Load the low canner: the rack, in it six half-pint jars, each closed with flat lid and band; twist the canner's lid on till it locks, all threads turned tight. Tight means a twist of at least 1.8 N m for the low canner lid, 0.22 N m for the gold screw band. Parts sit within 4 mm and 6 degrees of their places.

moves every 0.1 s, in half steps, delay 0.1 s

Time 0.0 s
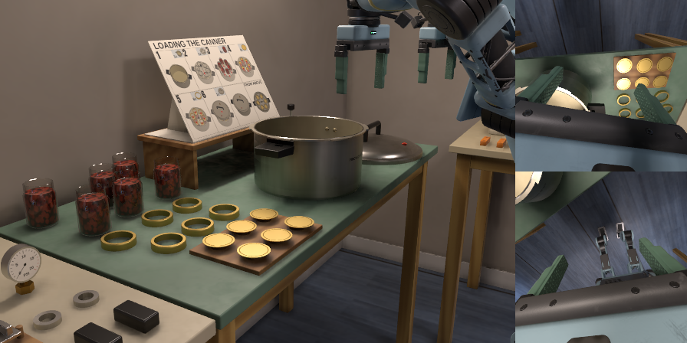C517 R612538581500600500577500564110e673497628 L552536521500600499423500437110e572490447

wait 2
L498500499
L496502495503498500500
L494502491504496498500
L491502488505496496500
L491504486505496496500
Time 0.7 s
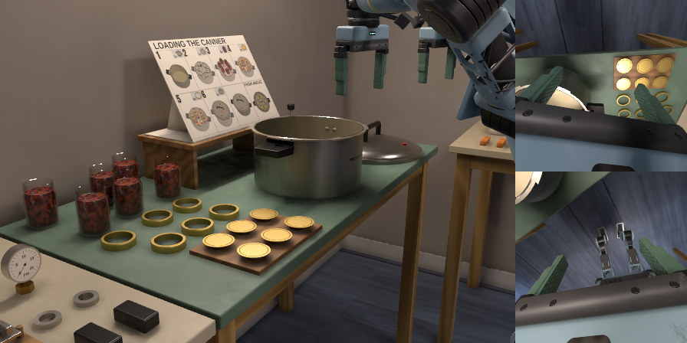C517 R612538581500600500577500564110e673497628 L551536520501600501424502435110e572493445

L489506484505496496500
L488508483508494496500e500526477
L486510482509494494500
L487512480510494493500
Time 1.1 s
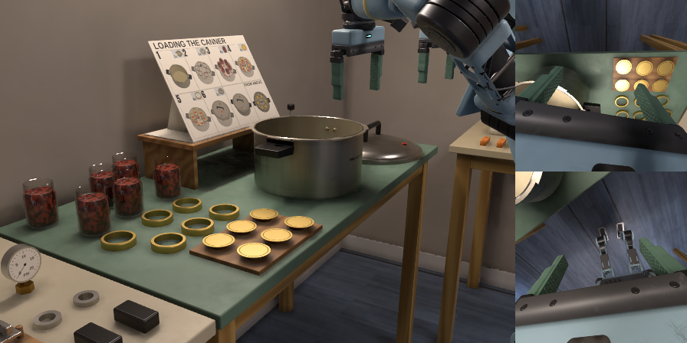C517 R612538581500600500577500564110e673497628 L549538516504600507426508433110e571499440

L488514483512496491500
L488518486512496491500
L487522490510498490500e485552483
L489524494510500490500e479558489
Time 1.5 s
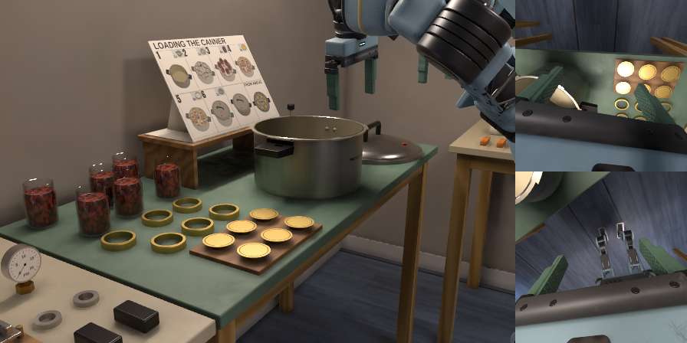C517 R612538581500600500577500564110e673497628 L546541513510598516430518431110e569510435

L490524500510500490500e479560491
L494526505510502490500e477560497
L496528512510506490500e474558505
L498526519510508490500e471556511
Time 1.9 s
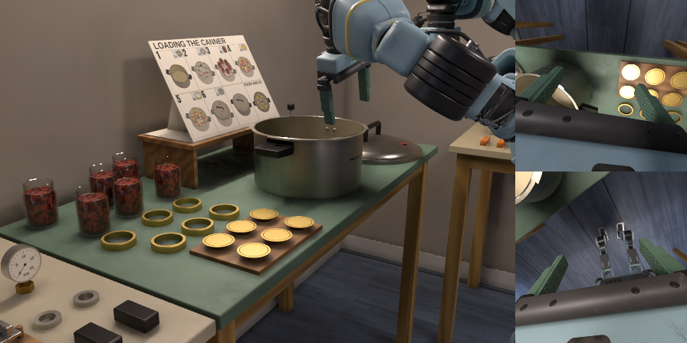C517 R612538581500600500577500564110e673497628 L544547513518595524430530434110e564523435

L498526526509510492500e468556519
L500522533508512493500e465548529
L504520538505512494500e464540533
L507516540504514495500e462536539
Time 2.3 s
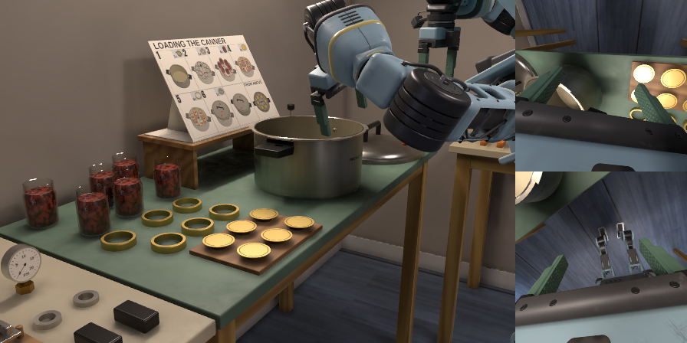C517 R612539581500600500577500564110e673497628 L544552519526592528428538442110e557533440

L509510544501516498500e463530545
L509508547500518500500e463524552
Re501496498 L511504548500518503500e467512550
L514502548499518504500e468502551
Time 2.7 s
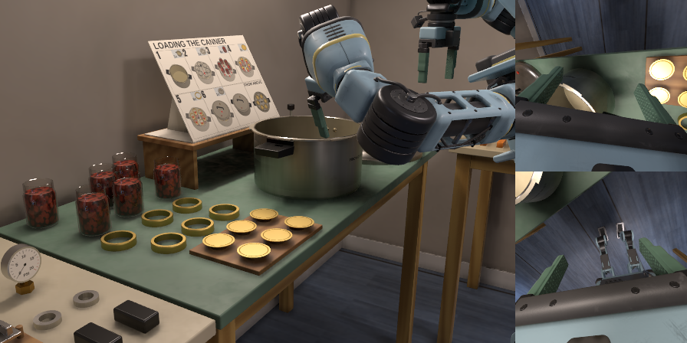C517 R612538581500600500577500564110e673497628 L546554529531592525422540452110e549538450

L515494549497520508500e468494559
L514490548496518509500e472484557
Re501500498 L513490543494516511500e478480551
Re499508502 L514488538495516514500e482474549
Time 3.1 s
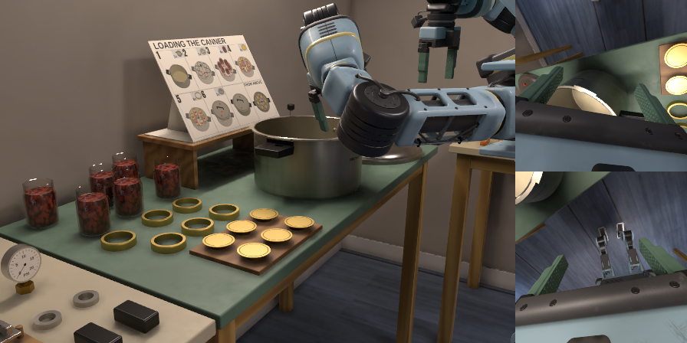C517 R612538581500600500577500564110e673496628 L549553540528594518414533462110e543536462

L513484535493514515500e488472549
L511484531492512514500e490468546
L509486527492510514500e494466538
L507484523493510515500e496464538
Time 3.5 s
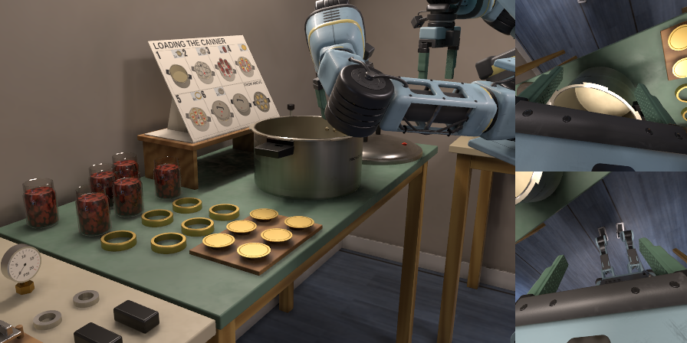C517 R612539581500600500577500564110e673497628 L552550547520598510407522470110e541529472

L505482519493508515500e499464534
L505484516493506515500e501466528
L505484514495506514500e503468522
L503486512494504511500e504470518
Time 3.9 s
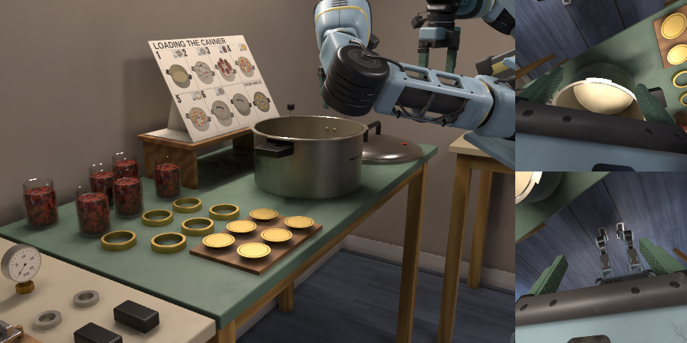C517 R612538581500600500577500564110e673497628 L553546551509600504404509475110e541521478

L501490508496502509500e504476518
L501490506496502509500e503480512
L500492503497502508500e503486510
L500494503e504488505
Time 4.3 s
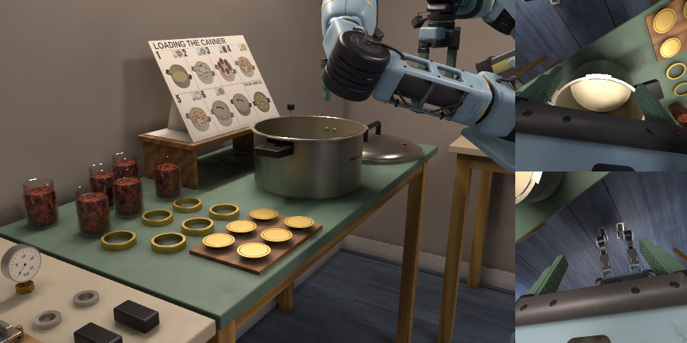C517 R612538581500600500577500564110e673497628 L553544553502600501403502477110e542517481

L500498503499500502500
hold
hold
hold
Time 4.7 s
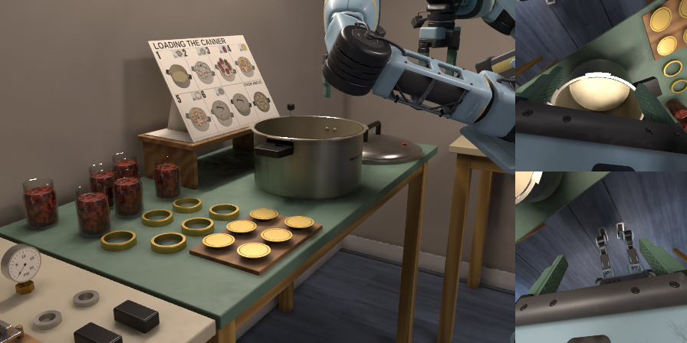C517 R612538581500600500577500564110e673497628 L553543553500600500403500477110e542516482

R500502500 L500502500
R500504500e500494503 L500504500e501494496
Re502486501 Le500486493
Re503478502 Le502478491
Re503480502 Le502476491
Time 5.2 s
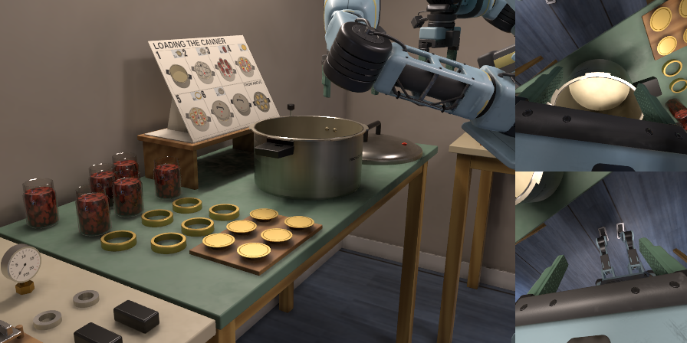C517 R612539581500600500577500564110e673495628 L553544553500600500403500477110e542513481

Re506476499 L499500502e504472491
R500502500e504480498 Le504476491
R500498500e504480498 L500498500e503478492
R500496500e504486498 L500496500e502482497
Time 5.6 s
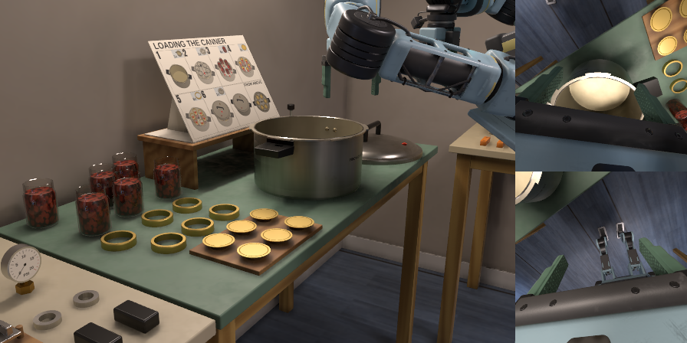C517 R612538581500600500577500564110e674490628 L553544553500600500403500477110e543508479

R500500500 L500498500
hold
hold
L500498500
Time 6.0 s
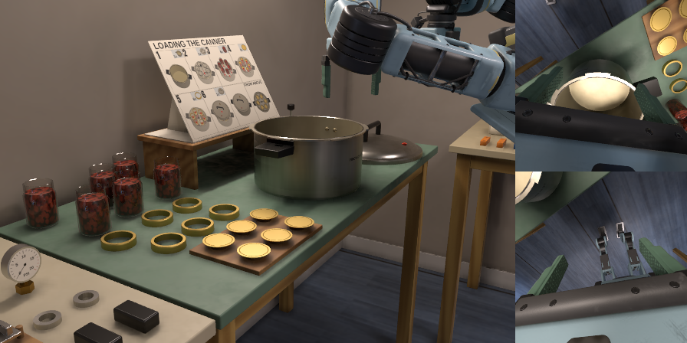C517 R612539581500600499577500564110e674489628 L553544553500600500403500477110e543507479

hold
B501500500
B506503503
R499500502 B514507508
B524511513
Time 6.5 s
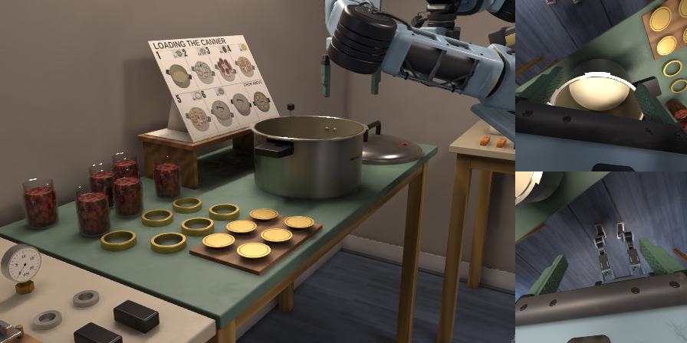C517 R611538581500600500577500564110e670489629 L552543553500600500403500476110e541507478

B533516517
B541520522
B548524526
B554526528
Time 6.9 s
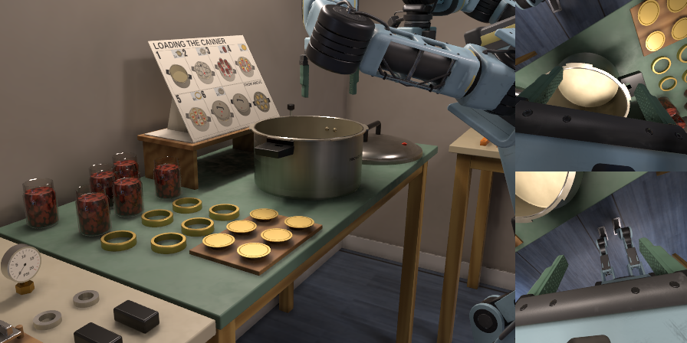C517 R592538585500600500573500569110e646489636 L534543553500600500404500471110e527507477

B557528530
B559529532
B560530532
B559530532
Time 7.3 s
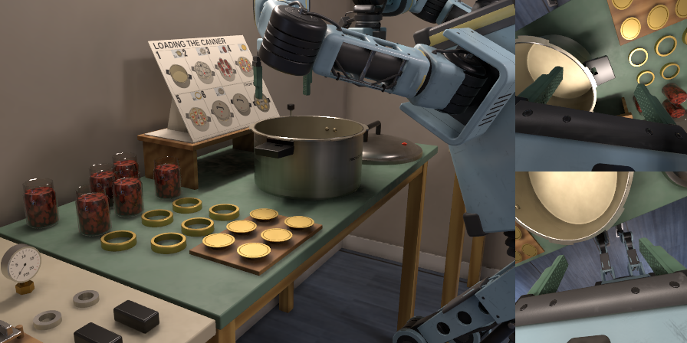C517 R560538587500600499566500575110e609489644 L506543550500600500408500462110e505507475

B556528530
B553526529
B548524526
B542521522
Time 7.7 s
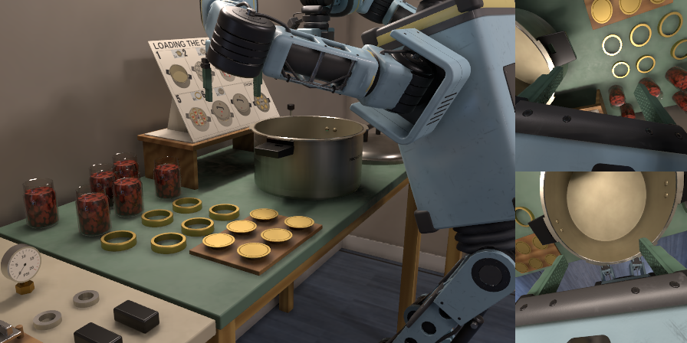C517 R529539587500600500559500581110e574489647 L479544545500600500411500454110e486507470

B535517518
B526512514
B516507509
B507503504
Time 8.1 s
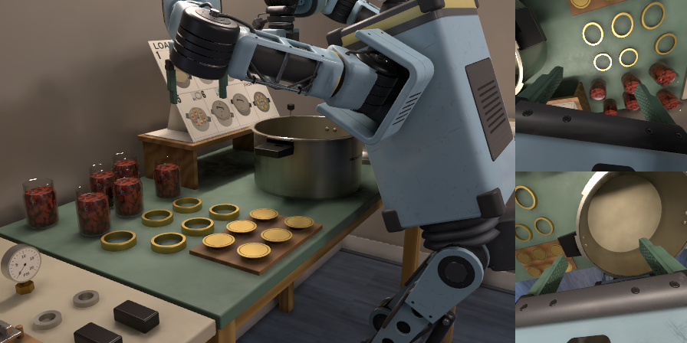C517 R511539585501600500555500584110e557489648 L463544541501600500414501449110e476507467

hold
hold
hold
hold
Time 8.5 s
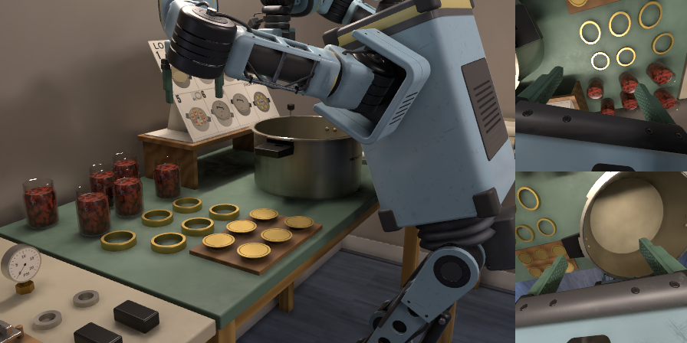C517 R512538585500600500554500584110e556489648 L463543541500600500414500449110e476507467

R501502518500504500500
R506502542500510500460
R511502568500512500460
R514502587500512500460
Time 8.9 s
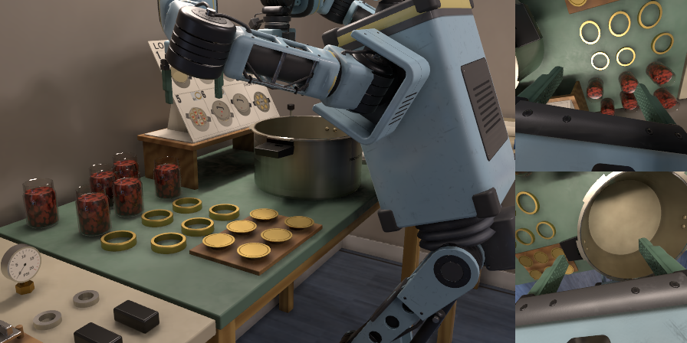C517 R512539591500600500558500581095e560490654 L463543541500600500414500449110e476507467

R515502599500512500473
R514502607500512500500e558512562
R516504608501512498500e560510556
R516504608501512498500e558512549
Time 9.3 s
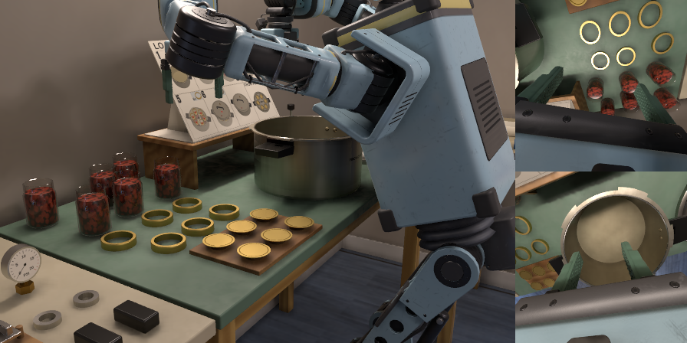C517 R515539613500600499565501576060e572493668 L463543541500600500414500449110e476507467

R514504607500512500500
R516504608500512500500
R516502608501512498500
R516502608501512498500
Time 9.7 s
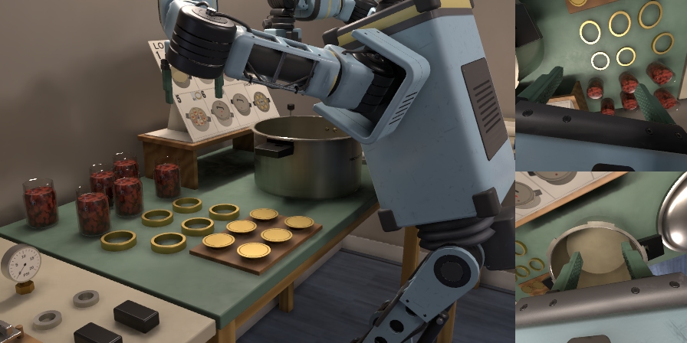C517 R518540637500600499572501570060e585498677 L463543541500600500414500449110e476507467

R514504607502512501500e551514526
R516504608502512501500e546514522
R516502608501512498500e541516519
R514504607501512498500e532514514
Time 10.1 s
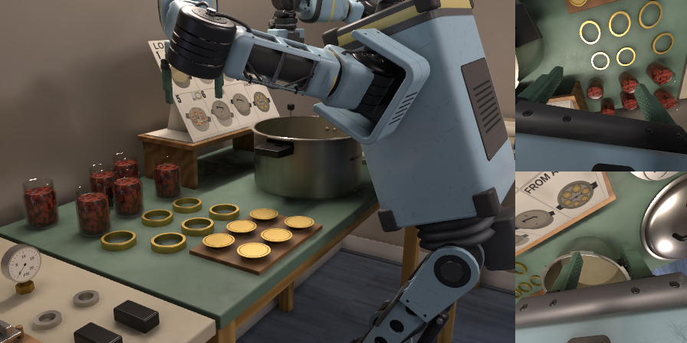C517 R521541660500600499578500563060e595502683 L463543541500600500414500449110e476507467

R514506607500512500500e529512512
R515506605500512500500
R517514606503512500500
R514520604502512501500
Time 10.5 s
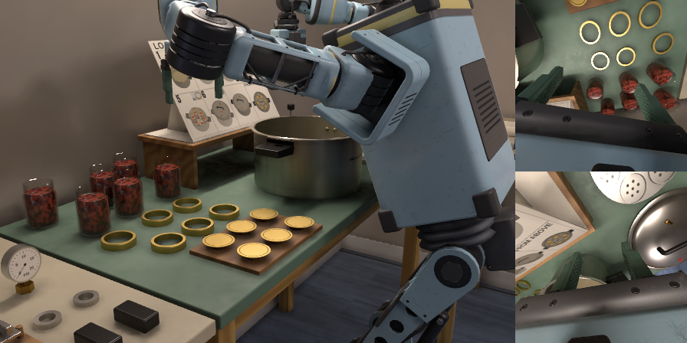C517 R524542684500600499583500555060e600505685 L463544541500600500414500449110e476507467

R513530601500512500500
R513536601501512498500
R513542598503510500500
R513542595502510501500
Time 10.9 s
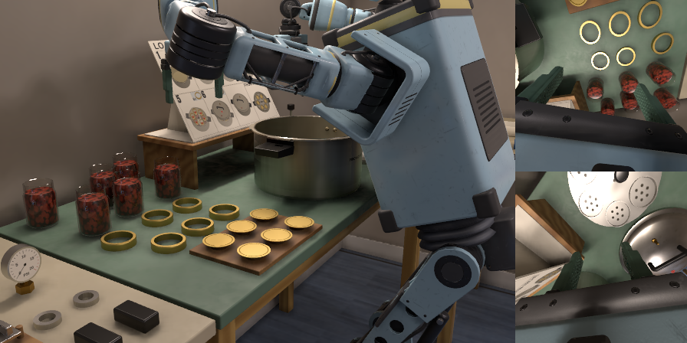C517 R527549706501600499588500548060e600510686 L463543541500600500414500449110e476507467

R514540591502512501500e480512500
R509534580502512501500
R505524556502512501500
R503518535503512500500
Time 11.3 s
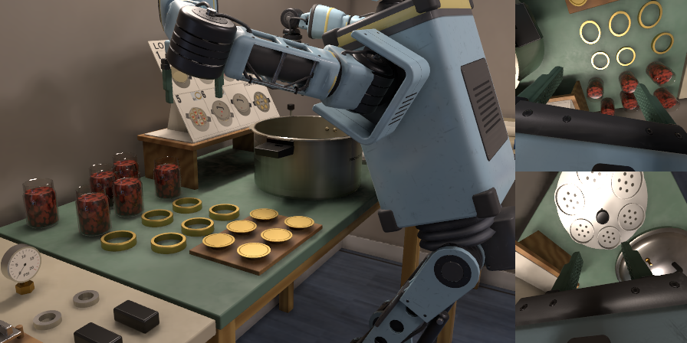C517 R530557725500600499592500540060e595513686 L463543541500600500414500449110e476507467

R499506517
hold
R500500500500500500500
hold
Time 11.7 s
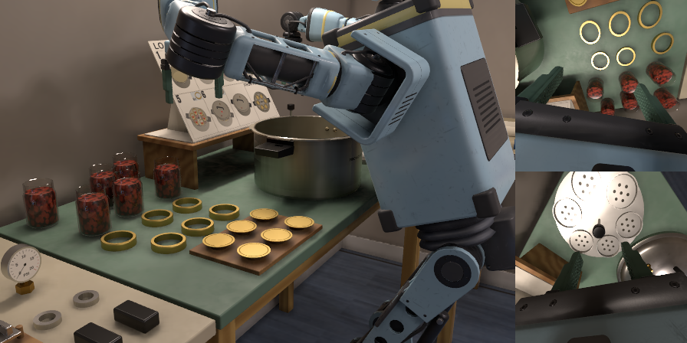C517 R530558728500600500593500536060e594513685 L463543541500600500414500449110e476507467

R499504502
R495520504
R491538506
R491562506
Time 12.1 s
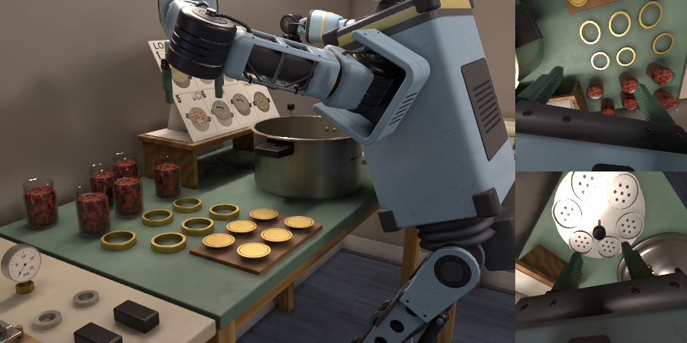C517 R529563729500600500593500536060e592515685 L463543541500600500414500449110e476507467

R495578504
R499580502
R502570501
R500550500
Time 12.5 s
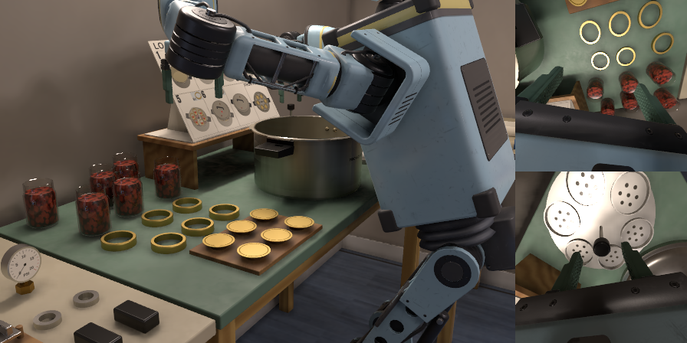C517 R529579729500600500593500536060e592523686 L463543541500600500414500449110e476507467

R500532500
R500514500
hold
hold
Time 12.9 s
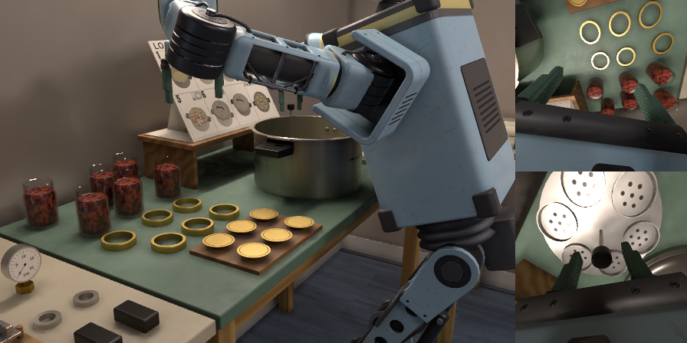C517 R529583729500600500593500536060e593524686 L463543541500600500414500449110e476507467

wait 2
R500500500500500500460
R500500500500500500460
R500500500500500500461
hold
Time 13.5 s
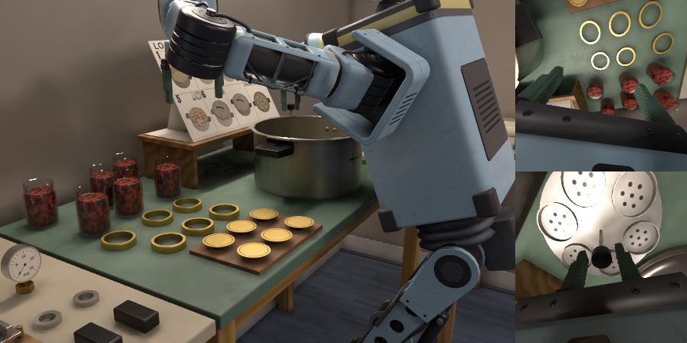C517 R529583729500600500593500536028e593524686 L463543541500600500414500449110e476507467

hold
hold
R498492499
R498480499
R500456500
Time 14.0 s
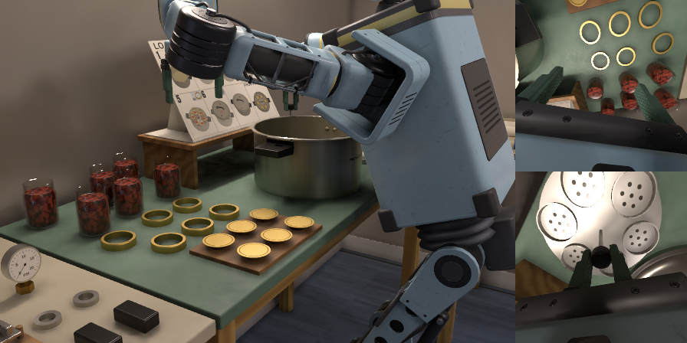C517 R528583729500600500593500536027e593524686 L463544541500600500414500449110e476507467

R504430498
R515410494
R534402486
R552410474
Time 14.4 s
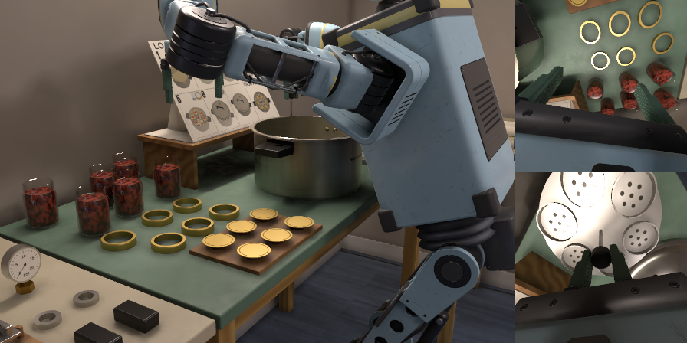C517 R531567728500600500593500536027e597516687 L463543541500600500414500449110e476507467

R567428458e590468511
R572442442e600478508
R567452428e592492505
R557460415e577498498
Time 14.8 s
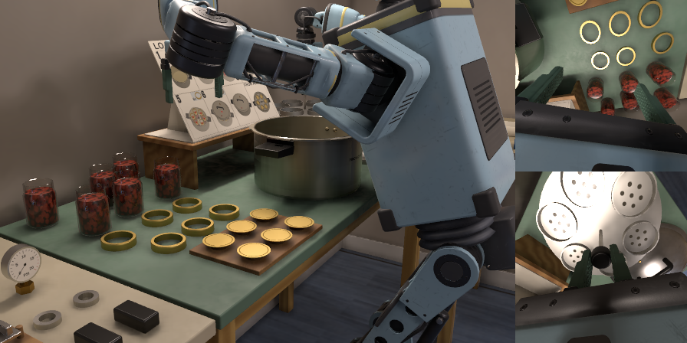C517 R545552718500600501593500536027e617512689 L463543541500600500414500449110e476507467

R543460407e564496496
R531462400e548492494
R519460396
R509462393
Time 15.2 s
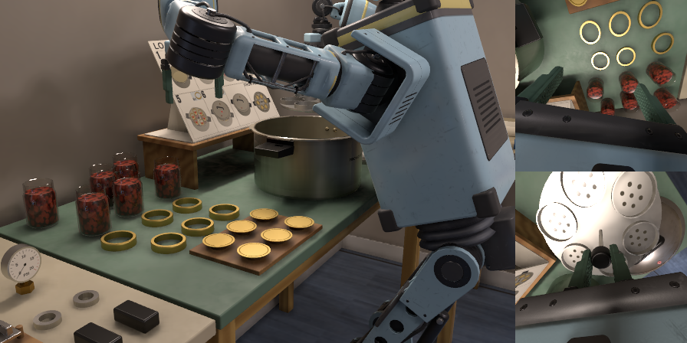C517 R554543698500600501593500536027e628510688 L463543541500600500414500449110e476507467

R503468391
R495474391499500502500
R488482390
R482490388e464470495
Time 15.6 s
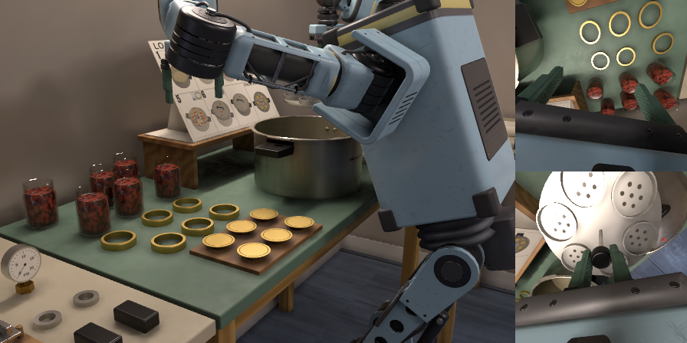C517 R555537675500600501593500536027e626507687 L463543541500600500414500449110e476507467

R478498387e455466493
R475500388e446466492
R472502388e436466489
R469500389e428462483
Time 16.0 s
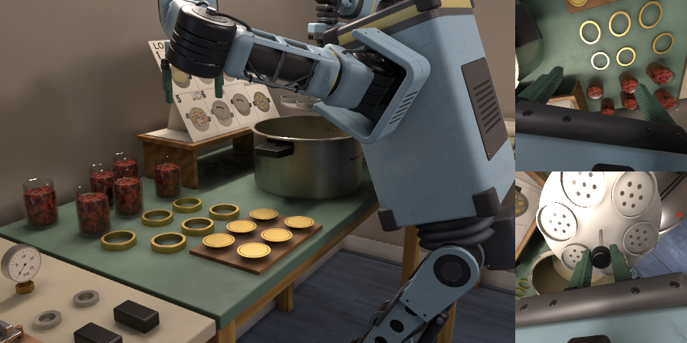C517 R551537651500600501593500536027e615499685 L463544541500600500414500449110e476507467

R467500389e421458475
R467500389e416458468
R465500390e414458462
R461500390e410460454
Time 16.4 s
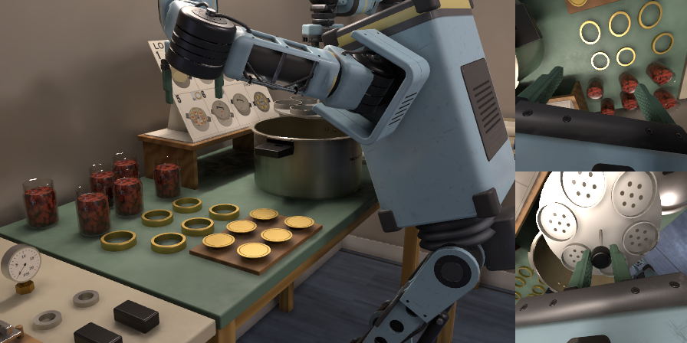C517 R544537628500600501593500536027e598490679 L463543541500600500414500449110e476507467

R460500391e408464445
R461500397e417468441
R465502408e427474441
R473508429e444486455
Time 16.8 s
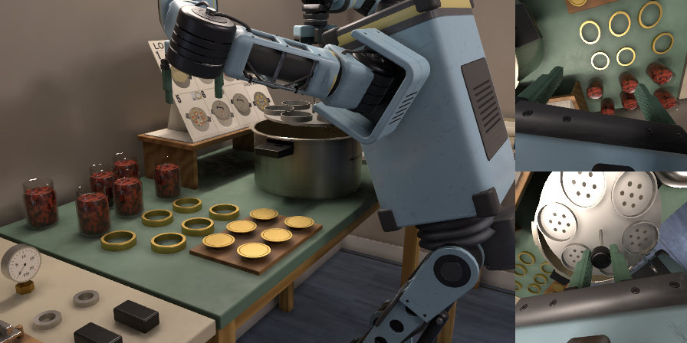C517 R536537606500600501593499536027e580483666 L463544541500600500414500449110e476507467

R485512461e467496474
R494512485e486502492
hold
hold
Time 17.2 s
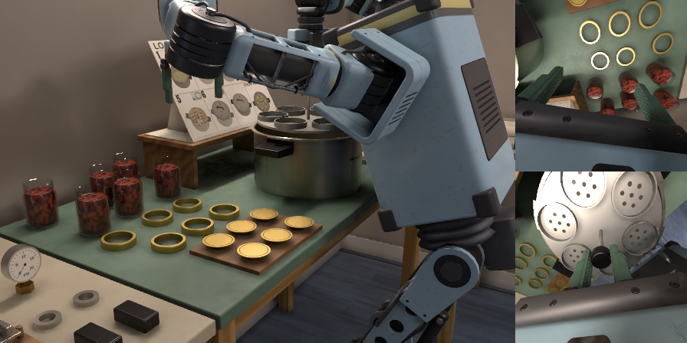C517 R534540598500600500593500536027e575483663 L463543541500600500414500449110e476507467

R500498497
hold
R500502500
R499506502
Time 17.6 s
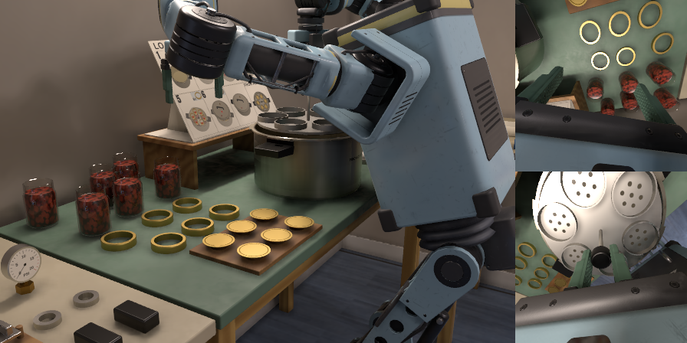C517 R534540598500600500593500536027e575483663 L463543541500600500414500449110e476507467

R500516500
R500530500
R500540500
R500546500
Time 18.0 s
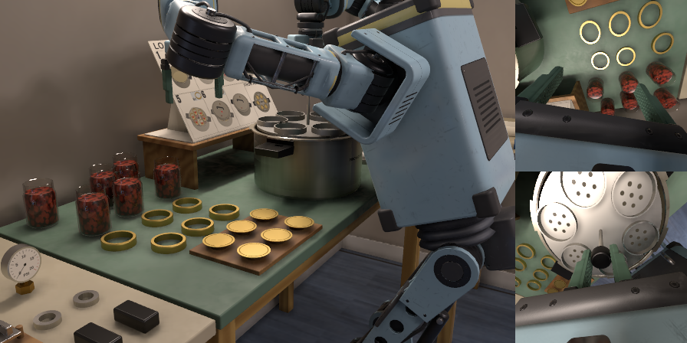C517 R534545598500600500593500536027e574486664 L463543541500600500414500449110e476507467

R501536498
R501516498
hold
hold
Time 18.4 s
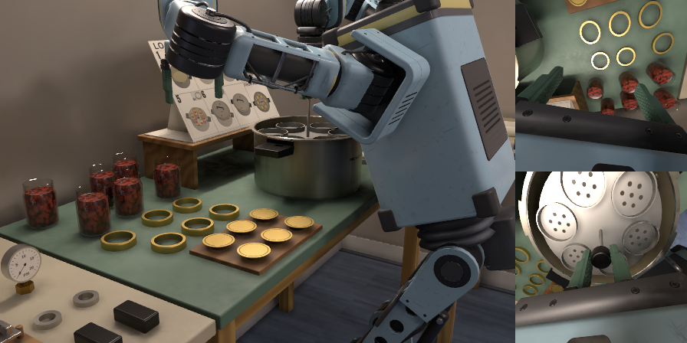C517 R534552598500600500593500536027e572488664 L463543541500600500414500449110e476507467

hold
R500516503e498502499
R499536504e496510505
R500556503e488520503
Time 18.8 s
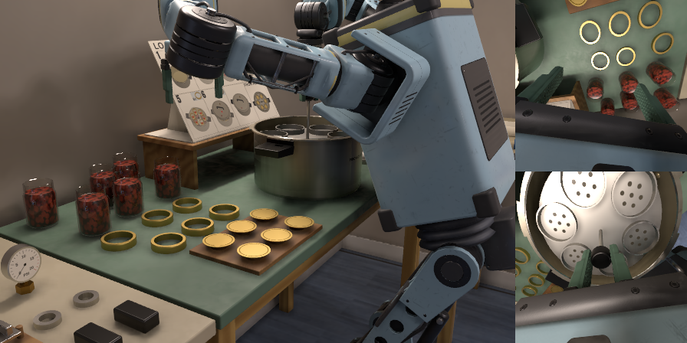C517 R534555598500600500593500536027e572489665 L463543541500600500414500449110e476507467

R500568500
R500580500
R500584500
R502576501
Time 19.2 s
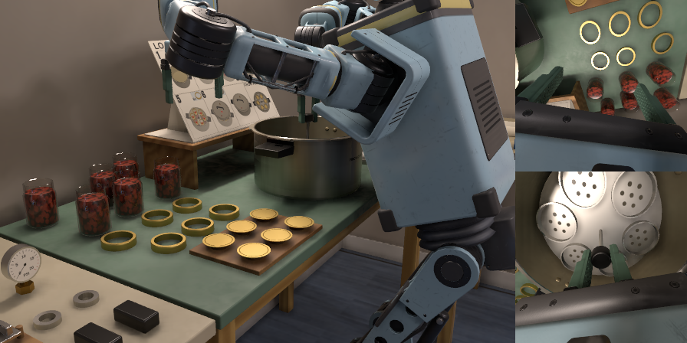C517 R533573598500600500593500536027e567497665 L463543541500600500414500449110e476507467

R503560500e481526495
R501538498
R500522500500500500533
R500510500
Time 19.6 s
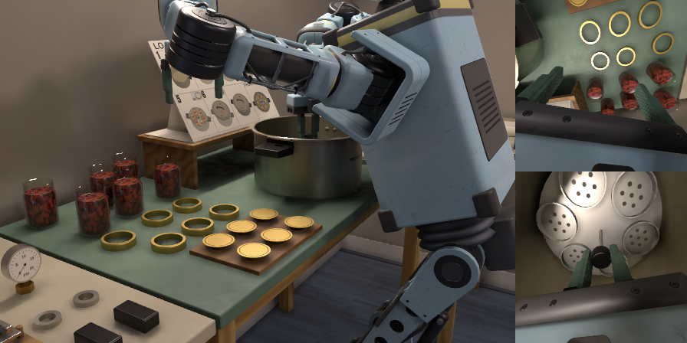C517 R534582598500600500593500536030e564502665 L463543541500600500414500449110e476507467

hold
hold
hold
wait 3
R500482500
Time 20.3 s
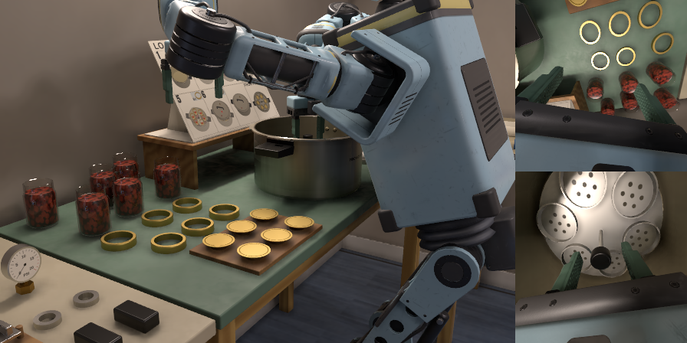C517 R534583598500600500593500536060e564502665 L463543541500600500414500449110e476507467

R499462502
R501442506
R505430516
R516434542
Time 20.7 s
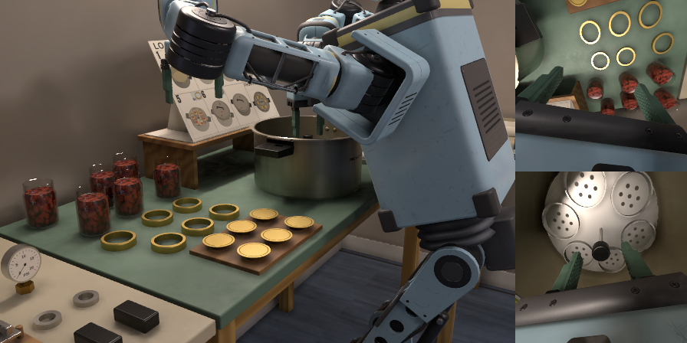C517 R534573599500600500593500536060e568497667 L463543541500600500414500449110e476507467

R523448568e574484544
R529472587e587496551
R531490594
R531500594
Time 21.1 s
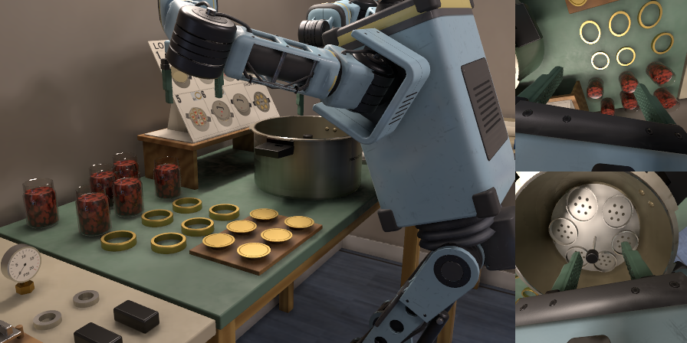C517 R539564615500600500593500536060e587496678 L463543541500600500414500449110e476507467

R531502594
R533502596e594526534
R532502593e587524524
R528502585e578528520
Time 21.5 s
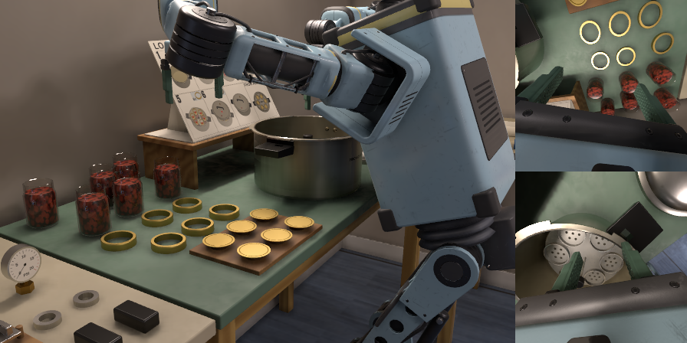C517 R546564635500600499593500536060e607503686 L463544541500600500414500449110e476507467

R524500574e563522510
R519502555501500498500
R512498534
R505498516
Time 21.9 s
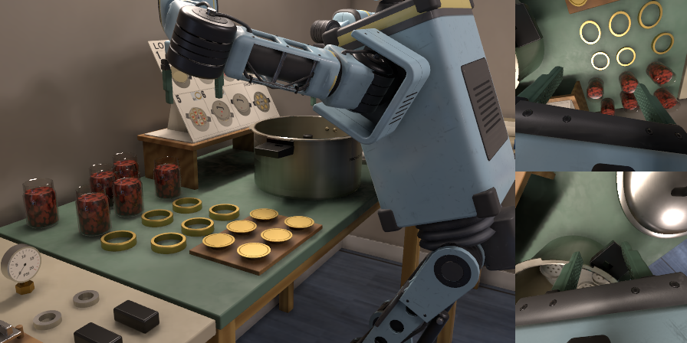C517 R550565649500600499593500536060e618507688 L463543541500600500414500449110e476507467

hold
hold
B499500499
B496502493
R500500500 B490506480
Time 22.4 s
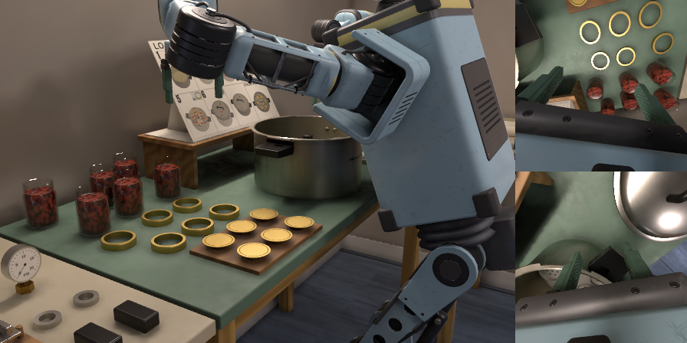C517 R551564651500600500593500536060e620507687 L463544541500600500414500449110e476507467

B484512466
B478517453
B473520443
B469523434
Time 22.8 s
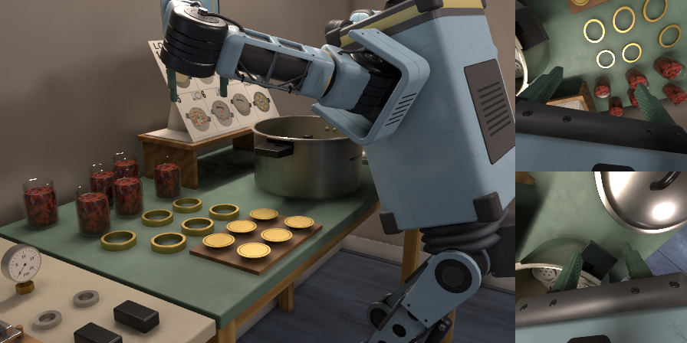C517 R566565646500600500597500525060e642507672 L466543547500600500409500459110e469507473

B467525430
B467526427
B467526427
B468525430
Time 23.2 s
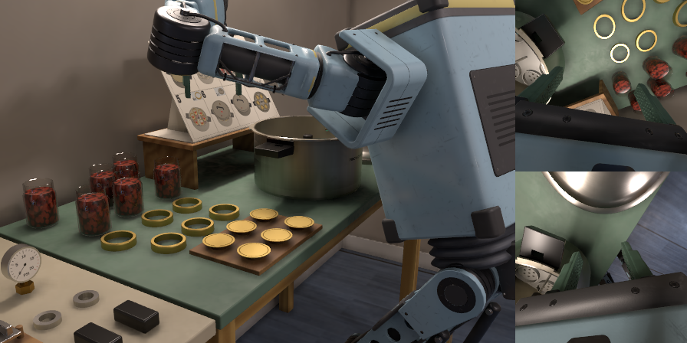C517 R593564632500600500600500503060e673507641 L475543557500600500402500480110e461507484

B471522437
B475518447
B480514458
B486510470
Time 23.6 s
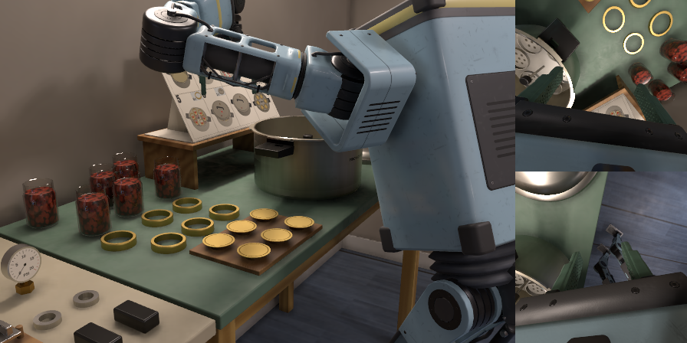C517 R613564616500600500599500485060e692507613 L483543563500600500400500498110e457507494

B493506483
hold
hold
hold
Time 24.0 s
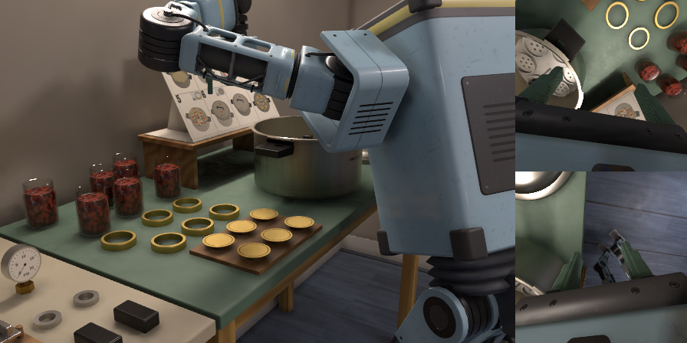C517 R617564612500600500598500481060e694507608 L485543565500600500400500502110e456507496

hold
hold
hold
hold
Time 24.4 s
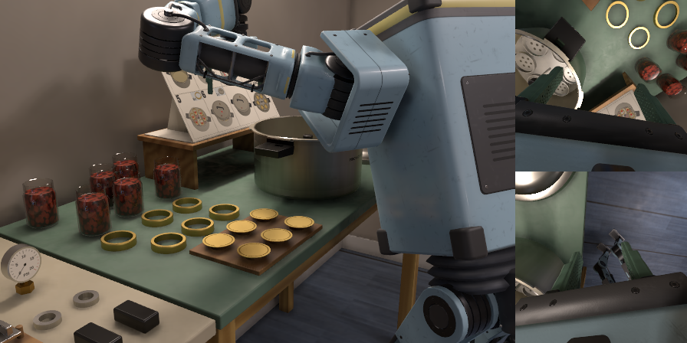C517 R617564612500600500598500481060e694507608 L485543565500600500400500502110e456507496

hold
hold
hold
L485510503500514500500
L470520507500530500470
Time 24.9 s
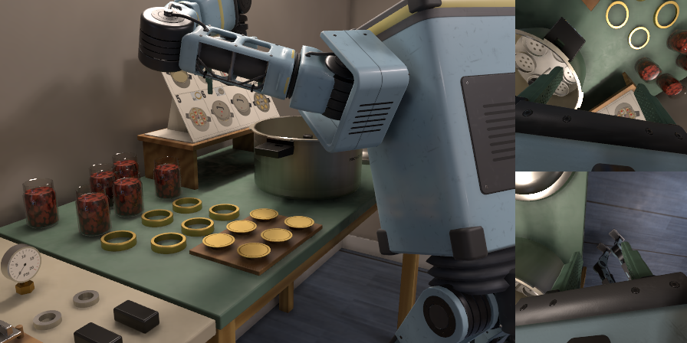C517 R617564612500600500598500481060e694507608 L484544566500600500400500506110e456507495

L454530510500534500500
L445536513502534501500
L439540514502534501500
L438542515502534501500
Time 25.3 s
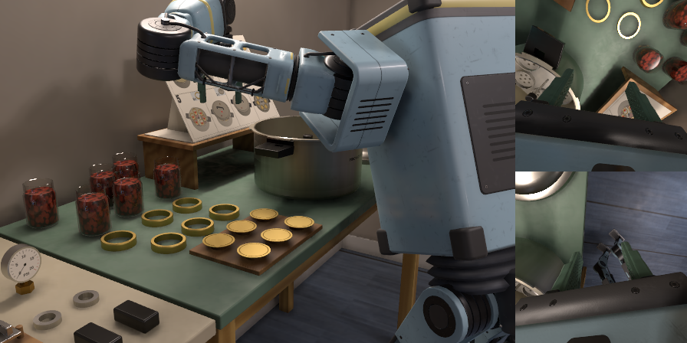C517 R617564612500600500598500481060e694507608 L472552568500600500405500532080e455512494

L438542515500534500500
L436542514500534500500
L436542514502534501500e499508502
L436542514500534503500
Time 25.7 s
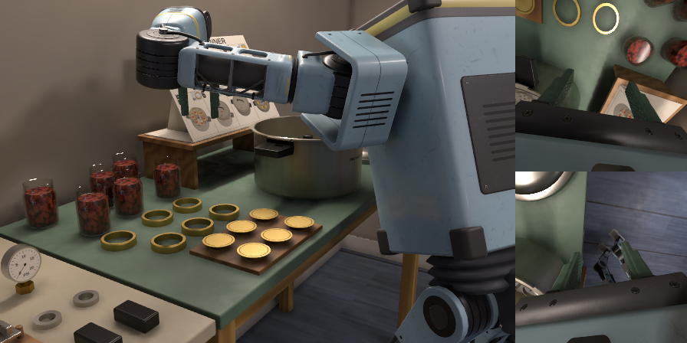C517 R617564612500600500598500481060e694507608 L459561571501600499417501555080e454516495

L435540516500534503500
L438542515502534501500
L441540515502536501500
L445536513502536501500
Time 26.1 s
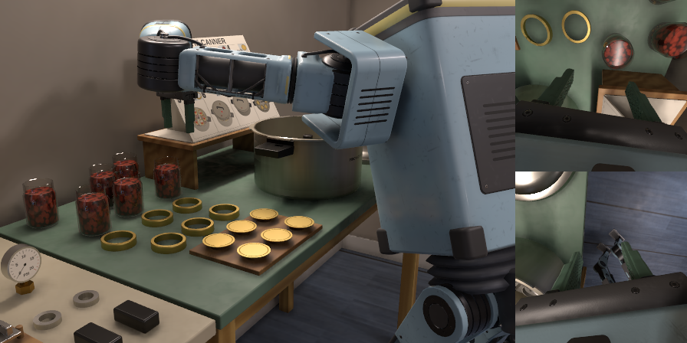C517 R617564612500600500598500481060e694507608 L445570574501600500434501575080e454519498

L457528510502534501500
L471518508502532501500
L485510503502520501500
hold
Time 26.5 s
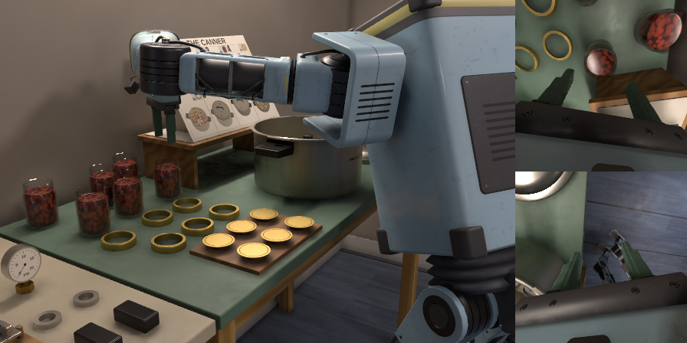C517 R617564612500600500598500481060e694507608 L438575576500600500452500588080e455521500

hold
hold
L504520498
L505544496
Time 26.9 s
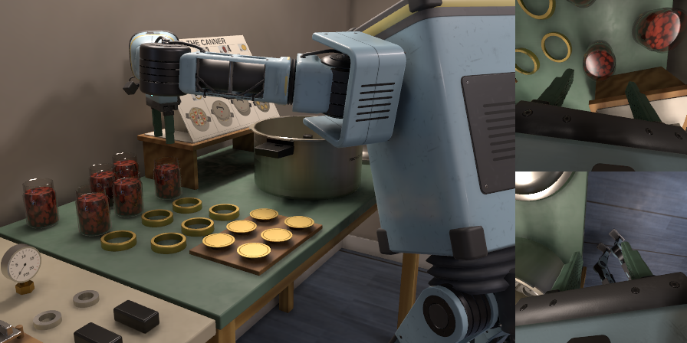C517 R617564612500600500598500481060e694507608 L438576576500600500452500588080e454521500

L504564495
L501568498e499516502
L500556500
L500532503
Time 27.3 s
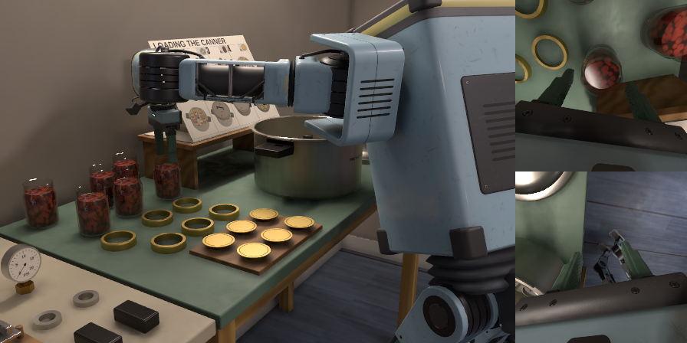C517 R617565612500600500598500481060e694507608 L439590575500600500452500588080e454525500

L500516500
hold
hold
hold
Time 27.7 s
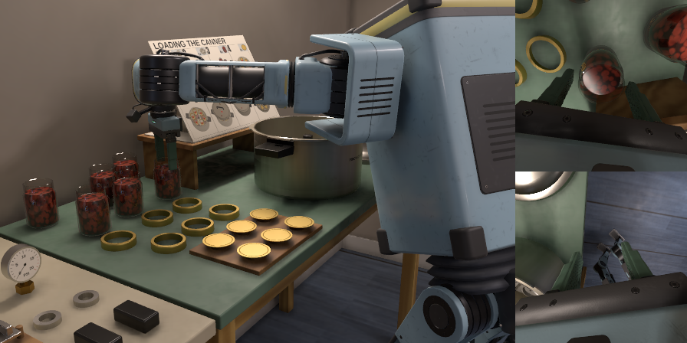C517 R617564612500600500598500481060e694507608 L439592575500600500452500588080e454526500

L502500501499500502474
hold
L500500500500500500500
hold
hold
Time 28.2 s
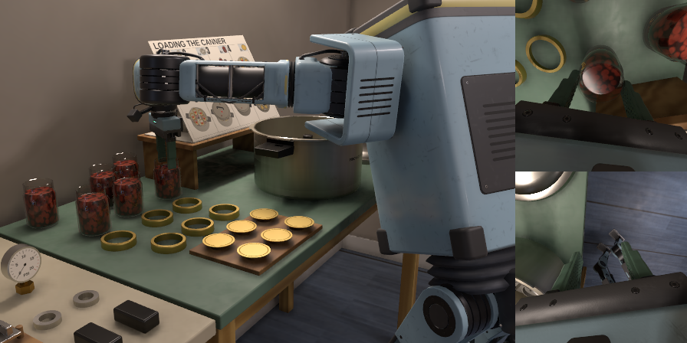C517 R617564612500600500598500481060e694507608 L439592575500600500452500588064e454526500

hold
L500492500
L500478500500502500500
L509458492500510500500
L523440477500520500500
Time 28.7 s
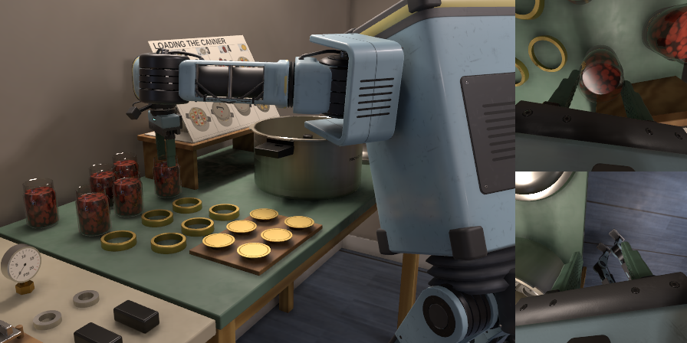C517 R617564612500600500598500481060e694507608 L439588574500600500455500589064e454525499

L540428465500526500500
L558424461500528500500
L571428469500530500500
L581430486500530500500e501476486
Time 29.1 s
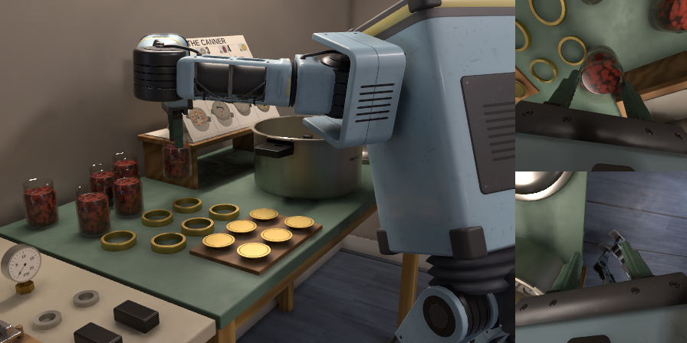C517 R617564612500600500598500481060e694507608 L451572567500600500474500597064e454521490

L583432503500528500500e503474510
L584430519500528500500e506472532
L581430532500528500500e509464547
L580432541500528500500
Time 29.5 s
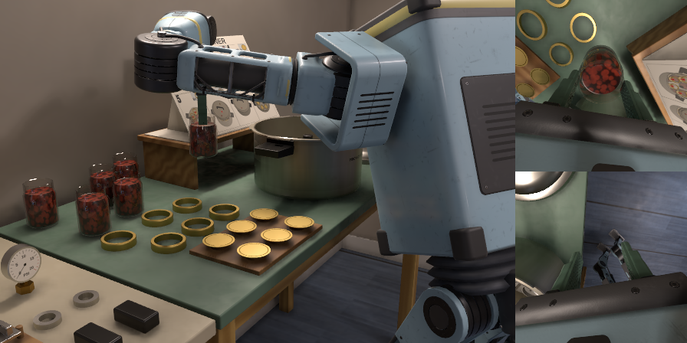C517 R617564612500600500598500481060e694507608 L468557571499600500495500600064e455514495

L578442547498528499500
L579448555501528498500
L578462562500528500500e528470579
L582476568500528500500e534474584
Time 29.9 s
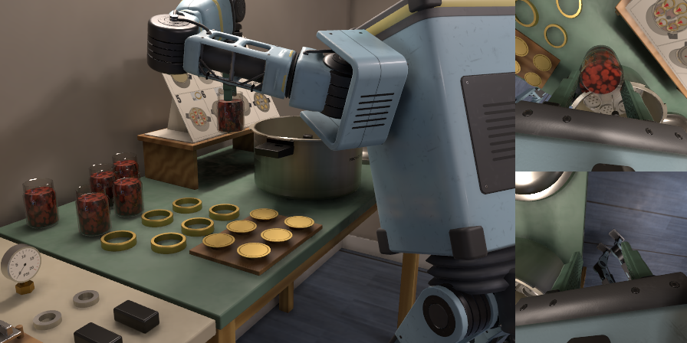C517 R617564612500600500598500481060e694507608 L485547582500600500516500599064e460508511

L579490571500528500500e538480585
L578496572502528501500e545486582
L577496574502528501500e550488579
L577498577501528498500e556492581
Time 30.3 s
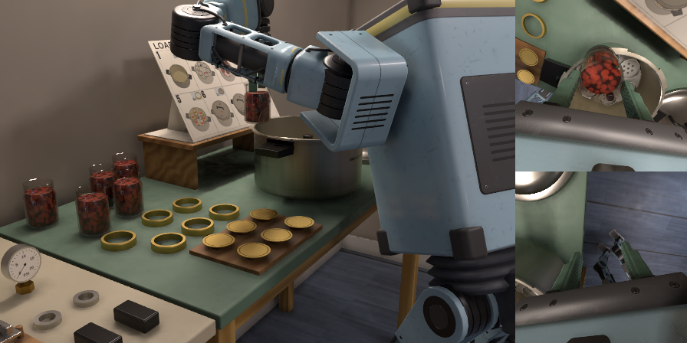C517 R617564612500600500598500481060e694507608 L502546598499600500537501593064e469504530

L575500580501526498500e565494583
L572504580500528500500e569500575
L564522571502528501500e563510566
L549554555502528501500e544530548
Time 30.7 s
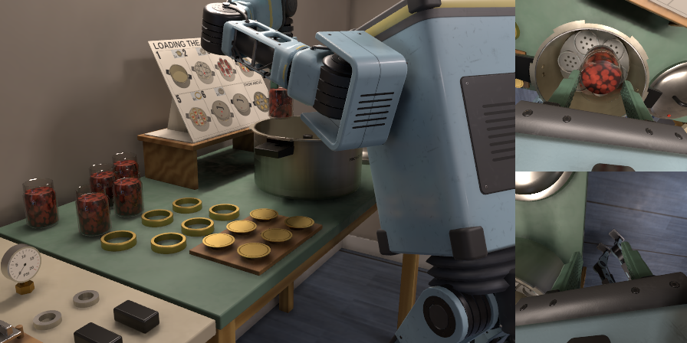C517 R617564612500600500598500481060e694507608 L518548615500600500556500583064e484505547

L529578535500524500500e524540534
L511586516500522500500e503544515
L500574503502514501500e490536500
L498552499501506498500e491524498
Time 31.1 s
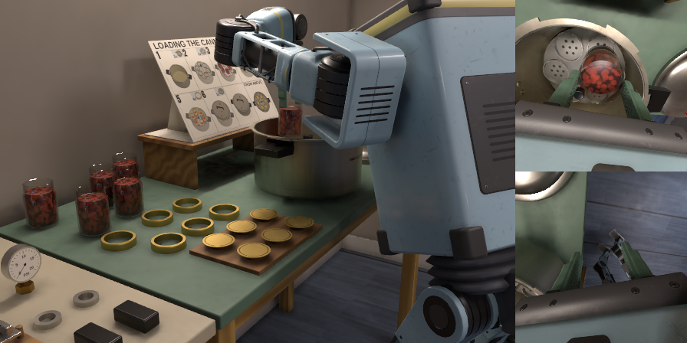C517 R617565612500600500598500481060e694507608 L522565620500600500568500573064e486513552

L498526499
L498510499500500500500
hold
hold
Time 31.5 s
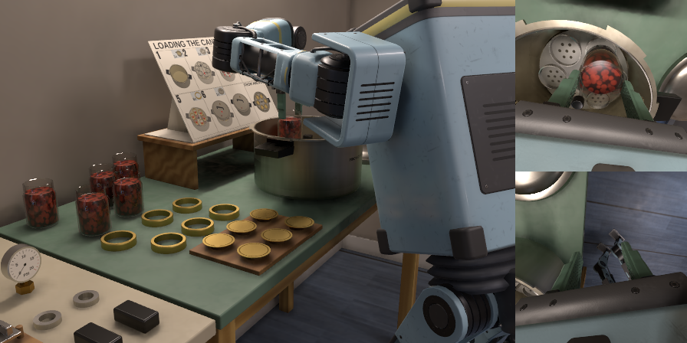C517 R617564612500600500598500481060e694507608 L522569620500600500569500572064e485515551

hold
L499514502
L498534506
L498552506
L500558503
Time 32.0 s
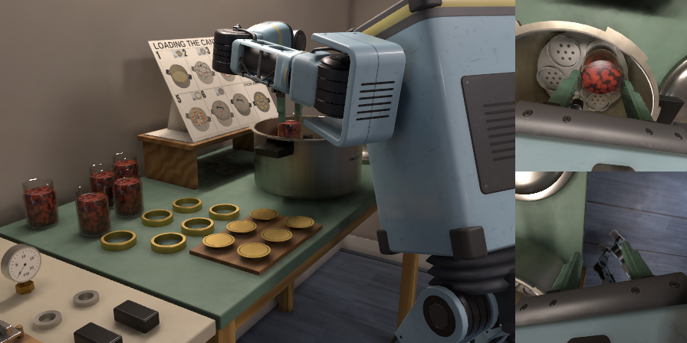C517 R617564612500600500598500481060e694507608 L522574621500600500569500573064e485519552

L500560500
L500552500
L500536500e502512504
L500522500500500500516
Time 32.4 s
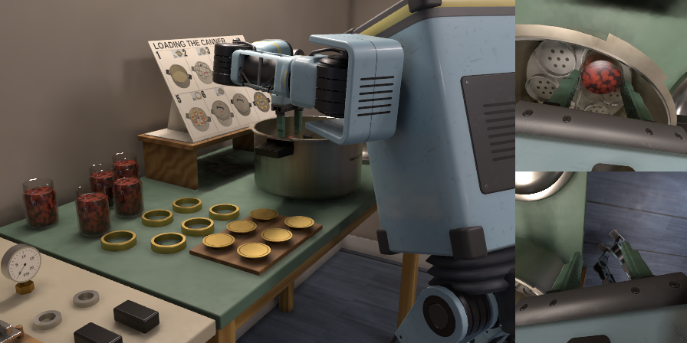C517 R617564612500600500598500481060e694507608 L522587621500600500569500572064e485525553

hold
hold
hold
hold
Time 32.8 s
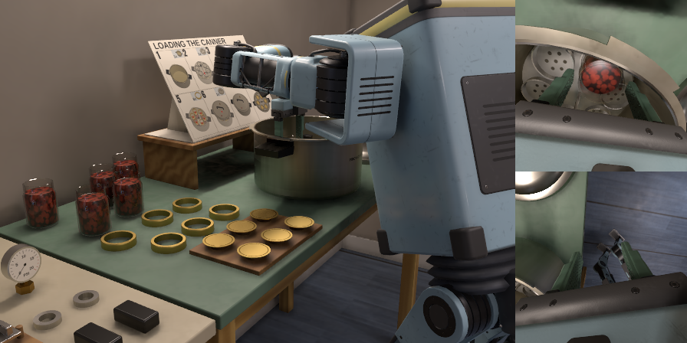C517 R617564612500600500598500481060e694507608 L522589621500600500569500572080e485525553

hold
L501482498
L501460498500498500500
L497432498
L490418493500498500500
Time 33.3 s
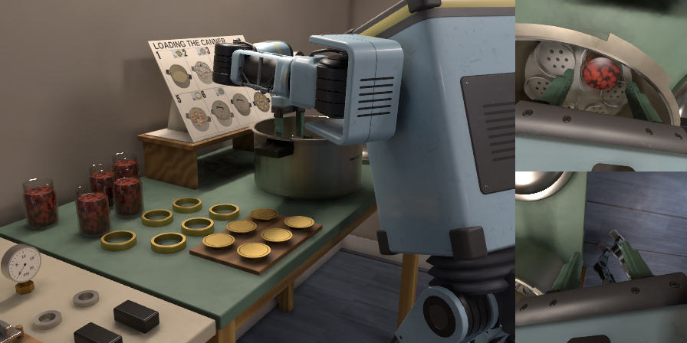C517 R617564612500600500598500481060e694507608 L522583621500600500568500573080e485521552

L468420476500496500500e475456473
L443440459e455464453
L426466446500496500500e444480442
L416488438
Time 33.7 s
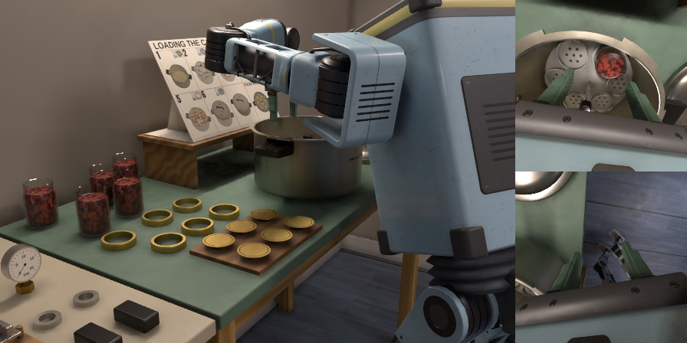C517 R617564612500600500598500481060e694507608 L513568614500600501567500575080e476514543

L412500438497496500500
L412500438
L415500437500496500500e451502422
L415500437e457502422
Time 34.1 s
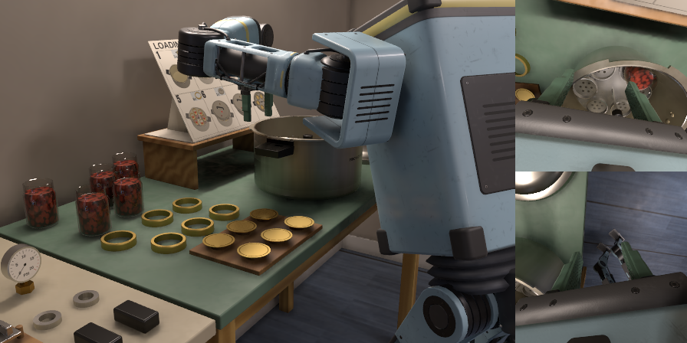C517 R617565612500600500598500481060e694507608 L494567600500600500565500576080e464515526

L413502436500496500500e462506421
L412504438e468508423
L412508438499496502500
L413510439
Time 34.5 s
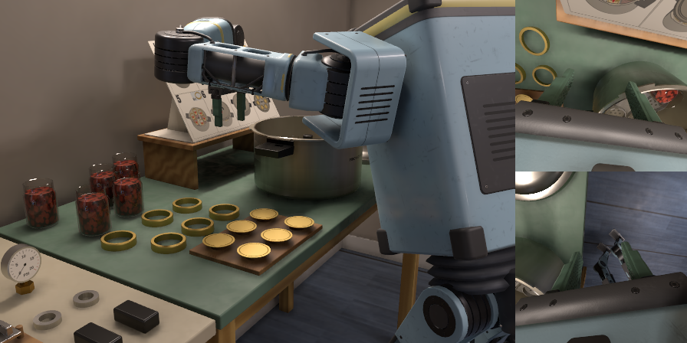C517 R617564612500600500598500481060e694507608 L475568587500600500563500578080e457517509

L413512439500496500500
L415514437
L413514436500496500500
L413512439500496500500e495504438
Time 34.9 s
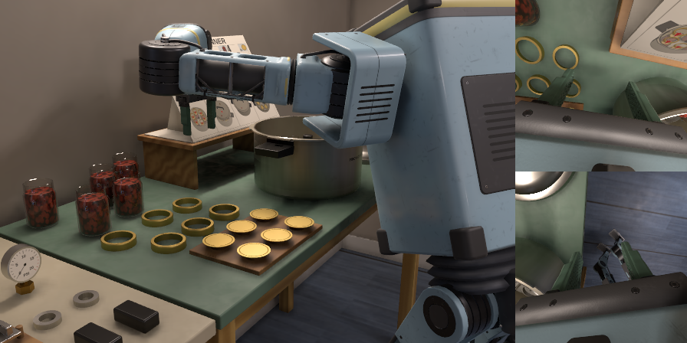C517 R617564612500600500598500481060e694507608 L456570573500600500561500580080e454521494

L413512439500496500500
L413512439
L415514437499496502500
L415514440
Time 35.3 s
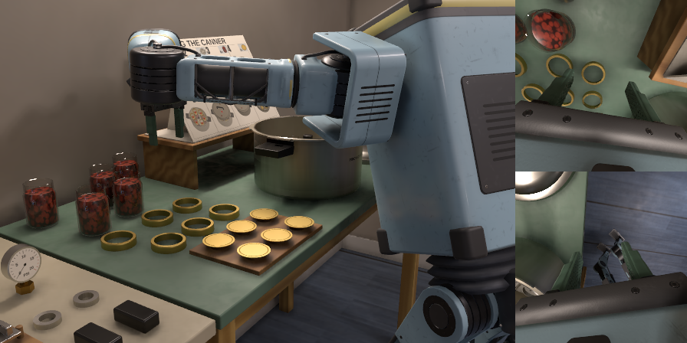C517 R617564612500600500598500481060e694507608 L437573559501600500559499581080e453523482

L420512444500496500500
L430510449500496500500
L448508463499496502500
L467504477
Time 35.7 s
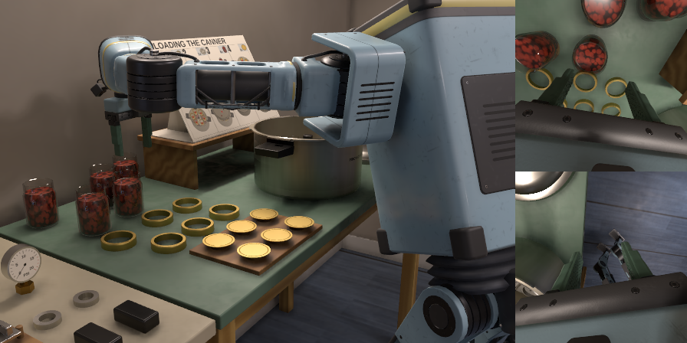C517 R617564612500600500598500481060e694507608 L421576547501600500556500583080e454525477

L486502489
hold
hold
L504520505500498500500
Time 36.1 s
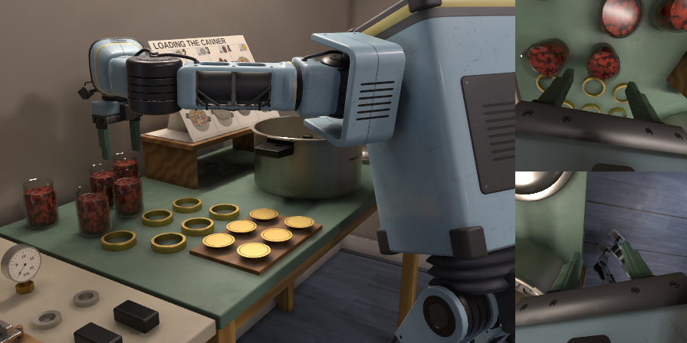C517 R617564612500600500598500481060e694507608 L418576545500600500556500583080e454525476

L507542508
L506558505
L502560501
L500550500
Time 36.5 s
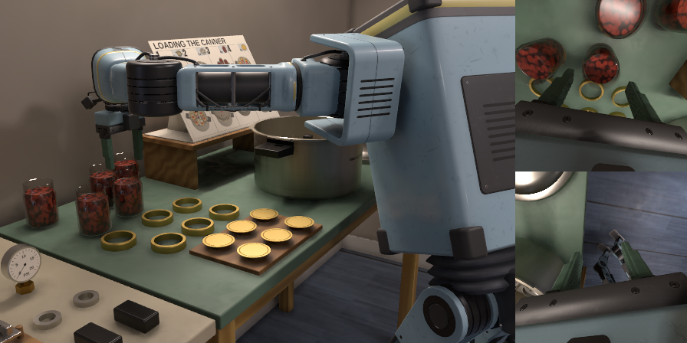C517 R617564612500600500598500481060e694507608 L419586546500600499555500584080e454527477

L500532500
L500514500e500496500
hold
hold
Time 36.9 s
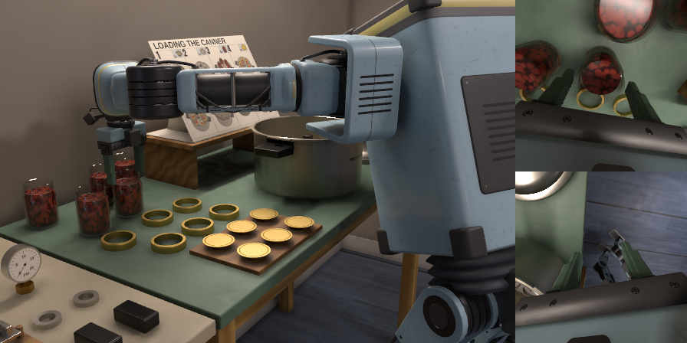C517 R617564612500600500598500481060e694507608 L419592546500600500555500584080e454527477

hold
L500502500500500500474
hold
L500500500
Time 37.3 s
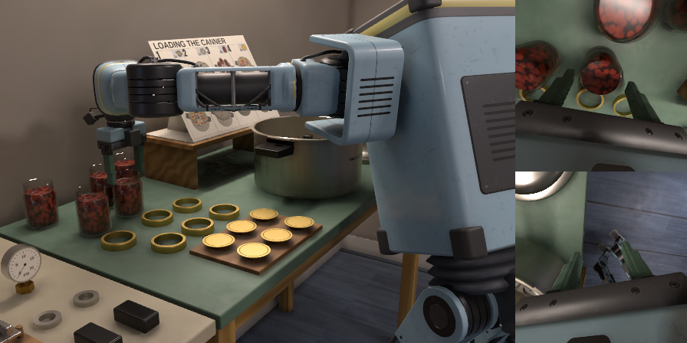C517 R617564612500600500598500481060e694507608 L419592546500600500555500584065e454527477

hold
L500496500
L500484500500502500500
L500466500500504500500
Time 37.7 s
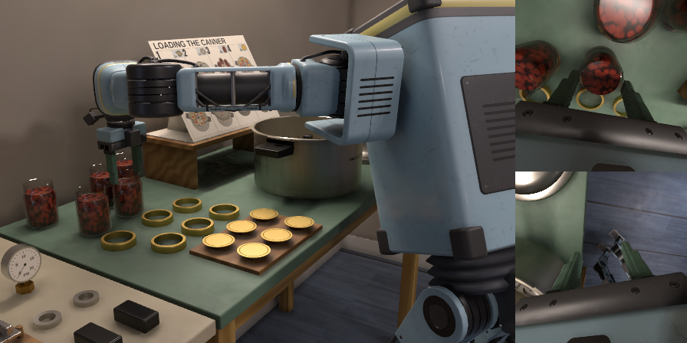C517 R617564612500600500598500481060e694507608 L419591546500600500555500583065e454527477

L500440500502510501500
L502416501502518501500
L506398502500522500500
L515396507500522500500
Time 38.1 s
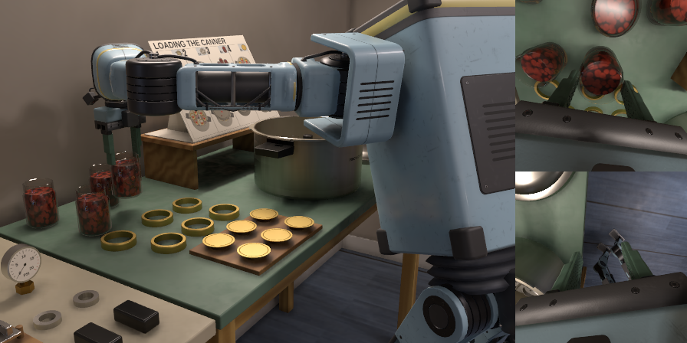C517 R617564612500600500598500481060e694507608 L419574546500600500565500576065e454524477

L537408521500520500500
L562426535500520500500e498472519
L580450546500520500500
L590466551500520500500
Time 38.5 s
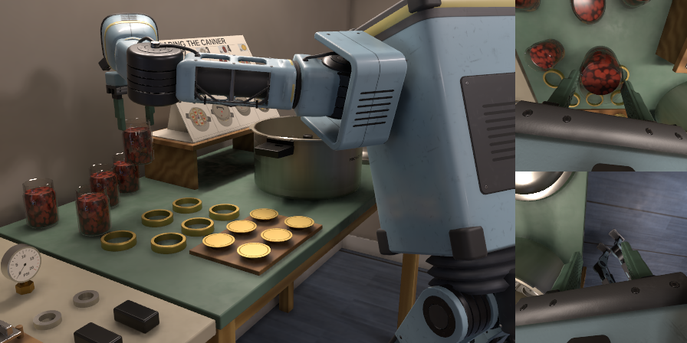C517 R617564612500600500598500481060e694507608 L431558553500600500575500566065e454519480

L593474553500520500500
L593474553500520500500
L594476554500522500500
L594476552500522500500e504478551
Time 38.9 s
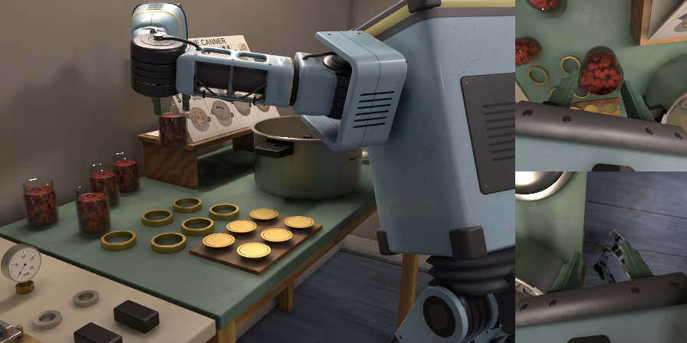C517 R617564612500600500598500481060e694507608 L451553565499600500585500553065e454517489

L592476550500520500500e509474554
L593474553500520500500e511476561
L593474553501520498500e515474567
L593478553498520499500
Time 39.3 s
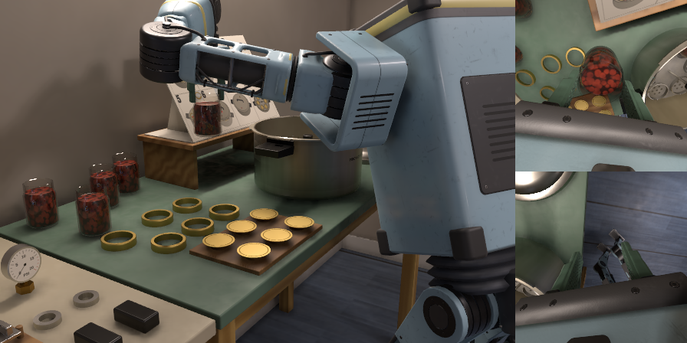C517 R617565612500600500598500481060e694507608 L472548576500600500592500539065e456512502

L594480554500520500500
L596486553500520500500
L596492553501520498500e533480573
L593496553501520498500e538478572
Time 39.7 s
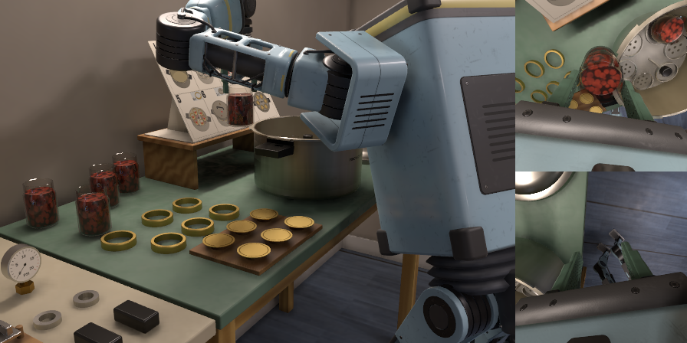C517 R617564612500600500598500481060e694507608 L492546588500600500597500525065e462508519

L594496554500520500500
L596498553500520500500
L596498553500522500500
L594498554502522501500e561486572
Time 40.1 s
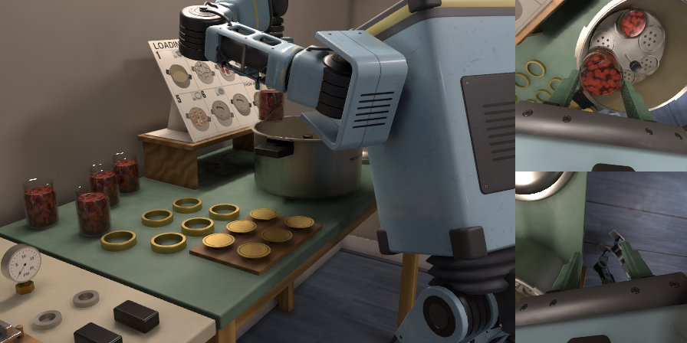C517 R617565612500600500598500481060e694507608 L513546600500600499600500509065e473505535

L594498554502520501500e566488568
L596496553500520500500e570492563
L594500552501520498500e575494563
L591512552500520500500e576506558
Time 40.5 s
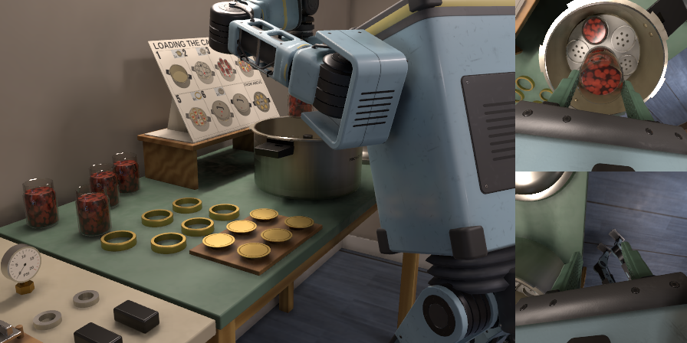C517 R617565612500600500598500481060e694507608 L534546612500600500600500494065e488503550

L576538543500520500500e564518549
L556568533500520500500e542532534
L528580519503516500500
L506584505500512500500
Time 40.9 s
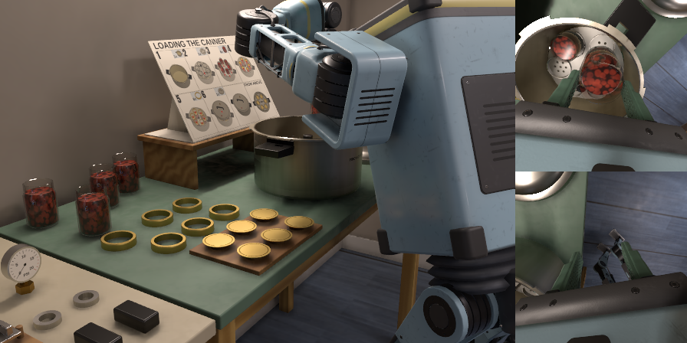C517 R617564612500600500598500481060e694507608 L546558619500600500598500480065e498510559

L498564499500508500500
L498538499
L498516499
L500506497
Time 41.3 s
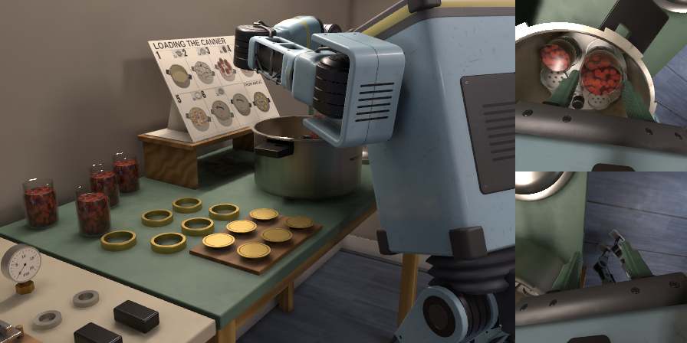C517 R617564612500600500598500481060e694507608 L546569619500600500597500476065e497515559

hold
hold
L502514501
L502534501
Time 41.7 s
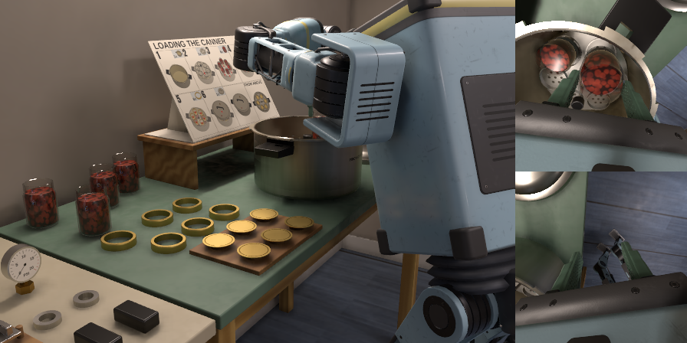C517 R617564612500600500598500481060e694507608 L546570619500600500597500476065e497516559

L502554501e499520502
L502560501
L500560500
L500554500
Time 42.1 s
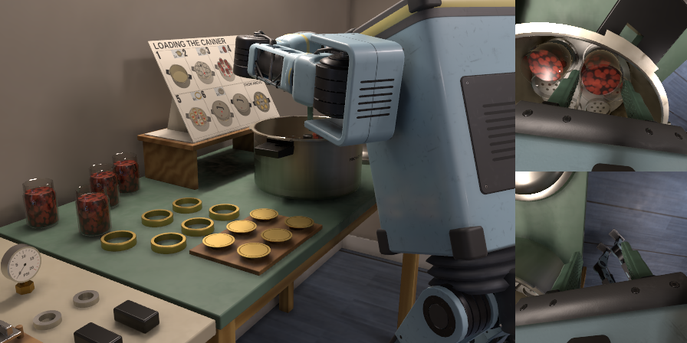C517 R617564612500600500598500481060e694507608 L547583619500600500597500476065e497522560

L500536500
L500522500500500500515
L500508500
hold
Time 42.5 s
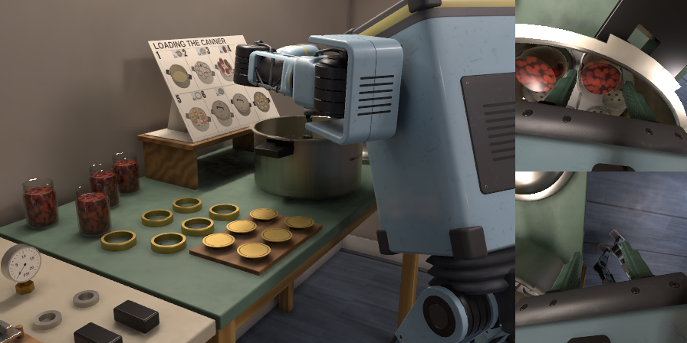C517 R617564612500600500598500481060e694507608 L547589619500600500597500476080e497526560

hold
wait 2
L500482500500494500500
L500460500500488500500
L497434498500478500500
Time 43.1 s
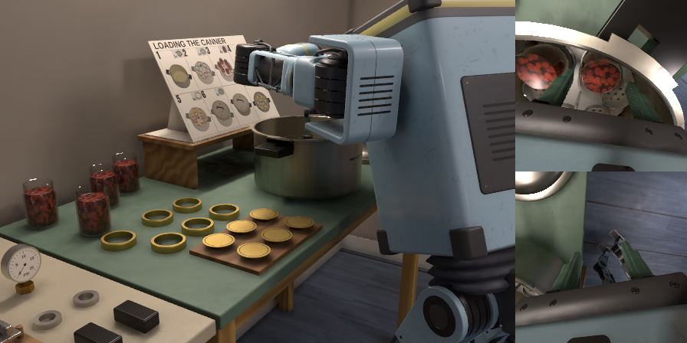C517 R617564612500600500598500481060e694507608 L546585619500600500598500480080e497524560

L490418493500468500500e492450491
L471418483500464500500e474448478
L446434469500464500500e452460464
L424458457498464499500e435476450
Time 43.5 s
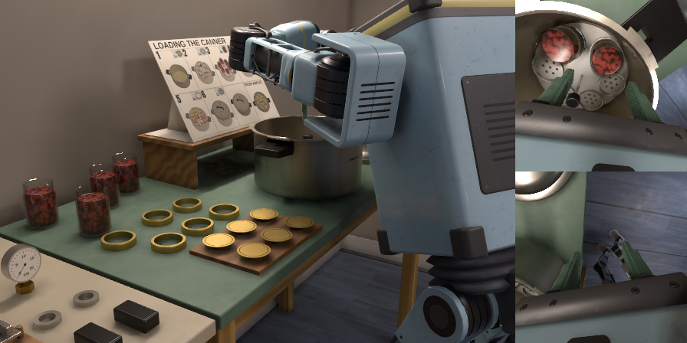C517 R617564612500600500598500481060e694507608 L540568616500600501600500506080e491514555

L410482449498462499500e425490440
L408492450500464500500e429496438
L409496448499464502500e433500433
L408494450498464499500e438500430
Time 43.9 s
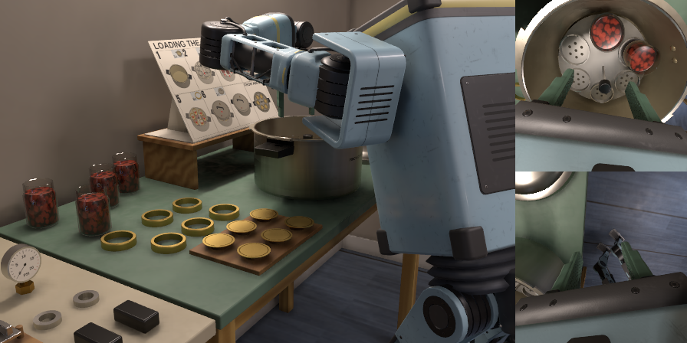C517 R617565612500600500598500481060e694507608 L521566605500600501594500533080e475513541

L408494450498464499500e443500426
L408496450499464502500e450500427
L408498452499464502500e456504429
L407496454498464499500e460506427
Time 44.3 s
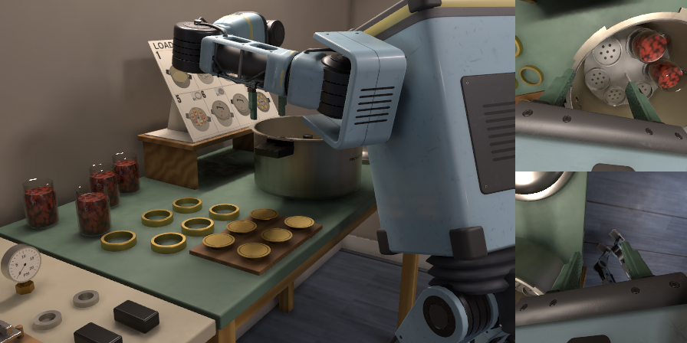C517 R617565612500600500598500481060e694507608 L500565594500600500582500558080e464513525

L407494454498464499500e466506429
L407492454500464500500e472504431
L405496453499464502500e475506428
L404496454499464502500e480508434
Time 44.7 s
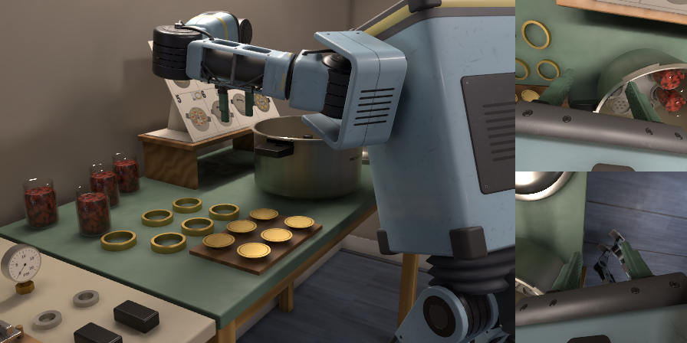C517 R617564612500600500598500481060e694507608 L480563583500600500563500578080e457514509

L404496457500464500500e483512439
L403494459500464500500e488506443
L405498460500464500500
L404504462500464500500
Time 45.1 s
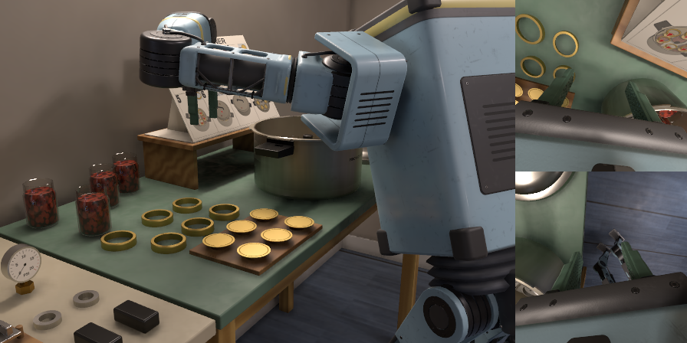C517 R617564612500600500598500481060e694507608 L459562574500600500539499592080e455516497

L404514462499464502500
L404516464499464502500
L404522467500464500500
L402526470500464500500e499506489
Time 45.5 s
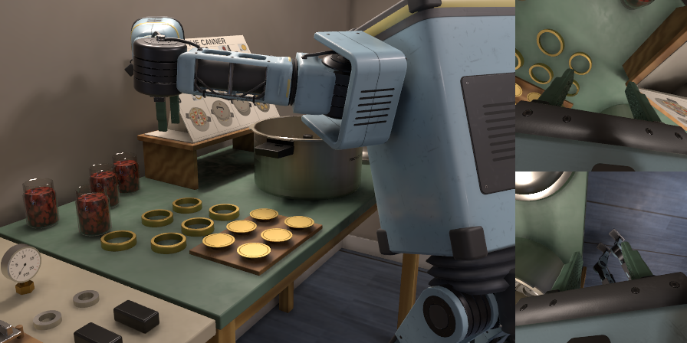C517 R617564612500600500598500481060e694507608 L438566566500600500512500599080e454520491

L402526473500464500500e499504502
L401524478500462500500e500504513
L401526482499464502500e502506527
L407524490500464503500e502504540
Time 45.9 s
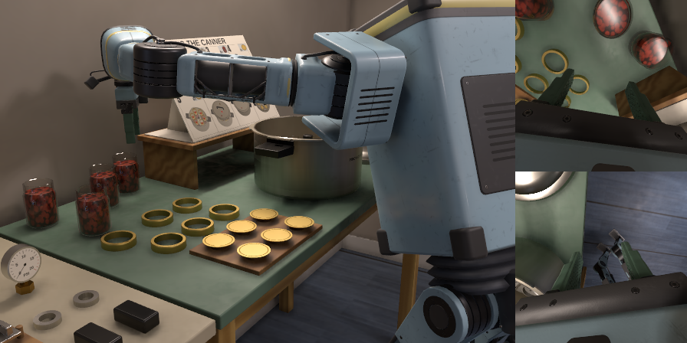C517 R617564612500600500598500481060e694507608 L416571560501600500485500599080e454520493

L418524492502464501500
L438516498502464501500
L460510502499466502500
L482504504499480502500
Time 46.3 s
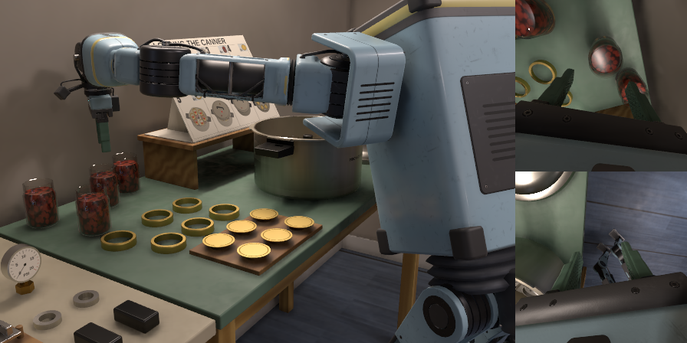C517 R617564612500600500598500481060e694507608 L402575559501600500458500591080e455522503

hold
hold
hold
L496520502
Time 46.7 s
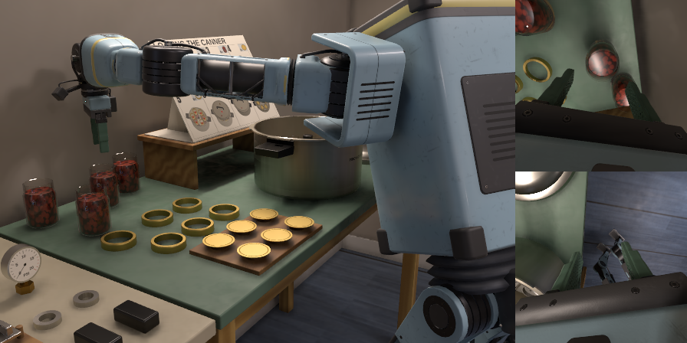C517 R617564612500600500598500481060e694507608 L402575559500600500456500590080e455522503

L493542502500498500500
L495558504
L499560502
L500548500
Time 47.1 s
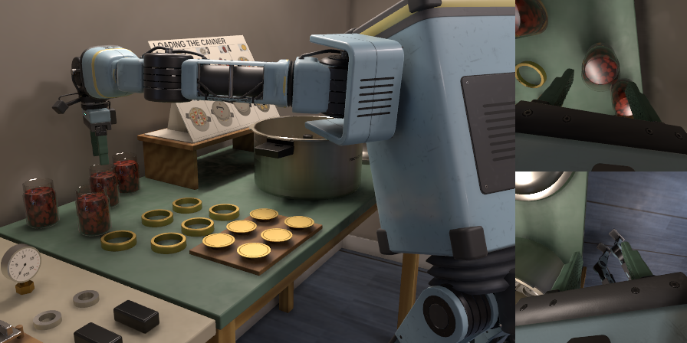C517 R617564612500600500598500481060e694507608 L401587560500600500456501590080e455527505

L500532500
hold
L500504500
hold
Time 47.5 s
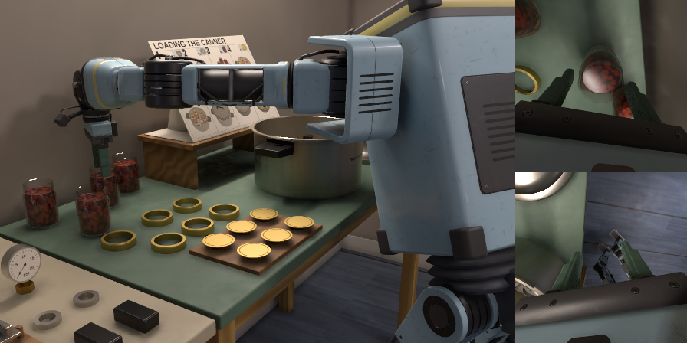C517 R617564612500600500598500481060e694507608 L401591560500600500456500590080e455529505

hold
L500500500500500500474
hold
hold
hold
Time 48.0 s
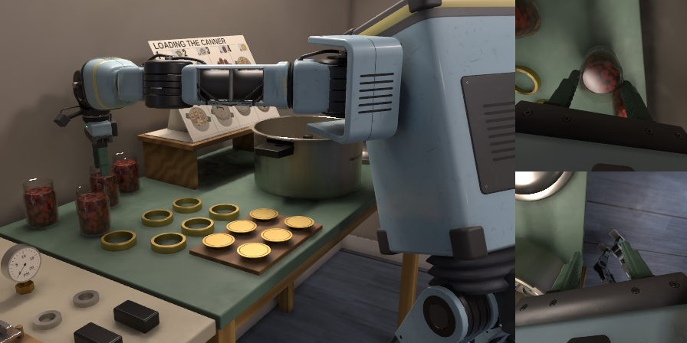C517 R617564612500600500598500481060e694507608 L401591559500600500456500590064e455529505

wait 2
L500492500500502500500
L500478500
L512458504500506500500
L537440508500514500500e495468471
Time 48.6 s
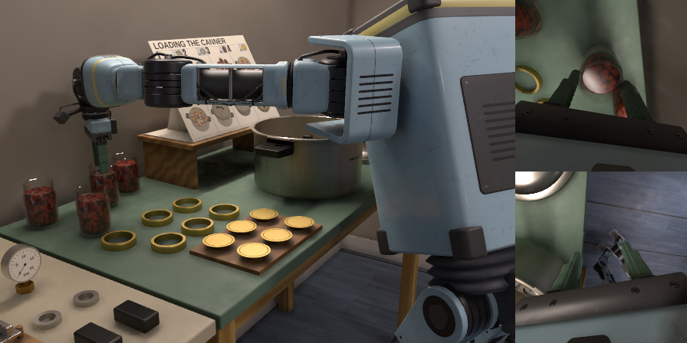C517 R617564612500600500598500481060e694507608 L402587560500600499458501591064e455527504

L560430511502518501500e491462456
L577428514500518500500
L586432516501518498500
L590432521501518498500
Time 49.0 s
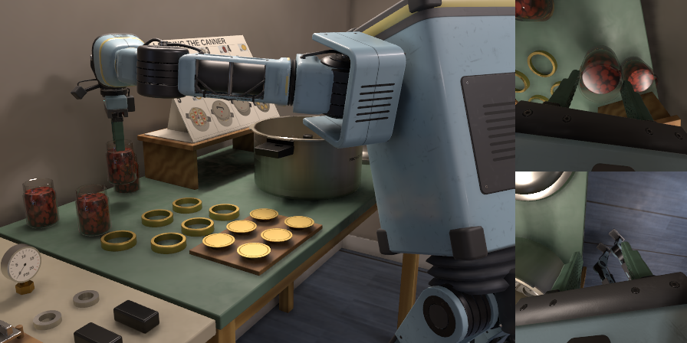C517 R617564612500600500598500481060e694507608 L417572563500600500470500596064e454520495

L590434521500518500500
L590434524500518500500
L589434522500518500500e503474502
L587434524498518499500e506468512
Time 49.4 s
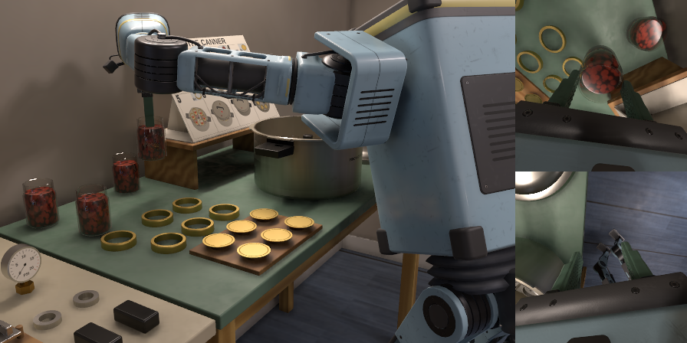C517 R617564612500600500598500481060e694507608 L436558568499600500483500599064e454516493

L591438526500518497500
L594442532501518498500
L596456533500518500500
L599466535500518500500
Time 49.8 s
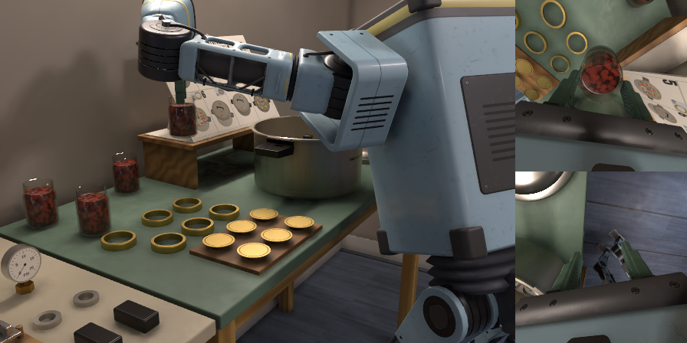C517 R617564612500600500598500481060e694507608 L456547574500600500497500600064e456511499

L602476538500518500500e515476547
L600482541500518500500e518474552
L600482544500518500500e522476557
L600486547498518499500e527478563
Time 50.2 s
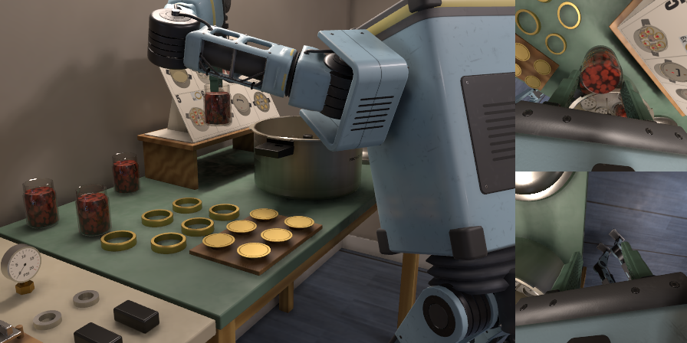C517 R617565612500600500598500481060e694507608 L478543583500600500510500599064e460506510

L599484548500518500500
L597484551500518500500
L592494550501516498500
L587514551501516498500e539496565
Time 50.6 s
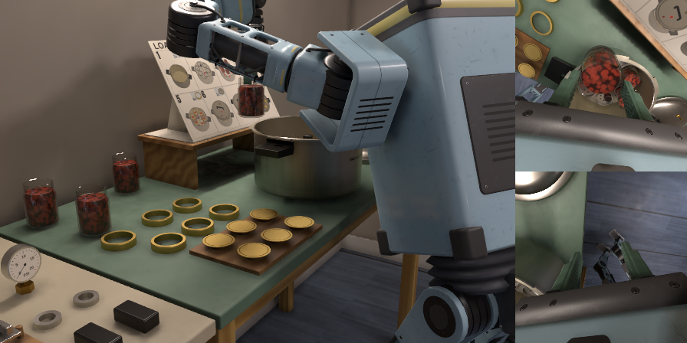C517 R617564612500600500598500481060e694507608 L499540594500600500523500597064e467503526

L568544542500518500500e530506553
L539578525500518500500e511528531
L513596510500516500500e495544514
L502596501500514500500e489546504
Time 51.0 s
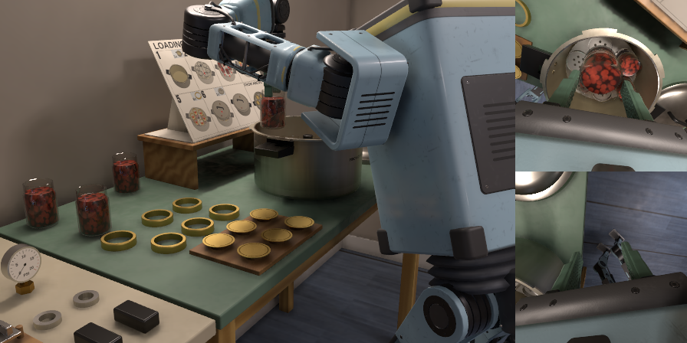C517 R617564612500600500598500481060e694507608 L509556601500600500536500593064e471508534

L498578499500510500500e490536500
L500552500
L500526500
L500510500
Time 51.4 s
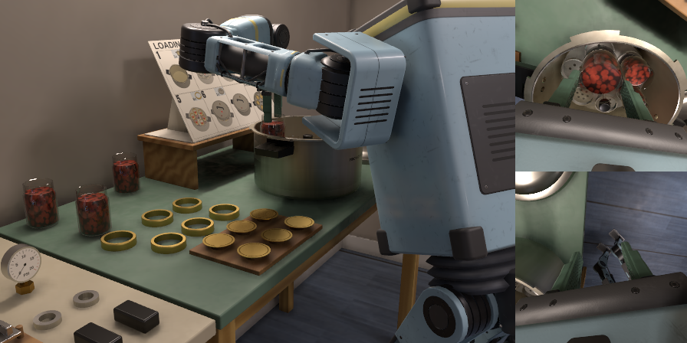C517 R617564612500600500598500481060e694507608 L509568601500600500540500592064e469514534

hold
hold
hold
L500514497
L498534496
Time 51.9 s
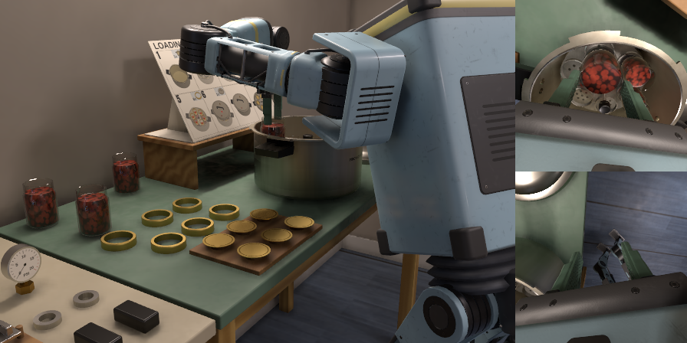C517 R617564612500600500598500481060e694507608 L509569601500600500540500592064e469515534

L497552498
L497560500
L500558500e499524502
L501550498e500518503
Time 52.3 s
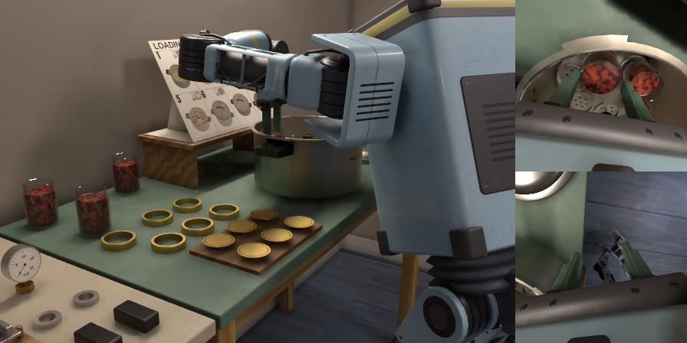C517 R617564612500600500598500481060e694507608 L508581600500600500540500592064e468521534

L501534498e500514503
L501524498500500500516e500510503
L500508500
hold
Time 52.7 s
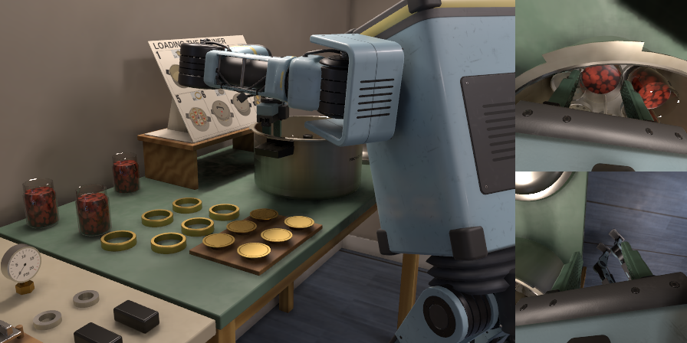C517 R617564612500600500598500481060e694507608 L509588600500600500540500592072e468523534

hold
hold
hold
L500480500500494500500
L500458500500486500500
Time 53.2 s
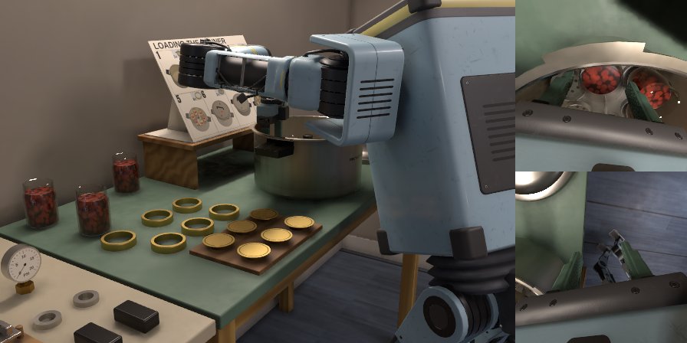C517 R617565612500600500598500481060e694507608 L508587600500600500538500592080e468522534

L500430500500476500500
L496412495498468499500
L476410479498464499500e489454471
L452426461500462500500
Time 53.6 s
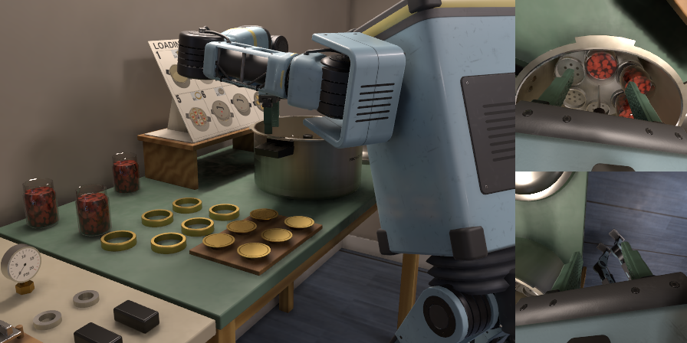C517 R617564612500600500598500481060e694507608 L506570598500600500517500599080e467514531

L431458445500462500500
L419488435498462499500
L412504430498462499500
L412508430500462500500e466512409
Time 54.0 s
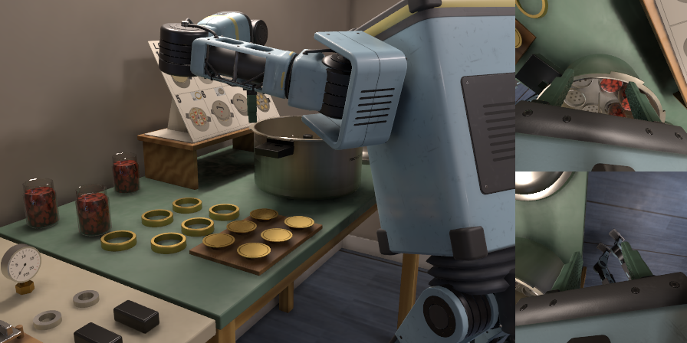C517 R617565612500600500598500481060e694507608 L490565585501600500488500599080e459514514

L414510432499462502500e474508409
L414512432499462502500
L414512432500464500500
L414514432498464499500
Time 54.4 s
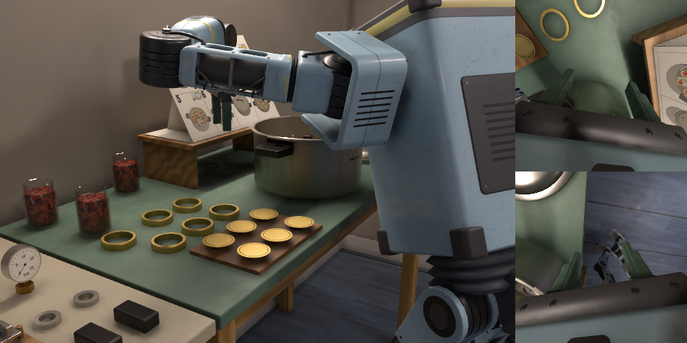C517 R617564612500600500598500481060e694507608 L471567570500600500461500592080e454517494

L413514433500462500500
L413514433500462500500
L414512432500462500500
L414512432499464502500
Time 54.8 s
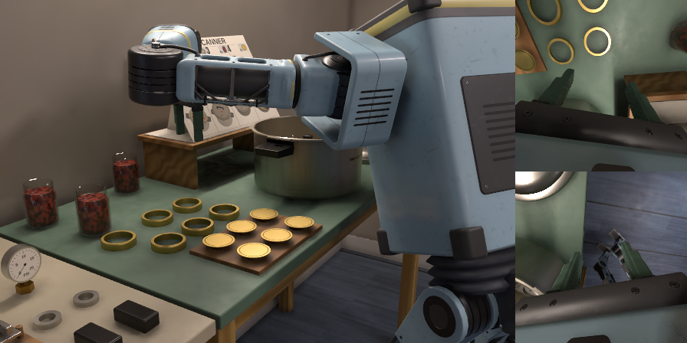C517 R617564612500600500598500481060e694507608 L452570555500600501436500577080e454522477

L414512432497464500500
L414512432500462500500
L412512430500462500500
L412512430500462500500
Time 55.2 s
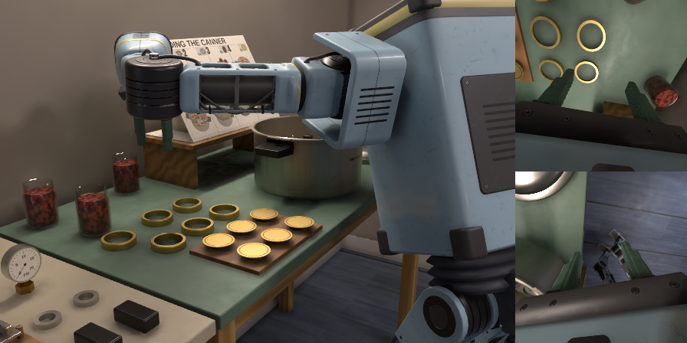C517 R617564612500600500598500481060e694507608 L433572540500600500417500556080e456526466

L414510432500462500500
L415510433500462500500
L419510435499462502500
L427508444499462502500
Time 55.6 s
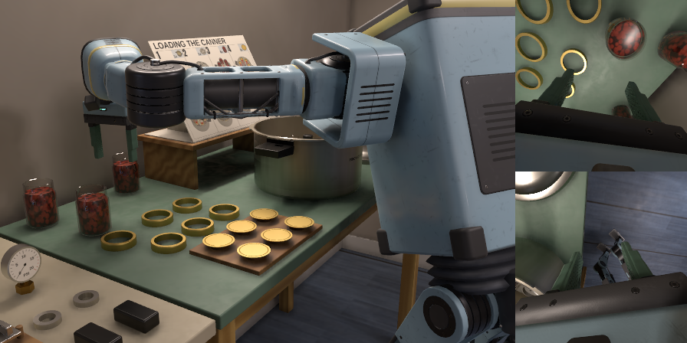C517 R617564612500600500598500481060e694507608 L415575525501600500405500530080e457527461

L448506460500462500500
L467504474500466500500
L484502488499480502500
L495500496499492502500
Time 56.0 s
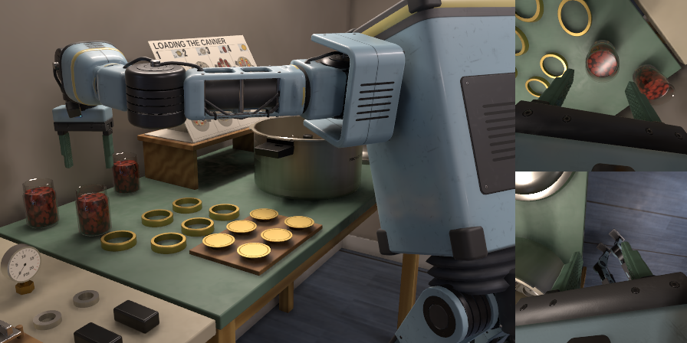C517 R617564612500600500598500481060e694507608 L407576518500600500400500507080e457527460

hold
hold
L500520503
L499542504
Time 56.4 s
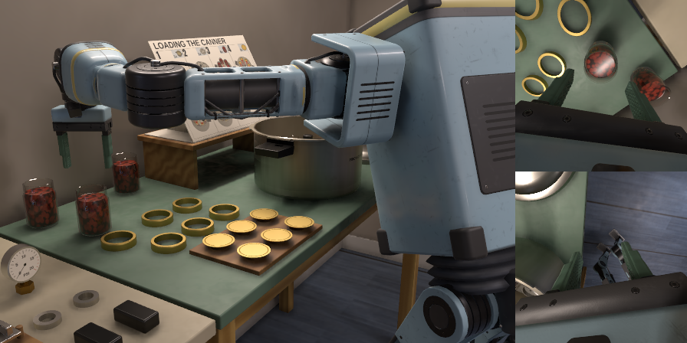C517 R617564612500600500598500481060e694507608 L406577518500600500400500506080e457527460

L500558503
L500560503
L500550500
L500532500
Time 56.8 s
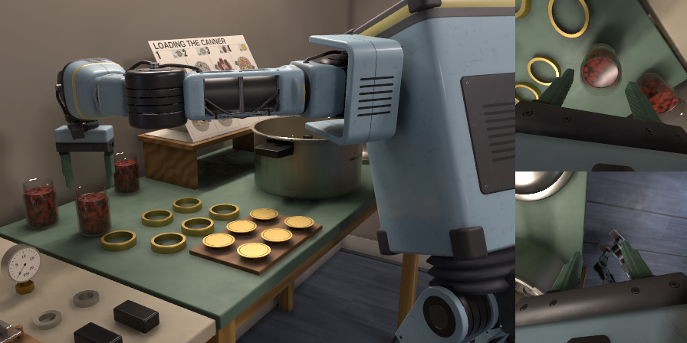C517 R617564612500600500598500481060e694507608 L407589519500600500400500506080e457529461

L500514500
L500504500
hold
L500500500
L500500500500500500474
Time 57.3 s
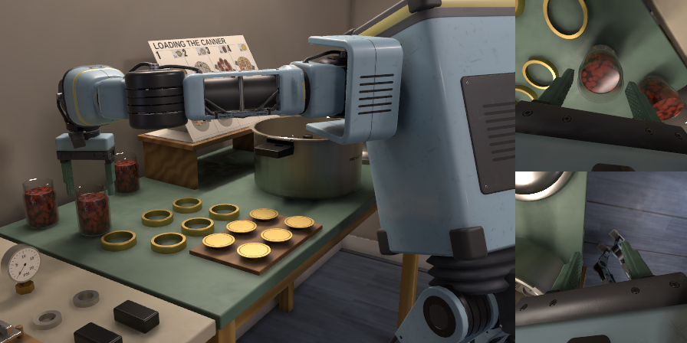C517 R617564612500600500598500481060e694507608 L407591519500600500400500506080e457529461

hold
hold
hold
L500498500
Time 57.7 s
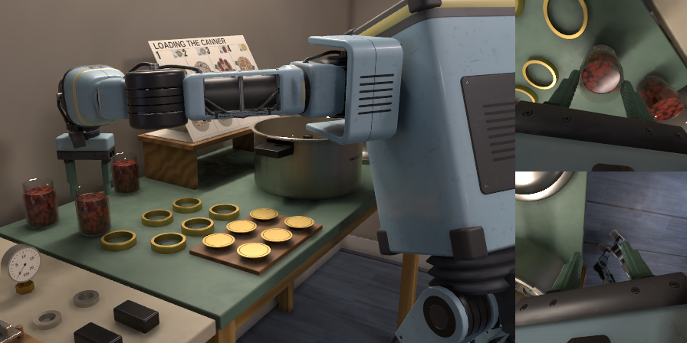C517 R617564612500600500598500481060e694507608 L407591519500600500400500506064e457529461

L500486500500502500500
L503470502500506500500
L523454513500512500500
L549444525500520500500
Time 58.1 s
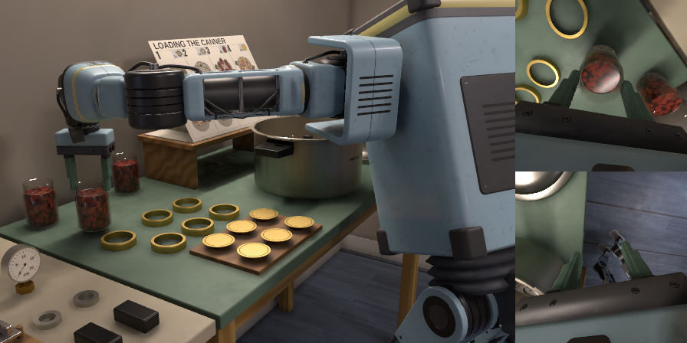C517 R617564612500600500598500481060e694507608 L408586520500600500401500511064e458528460

L569444535500524500500
L581450542500524500500
L589456545500524500500
L590460546501526498500
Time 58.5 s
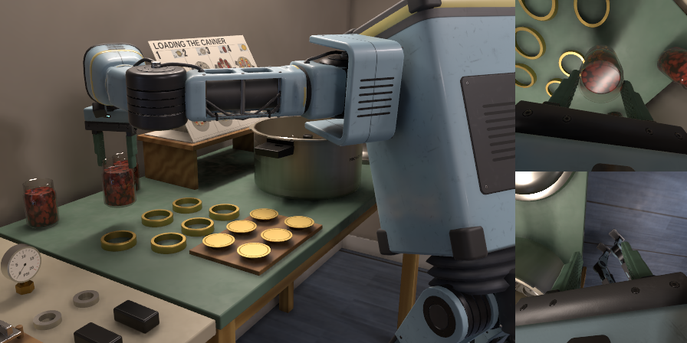C517 R617564612500600500598500481060e694507608 L425575528499600499404500529064e458527459

L590460546501526498500
L590458546500524500500
L590458546500524500500
L590460546500526500500
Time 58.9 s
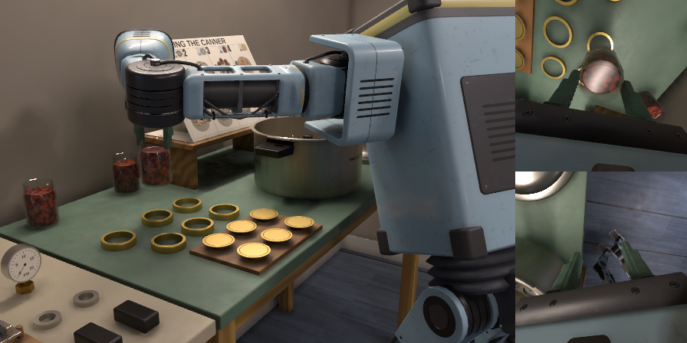C517 R617564612500600500598500481060e694507608 L444567538499600500411500546064e457526463

L590458546501526498500e487482543
L589458545501524498500e490478550
L590458546500524500500e491478558
L589462545498524499500e492478567
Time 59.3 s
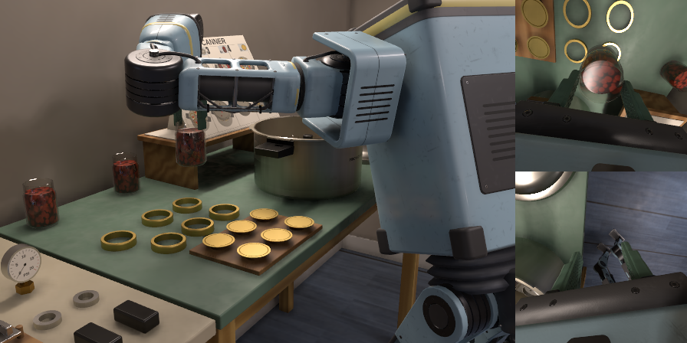C517 R617565612500600500598500481060e694507608 L464558548500600500422500562064e454522474

L588458547500524500500e495472569
L589460545500524500500
L590460546500526500500
L590464546500526500500
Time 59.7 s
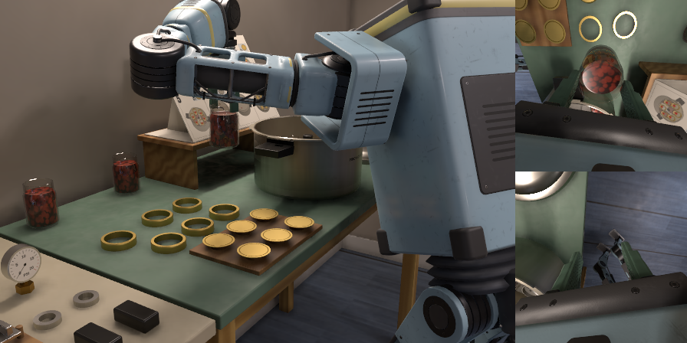C517 R617564612500600500598500481060e694507608 L483550559500600500435500576064e454516490

L592470548500524500500e514466584
L592478548501524498500
L594488549501524498500
L596494548500524500500
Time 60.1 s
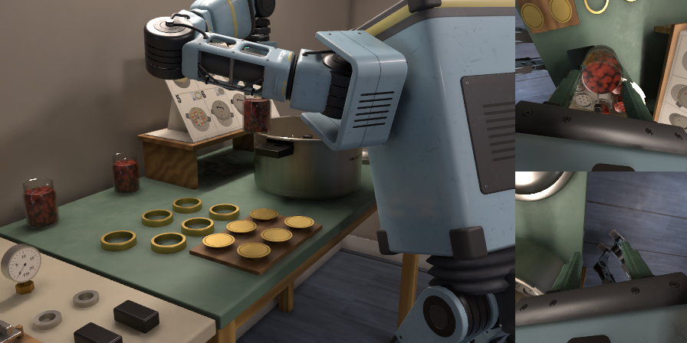C517 R617564612500600500598500481060e694507608 L503545569500600500450500586064e458510509

L595496547500524500500e539480590
L595498550500526500500e546478588
L594498549500524500500e550482583
L596498548500524500500e558486585
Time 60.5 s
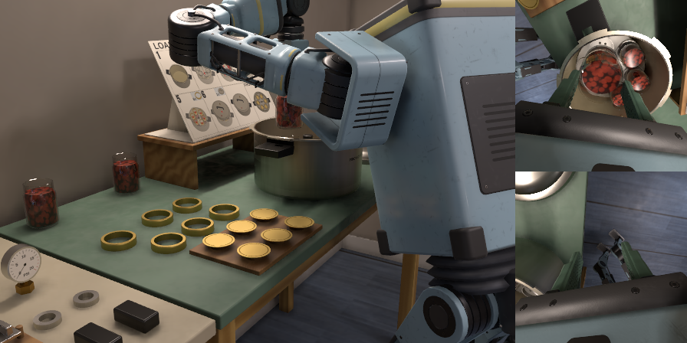C517 R617564612500600500598500481060e694507608 L524545580500600499467500594064e468506529

L596498548501524498500e563486579
L594498549501524498500
L594500549500524500500
L590512546500524500500
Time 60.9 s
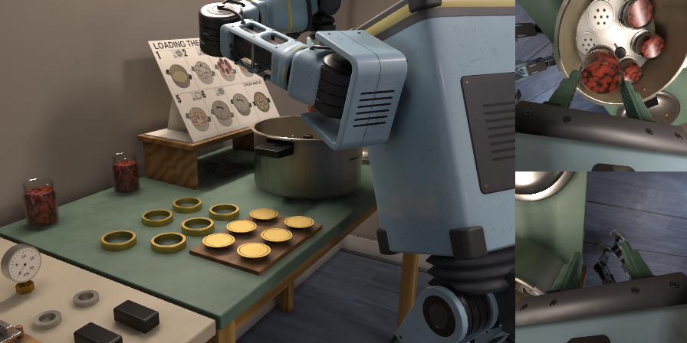C517 R617564612500600500598500481060e694507608 L545546591500600499484501599064e483504546

L574540539503524500500
L552568527503524500500e539530538
L526584515500522500500e516540522
L506580505500518500500e501540511
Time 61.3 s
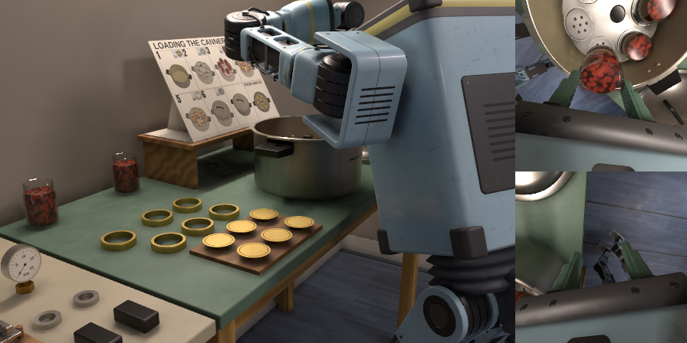C517 R617564612500600500598500481060e694507608 L557559597500600500502500600064e492510555

L497562500
L497538500
L498518499
hold
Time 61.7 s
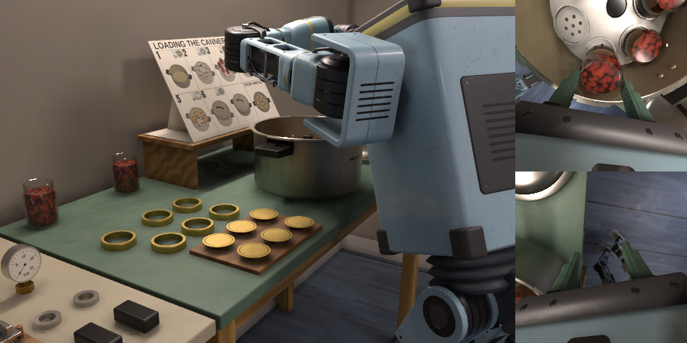C517 R617564612500600500598500481060e694507608 L557569597500600500506500600064e491516556

hold
hold
L502514501
L503534500
L503552500
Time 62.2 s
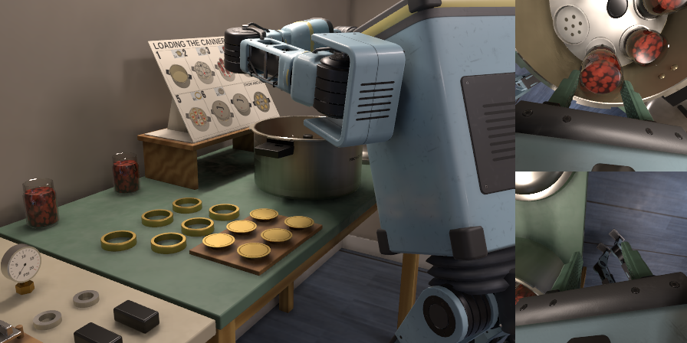C517 R617564612500600500598500481060e694507608 L557571597500600500506500600064e491518556

L502560501
L500560500
L500550500e500522503
L500534500e502512501
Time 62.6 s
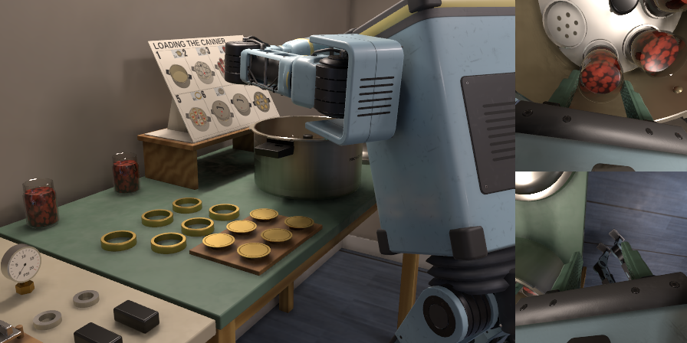C517 R617564612500600500598500481060e694507608 L557584597500600500506500600064e491525557

L501522498500500500516e502508501
L500508500
hold
hold
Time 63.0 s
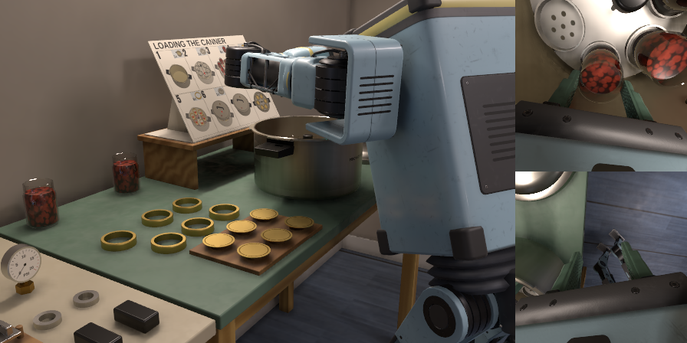C517 R617565612500600500598500481060e694507608 L557588597500600500506500600064e491526557

hold
hold
hold
hold
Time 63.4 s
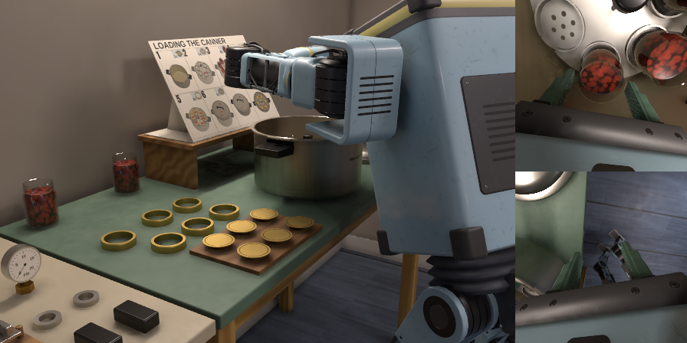C517 R617564612500600500598500481060e694507608 L557588597500600500506500600080e491526557

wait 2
L500484500
L500466500
L500450500
L501438498
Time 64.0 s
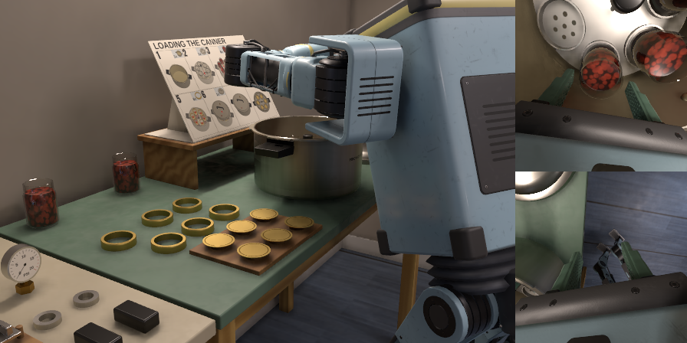C517 R617564612500600500598500481060e694507608 L557583597500600500506500600080e491523557

L500422500
L500416500
L501426498e502458494
L501438498e504464495
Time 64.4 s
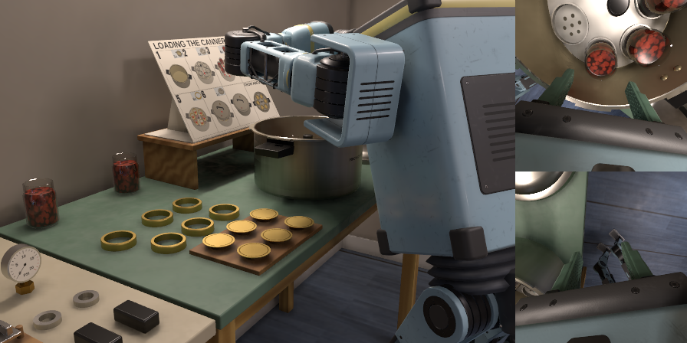C517 R617564612500600500598500481060e694507608 L557567597500600500506500600080e492514556

L500454500e505470496
L500470500e504482498
L500484500
hold
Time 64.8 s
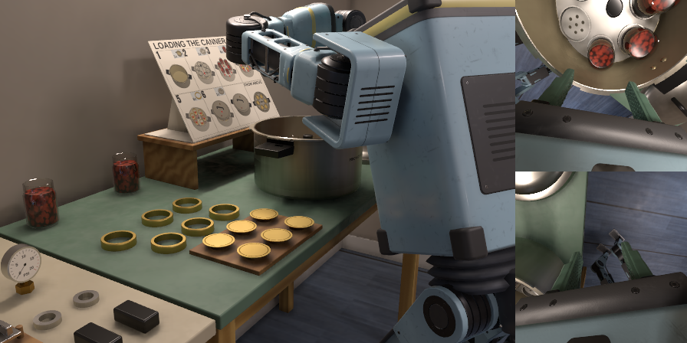C517 R617564612500600500598500481060e694507608 L558558597500600500506500600080e493510555

hold
hold
B499502497
B497507488
B493515476
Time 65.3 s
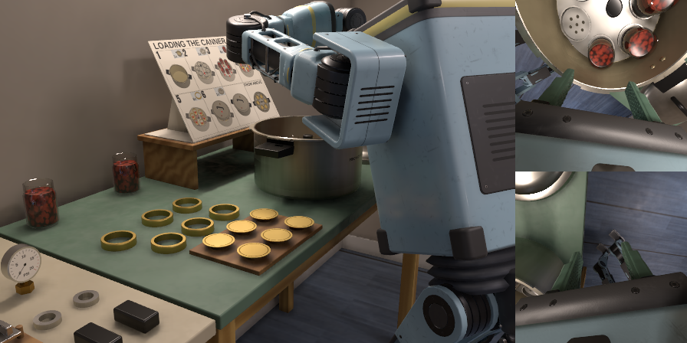C517 R618565612500600500598500480060e695507606 L558558597500600500507500600080e493510556

B489523464
B487528455
B486531451
B486532450
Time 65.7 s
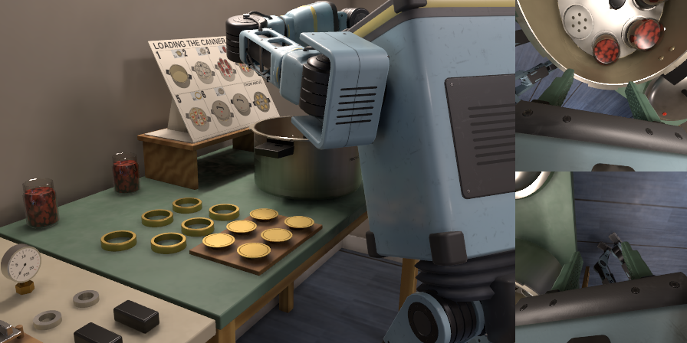C517 R623564600500600500595500469060e699507583 L561557593500600500518500598080e492510560

B487530453
B489526459
B491520468
B494512480
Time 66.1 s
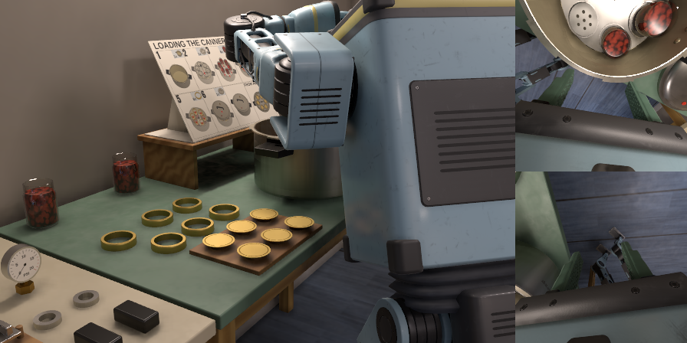C517 R626564586500600500590500457060e700507561 L564557587500600500531500595080e491510564

hold
hold
L500502503500498500500 B500500500
L481502495500484500500
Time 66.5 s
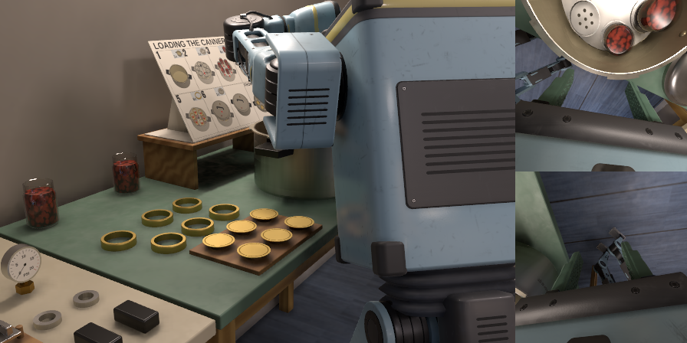C517 R627565584500600500589500455060e700507558 L566558586500600500533500594080e491510564

L459504488500470500500
L434506485500464500500
L417508484500462500500
L407510484500462500500e412504458
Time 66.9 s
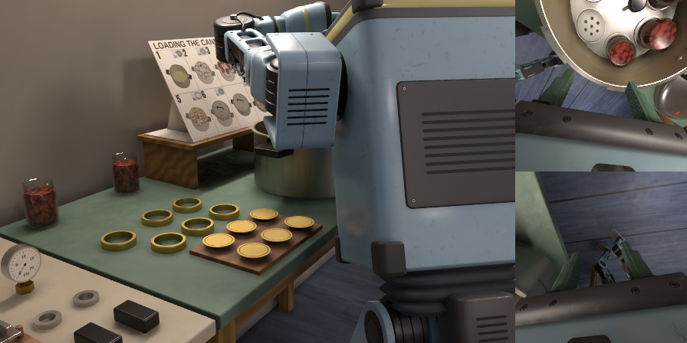C517 R627564584500600500589500454060e700507558 L555559583500600501512499599080e479511559

L403510482497464500500e415506453
L401510482497464500500e417510447
L401510485500462500500e421506439
L403510486500462500500
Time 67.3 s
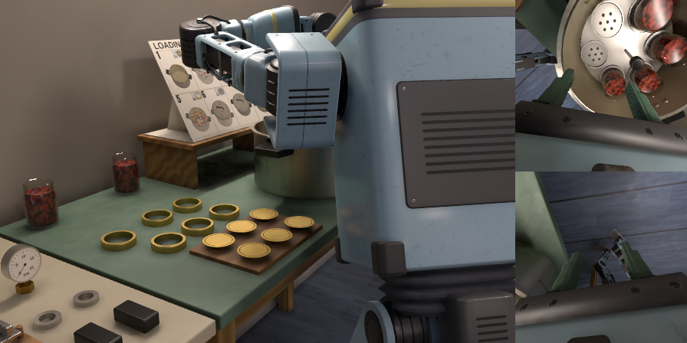C517 R627564584500600500589500454060e700507558 L533561580500600500484500599080e460512547

L401510488499464502500
L400512489499464502500
L399510491500462500500
L399510491500462500500
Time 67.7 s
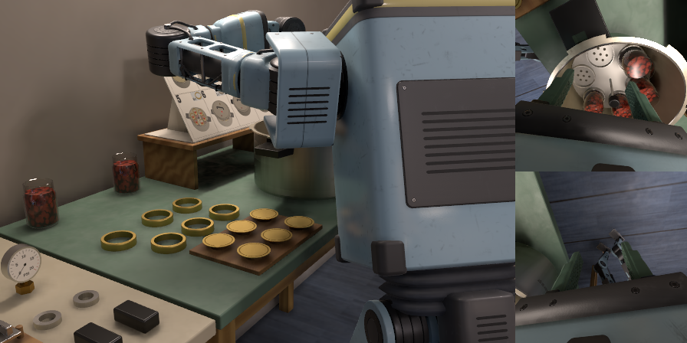C517 R627565584500600500589500454060e700507558 L512563577500600500457500590080e446516532

L399510493499464502500
L401510498499464502500e464510435
L400510499500462500500e468508433
L399510501500462500500e475512441
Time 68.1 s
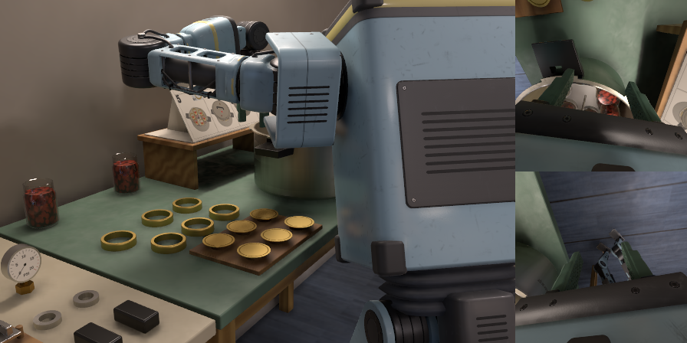C517 R627565584500600500589500454060e700507558 L490566576500600500433500574080e437519517

L399508503500464500500e480512447
L401512505499464502500e484514455
L400510506500462503500e488512460
L400510509500462500500e491508468
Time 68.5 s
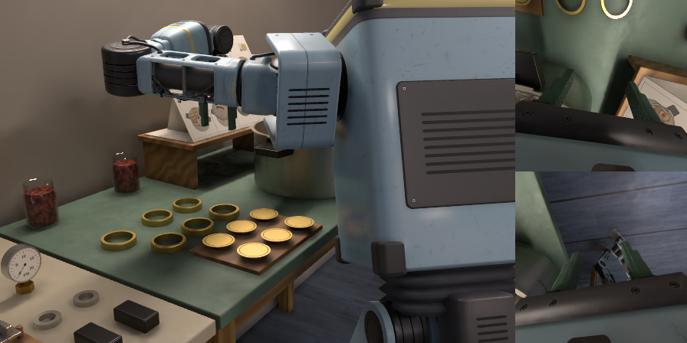C517 R627565584500600500589500454060e700507558 L468568576500600499415500553080e434522506

L399510511500464500500e494504475
L399512513500464500500
L402512516502462501500
L403512519502462501500
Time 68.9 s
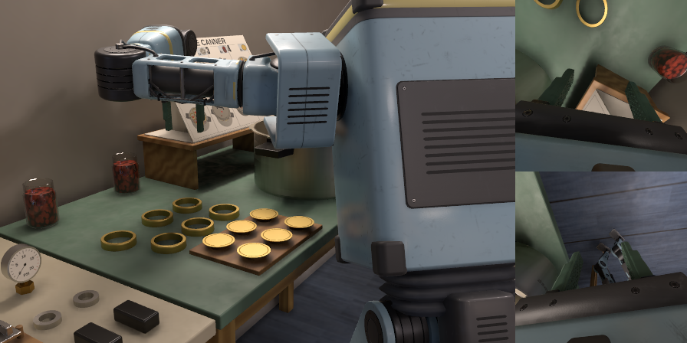C517 R627564584500600500589500454060e700507558 L446570578501600499404501527080e433523503

L401512520500462500500
L402512523500464500500
L404512527500464503500
L411514528500462503500e512494544
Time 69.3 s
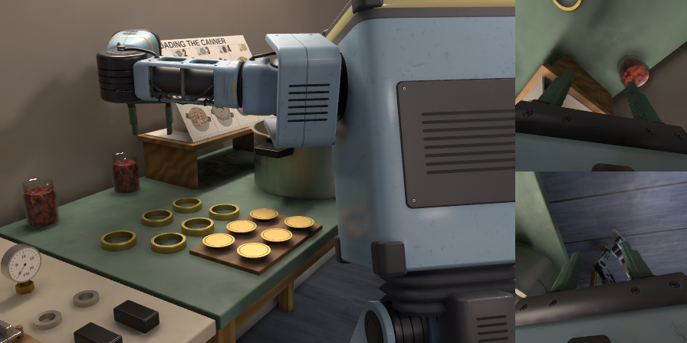C517 R627564584500600500589500454060e700507558 L424573583501600499400501499080e434524508

L419512526502462501500
L440508522502464501500
L463506515500466500500
L483502509502478501500
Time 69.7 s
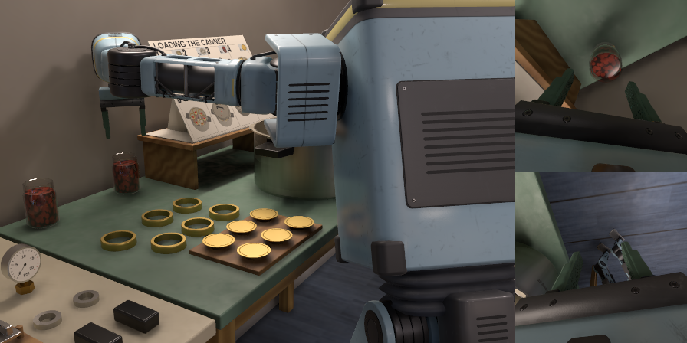C517 R627564584500600500589500454060e700507558 L408575587500600499404500471080e437524516

hold
hold
L504520495
L506540492
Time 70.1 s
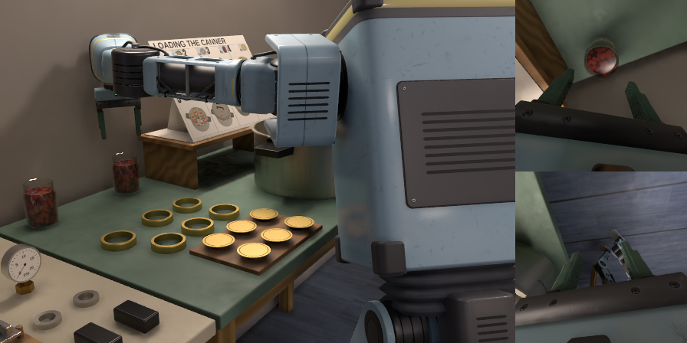C517 R627564584500600500589500454060e700507558 L407576588500600500406500465080e437524516

L505558494
L502562497
L501552498
L500530500
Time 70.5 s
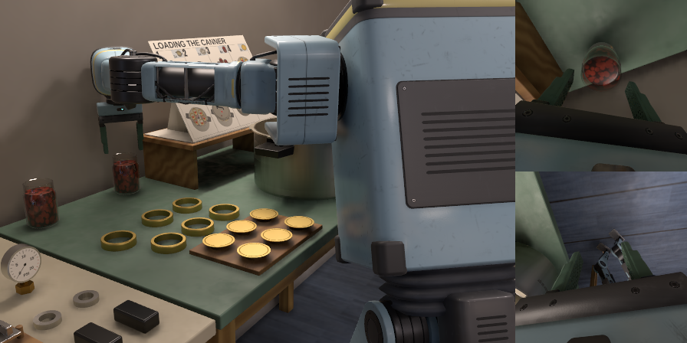C517 R627564584500600500589500454060e700507558 L408588586500600500406500465080e436529514

L500514500
hold
hold
hold
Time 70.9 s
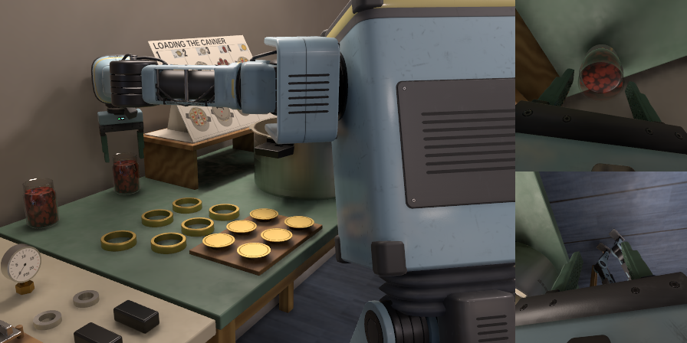C517 R627564584500600500589500454060e700507558 L408591586500600500406500465080e436529514

L500500500500500500474
hold
hold
hold
L500492500
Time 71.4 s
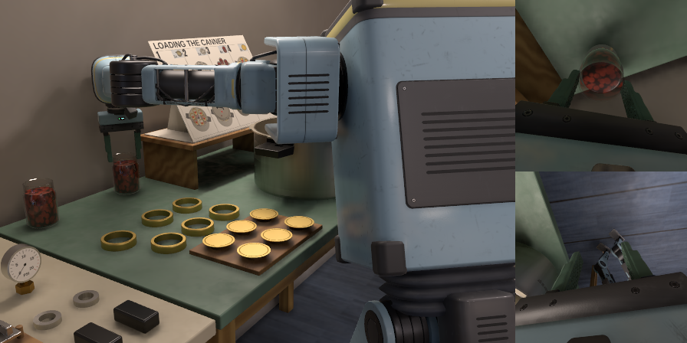C517 R627564584500600500589500454060e700507558 L408591586500600500406500465064e436529514

L500478500500502500500
L509458494500508500500
L531440483500518500500e490474467
L553430470500522500500
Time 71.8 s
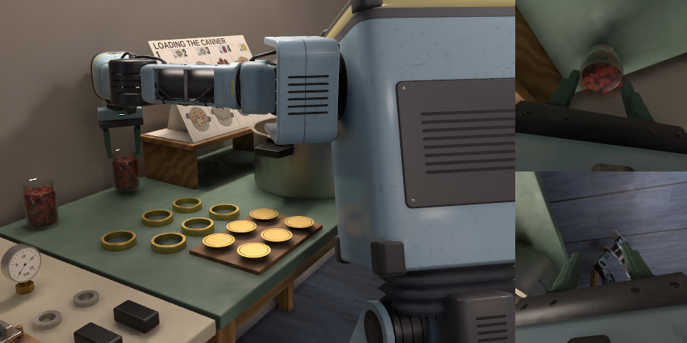C517 R627564584500600500589500454060e700507558 L410585586500600500405500469064e435526511

L569428462500522500500
L578430464500522500500
L582434465498524499500
L586434470498524499500
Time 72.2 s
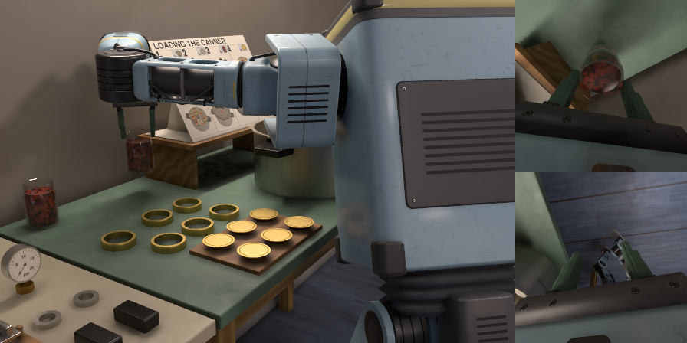C517 R627564584500600500589500454060e700507558 L425570578499600500401499486064e433523501

L588434474500524500500
L588436477500524500500
L593438480500522497500
L597446486498522499500e503482515
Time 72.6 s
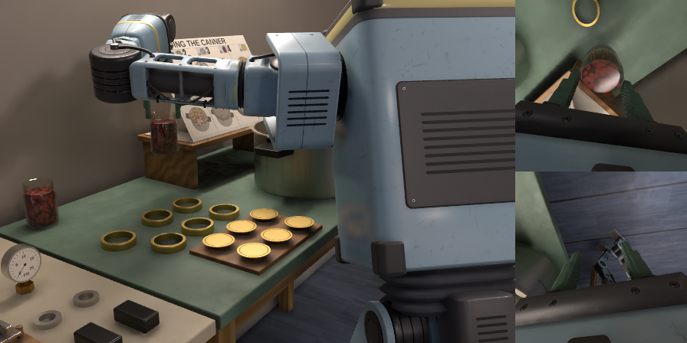C517 R627564584500600500589500454060e700507558 L443557573499600500400499504064e432521499

L601454489500524500500e506478525
L605460495500524500500e507476533
L608464497498524499500e513476545
L609466503500524500500e518474552
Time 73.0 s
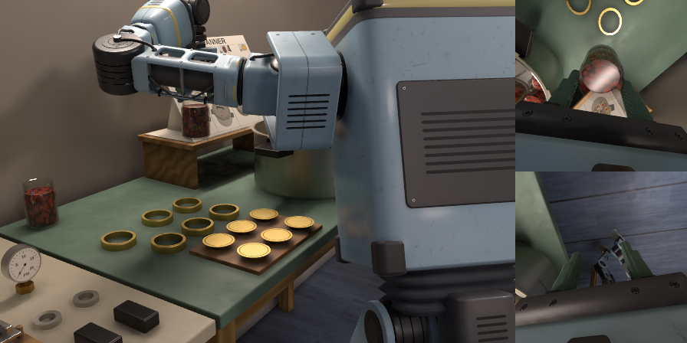C517 R627565584500600500589500454060e700507558 L465548571499600500402499521064e434516506

L610468508500524500500e524472561
L607472511500522500500e530468566
L607476514498522499500e537468571
L608480517498524499500e544468574
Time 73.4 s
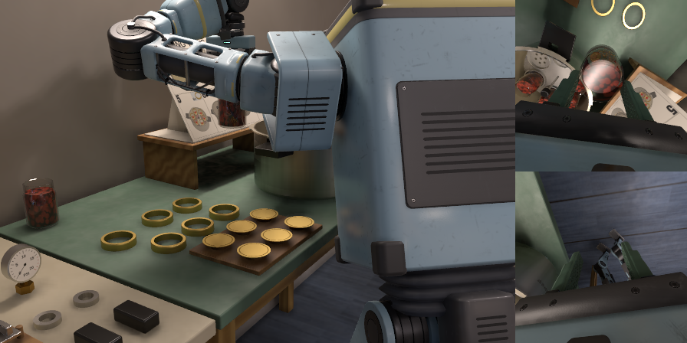C517 R627564584500600500589500454060e700507558 L488542573499600500407499537064e441510520

L608486520501524498500e550470573
L606500523501522498500e554480574
L600518524500522500500e554492571
L578546520500522500500e543506553
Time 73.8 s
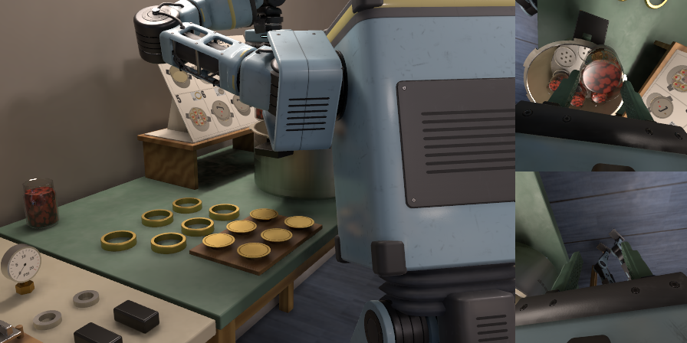C517 R627565584500600500589500454060e700507558 L511541577500600500415500553064e452506536

L544580511500522500500e519528532
L515596504500522500500e499544514
L502596501501520498500e489550504
L497578500500512500500e493538502
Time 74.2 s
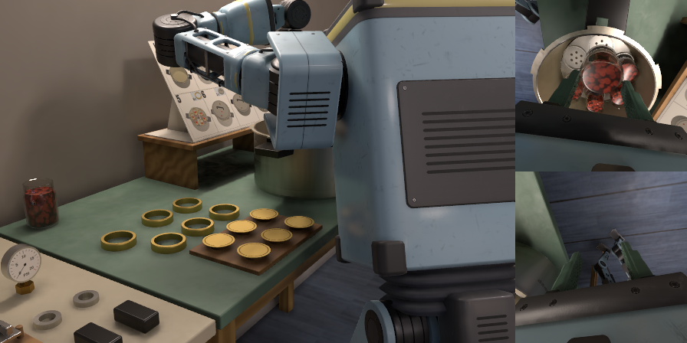C517 R627564584500600500589500454060e700507558 L520558580500600500425500566064e454514541

L498552499
L500524500
L498512499
hold
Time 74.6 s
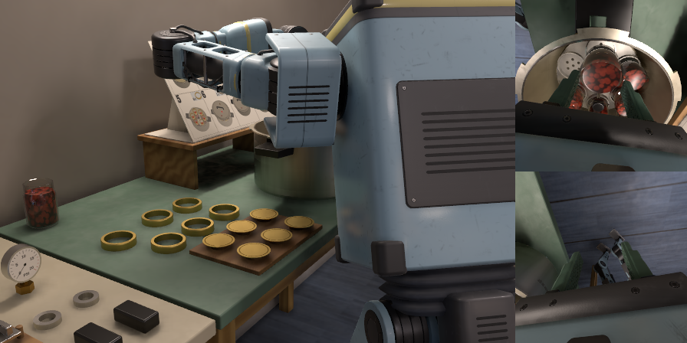C517 R627565584500600500589500454060e700507558 L520568580499600500428500569064e453517541

hold
hold
L500514497
L499532494
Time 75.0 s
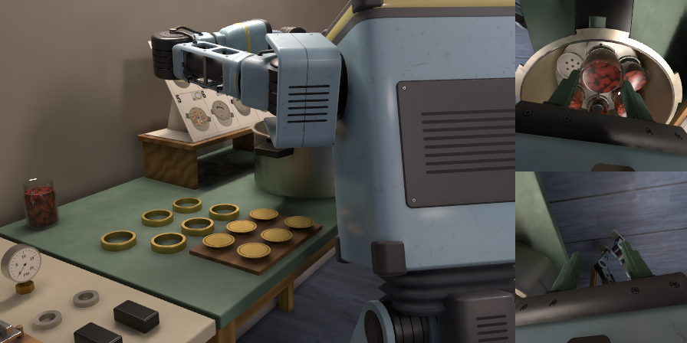C517 R627564584500600500589500454060e700507558 L520570579499600500428500569064e453518541

L499550494
L501558498
L501560498
L500552500
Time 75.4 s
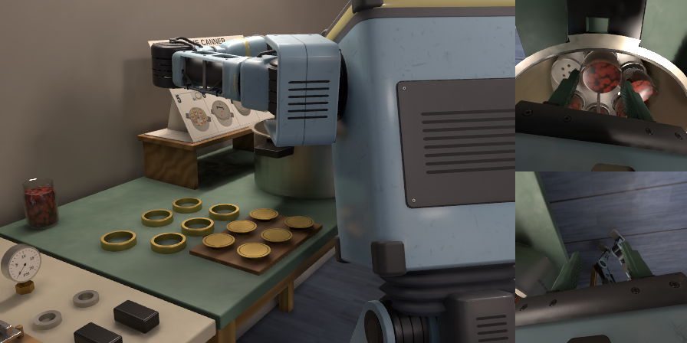C517 R627564584500600500589500454060e700507558 L520582578499600500428500569064e452524541

L500536500e502512501
L500522500500500500516e500504500
hold
hold
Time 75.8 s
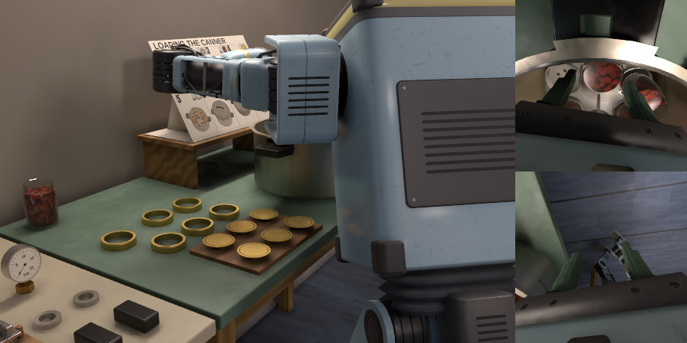C517 R627564584500600500589500454060e700507558 L520588578500600500428500569080e452526541

hold
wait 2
L500480500
L500458500
L498430499500498500500
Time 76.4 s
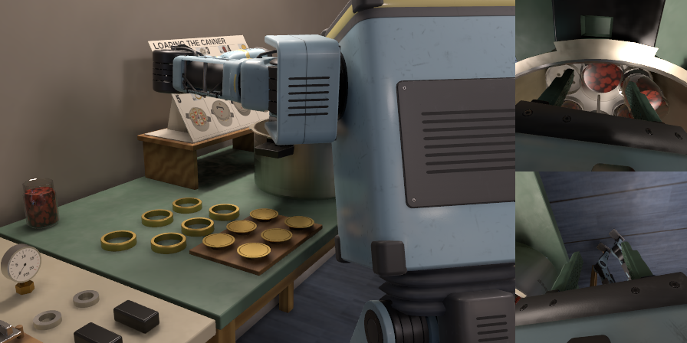C517 R627564584500600500589500454060e700507558 L520585579499600500428500569080e452524541

L492414497
L470412490500498500500
L442426481498496499500e465468450
L418458472e449488428
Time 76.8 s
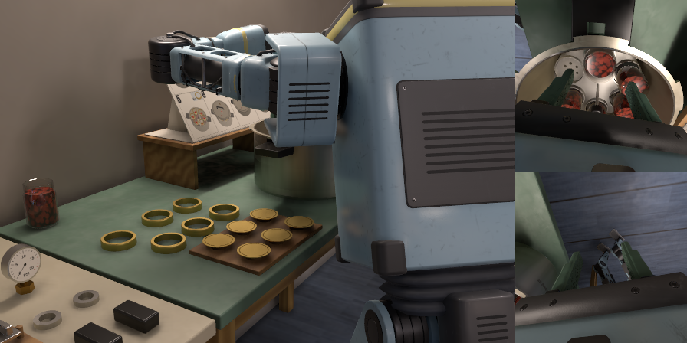C517 R627565584500600500589500454060e700507558 L515567577500600500426500568080e448517535

L401488468500498500500e442504411
L393504466500498500500
L393508466500496500500
L394510467499496502500
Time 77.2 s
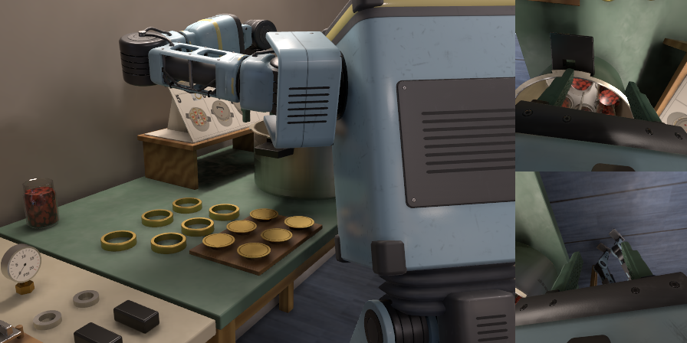C517 R627564584500600500589500454060e700507558 L494565570501600500425501566080e437520514

L394510467
L394510467500496500500
L394510467
L394510467500498503500
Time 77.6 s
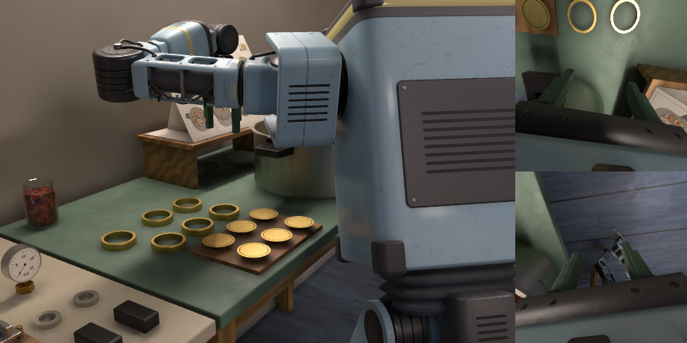C517 R627564584500600500589500454060e700507558 L471567563501600500423501564080e432524494

L394512467500496503500
L396512468
L396510468500496500500
L396510465
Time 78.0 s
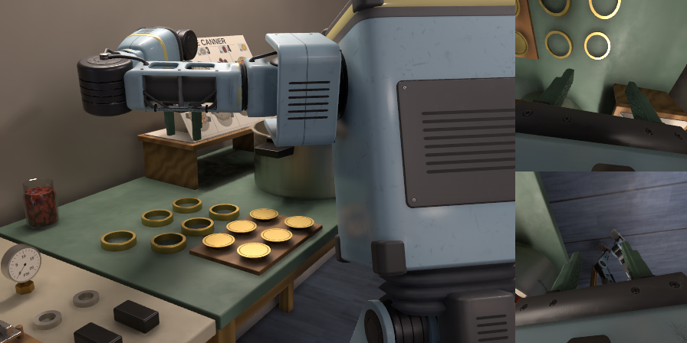C517 R627564584500600500589500454060e700507558 L448569555500600500422500563080e431526479

L393510466e502510454
L394508467500496503500e502512464
L396508468e502508474
L396506468502496501500e502502481
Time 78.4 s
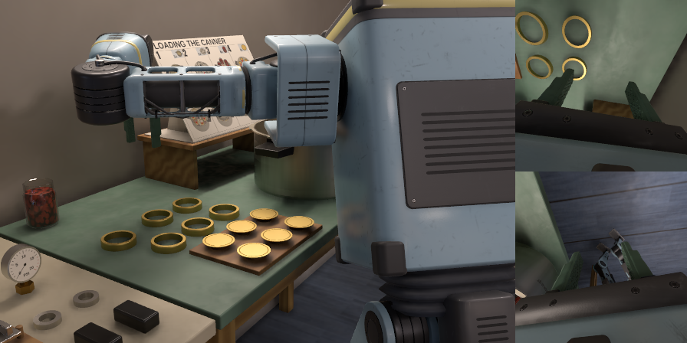C517 R627565584500600500589500454060e700507558 L424571548500600500420500560080e432528471

L394510467e501502488
L394510467e498502499
L394510467499496502500e497500508
L393508469e497498518
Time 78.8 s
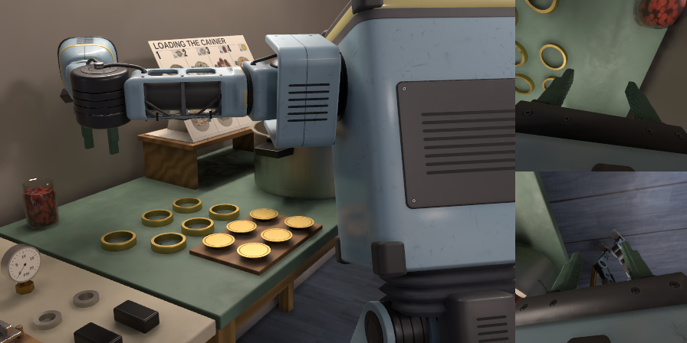C517 R627564584500600500589500454060e700507558 L401573540501600500419501559080e432528471

L396508471500496503500
L403508472
L412506473502498501500
L435504483500496500500
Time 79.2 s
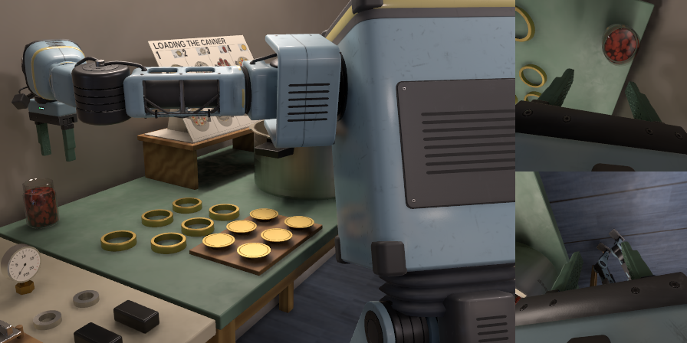C517 R627564584500600500589500454060e700507558 L380575533500600500418501557080e431528478

L459504491499496502500
L481502498
hold
hold
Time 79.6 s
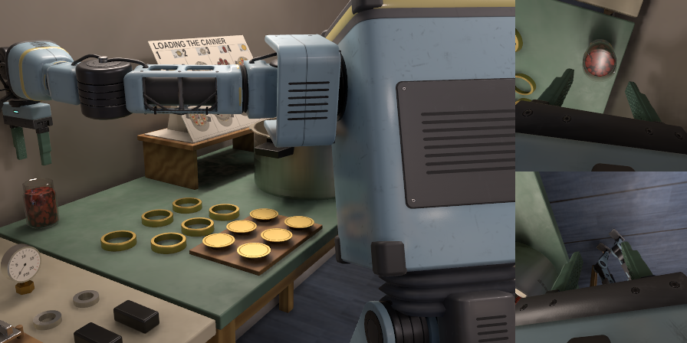C517 R627564584500600500589500454060e700507558 L372575531500600499417501556080e431527482

L500500500
L500504500
L502520497
L503538492
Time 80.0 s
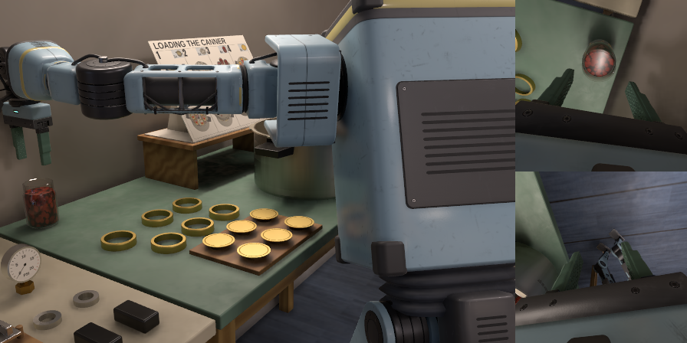C517 R627564584500600500589500454060e700507558 L372576531500600499417500556080e431527481

L502554494
L501560498
L500548500
L500530500
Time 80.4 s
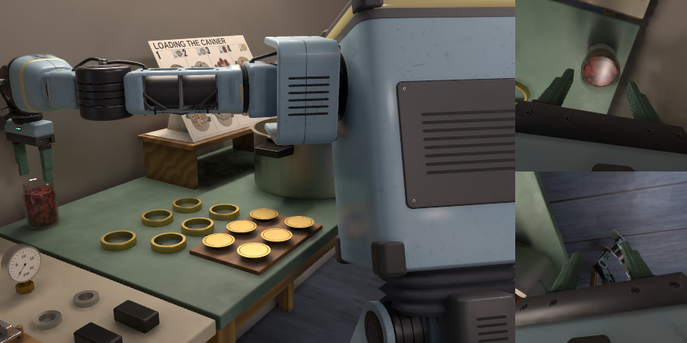C517 R627564584500600500589500454060e700507558 L372588529500600499417501556080e431529480

L500514500
hold
hold
L500500500500500500474
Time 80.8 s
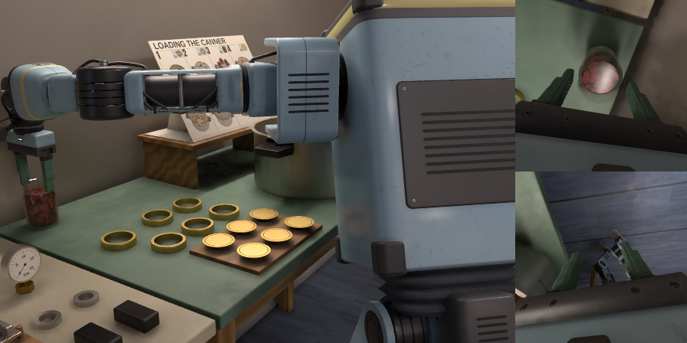C517 R627564584500600500589500454060e700507558 L372590529500600499417500556080e431529480

hold
hold
hold
L500496500
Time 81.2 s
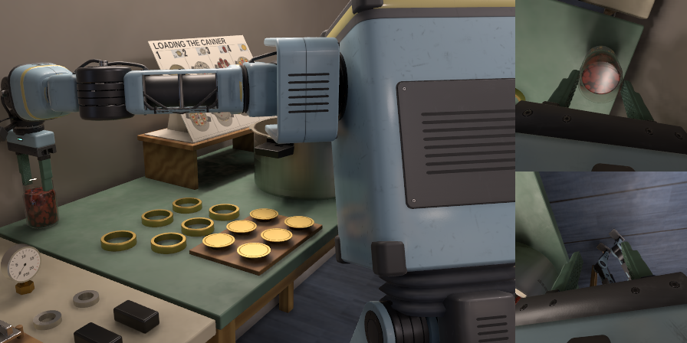C517 R627564584500600500589500454060e700507558 L373590529500600499417500556064e431529480

L499484502500502500500
L505470504502506501500
L531456509502518501500
L557446514500528500500
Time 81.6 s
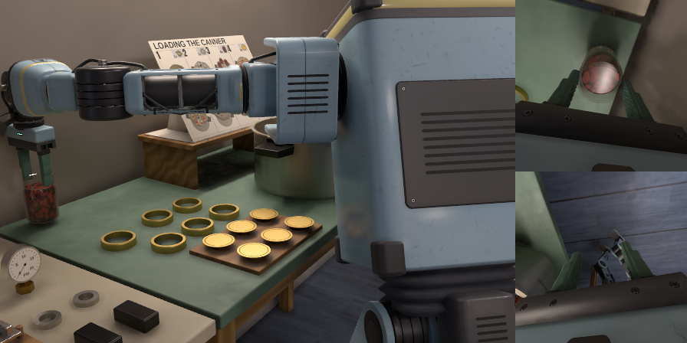C517 R627564584500600500589500454060e700507558 L375585530500600500421500561064e431528477

L581448522500532500500
L596458526500534500500e504504458
L603464526500534500500e504506468
L602466528500532497500e503504480
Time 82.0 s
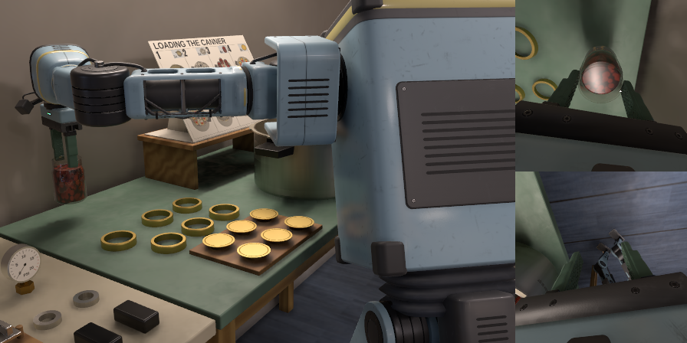C517 R627565584500600500589500454060e700507558 L394576536499600500438500578064e433529469

L604466529500532497500e503502490
L604466529500534500500
L605466527500534500500
L605466527498532499500
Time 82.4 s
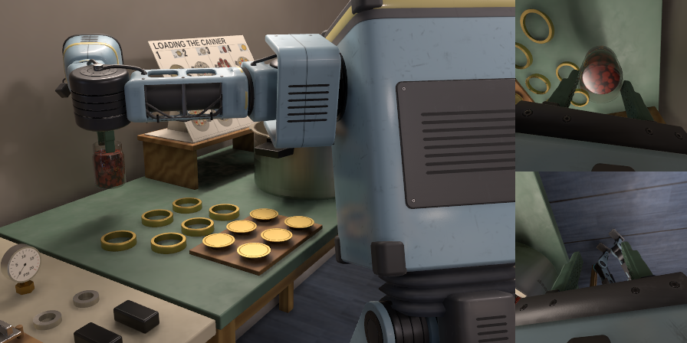C517 R627564584500600500589500454060e700507558 L416569542499600500459500591064e433529467

L604466529498532499500
L604466529501534498500
L604466529501534498500
L604466529498532499500
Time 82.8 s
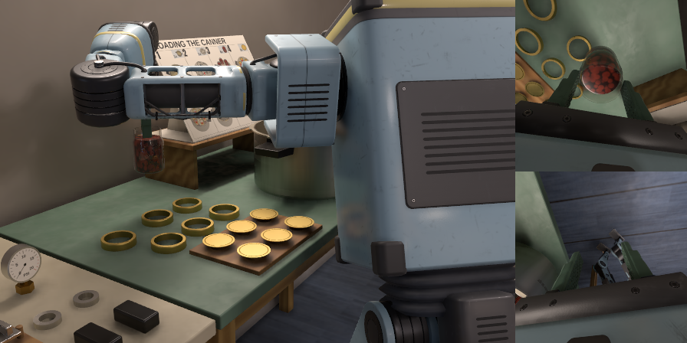C517 R627564584500600500589500454060e700507558 L439562548499600500483500598064e432527473

L604466529498532499500
L604466529500534500500
L602466528500534500500e499480570
Re498496499 L603466526500532500500e504472574
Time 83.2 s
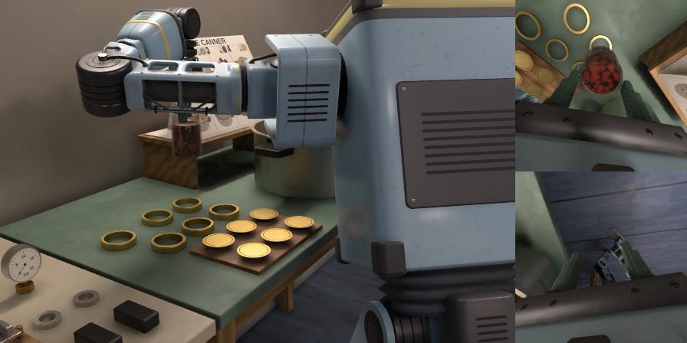C517 R627564584500600500589500454060e700507558 L461555554499600499507501600064e431524487

L604466529501532498500e508470582
L604468529498534499500e512470587
L604468529498534499500e523468595
L604470529500532500500e528466592
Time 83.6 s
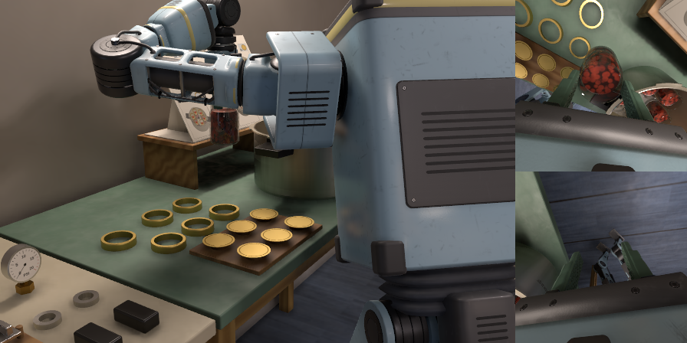C517 R627564584500600500589500454060e700508558 L483548560500600499532501595064e434517506

L605478527501532498500e538470595
L605484527501532498500e545472592
L607492529500532500500e554472594
L605496530500532500500e560472589
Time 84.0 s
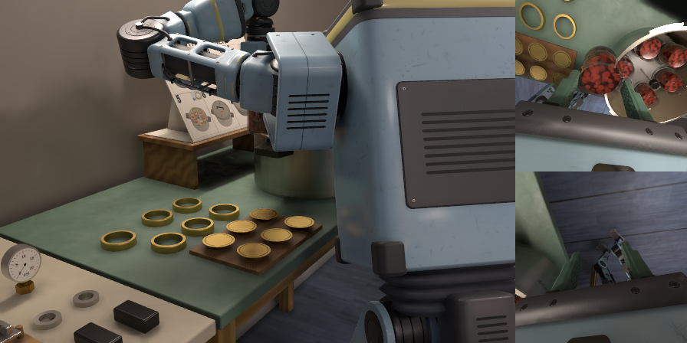C517 R627564584500600500589500454060e700507558 L506545567499600500554501584064e444511527

L607500529500534500500e566478585
L607498529501532498500
L607500529501532498500
L602508528500532500500
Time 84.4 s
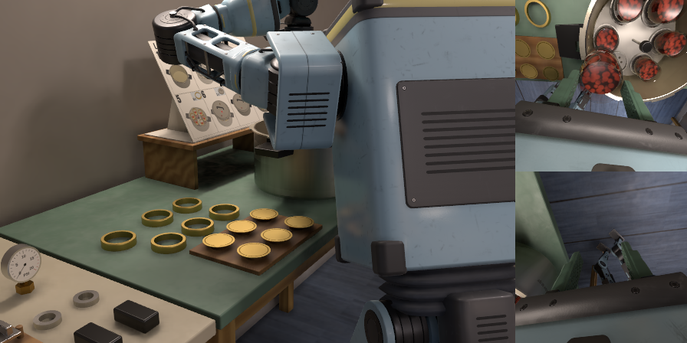C517 R627564584500600500589500454060e700507558 L529545573500600500573500568064e460507545

L586536526500532500500e567508557
L565566520500532500500e544528541
L533582510501528498500e519546525
L509584502500522500500e501546511
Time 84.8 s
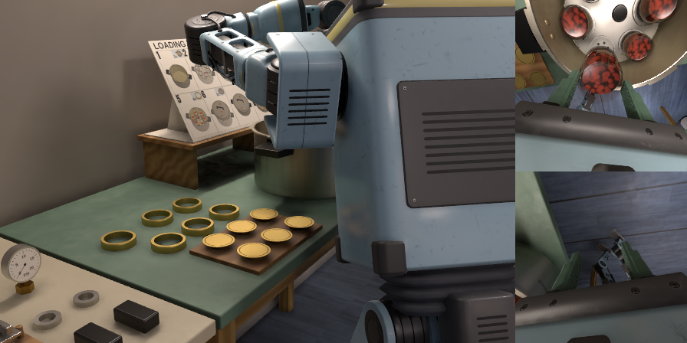C517 R627565584500600500589500454060e700508558 L544558577500600500587500549064e471513555

L497566500500514500500e493534502
L497540500
L498518499
hold
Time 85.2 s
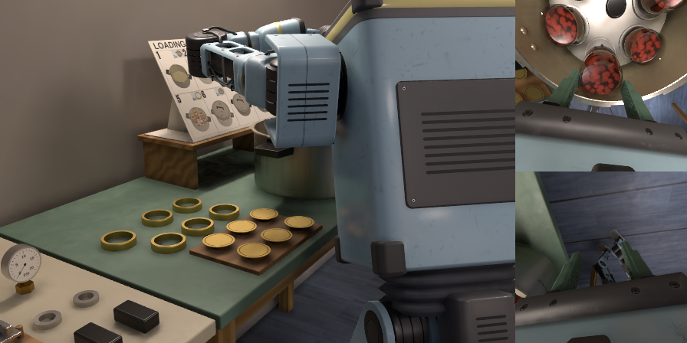C517 R627564584500600500589500454060e700508558 L544569577500600500590500544064e470518556

L500498500
hold
L500500500
L499514502
L497532500
L497550500
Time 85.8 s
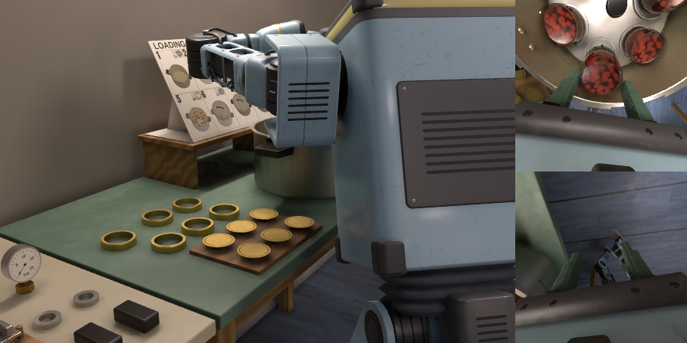C517 R627564584500600500589500454060e700508558 L544571577500600500590500544064e470520556

L499560502
L500558500
L500548500
L501534498e500514500
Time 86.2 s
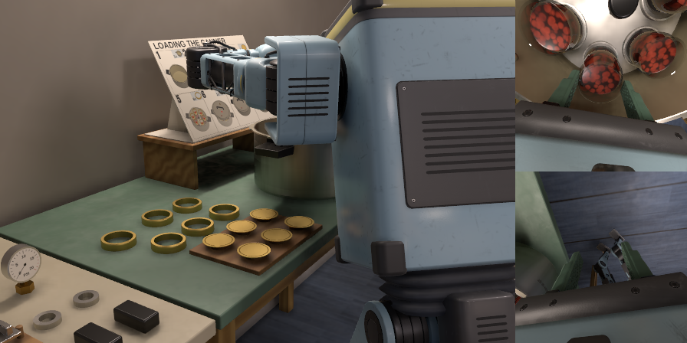C517 R627564584500600500589500454060e700508558 L544584577500600500590500544064e469528556

L501522498500500500516e500504500
L500508500
hold
hold
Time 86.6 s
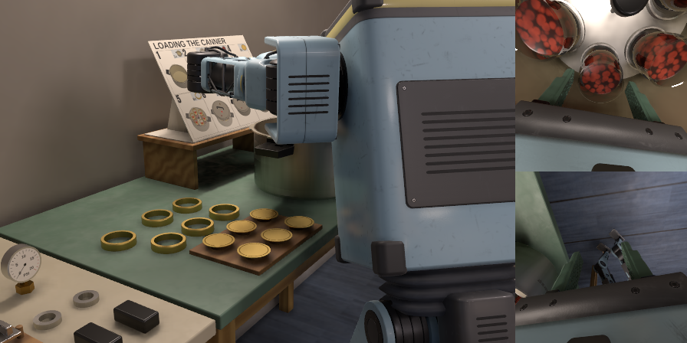C517 R627564584500600500589500454060e700507558 L544588577500600500590500544080e469528556

hold
hold
L500484500
L499464502
L498444509
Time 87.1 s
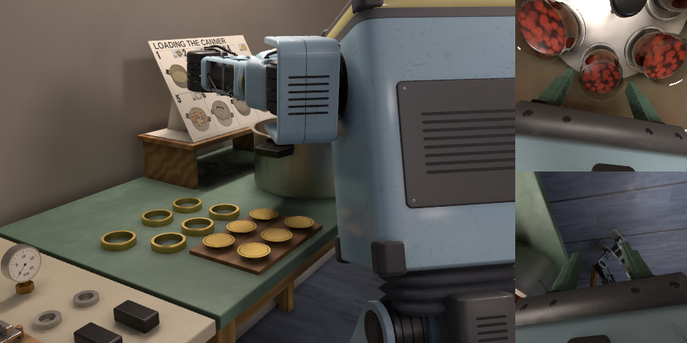C517 R627564584500600500589500454060e700507558 L544584577500600500590500544080e469527556

L498432516
L499430522
L497436523
L497450520
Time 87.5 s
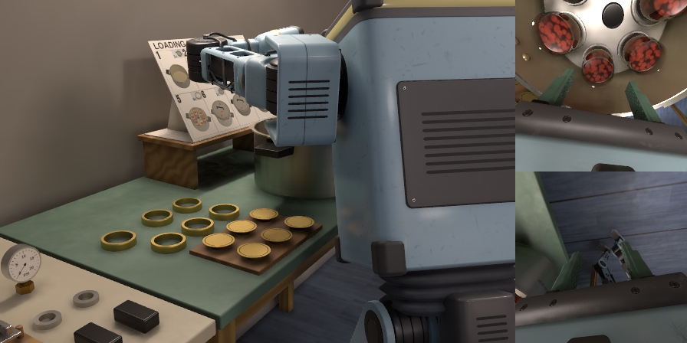C517 R627564584500600500589500454060e700507558 L543570582500600500590500544080e470520556

L499466514
L500484507
hold
hold
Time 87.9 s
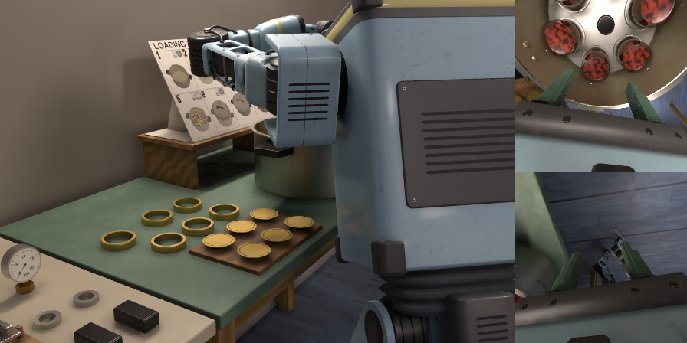C517 R627564584500600500589500454060e700508558 L543565584500600500590500544080e471518556

hold
B500498502
B501496506
B502493510
B503489514
B504486518
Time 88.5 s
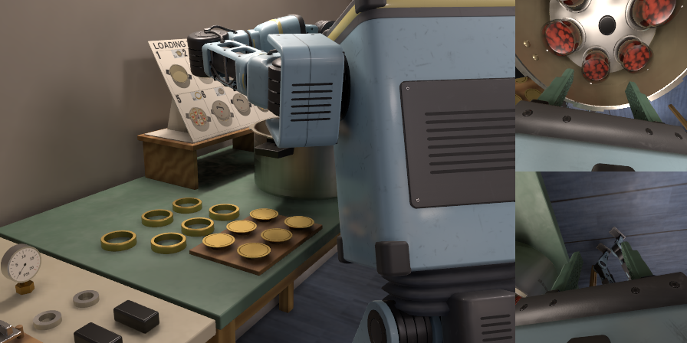C517 R627564586500600500590500456060e700507563 L543565584500600500589500546080e472518554

B505483522
B506480525
B507478529
B507476532
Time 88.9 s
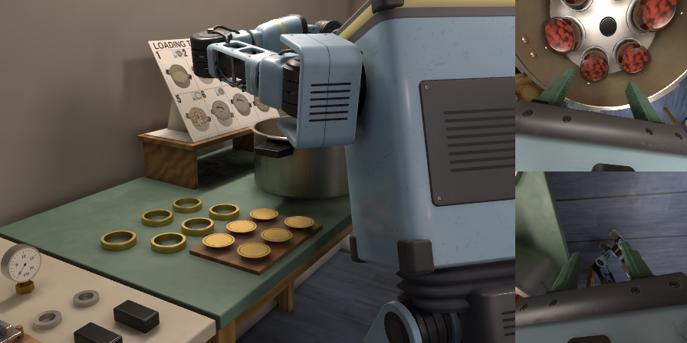C517 R627564592500600500593500463060e702507575 L543565585500600500585500552080e474518550

B508473536
B509471538
B509469541
B510467543
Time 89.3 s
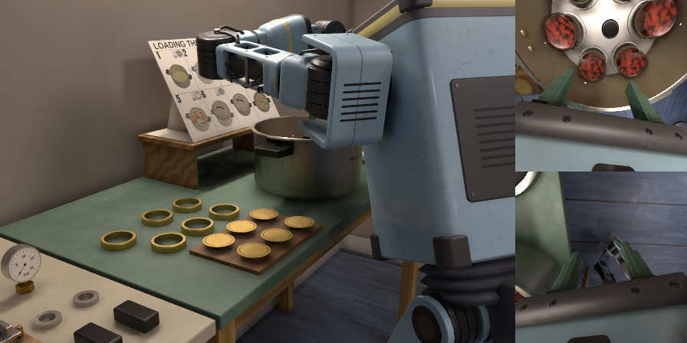C517 R626564602500600500596500473060e702507595 L543565585500600500579500561080e479518543

B511466546
B511464548
B511463548
B512462550
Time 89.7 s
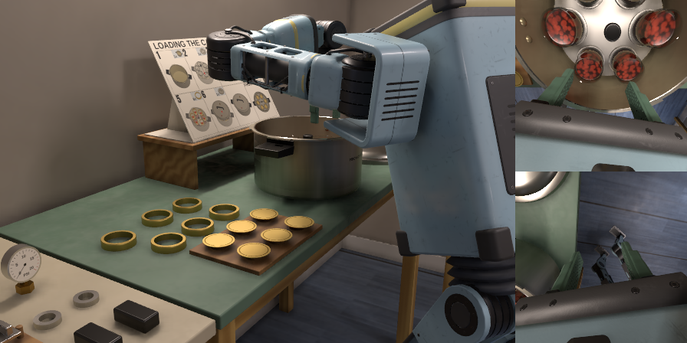C517 R622564615500600500599500487060e699507619 L543565587500600500570500572080e486518536

B512462551
B512462551
B512462551
B512461551
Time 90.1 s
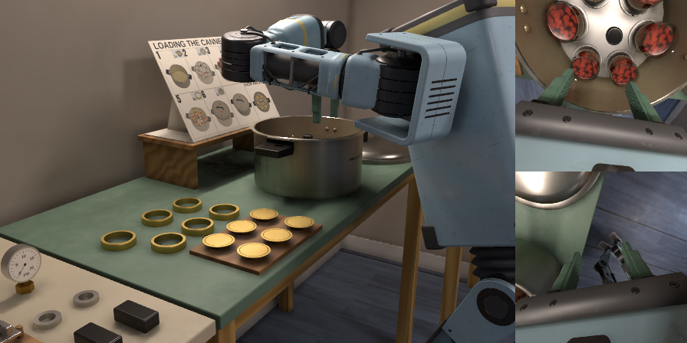C517 R617564629500600500600500503060e692507644 L543565588500600500558500582080e494518529

B512461551
B512463550
B512464548
B511465547
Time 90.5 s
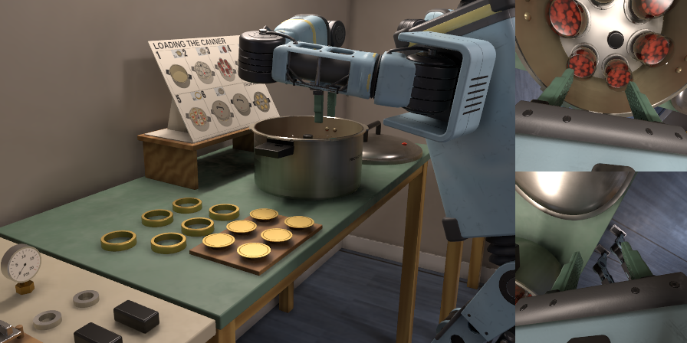C517 R610564641500600500598500518060e682507668 L543565590500600500544500590080e504518524

B510466545
B510467543
B510469541
B509471538
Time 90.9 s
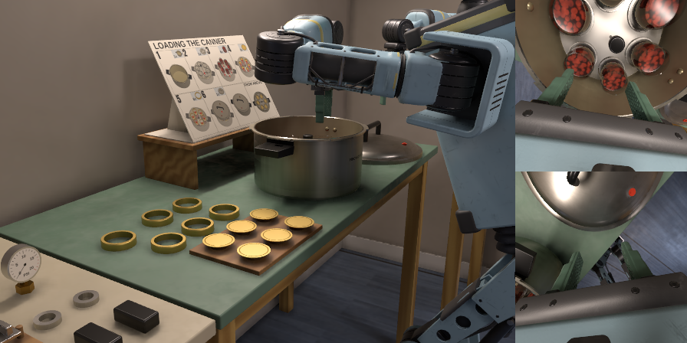C517 R602564651500600500595500531060e669507687 L543565591500600500532500595080e512518520

B508473536
B507476532
B506478529
B505481525
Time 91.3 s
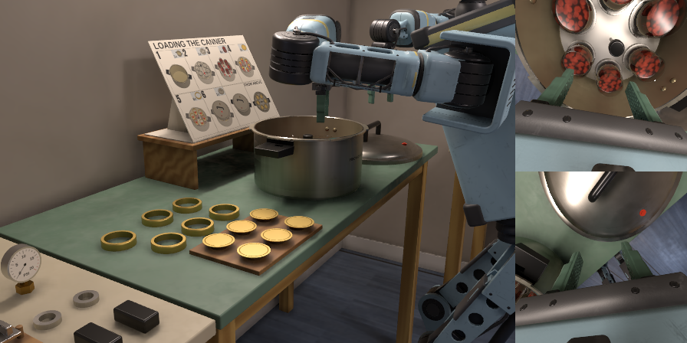C517 R594564658500600500591500541060e659507700 L542565592500600500522500598080e519518518

B505483522
B504486518
B503489514
B502493510
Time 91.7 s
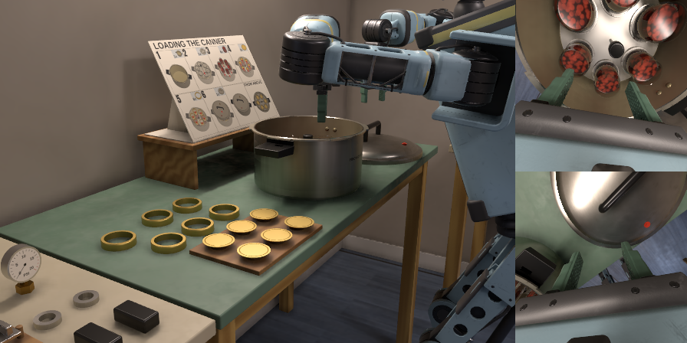C517 R590565661500600500588500547060e652507707 L542565593500600500516500599080e523518518

B501496506
hold
hold
hold
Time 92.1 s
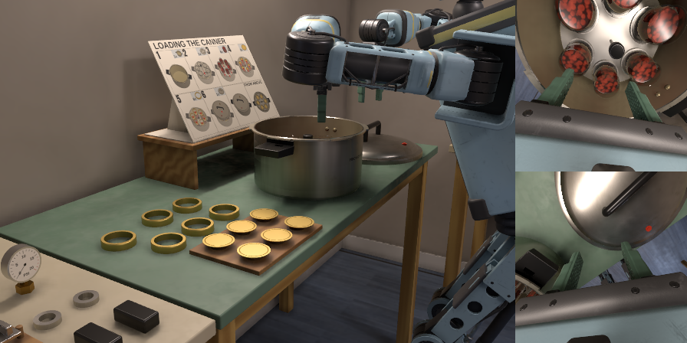C517 R589564662500600500588500548060e651507708 L541565592500600500514500599080e524518517

hold
L491498486500496500500
L480496467500492500497
L470494447500490500500
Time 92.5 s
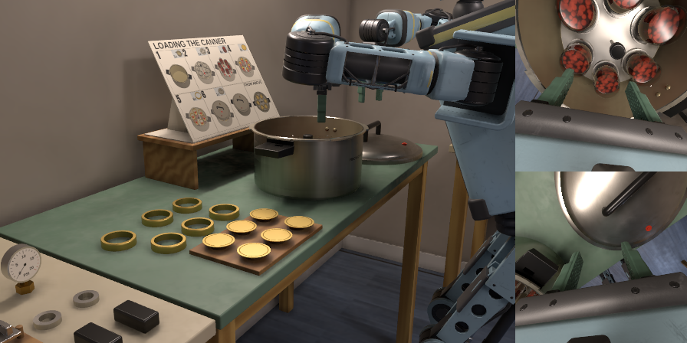C517 R589565662500600500588500548060e651508708 L540565590500600500512500599080e524518514

L461494432500492500500
L454494422500492500500
L449494416500490500500e515500408
L448496413500490500500
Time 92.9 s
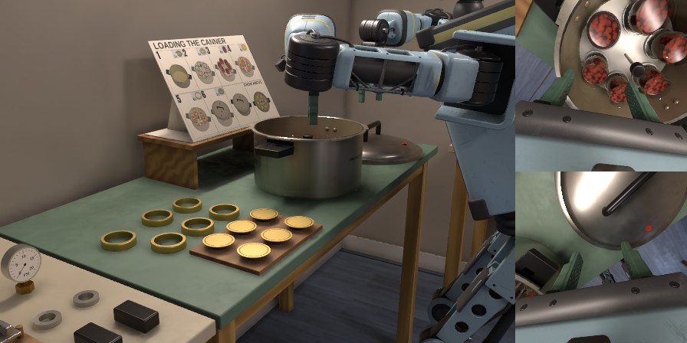C517 R589564662500600500588500548060e651508708 L531564575500600500505500600077e526519496

L448498413500490500500
L448504413500492500500
L450508414500492500500
L450516414497490500500
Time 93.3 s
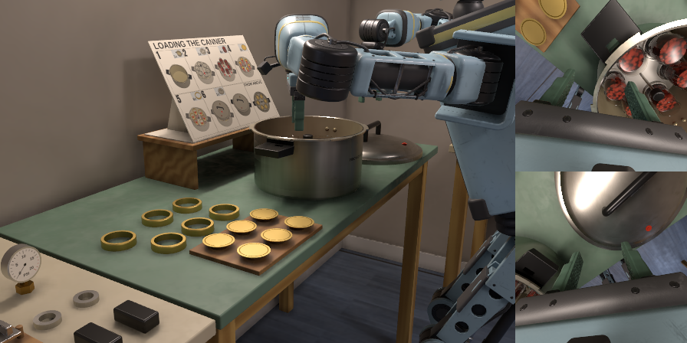C517 R589564662500600500588500548060e651507708 L520564556500600501498499600077e532522478

L449526416497490500500e533510437
L453542424500490500500
L459556431502490501500
L465574443500492500500
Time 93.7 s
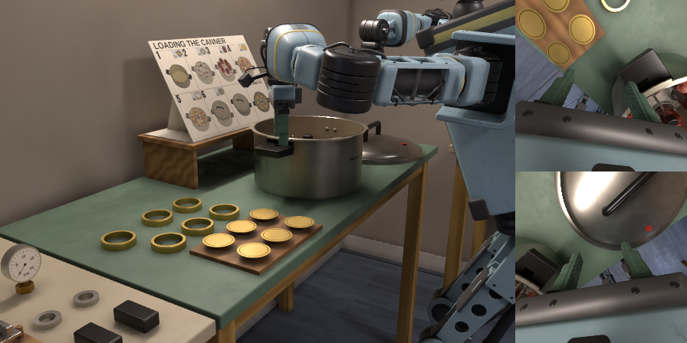C517 R589564662500600500588500548060e651508708 L510571538500600500491500600077e539525465

L471582455499492502500
L478580466499490502500
L485570473500490500500
L489552481500490500500
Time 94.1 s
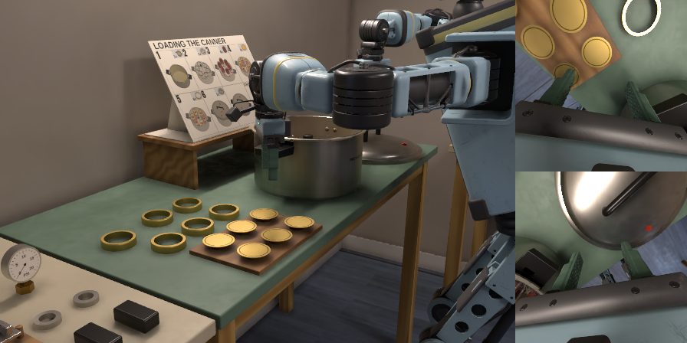C517 R589564662500600500588500548060e651508708 L504588529500600500484500599077e542531461

L493534490500492500500
L495516496
L498506499500498500500
L500500500
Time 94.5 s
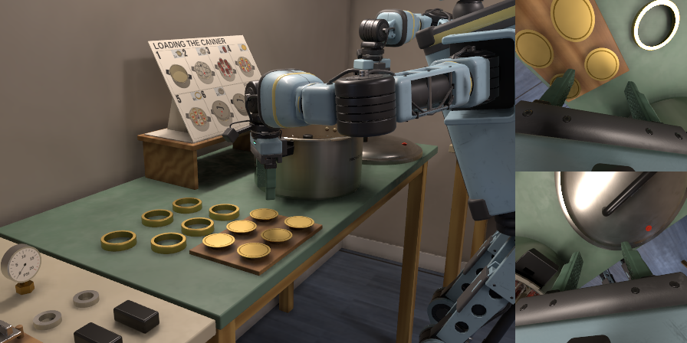C517 R589564662500600500588500548060e651508708 L503594527501600500480500598077e543532461

hold
hold
hold
L497518500
L494538501e496504505
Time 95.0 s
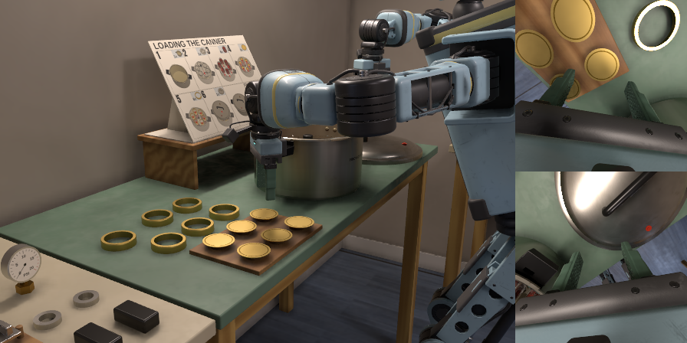C517 R589564662500600500588500548060e651508708 L503595527500600500479500598077e542532461

L494550501e496506505
L496548499
L500542500
L500528500
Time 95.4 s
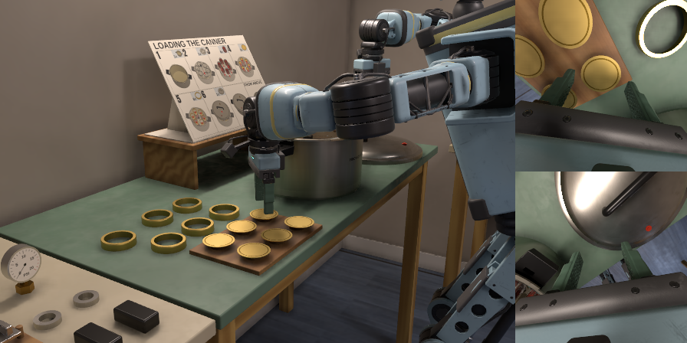C517 R589564662500600500588500548060e651508708 L502605526501600500479500598077e541535462

L500512500
hold
hold
hold
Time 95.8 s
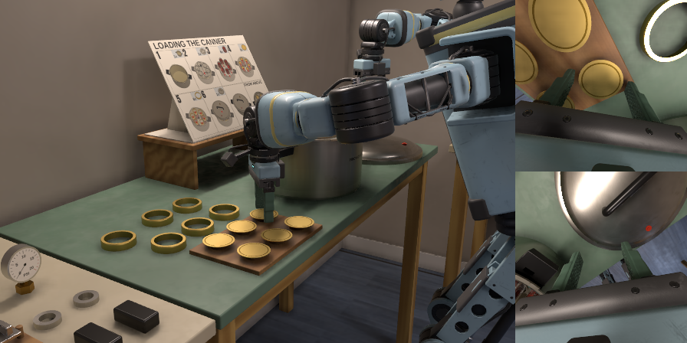C517 R589564662500600500588500548060e651507708 L502608527501600500480500598077e541535462

L500500500500500500476
hold
hold
hold
L500494500
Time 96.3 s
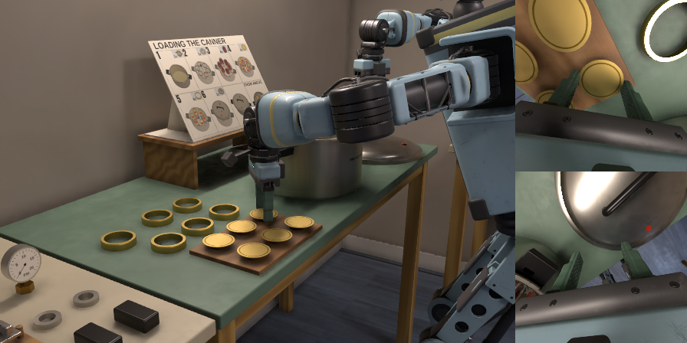C517 R589564662500600500588500548060e651507708 L502608527500600500480500598064e541535462

L500480500500502500500
L500458503502508501500
L501438508500516500500
L505420516500522500500
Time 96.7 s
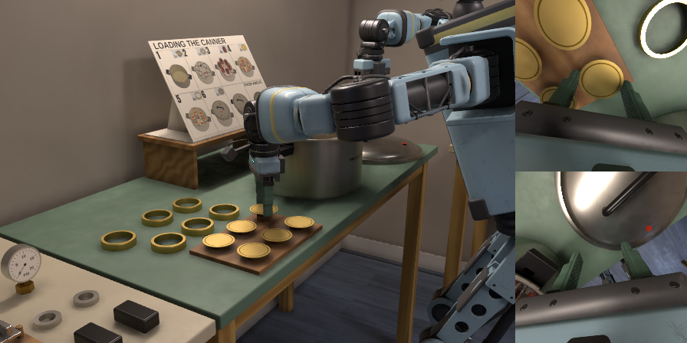C517 R589564662500600500588500548060e651507708 L502601527500600500484500599064e542533462

L508410526500524500500
L509406534500524500500e483470522
L510406543498524499500e478466529
L514412554498522499500
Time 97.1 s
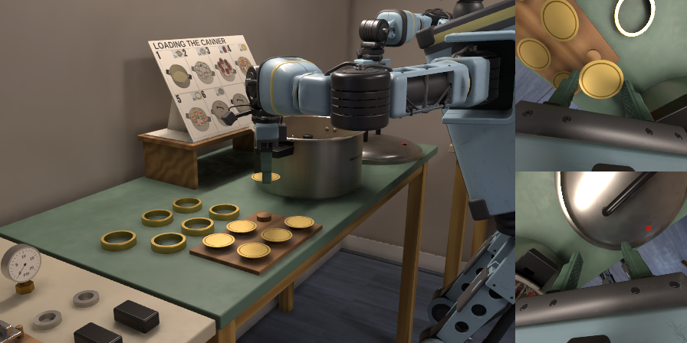C517 R589564662500600500588500548060e651507708 L504581533500600500501500600064e539527465

L516424568500522500500
L518444579500524500500
L521466591500524500500
L522482600500524500500
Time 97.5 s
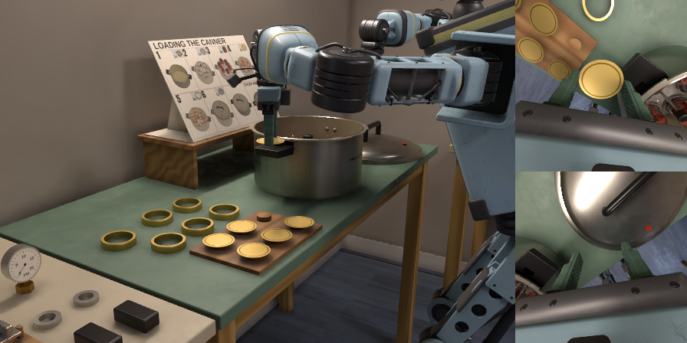C517 R589564662500600500588500548060e651508708 L507567549500600500519500598064e531522479

L523494601500524500500e470486583
L523500601500522500500
L523502601502522501500
L524506604502524501500
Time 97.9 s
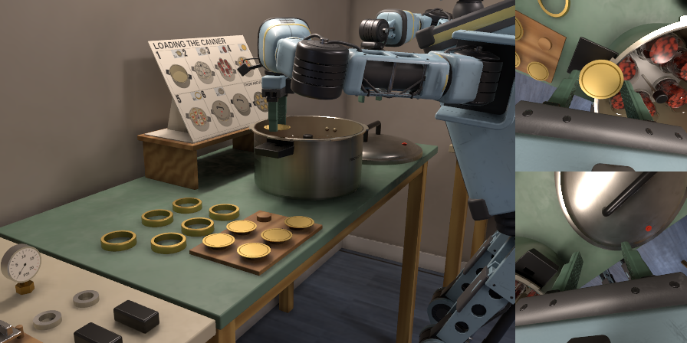C517 R589564662500600500588500548060e651507708 L512565571500600499536501593064e525521498

L523504601500524500500
L523502601500524500500e496494595
L523502601502522501500e502492592
L523502601502522501500e508494594
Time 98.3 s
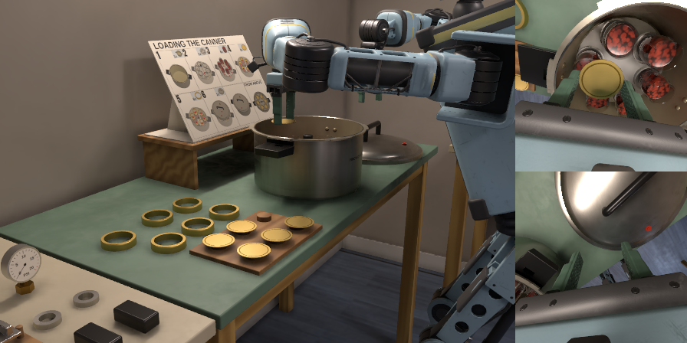C517 R589565662500600500588500548060e651508708 L517566593500600499552501585064e524520519

L523502601500524500500e516498598
L522504597500522500500e521500591
L519506587502522501500e524498581
L514514564502516501500
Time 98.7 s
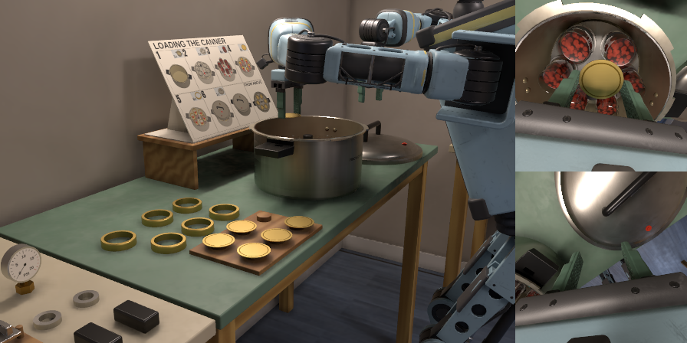C517 R589565662500600500588500548060e651507708 L522567615500600499566500575064e528519540

L507520533
L501522511
L499510502
hold
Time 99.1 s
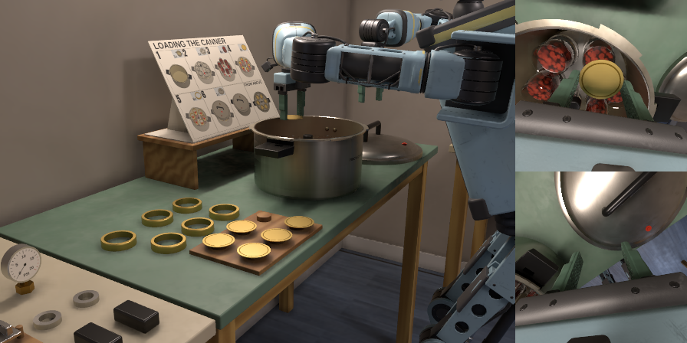C517 R589564662500600500588500548060e651507708 L523571621500600500570500572064e529521544

hold
L496520499
L490542497
L491556498
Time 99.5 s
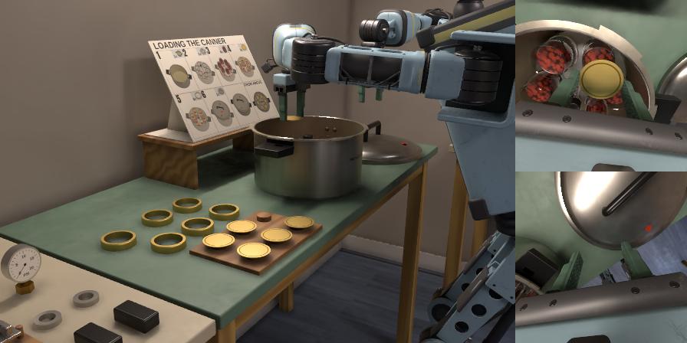C517 R589564662500600500588500548060e651507708 L523574621500600500570500572064e529524544

L496554499
L498542499
L500524500500500500514
L500510500
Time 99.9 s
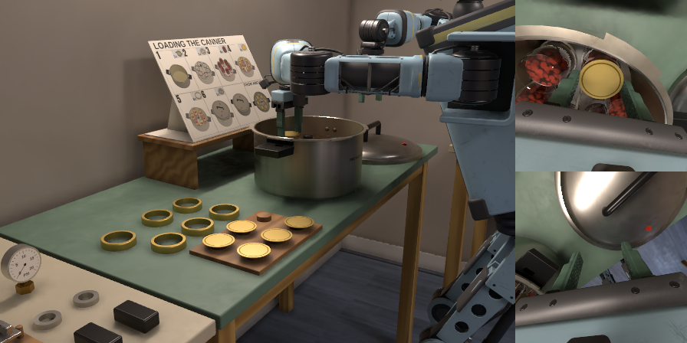C517 R589564662500600500588500548060e651507708 L522584621500600500570500572064e529529544

hold
hold
hold
hold
L500482500500494500500
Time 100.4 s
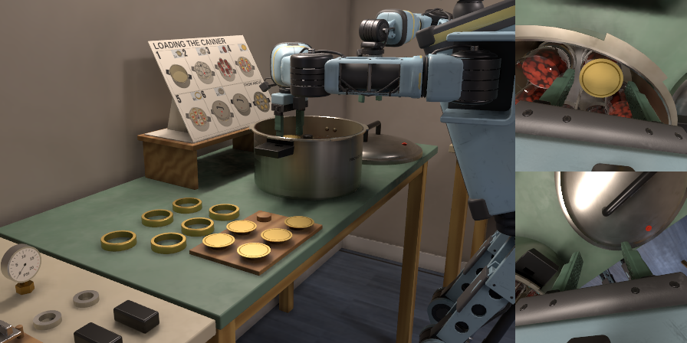C517 R589564662500600500588500548060e651507708 L522585621500600500570500572078e529529544

L501458498500488500500
L500434490500478500500e497462490
L499426474500468500500e492456474
L498438443500462500500e484466445
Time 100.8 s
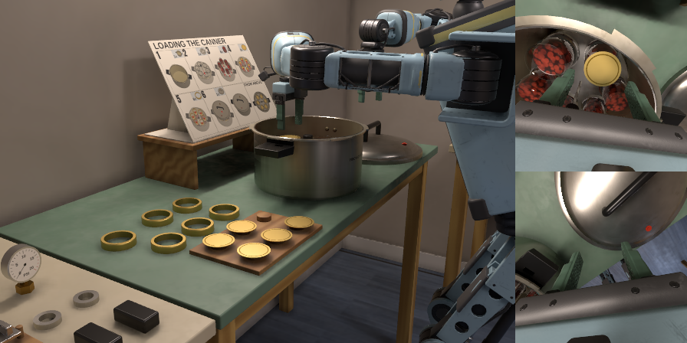C517 R589564662500600500588500548060e651508708 L522572619500600500557500582078e528522541

L500462417500462500500e479482419
L498480400500464497500e480492401
L499496396500464497500e484500399
L499500396498462499500e491502397
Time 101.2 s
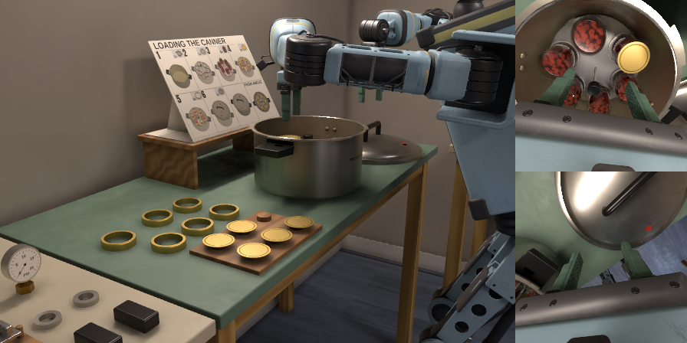C517 R589565662500600500588500548060e651508708 L522567599500600501532499595078e524520521

L500502394498462499500e498504398
L499502396498464499500e505504398
L499502396498464499500e512504399
L499502396498462499500e518504401
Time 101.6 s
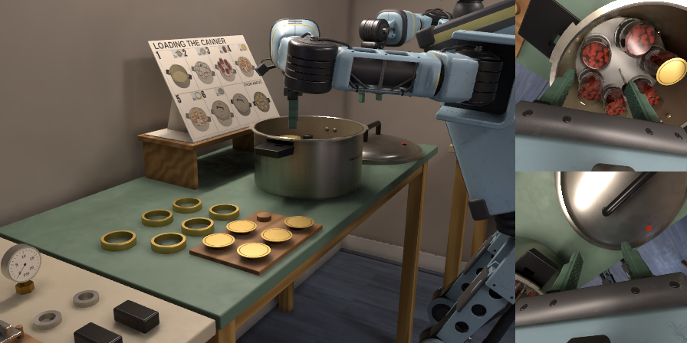C517 R589564662500600500588500548060e651507708 L522567576500600500504500600078e525520499

L499502396500462500500e525506401
L499504396500464500500e532508401
L499504396498464499500e540508402
L498516398498464499500e546510407
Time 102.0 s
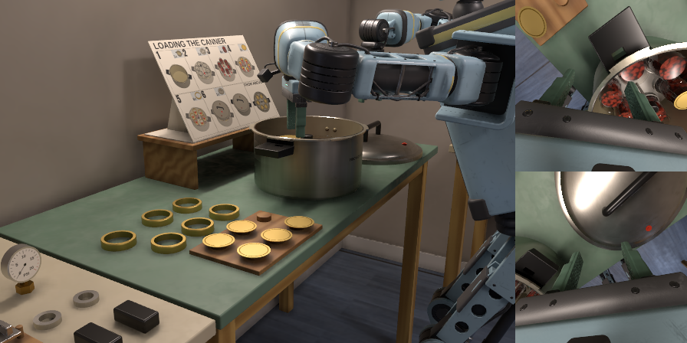C517 R589564662500600500588500548060e651508708 L522567553499600500476500597078e532522477

L498526400498464499500
L499542406498462499500
L497556415500462500500
L498566423500464500500
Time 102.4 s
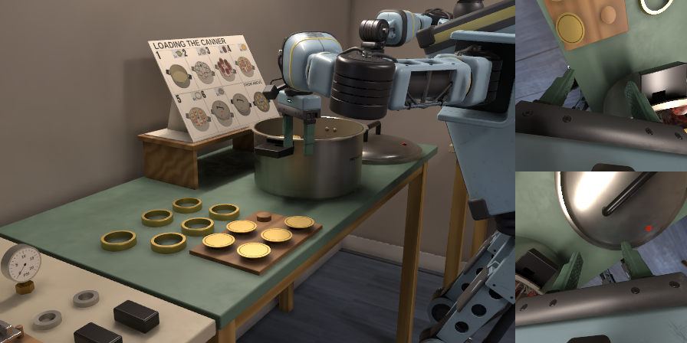C517 R589564662500600500588500548060e651507708 L521576533500600500450500586078e544526459

L499570426500464500500
L498568433500464500500
L499562439500462500500
L500546454500462500500
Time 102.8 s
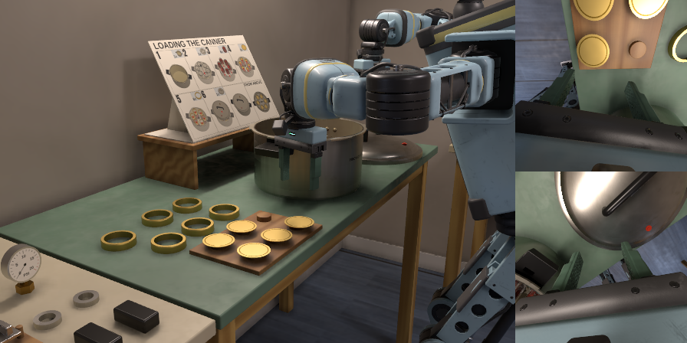C517 R589564662500600500588500548060e651507708 L521591518500600500428500569078e555529448

L499530472500466500500
L500514487500480500500
hold
hold
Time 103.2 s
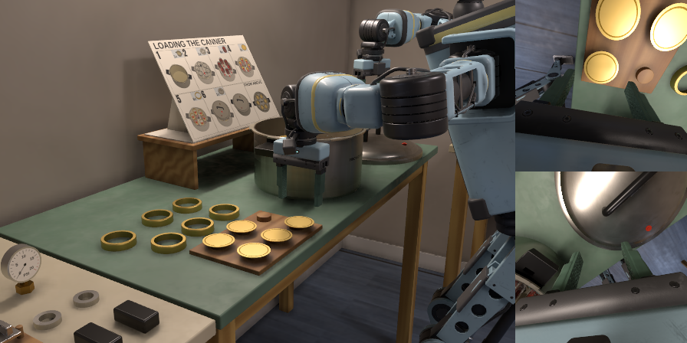C517 R589564662500600500588500548060e651507708 L521595514500600500417500557078e558530446

L499500502500500500500
hold
L500510500
L499526502
L499542502
L499550502
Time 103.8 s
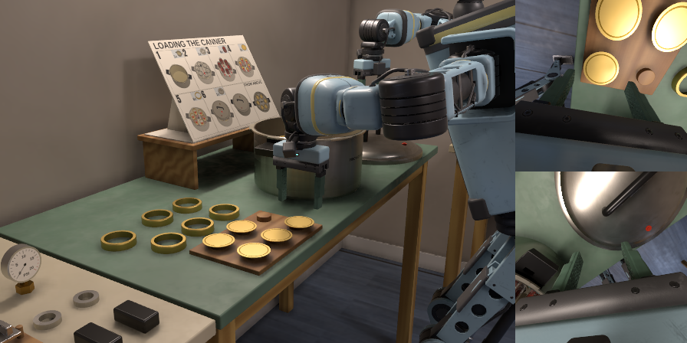C517 R589564662500600500588500548060e651507708 L521598514500600500417500556078e557531447

L500546500
L500534500
L500520500
hold
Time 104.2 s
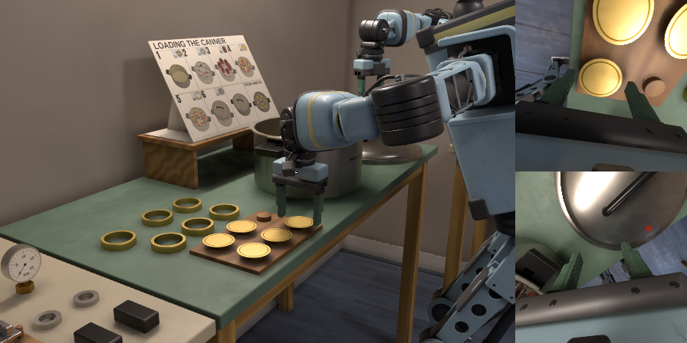C517 R589564662500600500588500548060e651507708 L521607514500600500417500556078e556532448

hold
hold
L498500499500500500476
hold
L500500500
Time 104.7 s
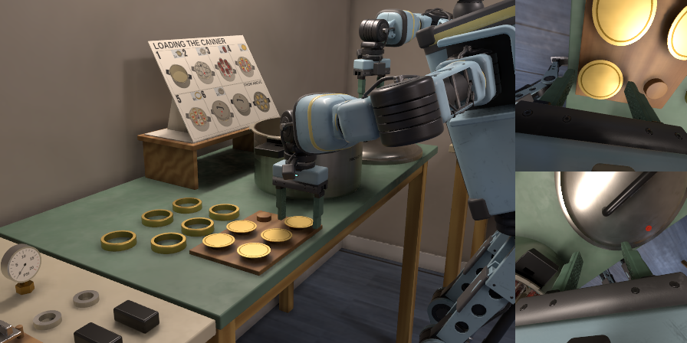C517 R589564662500600500588500548060e651507708 L521608514500600500417500556065e556532448

hold
L500492500
L500478500
L502456507
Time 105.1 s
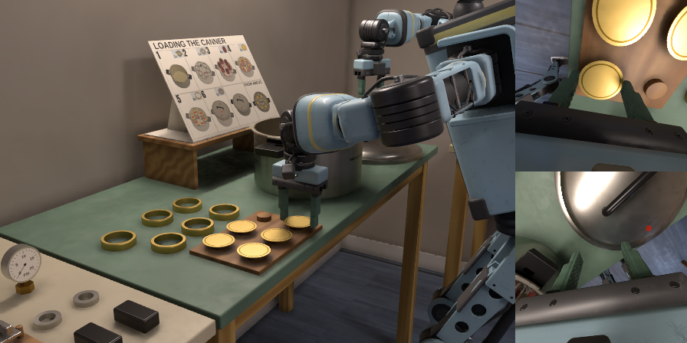C517 R589564662500600500588500548060e651507708 L521606514500600500417500556064e556532448

L505434519
L510422536
L514416554e467482527
L516416568
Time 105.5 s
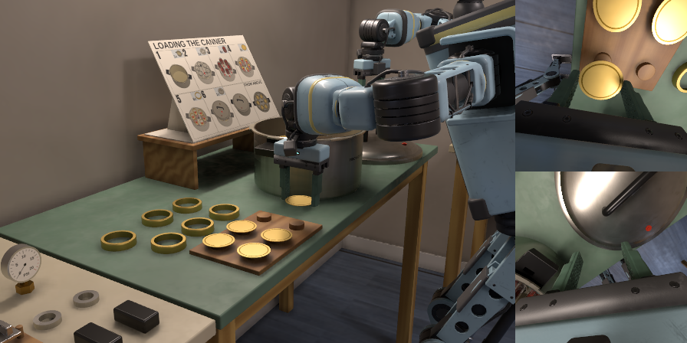C517 R589564662500600500588500548060e651507708 L523592520500600500417499556064e553529450

L517420573
L521426574500500497500
L520424576
L520430583
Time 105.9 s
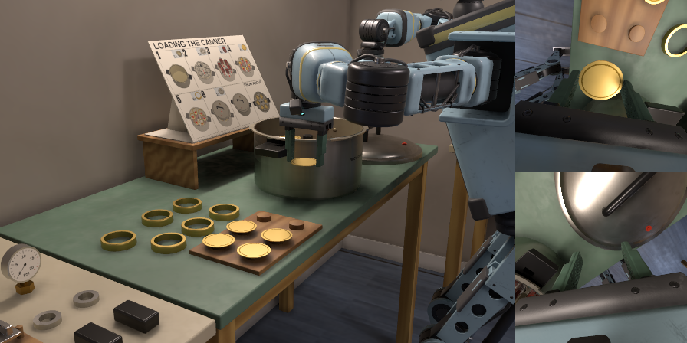C517 R589564662500600500588500548060e651507708 L526574536500600500417500556064e541525462

L522446590e447468583
L523464598e450468592
L524482604
L527494606
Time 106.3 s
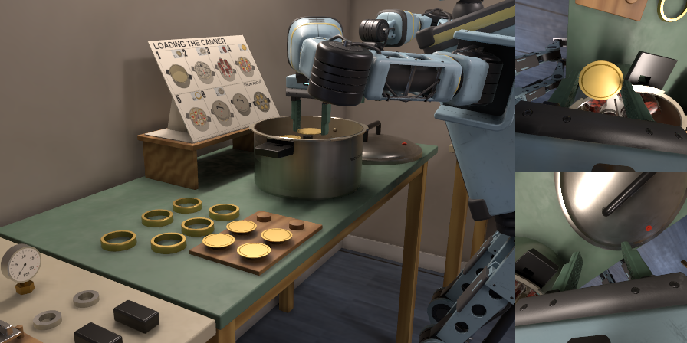C517 R589564662500600500588500548060e651508708 L531564556500600500417500556064e530519483

L527500606
L526500608
L526500608e486486610
L525500605e494486606
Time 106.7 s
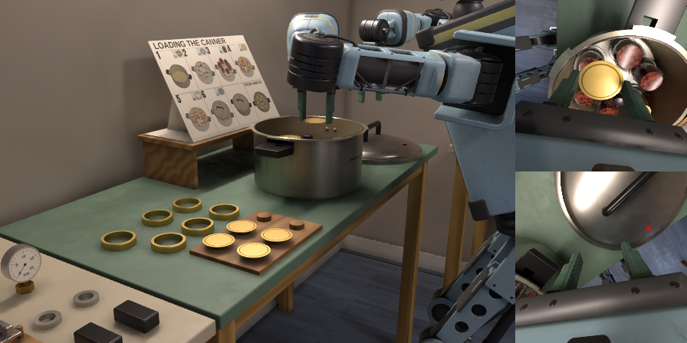C517 R589564662500600500588500548060e651507708 L537563580500600500417500556064e524517507

L527500606e501490607
L527502606e509496607
L526500608e517494606
L523510601
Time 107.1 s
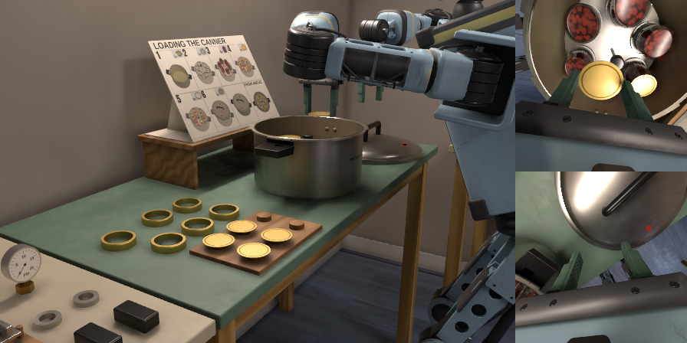C517 R589564662500600500588500548060e651507708 L542563603500600500417500556064e526515531

L520522589
L514532564
L505534529
L499526504
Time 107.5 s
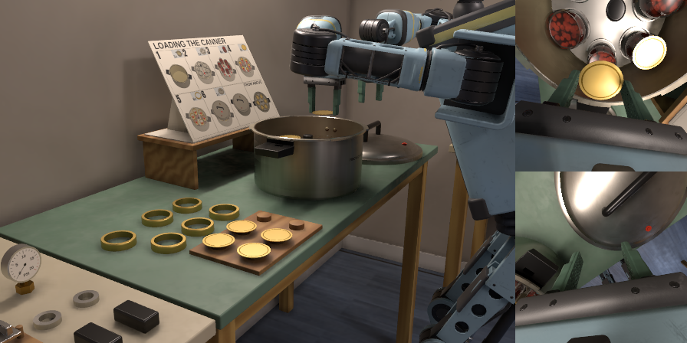C517 R589565662500600500588500548060e651507708 L546568620500600500417500556064e530518544

L498512496500498500500
hold
hold
L502520501
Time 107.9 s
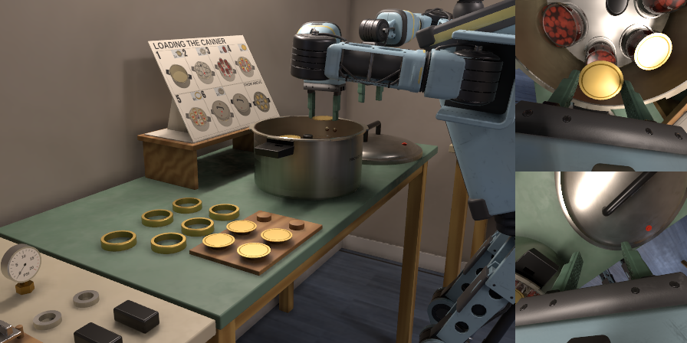C517 R589564662500600500588500548060e651507708 L546571619500600500417500555064e529519544

L500542500
L500556500e497524498
L500554500e498522499
L500542500
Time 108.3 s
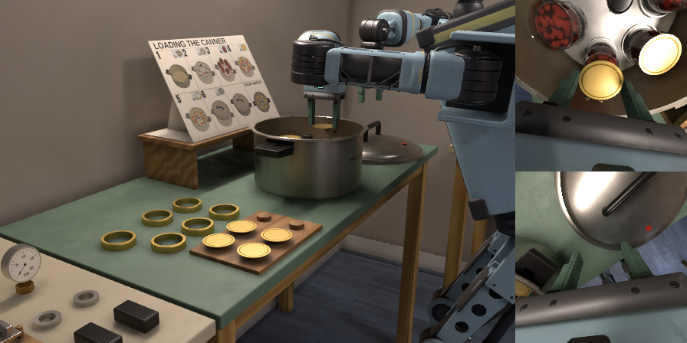C517 R589565662500600500588500548060e651507708 L546580620500600500417500555064e529524544

L499524502500500500514
hold
L500502500
hold
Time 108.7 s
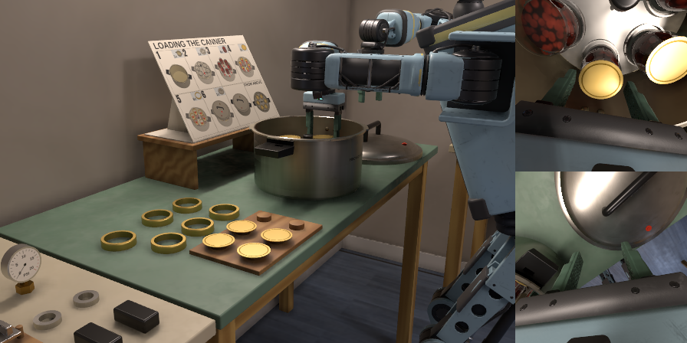C517 R589564662500600500588500548060e651507708 L546585620500600500417500555078e529526544

hold
hold
L498482493500502500500
L492466484500506500500
L479460459502510501500
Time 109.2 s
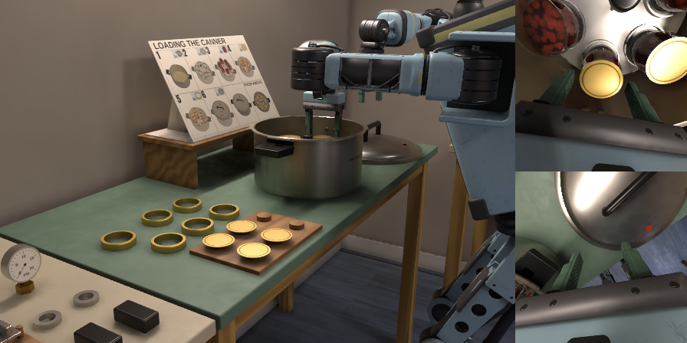C517 R589564662500600500588500548060e651507708 L546582619500600500417500556078e528524543

L464462432500514500500
L454464415500516500500e478482410
L452466408500514500500e483480404
L453470406500514500500e488488403
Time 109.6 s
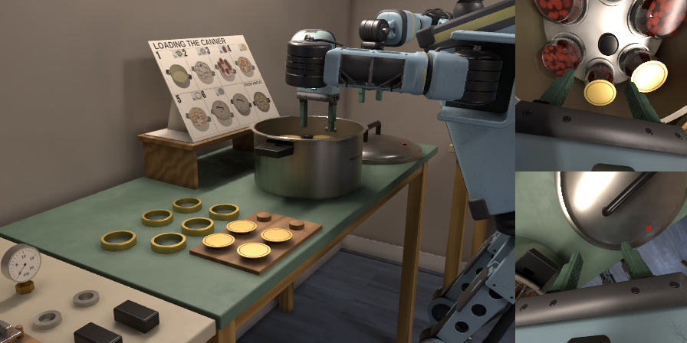C517 R589565662500600500588500548060e651508708 L538574604500600500424499565078e524520524

L453472406500514500500e495490401
L453478406498514499500e501494403
L449480406498516499500e507496405
L448488403498516499500e513502404
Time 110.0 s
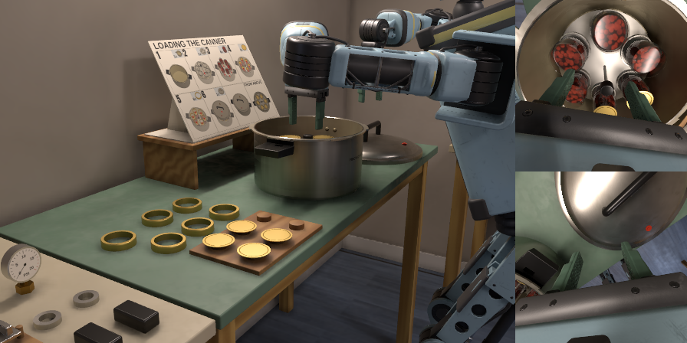C517 R589564662500600500588500548060e651508708 L528568583500600500431500573078e524519503

L450490404500514500500e518504411
L451496402499514502500e524506410
L451502402499514502500e527512415
L450510404500514500500e531514420
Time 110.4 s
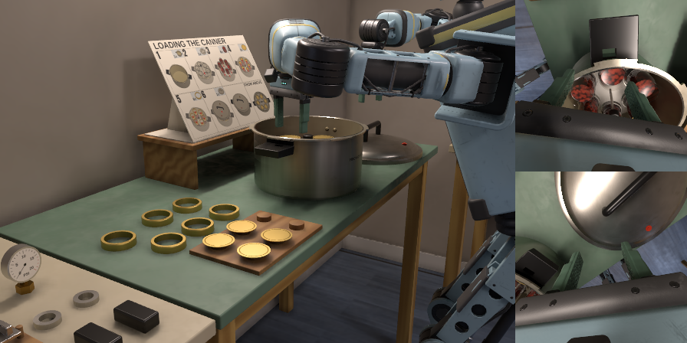C517 R589564662500600500588500548060e651507708 L517567561500600500440500580078e530521483

L450520407500514500500e532514429
L452532411499514502500e532514439
L454542412499516502500
L456550413500516500500
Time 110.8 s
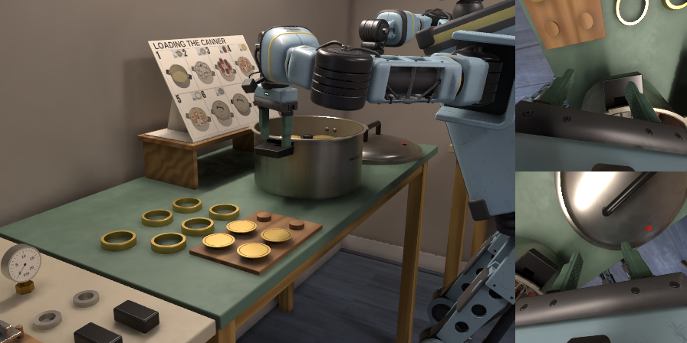C517 R589564662500600500588500548060e651507708 L506572541500600500449500586078e537524468

L456558416500514500500
L456558419499514502500
L458558420499514502500
L460556424499514502500
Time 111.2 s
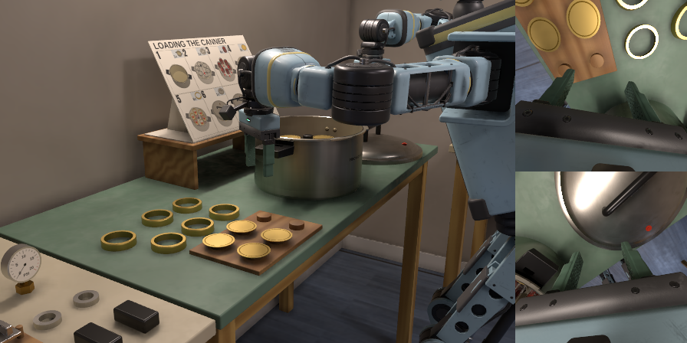C517 R589564662500600500588500548060e651507708 L497584523500600500459500591078e543529460

L465548433499514502500
L474534452500514500500
L483522469500514500500
L493512487
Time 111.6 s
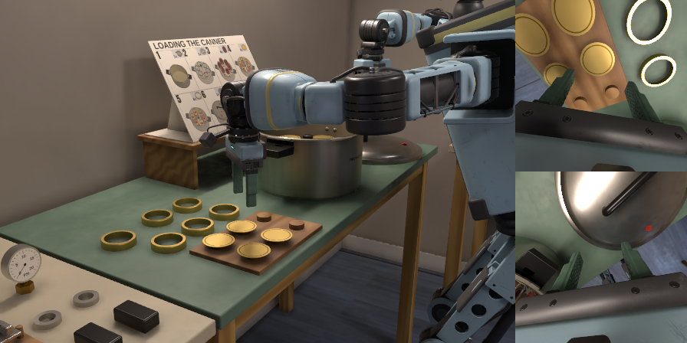C517 R589564662500600500588500548060e651507708 L490594510501600500470500595078e546531457

hold
hold
hold
L498518499
L497538498
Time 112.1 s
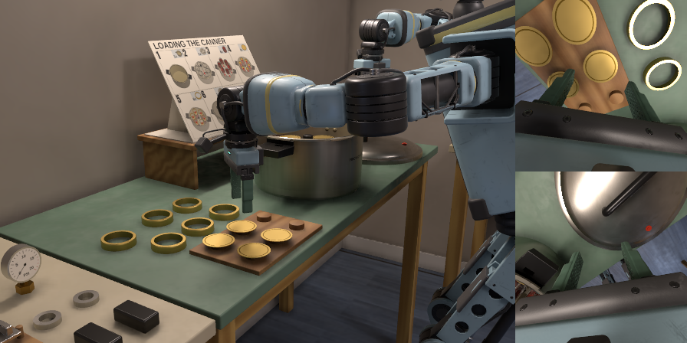C517 R589564662500600500588500548060e651507708 L490595509500600500472500596078e546531457

L498548499e498504503
L500548500
L500538500
L500528500
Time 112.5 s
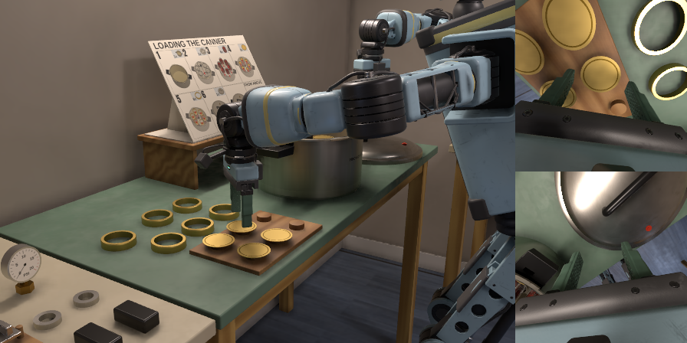C517 R589564662500600500588500548060e651507708 L490605509501600500472501596078e545533458

L500514500
hold
hold
hold
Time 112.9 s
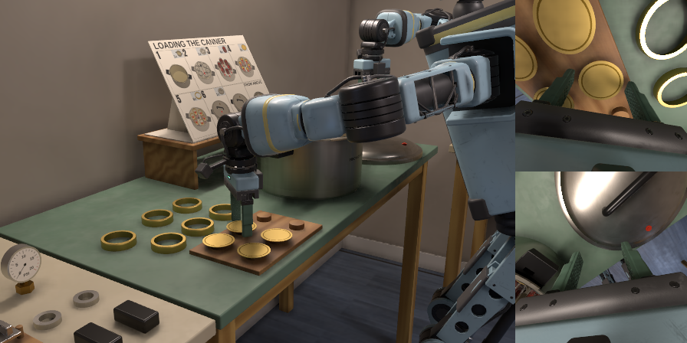C517 R589564662500600500588500548060e651507708 L490608509500600500472500596078e545534458

L499498502502502501475
hold
L500500500500500500500
hold
L500492500
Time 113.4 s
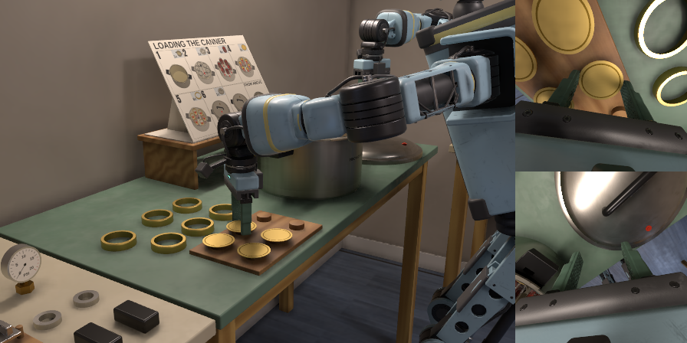C517 R589564662500600500588500548060e651507708 L490608509500600500472500596064e545534458

L500478500
L503460512500504500500
L507442533500508500500
L513430555500510500500
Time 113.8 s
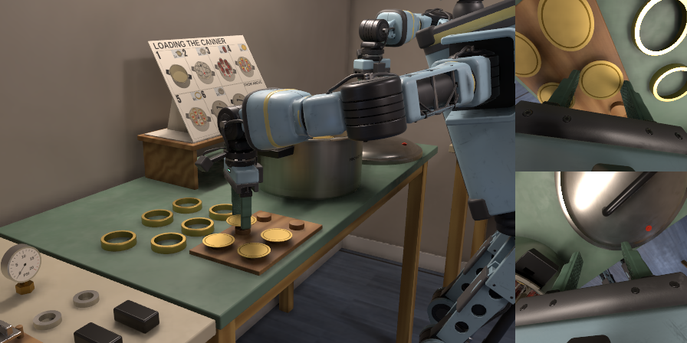C517 R589564662500600500588500548060e651507708 L490601511500600500474500597064e545532458

L515428572500510500500
L518430582498510499500e468478539
L520430583498510499500
L520430586500510500500
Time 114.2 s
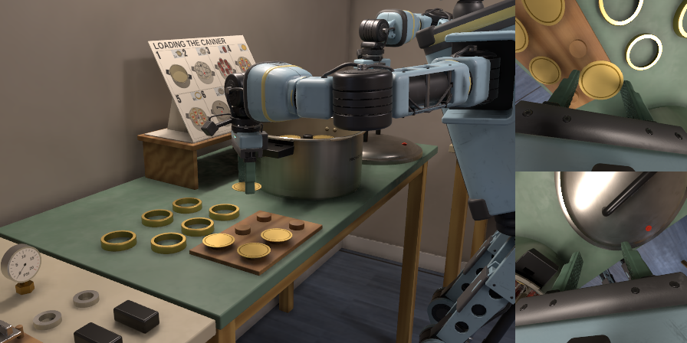C517 R589565662500600500588500548060e651508708 L493586527500600500481500598064e538528466

L519434587501510498500
L521442591501510498500
L521450594500510500500e467474570
L522460600500510500500
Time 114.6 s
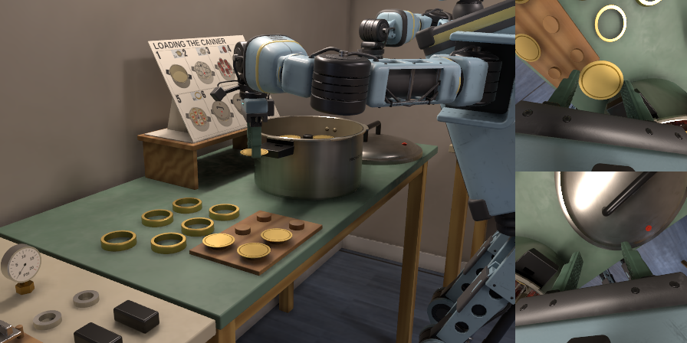C517 R589564662500600500588500548060e651507708 L498572546500600500489500599064e531523479

L523472605500510500500
L523488608500510500500
L523494608500510500500e479488590
L523498608500510500500
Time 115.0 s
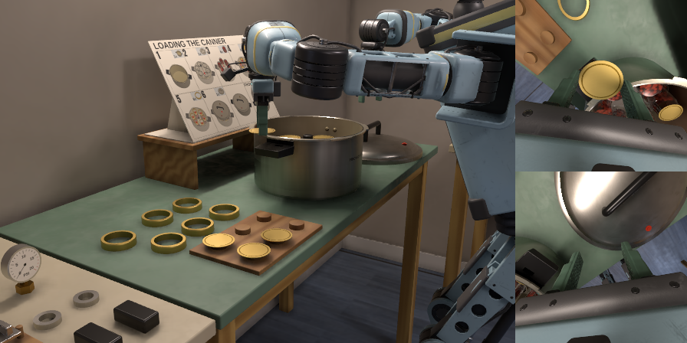C517 R589564662500600500588500548060e651507708 L502567569500600500496500600064e525520499

L523498608500510500500
L524502604502510501500
L522508597502510501500
L516514575e505502566
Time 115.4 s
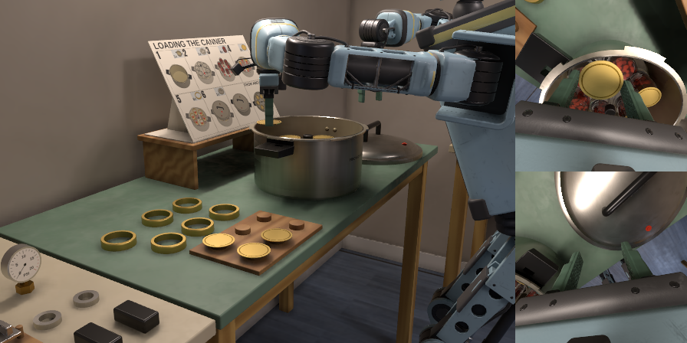C517 R589564662500600500588500548060e651507708 L507567592500600500504500600064e524520520

L508522539500504500500e503504535
L502518514
L500510503
L500502500
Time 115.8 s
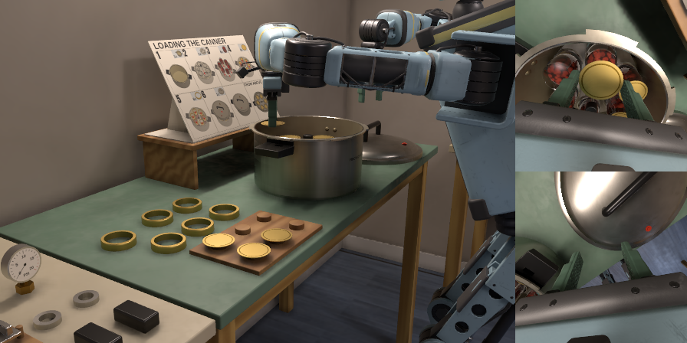C517 R589564662500600500588500548060e651508708 L509571600500600499507501600064e524521525

hold
hold
L498520499
L496542499
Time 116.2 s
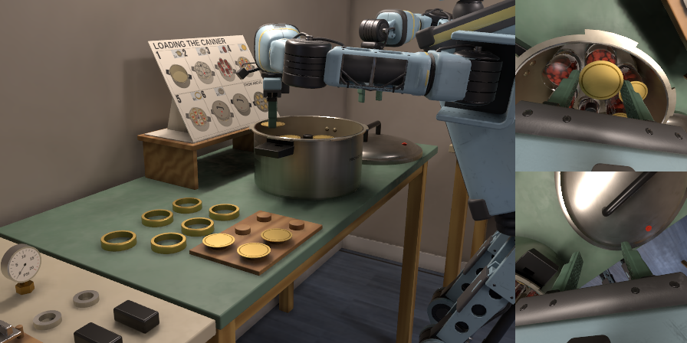C517 R589564662500600500588500548060e651508708 L509572600500600500507500600064e524522525

L496556499
L497556500
L500542500
L500524500502500501514
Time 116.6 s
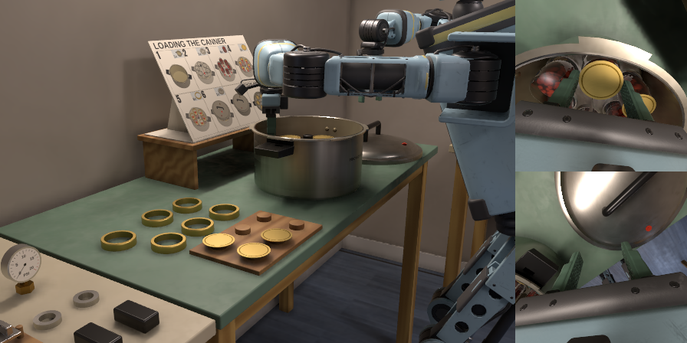C517 R589564662500600500588500548060e651508708 L508583600500600499507501600064e524528525

L500510500
hold
hold
hold
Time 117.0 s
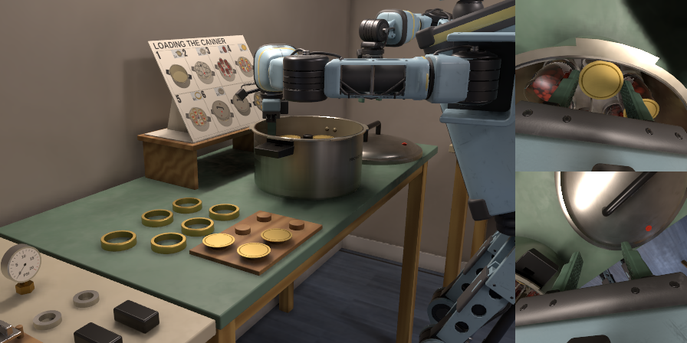C517 R589564662500600500588500548060e651508708 L508585600500600500507500600064e524528524

hold
hold
hold
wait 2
L500482497500496500500
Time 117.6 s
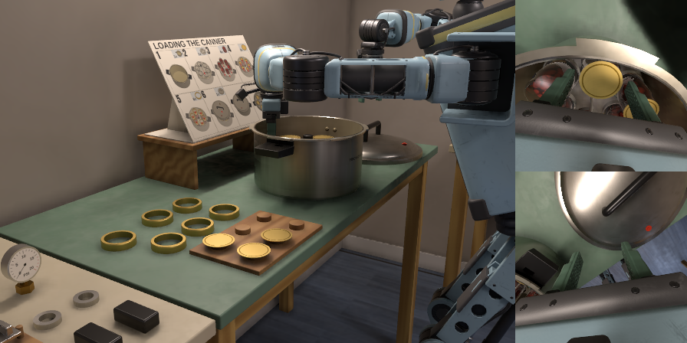C517 R589564662500600500588500548060e651508708 L508585600500600500507500600078e524528524

L500460493500492500500e499474494
L501440478500488500500e499464482
L500432460500482500500e498464463
L500438434501480498500e498472440
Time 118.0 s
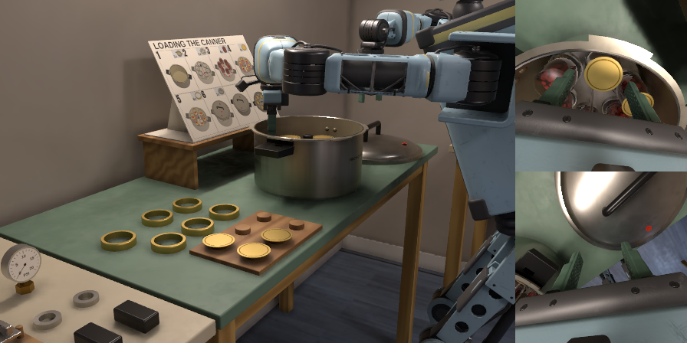C517 R589564662500600500588500548060e651508708 L508575597499600500499500600078e524522519

L500456412500480497500e502480416
L498476400498480499500
L500494394498480499500
L500500394500480500500
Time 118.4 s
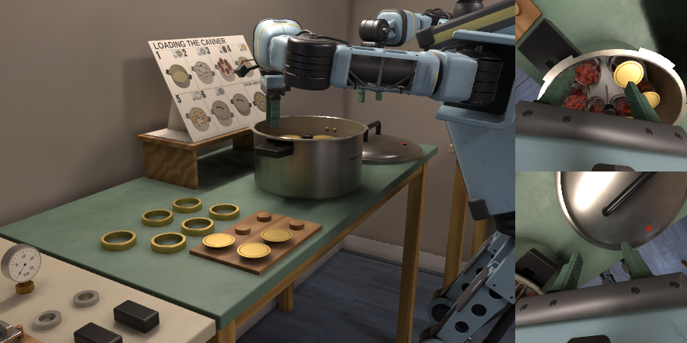C517 R589564662500600500588500548060e651507708 L508567578500600500484500599078e525520499

L500502394500480500500
L500506394498480499500
L500512394498480499500e537506405
L498520398500480500500
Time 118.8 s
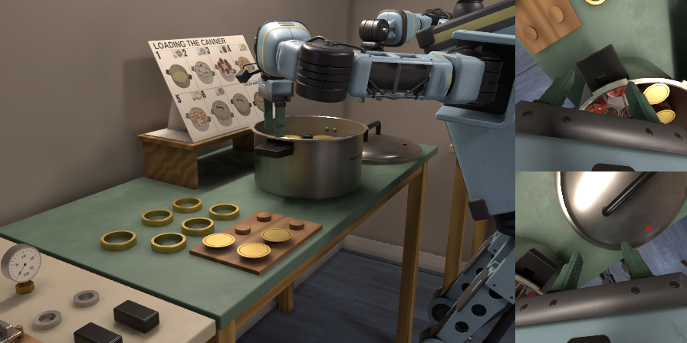C517 R589564662500600500588500548060e651508708 L508568554500600500469500595078e532522478

L498528400500480500500
L500538402498480499500
L498546403498480499500
L498550408500480500500
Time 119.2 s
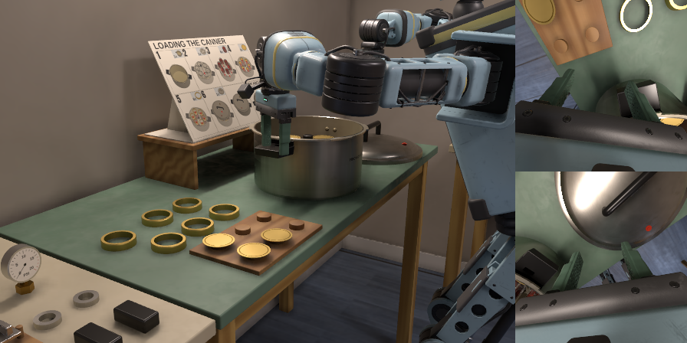C517 R589564662500600500588500548060e651508708 L508575533500600500455500589078e542526461

L499552409500480500500
L500552407500480500500
L499552409500480500500
L499548416500480500500
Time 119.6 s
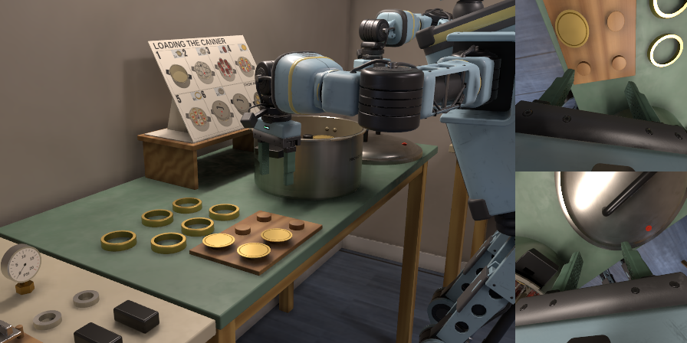C517 R589564662500600500588500548060e651508708 L508586512500600500442500581078e555529448

L497542428498478499500
L498532446498478499500
L498520466500482500500
L501510483499490502500
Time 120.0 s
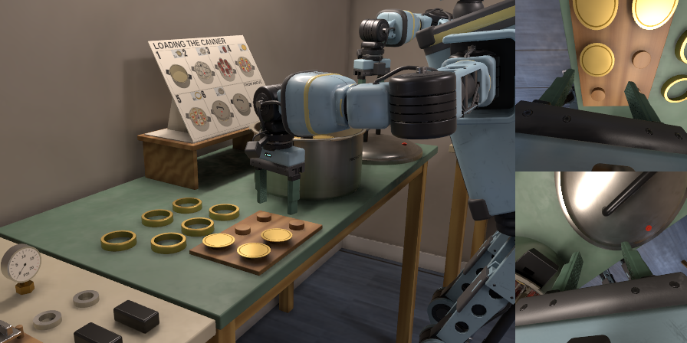C517 R589564662500600500588500548060e651508708 L508594498501600500430500571078e562529443

hold
L500500500500498500500
hold
L499502502
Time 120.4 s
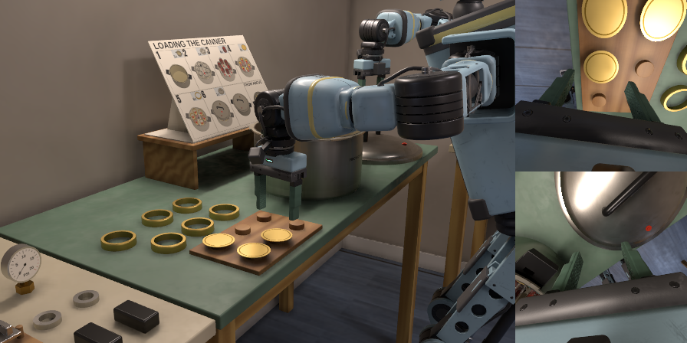C517 R589564662500600500588500548060e651507708 L508595497500600500427500569078e563529443

L500518500
L498536499
L497544500
L499546502
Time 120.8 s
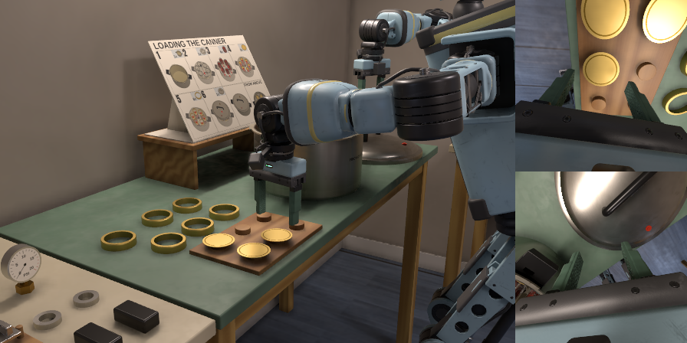C517 R589564662500600500588500548060e651507708 L508600497500600500427500569078e562530444

L500538500
L500526500
L500514500
hold
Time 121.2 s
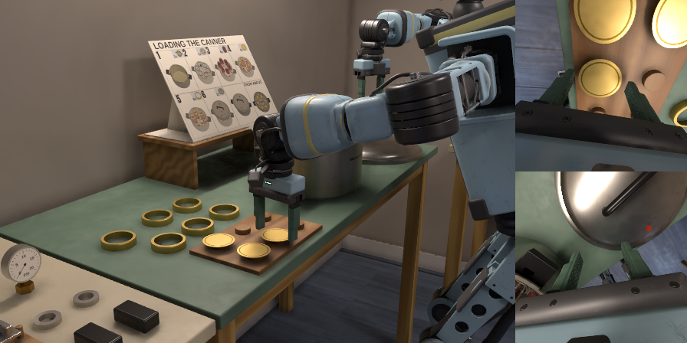C517 R589564662500600500588500548060e651507708 L508607497500600500427500569078e560531444

hold
hold
L500498500500500500476
hold
L500500500
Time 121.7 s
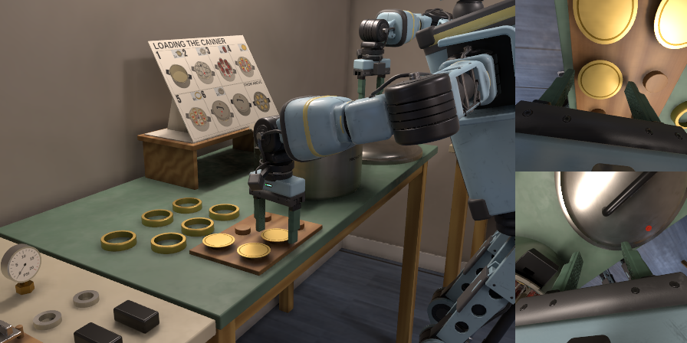C517 R589564662500600500588500548060e651507708 L508607497500600500427500569066e561531444

hold
L500494500500502500500
L500480500
L506462509500506500500
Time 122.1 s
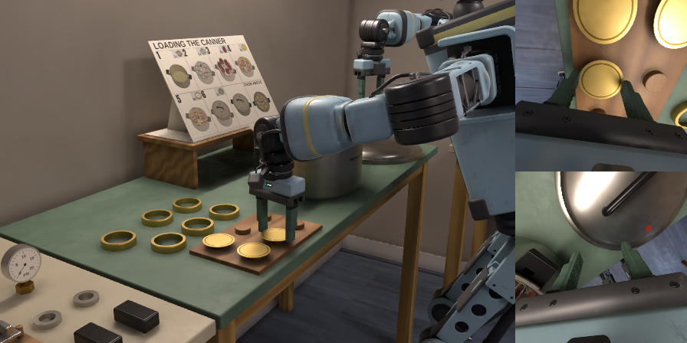C517 R589564662500600500588500548060e651508708 L508606497500600500428500569064e561531444

L515448529500514500500
L527442551500520500500
L533438568500522500500
L537440576500522500500
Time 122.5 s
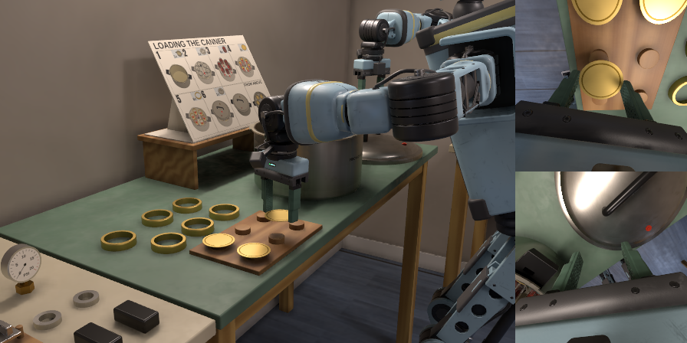C517 R589564662500600500588500548060e651507708 L512595505500600500436500577064e559530445

L539444578498520499500e461490528
L540446579500520497500e456484534
L539444580501520498500
L542446580500520500500
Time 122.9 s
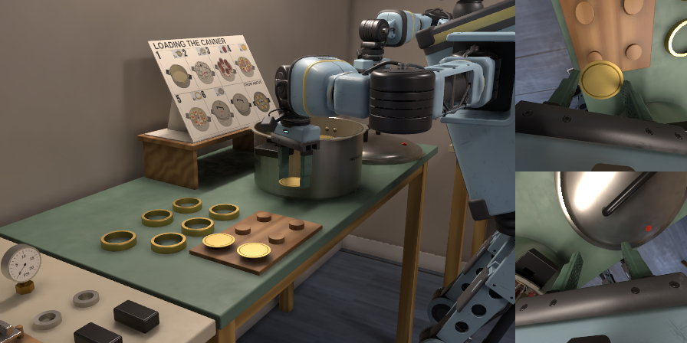C517 R589565662500600500588500548060e651508708 L520582522500600500449500586064e550527452

L542444580500522500500
L541450582501522498500
L541458584501520498500
L543468588500520500500e448472581
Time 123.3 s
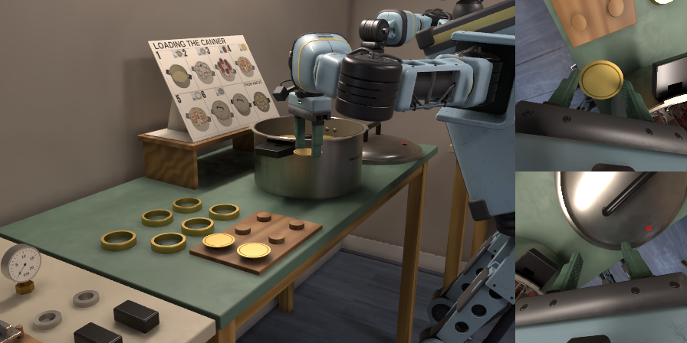C517 R589564662500600500588500548060e651508708 L529571540500600500463500593064e539523466

L545478592500522500500
L546488595500522500500
L547498594501520498500
L548500595501520498500
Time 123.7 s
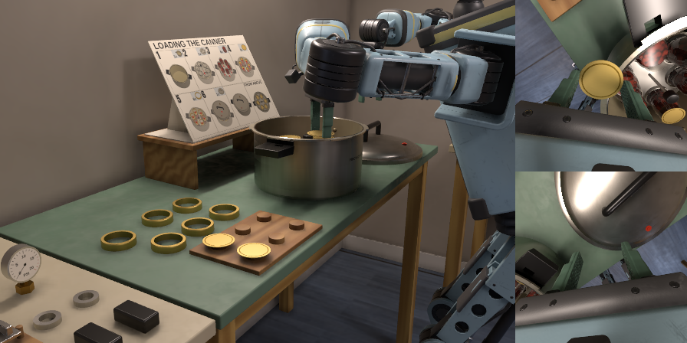C517 R589565662500600500588500548060e651507708 L539567560500600499478500598064e528519487

L548500595500520500500e475484609
L547500594500520500500
L546500595502520501500
L543504588503520500500
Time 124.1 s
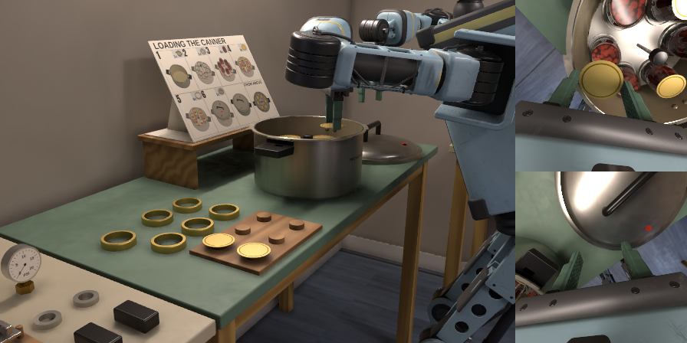C517 R589564662500600500588500548060e651507708 L549567581500600499494501600064e524517511

L539506580501520498500
L529512560500516500500
L516520532
L506520512e500504510
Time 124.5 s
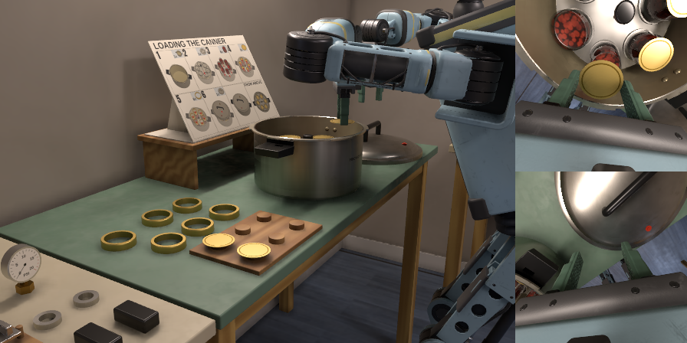C517 R589564662500600500588500548060e651507708 L557569597500600499507501600064e525518527

hold
L500502500
hold
hold
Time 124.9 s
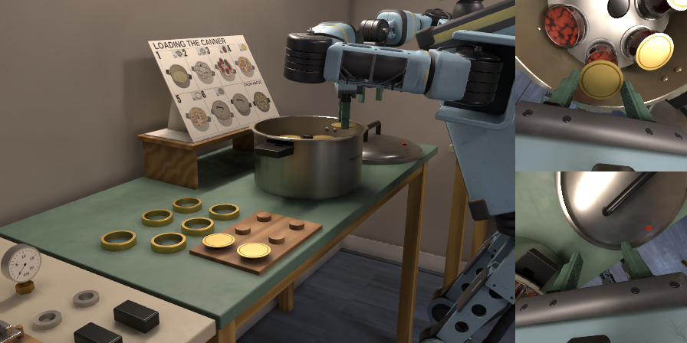C517 R589564662500600500588500548060e651507708 L557571597500600500506500600064e525518527

L502520501
L502540501
L502552501
L502554501
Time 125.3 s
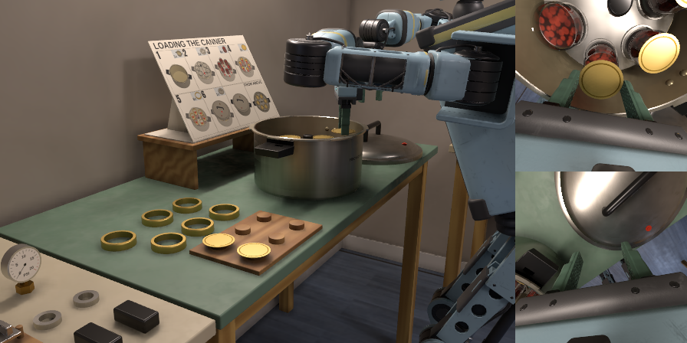C517 R589564662500600500588500548060e651508708 L557578597500600500506500600064e524523528

L500540500
L498524499500500500514
hold
hold
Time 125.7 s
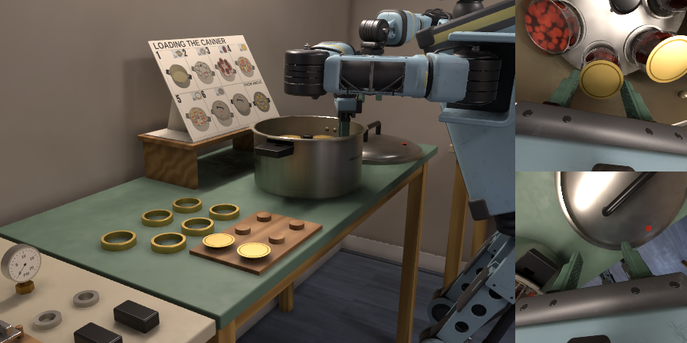C517 R589564662500600500588500548060e651508708 L558584597500600500507500600064e524526528

L499500502
hold
hold
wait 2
L498480496500494500500
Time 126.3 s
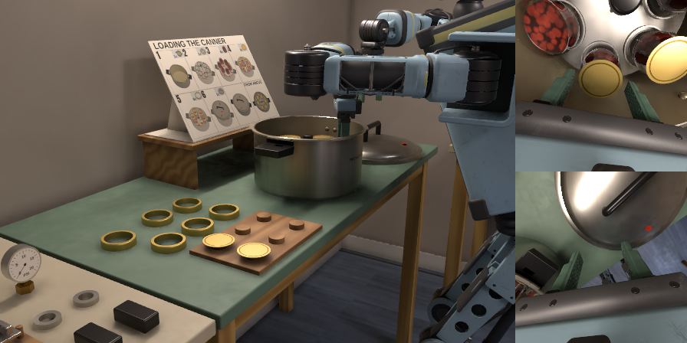C517 R589564662500600500588500548060e651508708 L557584598500600500507500600078e524526528

L493460490500486500500
L479444471500476500500e496464462
L466438452500466500500e496460439
L453440436501462498500e499468419
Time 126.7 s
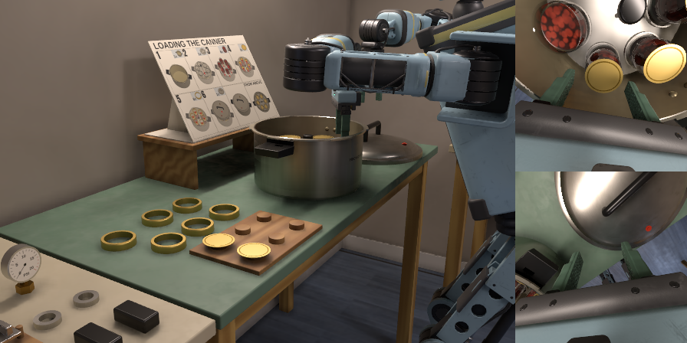C517 R589565662500600500588500548060e651508708 L554575593500600500493500600078e524520520

L445454427501462498500e502480406
L440474421500462500500
L438490417498462499500
L436494416498464499500
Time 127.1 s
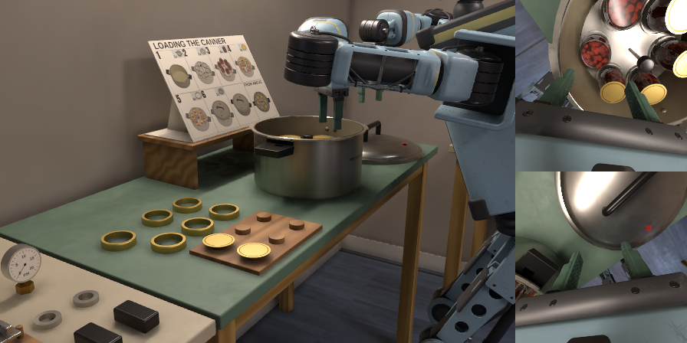C517 R589565662500600500588500548060e651508708 L542567577500600501464499593078e525518498

L437500414499464502500
L436502416499462502500e528504411
L436504416500462500500e533502417
L436510416500462500500
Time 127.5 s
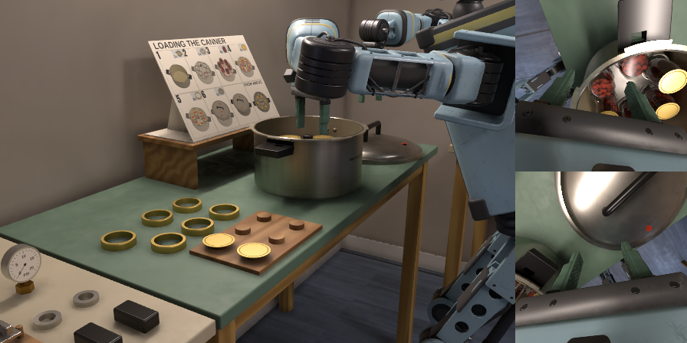C517 R589564662500600500588500548060e651508708 L528567558500600500440500580078e531519479

L438518417498462499500
L436528419498462499500
L440532421499464502500
L441536422499464502500
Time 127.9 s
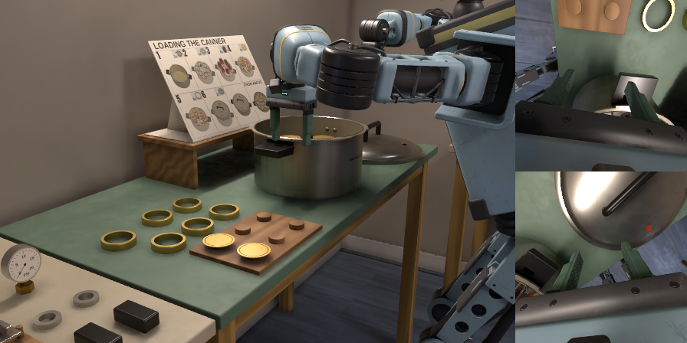C517 R589564662500600500588500548060e651508708 L514571540501600500419500559078e539524465

L441538422500462500500
L440538421500462500500
L438538420500462500500
L438538423499462502500e520504477
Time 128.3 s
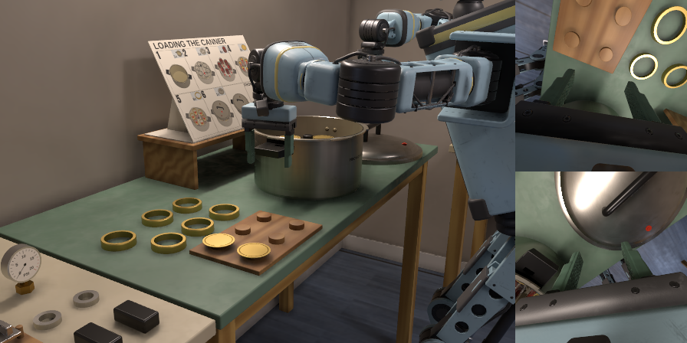C517 R589564662500600500588500548060e651507708 L501580523501600500406501534078e545527458

L441538422499464502500e515502484
L441536422502464501500
L441538422500462500500
L443536426499462502500
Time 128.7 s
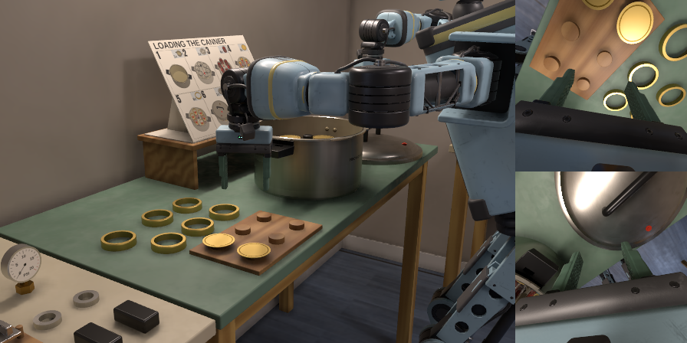C517 R589564662500600500588500548060e651508708 L489588505501600501400501506078e547528455

L449532436499462502500
L462524451500462500500
L476516469500466500500
L488506486499478502500
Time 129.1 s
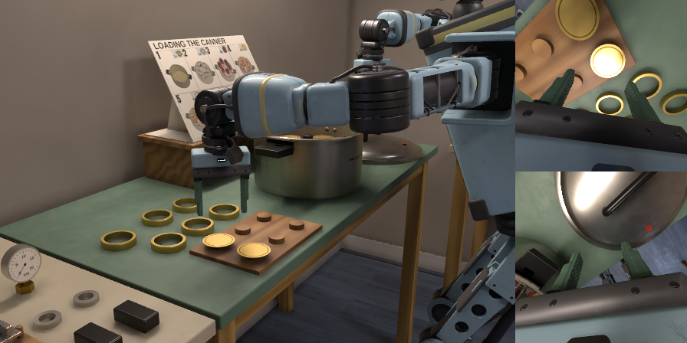C517 R589564662500600500588500548060e651508708 L479594493501600500402501478078e546530456

hold
hold
L500500500
L500504500
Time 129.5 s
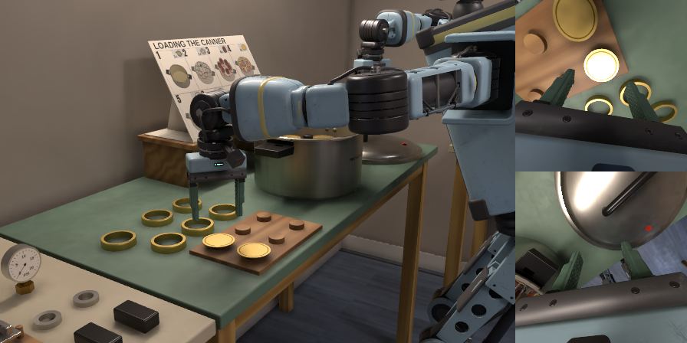C517 R589564662500600500588500548060e651508708 L478595492500600500404500472078e546530456

L500518497
L501536496
L502546497
L501548498
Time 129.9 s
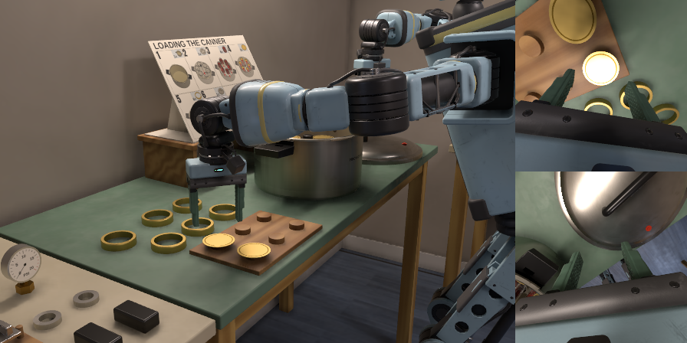C517 R589564662500600500588500548060e651508708 L478600491500600500404500472078e546532457

L500540500
L500528500e496500505
L500514500
hold
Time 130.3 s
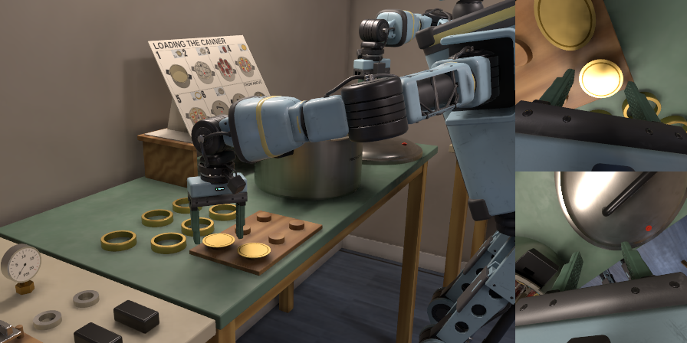C517 R589564662500600500588500548060e651507708 L479608491500600500404500472078e545533458

hold
hold
L500500500500500500476
hold
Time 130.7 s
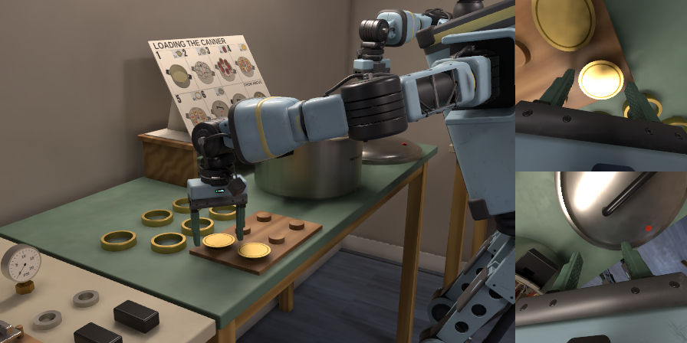C517 R589564662500600500588500548060e651507708 L478608491500600500404500472075e545533458

hold
hold
L500496500
L500484500500502500500
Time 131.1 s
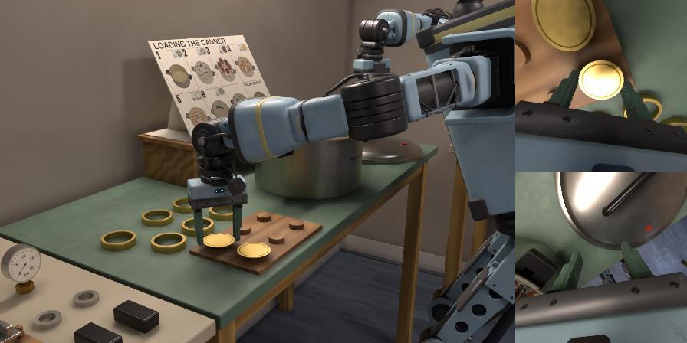C517 R589564662500600500588500548060e651507708 L479608491500600500404500472064e545533458

L502470504500504500500
L512454524500512500500
L524442548500522500500
L534440571500526500500
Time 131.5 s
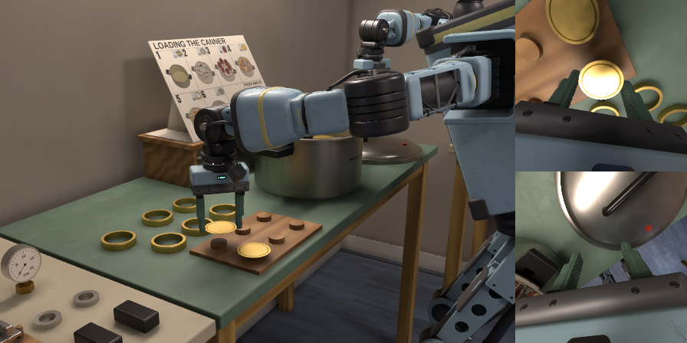C517 R589564662500600500588500548060e651507708 L481598496500600500402499481064e546531456

L540444583501526498500
L543448588501524498500
L543448588500524500500e481482521
L543448588498526499500
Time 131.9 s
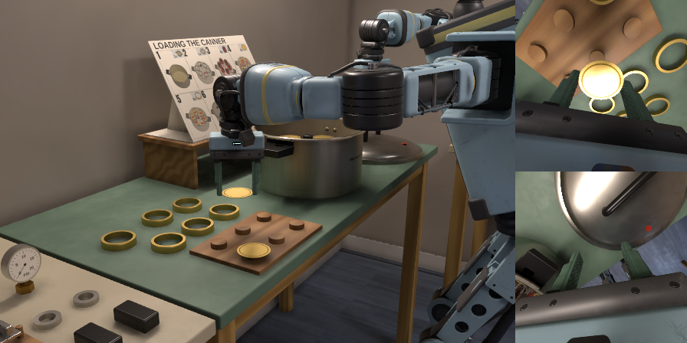C517 R589564662500600500588500548060e651507708 L490586515499600500400499500064e544528459

L542448590500526497500
L542452590501524498500
L543452588500524500500
L545452590500526500500e468474551
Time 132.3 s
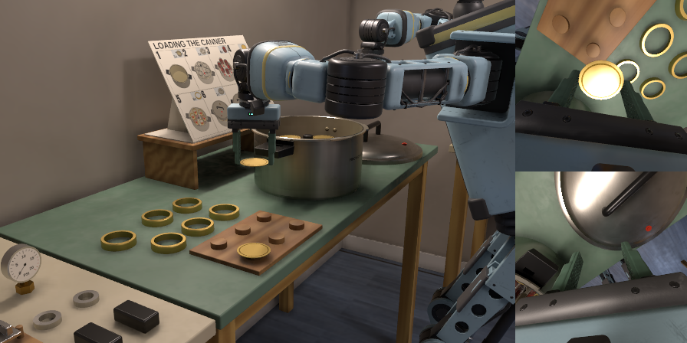C517 R589564662500600500588500548060e651507708 L499575535500600500402500519064e537525468

L545456592500526500500
L546466595500524500500
L546476598501524498500
L548486599501524498500
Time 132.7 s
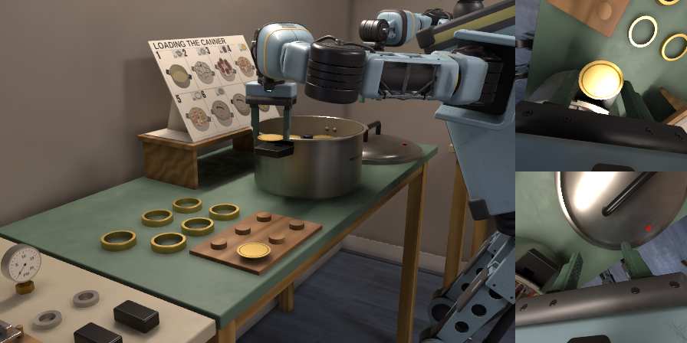C517 R589564662500600500588500548060e651507708 L509567556500600500407500537064e530520482

L546494598500524500500e474488581
L544502594500526500500e478488581
L540508583500524500500
L526518552
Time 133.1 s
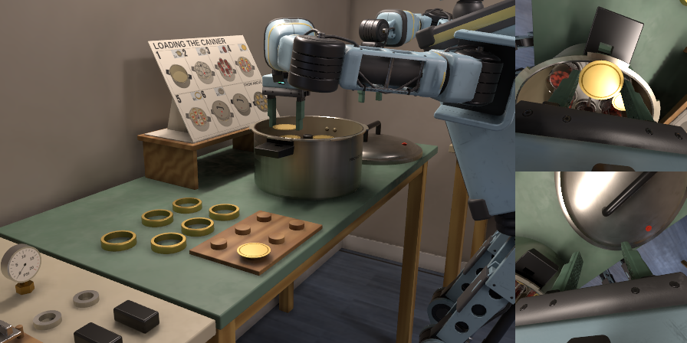C517 R589565662500600500588500548060e651508708 L518568576500600499416500554064e525518499

L512522524503504500500
L502516507
hold
hold
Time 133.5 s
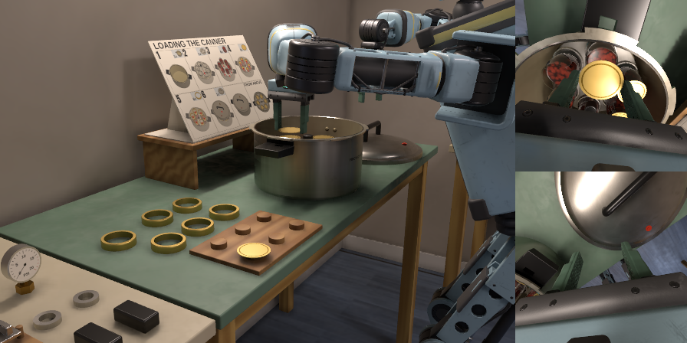C517 R589564662500600500588500548060e651508708 L520571579500600501417500555064e524520502

L500500500
L500504500
L498520496
L496540495
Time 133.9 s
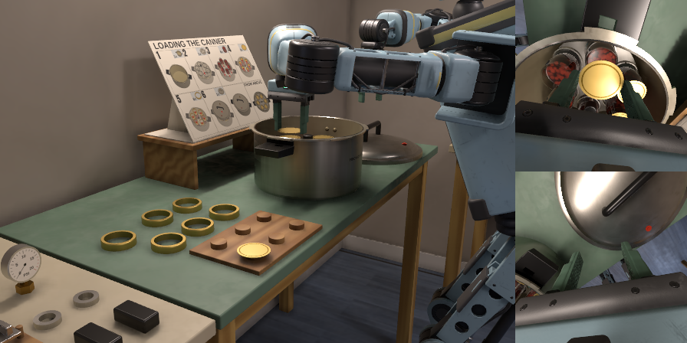C517 R589564662500600500588500548060e651508708 L520572579500600500417500555064e524521501

L497554498
L500556500
L500544500
L500524500500500500514
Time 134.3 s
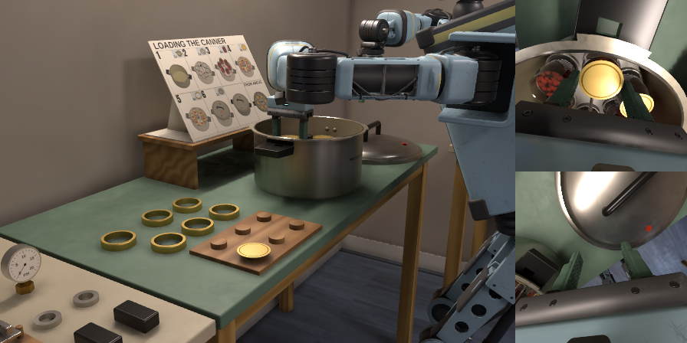C517 R589564662500600500588500548060e651508708 L520583578500600500417500555064e524527501

L500510500
Le500494503
hold
hold
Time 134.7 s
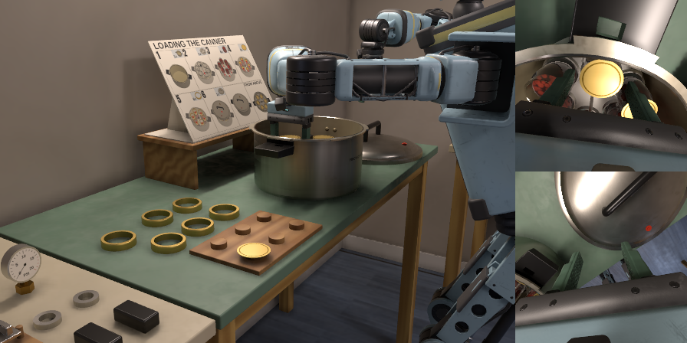C517 R589564662500600500588500548060e651507708 L520585579500600500417500555078e524526501

hold
L500480500500494500500
L498456499500486500500
L499430494500478500500
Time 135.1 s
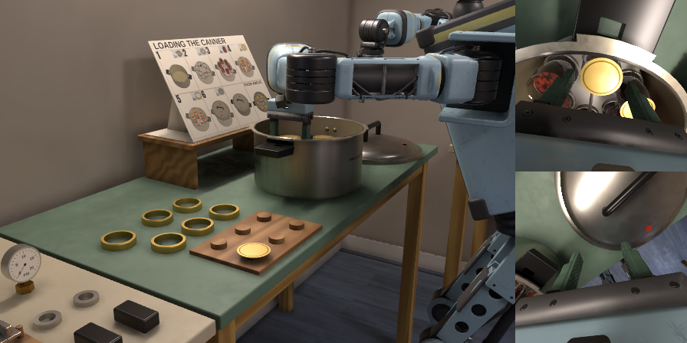C517 R589564662500600500588500548060e651507708 L519580578500600500414500551078e524524501

L498414486500468500500
L492416461500464500500
L485434433498464499500e515468444
L478468410498464499500e522484421
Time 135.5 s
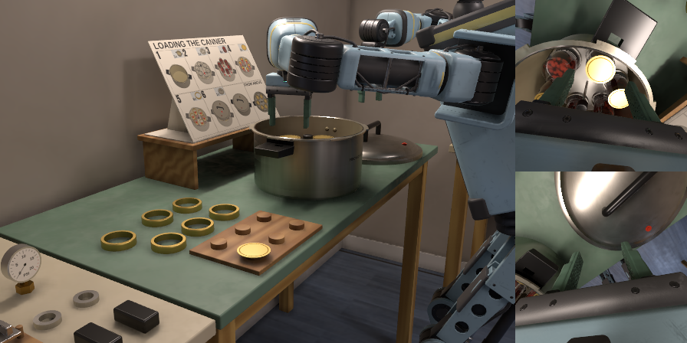C517 R589565662500600500588500548060e651508708 L518563570500600500404500528078e526517494

L475498398500464500500e529504409
L475520395500464500500e534520406
L476532396500464500500e538522414
L477540399498464499500e542522419
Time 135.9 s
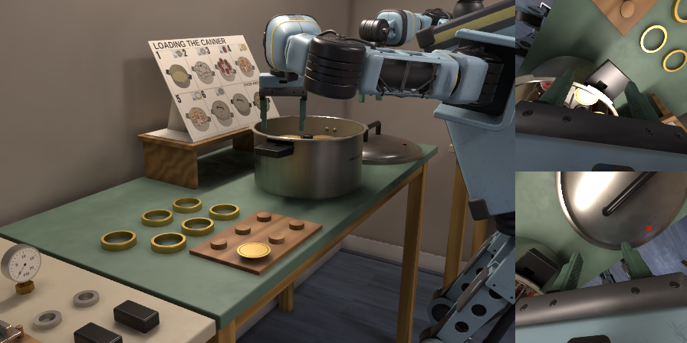C517 R589565662500600500588500548060e651508708 L512566548500600500400500501078e534520474

L477542402500464500500e547524422
L477546402500464500500e549522429
L474544402500464500500
L474544402500464500500
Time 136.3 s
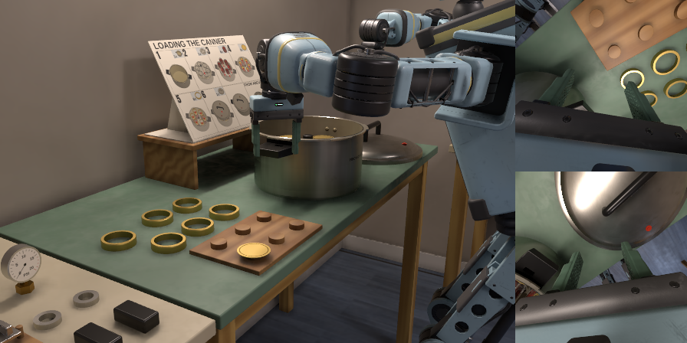C517 R589564662500600500588500548060e651507708 L507575526500600501404500473078e545524458

L477544402498464499500
L477542402498464499500
L477542402500464500500
L475540401500464500500
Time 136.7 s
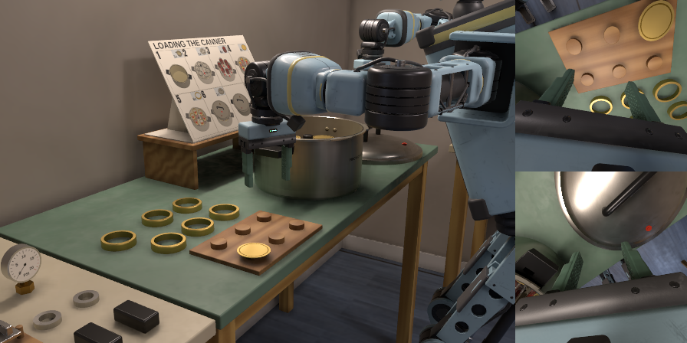C517 R589564662500600500588500548060e651507708 L502585505500600500414500448078e555528448

L475540401500464500500
L478536407499464502500
L480532417499464502500
L485522438500464500500
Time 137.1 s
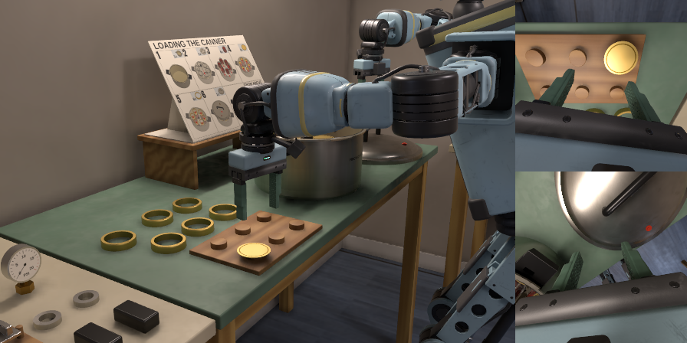C517 R589564662500600500588500548060e651507708 L498593484500600500432500427078e562529443

L491514463500466500500
L495506484500478500500
L499502494
hold
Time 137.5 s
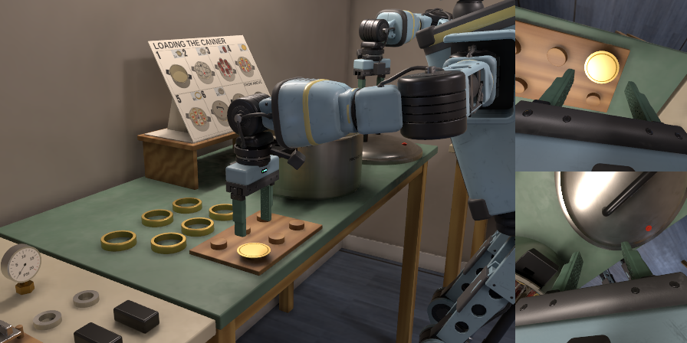C517 R589564662500600500588500548060e651507708 L496595479500600500445500417078e564529442

hold
L500518500
L500538500
L497548500
L497546500
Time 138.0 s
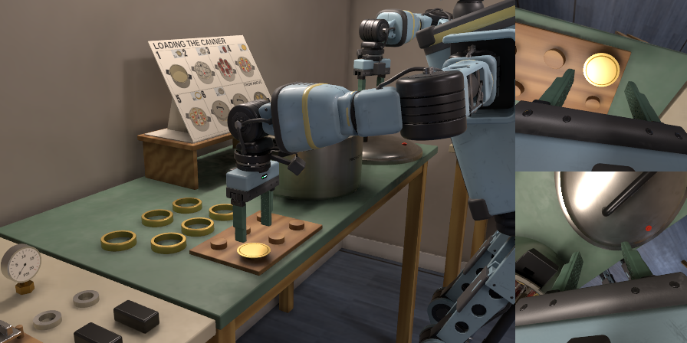C517 R589564662500600500588500548060e651507708 L496600479500600500445500417078e563530443

L500538500
L502528501
L500514500
hold
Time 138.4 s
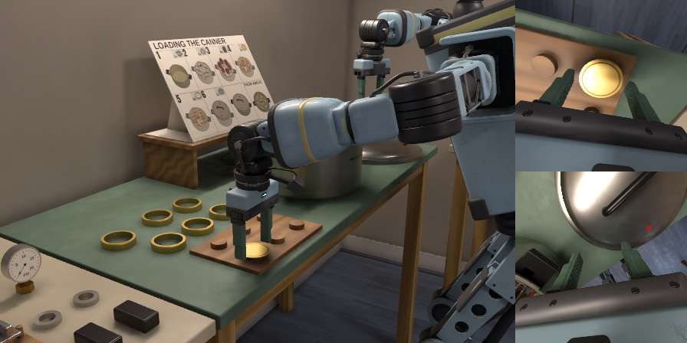C517 R589564662500600500588500548060e651507708 L496608479501600500444500417078e561531444

hold
hold
L500500500500500500476
hold
hold
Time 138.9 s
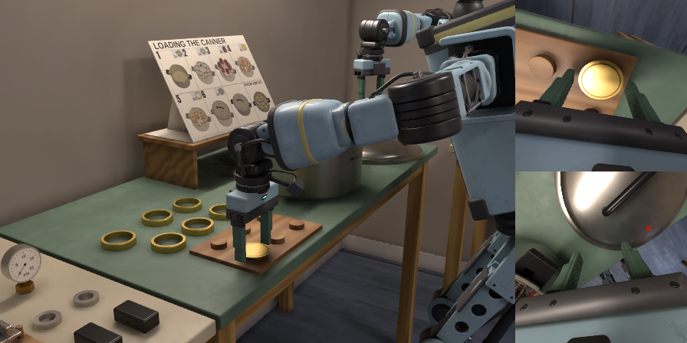C517 R589564662500600500588500548060e651507708 L496608479500600500445500417067e561531444

hold
L500492500
L502478501
L507462513500504500500
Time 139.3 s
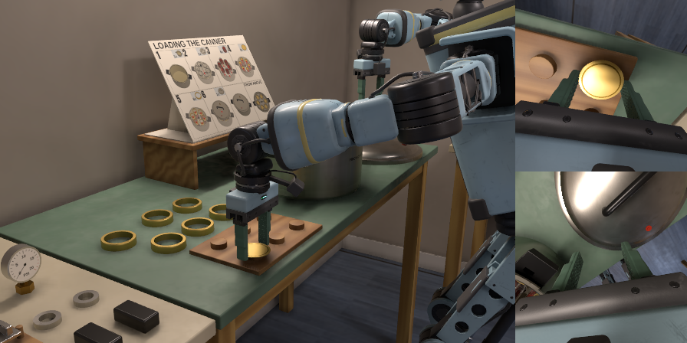C517 R589564662500600500588500548060e651507708 L496607479500600500445500417064e562530443

L519448537500510500500
L531444561500514500500
L539446578500514500500
L543450588500514500500
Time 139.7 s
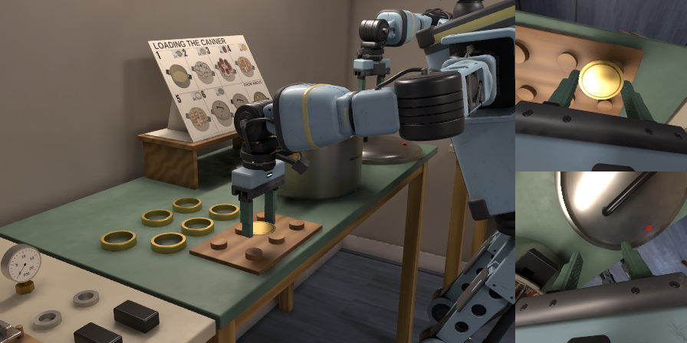C517 R589564662500600500588500548060e651507708 L501596489500600500438500421064e562529443

L545454590498514499500
L545456590500514497500e467492520
L544456591501514498500e463486525
L544454591500514500500
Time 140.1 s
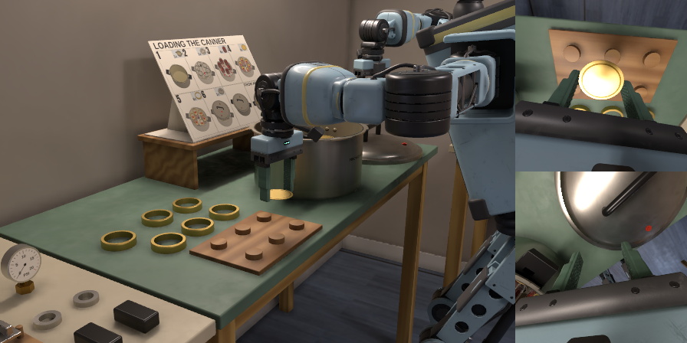C517 R589564662500600500588500548060e651507708 L511585509500600500430500428064e556527448

L545456590500514500500
L545454590501514498500
L545454590501512498500
L544458591501512498500
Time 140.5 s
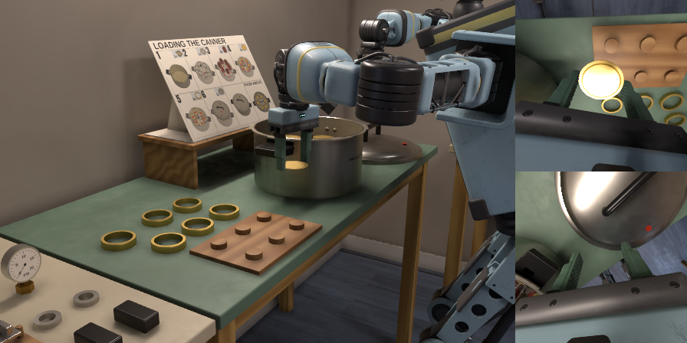C517 R589564662500600500588500548060e651507708 L520575528500600500423500436064e545524457

L545462592500514500500e445476572
L547470594500514500500e448472578
L549480598501514498500e450476585
L549488598501514498500e454478596
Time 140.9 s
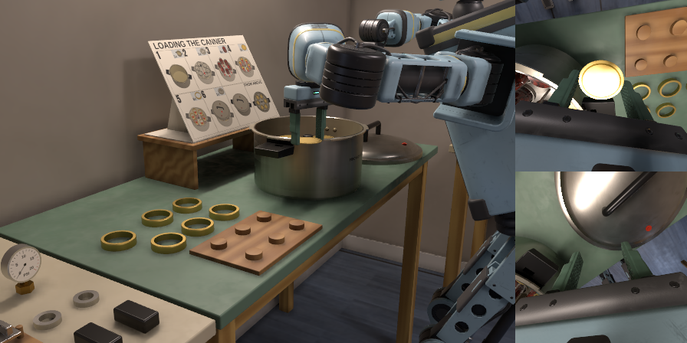C517 R589564662500600500588500548060e651507708 L530568549500600500417499444064e534519475

L548496599500514500500
L546502595500514500500
L543506588501514498500
L533512568501510498500
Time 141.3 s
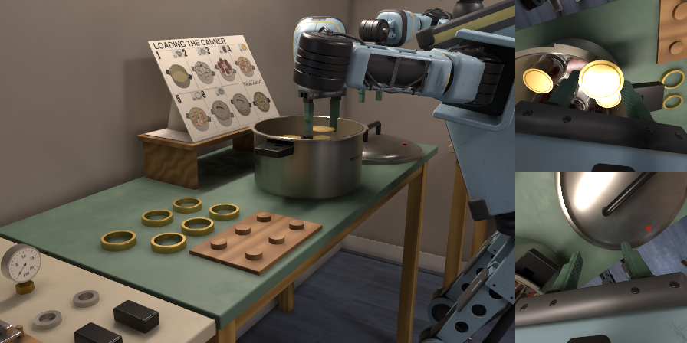C517 R589564662500600500588500548060e651507708 L540567570500600499412500453064e526517497

L518522536
L506522512
hold
L500502500
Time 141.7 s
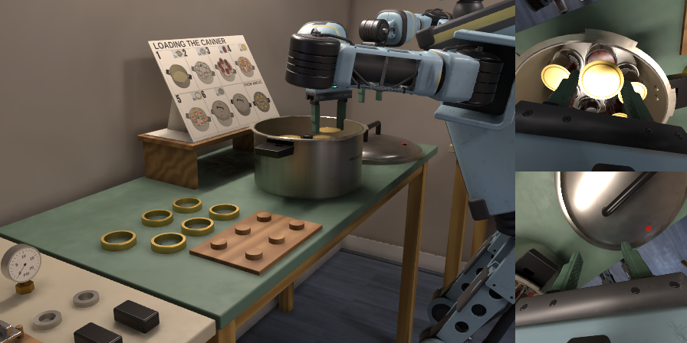C517 R589564662500600500588500548060e651508708 L544571577500600500410500456064e525518502

hold
hold
L500520500
L500540500
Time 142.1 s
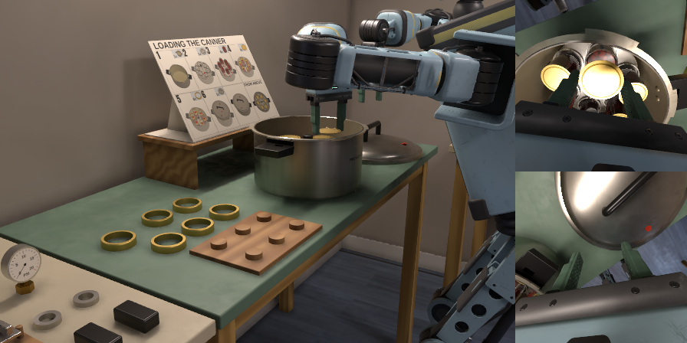C517 R589564662500600500588500548060e651507708 L544571577500600500410500455064e524519502

L502554501e497522500
L499554502
L499540502
L500524500502500501514
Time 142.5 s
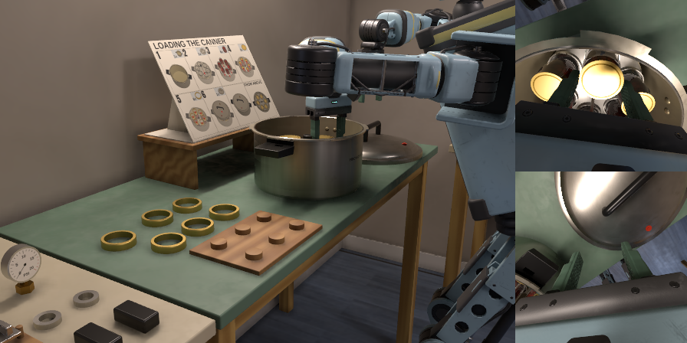C517 R589564662500600500588500548060e651508708 L544582577501600500410500456064e524524503

hold
L500502500
hold
hold
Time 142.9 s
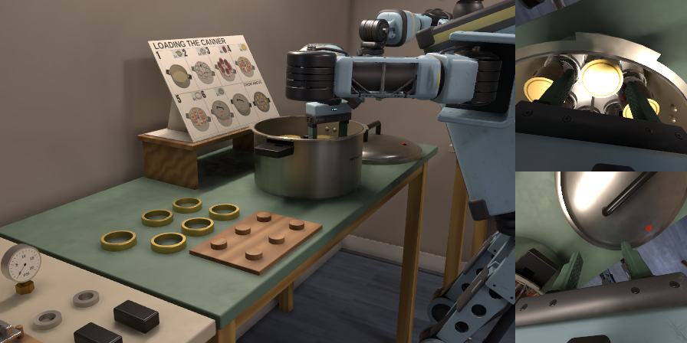C517 R589564662500600500588500548060e651508708 L544584578500600500410500456078e524525503

hold
L500482500
L500460500
L500438500
L501422498
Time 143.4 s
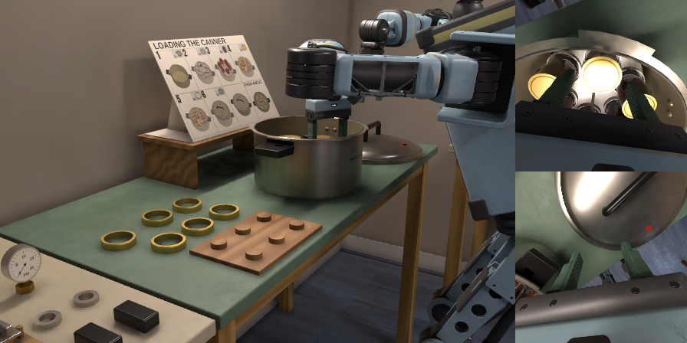C517 R589564662500600500588500548060e651508708 L544579578500600501410500456078e524521502

L501416498e506454502
L501422498e508454503
L500442500
L500462500
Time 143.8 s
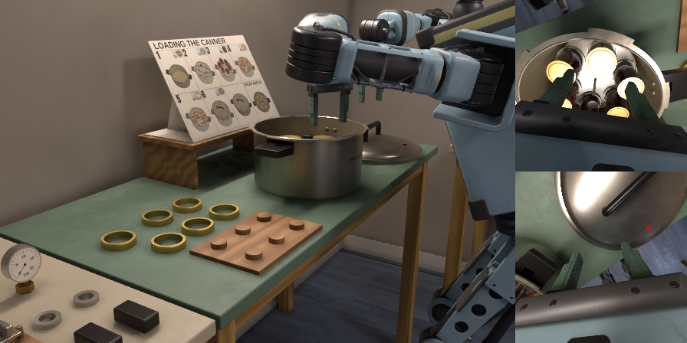C517 R589564662500600500588500548060e651507708 L544561577500600501410500455078e526512502

L500482500
hold
hold
hold
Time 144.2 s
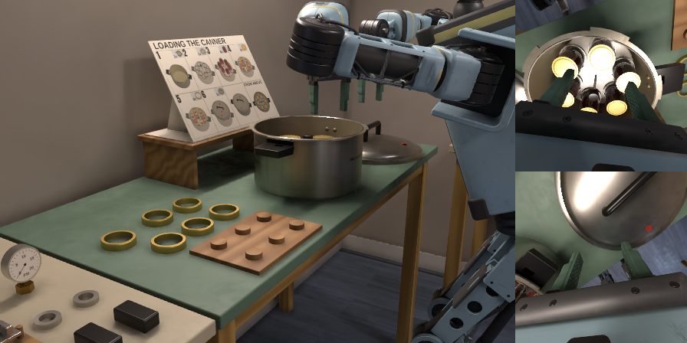C517 R589564662500600500588500548060e651507708 L544558577500600500410500455078e526511502

B500502498
B501506493
B502513485
B503520477
B504525471
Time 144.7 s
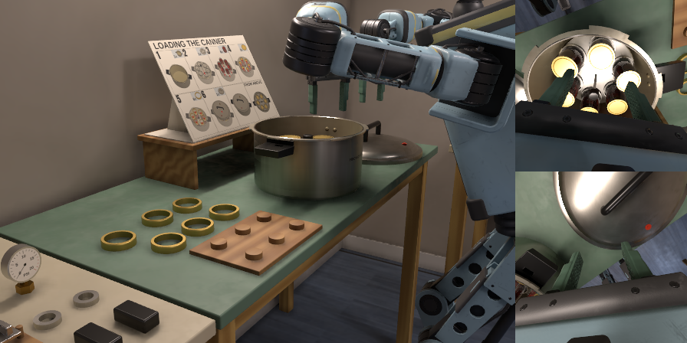C517 R590565661500600500589500545060e654507703 L543558578500600500409500458078e520511503

B505529466
B506532463
B506533461
B506533461
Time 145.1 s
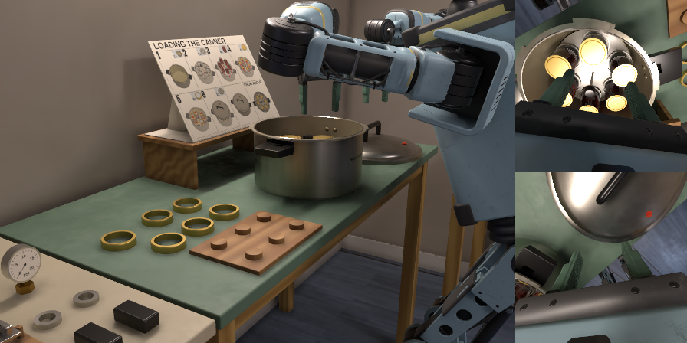C517 R592564655500600500593500536060e661507690 L536558578500600500405500468078e506511506

B506532462
B505529466
B504525470
B504520477
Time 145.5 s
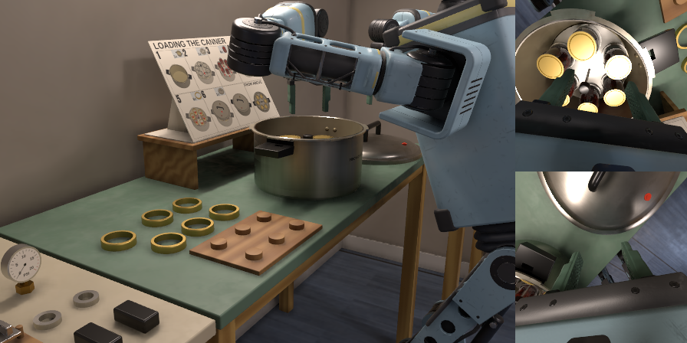C517 R594564649500600500597500525060e666507678 L530558578500600500402500479078e493511511

B503514484
B501507492
hold
hold
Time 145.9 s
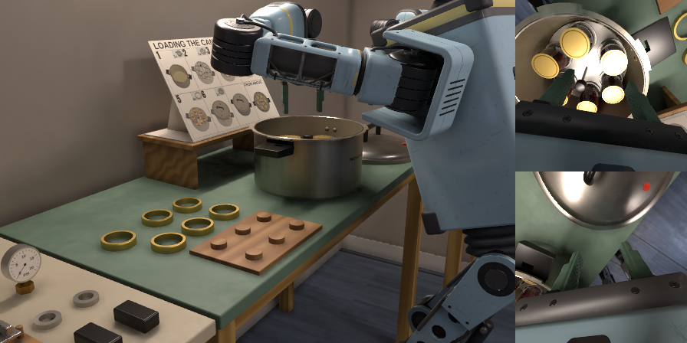C517 R594564647500600500598500521060e667507674 L527558579500600500402500483078e489511512

hold
hold
hold
hold
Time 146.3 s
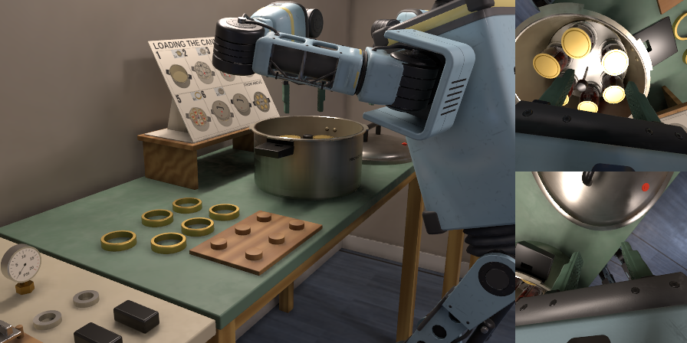C517 R594564648500600500598500521060e667507674 L528558579500600500402500483078e489511513

hold
L487504490
L470508477500500500508
L452514464
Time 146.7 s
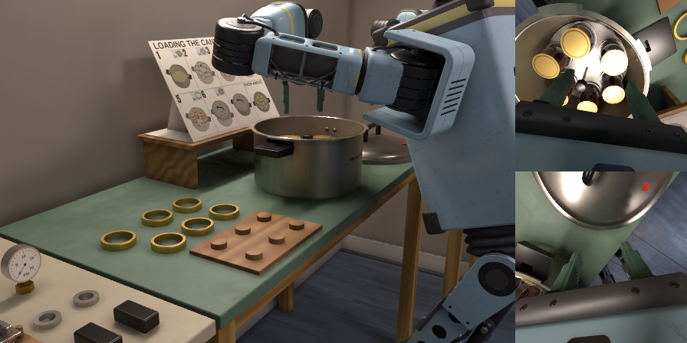C517 R595564648500600500598500521060e667507674 L526559578500600500402500483078e488513509

L440516454
L430518447
L425520443
L422522440e508514418
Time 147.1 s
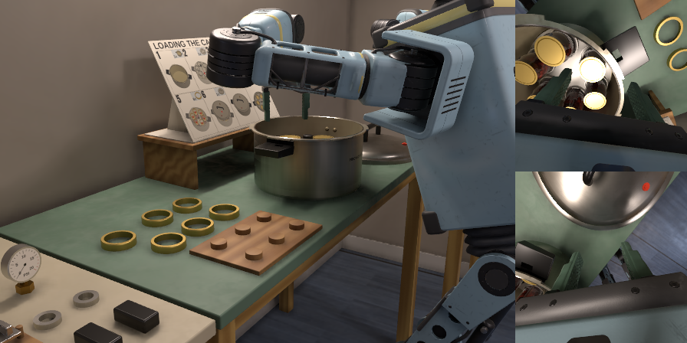C517 R595564647500600500598500521060e667507674 L512562567500600500401501483086e487518492

L422524440
L424526442
L425534443
L430544449
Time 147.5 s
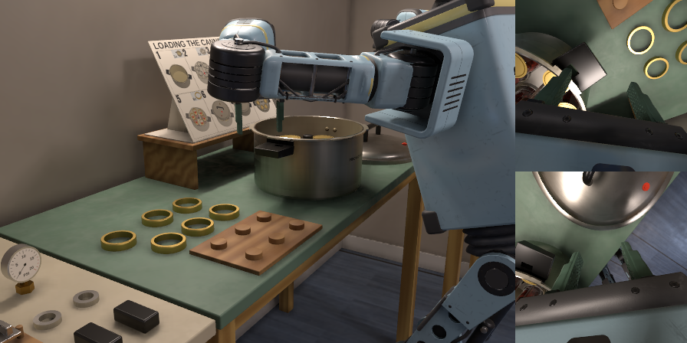C517 R595564647500600500598500521060e667507674 L496568554501600500401501483086e490522476

L437558454
L448572460
L457580467
L467578474
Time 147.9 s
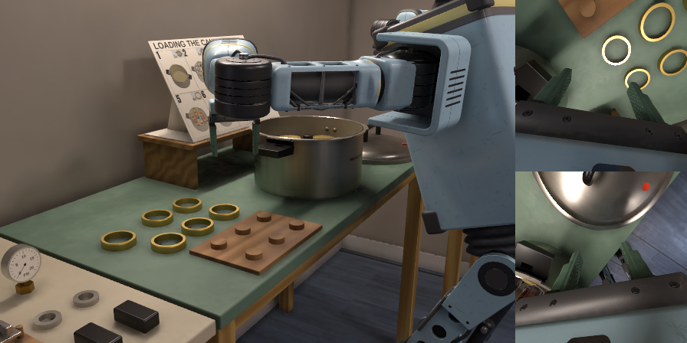C517 R595564647500600500598500521060e667507674 L483582545501600500401501483086e493528467

L475568481
L481550485
L487532490
L494516495e500496500
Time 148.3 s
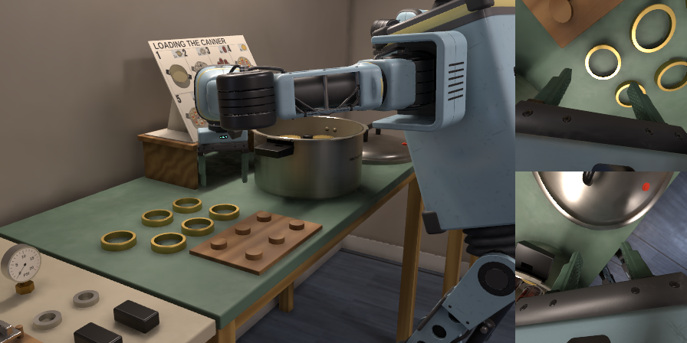C517 R594564647500600500598500521060e667507674 L478595540501600500401501483086e494531465

hold
hold
hold
L504520501
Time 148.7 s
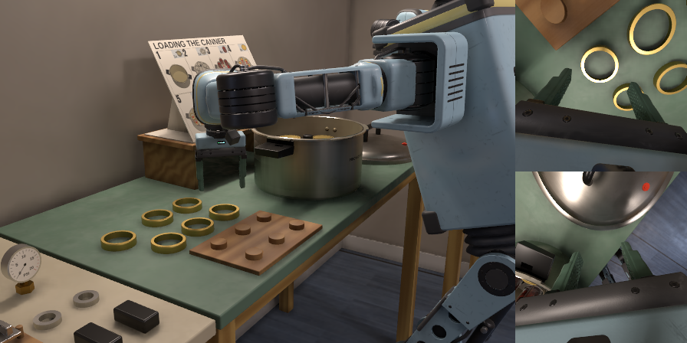C517 R595564647500600500598500521060e667507674 L477596540500600500401500483086e494530465

L507542500
L504560501
L502566501
L500552500
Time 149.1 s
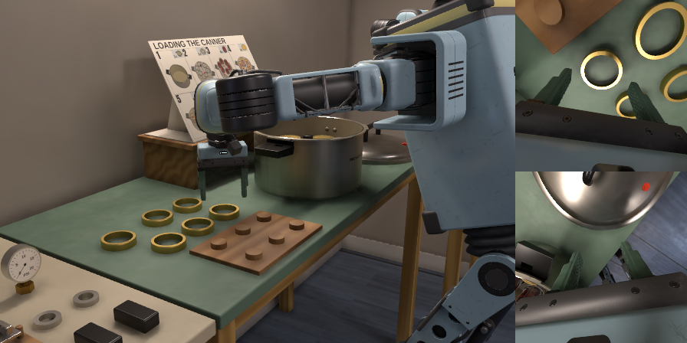C517 R595564647500600500598500521060e667507674 L478606540501600500401501483086e494534467

L500532500
L500514500
hold
hold
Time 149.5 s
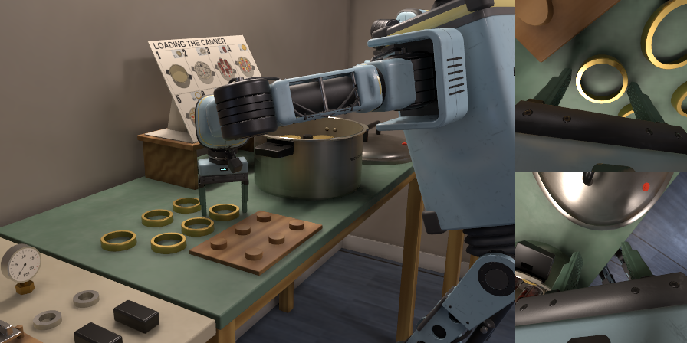C517 R595564647500600500598500521060e667507674 L478612540500600500401500483086e493535467

L500500500
L500500500500500500476
hold
hold
hold
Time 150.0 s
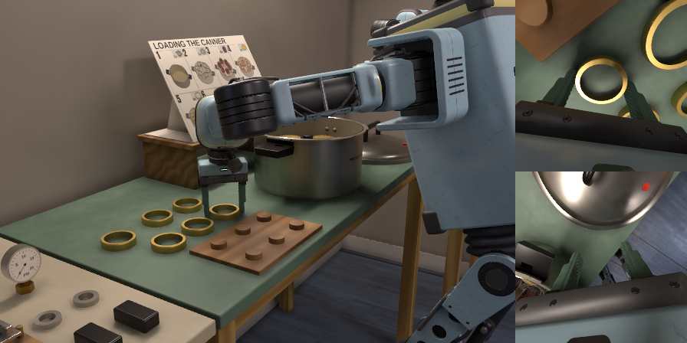C517 R595564647500600500598500521060e667507674 L478612540500600500401500483072e493535467

L500498500
L500486500500498500500
L499468502
L504442505500496500500
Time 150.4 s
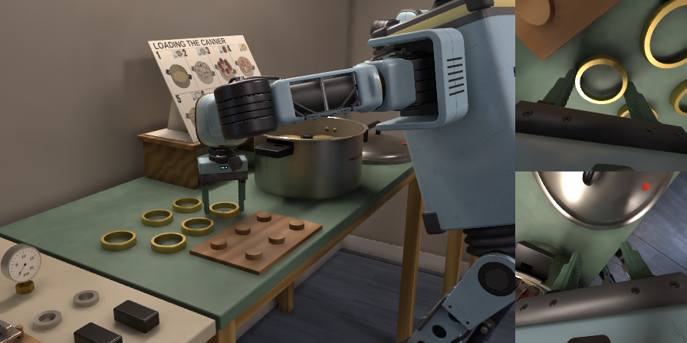C517 R594564647500600500598500521060e667507674 L478609540500600500402500482072e494534467

L507420510500494500500
L511406519500494500500e496472505
L513398525500494500500e492466517
L517396531498494499500
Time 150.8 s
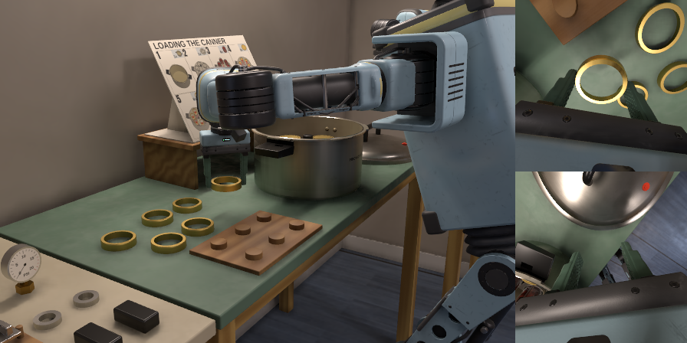C517 R595564647500600500598500521060e667507674 L480589544500600501403500478072e493528468

L520398536498494499500
L526408548500492500500
L535422562500492500500
L543444578498494499500
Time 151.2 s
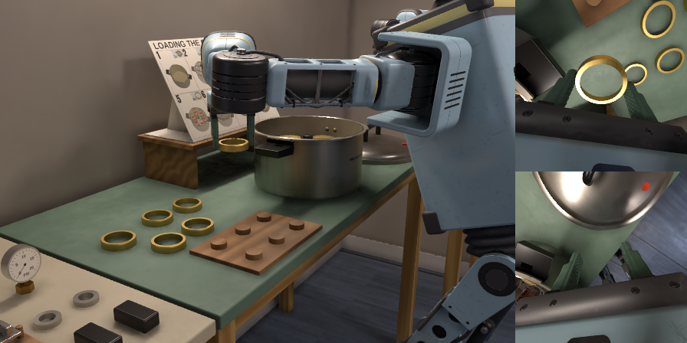C517 R595564647500600500598500521060e667507674 L486569554500600500404500472072e490522477

L549466590498494499500e483474595
L550486596500494500500e488478594
L552496597502492501500e494486596
L553500596501492498500e500490598
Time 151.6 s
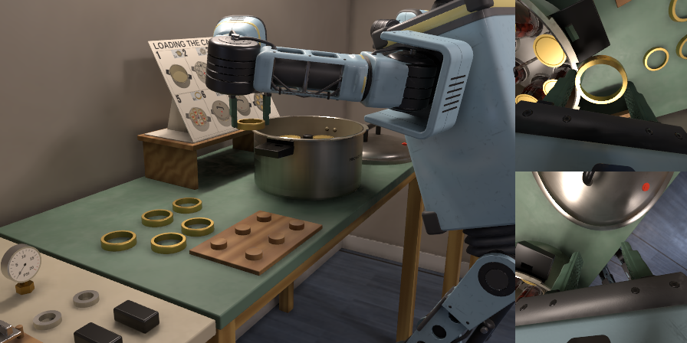C517 R594564648500600500598500521060e667507674 L497564575500600499406500467072e487518499

L553504596501494498500
L552504597500494500500
L552502597502494501500
L553502596502494501500
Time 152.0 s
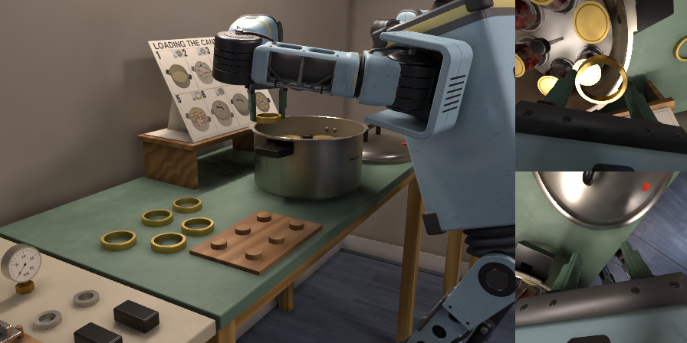C517 R594564647500600500598500521060e667507674 L508565596500600499407500462072e490517521

L553504596501492498500e536494598
L551514594501492498500e541498594
L546528588502494501500e543508586
L533554563502494501500e531526561
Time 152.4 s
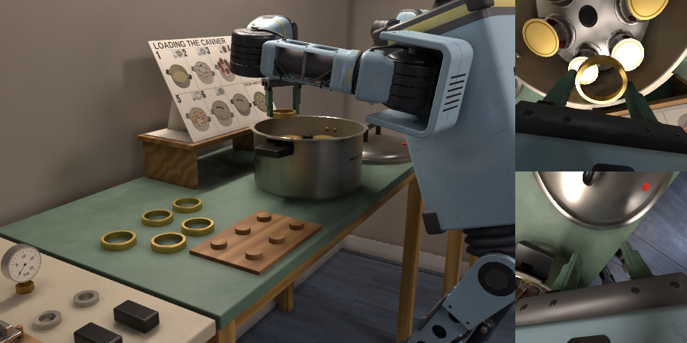C517 R595565648500600500598500521060e667507674 L519568616500600499409500458072e498517542

L519568535e516534532
L506564512
L499542502
L498520499500498500500
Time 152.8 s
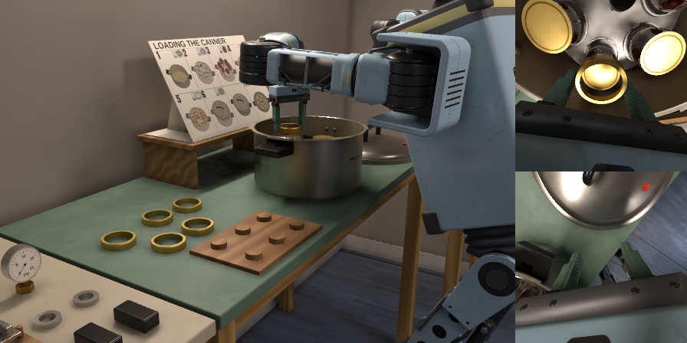C517 R594564647500600500598500521060e667507674 L521581621500600500410500456072e500524546

hold
L500500500
hold
hold
L500502500
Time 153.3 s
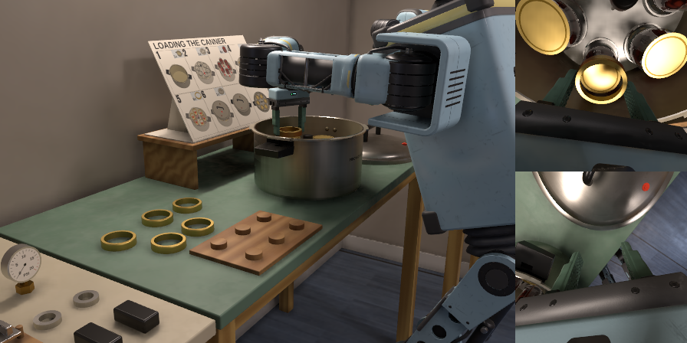C517 R595564647500600500598500521060e667507674 L521581621500600500411500455072e500524547

L500502503
L500506503
L502508501
L500510500
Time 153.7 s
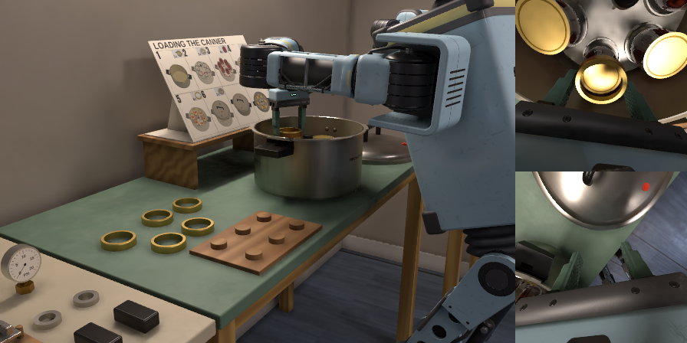C517 R595564648500600500598500521060e667507674 L522583621500600500411500455072e500525547

L500510500
L500510500
L500508500
L500508500
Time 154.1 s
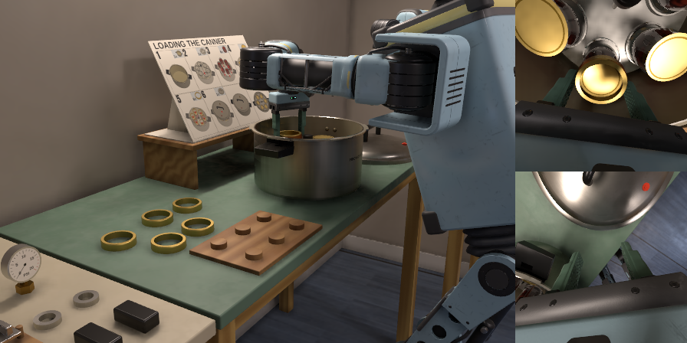C517 R595564647500600500598500521060e667507674 L522585621500600500411500455072e500526547

L500508500
L500508500
L500508500
hold
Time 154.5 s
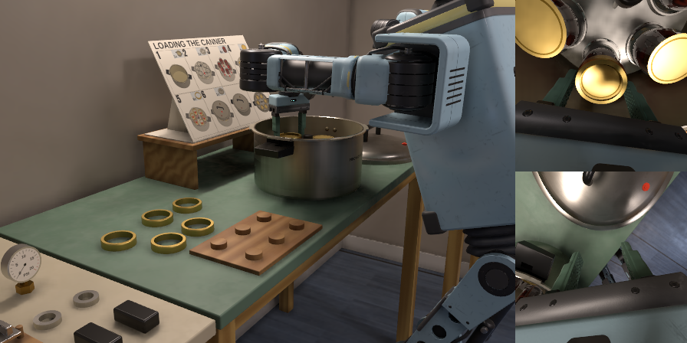C517 R595564647500600500598500521060e667507674 L522586621500600500411500455072e500527547

hold
L500500500
hold
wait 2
L500500500500500500510
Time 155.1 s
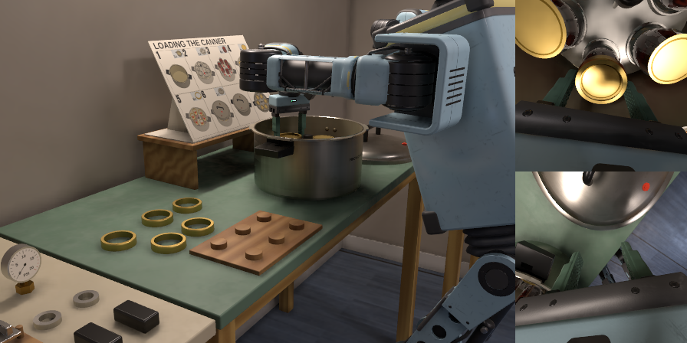C517 R595564647500600500598500521060e667507674 L522586621500600500411500455072e500527547

L500500500500500500508
hold
hold
L500494500
L500476500
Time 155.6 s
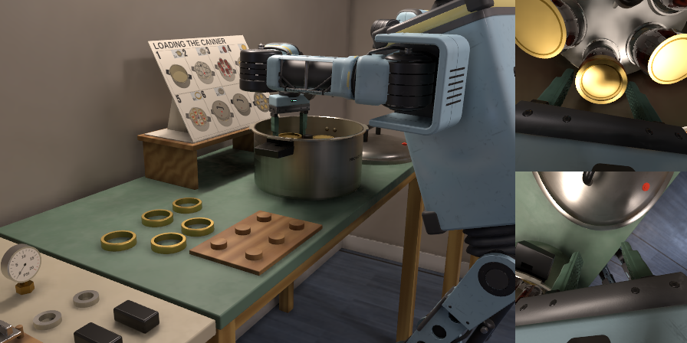C517 R595564647500600500598500521060e667507674 L522586621500600500411500455080e500527547

L500468500
L501482498498500499500
L502500497497500498500
hold
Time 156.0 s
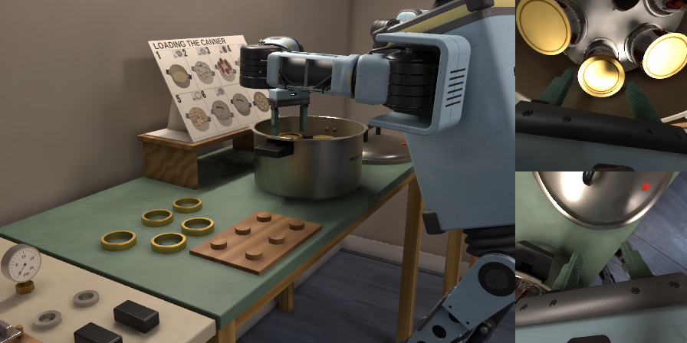C517 R595564647500600500598500521060e667507674 L522582621501600499411500455080e500525547

hold
L500500500500500500474
hold
hold
hold
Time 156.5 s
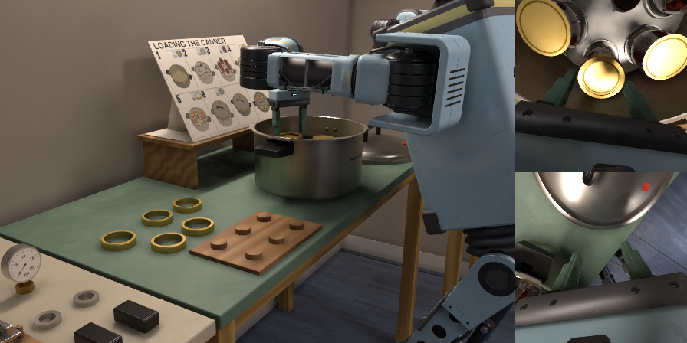C517 R595564647500600500598500521060e667507674 L522582621501600499411500455059e501525547

L500500500500498500500
L500500500500464500500
L500500500499420502500
L500500500499396502500e502494501
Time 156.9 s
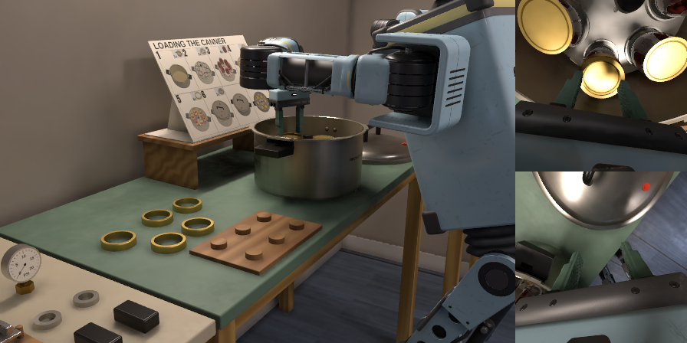C517 R595564647500600500598500521060e667507674 L522582621501600499421500439054e501525547

L500500500500392500500
L500500500500392500500
L500502500498392499500e500496503
L499498502497390500500
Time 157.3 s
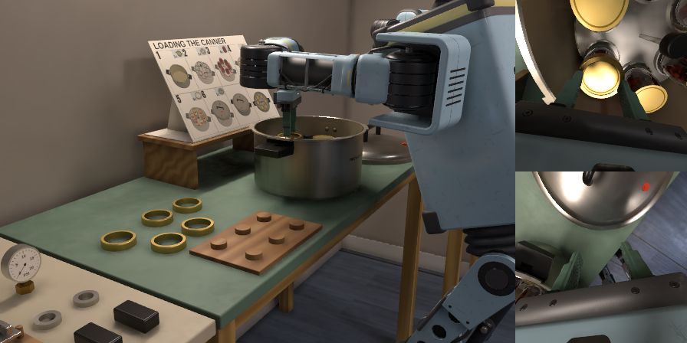C517 R595565647500600500598500521060e667507674 L522582621501600499489499401054e501524547

L500498500499392502500
L502500501500428500500
L500500500500472500500
L500500500
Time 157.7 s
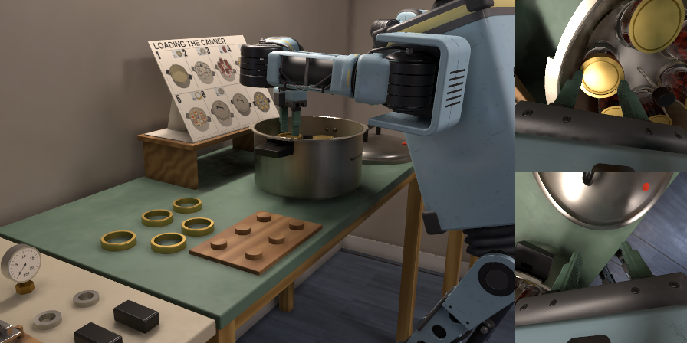C517 R595564647500600500598500521060e667507674 L522582621501600499550498414054e501524547

L500500500500500500500
L500502500500502500500
L500504500500526500500
L500510500500558500500
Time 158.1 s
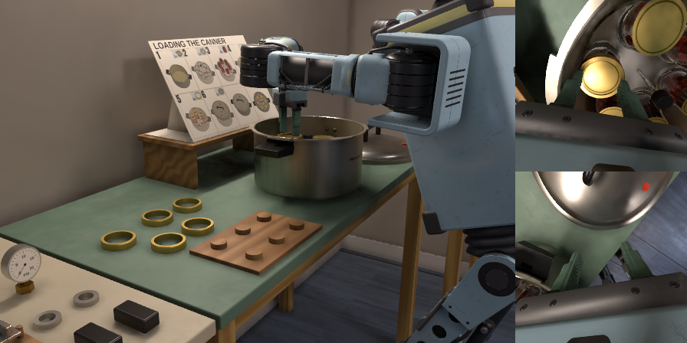C517 R595564647500600500598500521060e667507674 L522582621500600499544499410054e501525547

L498514499501574498500
L498514499501578498500
L500520497500578500500
L498524499500578500500
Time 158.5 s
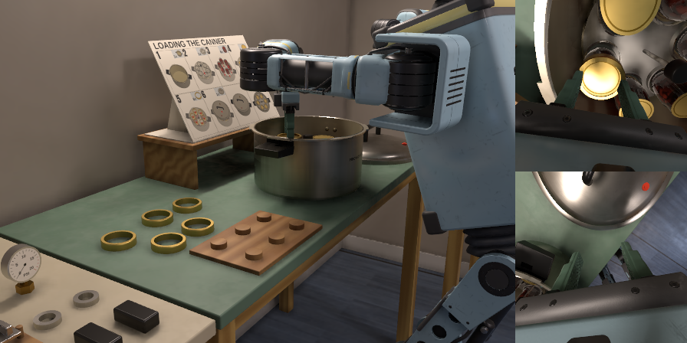C517 R595564647500600500598500521060e667507674 L522583621500600499488500401054e500526547

L497530498498578499500
L497536498498578499500
L497540498498578499500
L497542498498578499500
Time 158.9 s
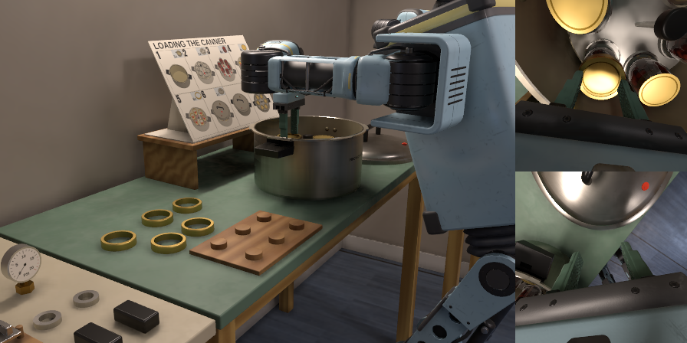C517 R595564647500600500598500521060e667507674 L522584621500600499435499424054e501528547

L497542498498578499500
L497544498498578499500
L497544498498578499500
L497544498498578499500
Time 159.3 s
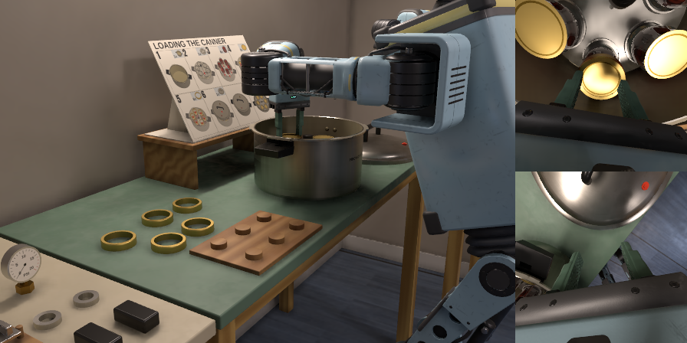C517 R595565647500600500598500521060e667507674 L522584621500600500404500472054e501529547

L497544498498578499500
L495544496498578499500
L495544496498578499500
L497544498498578499500
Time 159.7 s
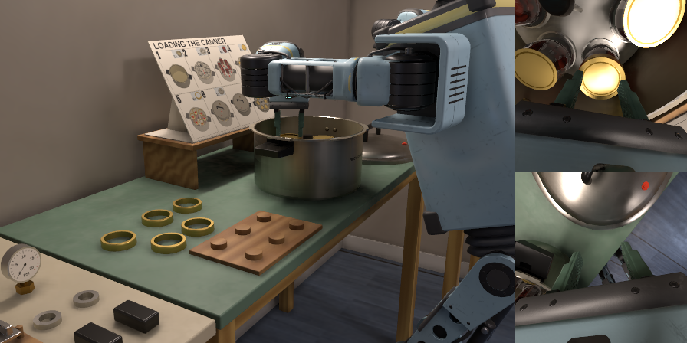C517 R595564647500600500598500521060e667507674 L522584621500600500405500530054e500530547

L497544498497578500500
L497544498497578500500
L494544498498578499500
L496544499498578499500
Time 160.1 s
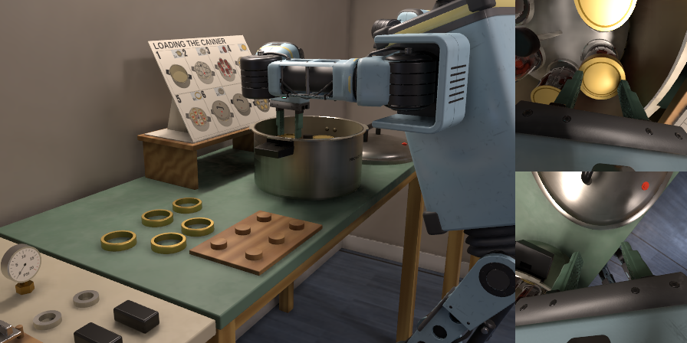C517 R595564647500600500598500521060e667507674 L522584621501600500438500578054e500531547

L497544498497578500500
L497544498499578502500
L497544498500578500500
L496544499498578499500
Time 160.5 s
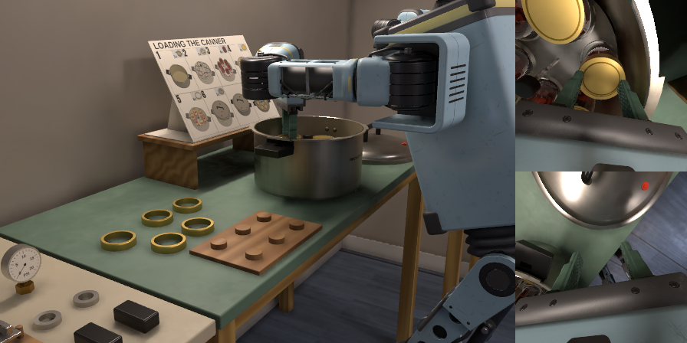C517 R595564647500600500598500521060e667507674 L522584621500600500491500600054e501531547

L496544499498578499500
L497546498500578500500
L497546498500578500500
L497546498498574499500
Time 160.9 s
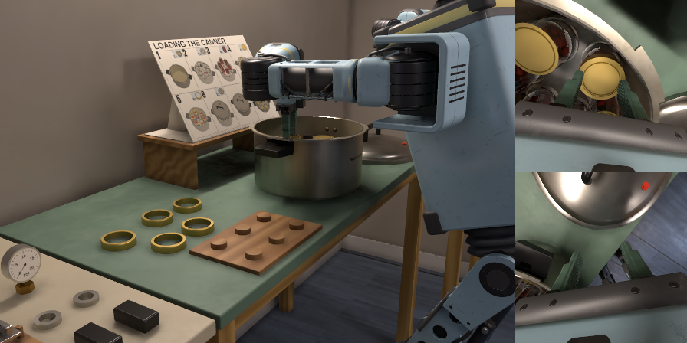C517 R595564647500600500598500521060e667507674 L522584621500600499548501588054e501531547

L497546498498558499500
L497546498498540499500
L497546498498532499500
L497546498498532499500
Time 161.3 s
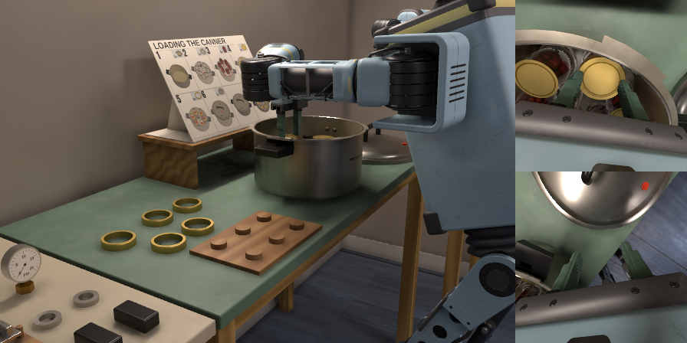C517 R595564647500600500598500521060e667507674 L522584621499600500575501566054e501532547

L497548498498532499500
L497548498497532498500
L497548498497532498500
L497546498497532498500
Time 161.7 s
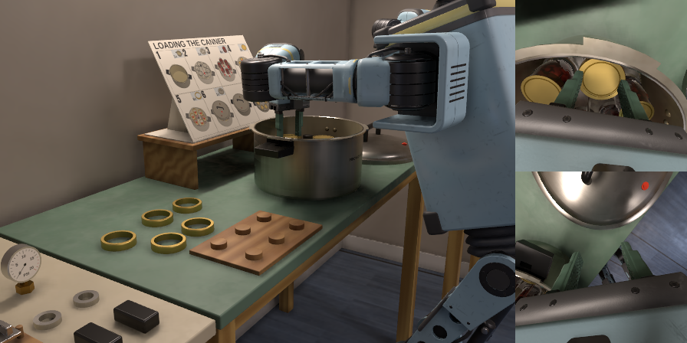C517 R595564647500600500598500521060e667507674 L522584621500600500589501546054e501532547

L497546498498524499500
L496504505500488500500
hold
L498504503
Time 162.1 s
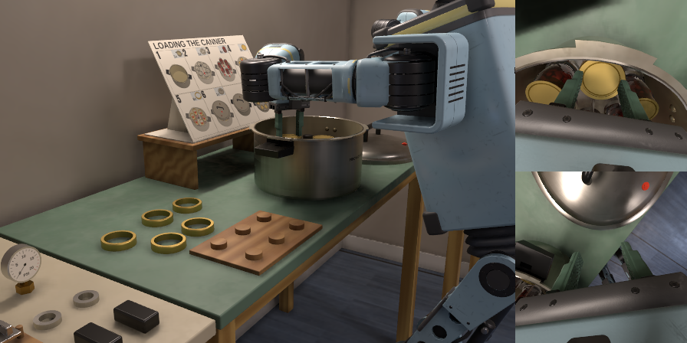C517 R594564648500600500598500521060e667508674 L521584622500600499589501545054e501532548

hold
hold
hold
L500486500498496499500
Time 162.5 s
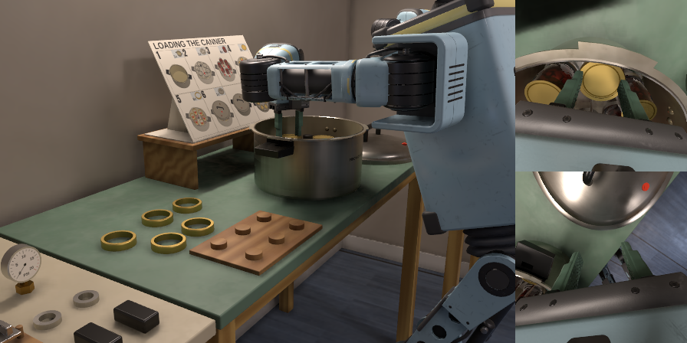C517 R595564647500600500598500521060e667507674 L521584622499600500589501545054e501532547

L498464499500490500500
L493440492500482500500
L483430482500476500500
L464440462501472498500e476466462
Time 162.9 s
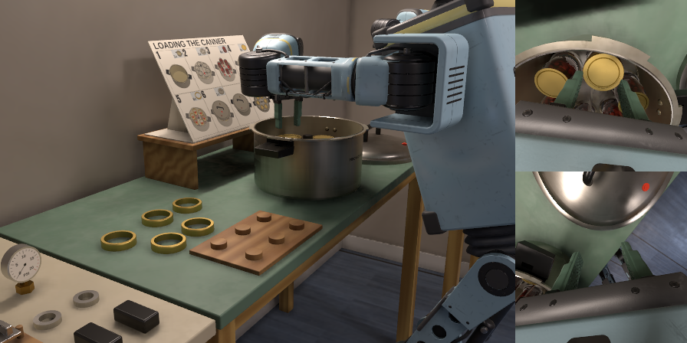C517 R595564648500600500598500521060e667507674 L520572620499600500583501556054e500526546

L442462441500472500500
L429482428498472499500
L429496425498472499532
L427502424498472499500
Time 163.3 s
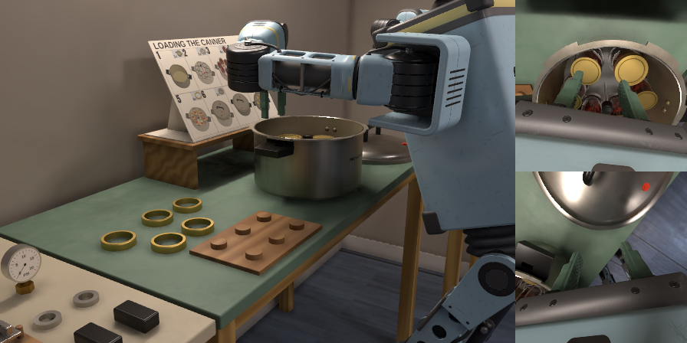C517 R594564647500600500598500521060e667507674 L506567605500600500569500573061e492524531

L427504424500472500500e473502417
L427502424500472500500e479498419
L429502425500472500500e484502422
L429512425498472499500e489508426
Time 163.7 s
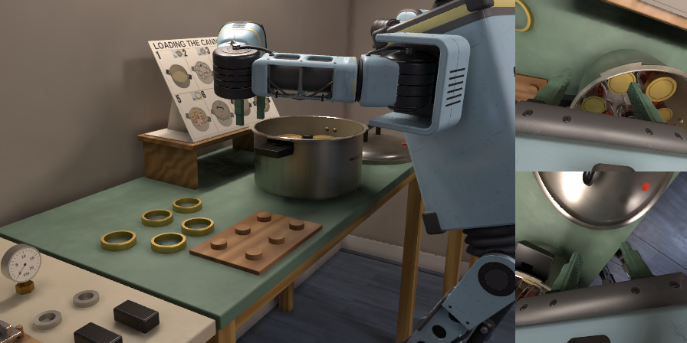C517 R595564647500600500598500521060e667507674 L490567589500600500552500586086e487524512

L429522428498472499500e493512430
L431534432500472500500e497514432
L437550434500472500500
L439560435500472500500
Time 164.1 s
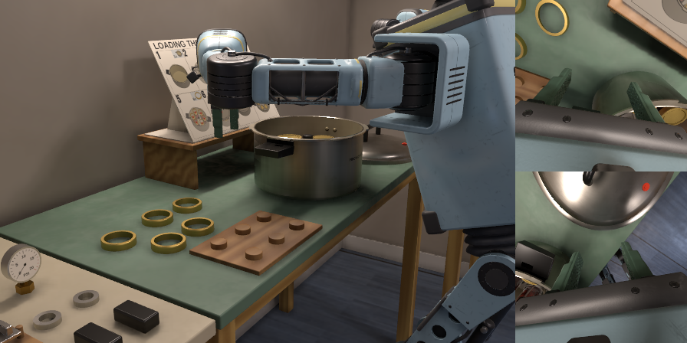C517 R595564647500600500598500521060e667507674 L475574573501600500532500595086e486528497

L441560439500472500500
L442564441500470500500
L444564442500472500500
L447558447499472502500
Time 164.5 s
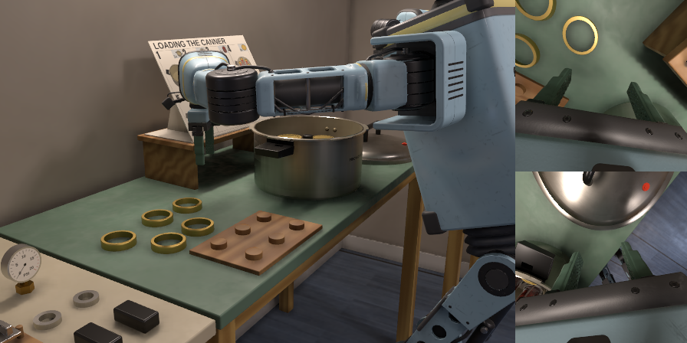C517 R595564647500600500598500521060e667507674 L462588560501600500511500599086e488533487

L454550455499472502500
L466538466500472500500e503504482
L477524477500474500500
L489510489500484500500
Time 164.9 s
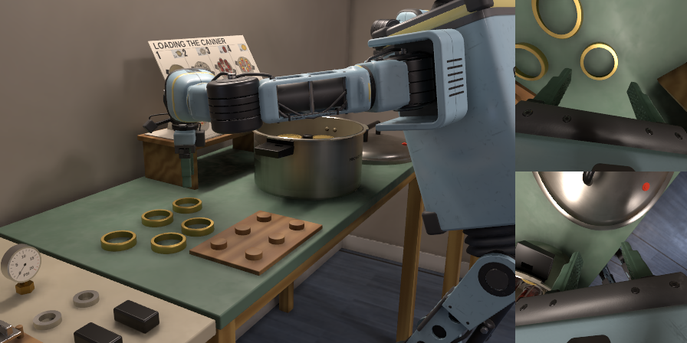C517 R594564647500600500598500521060e667508674 L455596552501600500490500600086e488535483

L498504496500494500500
hold
hold
L499522502
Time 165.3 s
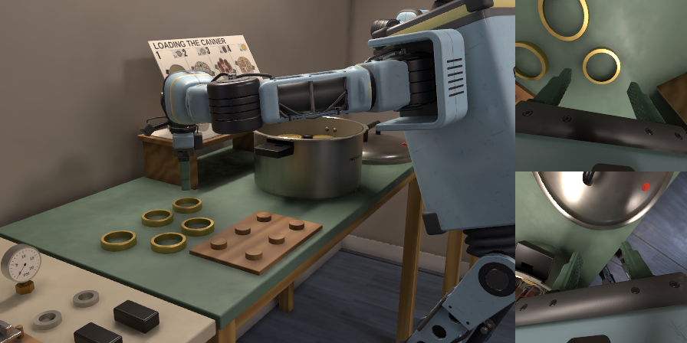C517 R595564647500600500598500521060e667507674 L454597552501600500488500599086e488535483

L500544503502500501500
L502560501
L500562500
L500550500
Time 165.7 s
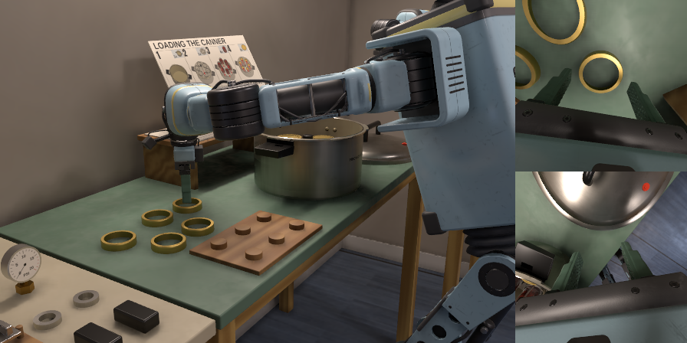C517 R595564647500600500598500521060e667508674 L454608552500600500488500599086e489540484

L500532500
L500516500
hold
hold
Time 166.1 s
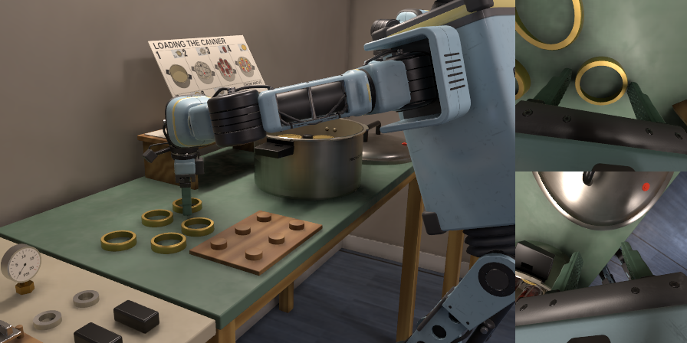C517 R595564647500600500598500521060e667508674 L454613552500600501488499599086e489542484

hold
L500498500499500502476
hold
hold
hold
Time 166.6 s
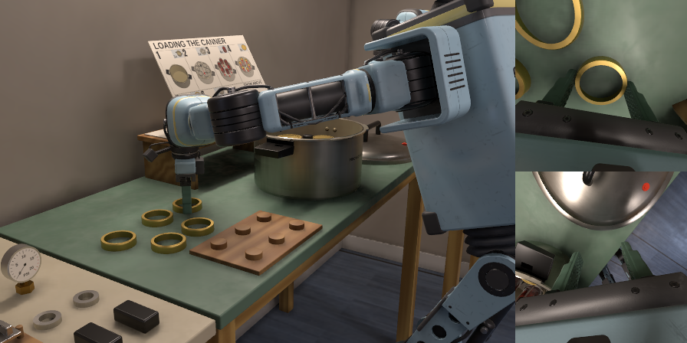C517 R595564647500600500598500521060e667508674 L454612552499600500488500599072e489541484

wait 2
L502494501
L502480501500498500500
L505458504501494498500
L513438510501488498500
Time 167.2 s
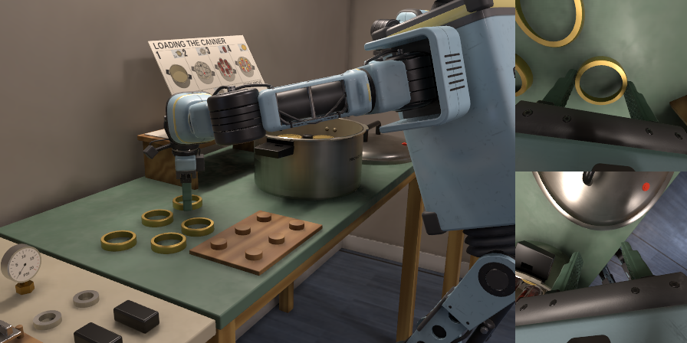C517 R594564647500600500598500521060e667508674 L455608552500600500486500599072e489540483

L528424519500484500500e497470500
L541418529498482499500e496470509
L550418536498482499500e494472518
L557422541498482499500e494474521
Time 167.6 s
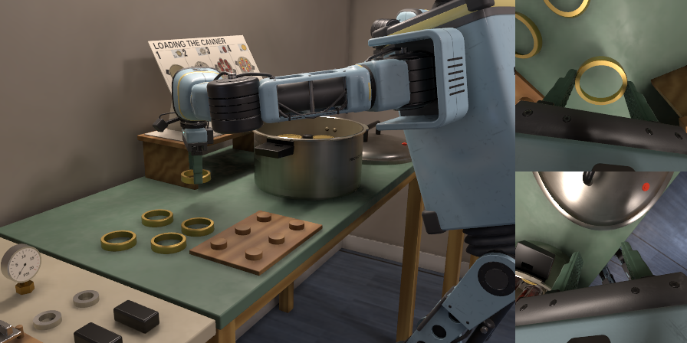C517 R595565647500600500598500521060e667507674 L463591558500600500473500596072e488534485

L558420542500484500500
L561422542500484497500
L563424543500482497500
L563428546500482500500
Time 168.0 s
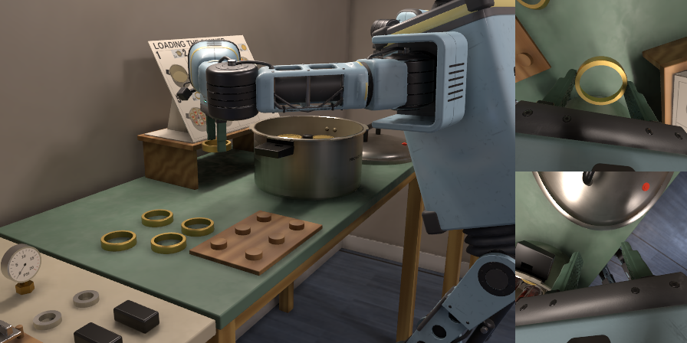C517 R595564647500600500598500521060e667507674 L476573568500600500460500592072e487528492

L565438550500484500500
L574452554500484497500e499474557
L581472559500482497500e501478564
L585488563500482500500
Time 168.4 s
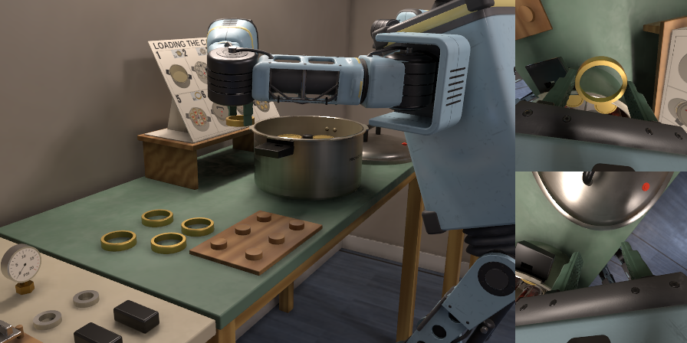C517 R594564647500600500598500521060e667507674 L492562579500600500448500586072e487523504

L585498563500482500500
L585498563500482500500
L585500563501482498500
L585500563501484498500e522488580
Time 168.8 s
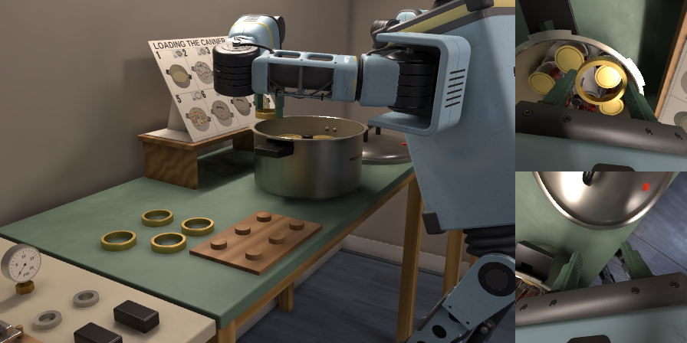C517 R595564647500600500598500521060e667507674 L511562593499600500437500578072e489522521

L585500563500484500500
L587500564500482500500
L585502563501482498500
L584502562501482498500
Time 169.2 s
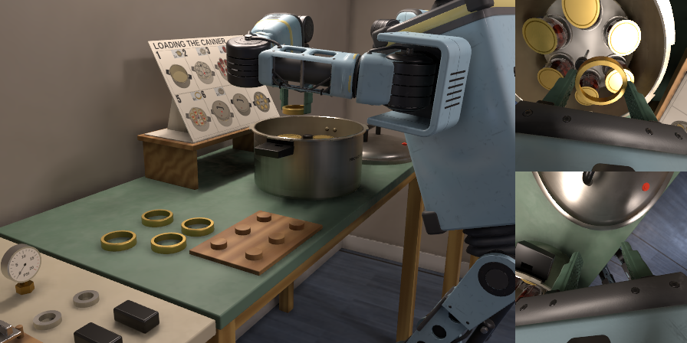C517 R595564648500600500598500521060e667507674 L529562607499600500427500569072e496520539

L581514559500482500500
L573538553500484500500e543508563
L552562540501484498500
L526574522501486498500
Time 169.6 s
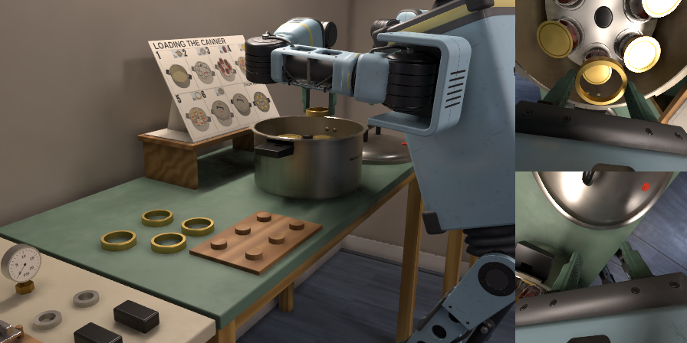C517 R595564648500600500598500521060e667507674 L545570619500600500419500559072e505523553

L507570508500492500500
L500552500500496500500
L500530500
L500512500
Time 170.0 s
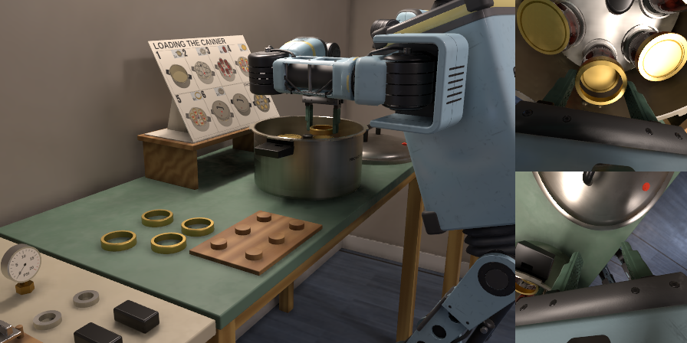C517 R594564647500600500598500521060e667507674 L546581620500600500417500555072e505529554

hold
hold
L501500498
L503500500
L503504500
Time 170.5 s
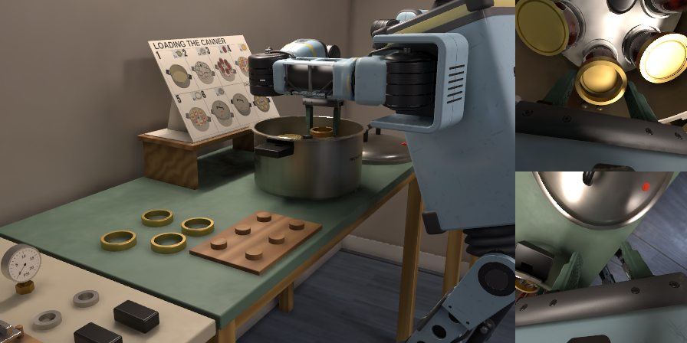C517 R595564647500600500598500521060e667507674 L546582619500600500417500555072e505530554

L503508500
L502510501
L500508500
L500508500
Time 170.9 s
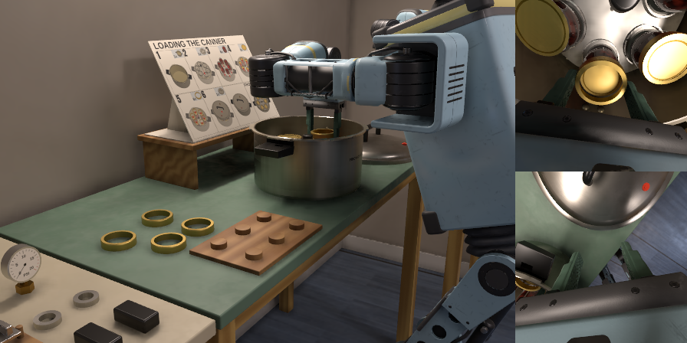C517 R595564647500600500598500521060e667507674 L546583619500600500417500555072e506531554

L500508500
L500508500
L500508500
L500510500
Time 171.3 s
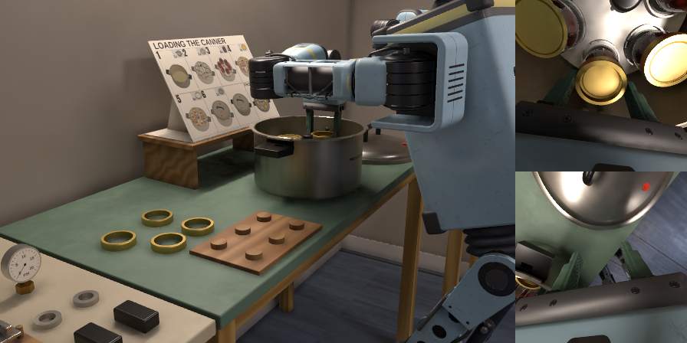C517 R595564647500600500598500521060e667507674 L546585619500600500417500555072e506532554

L500510500
L500508500
L500504500
hold
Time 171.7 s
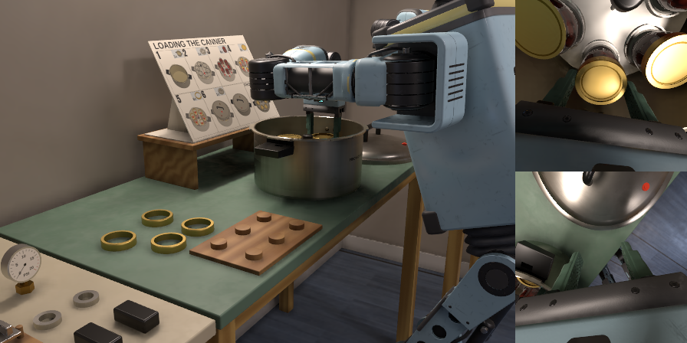C517 R595564647500600500598500521060e667507674 L546586619499600500417499555072e506532554

hold
L500500500500500500500
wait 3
L499500502500500500510
L499500502500500500508
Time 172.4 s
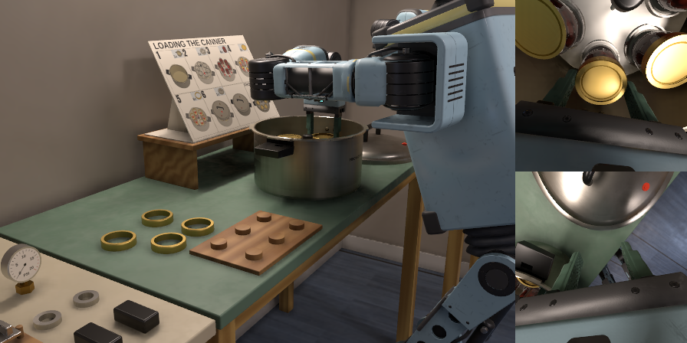C517 R595564647500600500598500521060e667507674 L546586619499600500417499555072e506532554

L500500500
hold
L501494498
L500476500
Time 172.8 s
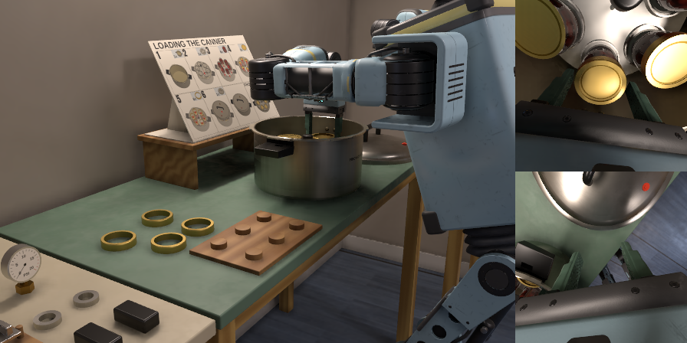C517 R595564647500600500598500521060e667507674 L546586619499600500417499555080e506532554

L500468500
L500482500498500499500
L500498500
L500504500498500499500
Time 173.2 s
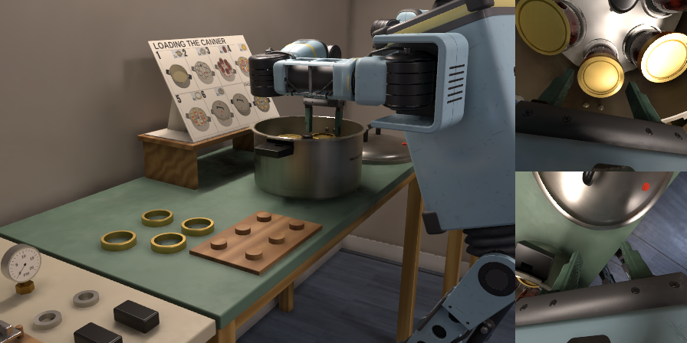C517 R595564647500600500598500521060e667507674 L546582620500600500417500555080e506530554

L500502500
hold
L500500500500500500474
hold
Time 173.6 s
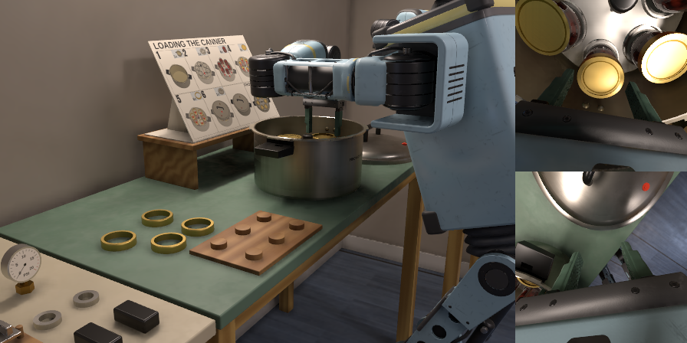C517 R595564647500600500598500521060e667507674 L546582619500600499417501555074e506530554

hold
hold
L500500500500486500500
L500500500500450500500
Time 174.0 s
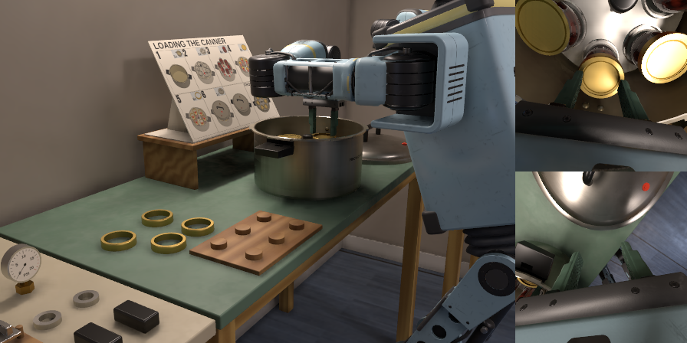C517 R595564647500600500598500521060e667507674 L546582620500600499414501552054e506530554

L500500500500420500500
L500500500499408502500e502498501
L500500500499406502500
L500500500500406500500
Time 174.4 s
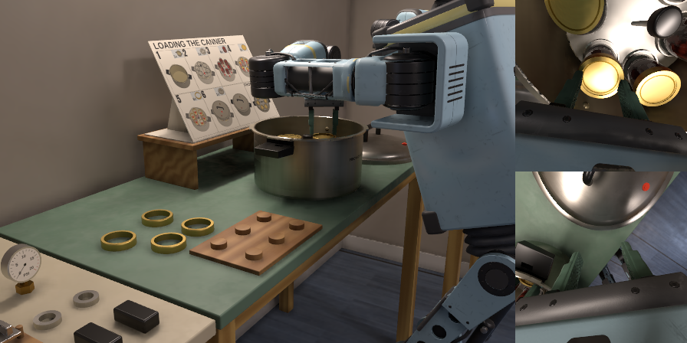C517 R595564647500600500598500521060e667507674 L546582620500600499401499489054e506531554

L500500500500408500500
L500500500500406500500e500498500
L500500500500406500500
L500500500500408500500
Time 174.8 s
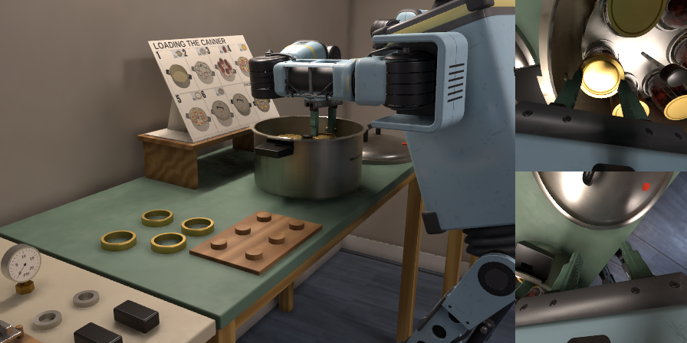C517 R595564647500600500598500521060e667507674 L546582620500600499431499428054e506531554

L500500500500406500500
L500500500500406500500e500500500
L500500500500408500500
L500500500499408502500
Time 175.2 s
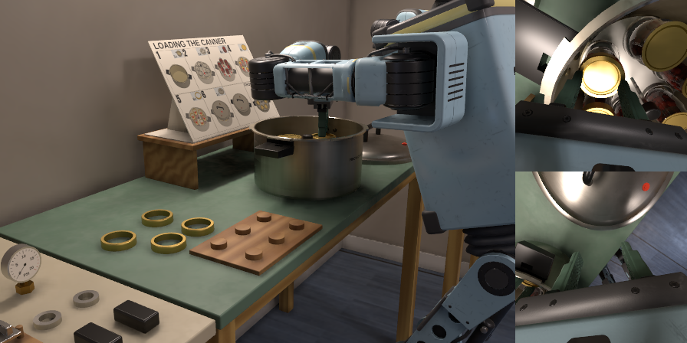C517 R595564647500600500598500521060e667507674 L546582620500600499495499400054e506532554

L500500500499422502500
L500500500500458500500
hold
hold
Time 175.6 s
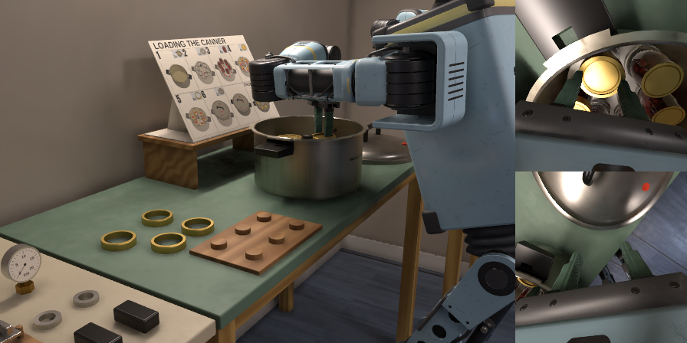C517 R595564647500600500598500521060e667507674 L546582619500600499531499405054e506533554

L500500500500500500500
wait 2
L500502500500512500500
L500508500500542500500
L500512500500568500500
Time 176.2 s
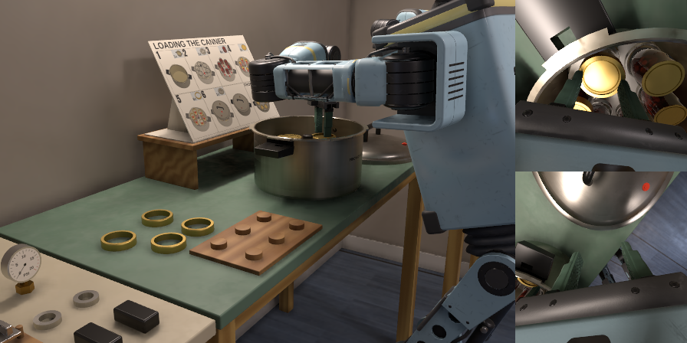C517 R595564647500600500598500521060e667507674 L546583619500600499517499402054e506533554

L498514499500578500500
L498518499500580500500
L498522499498580499500
L497528498498580499500
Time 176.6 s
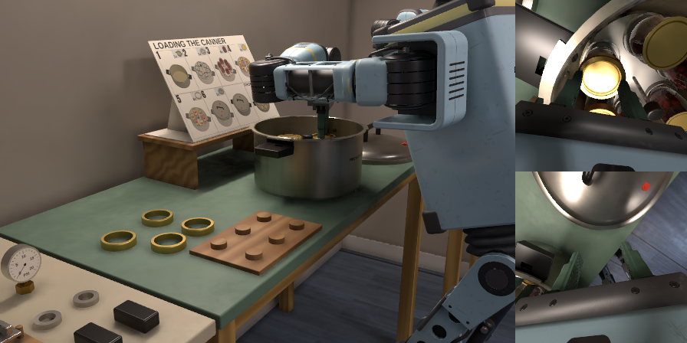C517 R595564647500600500598500521060e667507674 L546583620500600500459500409054e506533554

L497534498498580499500
L497538498498578499500
L495540496498578499500
L495540496498578499500
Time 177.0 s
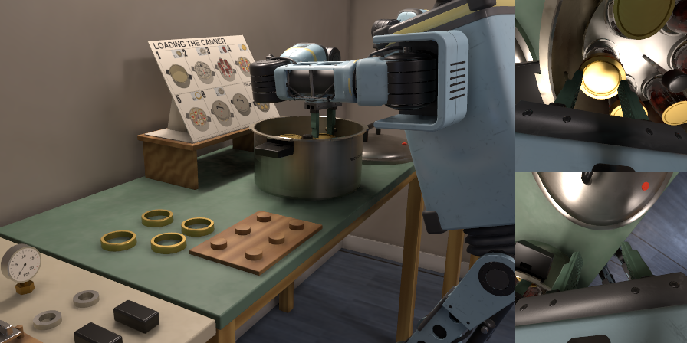C517 R595564647500600500598500521060e667507674 L546583620500600500415500447054e506534554

L495540496498580499500
L495542496498580499500
L495542496498578499500
L494540495497578500500
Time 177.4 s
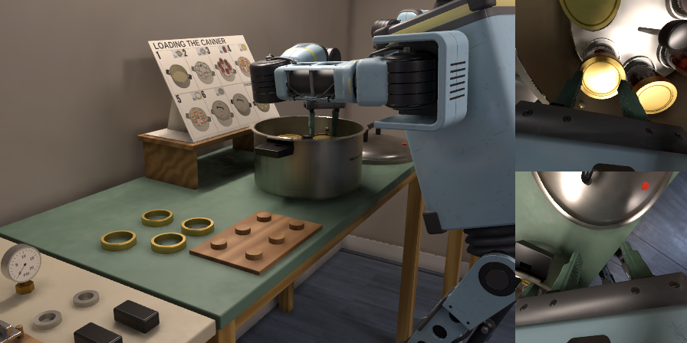C517 R595564647500600500598500521060e667507674 L546584620500600500400500504054e506534554

L492540497497580500500
L492542497497578500500
L492542497497578500500
L492542497497578500500
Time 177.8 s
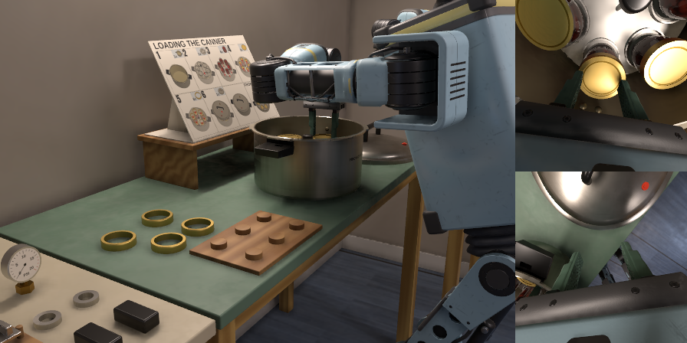C517 R595564647500600500598500521060e667507674 L547584620500600500420500559054e506534554

L492542497497580500500
L492542497497578500500
L491542498499578502500
L491542498499578502500
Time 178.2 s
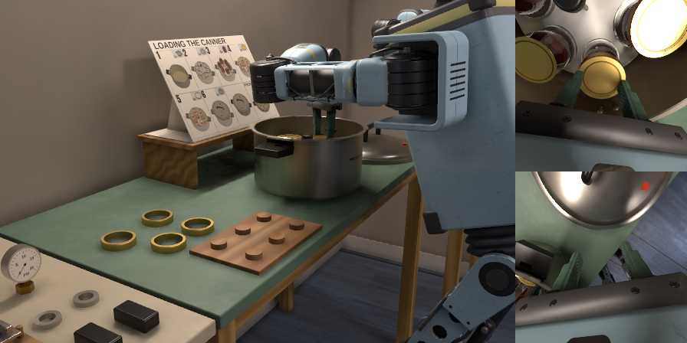C517 R595564647500600500598500521060e667507674 L547584620500600500467500594054e506534554

L491542498499580502500
L491542498499580502500
L491542498499578502500
L493542500499578502500
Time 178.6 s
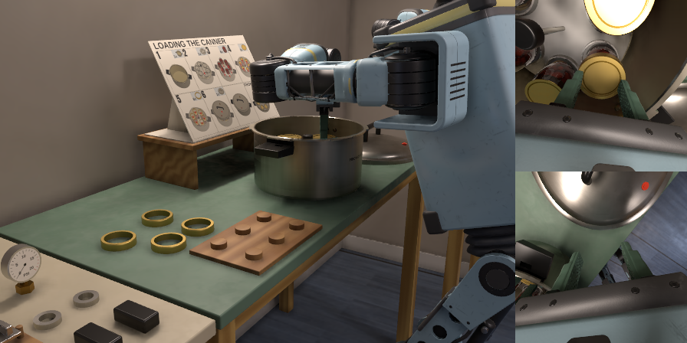C517 R595564647500600500598500521060e667507674 L547584619500600500525500597054e506533554

L492542501500578500500
L492544501500578500500
L492542501500578500500
L493542500500568500500
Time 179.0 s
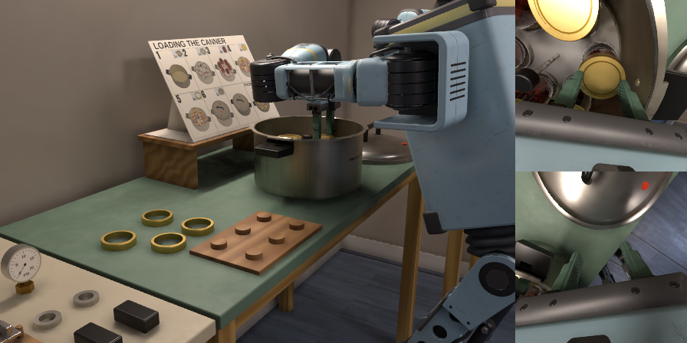C517 R595564647500600500598500521060e667507674 L547584619500600499575500566054e506533554

L493542500498548499500
L494544501498536499500
L494544501500532500500
L494544501500526500500
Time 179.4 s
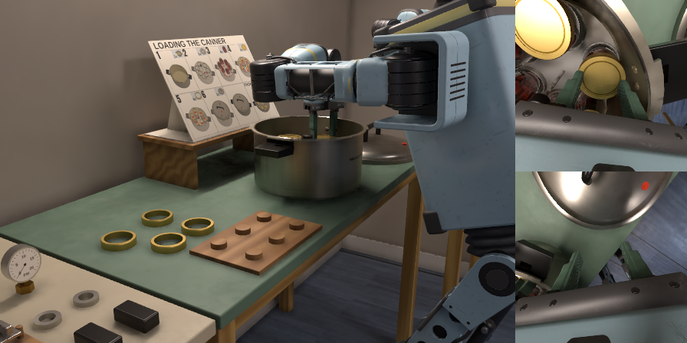C517 R595564647500600500598500521060e667507674 L546584619500600500592500539054e506533554

L494542501498518499500
L494542501498512499500
L498502503500496500500
hold
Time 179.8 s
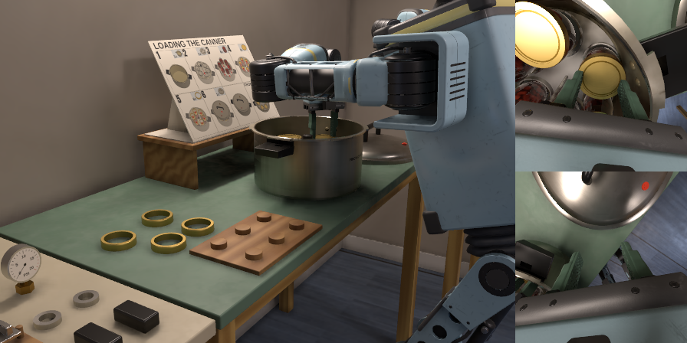C517 R595565647500600500598500521060e667507674 L546584619499600499594501533054e506533554

hold
hold
hold
hold
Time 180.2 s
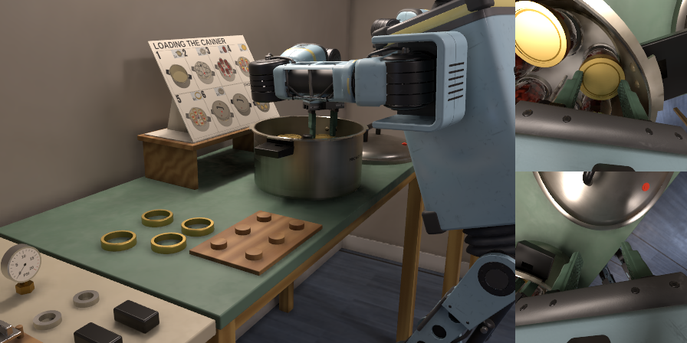C517 R595564647500600500598500521060e667507674 L546584620499600500594501534054e506533554

L500484500500496500500
L498462499500490500500
L493436490500482500500
L481424475498476499500
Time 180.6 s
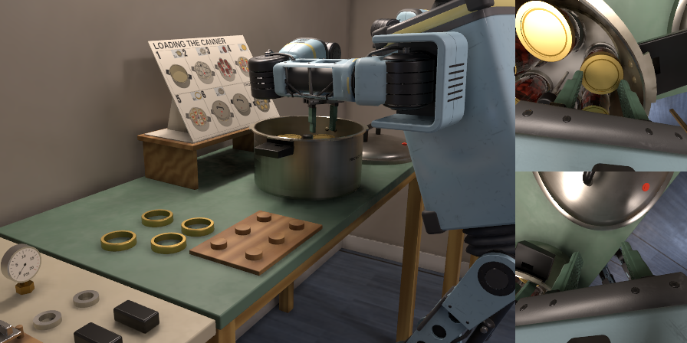C517 R595564648500600500598500521060e667507674 L545576619499600500591501541054e505529553

L459438451498472499500
L440468427500472500500e449484426
L432490415500474500500e445494410
L430498411498472499532e450502404
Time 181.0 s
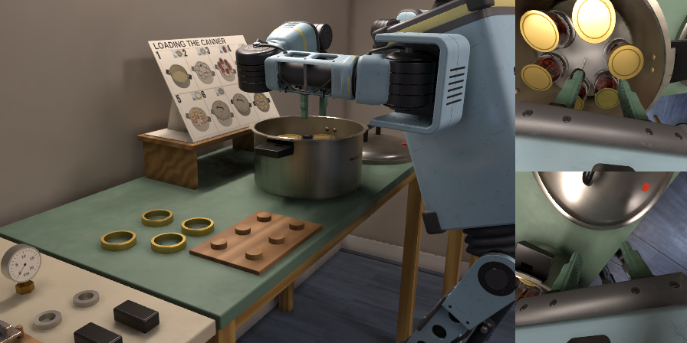C517 R594564647500600500598500521060e667507674 L534567605499600500581500559054e496525539

L431502412498472499500e458506400
L430504414498474499500e465506398
L432502415498474499500
L431504412498472499500
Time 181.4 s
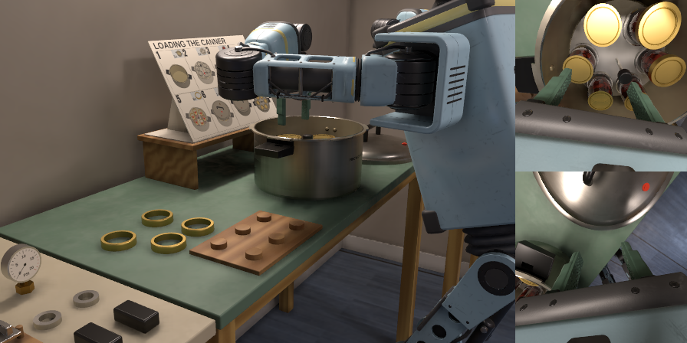C517 R595564647500600500598500521060e667507674 L519567586500600500567500575086e488526517

L430500414500472500500
L430502414499472502500
L430504414499474502500
L432506415498474499500e509498396
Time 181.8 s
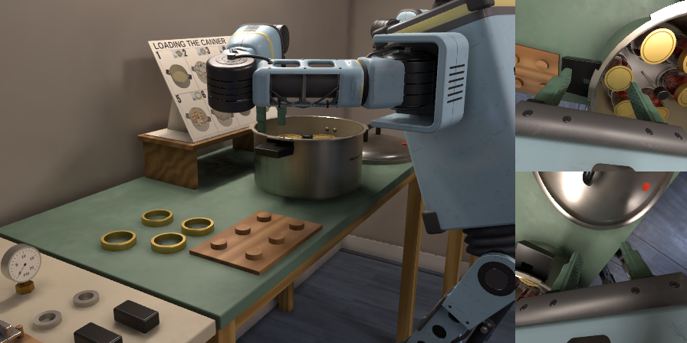C517 R595564647500600500598500521060e667507674 L504567567500600500550500587086e487528493

L432512415498472499500
L433522416500472500500
L435536417500472500500
L437548421500472500500
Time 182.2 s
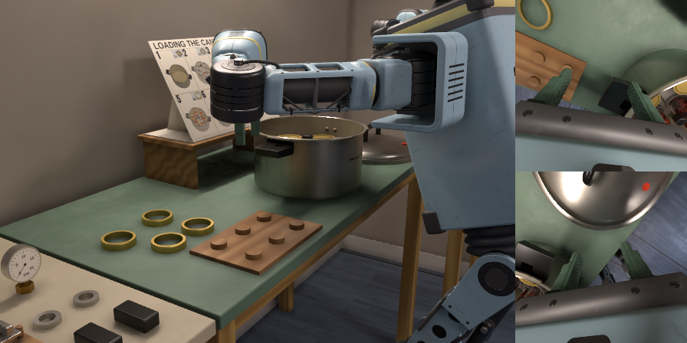C517 R595564647500600500598500521060e667507674 L489572548501600500530500595086e491529472

L439554425499474502500
L440558427499474502500
L442560431500472500500
L442562431500472500500
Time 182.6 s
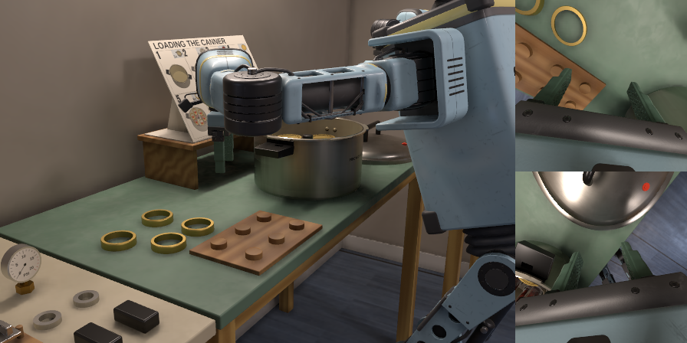C517 R595564647500600500598500521060e667507674 L476584532501600500510500599086e498531458

L445558433500472500500
L452552441500472500500
L466536456499474502500
L478524473499476502500
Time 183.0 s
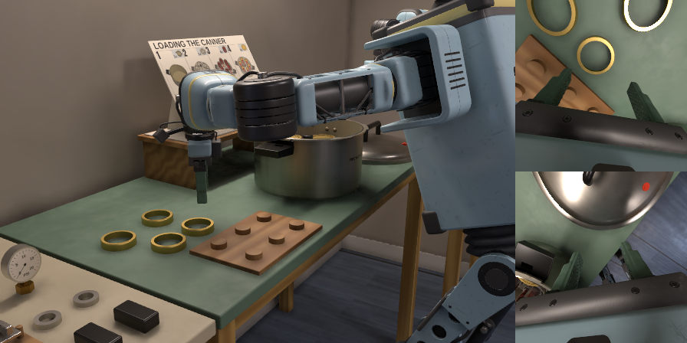C517 R594564647500600500598500521060e667507674 L466595519501600500489500599086e502532452

L490512487500484500500
hold
L500500500
hold
L499504502
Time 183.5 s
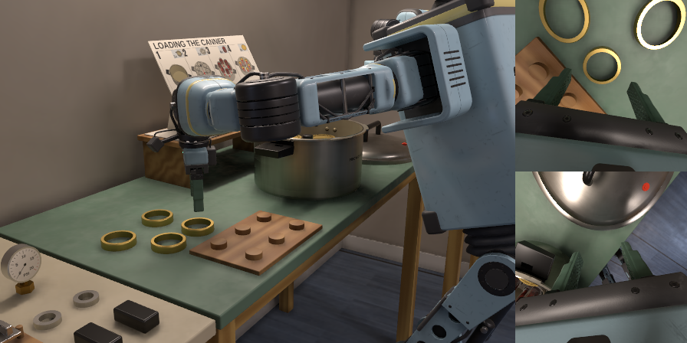C517 R595564647500600500598500521060e667507674 L465597518501600500482500598086e503532451

L499520502
L498540503500500503500
L498556503
L499560502
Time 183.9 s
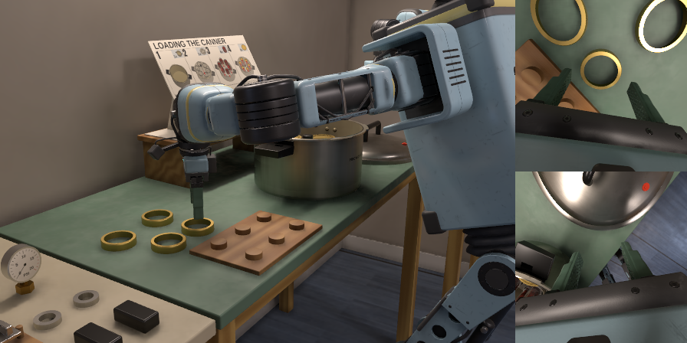C517 R595564647500600500598500521060e667507674 L465604518500600500483500598086e502533452

L500550500e495502506
L500532500e496498505
L499514502
hold
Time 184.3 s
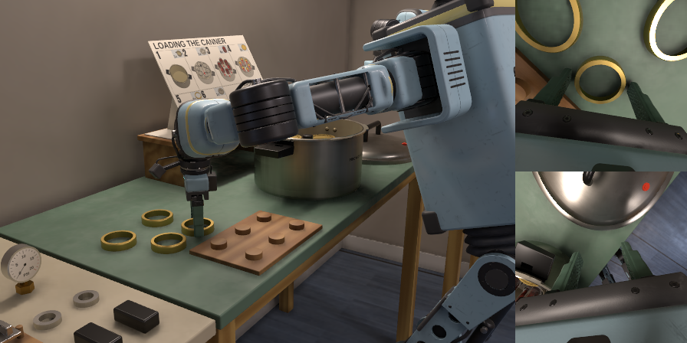C517 R595564647500600500598500521060e667507674 L465612518499600500483500598086e501534454

hold
hold
L501498498500500500476
hold
L500500500
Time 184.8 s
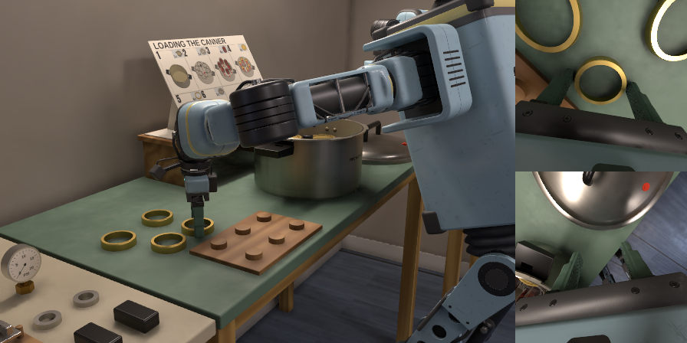C517 R595564647500600500598500521060e667507674 L465612518499600500483500598073e501534453

hold
L500494500
L500480500
L506460509
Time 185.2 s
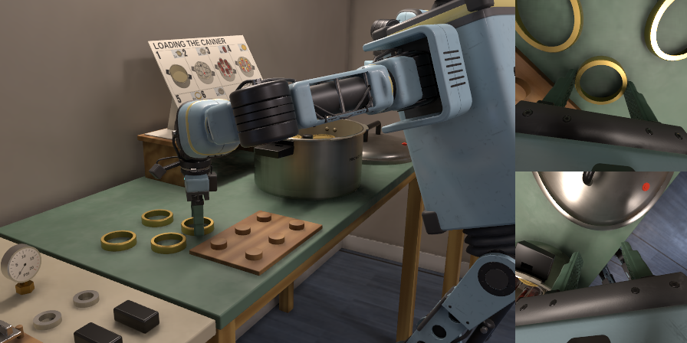C517 R594564647500600500598500521060e667507674 L465610518499600500483500598072e501534453

L515442527
L524430544500502500500
L532426557
L536426565
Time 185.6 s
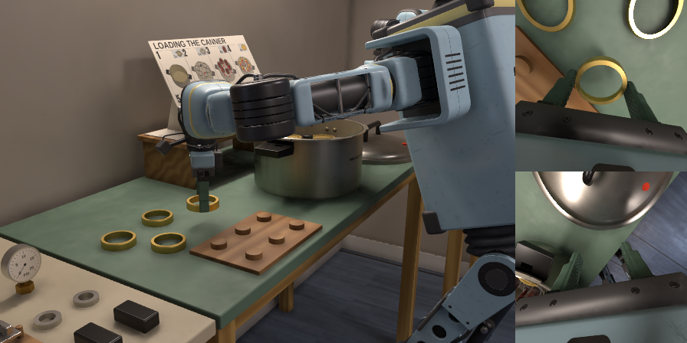C517 R595564647500600500598500521060e667507674 L469596527499600500483500599072e499532456

L538426569500502497500
L538428569
L538428569500502500500
L539430570500502500500
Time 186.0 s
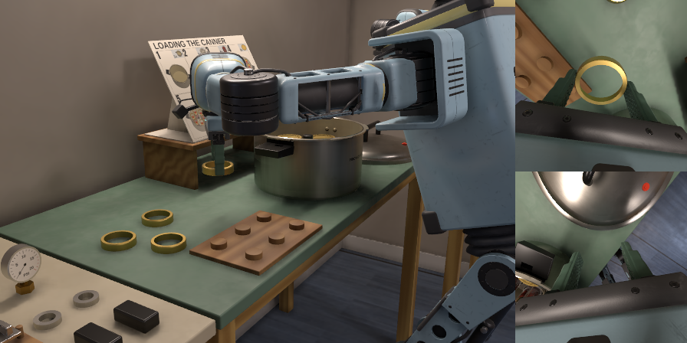C517 R594564647500600500598500521060e667507674 L477580542499600500484500599072e494531466

L541434574e474480571
L543442578
L544452581500502500500
L547464586
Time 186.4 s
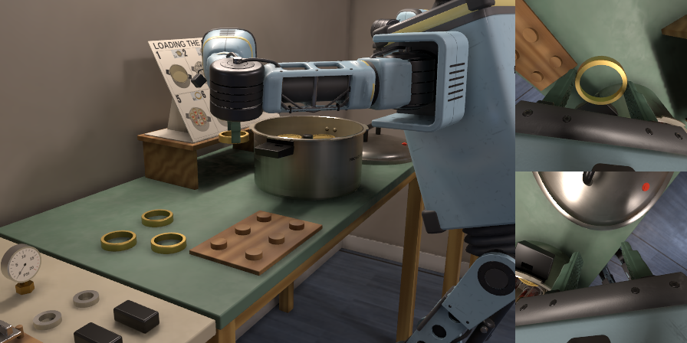C517 R595565647500600500598500521060e667507674 L487567559499600500485500599072e488527483

L549470590500502500500
L551478592e493484598
L550484593501502498500e500484598
L548488595e508488599
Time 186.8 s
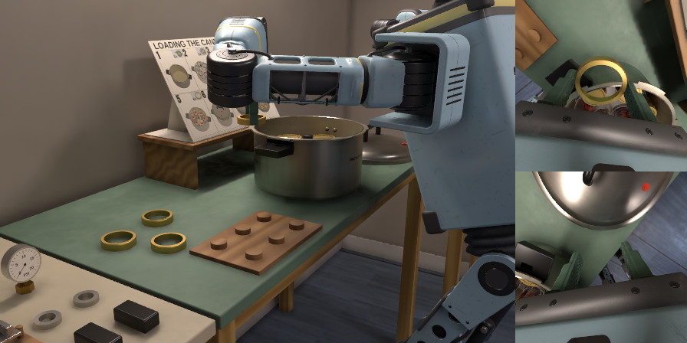C517 R595565647500600500598500521060e667507674 L497562579500600500487500599072e487524505

L548490595500502500500e513488598
L546512585500502500500
L539544570
L525568549503502500500
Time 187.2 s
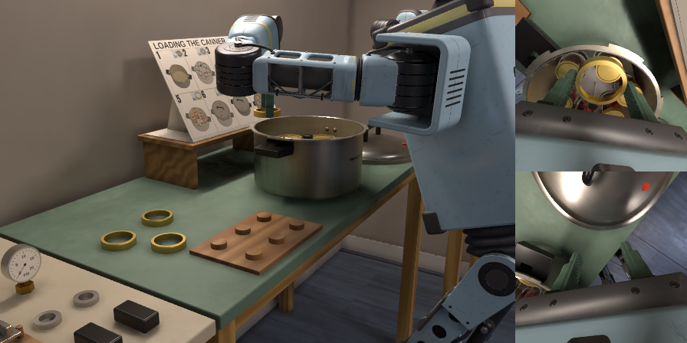C517 R595564648500600500598500521060e667507674 L507565598500600499488501599072e490524524

L509584522
L500576503
L498552499
L500530500
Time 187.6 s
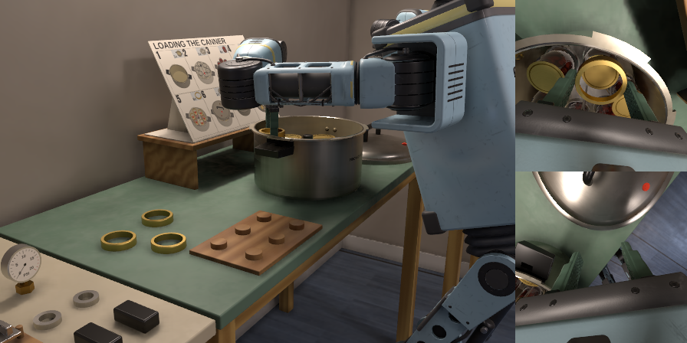C517 R594564647500600500598500521060e667507674 L508580600500600500489500599072e490533525

hold
hold
hold
hold
L501500498500500503500
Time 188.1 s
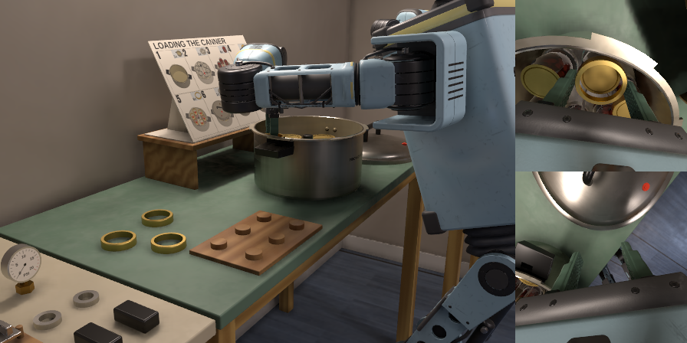C517 R595564647500600500598500521060e667507674 L508582600500600500489500599072e490533525

L501502498499500504500
L501506498
L500508500
L500510500
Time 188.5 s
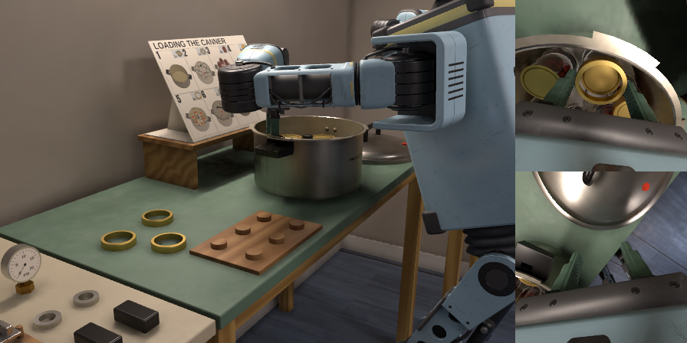C517 R595564647500600500598500521060e667507674 L509583600498600500489500599072e490534525

L500508500
L500508500
L500508500e501496498
L500510500
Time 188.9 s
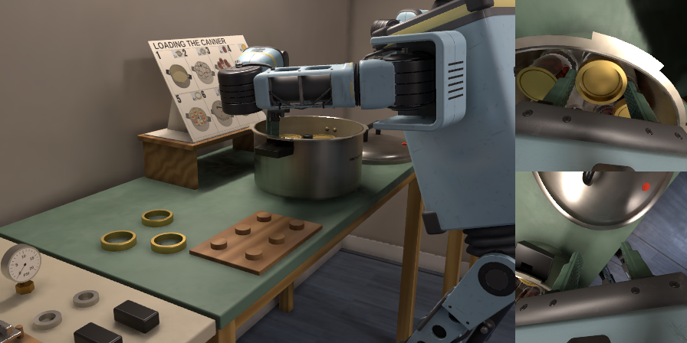C517 R595564647500600500598500521060e667507674 L509585600498600500489500599072e490534525

L500508500
L500512500
L500508500
hold
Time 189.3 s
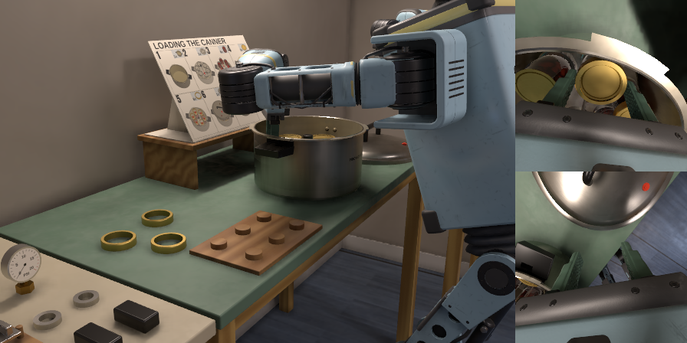C517 R595564647500600500598500521060e667507674 L508586600498600500489500599072e491535525

hold
L500504500500500500510
L500504500500500500508
hold
hold
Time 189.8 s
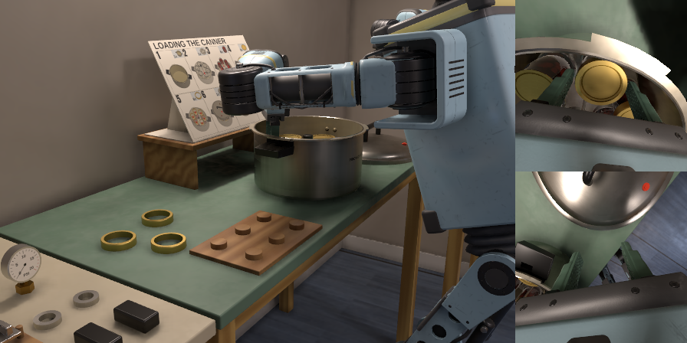C517 R595565647500600500598500521060e667507674 L508587600498600500489500599080e491535525

L500496500
L500480500
L502464501
L503474500500500497500
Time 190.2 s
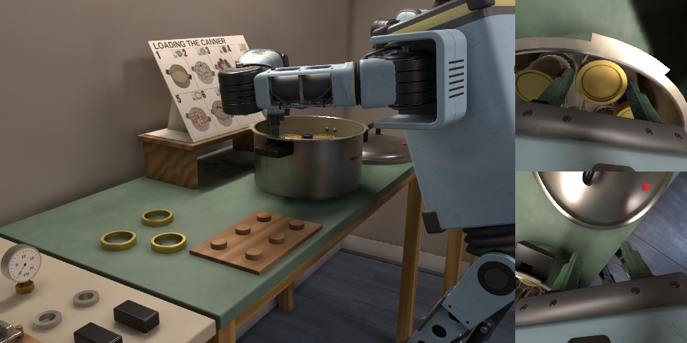C517 R594564647500600500598500521060e667507674 L508584600498600500489499599080e490533525

L503494500498500496500
L502504501498500496500
L502502501
hold
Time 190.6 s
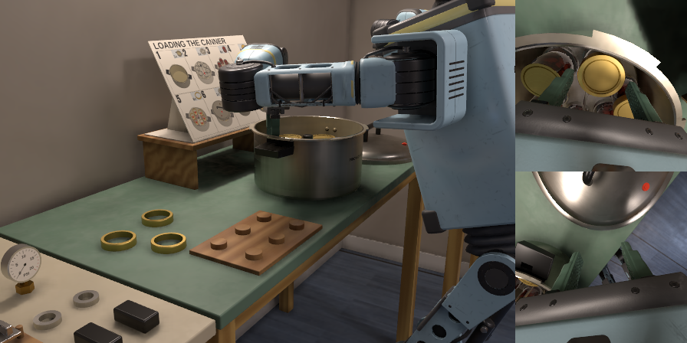C517 R594564647500600500598500521060e667507674 L509582600500600499489501599080e491533526

L500498500500500500474
hold
L500500500
hold
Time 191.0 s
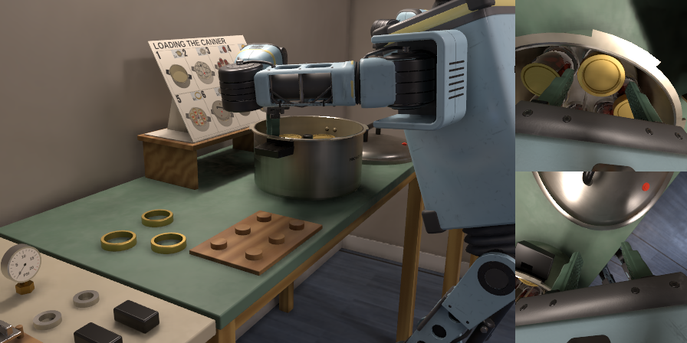C517 R595564647500600500598500521060e667507674 L509582600501600499489501599080e491533526

hold
hold
hold
hold
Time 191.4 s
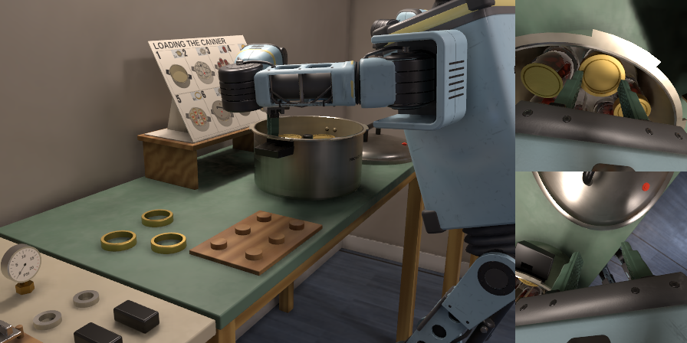C517 R595564647500600500598500521060e667507674 L509582600500600499489501599054e491533526

L500500500500494500500
L500500500500456500500
L500500500499416502500
L500500500499398502500e499500502
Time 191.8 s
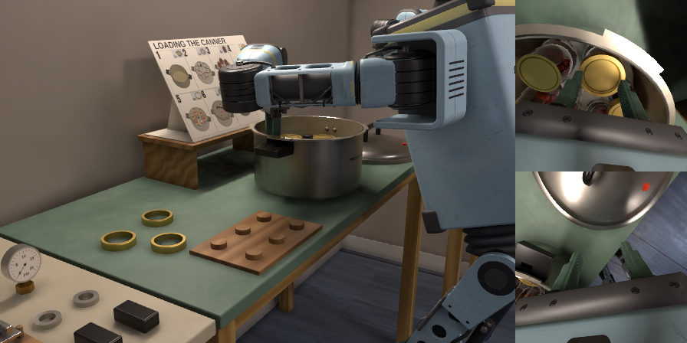C517 R595564647500600500598500521060e667507674 L509582600500600499458501591054e491534526

L500500500500396500500
L500500500500396500500
L500498500500396500500e502500501
L500502500498394499500
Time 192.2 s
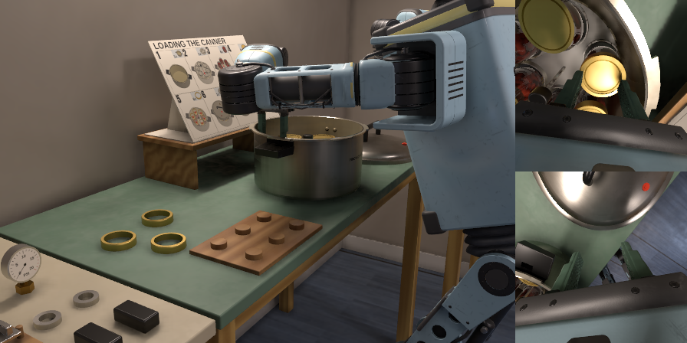C517 R595564647500600500598500521060e667507674 L509582600500600499406500534054e491534526

L498500499498394499500
L500502500500396500500
L500500500500396500500e500500500
L500500500500394500500
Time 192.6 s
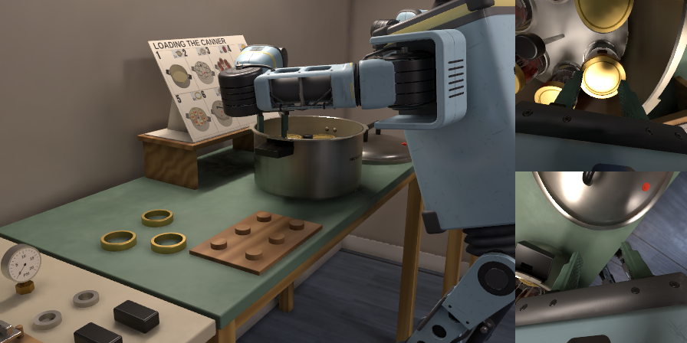C517 R595564647500600500598500521060e667507674 L509582600500600499410500457054e491535526

L500500500500396500500
L500502500498396499500
L500500500498396499500e500502500
L500500500500396500500
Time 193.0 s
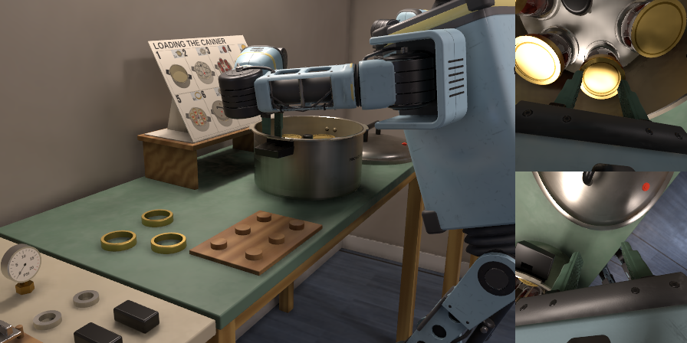C517 R594564647500600500598500521060e667507674 L509582600501600499466499406054e491536526

L500498500500394500500
L500500500500394500500
L500500500499402502500e502502501
L500500500499440502500
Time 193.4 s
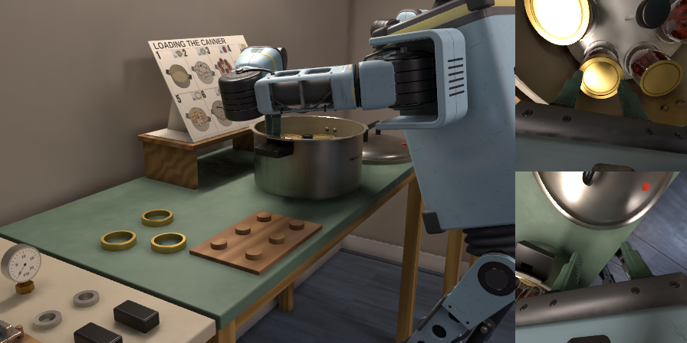C517 R595564647500600500598500521060e667507674 L509582600500600499542499409054e491537526

L500500500500478500500
L500502500
hold
hold
hold
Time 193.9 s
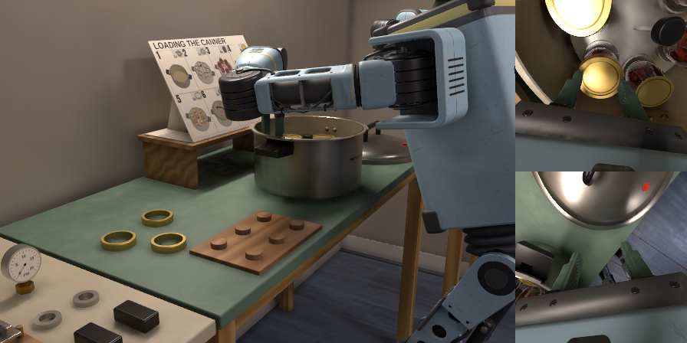C517 R595564647500600500598500521060e667507674 L509582600500600499550499414054e491537526

L500504500500518500500
L500508500500550500500
L500512500500572500500
L498514499500580500500
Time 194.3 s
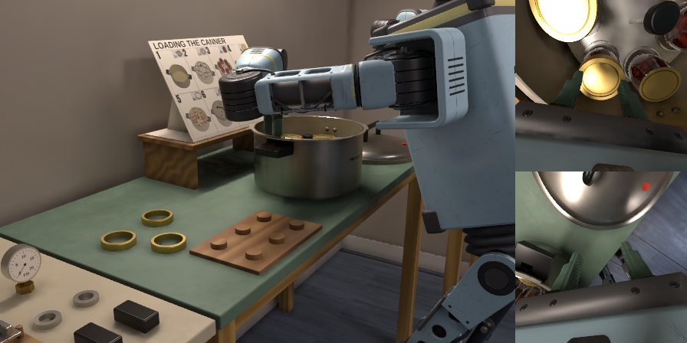C517 R595564647500600500598500521060e667507674 L509583600500600499521499402054e491538526

L500518497500582500500
L500524497500580500500
L497530498498580499500
L497534498498580499500
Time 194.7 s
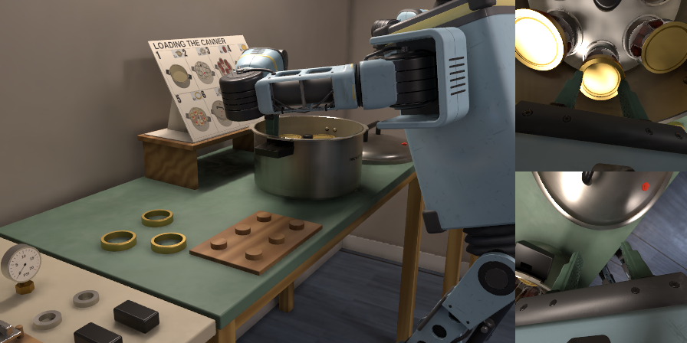C517 R595564647500600500598500521060e667507674 L509583600500600500461499408054e491537526

L497538498498580499500
L497540498498582499500
L497542498498580499500
L498542499498580499500
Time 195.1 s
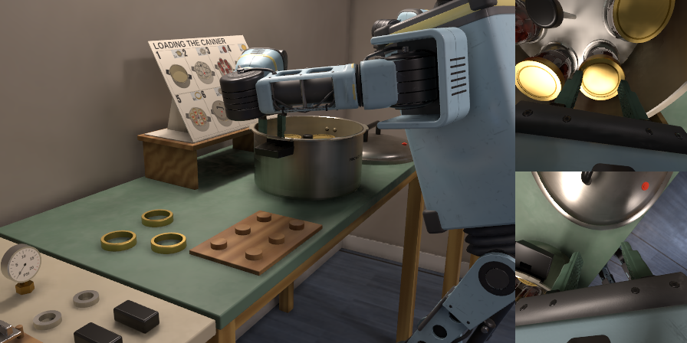C517 R595565647500600500598500521060e667507674 L509584600499600500416499446054e491537526

L498544499498580499500
L498542499498580499500
L498542499498580499500
L500542497498580499500
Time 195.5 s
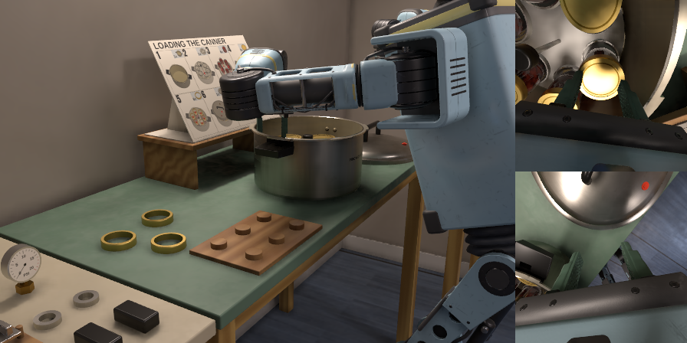C517 R595565647500600500598500521060e667507674 L508584600500600500400500504054e491537525

L500542497498580499500
L500542497497582500500
L500544497497582500500
L500544497497580500500
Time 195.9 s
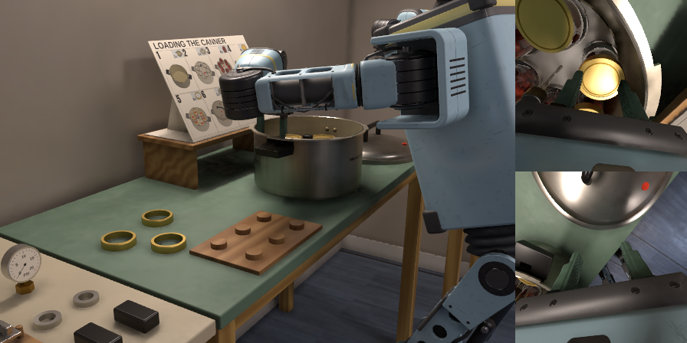C517 R595564647500600500598500521060e667507674 L508584600500600500420500560054e491537525

L500542497497580500500
L500544497497580500500
L500544497498582499500
L500544497498582499500
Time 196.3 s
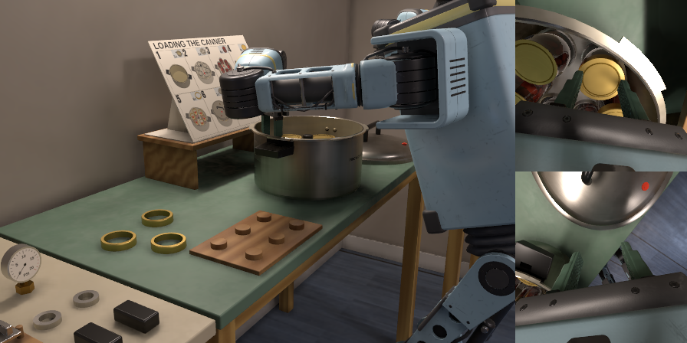C517 R595564647500600500598500521060e667507674 L508584600500600500469500595054e491536526

L501544496500580500500
L501544496500580500500
L501544496498580499500
L501544496498580499500
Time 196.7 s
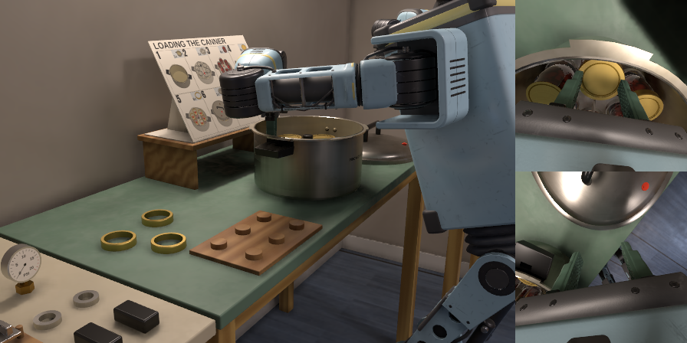C517 R595564647500600500598500521060e667507674 L508584601500600500528500596054e491536526

L501544496498578499500
L501544496498564499500
L501546496498544499500
L499546494498534499500
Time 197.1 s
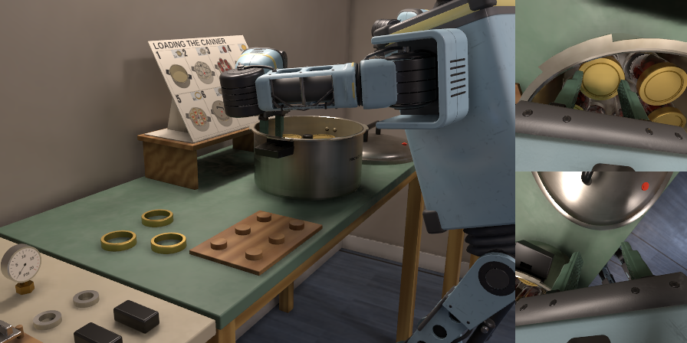C517 R595564647500600500598500521060e667507674 L508584601499600500568501573054e491536526

L499546494497532498500
L499544494497532498500
L499546494497532498500
L499546494497532498500
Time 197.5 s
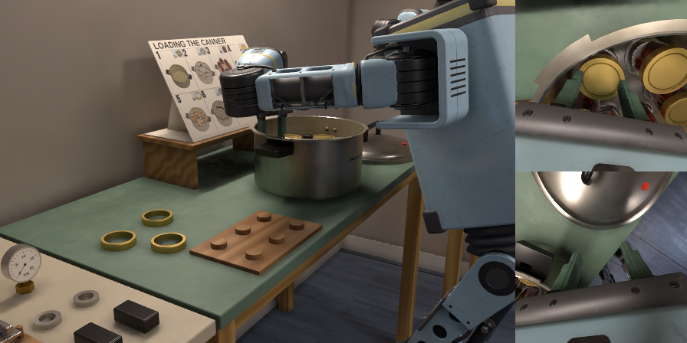C517 R595564647500600500598500521060e667507674 L508584601499600500584501554054e491536526

L499546494497532498500
L499546494497524498500
L499546494497516498500
L496502502500496500500
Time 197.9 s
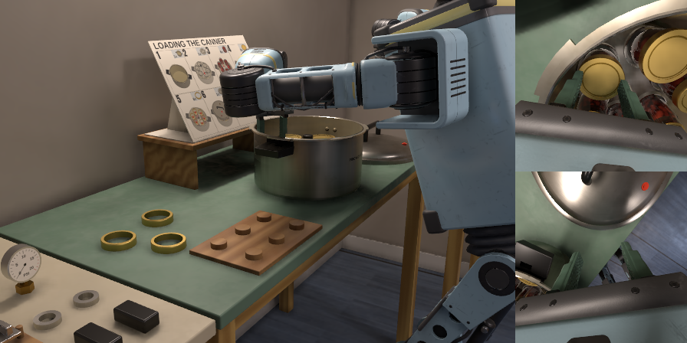C517 R595564647500600500598500521060e667507674 L509584601499600500592500539054e491536526

hold
hold
hold
hold
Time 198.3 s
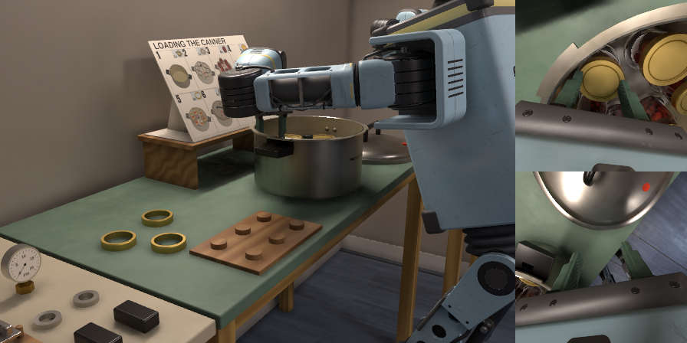C517 R595564647500600500598500521060e667507674 L508584601499600500591501542054e491536526

hold
L500484500500494500500
L500462500500488500500
L500436500498478499500
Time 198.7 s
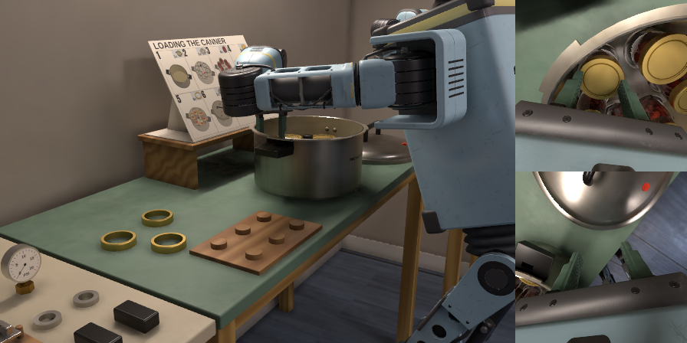C517 R594564648500600500598500521060e667507674 L508580601499600501589501546054e491534526

L498422496498468499500
L483420482500462500500e494454485
L465434463500462500500e489444461
L447464447498464499500e487462442
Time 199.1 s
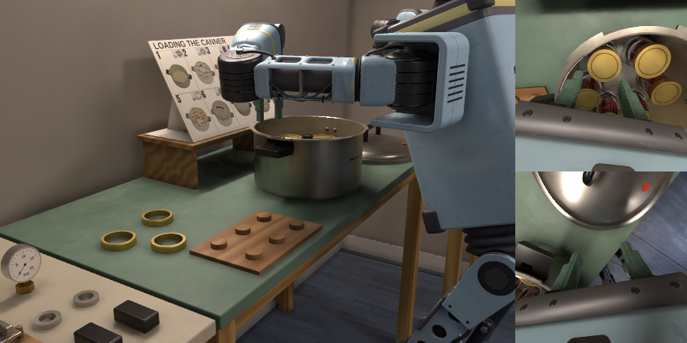C517 R595564648500600500598500521060e667507674 L504564597499600500573501568054e490524523

L436492436500464497532e485490428
L432512431500462497500e485508423
L431514432500462500500
L433518433500464500500
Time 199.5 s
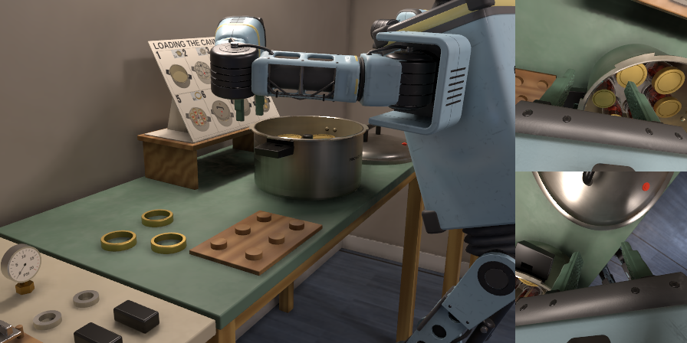C517 R594564647500600500598500521060e667507674 L490563583500600500551500586086e487523507

L434526432498464499500
L434534435498462499500
L437540437500462500500
L439544438499464502500e505512444
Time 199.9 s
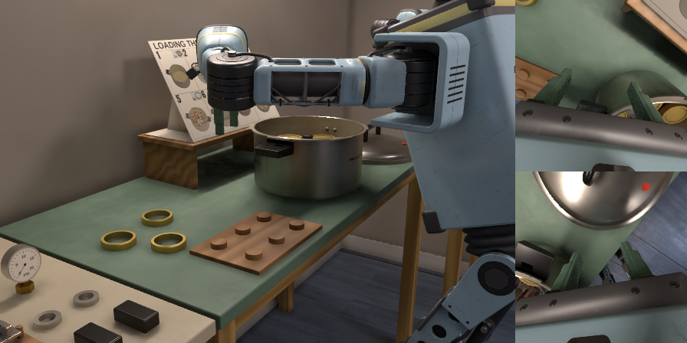C517 R594564647500600500598500521060e667507674 L476570568500600500525500597086e487527493

L439546438499464502500e506510449
L439548441500464500500e508512453
L439550438500462500500
L438546440500462500500
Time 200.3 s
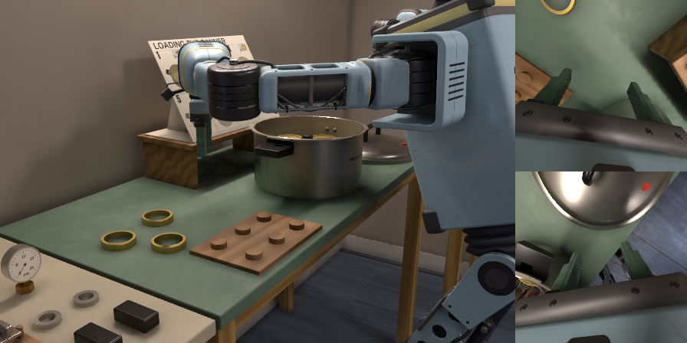C517 R595564648500600500598500521060e667507674 L462580555500600500498500600086e489530482

L441546439500464500500
L439544438500464500500
L439544438500464500500
L441542442500464500500
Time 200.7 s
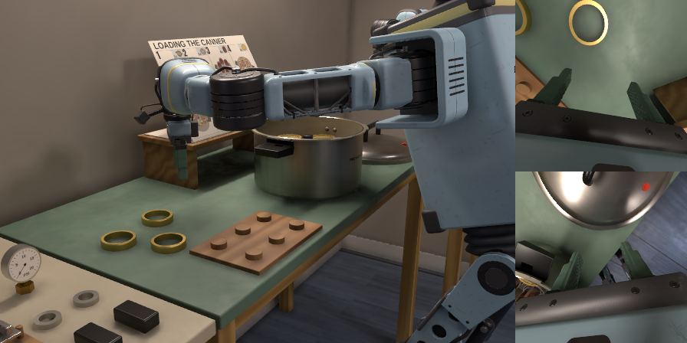C517 R595564647500600500598500521060e667507674 L449590541501600500471500596086e490533476

L447538447500462500500
L460528460500462500500
L475518473500466500500
L487508487499480502500
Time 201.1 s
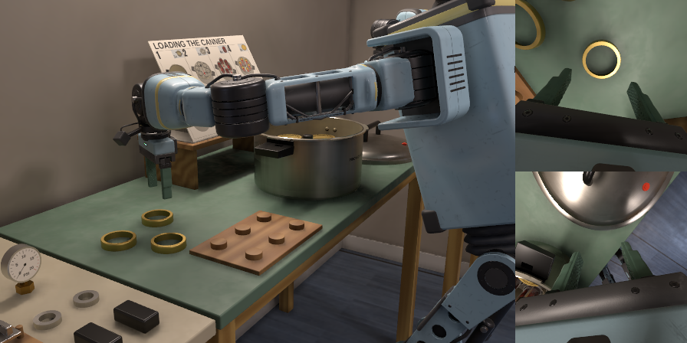C517 R594564647500600500598500521060e667507674 L441596532501600500446501584086e491535474

L495502496499492502500
hold
hold
L499522502e498498503
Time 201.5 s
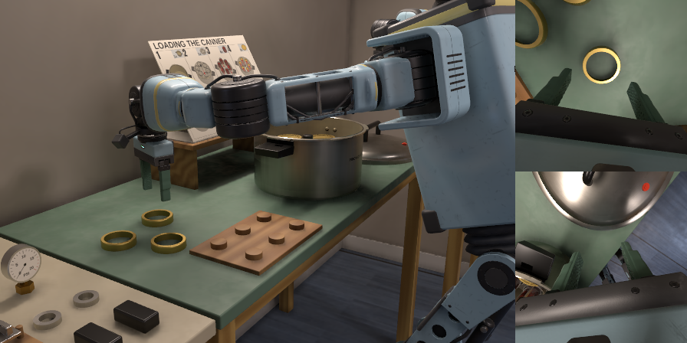C517 R595564647500600500598500521060e667507674 L440597531500600500442501582086e491535474

L499544502
L499558502
L499562502
L500552500502500501500
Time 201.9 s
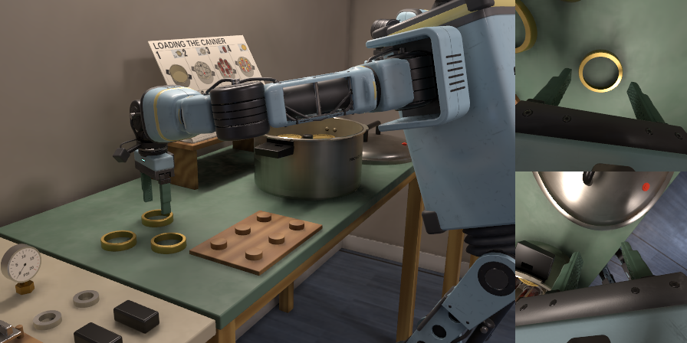C517 R595564647500600500598500521060e667507674 L440608532500600500443501582086e491538476

L500534500
L500514500
L500504500
hold
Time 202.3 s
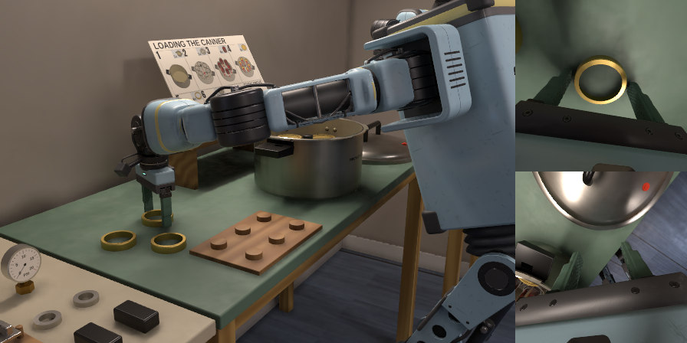C517 R595564647500600500598500521060e667507674 L440612532500600500443500582086e491540476

hold
L500500500500500500476
hold
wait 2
L500492500
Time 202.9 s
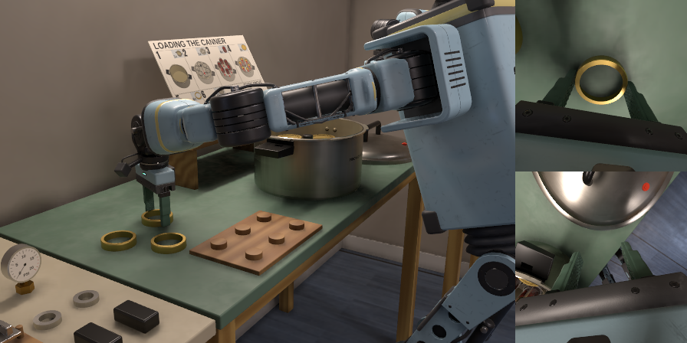C517 R595564647500600500598500521060e667507674 L440612532500600500443500582072e491540476

L500480500500496500500
L509464504500486500500
L526452512498476499500
L540446520498468499500
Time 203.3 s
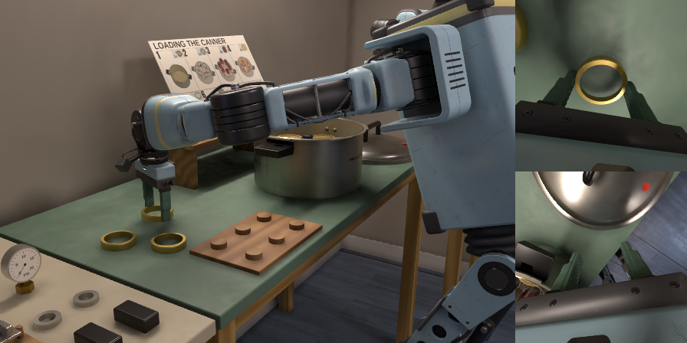C517 R594564647500600500598500521060e667507674 L441607533500600500437500578072e491537474

L548446526501464498500
L554450528501464498500
L558452529500464497500
L559454532500464497500
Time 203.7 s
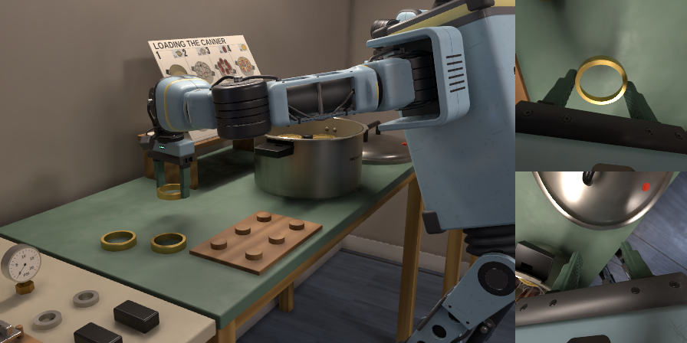C517 R595564647500600500598500521060e667507674 L452595538500600500419499558072e492534472

L559456532500464497500e498482503
L559456532500464500500
L559454532500462500500
L559456532500464497500
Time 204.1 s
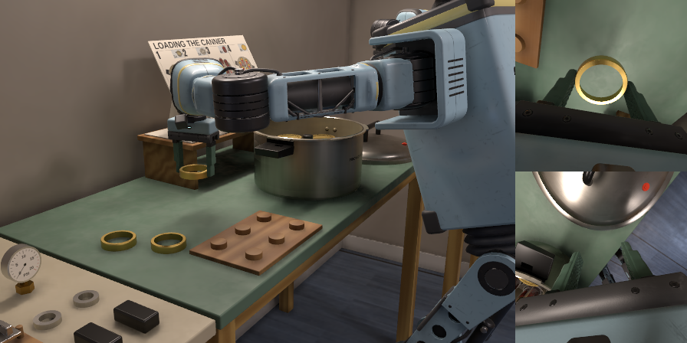C517 R595564647500600500598500521060e667507674 L465585545499600500406499534072e491531473

L557456531500464497500
L558458529500464497500
L561458532500464500500
L562460535500464500500
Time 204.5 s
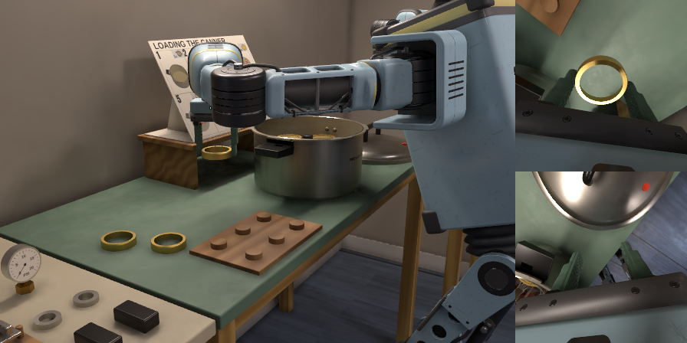C517 R594564647500600500598500521060e667507674 L477576552500600500400500507072e490529477

L562464535500464497500
L564470534500464497500e492484537
L566476535500464500500e492484540
L568482537500464500500e493486542
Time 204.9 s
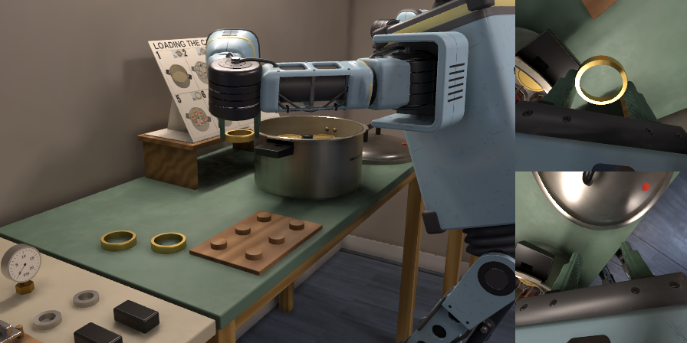C517 R594564647500600500598500521060e667507674 L491568560500600500402500479072e488526485

L569490538500464497500
L571494539500462497500
L571496539501462498500
L569498538500464500500
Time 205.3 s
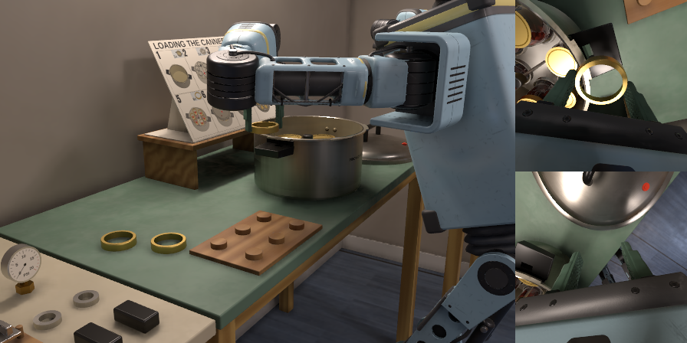C517 R594564647500600500598500521060e667507674 L506566568500600500412500453072e487525496

L569500538500464500500
L569502538500464500500
L571500539501464498500
L571500539501464498500
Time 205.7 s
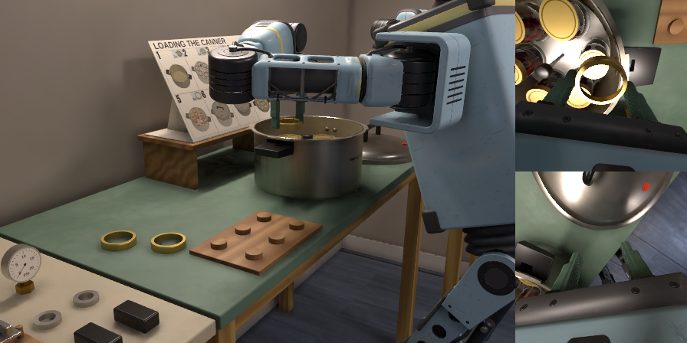C517 R595564647500600500598500521060e667507674 L522566577499600500428500431072e487524511

L569500538500464497500e513486568
L569500538498462499500
L569500538500462500500
L571500539500464500500
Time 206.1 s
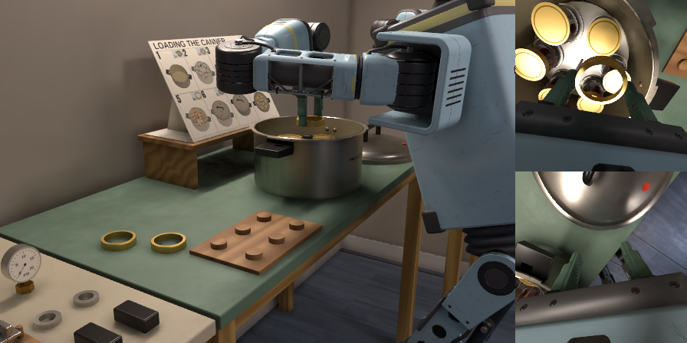C517 R594564647500600500598500521060e667507674 L537566585500600499450499414072e491521527

L569502538501464498500
L568510537501464498500
L562526535500464500500
L549544528500466500500
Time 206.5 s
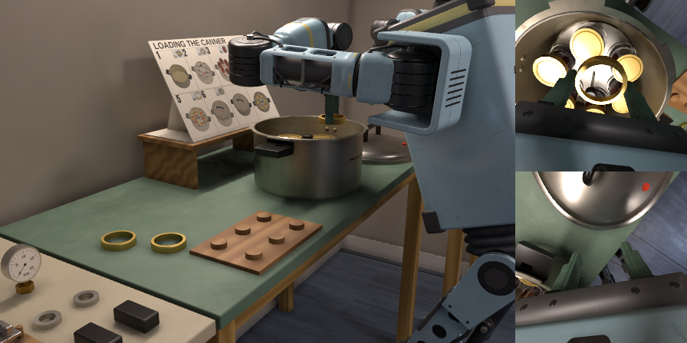C517 R595564647500600500598500521060e667507674 L552568593500600500475500403072e498521541

L531560516501472498500
L512558507501480498500
L503546502
L500528500
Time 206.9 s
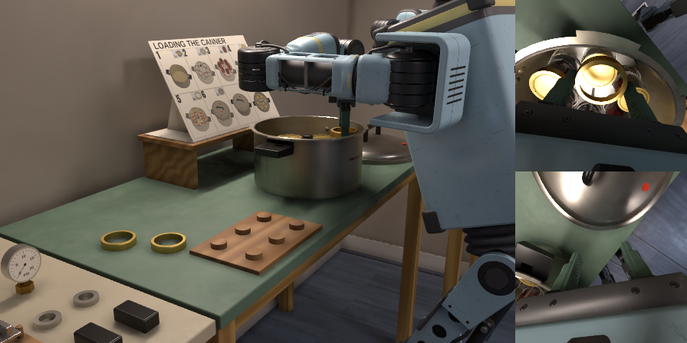C517 R594564647500600500598500521060e667507674 L557579597500600500493500400072e500528545

L500512500
hold
hold
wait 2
L499500504
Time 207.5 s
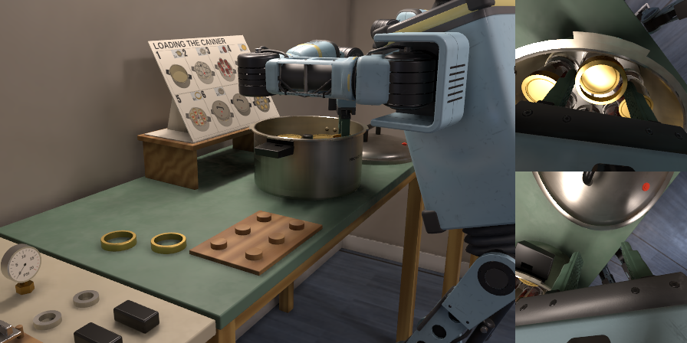C517 R595564647500600500598500521060e667507674 L558582597500600500493500400072e499529545

L498502506
L499506504
L500508500
L500508500
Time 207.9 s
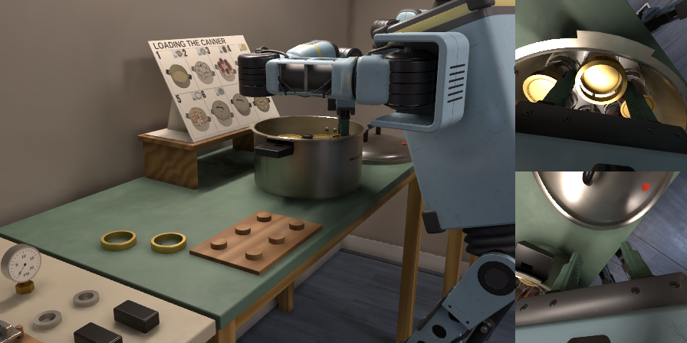C517 R595564647500600500598500521060e667507674 L557583597500600500493500400072e500529545

L500508500
L500510500
L500510500
L500508500
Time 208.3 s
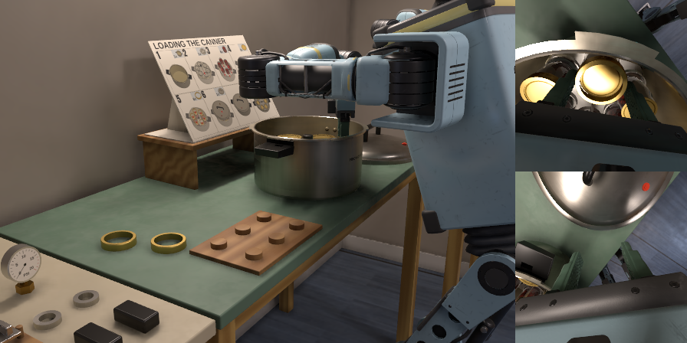C517 R595564647500600500598500521060e667507674 L557585597500600500493500400072e500530545

L500508500
L500508500
L500506500
L500504500
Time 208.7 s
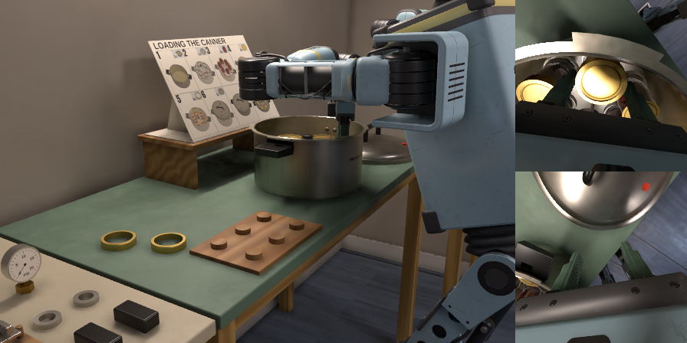C517 R595564647500600500598500521060e667507674 L557586597500600500493500400072e500531545

hold
hold
L500500500500500500500
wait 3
L500500500500500500510
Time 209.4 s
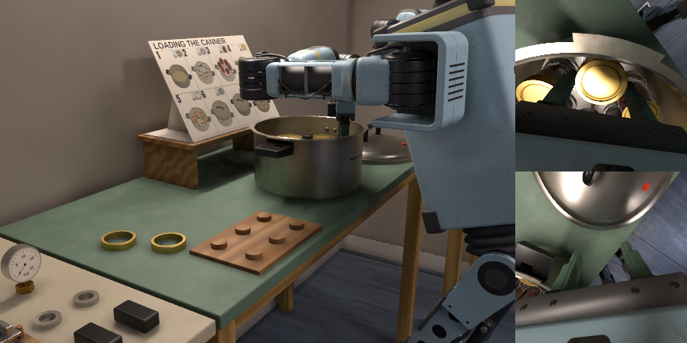C517 R595564647500600500598500521060e667507674 L557586597500600500493500400072e500531546

L500500500500500500508
hold
hold
L500494500
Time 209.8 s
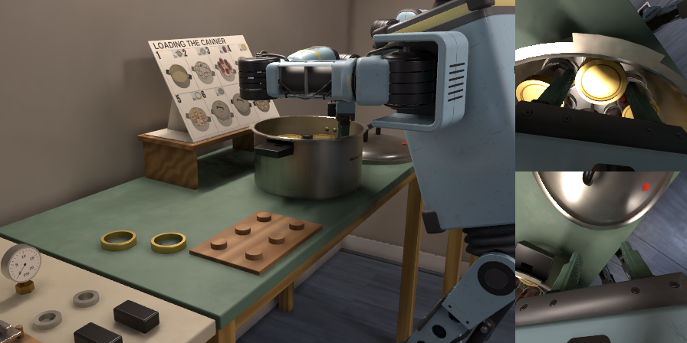C517 R595564647500600500598500521060e667507674 L557586597500600499493499400080e500531546

L500478500
L500470500
hold
L500498500498500499500
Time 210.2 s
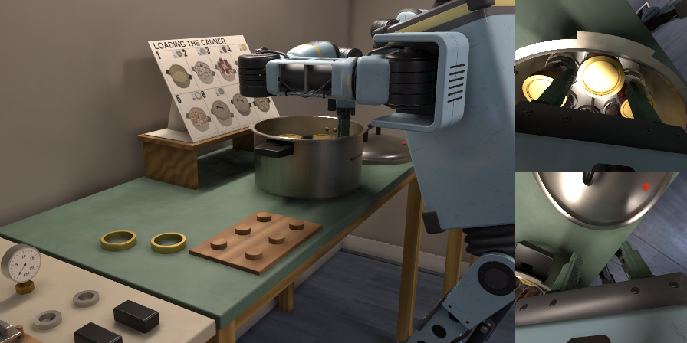C517 R595564647500600500598500521060e667507674 L557582597500600500493500400080e500529546

L500504500498500499474
L500502500
hold
hold
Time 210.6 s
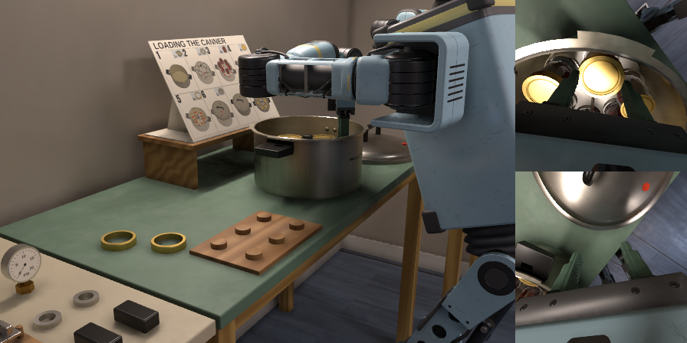C517 R595564647500600500598500521060e667507674 L557582597500600499493499400054e500529546

hold
hold
L500502500500512500500
L498508499500542500500
L498512499500568500500
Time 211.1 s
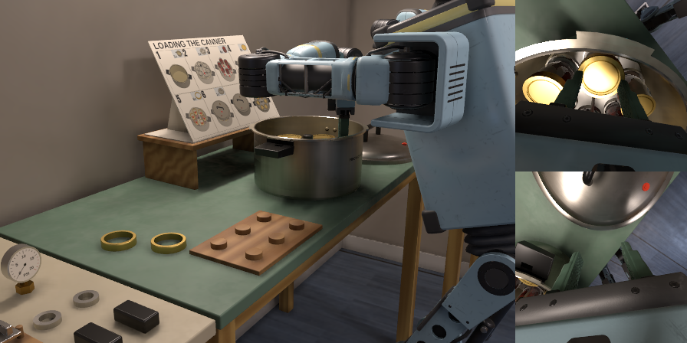C517 R595564647500600500598500521060e667507674 L557583597500600499485499401054e500530546

L498514499500578500500
L498520499500580500500
L500524497498580499500
L500530497498580499500
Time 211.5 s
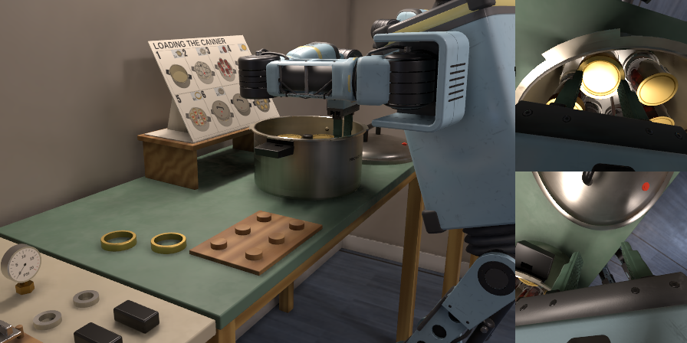C517 R595564647500600500598500521060e667507674 L557583597500600500433500425054e500530545

L498534496498580499500
L498536496498582499500
L498536496497580498500
L498536496496580499500
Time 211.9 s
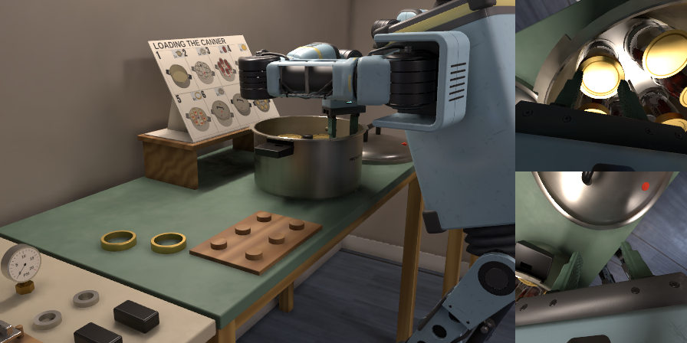C517 R595565647500600500598500521060e667507674 L557583598500600501403500477054e500531545

L496536495496580499500
L496538495497580498500
L496538495496580499500
L496538495497578500500
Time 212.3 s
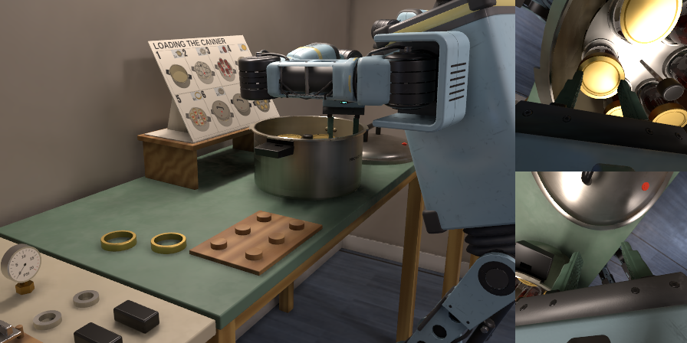C517 R595565647500600500598500521060e667507674 L557583598500600501407500536054e500531545

L495536494497580500500
L495538494496580499500
L495538494496580502500
L493538492496580502500
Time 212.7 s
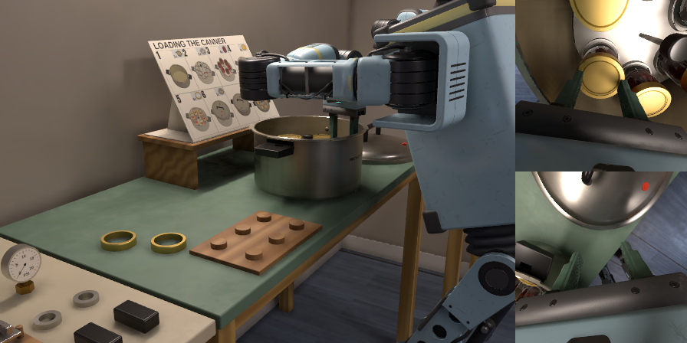C517 R595564647500600500598500521060e667507674 L558584598501600501443500582054e500531545

L492538494496580502500
L492538494496578502500
L492538494498580503500
L492538494499580502500
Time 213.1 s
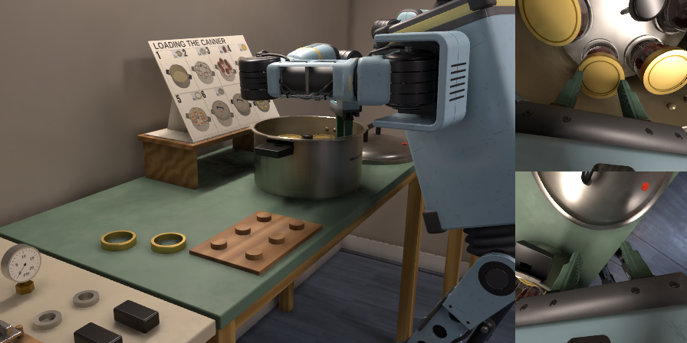C517 R595564647500600500598500521060e667507674 L558584598501600500499500600054e500531545

L491538496497578500500
L491540496499580502500
L491538496499580502500
L490538497499578502500
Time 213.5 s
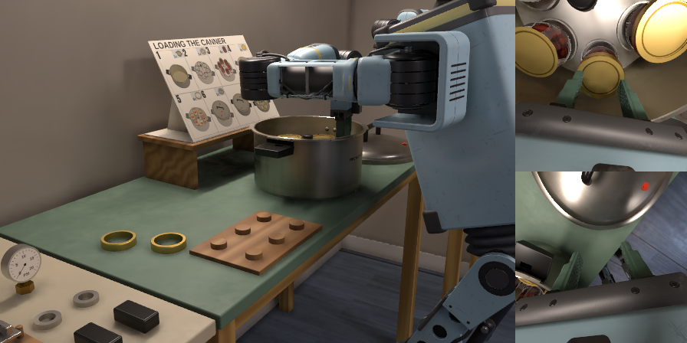C517 R595564647500600500598500521060e667507674 L558584597501600500556500583054e500531546

L490540497499578502500
L491540498500580500500
L491538498500580500500
L491538498500566500500
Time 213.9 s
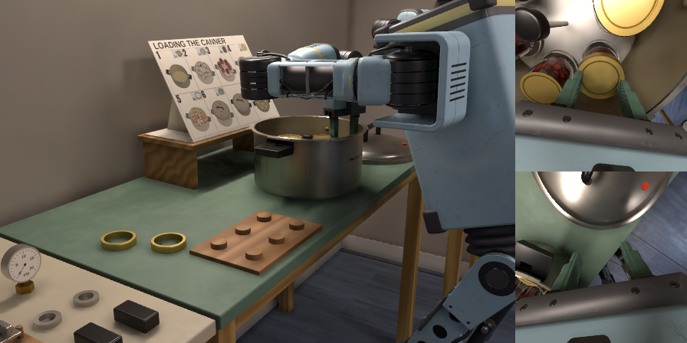C517 R595564647500600500598500521060e667507674 L558584597501600499593500537054e500531546

L491540498500548500500
L493540500500536500500
L493540500500532500500
L493538500498526499500
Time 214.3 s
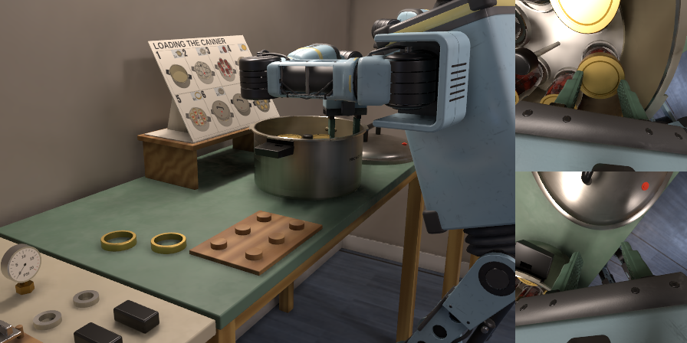C517 R595564647500600500598500521060e667507674 L558584597500600500600500502054e500531546

L491540498497518500500
L492540497497514500500
L491540496497512500500
L492540494497510500500
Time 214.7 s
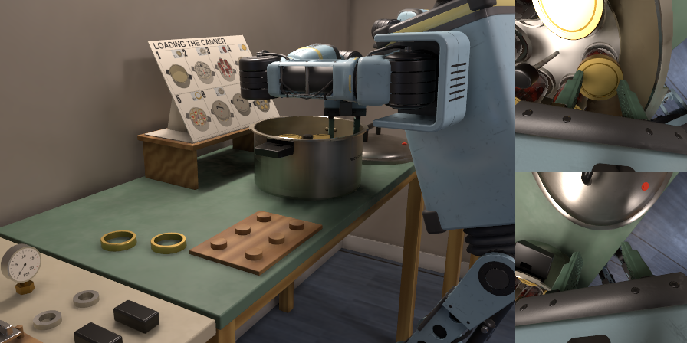C517 R595564647500600500598500521060e667507674 L558584598501600500599499489053e500531545

L492540494496510502500
L492540494496512502500
L492540494497512500500
L492540494497512500500
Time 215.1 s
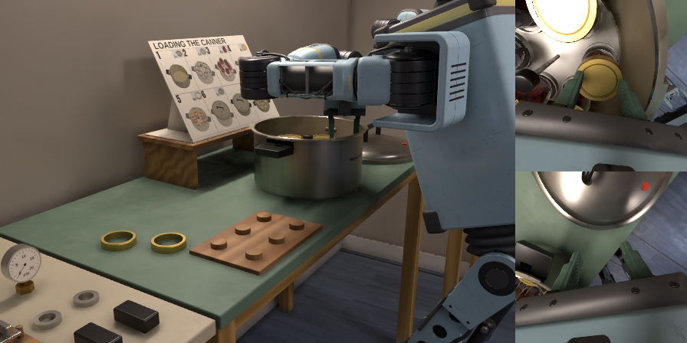C517 R595564647500600500598500521060e667507674 L558584598501600501598500481053e500531545

L492540494496512502500
L494540495496512502500
L496502502500500500500
hold
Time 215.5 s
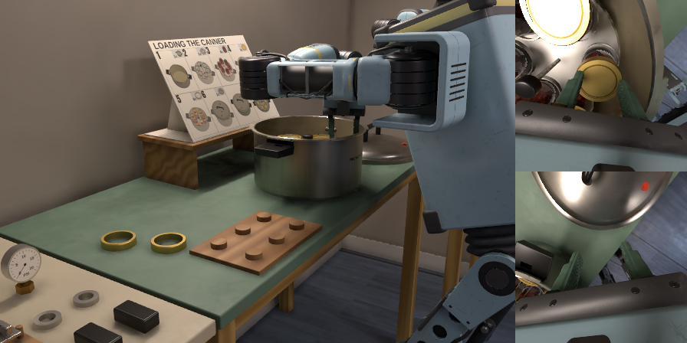C517 R595564647500600500598500521060e667507674 L558584598500600501596500474053e500531545

hold
hold
hold
hold
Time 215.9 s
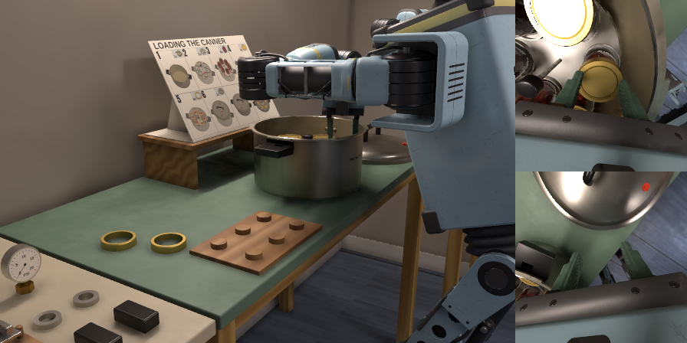C517 R595564647500600500598500521060e667507674 L557584598500600501597500476054e500531545

L500500500
L501484498498494499500
L500460497500488500500
L490436490500480500500
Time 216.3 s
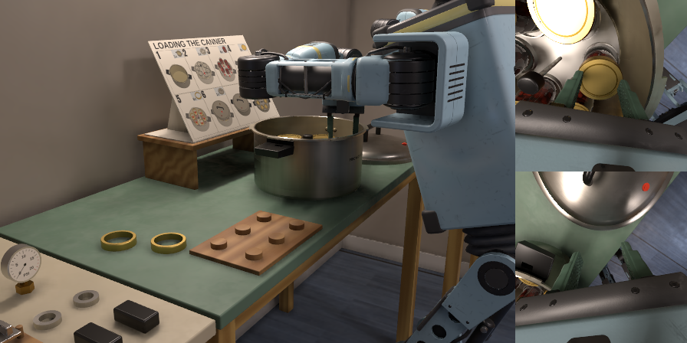C517 R594564648500600500598500521060e667507674 L557580598500600501598500480054e500528545

L477426477498472499500
L453444456498468499500
L431470435500468500500e458482413
L421488425500468500500e454490392
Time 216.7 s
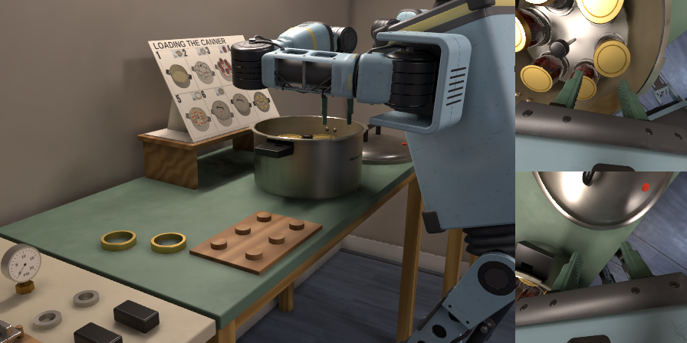C517 R595564648500600500598500521060e667507674 L548568589500600501600500502054e493522533

L420496424500468500532
L418502422498468499500
L419502425497470500500
L420504424497470500500
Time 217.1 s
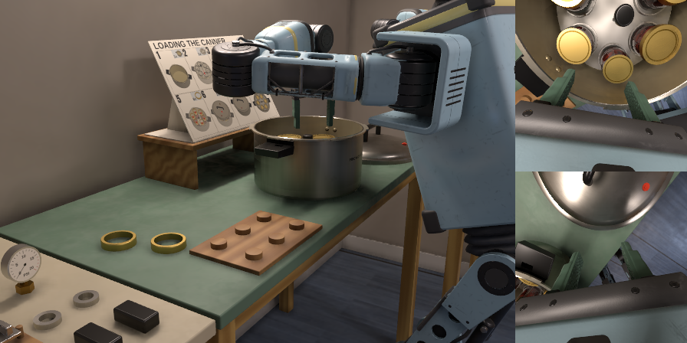C517 R595564647500600500598500521060e667507674 L530567572500600501596499526086e487523508

L420502424500468500500
L420502424500468500500e508502380
L420504424497468500500e517498389
L420512426497468500500
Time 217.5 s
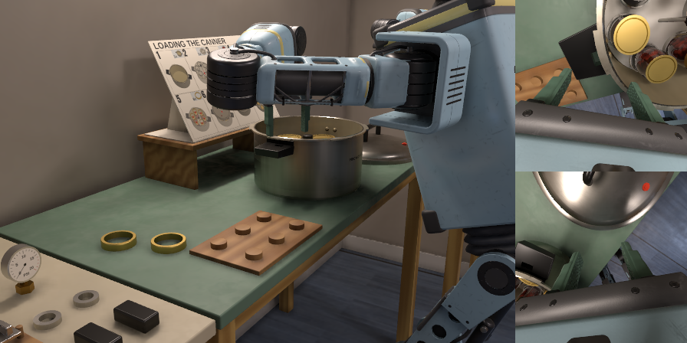C517 R595564647500600500598500521060e667507674 L512567555501600501587499549086e489524482

L420522426499468502500
L423530426500468500500
L423536426500468500500
L423540429499468502500
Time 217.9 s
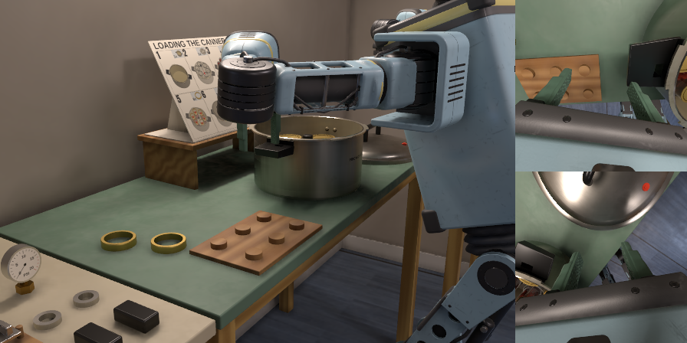C517 R595564647500600500598500521060e667507674 L495573539501600500573499568086e496527462

L423540429499468502500
L425540430500470500500
L425540430500468500500
L425540430499468502500
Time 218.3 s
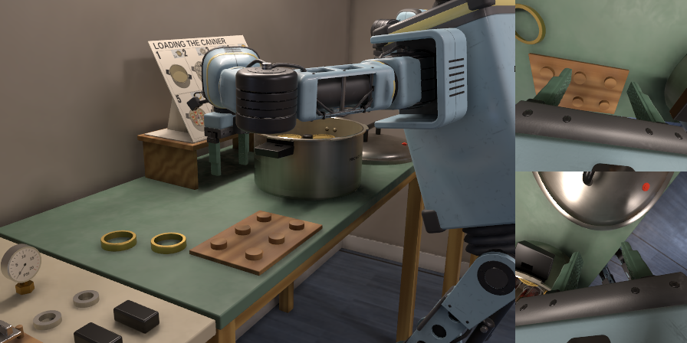C517 R595564647500600500598500521060e667507674 L479582523501600500555499584086e503528450

L425540427499468502500
L425540427500468500500
L425538430500468500500
L430538434500468500500
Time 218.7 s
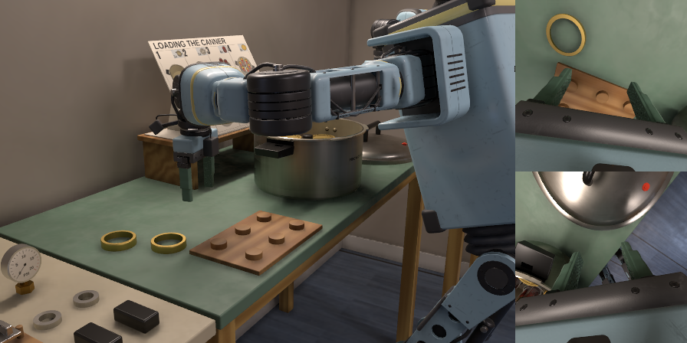C517 R595564647500600500598500521060e667507674 L463591507501600500533500594086e507528445

L438534443500468500500
L454524458499468502500
L471514475499472502500
L486506489499482502500
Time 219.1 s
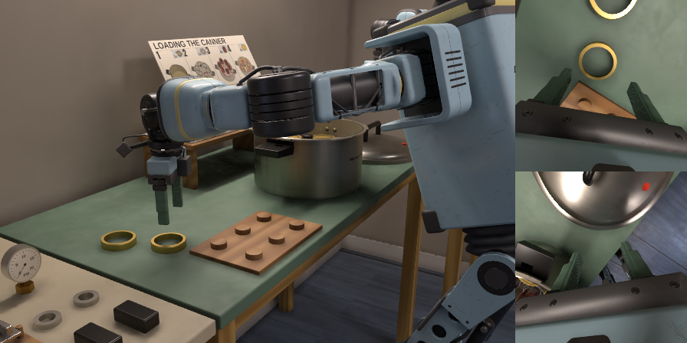C517 R594564647500600500598500521060e667507674 L452597497501600500510500600086e507529445

L495502496
hold
hold
L500522500502500501500
L500544500
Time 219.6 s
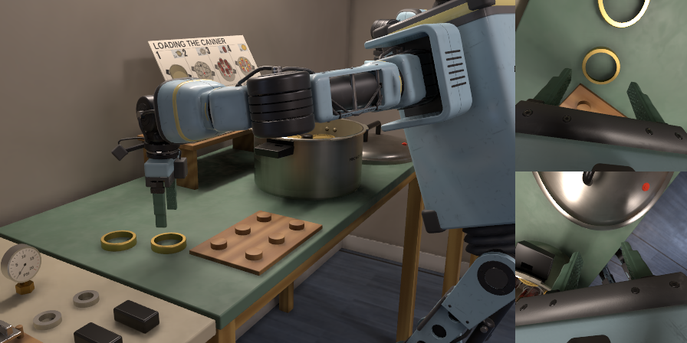C517 R595564647500600500598500521060e667507674 L452597497500600500507500600086e507529445

L500558500
L499560502
L499548502
L500532500
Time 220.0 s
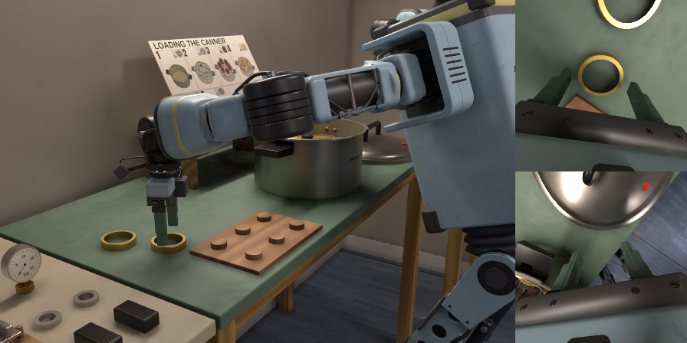C517 R594564647500600500598500521060e667507674 L452610497500600500507500600086e506531447

L500514500
L500504500
L500500500
hold
L500500500500500500476
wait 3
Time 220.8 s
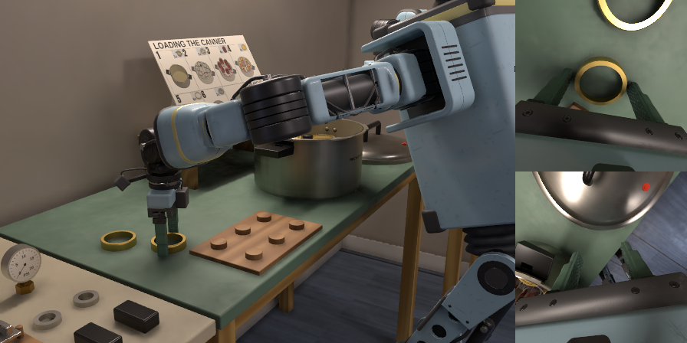C517 R595564647500600500598500521060e667507674 L452612497500600500507500600086e505532447

hold
hold
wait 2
L500498500
L500486500500498500500
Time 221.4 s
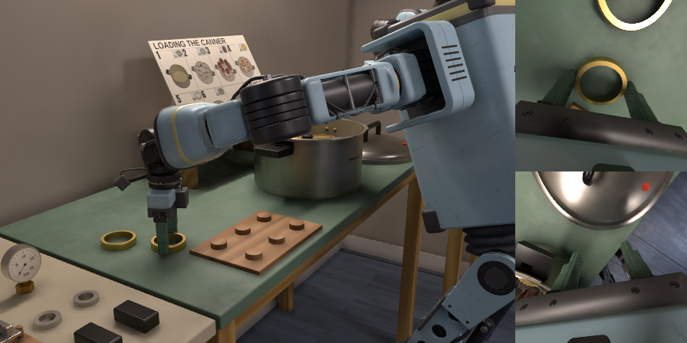C517 R595564647500600500598500521060e667507674 L452612497500600500507500600073e505532447

L503470502500494500500
L518454519500488500500
L534444538501482498500
L547440556501478498500
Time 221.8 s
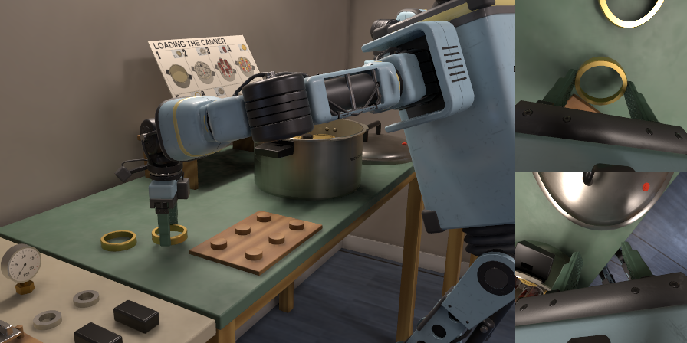C517 R594564647500600500598500521060e667507674 L454605500500600500500500600073e507530446

L556444565498476499500
L561448569498476499500
L561448572501478498500
L563446573501478498500
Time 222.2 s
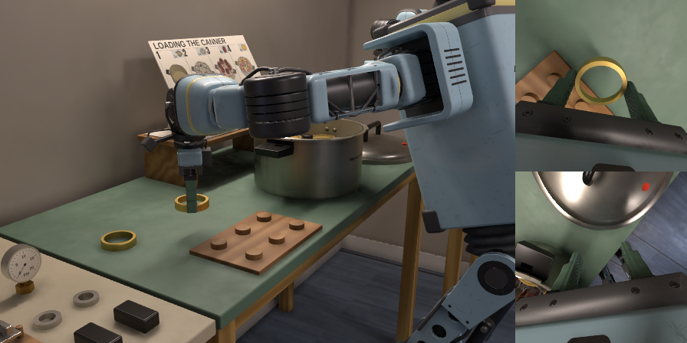C517 R595564648500600500598500521060e667507674 L466592514500600500483500598073e505529448

L561444572500476497500
L561446572500476497500
L561446572501478498500e468496551
L559444571500478500500e467492556
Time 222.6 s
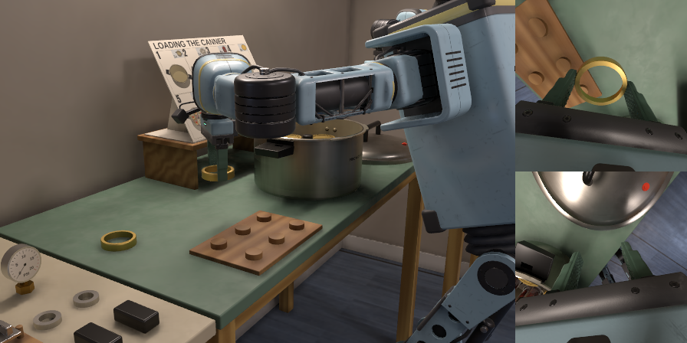C517 R595564647500600500598500521060e667507674 L480580530500600500466500594073e499530457

L559442571500476500500e466492564
L561444572500476497500
L561448572500476497500
L561450572500476500500
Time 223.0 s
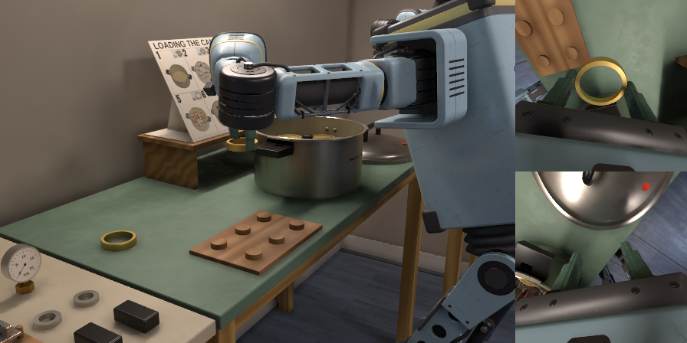C517 R595565647500600500598500521060e667507674 L493568546500600500450500586073e491528472

L564456574500478500500
L566464578501478498500e480480598
L566474581500476497500e487468596
L568486582501476498500e496462598
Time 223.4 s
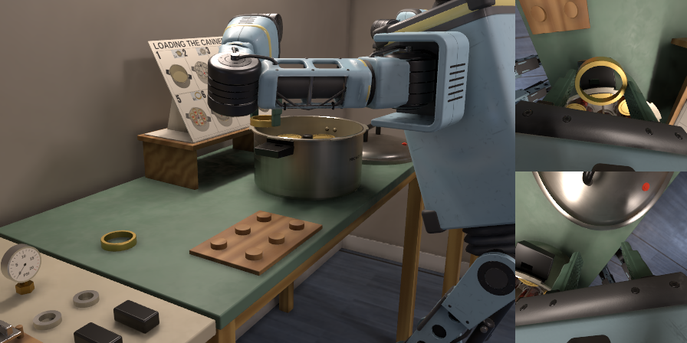C517 R595565647500600500598500521060e667507674 L506559562500600500435500576073e487523493

L566502578500476500500e501476594
L549540560501476498500e502506570
L531576539501478498500
L514590518501480498500
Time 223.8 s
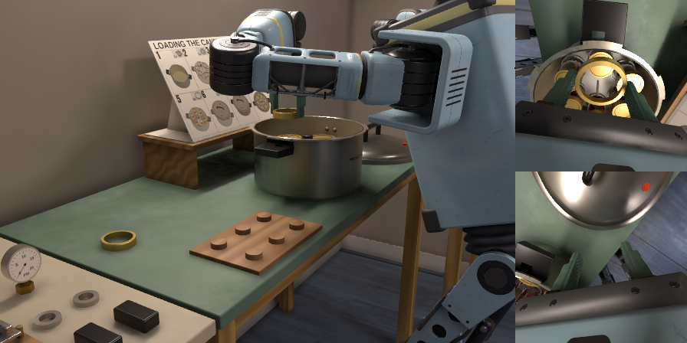C517 R595565648500600500598500521060e667507674 L519564578500600500423500563073e487523509

L504586505500484500500
L500566500
L500542500502498501500
L500520500
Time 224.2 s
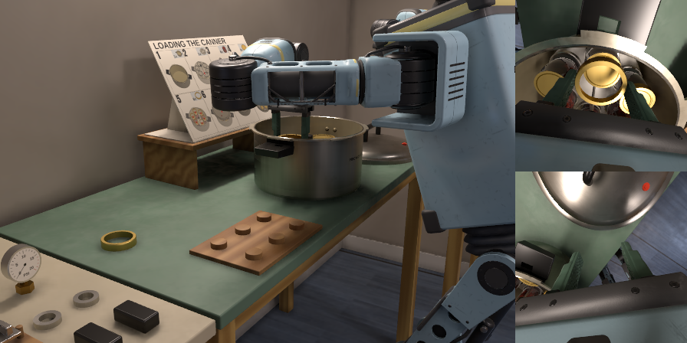C517 R594564647500600500598500521060e667507674 L520580579500600500417500556073e487531509

hold
hold
hold
L498500499
L495502496497500500500
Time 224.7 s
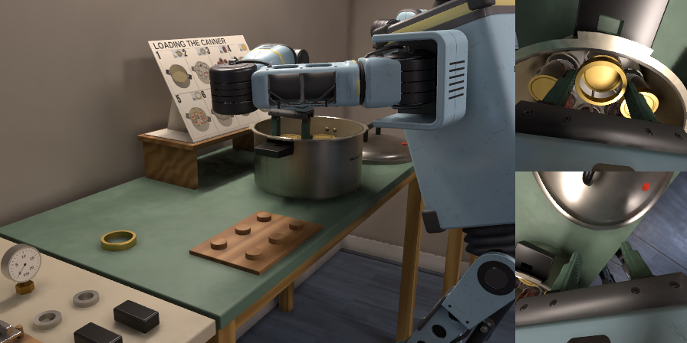C517 R595564648500600500598500521060e667507674 L520581579500600500417499556073e487531509

L494504495496500502500
L497508498
L500510500
L500510500
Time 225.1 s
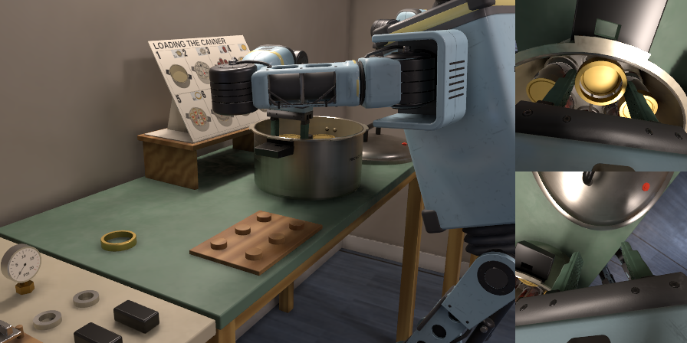C517 R595564647500600500598500521060e667507674 L519583578499600499417500556073e487532509

L500508500
L500508500
L500508500
L499508502
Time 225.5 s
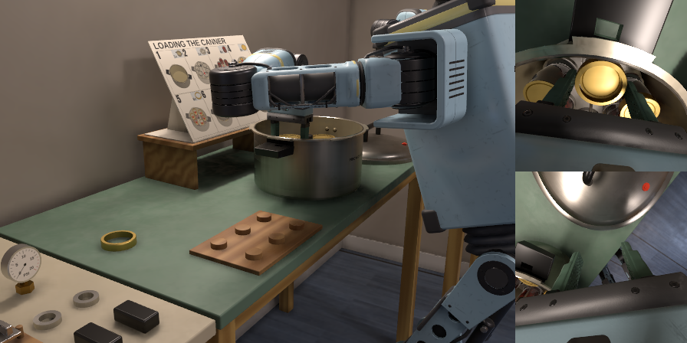C517 R595564647500600500598500521060e667507674 L519585578499600499417500556073e487533509

L500510500
L500510500
L500506500
L500504500
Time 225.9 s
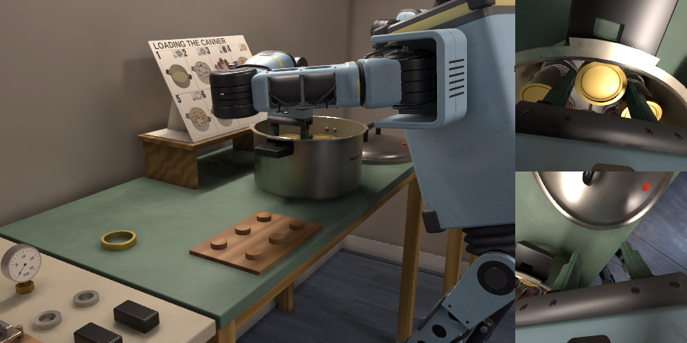C517 R595564647500600500598500521060e667507674 L519586578499600499417499556073e487534509

hold
hold
L500500500500500500500
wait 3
L499500502500500500510
L499500502500500500507
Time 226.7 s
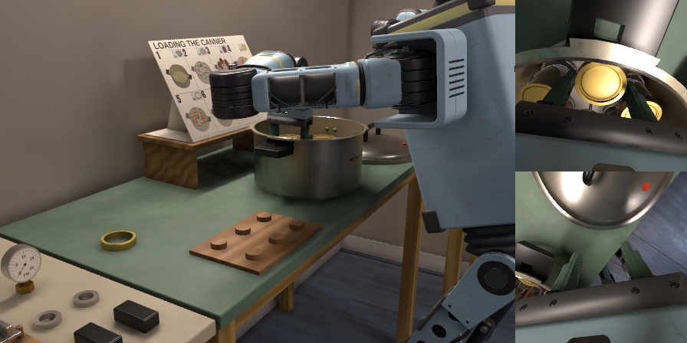C517 R595564647500600500598500521060e667507674 L519586578499600499417499556073e487534508

L500500500
hold
L500494500
L500476500
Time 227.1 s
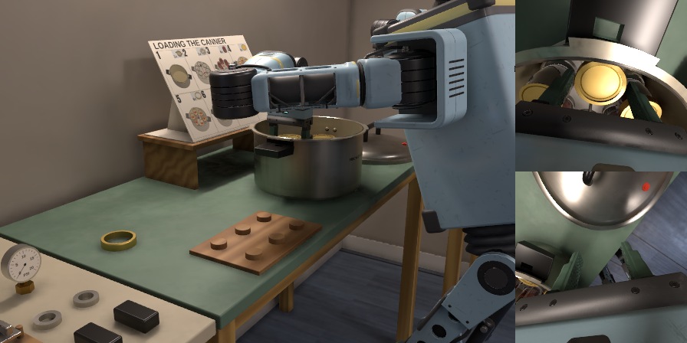C517 R595564647500600500598500521060e667507674 L519586578499600499417499556080e487533508

L502468501
L503482500500500497500
L502498501501500496500
hold
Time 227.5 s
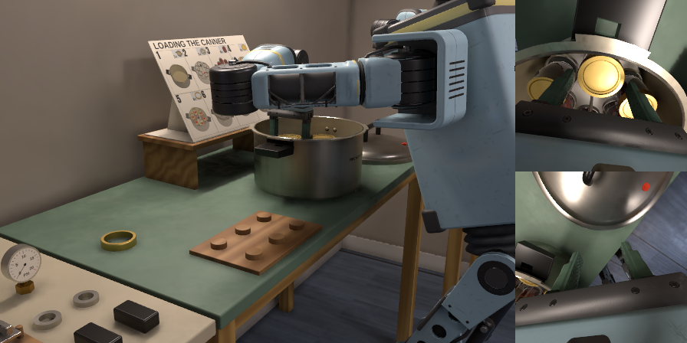C517 R595564647500600500598500521060e667507674 L519582578500600499417500556080e487532508

hold
L500500500500500500474
hold
hold
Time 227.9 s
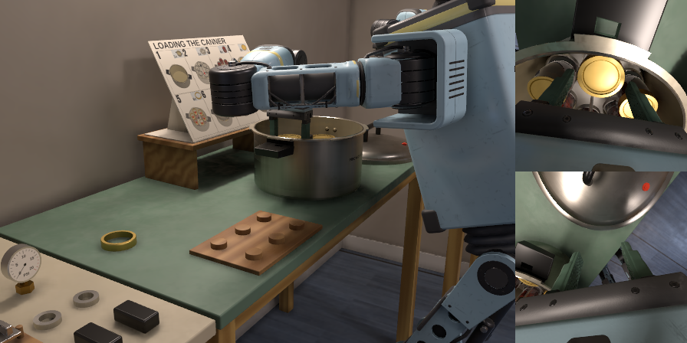C517 R595564647500600500598500521060e667507674 L519582579501600500417501556070e487532508

hold
L500500500500496500500
L500500500498464499500
L500500500498424499500
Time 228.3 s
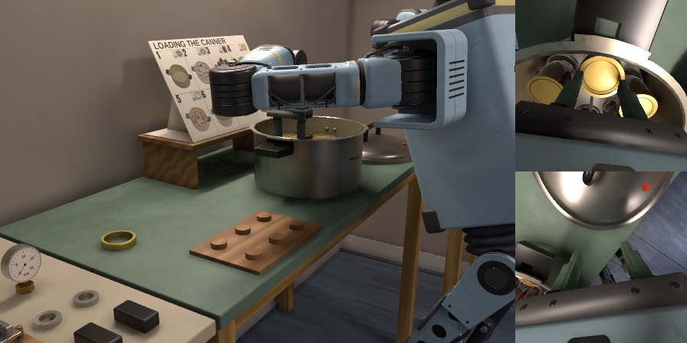C517 R595564647500600500598500521060e667507674 L519582578501600500415501552054e487532508

L500500500500404500500
L501500498499398502500e500496500
L501500498498396499500
L502500501498398499500
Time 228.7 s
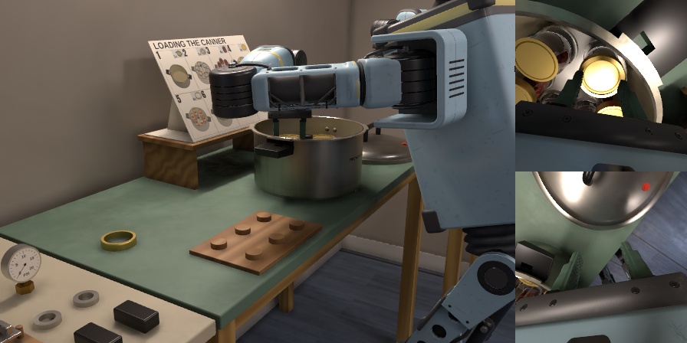C517 R595564647500600500598500521060e667507674 L519582578500600499401500483054e487532508

L500502500498396499500
L500500500500396500500e500498500
L500500500499398502500
L500500500499398502500
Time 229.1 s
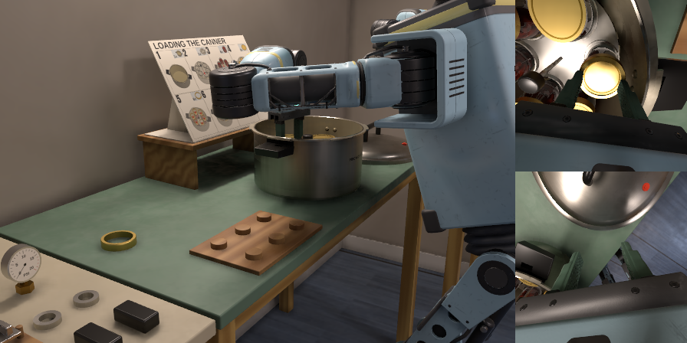C517 R594565647500600500598500521060e667507674 L519582578501600500442500419054e487533509

L500500500500396500500
L500500500500396500500e500500497
L500500500498396499500
L500500500498400499500
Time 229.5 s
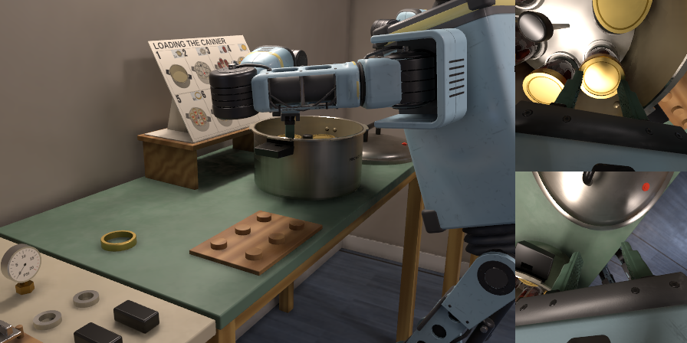C517 R594564647500600500598500521060e667507674 L519582578500600499516499401054e487533509

L500500500500432500500
L499500502502472501500
L500500500
hold
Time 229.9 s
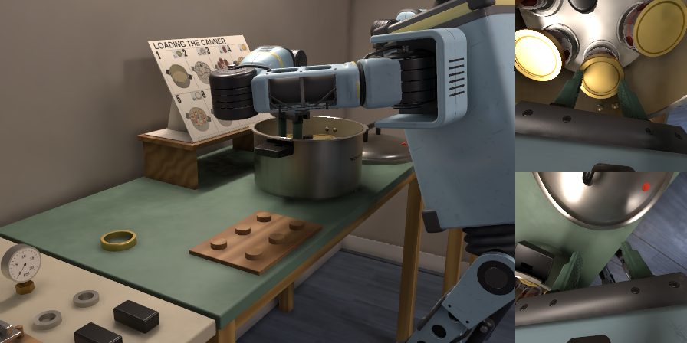C517 R595564647500600500598500521060e667507674 L519582579501600500554499416054e487534508

L500500500500504500500
L500504500500528500500
L500510500500558500500
L498514499500574500500
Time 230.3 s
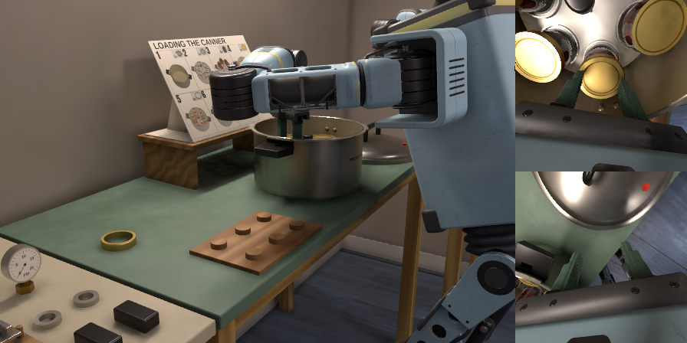C517 R595564647500600500598500521060e667507674 L519583578501600500541499409054e487534508

L498514499500578500500
L498520499500578500500
L498526499500578500500
L498530499500578500500
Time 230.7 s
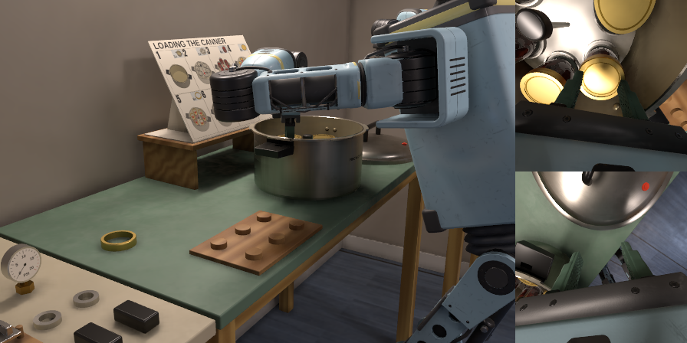C517 R595564647500600500598500521060e667507674 L519583578500600500484500401054e487535508

L497534498500578497500
L497536498500578497500
L498538499500578500500
L498538499500580500500
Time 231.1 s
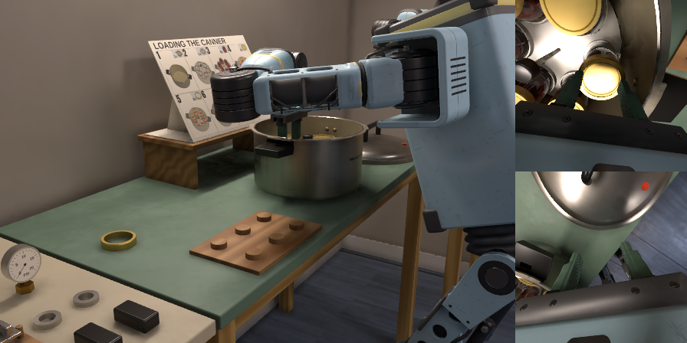C517 R595565647500600500598500521060e667507674 L519583578500600500432500427054e487535508

L498538499500578497500
L498538499500578497500
L498538499498578499500
L498538499498578499500
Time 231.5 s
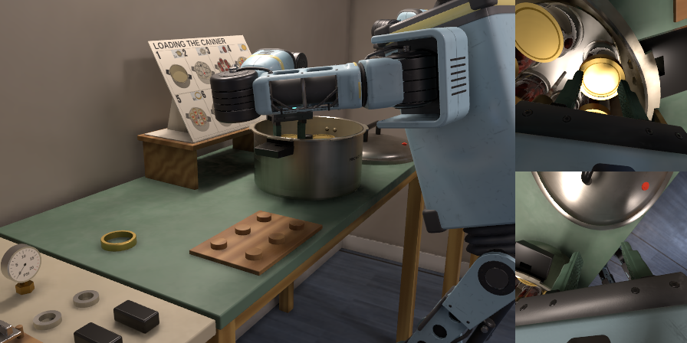C517 R595565647500600500598500521060e667507674 L519584578500600500403500477054e487535508

L498538499498578499500
L498538499498578499500
L498538499498580499500
L498538499498578499500
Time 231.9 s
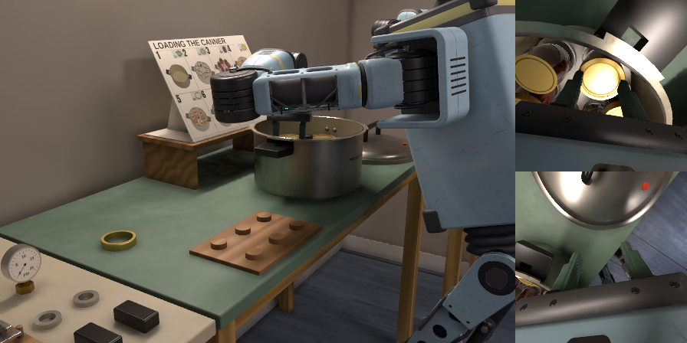C517 R595564647500600500598500521060e667507674 L519584578500600500407500536054e487535508

L498538499498578499500
L498538499498578499500
L500538500498578499500
L500538500500578500500
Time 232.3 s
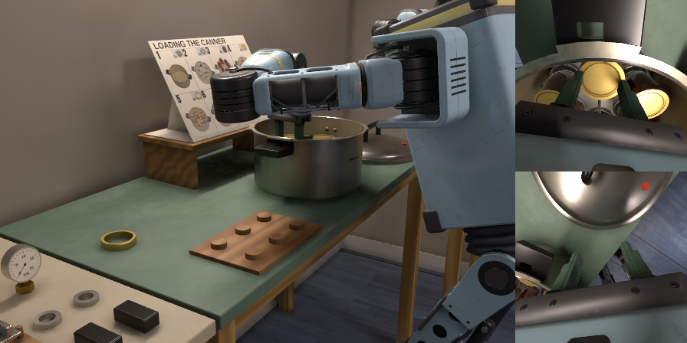C517 R595564647500600500598500521060e667507674 L519584578500600500442500581054e487535508

L501540498500580500500
L501540498498580499500
L500538497498578499500
L500538497501578498500
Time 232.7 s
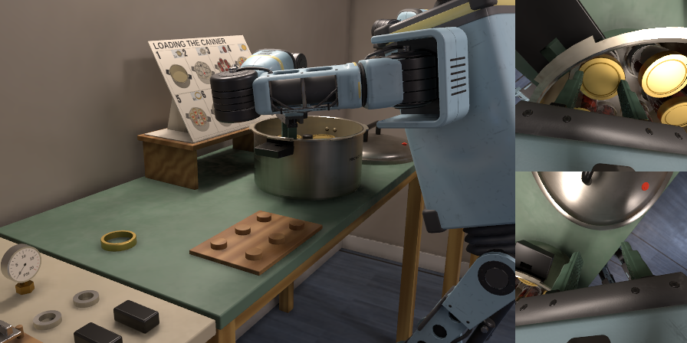C517 R595564647500600500598500521060e667507674 L519584578500600499497501600054e487535508

L501538498501580498500
L501540498498578499500
L501540498500578497500
L500540497500576497500
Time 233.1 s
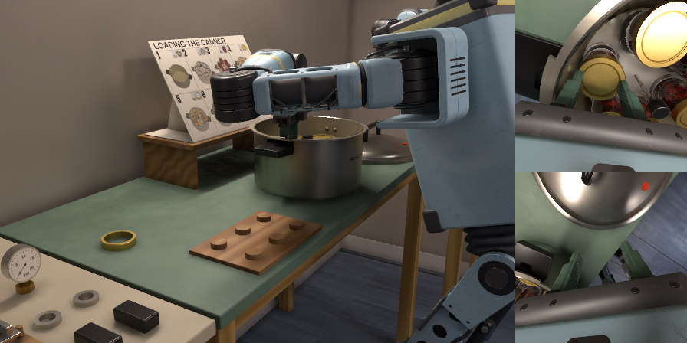C517 R595564647500600500598500521060e667507674 L519584579500600499553501585054e487535508

L500540497500560497500
L500540497500542497500
L501540496500534497500
L501540496498532499500
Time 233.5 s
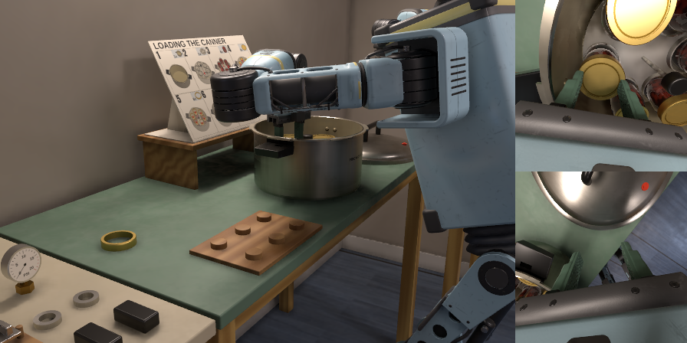C517 R595564647500600500598500521060e667507674 L519584579500600500582500557054e487535508

L496502502500500500500
hold
hold
hold
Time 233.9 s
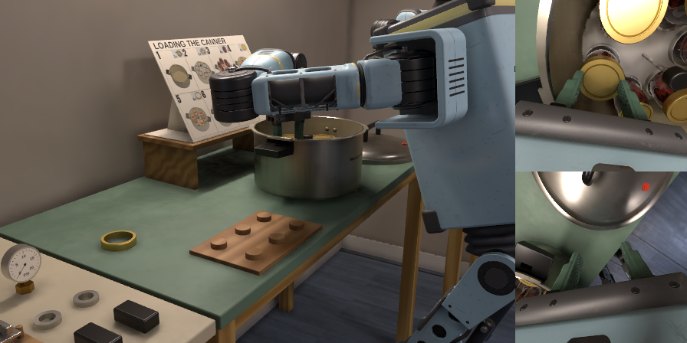C517 R594564648500600500598500521060e667507674 L518584579500600500584500554054e487535508

hold
hold
L500500500
L500484500500496500500
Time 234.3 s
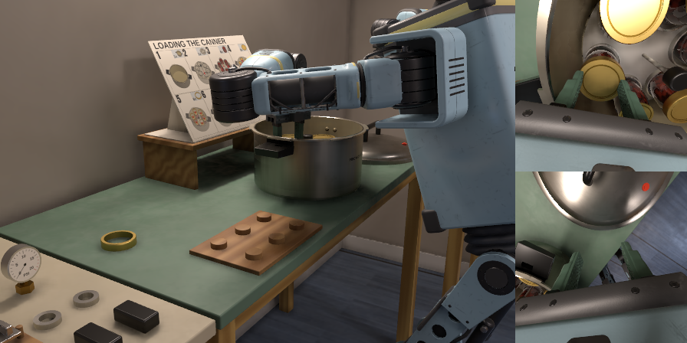C517 R595564647500600500598500521060e667507674 L518584579499600500584500554054e487535508

L500460500500492500500
L501432498500488500500
L498412496498482499500
L484408485498480499500
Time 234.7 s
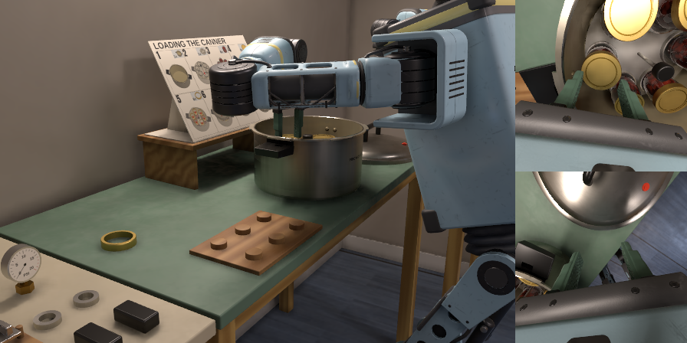C517 R595564647500600500598500521060e667507674 L518570578499600500579500562054e487529509

L466418472500480500500e498444463
L441454452500480500500e499450432
L423490436500478497532e501484410
L417514431500478497500e504512410
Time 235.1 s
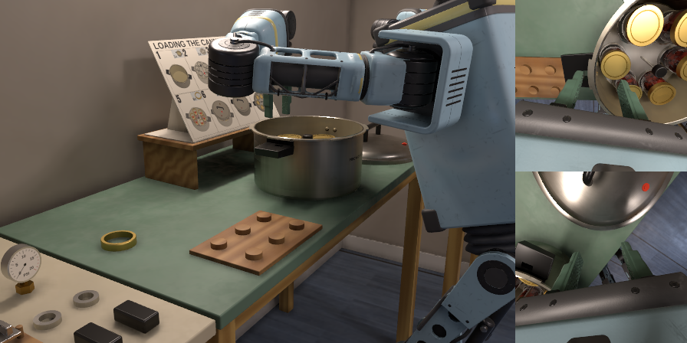C517 R595564647500600500598500521060e667506674 L507559569500600500568500573059e487520496

L415522430500480500500e509516409
L417526431499480502500
L418532432499480502500
L421542435500480500500
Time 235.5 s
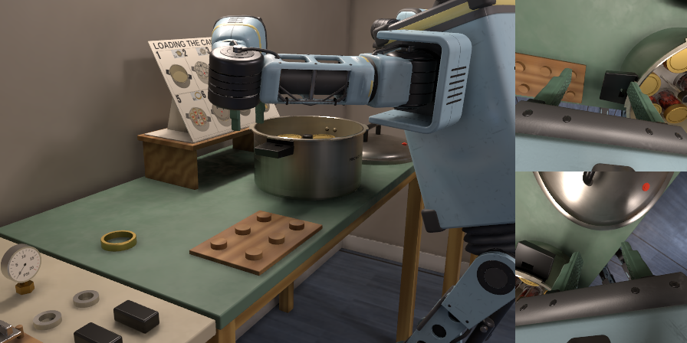C517 R595564647500600500598500521060e667506674 L488565554500600500556500583086e490524478

L420542436500480500500
L420544436500480500500
L423544436500480500500
L421544435499478502500
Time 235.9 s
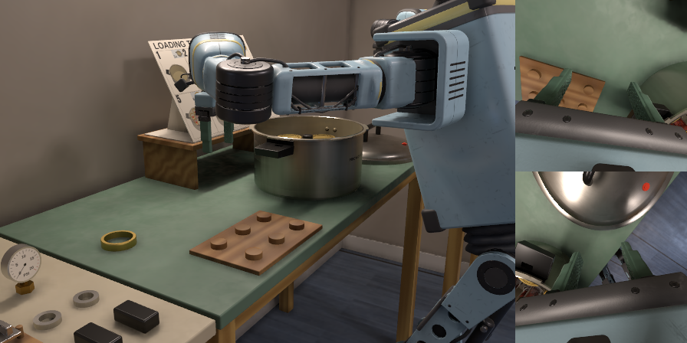C517 R595564647500600500598500521060e667506674 L471574539501600500542499591086e494528466

L421542435499478502500
L420542436500480500500
L420542436500480500500e510500480
L420540434502478501500
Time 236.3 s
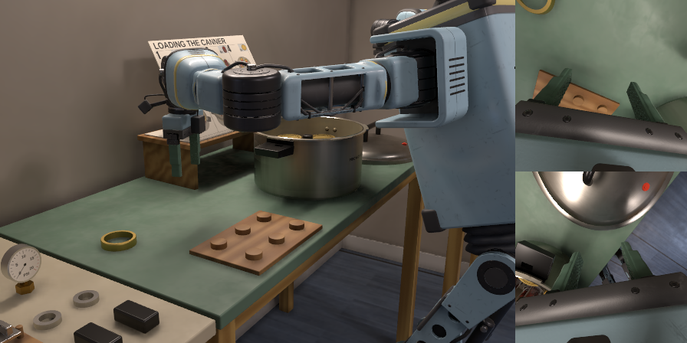C517 R594564647500600500598500521060e667507674 L454584525501600500528500596086e496529461

L420538434500480503500
L420538434499480502500
L420538436500480500500
L425534440500480500500
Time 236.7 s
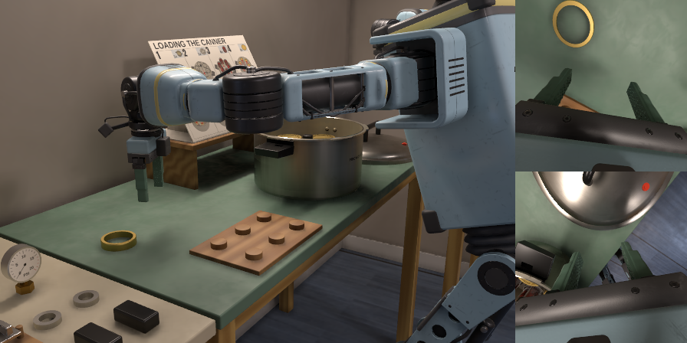C517 R595564647500600500598500521060e667507674 L437592510501600500512500599086e496531462

L432530448499478502500
L451522462499478502500
L468514476500482503500
L484506491502488501500
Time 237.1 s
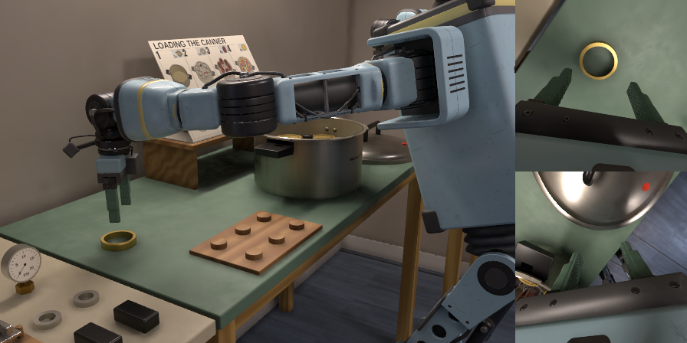C517 R594564647500600500598500521060e667507674 L426597501500600500497500600086e494533466

L497502498500496500500
hold
hold
L500520500
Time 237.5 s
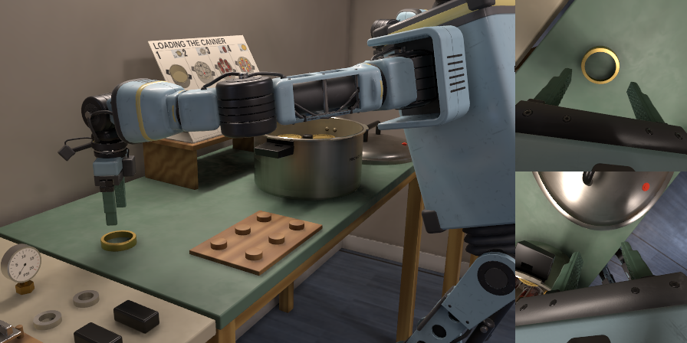C517 R595564647500600500598500521060e667507674 L425597501501600500495500600086e494533467

L498542499499500502500
L500558500
L499562502e497514513
L500550500
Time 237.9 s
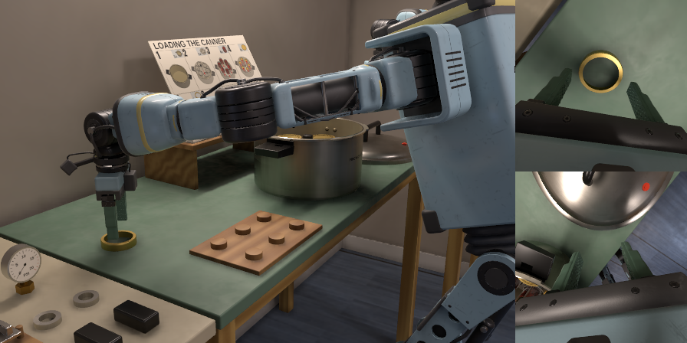C517 R595564647500600500598500521060e667507674 L425608501500600500495500600086e493537469

L498530499
L500516500
hold
hold
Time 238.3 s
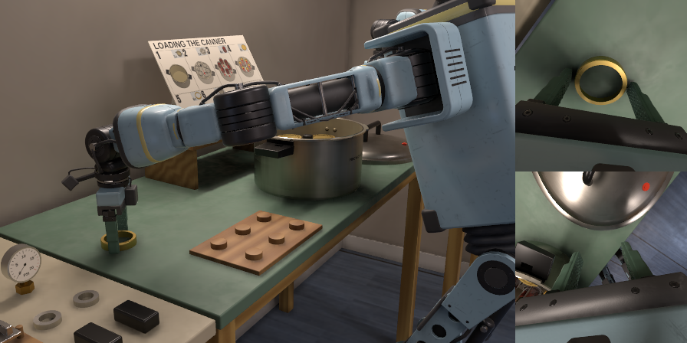C517 R595564647500600500598500521060e667507674 L425612501500600500495500600086e493538470

hold
L500500500500500500476
hold
hold
hold
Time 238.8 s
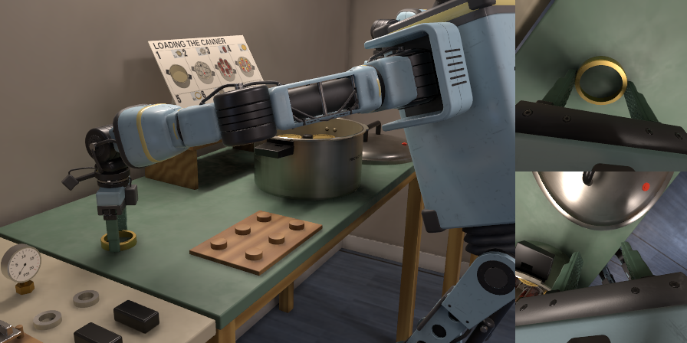C517 R595564647500600500598500521060e667507674 L425612501500600500495500600073e493538470

L500492500500498500500
L500478500500494500500
L514462508500486500500
L537450524500474500500
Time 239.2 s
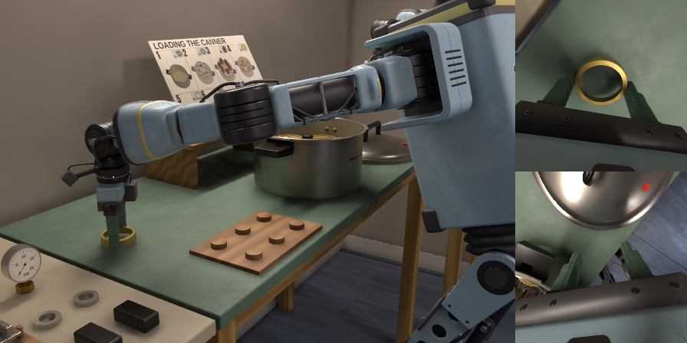C517 R594564647500600500598500521060e667507674 L426608501500600500490500600073e494536468

L558446537500466500500
L574452544500464497500
L582456550500462497500
L584458554501462498500
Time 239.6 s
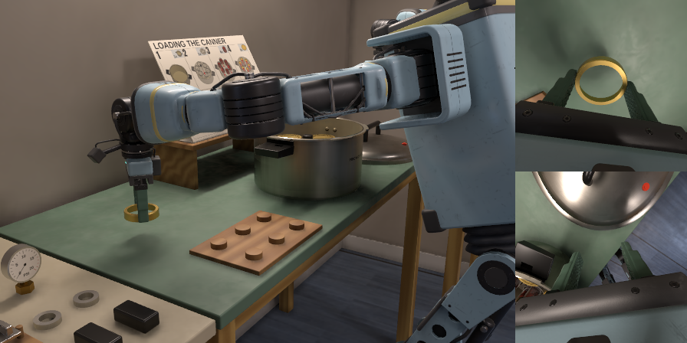C517 R595564647500600500598500521060e667507674 L441597511499600499464500593073e498532459

L586458556501462498500
L587460554500462497500
L586458556500462497500
L586458556500462497500e496488505
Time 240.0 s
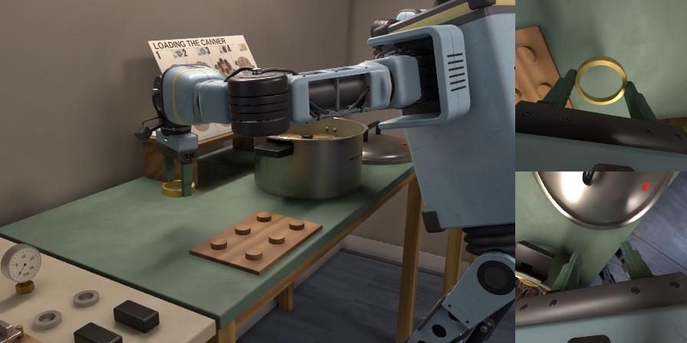C517 R595564647500600500598500521060e667507674 L459588523499600499439500579073e499530456

L584458554501464498500e494486508
L586458556501464498500
L587460554500462497500
L584458554500462497500
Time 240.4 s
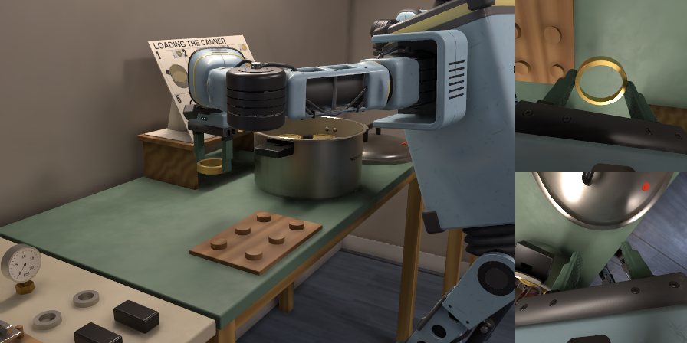C517 R595564647500600500598500521060e667507674 L478578534499600500419499559073e497528460

L586458556500462497500
L586458556500462497500
L586460556501462498500
L586464556501462498500e477482566
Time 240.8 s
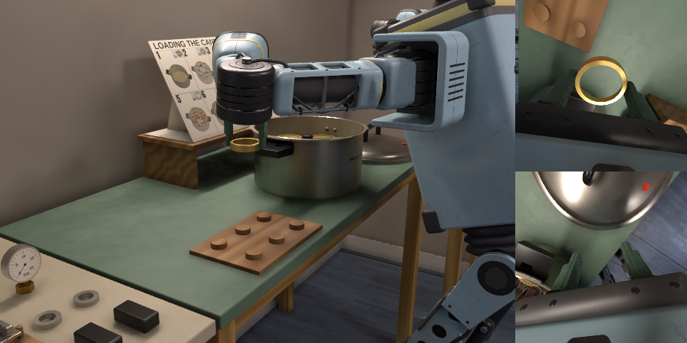C517 R595564647500600500598500521060e667507674 L496569547499600500406499533073e492526470

L587470557501464498500e479476574
L589478558500464497500e480482585
L591488559500462497500e483488595
L591492559500460500500
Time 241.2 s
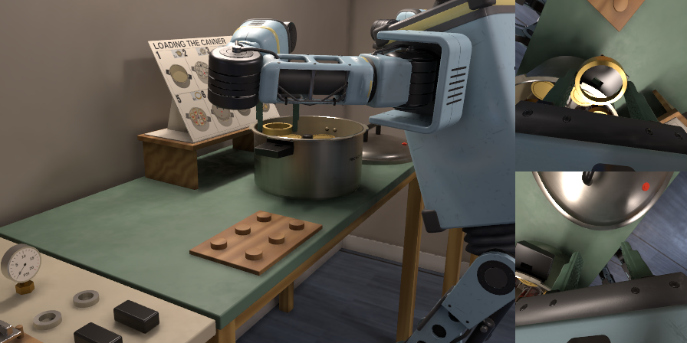C517 R594564647500600500598500521060e667507674 L515564559500600500400500506073e488522489

L592496558500462500500
L593496559501462498500
L589510558501462498500
L581530552501462498500
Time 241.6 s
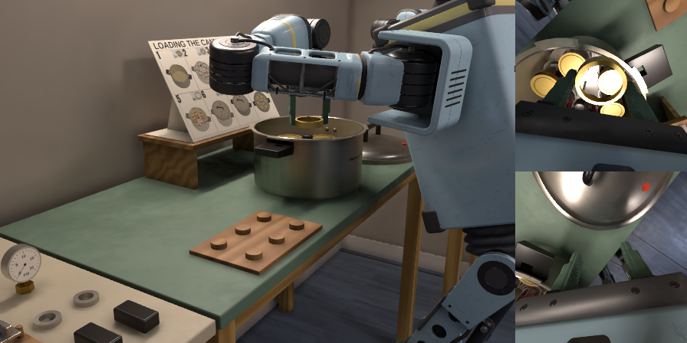C517 R595564647500600500598500521060e667507674 L535564572499600500403499478073e488520512

L561554539501464498500e514516571
L530574520501470498500e507530533
L510572507501478498500
L502554501
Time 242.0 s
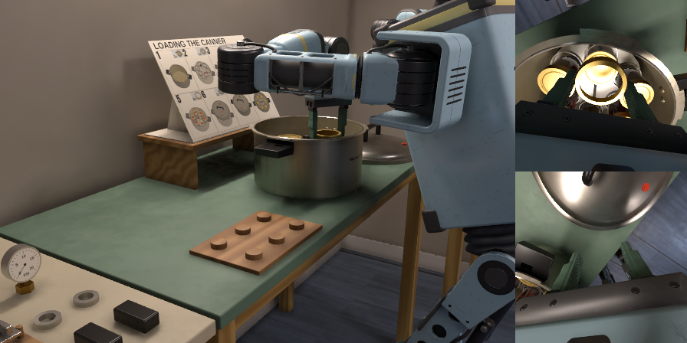C517 R595564648500600500598500521060e667507674 L544578577500600500410500457073e490525523

L498532499500498500500
hold
L500502500
hold
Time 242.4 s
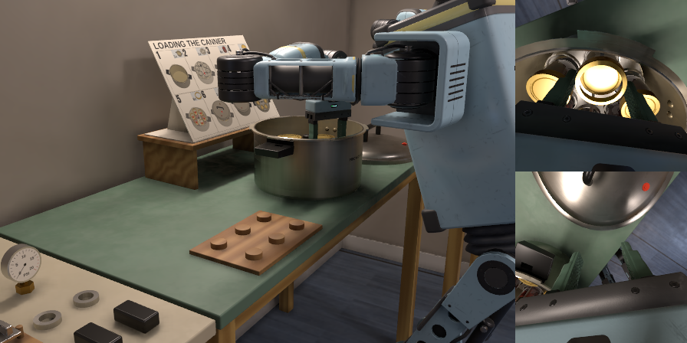C517 R595564647500600500598500521060e667507674 L544582577500600500410500456073e490528522

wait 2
L500500500497500500500
L500502500496500502500
hold
L500504500
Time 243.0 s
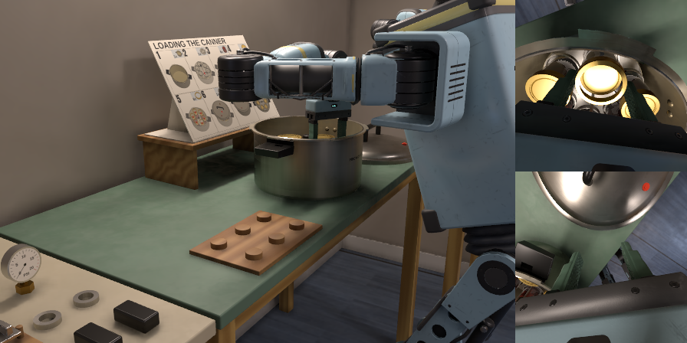C517 R595564648500600500598500521060e667507674 L544582577499600498410498456073e490528524

L500506500
L501510498
L500510500
L500508500
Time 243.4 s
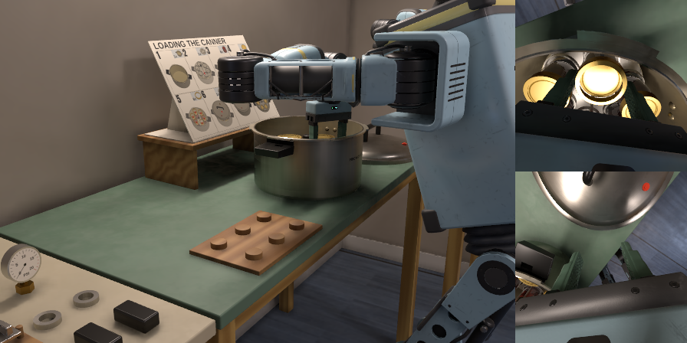C517 R595564647500600500598500521060e667507674 L544584577499600498410498456073e490529524

L500508500
L500510500
L500510500
L500506500
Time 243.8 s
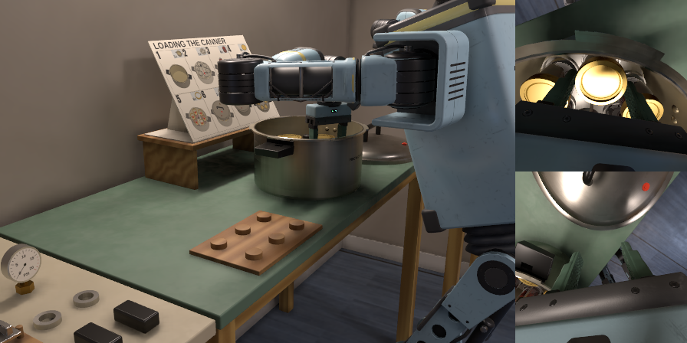C517 R595564647500600500598500521060e667507674 L544586577499600498410498456073e490530524

hold
hold
L500500500
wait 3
L500500500500500500510
L500500500500500500507
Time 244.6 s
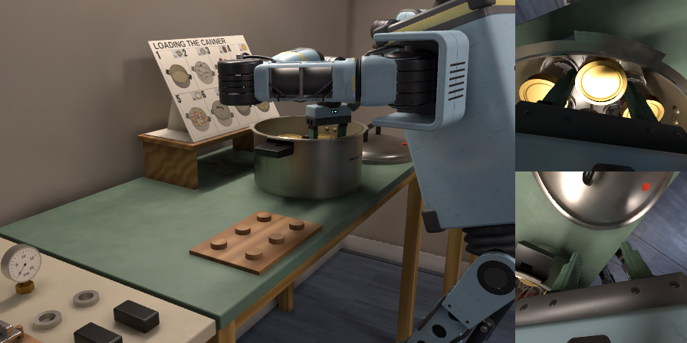C517 R595564647500600500598500521060e667507674 L544586577499600498410498456074e490530523

hold
hold
L500494500
L500476500
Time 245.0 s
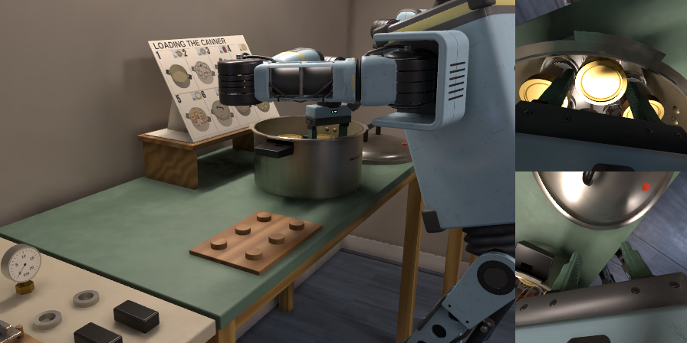C517 R595564647500600500598500521060e667507674 L544586577499600498410498456080e490530523

L500468500
L502482501501500498500
L500498500
hold
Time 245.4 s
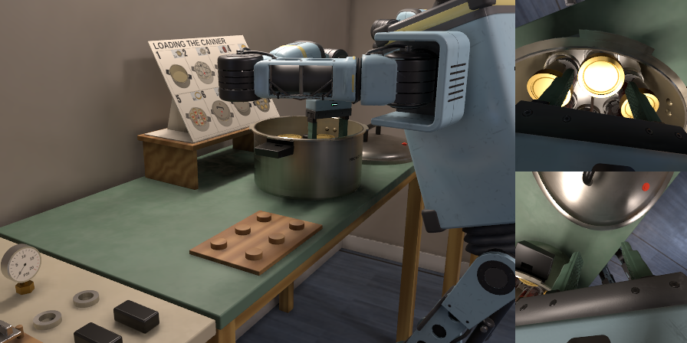C517 R595564647500600500598500521060e667507674 L544582577500600499410499456080e490528523

L500502500
L502500501500500500474
L500500500
L500500500
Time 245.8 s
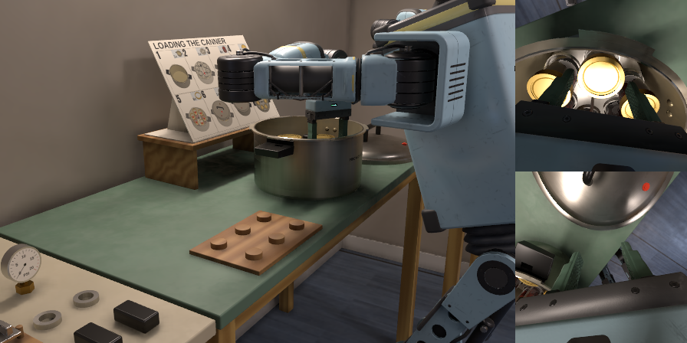C517 R595564647500600500598500521060e667507674 L544582577500600499410499456071e490528523

hold
L500500500500498500500
L500500500500464500500
L500500500500422500500
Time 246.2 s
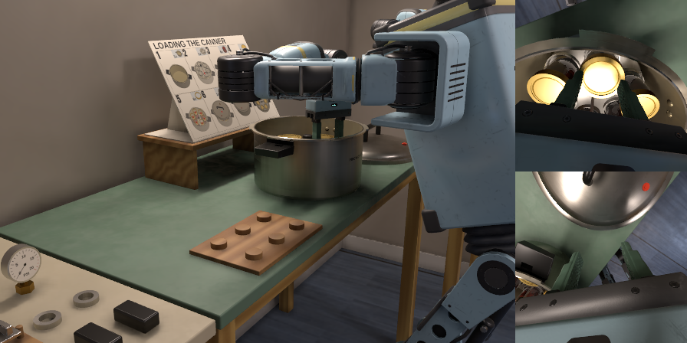C517 R595564647500600500598500521060e667507674 L544582577500600499412499452054e490528523

L500500500500402500500
L500500500500396500500e500496500
L500500500499396502500
L500500500499398502500
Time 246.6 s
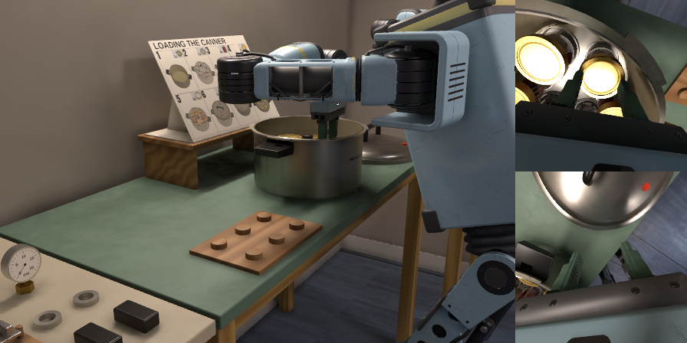C517 R594565647500600500598500521060e667507674 L544582577500600499467499406054e490528523

L500500500500430500500
L500500500500472500500
L500500500
hold
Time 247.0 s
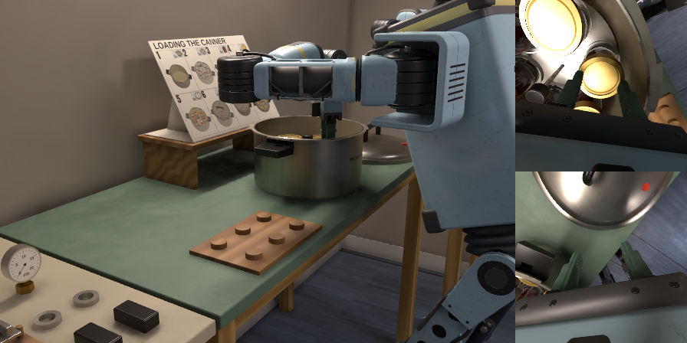C517 R594564647500600500598500521060e667507674 L544582577500600498507498400054e490528523

L500500500500502500500
L500504500500526500500
L498510499500558500500
L498514499501576498500
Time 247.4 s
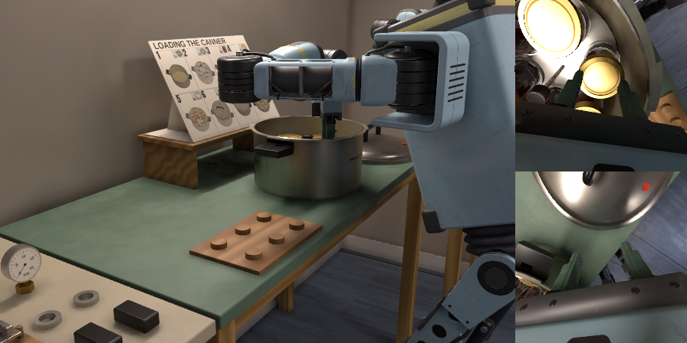C517 R595564647500600500598500521060e667507674 L544582577500600498493498400054e490529523

L500514497501578498500
L500520497500578500500
L500526497498580499500
L498530496498580499500
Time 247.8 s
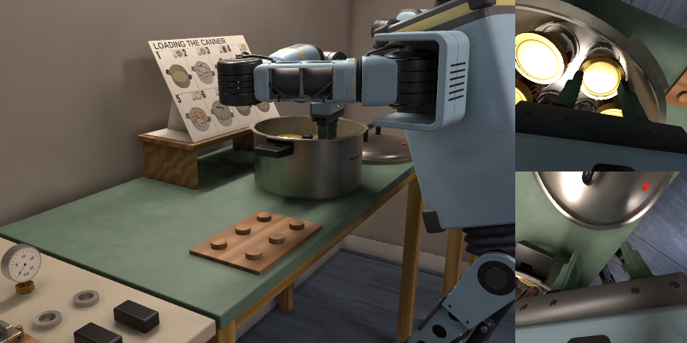C517 R595564647500600500598500521060e667507674 L544583577500600500439500421053e490530522

L498532496498578499500
L498534496496578499500
L498534496496580499500
L498534496498580499500
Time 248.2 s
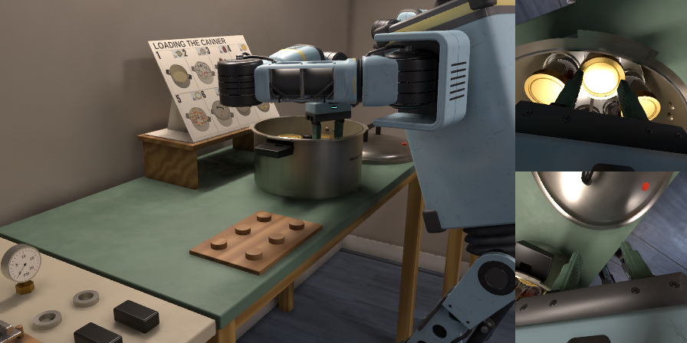C517 R595565647500600500598500521060e667507674 L544583577500600499405500468053e490530522

L498534496498580499500
L498534496496580499500
L498534496496578499500
L498534496498578499500
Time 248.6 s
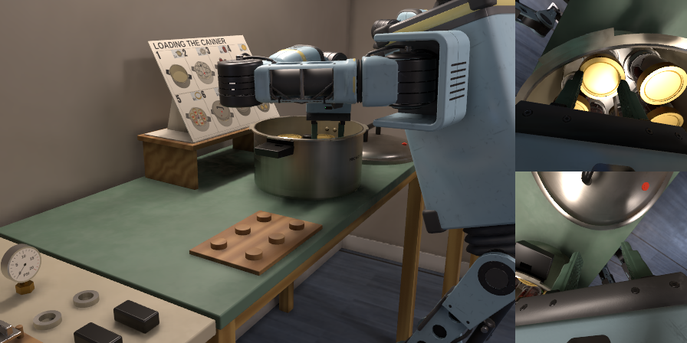C517 R595565647500600500598500521060e667507674 L544583578500600499404500527053e490531523

L498536496498578499500
L498534496497580500500
L498534496497578500500
L497534498497578498500
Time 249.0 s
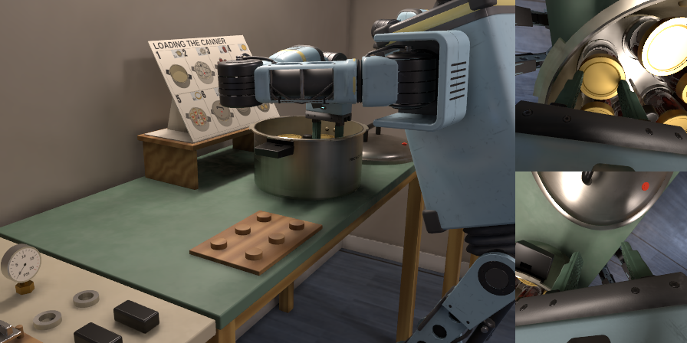C517 R595564647500600500598500521060e667507674 L544584577500600500435500576053e490531522

L498534496497578498500
L498534496498578499500
L498536496497580500500
L498536496497580500500
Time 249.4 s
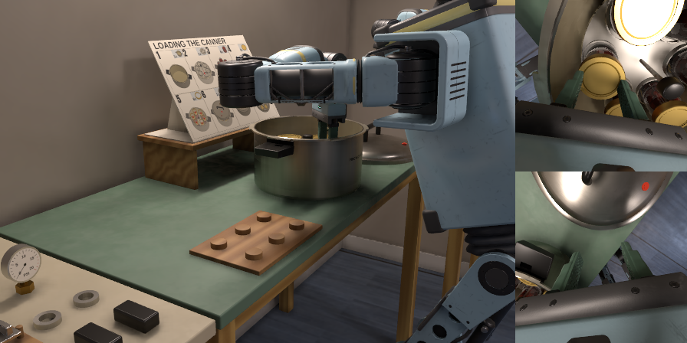C517 R595564647500600500598500521060e667507674 L544584577500600500489500599053e490531522

L497534498498578499500
L497534498498578499500
L498536496498578499500
L498536496498580499500
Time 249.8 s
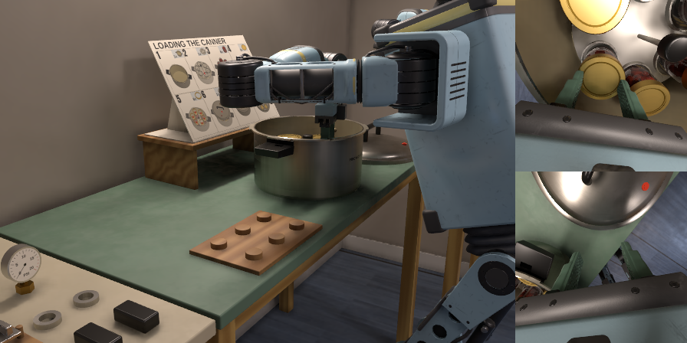C517 R595564647500600500598500521060e667507674 L544584577500600500546500589053e490531522

L497536498497580498500
L497534498497580498500
L498536496498574499500
L498536496498556499500
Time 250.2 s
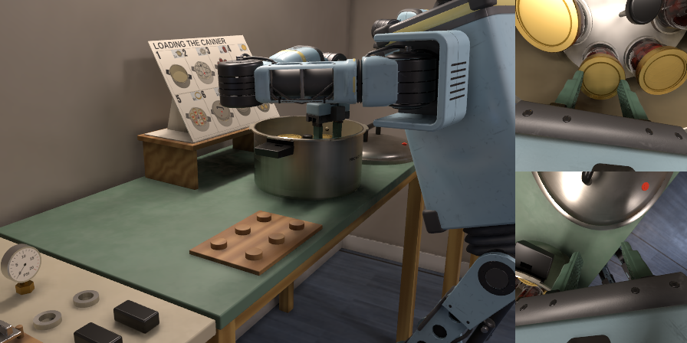C517 R595564647500600500598500521060e667507674 L544584577500600499588500548053e490531522

L497536498498540499500
L497536498497534500500
L498536496497534500500
L498536496497532498500
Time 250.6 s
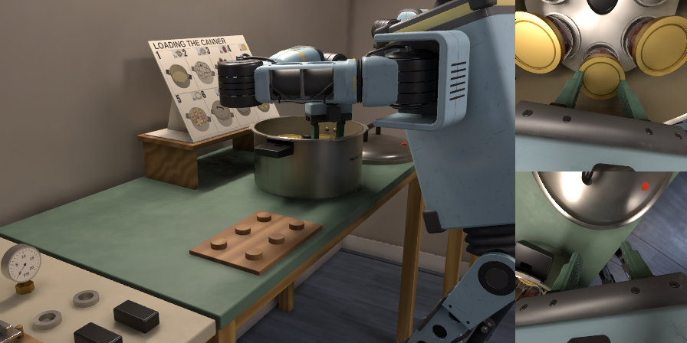C517 R595564647500600500598500521060e667507674 L544584577499600500598501518053e490531522

L497536498497530498500
L498536496497524500500
L497502500500492500500
hold
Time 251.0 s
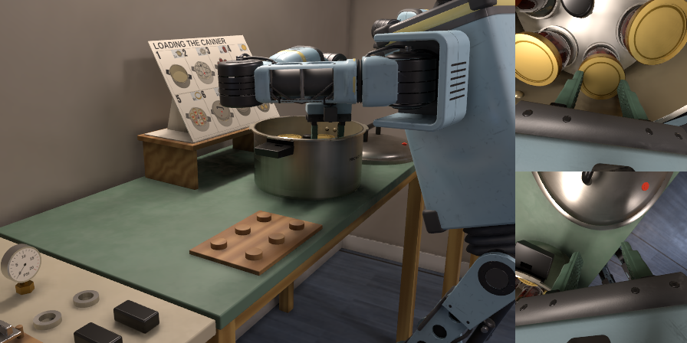C517 R595564647500600500598500521060e667507674 L544584577500600500600500501053e490531522

hold
hold
hold
L500502500
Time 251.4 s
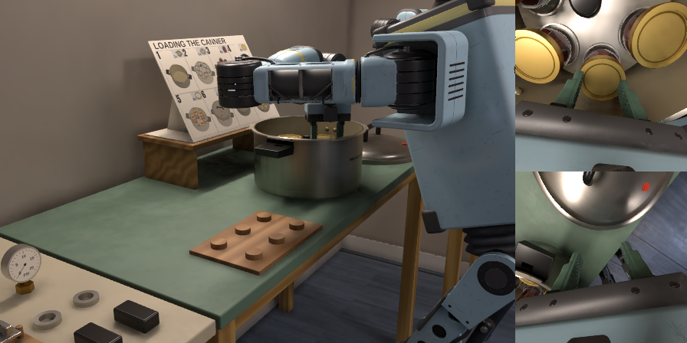C517 R595564647500600500598500521060e667507674 L543584578500600500600500507054e490531522

R500502503500502500500 L500500500
R501502518500514500500 L500486500500494500500
R502502537500528500485 L502472501500486500500
R504502551500534500500 L502470501500476500500
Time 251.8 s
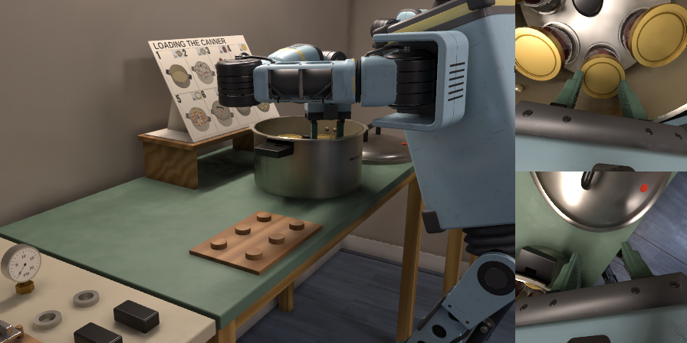C517 R595564651500600500599500511056e669507674 L544581578500600500599500512054e490529522

R504502561500536500500 L500476500498466499500
R505502566500536500500 L500478500498462499500
R503500568500536500500 L498478499500462500500
R505500566500534500500 L497478500500464500500
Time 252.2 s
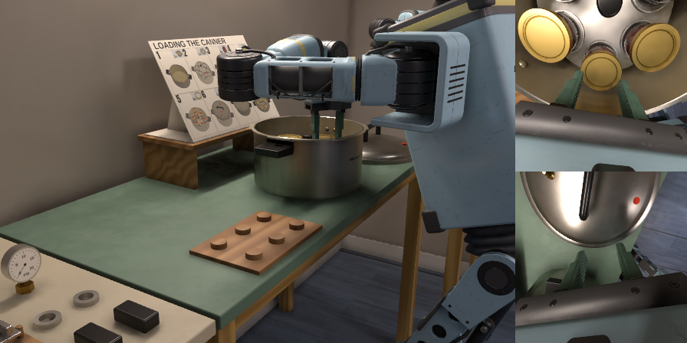C517 R595564665500600500599500483045e672510673 L543575578500600500592500538054e490526523

R505502566500534500500e504502498 L496478499500464500500
R505502566500534500500e501498498 L494478501500462500500
R503500562501534498500e500498500 L496478499498462499500
R504500551501536498500e497500500 L494478498498462499500
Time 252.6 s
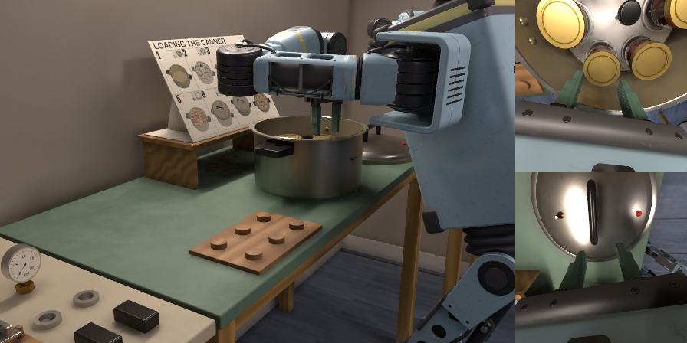C517 R596564680500600499591500459045e673510673 L542570578500600499578500563054e489523522

R502500534502532501500 L493478500500464500500
R501502518502520501500 L493480500500464500500
L493478500500464500500
L490478500500462500500e500478493
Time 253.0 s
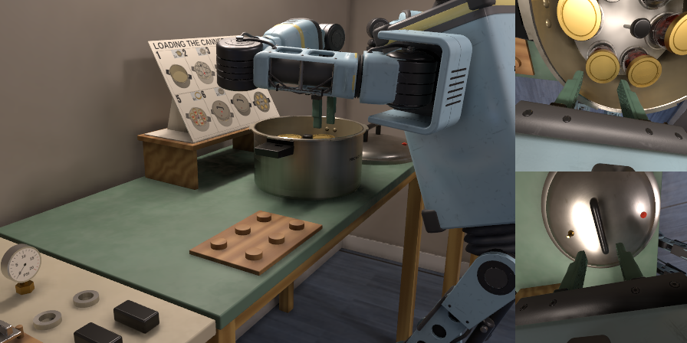C517 R596564685500600500583500445045e673510673 L541565578500600500557500582054e489520520

L490480500500462500500
L488480499500464500500
L488480499500464500500
L488480499498462499500
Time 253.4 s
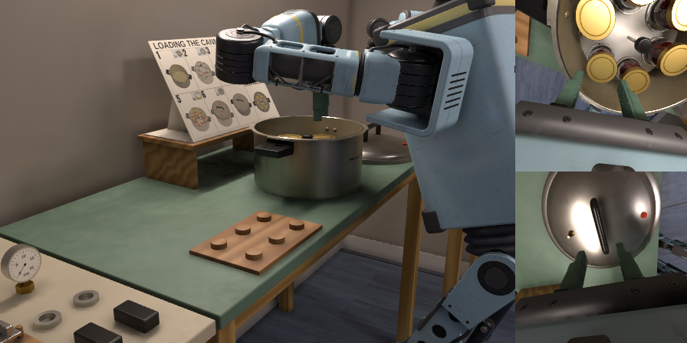C517 R596564685500600500583501445045e673510673 L538561577500600500532500595054e489516518

L488480499498462499540
L486482499500464500540
L486482499500464500540
L486482499500462500532
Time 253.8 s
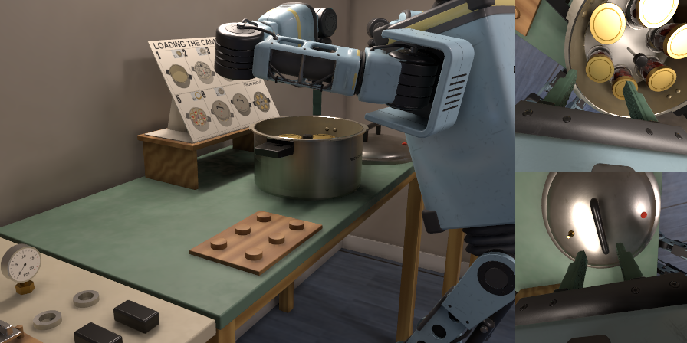C517 R596564685500600500583501445045e673510673 L535556577501600500504500600086e489513516

L486482499500462500500e503480490
L486480499500462500500
L486480499500464500500
L486484499500464500500
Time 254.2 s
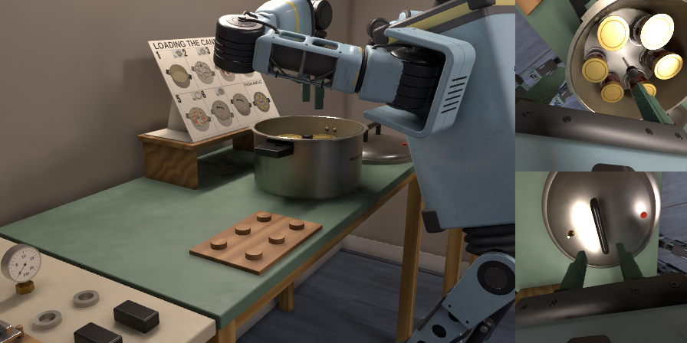C517 R596564685500600500583500445045e673510673 L532552577500600500475500597104e489510514

L486482499500464500500
L486482499498462499500
L486482499500462500500
L486482499500464500500
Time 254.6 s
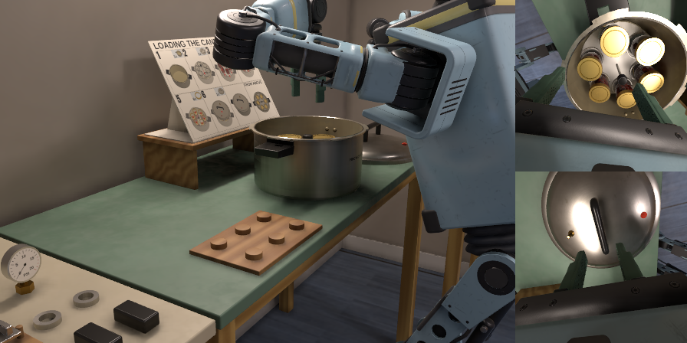C517 R596564685500600500583500445045e673510673 L529548577500600500449500586104e490507511

L486480499500464500500e504480491
L486482499500462500500
L486480499500462500500
L486482499498464499500
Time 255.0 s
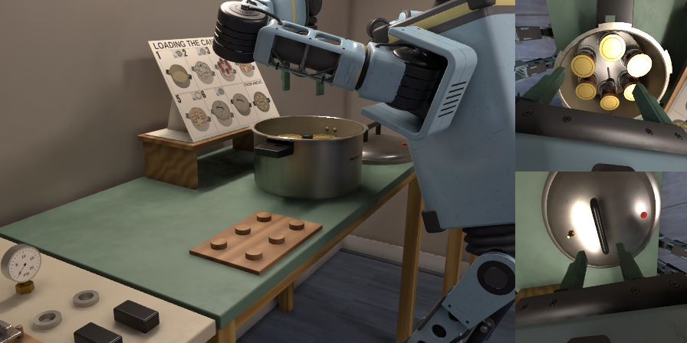C517 R596564685500600500583500445045e673510673 L526544576500600500427500568104e490504509

L487482500500466500500
L493490500500478500500
hold
hold
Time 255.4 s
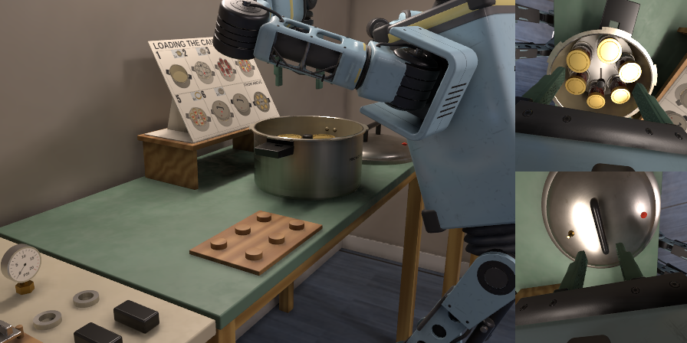C517 R596564685500600500583500445045e673510673 L524541576501600500416501555104e491503508

L506508515
L516520532500500500480
L526532552
L533538568e513502568
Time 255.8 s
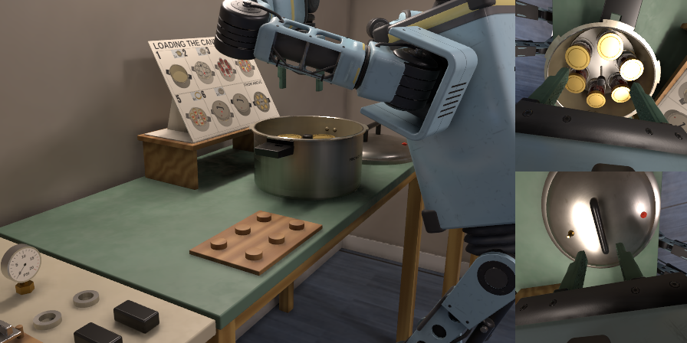C517 R596564684500600500583500445045e673510673 L527545583501600500416501555084e491504515

L539544578
L542546583
L544550584
L542550583
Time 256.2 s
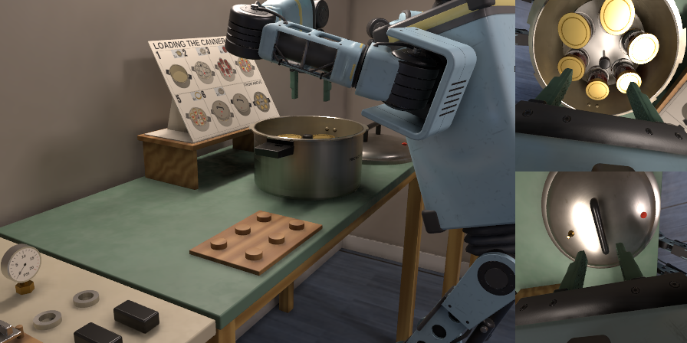C517 R596564685500600500583500445045e673510673 L536555600500600500417501555084e497506534

L541554582502498501500
L539558578e541522574
L533560563
L523562545500500500500
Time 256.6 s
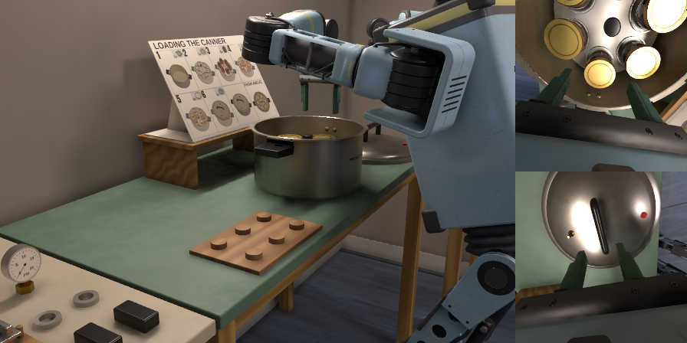C517 R596564685499600500583501445045e673510673 L544568616500600500416500554084e505512550

L510554523
L501540508
L499536502
L500538500
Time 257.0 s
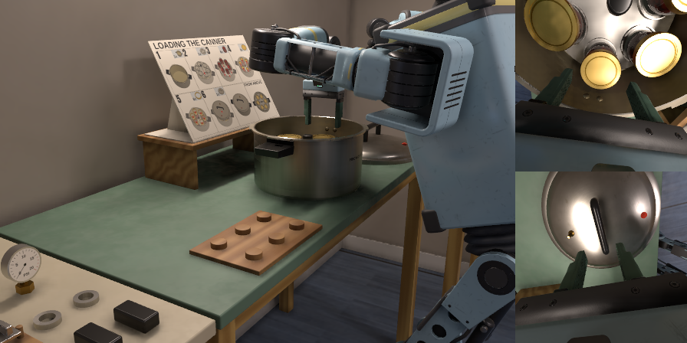C517 R596564684500600500583500445045e673510673 L546578619500600499416500554084e506518553

L500538500
L500536500e500512503
L500530500
L500522500
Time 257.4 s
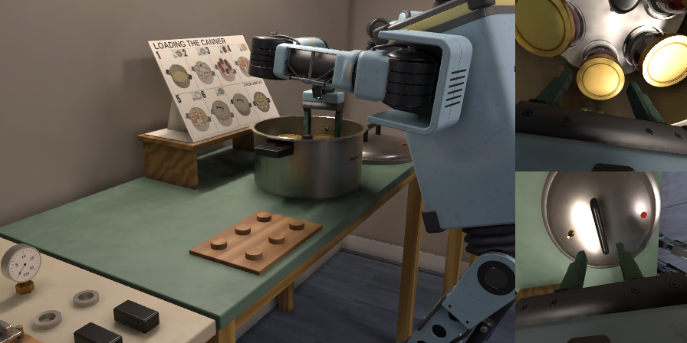C517 R596564685500600500583500445045e673510673 L546585619500600499416500554084e506521554

hold
L500504500
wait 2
L500500500500500500478
L501500498
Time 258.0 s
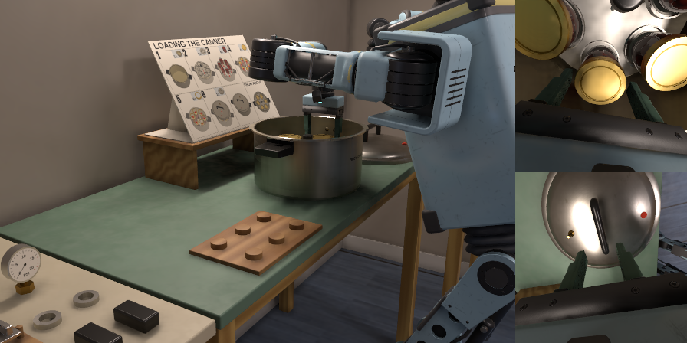C517 R596564685500600500583500445045e673510673 L546587619500600500416500554084e506522554

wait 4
L500498500
L500496500
L501494498
L502494497
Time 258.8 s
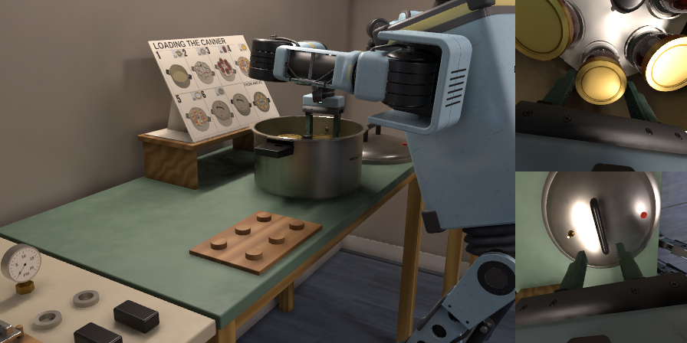C517 R596564685500600500583500445045e673510673 L546587619500600499416500554073e506522554

L502496497
L501502498
L500504500500500500513
hold
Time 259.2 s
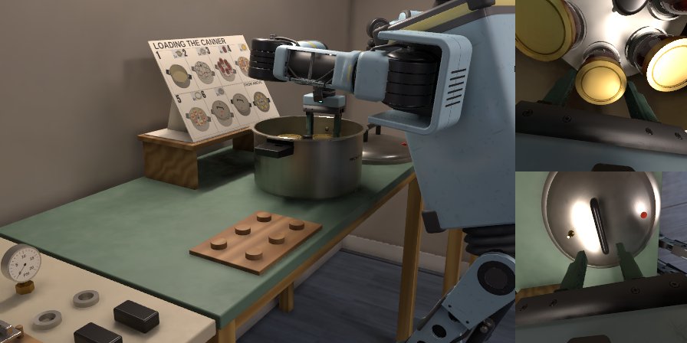C517 R596564685500600500583500445045e673510673 L546587619500600500416500554073e506522554

hold
hold
hold
hold
L500482500500506500500
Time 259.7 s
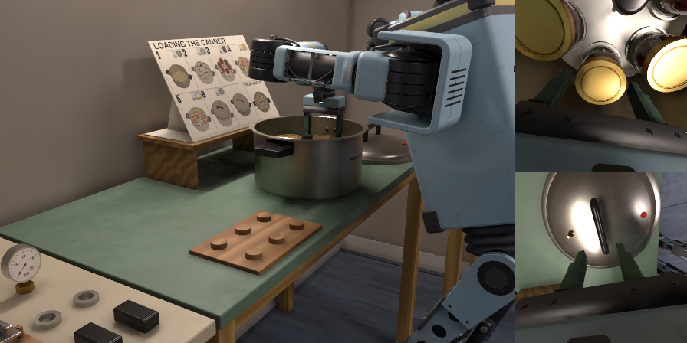C517 R596564685500600500583500445045e673510673 L546587619500600500416500554086e506522554

L501466498500514500500
L502462494500524500500
L504470488500532500500
L507476480500536500500
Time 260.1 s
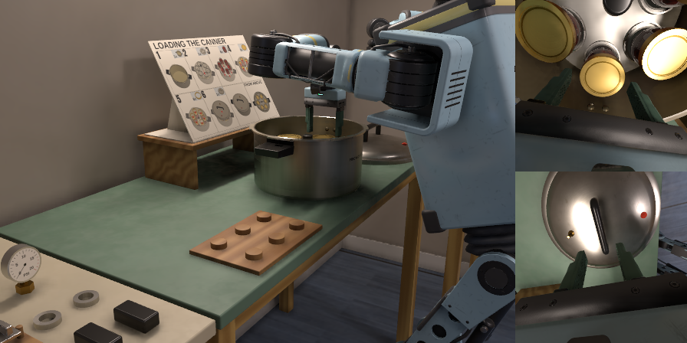C517 R596564685500600500583500445045e673510673 L547580618500600500427500568086e505519552

L512482474500536500500
L515488471500536500500e491488486
L514492468500538500500e491488486
L513494467500538500500
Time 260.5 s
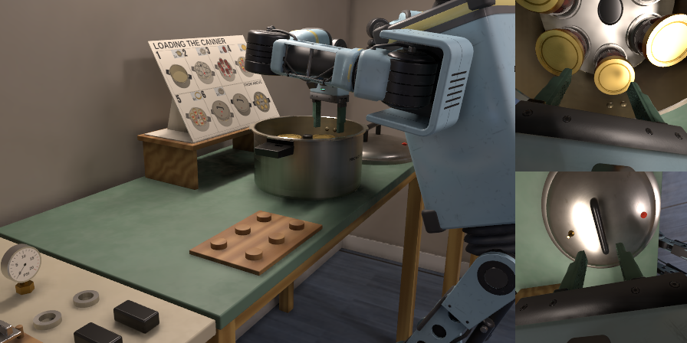C517 R596564685499600500583501445045e673510673 L550577611500600500449500586086e503516549

L514498468500536500500
L514500468500536500500
L514502468500538500500
L514502468500538500500
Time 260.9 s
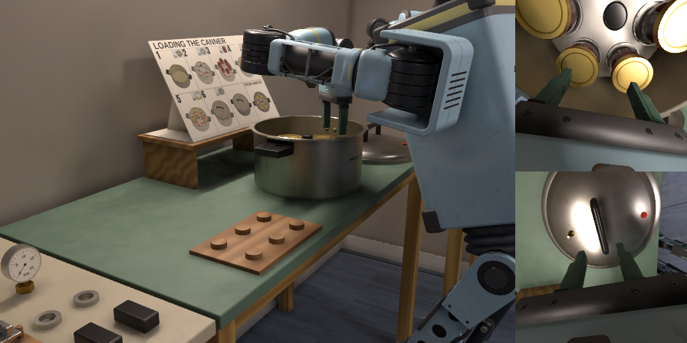C517 R596564685500600500583500445045e673510673 L553577604500600500475500597086e501517547

L514500468500536500500
L514498468500536500500
L513502470499534502500e494494491
L509516482497522500500
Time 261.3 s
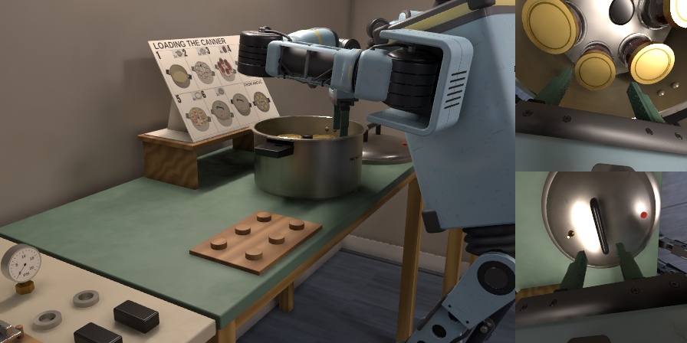C517 R596564684500600500583500445045e673510673 L556577597499600500502500600086e500517544

L504530495
L500538500
L498538499
L500530500
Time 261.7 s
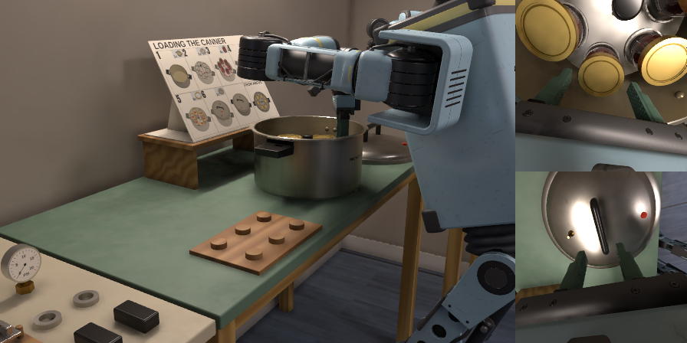C517 R596564685500600500583500445045e673510673 L556584597500600499505501600086e500521545

L500522500
L500512500
hold
hold
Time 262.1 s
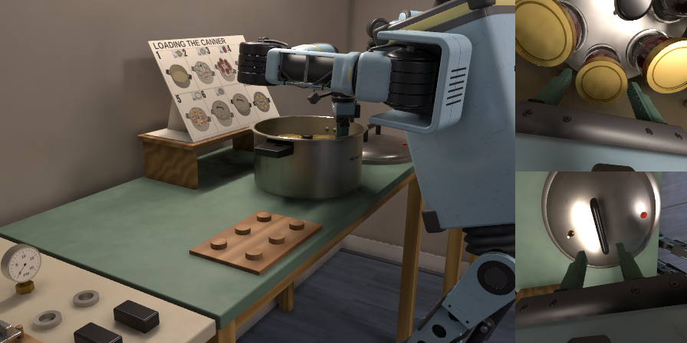C517 R596564685500600500583500445045e673510673 L556587597500600499505501600086e500523545

L500500500500500500477
hold
hold
hold
L500500503
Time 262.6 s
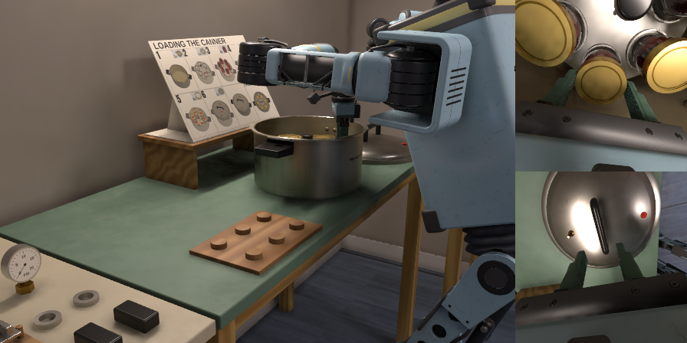C517 R596564685500600500583500445045e673510673 L556587597500600499505501600073e500523545

hold
L500500500
L500496500
L500494500
L502494501
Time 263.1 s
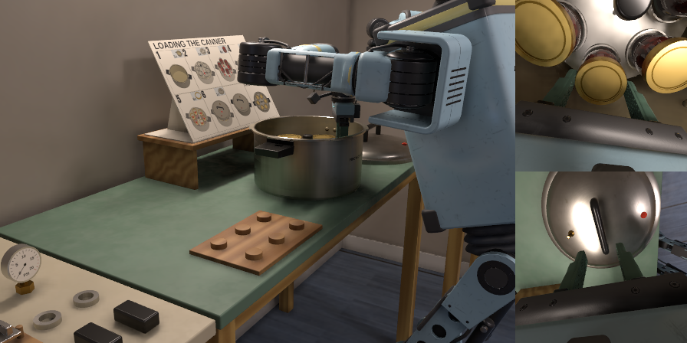C517 R596564685500600500583500445045e673510673 L556587597500600499505501600072e500523545

L504496501
L504500501
L502502501502500501514
L500502500
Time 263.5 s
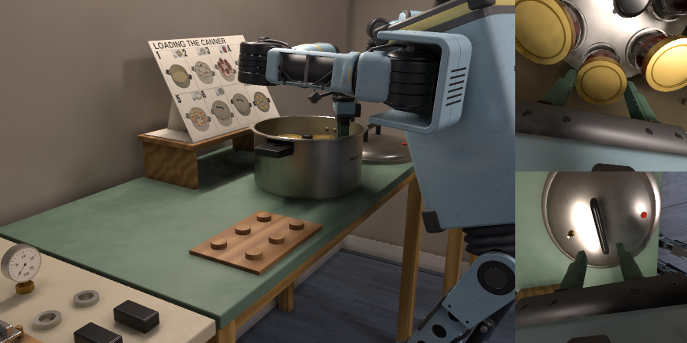C517 R596564685500600500583500445045e673510673 L557587597500600499505501600072e500523546

hold
hold
hold
hold
L500482500498494499500
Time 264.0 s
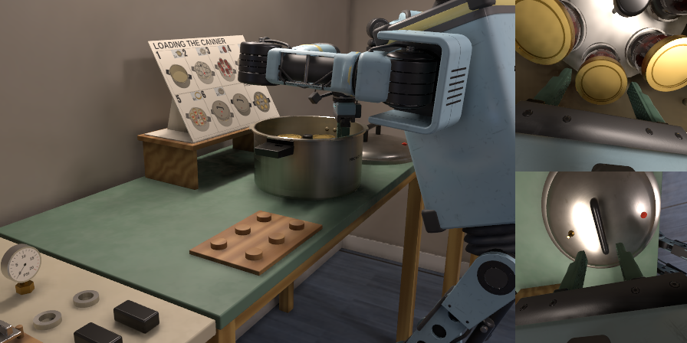C517 R596564685500600500583500445045e673510673 L557587597499600500505500600086e500523546

L498460499500488500500
L491440496500476500500
L484430488500468500500e493456480
L472428481500464500500e485452463
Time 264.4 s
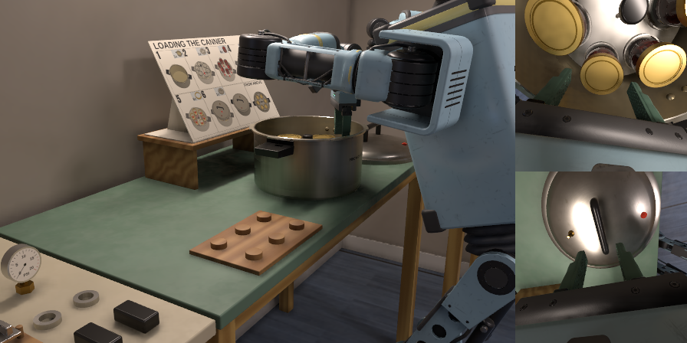C517 R596564685500600500583500445045e673510673 L555575596499600500488500599086e499516543

L461432475500464500500e481458453
L452438471500462500500
L447444467500462500517
L444446465500464500500
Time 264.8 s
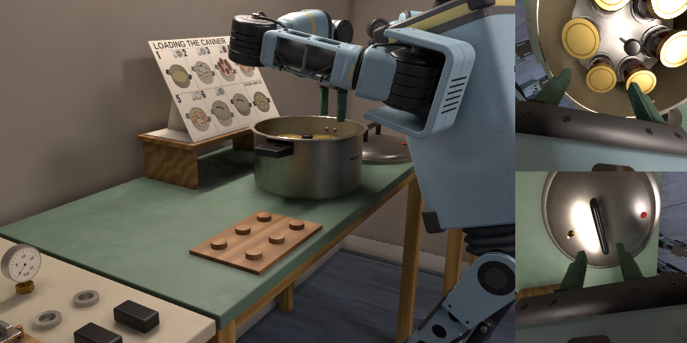C517 R596564685500600500583500445045e673510673 L545561590499600500461500592095e495508531

L444448465498464499500
L444448465498462499500
L446448466500464500500e490476437
L446448466500464500500e495474441
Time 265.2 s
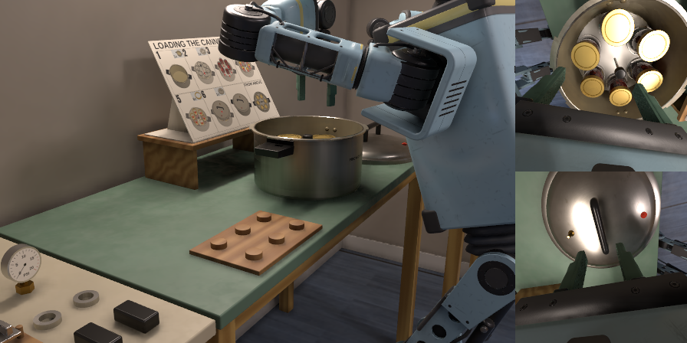C517 R596564685500600500583500445045e673510673 L533550582500600500437500578103e492504517

L449452468500462500500e496480449
L461464475500462500500e502482458
L475474483500466500500e501488473
L486488492499480502500e502494491
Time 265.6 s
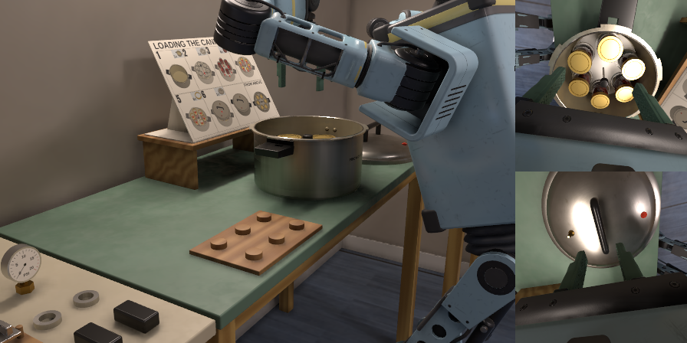C517 R596564684500600500583500445045e673510673 L524542576500600500418500557103e491500507

L496496499499494502500
hold
hold
R499516502 L488500486
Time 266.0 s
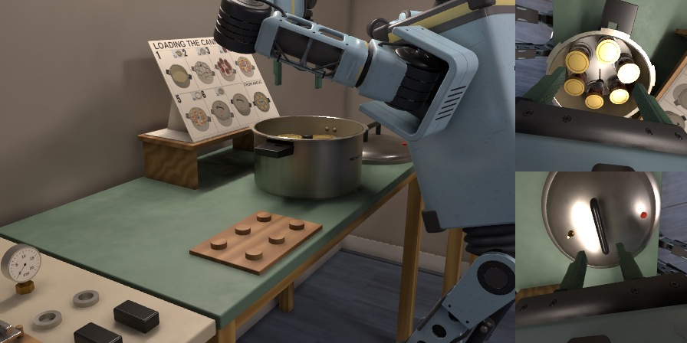C517 R596564685500600500583500445045e673510673 L524541576499600500416500555103e491500507

R499536504 L472500471
R498554503 L456500456
R499566502500498500500 L444500445
R500578500 L441500439
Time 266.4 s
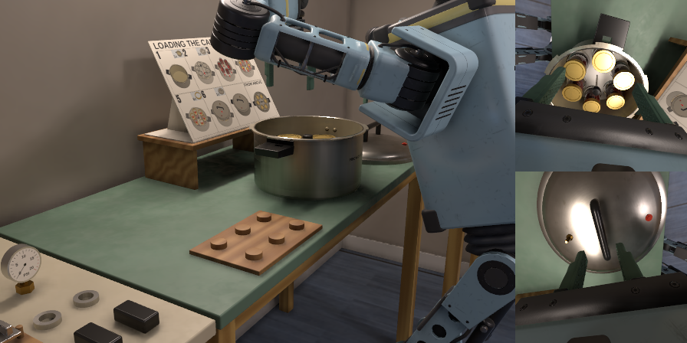C517 R596575685500600500584500445045e672514674 L515541567500600500417500555103e490503496

R500582500e492520504 L447500444e505516431
R500572500 L460500457
R500556500 L473500472
R499538502 L487498487500502500500
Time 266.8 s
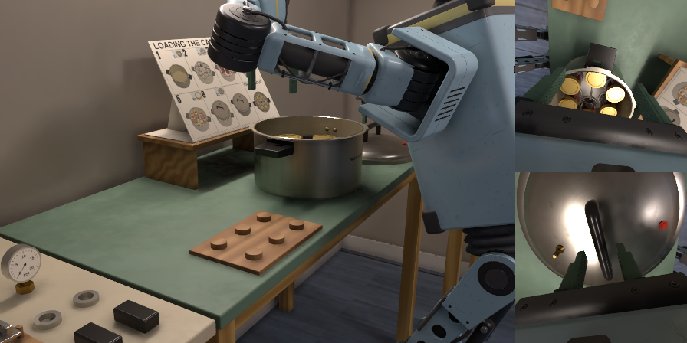C517 R596590685500600500584500446045e671518675 L506541558500600500417500555103e491506484

R502526501 L495500496
R500512500
hold
hold
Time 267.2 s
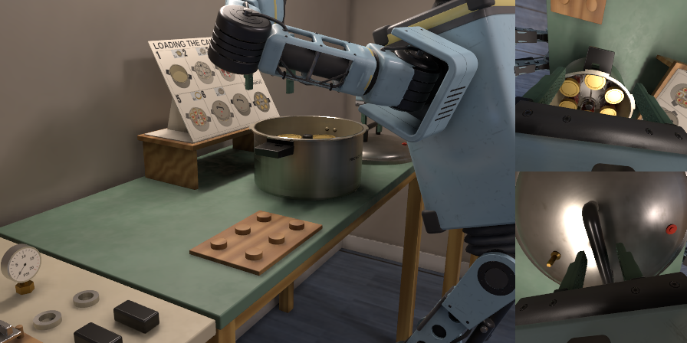C517 R596594685500600500584500446045e670519675 L505541557500600500417500556103e491507484

hold
R500500500500498500464
hold
hold
hold
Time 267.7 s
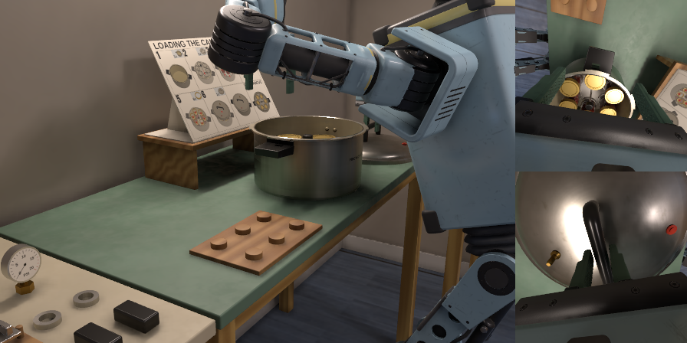C517 R596594685500600500584500446018e670519675 L505541557500600500417500556103e491507484

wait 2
R499492502
R499480502
R497454500500498500500
R495426496500494500500
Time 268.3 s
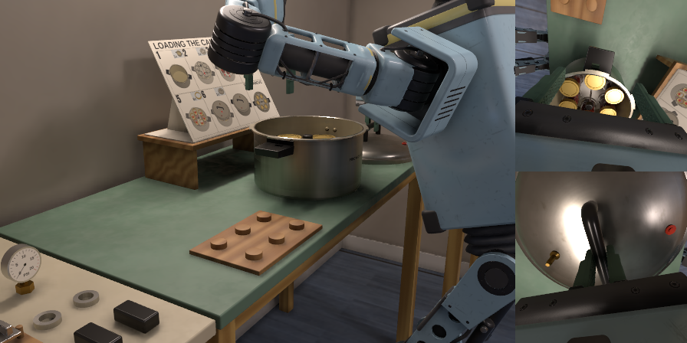C517 R596592685500600499584500446018e671519675 L505541557500600500417500556103e491507484

R494398491500490500500e504468495
R493386490502490501500e505462494
R490384487502490501500e496460495
R489386484500490500500e490458493
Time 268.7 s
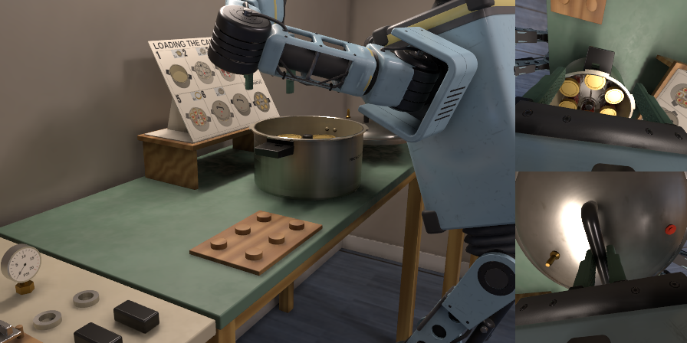C517 R595571684500600500588500452018e671511674 L505541557500600500417500556103e491506484

R479394474500490500500e482458494
R469404459502490501500e472456494
R455422440502490501500e458460496
R444444425502490501500e446460494
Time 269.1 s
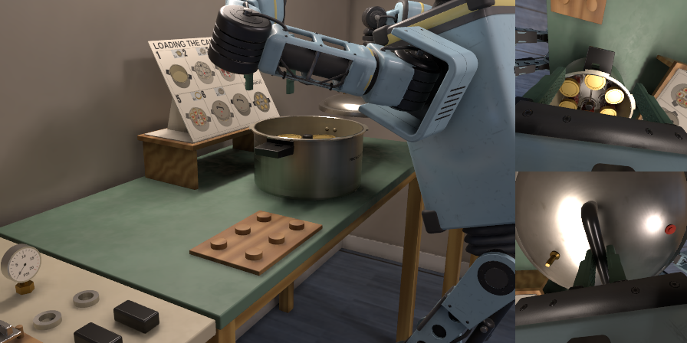C517 R590550677500600500591500459018e665502673 L505541557500600500417500556103e491506484

R439474415500488500500e438470495
R433486413500488500500e430470492
R432492411500490500500e426470489
R435496410502490501500e424474485
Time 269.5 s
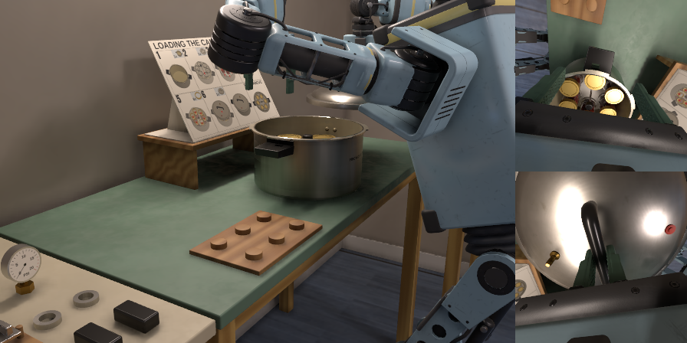C517 R576546659500600500594500466018e650496671 L505541557500600500417500556103e491506484

R434496412502488501500e419478481
R436496413500488500500e415480476
R434492412499490502500e415480470
R436498413500490500500e417486467
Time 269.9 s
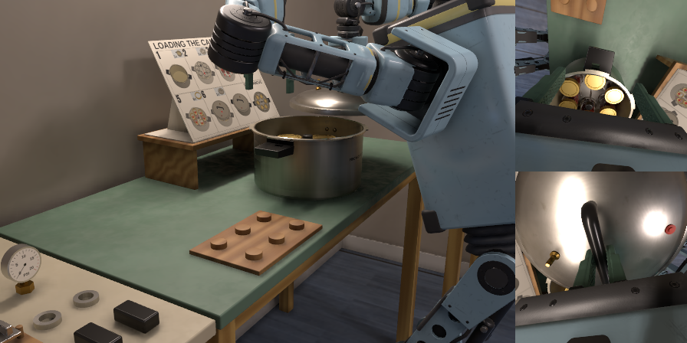C517 R562546639500600500597500474018e632492666 L505541557500600500417500556103e491507484

R436494413502490501500e418484460
R437494411500490500500e417488454
R435492410499488502500e420490449
R435494410499488502500e421492442
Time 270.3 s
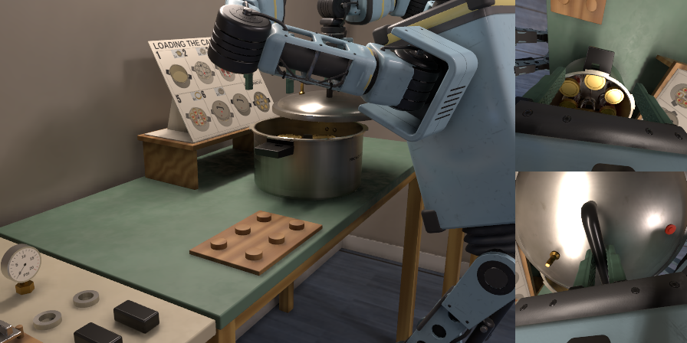C517 R548546620501600500598499481018e613490656 L505541557500600500417500556103e491507484

R439492418502490501500e429494441
R447492427502490501500e440496444
R460494444500490500500e452500454
R474492465500490500500e470502470
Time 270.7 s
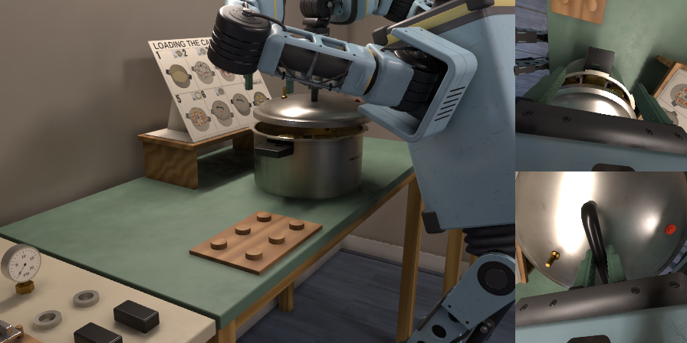C517 R536546602500600500599500490018e600489644 L505541557500600500417500556103e491507484

R487494485502492501500e487500485
R496494495e496498495
Re501496498
hold
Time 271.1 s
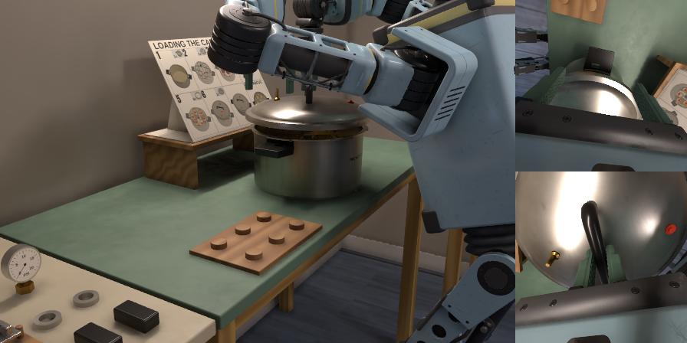C517 R533546599500600500600500494018e598490642 L505541557500600500417500556103e491506484

hold
R501494498
R501496496
R500500493
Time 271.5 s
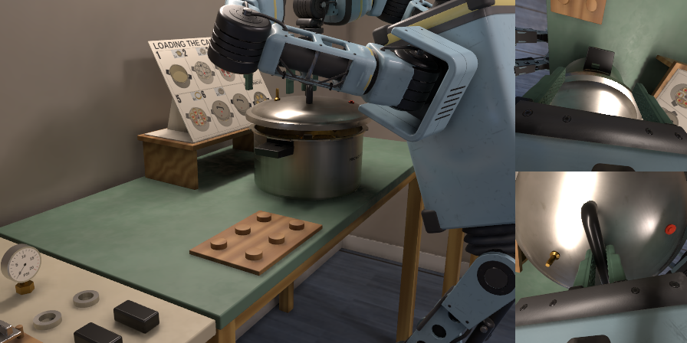C517 R533547598500600500600500494018e597490642 L505541557500600500417500556103e491507484

R500502493
R501504496
R500504500
R502504501
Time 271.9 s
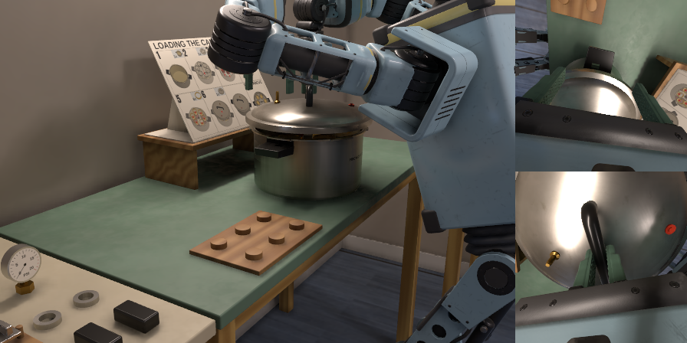C517 R533549598500600500600500494018e597491642 L505541557500600500417500556103e491507484

R502504501
R500504500
R500504500
R501504498
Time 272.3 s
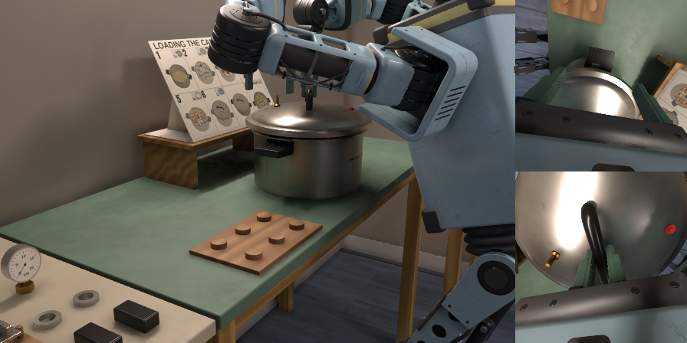C517 R533551598500600500600500494018e597492642 L505541557500600500417500556103e491507484

R501504498
R501504498
R501504498
R500504500
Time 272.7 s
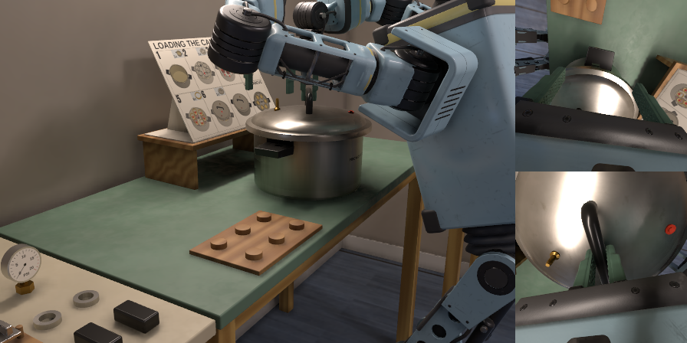C517 R533553598500600500600500494018e596493642 L505541557500600500417500556103e491507484

R500504500
R500504500
R500504500
R500504500
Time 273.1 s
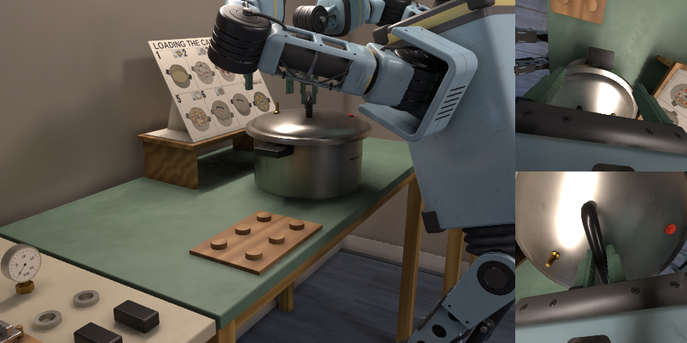C517 R533556598500600500600500494018e596494643 L505541557500600500417500556103e491507484

hold
hold
R500494500
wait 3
R498494499500500500540 L501520498
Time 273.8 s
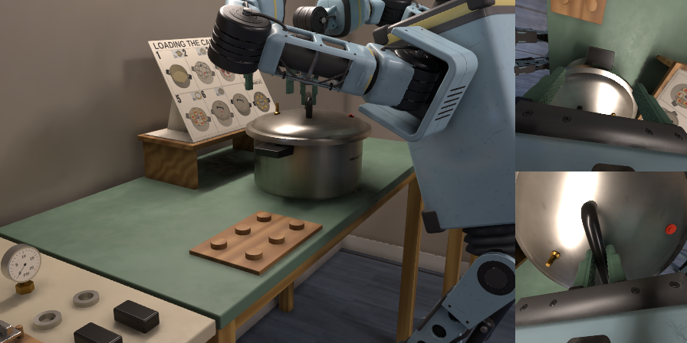C517 R533556598500600500600500494018e596494643 L505541557500600500417500556103e491507484

R498500499500500500540 L501544496
R500500500500500500540 L501568496500498500500
R503504500500506500540 L498586499
R501506498500534500531 L499598502
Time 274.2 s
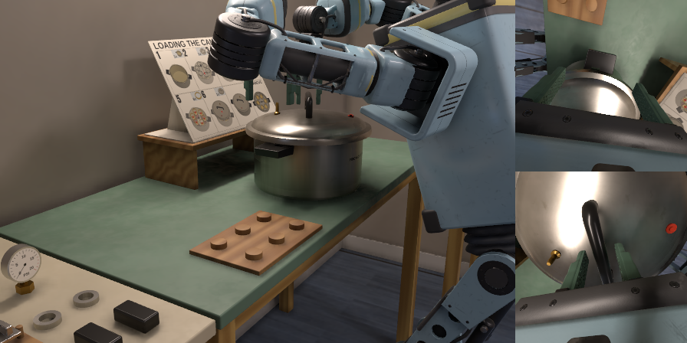C517 R533555598499600500600501493056e596494643 L505552556500600500417500555103e490513482

R501508498500566500500 L499602502e497532490
R501504498500580500500 L500596500e498530493
R501500498500582500500 L500584500
R500500500500582500500 L498562499
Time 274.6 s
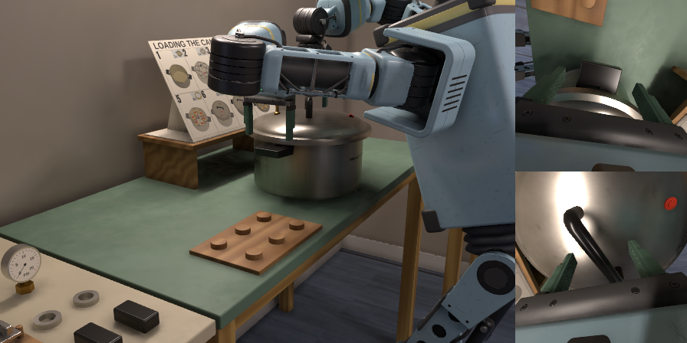C517 R533557597500600500585500448080e596491641 L505574556500600500417500556103e489521481

R499498502499578502500e505474486 L498536499
R500500500500548500500 L500518500
R501500498500516500500
hold
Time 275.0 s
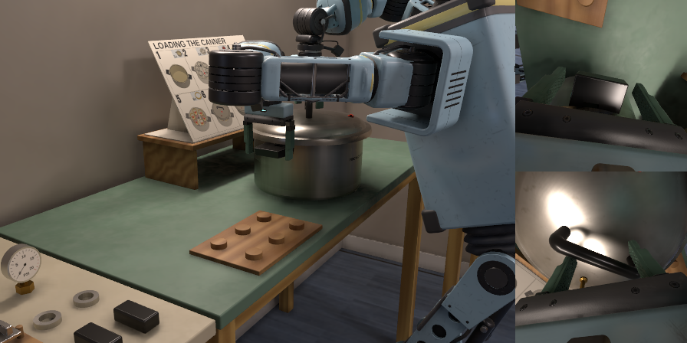C517 R533557597500600500554500416080e597488639 L505581556500600500417500556103e489523481

R502500501500500500500 L500498500500500500460
L500500500500500500460
R500498500 L500500500500500500460
L500500500500500500470
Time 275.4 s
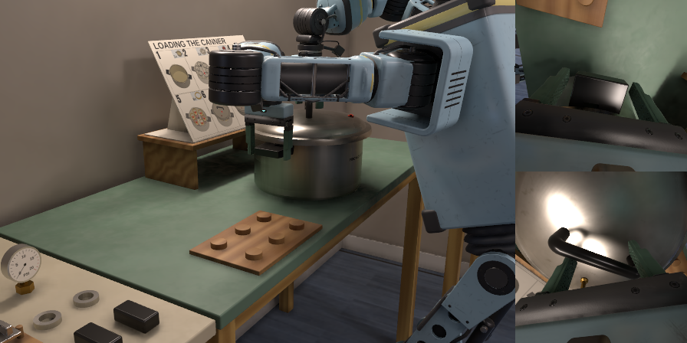C517 R533557598500600500554500416080e597488639 L505581556500600500417500556078e489523481

hold
hold
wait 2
R500500500500520500500
R500500500500538500500
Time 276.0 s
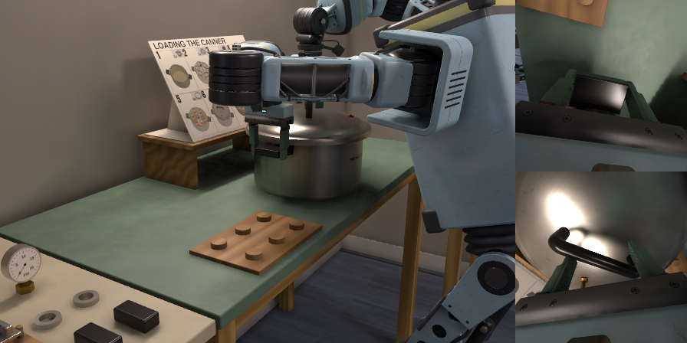C517 R533556597500600500552500415080e597487639 L505581556500600500417500556072e489523481

R500500500500546500500
R500500500499546502500
R502500501500544500500
R502500501500542500500
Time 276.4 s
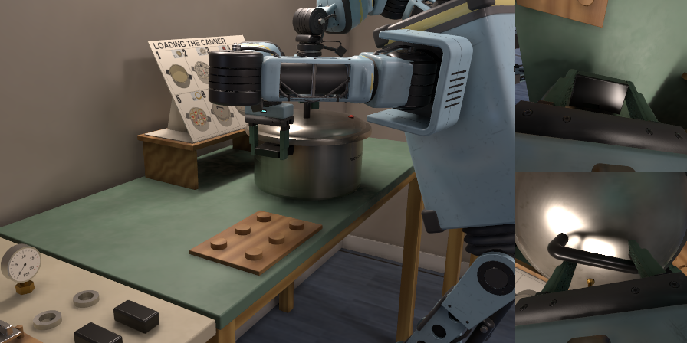C517 R533556597499600500522500402081e597485638 L505581556500600500417500556072e489523481

R502500501500542500500
R502500501500540500500
R503498500500536500500
R503498500500532500500
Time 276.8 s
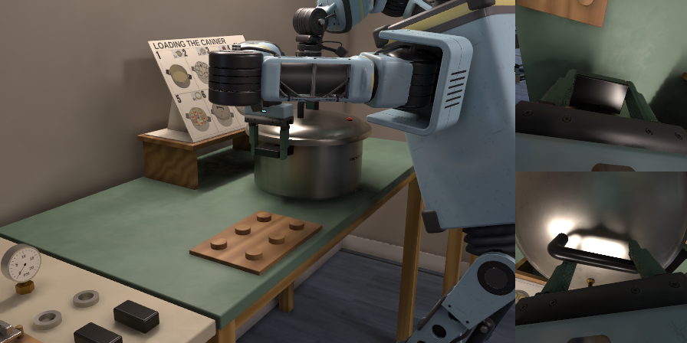C517 R533557597499600500497500400081e598484636 L505581556500600500417500556072e489523481

R504498501498528499500
R504498501498524499500
R504498501498520499500
R503498500500520500500
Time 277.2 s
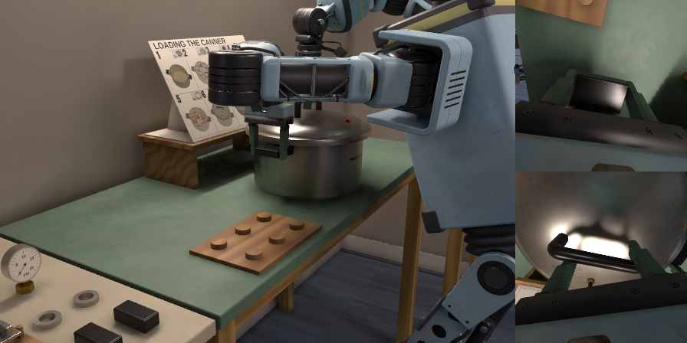C517 R533557598500600500486500401081e598483636 L505581557500600500417500556072e489523481

hold
hold
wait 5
R503498500498506499500
R503498500498492499500 L501498498500498500528
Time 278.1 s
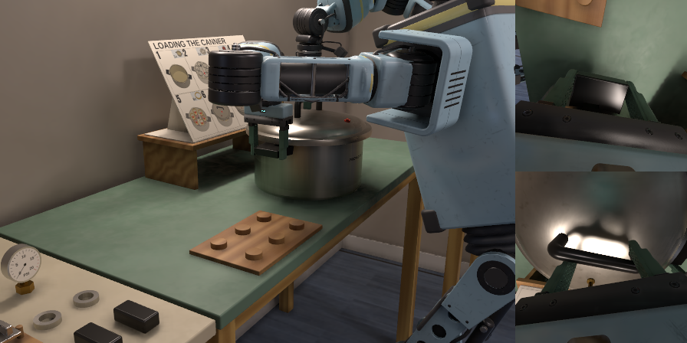C517 R533557598500600500487500401080e598483636 L505581557500600500417500556072e489523481

R502498501500480500500e500500500
R502498501500476500500
R500484500500486500500 L501500498
R500466500500496500500 L500498500
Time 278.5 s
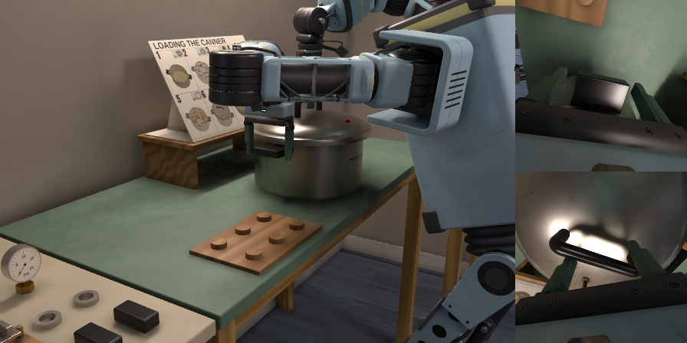C517 R533555598500600500502500400080e598483637 L505581556500600500417500556100e489523481

R500442500 L500486500
R502422501 L500470500
R510412513 L502452501
R521412529 L502436501
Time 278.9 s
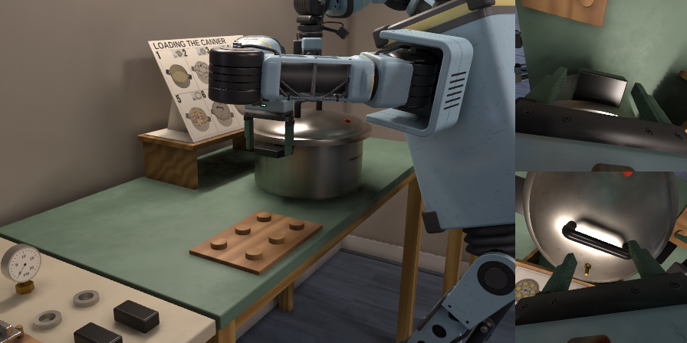C517 R534540599500600500502500400080e602478636 L505575556500600500417500556100e489521481

R534432548 L500420500e503466502
R541458559e551482532 L498410496e508460499
R536476552 L487414480e509468482
R525484537 L476426462
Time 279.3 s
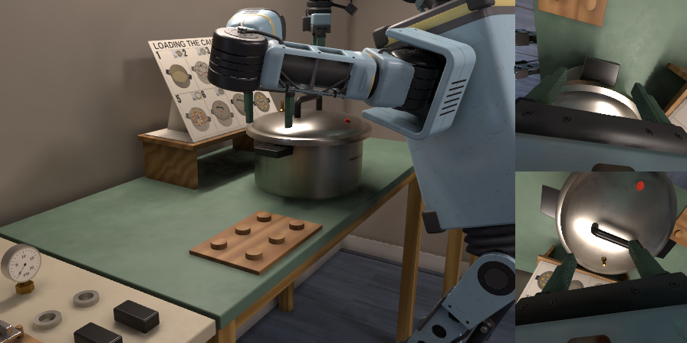C517 R542529610499600500502500400080e612474642 L504556555500600500417500556100e490513479

R512494517 L466450449
L463470446
L467480454
L479486469
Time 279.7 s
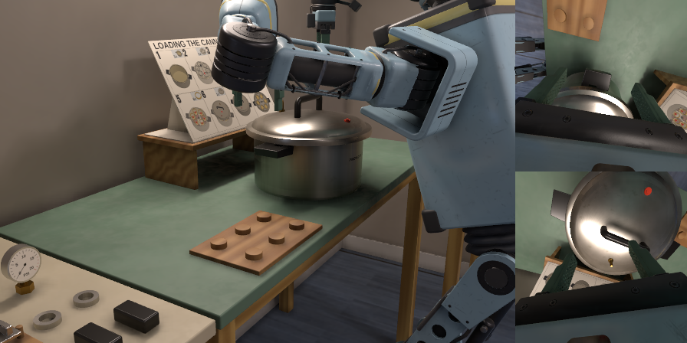C517 R543528612500600500502500400080e614474643 L497548544500600500417500555100e494514469

L489494484
hold
hold
L500500500
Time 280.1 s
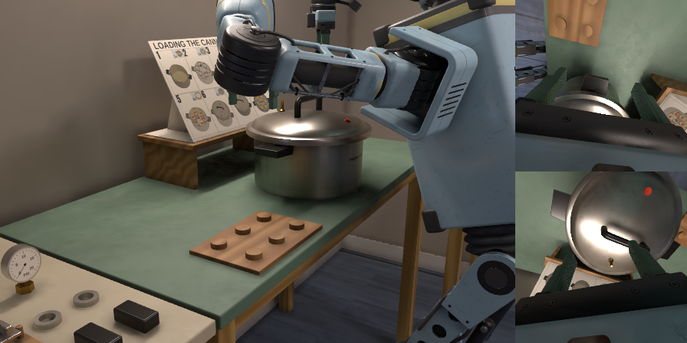C517 R543528612500600500502500400080e614474643 L495547542500600500417500555100e494514468

hold
hold
hold
hold
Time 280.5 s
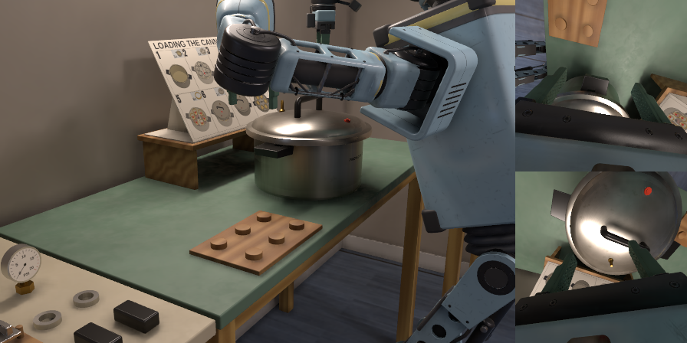C517 R543528612500600500502500400080e614474643 L495547542500600500417500555100e494514468

hold
hold
hold
hold
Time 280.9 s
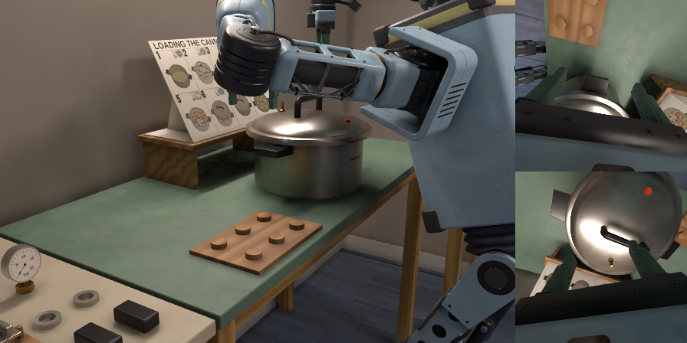C517 R543528612500600500502500400080e614474643 L495547542500600500417500555100e494514468

done
